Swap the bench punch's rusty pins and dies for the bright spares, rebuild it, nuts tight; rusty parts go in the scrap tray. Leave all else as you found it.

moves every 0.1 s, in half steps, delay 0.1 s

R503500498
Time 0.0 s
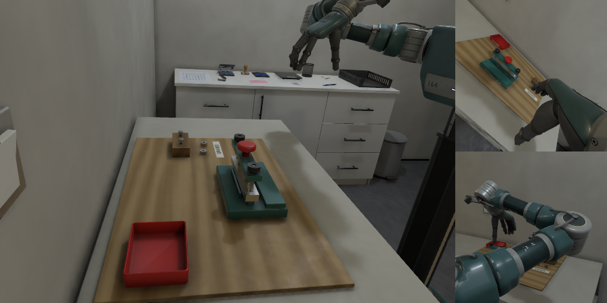C525 R565541470501600500406501467096t515488623i521606624m504606625r487607622l472604602e582516559

hold
Ri501500500r500489501l500498501
Ri502500500m501500500r500458494l502476507
Ri502500500m502500500r502437467l506446496
Rm502500500r503449447l507439468
Rr502477457l505461455
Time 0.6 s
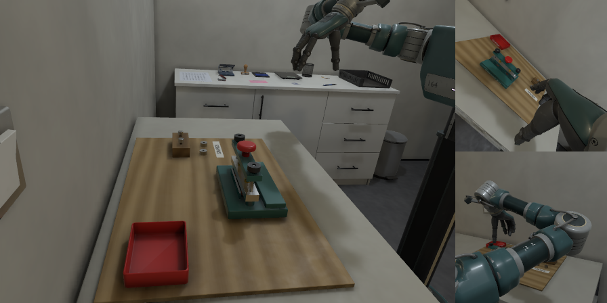C525 R565541470501600500406501467096t515488623i523605624m505606625r488563614l474577609e582516559

Rl501488464
Rr500500496l500500486
Rr500500498l501500497
Rr500500498l501500498 B502502500
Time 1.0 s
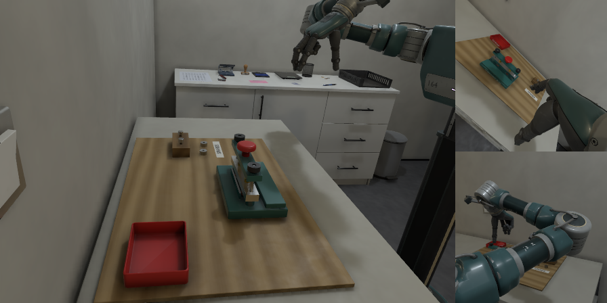C525 R565541470501600500406501467096t515488623i523606624m506606625r490540571l478538563e582516559

Rr500500498 B506509500
Rr500500498 B513519500
Rr500500498l500501499 B520528500
R502500492 B527537500
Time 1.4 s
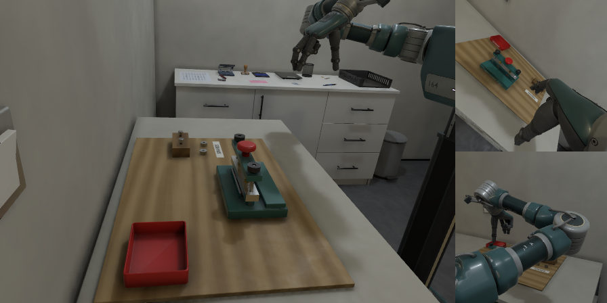C525 R564541467501600499406501467096t515488623i523606624m506606625r490540568l479538561e581516554

Rr500500498l500501499 B531544500
Rr500501499 B535549500
B538553501
B540556500
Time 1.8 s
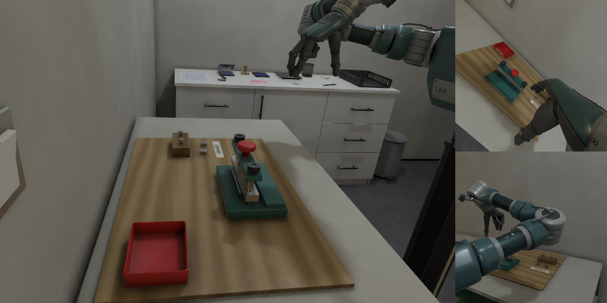C525 R558541446501600500406501467096t515488623i523606624m506606625r490540566l479539560e575516534

B540557500
B540556500
B538553501
B536550500
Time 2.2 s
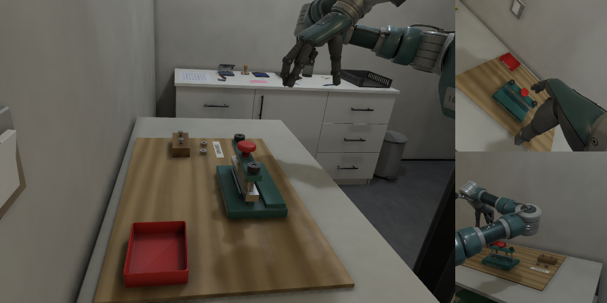C525 R550541418501600500406501467096t515488623i523606624m506606625r490540566l479539560e566516507

B532545500
B527538500
B521530500
B516522500
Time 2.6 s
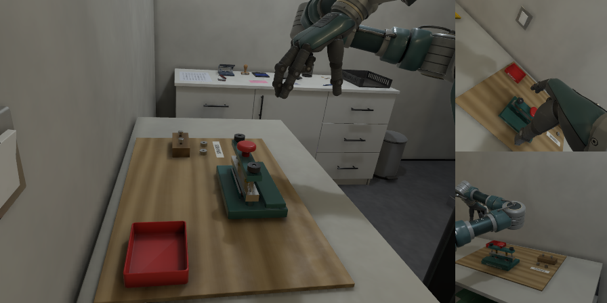C525 R543541395501600500406501467096t515488623i523606624m506606625r490540566l479539560e560516484

B509513500
hold
hold
hold
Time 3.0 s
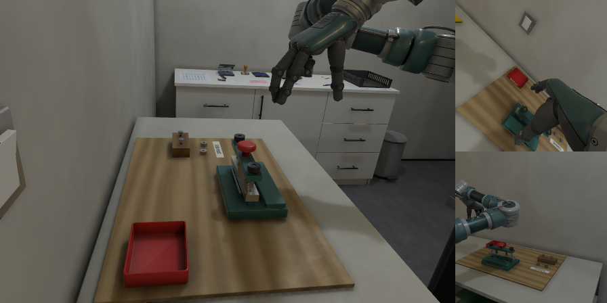C525 R541541387501600500406501467096t515488623i523606624m506606625r490540566l479539560e558516477

hold
hold
hold
hold
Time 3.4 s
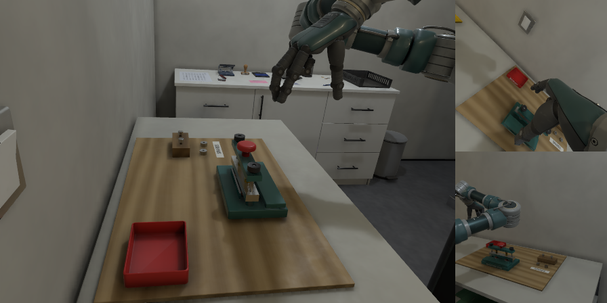C525 R541541388501600500406501467096t515488623i523606624m506606625r490540566l479539560e558516477

hold
R500502500500512500500t500502500i500495501m500498500
R497506502500526500500t500507501i500490501m500493500
R492514502500548500500t500512501i501486501m500488500e499474475
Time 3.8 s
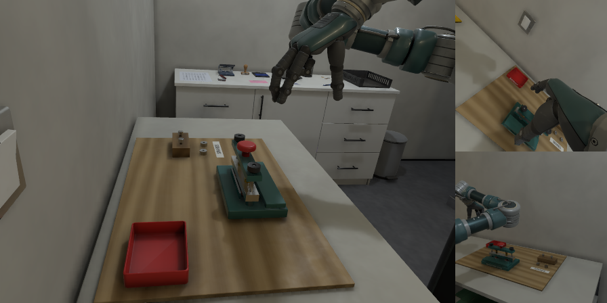C525 R541541388501600500405501470096t515488623i523604625m506606625r490540566l479539560e558516476

R488518503500568500500t500514501i501488500m500488500e504442467
R486518504501584502500t500511500i500489500m500488500e510418454
R487518506501592502500t500510500i500489500m500488500e516412441
R485518507501594502500t500511500i500488500m500488500e521416431
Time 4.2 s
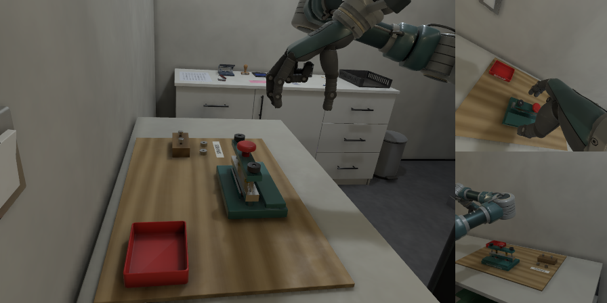C525 R538545389501600499401501514071t515503624i524588625m506592625r490540566l479539560e558505469

R485516507500596500500t500513500i500489500m500488500e526424426
R485516507500596500500t500511500i500495500m500489500e530434421
R487516506501596502500t500508500i500495500m500495500e530446419
R487514506501596502500t500502500m500496500e522472424
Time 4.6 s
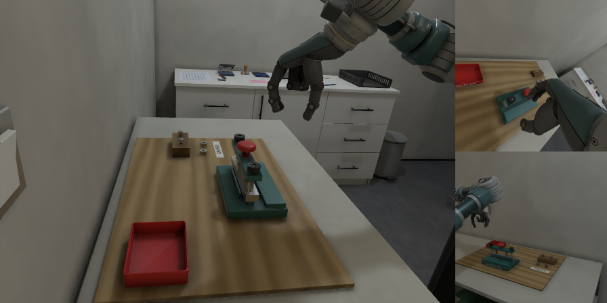C525 R534549391501600499433501574044t515517624i524575626m506577625r490540566l479539560e563489454

R490514506498596501500t500498500i500499500m500499500e504506437
R488516507500596500500t500506499i499496499m500495499r500500499l500500499
R488518507500596500500t500502500i500500499m500499500
R488518507500596500500t500507499i500497499m500497499e491534461
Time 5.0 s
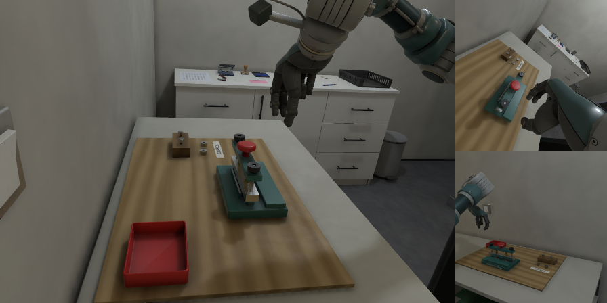C525 R531552393500600499496501600038t515519624i524572625m506573625r490540566l479539560e565488441

R490518506500594500500t500499500i500502500m500501500e497522464
R490516506500594500500l501500501e497522472
R488518507500596500500i500502501e489532486
R484520508500596500500e481546507
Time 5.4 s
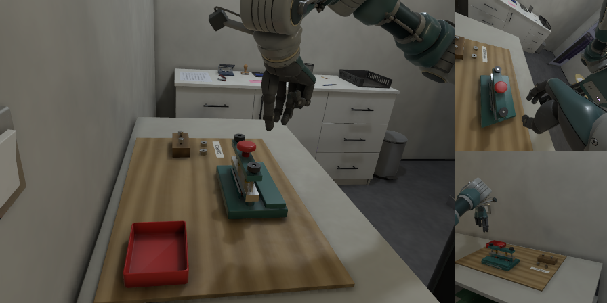C525 R528556394500600500560500580034t515523624i523572625m506571625r490540566l479539559e564494434

R484522508500594500500e474554530
R485528509498586501500e471552545
R487532510498574501500e477542547
R492534507500546500500e486534527
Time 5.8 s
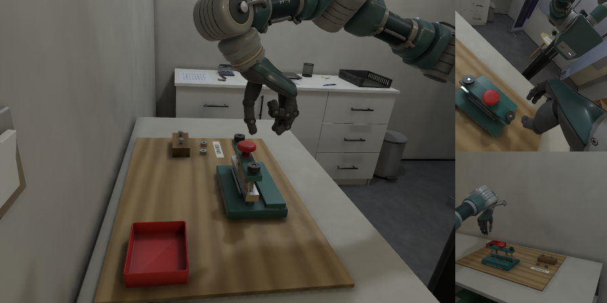C525 R524561396500600500597500525035t515522624i524573626m506572625r490540566l479539560e559503440

R498532501
R501522497
hold
hold
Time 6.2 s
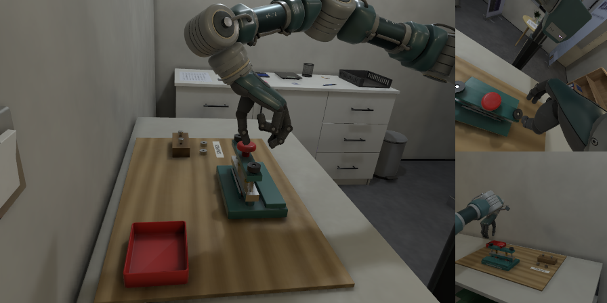C525 R522567396500600500600500505035t515522624i524573626m506572625r490540566l479539560e557507444

hold
hold
hold
R506498499
hold
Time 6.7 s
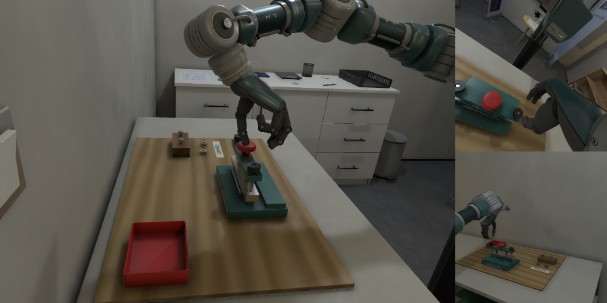C525 R522567397500600500600500505035t515522624i524573626m506572625r490540566l479539560e557507444

R506498499
hold
hold
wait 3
R496514498
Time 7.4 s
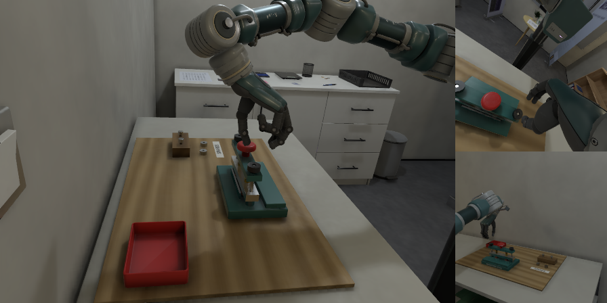C525 R522567397500600500600500505035t515522624i524573626m506572625r490540566l479539560e557507444

R491530496500502500500
R493550497
R499558498
R503550501
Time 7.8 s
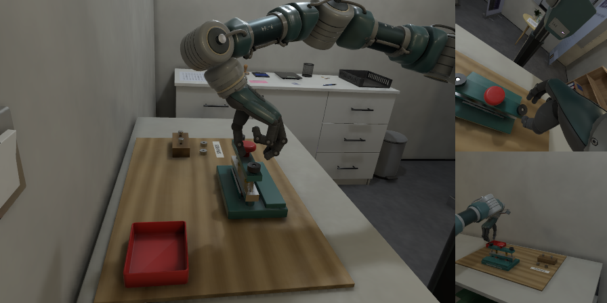C525 R521575396500600500600500504035t515522624i524572626m506572625r490540566l479539560e557511442

R504532500
R504514500
hold
hold
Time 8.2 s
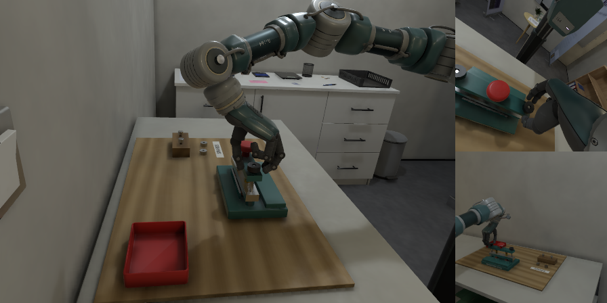C525 R521581396500600500600500504035t515522624i524572626m506572625r490540566l479539560e556515442

Rt500502501i500497500m500498501
Rt500508501i500491500m500493501
Rt500509500i500491500m500491500
Rt501511497i500494498m500495498l500500499
Rt502522492i499489496m500490495r500500497l500500497
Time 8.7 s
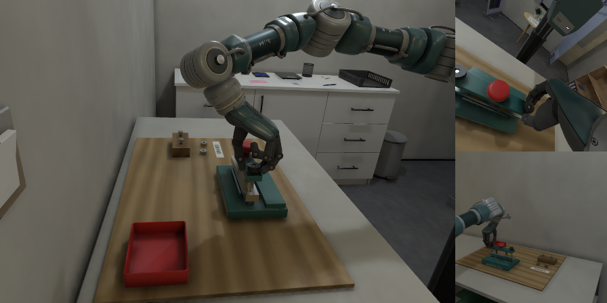C525 R521581396500600500600500504024t515528625i524566626m506566626r490540566l479539560e556515442

Rt504534485i497483493m499484492
R503498498t504535484i497481493m499483492r500500497l501500497
Rr500500497l501501498
Rm500483493l501501498
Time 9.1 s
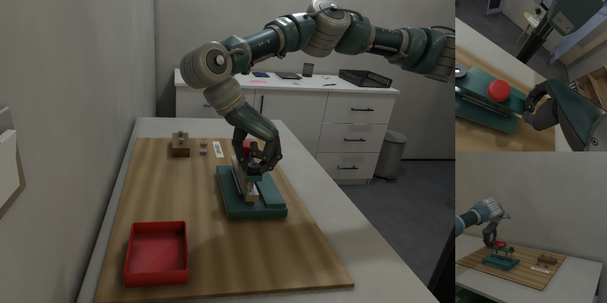C525 R520581396500600500600500504018t516532623i523565625m505565624r490540562l479539556e556515442

Rr500500497l500500498
Rl500500498
R503498498500494500500t503533484r500501497l500500498
R503498498500466500500
R505498497500434500500m500483492r500501498l500501498
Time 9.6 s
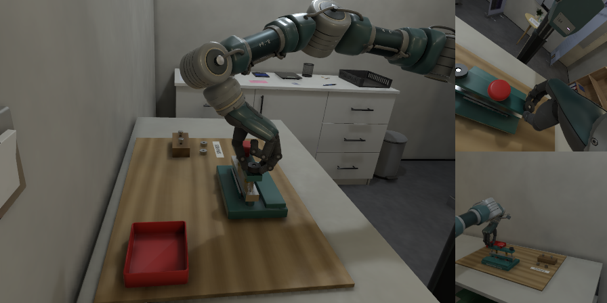C525 R520581396500600500600500508018t516532623i524565625m505565625r490541558l479540553e556516441

R506498499501416502500
R504496500501412502500t498533485i498480493m501485493r500501498
R502496503501412502500t497533485i498478493m501488495l500501499
R500496504500418500500e509472483
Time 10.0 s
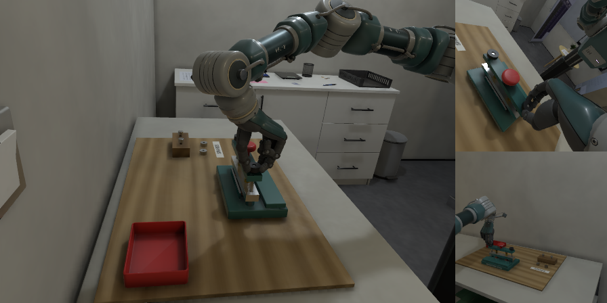C525 R521581395500600500578500562016t520533623i523567625m506560623r490542556l478541552e558514434

R499496505500446500500t496532485i497476492m500490495r499502499
hold
Rt503532485i496479492m499486493
hold
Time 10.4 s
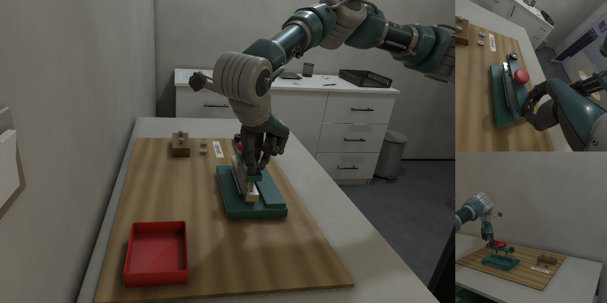C525 R521581396501600500555500584016t510533623i524564625m506564625r490543555l478542551e559510433

R502498499501494502500t509528488i497484494m499486494
R502498499501454502500t508522492i498487496m500490496
R503496501500410500500t508518494i498489496m501492496
R503496501498386501500t506514496i498490497m501493497e500460539
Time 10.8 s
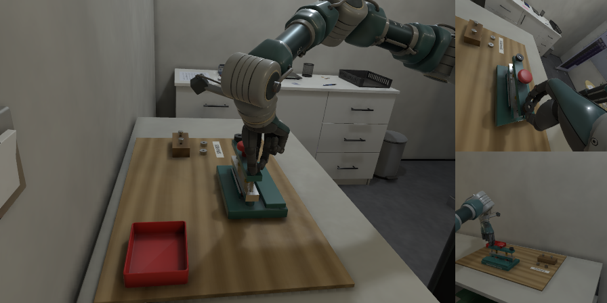C525 R521581396500600500536499593017t511533623i524565625m505564625r490543555l478542551e559508433

R501498502498382501500t505512496i498491497m500494497e497466558
R500498500498380501500t504511496i498492497m500496498e493478574
R499496498501380502500t504511497i499491498m500497499
R501496497499380503500t504510498i499492498
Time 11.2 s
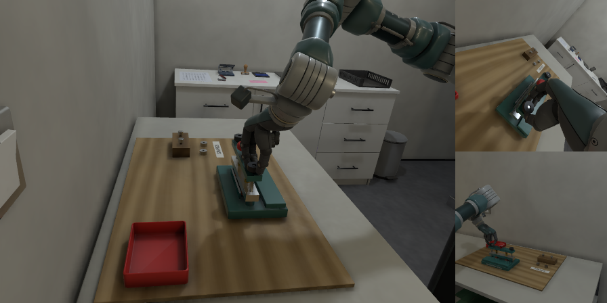C525 R522581397501600500454500589018t513531623i523565625m506563624r490543555l478542551e559501444

R501496497498380501500i499493498m500498499
R501496497500380500500
R502498496500380500500t504510497e509512616
R502498496500380500500m500499500e511532622
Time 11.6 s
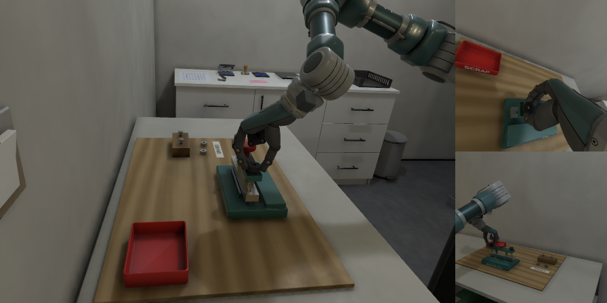C525 R522581397500600501403500523019t514530624i523565625m506563624r490543555l478542551e560497462

R503498498498388501500t503508498i500495499
R503498498499430503500t501503500i500498500m500499500
R505498497498482501500t499500500i500501500m500501500
R504498495500544500500t499499500m500502500
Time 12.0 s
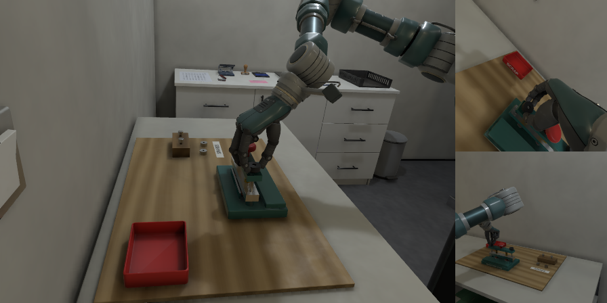C525 R521581397499600500408500462020t515529624i523566626m506563624r490543555l478542551e563501482

R504498495499594498500t500498500i500502500m500502500e482488424
R502498496500620500500t501498500i500503500m500502500
R501500497500624500500t501497500i500503500m500503500
R503500501500624500500m500502499
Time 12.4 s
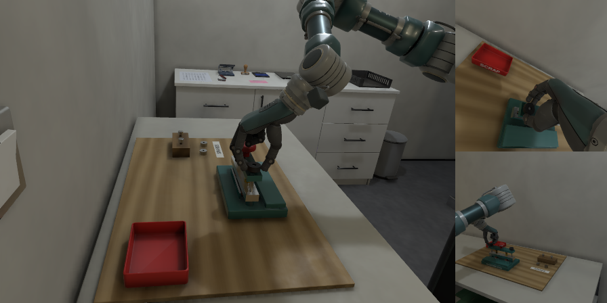C525 R521580396500600499403500524026t514526624i523568625m506567625r490543555l478542551e560500469

R504500502501626502500m500501499e492520397
R504500502501626502500t500499500m500501500r500498502l500499502
R504500500502624499500i500501500m500501501r500499504l501498503
R504500500502624499500t501499500m500501501r500498507l501498506
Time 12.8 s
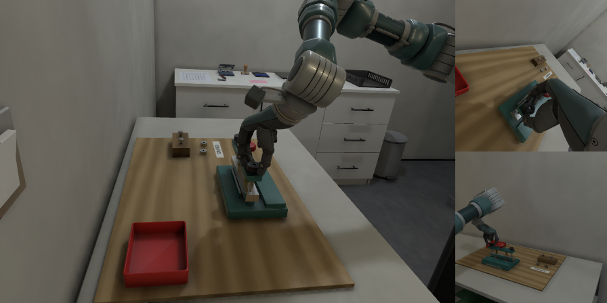C525 R521581396499600499457501590030t514524624i523569625m506569624r490542557l478541552e558504450

R503500501502624499500l500499503
R503500501500622500500m500501500r500499503l500500502
R503500501500620500500r500500502l500500502
R504500502500620500500r500500502e499538482
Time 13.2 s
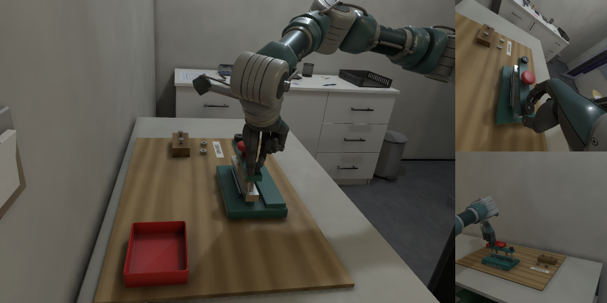C525 R521581396500600500543500590031t515523624i523570625m506570625r490541563l478540556e557514438

R504500502500622500500t500503500i500498500m500498500r500499503l501499503
R501498502499622503500t500507500i500492500m500492500
R502498503501612502500t500501500i500499500m501500500
R504498502500572500500t501506499i500498500m500498500r500500499l500500499
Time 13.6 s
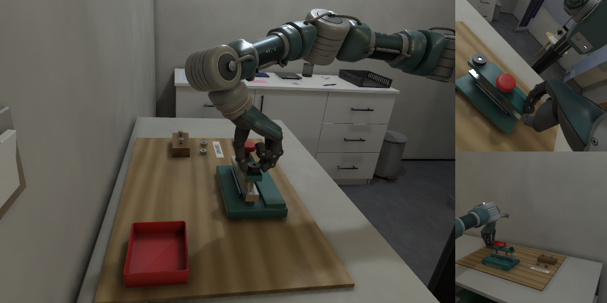C525 R521581396500600500597500526024t515527624i523566625m506566625r490540566l479539559e556520439

R504498500500518500500t501509498i500497499m500497499r500500497l501500497
R504500495498454501500t501512497i500494498m500494498
R504500495500406500500r500500497l501501497
R506498494500382500500i499496499m500495498r500500497
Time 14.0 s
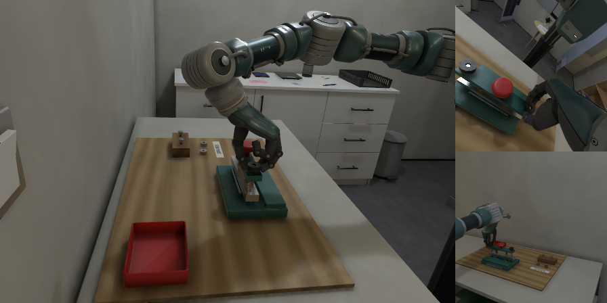C525 R521581397500600500596500526020t516530624i524564625m506566625r490540563l479539557e555521442

R507496496501376502500l501501498e509468472
R506496499501374502500t497509498r500500497l500500498e507456496
R506496499502374499500l500500498
R506496499502376499500
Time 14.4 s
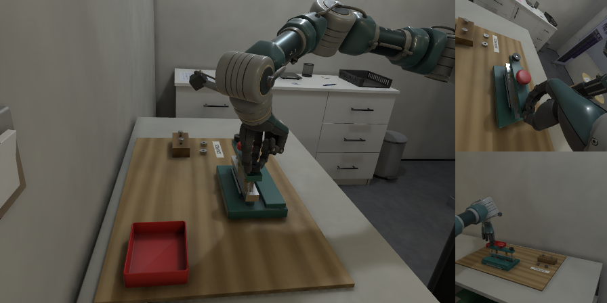C525 R521581396499600499542501591020t517530624i523564625m506566624r490540560l479540554e557515437

R506498499503376501500m500496499r500501498l500501498
R506498499503374501500
R506496499503374501500e506456564
R505498501503376501500t497509497i500496499r500501499l500501499
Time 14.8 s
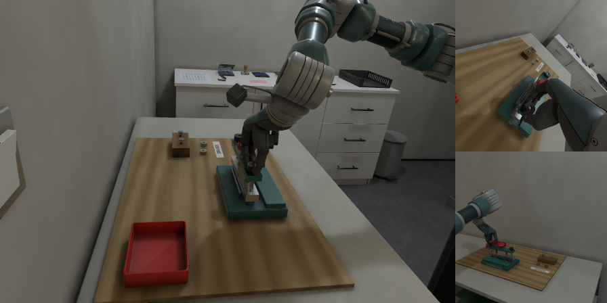C525 R521581396500600500457500590019t517531624i523564625m507566625r490541558l478541552e557506445

R505498501503376501500
R504496502502376499500
R504498502500376500500r500501499e515494610
R502498503501376502500
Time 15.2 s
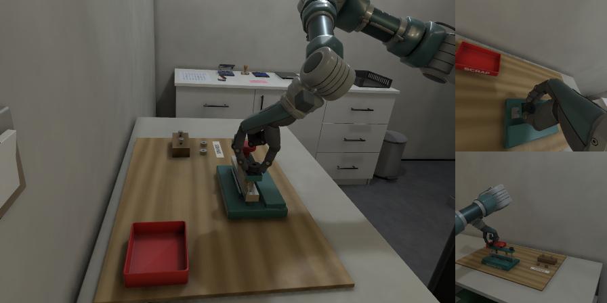C525 R522581396501600500403501526020t516530624i524564625m507566625r490541557l478541551e559500463

R502498503501382502500t498507498i500498500m500497499
R502498503501424502500t499502500i500499500m500499500
R501498502499478503500t500499500i500501500m500501500r500499501
R502498499500544500500t499499500i500501500m500502500
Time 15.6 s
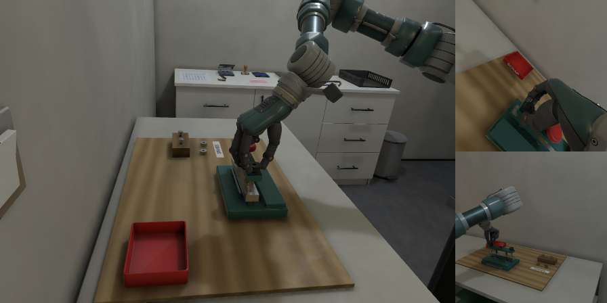C525 R522581397500600500407500462021t517529624i524564625m507566625r490542556l478541551e563501482

R502498499500592500500t499499500i500502500m500503500e483486426
R502498496499616503500t499498500i500503500m500503500
R502498496499622503500t500498500i499503500
R502498496500622500500t500498500i500502500e487510393
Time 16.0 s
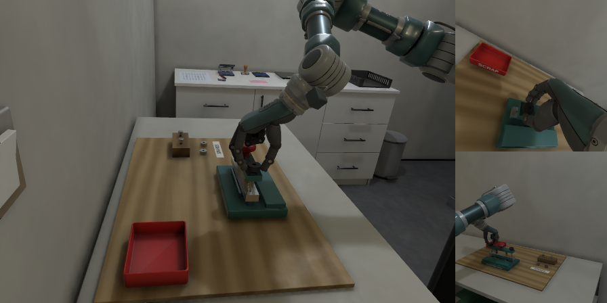C525 R521581397500600499403500525027t515526624i524567625m507569625r490541557l478541551e560500469

R502500499502622499500
R503498498502622499500t500498500r500500503l500499501
R504500500500622500500i500501500r500499504l501498505
R504500500500622500500m500501500l500499504
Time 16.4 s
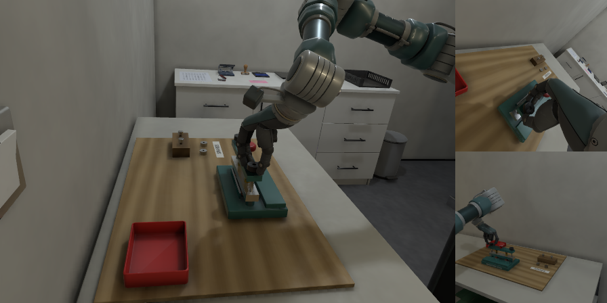C525 R521581396500600500458500591029t515525624i524569625m507570625r490541559l478541552e558503449

R503500501500620500500r500500505l500499503
R502500499500620500500i500501500l500500502
R501500502500620500500r499501503
R501500502500622500500r500500502l501500502e499542482
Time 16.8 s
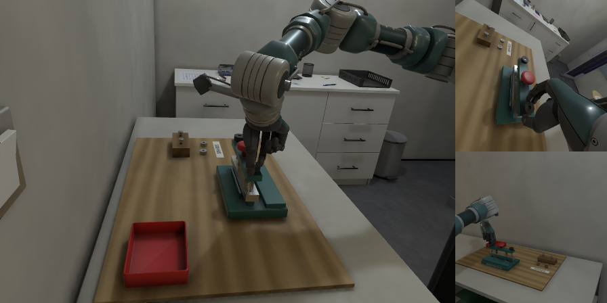C525 R521581396500600500542500591031t515524624i524570625m507571625r491540564l478540556e557513438

R501500502501622502500t500503500i500498500m500498500r500500502l501499503
R503498501501620502500t500505500i500492500m500492500
R504500502500612500500i500490500m500490500
R504498502498572501500t499504500i500495500m500495500
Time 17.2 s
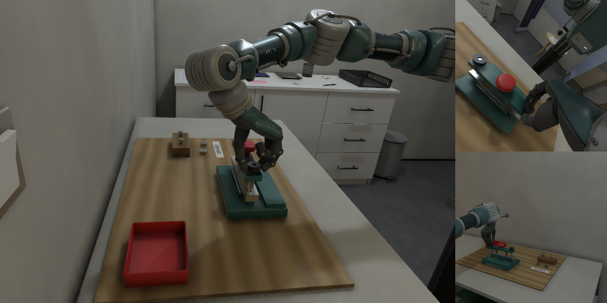C525 R521581396500600500596500526024t516527624i524566625m507566625r490541566l479539559e556520439

Rt499500500i499499500m499499500
Rt501504499i499499499m499497498r500500499
Rt502509498i499497499m499494498r500500497l500501498
Rt502511497i499495498m500492497l501500497
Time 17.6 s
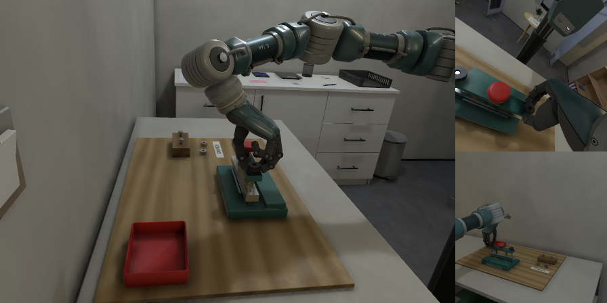C525 R521581397500600500600500505021t515528624i524563625m506566626r490541566l479539559e555521445

Rt501510497r500500497l501500497
R502500499500492500500t500510497i499494498r500500497l501500497
R503498498500452500500i499494499
R503498498501408502500r500500497l500500498
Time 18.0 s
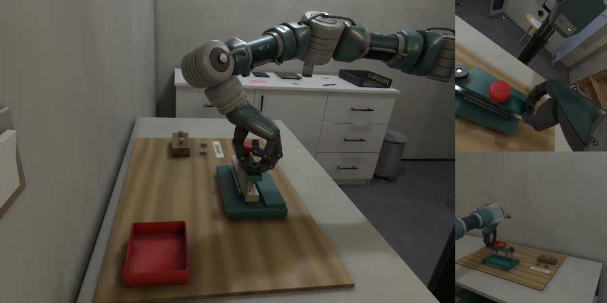C525 R521581397500600499599500511019t516530624i524563625m507565626r490540562l480539555e555521445

R504498495501382502500r500500497l500500498e512478446
R504498495503376501500
R503498498502376499500t498509497r499501497l500501498
R503498498502376499500
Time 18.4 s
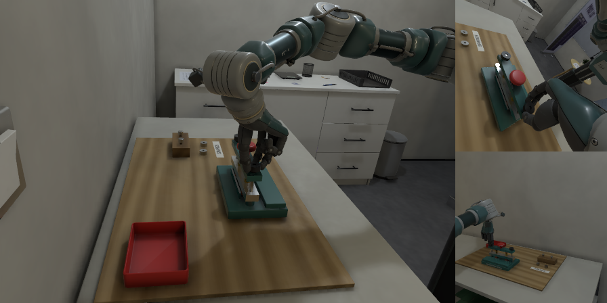C525 R521581396500600500560500580019t517530624i524563626m507565625r491540559l479539553e557517436

R505496497500376500500
R505496497501376502500t498510498r500501499l500501499e504448542
R505496497501376502500
R505496497503376501500
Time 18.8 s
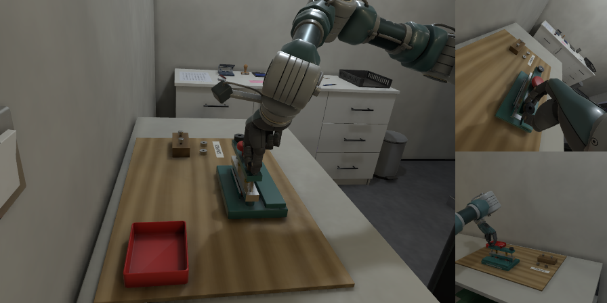C525 R521581397500600500477500597019t516529624i524563625m507565625r490541557l479541552e557507442

R506496499502378499500t498510497r500501499l500501499
R504498500500378500500
R504498500500376500500
R504498500500376500500e516492607
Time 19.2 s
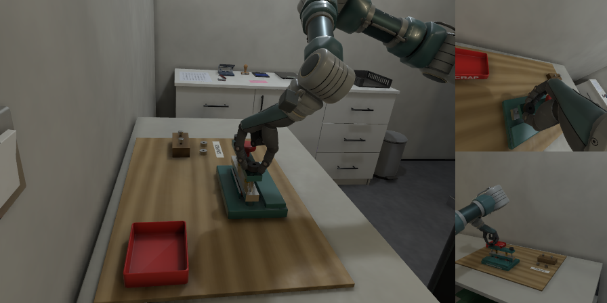C525 R521581396500600500411500545019t516529624i524562625m507565625r490542556l478542551e559500458

R505498501500378500500
R505498501501386502500t498508498i500497499m500495498
R504498502501426502500t499503500i500499500m500498500
R503498501498478501500t500499500i500501500m500501500
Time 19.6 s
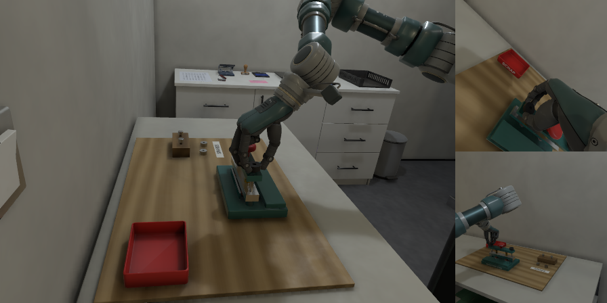C525 R522581397500600500406500466020t516529624i524563626m507565625r490542556l478542550e562500479

R502498499499544498500m500501500
R503498498499594498500t500498500i499502500m500502500e482488424
R502500496500618500500t500498500i499502500m500502500
R502498496499622503500t500495500i499505500m500504500r500499502l500499501
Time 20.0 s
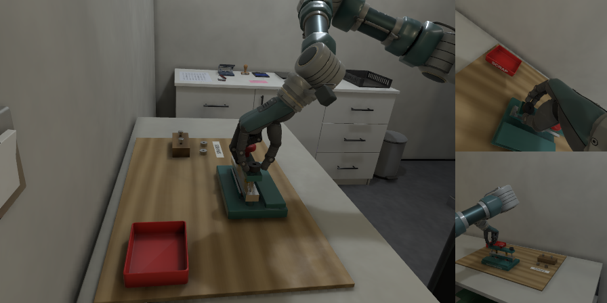C525 R522580397501600500400501503024t516527624i524566626m507567626r490542556l478542550e561500475

R502498499501622502500r500497503l501497503e487510393
R503500501500622500500t499498500m500502499r500498506l500499504
R503500498500622500500l500499503
R503500498500624500500r500500503l501500505
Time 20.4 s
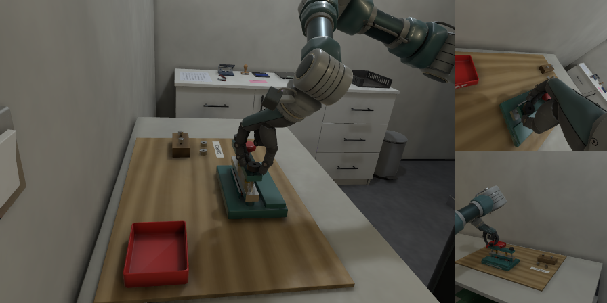C525 R521580396500600499439500579032t515523624i523570626m507570625r490540560l478540554e558501454

R502500499500622500500r500500502l501499504
R503500501500622500500r500500502l501500504
R503500501500622500500r500500502l500500502e502544452
R503500501500620500500r500500502
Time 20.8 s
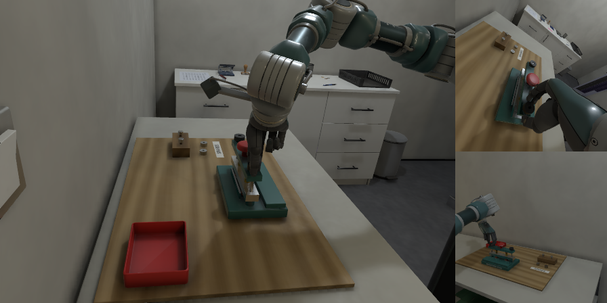C525 R521580396500600500522500598032t515523624i523570626m507570625r490540564l479539559e557511440

R501498502498620501500r500500502
R502500503498620501500t500503500i501495499m500498500
R502500503500622500500t500508500i501493499m500492500
R503500501500614500500t500505500m500490500
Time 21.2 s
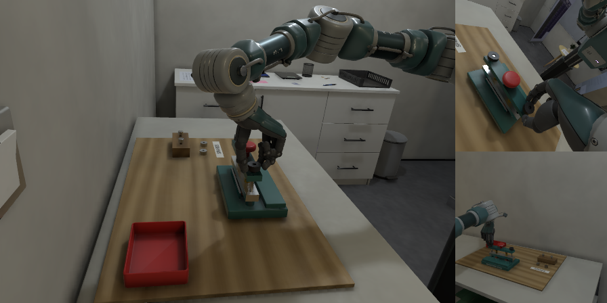C525 R521581396500600500589500546029t515525624i524568625m507569625r490540566l479539559e556518437

R503498501500572500500t500504500i500495500m500495500
R503498501498518501500i499500500m499499499
R503500498499454503500t501506499i499499500m499497498r500500499l500500499
R502500496501406502500t502511497i499497499m499494497r500500497l500500497
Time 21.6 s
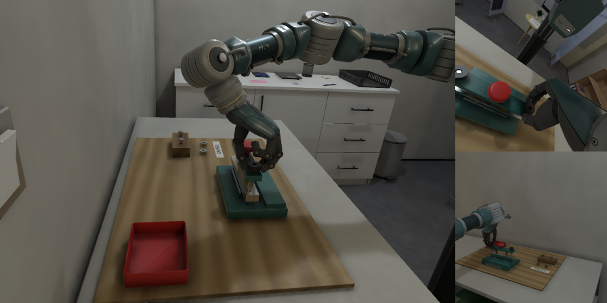C525 R521580397500600499599500510022t515528625i524564625m506566626r490540566l479539559e555521445

R504498495503382501500t501511497i499495499l501500497e513482443
R505496497502376499500t499511497i499494498m500493498r500500497
R505496497500376500500t497509497r500500497l501501498
R505496497500376500500l500500498
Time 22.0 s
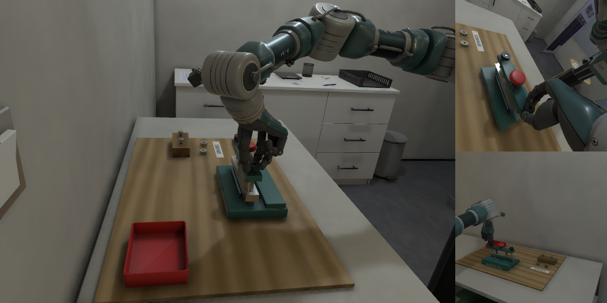C525 R521581396500600500561500580019t518530624i523564625m506565625r490540562l479539556e557517436

R505496497501376502500r500500497l500500498e505448527
R505496497501376502500t497510497r500500497l500500498
R506496499501376502500
R506496499503376501500t496510498r500501498l500501498
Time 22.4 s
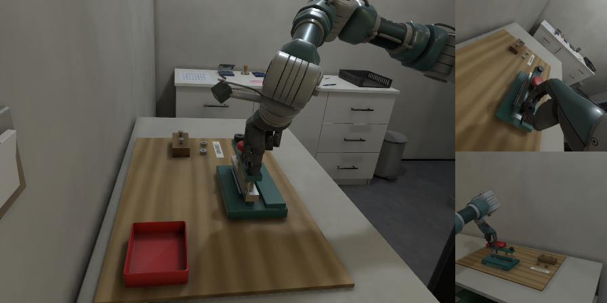C525 R521581396500600499478500598019t517530624i523563625m506565625r490540559l479540553e557507442

R504496500503376501500
R504496500500376500500
R505496501500374500500t497511497i500496499r499501499l500501499e513482602
R505496501500374500500
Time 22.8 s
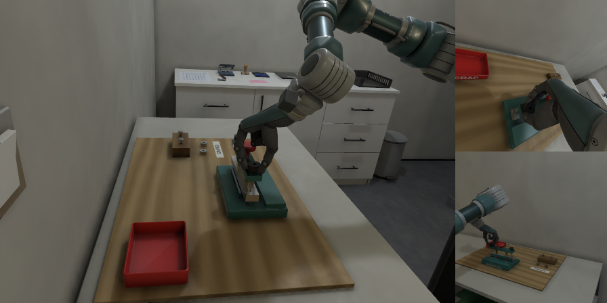C525 R521581396500600500411501546019t516529625i523563625m506565625r491541557l479541552e559500458

R505496501501376502500
R504496502501384502500t498508497i499497499m500495498r500501499
R504496502499426503500t499503499i500499499m500498499r501500500
R503498501498478501500t500499500i500501500m500501500
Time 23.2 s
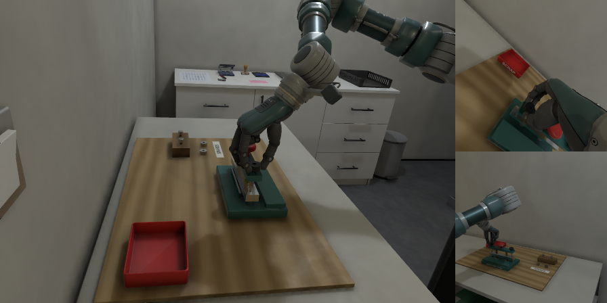C525 R522581397500600500406501466020t516529624i524563625m506565626r490542556l478541551e562501479

R502498499500542500500t499499500i500501500m500501500r500499501e493490465
R502498496500592500500t499498500i500501500m500502500
R504498495498618501500t499498500i500502500m500503500
R502498496498622501500t500495500i499504500m500505500r500500501l500499501e483498391
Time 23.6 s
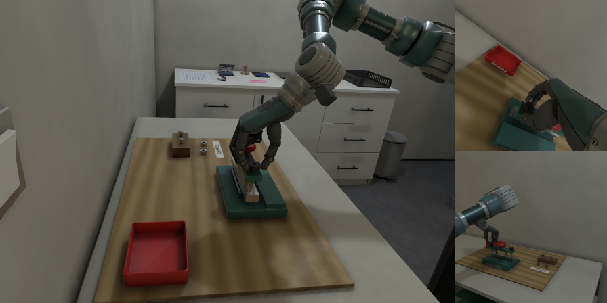C525 R521580397501600500400501503024t516527624i524566625m506567626r490541557l478541551e561500475

R502498499500622500500m500503500r500500502
R503500498502622499500t500497500r500501505l500498505
R503500498502622499500i500501500r500499504l500499504
R503500498500622500500i500501500r500500503
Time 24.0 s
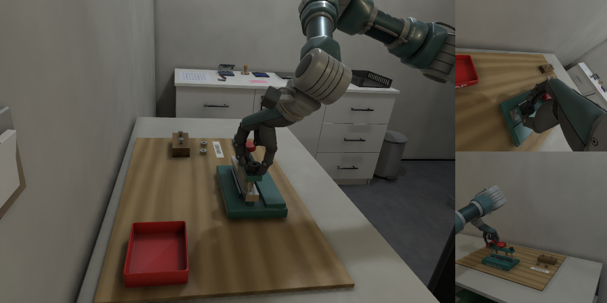C525 R521580396500600499439500579032t516523624i523569625m506570626r490541561l478540554e558501454

R504500500500622500500t500501500r500500502l501500502
R503500501500622500500r500500502
R503500501500620500500r500500502l500500502
R503500501500620500500r500500502l500500502
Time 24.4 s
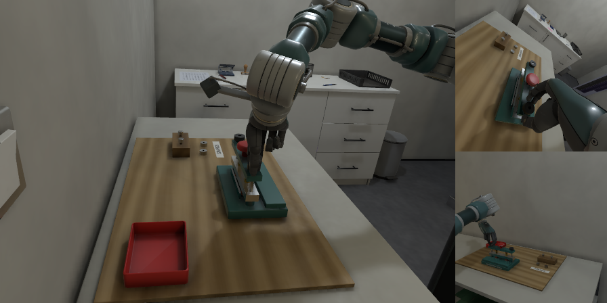C525 R521580396500600500522500598032t516523624i524570625m506570626r490540564l479539557e557510440

R503500501500620500500r500500502e498542480
R501500502501622502500t499503500i500498500m500496500l501500502
R501500502499622503500t499505500i500492500m500494500
R502500503498614501500t500505500i500490500
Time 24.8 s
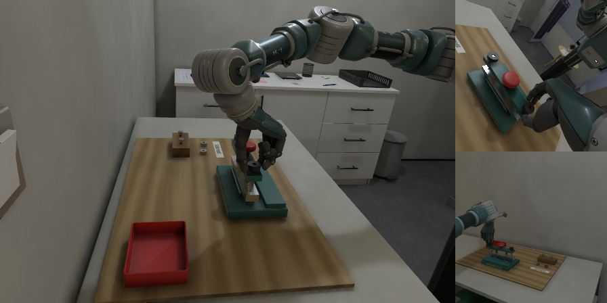C525 R521580396500600500589500546029t515525624i524569625m506568626r490540566l479539559e556519437

R504498502500572500500t500505500i500495500m500494500
Rt500505500i500502500m500499499
R502500496t501503499i500499499m500496498l500500499
Rt501508498i499495499m500495498r500500498l500500498
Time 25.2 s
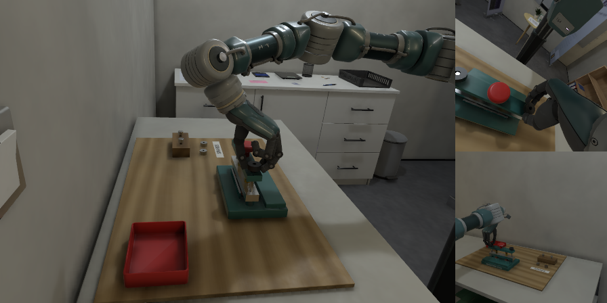C525 R521580397500600501600500505022t515528625i524565626m506566626r490540566l479539560e555521445

Rt500509497i499492498m500494498r500500497l500500497
Rt500509497m500494498
R502498499498492501500t500510497r500500497l501500497
R503498498498452501500r500500497
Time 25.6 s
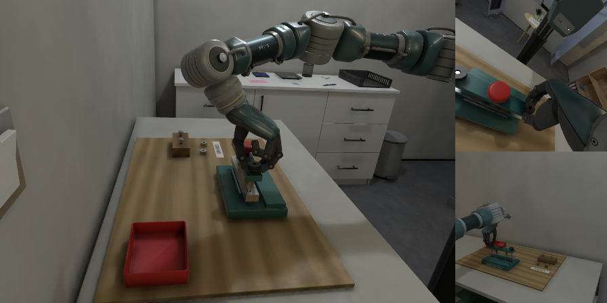C525 R521580397500600500600500506020t515529624i524564625m506565626r491540563l479539557e555521445

R503498498500406500500l501500498
R504498495503382501500r499500497l500500498e514478442
R505496497503378501500l500500498
R505496497500378500500
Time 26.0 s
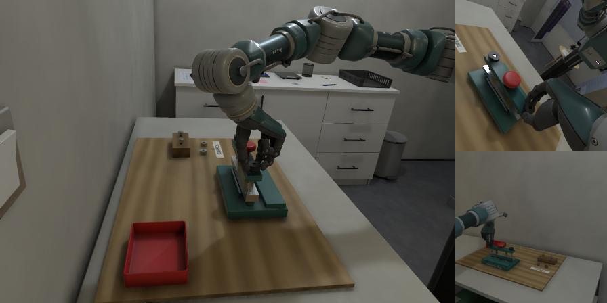C525 R521581396500600500576500565020t516530624i524564625m506565625r490540560l479540554e556519437

R503496498500376500500r500501498l500501498
R503496498501376502500
R503496498501376502500
R503496498502378499500
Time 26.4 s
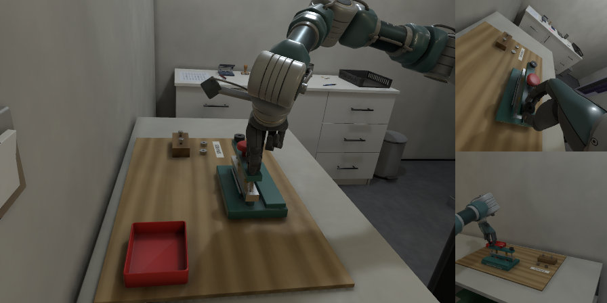C525 R521581396500600500499500600020t516529624i524564625m506565625r490541557l479541552e557510440

R503496498502378499500t499510497r500501499l500501499e506456564
R504496500501378502500
R504496500501380502500
R504496500500380500500r500502499
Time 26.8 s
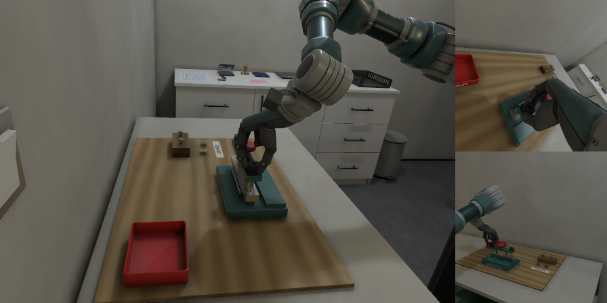C525 R521581397500600500422500563020t516529624i524563625m506565625r490542556l478541551e558501453

R504496500500378500500
R503498501500378500500e518504608
R503498501500388500500t499508498i499495499m500496499
R503496501501430502500t500503500i500498500m500499500
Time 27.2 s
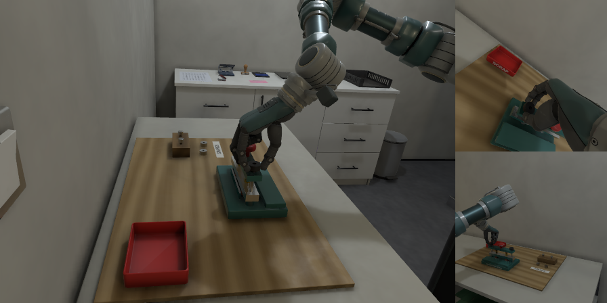C525 R522580397500600500402500481020t516529624i524564625m506565625r490543556l478542551e561500475

R503498501500482500500t500499500i500501500m500501500r500499500
R502498499499546498500t500498500
R501498497497594499500t500497499i499501499m500502499
R501500497498618501500t500497500i499501500m500502500e480492397
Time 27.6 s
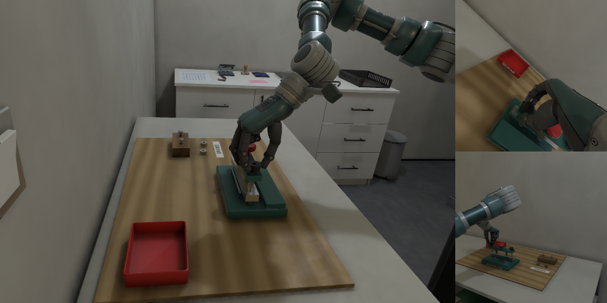C525 R522580397500600500402500482023t516528624i525566626m506566626r490542556l478542551e562500479

R501500497500624500500t500496500i500504500m500504500
R501498497500624500500t500498500i500504500r500500502l500499501
R502500499500624500500r500499504
R503500501502624499500t500499501l501498505e493532406
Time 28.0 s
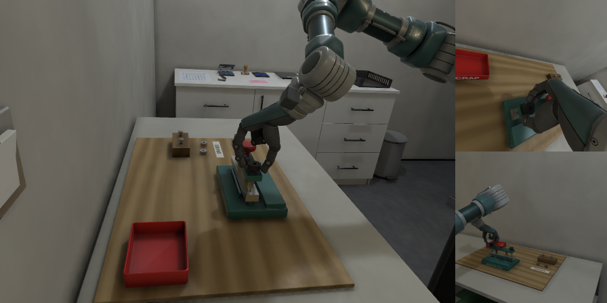C525 R521580396500600499422500563030t516524624i524569625m506570626r490542557l478541551e559500459

R504500500502624499500r500499506l501499504
R503500498500624500500
R503502501500622500500r500499505l500500502
R501500502500622500500r499500502
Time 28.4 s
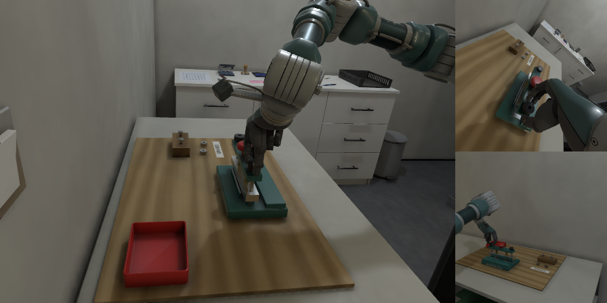C525 R521580396500600500500500600032t515523625i524570625m506570626r491541563l479540556e557507442

R503500501500620500500r499500502l500500502
R503500501500620500500r500500501l500500502e500542484
R503500501498620501500t500505500i500497500m500497500l500500503
R504500502498622501500t500507500i500495500m500494500
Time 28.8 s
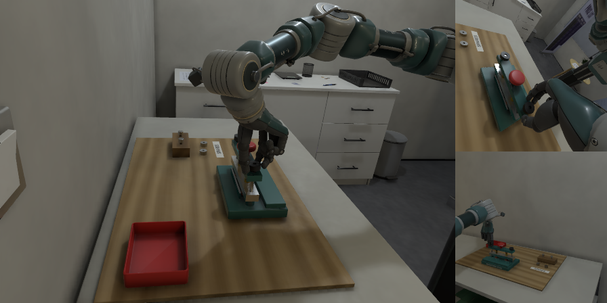C525 R521580396500600500577500564032t515523625i524570625m506570626r490540566l478539558e557517436

R502500503500614500500t499507500
R502500503500572500500t499506499i500495500m500494499
R504498500500518500500t500501499i500495500m500499499
R505498497501454502500t501503499i500499500m500498499
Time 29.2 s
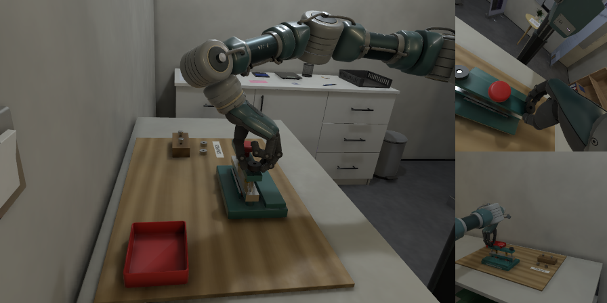C525 R521580397500600500600500505022t514528625i524565626m506566626r490540566l478539560e555521445

R504498495501406502500t502509498i499499499m500497499l501500499
R504496495500382500500t501513497i499497499m500495499r500500497l501500497e514476445
R503496498500378500500t501514496i499494498m500494498
R504496500500378500500t499512497i499492498r500500497
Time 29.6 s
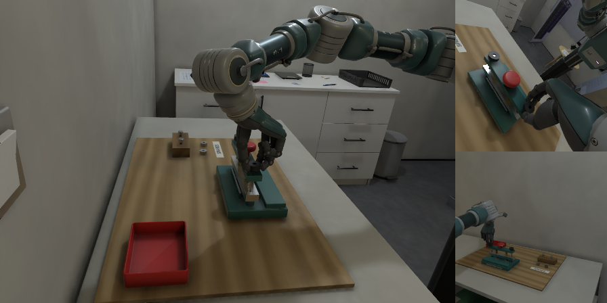C525 R521580396500600499576500565020t516530624i524566626m506565626r490540564l479540558e556518437

R504496500501378502500r500500497l500500498
R503496501503378501500l500500498
R503496498503378501500r500500497l501500498
R503496498500378500500i499494498r500500497l501501498
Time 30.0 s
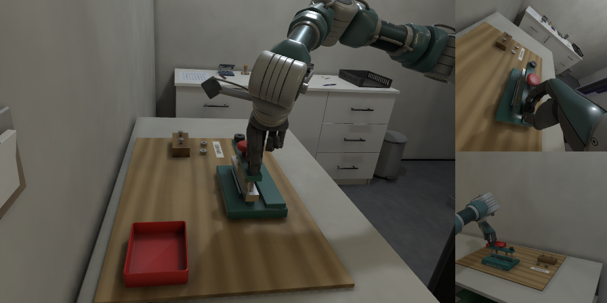C525 R521580396500600500498500600020t515530625i524565626m506565625r490540561l479540556e557509440

R503496501500378500500
R503496501500378500500r500501497l500500498e507462577
R502496499503380501500
R502496499501380502500r499501498l500500498
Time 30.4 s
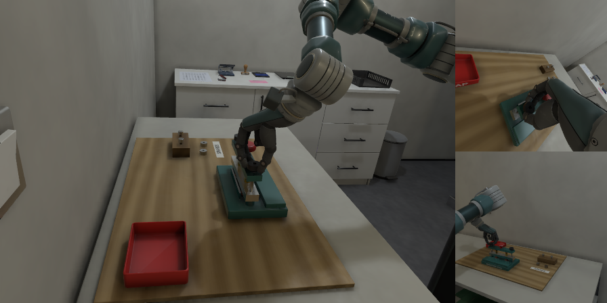C525 R522580397500600500422500563019t515530625i524565625m506564625r491541558l479540553e558501454

R503496501500380500500
R503498501500378500500
R502498499501386502500t499509498i499496499m500496499r500501500l500501499e521512597
R502496499499428503500t500503500i500498500m500499500l500501500
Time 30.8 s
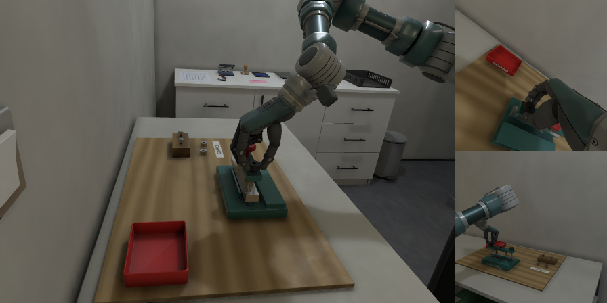C525 R522580397500600500402500481019t515530625i524565625m506564625r490541557l479540552e561500475

R502496499498482501500t500499500i500501500m500501500r500499500l500500501
R501498497499546498500t500498500r500499500l500499501
R501498497499594498500t499498499i500502499m500502499
R502500496500618500500t500498500i500502500m500503500e479490396
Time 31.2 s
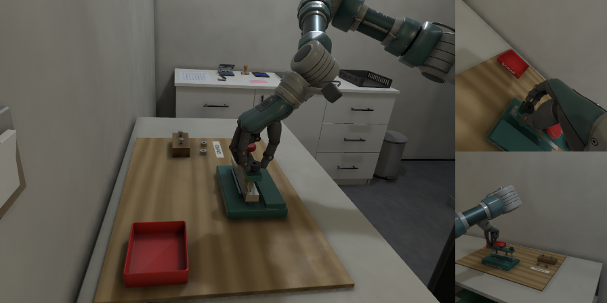C525 R522580397500600500402500481023t515528625i525566625m506566626r490541557l478540552e563500480

R502500496500624500500t500495500i500505500m500505500r500500501l501500501
R501500497500626500500i499503500r500498503l500500503
R503500501500626500500t500497500r500499506l501499503
R503500501500624500500r500500504e493528404
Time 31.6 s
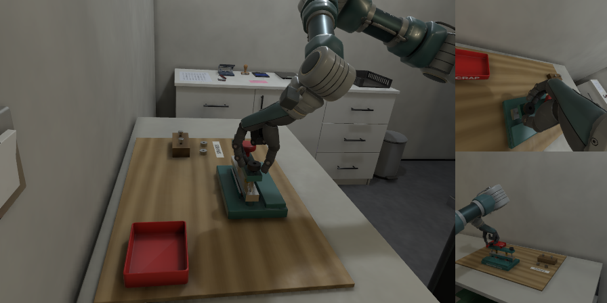C525 R521580396500600499423501563032t515523625i524570625m506571625r490540559l478540554e559500459

R504500500502624499500r500500503l501498503
R503500498502624499500r500500502
R502502499500622500500r500500502l500500502
R503500501500620500500r500500502l500500501
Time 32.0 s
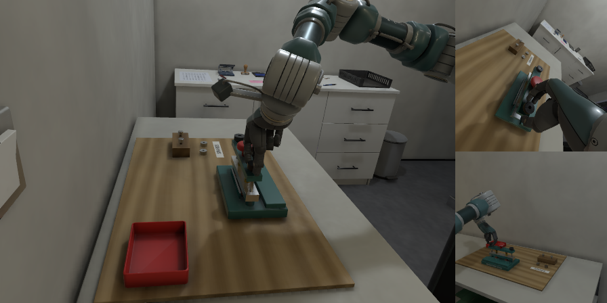C525 R521580396500600500500500600033t515523625i524570625m506571625r490539563l479538557e558507442

R504500502500620500500l500500501
R504500502500620500500r500501502l500500501
R501500502500622500500t500505500i500499501m501497500l500501502
R502500503500622500500t500507500i500493501m501491500
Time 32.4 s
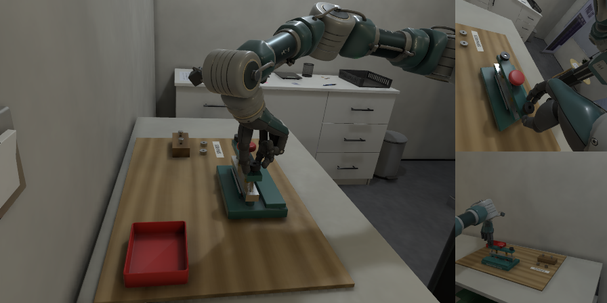C525 R521580396500600500577500564032t515523625i524570625m506571625r490540565l479538559e557517436

R504500502501614502500t500507500i500490500m500495500e491510550
R504498502501572502500t500506500i500493500m500494500
Rt501504499i500499499m500498499
R503498498498502501500t503509497i499498499m500495498r500500498l501500498
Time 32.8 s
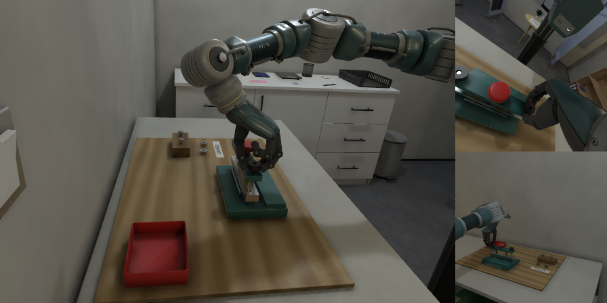C525 R521580397500600500600500505022t513528625i524564626m506565626r490540566l478539560e555520444

Rt503510497i499497499r500500497
Rl501500497
Rt501510498i499495499m499494498r500500497l501500497
R503498498501492502500r500500497
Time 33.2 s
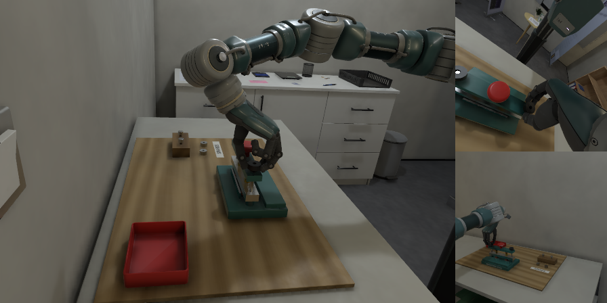C525 R521580397500600500600500505021t515529625i524564626m507565626r490540563l479539557e555520445

R503498498501452502500
R503498498500406500500r500500497l500500498
R505498497502382499500
R505498497502378499500
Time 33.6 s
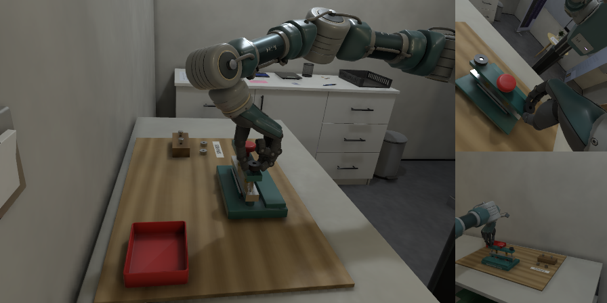C525 R521580396500600499588500547020t515529625i523565626m506564626r491540560l479539555e556519439

R503496498501378502500t500511497i500494498r499501498l500501498
R503496498501378502500t499512496i499493498m500495498e506452513
R503496498501378502500t499513496m500494498r500501498l500501498
R503496498502378499500r500501498
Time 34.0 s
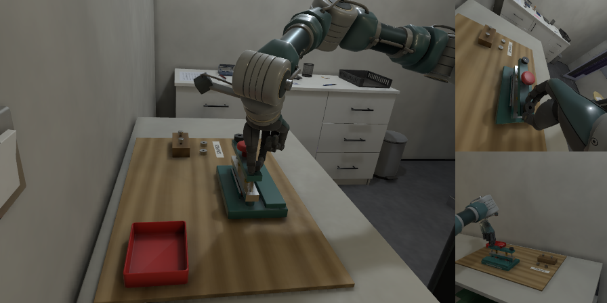C525 R521580396500600500520500598020t515529625i524565626m506564626r490541558l479540553e557512438

R503496498502378499500l500501499
R504496500500378500500r499501499
R504496500500380500500
R503496501500380500500e509472588
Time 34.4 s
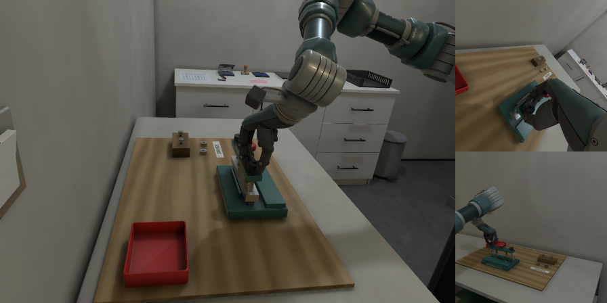C525 R521580396500600500437500578020t515529624i523565626m506564626r490542556l478541551e558503449

R502496499501378502500
R503496501501378502500
R503496501500378500500
R503496501500388500500t499509498i500495499m500496498r500501500
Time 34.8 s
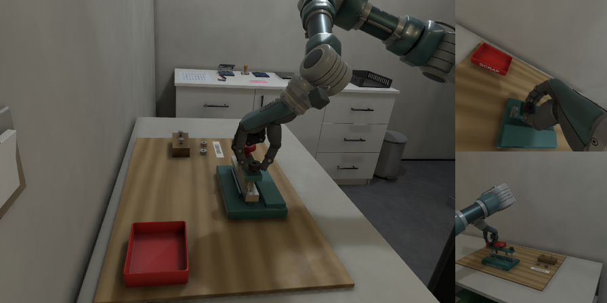C525 R522580397500600500400500502020t515529624i523565626m506564626r490542556l478541551e560499469

R502496499500428500500t500503499i500498499m500498499e515508556
R502498499500482500500t500499500i499500500m500501500r500499500
R502498496500546500500t500498500i499501500r500499500
R502498496498594501500t500498500i500502500m500502500
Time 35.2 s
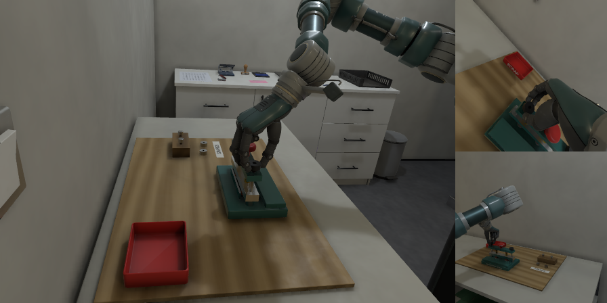C525 R522580397500600500406500465022t515528624i523566626m506565626r490542556l478541551e563500482

R502498496498618501500t500498500i500502500m500502500e479492396
R501500497500626500500t500495500i500505500m500506500r500500501l500499501
R502500499500626500500t500496500i500503500m500505499r500500502l500499504
R503502501500626500500m500503499r500499506l500499503
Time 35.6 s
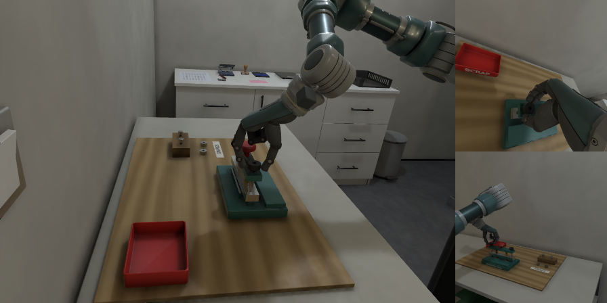C525 R521580396500600500411500545030t515524625i523570626m506570626r490541557l478541552e560499464

R503500501500624500500r500499504l501499506e494530408
R503500501500624500500m501499500
R503500498500624500500i500500499r500500502l501499504
R503500498499622498500r500500502
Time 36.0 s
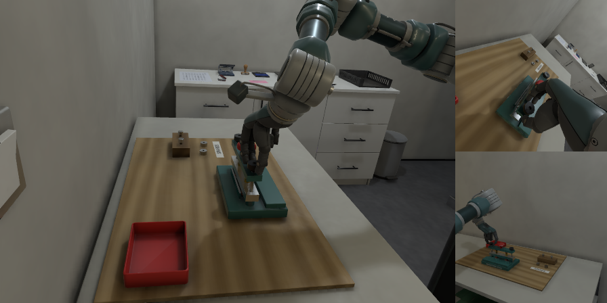C525 R521580396499600499478500598033t515523624i523570626m506571625r490540562l479539558e558504446

R503500501499622498500r500500502
R502500503500622500500r500500502
R504500502500620500500r500500502
R503500501500620500500t500503500i500499500m500497500r500500502e496534500
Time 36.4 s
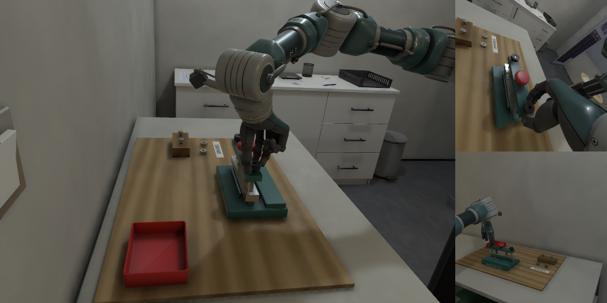C525 R521580396500600500561501579032t515523624i523570625m507570625r490540564l479539559e557515437

R502500503500620500500t500506500i500493500m500492500
R501500502501614502500i500490500m500495500
R503500501500572500500t500505500i500496500m500495500
R504498500500518500500t500501500i500501500m500499500
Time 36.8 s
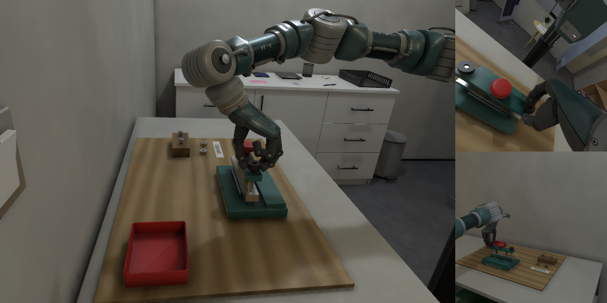C525 R521580397500600500600500509022t515528625i524564625m507566626r490540566l479539559e555520442

R505500497498454501500t501504499i500500499m499496499r500500499
R502500496501406502500t501509497i500497499m499495498r500500497l500500498
R504498495501382502500t500511497i499495499m500494498l501500497
R505496497500376500500m500494498r500500497e510466470
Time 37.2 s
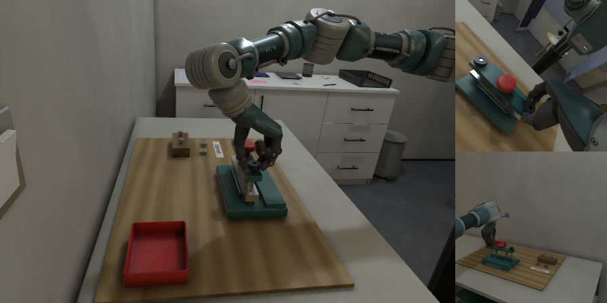C525 R521580397500600500589500546020t517529624i524565625m506565626r490540564l479539558e556520439

R506496499502376499500t497510498i499494499r500500497l501501497
R505496497503376501500
R505498497501376502500t497510497i500496499r500500497l500500498
R506498499500376500500r500501497l500500498
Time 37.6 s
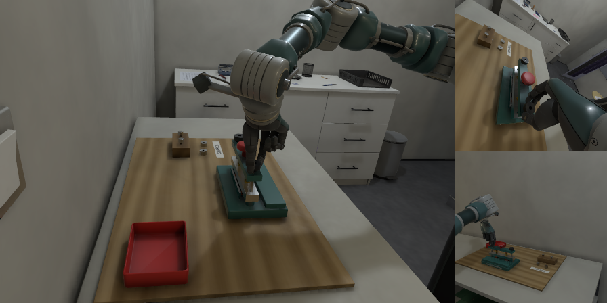C525 R521580396500600500521500598020t516530624i524564625m506565626r490540561l479540555e557511438

R506496499502376499500
R506496499503376501500r500501498l500501498
R506496499501376502500
R504496500500374500500r500501498l500501498e509470593
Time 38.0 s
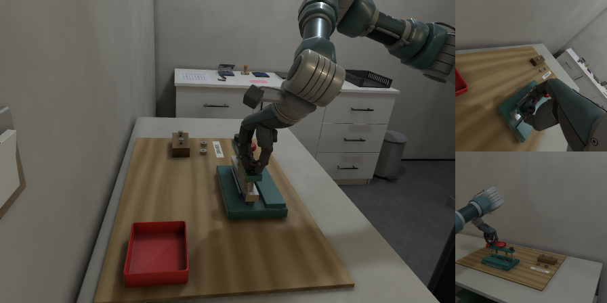C525 R521580396500600500439500579020t516530624i524564625m506565626r490541558l479540553e558503449

R505496501500374500500
R505498501501376502500
R504500502501376502500r499501499l500501499
R504500502501384502500
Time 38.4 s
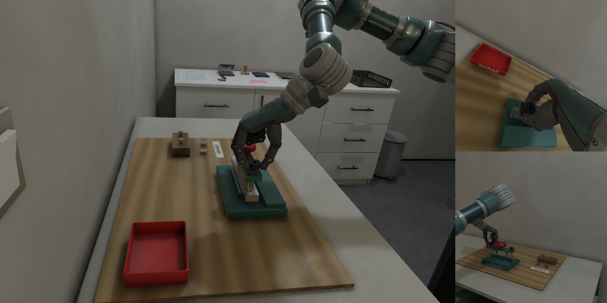C525 R522580396500600500400500504020t515529624i524563625m506565626r490542556l478541551e560499469

R504496502501424502500
hold
R502494499500494500500e504494507
R502490499e504492502
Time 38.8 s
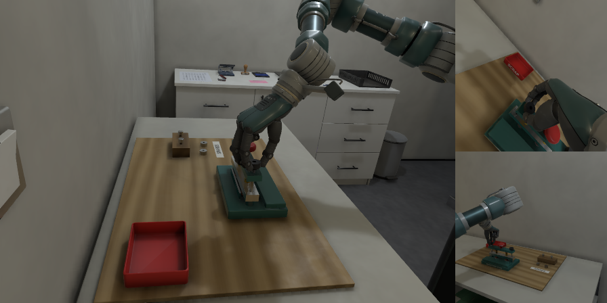C525 R522580397500600500408500461020t515529624i524563625m506565626r490542556l478542551e563501482

R503486501
R503482501
R503480501
R503480498
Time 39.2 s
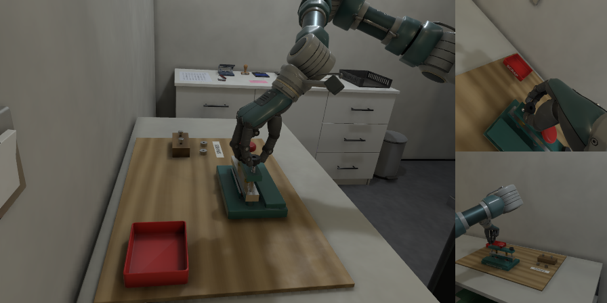C525 R521577397500600500408500460019t514530624i524563625m506565626r490542556l478542551e564499483

hold
hold
hold
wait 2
R503498498
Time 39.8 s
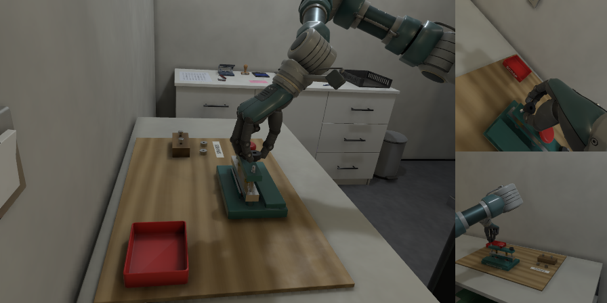C525 R522575397500600500408500460019t514530624i524563625m506565626r490542556l478542551e564498483

Ri499496499m500493497r500501500
hold
hold
R504490495500506500500
R505484490500516500500
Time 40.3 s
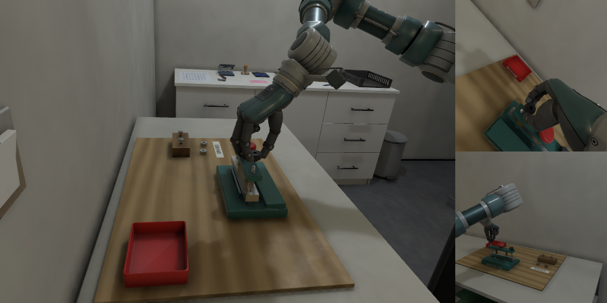C525 R522575397500600500408500461019t514529624i524563625m506565626r490543556l478542550e564498483

R508484479500538500500
R511492468500560500500
R511500461500580500500t502510498e484482393
R511506461500590500500e487488382
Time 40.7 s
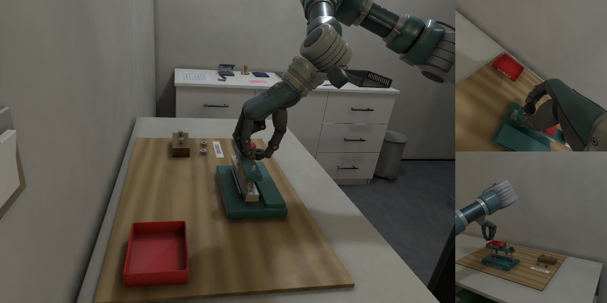C525 R523572392501600500400500492019t514529624i524563625m506565626r490543556l478542550e563496474

R512510465501594502500e490502380
R511514472501594502500e493518388
R510518473500594500500e497528394
R511520475500594500500
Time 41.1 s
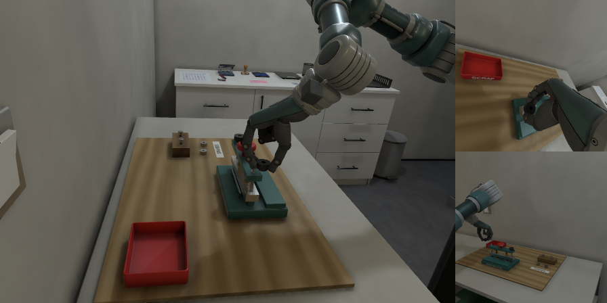C525 R524575385500600500417500556019t515529624i524563625m506565625r490543556l478542550e561495450

R509522476500594500500
R508524479500592500500
R508526479500592500500
R509528480501594502500
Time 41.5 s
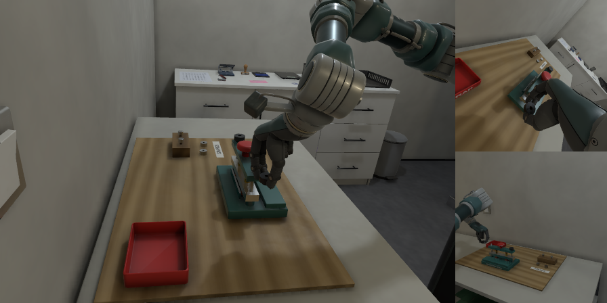C525 R526580381501600500470500595019t515529624i524563625m506565625r490543556l478542550e561504432

R507534481499594503500e507582442
R505542485498588501500e505598457
R503568493500566500500e505604469
R502590499500542500500e512598474
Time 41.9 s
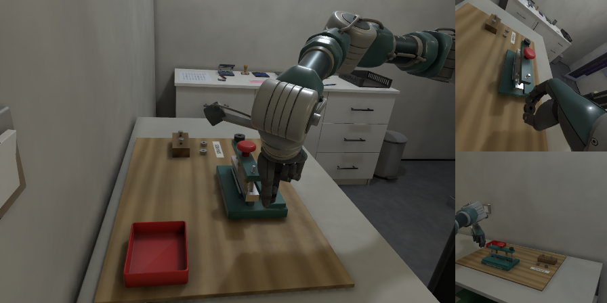C525 R527588377500600500533500594019t515529624i524563625m506565625r490543556l478542550e562521420

R503588501501518502500e514580477
R503568501
R503544501
R503524501498500501500
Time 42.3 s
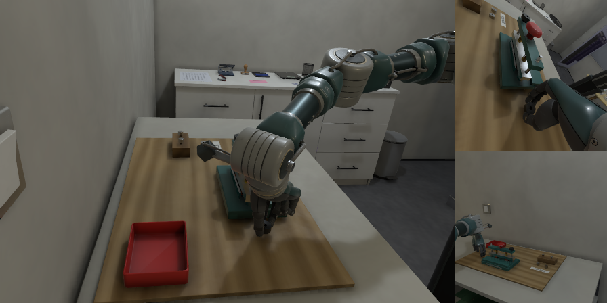C525 R527605377500600500545499589019t515529624i524563625m506565625r490543556l478542550e564537416

R503510501
R503502501
hold
hold
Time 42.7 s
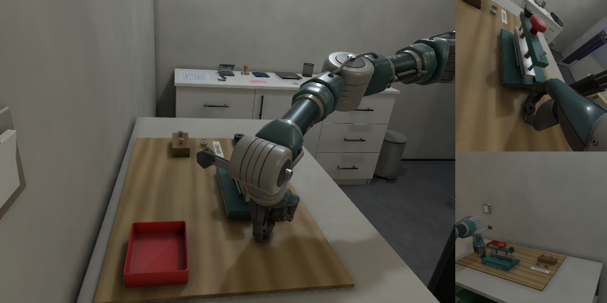C525 R527607377500600500545500589019t515529624i524563625m506565625r490543556l478542550e564539415

Rt500505499i499498499m500497499
Rt499500500i500499500m500499500
Rt500499500i500501500m500501500
Rt500499500i500502500m500502500
Rt500498500i500503500m500503500
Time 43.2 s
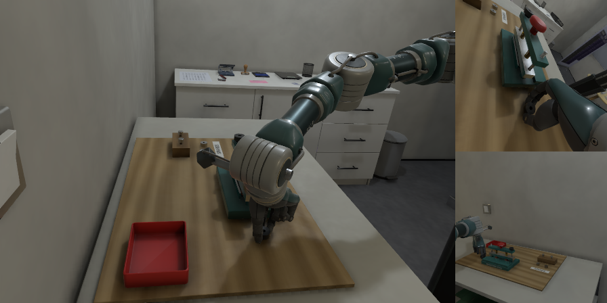C525 R527607377500600500545500589022t514528625i524563625m506566626r490543556l478542550e564539416

Rt500497500i500503500m500503500
Rt500494500i500506500m500505500r500498504l500499503
Rt501495500i500506500r500499503
Rr500498507l501498506
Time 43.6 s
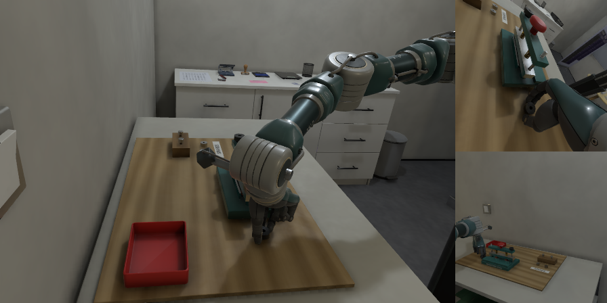C525 R526607377500600500545500589029t514524625i524567625m506569626r490543557l478541551e564539416

Rr500500504l501499503
Rr500500504
Rr500500502l500500502
Rr500500502
Rr500500502
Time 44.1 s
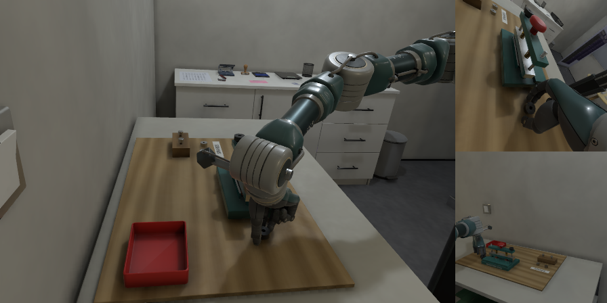C525 R527607377500600500545500589036t515521625i524572625m506572626r490541564l478540557e564539415

R503490501l500500502
R503476501r500499501
R503458501r500499501l501500501
R505440501
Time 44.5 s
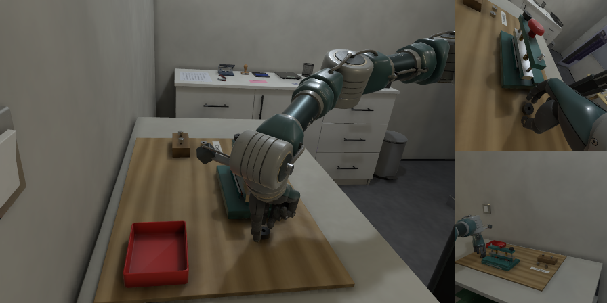C525 R526604377500600500545500589036t515521625i524572625m506572626r490541566l478540559e564538416

R505420501500502500500
R504402500500504500500
R500398512500512500500e503408501
R498410532500524500500e500412516
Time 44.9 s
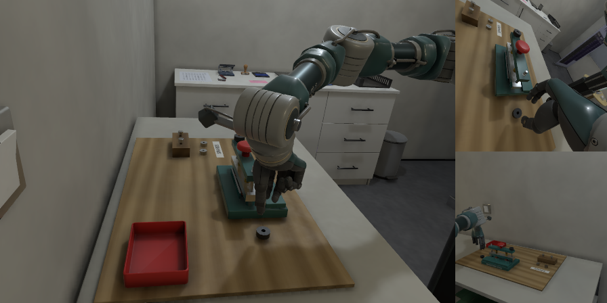C525 R527587377500600500547500588036t515521625i524572625m506572626r490540566l479540559e562527419

R493432558500536500500e489436544
R487452583500544500500e479460573
R481466605500554500500e472476596
R479472620499564498500e476482615
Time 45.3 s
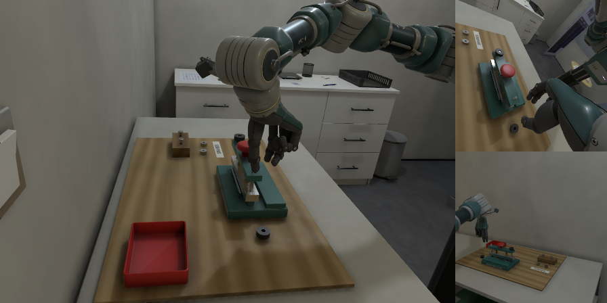C525 R524573390499600500569501572036t515521625i524572625m506572626r490540566l479540559e560511428

R480476629499570498500e483486622
R479484632500570500500
R481488624500564500500
R484492613500554500500
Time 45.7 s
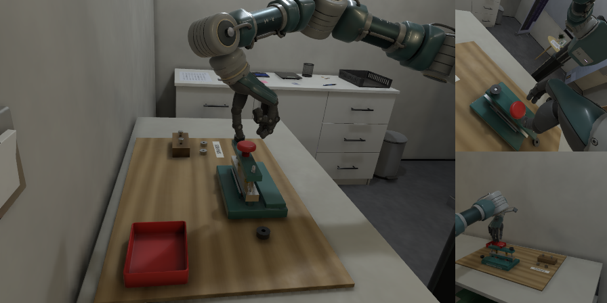C525 R519569417500600500595500531036t515521625i524572625m506572626r490540566l479540559e557507454

R486498593500540500500
R491508566502524499500
R495520538502512499500
R499528514
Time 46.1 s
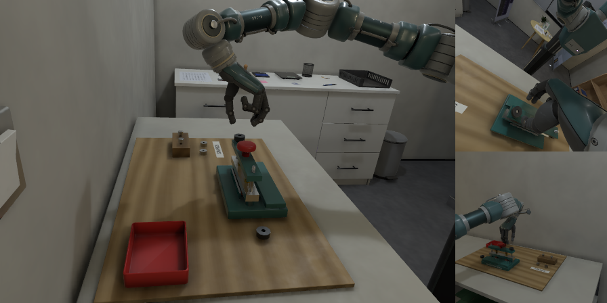C525 R516570435500600500600500506036t515521625i524572625m506572626r490540566l479540559e558508471

R501524502
R503512498
hold
R504498500
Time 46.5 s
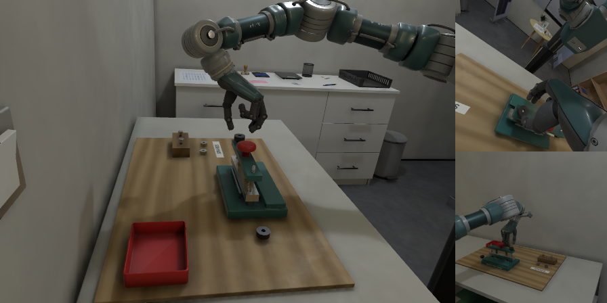C525 R515574436500600500600500505036t515521625i524572625m506572626r490540566l479540559e558510472

hold
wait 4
R498514497
R494530494500498500500
R495536496
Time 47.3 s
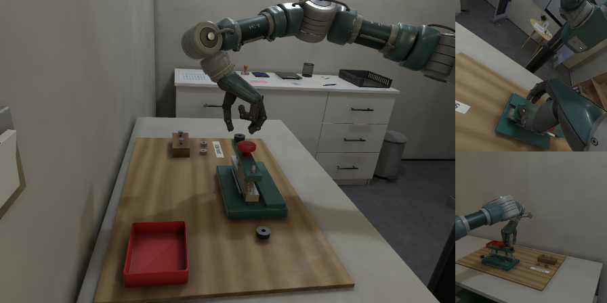C525 R515576436500600500600500505036t515521625i524572625m506572626r490540566l479540559e557511472

R501530497
hold
R504504500
hold
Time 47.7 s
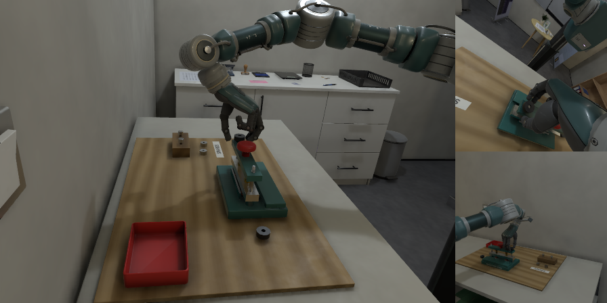C525 R514581435500600500600500506036t515521625i524572625m506572626r490540566l479540559e556514470

Rt500503500i500498501m500496500
Rt500509500i500493501m500491500
Rt500509500i500491500
Rt501511497i499495498m500495498r500500499
Rt502522492i498490496m499490495r500500497l500500498
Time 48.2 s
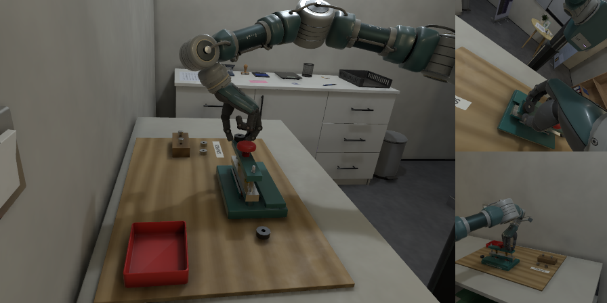C525 R514581435500600500600500506023t515528625i524567626m506566626r490540566l479540559e556514470

Rt504534485i498484494m499484492
Rt504535484i498482494m499482492r500500497l501500497
Ri498481494r500500497
Rt504531487i497483495m499483493l501501498
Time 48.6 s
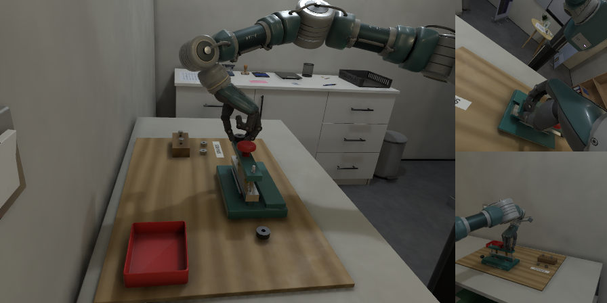C525 R514582435500600500600500506019t515531623i524566625m506565625r490540563l479540557e556514470

Rt505532486i497482494r500500497l500500498
Rt506534484i497481493m500483492l500500498
Rr500501497l500500498
Rt507531486i497483494m500486493r500501497l500501498
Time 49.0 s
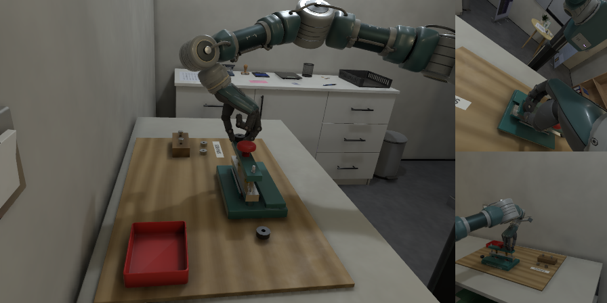C525 R514581435500600500600500506017t513532623i524565625m505563625r490540560l479540554e556514470

R503496501500482500500t507533484i496481493m499484492l500501498e500494484
R503498501500448500500r500501498
R504498500501422502500t507530487i497482494m500486494l500501499
R503496501501412502500t506533485i497480493m500485493r500501499l500501499
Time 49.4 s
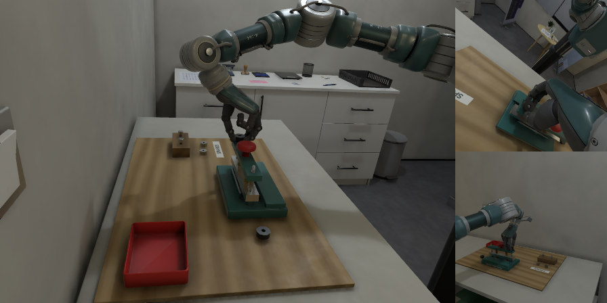C525 R514582435501600499598500522016t514532623i524566625m505562624r490541557l478541552e556513468

R502496503501412502500i497479492m500487494r499501499
R500498504501412502500t499533484i497478491m500489494r499502499
R499496505501430502500t496532484i498476491m500491495
R497496507500462500500t494531485r500501500
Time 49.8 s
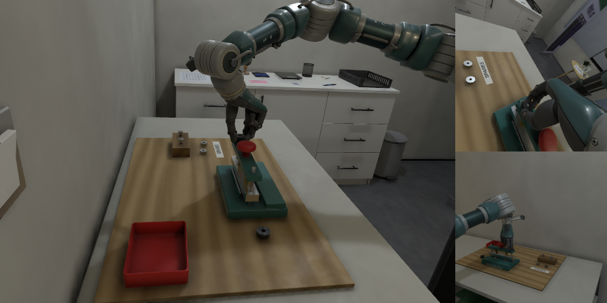C525 R515582434500600499567501574015t523534623i522568626m506558623r490543556l478542551e557509466

hold
hold
Rt501532485i497479493m500486494
R500498500501474502500t503525489i498485495m500488495e503486498
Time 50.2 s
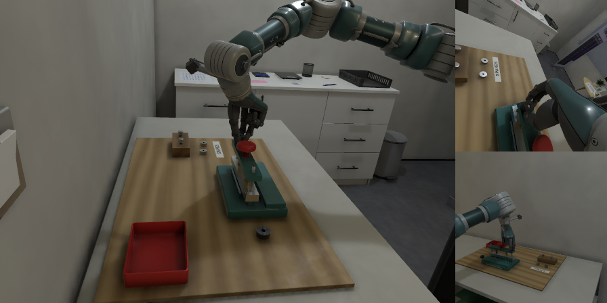C525 R515582435501600499554500584016t513533623i524566625m506563624r490543556l478542551e557508467

R500498500501428502500t504520492i498488496m500491496
R502496499501394502500t505516495i498490497m500492497
R502496499499382503500t505514496i498492498m500493498
R502498499499378503500t505512497m500495499e523484573
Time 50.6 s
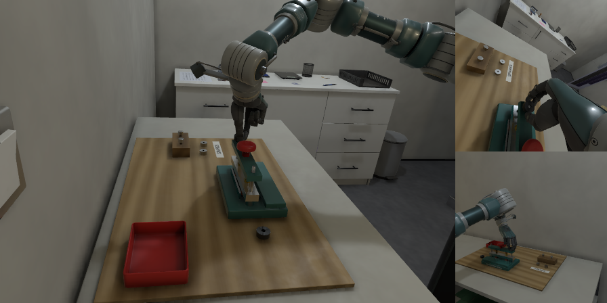C525 R515582436501600500515500599017t512532623i524565625m506563625r490543556l478542551e559503470

R502498499500378500500t504511497e525512595
R501498497500378500500t503511497i499493498m500496499e530534608
R501498497499380503500t502510498m500497499e540540613
R501496497499380503500t503510497
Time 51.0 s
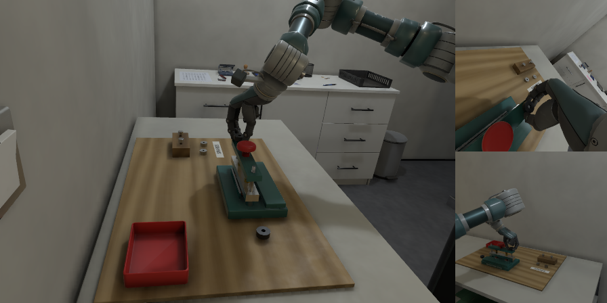C525 R516582436501600500435501576018t513531624i523566625m506563625r490543556l478542551e564504488

R502496496501380502500i499494498
R502498496500386500500t503506499i499496499m501499500
R502498496498396501500t503507498
R504498495498408501500t502506499
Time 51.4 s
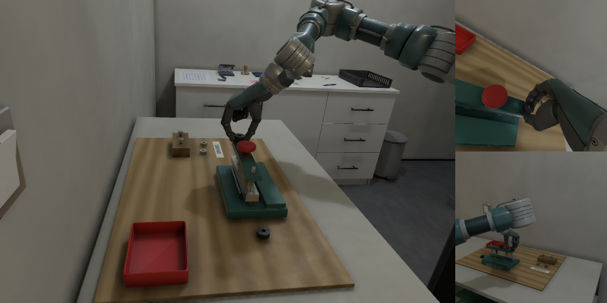C525 R515581437501600500400501502019t514530624i523566625m506563625r490543556l478542551e575510508

R504498495499440503500t500503499i500498499m500499499
R504498495498480501500t499500500i501500500m499500500
R504498495500534500500t500499500i500501500m499501500e490520495
R505500497500576500500t500499500i500503500m500502500e470528474
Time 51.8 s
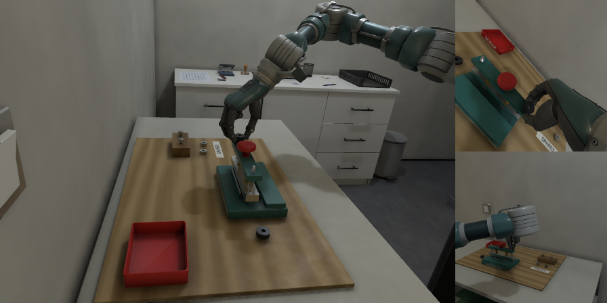C525 R515581436500600499409500460021t513529624i523566625m506564625r490543556l478542551e581514515

R503500498500602500500t501499499i500503500m500502499
R501500497500616500500t501497499i500504500m500503499
R501498497500624500500t501497500i500501500
R503500498500626500500e438488397
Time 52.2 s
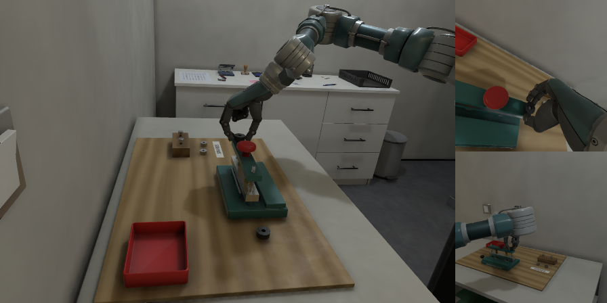C525 R515581436501600499402501522026t513527623i523569625m506568625r490543556l478542551e572516506

R504500500503626501500m500502500r500500503l500500502
R504500500503624501500t501499500i500501500r500498506l501498505e455490399
R503500498502624499500r500499504l500498503e467478403
R502498499502624499500r500498505l501498505e476478410
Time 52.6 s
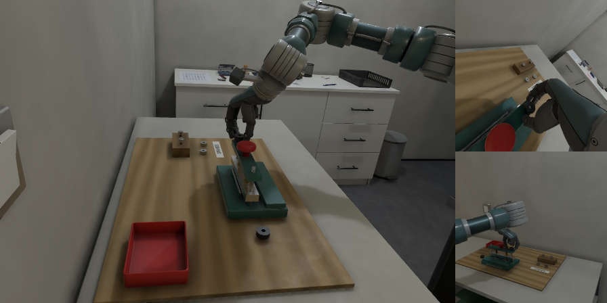C525 R515582436500600498455501589030t514524624i523569625m506570625r490543559l478541553e561514486

R503496501502624499500r500499504l500500503e482484420
R503496501502622499500r500498503
R503496501502622499500r500500502l500500502e489520458
R503502501500622500500r500500502
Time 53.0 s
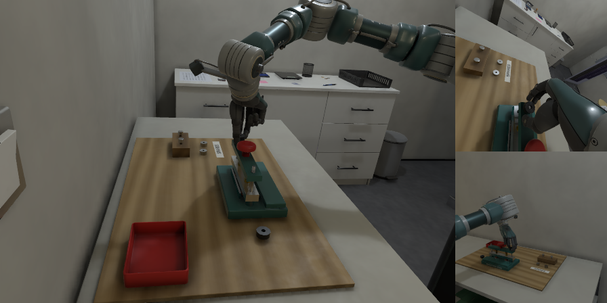C525 R515581436500600499541501591031t515524624i523571625m506570625r490541564l478540558e557511471

R503500501500620500500t500504500i500495500m500495500l501499502
R504500502500620500500t500509500i500490500m500490500
R504498502500594500500t501502500i500499500m500499500l501500500
R504498500500548500500t500498501i501500500m501500500
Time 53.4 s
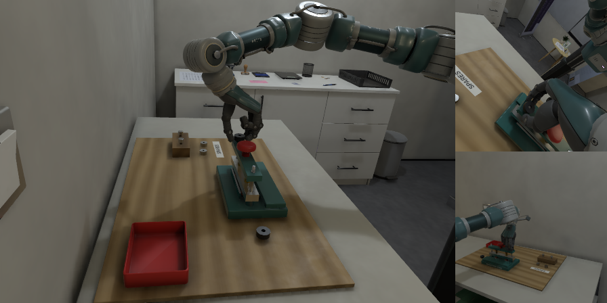C525 R514581436500600500596500527023t515527624i523566625m506566625r490540566l479539560e556517470

R505498497500486500500t501502499i500499499m500498499
R504500495500426500500t501507499i500495499m500495499r500500497l500500498
R504498495500390500500t501510498i499494499m500494499l500500497
R503496498501378502500t500510497m500495498r500500497e500472484
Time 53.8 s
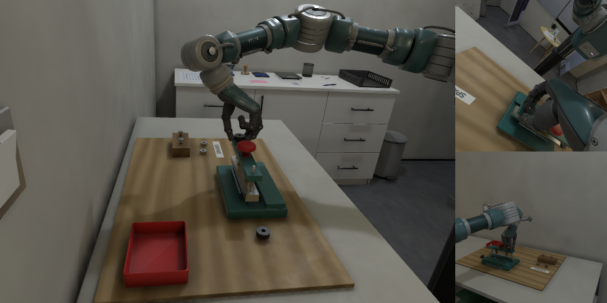C525 R515581436500600499596500529022t516528624i524565625m506565625r490540565l479539559e556517470

R503498498501376502500t498510497i499494498m500495498r500500497l501500498
R503498498500376500500i499493498m500494498r500500497l501501498
R503496498502376499500r500500497l501501498e514464531
R505496497503376501500i499494499r500500497l500500498
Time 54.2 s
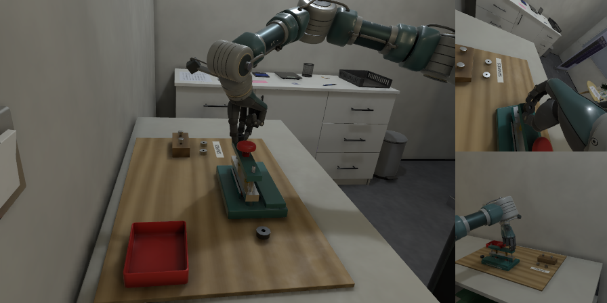C525 R515581436500600499540501592020t516529624i524564625m506564625r490540561l479540556e557511471

R505496497501378502500l500500498
R503496498500378500500r500501497l500500498
R504498500500378500500
R506498499500378500500l500501498e542518605
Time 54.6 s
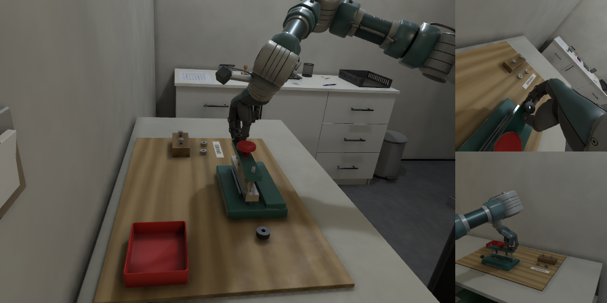C525 R515581436500600500455501589020t516529624i524564625m506564625r490540558l479540553e562505483

R506498499500378500500
R504498500500378500500r499501499
R504498500499384503500
R504498500498394501500
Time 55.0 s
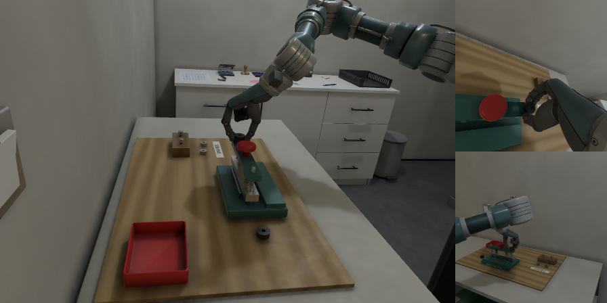C525 R515581436501600500403501523020t516529624i524564625m506564625r490541557l478541551e572509504

R504498500500406500500t499508498i500495498m500495498r500501499e544518553
R503498501498440501500t500503499i500498499m500498499r500501500
R502498499498482501500t500499500i500501500m500501500r500499500e510512513
R503498498499534498500t500499500r500499500e491524496
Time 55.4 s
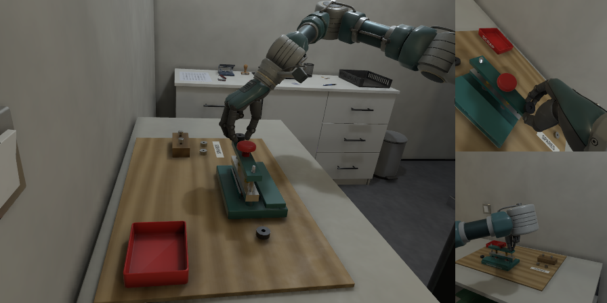C525 R515581436500600500408500460021t515528624i524564625m507565625r490542556l478541551e581513515

R503498498499576498500t500498500i500502500m500502500e470528474
R502500499500602500500t500497500i500503500m500502500
R502500499500614500500t500497500i500504500m500502499
R501498497500622500500t500499500i499503500m500502499
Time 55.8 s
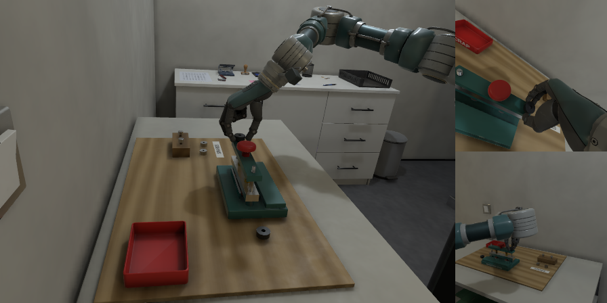C525 R516581436501600499400501502026t515526624i524567625m507568626r490541556l478541551e576516510

R501498497501624502500t500499500i500502500m500502500r500499502l500499501e438484397
R501498497503622501500i500501500r500499506l500499503
R503498498502622499500l500498506e457488402
R504500500499622498500t500499501e468478405
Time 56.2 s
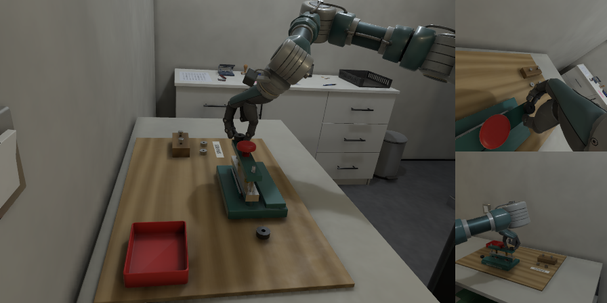C525 R515581436500600499437500578030t515525624i524570625m507570625r490540559l478540552e563514491

R502498499500624500500r500500502e477476411
R500496500502624499500r500500502l501500502e482486420
R500498500502622499500r500500502e486506438
R501498502500620500500r500500502l501500502
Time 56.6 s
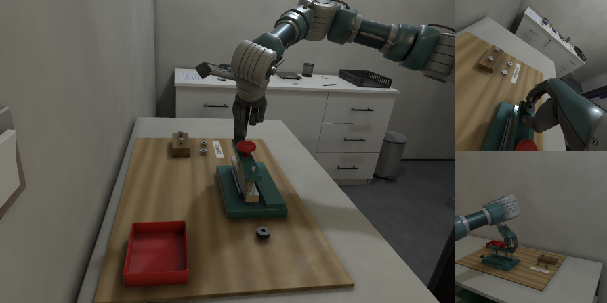C525 R515581436500600500520500598031t515524625i524570625m507570625r490540563l478539557e558510473

R503498501498620501500r500500502
R503498501498622501500t500506500i500495500m500495500
R503500501500622500500e498526513
R504500502500594500500t500506500i500495500m500495500
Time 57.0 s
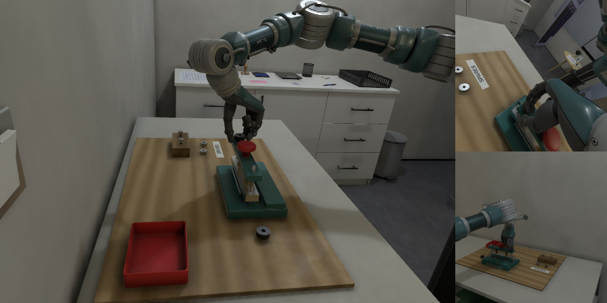C525 R515581436500600499588501548029t515525625i524569625m507569625r490540566l479539559e556516469

R504498500500546500500t500505500i500495500m500495500
Rt500500499i500495500m500499500
Rt501505498i500499499m500497498
Rt501510497i499498499m499496498r500500498l500501498
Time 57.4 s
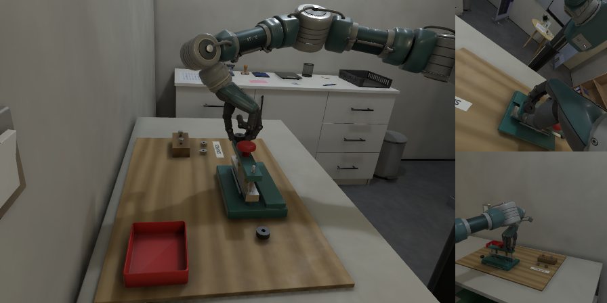C525 R515581436500600500600500507022t515528625i524564626m507566626r490540566l479539559e557517473

Rr500500497l501500497
Ri499497499l501500497
R503498498500474500500t500508498r500500497l501500498
R505498497500428500500r500500497l500500498
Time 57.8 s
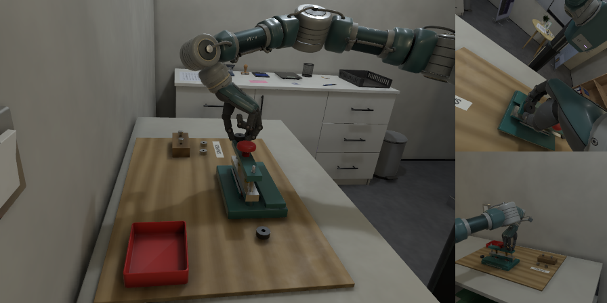C525 R515581436500600500600500507020t515530624i524564625m506566626r490540563l479539557e557517473

R504498495501392502500l500500498
R505496497501380502500t499509498i499496499m500496498r500500497l500500498
R505496497500378500500t498510498i499495499m500495498l500501498e505466501
R503498498502376499500t497511497i499494498r500501497l500501498
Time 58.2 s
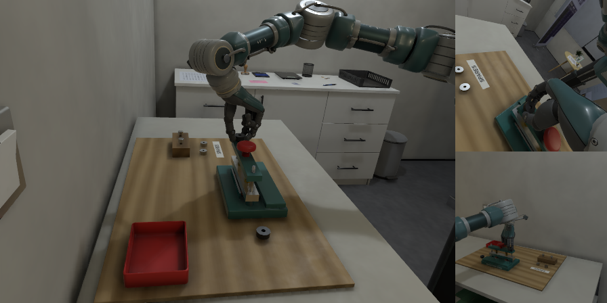C525 R515581436499600499575501566020t517530624i524565625m506565625r490540560l479539554e556514469

R505496497503376501500l500501498
R506496499501376502500t497510497m500494498
R504498500500378500500r500501499l500501499
R504496500502378499500e530476573
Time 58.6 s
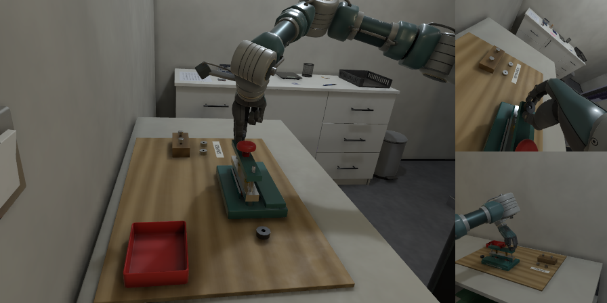C525 R515581436500600499497501600019t516531624i524565625m506566625r490541557l479541552e559507476

R504498500502376499500
R506498499500376500500r499501499e543518607
R505496501499376503500
R505498501499376503500
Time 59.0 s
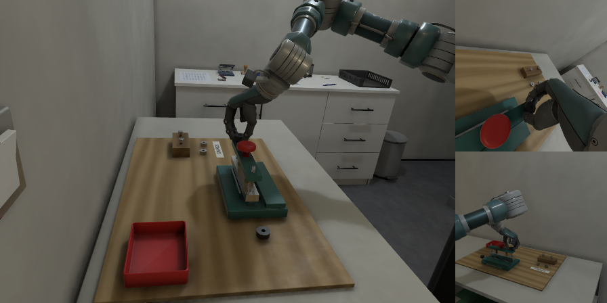C525 R515581436501600500422501562019t515531624i523564625m506566625r490542557l478541551e566505493

R504498500501384502500
R503498501500394500500
R503498501500406500500t498508497i500496499m500495498
R503496501499440503500t499503499i500499500m500498499
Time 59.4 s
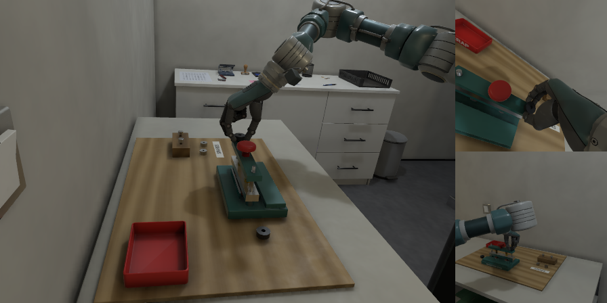C525 R515581436501600500401501485019t515530624i523564625m506566625r490542556l478541551e578512511

R503498501499480503500t500499500i500501500m500501500
R503498501498532501500t500499500e493518497
R502498499497574499500t500498500i500502500m500502500e473532479
R502500499500602500500t500498500i500502500m500502500
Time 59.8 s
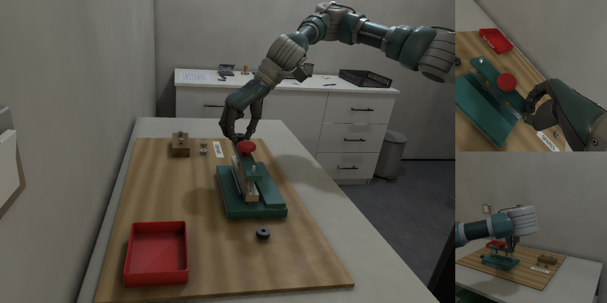C525 R516581436500600500405500468023t515529624i524566625m506567626r490542556l478541551e580514515

R502500499500614500500t500497500i500504500m500504500
R501498495501620502500t500497500m500502500
R502498496500622500500i500501500e440478396
R502498496500624500500t500498500r500500503l500499502
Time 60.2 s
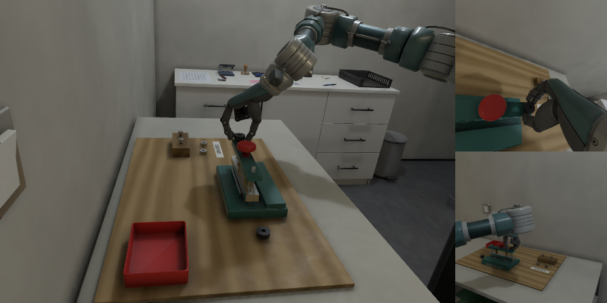C525 R515581436500600499410501544029t515526624i524570625m506571626r490542556l478541551e569516501

R502498499502624499500i499500500r500499504l501498505e458488404
R502500499502622499500i500501500r500500505l500499504e467478403
R503498501502622499500t500499500r500500504e477476411
R502496499500622500500r500500503l500500502e483482421
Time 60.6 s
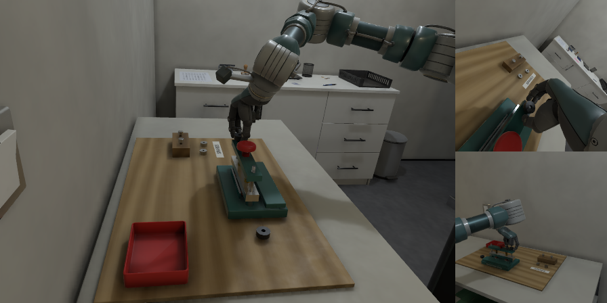C525 R515582436500600499476501597031t515524624i523570625m506570626r490542560l478540555e560512481

R502496499500622500500
R500496500500622500500r500500502l501500502e488524461
R501500502500620500500r500500502
R502500503500620500500t500505500i500496500m500494499r500499503l501499502
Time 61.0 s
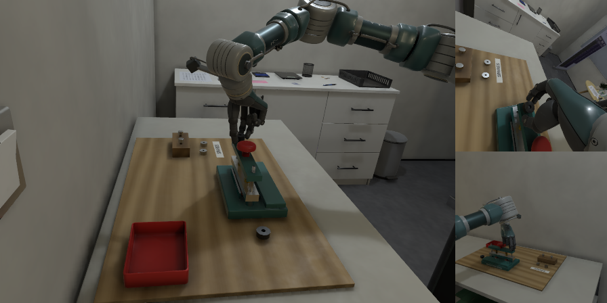C525 R515581435500600500560500580032t515524624i524570625m506570626r490542563l478540557e557512469

R505500501500622500500t500510500i500490500
R505498501500596500500t500504500m500495500
R503498501500546500500i500499500m500496500l500500501e504502511
R503498498498484501500t501502499i499499499m501500500
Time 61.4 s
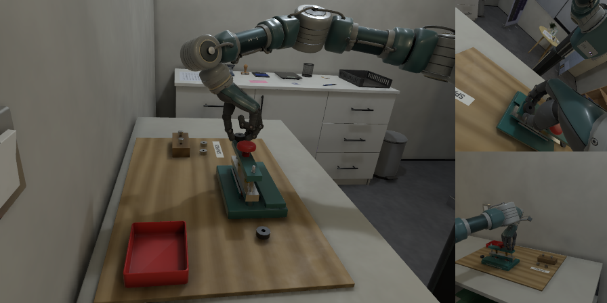C525 R515581436501600500599499512022t514528625i524564626m506565625r490541566l479539559e556518472

R503498493499426503500t502508498i499498499m500499499r500500499l500501499
R502500496501392502500t501510498i499495499m500498499r500500497l501500497
R503498498503380501500i499494499m500497499l501500497
R503498498502376499500t499509498i499493498m500496498r500500497l501501497
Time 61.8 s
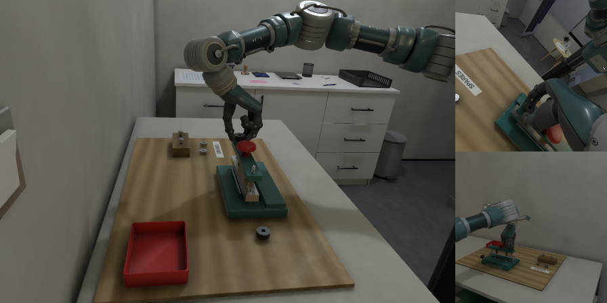C525 R515581436500600499588501548021t516530624i524565625m506565625r490541565l479539558e556515469

R504498500500376500500t499509498i499492498m500495498r500500497l501501497e510466520
R504498500500378500500t499510497
R503498498501378502500r500500497l500500498
R503498498501378502500l500500498
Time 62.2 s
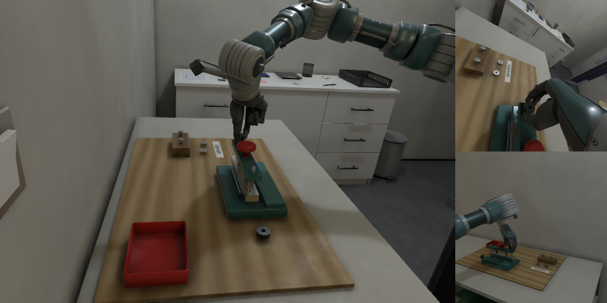C525 R515581436500600499519501598020t515530624i524564625m506565625r490541561l479540555e558508473

R503498498500378500500r500501497l500500498e529478571
R503498498502378499500e535498589
R503498498502378499500r500501498l500501498
R504498500500378500500
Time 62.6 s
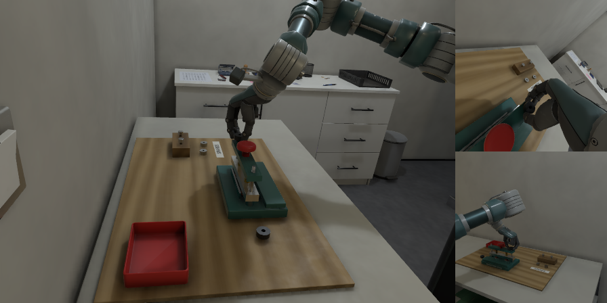C525 R515581436501600499436501577020t515530624i524564625m506565625r490541558l479540552e564505488

R504498500501378502500t500508498i499494499m500496499r500501498
R504498500501386502500t500509498l500501499
R504498500500396500500t500510497i499493498m500495498r500501499l500501500
R502498499500408500500t500508498i499494498m500496498
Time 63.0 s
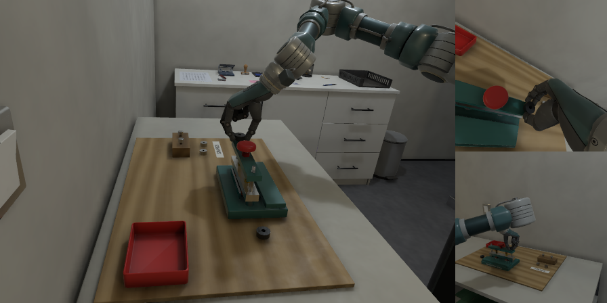C525 R515581436500600500400500502020t514530624i524565626m506565625r490542556l478541551e575510508

R502498499498440501500t500503499i499498499m500498499
R502498499498482501500t500499500i500501500m500501500l500499500
R503498498499534498500t500499500i500502500r500499500e491524496
R503498498499576498500t500498500i500502500m500502500e471530475
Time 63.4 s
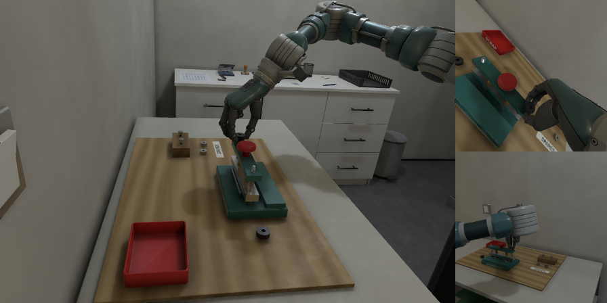C525 R515581436500600500409500460021t514529624i524565626m506566625r490543556l478542551e581513515

R502500499500602500500t500498500i500503500m500502500
R501500497500614500500t500496500i500504500m500504500
R501498497500622500500i500505500m500503500r500500502l501500501
R501498497500624500500t501497500i499502500l501498503e438486397
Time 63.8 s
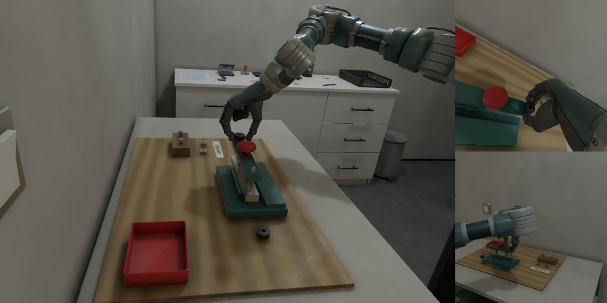C525 R515581436501600499403501523027t514526624i525569626m506569625r490542556l478541551e572516506

R502498499503624501500r500499506l501499505
R503500498502624499500r500499504e456488400
R504500500502624499500l500500502e467478403
R502498499502622499500m501500500r500500502l500500502e476476410
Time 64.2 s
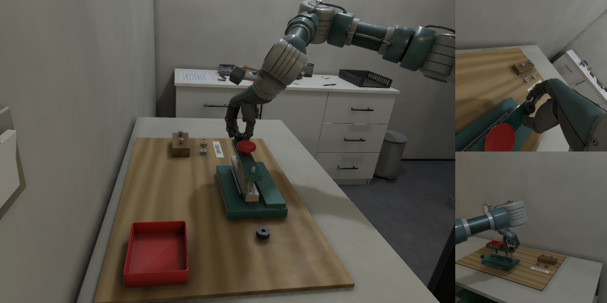C525 R515581436500600499455501589032t515524624i524571626m506570625r490541561l479540555e561514486

R502496499502622499500e482484420
R502496499500622500500r500500502e486502438
R501496502500622500500r500500502l500500502
R502500503500622500500
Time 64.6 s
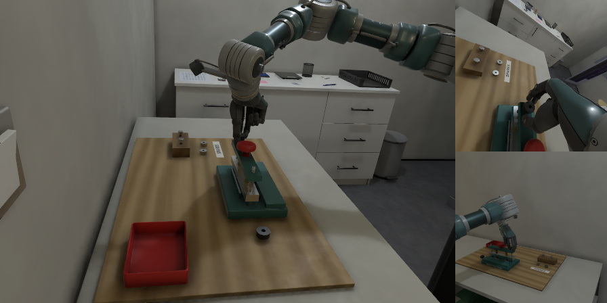C525 R515581435500600500541501591032t515524624i524571626m507570625r490541563l478539557e557510471

R504500502500620500500t500504500i500494499m500495500r500500502l501500502
R503500501500620500500t500510500m500490500
R503498501500594500500i500495500m500495500e501518521
R504498500500548500500t500503500i500501500m499500500
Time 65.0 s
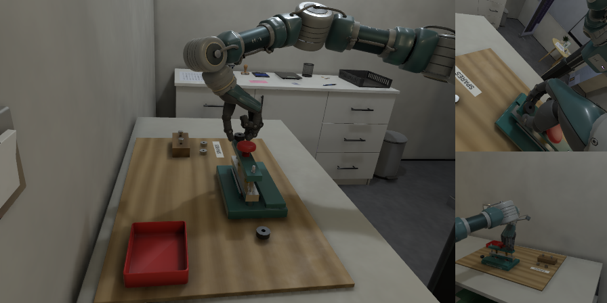C525 R515581436500600500596500528024t515527624i524567625m507566625r491540566l479539559e556517470

Rt502501499i500499500m499498499
Rt503506498i500498499m500495498r500500498l500500498
Rt502510497i499495499m500494498r500500497
Rl500500497
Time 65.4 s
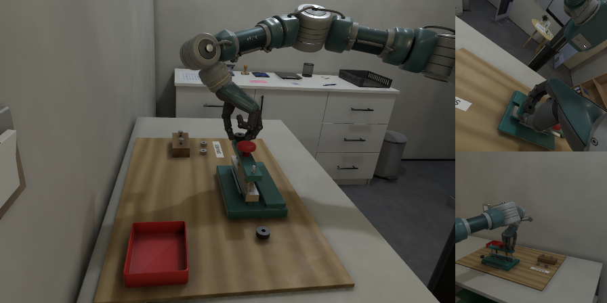C525 R515581436500600500600500506022t514528624i524566625m506564625r491541565l479539559e557517473

Rt502511497r499500497
R504498500500474500500i500496499r499500497l501500498
R503498498500426500500m500495499l501501498
R503498498500392500500r500500497l501501498
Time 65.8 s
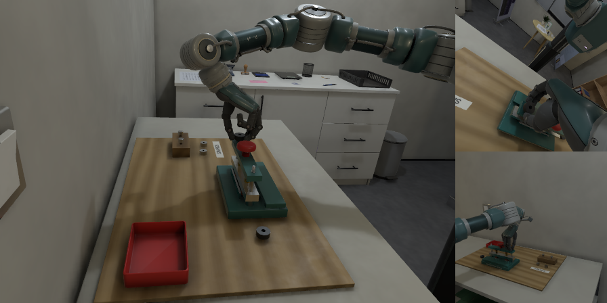C525 R515581436500600500599500513020t514529624i523565625m506564625r490540562l479539556e556517472

R503498498501380502500t501510498l500500498e502470485
R504498500501378502500
R502498499500378500500t499510498i499495499r500501497l500500498
R502498499502378499500
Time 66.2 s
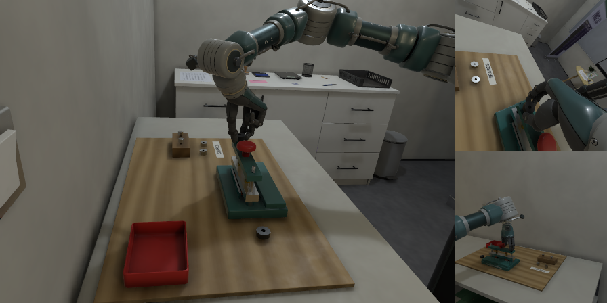C525 R515581436499600500558501581020t515529624i524565625m506563625r490540559l479540554e557511469

R502498499500378500500
R503498498500378500500r500501499l500501499e523470558
R503498498501380502500
R503498498501380502500e534500587
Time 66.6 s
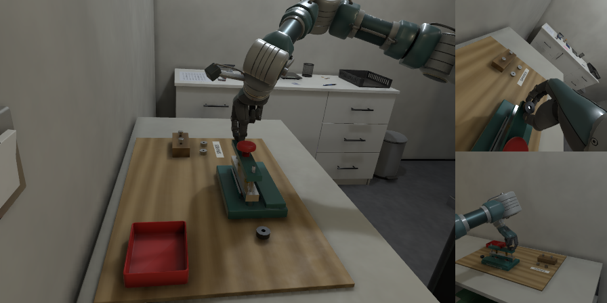C525 R515581436500600499475501597020t514529624i523565625m506563625r490541557l479540552e561505479

R503498498500378500500m500495498r499501499l500501499
R503498498500378500500
R503498498501378502500
R503498498501384502500
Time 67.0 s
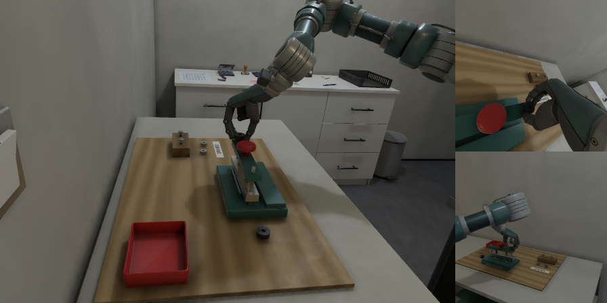C525 R515581436501600499410501543020t514530624i523565625m506564625r490542556l478542551e569506499

R503498498500396500500
R503500498500408500500t500508498i500496499m500496498
R503498498498440501500t500503499i500498499m500498499
R503498498498480501500t500499500i500501500m500501500
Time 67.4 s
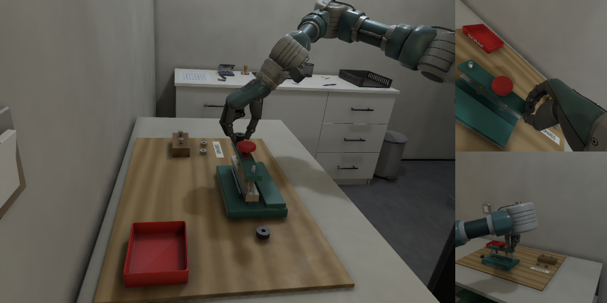C525 R515581436501600500405501469020t514530624i524565625m506564625r489542556l478542551e580512514

R502500496500532500500t500499500i500501500e490522495
R505500497502576499500t500498500i500502500m500502500e469534476
R503500498500604500500t501498500i500503500m500502500
R501498497500616500500t501496500i500505500m500504500r500500501l500500501
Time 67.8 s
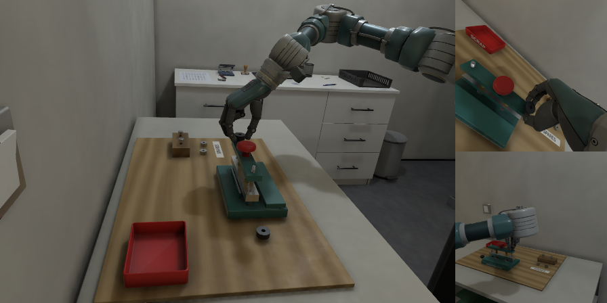C525 R516581436501600500402501483024t514528624i524567625m506567626r489542556l478542551e578516513

R501498497501622502500i500503500m500504499r500500503l501498504
R501498497501624502500i500501500m500503499r501497505l500499503e440484401
R502498499501624502500m500501500r500498506l500499504
R502498499502624499500r500499503e457482398
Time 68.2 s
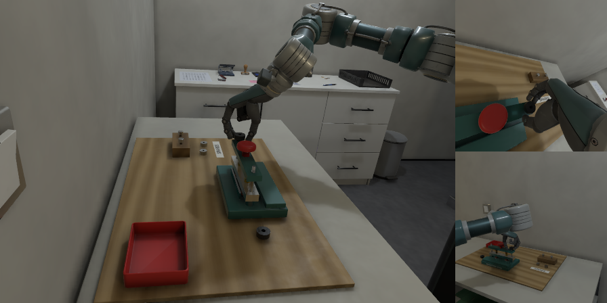C525 R515581435501600499421501561032t514524624i524571625m506571625r490542559l478541554e566515496

R503500501502624499500m500499500r500500502l501498504e466472397
R502496499503624501500r500500502e475478408
R503496501503624501500l501499503e482486420
R503498501502624499500r500500502
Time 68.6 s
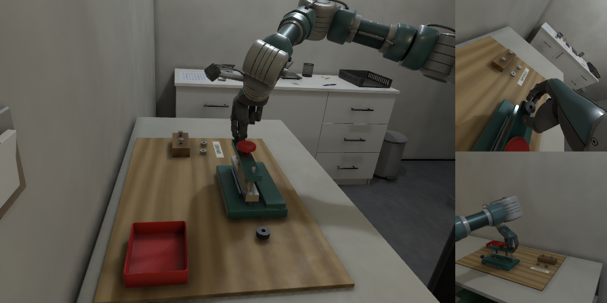C525 R515581436500600499497501600031t514524624i524570625m506571625r490540563l478539558e559510477

R500496500500622500500r500500502e490520460
R503500501500620500500r500500502
R503498501500620500500t501505500i500495500m500495500
R504498500498622501500i500490500m500490500
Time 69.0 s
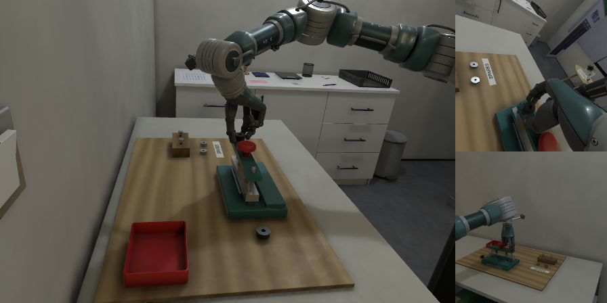C525 R515581436500600500576500565031t514524624i524570625m506570625r490540565l479539559e556513468

R504498502500594500500i500496500m500495500
R504498502500546500500t500504500i500501500m500495500
R503498498500486500500t500503499i499499499m500498499
R504500495500428500500t501507498i499496499m500496498r500500498l500500499
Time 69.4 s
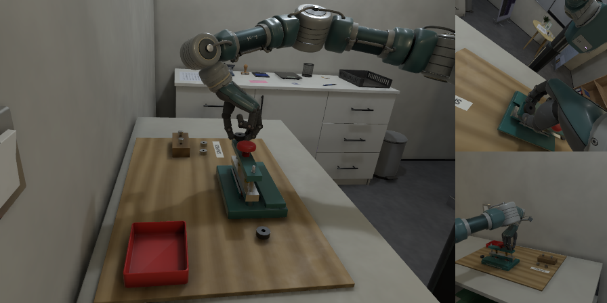C525 R515581436500600500600500507022t515528625i524565625m506565626r490540566l479539559e557517473

R504500495500390500500t501511497i499493499m500494497r500500497l501500497e498478469
R502498496500378500500t499511497i500495499
R503498498500376500500r500500497l501501497
R503498498501376502500t497509497r500500497l501501497
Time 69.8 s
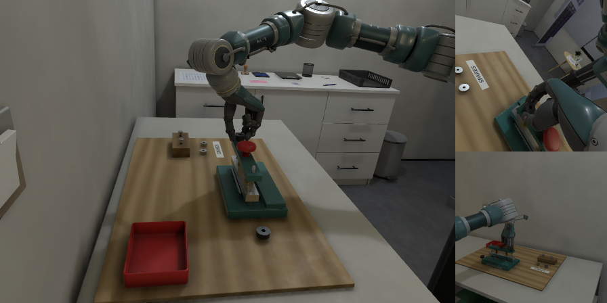C525 R515581436500600499575500566020t517529624i524564625m506564625r490540563l479539557e556513469

R505496497501376502500i499495499
R505496497501376502500r500500497l500500498e519466547
R505498497500376500500
R505498497502376499500r500501497l500500498
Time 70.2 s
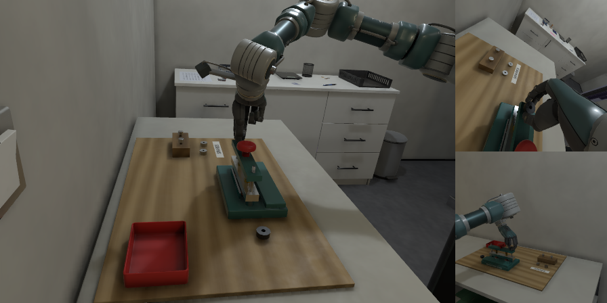C525 R515581436500600499497501600020t516529624i524564625m506565625r490540560l479540554e559507476

R505498497500378500500
R506498499500378500500e542518605
R506498499500376500500t499509498r500501499l500501499
R504498500501376502500
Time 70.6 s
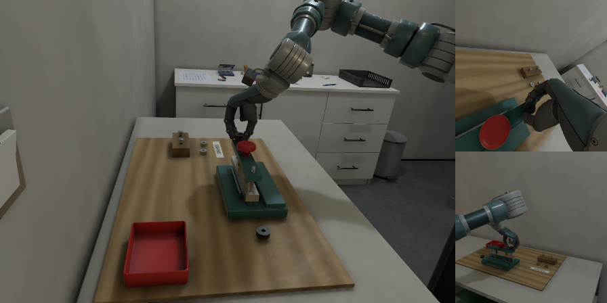C525 R515581436501600499422501562020t516529624i524564625m506565625r490541557l479540552e566505493

R504498500499382503500
R504498500498394501500r499501499l500501499
R504498500500406500500t499507498m500495498
R503498501499440503500t500503499i500498499m500498499r500501500
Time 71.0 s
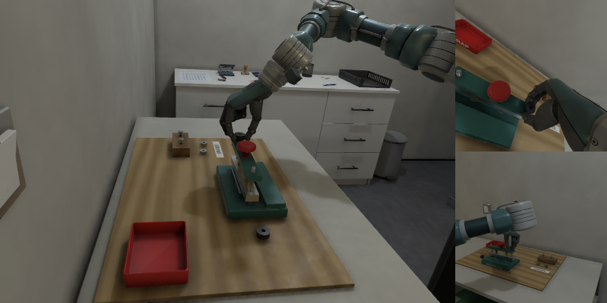C525 R515581436501600500401501485020t516529624i524563625m506565625r490542557l478541551e578512511

R503498501498480501500t500499500i500501500m500501500r501499501l500499501
R504498500500532500500t500499500e491522496
R503498498500574500500t499498500i500502500m500502500e471528475
R503500498498602501500t500497500i500502500m500502500
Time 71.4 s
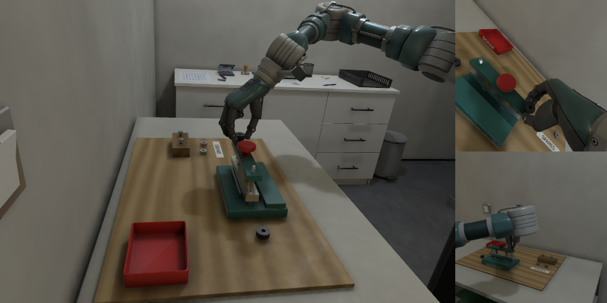C525 R515580436501600500405500468023t516528624i524565626m507567625r491541557l478541552e580515515

R502498499498614501500t500497500i500504500m500503500
R501496497500620500500i499503500
R502498496500622500500i500503500r500500502l501500502e439484399
R502500496502622499500t500499501r499500504
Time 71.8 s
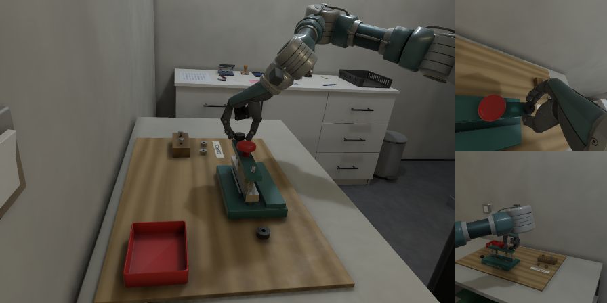C525 R515581436500600499410501544029t516525624i524569626m507570626r491541557l478541552e569515502

R501500497502622499500r499499503l501499505e457486402
R502500499502622499500t500499500r499501504l500499503e467472399
R502496499500622500500r500500504e476474410
R502496499500622500500r500501503l500500502e483484421
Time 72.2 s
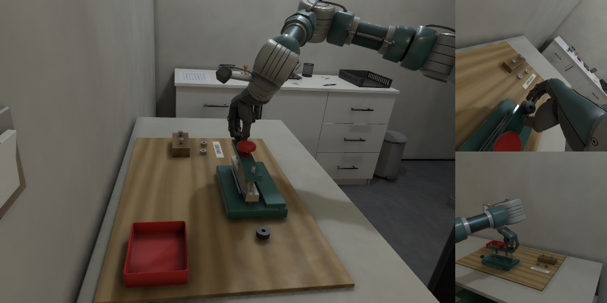C525 R515581436500600500476501597031t515524625i524570626m507571626r490541561l479540556e560512481

R503498501500622500500r500500502
R500498500500622500500r500500502e490520460
R503500501500622500500l500500502
R503498501500622500500t500505500i500494500m500494500r500499501
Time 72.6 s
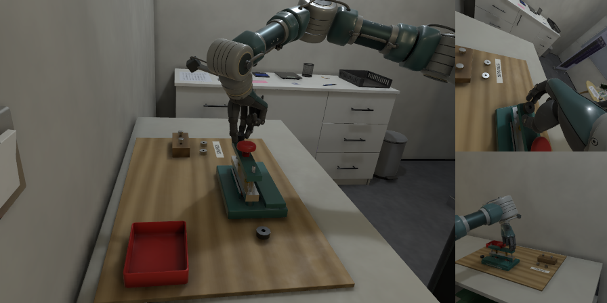C525 R515581436500600500559500580032t515524624i524570626m507571626r490541565l478540558e557512469

R503500501498620501500t500510500
R504498502500594500500t499506501i500494500m500494500
R503498501500548500500t500504500i500499499m500499499
R503498498i499498499m499496498
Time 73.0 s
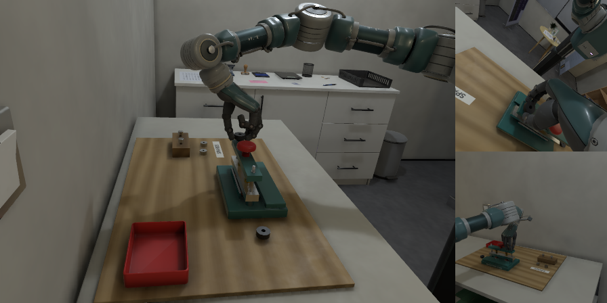C525 R515581436500600500599500512022t515529625i524565626m507567626r490540566l478539559e556517472

Rt502507497i499497499m499494497r500500498l501500498
Rt502511497i499494499m500493498r500500497
Rt502511497l501500497
Ri499494499r500500497
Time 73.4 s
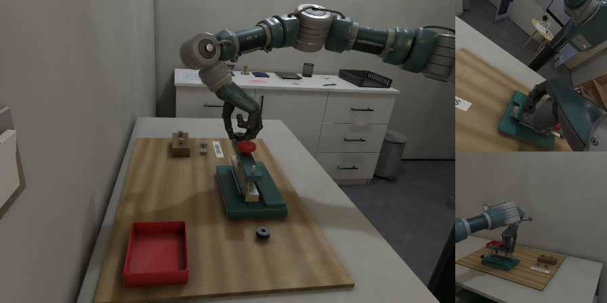C525 R515581436500600500600500507020t515529624i524565625m506565625r490540564l479540558e557517473

R503498498500474500500r500500497l501500498
R503498498500426500500l500500498
R503498498501392502500r500500497l500500498
R503498498501380502500e502468485
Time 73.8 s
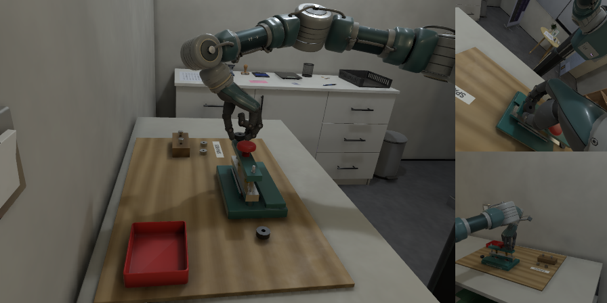C525 R515581436500600499596500529020t516529624i524564626m506565625r490540561l479540555e556517470

R503498498500378500500t499510497r500501497l500501498
R503498498500378500500
R503498498500378500500
R503498498501378502500r500501498l500501498
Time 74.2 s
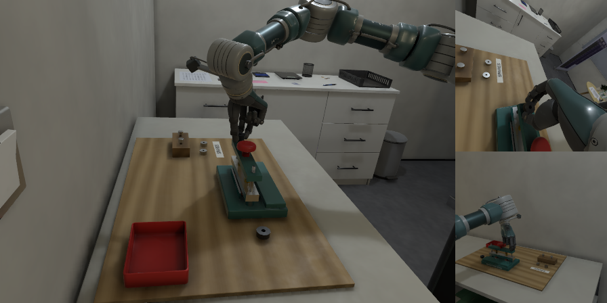C525 R515581436500600499540501592020t516530624i524565626m506565625r490541558l478540553e557510471

R503498498501378502500e523470558
R503498498500378500500
R503498498500378500500i499494498r499502499e535500589
R503498498500380500500e541522603
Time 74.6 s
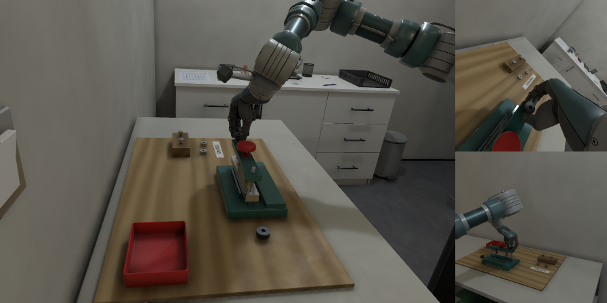C525 R515581436500600499454501589020t516530624i524564626m506565625r490541556l478541551e562504483

R503498498500380500500
R504498500501378502500
R504498500501384502500
R504498500500394500500
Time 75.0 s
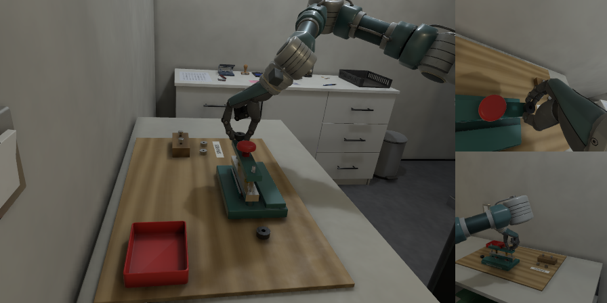C525 R515581436501600500403501522020t515530624i524564625m506565625r490543556l478542551e573508504

R503498498500408500500t500508498i499495499m500496499
R503498498498442501500t500503499i500498499m500498499
R503498498498482501500t500499500i500501500m500501500
R503500498500534500500t500499500e489518493
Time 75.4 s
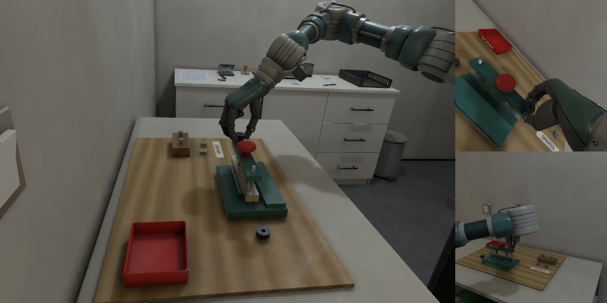C525 R515580436500600500408500460020t515529624i524564625m506565626r490543556l478542551e581513515

R503498498499576498500t500498500i500502500m500502500e470526474
R502500499499602498500t500498500i500502500m500502500
R502500499500614500500t500496500i500504500m500504500
R501498497500622500500
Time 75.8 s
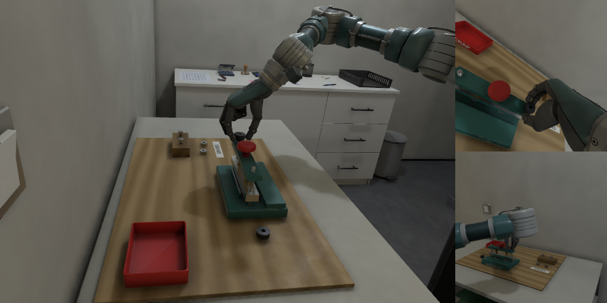C525 R516581436501600499400501502025t515527624i525567625m506568626r490543556l478542551e576516510

R501498497500624500500m500502500r500498504l500499504e438484397
R502498499502624499500i499501500r500499504l500499503
R502500499502624499500t500499500r500498507l501498506e455488399
R503500498502624499500l501500503e466480401
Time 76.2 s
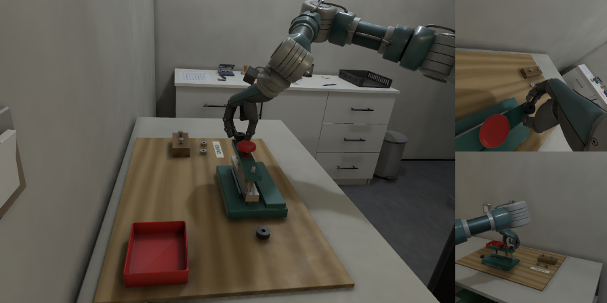C525 R515580436500600498436501577031t515524624i524570625m506571626r490541559l478541554e564513491

R502498499502624499500r500500504l500500503e475478408
R503496501502624499500r500500502l500500502e482484420
R503498501502622499500r500500502
R503498501500622500500e487522459
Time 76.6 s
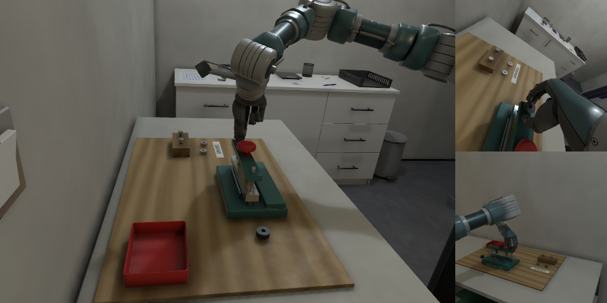C525 R515581436500600499520501598032t515523624i524570625m506571626r490541564l478540558e558510473

R503500501500620500500r500500502l501500501
R503498501500620500500t500505500i500495500m500494500l501499501
R503498501500620500500t500510500
R504498502500596500500t500504500i500495500m500494500
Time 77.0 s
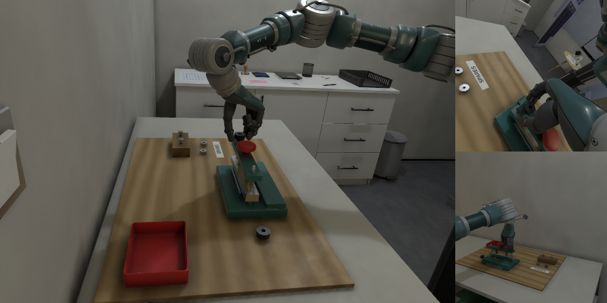C525 R515581436500600500588500548030t515524624i524570626m506570626r490541566l479539559e556515469

R503498501500548500500t500504500i500494500m500494500
R504500500500486500500t501500500i500496500m500498499
R505500497498426501500t502506498i500499499m500497498r500500499
R502500496501390502500t502511497i499497498m500496497r500500497l500501498e498478469
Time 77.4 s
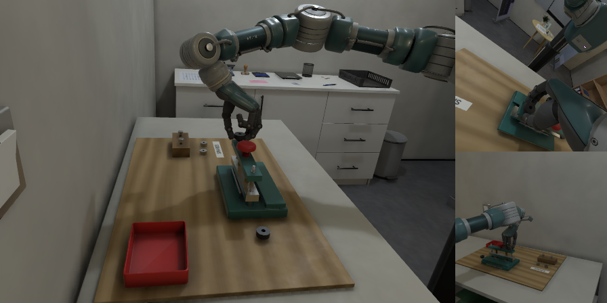C525 R515580436500600500599500512022t514528625i524564626m506565626r490541566l479539560e556517472

R502498496501378502500t500512497l501500497
R503496498501378502500t499508498m500497499r500500497l501500497
R504496500500378500500t499508498i499494499m500495499r500500497l501501497
R504496500502378499500t499509498r500500497l501500497e514464531
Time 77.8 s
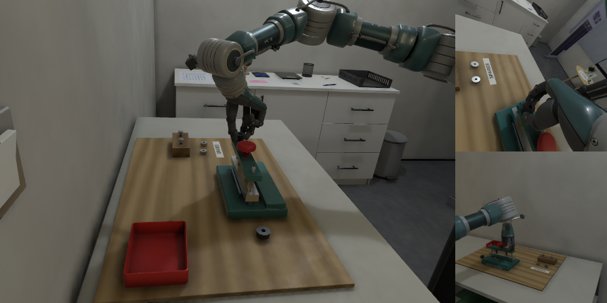C525 R515581436500600499558501581020t516530624i524566625m506565625r490540563l479539557e557512470

R503496498502378499500t500511497i499494498r500500497l500500498
R503498498500378500500r500501497l500500498
R503498498500380500500t500511497l500500498
R503498498501380502500r500501497l500501498
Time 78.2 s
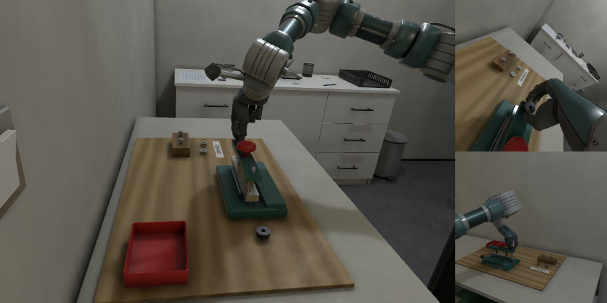C525 R515581436501600499475501597020t515530624i523565625m507564626r490540560l479539554e561505479

R503498498501378502500e542516601
R504498500500378500500
R503498501500378500500i500494499m500494498r500501499l500501499
R504498500501384502500
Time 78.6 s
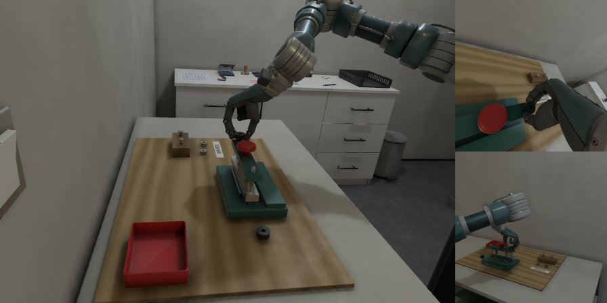C525 R515581436501600499410501543020t514530624i523565625m507565626r490541557l478540552e569507499

R503498501501396502500
R502498499500408500500
R502498499500440500500
R502498499498476501500
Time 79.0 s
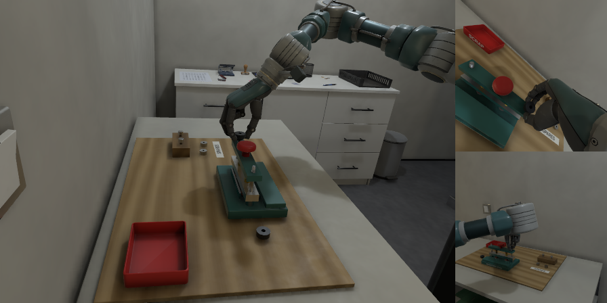C525 R515580436500600500405500468020t514530624i524565625m507565626r490542557l478541551e580512514

R503494498
R503490498e503510505
R502486499
R503486501
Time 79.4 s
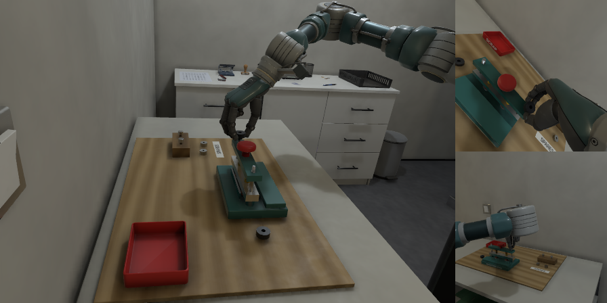C525 R515579436500600499409499458020t514530624i524565625m507565626r490542557l478541551e581514516

R503480498
R503480498
hold
R503494501
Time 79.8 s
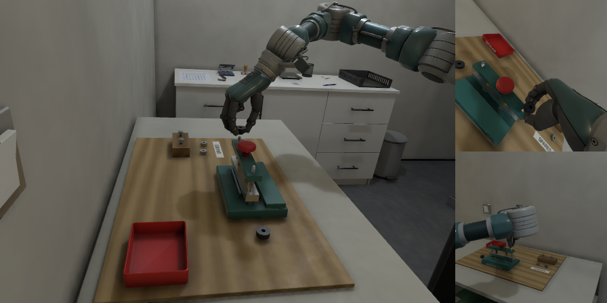C525 R515576436500600499409500458020t514530624i524565625m507565626r490542557l478541551e582514516

hold
R503498498
hold
hold
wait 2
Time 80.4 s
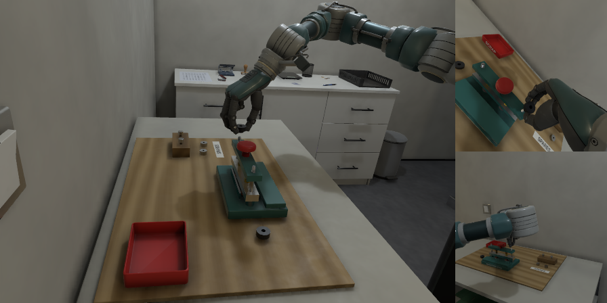C525 R515575436500600499409500458020t514530624i524565625m507565626r490542557l478541551e582513516

R503490501
R501482506
R499484522500504500500
R497494537500506500500t503511497r499501499l500501500
R496510540500506500500
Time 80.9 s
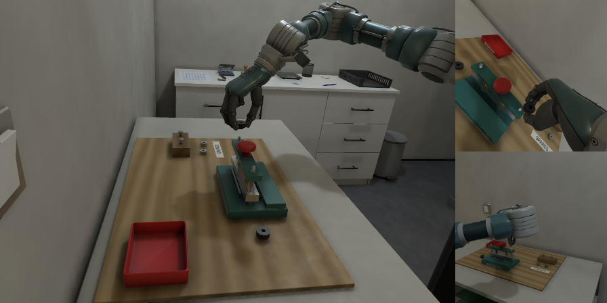C525 R515573438500600499409500459020t514530624i524565625m507565626r490542557l478541551e583514517

R496524535500508500500
R497548530502512499500
R498568527500514500500t500509498i499495499m499495498
R498596524500516500500t500507498i499496499m499496498
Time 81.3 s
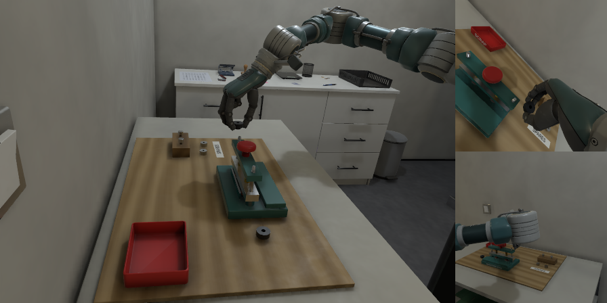C525 R514578446500600499406500465020t515530624i524565625m507564626r489543556l478542551e586517521

R500612523500518500500
R501604513t500508498
R503582505t501510498i499495499
R503552501t501511497
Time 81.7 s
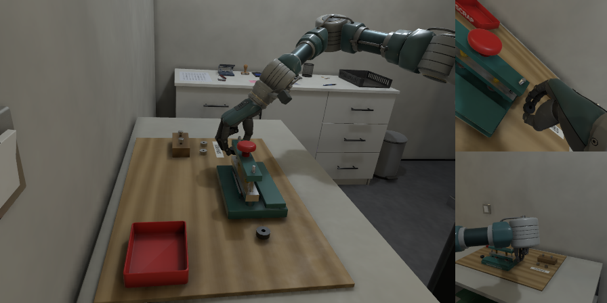C525 R513599450501600499403501475020t515529624i524565625m506564625r489543556l478542551e584523520

R504530500
R503510498i499494498
Rm500495498
R502500499t500507499i499495499m500496499
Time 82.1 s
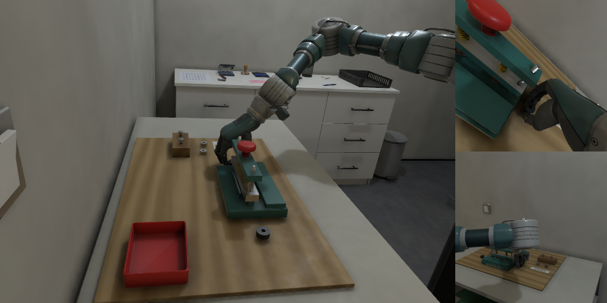C525 R513607451501600499403500475020t515530624i524565626m506564625r489543556l478542551e583525518

hold
Rt500507498i499496499m500497499
Rt500509498i499495499m500496499
Rt500504499i500498499m500498499
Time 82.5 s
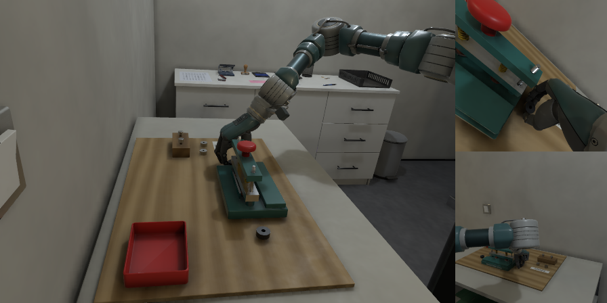C525 R513607451501600499403500475020t515529624i524565626m506564625r489543556l478542551e583525518

Rt500500501i501500500m500499500
Rt500499500i500501500m500501500
Rt500498500i500502500m500502500
Rt500497500i499502500m500502500
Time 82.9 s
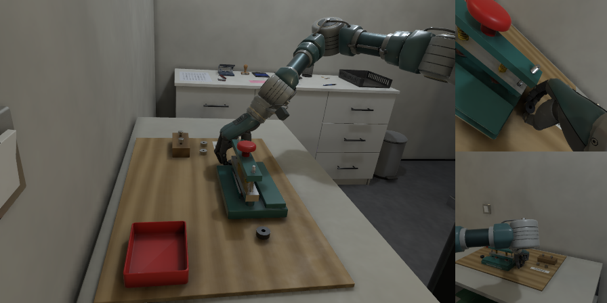C525 R513607451501600499403500475022t515529625i524566626m506565626r489543556l478542551e583525518

Rt500496500i500503500m500503500
Rt500491500i500507500m500507500r500499504l501498502
Rt500491500i500507500r500499503l500499503
Rt500491500i500506500m500505500r500498507l501498505
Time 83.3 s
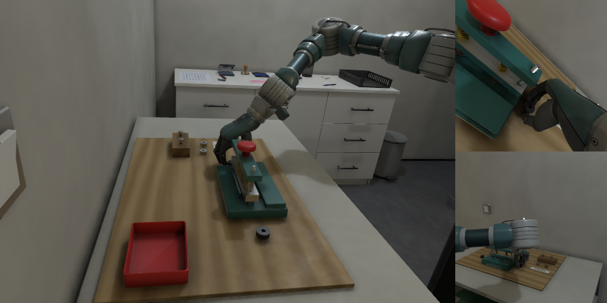C525 R513607451501600499403500475028t515526624i524569626m506569625r489543557l478542551e583525518

Rm500503500r500500504l500499503
Rr500501504
R502498499r500500502l501499503
R502490499t501504500i500499500m500499500r500499503l501499504
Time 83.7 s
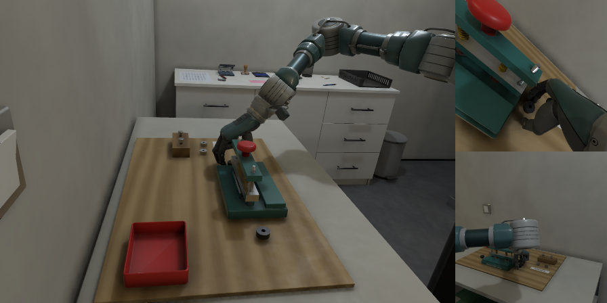C525 R513607451501600499403500475041t515518624i524574625m506574625r490542563l478540556e583525518

R502480499t501510499i500496499m500496499r500499500l501500501
R502462496t501508499i500497499m500497499r500499500
R504446495t500499500i500502500m500502500l501500500
R504426488501510502500t499490501i500508501m500508501r500500501l500500501
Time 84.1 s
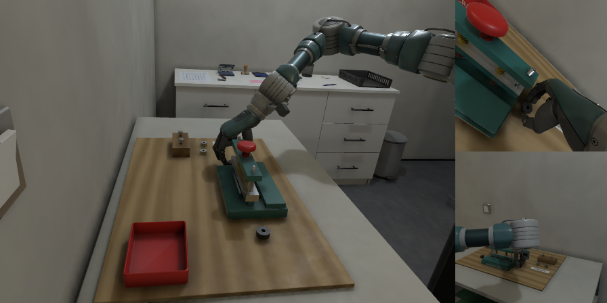C525 R513604451501600499403501475031t516525624i524571625m506571625r490541564l479539558e584524519

R505408474500528500500t499489501i500508501m500509501r500500502l500500502
R509398450500546500500t500492500
R511400430500562500500e444450438
R515412412500572500500e426438404
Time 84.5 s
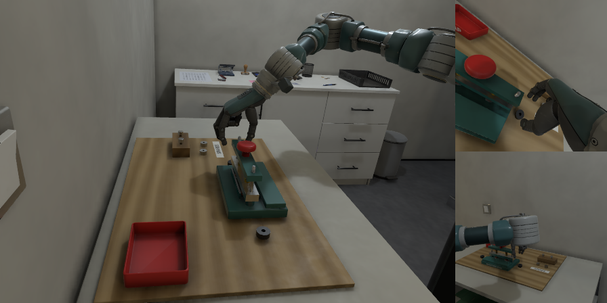C525 R514586446500600499400500493050t515515625i524579626m506580626r490540566l478539560e582519517

R516426399500576500500e419436374
R517444401500568500500
R516458414502552499500
R514476433502536499500
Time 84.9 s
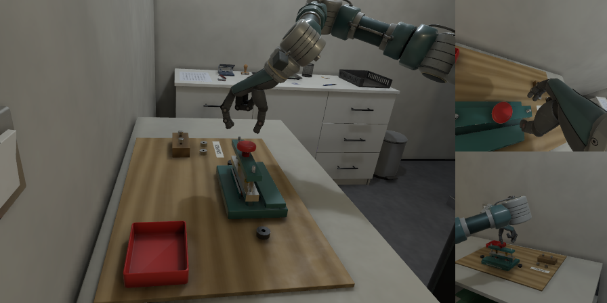C525 R516571427500600499409501542052t515513624i524580626m506580626r490540566l478539560e567507495

R512496453500522500500
R507514473500512500500
R504522488
R502520496
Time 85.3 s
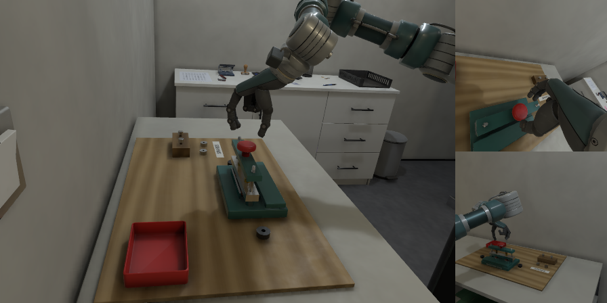C525 R518569417500600500419501558052t515513624i524580626m506580626r490540566l478539560e561505481

hold
R503502498
hold
hold
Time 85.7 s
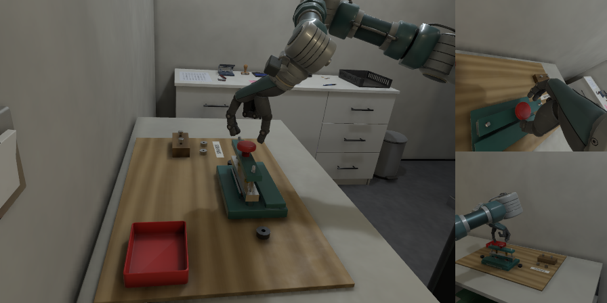C525 R518572416501600500419501559052t515513624i524580626m506580626r490540566l478539560e561506480

hold
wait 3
R502514499
R503528501
R503532501
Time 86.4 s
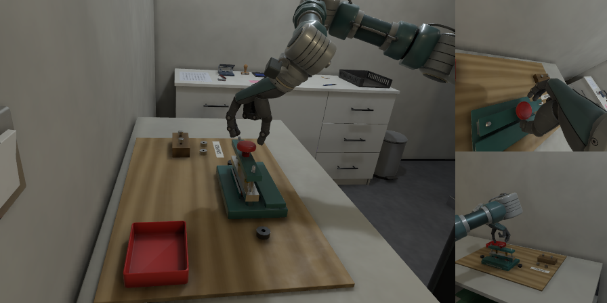C525 R518574416501600500419501558052t515513624i524580626m506580626r490540566l478539560e561507480

R502524499
R503514498
hold
hold
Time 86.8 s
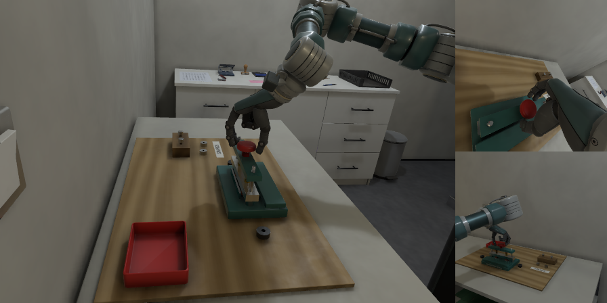C525 R518578416501600500419501558052t515513624i524580626m506580626r490540566l478539560e560509480

Rt500504500i500497500m500497500
Rt500506500i500495500m500495500
Ri500495500m500495500
Rt500504500i500494500m500495500
Rt500504500i500494500m500495500
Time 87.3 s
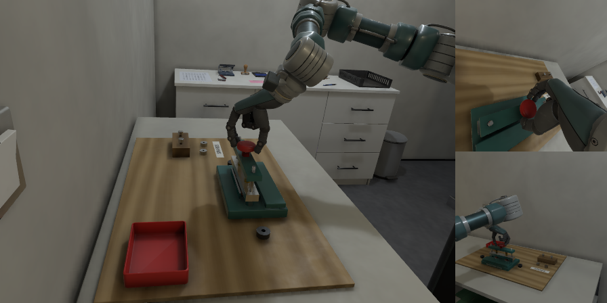C525 R518578416501600500419501558042t515518624i524575626m506575625r490540566l478539560e560509480

Rt500499500i500494500m500495500
Rt500502499i500497499m500498499
Rt501512498i499495498m500496498r500500498l501500498
Rt501521496i499492498m500493497r500500497
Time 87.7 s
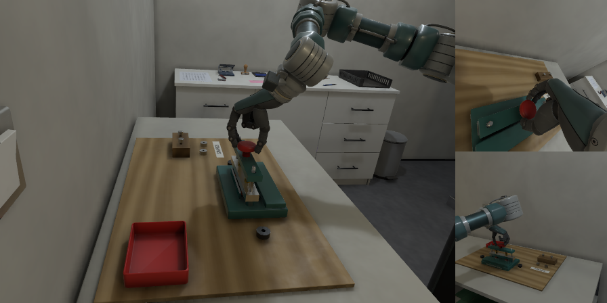C525 R518578416501600500419501559039t515518624i524571626m506572625r490540566l478539560e560509480

Rt502523495i499490498m500491497l501500497
Ri499489498m500490497r500500497l501500497
Ri498488497r500500497
Rr500500497l500500498
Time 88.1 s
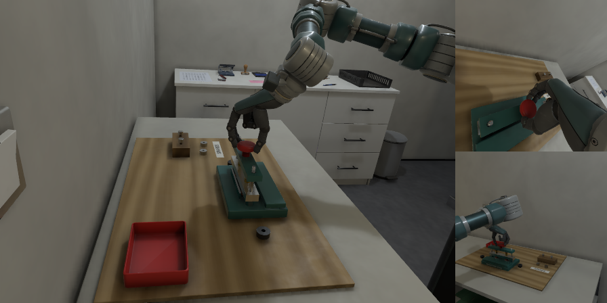C525 R518578416501600500419501558036t515520624i524571625m506572625r490540563l479539556e560509480

Rr500500497l500500498
hold
R502496499r500501497l500501498
R502490499
R502482499
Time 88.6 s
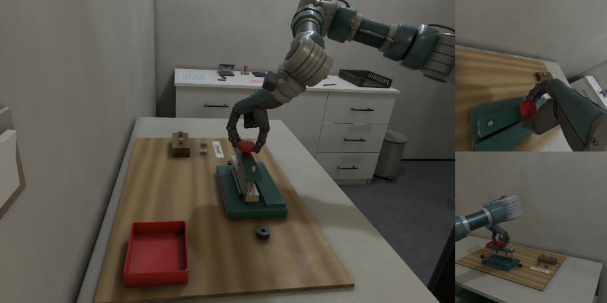C525 R518578416501600500419501558036t515520624i524571625m506572625r490541559l479540553e560509480

R504468500r500501498l500501498
R504458500
R503458498
R503466498t501522495r500501499l500501500
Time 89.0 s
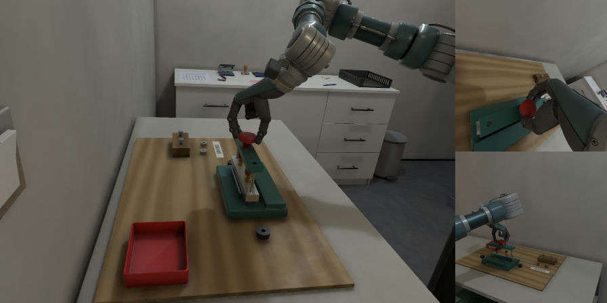C525 R518572416501600500419501558036t515520624i524571625m506572625r490542556l478541551e561507481

R503478498
hold
hold
hold
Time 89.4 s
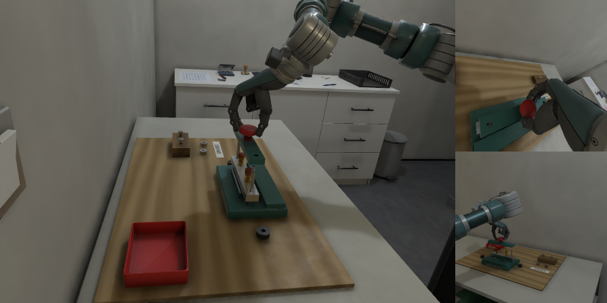C525 R518569416501600500419501558036t515520624i524571625m506572625r490542556l478542551e561505481

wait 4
R502488499
R499478498
R486478497
R473488493
R463498492
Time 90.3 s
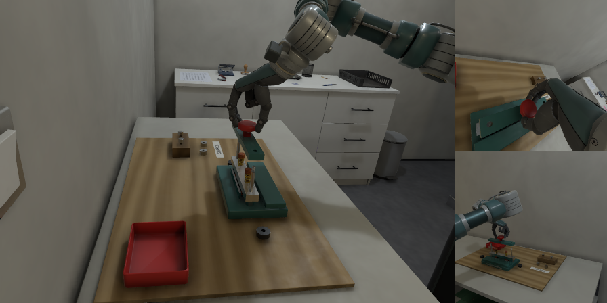C525 R517566416501600500419501558036t515520624i524571625m506572625r490542556l478542551e562504480

R463504492
R469518495
R475540494
R468568494
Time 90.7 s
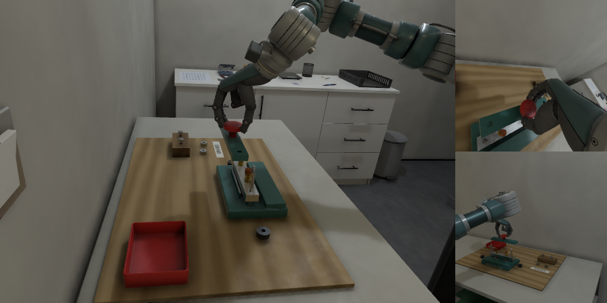C525 R509567415501600500419501558036t515520624i524571625m506572625r490542556l478542551e560506477

R457588491500502500500e483542468
R453600491e482552462
R455598492e484554463
R471582494498500501500e489544470
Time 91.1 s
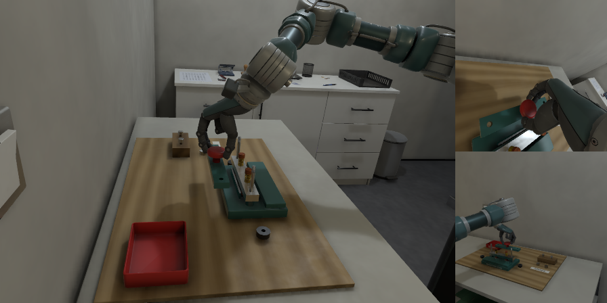C525 R500585413501600500419501559036t515520624i524571625m506572625r490542556l478542551e557514471

R486560497e493534481
R497536499
R502522499
hold
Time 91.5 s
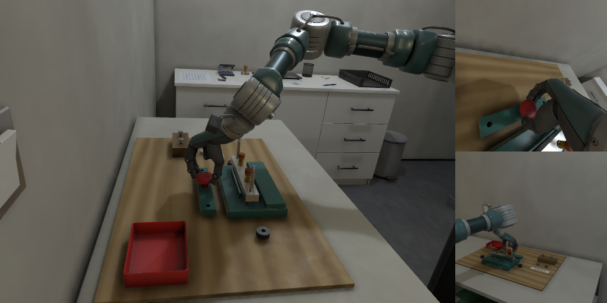C525 R496599413502600499419502559036t515520624i524571625m506572625r490542556l478542551e555522467

R503502498
Rt503522495i499489498
hold
Rt502517496i499492498m500493498
Rt500506499i499497499m500498499
Rt500499500i499500500m500501500
Rt500499500i500501500m500501500
Rt500498500i500502500m500502500
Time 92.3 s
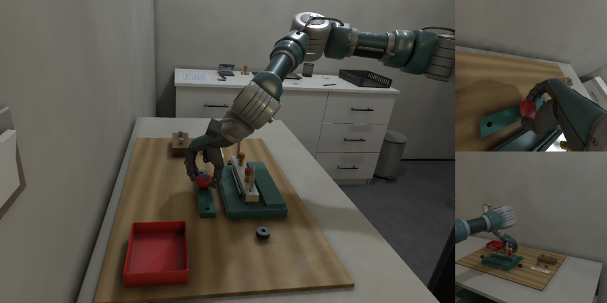C525 R495600413501600499419501559040t515518624i524573625m506573625r490542556l478542551e555522467

Rt500498500i500502500m500502500
Rt500495500i500506500m500505500r500499501l500499501
Ri500506500m500506500r500497503l500500503
Rr500498506l500499504
Rl501497504
Rr500500503l501498504
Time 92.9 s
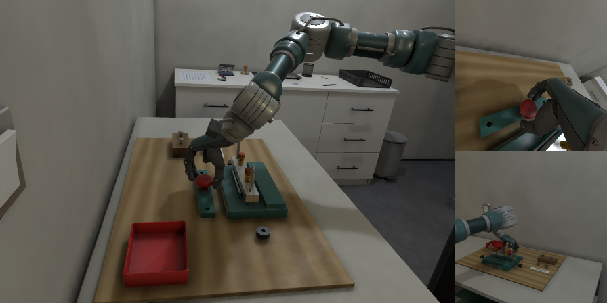C525 R496600413501600499419502559051t515513624i524579625m506580625r490540559l478541554e555522467

Rr500500502l501499504
R502494499r500500502
R502482499r500500502
R504468500500498500500t500503500i500497500m500498500r500500503l500500501
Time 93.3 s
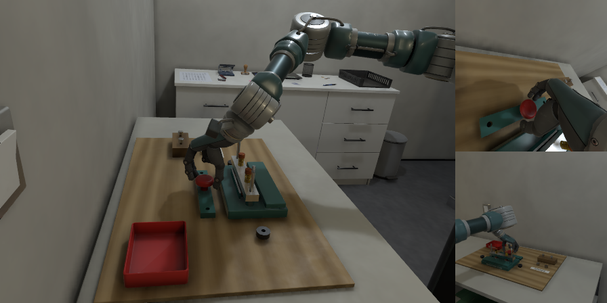C525 R495600413501600499419502559052t515513624i524580625m506580625r490540563l479539559e555522467

R512452500500492500500t500505500i500495500m500495500
R522442501500482500500t500505500i500495500
R543442505501458502500t500505500i500496500m500495500
R563450508501434502500t500505500m500498500
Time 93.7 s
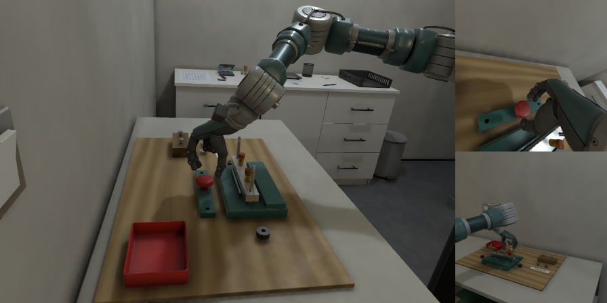C525 R497592413501600499416502554044t515517624i524576625m506576625r490540566l479539560e556517471

R577466512501420502500t500501500i500499500
R577480512500420500500t500504500i500497500m500498500
R568498508500436500500t500499500i500501500m500499500
R551510504500456500500i500501500
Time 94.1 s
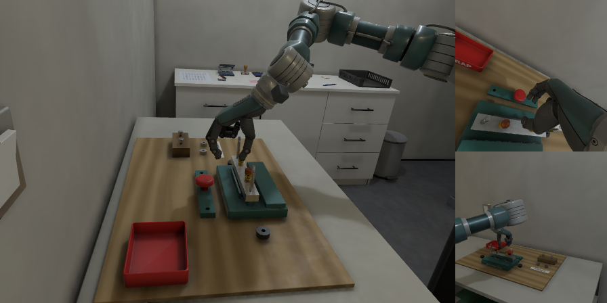C525 R511584415500600500400500505038t515520624i524573625m506574625r490540566l479539560e563513491

R531522500500476500500m500501500
R513528499
R504520500
hold
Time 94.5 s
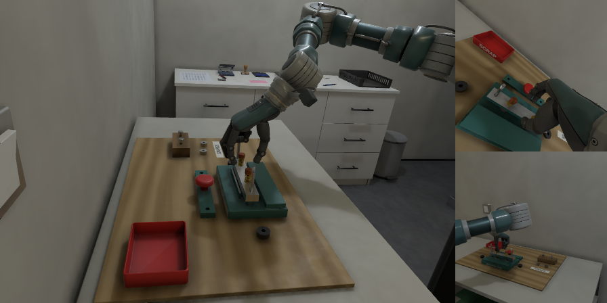C525 R518588416500600500401500484039t515520624i524574625m506574625r490540566l479539560e566515497

hold
hold
hold
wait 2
R503518498
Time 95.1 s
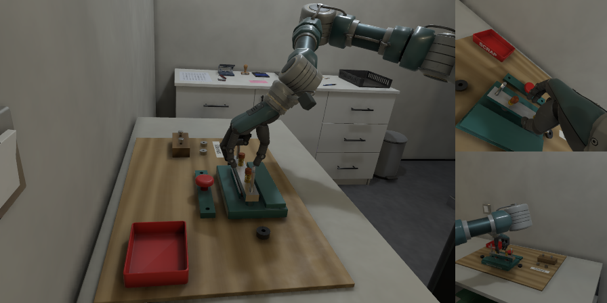C525 R518589416500600500401500484039t515519624i524574625m506574625r490540566l479539560e566516497

R503534498
R502540499
R502532499e495508491
R504518500e498504497
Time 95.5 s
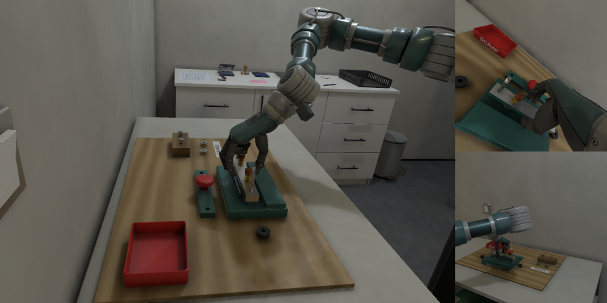C525 R518595416500600500401500484039t515519624i524574625m506574625r490540566l479539560e565518496

hold
hold
R502500499t500503500i500497500m500498500
Rt500505500i500495500m500496500
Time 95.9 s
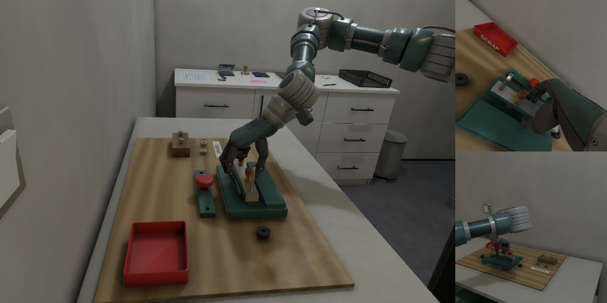C525 R518597416500600500401500484039t515520624i524574625m506574625r490540566l479539560e565519496

Ri500495500m500496500
Rt500504500i500495500m500496500
Rt500504500i500495500m500496500
Rt500504500i500495500m500496500
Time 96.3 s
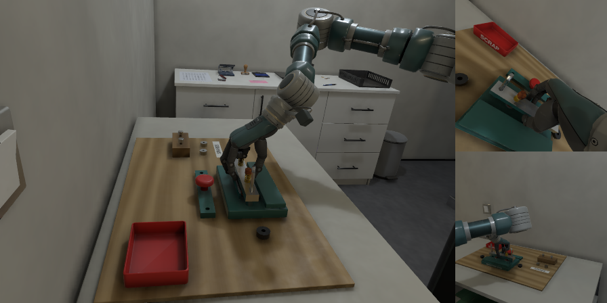C525 R518597416500600500401500484028t515525624i524568625m506569625r490540566l479539560e565519496

Rt500504500i500499500m500496500
Rt500500499i500498500m501500500
Rt501507498i499495499m500497499r500500499l500500499
Rt501515496i499491497m500494497r500500497l501500497
Rt502520494i498489496m499491496
Rm499492497r500500497
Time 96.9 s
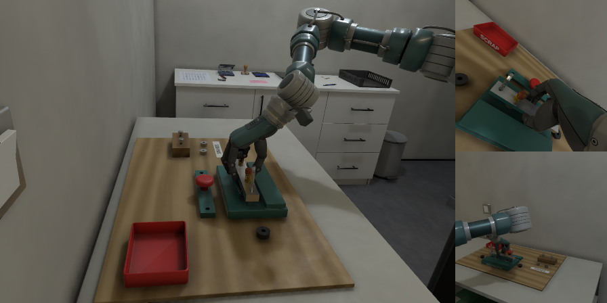C525 R518597416500600500401500484023t515527624i524566625m507566625r490540564l479539558e565519496

Rr500500497l501500498
Rr500500497l500500498
Ri499489497r500500497l500500498
R502496499r500500497l500500498
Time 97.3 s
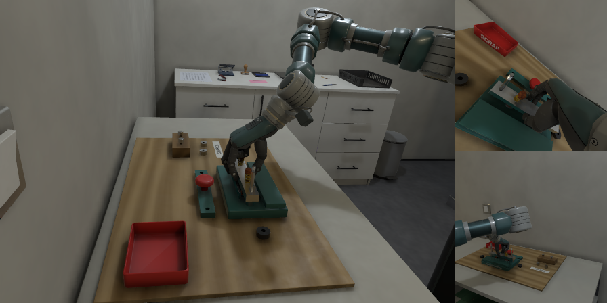C525 R518597416500600500401500484023t515528624i523566625m506566625r490540561l479539555e565519496

R502488499
R502478499r500501498l500501498
R503462498
R503452498
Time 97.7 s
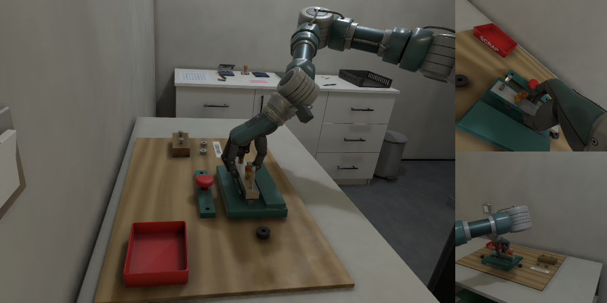C525 R518595416500600500401500484023t515528624i523566625m506566625r491540558l479540553e565518496

R503446498m500492497r499501499l500501499
R502444499
R503446501
R503446498r500501499l500501499
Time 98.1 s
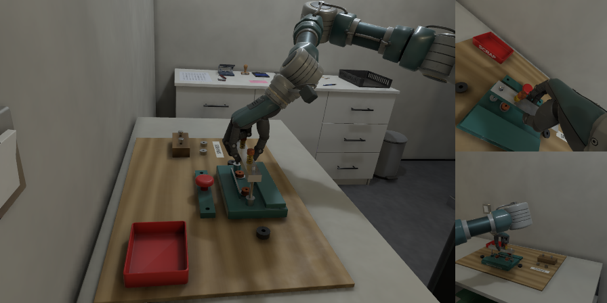C525 R518584416500600500401500484023t515528624i524566625m506566625r490541557l478541552e567514498

R503452498
R503462498e505482501
R502478499e504488502
Re502496503
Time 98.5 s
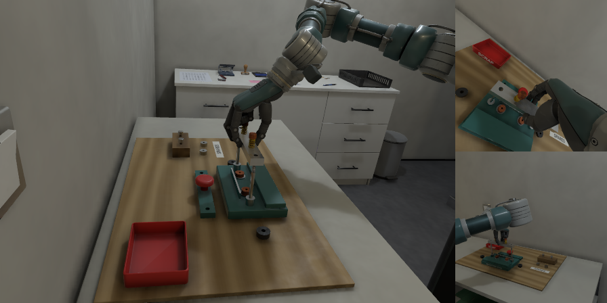C525 R518575416500600500401500484023t515528624i524566625m506566625r490542556l478542551e568510499

hold
hold
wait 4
R499486498
R492476498
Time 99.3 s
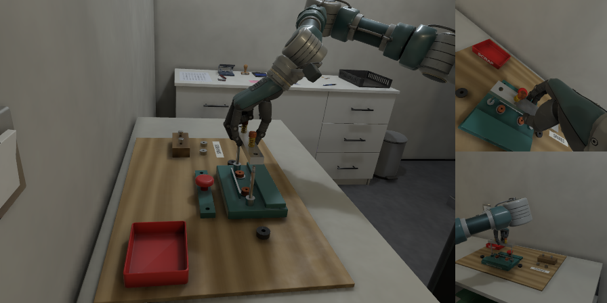C525 R518575416500600500401500484023t515528624i524566625m506566625r490542556l478542551e568510499

R477478497
R463490497500500500500
R449510496
R439526495
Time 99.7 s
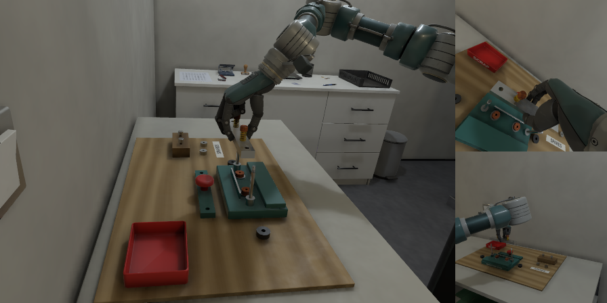C525 R512572416500600499401500484023t515528624i524566625m506566625r490542556l478542551e568509497

R425544496
R411558495
R401564494503502501500e468532440
R401562494e469534433
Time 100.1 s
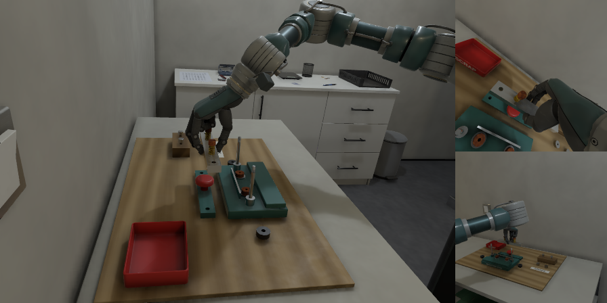C525 R495583415501600500401501484023t515528624i524566625m506566625r490542556l478542551e563514490

R414544493e475532440
R432534496
R457536498
R478548499
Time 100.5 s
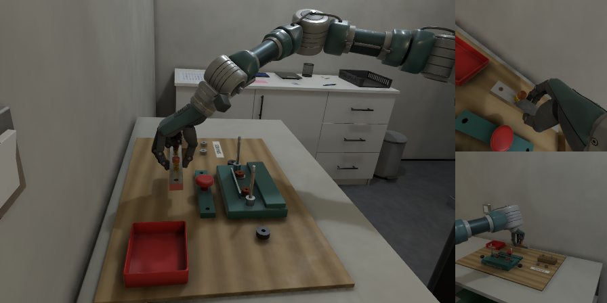C525 R477593414501600501401501485023t515528624i524566625m506566625r490542556l478542551e558520478

R495556499
R501554497
R503540498
R503522501
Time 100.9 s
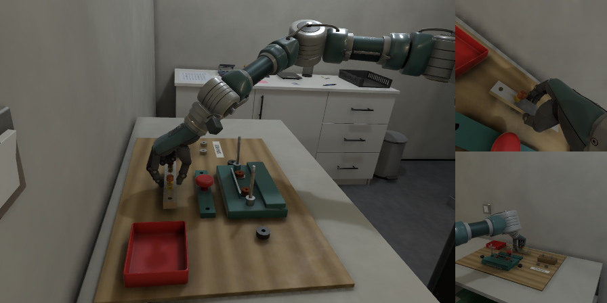C525 R475605414501600500401501485023t515528624i524566625m506566625r490542556l478542551e556527474

R504508500
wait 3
R502498499t501509498i500494499m500496499r500501500
Rt500501500i500500501m500499500r500500499
Rt500499500i500501500m500501500r500499500
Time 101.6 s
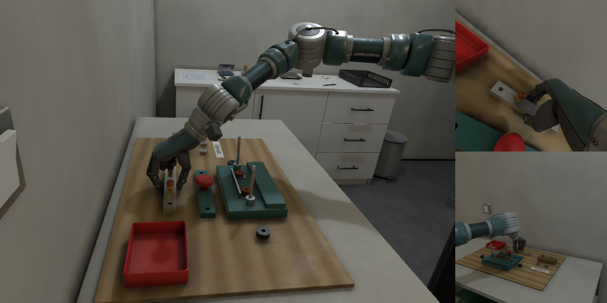C525 R475607414500600500401500485024t515527624i524566626m506566625r490542556l478542551e556529473

Rt500499500i500502500m500502500r500499500
Rt500499499i500502499m500503499
Rt500498500i500503500m500503500r500501500
Rt500494500i500506500m500505500r500499502l500499503
Rr500499506
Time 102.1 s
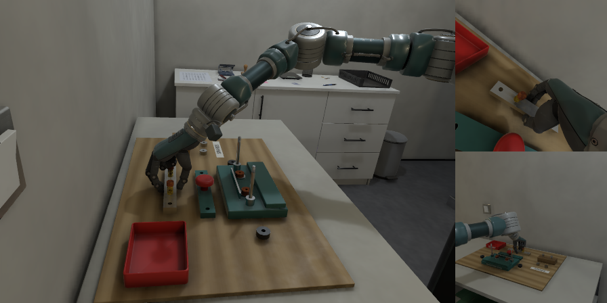C525 R475607414500600500401500485029t515525624i524569625m506569624r490541556l478542551e556529473

Rt500497501r500499505l501498506
Rl500499503
Rm500501501r500501504l500500503
Rl500500502
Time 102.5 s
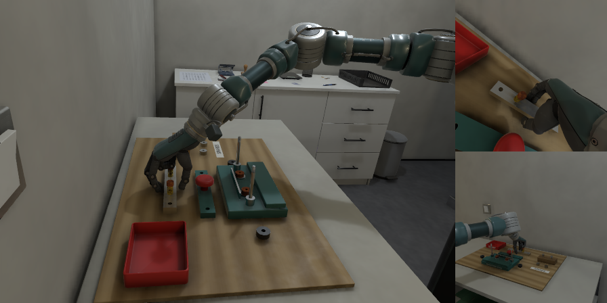C525 R475607414500600500401500485038t515520625i524574626m506573625r490540561l478540556e556529473

R504490500
R504476500r500500502
R503456498l500500501
R503440498r500499501
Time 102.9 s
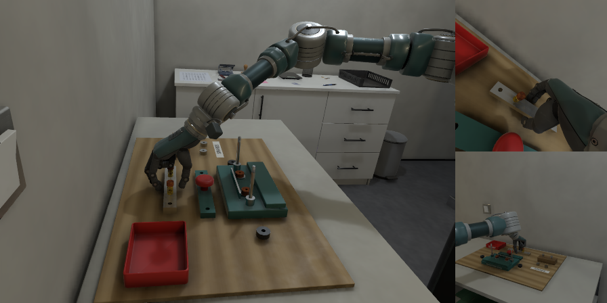C525 R475605414500600500401500485038t515520625i524574626m506574626r490541565l478540558e556528474

R503436498
R503446498l501499501
R502464499
R503484501
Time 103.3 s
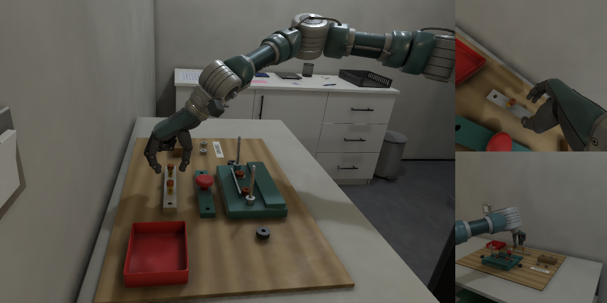C525 R475593414500600500401500485038t515520625i524574626m506574626r490540566l478540559e557522476

hold
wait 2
Rt500499500i499502500m500499499
Rt500492501i498510502m499490495
Rt500481501i495521501m499478479
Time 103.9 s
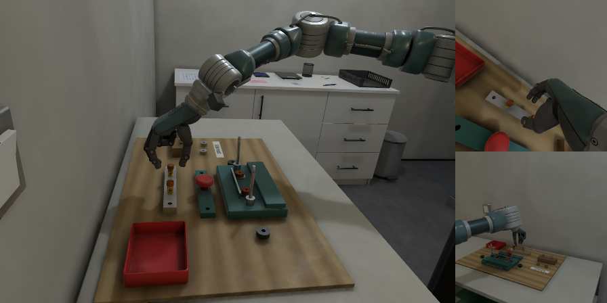C525 R475591414500600500401500485039t515520625i524574626m506574625r490540566l479539560e557521476

Rt501473499i495526499m500472461
R503498498t501476497i494521496m500481457
Rm501493475
Rm501500488
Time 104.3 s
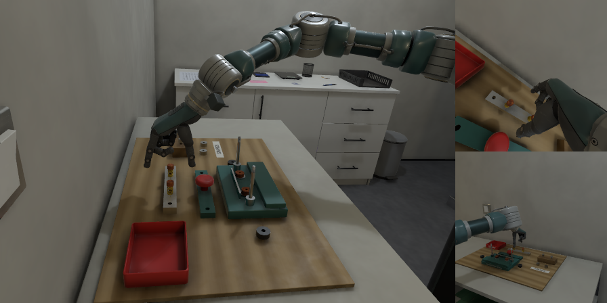C525 R475591414500600500401500485063t515494625i518601625m505544587r490540566l479539560e557521476

Rm500500496
Rm500500497
hold
hold
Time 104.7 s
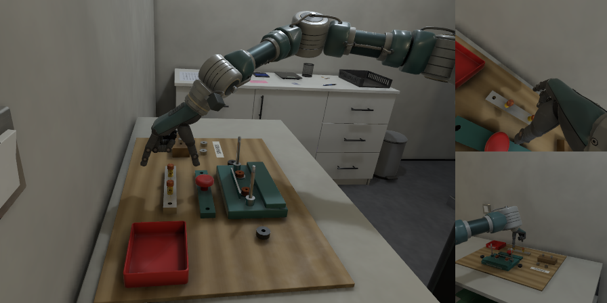C525 R475591414500600500401500485071t515488623i516606624m506544575r490540566l479539560e557521476

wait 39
R509496499500502500500t499510501i499488502
R517492497500506500500t499516501i499482502
R529484494497516499500t500515501i500484501
R543478493495524499500t500513500i500488500
R558470491493536500500t500513500i500489500e506472510
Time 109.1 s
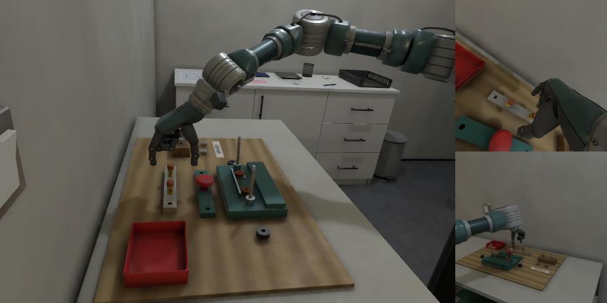C525 R478590414501600499400501491049t515502624i515589626m506544575r490540566l479539560e557520477

R568466489491548501500t500514500i500488500e506468506
R573462486489556502500t500512500i500488500
R573464486488560503500t500509500i500495500
R573464486489562504500t500501500i500495500
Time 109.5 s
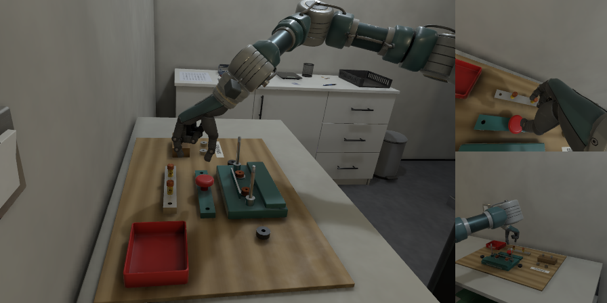C525 R491584412499600493402500522027t515518624i515575625m506544574r490540566l479539560e559514479

R572464487490562503500t500502500
R567468487493554504500t501500500
R558474488493548504500t501508499i501492499m500500498r500500499l500500499
R555482490493540504500t500501500i500499500m500499500r499500500l500501500
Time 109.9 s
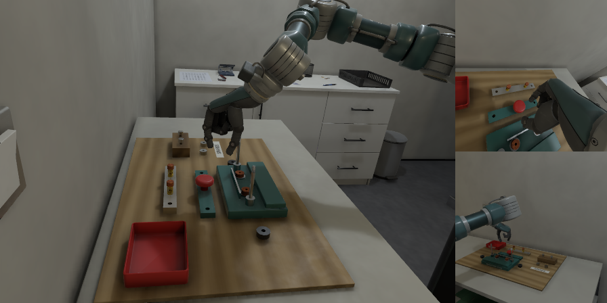C525 R505577409491599488420500560021t515521624i515571626m506544574r490540566l479539560e559510476

R552490490495536503500t500507499i500492499m500500499r500500499l500500499
R550496491498530504500t499499500i499503500m500500501r500500501l500500501e497492476
R545500489498526504500
R537508492498522501500
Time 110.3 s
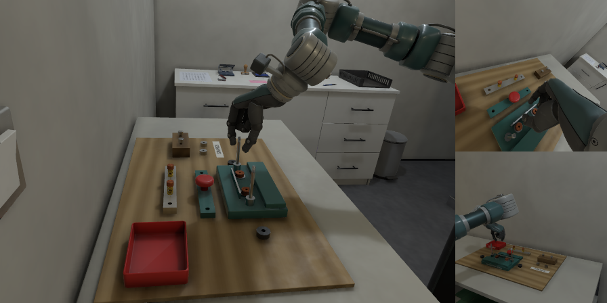C525 R515574408484598487439500579013t515527624i515565625m506543573r490540565l479539559e558508472

R527516495498518501500
R517528497498512501500
R508538498498508501500
R503550498500504500500
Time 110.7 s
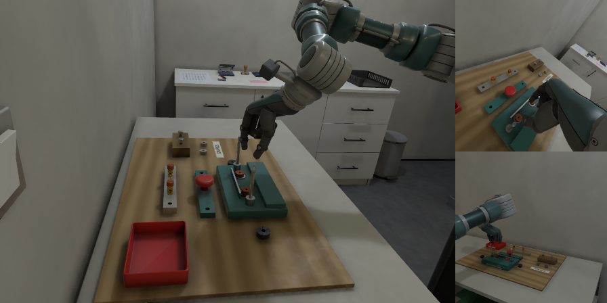C525 R520577407481597488450501587017t515524624i515570625m506543574r490540566l479539560e557509468

R502558499
R502558499
R502550499
R503536498
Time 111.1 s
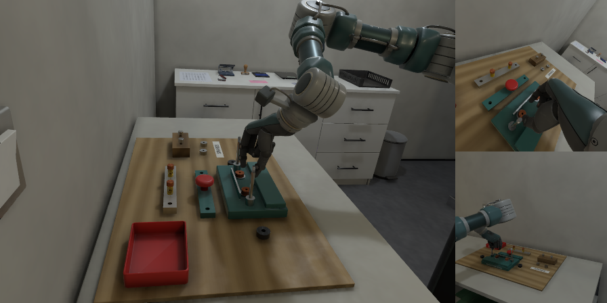C525 R520589407481597488451501587017t515524624i515570625m506543574r490540566l479539560e556515466

R503522498
hold
R502502499
hold
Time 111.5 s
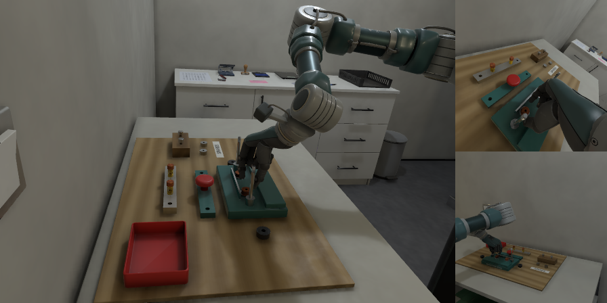C525 R520595406481597488451501587017t515524624i515570625m506543574r490540566l479539560e555518465

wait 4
R503512501
R503526501
R503532501
R503526498
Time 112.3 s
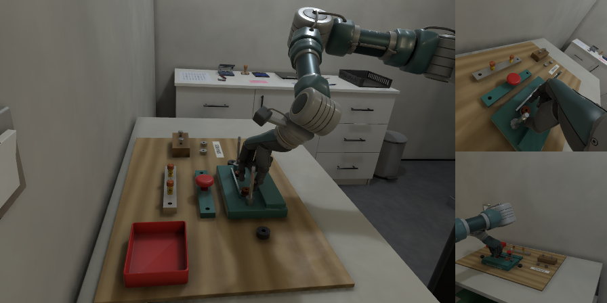C525 R520597407481597488451501587017t515524624i515570625m506543574r490540566l479539560e555520465

R503514498
hold
R502498499501502502500
Rt500504500i500496500
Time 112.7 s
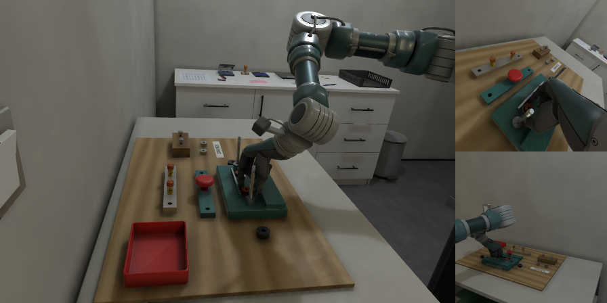C525 R520601407481597488451501587017t515524624i515570625m506543574r490540566l479539560e555522464

R502500499500500500500
Rt500504500i500496500
Rt500503500i500496500
Rt500503500i500496500
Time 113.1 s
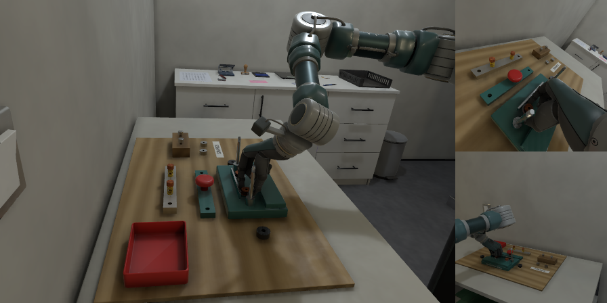C525 R520601407481597489452501588012t515528624i515566625m506543574r490540566l479539560e555522464

R503498498t500503500i500496500
Rt500503500i500495500
Rt501500500i500498500
Rt501504499i501495498m500500499r500500498l500500499
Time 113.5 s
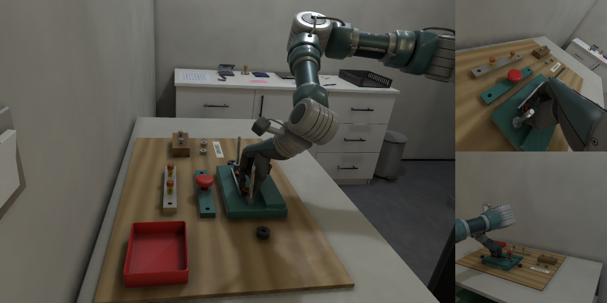C525 R520601407481597489452501588008t515530624i515563626m506543574r490540566l479539560e555522464

Rt501509498i502491497m500500497r500500497l501500497
Rt500511497i501490497
Rt500511497i501490497m500500497r500500497l501500497
Rt500511497i501489497m500500497r500500497l501500497
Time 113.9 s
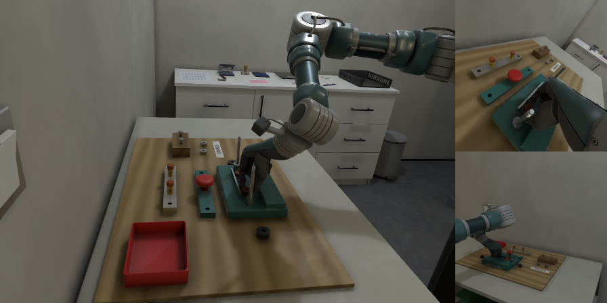C525 R520601407481597489452501588007t515531624i516562625m506544572r490540564l479539558e555522464

Rm500500497r500500497
Rm500500497r500500497l500500498
R502490499t501511497m500500497r500500497l500500498
R503476498
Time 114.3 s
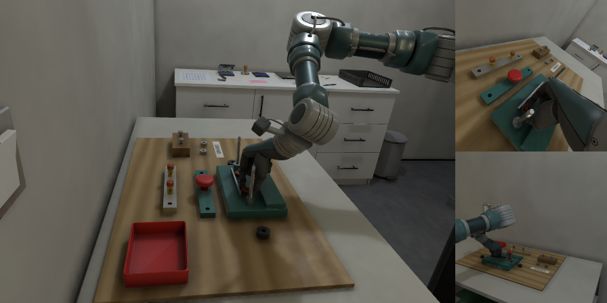C525 R520601407481597489452501588006t515531624i515562625m506544568r491540560l479539555e555522464

R504450500m500500497r500501498l500501498
R503422501
R503406501m500500497r499501498
R502404499500498500500
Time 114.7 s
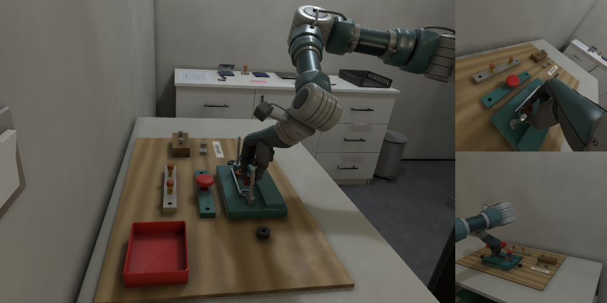C525 R520592407481597489452501588007t515531624i515562625m506544565r491540558l479540552e555517466

R497422490500494500500m500501498r499501499l500501499
R486446480500488500500
R469476465500482500500
R452498447501476502500r500502499
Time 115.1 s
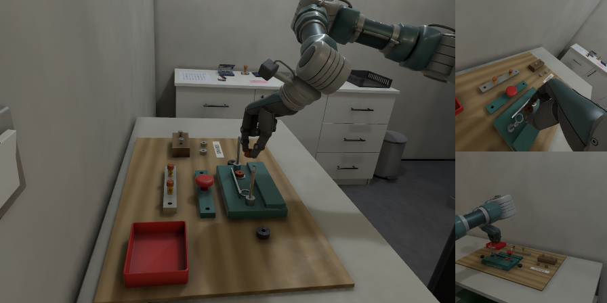C525 R519576405481597487448501585007t515531624i515562625m507545563r490541557l478541551e557509468

R438520432501466502500e492510449
R424532417501456502500
R417540410500448500500
R414544407500446500500
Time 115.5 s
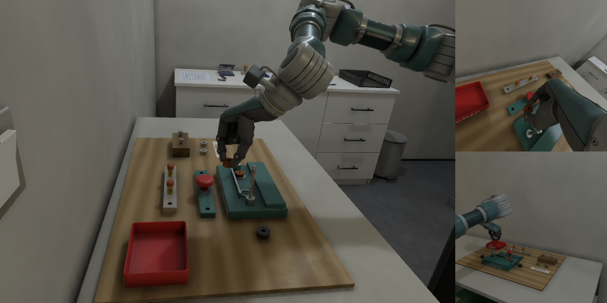C525 R506578392485597484430501571007t515531624i515562625m507545562r490543556l478541551e556511458

R414542407499448503500
R415542409499452503500
R425540419499460503500
R442536435499472503500
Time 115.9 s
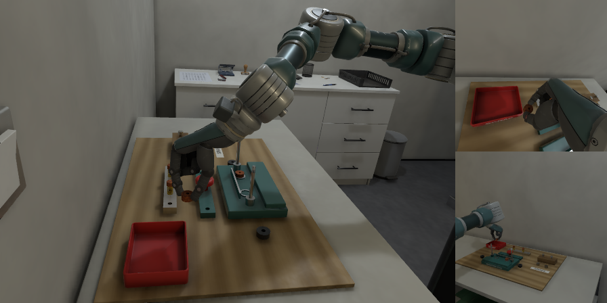C525 R488587372492598480409501541007t515531624i515562625m507545562r490543556l478541551e555521444

R463534457498484504500
R482534478
R496528493498498501500
R502514499
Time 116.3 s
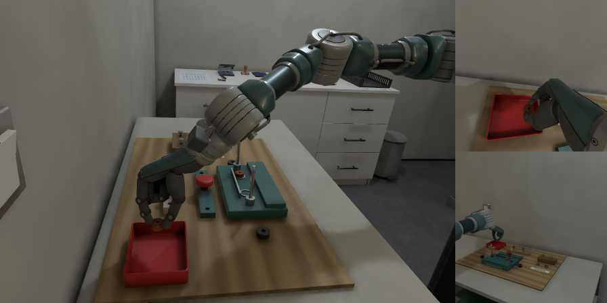C525 R478594362494597478404500528007t515531624i515562625m507545562r490543556l478541551e557530431

hold
hold
hold
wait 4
R506508499
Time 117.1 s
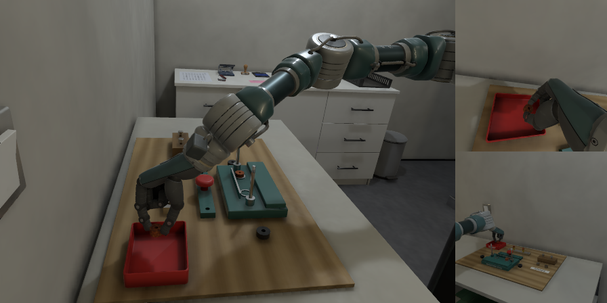C525 R478596362494597478404500528007t515531624i515562625m507545562r490543556l478541551e558531430

R508518498
R510532497
R508538498
R506534499
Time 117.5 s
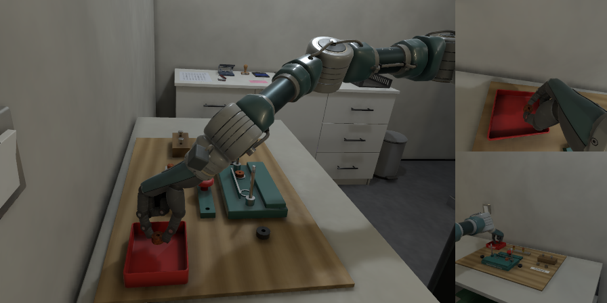C525 R479601362494597477404501528007t515531624i515562625m507545562r490543556l478541551e558533430

R503522501
hold
hold
hold
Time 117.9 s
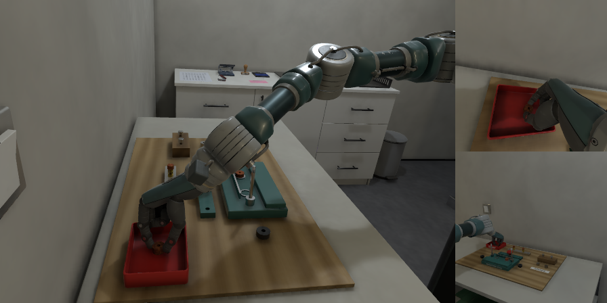C525 R479606362494597477404501528007t515531624i515562625m507545562r490543556l478541551e559537428

hold
Rt501508498i501492498
Rt500503499i500497499
Rt500499500i500501500
Rt500499500i500501500
Rt500498500i500502500
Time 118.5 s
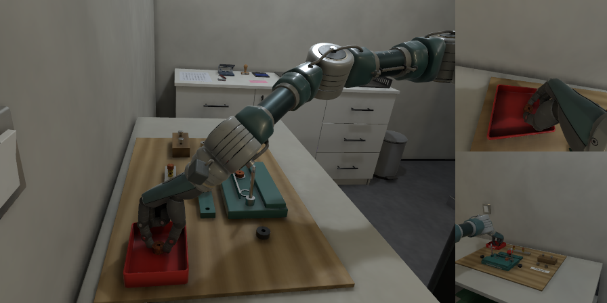C525 R479606362494597477404501528009t515530624i515563626m507545562r490543556l478541551e559536428

Rt500498500i500502500
Rt500494500i500506500m500500502r500499501l500499501
Rt501496500r500499502l501498503
Rm500498507r500498506l500498505
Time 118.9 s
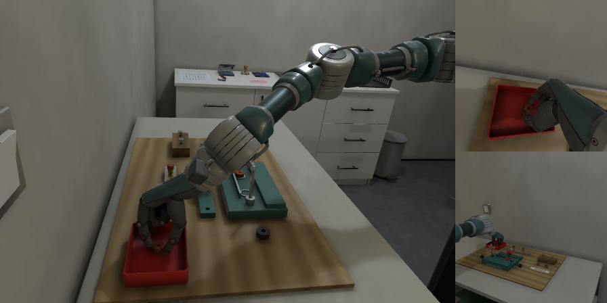C525 R479605362494597477404501528013t515527624i515566626m507545563r490543556l478541551e559536428

Rt500499500m500498508r500499504
Rm500499507r500497504l500500502
Rm500500502r500498503l501500502
R504496500m500500502r500499503
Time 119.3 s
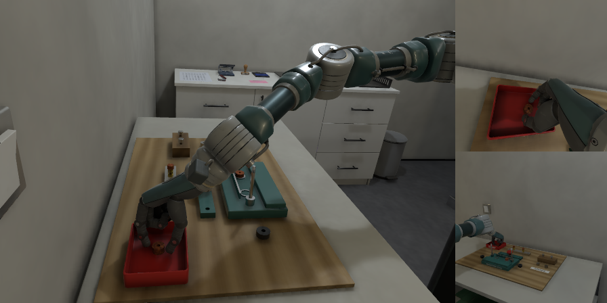C525 R479605362494597477404501528017t515524624i515570626m507543571r490540561l478539556e559536428

R504484500m500500502
R504470500l500500502
R504458500m500501502r500501501
R504452502r500501501l500500502
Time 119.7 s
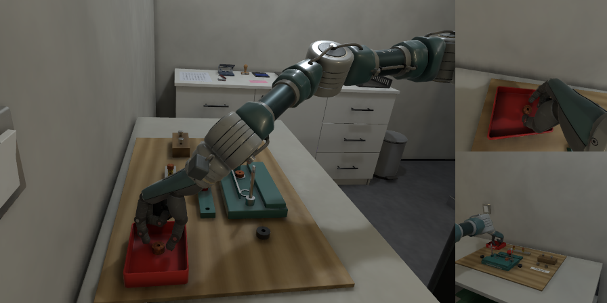C525 R479603362494597477404500528017t515524624i515570626m507543573r490539564l479539558e558535429

R504452511r500501501
R506458522500502500500r500500501
R509474546502504499500r500500501
R511488568504506500500
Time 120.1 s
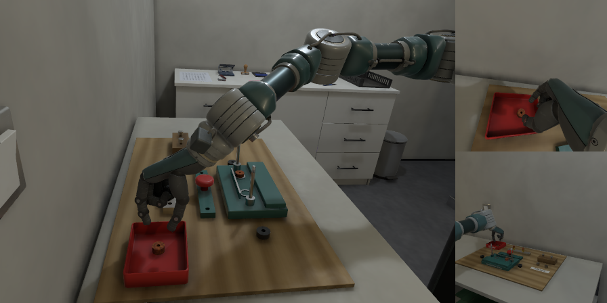C525 R479594364494597478404500528017t515524624i515570626m507544574r490540565l478539560e557529434

R513494595504508500500
R516494612503510498500
R517492625505512497500
R518492627507514496500
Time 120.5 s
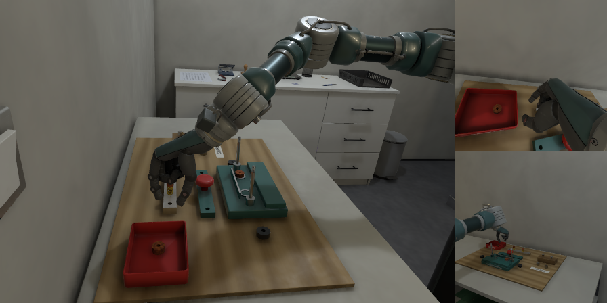C525 R481592383493598480406500534017t515524624i515570626m507544574r490540566l478539560e554523452

R517496625510516497500
R517500625510516497500
R517504625509516495500
R515504626507518496500
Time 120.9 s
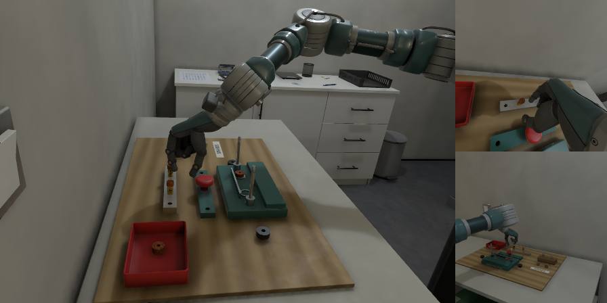C525 R485591410493599487410500544017t515524624i515570626m507544574r490540566l478539560e556520472

R515506626507516496500e525494576
R518508627507516496500e527496572
R517506625507514496500e532500572
R516508623507514496500e535504570
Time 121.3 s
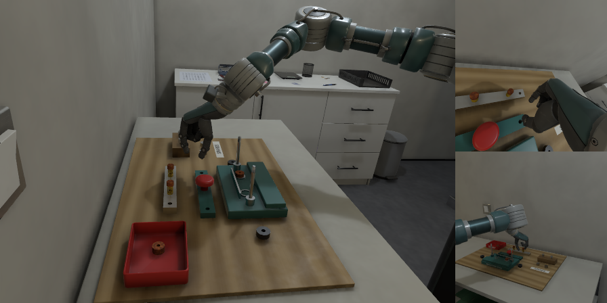C525 R488593437495600492416500554017t515524624i515570626m507544574r490540566l478539560e562518489

R514506616507512496500
R514506601505510497500
R512512574503506498500
R509520550502504499500
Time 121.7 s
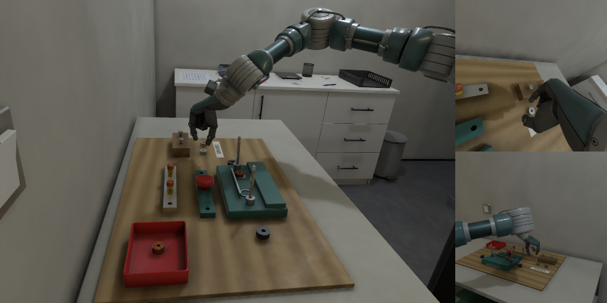C525 R491594461497600496421500561017t515524624i515570626m507544574r490540566l478539560e569519503

R504526526
R502528511
R502516499
R503506498
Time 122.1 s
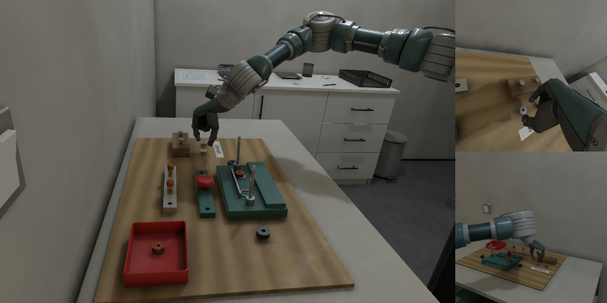C525 R491600468498600496422500563017t515524624i515570626m507544574r490540566l478539560e571521506

hold
hold
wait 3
R502512499
R501526502
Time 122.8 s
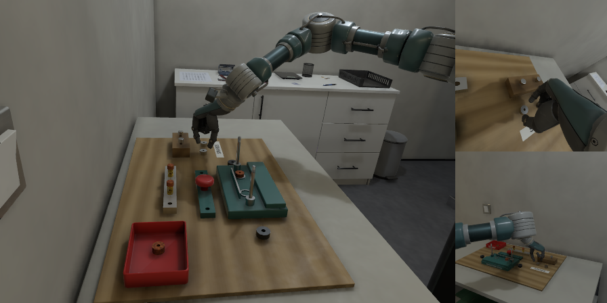C525 R491601468498600497422500563017t515524624i515570626m507544574r490540566l478539560e571522506

R501530502
R503524501500500500500
R503512498
hold
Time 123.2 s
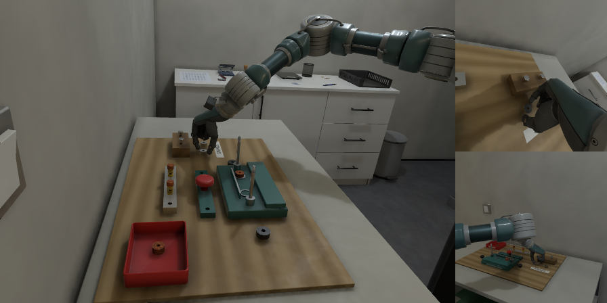C525 R491606469498600497422501563017t515524624i515570626m507544574r490540566l478539560e570524505

R502498499
Rt500502500i500496500
Rt500505500i500494500
Ri500494500
Rt500504500i500494500
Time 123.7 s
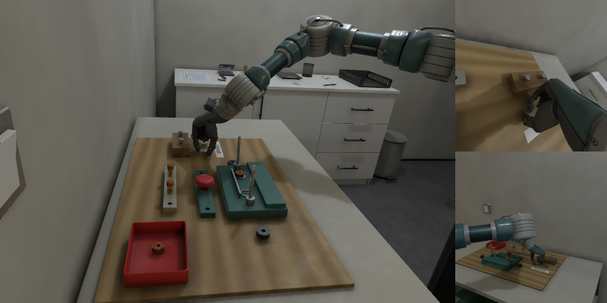C525 R491607469498600496422501563014t515526624i515567626m507544574r490540566l478539560e570524505

Rt500504500i500494500
Rt500499500i500497499
Rt501504499i501494498m500500499r500500499l501500499
Rt501509498i502491497m500500497r500500497l501500497
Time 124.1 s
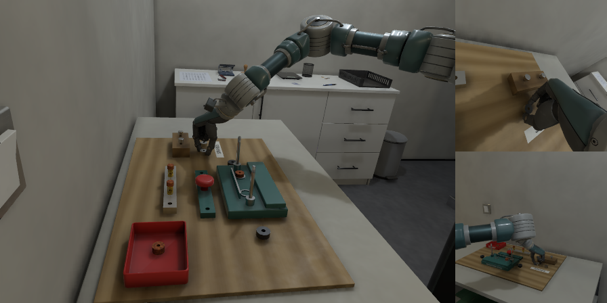C525 R491607469498600497422501563010t515528625i515562626m507544575r490540566l478539560e570524505

Rt501513497i502490497
Rm500500497r500500497l501500497
Rt501512497i501489497m500500497r500500497l501500497
Rt502512497m500500497r500500497
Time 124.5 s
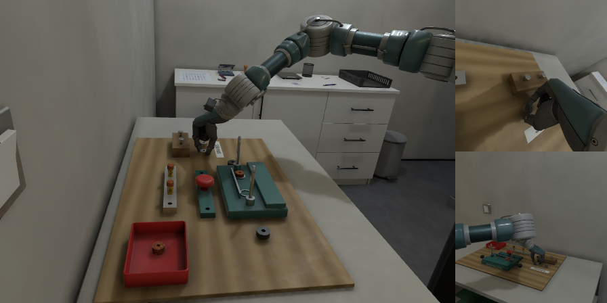C525 R491607469498600497422501563008t514530624i516561625m507544572r490540563l479539557e570524505

Rm500500497r500500497l500500498
R503496498m500500497r500500497l500500498
R503482498
R506466494m500500497r500501498l500501498
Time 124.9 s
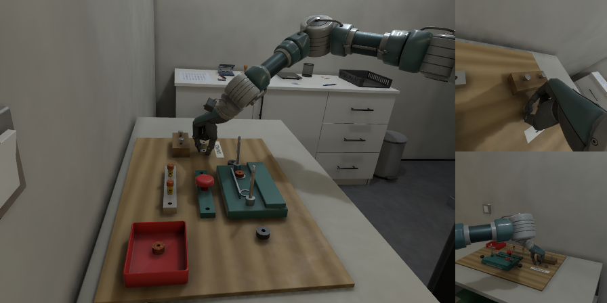C525 R491607469498600497422501563008t514530624i515561626m507544568r490540559l479539554e570524505

R513452478498502501500
R520446460497506502500m500500497e500474496
R532438434494510506500r499501499l500501499
R543430416491514508500
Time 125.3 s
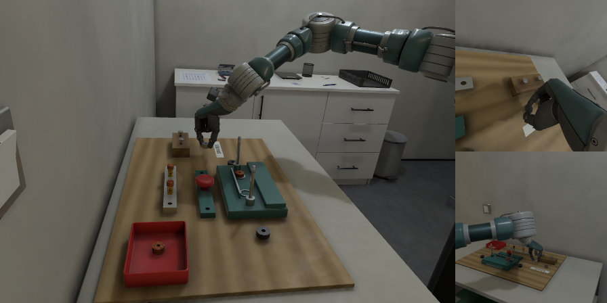C525 R493598465497600495423501564008t514530624i515561626m507544565r491540557l479540552e571520505

R550426405489518509500t503512497m500501499r499501499l500501499
R551428402488522512500
R551444399488522512500
R552466396488522512500r500502499
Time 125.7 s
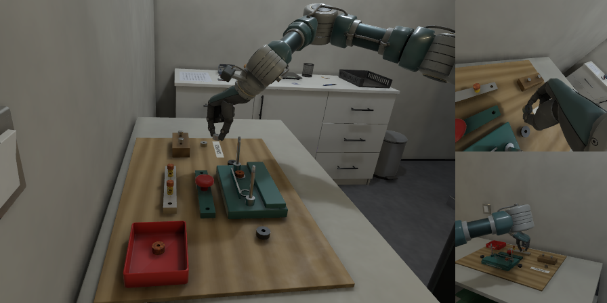C525 R502584446489599489432500573008t515530624i515561626m507545563r490541556l478541551e569515501

R556496391489522513500e465492430
R558520390489522513500e461504416
R555538394491518512500e462516406
R549544403492516510500
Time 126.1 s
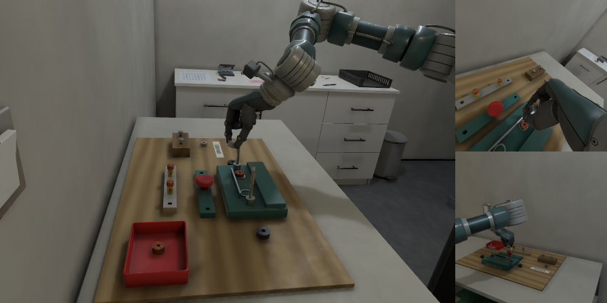C525 R512582424478596484444500583008t515530624i515561626m507545563r490543556l478541551e561513486

R537548426495512508500
R525546452
R513542478498502501500
R508534493
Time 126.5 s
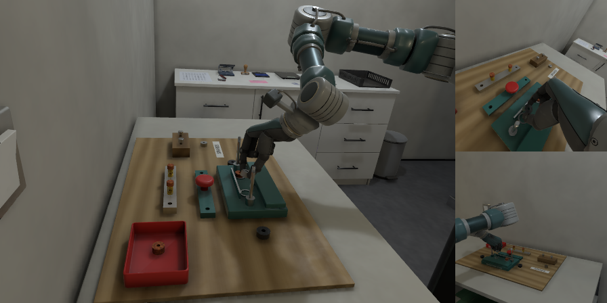C525 R519591408471594484451500587008t515530624i515561626m507545563r490543556l478541551e556519470

R504520500
hold
hold
R502498499
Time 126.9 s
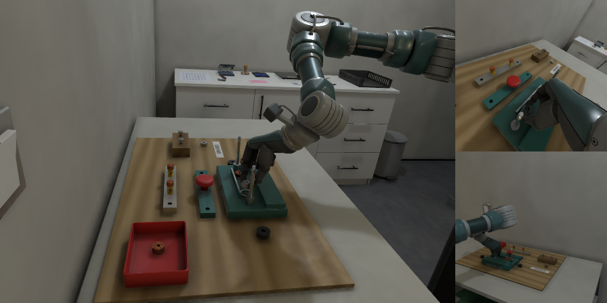C525 R520596407471594483452501587008t515530624i515561626m507545563r490543556l478541551e555522469

hold
hold
R502498499
R500498500
hold
R502498499
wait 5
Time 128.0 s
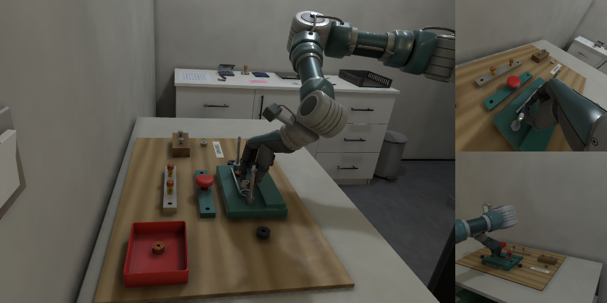C525 R520596407471594483452501587008t515530624i515561626m507545563r490543556l478541551e555522469

R503506498501500502500
R504512500
R504516500
R504514500
R503510498
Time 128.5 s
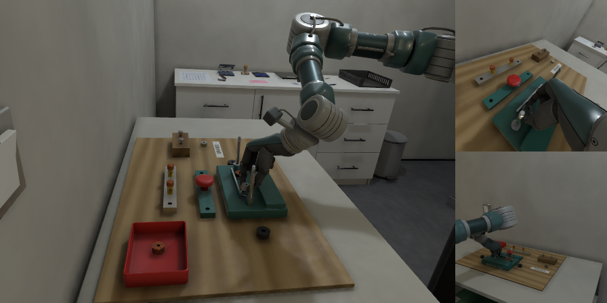C525 R520598407470594483452500587008t515530624i515561626m507545563r490543556l478541551e555523468

R503506498
R504502500
R508500502
R508498502
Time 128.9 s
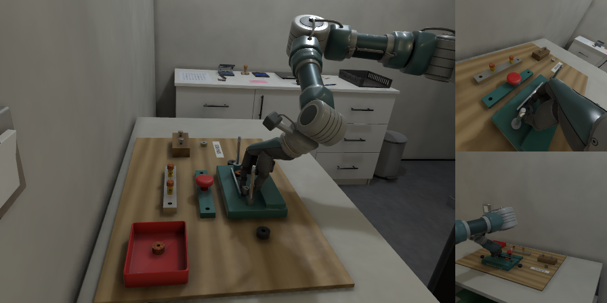C525 R520600407471594483452500588008t515530624i515561626m507545563r490543556l478541551e555524468

R507498503
R502500499504500491500
R501500497510500482500t501509498i501492498
R500500496508500486500t500503499i500497499
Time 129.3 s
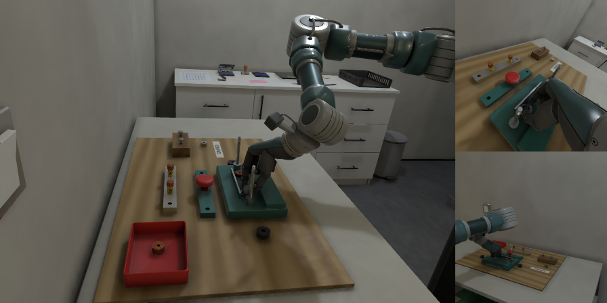C525 R521600408473595484451501587008t516530624i515561626m507545563r490543556l478541551e555524468

Rt500499500i500501500
R503498501502500499500t500498500i500501500
R503498501t500498500i500502500
Rt500498500i500502500
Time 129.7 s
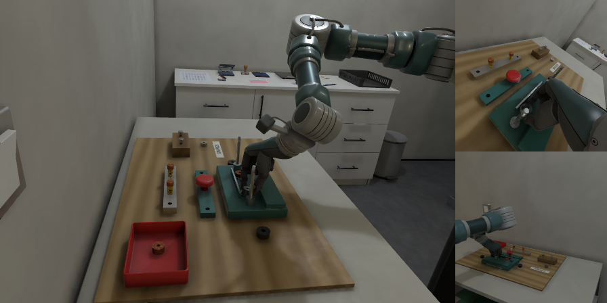C525 R521600408479597488452501587010t516528625i515563626m507545563r490543556l478541551e555523466

Rt500496500i500506500m500500502r500499501l500499501
Rt500498500i500504500m500501504r500499502l501498503
Rm500498507r500498506l501498505
Rm499498508r500499504
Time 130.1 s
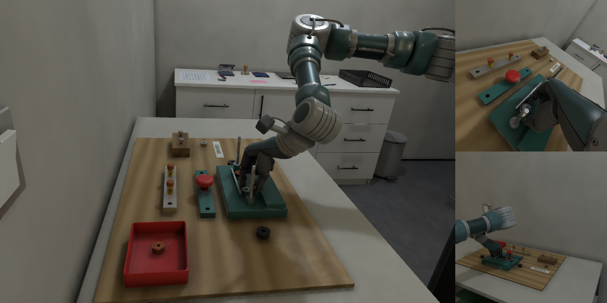C525 R521600408479597488452500587016t515525625i515567626m507545565r490542557l478540552e555523466

Rm499498505r500497504
Rm500499503r500498503l500500503
R503496498m500500502r500499503
R500490496l500500503
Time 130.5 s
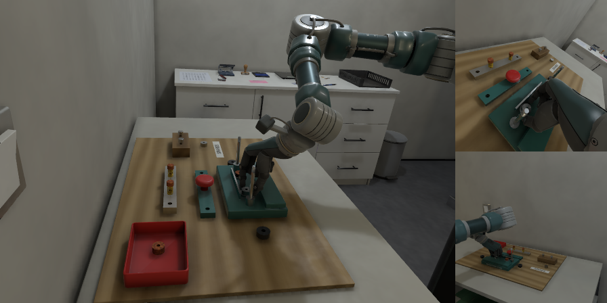C525 R521600408479597488452500587015t515525624i515568626m506543572r490539562l479539556e555523466

R497486490t500503500i500496500m500501502r500501503
R498484492t500505500i500493500r500501502
R501484497t499505500
R503488501t499505500i500493500
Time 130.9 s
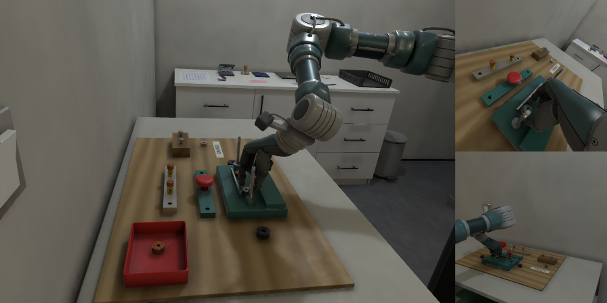C525 R520598406479597488452500587011t516528625i515565626m507543574r490540566l478539559e555522465

Rt500504500i501493500
Rt500505500i501493500
R502502499t500505500i501492499
R502504499t500505500
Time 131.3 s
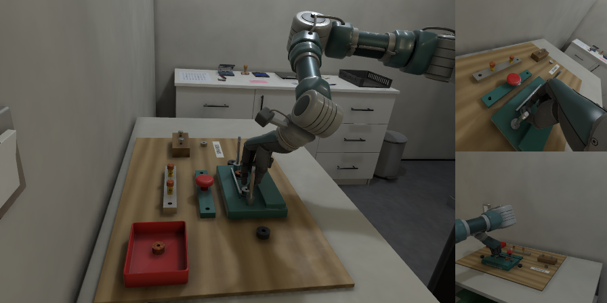C525 R520597407479597488452500587002t515533625i516556626m507543575r490540566l478539559e555522466

R503506498t500505500
R503506498t500505500
R503508498t500505500
Rt500504499i500497499m500500499
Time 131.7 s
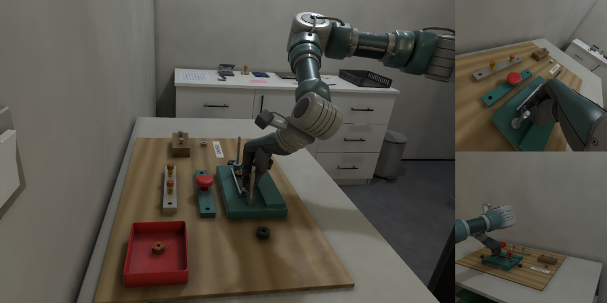C525 R520598407479597488452500587000t515538625i517551625m507543575r490540566l478539559e555522466

Rt501508497i502491497m500500498r500500498l501500499
Rt501512495i502487495m500500497r500500497l501500497
Rm500500497
R502498499m500500497r500500498
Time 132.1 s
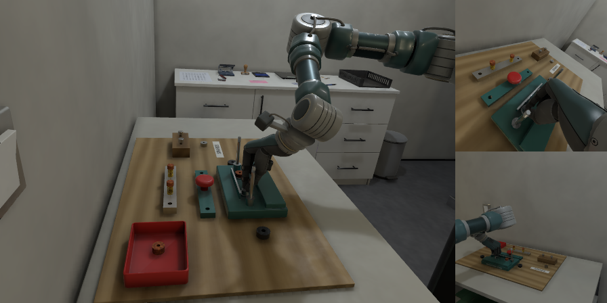C525 R520599407479597488452500587000t515540624i517550625m507543573r490540564l479539558e555523465

R502488499t501505497i501496498m500500499
R502470499t500493500i499509501m500500502r500500502l500500502
R503444501t500485500i498519500m500500504
R503422501500502500500t500485501
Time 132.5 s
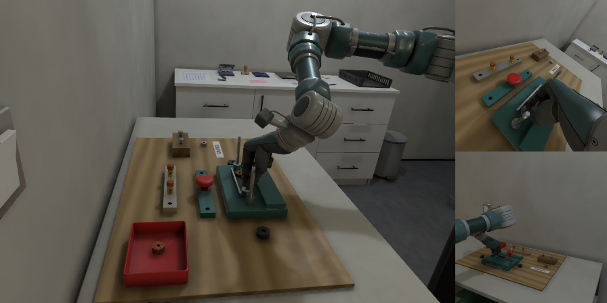C525 R520596406479597488452500587000t515539624i517551625m507543571r490540563l479539557e555521466

R502412503500508500500i499512500r500500502l500500502
R502418508500518500500l500500501e509446499
R498438527500536500500e510444494
R494458548502552499500e511448496
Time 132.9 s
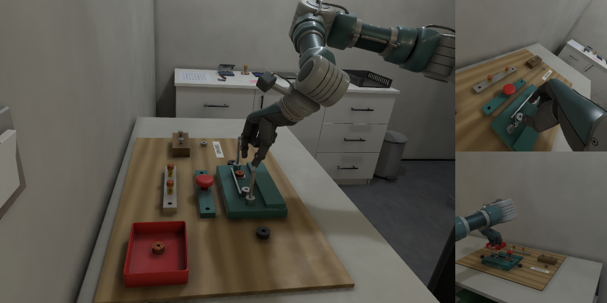C525 R520580408478597489457501590017t515524625i515569625m507544574r490540566l479539559e556512468

R492482563501562497500e510462497
R489502567499566498500e505480501
R493530558499560498500e497510499
R495552543501548497500
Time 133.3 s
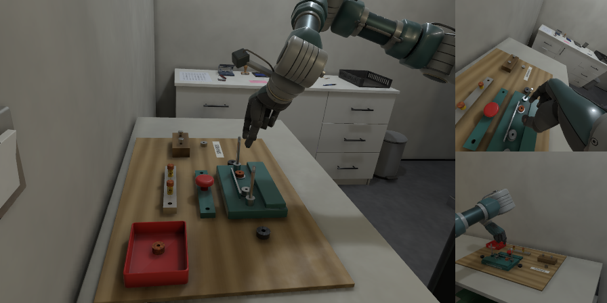C525 R518575420477597498497501600017t515524625i515569625m507544574r490540566l479539559e558504467

R499572522502526499500
R501576506
R503564498
R503542498500500500500
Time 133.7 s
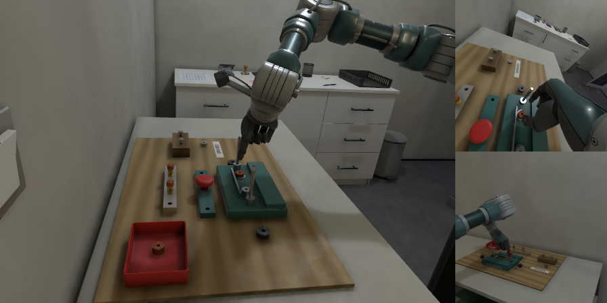C525 R517589426478597504519500598017t515524625i515569625m507544574r490540566l479539559e556511466

R503520498
hold
hold
hold
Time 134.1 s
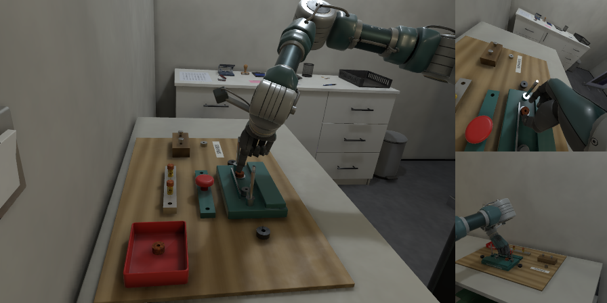C525 R517595426478597504520500598017t515524625i515569625m507544574r490540566l479539559e556515465

hold
R502498499
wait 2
R502512499
R500526500
R502532499
R503526501
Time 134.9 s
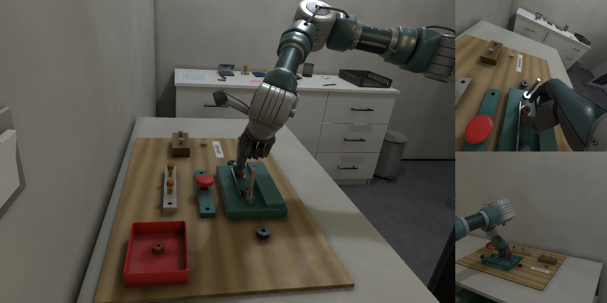C525 R517597426478598504519500598017t515524625i515569625m507544574r490540566l479539559e555516464

R504516500
hold
hold
R502498499t501505500i500497500
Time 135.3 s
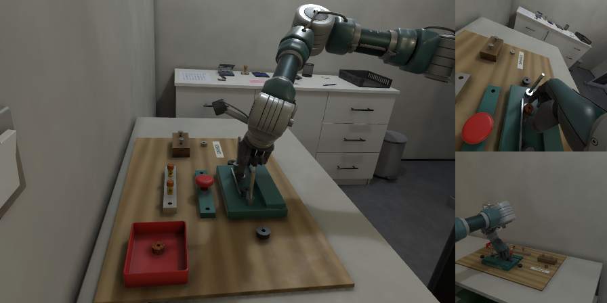C525 R517601426478597504519500598017t515524625i515569625m507544574r490540566l479539559e555518464

Rt500507500i500495500
Ri500495500
Rt500505500i500495500
Rt500505500i500495500
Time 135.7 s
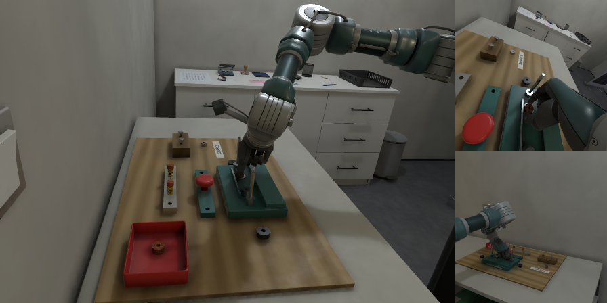C525 R517601426478597504519500598009t515530625i515565626m507543574r490540566l479539559e555518464

Rt500503500i500498500
Rt501504498i501495498r500500499
Rt501508497i502491497m500500497r500500497l500500498
Rt501512496i502488496l501500497
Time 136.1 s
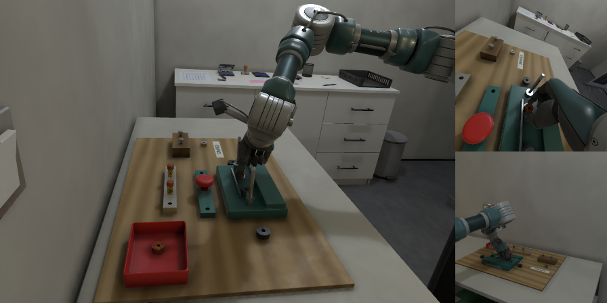C525 R517601426478597504519500598007t515531625i515563625m507544574r490540566l479539559e555518464

Rm500500497r500500497
Rt501511497m500500497r500500497l501501497
Rm500500497r500500497
Rm500500497r500500497l500500498
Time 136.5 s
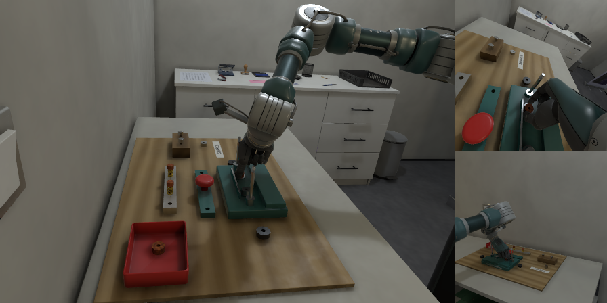C525 R517601426478597504519500598006t515532624i516563625m507544570r490540562l479540556e555518464

R503496498m500500497r500500497l500500498
R503484498
R502468499m500500497r500501498l500501498
R503442501
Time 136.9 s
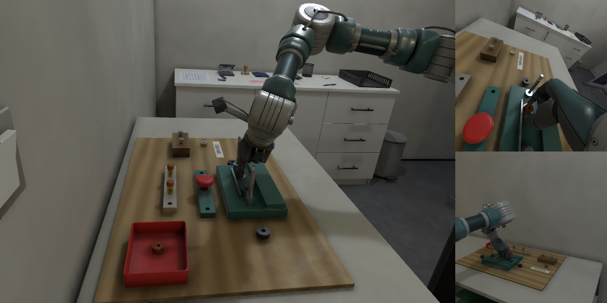C525 R517599426478597504519500598006t515532624i516563625m507544567r491540559l479540553e555518464

R503424498m500500497r499501498l500501498
R499418491500498500500
R493430481500494500500
R484454463500484500500m500501499r500502499l500501499
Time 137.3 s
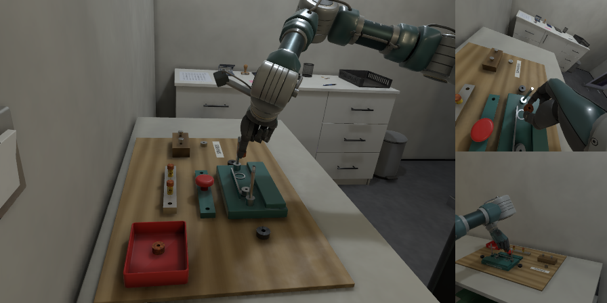C525 R516584425478598503518501598006t515532624i516563625m507544563r490541557l478541551e557511466

R475478443501472502500
R463500424501458502500
R457512409501444502500e497504437
R450520397500430500500e498508438
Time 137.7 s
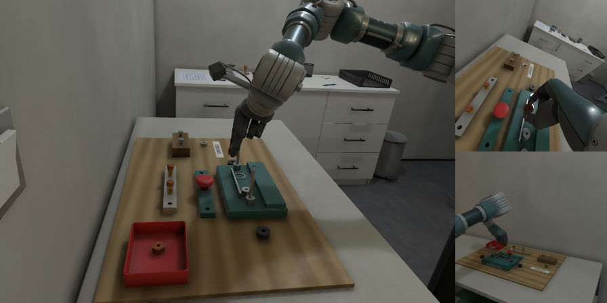C525 R510581412478597498495500600007t515532624i516563625m507545563r490542556l478542551e556508459

R446520390500420500500
R443520387500414500500
R442520385499410503500
R442520385499412503500
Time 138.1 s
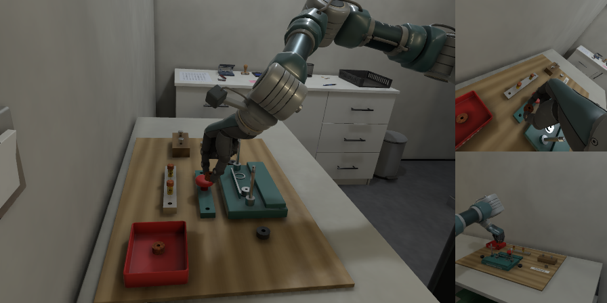C525 R498586389483598487442501581007t515532624i516563625m507545563r490542556l478542550e556511447

R442520385498416501500
R443520390498424501500
R448520398499436503500
R459520417498454504500
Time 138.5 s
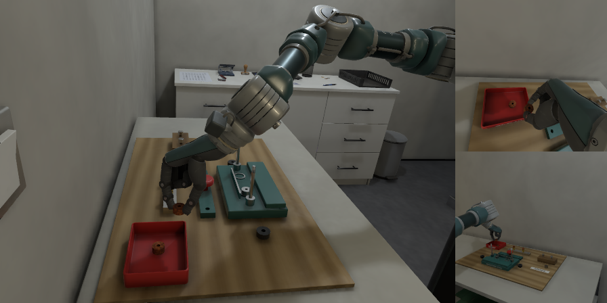C525 R486590366493598479407501537007t515532624i516563625m507545563r490542556l478542550e556518437

R473520439497472502500
R485524467498486501500
R494528487
R501520497
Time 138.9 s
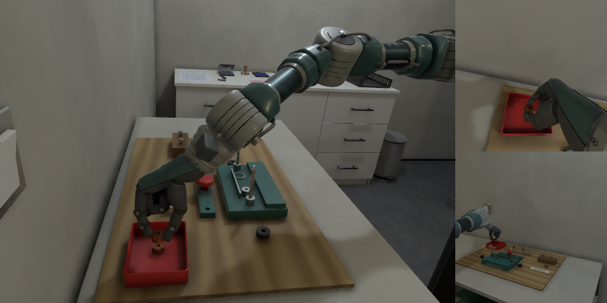C525 R480595355496597478402501519007t515532624i516563625m507545563r490542556l478542550e559528425

hold
hold
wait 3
R505498501
hold
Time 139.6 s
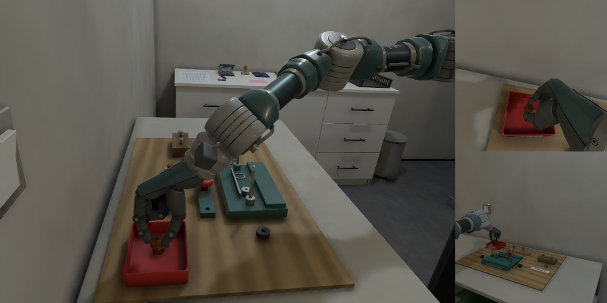C525 R480597355496597477402500519007t515532624i516563625m507545563r490542556l478542550e560530424

hold
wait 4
R503508498
R503518498t502511497i501490497
R503532498
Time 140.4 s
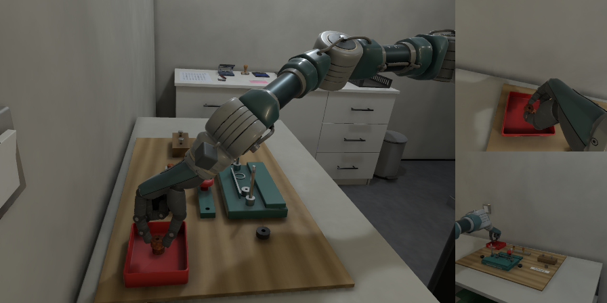C525 R480597355496597477402500519007t515532624i516563625m507545563r490542556l478542550e560531424

R503538498
R503534498
R504520500
R505508501
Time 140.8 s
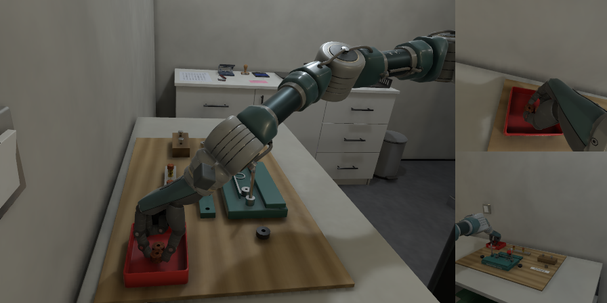C525 R480604354496597477402501519007t515532624i515563625m507545563r490542556l478542550e561536421

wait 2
Rt501508498i501492498
Rt500503499i500497499
Rt500499500i500501500
Rt500499500i500501500
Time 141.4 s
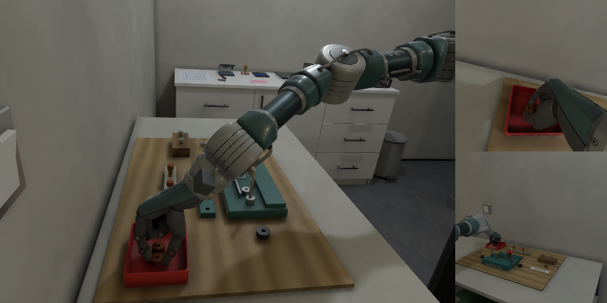C525 R480606354496597477402500519007t515532624i515563625m507545563r490542556l478542550e561537421

Rt500498500i500502500
Rt500498500i500502500
Rt500494500i500505500m500500502r500499502l500499501
Ri500504500m500499506r500497503l501497503
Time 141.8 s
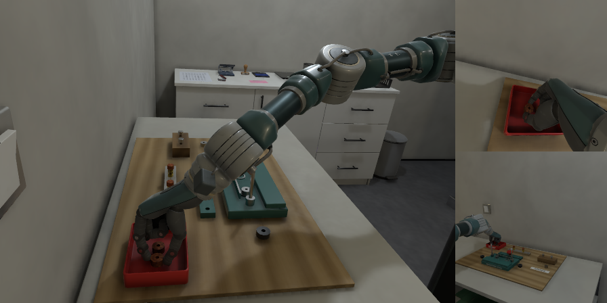C525 R480606354496597477402500519011t515529624i515565625m507545563r490542556l478542550e561537421

R503498501m500498507r500498506l500499504
Rm499499507r500499504l501498504
R504498500m499500505r500500503l501499505
Rm500500502r500500502
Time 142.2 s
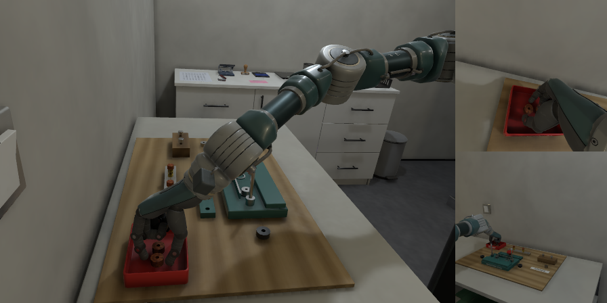C525 R480606354496597477402500519017t515524624i515569625m507543570r490540561l478540555e562537421

R504494500m500500502r500500502l500501503
R504482500m500500502r500500502l500500502
R505468501r500500502
R505456501r500500502
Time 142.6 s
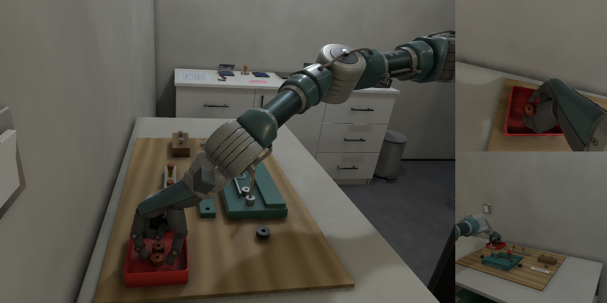C525 R480604354496597477402500519017t515524624i515570625m506543573r490540564l479539559e561536421

R505450504
R506452513
R507462531500502500500
R508476556502506499500
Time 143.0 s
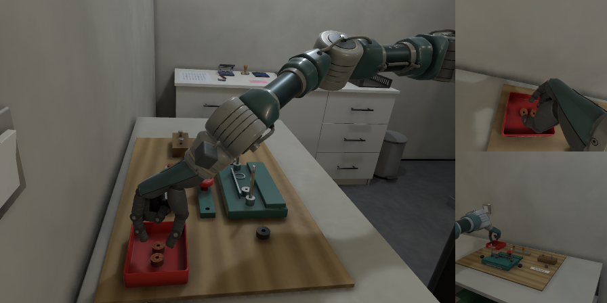C525 R480595355496597477402500519017t515524624i515570625m506543574r490540565l479539559e559529425

R509488581503510501500
R511494608504516500500
R513494626503520498500
R514492632505524497500
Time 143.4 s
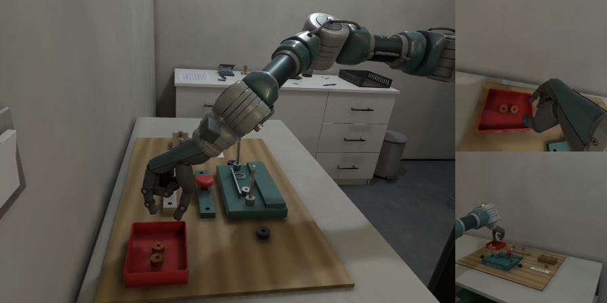C525 R481592371494598479404500526017t515524624i515570625m506543574r490540566l479539559e555521441

R515494633507526496500
R514496632507526496500
R513500634507526496500
R512502635507528496500
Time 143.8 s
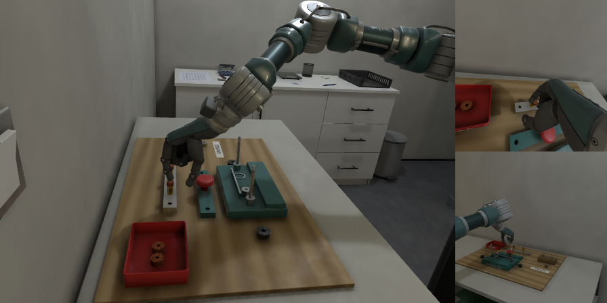C525 R484591399493598484410501543017t515524624i515570625m506543574r490540566l479539559e555516462

R513504634507530496500
R511504631507530496500
R512506633507528496500
R512506633506526494500
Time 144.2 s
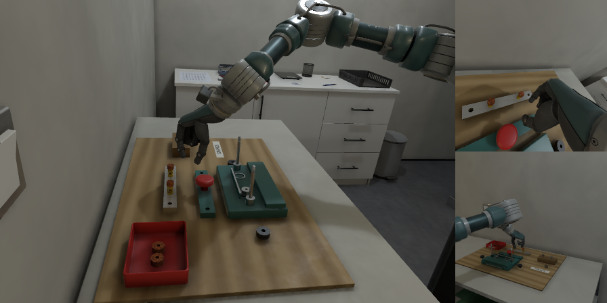C525 R486592428493599490421501561017t515524624i515570625m506543574r490540566l479539559e559514479

R512504633506526494500e528520574
R512504633506526494500
R512506633505524497500
R511504622503520498500
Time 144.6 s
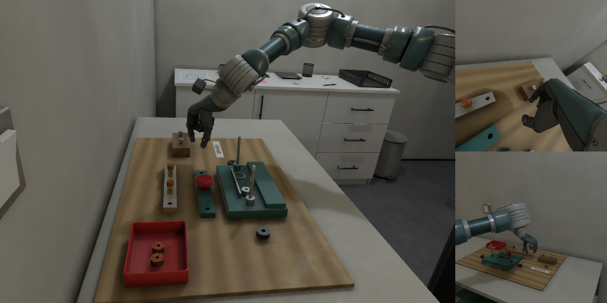C525 R488594456495600494434501575017t515524624i515570625m506543574r490540566l479539559e565517495

R511506610502516496500
R508510584503512498500
R507518559
R504526530502502499500e508524514
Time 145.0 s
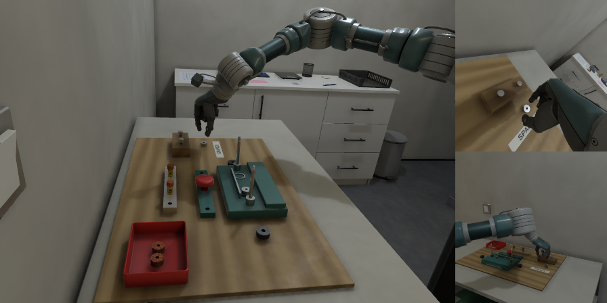C525 R490595480497600497443501582017t515524624i515570625m506543574r490540566l479539559e571519506

R503528512e499524503
R503518501e496518498
Re499504498
R503498498
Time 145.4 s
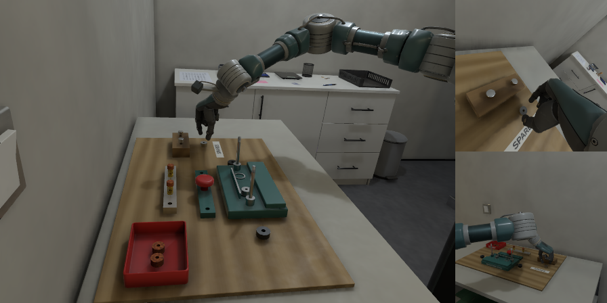C525 R490601484497600497444501583017t515524624i515570625m506543574r490540566l479539559e572522507

hold
hold
hold
R502498496
hold
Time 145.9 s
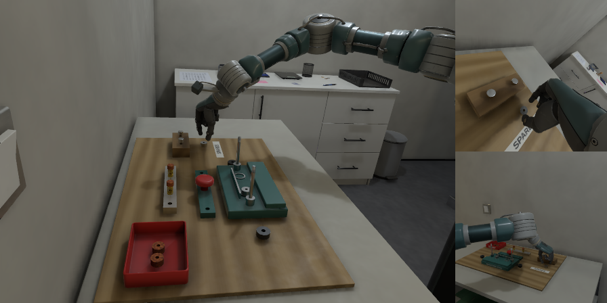C525 R490601484497600497444501583017t515524624i515570625m506543574r490540566l479539559e572522507

R501498497
R502498499
hold
hold
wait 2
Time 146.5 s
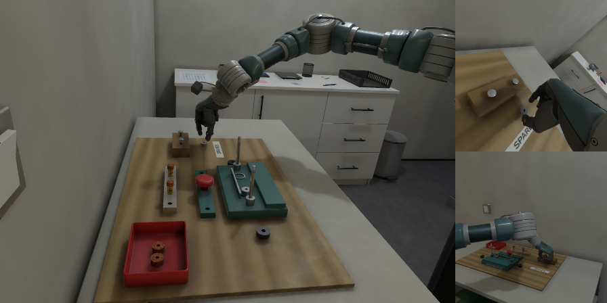C525 R490601483497600497444501583017t515524624i515570625m506543574r490540566l479539559e572522507

hold
R503512501
R503526501
R504532500
R503526498
R503514498
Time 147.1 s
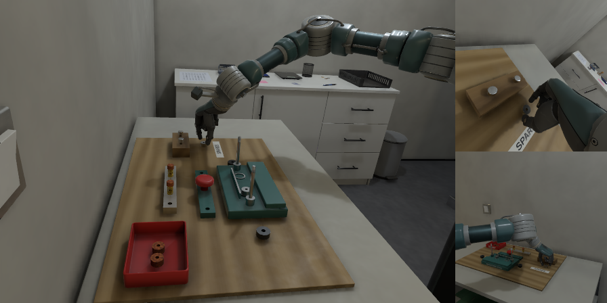C525 R490605484497600497444501583017t515524624i515570625m506543574r490540566l479539559e571524506

hold
hold
Rt500503500i500498500
Rt500505500i500495500
hold
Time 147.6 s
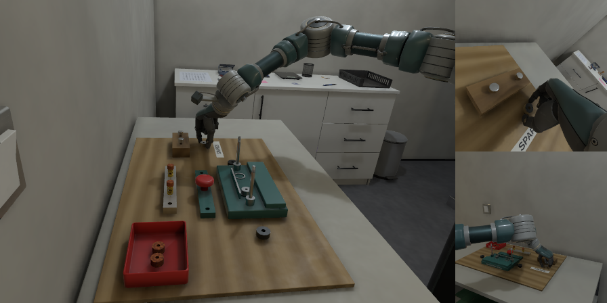C525 R490607483497600497444501583016t515525624i515569625m506543574r490540566l479539559e571525506

Rt500504500i500495500
Rt500504500i500495500
Rt500504500i500495500
Rt500499500i500499500
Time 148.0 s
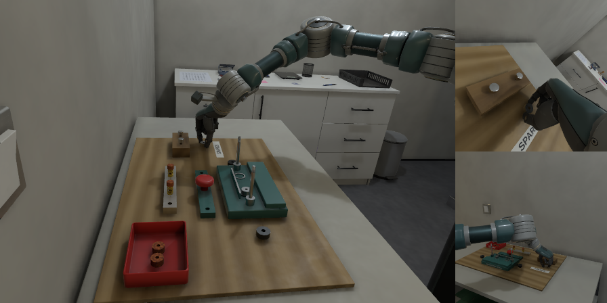C525 R490607483497600497444501583008t515530624i515564626m506543574r490540566l479539559e571525506

Rt500504499i500495499
R502498499t500508497i501491497m500500497r500501498l500501498
Rt501512496i502489496r500500497l501500497
Rt501511497m500500497l501501497
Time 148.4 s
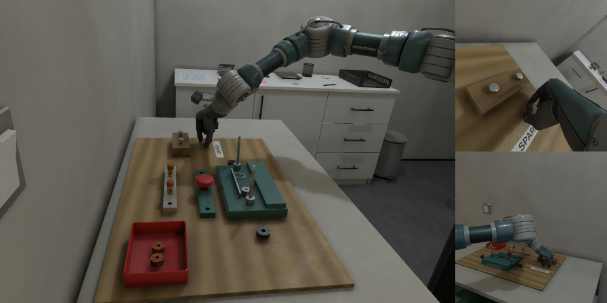C525 R490607484497600497444501583007t515531624i515562626m506543573r490540565l479539559e571525506

Rt501512497i501489497m500500497r500500497l501501497
Ri501489497m500500497r500500497
Rm500500497l500500498
Rm500500497r500500497l500500498
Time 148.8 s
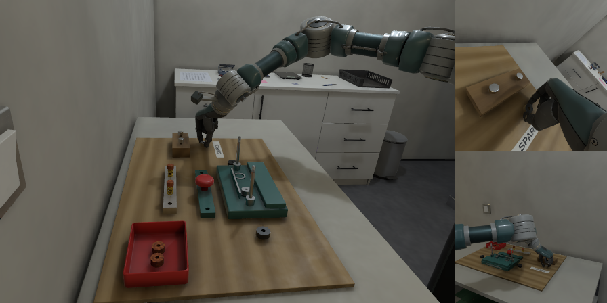C525 R490607484497600497444501583006t515531624i515562625m506543569r490540561l479540555e571525506

R504494500
R503482498m500500497r500501497l500501498
R504468495
R511458479499504503500
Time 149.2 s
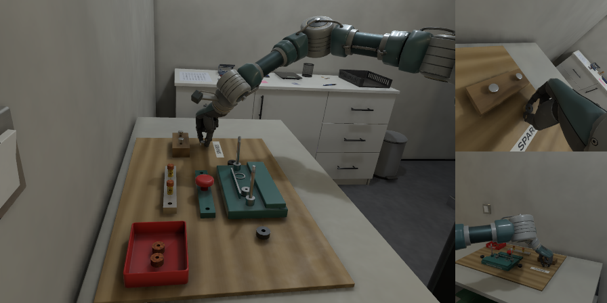C525 R490606484497600497444501583006t515531624i515562625m507543566r490540558l479540553e571524506

R521454462498510504500m500501498r499501499l500501499
R533448435497520507500
R544442415495530510500
R549438400494538513500m500501499r500502499
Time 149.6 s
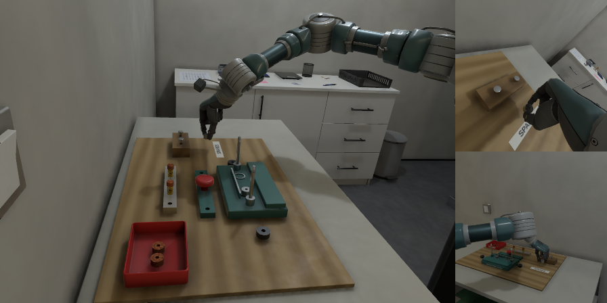C525 R494597476494600496450500587007t515531624i515562625m507544563r490542557l478542552e571521506

R554438395493544516500e470476450
R554436392494548518500e467470438
R555436394495550519500
R551440399496546516500e468472424
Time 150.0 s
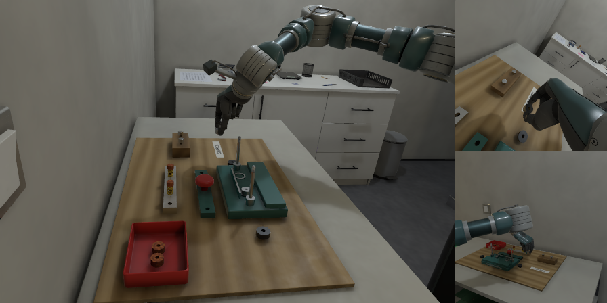C525 R503584455481598495478500598007t515531624i515562625m507545563r490543556l478542551e566516497

R547448408499538514500e474450415
R543466416500532512500e480448412
R540486422501528509500e484462416
R533506435500522507500e487480428
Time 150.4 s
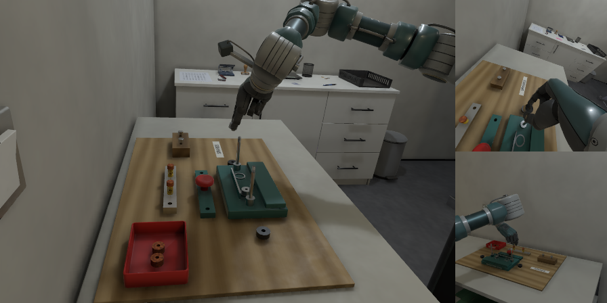C525 R512574437470595502506500600007t515531624i515562625m507545563r490543556l478542551e561507480

R524518451501514506500e489498446
R514538473499508503500e488518465
R507558489498504501500
R503578498500502500500
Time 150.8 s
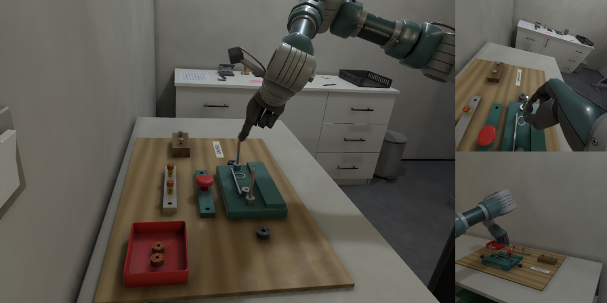C525 R517577426466594506518500598007t515531624i515562625m507545563r490543556l478542551e558506468

R502586499
R503570498
R503544498
R504520500
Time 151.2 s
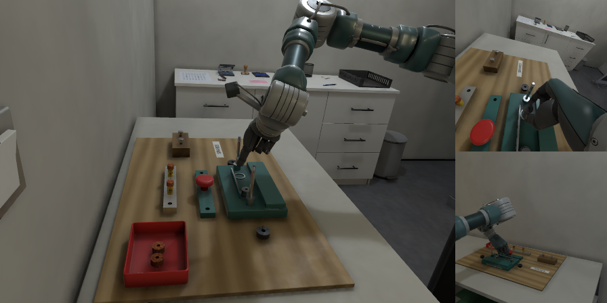C525 R517594426467594507519500598007t515531624i515562625m507545563r490543556l478542551e556514465

hold
hold
hold
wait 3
R502506499
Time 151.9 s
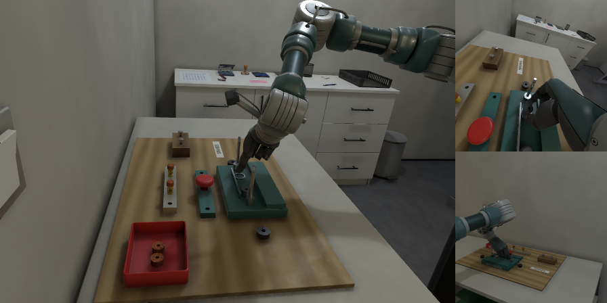C525 R517596426467594506519500598007t515531624i515562625m507545563r490543556l478542551e555516465

R502512499
R504516500
R504512500
R502510499
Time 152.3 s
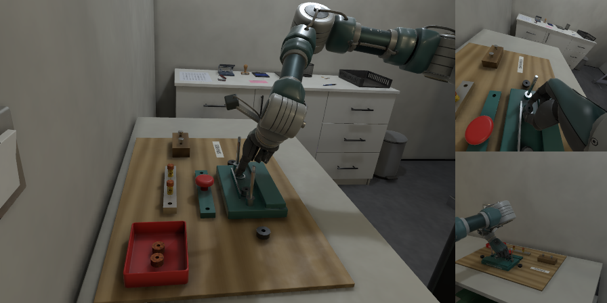C525 R517599426467594506519500598007t515531624i515562625m507545563r490543556l478542551e555517465

R502506499
R506504499
R508500498
R510498497
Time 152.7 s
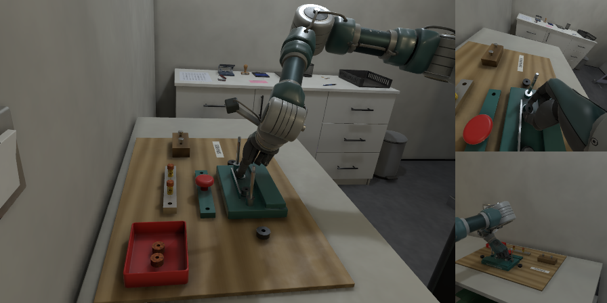C525 R517601426467594506519500598007t515531624i515562625m507545563r490543556l478542551e555518464

R508498498
R506498499499500494500
R502500499497500488500t501508498i501491498
R500500500498502489500t500503499i500497499
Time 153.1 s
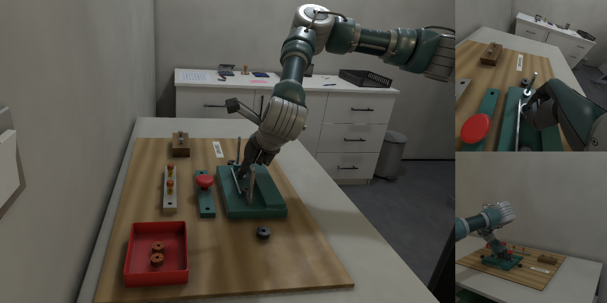C525 R518600426469595506519500598007t515531624i515562625m507545563r490543556l478542551e555518465

R502500499t499499500i500501500
Rt499499500
Rt500498500i500502500
Rt500498500i500502500
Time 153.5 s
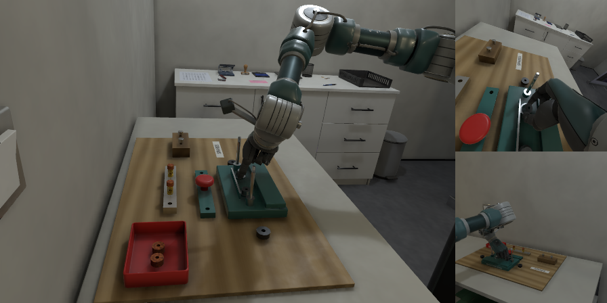C525 R518601426473596505520500598010t515530624i515564626m507545563r490543556l478542551e555519465

Rt500496500i500503500
Rt500497500i500503500m500499503r500498502l500499502
Rm500499504r500497504l501498503
Rm500500506r500498507l501498506
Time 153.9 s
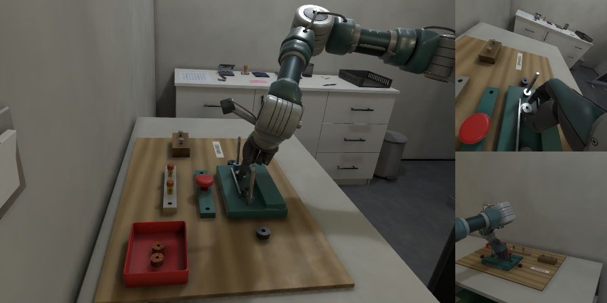C525 R518601426472596505520500598014t515526624i515567626m507545564r490542557l478541552e555519465

Rm500500505
Rm500500504r500500504l500500503
R502496499r500500502l500500502
R497490499m500500502r500500502l500500502
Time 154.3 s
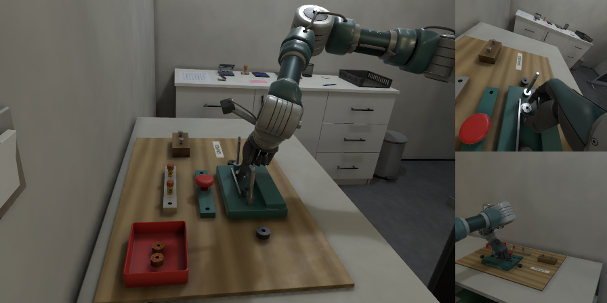C525 R518601426472596505520500598015t515526624i515568626m507544570r490541564l479540558e555519465

R495484499t500502500i500496500m500499504r500500502
R497482499t500504500i500494500
R500484500i500494500
R502488499t500504500i501494499
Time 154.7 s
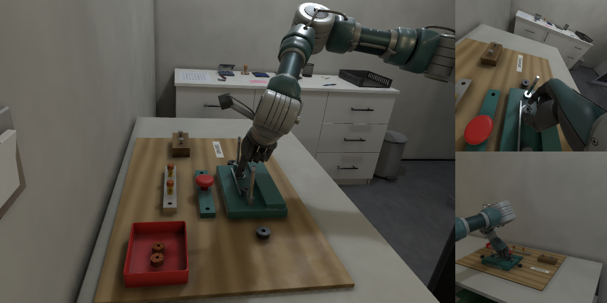C525 R517598426472596505520500598010t515528624i515564626m507543574r490540566l478539559e555517465

Rt500503500i501494500
Rt500503500i501495500
R502502499t500504500i500496500
R503504501i500494500
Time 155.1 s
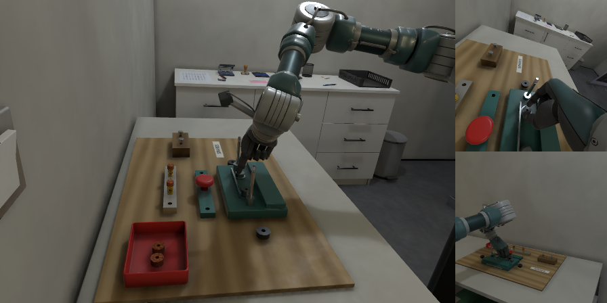C525 R517597426472596505520500598003t515532624i516557626m507543574r490540566l479539559e555517465

R504506500t499504500i500495500
R503506498t500504500i501495499
R502508499t500504500
R502504499t500504500
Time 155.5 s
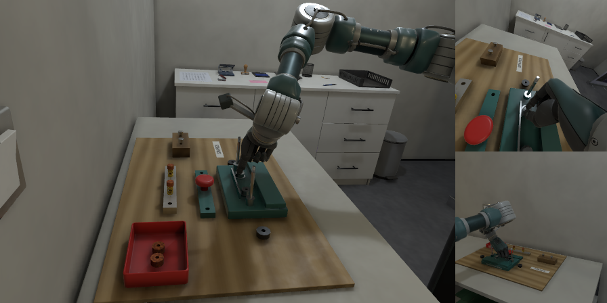C525 R517598426472596505520500598000t515537624i517551625m507543574r490540566l479539559e555517465

Rt500504500
Rt500505500
Rt500503499i500499500
Rt500505498i500497499m500500499
R503490501t500499499i499503500
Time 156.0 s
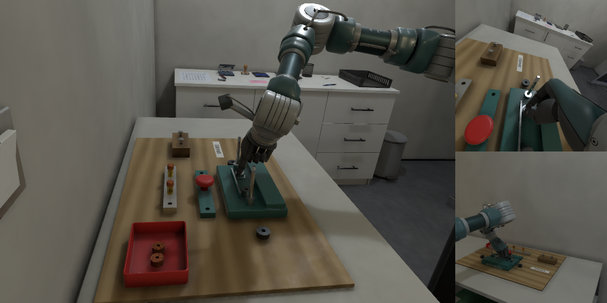C525 R517599426472596505520500598000t515539625i517551625m507543574r490540566l479539559e555518465

R504474500t500488500i498515501m499500500
R503444498t500481500i498522500
R503420498t500482500i499519500
R504410500e512450512
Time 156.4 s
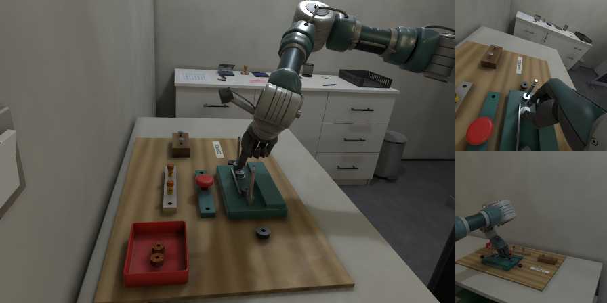C525 R517593426472596505520500598008t515530625i515563626m506543574r490540566l479539559e556515466

R503414501t500496500
R502434499
R502458499
R501480497
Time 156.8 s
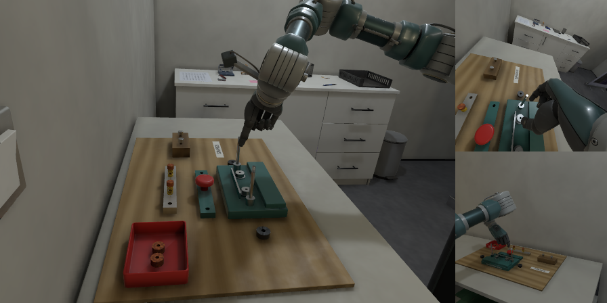C525 R517576426472596505520500598024t515519624i515574626m506543574r490540566l479539559e558506468

hold
hold
R504500500
hold
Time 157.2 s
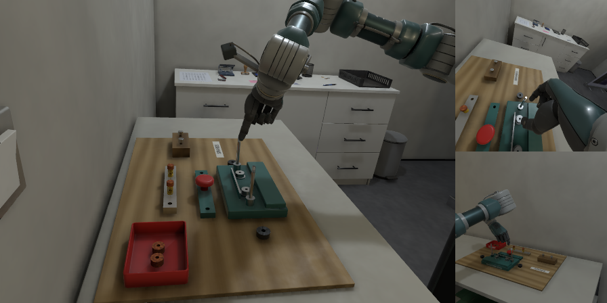C525 R517574426472596505520500598024t515519624i515574626m506543574r490540566l479539559e558505468

Rt500497501i500505501m500500505
Rt500487502i502515502m499503521
Rt500477500i505525500m499524542
Rt501474498i505522498m500555544
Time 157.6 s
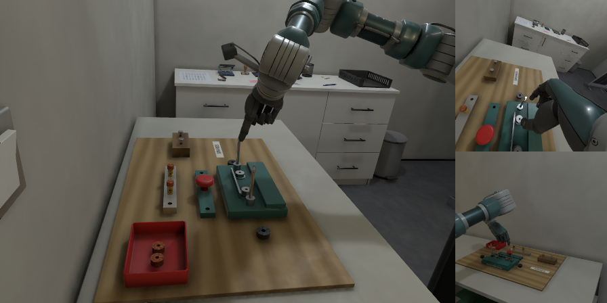C525 R517574426472596505520500598032t515515626i516581627m505543581r490540566l479539559e558505468

Rt501481497i504516497m501553528
Ri504508498m501540508
Rm501517500
hold
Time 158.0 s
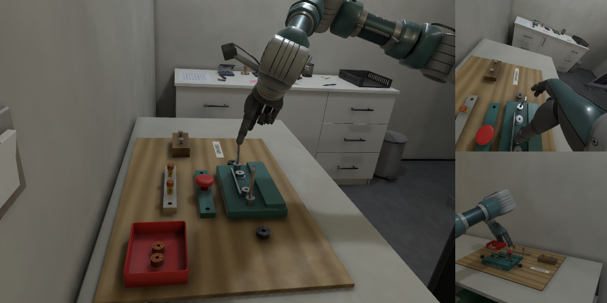C525 R517574426472596505520500598096t515489623i522605624m506599626r490540566l479539559e558505468

R501498497500498500500t500502501i501497501m500496500
R493498497499492498500t500508501i500492501m500489500
R485498495499484498500t500511501i500488501m500488500
R472500491500470496500t500513501m500488500
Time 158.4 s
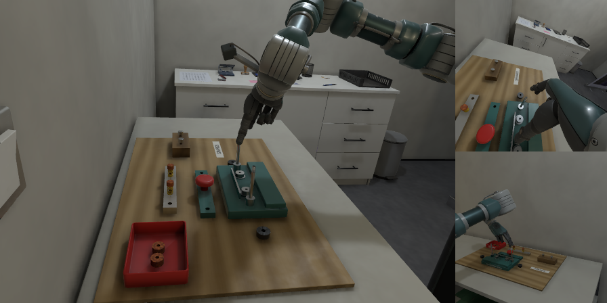C525 R516574426473596505518500598095t515490624i524601626m506600625r490540566l479539559e558505468

R461504489501454495500i500496498m500488500
R451514488500440493500i500494499m500488500
R450520486501432490500t499503498i500490500m500488500
R451524488504426491500t499507499i500488500m500489500
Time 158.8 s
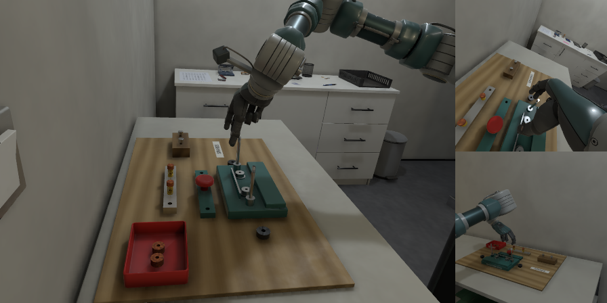C525 R508576424477597497487500599069t516504625i523591625m506584625r490540566l479539559e559505470

R452522487505424492500t500510500i500489500m500495500
R454522486506422491500t500511500i500494500m500497500
R452520487506422491500t500510500i500495500
R454522486508422493500t500501500i500498500m500497500e501510518
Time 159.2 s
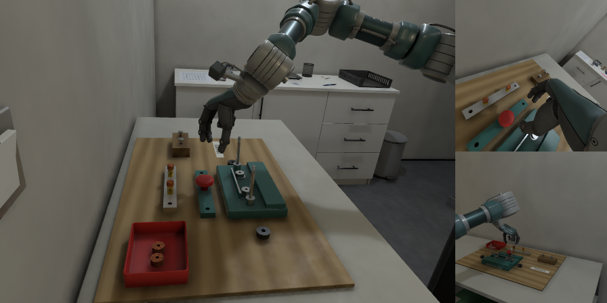C525 R498581421488599490438500579048t515513625i523577626m506575625r490540566l479539559e559507475

R454522486509422495500t500504499i500495499m500496499r500500498l500500499e500514516
R452522482510422497500t500502500i500498500m501500500r500500501l500499500e498522513
R449524484511424498500t500505500i500498500m500499500r500499500e496526505
R447526483510428501500t500501500i500501500m500502500r500500501
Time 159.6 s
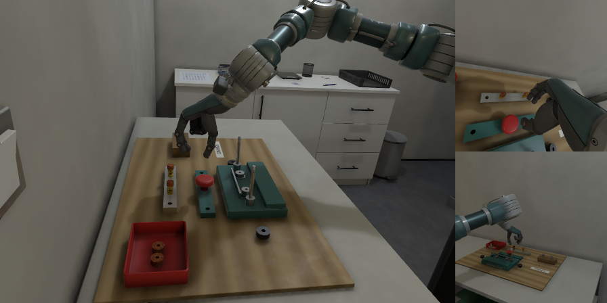C525 R488586418498600493406501534038t515519624i523573625m506572625r490540565l478539559e559510478

R449530482510434501500m500501500
R458538485505454501500
R472544491503474501500
R487538494
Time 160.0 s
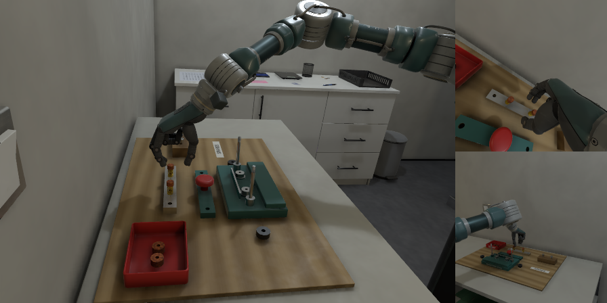C525 R477592415500600499401500490038t515520624i523574625m506573625r490540566l478539559e557516475

R498526497
R503514498498500501500
hold
hold
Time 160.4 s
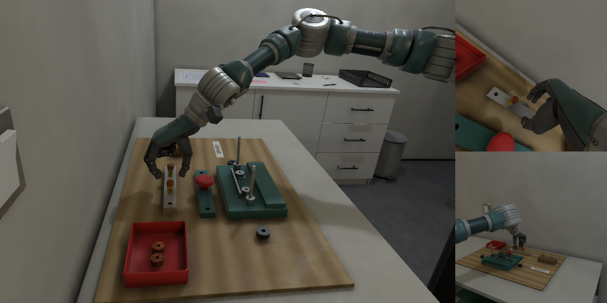C525 R475599415501600499401500485039t515520624i523574625m507573625r490540566l478539559e556521473

hold
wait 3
R503516498
R503534498
R504540500
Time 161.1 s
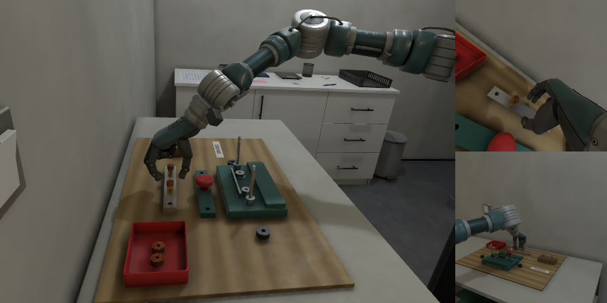C525 R475601415500600499401500485039t515520624i523574625m507573625r490540566l478539559e556521473

R503532498
R503518498
hold
hold
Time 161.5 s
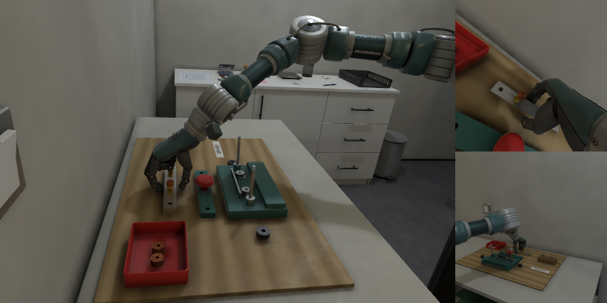C525 R475607414500600499401500485039t515520624i523574625m507573625r490540566l478539559e556525472

Rt500502500i500498500m500498500
Rt500505500i500496500m500495500
hold
Rt500504500i500496500m500495500
Rt500503500i500496500m500495500
Rt500503500i500496500m500495500
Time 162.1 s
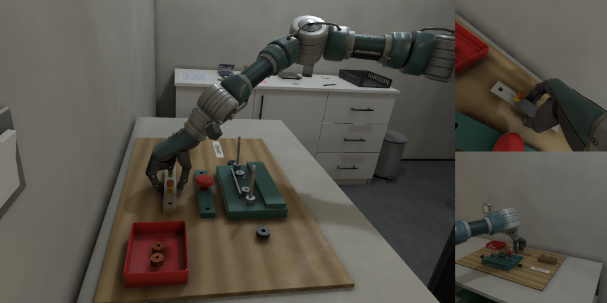C525 R475607414500600499401500485029t515525624i523570625m506568625r490540566l478539559e556525472

Rt500504500i500496500m499500500
R504498500t500499500i500496500m500501500
Rt500503499i500499500m500497499
Rt501511498i500496499m500493498r500500498l501501498
Rt501518495i499492497m500490496r500500497
Rt502520494i499490497m499490496l501501497
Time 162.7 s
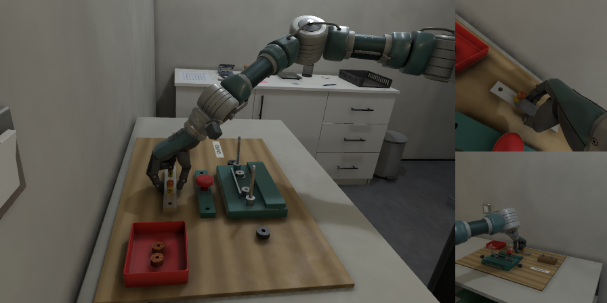C525 R475607414500600499401500485025t515526624i524566626m506566625r490540565l478539559e556525472

Rm499489496r500500497
Rr500500497l501500498
Rr500500497l500500498
Rr500500497l500500498
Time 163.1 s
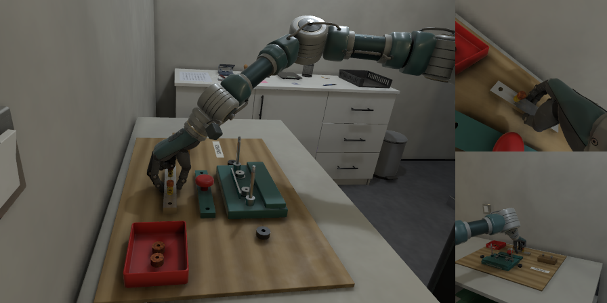C525 R475607414500600499401500485023t515528624i524566625m506566625r490540561l479540556e556525472

hold
R503496498r500501497l500501498
R504484500
R506468499
R519444500t501519494r499501499l500501498
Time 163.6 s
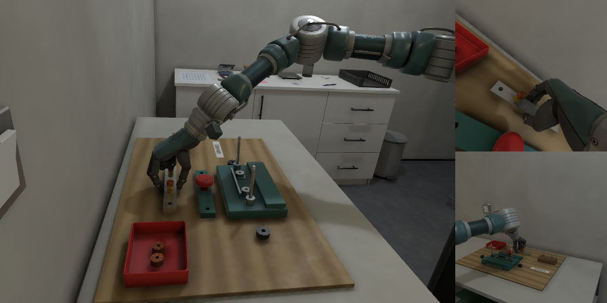C525 R475606414501600499401500485023t516528624i524566625m506565625r490541558l479541553e556524472

R537428499
R561418501
R583416501r500501499
R600422503e530446557
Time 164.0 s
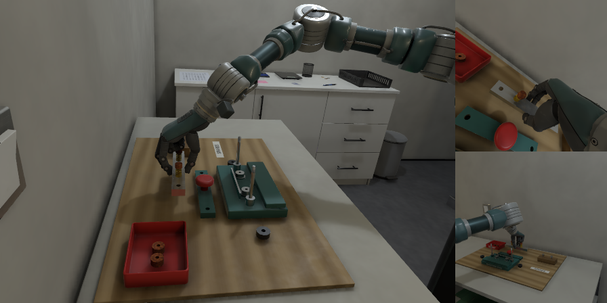C525 R482593415500600499401500485023t516528624i524566625m506565625r490542557l478542551e558516479

R607430503e533450555
R609438502
R603442501
R584452500
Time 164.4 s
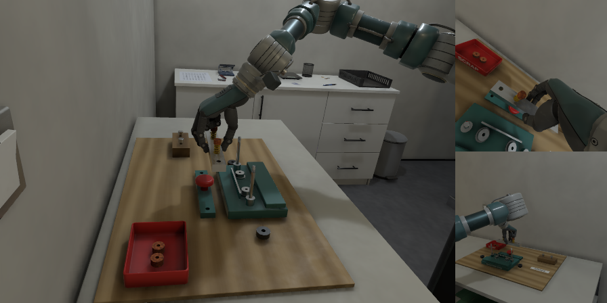C525 R503579416500600499401500485023t515528624i524566625m506565625r490542556l478542551e565506491

R564466501
R542490500
R528508500
R515520498
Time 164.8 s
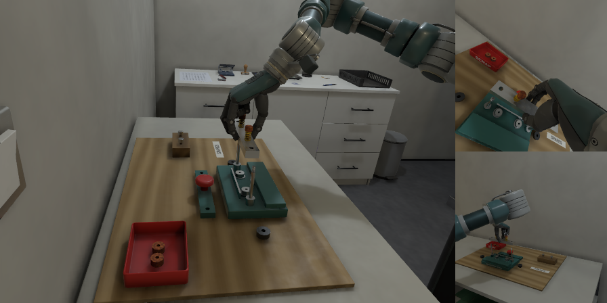C525 R517572416500600499401500485023t515528624i524566625m506565625r490542556l478542551e569503497

R508522498
hold
R504504500
hold
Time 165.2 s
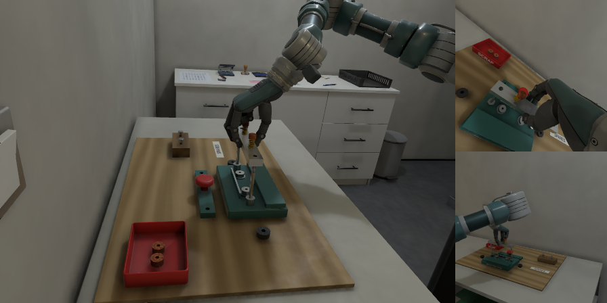C525 R518576416501600499401501485023t515528624i524566625m506565625r490542556l478542551e569505497

hold
hold
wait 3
R502498499501498502500
R499498498504498502500
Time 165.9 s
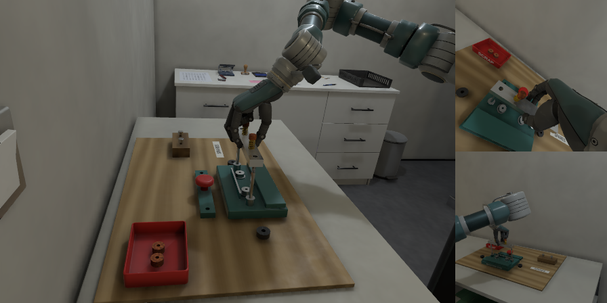C525 R519576416501600499401501485023t515528624i524566625m506565625r490542556l478542551e569505497

R502502499
R502506499
R503508498t500519494m500489496
R502508499
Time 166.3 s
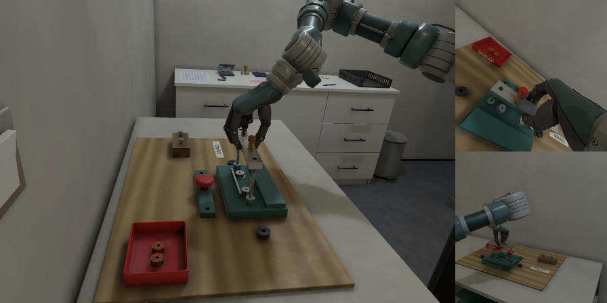C525 R518578416500600501401500484023t515528624i524566625m506565625r490542556l478542551e568505496

hold
hold
R503498498
hold
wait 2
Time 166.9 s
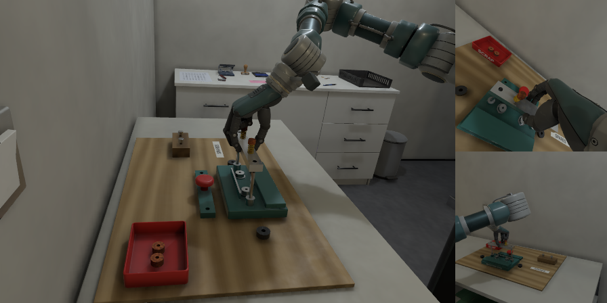C525 R518579416500600501401500484023t515528624i524566625m507566625r490542556l478542551e568506496

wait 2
R503500498
R503506498502502499500
R502508499
R502508499e498498497
R503508501
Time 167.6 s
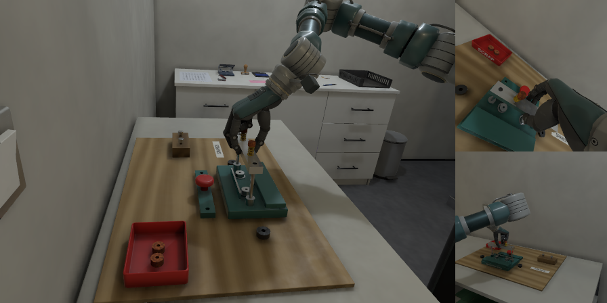C525 R518580416501600502401501485023t515528624i524565625m507566625r490542556l478542551e567506495

R504506500
R504504500
hold
hold
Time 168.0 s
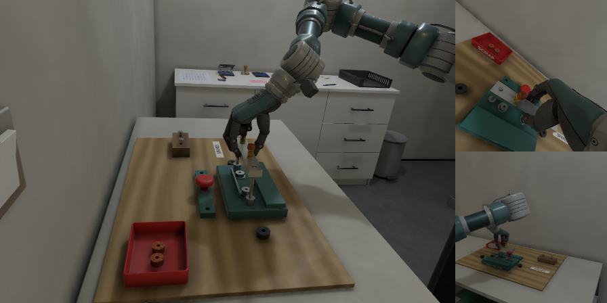C525 R518582416501600502401501485023t515528624i524565625m507566625r490542556l478542551e567506495

hold
hold
hold
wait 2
R503508498
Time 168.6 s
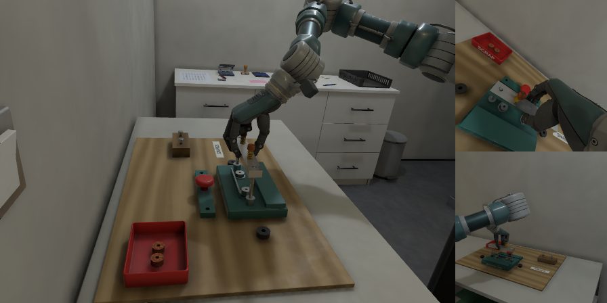C525 R518582416501600502401501485023t515528624i524565625m507566625r490542556l478542551e567506495

R503522498
R503534498t502519494
R502540499e492530498
R502540499e492540502
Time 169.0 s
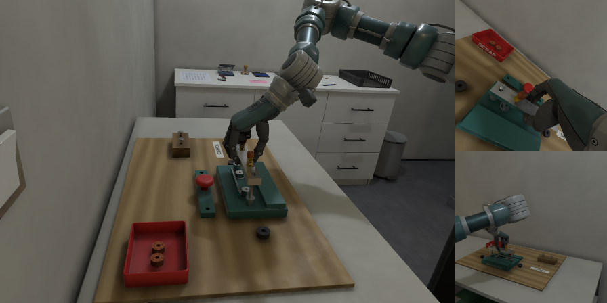C525 R518588416501600502401501485023t515528624i524565625m507566625r490542556l478542551e566508494

R503540501
R502530499
R503522498
R503510498
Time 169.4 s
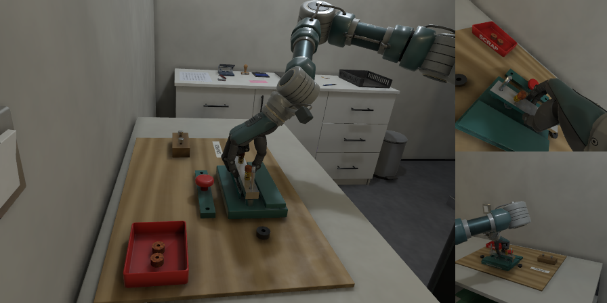C525 R518596416501600502401501485023t515528624i524566625m507565625r490542556l478542551e565514494

hold
hold
R503498498t501514496i499493498m499491497
Rt500505499i500498499m500497499
Rt500499500i500501500m500501500
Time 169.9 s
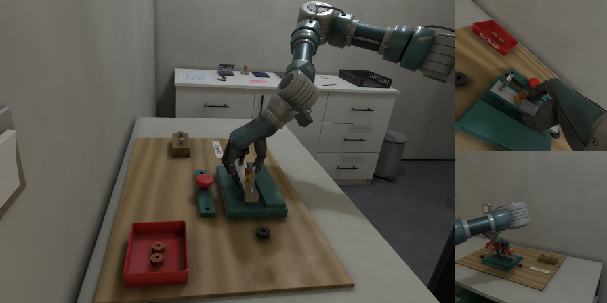C525 R518597416500600502401501485023t515527624i524566625m506565625r490542556l478542551e564515493

Rt500499500
Rt500499500i500502500m500502500
Rt500498500i500503500m500502500
Rt500495500i500506500m500507500r500499501l500499501
Rt500494500r500497503
Rt500496500r500498506l501498505
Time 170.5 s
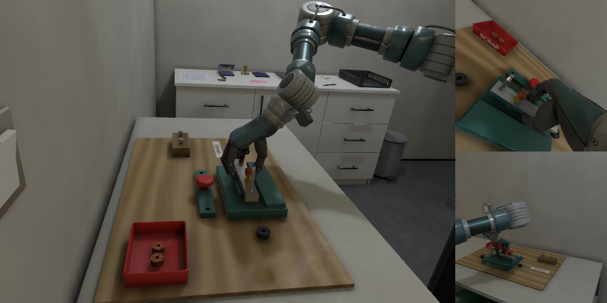C525 R518597416501600502401501485031t515524624i524570625m507570626r490542556l478541551e564515493

Rl501499504
Ri500501500
Rr500500502l500500502
R502496499r500500502
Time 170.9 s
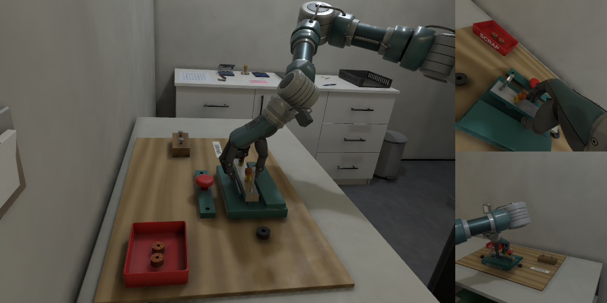C525 R518597416501600502401501485039t515520624i524574625m507574626r490540562l479540555e564515493

R502482499r500500502l500500502
R502466499t500503500i500498500m500496499r500500503l501500503
R503446498t500505500i500495500m500494499
R504432495
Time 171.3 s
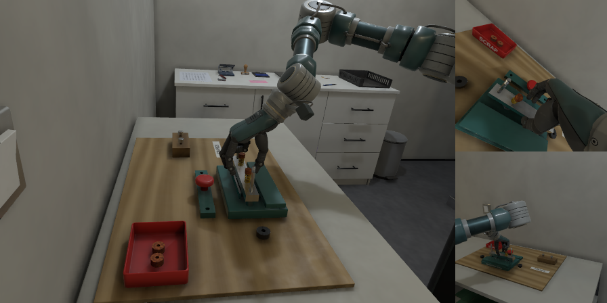C525 R518592416501600502401501485036t515521624i524573625m507572625r490540565l479539558e565514494

R508430479498500501500t500504500i500495500m500496500l500500501
R511440461497500499500t500504499i499498500m500498500l500499500
R512466453497500499500t500501500i500499500
R509490457t500504500i500498500m500498500
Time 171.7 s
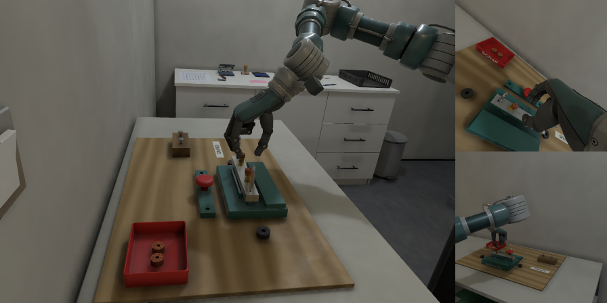C525 R519579411500600500401500485026t515526624i524568625m507567625r490540566l479539559e566508493

R508514474t501510498i500494499m499495499r500500497l500501498
R505524490t500501500i500499500m500499500r500501500l500501500e494506490
R503518498t500497500i500502500m500502500r500500501l500500501e497502495
Rm500503501
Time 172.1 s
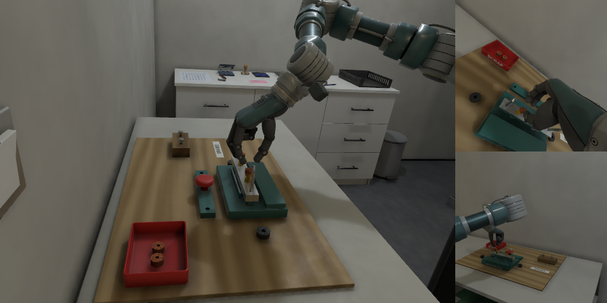C525 R520582406501600500401501485018t516531623i524565625m506565625r490540565l479539559e563508488

Rt500497501
hold
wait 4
R502514499
R502526499
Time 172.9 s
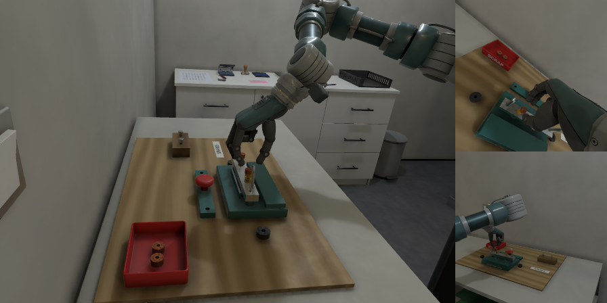C525 R520582406501600500401500485025t515527625i524567625m506567625r490540566l479539560e563508488

R503530498
R503524498498500501500
R503514498
hold
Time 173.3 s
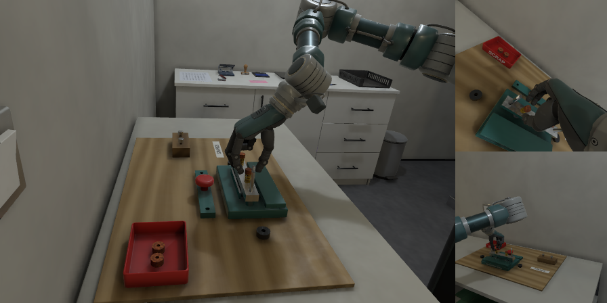C525 R520588406500600500401500485025t515527625i524567625m506567625r490540566l479539560e562511487

hold
Rt500504500i500498500m500497500
Rt500506500i500496500m500495500
Rm500495500
Rt500505500i500496500m500495500
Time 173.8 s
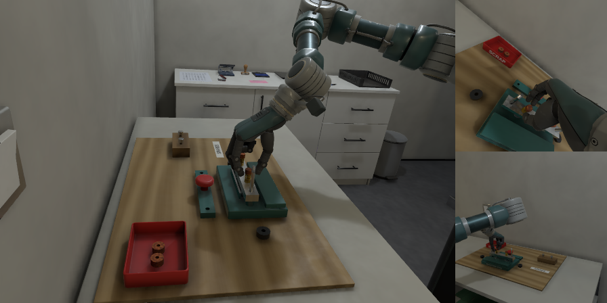C525 R520589406500600499401500485020t515530625i524566625m506565625r490540566l479539560e562511487

Rt500505500i500496500m500495500
Rt500505500i500496500m500495500
Rt500500499i500496500m500499499
Ri500496500m500500499
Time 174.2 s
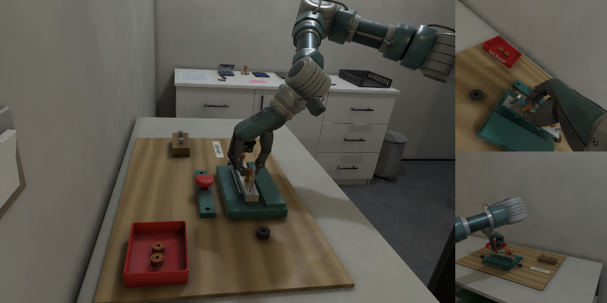C525 R520588406500600499401500485011t515534625i524561625m506560626r490540566l479539560e562511487

Ri500495500
Ri500495500
Rt500504499i499500499m500498499r500500499
Rt500508498i499500499m500497499r500500497l501501498
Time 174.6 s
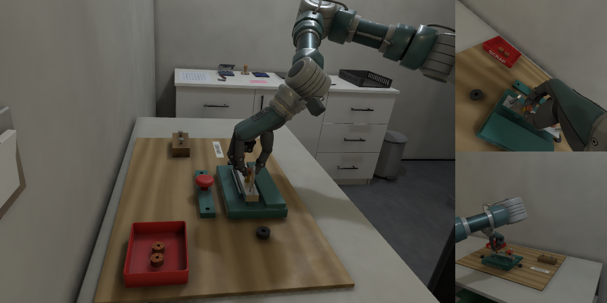C525 R520589406500600499401500485010t515533624i524556626m506560625r490540566l479539560e562511487

Rt501506499m500498499l501500497
Ri500498499m500497499r500500497l501500497
Rt500505499i500497499r500500497l500500497
Rt500506498m500496499r500500497
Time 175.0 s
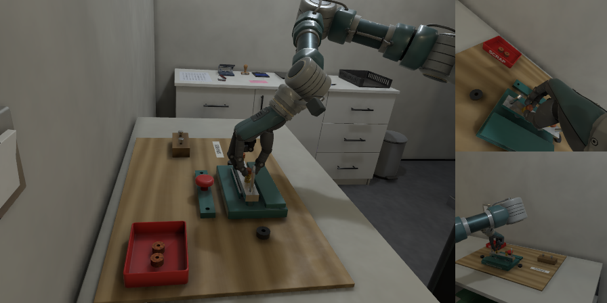C525 R520589406500600499401500485009t516535624i524558625m506560625r490540563l479539557e562511487

Rt500507498i499497499r500500497l500500498
R502496499r500500497l501501498
R502486499
R504472500m500496498r500501498l500501498
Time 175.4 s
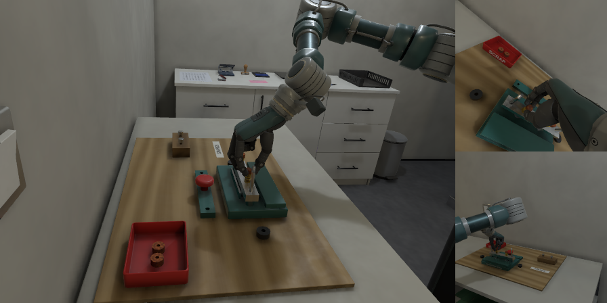C525 R520588406500600499401500485008t516535624i524557625m506560625r490540560l479539554e562511487

R504458500
R503452498
R501448497r500501499l500501499
R501452495
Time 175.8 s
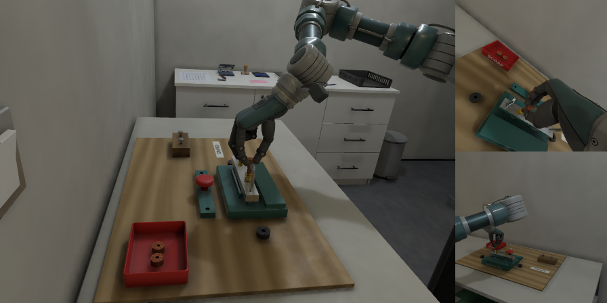C525 R520581406500600499401500485008t516535624i523557625m506559625r490541558l479540552e564508489

R492464484497500499500
R481480469495500499500r499501499
R466498448489500497500
R453510430485500498500e477516451
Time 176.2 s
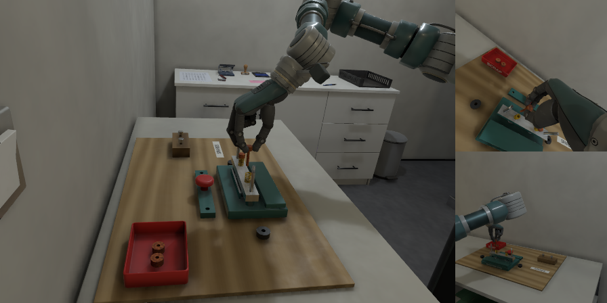C525 R518574403501600497401500485008t516535624i523557625m506559625r490541557l478541552e564505487

R443520413477500497500e474526441
R437522403470500497500t500507498m500495498r500501499e473538437
R433526400467500496500t500508498i499496499l500500499e475546431
R431528401467500496500t500510497m500494497
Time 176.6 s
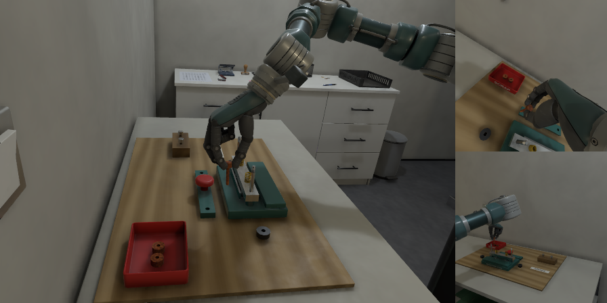C525 R506577386504598482401501485008t516535624i523557625m506559625r490542556l478541552e558510475

R434526402470500497500
R441524410476500498500
R454524427483500499500m499494498
R466524448488500500500
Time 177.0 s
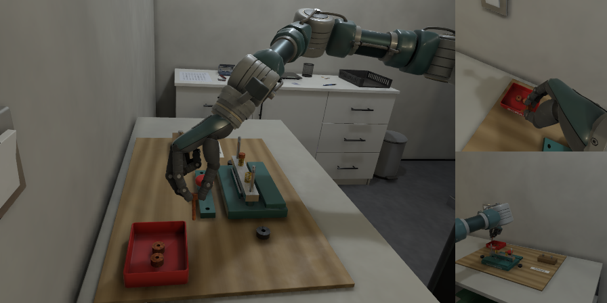C525 R492582365507592463401501485008t515535624i523557625m507559625r490543556l478541551e554521459

R482528471
R494528487
R501518497t500508498i500497499m500495498
Rt500506498i500498499m500496498
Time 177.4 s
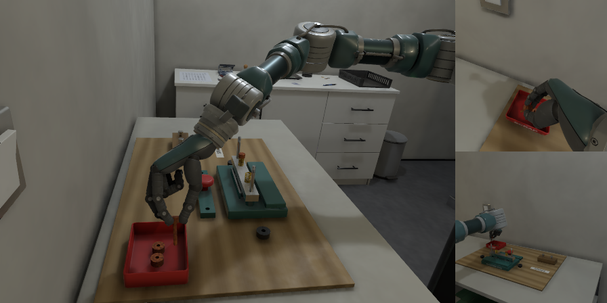C525 R487588358507590458401501484008t515535624i523557625m506559625r490543556l478541551e554527450

hold
hold
hold
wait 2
R504508500
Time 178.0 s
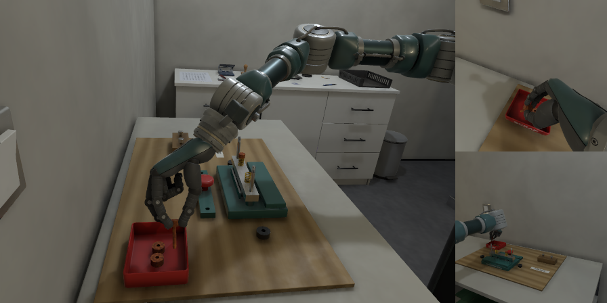C525 R487589358507590458401500485008t515535624i524557625m506559625r490543556l478541551e554528450

R507520500
R507534500
R507538500
R506534499
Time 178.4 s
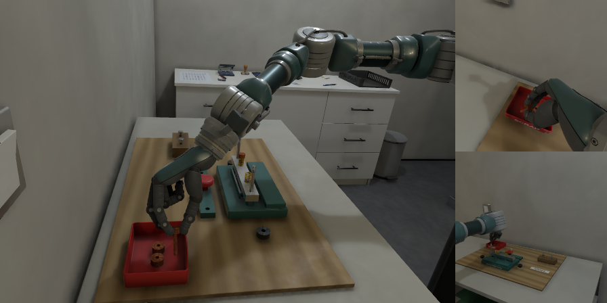C525 R487594358507590458401500485008t515535624i524557625m506559625r490543556l478541551e554529450

R504520500
R504508500
hold
hold
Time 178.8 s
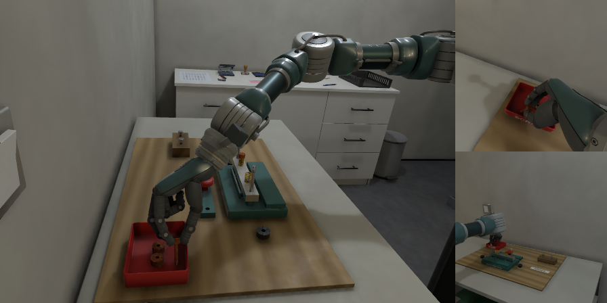C525 R488598358507590458401500485008t515535624i524557625m506559625r490543556l478541551e554532449

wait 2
Rt499505499i500499500m500497499
Rt500502500m500499500
Rt500499500i500501500m500501500
Rt500499500m500501500
Rt500498500i500502500m500502500
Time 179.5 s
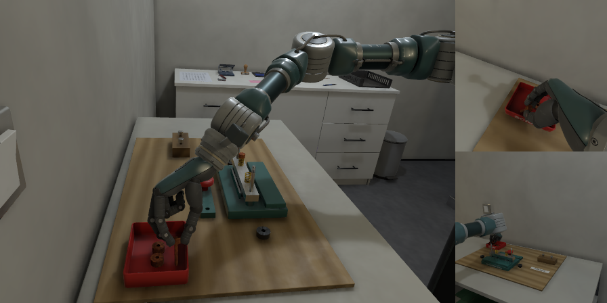C525 R488598358507590458401500485010t515534624i524557625m506560626r490543556l478541551e554532449

Rt500498500i500503500m500502500
Rt500494500i500507500m500506500r500499501l500499501
Ri500507500r500497503
Ri500506500r500498506l501498505
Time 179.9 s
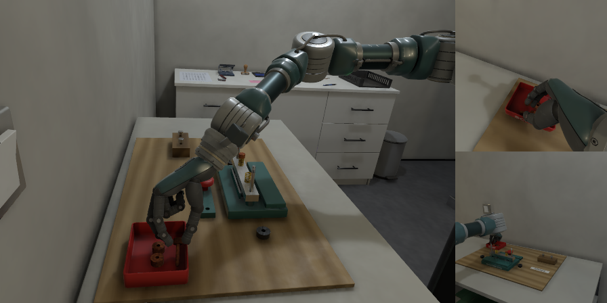C525 R488598358507590458401500485016t515531624i524561625m506563625r490542556l478541551e554532449

Rt500498500l501499504
Rr500500503
Rr500500502l500500502
R503496498r500500502
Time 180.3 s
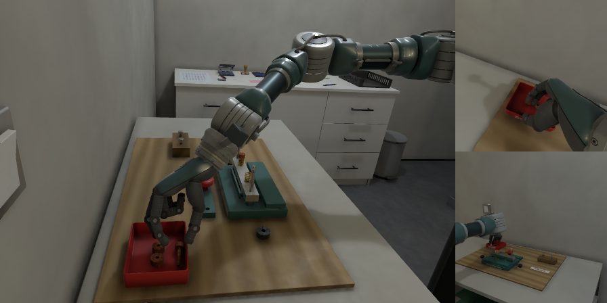C525 R488598358507590458401500485025t515527624i524567625m506567625r490540562l478540555e554532449

R503484498r500500502l500500502
R503470498r500500502
R503456501r500500502l501500502
R504450502r500500502
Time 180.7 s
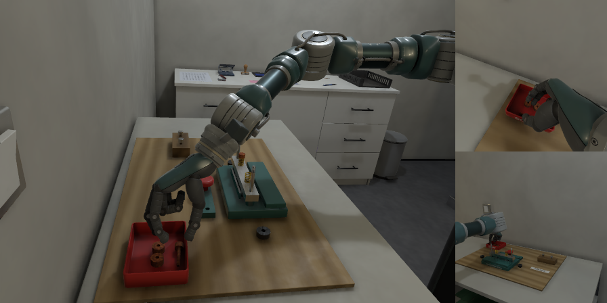C525 R488595358507590458401500485025t515527624i524567625m506567625r490540564l478539557e554531450

R502452511
R501462525l500500501
R497478549503500501500
R495492573505500501500
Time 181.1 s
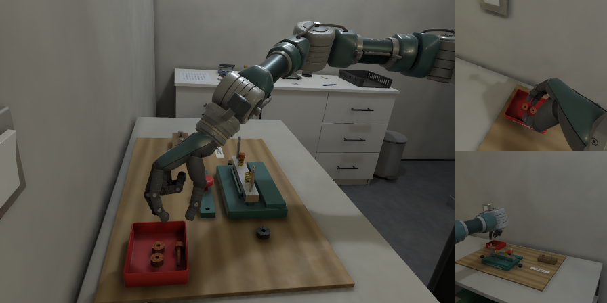C525 R487586360507590458401500485025t515527624i524567625m506567625r490540566l479539559e554526453

R492500598510500501500
R489500617513500502500e509484576
R489502626515500502500
R488500627515500502500
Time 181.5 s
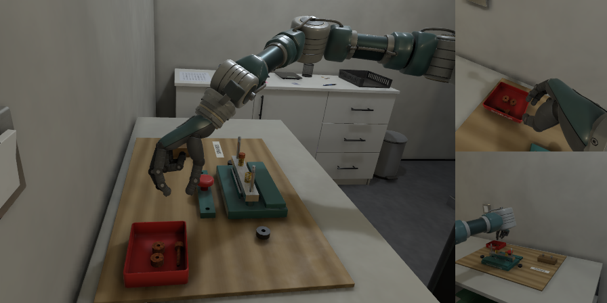C525 R485586380506593463401500485025t515527624i524567625m506567625r490540566l478539559e555523468

R488502627517500501500
R488500627518500503500
R489500628520500502500
R489500628520500502500
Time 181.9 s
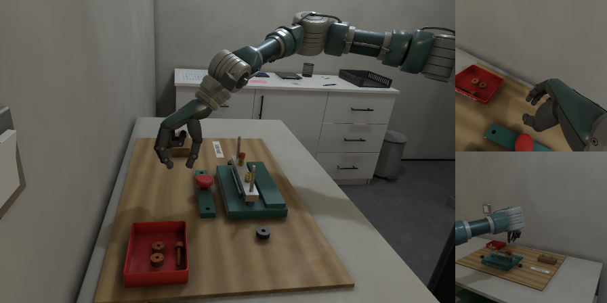C525 R482586407504597474401500485025t515527624i524567625m506567625r490540566l478539559e559521484

R488500627518500503500e526494554
R488500627518500503500
R488500627516500504500
R488500627515500502500
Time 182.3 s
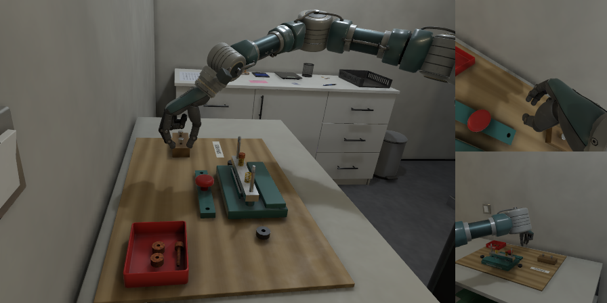C525 R479586434502599487401500485025t515527624i524567625m506567625r490540566l478539559e565520497

R489502617513500502500
R491502601510500501500
R494508579508500502500
R497516553
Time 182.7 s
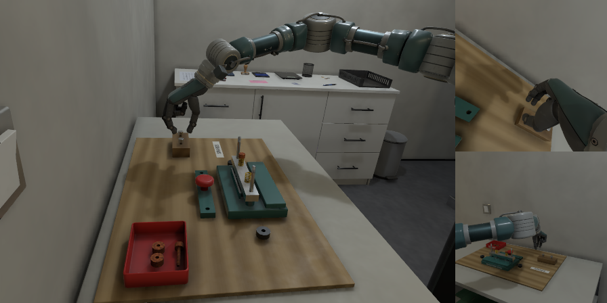C525 R476587460501600496401500485025t515527624i524567625m506567625r490540566l478539559e571522506

R499524526503500501500
R501528509
R503518501
R503506498
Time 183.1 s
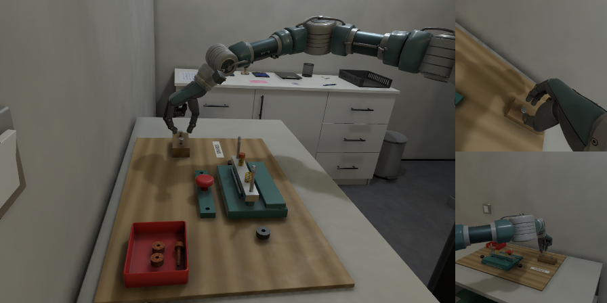C525 R475592467500600499401500485025t515527624i524567625m506567625r490540566l478539559e572524507

hold
hold
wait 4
R503510498
R502524499
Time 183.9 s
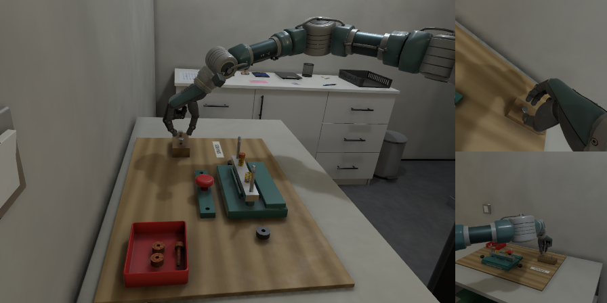C525 R475593467500600499401500485025t515527624i524567625m506567625r490540566l478539559e572524507

R502528499e491506489
R501522497
R503512498
hold
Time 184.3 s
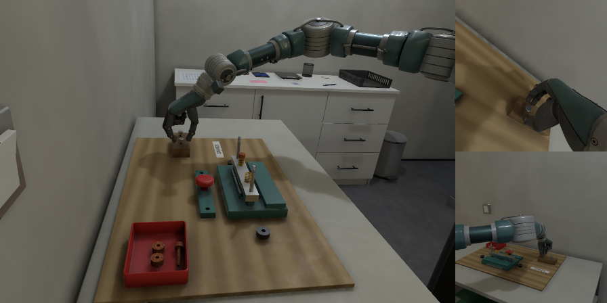C525 R474598467500600499401500485025t515527624i524567625m506567625r490540566l478539559e571525506

hold
Rt500502500i500499500m500497500
R503496498t500505500i500496500m500495500
Rm500495500
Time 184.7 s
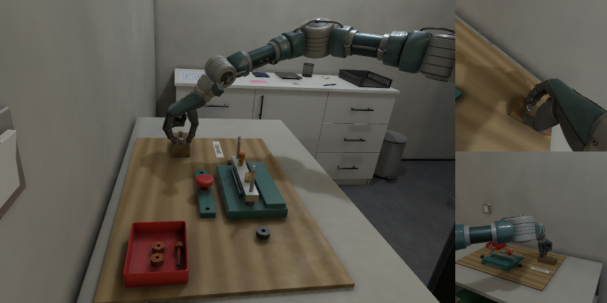C525 R475599467500600499401500485025t515527624i524567625m506566625r490540566l478539559e571525506

Rt500504500i500496500m500495500
Rt500504500i500496500m500495500
Rt500504500i500496500m500495500
Rt500504500i500496500m500494499
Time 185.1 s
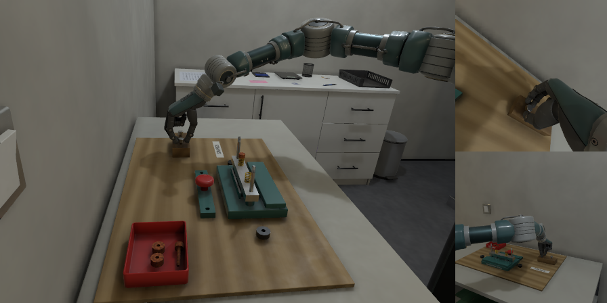C525 R475599467500600499401500485013t515532624i524562625m506560626r490540566l478539559e571525506

Rt500499500i500496500m500500499
Ri500496500
Ri500495500
Rt500507498i499500499m500497499
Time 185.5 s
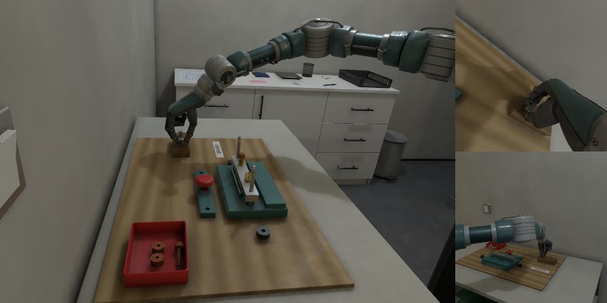C525 R475599467500600499401500485011t515532625i524558625m506559625r490540566l478539559e571525506

Rt500509498i499499499m500495499r500500497l500500498
Rt500507498m500496499l501500497
Rt500506499i499497499m500496499r500500497
Rt500507498m500495498r500500497l501501498
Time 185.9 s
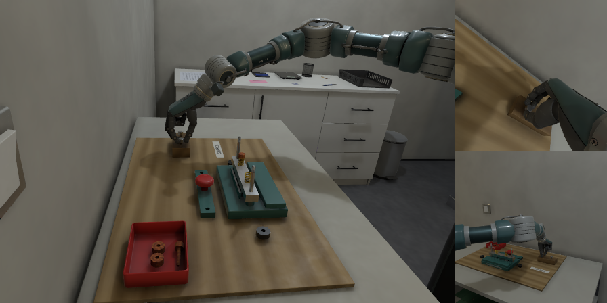C525 R475599467500600499401500485009t515534624i524558625m506558625r490540564l478539558e571525506

Rt500508498i499496499r500500497l500500498
Rl500500498
R503496498t501509498m500495498r500500497l500500498
R503488498l501501498
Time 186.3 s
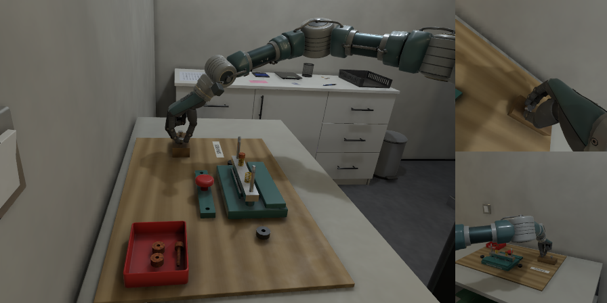C525 R475599467500600499401500485008t515534624i523557625m506558625r490540561l479540555e571525506

R503476498r500501497l500501498
R503460498t500509497l500501498
R503448498m500494497
R503448498r500501499l500501499
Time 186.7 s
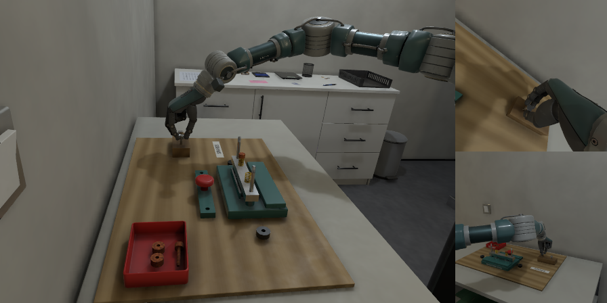C525 R475595467500600499401500485008t515534625i523558625m506558625r490541558l479541552e572524507

R504458500
R503476498
R503490498t500510497r499501499l500500499
hold
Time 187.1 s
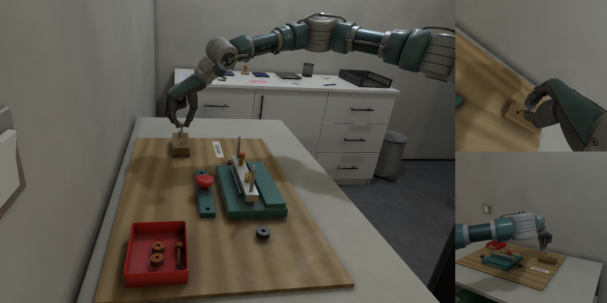C525 R475586467500600499401500485008t515534624i523557625m507557625r490542557l478542551e573521508

Rr500501499
Rt500511497m499494497
hold
Rm499493497
Ri499496498
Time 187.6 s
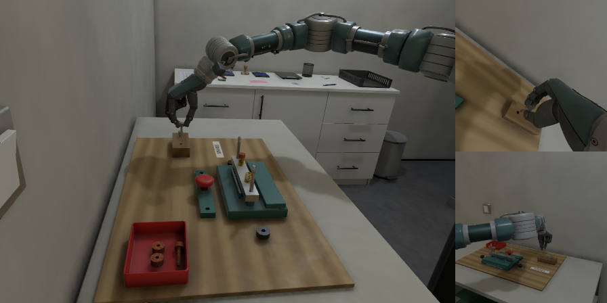C525 R475586467500600499401500485008t515534624i523557625m506557625r490543556l478542551e573521508

hold
hold
R512494488
R521492473
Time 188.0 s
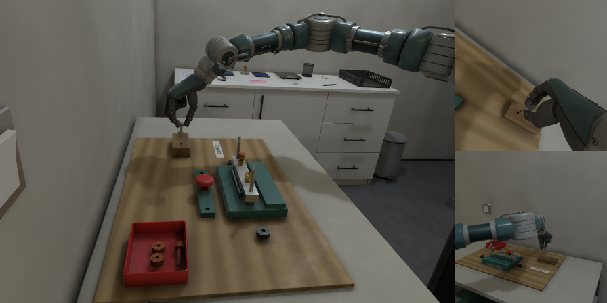C525 R475586467500600499401500485008t515534624i523558625m506557625r490543556l478542551e573521508

R541484447
R556480426
R569474409e502480499
R576472401e498476492
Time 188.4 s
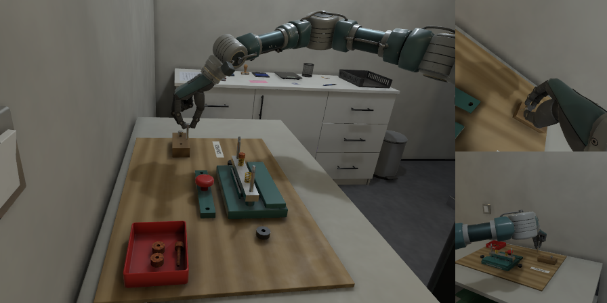C525 R482584458500600499401500485008t515534624i523558625m506557625r490543556l478542551e574520509

R578470397
R578472397
R576472398
R578472397
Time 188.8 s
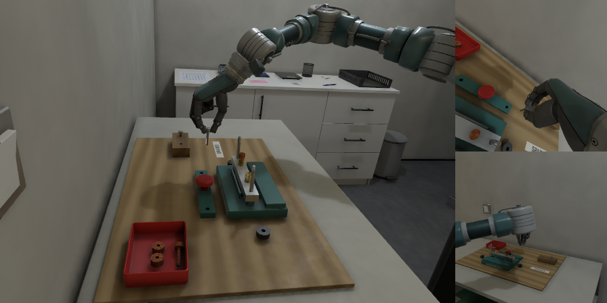C525 R497578437500600499401500485008t515534624i523558625m506557625r490543556l478542551e573515506

R577472400e475476454
R573474404e474474450
R561478419e478476452
R549486438t499511496i500497499
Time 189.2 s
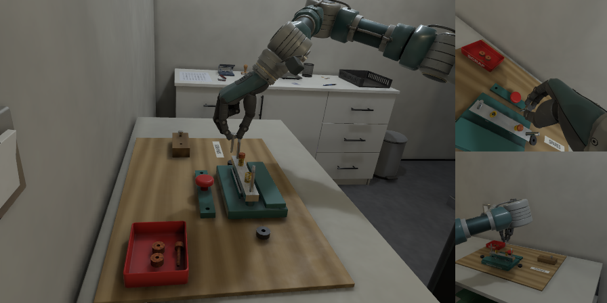C525 R512573416500600499401500485008t515534624i523558625m506557625r490543556l478542551e568510498

R534502459
R521520473
R511528487
R506526494
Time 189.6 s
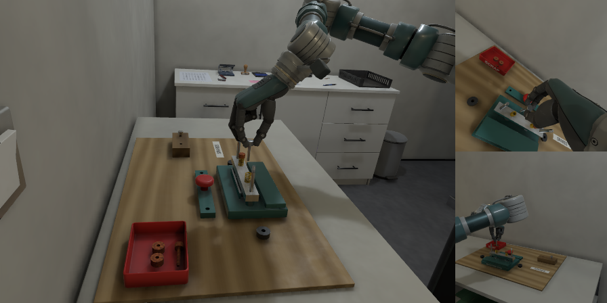C525 R520573407500600499401500485008t515535624i524558625m506557625r490543556l478542551e565509491

R503516501
hold
hold
hold
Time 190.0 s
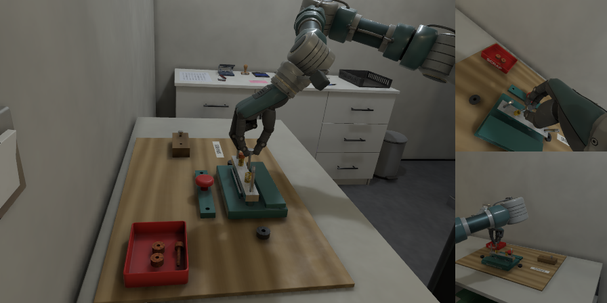C525 R520577406501600499401501485008t515535624i524558625m506557625r490543556l478542551e564510490

hold
hold
R503498498
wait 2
R502502499
R503508498
R503510498
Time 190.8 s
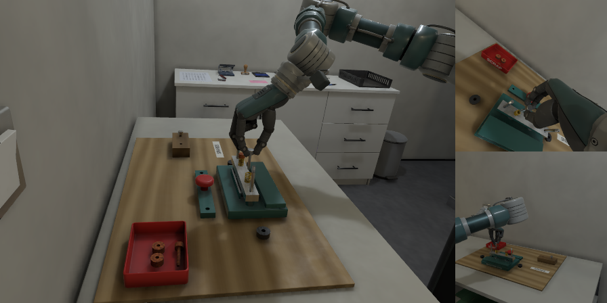C525 R520577406501600499401501485008t515535624i524558625m506557625r490543556l478542551e564510490

R503510498
R503510501
R503510501
Rt499510497m500492496
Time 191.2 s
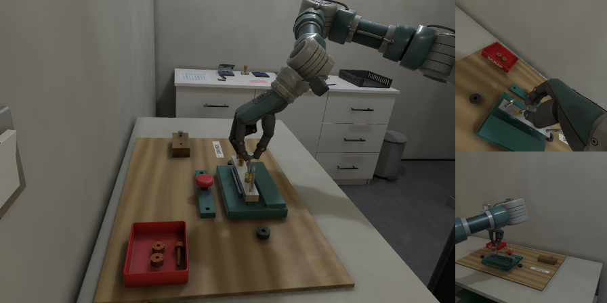C525 R520580406501600499401501485008t515535624i524558625m506557625r490543556l478542551e563511490

hold
hold
R503506498
R503512498
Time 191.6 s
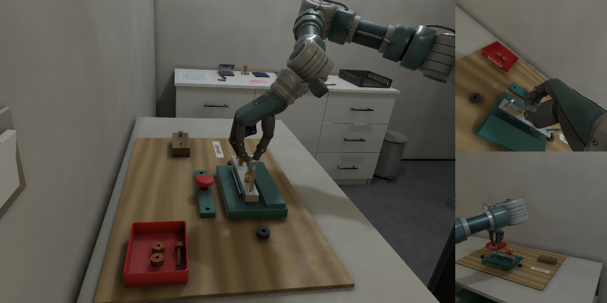C525 R520580406501600499401501485008t515535624i524558625m506557625r490543556l478542551e563512490

R502516499
R502516499t499507498i499498500m500494498
R502514499
R503510498
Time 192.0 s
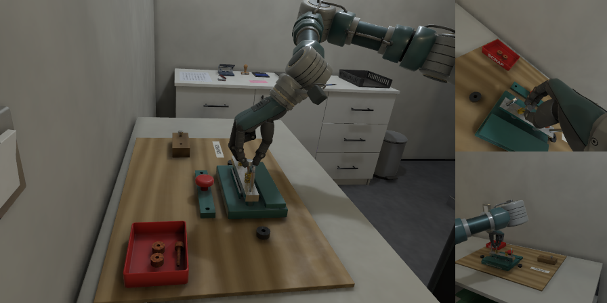C525 R520584406501600499401501485008t515534624i524558625m506557625r490543556l478542551e563513490

R503508498
R504508500
hold
Rt500509498m499494497
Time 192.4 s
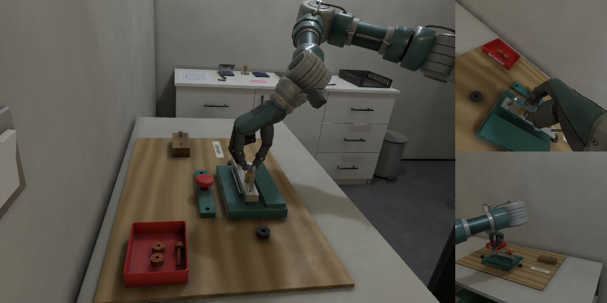C525 R520585406500600499401500485008t515534624i523558625m506557625r490543556l478542551e563514489

R502504499t500510497i500497498m499493496
Rt500511497
Ri500497499m500493497
R504496500
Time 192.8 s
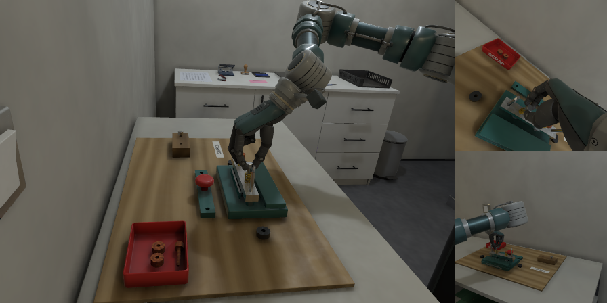C525 R520585406501600499401500485008t515534624i524557624m506557624r490543556l478542551e563514489

R503490501
R501490502
R500492500
R502498499
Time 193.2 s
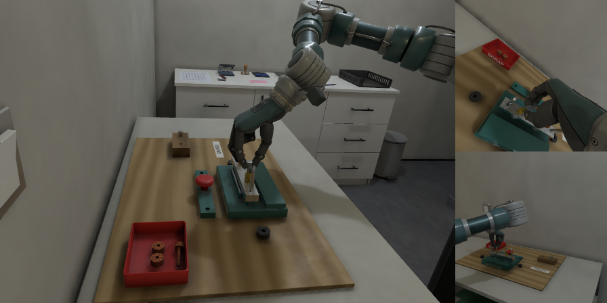C525 R520584407501600499401501485008t515534624i524557625m506557625r490543556l478542551e563514490

R502504499
R503510498
R503510498
hold
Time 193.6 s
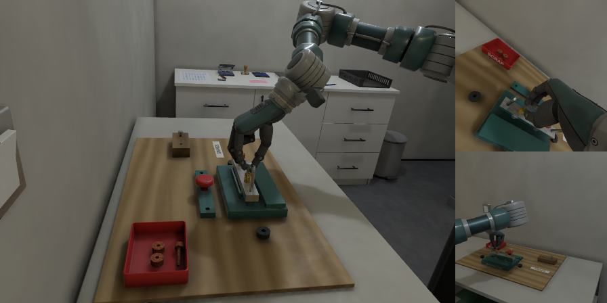C525 R520585407501600499401501485008t515534624i524557625m506557625r490543556l478542551e563514490

hold
hold
R503510501
R503518501
R502516499
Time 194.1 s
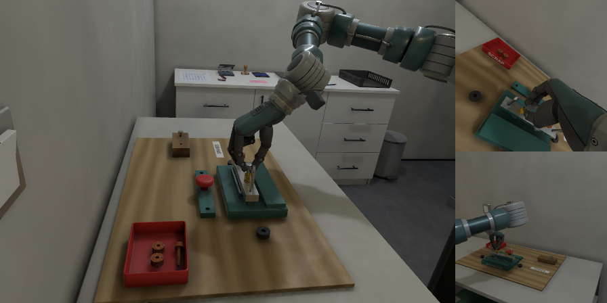C525 R520586407501600499401501485008t515534624i524557625m506557625r490543556l478542551e563515490

hold
hold
hold
Rt500506498i500499499m500496498
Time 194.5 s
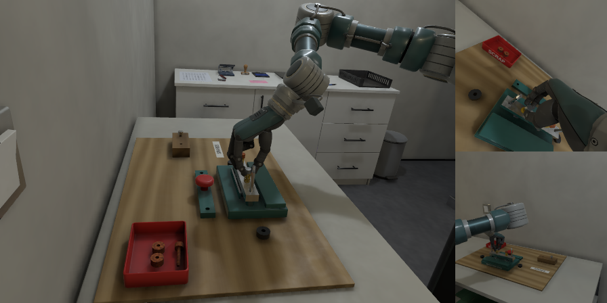C525 R520589407501600499401501485008t515534624i524557625m506557625r490543556l478542551e562516489

Rt500499500i500499500m500499500
Ri500501500m500501500
Rt500499500i500502500m500502500
Rt500499500i500503500m500503500
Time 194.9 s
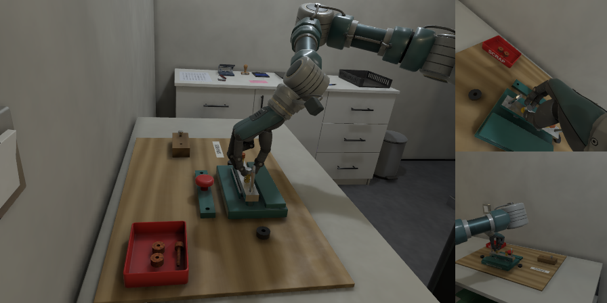C525 R520589407501600499401501485010t515533625i524558625m506558625r490543556l478542551e562516489

Rt500498500i500503500m500503500
Rt500493500i500507500m500507500r500500503l500499503
Rt500494500m500507500r500499504
Rt500496500i499505500r500498507l501498506
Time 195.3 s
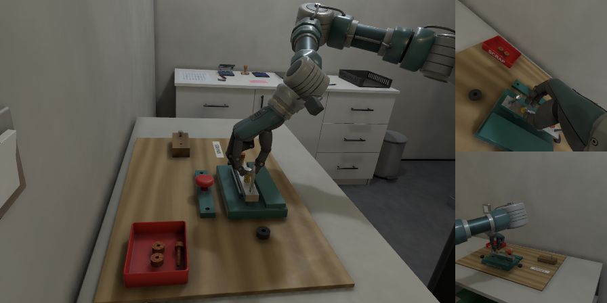C525 R520588407501600499401501485017t515530625i524562625m506562625r490543556l478541551e562516489

Rl501499503
Rr500500504
Rr500500502l500500502
Rr500500502
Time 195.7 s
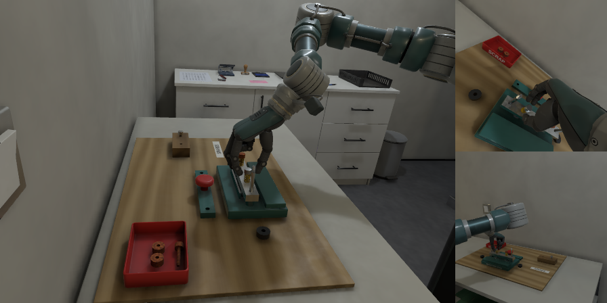C525 R520588407501600499401501485026t514526625i523567625m506567625r490541563l479540556e562516489

hold
R502490499r500500502l500500502e501490497
R502478499
R503466501
R504458507l501500501
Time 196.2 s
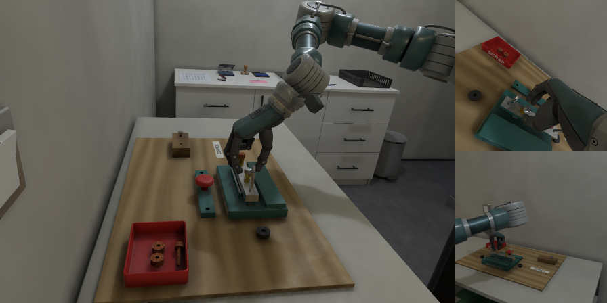C525 R519587407501600499401501485026t514526625i523567625m506567625r490541566l478539559e562514489

R501458521
R497470537
R494482555
R493486570
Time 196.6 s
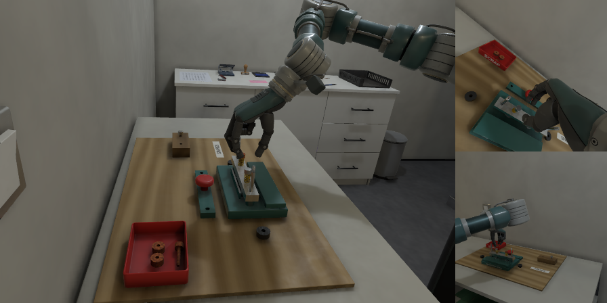C525 R519579411501600499401500485026t514526625i523567625m506567625r490541566l479539560e565512494

R494494567
R496508551
R499520529
R500526512
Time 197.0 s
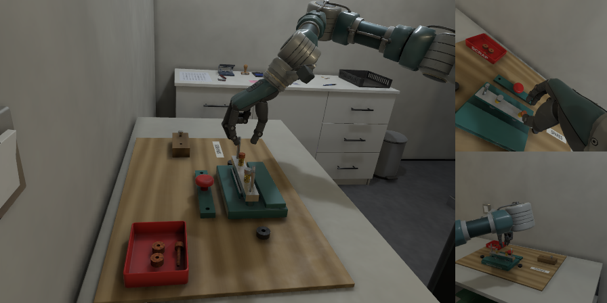C525 R517578424501600499401500485026t514526625i523567625m506567625r490541566l479539560e572514505

R501520502
R502510499
hold
hold
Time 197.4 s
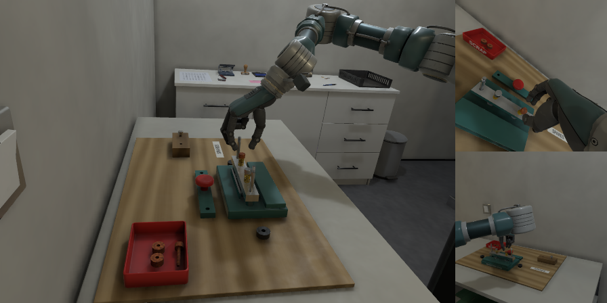C525 R517582426501600499401501485026t514526625i523567625m506567625r490541566l479539560e572516506

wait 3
R504512500
R505526501
R504532502e496506493
R503526501
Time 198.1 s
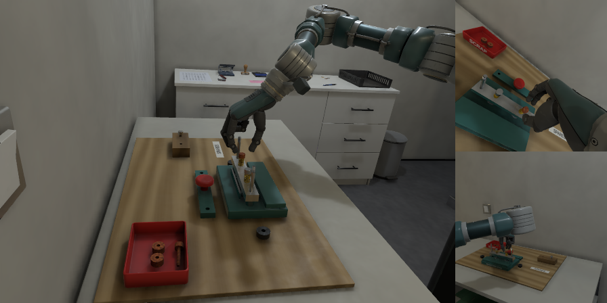C525 R517585426501600499401500485026t514526625i523567625m506567625r490541566l479539560e572517506

R502512496501500502500
hold
hold
R503498501t501504500i500498500m500497500
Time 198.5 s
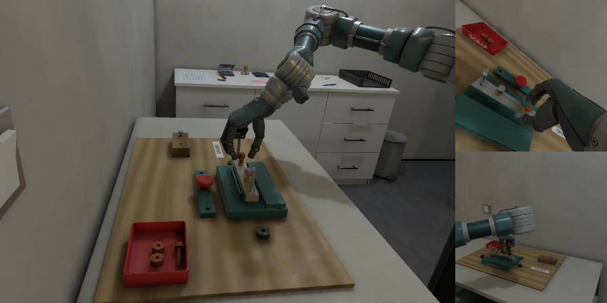C525 R517589426500600500401500485026t514526625i523567625m506567625r490541566l479539560e571517505

Rt501506500i500496500m500495500
R502498499t500506500m500495500
Rt500505500i500496500m500495500
Rt500505500i500496500m500495500
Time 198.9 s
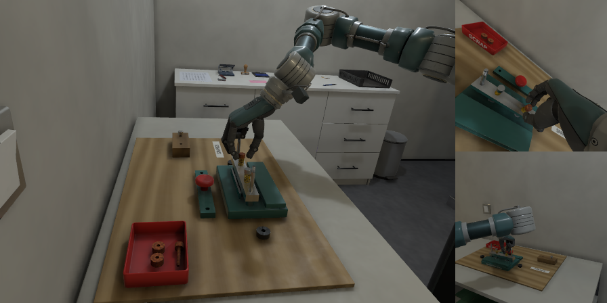C525 R517589426500600500401500485017t515531625i523564625m506563625r490541566l479539560e571517505

Rt500505500i500496500m500495500
Rt500505500i500496500m500495500
Rt500500499i500496500m500500499
Rt500505499i500499500m500498499
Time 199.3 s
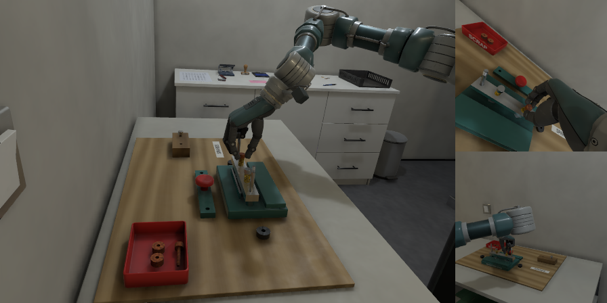C525 R517588426500600500401500485010t515534625i524560625m506559626r490541566l479539560e571517505

Rt501510497i499498499m500496498r500500498l500500498
Rt501511497r500500497
Ri499497499m500495498l500500497
Rr500500497
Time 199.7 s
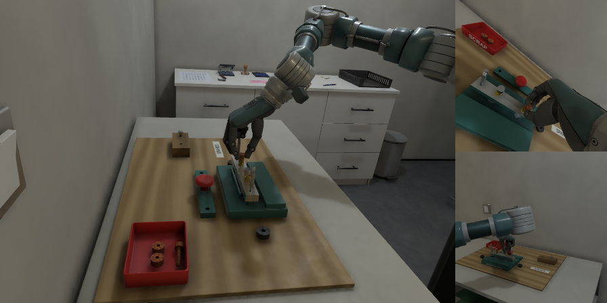C525 R517589426500600500401500485009t515536625i523560625m506559626r490541565l479539558e571517505

Rt500508498r500500497l501500498
Rl501501498
R503496498r499500497l501501498
R503486498
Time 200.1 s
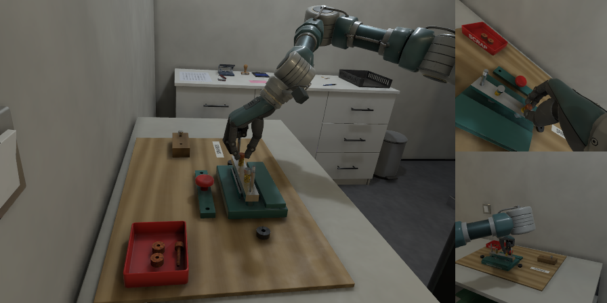C525 R517589426500600500401500485009t515536625i523560626m507559626r491541561l479540556e571517505

R502472499t500509497i500495498r500500497l500500498
R502460499l500500498
R503452498r500501497l500500498
R503450498i499496499l500501498
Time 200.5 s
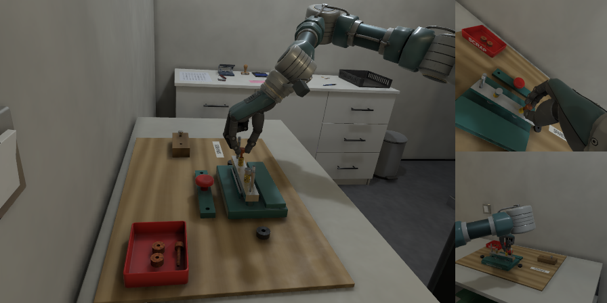C525 R517584426500600500401500485008t515536625i524559625m507559626r490541559l479540553e572515506

R501452495t501509497m499494498
R493464485
R484478470497500499500t501508498m500495498r500502499
R472494449493500500500
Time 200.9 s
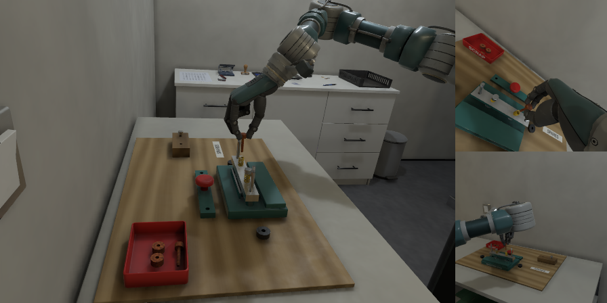C525 R516575425500600500401500485008t516536624i524560625m506558626r490541557l478541551e573512505

R460506433490500499500
R449512416487500498500
R442516404483500499500e457508421
R438518397478500499500t500510497
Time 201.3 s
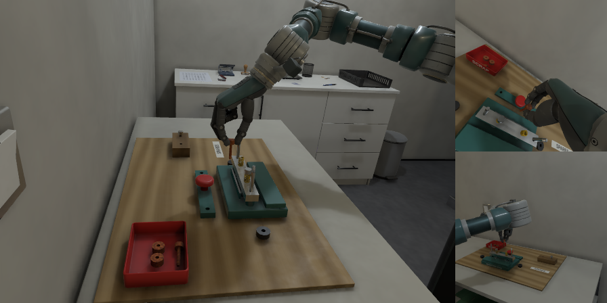C525 R508575412502600493401501485008t516536625i524560625m507558626r490543556l478541551e566512495

R438518397476500498500t500511496i499495498m499495498
R436518398476500498500t500512496
R435516397476502498500
R435516397477502497500
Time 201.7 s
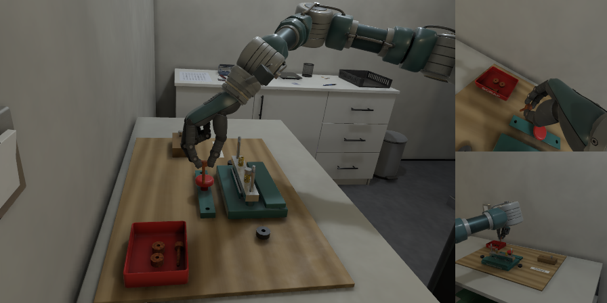C525 R494579390504597478401500485007t516536624i524560625m506558626r490543556l478541551e558517477

R438518397478500499500
R441518402481500500500
R446516411484500500500
R458516430488500500500
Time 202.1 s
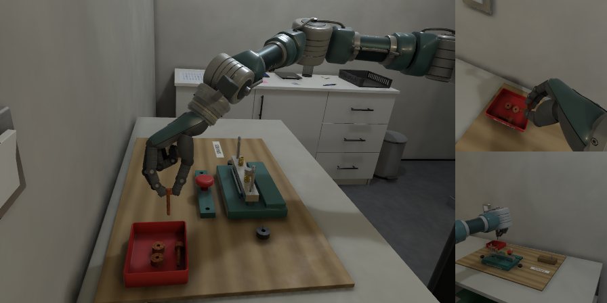C525 R481583368506593463401500485007t516536624i524560625m506558626r490543556l478541551e554526455

R470520450494502501500
R484524474497502502500
R496526489
R502518499
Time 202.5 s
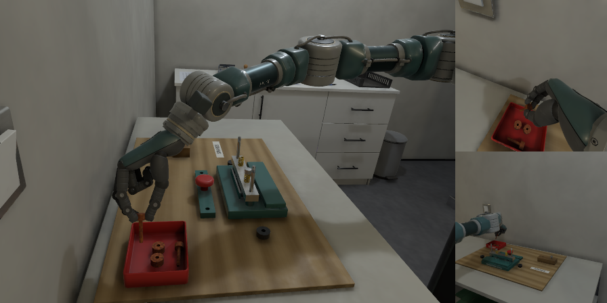C525 R473587357506590458401500485007t516536624i524560625m506558626r490543556l478541551e556533438

R504506500
hold
hold
hold
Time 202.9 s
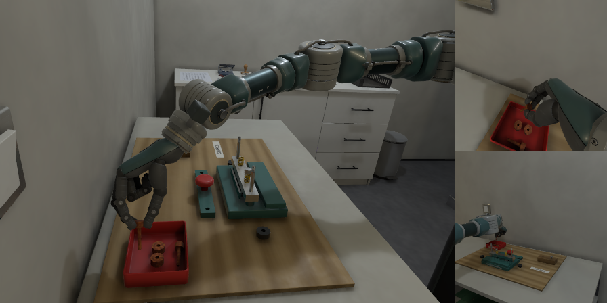C525 R473589357506590458401499486007t516536624i524560625m506558626r490543556l478541551e556535437

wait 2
R507498500
hold
Rt499510496i499494498m500494497
hold
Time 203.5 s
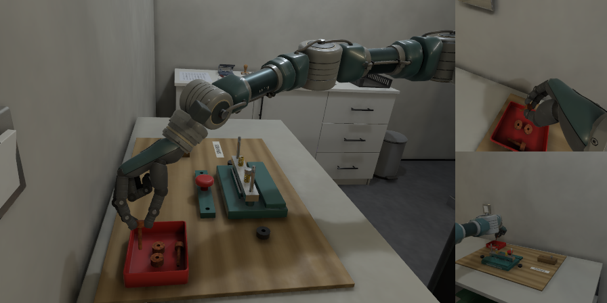C525 R473589357506590458401499486007t516536624i524560625m506558626r490543556l478541551e556535438

hold
hold
hold
hold
R503506498
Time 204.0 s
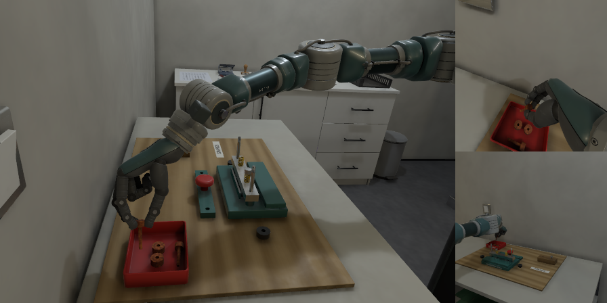C525 R473589357506590458401499486007t515536624i524559625m506558625r490543556l478541551e556535437

R502516496
R502530496
R502538499
R504534500
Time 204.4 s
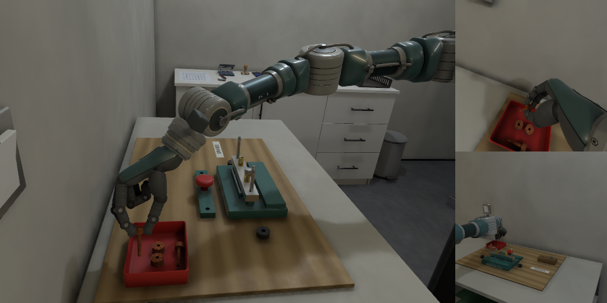C525 R473594356506590458401499485007t515536624i524559625m506558625r490543556l478541551e557537435

R504520500
R505508501
hold
hold
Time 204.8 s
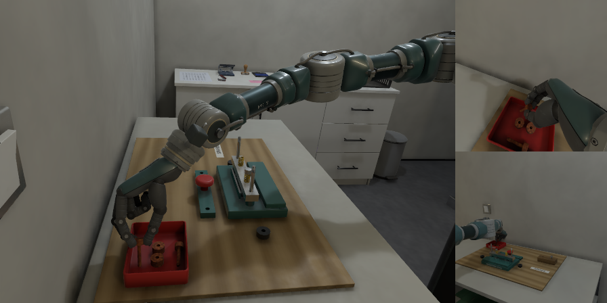C525 R473598356506590458401499486007t515536624i524559625m506558625r490543556l478541551e558540433

hold
Rt501508498i499496499m500496499
Rt500503499i500499499m500499499
Rt500499500i500501500m500501500
Rt500499500i500501500m500501500
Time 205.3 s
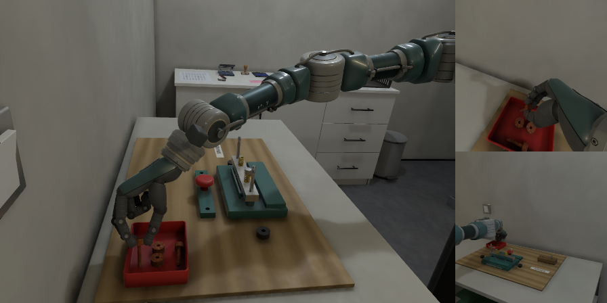C525 R473598356506590458401499486009t515535624i524559625m506558625r490543556l478541551e558540433

Rt500498500i500502500m500502500
Rt500498500i500503500m500502500
Rt500494500i500506500m500507500r500499501l500499501
Rt500494500i500506500m500507500r500499502l501498503
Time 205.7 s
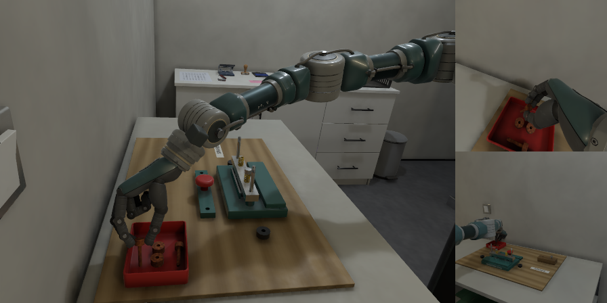C525 R473598356506590458401499486014t515533624i524562625m506561625r490543556l478541551e558540433

Rt500495500r500498506l500498505
Rr500499504
Rr500499507
Rl501500502
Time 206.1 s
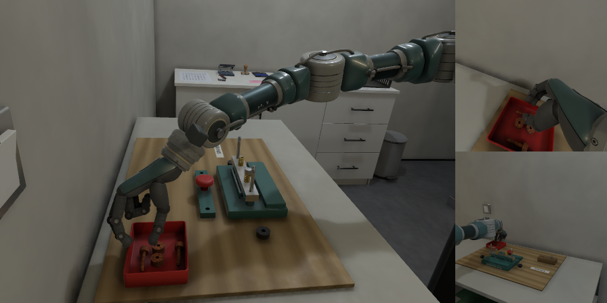C525 R473598356506590458401499486025t515527624i524567625m506567625r490541561l478539556e558540433

R505494501i499500501r500499503
R505482501r500500501l500500502
R504468500l500500502
R504456500
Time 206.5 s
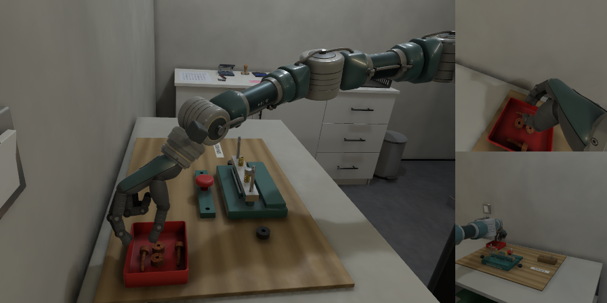C525 R473596356505590458401499486026t515527624i523568626m506567625r490540565l479539558e557539434

R507452503r500500501
R507452512
R505462527
R503476552503500501500
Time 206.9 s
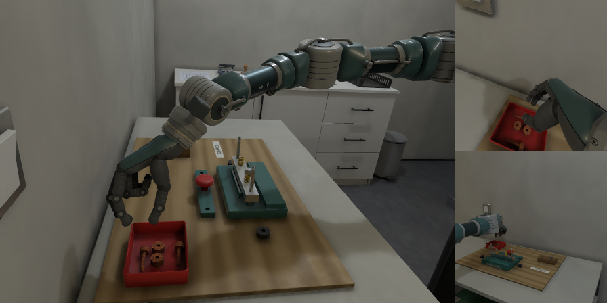C525 R473587358505590458401499486026t515527624i523568626m506567625r490540566l479539559e556534438

R504492577505500501500
R505498602508500502500
R504500619512500500500
R503498629513498502500
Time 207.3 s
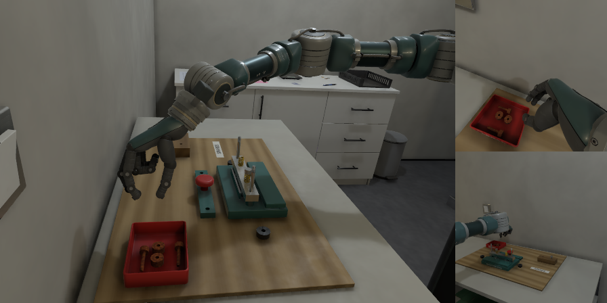C525 R473585376504592462401499486026t515527624i523568626m506567625r490540566l479539559e554530454

R504498631514498501500e510484594
R504500631514500501500e518484587
R503500629515500502500
R503500629517500501500
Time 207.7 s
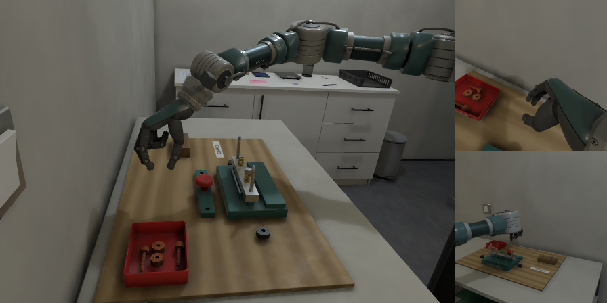C525 R473586403503596471401499485026t515527624i523567626m506567625r490540566l479539559e556526475

R504498631517500501500
R504500631517500501500
R504500631517500501500
R503500629515500502500
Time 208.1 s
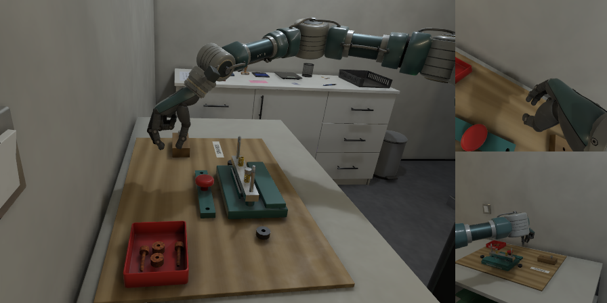C525 R473586431502598483401500485026t515527624i523567626m506567625r490540566l479539559e562525491

R501500630515500502500
R501500630514500501500e531496547
R502498627513500502500
R504498619511500503500
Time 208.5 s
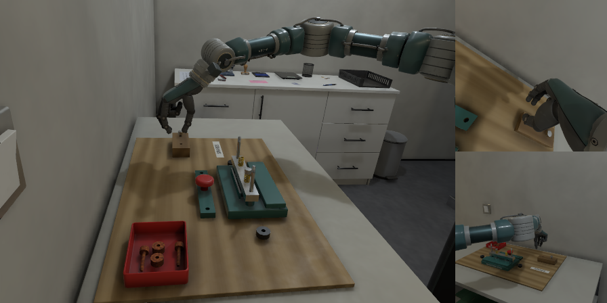C525 R473586459501600493401500485026t515527624i523567626m506567625r490540566l479539559e569525503

R505500605510500501500
R504508580507500500500
R503516555
R503526528
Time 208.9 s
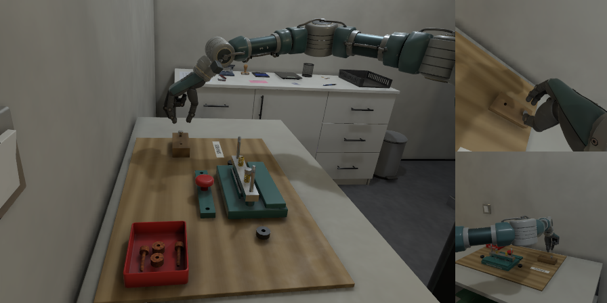C525 R473588480500600499401500485026t515527624i523567626m506567625r490540566l479539559e575526510

R502526511
R503518501
hold
hold
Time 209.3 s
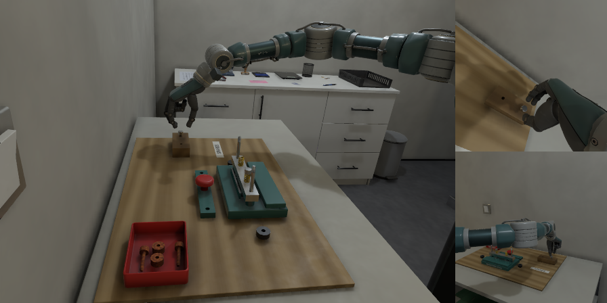C525 R473592482500600499401500485026t515527624i523568626m506567625r490540566l479539559e575528511

hold
R503498498
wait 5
R502498496
hold
hold
hold
R501510497
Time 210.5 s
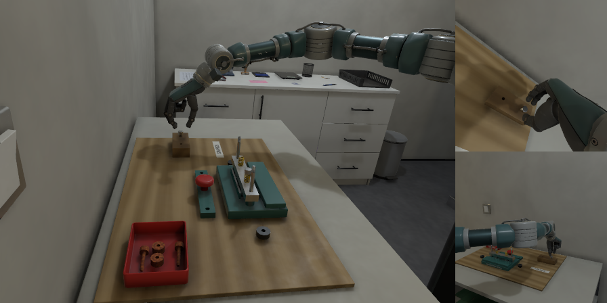C525 R473593482500600499401500485026t515527624i523567626m506567625r490540566l479539559e575528511

R498524497
R498530497
R502524496
R504512500
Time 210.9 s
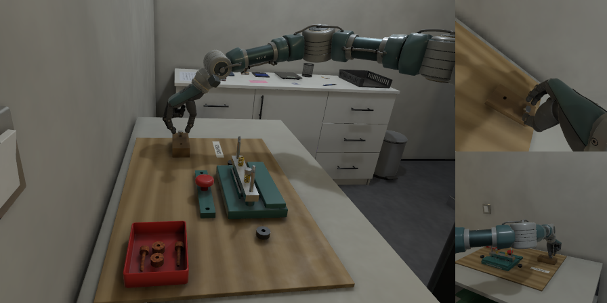C525 R472597482500600499401500485026t515527624i523568626m506567625r490540566l479539559e574529509

hold
hold
Rt500503500i500496500m500497500
Rt500505500i500494500m500495500
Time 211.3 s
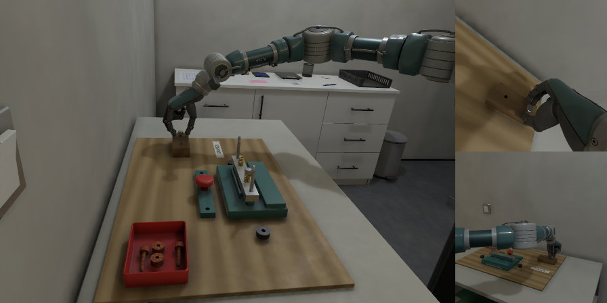C525 R472599482500600499401500485025t515527624i523567626m506567625r490540566l479539559e574530509

Ri500494500m500495500
Rt500504500i500493500m500495500
Rt500504500i500494500m500495500
Rt500504500i500493499m500495500
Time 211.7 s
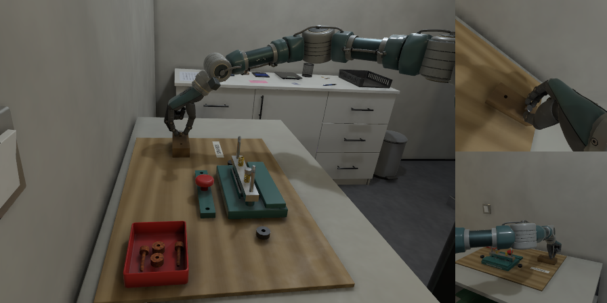C525 R472599482500600499401500485013t515532624i523559626m506561626r490540566l479539559e574530509

Rt500504500i500493499m500495500
Rt500503499i500498499m500499499
Rt501508497i499497499m500498498r500500498l500500499
Rt502512496i499496498m500496497r500500497l501500497
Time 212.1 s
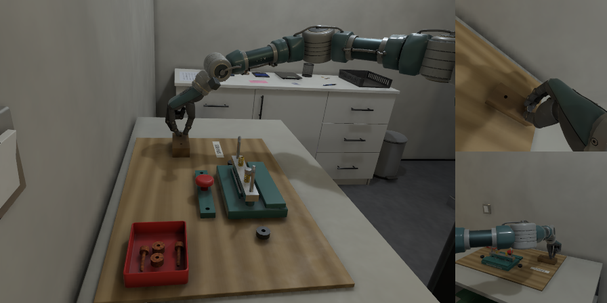C525 R472598482500600499401500485009t515533625i524556626m506558626r490540566l479539559e574530509

Rt502512496i499495498
Ri499494498m500494498r500500497l501501497
Rr499500497l500500498
Rt501510497l500500498
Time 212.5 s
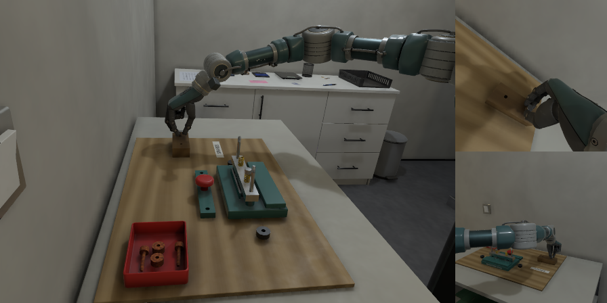C525 R472599482500600499401500485007t515535624i524556626m506559625r491540562l479540556e574530509

Rm500494497r500500497l500500498
R503496498
R503488498r500501497l500501498
R503476498
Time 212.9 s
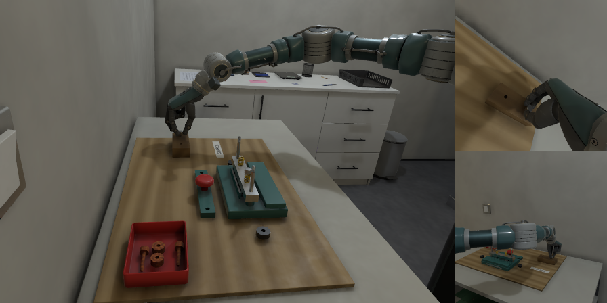C525 R472598482500600499401500485007t515535624i524556626m506558625r490540559l479540553e574530509

R503458498
R503448498r500501498l500501499
R505448497
R505460497
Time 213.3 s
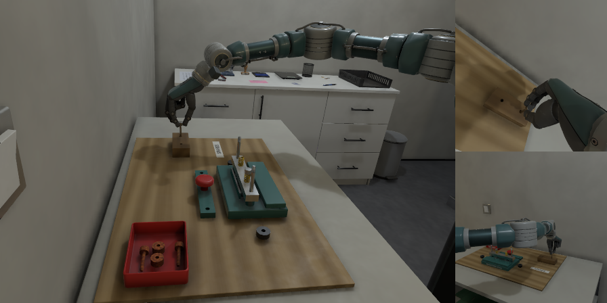C525 R472590482500600499401500485007t515535624i524556626m506558625r490541557l478541552e575528510

R503474498r500501499l500501499
hold
hold
hold
hold
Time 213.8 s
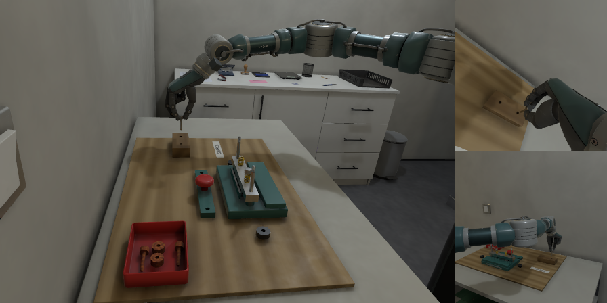C525 R472586482500600499401500485007t515535624i524556626m506558625r490542556l478542551e575526511

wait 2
R512496488
R522492475
R539484453e509486511
R556478434
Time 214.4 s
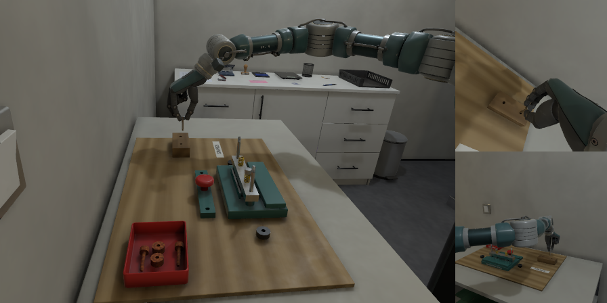C525 R474585479500600499401500485007t515535624i524556626m506558625r490542556l478542551e576526512

R570474415
R575474408
R578472404
R578472404502498499500
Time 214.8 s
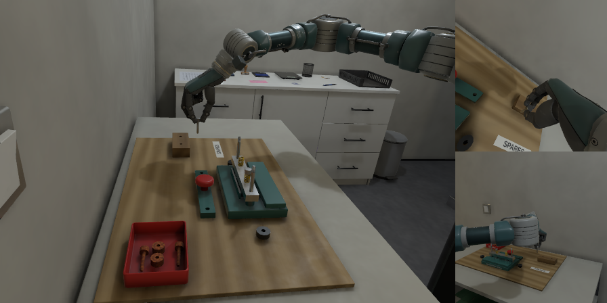C525 R488580461500600499401500485007t515535624i524556626m506558625r490542556l478542551e579523515

R579470403e492486491
R578472404e489478486
R576472405
R573474412
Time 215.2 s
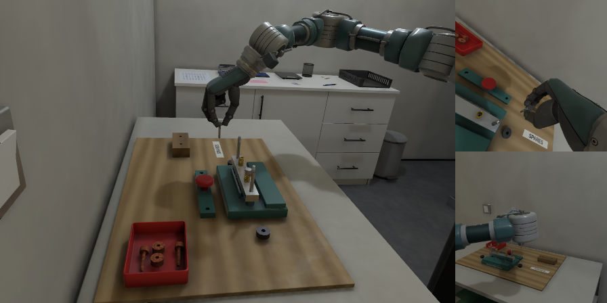C525 R504575442500600500401500484007t515535624i524556626m506558625r490542556l478542551e578519514

R559478427
R546488444
R531506463
R519522477
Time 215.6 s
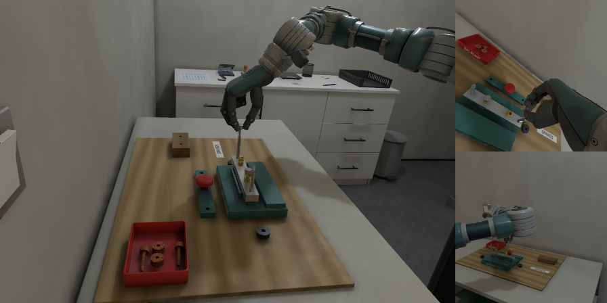C525 R515571428500600500401500484007t515535624i524556626m506558625r490542556l478542551e574517509

R510528489
R505524497
R504514500498500501500
hold
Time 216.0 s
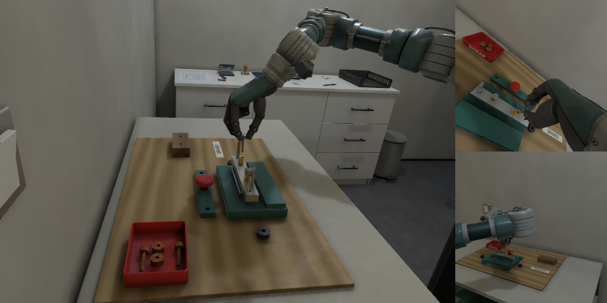C525 R517577426501600500401501484007t515535624i524556626m506558625r490542556l478542551e573518507

hold
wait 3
Rt502511497i498494498r499501500
hold
hold
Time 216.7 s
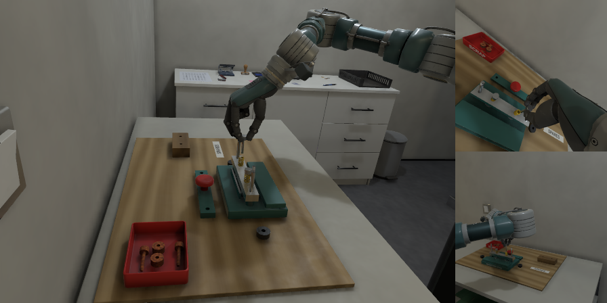C525 R517577426500600499401500484007t515534624i524556626m506558625r490543556l478542551e573518507

R501504497
R500508496
R501510495
R502508496
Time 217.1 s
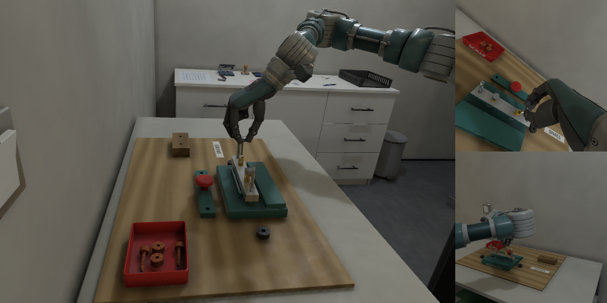C525 R516578426500600499401500484007t515534624i524556626m506558625r490543556l478542551e573519507

R503510498
R504510500
hold
R502502499
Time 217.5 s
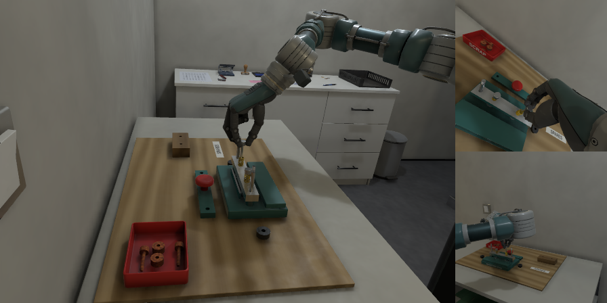C525 R517580425501600499401500484007t515534624i524556626m506558625r490543556l478542551e572520507

hold
hold
R502504499
R503510501
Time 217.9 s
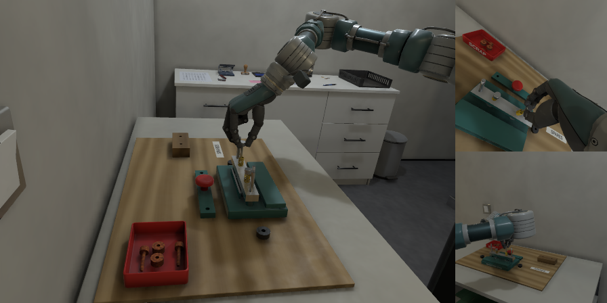C525 R516581425500600499401500484007t515534624i524556626m506558625r490543556l478542551e572520507

R503514501
R503514501
R503512498
R503510498
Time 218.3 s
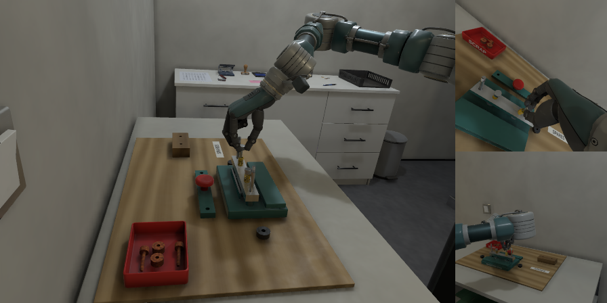C525 R516584426500600499401500484007t515534624i524556626m506558625r490543556l478542551e572521507

R503510498
R502508499
R502504499
hold
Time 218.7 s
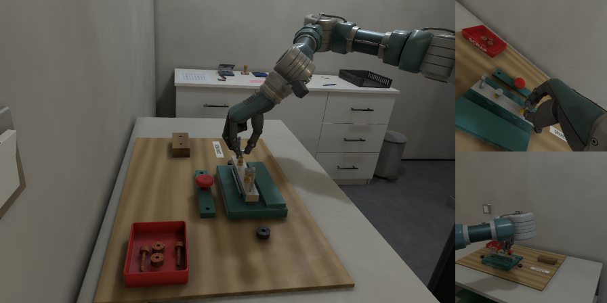C525 R516586426500600499401500484007t515534624i524556626m506558625r490543556l478542551e572522507

hold
R503510498
R503518498
R504516500
hold
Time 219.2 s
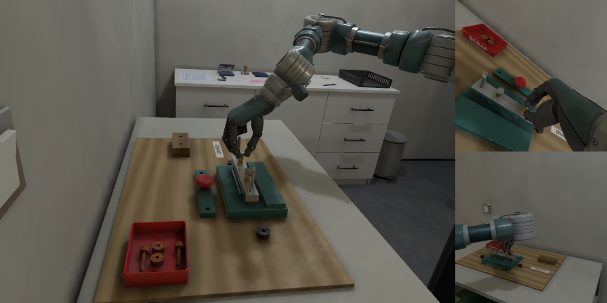C525 R517588426501600499401500484007t516534624i524556626m506558625r490543556l478542551e572523506

hold
R502498499
Rt500508498i499496499m500496499
Rt500503499i500498499m500499499
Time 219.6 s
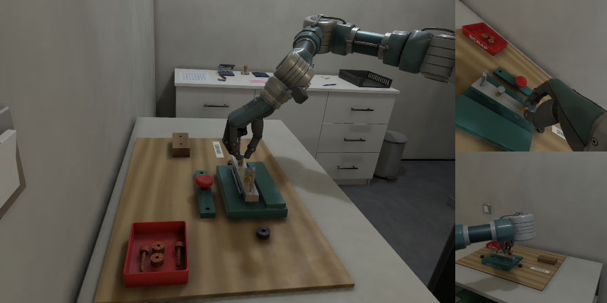C525 R517589426500600499401500484007t516534624i524556626m506558625r490543556l478542551e572523506

Rt500499500i500501500m500501500
Rt500499500m500501500
Rt500498500i500502500m500502500
Rt500498500i500503500m500502500
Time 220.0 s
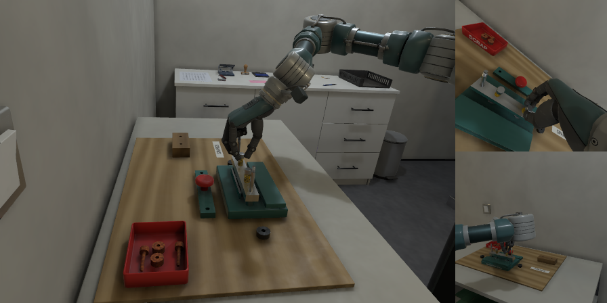C525 R517589426500600499401500484011t515533624i524557626m506560625r490543556l478542551e572523506

Rt500494500i500508500m500506500r500499501l500499501
Rt500494500i500510500m500506500r500500503
Rt500496500i500507500m500505500r500499505l500499504
Rr501497505l501498506
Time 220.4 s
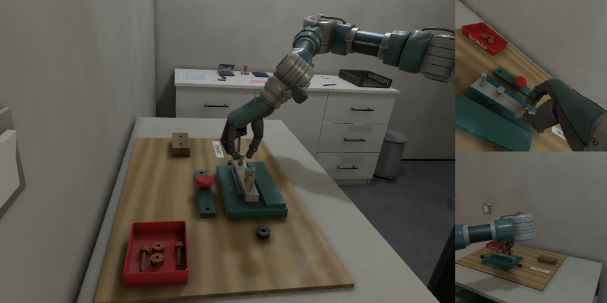C525 R517589426500600499401500484022t515528624i524564626m506565625r490543557l478541551e572523506

Rr500498505
Rr500499504l501500503
Rl500500502
Rr500500502
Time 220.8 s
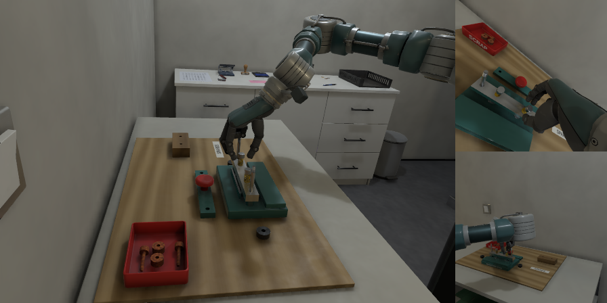C525 R517589426500600499401500484026t515526624i524567626m507567625r490540563l478540557e572523506

R502496499r500500502
R502486499l501500501
R502474499t500498500i500502500m500503500
R501464497500504500500t500492500i500508500m500508500e500478496
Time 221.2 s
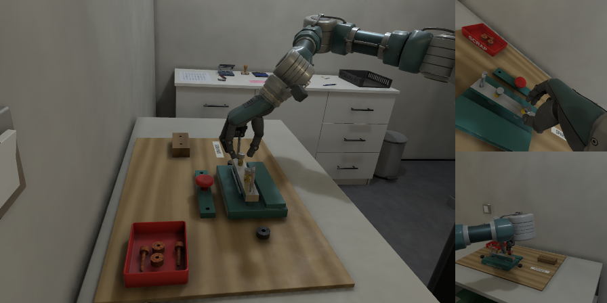C525 R516587426500600499401500484026t515526624i524567626m507567625r490540566l479539559e572523506

R496460493500508500500t500487500i500513500m500513500e496480493
R483470484501518502500e483488475
R470490478500530500500t500494500e469494453
R456508470500550500500
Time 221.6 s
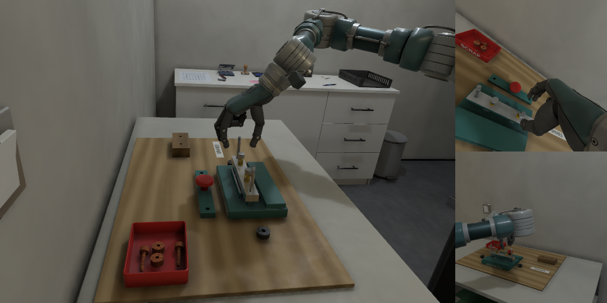C525 R514581424500600499400500494050t515514624i524580626m507580625r490540566l479540559e570519504

R448516464500564500500
R446524460501572502500
R447528462501572502500
R455534469501556502500
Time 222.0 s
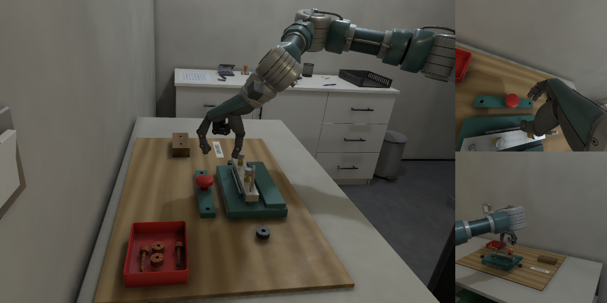C525 R502585417500600499408500539052t515513624i524580626m507581625r490540566l479540559e560519486

R467538476500538500500
R481536488500520500500
R495530496
R503516501
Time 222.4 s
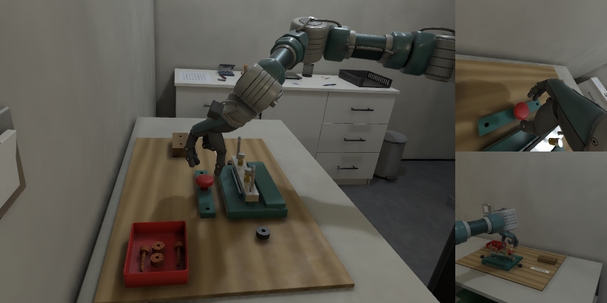C525 R496592413501600500420501560052t515513624i524580626m507581625r490540566l479540559e555524470

hold
hold
hold
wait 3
R501514497
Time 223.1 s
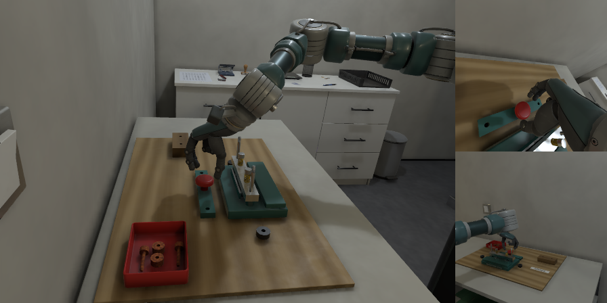C525 R496594413500600500420501560052t515513624i524580626m507581625r490540566l479540559e555525470

R501528497
R502532499
R502524499
R502514499
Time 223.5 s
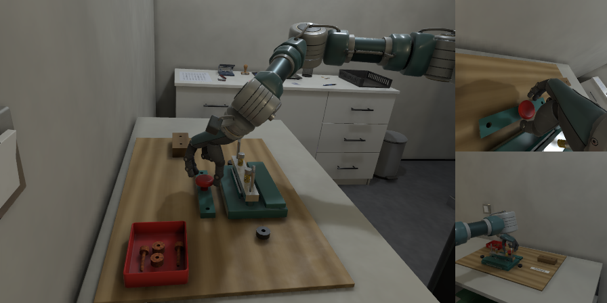C525 R496599413500600500420501560052t515513624i524580626m507581625r490540566l479540559e555528469

hold
hold
Rt500505500i500497500m500497500
Rt500507500i500495500m500495500
Ri500495500m500495500
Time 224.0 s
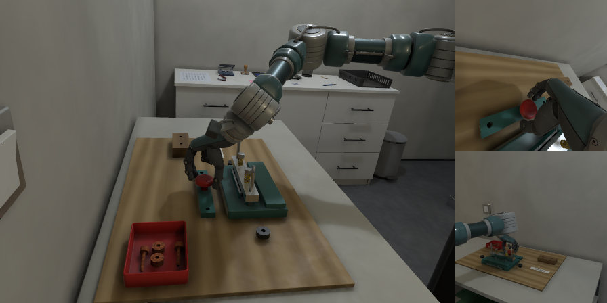C525 R495600413500600499420501560048t515516624i524579626m507579625r490540566l479540559e555529469

Rt500505500i500494500m500495500
Rt500499500i500494500m500495500
Ri500494500m500495500
Rt500502500i500498500m500499500
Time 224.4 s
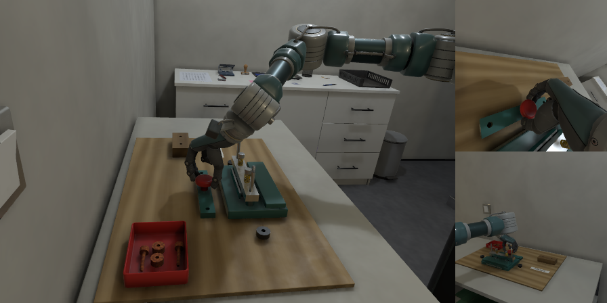C525 R495600413500600500420501560040t515518625i524572626m507573625r490540566l479540559e555529469

Rt501512498i499496499m500497499r500500499l500500499
Rt502520496i499493498m500494498r500500497l500500497
Rt502524494i499489497m499491497
Rt502522495r500500497
Rt502523495i499488497m499489497r500500497l501501498
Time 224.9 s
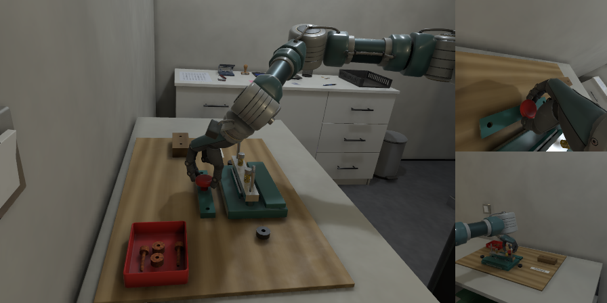C525 R495600413500600500420501560036t515520624i524571626m506572625r490540563l479540557e555529469

Rl501501498
Ri498488497m500490497r500500497l501501498
Rr500500497l500500498
R503496498
R503484498r500501497l500500498
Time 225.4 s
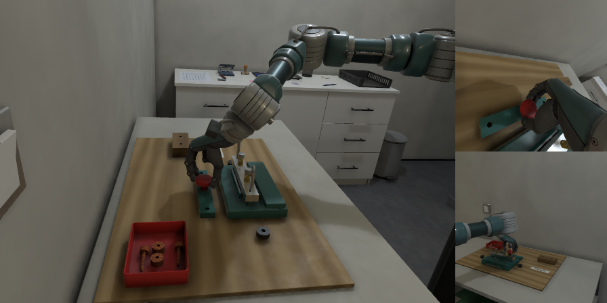C525 R495600413500600499420501560036t515520624i524571625m506572625r490540560l479541554e555529469

R506468499
R517438501
R532414502r500501499l500501499
R544396504
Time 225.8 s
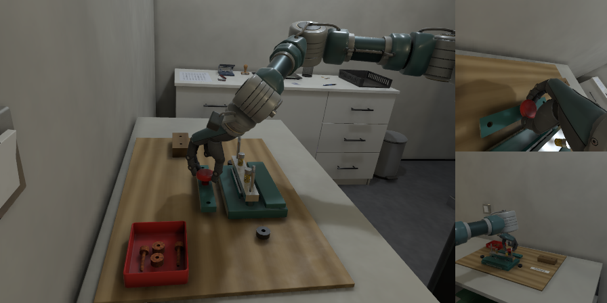C525 R497595413501600500420501560036t515520624i524571625m506572625r490541557l479541552e555526470

R552392506
R554398507r499501499
R551412507e513454522
R552436506
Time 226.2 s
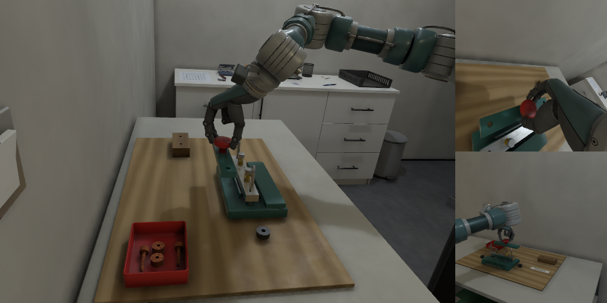C525 R506573414500600499420500560036t515520625i524571625m506572625r490542556l478542551e558516477

R554462505
R547492504
R533512504
R517524501
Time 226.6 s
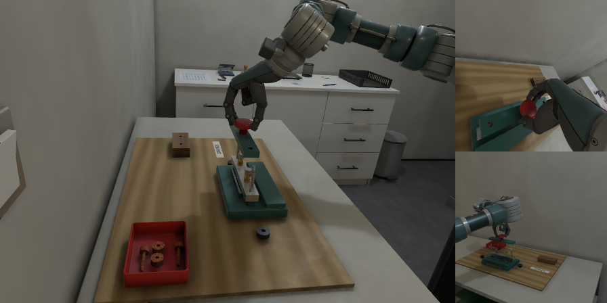C525 R516565416500600500420500560036t515520625i524571625m506572625r489542556l478542551e560511481

R507524500
R504514500
hold
R503498498
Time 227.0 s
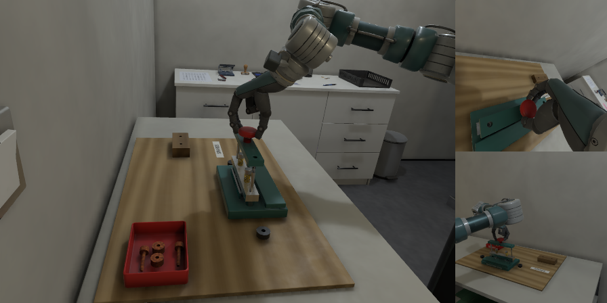C525 R518570416501600500420501560036t515520625i524571625m506572625r489542556l478542551e560513481

hold
Rt501523494
hold
R502496499
hold
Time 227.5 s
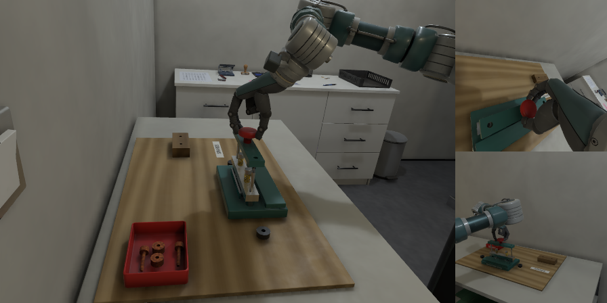C525 R518570416501600500420501560036t514520624i524571625m506572625r489542556l478542551e560513481

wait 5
R502500499502502499500
R502502499
R503504498
R503506498
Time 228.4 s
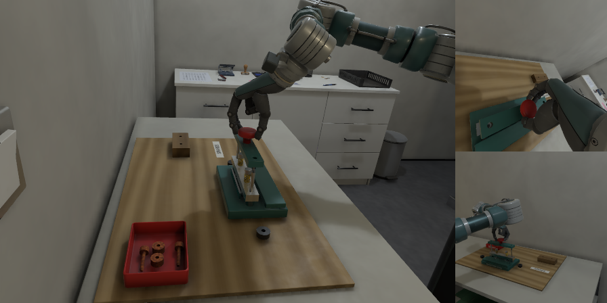C525 R518570416501600500420501560036t514520624i524571625m506572625r489542556l478542551e559513481

R503508498
R503510498
hold
hold
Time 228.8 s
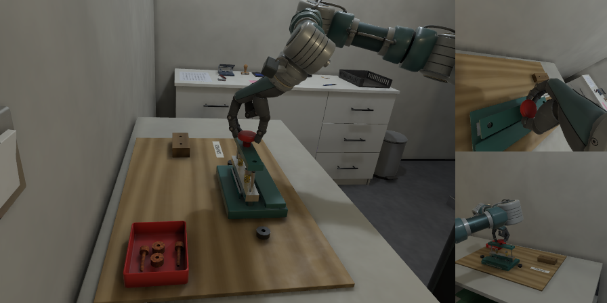C525 R518572416501600500420501560036t514520624i524571625m506572625r489542556l478542551e559514481

hold
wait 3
R503500501
R503504501
R503508501
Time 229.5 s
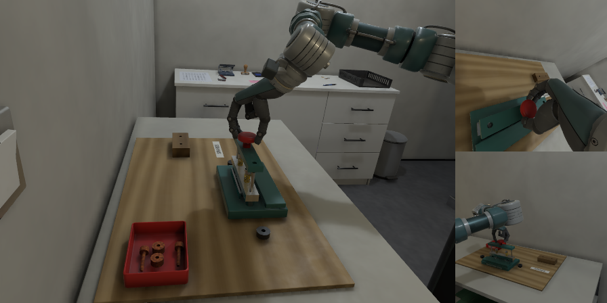C525 R518573416501600500420501560036t514520624i524571625m506572625r489542556l478542551e559514481

R503508498
R503508498
R503508498
hold
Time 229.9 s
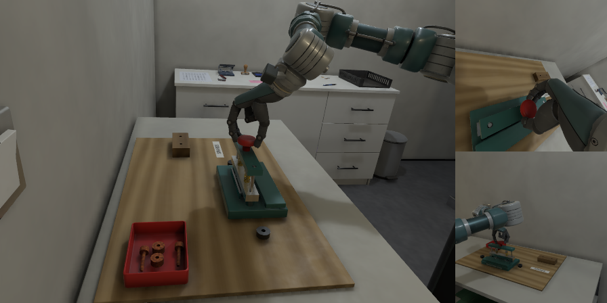C525 R518575416501600500420501560036t514520624i524571625m506572625r489542556l478542551e559515481

hold
hold
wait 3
R502506499
R503516498
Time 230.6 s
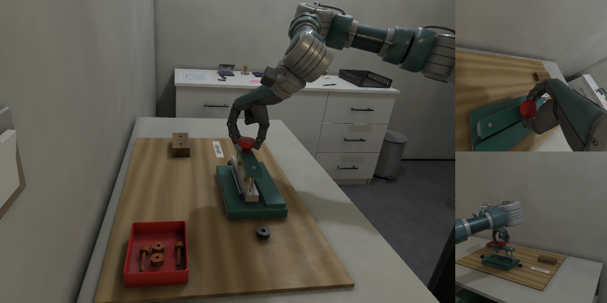C525 R518576416501600500420501560036t514520624i524571625m506572625r489542556l478542551e559515481

R503514498
hold
hold
Rt502517496i499491498m500492497
Rt501506499i500497499m500497499
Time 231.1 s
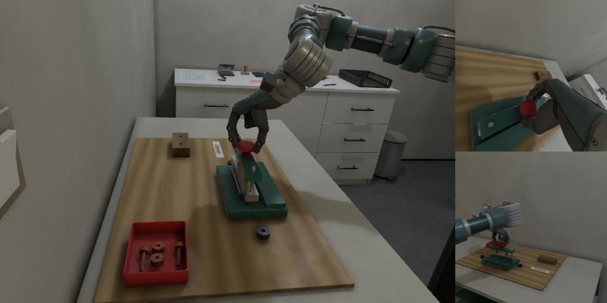C525 R518578416501600500420501560038t514519624i524572625m506573625r489542556l478542551e559517480

Rt500499500i500501500m500501500
Rt500499500i500501500m500501500
Rt500499500i500502500m500502500
Rt500498500i500502500m500502500
Rt500495500i500506500m500506500r500499501l500499501
Rt501494500i500507500m500506500r501497503l500500503
Rt501496500i500505500m500504500r500498506l500499504
Rt501499500l501497504
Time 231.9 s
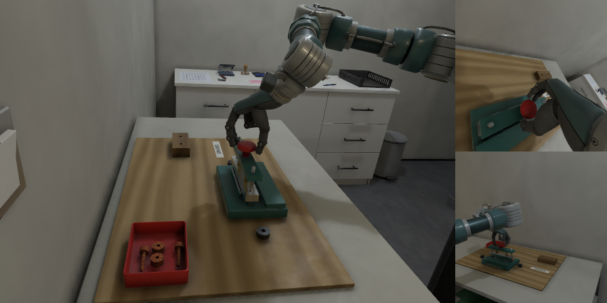C525 R518578416501600500420501560051t514513624i524579625m506580625r490540558l478541553e559517480

Rr500500503l501498504
Rr500500502l501499504
R502496499r500500502
R503486501r500500502
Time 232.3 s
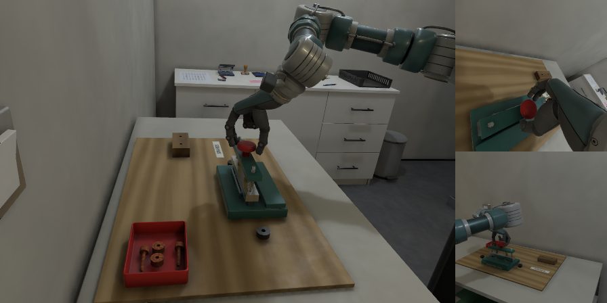C525 R518578416501600500420501560052t515513624i524580625m506580625r490540563l479539558e559517480

R503472498t500503500i500497500m500497500r500500503l500500501
R505460492t500505500i500495500m500495500
R507458484500498500500t500505500i500495500m500495500
R510470466501492502500t500505500i500495500m500495500
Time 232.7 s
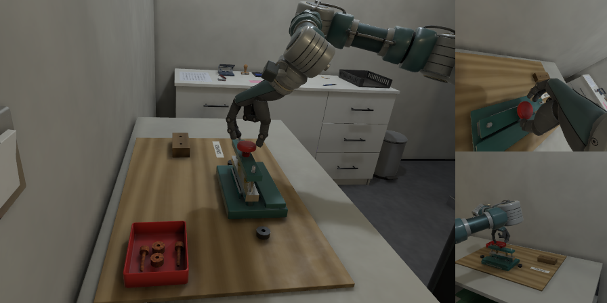C525 R518572415501600500420501560045t515516625i524577625m506577625r490540566l479539560e559515480

R516490446501486502500t500504500
R522506417500476500500t500504499i499497499r500500499
R527516397498468501500t500501500i500499500r500501500
R528526395498462501500t500504499i500497499m500497499
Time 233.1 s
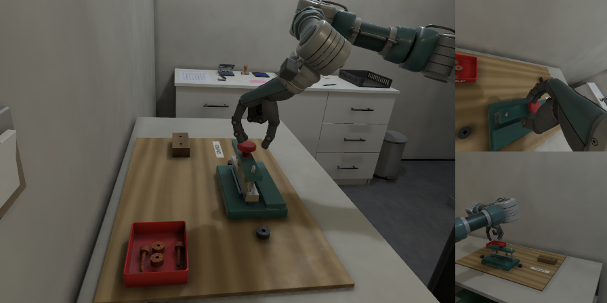C525 R521571402501600501413500549036t515521624i523572625m506573625r490540566l479539560e557513473

R525536403498462501500t501511498i500494499m500494498r500501498l500501498
R523558418500462500500t499500500i500501500m501500500r500499500l501500500
R520580432500464500500t499496501i500503501m500502501r500499500
R514596450498472501500r500500501l500500501
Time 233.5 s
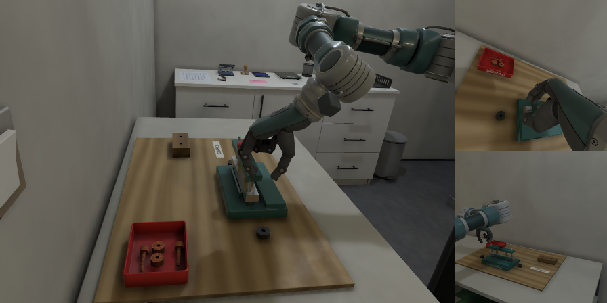C525 R526581383500600501403500524029t515526623i524570625m506570624r490540565l479539559e555516460

R510596466498480501500
R506576482498490501500m500501500
R503548493498496501500
R502522499
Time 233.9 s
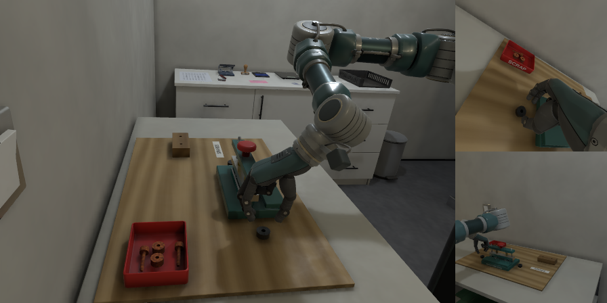C525 R527598377500600500401500512036t515521624i524572625m506572625r490540566l478539560e554526455

R503506501
hold
hold
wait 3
R503514498
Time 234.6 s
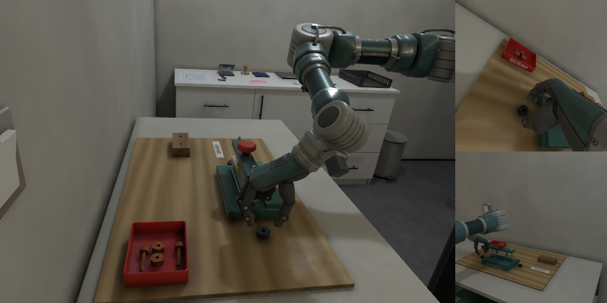C525 R527600377500600499401500512036t515521624i524572625m506573625r490540566l478539560e554528455

R505530497
R505534497
R504528500
R504516500
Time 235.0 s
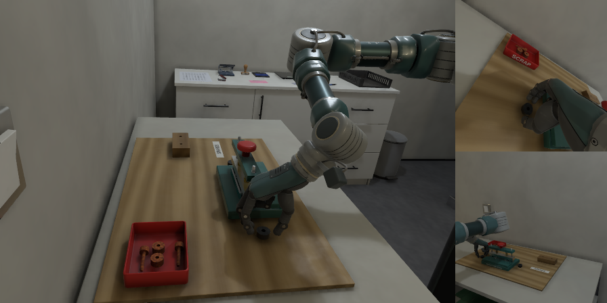C525 R527606377500600499401500512036t515521624i524572625m506573625r490540566l478539560e554530454

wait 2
Rt500503500i500497500m500497500
Rt500506500i500495500m500495500
Ri500495500
Rt500505500i500495500m500495500
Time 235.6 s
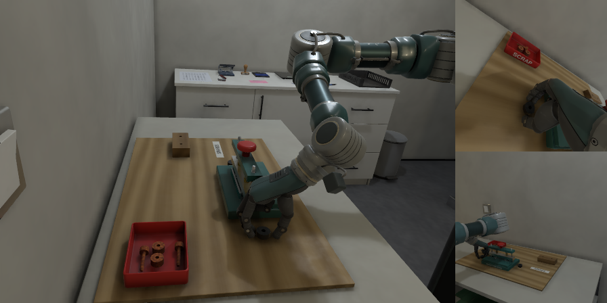C525 R528607377500600499401500512031t515523624i524570625m506570625r490540566l478539560e554531454

Rt500504500i500495500m500495500
Rt500504500i500495500m500495500
Rt501500500i500499500m500495500
Rt501504499i500498499m500499499
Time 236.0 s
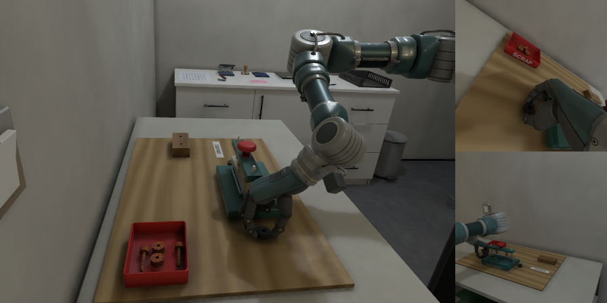C525 R528607377500600499401500512022t515528625i524565626m506564625r490540566l478539560e554531454

R502500499t501511497i499495498m500497498r500500498l501500498
Rt501518495i499492498m500495497r500500497
Rt501518494i499491497m500493497l501500497
Rt502517495r500500497
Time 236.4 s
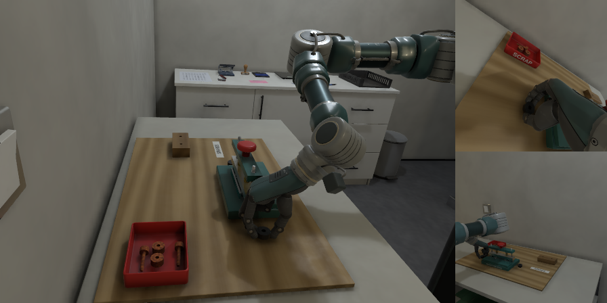C525 R527607377500600499401500512020t515529624i524564625m506564625r490540564l479539558e554531454

Ri498490497m500492497r500500497l500500498
Rl500500498
Rr500500497l500500498
R502496499
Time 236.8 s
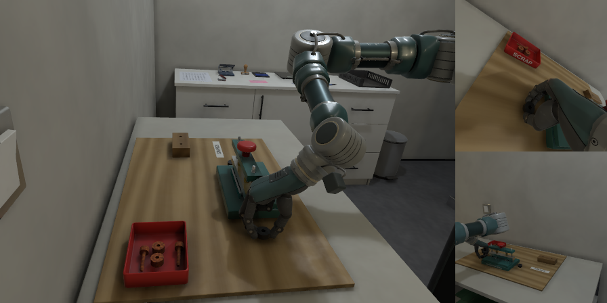C525 R528607377500600499401500512019t515530624i524564625m507563625r490540561l479540555e554531454

R502482499r500501497l500501498
R502464499
R502436499
R504414502499496498500r500501498l500501498
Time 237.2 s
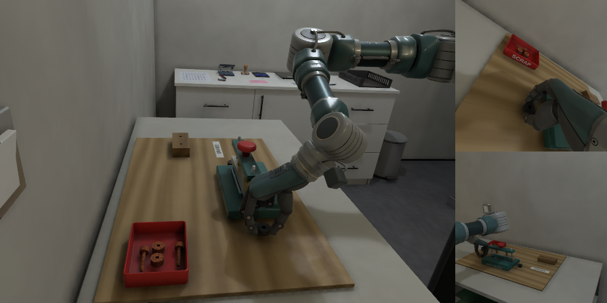C525 R527604377500600499401500512019t515530624i524564625m507563625r490541558l479540553e554530454

R499412514496486500500
R493422530491472501500
R484422554483456499500r499502499
R481418572477444497500
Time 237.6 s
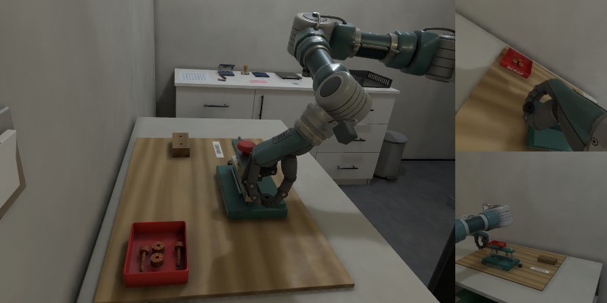C525 R527587380500600496400500502019t515530624i524564625m507563625r490542556l478541551e555521463

R480428575479446496500
R481448565484458496500
R485478544491472496500
R491502528495484499500e520506541
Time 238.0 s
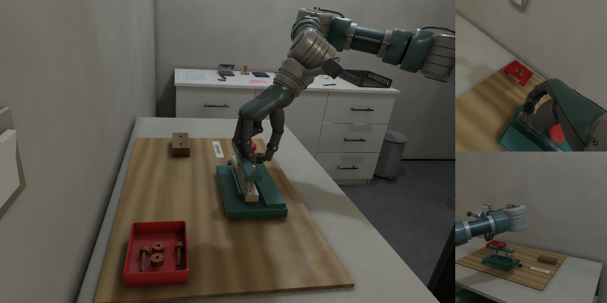C525 R523573394506598483406500467019t515530624i524564625m507563625r490543556l478541551e563518492

R498520513497492499500e510506520
R503524505
R503518501
hold
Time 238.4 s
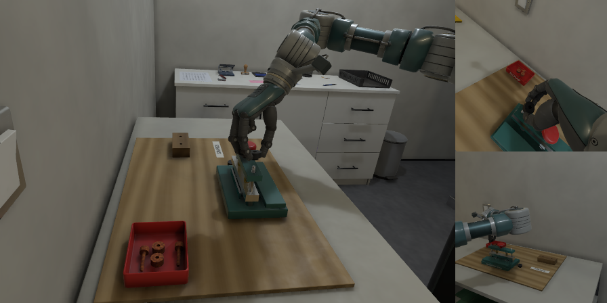C525 R521575398509598480409500459019t515530624i524564625m507563625r490543556l478541551e565519497

hold
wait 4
R502504499
R502506499
R502508499
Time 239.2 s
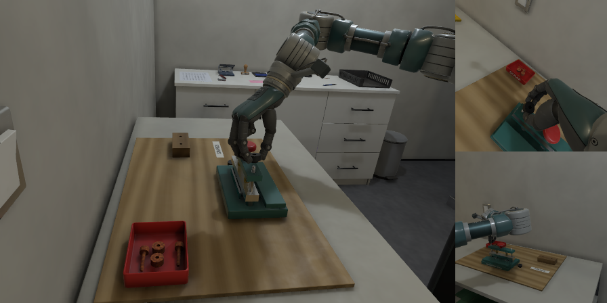C525 R521576398509598480409500460019t515530624i524564625m507563625r490543556l478541551e565520497

R503506498
R503506498
R503504498
R503502498
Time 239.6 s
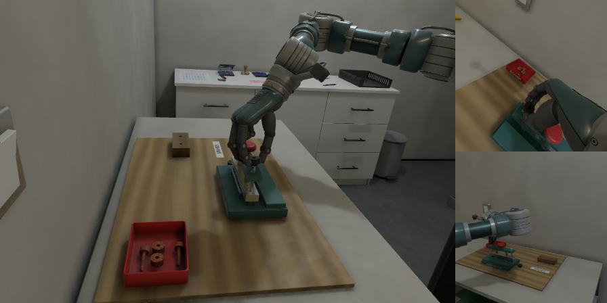C525 R521578398509598481409500460019t515530624i524564625m507563625r490543556l478541551e565521496

R505500497
R506500494
R505502492503500501500
R505502492515500505500
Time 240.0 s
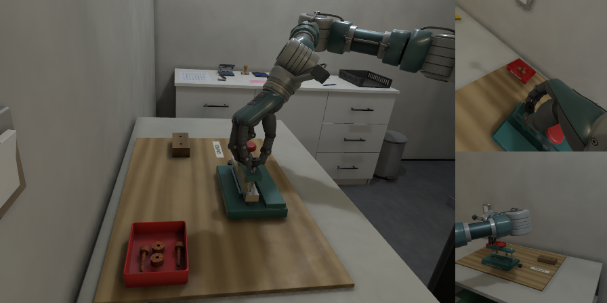C525 R521578397509598480409500460019t515530624i524564625m507563625r490543556l478541551e565521496

R505502492525500511500
R506502491526500512500
R504506495522502510500
R503504498
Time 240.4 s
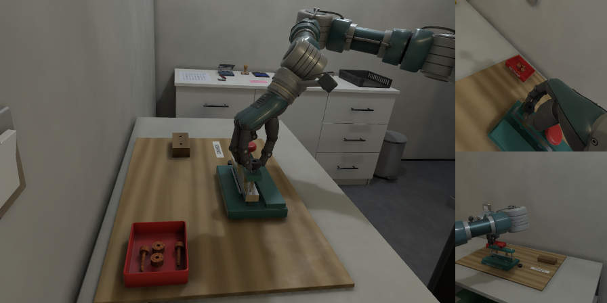C525 R522579397503600494409501460019t515530624i524564625m507563625r490543556l478541551e562519490

R502500499504500502500
hold
hold
R503500498500548500500t502515496i499491498m499494498
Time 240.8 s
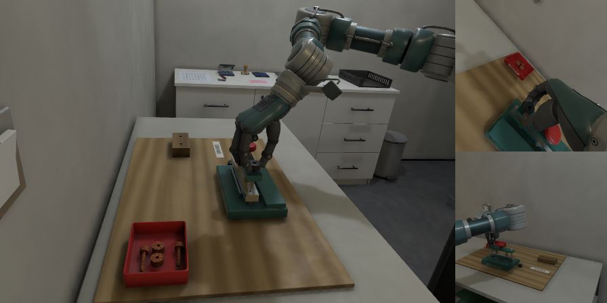C525 R521580397501600499408501460019t515529624i524564625m507563625r490543556l478541551e561518488

R505502497500598500500t502514496i499492498
R504502495501620502500t502513496m499495498e470492396
R502502496503622501500t503513497
R502502496502624499500t503512497i499493498
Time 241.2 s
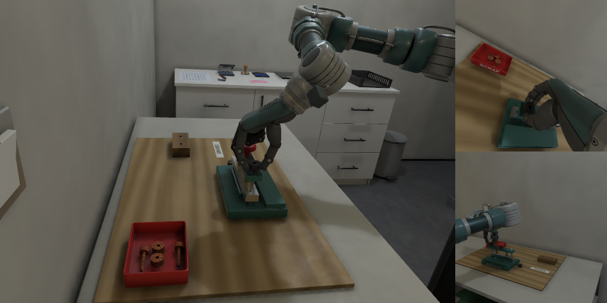C525 R522580397500600499403500524019t514529624i524564625m506563625r490543556l478541551e557517476

R503502498502624499500e493482388
R503502498502622499500i499494498m500496499e506448386
R503500498502622499500t504512497e516440387
R501500497500624500500e513482410
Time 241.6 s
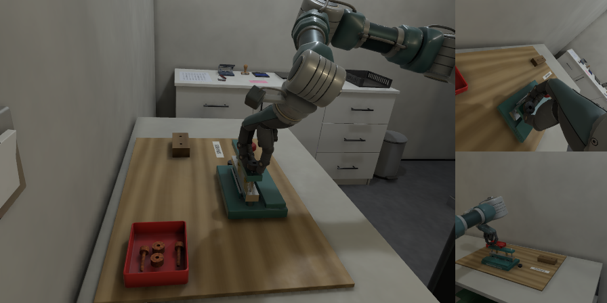C525 R521580397500600500456500590019t514529624i525564625m506563625r490543556l478541551e555513453

R501500497498624501500
R502502499500622500500t503511497m500495498
R500502500500622500500
R500502500500622500500e502534476
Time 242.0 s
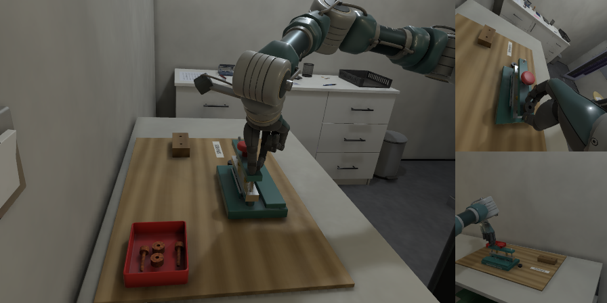C525 R521580396500600500541500591019t514530624i525564625m506564625r490543556l478541551e557514438

R501500502498622501500
R503500501498622501500
R502502503497616499500t502508498i499494499m500496499
R503500501497574499500t501503500i500498500m500499500
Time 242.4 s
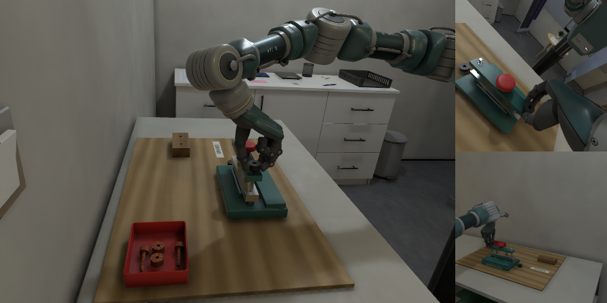C525 R521580396500600501596500528019t515529624i525564625m506563625r490543556l478541551e556519439

R503500501498520501500t500499500i500501500m500501500
R503500498500456500500i500502500m500501500
R503500498500406500500t501499500i500503500m500502500
R505500497500382500500t501498500i500503500m500502500
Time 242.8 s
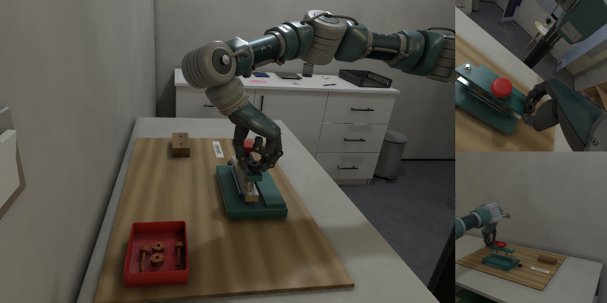C525 R521580396500600500596500528023t514528624i525566626m506565625r490543556l478541551e555520442

R504498500500378500500t500496500i500504500m500505500e510466473
R503498501500380500500
R503498501501380502500r500499502l501498502
R503498498500378500500i499500500r500498506l501498505
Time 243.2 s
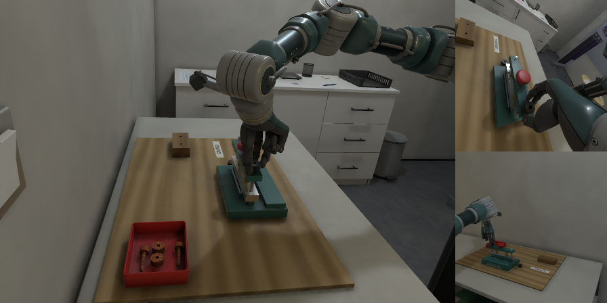C525 R521580396500600499541500591031t514524624i525570626m506570625r490543556l478541551e557514437

R505498497500378500500r500498504l500499504
R503498498500380500500r501497504l500499503
R504498500500380500500r500498504l500500502
R504498500500378500500e507464577
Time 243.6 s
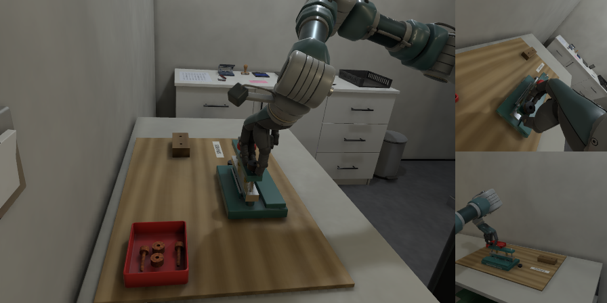C525 R521581396500600499456501590031t514524624i524570626m506570625r490540561l478539556e558505446

R504500500501378502500r500500502l501500502
R504500500501380502500r500500502
R504498500500380500500t501503500i500496500m501497500r500501502l501500502
R503498501500380500500t501505500i500494500m501495500l500500502
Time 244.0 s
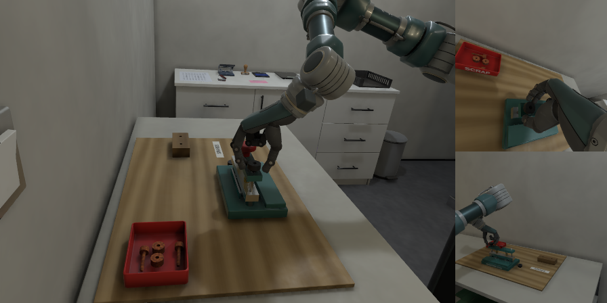C525 R522581397500600500403501524031t514524624i524570626m506570625r490539565l479539558e560499464

R503498501500386500500i500494500m500495500e520512595
R502498499500428500500t500504500i500494500m500495500
R503500498498482501500t500504500i500499499m500499500
R502500496497546499500t500501500e487522478
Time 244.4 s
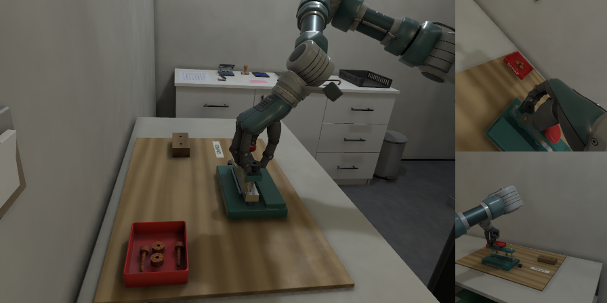C525 R522580397500600500408500461022t515529624i524566626m506565626r490540566l479539560e563500482

R502500496499596498500t500504499i499495499m500497499
R501502497499620498500t501507498i499492499m500494498r500500497l500500498
R502500496500626500500t502511497i499491498m500493497l501500497
R502500496500626500500i499493498r500500497
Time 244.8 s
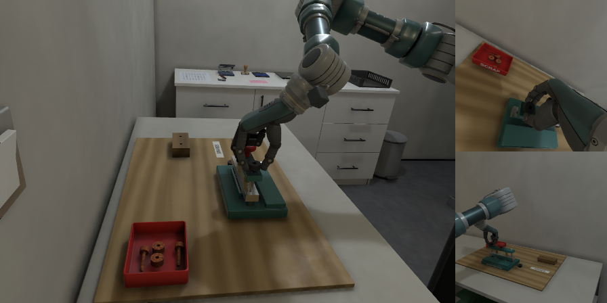C525 R522581397501600499403501523020t513529624i524564626m506565626r490540565l478539559e560502471

R502500496502626499500t504511497r500500497l501501497e491510389
R503500498502626499500r500500497
R502500496503626501500t505511497r500500497l500500498
R503500498500626500500r500500497l500500498
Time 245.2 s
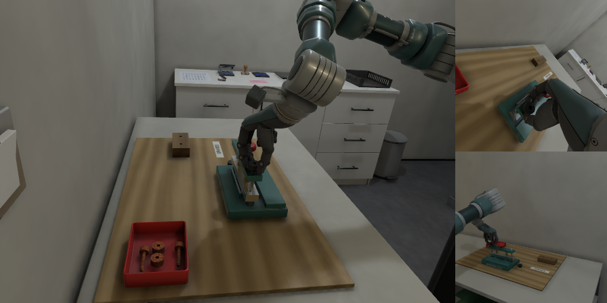C525 R521581397500600499455501589020t513529624i525564626m507564625r490540561l479540555e557505450

R502500499500626500500
R502500499500626500500r500501497l500501498
R502500499502626499500e502544457
R502500499500626500500
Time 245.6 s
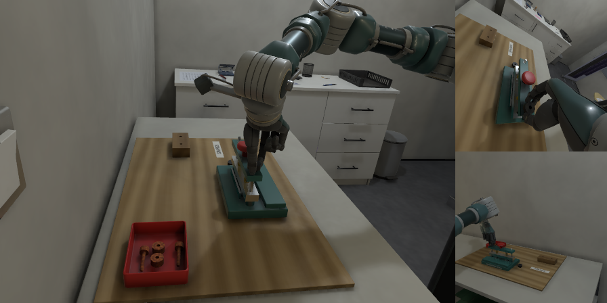C525 R521581396500600499540501592020t514529624i525564626m507564625r490540558l478540553e557514439

R502500499500626500500t505511497r500501499l500501499e499530498
R503500501499626498500
R503500501499616498500t503508498i499495499m499496499
R503500501499576498500t501503500i499498500m500499500
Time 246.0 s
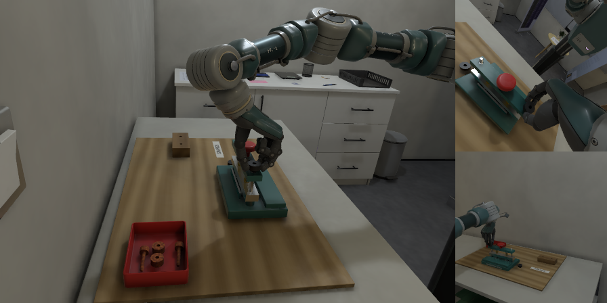C525 R521581396499600500596501528020t515530624i525564626m507564625r490541557l478541552e556519439

R504498500499524498500t499499500i500501500m500501500r500499500l500499501
R504500500502458499500t500499500
R505500497502408499500t501498500i500502500m500502500
R506498494502384499500t501497500i500502500m500502500
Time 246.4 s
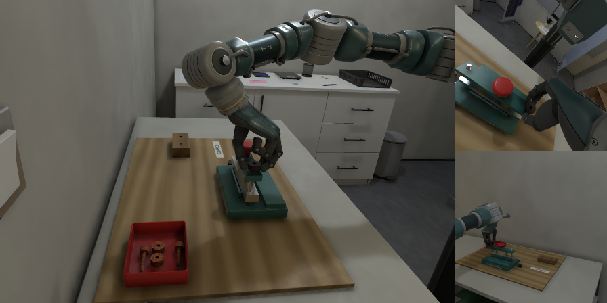C525 R521581397500600500596500528023t514528624i525566626m506567625r490541557l478541552e555520442

R505496497500380500500t500496500i500504500m500504500e510468473
R504498500500378500500
R505498501500378500500t500498500i500503500m500502500r500500503l501499502
R504498500502380499500r500499504l501499504
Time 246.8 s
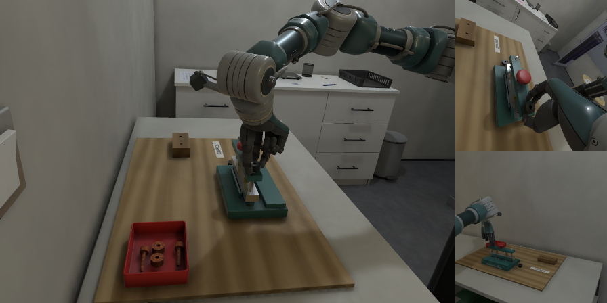C525 R521581396500600499540501592031t514524624i525570626m506570625r490541557l478541552e557514437

R503498498502380499500t501499500i499500499r500500507l501499503
R505498497500378500500e503456552
R506498499500378500500l500500502
R504498500500380500500r500500502
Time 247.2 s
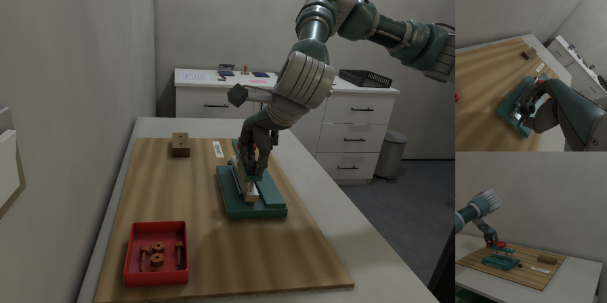C525 R521581396500600499456501590032t515524624i524570625m506571625r490540564l479539556e558505446

R504500500500380500500
R504500500500380500500r500500501l500500502e511484599
R504498500500378500500t500502500i500498500m500497500
R503498501500378500500t500508500i500493500m500491500
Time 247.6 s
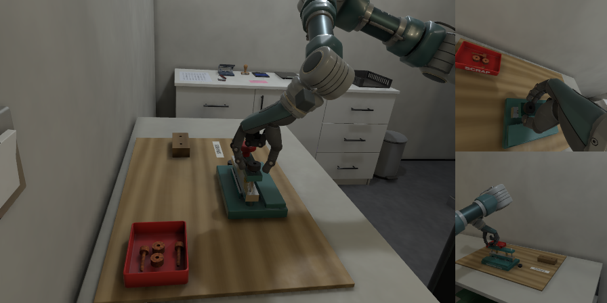C525 R522581397501600500403501524032t515524624i524570625m506571625r490540565l478539558e559499464

R503500501498388501500t500510500i500490500m500495500
R500498500498430501500t500504500i500496500e515510559
Rt500499500i500499500m500498499
Rt500504499i499497499m500496499
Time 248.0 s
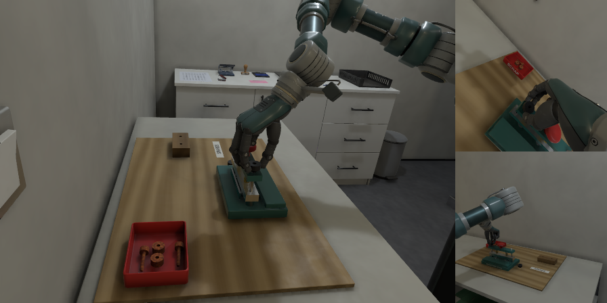C525 R522580397501600500408500461022t515529625i524566626m506566626r490540566l478539559e563501482

Rt501509497i499495498m500494498r500500497l501500498
Rt501512497i499494498
Rt501511497l501501497
R503498498500508500500t501506498i499497499m500496498r500500497
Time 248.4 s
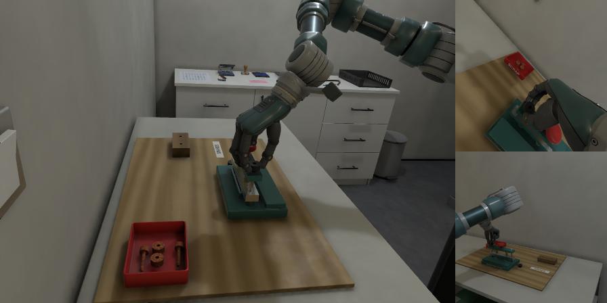C525 R522581397501600500408501461020t515529624i524565625m506564625r491540563l479539557e563501482

R503500498500548500500l500500498e485518472
R503500498500592500500m500496499r500500497l500500498
R502500496500618500500t501507498r499500497l500500498
R502498496501624502500t502508498i500496499l500501498
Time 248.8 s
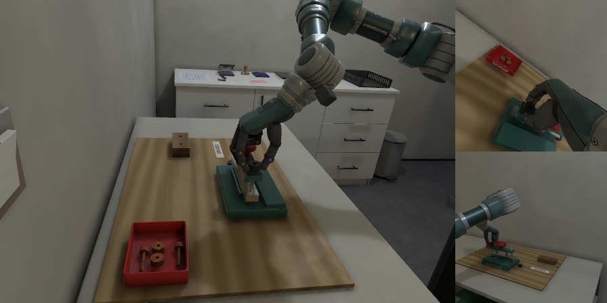C525 R522581397501600499400501502021t514529624i523565625m507565625r491540560l479540554e561503476

R502498496501624502500t502510498i500495499m499495498r500501498l500501498
R503498498500624500500t503510498m499494498r500501498l500501498e493508392
R502498499500624500500
R502498499502624499500i499495499r500501499l500501499
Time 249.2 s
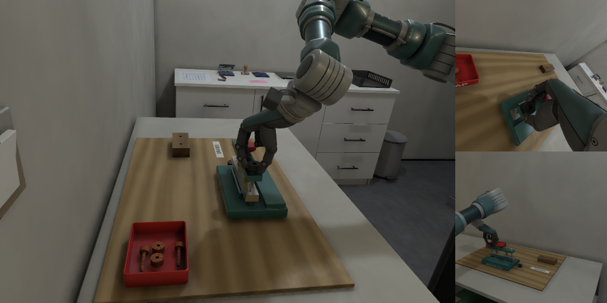C525 R522581396500600499438501579020t514530624i524565625m506564625r490541557l478541552e557504455

R502500499502624499500
R502500499500624500500
R502498499500622500500r499501499
R502500499500622500500e501544462
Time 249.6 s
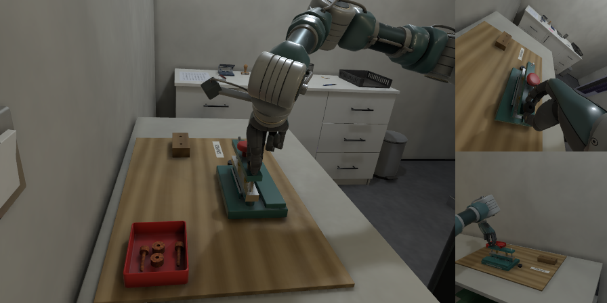C525 R521581396500600500521500598020t514530624i524565625m506564625r490542557l478542551e557512440

R503500501500622500500e501532478
R503500501500622500500
R503500501500622500500
R502500503498614501500t502507498i499496499m500496499
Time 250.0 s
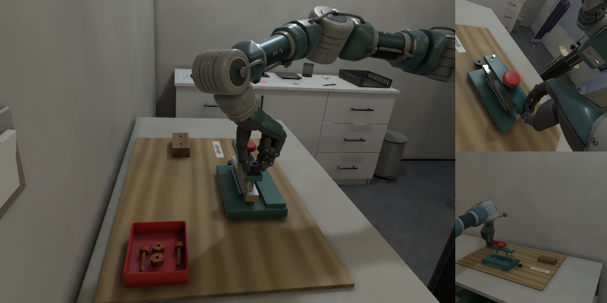C525 R521581396500600500589500546020t515530624i524565625m506564625r490542556l478542551e556519437

R503498501500572500500t500503500i500499500m500499500
R503498501500518500500t500499500i500501500m500501500
R503500498501454502500t501499500i500502500m500501500
R504500500499406503500t501498500i500502500m500502500
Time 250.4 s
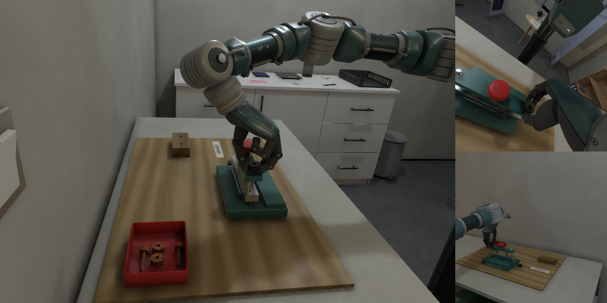C525 R521581396501600500599499511022t514529624i524566625m506565626r490542556l478542551e555521444

R505498497500382500500t500498500i500502500m500502500e513478448
R504498500502378499500t500496500i500503500m500504500
R504498500503378501500t500497500i500502500
R504498500501378502500r500500503l500498503
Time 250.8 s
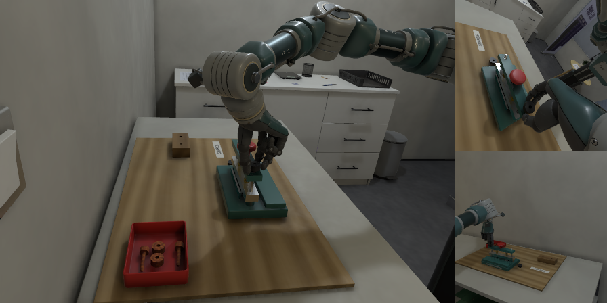C525 R521581396500600500560500580028t515525624i524569625m506568626r490542556l478542551e557517436

R503498498500378500500t500499500r500499504l500499503
R503498498500378500500m501501499r500498507l500499504
R503498498500380500500r500500504
R504498500500380500500r500500504l501498504e506456564
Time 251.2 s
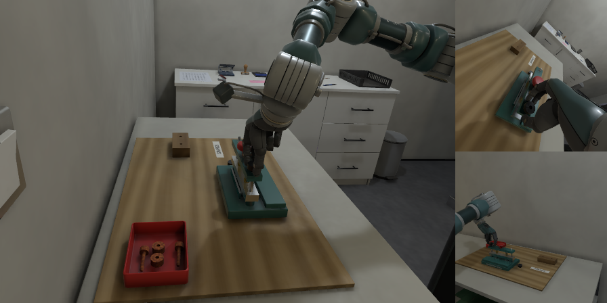C525 R521581396500600499476501597031t515524624i524570625m506570625r490541562l478541555e557508443

R504498500500380500500
R504498500500378500500t500499500r500500502l501499503
R504498500500378500500r500500502
R504500500501380502500t500502500i500497500m500498500r500499502
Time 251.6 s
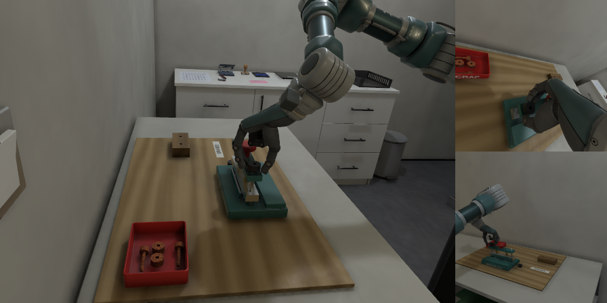C525 R522581397501600499410501544031t515524624i524570625m507570625r490541565l478539559e559500459

R504500500500380500500t500508500i500495500m500492500e517508606
R503500501500388500500t500510500i500495500m500490500
R500498500498428501500t500504500i500494500m500496500
R503498498498482501500t501500500i499498500m500499500
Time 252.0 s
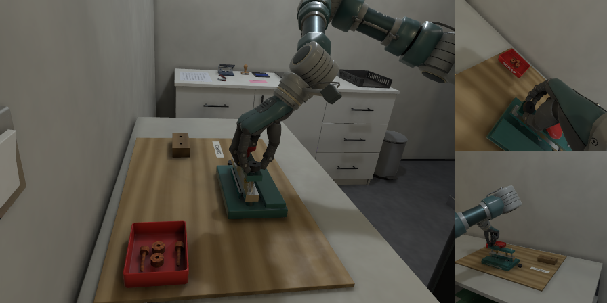C525 R522581397501600500406501465021t515529625i524566626m506565626r490540566l479539559e562501480

R504500495500546500500t500504499i499496499m500498499r500500499
R504500495500594500500t501509497i499495498m500496498r500500497l501500497e482488420
R501500497500618500500t501511497i499494498m500494497
R502498499500624500500r500500497
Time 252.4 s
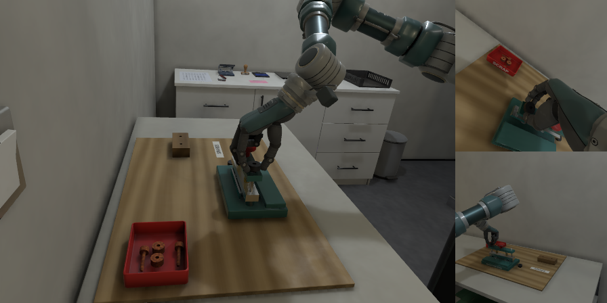C525 R522581396501600500400501502021t514530624i524565626m507566626r490540565l479539558e561500475

R502498499500626500500r500500497l501501497e486510392
R502498499500626500500
R502498499500626500500r500500497
R502498499502624499500t503510497m499494498r500501497l500500498
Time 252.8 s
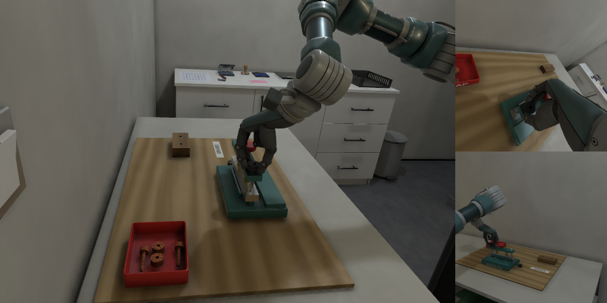C525 R521581396500600499438501578020t514530624i524565625m507565625r490540561l479540555e558501454

R503498498502624499500
R503498498502624499500r500501497l500500498
R503498501500622500500
R503498501500622500500
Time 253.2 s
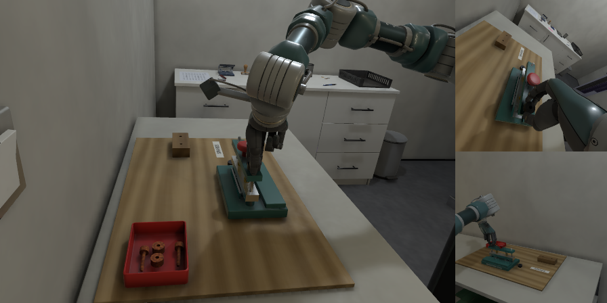C525 R521581396500600500521500598020t515530624i524565625m506565625r490541558l479540552e557511440

R503498501500622500500r500501499l500501499e499540479
R503500501500620500500
R503498501501620502500
R503498501500612500500t500507498i499495499m500496499r500501499l500501500
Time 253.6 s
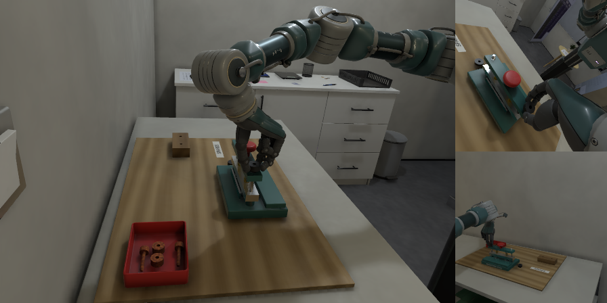C525 R521581396500600500588500547020t515530624i524565625m506565625r490542557l478541551e556519437

R504498500500572500500t500502500i500498500m500499500r499500500l501500500
R504498500500520500500t500499500i500501500m500501500r500499500l500499500
R505500497501454502500t501499500i500502500m500501500l500499500
R503500498501406502500t501499500i500503500m500502500
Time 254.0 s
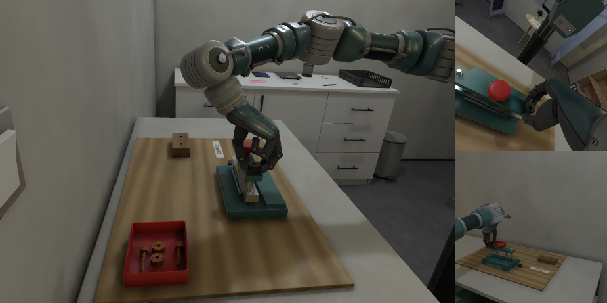C525 R521581397500600500599500510022t514528624i524566626m506566625r490541557l478541551e555521444

R505498497500382500500t500498500i500503500m500502500
R504496500500378500500t500497500i500503500m500504500e509466472
R504498500501378502500m500503500r500500501l500500501
R503498501501378502500t500498500r500500504l500500503
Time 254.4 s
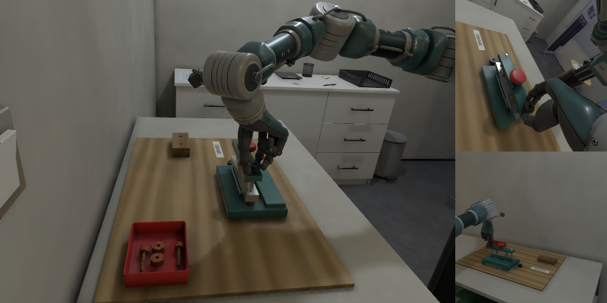C525 R521581396500600499559501580028t515526624i524570626m506569625r490541557l478540551e557517436

R504500500502378499500t500498500r500499504l501499503
R504498500502380499500i499500500r500499506l501499506
R503498498500380500500l501499504
R503498498500380500500r500501503l500500504
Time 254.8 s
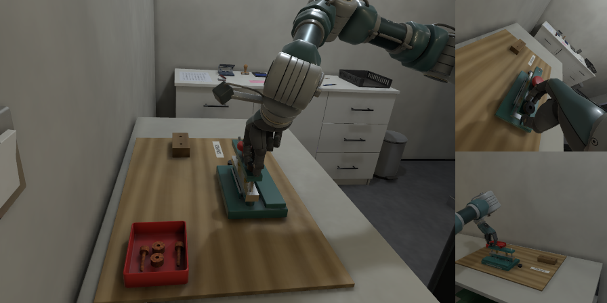C525 R521581396500600500476500597031t515524624i524570626m506570625r490540562l479539556e557507442

R504498500500378500500r500500502l500500502
R504498500501378502500r500500502e509472588
R504498500500380500500
R504498500500380500500t500502501i500496500m501497500
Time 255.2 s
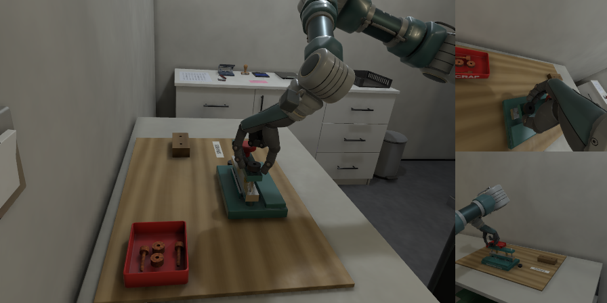C525 R521581397500600500410500544031t515524624i523570626m506570625r490540565l479539559e559500459

R503500501500380500500t500508501i500494500m501495500
R503500501500386500500t500505500i500494500m500495500e520514595
R502498499498428501500t500506500m500494500
Rt500503499i500497499m500499499
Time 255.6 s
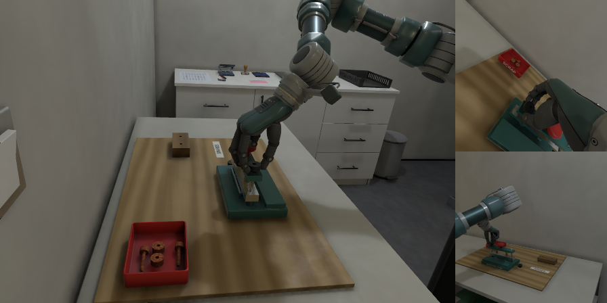C525 R522581397501600500407501465023t515529625i524566626m506566626r490540566l479539559e562501480

Rt500507498i499495498m500497498r500500499l500500499
Rt501512496i499494498m500495497r500500497l501500497
Rt502510497
Rt502508498i500497499m500496499r500500497
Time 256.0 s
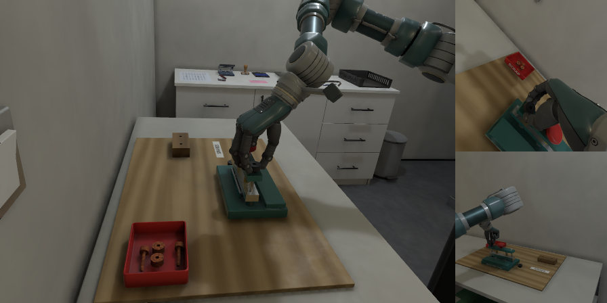C525 R522581397501600499408500461020t514530624i523564625m506566625r490540564l479539557e563501482

R502498499500508500500r500500497l500500498
R502498499500548500500l500500498
R503498498500594500500r500500497l500500498e482488424
R502500496500618500500r500500497l500501498
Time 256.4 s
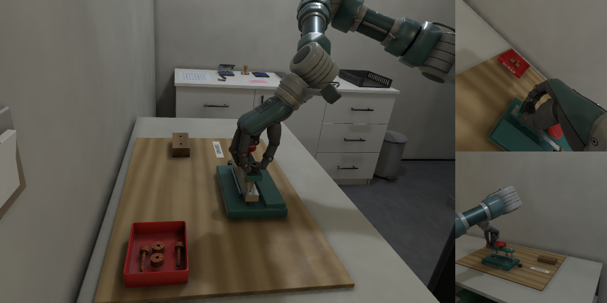C525 R522581397501600499402501482020t515530624i524565625m507566625r491540561l479539555e562501480

R502498496501622502500t501509498i499496499m499495498l500501498
R502498499502622499500t502510497i499495499m499494498r499501498l500501498e488508391
R502498499502624499500t502511497
R502498499502624499500m500494498l500501499
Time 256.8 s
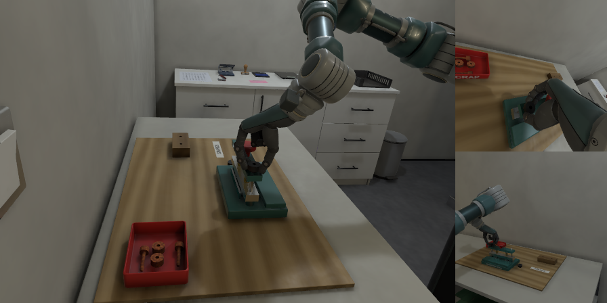C525 R521581396501600499423501563020t514530624i524564625m506566625r490540558l479540552e559500459

R502498499500622500500r500501499l500501499
R503500501500622500500
R503500501500622500500
R503498501500622500500r500502499
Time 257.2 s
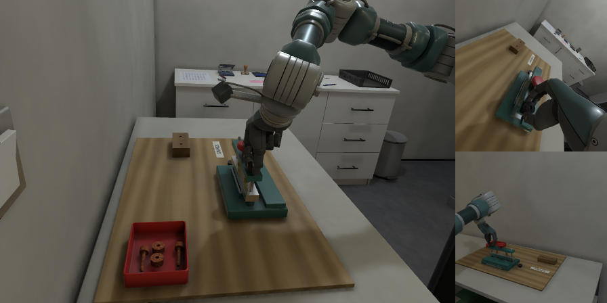C525 R521581396500600499500501600020t515530624i524564625m506566625r490541557l478542551e557508442

R503498501500620500500
R503500501500620500500
R503500501500620500500e496534498
R503500501500622500500
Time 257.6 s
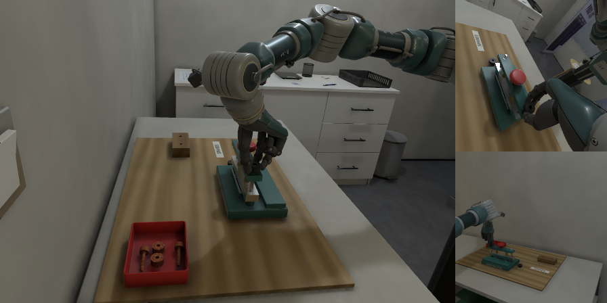C525 R521581396500600500576500565020t515530624i524564625m506566625r490543556l478542551e557518436

R504498500500614500500t501508498i499496499m500496498
R504498500500572500500t500503500i500499500m500498500
R504498500500518500500t500499500i500501500m500501500
R505498497501454502500t501499500i500502500m500501500
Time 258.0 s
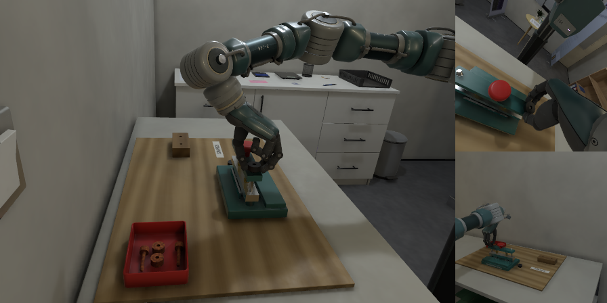C525 R521581397501600500600499506021t514529625i524564625m506566625r490543556l478542551e555521444

R503500498499406503500t501498500i500502500m500502500
R504498495500382500500t500498500i500503500m500503500
R504498500502378499500t500497500i500504500m500504500
R504498500503376501500m500502500e509460495
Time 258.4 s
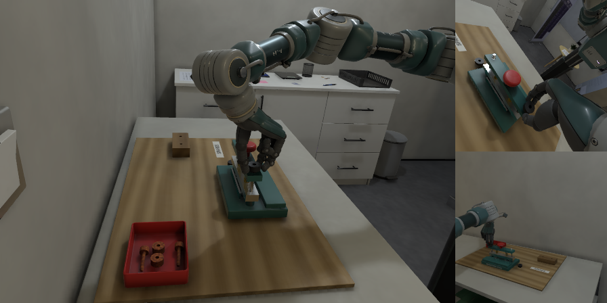C525 R521581396500600499576500565027t515527625i524568626m506569625r490543556l478542551e556519437

R503498501501376502500t500498500i500502500
R504496500500378500500t500498500r500499502l500499504
R504498500502380499500r500498506l500499503
R503498498501380502500r500499504l501498506
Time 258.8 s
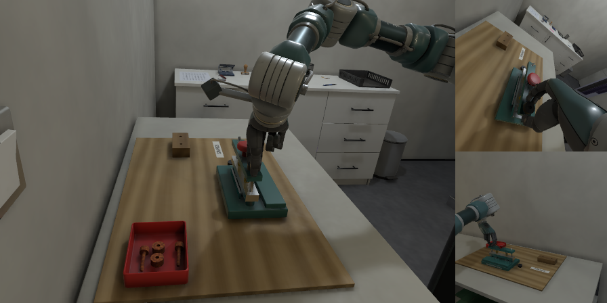C525 R521581396500600499498501600031t515524625i524570625m506570625r490542557l478541553e557510440

R503498498500378500500r500497504e504458565
R504498500500378500500r500498504l500500503
R504498500500380500500l500500502
R504500500500380500500l500500502
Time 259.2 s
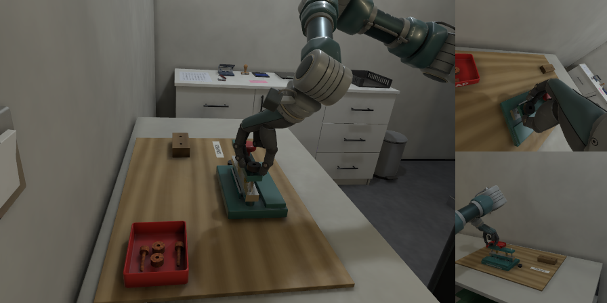C525 R522581396501600499422501562032t515523625i524571625m506570625r490539563l478540558e558501454

R503500501500380500500t500503500i500497500m500497500r500501502
R503500501500378500500t500506500i500495500m500495500e520506607
R503498501500386500500i500495500m500495500
R502496499499428503500t500505500i500495500m500495500
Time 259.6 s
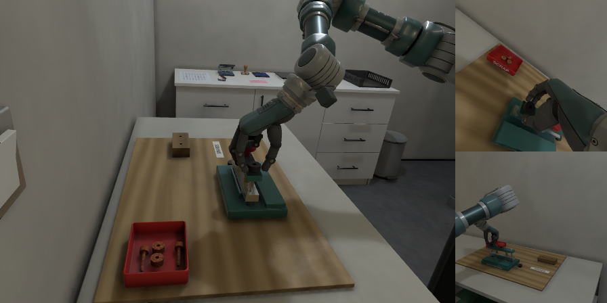C525 R522581397501600500402501481025t515527625i524567625m506567625r490540566l478539559e561500475

R502498499498482501500t500500499i500494500m500499500
R502500496499546498500t500503499i499498499m500498499
R502500496499596498500t500508498i499497499m500497499r500500499l501500499e481488423
R502500496500620500500t501513497i499496498m500495498r500500497l501500497
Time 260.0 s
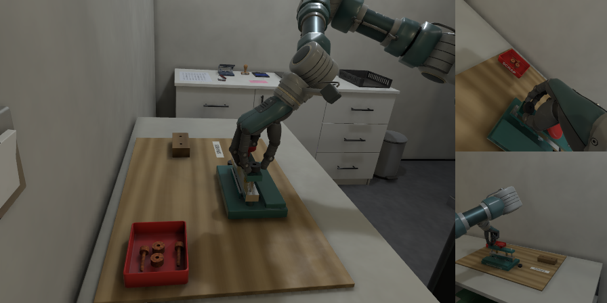C525 R522581397501600499402501481022t515528624i524565626m506566626r490540566l478539559e562501480

R502500499501624502500m500494497
R502500499501624502500t502511497i499495498m500492497r500500497
R502500499500624500500i499495499r500500497l500500498e491520396
R502500499502622499500l500500498
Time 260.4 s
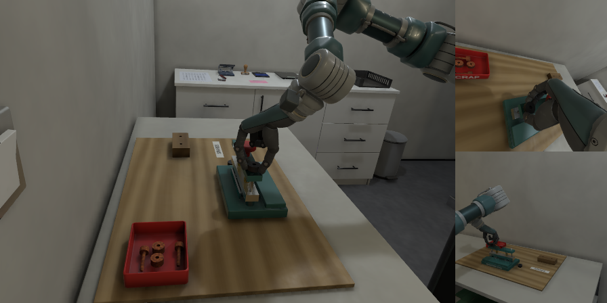C525 R521581396500600499423501564019t515530624i524564625m507566625r490540562l479539557e558501459

R503498501502622499500r500500497l500500498
R503500501500622500500r500500497l500501498
R503500501500622500500
R504500500500620500500r500501498l500501498
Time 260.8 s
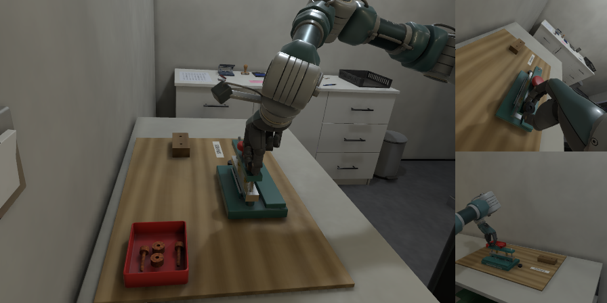C525 R521581396500600499500501600019t515530624i524564625m507565625r491540559l479540554e557508442

R504500500500620500500
R504500500500622500500
R503500501500622500500r499501499l500501498
R503500501500620500500e493524523
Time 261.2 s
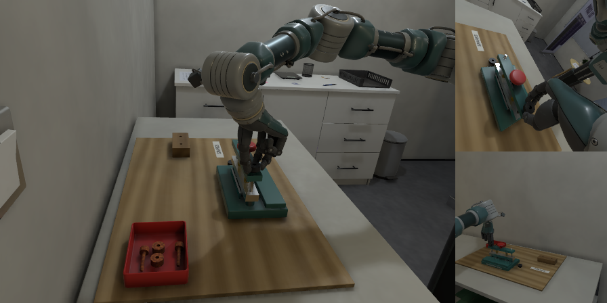C525 R521581396500600500577500564019t516530624i524564625m507565625r491541557l478541552e557518437

R504500500500612500500t501508498i499497499m499495498l500500499
R504500500500572500500t500503500i500499500m500498500r501500500l500500501
R504500500500520500500t500499500i500501500m500501500r501499501
R503500498501454502500i500502500l500500501
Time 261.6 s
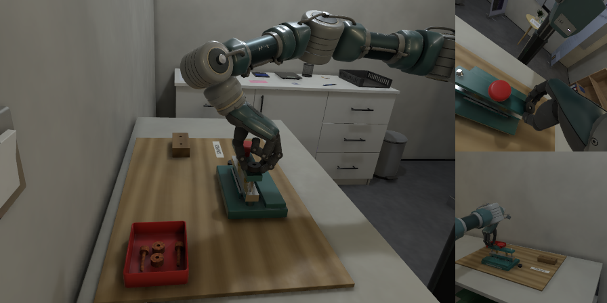C525 R521581397501600500600499506021t515529624i524564625m506566626r490541557l478541551e555521444

R502500496501406502500t501498500i500502500m500502500
R504498495500382500500t500498500i500503500m500503500
R506496499500378500500t500496500i500504500m500504500
R504496502500376500500t500497500
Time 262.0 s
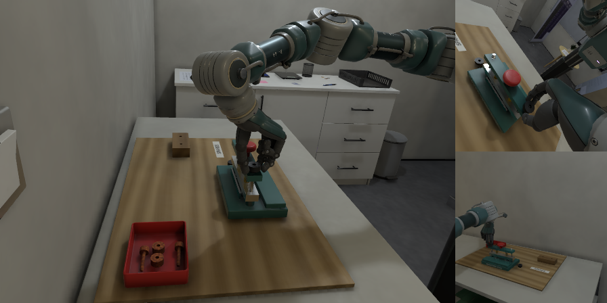C525 R521581396500600499576500565026t516527624i524568626m507568626r491540558l478541552e556519437

R503498501501378502500i500502500l501499501e504454511
R503498498501378502500t499499500r499500503l501498503
R505498497503378501500r500499504l500499502
R504498500502378499500l501498503
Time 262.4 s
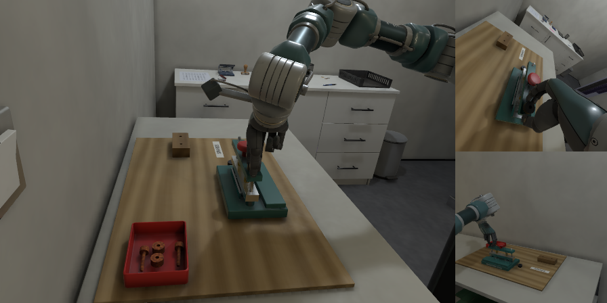C525 R521581396500600499498501600031t516524624i524570625m507571625r490540559l479540554e557510440

R503498501500380500500r500501504l500499504
R503498501500380500500r499501504
R504498500500380500500l500501503e509472588
R506500499500380500500r500500502l501500502
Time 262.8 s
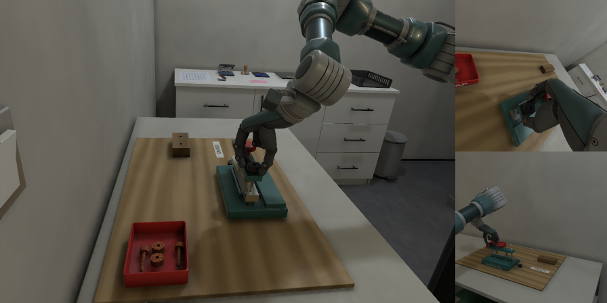C525 R521581397501600500422501563032t515524624i524570625m507571625r490540564l478539558e558502454

R503498498500378500500t500503500i500497500m500497500
R503500501500378500500t500505500i500495500m500495500r500500501
R503500501500388500500t500505500i500494500m500495500e521512597
R503498501498430501500t500505500i500494500m500494500
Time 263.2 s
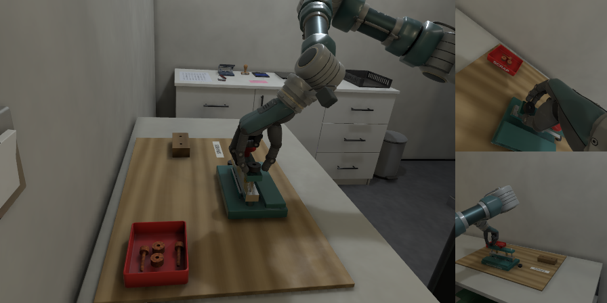C525 R522581397501600500402501481025t515527624i524567626m507567626r490540566l479539560e561501475

R501498497498474501500t500504500i500499500m500499500
Rt500502499i499497499m500498499
Rt500506498i499495498m500497498r500500498l500501498
Rt501508497m500496498r500500497l500500497
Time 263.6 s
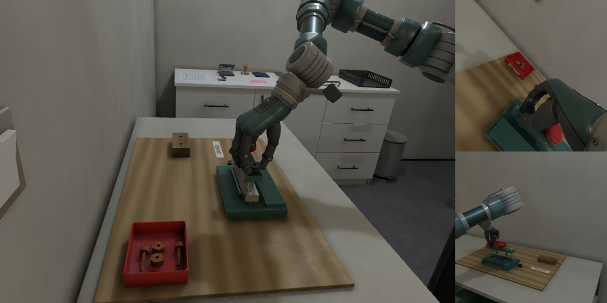C525 R522581397501600500408500461022t514528625i524565626m507565626r490540566l479539560e563501482

Rt502510498l501500497
R503498498500508500500t502508498r500500497l501500497
R503498498500548500500r500500497
R503498498500594500500l500500498e482488424
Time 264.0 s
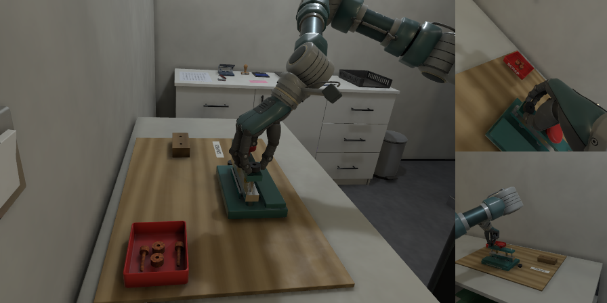C525 R522581397501600499406501466021t514529624i524565625m507565625r490540562l479539556e563501482

R502498496500618500500r500500497l500500498
R502498496501622502500t502509498i499495499m499496499l500500498
R501498497501624502500t503510498m499495499r500501497l500501498
R502498499500624500500m500495498l500501498e491518396
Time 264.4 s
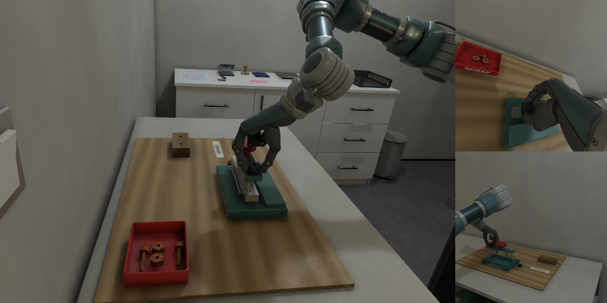C525 R522581397500600499411501545020t514529624i524565625m506565625r490540559l479539553e559500464

R502498499502624499500i499495499m500495498
R502498499502622499500r500501499l500501499
R502498499500624500500t503510497
R502498499500624500500
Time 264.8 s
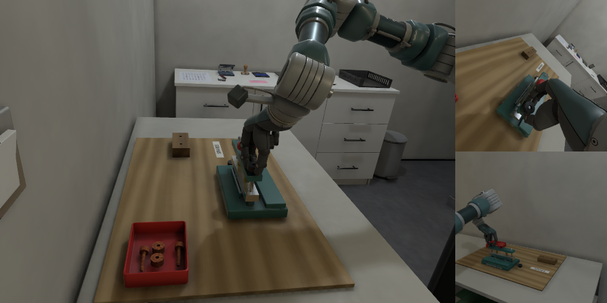C525 R521581396500600499477501597020t514530624i524565626m506565625r490541557l478541552e558505445

R502500499500622500500i499494498r499501499l500501499
R503500501500622500500
R503498501500622500500
R503498501500622500500
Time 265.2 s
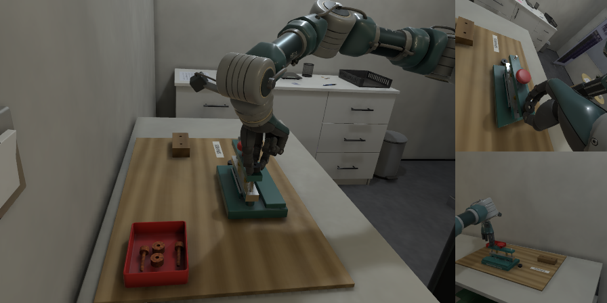C525 R521581396500600500561501580020t515530624i524565625m506564625r490542556l478542551e557516437

R503498501500622500500
R504498502500612500500t501508498i499495499m500497499e490510546
R504498502500572500500t500503500i500499500m500499500
R503498501500520500500t500499500i500501500m500501500
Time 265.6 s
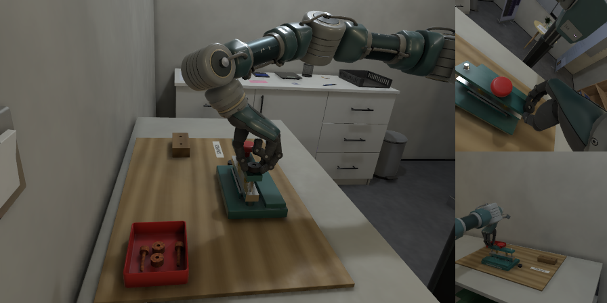C525 R521581396500600500599500510020t515529624i524565625m506565625r490542556l478542551e555521442

R503498498500454500500t501499500i500502500m500501500
R503500498501404502500t501499500i500502500m500502500
R505500497501382502500t501498500i500502500m500502500
R504498500501378502500t500497500i500503500m500504500
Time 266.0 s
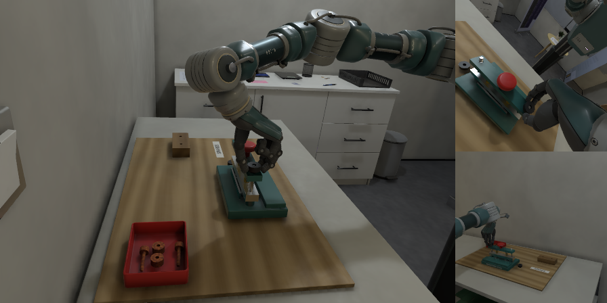C525 R521581396500600500588500548024t515528624i524567626m506567625r490542556l478542551e556520439

R504498500500378500500
R504496500500378500500t500498500r500498503l500499501
R504498500502380499500t500498500r500498506l501498505e504454526
R503498498503380501500l500498504
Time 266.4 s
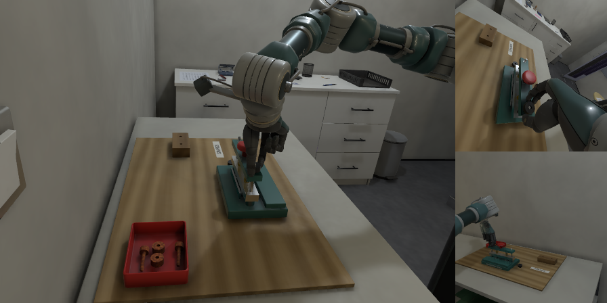C525 R521581396500600499520501598030t515525624i524570626m506570625r490541558l478541551e557513438

R503500498501380502500r500500503l501499506
R504498500500378500500r500500502
R504498500500378500500r500500502l501500504
R504498500500380500500r500500502e509474588
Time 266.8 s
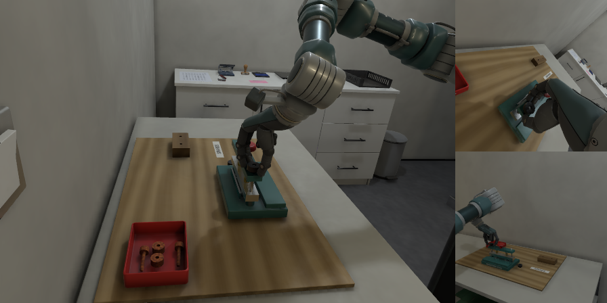C525 R521581397500600500437501578031t515524624i524570626m506570625r490540563l479539558e558504450

R504500500500380500500r500500502
R504498500500378500500t500502500i499496500m500497500r500500502
R504498500500378500500t500508500i499494500m500495500
R503498501500388500500t500509500i500494500m500495500e520512595
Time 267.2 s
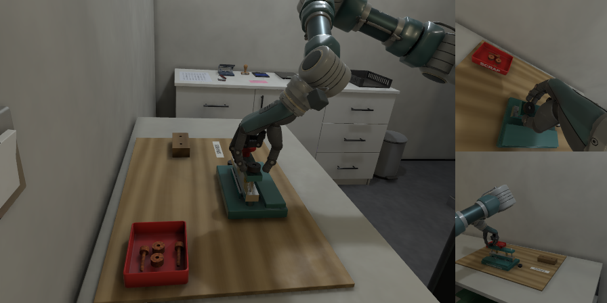C525 R522581397501600500400501502029t515525624i524568626m506569625r490540565l479539559e560500470

R500498500498430501500t500504500m500495500
R501500497498482501500t500499500i500497499m500499500
R502500496500546500500t500504499i499495499m500498499r500500499l500500499
R504500495500594500500t501509497i499494498m500497498r500500497l500500497e481490423
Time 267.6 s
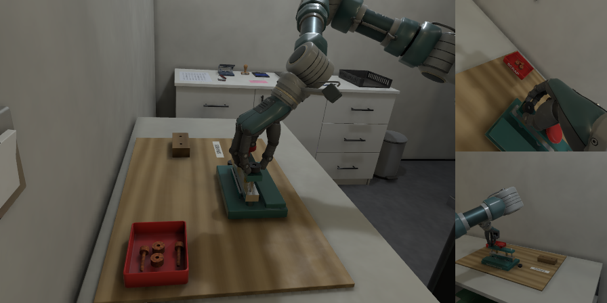C525 R522581397501600499406500465022t515528625i524566626m506565626r490540566l479539560e563501482

R502500496500618500500t501512497i499493498m500496498
R501500497500624500500t502511497i499494498m500495498r500500497
R502500499500624500500t503511497i499493498m500494498r500500497l501501498e487510389
R502498499500624500500t504511497l501501498
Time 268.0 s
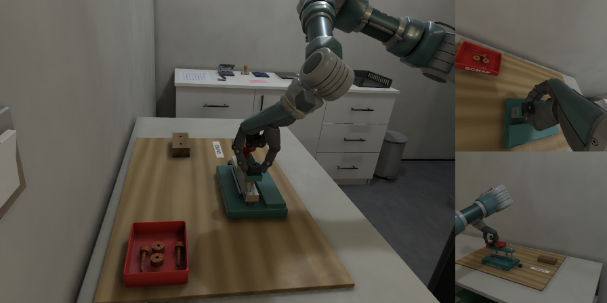C525 R522581396501600499410501544020t513530624i524565625m506565625r490540562l478540557e559501464

R502498499500624500500r500500497l501501498
R502498499502626499500r500501497l500500498
R502498499502626499500
R502500499502624499500r500501498l500500498
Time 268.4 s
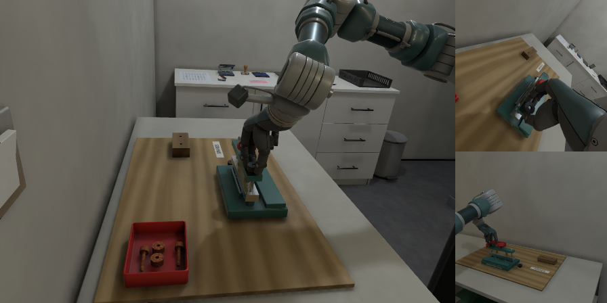C525 R521581396500600499477501597020t514530624i524564625m506565625r490541559l479541554e557506446

R503500501500624500500
R504498500500624500500
R503498501500622500500t507511498r500501499l500501499
R503500501500622500500e496532498
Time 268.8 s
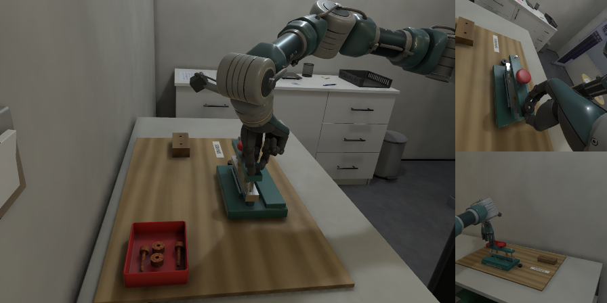C525 R521581396500600500560500580019t510530624i525564625m506565625r490541557l478541552e557516437

R503500501500622500500t508511497r500501499l500501499
R504498500500614500500
R503498501500576500500
hold
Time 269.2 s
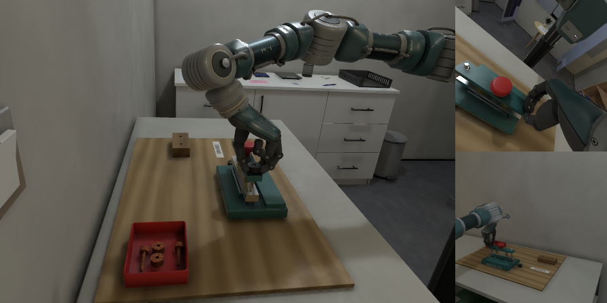C525 R521581396500600500599500511020t513529624i525564625m506565625r490542556l478542551e555521441

hold
hold
Rt502506499i499497500m500497499
R504500500500490500500t499500500i500499500m500500501
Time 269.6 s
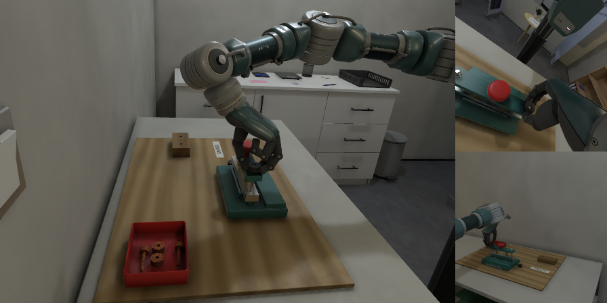C525 R521581396500600500600500505019t516530624i525563625m506565625r490542556l478542551e555521444

R503500498500454500500t500499500i500501500m500501500
R503500498500416500500t500498500i500502500m500502500
R504498495500396500500t500498500i500503500
R505498497500390500500t500497500i500503500m500503500
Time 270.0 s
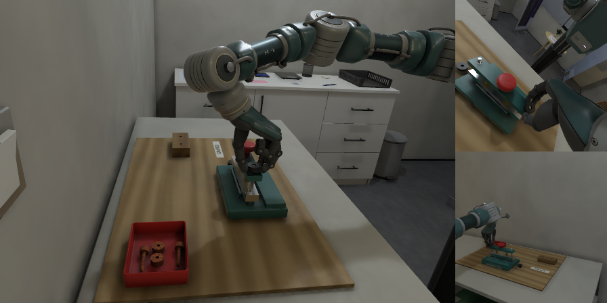C525 R521581396500600500590500544024t516528624i525566626m506567626r490542556l478542551e556521439

R503498498501390502500t500497500i500503500
R503498498501398502500t499503501i499499500m500496500r500498510l501497508e506460499
R503496498501436502500t499505500
R504498500502474499500m500494500
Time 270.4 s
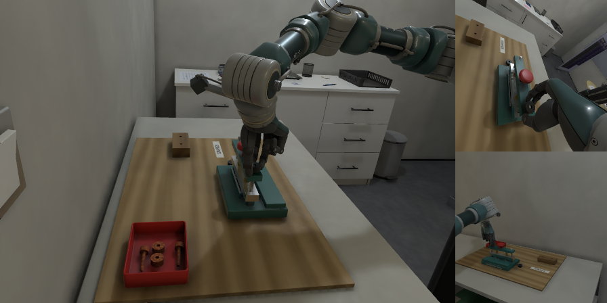C525 R521581396500600499537501593026t515527625i524568626m506567626r490541561l479540555e557514437

Rt500502499i499498499m500498499
Rt501514496i499492498m500493497r500500499l500501499
Rt503527490i498486496m499487494r500500497l500500498
R503498498498506501500t504536484i498482494m499483492l501500497
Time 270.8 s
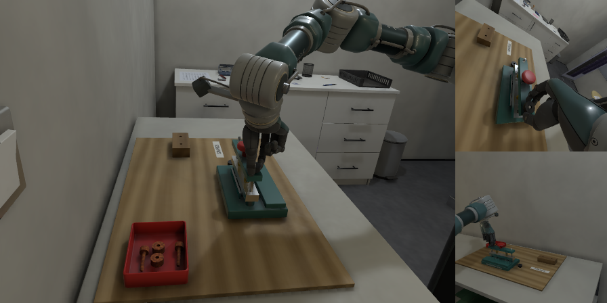C525 R521581396501600500532500595020t515530624i524566625m506565625r490540565l479539558e557513437

R502498499498534501500t504532487i498484495m499485493r500500497l501501497
R502498499500564500500t505530487m500485493r500500497l501501497
R502498499500578500500t507534484i497483494m500482492r500500497
R504498500500580500500t511538481i497483493m499480490r500500497l500500498
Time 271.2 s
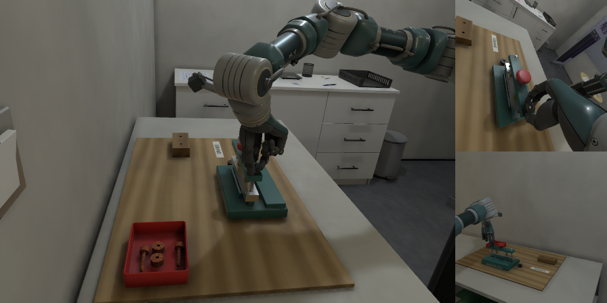C525 R521581396500600500559500581018t510532624i525563625m506566625r490540561l479540555e557515436

R506498499500582500500t512538481m498477489r500500497l500500498
R508498498500576500500t513537481i497485494l500500498
R506498499500550500500r500501498l500501498
hold
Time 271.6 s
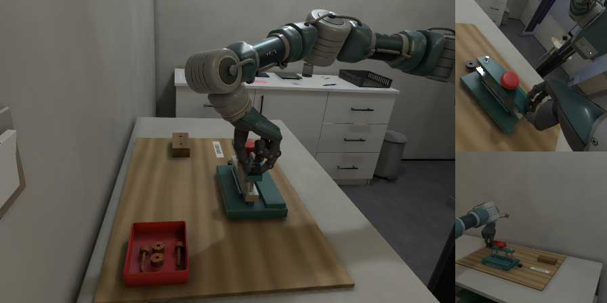C525 R520581397500600500592500539014t509534623i526561624m501564625r490540558l479540552e556520437

Rt515536482i495484494r499501499
hold
R507496496498498501500t512527489i496488496m504484493r500501499l500501500
R509498495498486501500t505510497i499496498m502495498r501500500l500501500
R510498497500472500500t500499500i501500500m499500500l500499500
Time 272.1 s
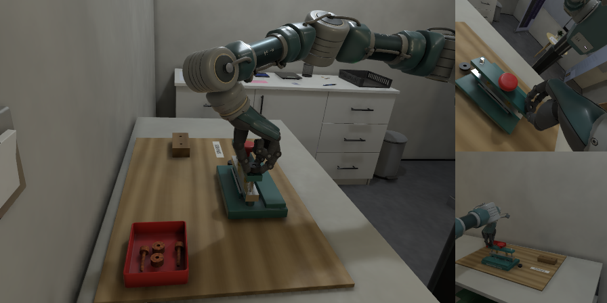C525 R520581397500600500593500537014t509534623i526561625m503565625r490542557l478541551e556521438

R510498497500466500500i500501500m498501500l500499500
R508498498500466500500t499500499i500502500m499502500
R506498499500456500500t499500499i499502500m499503500
R505498497500442500500t500495500i500506500m500506500r500500502l501500501
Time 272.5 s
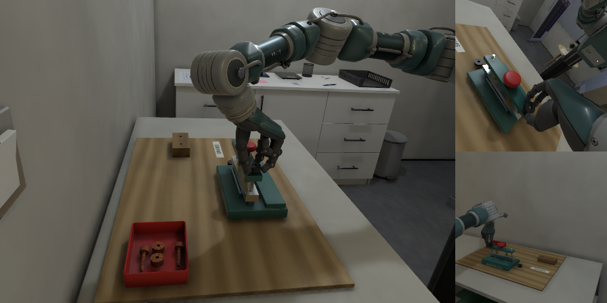C525 R521581396500600500582500557020t509529623i526564625m501566625r491541557l478541551e556519437

R505498497500436500500t503493500i498507500m503505500r500498503l500500502
R503498498500440500500t507497501i498498500m506498500r499499509l501498508
R502500499500462500500t506499501i498497500m505491500
R502500499t503499501i499491500m502490500
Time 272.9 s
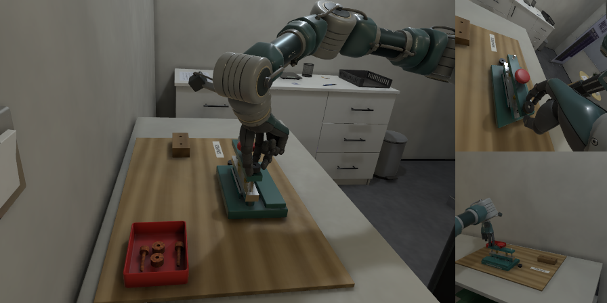C525 R521581396500600500551500586029t513524624i525567625m505568625r490540563l479539556e557516436

Rt502515497i499496499m500497498r500501500l500501500
R501498497501500502500t503530490i498489496m499491494r500500497l500500498
R502500496t505539482i497484493m499486491r500500497l501500497
R503498498500506500500t504534484i497482493m500484492r500500497l501500497
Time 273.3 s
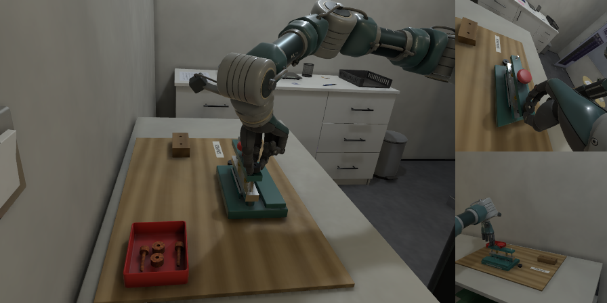C525 R521581396500600500549500587019t515531623i524566625m506565624r490540564l479539558e557516436

R503498501500540500500t505534484i497479492m500482492r500500497
R501498502500578500500r500500497l500500498
R503498501500598500500i497480493r500500497l500500498e498526501
R504498500498596501500t512534484i496482494m499480491r500500497l500500498
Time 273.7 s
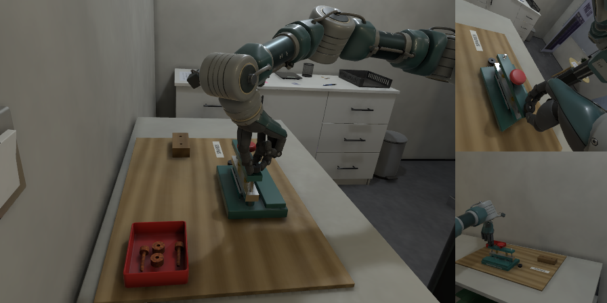C525 R520581396500600500577500564017t508532622i525563624m507566625r490540561l479539555e557518435

R505498497500562500500t515534484i496485494l500501498
R506498494500526500500t515534484m498477490r500501498l500501498
Rt517535483i498489495m497477489r500501498
hold
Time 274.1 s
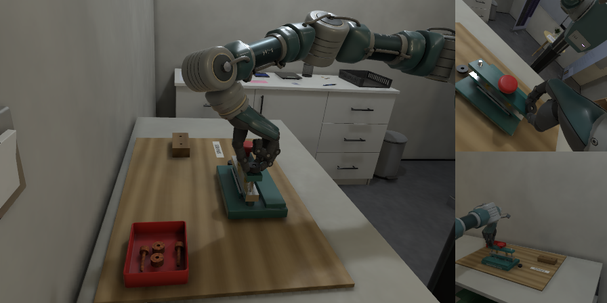C525 R520581398500600501595499532016t507532622i523559624m509567625r490540558l479540552e556521438

R506498491498498501500t514527489i498491496m497482492l500501499
R508498490498484501500t505510498i499497499m499493498l500501500
R509498492498472501500t499500500i499500500m501500500r500500501l500500501
R509498492498468501500t499499500i499501500m501501500l500499501
R509498492499472498500t499499500i499501500m501502500
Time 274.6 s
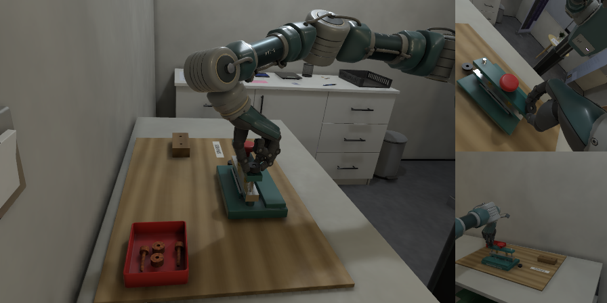C525 R520581397500600500591500541018t508531623i524561624m508568625r490541557l478541552e556520438

Rt499499500i500501500m500502500
R507500496500494500500t501494500i500504500m500505500r500500501l501500501
Rt504492500i499507500m499503500r500500503l501499504
Rt506494501i499508500m498501500r500500504l500499503
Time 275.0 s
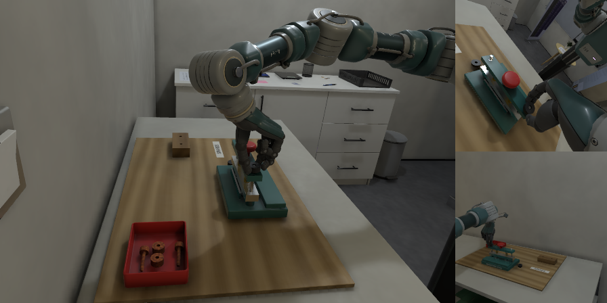C525 R521581396501600500586499552025t507528623i524565625m509571625r491541558l478540553e556520437

R503500501500498500500t505497501m498499500
R503500501t504500501i500501501r500500502l500500502
Rt502500500i500500501m499500500r500500502
R504498500
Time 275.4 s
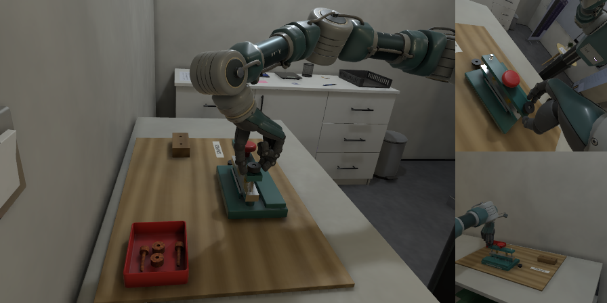C525 R521581396500600500585500553036t513522624i523573625m507572625r491541562l478539556e556520437

Rr499500502l500500502
Rr499500502
R504490500
R504476500r500500501l501500501e503484493
R502462503500496500500e506468491
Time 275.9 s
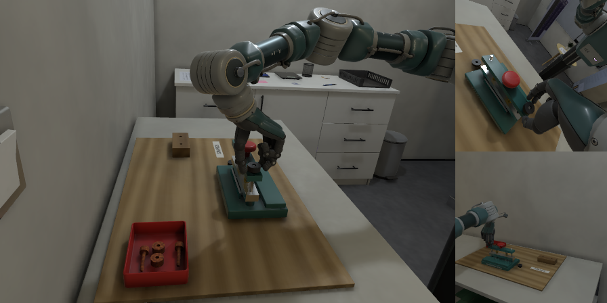C525 R521581396500600500585500553035t514522624i523573626m506572625r490541565l478539559e556519437

R502450511500490500500e509452492
R499452526500474500500e509450506
R496466547500452500500
R494484564500432500500
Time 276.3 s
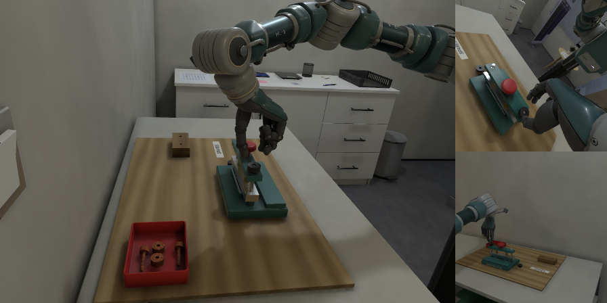C525 R521572399500600500580500560035t514522624i523573626m506572625r490541566l479539559e558509438

R492494572500416500500
R491498573500408500500
R491498571501404502500e512456582
R494498567501402502500e518458587
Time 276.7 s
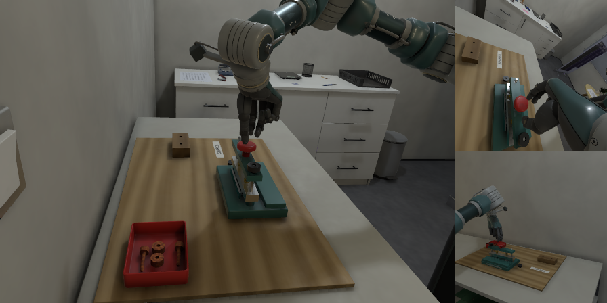C525 R518570414500600499535500594035t514522624i523573626m506572625r490541566l479539559e559501452

R494498564500402500500e523466596
R494502564502404499500
R494508564502404499500e524514625
R494516564500404500500e529550644
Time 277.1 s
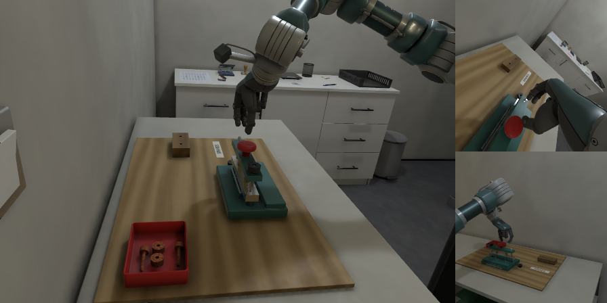C525 R516570428500600499467501594035t514522624i523573626m506572625r490541566l479539559e563493472

R493524565500404500500e539576654
R491526566501406502500e555572642
R492526568501408502500e572576634
R495536557501418502500e571574609
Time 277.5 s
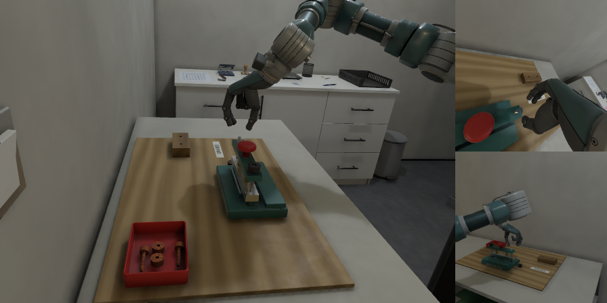C525 R514575442501600499414501551035t514522624i523573626m506572625r490541566l479539559e572505502

R497554542501436502500e553560573
R498574520501458502500e529538536
R499590505500480500500e503540510
R500586500
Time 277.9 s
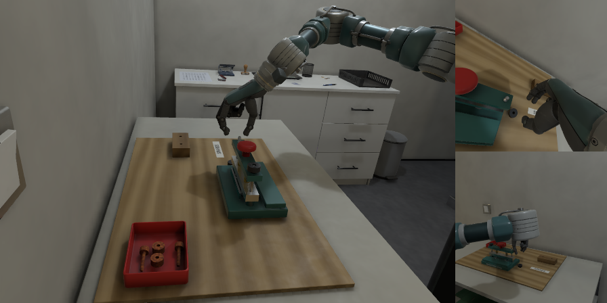C525 R513586451500600500400500506035t514522624i523573626m506572625r490541566l479539559e582517517

R503564501
R504536500
hold
hold
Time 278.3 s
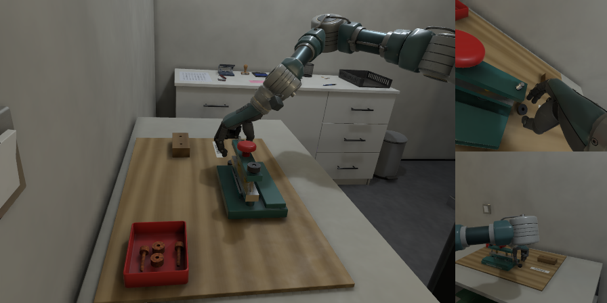C525 R513600451501600500400501504035t514522624i523573626m506572625r490541566l479539559e581522516

hold
hold
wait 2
R501514497
R499530494
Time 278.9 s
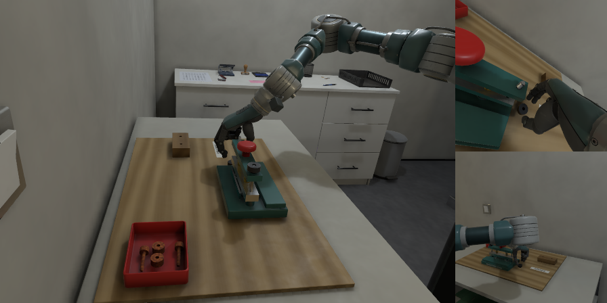C525 R513600451501600500400501504035t514522624i523573626m506572625r490541566l479539559e581522516

R500536496
R501528497498500501500
R504516500
hold
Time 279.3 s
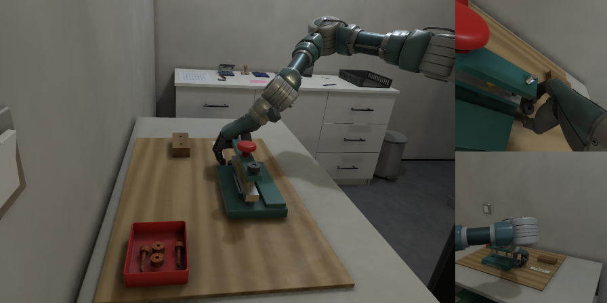C525 R513607450501600499400501504035t514522624i523573626m506572625r490541566l479539559e579524515

hold
Rt501502500i501496499m500497500
Rt501504500i500494499m500495500
R502498499
Rt500503500i500496500m500495500
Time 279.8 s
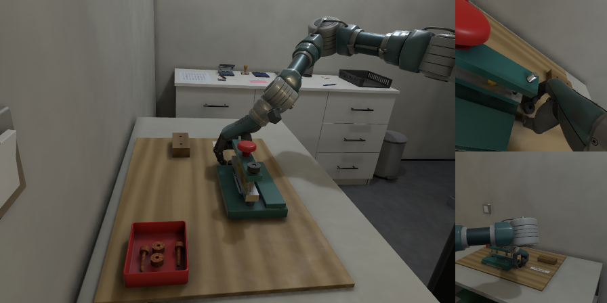C525 R513607450501600499400501504031t515523624i524569625m506570625r490541566l479539559e579525515

Rt500503500i500497500m500495500
Ri500497500m500495500
Rt500503500i500496500m500495500
Rt500499500m500500499
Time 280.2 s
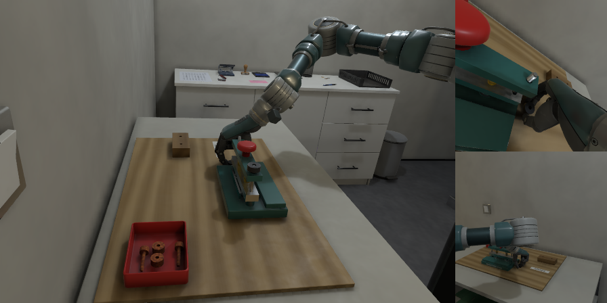C525 R513607450501600499400501504023t515526624i523565625m506564625r490541566l479539559e579525515

Ri500496500m500501499
Rt500507499i500499500m500496499
Rt501514497i499497499m500493498r500500497l500500498
Rt501512498i499499499m500494499
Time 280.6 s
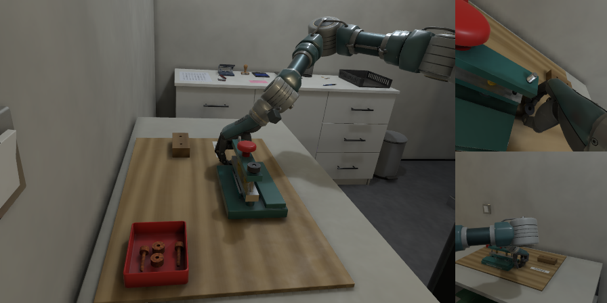C525 R513607450501600499400501504022t515525624i524562625m506563625r490541566l479539559e579525515

Rt501511497i499497499m500494498r500500497l501500497
Rt501511497i500496499r500500497l501501497
Rm499493497
Rr500500497l500500498
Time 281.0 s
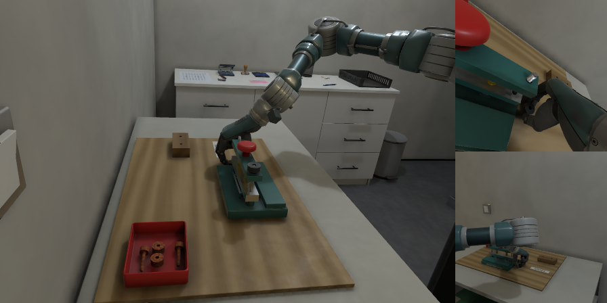C525 R513607450501600499400501504020t516528624i523563625m507563625r490540562l479539556e579525515

Rr500501497l500500498
R502496499
R502484499r500501497l500501498
R502466499
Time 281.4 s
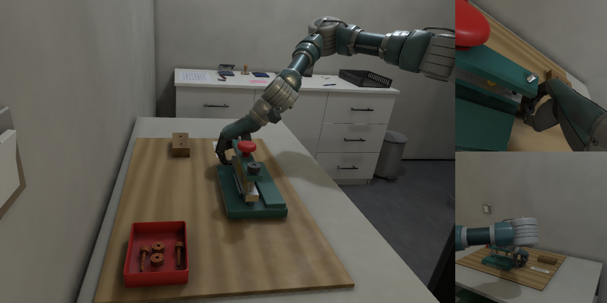C525 R513607450501600499400501504020t516528624i524563625m506563625r490541559l479540553e579525515

R503436498
R503410498r500501499l500501499
R503394498498496501500
R504392495496488500500e525476518
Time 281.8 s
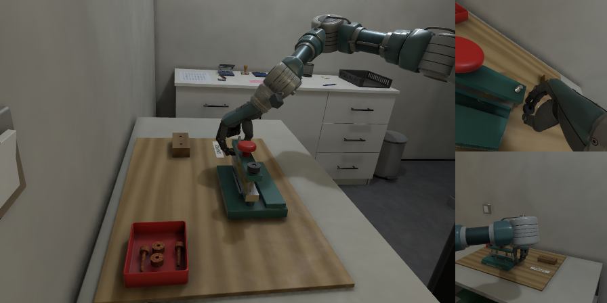C525 R513595450500600499400500504020t516528624i524563625m506563625r490542557l478541552e582522517

R506406482487470498500e531482524
R507424465479452496500
R507446454476448496500t499512497r499501499
R507464449479454496500t500513496i499495498m500492497
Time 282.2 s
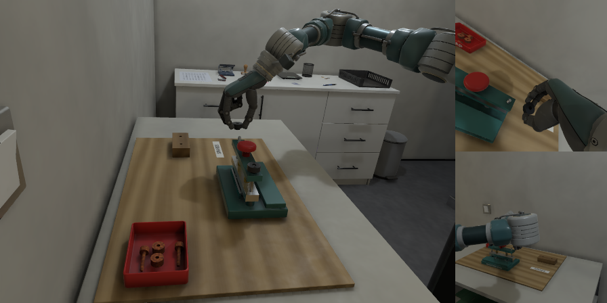C525 R514576447502600490401501484020t516528624i524563625m506563625r490542556l478541551e587518522

R506490456486468497500t500515496i499494498m500491497
R506510468492482498500t500513497i499495499m500492497
R506522482496492498500t500510497i499497499m500493497
R504524495
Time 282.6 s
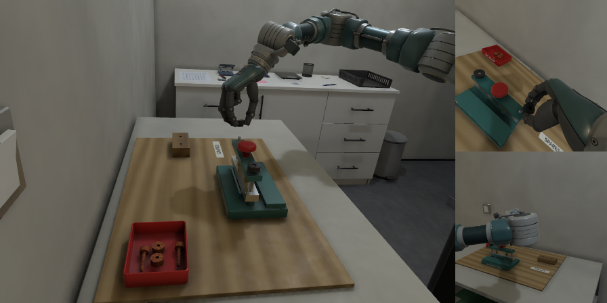C525 R514573438508598481408500460019t515528624i524562625m506563625r489543556l478542551e586518521

R504516500
hold
hold
hold
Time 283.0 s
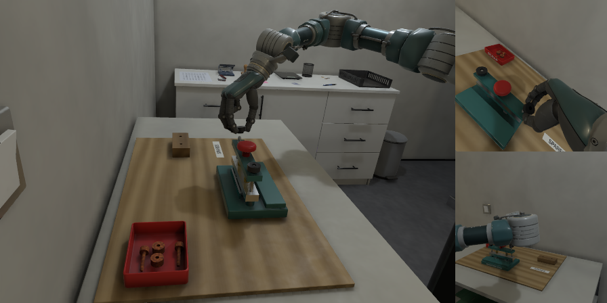C525 R515576437509598480409500459020t515527624i523562625m506562625r489543556l478542551e586519520

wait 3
R501502497
R500506496
R501508495
R502508496
R503506498
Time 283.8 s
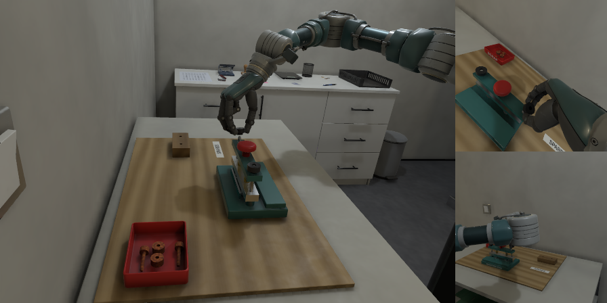C525 R514577437509598480409500460020t515527624i523562625m506562625r489543556l478542551e585519520

R504504500
R503502498
R504500495
R506500494
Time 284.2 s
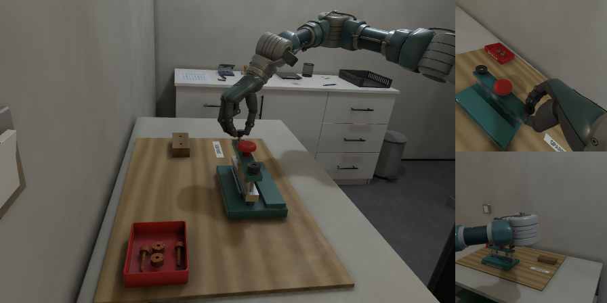C525 R514578436509598480409500460020t515527624i523562625m506562625r489543556l478542551e585520520

R506500494503500501500
R505502492514500508500
R506502491526500512500t500512498m500492497
R506504491526500512500t500514497i499496499
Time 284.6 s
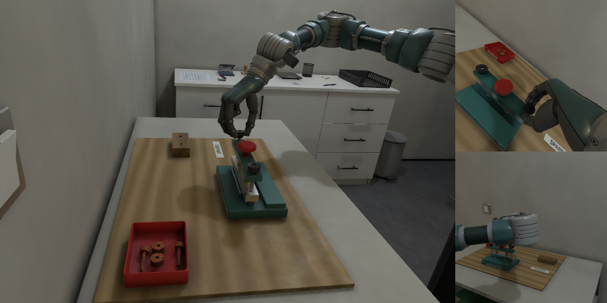C525 R515579436507598484408500460020t515527624i523562625m506562625r489543556l478542551e584519519

R505506492520500509500t501515496i499495498m500491496e486484485
R502504496512500504500t501516495m499490496e493488492
hold
R503498498501500502500
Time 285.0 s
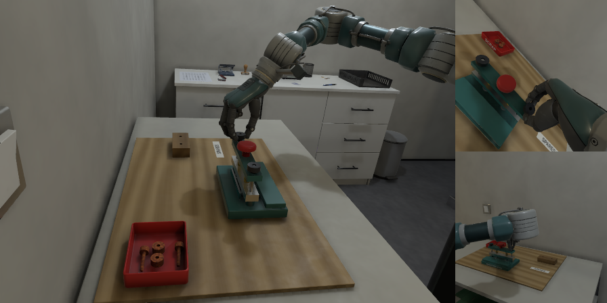C525 R515580436501600499409500460019t514527624i523562624m506562625r489543556l478542551e581516516

Rt501511498i500498500m500493497
hold
R502498499500506500500t501510498i500498500
R504500500500540500500
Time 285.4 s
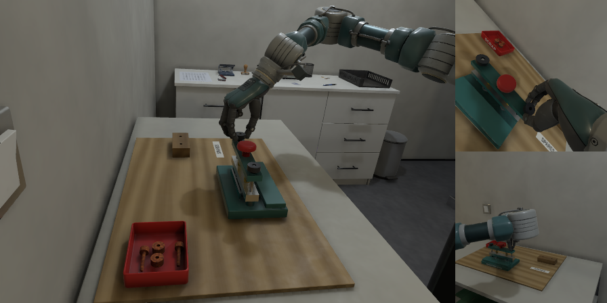C525 R515580435500600499409500460020t514527624i523562625m506562625r489543556l478542551e581516516

R504500500500578500500t501509498i500499500m500494498
R503502498500602500500t501508498
R503502498500614500500t501509498i499498499m500492497
R503500498500622500500t501510498i499497499
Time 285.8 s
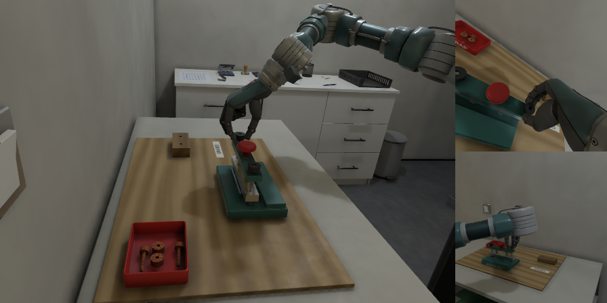C525 R515580436500600499400500504020t514528624i524562625m506563625r489543556l478542551e575515509

R503500498500624500500t502511497
R502500496502624499500
R504502495501622497500t502510497e456496400
R504502495501622497500e468474400
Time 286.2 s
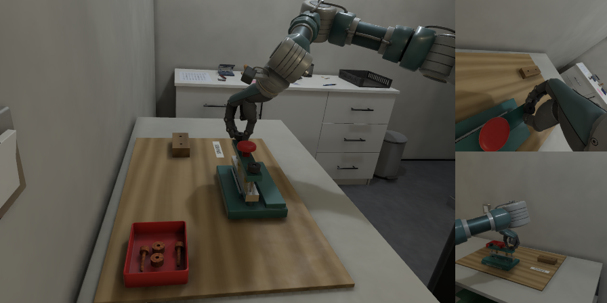C525 R515580436500600499439501579020t514528624i523562625m507563625r489543556l478542551e563514491

R502500496500624500500e477476411
R502500496500624500500e481490423
R502500496499624498500e487504440
R502500496499622498500
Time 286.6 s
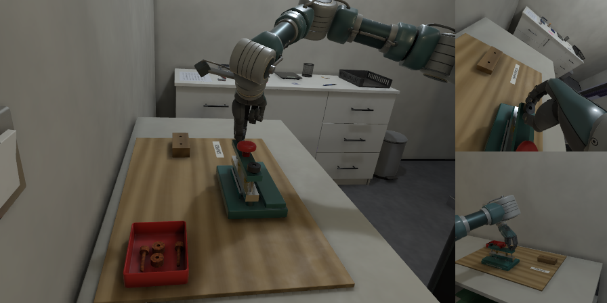C525 R515580436499600500522500598020t515528624i523563625m507564625r489543556l478542551e558510473

R501500497498622501500
R501500497498624501500
R501500497498624501500t501508499
R501500497497592499500t500504499i500498499m500496498
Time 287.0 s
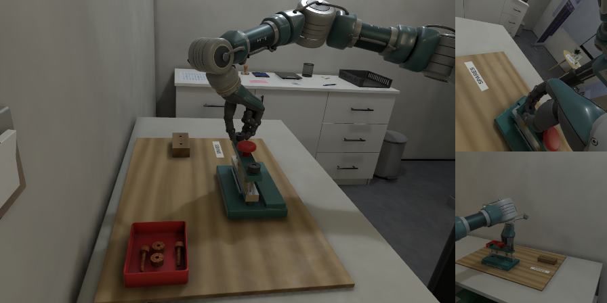C525 R515580436500600501589500546020t515529624i523563625m507564625r489543556l478542551e556515469

R501500497497544499500t499500500i500499500m500499500
R501500497498480501500t500499500i500501500m500501500
R501500497498424501500t500498500i500502500m500501500e496486470
R502500496498390501500t500498500i500502500m500502500
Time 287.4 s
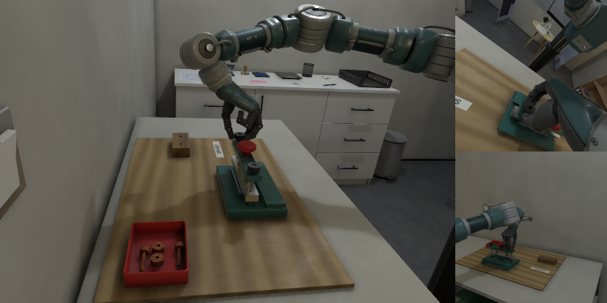C525 R515580436500600500599500514022t515528624i524564625m507565625r489543556l478542551e556517471

R502498496500378500500t500497500i500503500m500503500
R502496499501376502500m500503500
R502498499500378500500m500502500
R504498500500380500500e516460535
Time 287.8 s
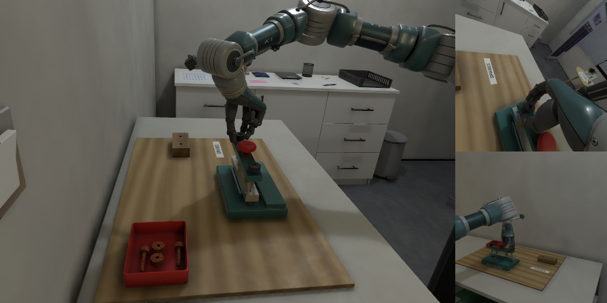C525 R514581435500600500557500582029t515525624i524568625m507569626r489543556l478542551e557512469

R504498500500378500500
R506496499501378502500r500500501
R505498497501380502500i500501500m500501500r500499502l500499504
R503500498500380500500r500498506l500499503e533504590
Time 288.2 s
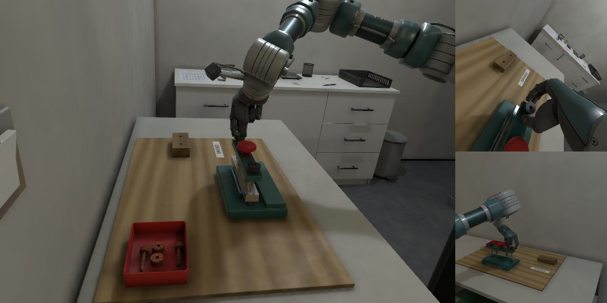C525 R515581436500600499473501596030t515524624i524569625m507569626r489543556l478542551e561504479

R503500501500380500500i500501500r500499504l501498506e541522603
R503498501500380500500t500499500i500501500r501497504
R504498500500382500500r501498504l500500503e556540604
R504498500501388502500t500505500i500495500m499494500r500499505l501500503
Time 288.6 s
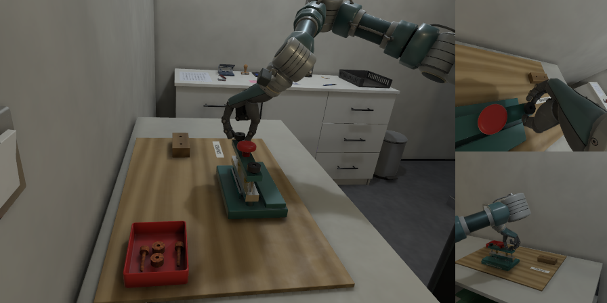C525 R515581436501600499409501542031t515524624i524570625m507570626r490541561l478539557e569507499

R501498502499398503500t500510500i500495500
R500498500498410501500t500506500i500495500m500494500
R500498500498442501500t499500500i500495500m500499499
R500500500498482501500t499500500i500499500m500498499
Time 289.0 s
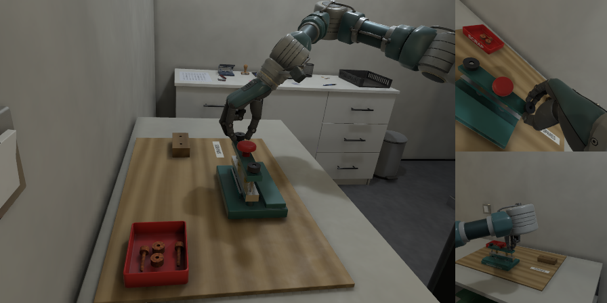C525 R516580436500600500405500469022t516529625i524566625m506566626r490540566l479539560e580513514

R502500499500534500500t499506498i499499499m500497498r500501499l500500499e490522495
R502500499499576498500t500512497i499498499m500495499r500500497l500500497e470524474
R502500499499602498500t501513496i499496498m500494498
R501498497500614500500r500500497l501500497
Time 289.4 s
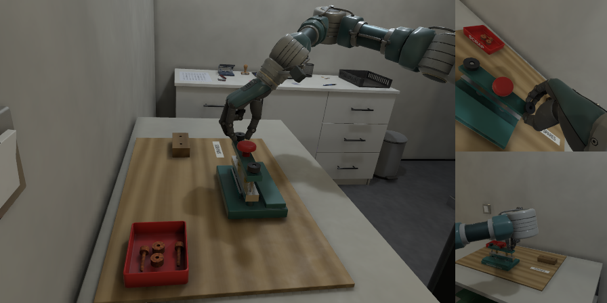C525 R515581436501600499401501484021t515529624i524564625m506565625r490540565l479539559e578517513

R501500497501620502500t501511497r500500497l501500498
R501498497500622500500r500500497l501501498e441480398
R502498499500624500500t502511497r500500497l500500498
R502498499502624499500i500496500r500500497l500500498e457484398
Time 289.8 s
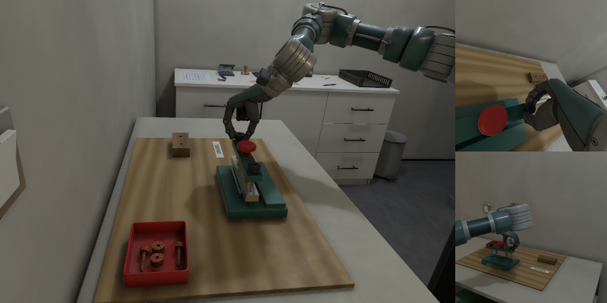C525 R515581436500600498422501563020t515530624i523564624m506565625r490540561l479540556e566514496

R502500499501622497500e467478403
R502498499499622498500r500501498l500501498e477476411
R503498498500622500500e482490424
R502498499500622500500e486504438
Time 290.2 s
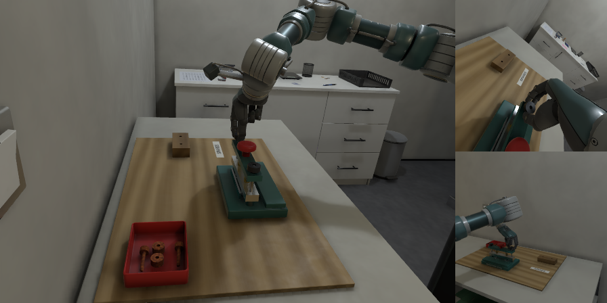C525 R515581436500600499499501600020t515530624i524564625m507565625r490540559l479540553e559510477

R502500499500622500500m499493498r500501499l500501498
R503498498500622500500
R503500498498620501500
R502500499498620501500r499501499
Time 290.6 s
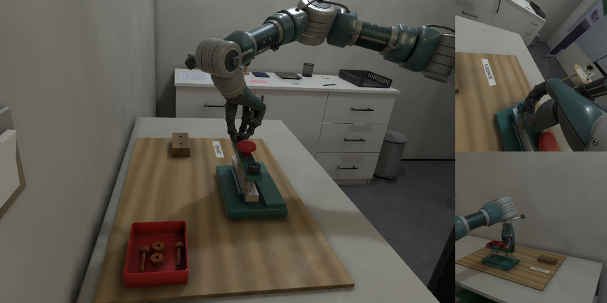C525 R514581436500600500576500565019t516530624i524564625m506565625r490541557l478541551e556513468

R503498498500594500500t500505499i499498499m500497499r500501500
R503498498500548500500t499500500i500499500m501500500r500500501
R503498498498486501500t500499500i500501500m500501500r500499501e499492491
R503500498498428501500t500498500i500502500m500502500
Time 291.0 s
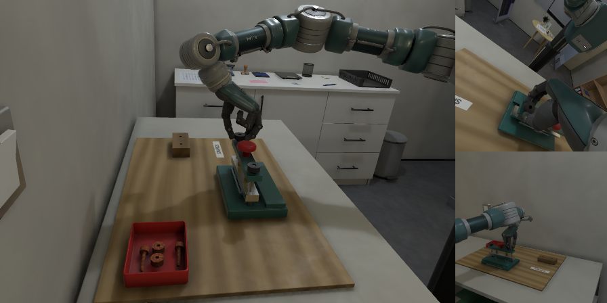C525 R514580436500600500600500506021t516529624i524565625m506566626r490542557l478542551e556518472

R504500495501390502500t500498500i500502500m500502500
R503500498503378501500t500498500i500502500m500503500
R503496501501378502500t500497500i500503500m500503500
R503498501500378500500t500498500
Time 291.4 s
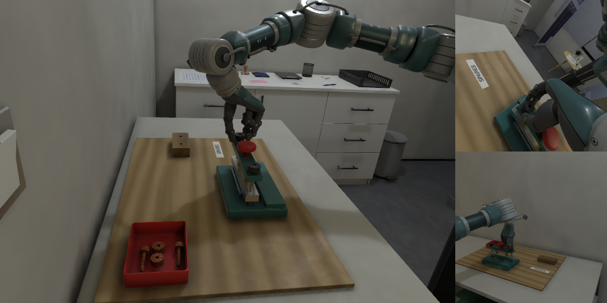C525 R515581435500600499575501566026t516527624i525569626m506568626r490541557l478542551e556513468

R504498500502378499500r500500502l500500502e514464531
R503498498503378501500t499498500l500499503
R503496498501380502500r500499506l501498506
R504498500500380500500l500499504
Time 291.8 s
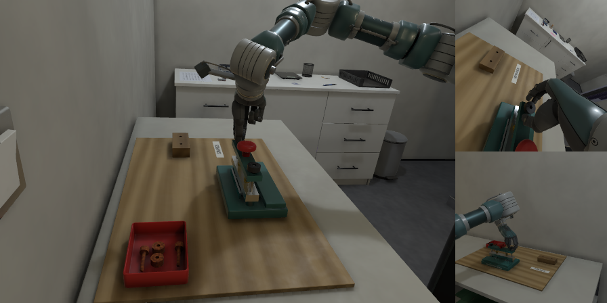C525 R515581436500600499497501600030t516525624i524571626m506570626r490541559l478541552e559506475

R504500500500378500500i499500500l500500502
R504500500500378500500r500500502l500500502e541520603
R504498500501380502500r500500502
R503498501501384502500e555540602
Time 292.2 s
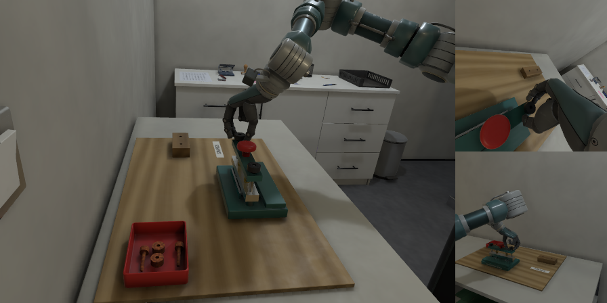C525 R515581436501600499421501562032t515524624i524571626m506570626r490540564l478540557e566505493

R503498501500388500500t500504501i500494500m500494500l501499502
R503500501500398500500t500510501
R500498500498406501500t500507500i500493499m500494499
R500498500498438501500t500506499i500494499m500499499
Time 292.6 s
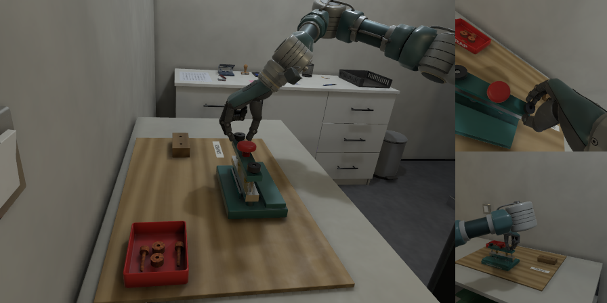C525 R515581436501600500401501486024t515527625i524566626m506566626r490540565l479539559e578512511

Ri500497499m500497498
Rt499509497i499496499m500495498r500501498l500501498
Rt499510497m500495499r500500497l500500497
Rm500496499
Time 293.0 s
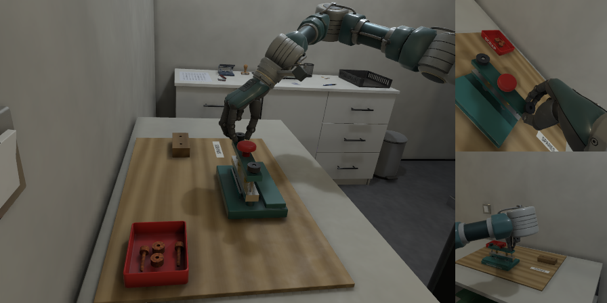C525 R515581436500600499408500460021t516528625i524564625m506565625r490540565l479539559e581514515

Rt499511497i500496499r500500497l501500498
R502498499500502500500t499512497i500495499m500496499r500500497l501501498
R502498499500532500500t499514496m500495498l501501498e489518493
R502498499500572500500r500500497l500500498e471524475
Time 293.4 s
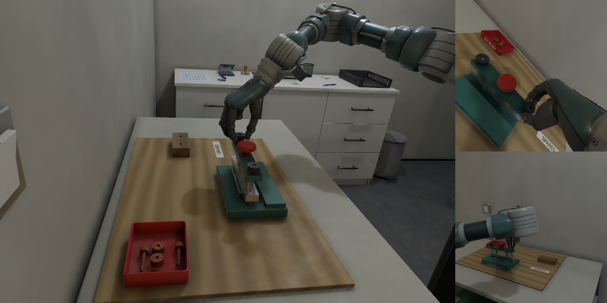C525 R515581436500600499408500461020t516529625i524564625m506564625r490540561l479539556e581514515

R502500499500600500500t500511497i499496499m500495499l500500498
R501498497500612500500t501509498i499497499m500496499r500501497l500500498
R501498497500620500500l500501498
R502498499500622500500t501510497m500495498e440480396
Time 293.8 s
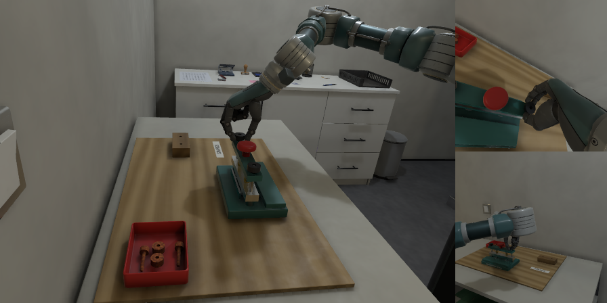C525 R515581436501600499402501522020t515529624i524563625m507565626r491540558l479540553e572516506

R502498499502622499500t502512497i499497499r499501499
R503498498502622499500t502513497i499496499m499494498l500501499e457486402
R503500498502622499500r499501499e466478401
R503498498500622500500r500502499e476474410
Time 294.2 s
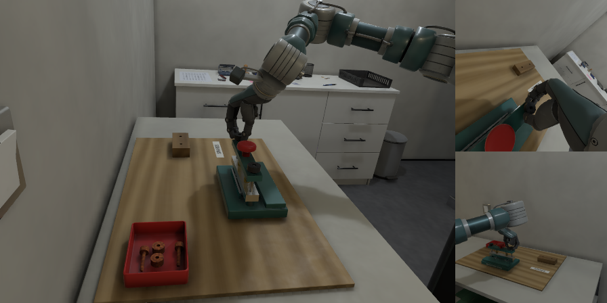C525 R515581436500600499454501589020t514530624i524563625m507565625r490541557l479541552e561513486

R504498500500622500500t502511497e483484421
R504498500499622498500t502511497e487502440
R503498498499622498500
R503498498500622500500i499494498
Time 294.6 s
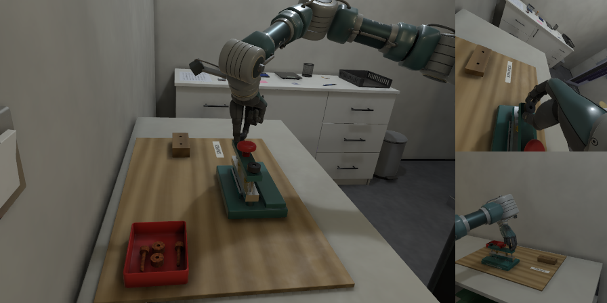C525 R514581436500600500539500592019t516530624i524564626m506565626r490543556l478542551e557510471

R504498500498622501500
R504500500498620501500
R503498498500598500500t500506498i499497499m500496499
R503498498500552500500t500501500i500500501m500499500
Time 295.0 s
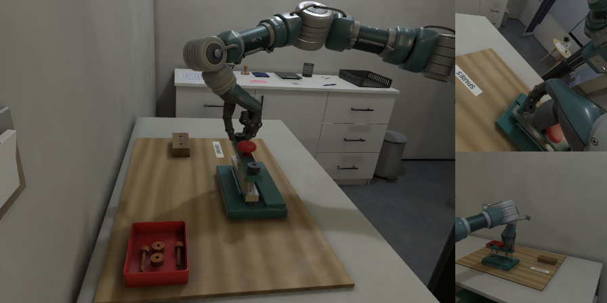C525 R514581436500600500596500529019t516530624i524564625m506565625r490543556l478542551e556517470

R502498496500492500500t500499500i500501500m500501500e501496490
R504498495500432500500t500499500i500502500m500502500e498484469
R504500495501394502500t500498500i500502500m500503500
R503500498501380502500t500498500i500502500m500503500
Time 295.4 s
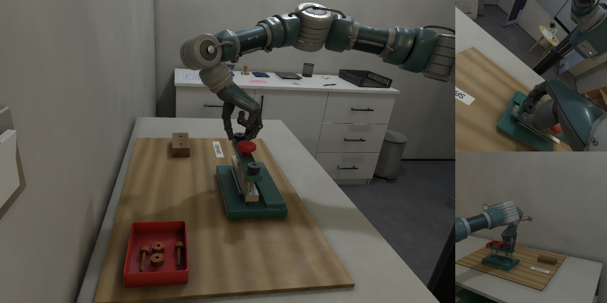C525 R514581436500600499596500526023t516528625i524566626m506566626r490543556l478542551e556516470

R503498501500378500500t499495500i500503500m500504500r500499502l500499502
R503498501502376499500i499503499m500502500r500498506l500498505
R503498501503378501500i499502500r500499505l500499504
R504498500501378502500r500499503e518466545
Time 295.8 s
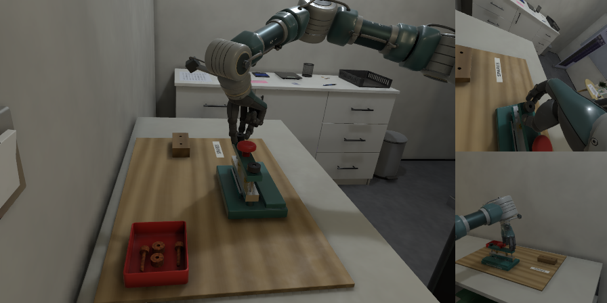C525 R515581435500600499542501591031t516524625i524570626m506571626r490542558l478540553e557510470

R504498500500378500500i500499500r500500502l500500502
R504496500500378500500r500500502
R504498500500380500500r500500502
R504500500501380502500r500500502l501500502e539518600
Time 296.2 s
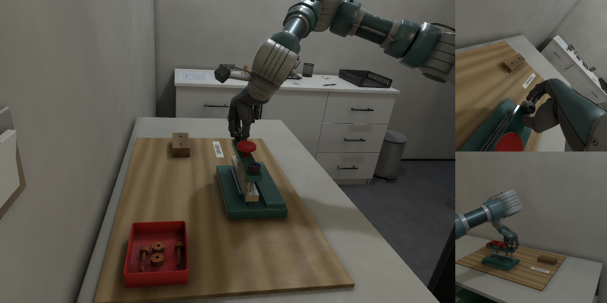C525 R515581436500600499457501590032t515523625i523570626m506571626r490541562l478540557e562504483

R503500498501380502500r500500502
R503498498500382500500r500500502e555542607
R503498501500388500500t500505500i500495500m500494500r500499502l500499502
R502498503500398500500t500506500i500494500l500499501
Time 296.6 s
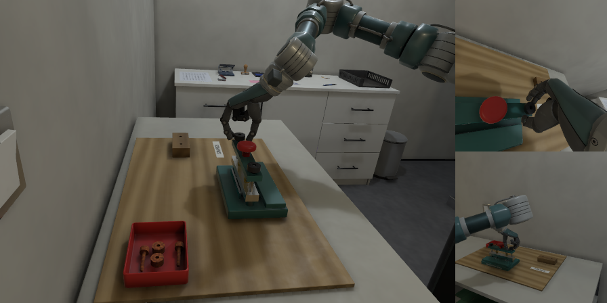C525 R515581435501600499403501526032t515523625i524570626m506571626r490541565l479540558e572509503

R501498502498404501500i500494500m500494500
R500498500498434501500t500505500i500494500m500498500
Rt500502499i500498499m500498499
R503500498500524500500t500506498i499496498m500496498r500500499l500500499e492516495
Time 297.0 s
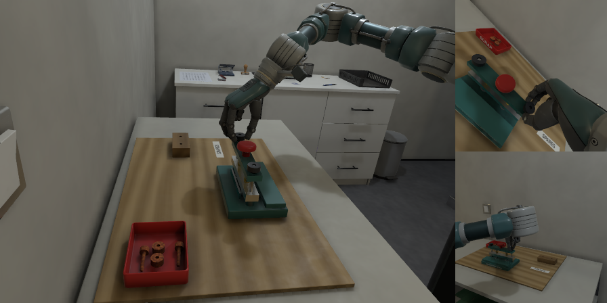C525 R515581436500600499407500462022t516528625i524565626m506565626r490540566l478539559e581514515

R503500498500570500500t500509497i499496498r500500497l501500497e474522476
R502500496500598500500i499495499
R501498497500614500500t502509498m500495498r500500497l501501497
R501498497500620500500t503510498i499494499m500494498r500500497l501501497
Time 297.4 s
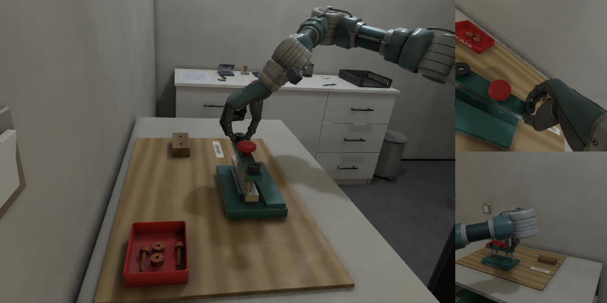C525 R515581436501600499400501499020t514529624i524565625m506565625r490540564l479539557e576517511

R501498497500624500500t503511497i499494498r500500497e439484403
R501498497500624500500r500500497l500500498
R502498496500624500500r500500497l500500498e454486397
R503498498502624499500l500500498e465478400
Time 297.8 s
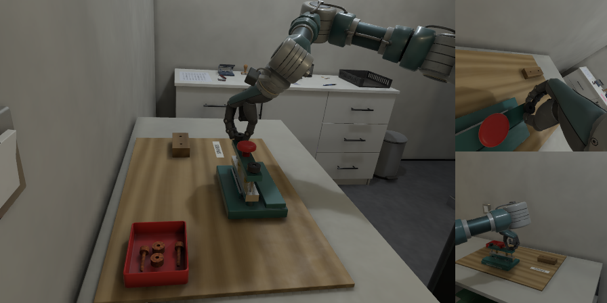C525 R515581436500600499434501575020t514529624i524564625m506564625r490540560l479540554e564514492

R502498499502624499500e474476406
R501498497502624499500r500501498l500501499e482486420
R501498497500624500500e486500434
R502498499500624500500
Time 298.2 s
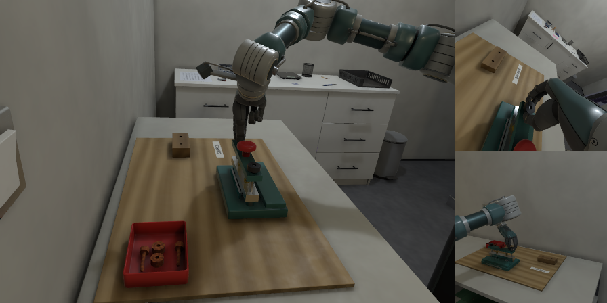C525 R515581436500600499515501599020t515530624i524565625m506564625r491540558l479540552e558510474

R502498499500624500500t503510498r499501499l500501499
R502498499500624500500
R502498499498622501500
R502498499498604501500t501506499i499496499m500497499e503514524
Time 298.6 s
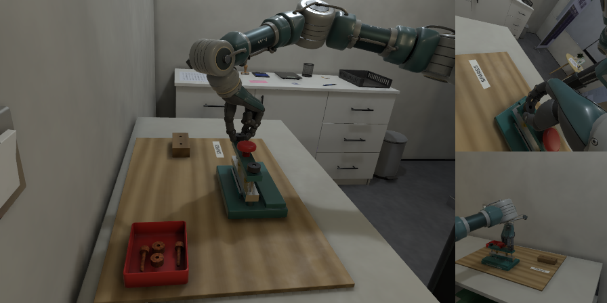C525 R515581436500600500586500551020t515530624i524565625m506564625r490541556l478541551e556515468

R502498499500558500500t500501500i500499500m500499500
R503498498500500500500t499499500i500501500m500501500
R503498498500438500500t500499500i500501500m500501500
R503498498500396500500t500498500i500502500m500502500
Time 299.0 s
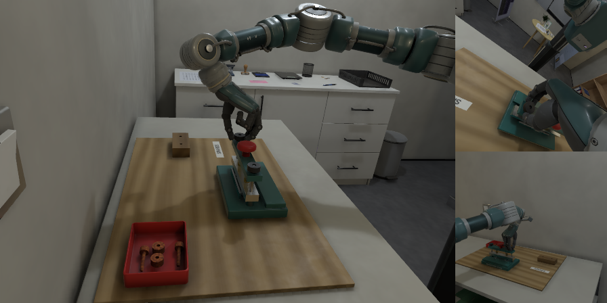C525 R514581436500600500599500510022t515529625i524566626m506565626r490541556l478542551e556517471

R503498498500380500500t500497500i500502500m500503500
R503498498500378500500t500496500i500503500m500504500
R503498498501378502500r500499501l500499501
R504498500501380502500i500501500r500500504l500500503e513464529
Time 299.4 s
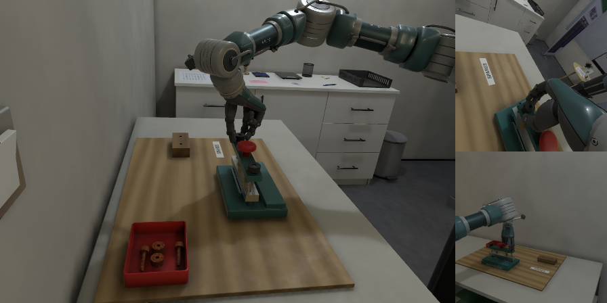C525 R514581435500600499562501578028t515526624i524569626m506569626r490541556l478542551e557512469

R504498500500380500500t500499500r500499503l500499503
R503498498502380499500r500499506l501498506
R503498498502378499500
R504500500500378500500r500500504l500500503
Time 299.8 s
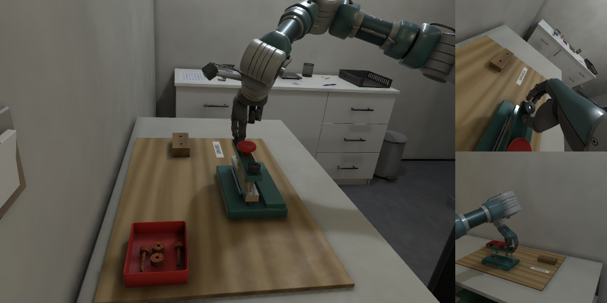C525 R515581436500600499480501598031t515524624i524570626m506571626r490540560l478540555e560506478

R504498500500380500500r500500502l500500502e540514602
R504498500501380502500r500500502
R503498501501380502500
R503498501500382500500t500505500i500495500m500494500l501500501
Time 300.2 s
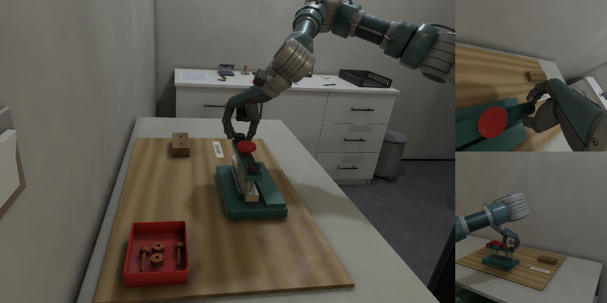C525 R515581436501600500412501548032t515524624i524570626m506571626r490540565l478539559e568507497

R503500501500392500500i500494500
R500500500498404501500t500505500i500494500m500494500e546518556
R500498500498436501500t500505500i500499500m500499499
R502498499498472501500t500502500e512514516
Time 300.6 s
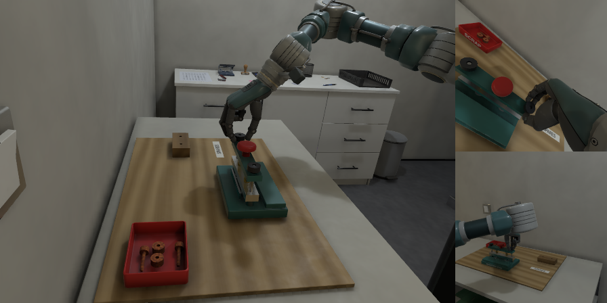C525 R515581436501600500404501472023t515528625i524566626m506566626r490540566l479539560e579512513

Rt500504498i499497499m500496498
Rt500508497i499494498m500494498r500501498l500500498
Rt501511497i499493498m500492498r500500497
Rl501500497
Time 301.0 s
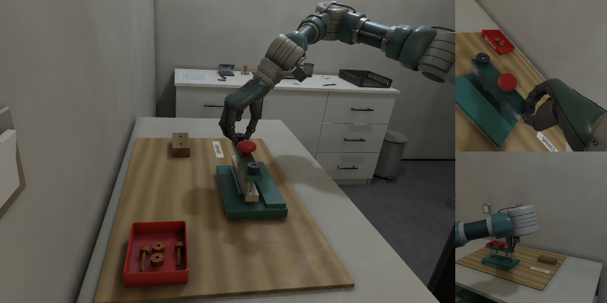C525 R515581436500600500408500460020t515529624i524563625m506565625r490540565l479539559e581513515

Rt500509498i500497500m500495499r500500497
Rt500508498m500496499r500500497l501501497
R502498499500512500500e497508499
R502498499500548500500i499497499r500500497l500500498e483522487
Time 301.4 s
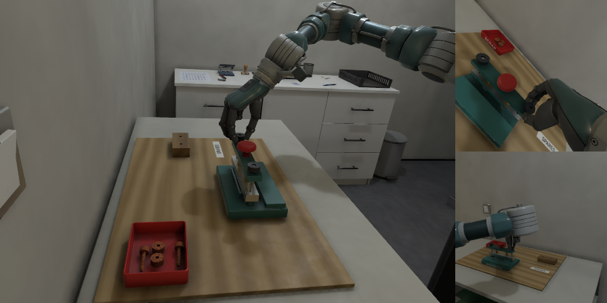C525 R515581436500600499408500461020t515529624i524563626m506565626r490540561l479540555e581513515

R502498499500584500500l500500498
R502500499500606500500
R502498496500616500500r500501498l500501498
R502498496500622500500
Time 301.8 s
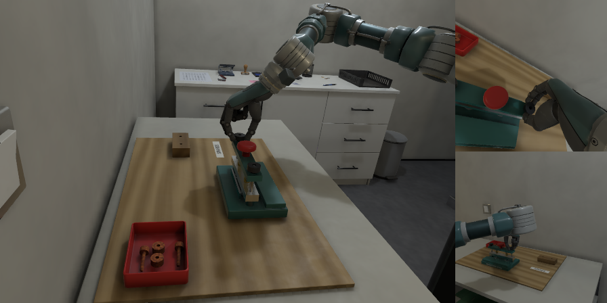C525 R515581436500600499402501520020t515529624i524563625m506565626r490540559l479540553e574515508

R503498498500624500500t501509498i499496499m500494498e443484399
R503498498500622500500t502511498r500501499l500501499
R503498498502622499500t502511497m500493497e460494403
R503500498501622497500i500495499r499501499e470486408
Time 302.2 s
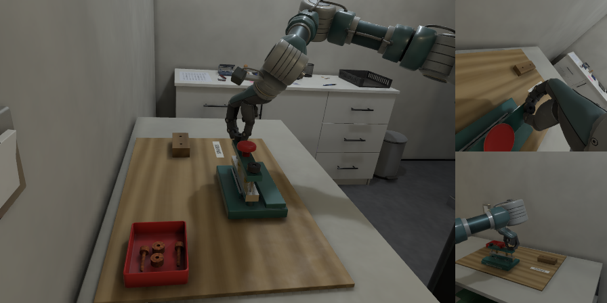C525 R515581436499600499452500588020t515529624i523563625m507565626r490541557l478541552e563513489

R503500498499622498500r499501499e478480413
R502498499500622500500i499495498m499493498
R501498497500622500500e486522450
R502498499498622501500e489518462
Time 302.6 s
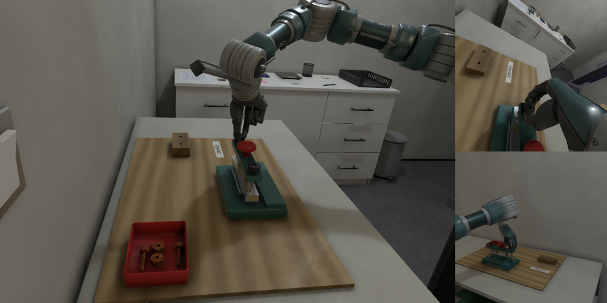C525 R515581436500600500537500593020t516530624i524563625m506565626r490542556l478542551e558511472

R503498498498622501500
R503498498498622501500e497524502
R502498499498618501500t500508498m500494498r500501500
R502498499500580500500t499503499i500498499m500498499
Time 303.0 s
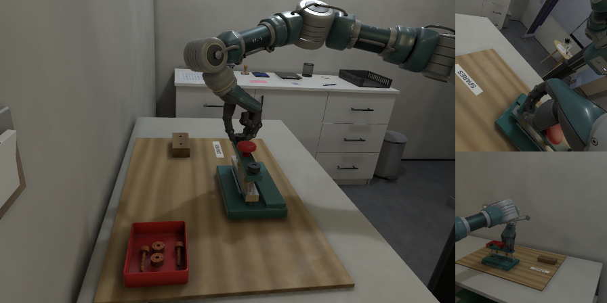C525 R514581436500600500595500531020t516530624i524564625m506565626r490542556l478542551e556515469

R503498498500530500500t499500500i500501500m500501500r500499500
R502498496498466501500t500499500m500501500r500499500
R502498496498414501500t500498500i500502500m500502500
R504498495501384502500t500497500i500502500m500502500e500474472
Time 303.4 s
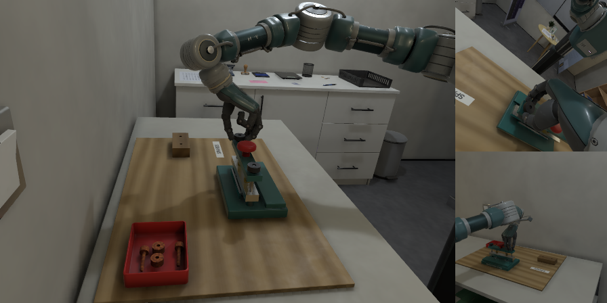C525 R514581436500600499597500524023t516529624i524566625m506567626r490542556l478542551e556516471

R503498498503376501500t500496500i500503500m500504500
R503498501503376501500
R503498501502378499500
R504498500500378500500r500499502l500499502e516464537
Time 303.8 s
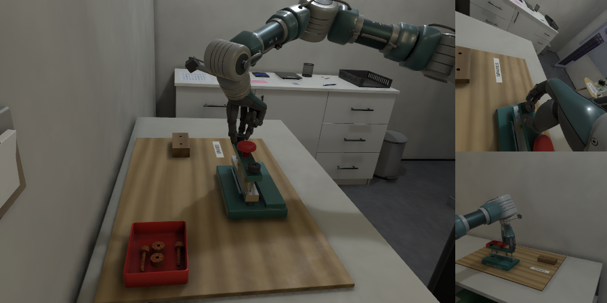C525 R514581435500600499544501590030t515525624i524570625m506571626r490542556l478542551e557510469

R504498500500378500500t500499500r500499506l500499503
R506498499501378502500l501497504
R506500499501380502500m500499499l501499505
R504500500500380500500r500500502e535512596
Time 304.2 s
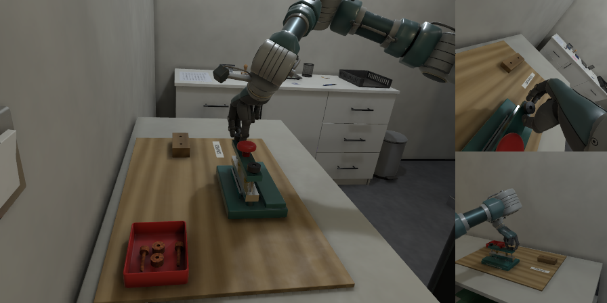C525 R515581436500600499459501591031t515524624i524570625m506571626r490540562l478539555e561504479

R503500501500380500500r500500502l500500503e543532610
R503498501500380500500r500500502e551544612
R503496501501380502500t500501500i500498500m500499500r500500503l500500502
R503498501501388502500t500507500i500495500m500493500
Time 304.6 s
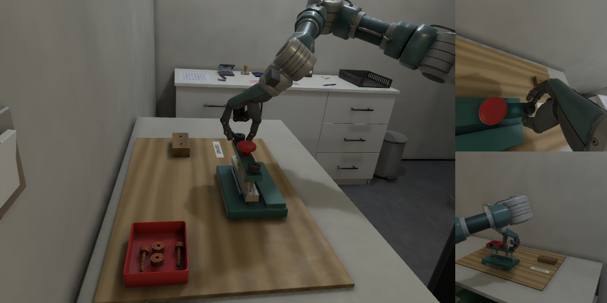C525 R515581436501600499404501528031t515524624i524570625m506570625r490540564l478539559e570508500

R502498499498398501500t500510500i500495500m500490500
R500498500498416501500t500504500i500494500m500496500
R500498500498452501500t499499500i500497500m500499500
R500500500500498500500t499504498i499498499m500498498r500500499l501500499
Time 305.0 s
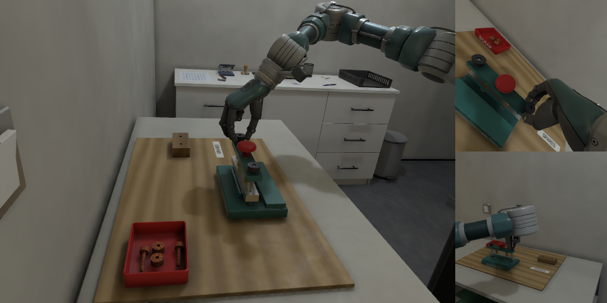C525 R515581436500600499408500462021t516528625i524564626m506565626r490540566l478539560e580514514

R502500499500548500500t499509498i499498499m500496499r500500497l501500497e483520487
R502500499500584500500t499509498m500497499
R502500499498608501500t501509498i500498499m500496499r500500497
R501498497500618500500t501509498i499497499m500495498r500500497l500500498
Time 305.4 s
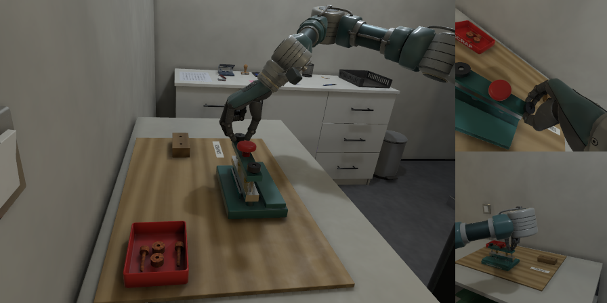C525 R515581436501600499400501499020t515529624i524564625m506565626r490540563l479539557e577516512

R501500497500622500500t501508498l501500498
R502498499500622500500t501509498r500500497l501501498e445484400
R502498499500622500500t502510497i500497499m500494498r500500497l500501498
R503498498502622499500t502511497i500496499l500500498e462484402
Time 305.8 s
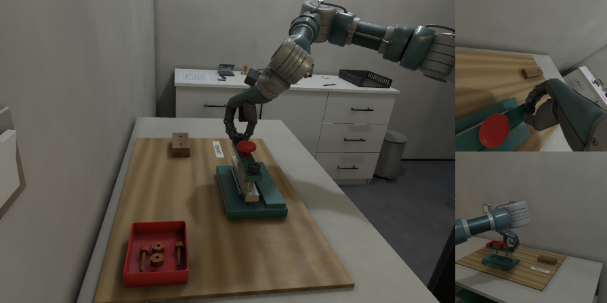C525 R515581436500600499434501575020t515529624i523564625m506565625r490540560l479540555e565514494

R503500498502622499500r500501497l500500498e471480405
R503498498500622500500l500501498e478480413
R502498499500622500500
R502498499500622500500e487514447
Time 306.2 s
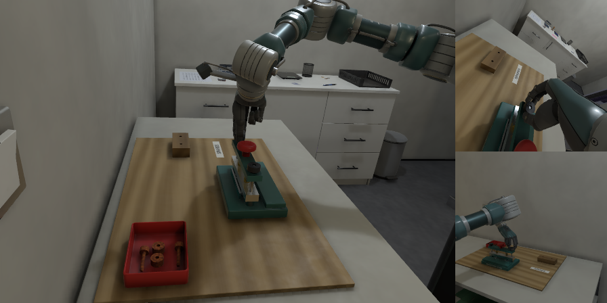C525 R515581436500600500516500599020t516530624i524564625m507565625r490541557l479541552e558510475

R502500499500622500500r500501499l500501499e492514460
R503498498498620501500
R503498498498620501500
R503500501498618501500t500508498i499496499m499494498r499501500
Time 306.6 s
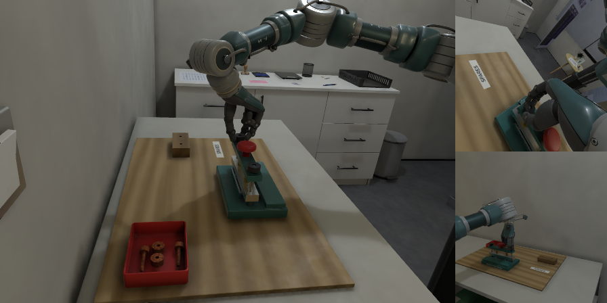C525 R514581436500600500586500551020t516530624i524564625m507565626r490542556l478542551e556513468

R503498498500582500500t500503499i500498499m500498499r500501500
R503498498500530500500t500499500i500501500m500501500r500499500
R502498496500466500500r500499500
R502498496498414501500t500499500i500502500m500502500e496482467
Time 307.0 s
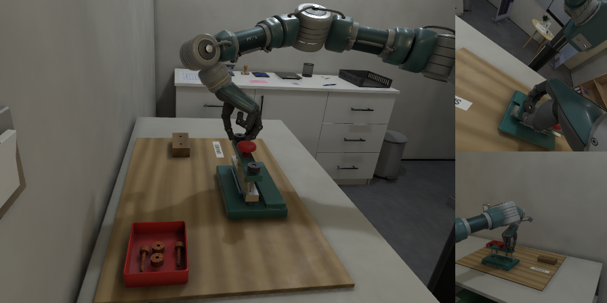C525 R514581436500600500600500509022t516529624i525565625m506567626r490542556l478542551e556517472

R505498497500384500500t500498500i500502500m500502500
R504498500501376502500t500496500i500503500m500504500
R503498501501376502500
R503498501503378501500t500498500
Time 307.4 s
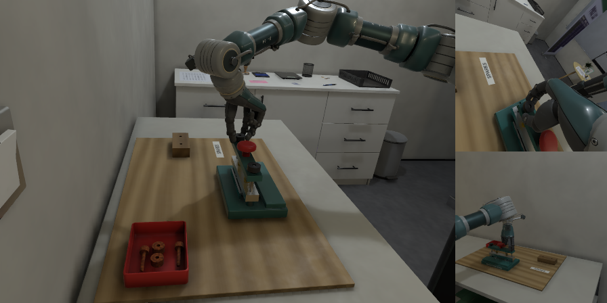C525 R515581435500600499562501578028t516526624i525569625m506570626r490541556l478542551e557512468

R504498500503378501500t499499500i499501500r500500502l500500503
R505498497502378499500t499499500r500499506l501498505e520466549
R503498498500380500500r500499505l501497504
R504498500500380500500t500499500m500499500l501498504
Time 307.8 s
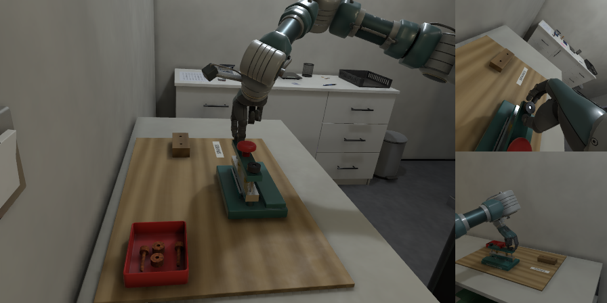C525 R515581435500600499480501598031t515524624i524570625m506571626r490541560l479541555e560505476

R504500500500380500500r500500502l500500503e535512596
R504500500501378502500r500500502l500500503
R503498501501378502500r500500502e552544613
R503496501500380500500t500501501i500498500m500498500r500500503l500499502
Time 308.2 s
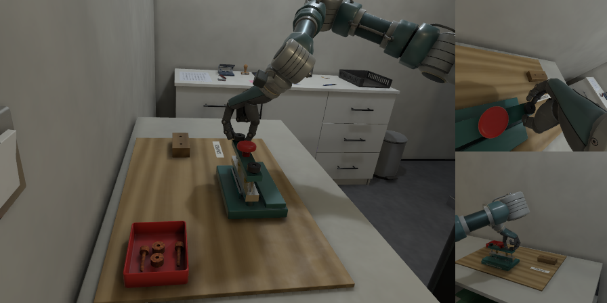C525 R515581436501600499412501547031t515524624i524570625m506570626r490540563l479540558e567505494

R503498501500390500500t500506501i500495500m500494500
R500498500498400501500t500509500i500495500
R500500500498416501500t500506500i500495500m500494500
R500500500498452501500t500501499i500495500m500499499
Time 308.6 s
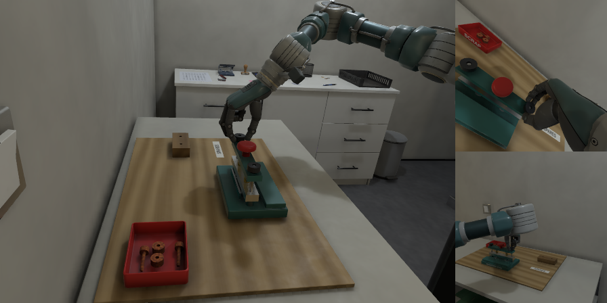C525 R515581436501600500404501472022t516529625i524566625m506566626r490540566l478539560e578513512

Rt499503499i500499500m500498499
Rt499509497i500498499m500496498r500500499l501501499
Rt499512497i499498499m500495499r500500497l501500497
Rl501500497
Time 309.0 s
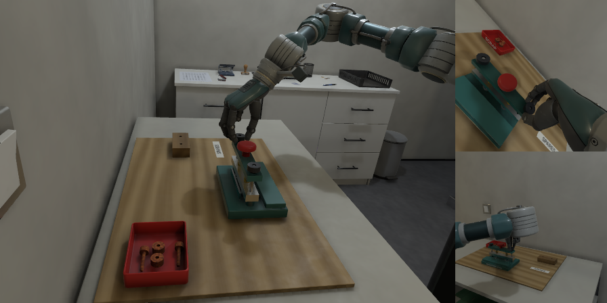C525 R515581436500600499408500460021t516528624i524564625m506565625r490540565l479539559e581514515

Rt499512497i499497499m500495498r500500497l501500497
R502498499500512500500t499513497i500496499m500494498r500500497l501500497
R502498499500550500500e483518487
R502498499500584500500r500500497l500500498
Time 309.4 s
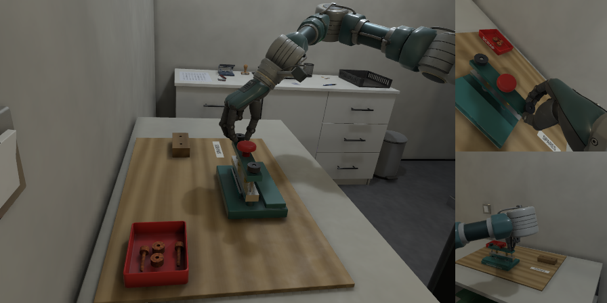C525 R515581436501600499406500466020t516529625i524564625m507565626r490540561l480539555e581514515

R502500499500606500500t500511497l500500498
R501498497500616500500t501510497i499497499m499494498r500501497l500500498
R501500497500622500500i499498499l500501498
R502500499500622500500t501511497i499497499e443482399
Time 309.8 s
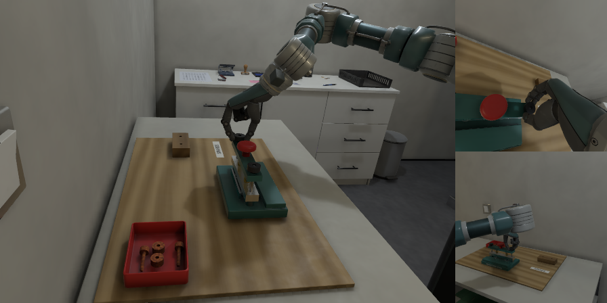C525 R515581435500600498409501541020t515529624i524563625m507565626r491541558l479539553e571515504

R502498499502622499500t502512497r499501499
R503498498502622499500t502513497m500493497l500501499e461486400
R504500500502622499500r499501499e471480405
R504498500500622500500t502512497i499496499r500501499l500501499e479480415
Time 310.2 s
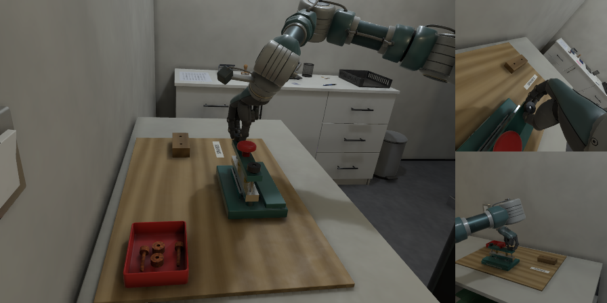C525 R515581436500600499473501596019t515530624i524564625m506565626r490541557l479541552e561512484

R502498499500622500500l500501499
R502498499500622500500e487516447
R504498500499622498500e492516463
R503498498498620501500
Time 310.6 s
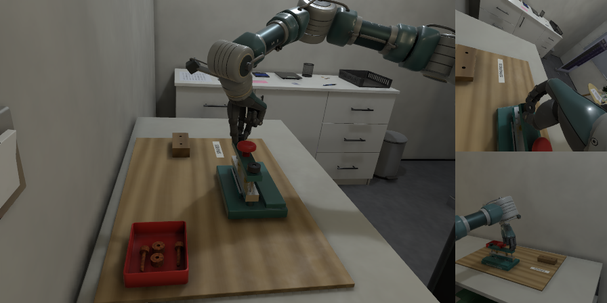C525 R514581436500600500557500582019t516530624i523564625m507566626r490542556l478542551e557512470

R503498498498620501500
R504498500500618500500t500509498m499493498r500501500
R503498498500582500500t500504499i500498499m500497499
R503498498500530500500t500499500i500501500m500501500r500499500
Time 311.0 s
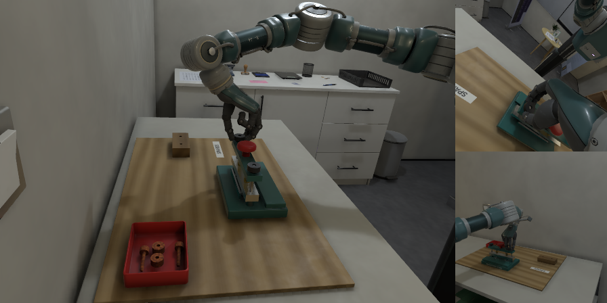C525 R514581436500600500599500513020t516530625i523564625m506565626r490543556l478542551e556516470

R504498495498466501500r500499500
R504500495500414500500t500498500i500502500m500502500e495486465
R504500495501384502500t499498500i500502500m500502500
R503498498501376502500t499495500i500504500m500505500l500500501
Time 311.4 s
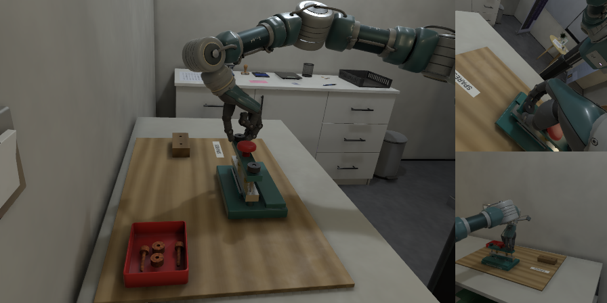C525 R515581435500600499590500543025t517528625i524568625m507567626r490542556l478542551e556516469

R503496501500376500500i500503500m500503500r500499502l500499501
R504498502502378499500t499497500r500499506l501498505e512466523
R503498501503378501500i499500500r500499505l501497505
R503498498501378502500i500499500l501499505
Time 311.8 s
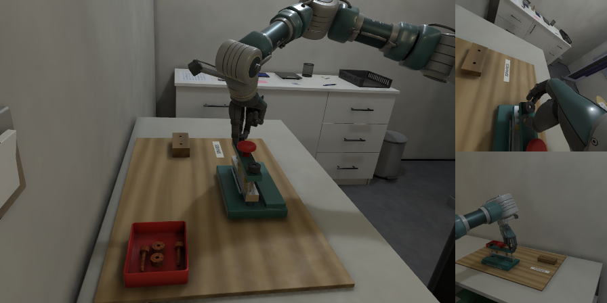C525 R515581436500600499523501597032t516524625i524571626m507571626r490541560l478540554e558509471

R503498498501380502500r500500502l500500504e526470562
R504498500500380500500r500500502
R504498500502380499500r500500502e535510596
R504500500500380500500r500500502l500500501
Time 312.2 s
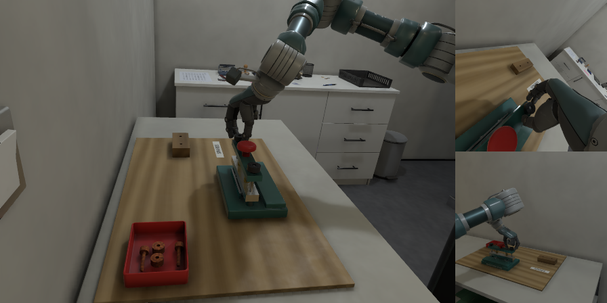C525 R515581436501600499440501580032t515523625i524570626m507571626r490541563l478539559e563503483

R503500501500380500500r500500502e550548614
R503498501501380502500t500503500i500498500m500497500r500500502
R504500502501388502500t500506500i500494500m500494500
R503498501498398501500
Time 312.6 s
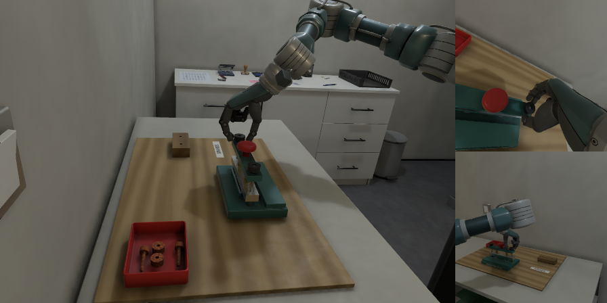C525 R515581436501600500400501507029t516525625i524569626m507569626r490541565l478539559e573510505

R500498500498416501500t499506500i500494500m500494500
R500498500498454501500t499501499i500499499m500498499
R502498499498498501500t500505498i499497499m500497498
R503500498500548500500t501510497i499495499m500496498r500500497l501500498e483518487
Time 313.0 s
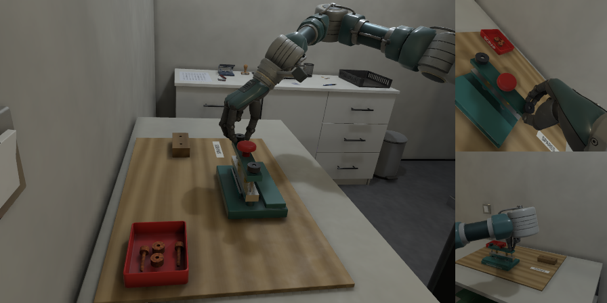C525 R515581436500600499408500461022t515528625i524566625m507565626r490541566l478539559e581515515

R502498496500584500500t501513497i499494499m500495498
R501498497499606498500t502512497r500500497l501501497
R501498497500618500500i499494498m499494498r500500497
R501498497500624500500t503511497l500500498
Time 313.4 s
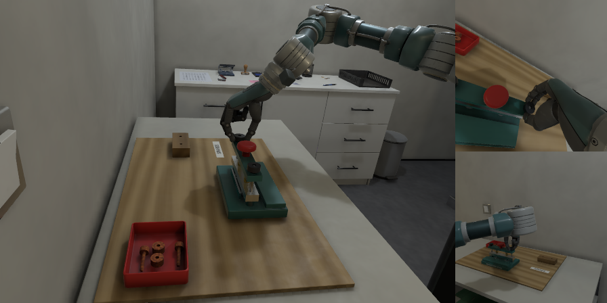C525 R515581436501600499402501519020t514529624i524565626m507565625r490541563l479540557e574516509

R501498497501624502500r500500497l500500498e443486399
R501498497500624500500
R502498496502624499500t504512497m500495498r500500497l500501498e461486400
R502498496502624499500e470478404
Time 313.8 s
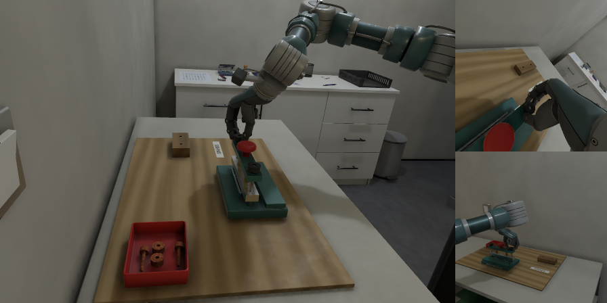C525 R515582436500600498452501588020t514529624i524564625m506564625r490540560l479540554e563514489

R502498499502624499500r500501498l500501498e477476408
R502498499500624500500
R502498499500624500500e488508444
R504498500499624498500t504508498i499496499m500492497r499501499l500501499
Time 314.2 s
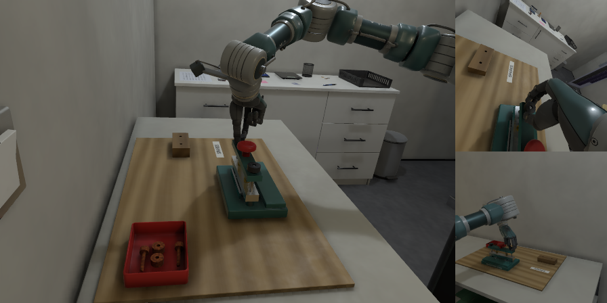C525 R514582436499600499536501593019t514531624i524563625m506567626r491541557l478541552e558511473

R505496497500624500500t506510498i499496499m500491497
R506498499499624498500r499501499
R504498500500620500500i498493498r500501499l500500499e500524519
R501498502500584500500t508511497m499494498
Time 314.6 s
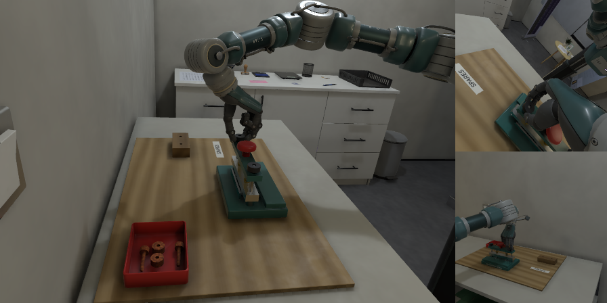C525 R515581436500600500595500532020t514530624i525565625m507565625r490542556l478542551e556515469

R502498499499538498500t505510497i498494498
Rt505511497
Rt506511497
Rt504509498m500496499
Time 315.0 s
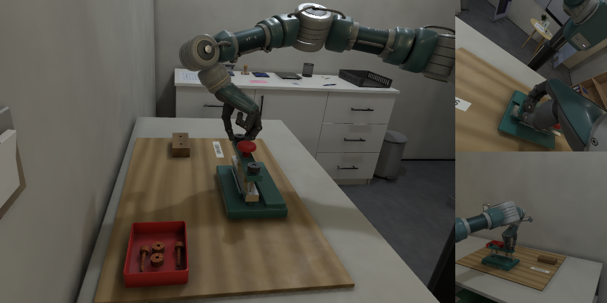C525 R514581436501600500600499505020t515530624i524565625m506564625r490543556l478542551e556517471

R503498501499498503500t501504499i499497499m500499499
R504498500499494503500t499500500i501500500m500501500
R503498498500462500500t499499500i500501500m500502500
R502498496500422500500t500498500i500501500m500502500
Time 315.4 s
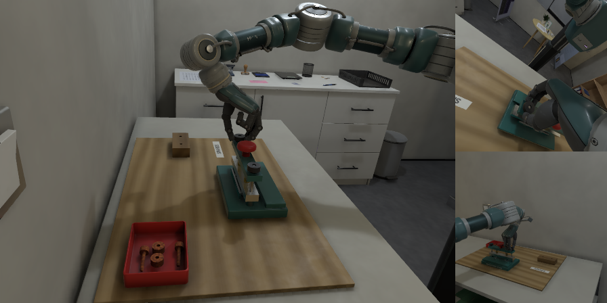C525 R514581436500600499600500510022t515529624i525566625m506565625r490543556l478542551e557517472

R502500496501398502500t500498500i500502500m500503500
R503498498501392502500t500495500i500504500m500504500
R503498498502392499500t500496500m500504500e505472497
R503498498502396499500t500503500i499498500m501499500r500498510l501497508
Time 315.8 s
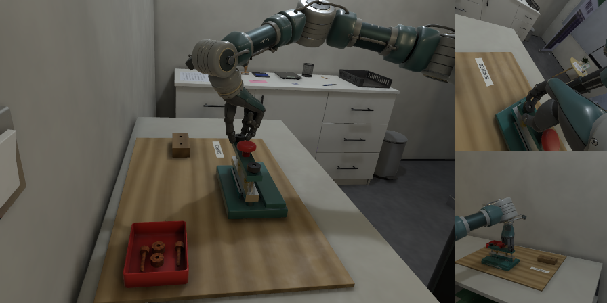C525 R514581435500600499568501573029t515526624i525570625m506569625r490543556l478542551e556513468

R504498495500428500500t500506500i499494500m501495500l501497509
R503498498500468500500m500493500r500498508
Rt500505500i500499500m499500500
Rt501504499i500497499m500498499
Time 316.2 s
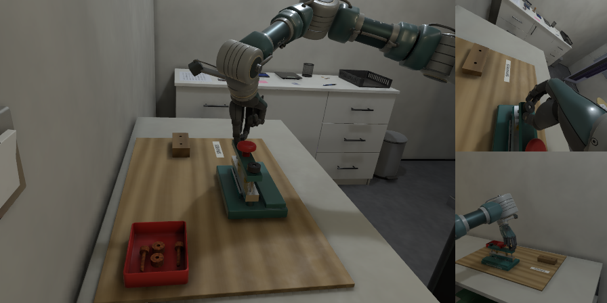C525 R515581436500600499532501595022t515529625i524566626m506567626r490540566l479539559e558509470

Rt502520493i499489497m500490496r500500498l500500498
Rt504533485i497481494m500482492r500500497l501500497
Rt505537481i497479492m499479490r500500497
R503498498501502502500t505537481i497479492m499478490r500500497l501501497
R503498498501526502500r500500497
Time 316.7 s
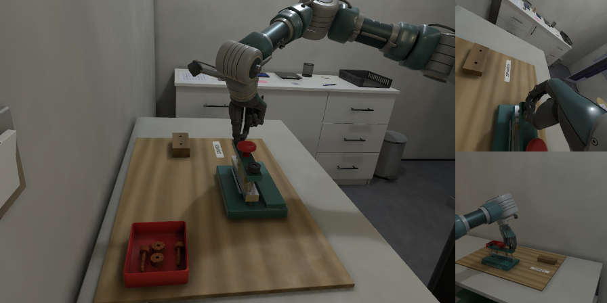C525 R514581435500600499532500595018t515533624i524565625m506567625r490540563l479539557e558509470

R502498499500558500500r500500497l500500498
R502498499499576498500r500500497l500500498
R502498499500580500500
R504498500500580500500t511534483i495483494r500501498l500501498e497522495
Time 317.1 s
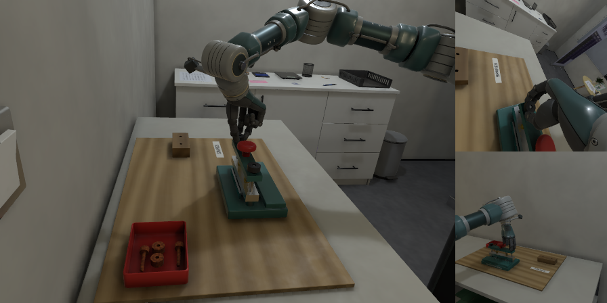C525 R514581435500600500562500579016t510534623i526563625m508567625r490540560l479540554e556512468

R506498499498580501500t514532484i495485494r500501498l500501498
R507496496498556501500t517531486i495487495m498479491
Rt519529487i495489495r500501499l500501499
R506496491498506501500t522528488i496491496m497481492l500501499
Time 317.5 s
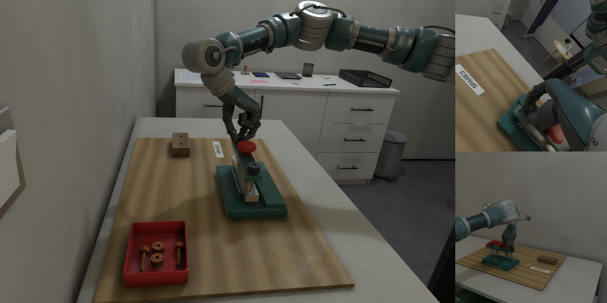C525 R514582436500600500592500538013t503535622i526559624m508568625r490541557l479541552e556516468

Rt523526489i496492497m497483493r499501499
R506496491498500501500t520522492i497493498m498484494
R509496492500488500500t509509498i498497499m500493498r500501500
R510498494500474500500t498500500i500499500m501500500r501500501
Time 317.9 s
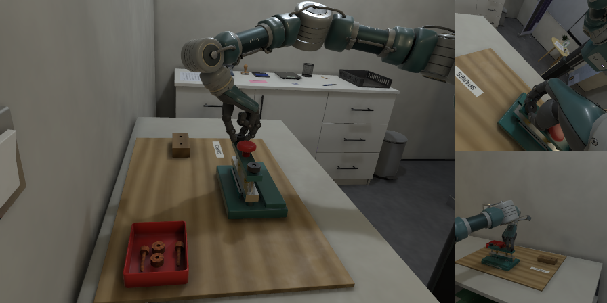C525 R513581436500600500593500537015t505534623i526560624m507568626r490542556l478542551e556516469

R510498494500468500500t498499500i500501500m501501500
R509498492498468501500i500502500m501502500r500499500
R508498493497458499500t499499499i499502499m501502500
R504498495500446500500t500496499i499503499m500504500l500499501
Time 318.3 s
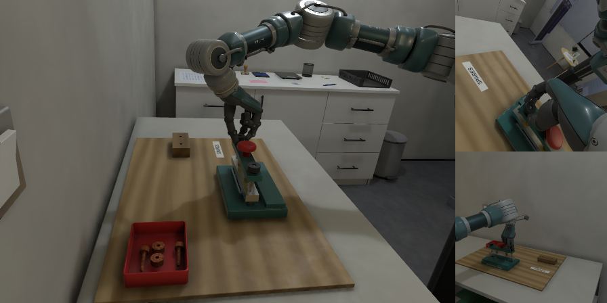C525 R514581436500600500584500554019t503532623i527563625m508569626r491541557l478542551e556515468

R502498496500438500500t506490501i498505500m499504500r500499504l500498504e501482495
R501498495500438500500t512500502i497502500m498497499r500499509l501498509
R501498497500456500500i498501501m498489500
Rt506505501i499500501m499488500
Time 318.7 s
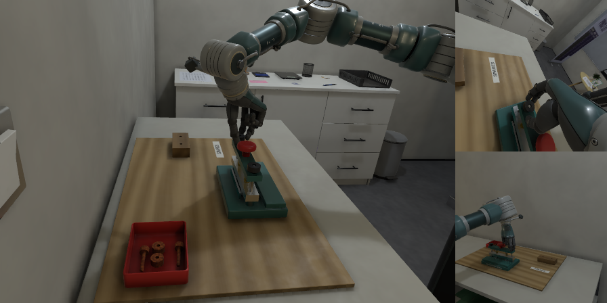C525 R515581435500600499556501583030t509526624i525570625m507572626r491540561l478540555e557511468

Rt502504500i499500500m500500499l500500501
Rt501506498i499496499m500496497
Rt503522492i499488497m500488495r500501498l500500498
R502498499501502502500t504533485i498482494m499480492r500500497
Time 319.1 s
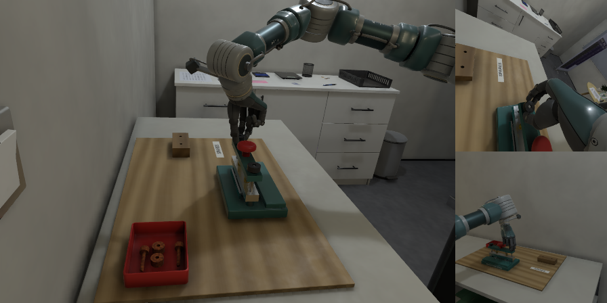C525 R515581435500600499549500587022t515531624i523569625m506568625r490540566l479539560e557511468

R503498501501532502500t505536482i498480493m499478490l501500497
R501498502500572500500r500500497
R501498502500596500500t505535483i497482494m500481492r500500497l501501497
R503498501500598500500t508534483
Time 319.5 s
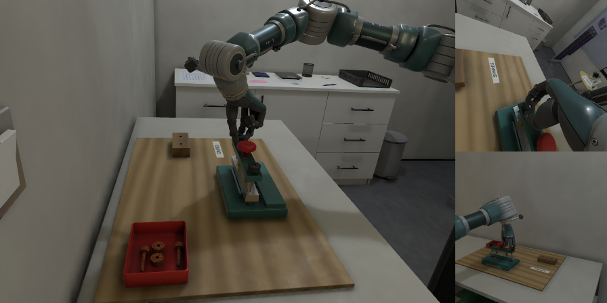C525 R514582435500600500568500574016t512534623i525565625m505565625r491540562l479539557e556513467

R506498499498570501500t513535482m500479490r499500497l500500498
R505496497t517535482l500500498
Rr500501497l500500498
R502496499500502500500t517534482i496482493m502483492r500501498l500501498
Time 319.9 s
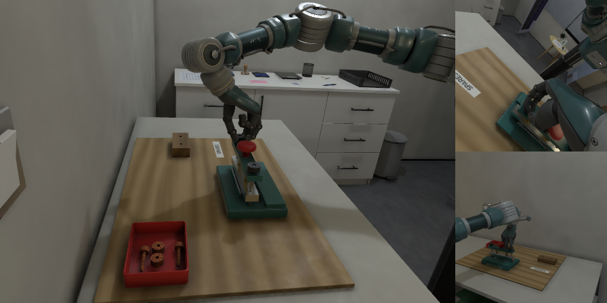C525 R514582435500600500594500533013t506536622i525564625m504563624r490540559l479540554e556517469

Rt516533483m502486494r500501498l500501498
hold
Rt513528487i495482494m499488495r500501499
R501498506501498502500t506513496i497492498m500495498
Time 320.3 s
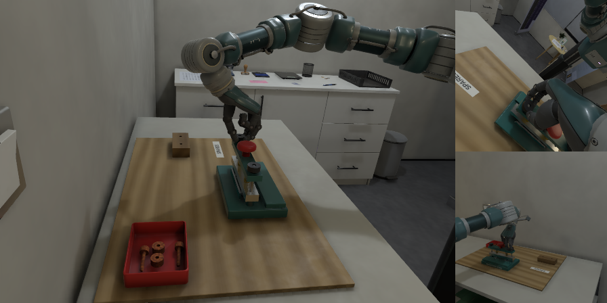C525 R514581435500600500594500533013t510536622i526566625m506562624r490541557l478541552e556517468

R503498505501494502500t499500500i500501500m500500499r500500501l500500501
R504498502501458502500t500499500m501501500e501486490
R504498502500412500500t500499500i500502500m501502500
R501498502500382500500t501499499i500502500m501503500
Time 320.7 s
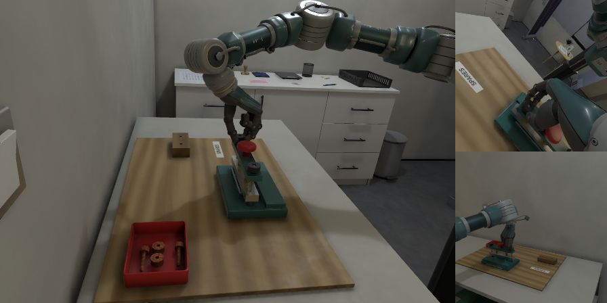C525 R515581435500600499586500551016t509534623i527568625m505562624r490541557l478541552e556515468

R499498503501378502500t506497501i497500500m501502501r500499507l501498506
R502498499503414501500t507511498i497494499m500493498r500499508
R502498499503462501500t507526491i496486496m500485494r500500504l501499503
Rt506540481i497480493m499479490r500501498l500501498
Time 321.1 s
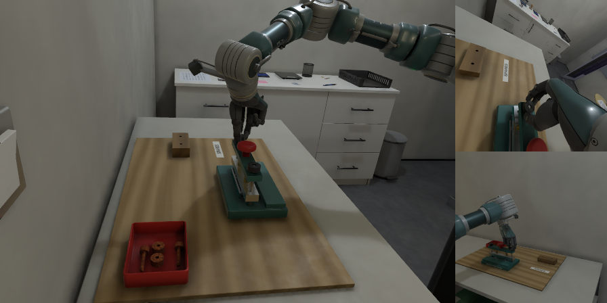C525 R515581435500600500533500594020t513531624i524567625m506566625r490540564l479539558e557510470

R500498500500502500500r500500497
R500498500500526500500r500500497l500500498
R500498500501558502500r500500497l500501498e495512480
R498498501501578502500l501501498
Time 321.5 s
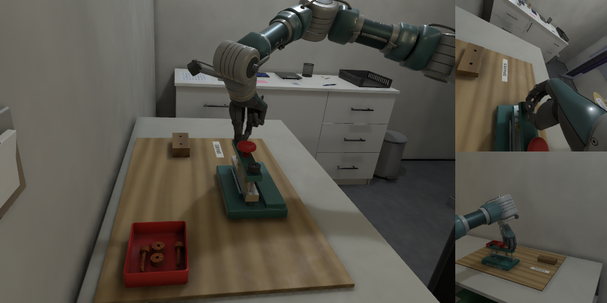C525 R515581435500600500543500590014t508535623i525566625m504563624r491541561l479540555e557510470

R501498502500582500500t511534483i496482494r499501497l501501498
R503498501498582501500t515533484m501481491l500501498
R502498499498582501500
R504496495498558501500t519533485i496485495r500501498l500500498
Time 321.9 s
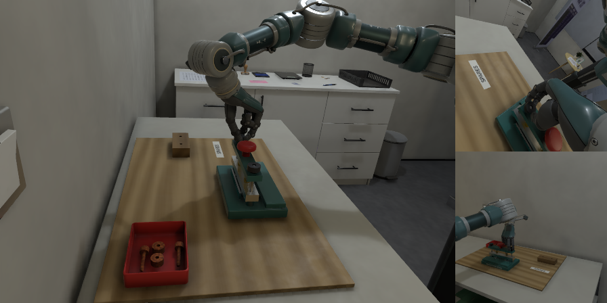C525 R514582436500600500585500553009t499539620i525562624m505564624r490541557l478542552e556514468

R499496498t519529487m500482492l500500499
R495498503498508501500t517520491i497484495m500488495r500501499
Rt516514495i497486496m501491497r500501499
Rt515510497i498488496m501493497
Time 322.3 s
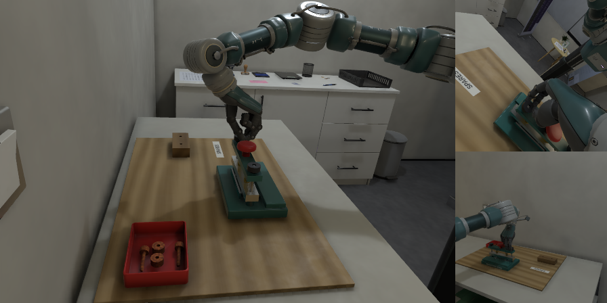C525 R515581435500600500593500537000t501547618i524565625m505558623r490542556l478542551e556516468

R498498504501488502500t514505499i498491497m501496498r500500501l500500501
R498498504501474502500t511491504i498498499m500504501r500498506l500500503
R498498504501468502500t509480505i499504500m501511502l501497506
R499498505500468500500t509478505i499504500m501512502r500498508l501498504
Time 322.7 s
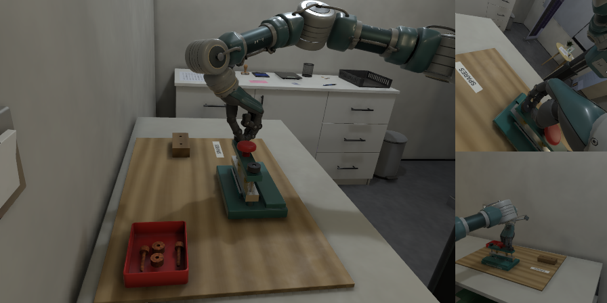C525 R515581435500600500588500547006t503542620i524567625m505560624r490541559l478541553e556516468

R500500504500458500500t513480503i499503500m501511501
R503498498500446500500t508491501m500505500r500500504l500500502
R506496494501440502500t503498500m500501500e503478498
R506496494501440502500t499504500i500498500m500498500l500500503
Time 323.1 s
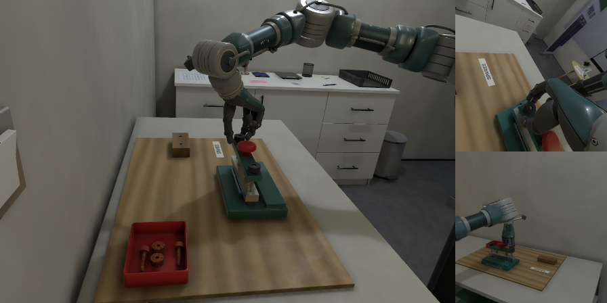C525 R514581436500600500568500573036t516521624i523570625m506572625r490540566l478539557e556514468

R504498495500458500500t499510500i500492500m500493500
R502500499500482500500i500495500m500491500
R500500500500496500500t501506499i500497499m500497499r500500499l501500500
Rt502516494i499492497m500493496r500500497l501500498
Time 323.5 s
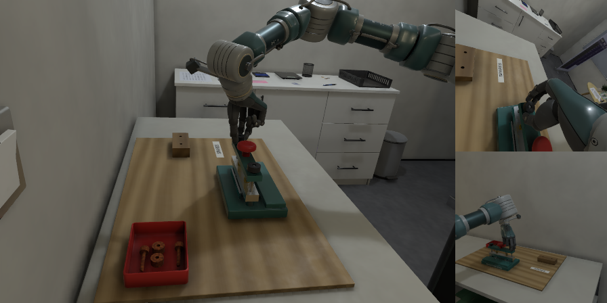C525 R515581436500600500548500588022t515529624i524567626m506567626r490540566l478539559e557510469

Rt503529487i498485494m499487493
R503498498500504500500t504532484i498482493m499483492r500500497l501500497
R503496498500534500500t504533484i497480493m499480492r500500497
R502496499500572500500t503527488i497483494m500483493r500500497l501500498
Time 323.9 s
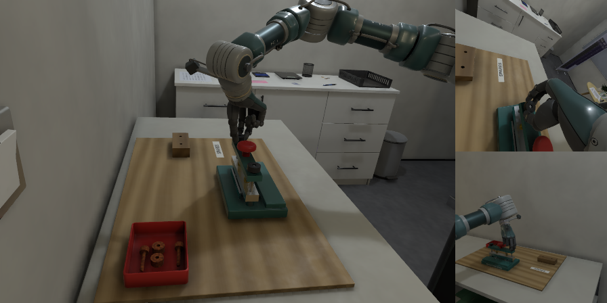C525 R514582435500600500550500586018t516533622i524565624m506567624r490540563l479540557e557511469

R503498501500596500500t503523491i497485496m500485495r500500497l500500498
R504498500498600501500t507527488i497484495m500483493r500500497l500500498
R505496497498570501500t512531485i497484494m499481491l500500498
R508496493500532500500t517533484i496484494m499479491r500501497l500501498
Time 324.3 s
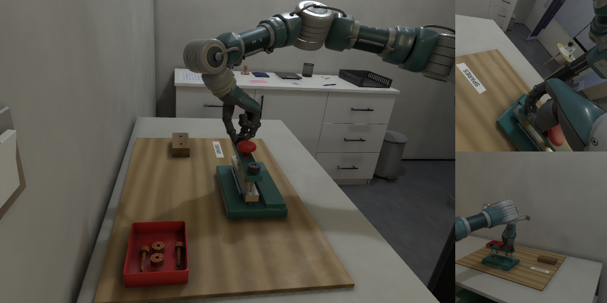C525 R514582437500600500592500539015t504534622i525562624m507567625r490540559l479540554e556516468

R505496492l500501498
Rt519533484
hold
R502498496498500501500t517529487i496485494m497483492r499501499l500501499
R503498498498488501500t507513496i498493498m498493497r500501500
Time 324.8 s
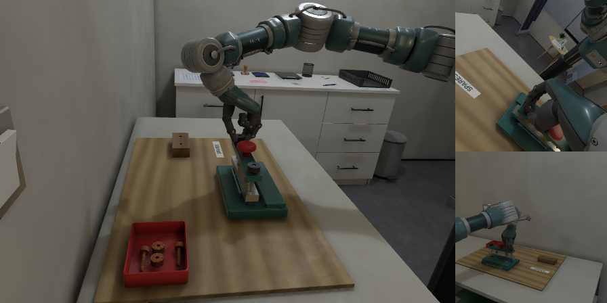C525 R514581436500600501594499533015t506534622i525563625m508566625r491541557l479541552e556517469

R505498497498474501500t499500500i501500500m501500500r500500501l500500501
R505498497498470501500t500499500i500501500m501501500r500499501l500499501
R505498497500472500500t499499500i500501500m501502500
R503498498500482500500t500498500i499501500m500502500
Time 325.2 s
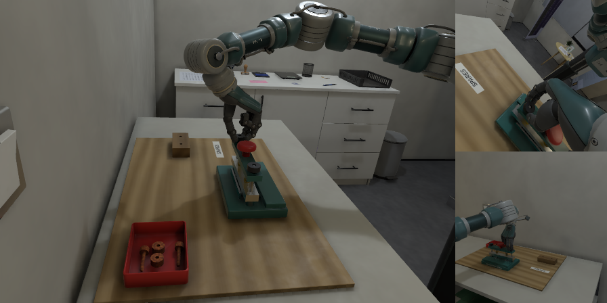C525 R514581436500600500589500546019t506532622i526565625m508567625r490541557l478541552e556516468

Rt500495500i500503500m500505500
Rt504492501i499506500m499505500r500500502l500500502
Rt506493501i499506499m499502500r500500506l500499503
Rt507495502i499503500
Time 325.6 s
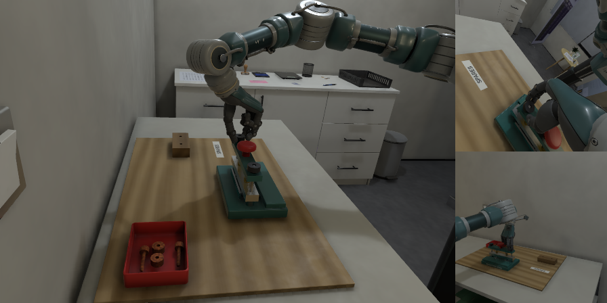C525 R514581435500600500585500553028t507527623i525569625m508572625r490540558l478540553e556515468

Rm499499500r500500503l501498503
Rt503499501r500500502l501499503
R505498501i500499500r500500502
Rr500500502l501500502e501496497
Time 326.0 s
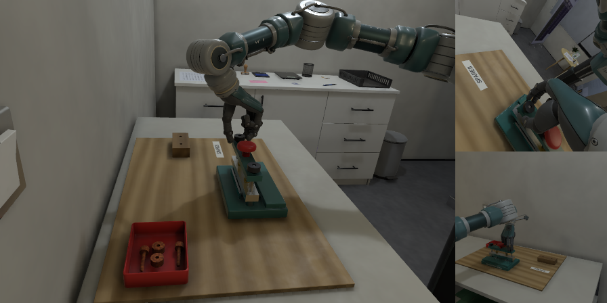C525 R514581435500600500585500553034t514522624i524572625m507571625r490540563l479538557e556515468

Rr500500502
Rl500500501
hold
Rt500499500i500501500m500501501l500501501
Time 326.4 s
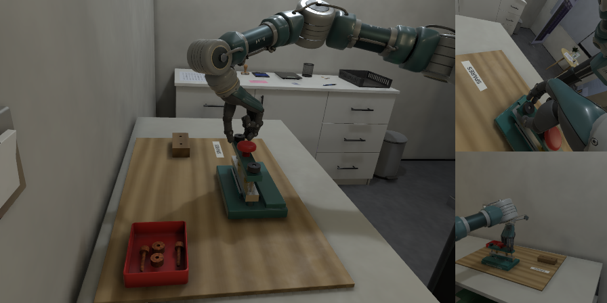C525 R515581436500600500585500553035t515522625i524572625m507572625r490540566l479539559e556514468

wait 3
R502494499
R502482499
R505466497500496500500t501496500i500504500m500504500
R510450497500492500500t501490500i500509500m500509500
R514446496501478502500t500485500i500514500m500514500
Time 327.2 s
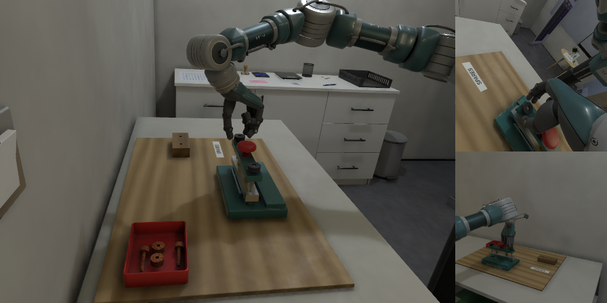C525 R515578436500600500584500554037t515521625i524573625m507573626r490540566l479539560e556513468

R519450493501448502500t500483500i500517500m500517500e512456504
R524458490500422500500t500487500i500513500m500513500e515444502
R524462490500412500500e520438506
R523466491500410500500e521448515
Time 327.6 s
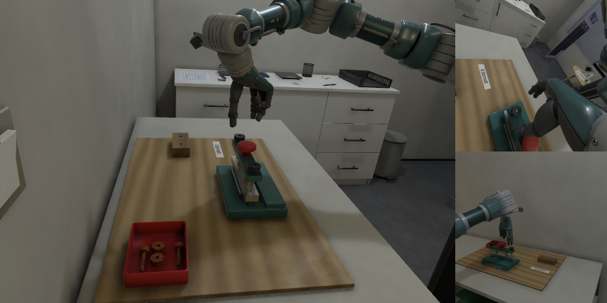C525 R518568435500600499562501579074t515503625i524592626m507592626r490540566l479539560e559504470

R521468492502410499500
R521470492502410499500
R520470490500410500500
R523470491500408500500
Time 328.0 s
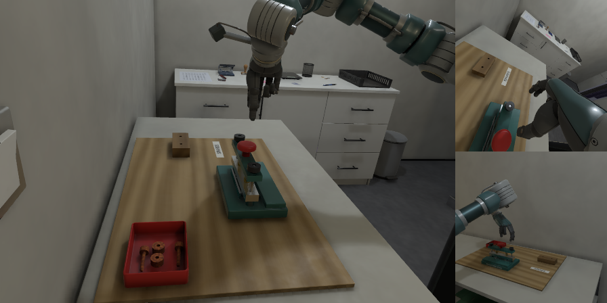C525 R522562433500600500501500600079t515500625i524594625m507594626r490540566l479539560e564494475

R523468491500408500500e531480559
R523468491501412502500e533484562
R523468491501420502500e529500564
R521472492500434500500e523514558
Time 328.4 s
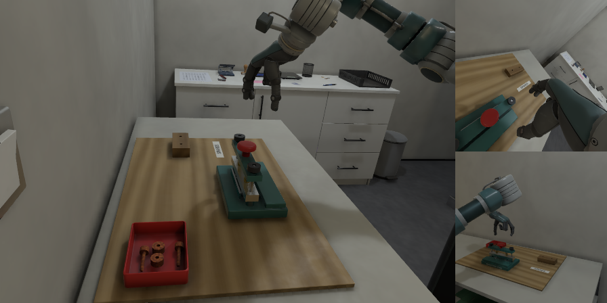C525 R526555432500600499440500580079t515500625i524594625m507594626r490540566l479539560e570490487

R516478492500454500500
R510484494500472500500
R507492496500486500500
hold
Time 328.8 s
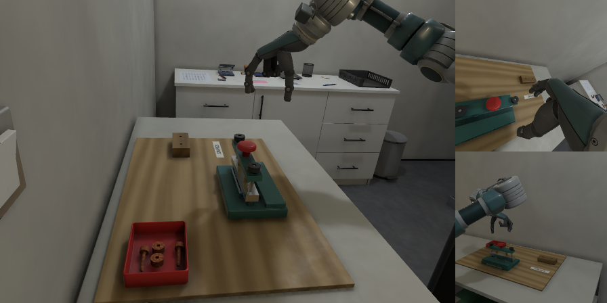C525 R529551430500600499415500553079t515500625i524594625m507594626r490540566l479539560e574491496

hold
R502498499
hold
R503498498
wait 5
R502500496
hold
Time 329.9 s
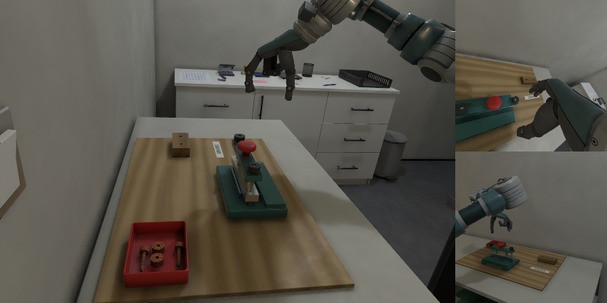C525 R529550430500600499414500551079t515500625i524594625m507594626r490540566l479539560e575491497

hold
hold
hold
hold
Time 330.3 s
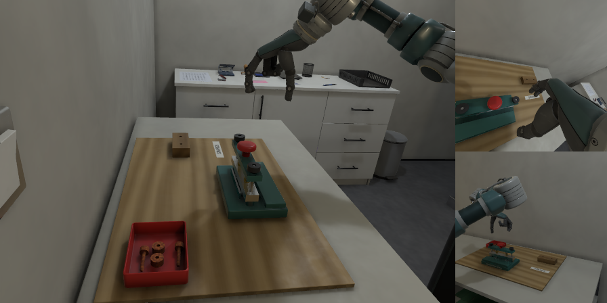C525 R529551430500600499414500551079t515500625i524594625m507594626r490540566l479539560e574491497

hold
hold
hold
hold
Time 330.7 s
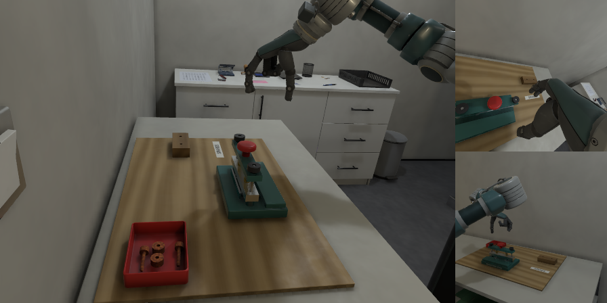C525 R529551430500600499414500551079t515500625i524594625m507594626r490540566l479539560e574491497

hold
hold
hold
hold
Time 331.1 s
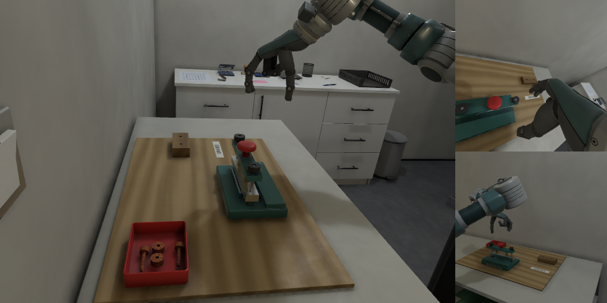C525 R529551430500600499414500551079t515500625i524594625m507594626r490540566l479539560e574491497

done
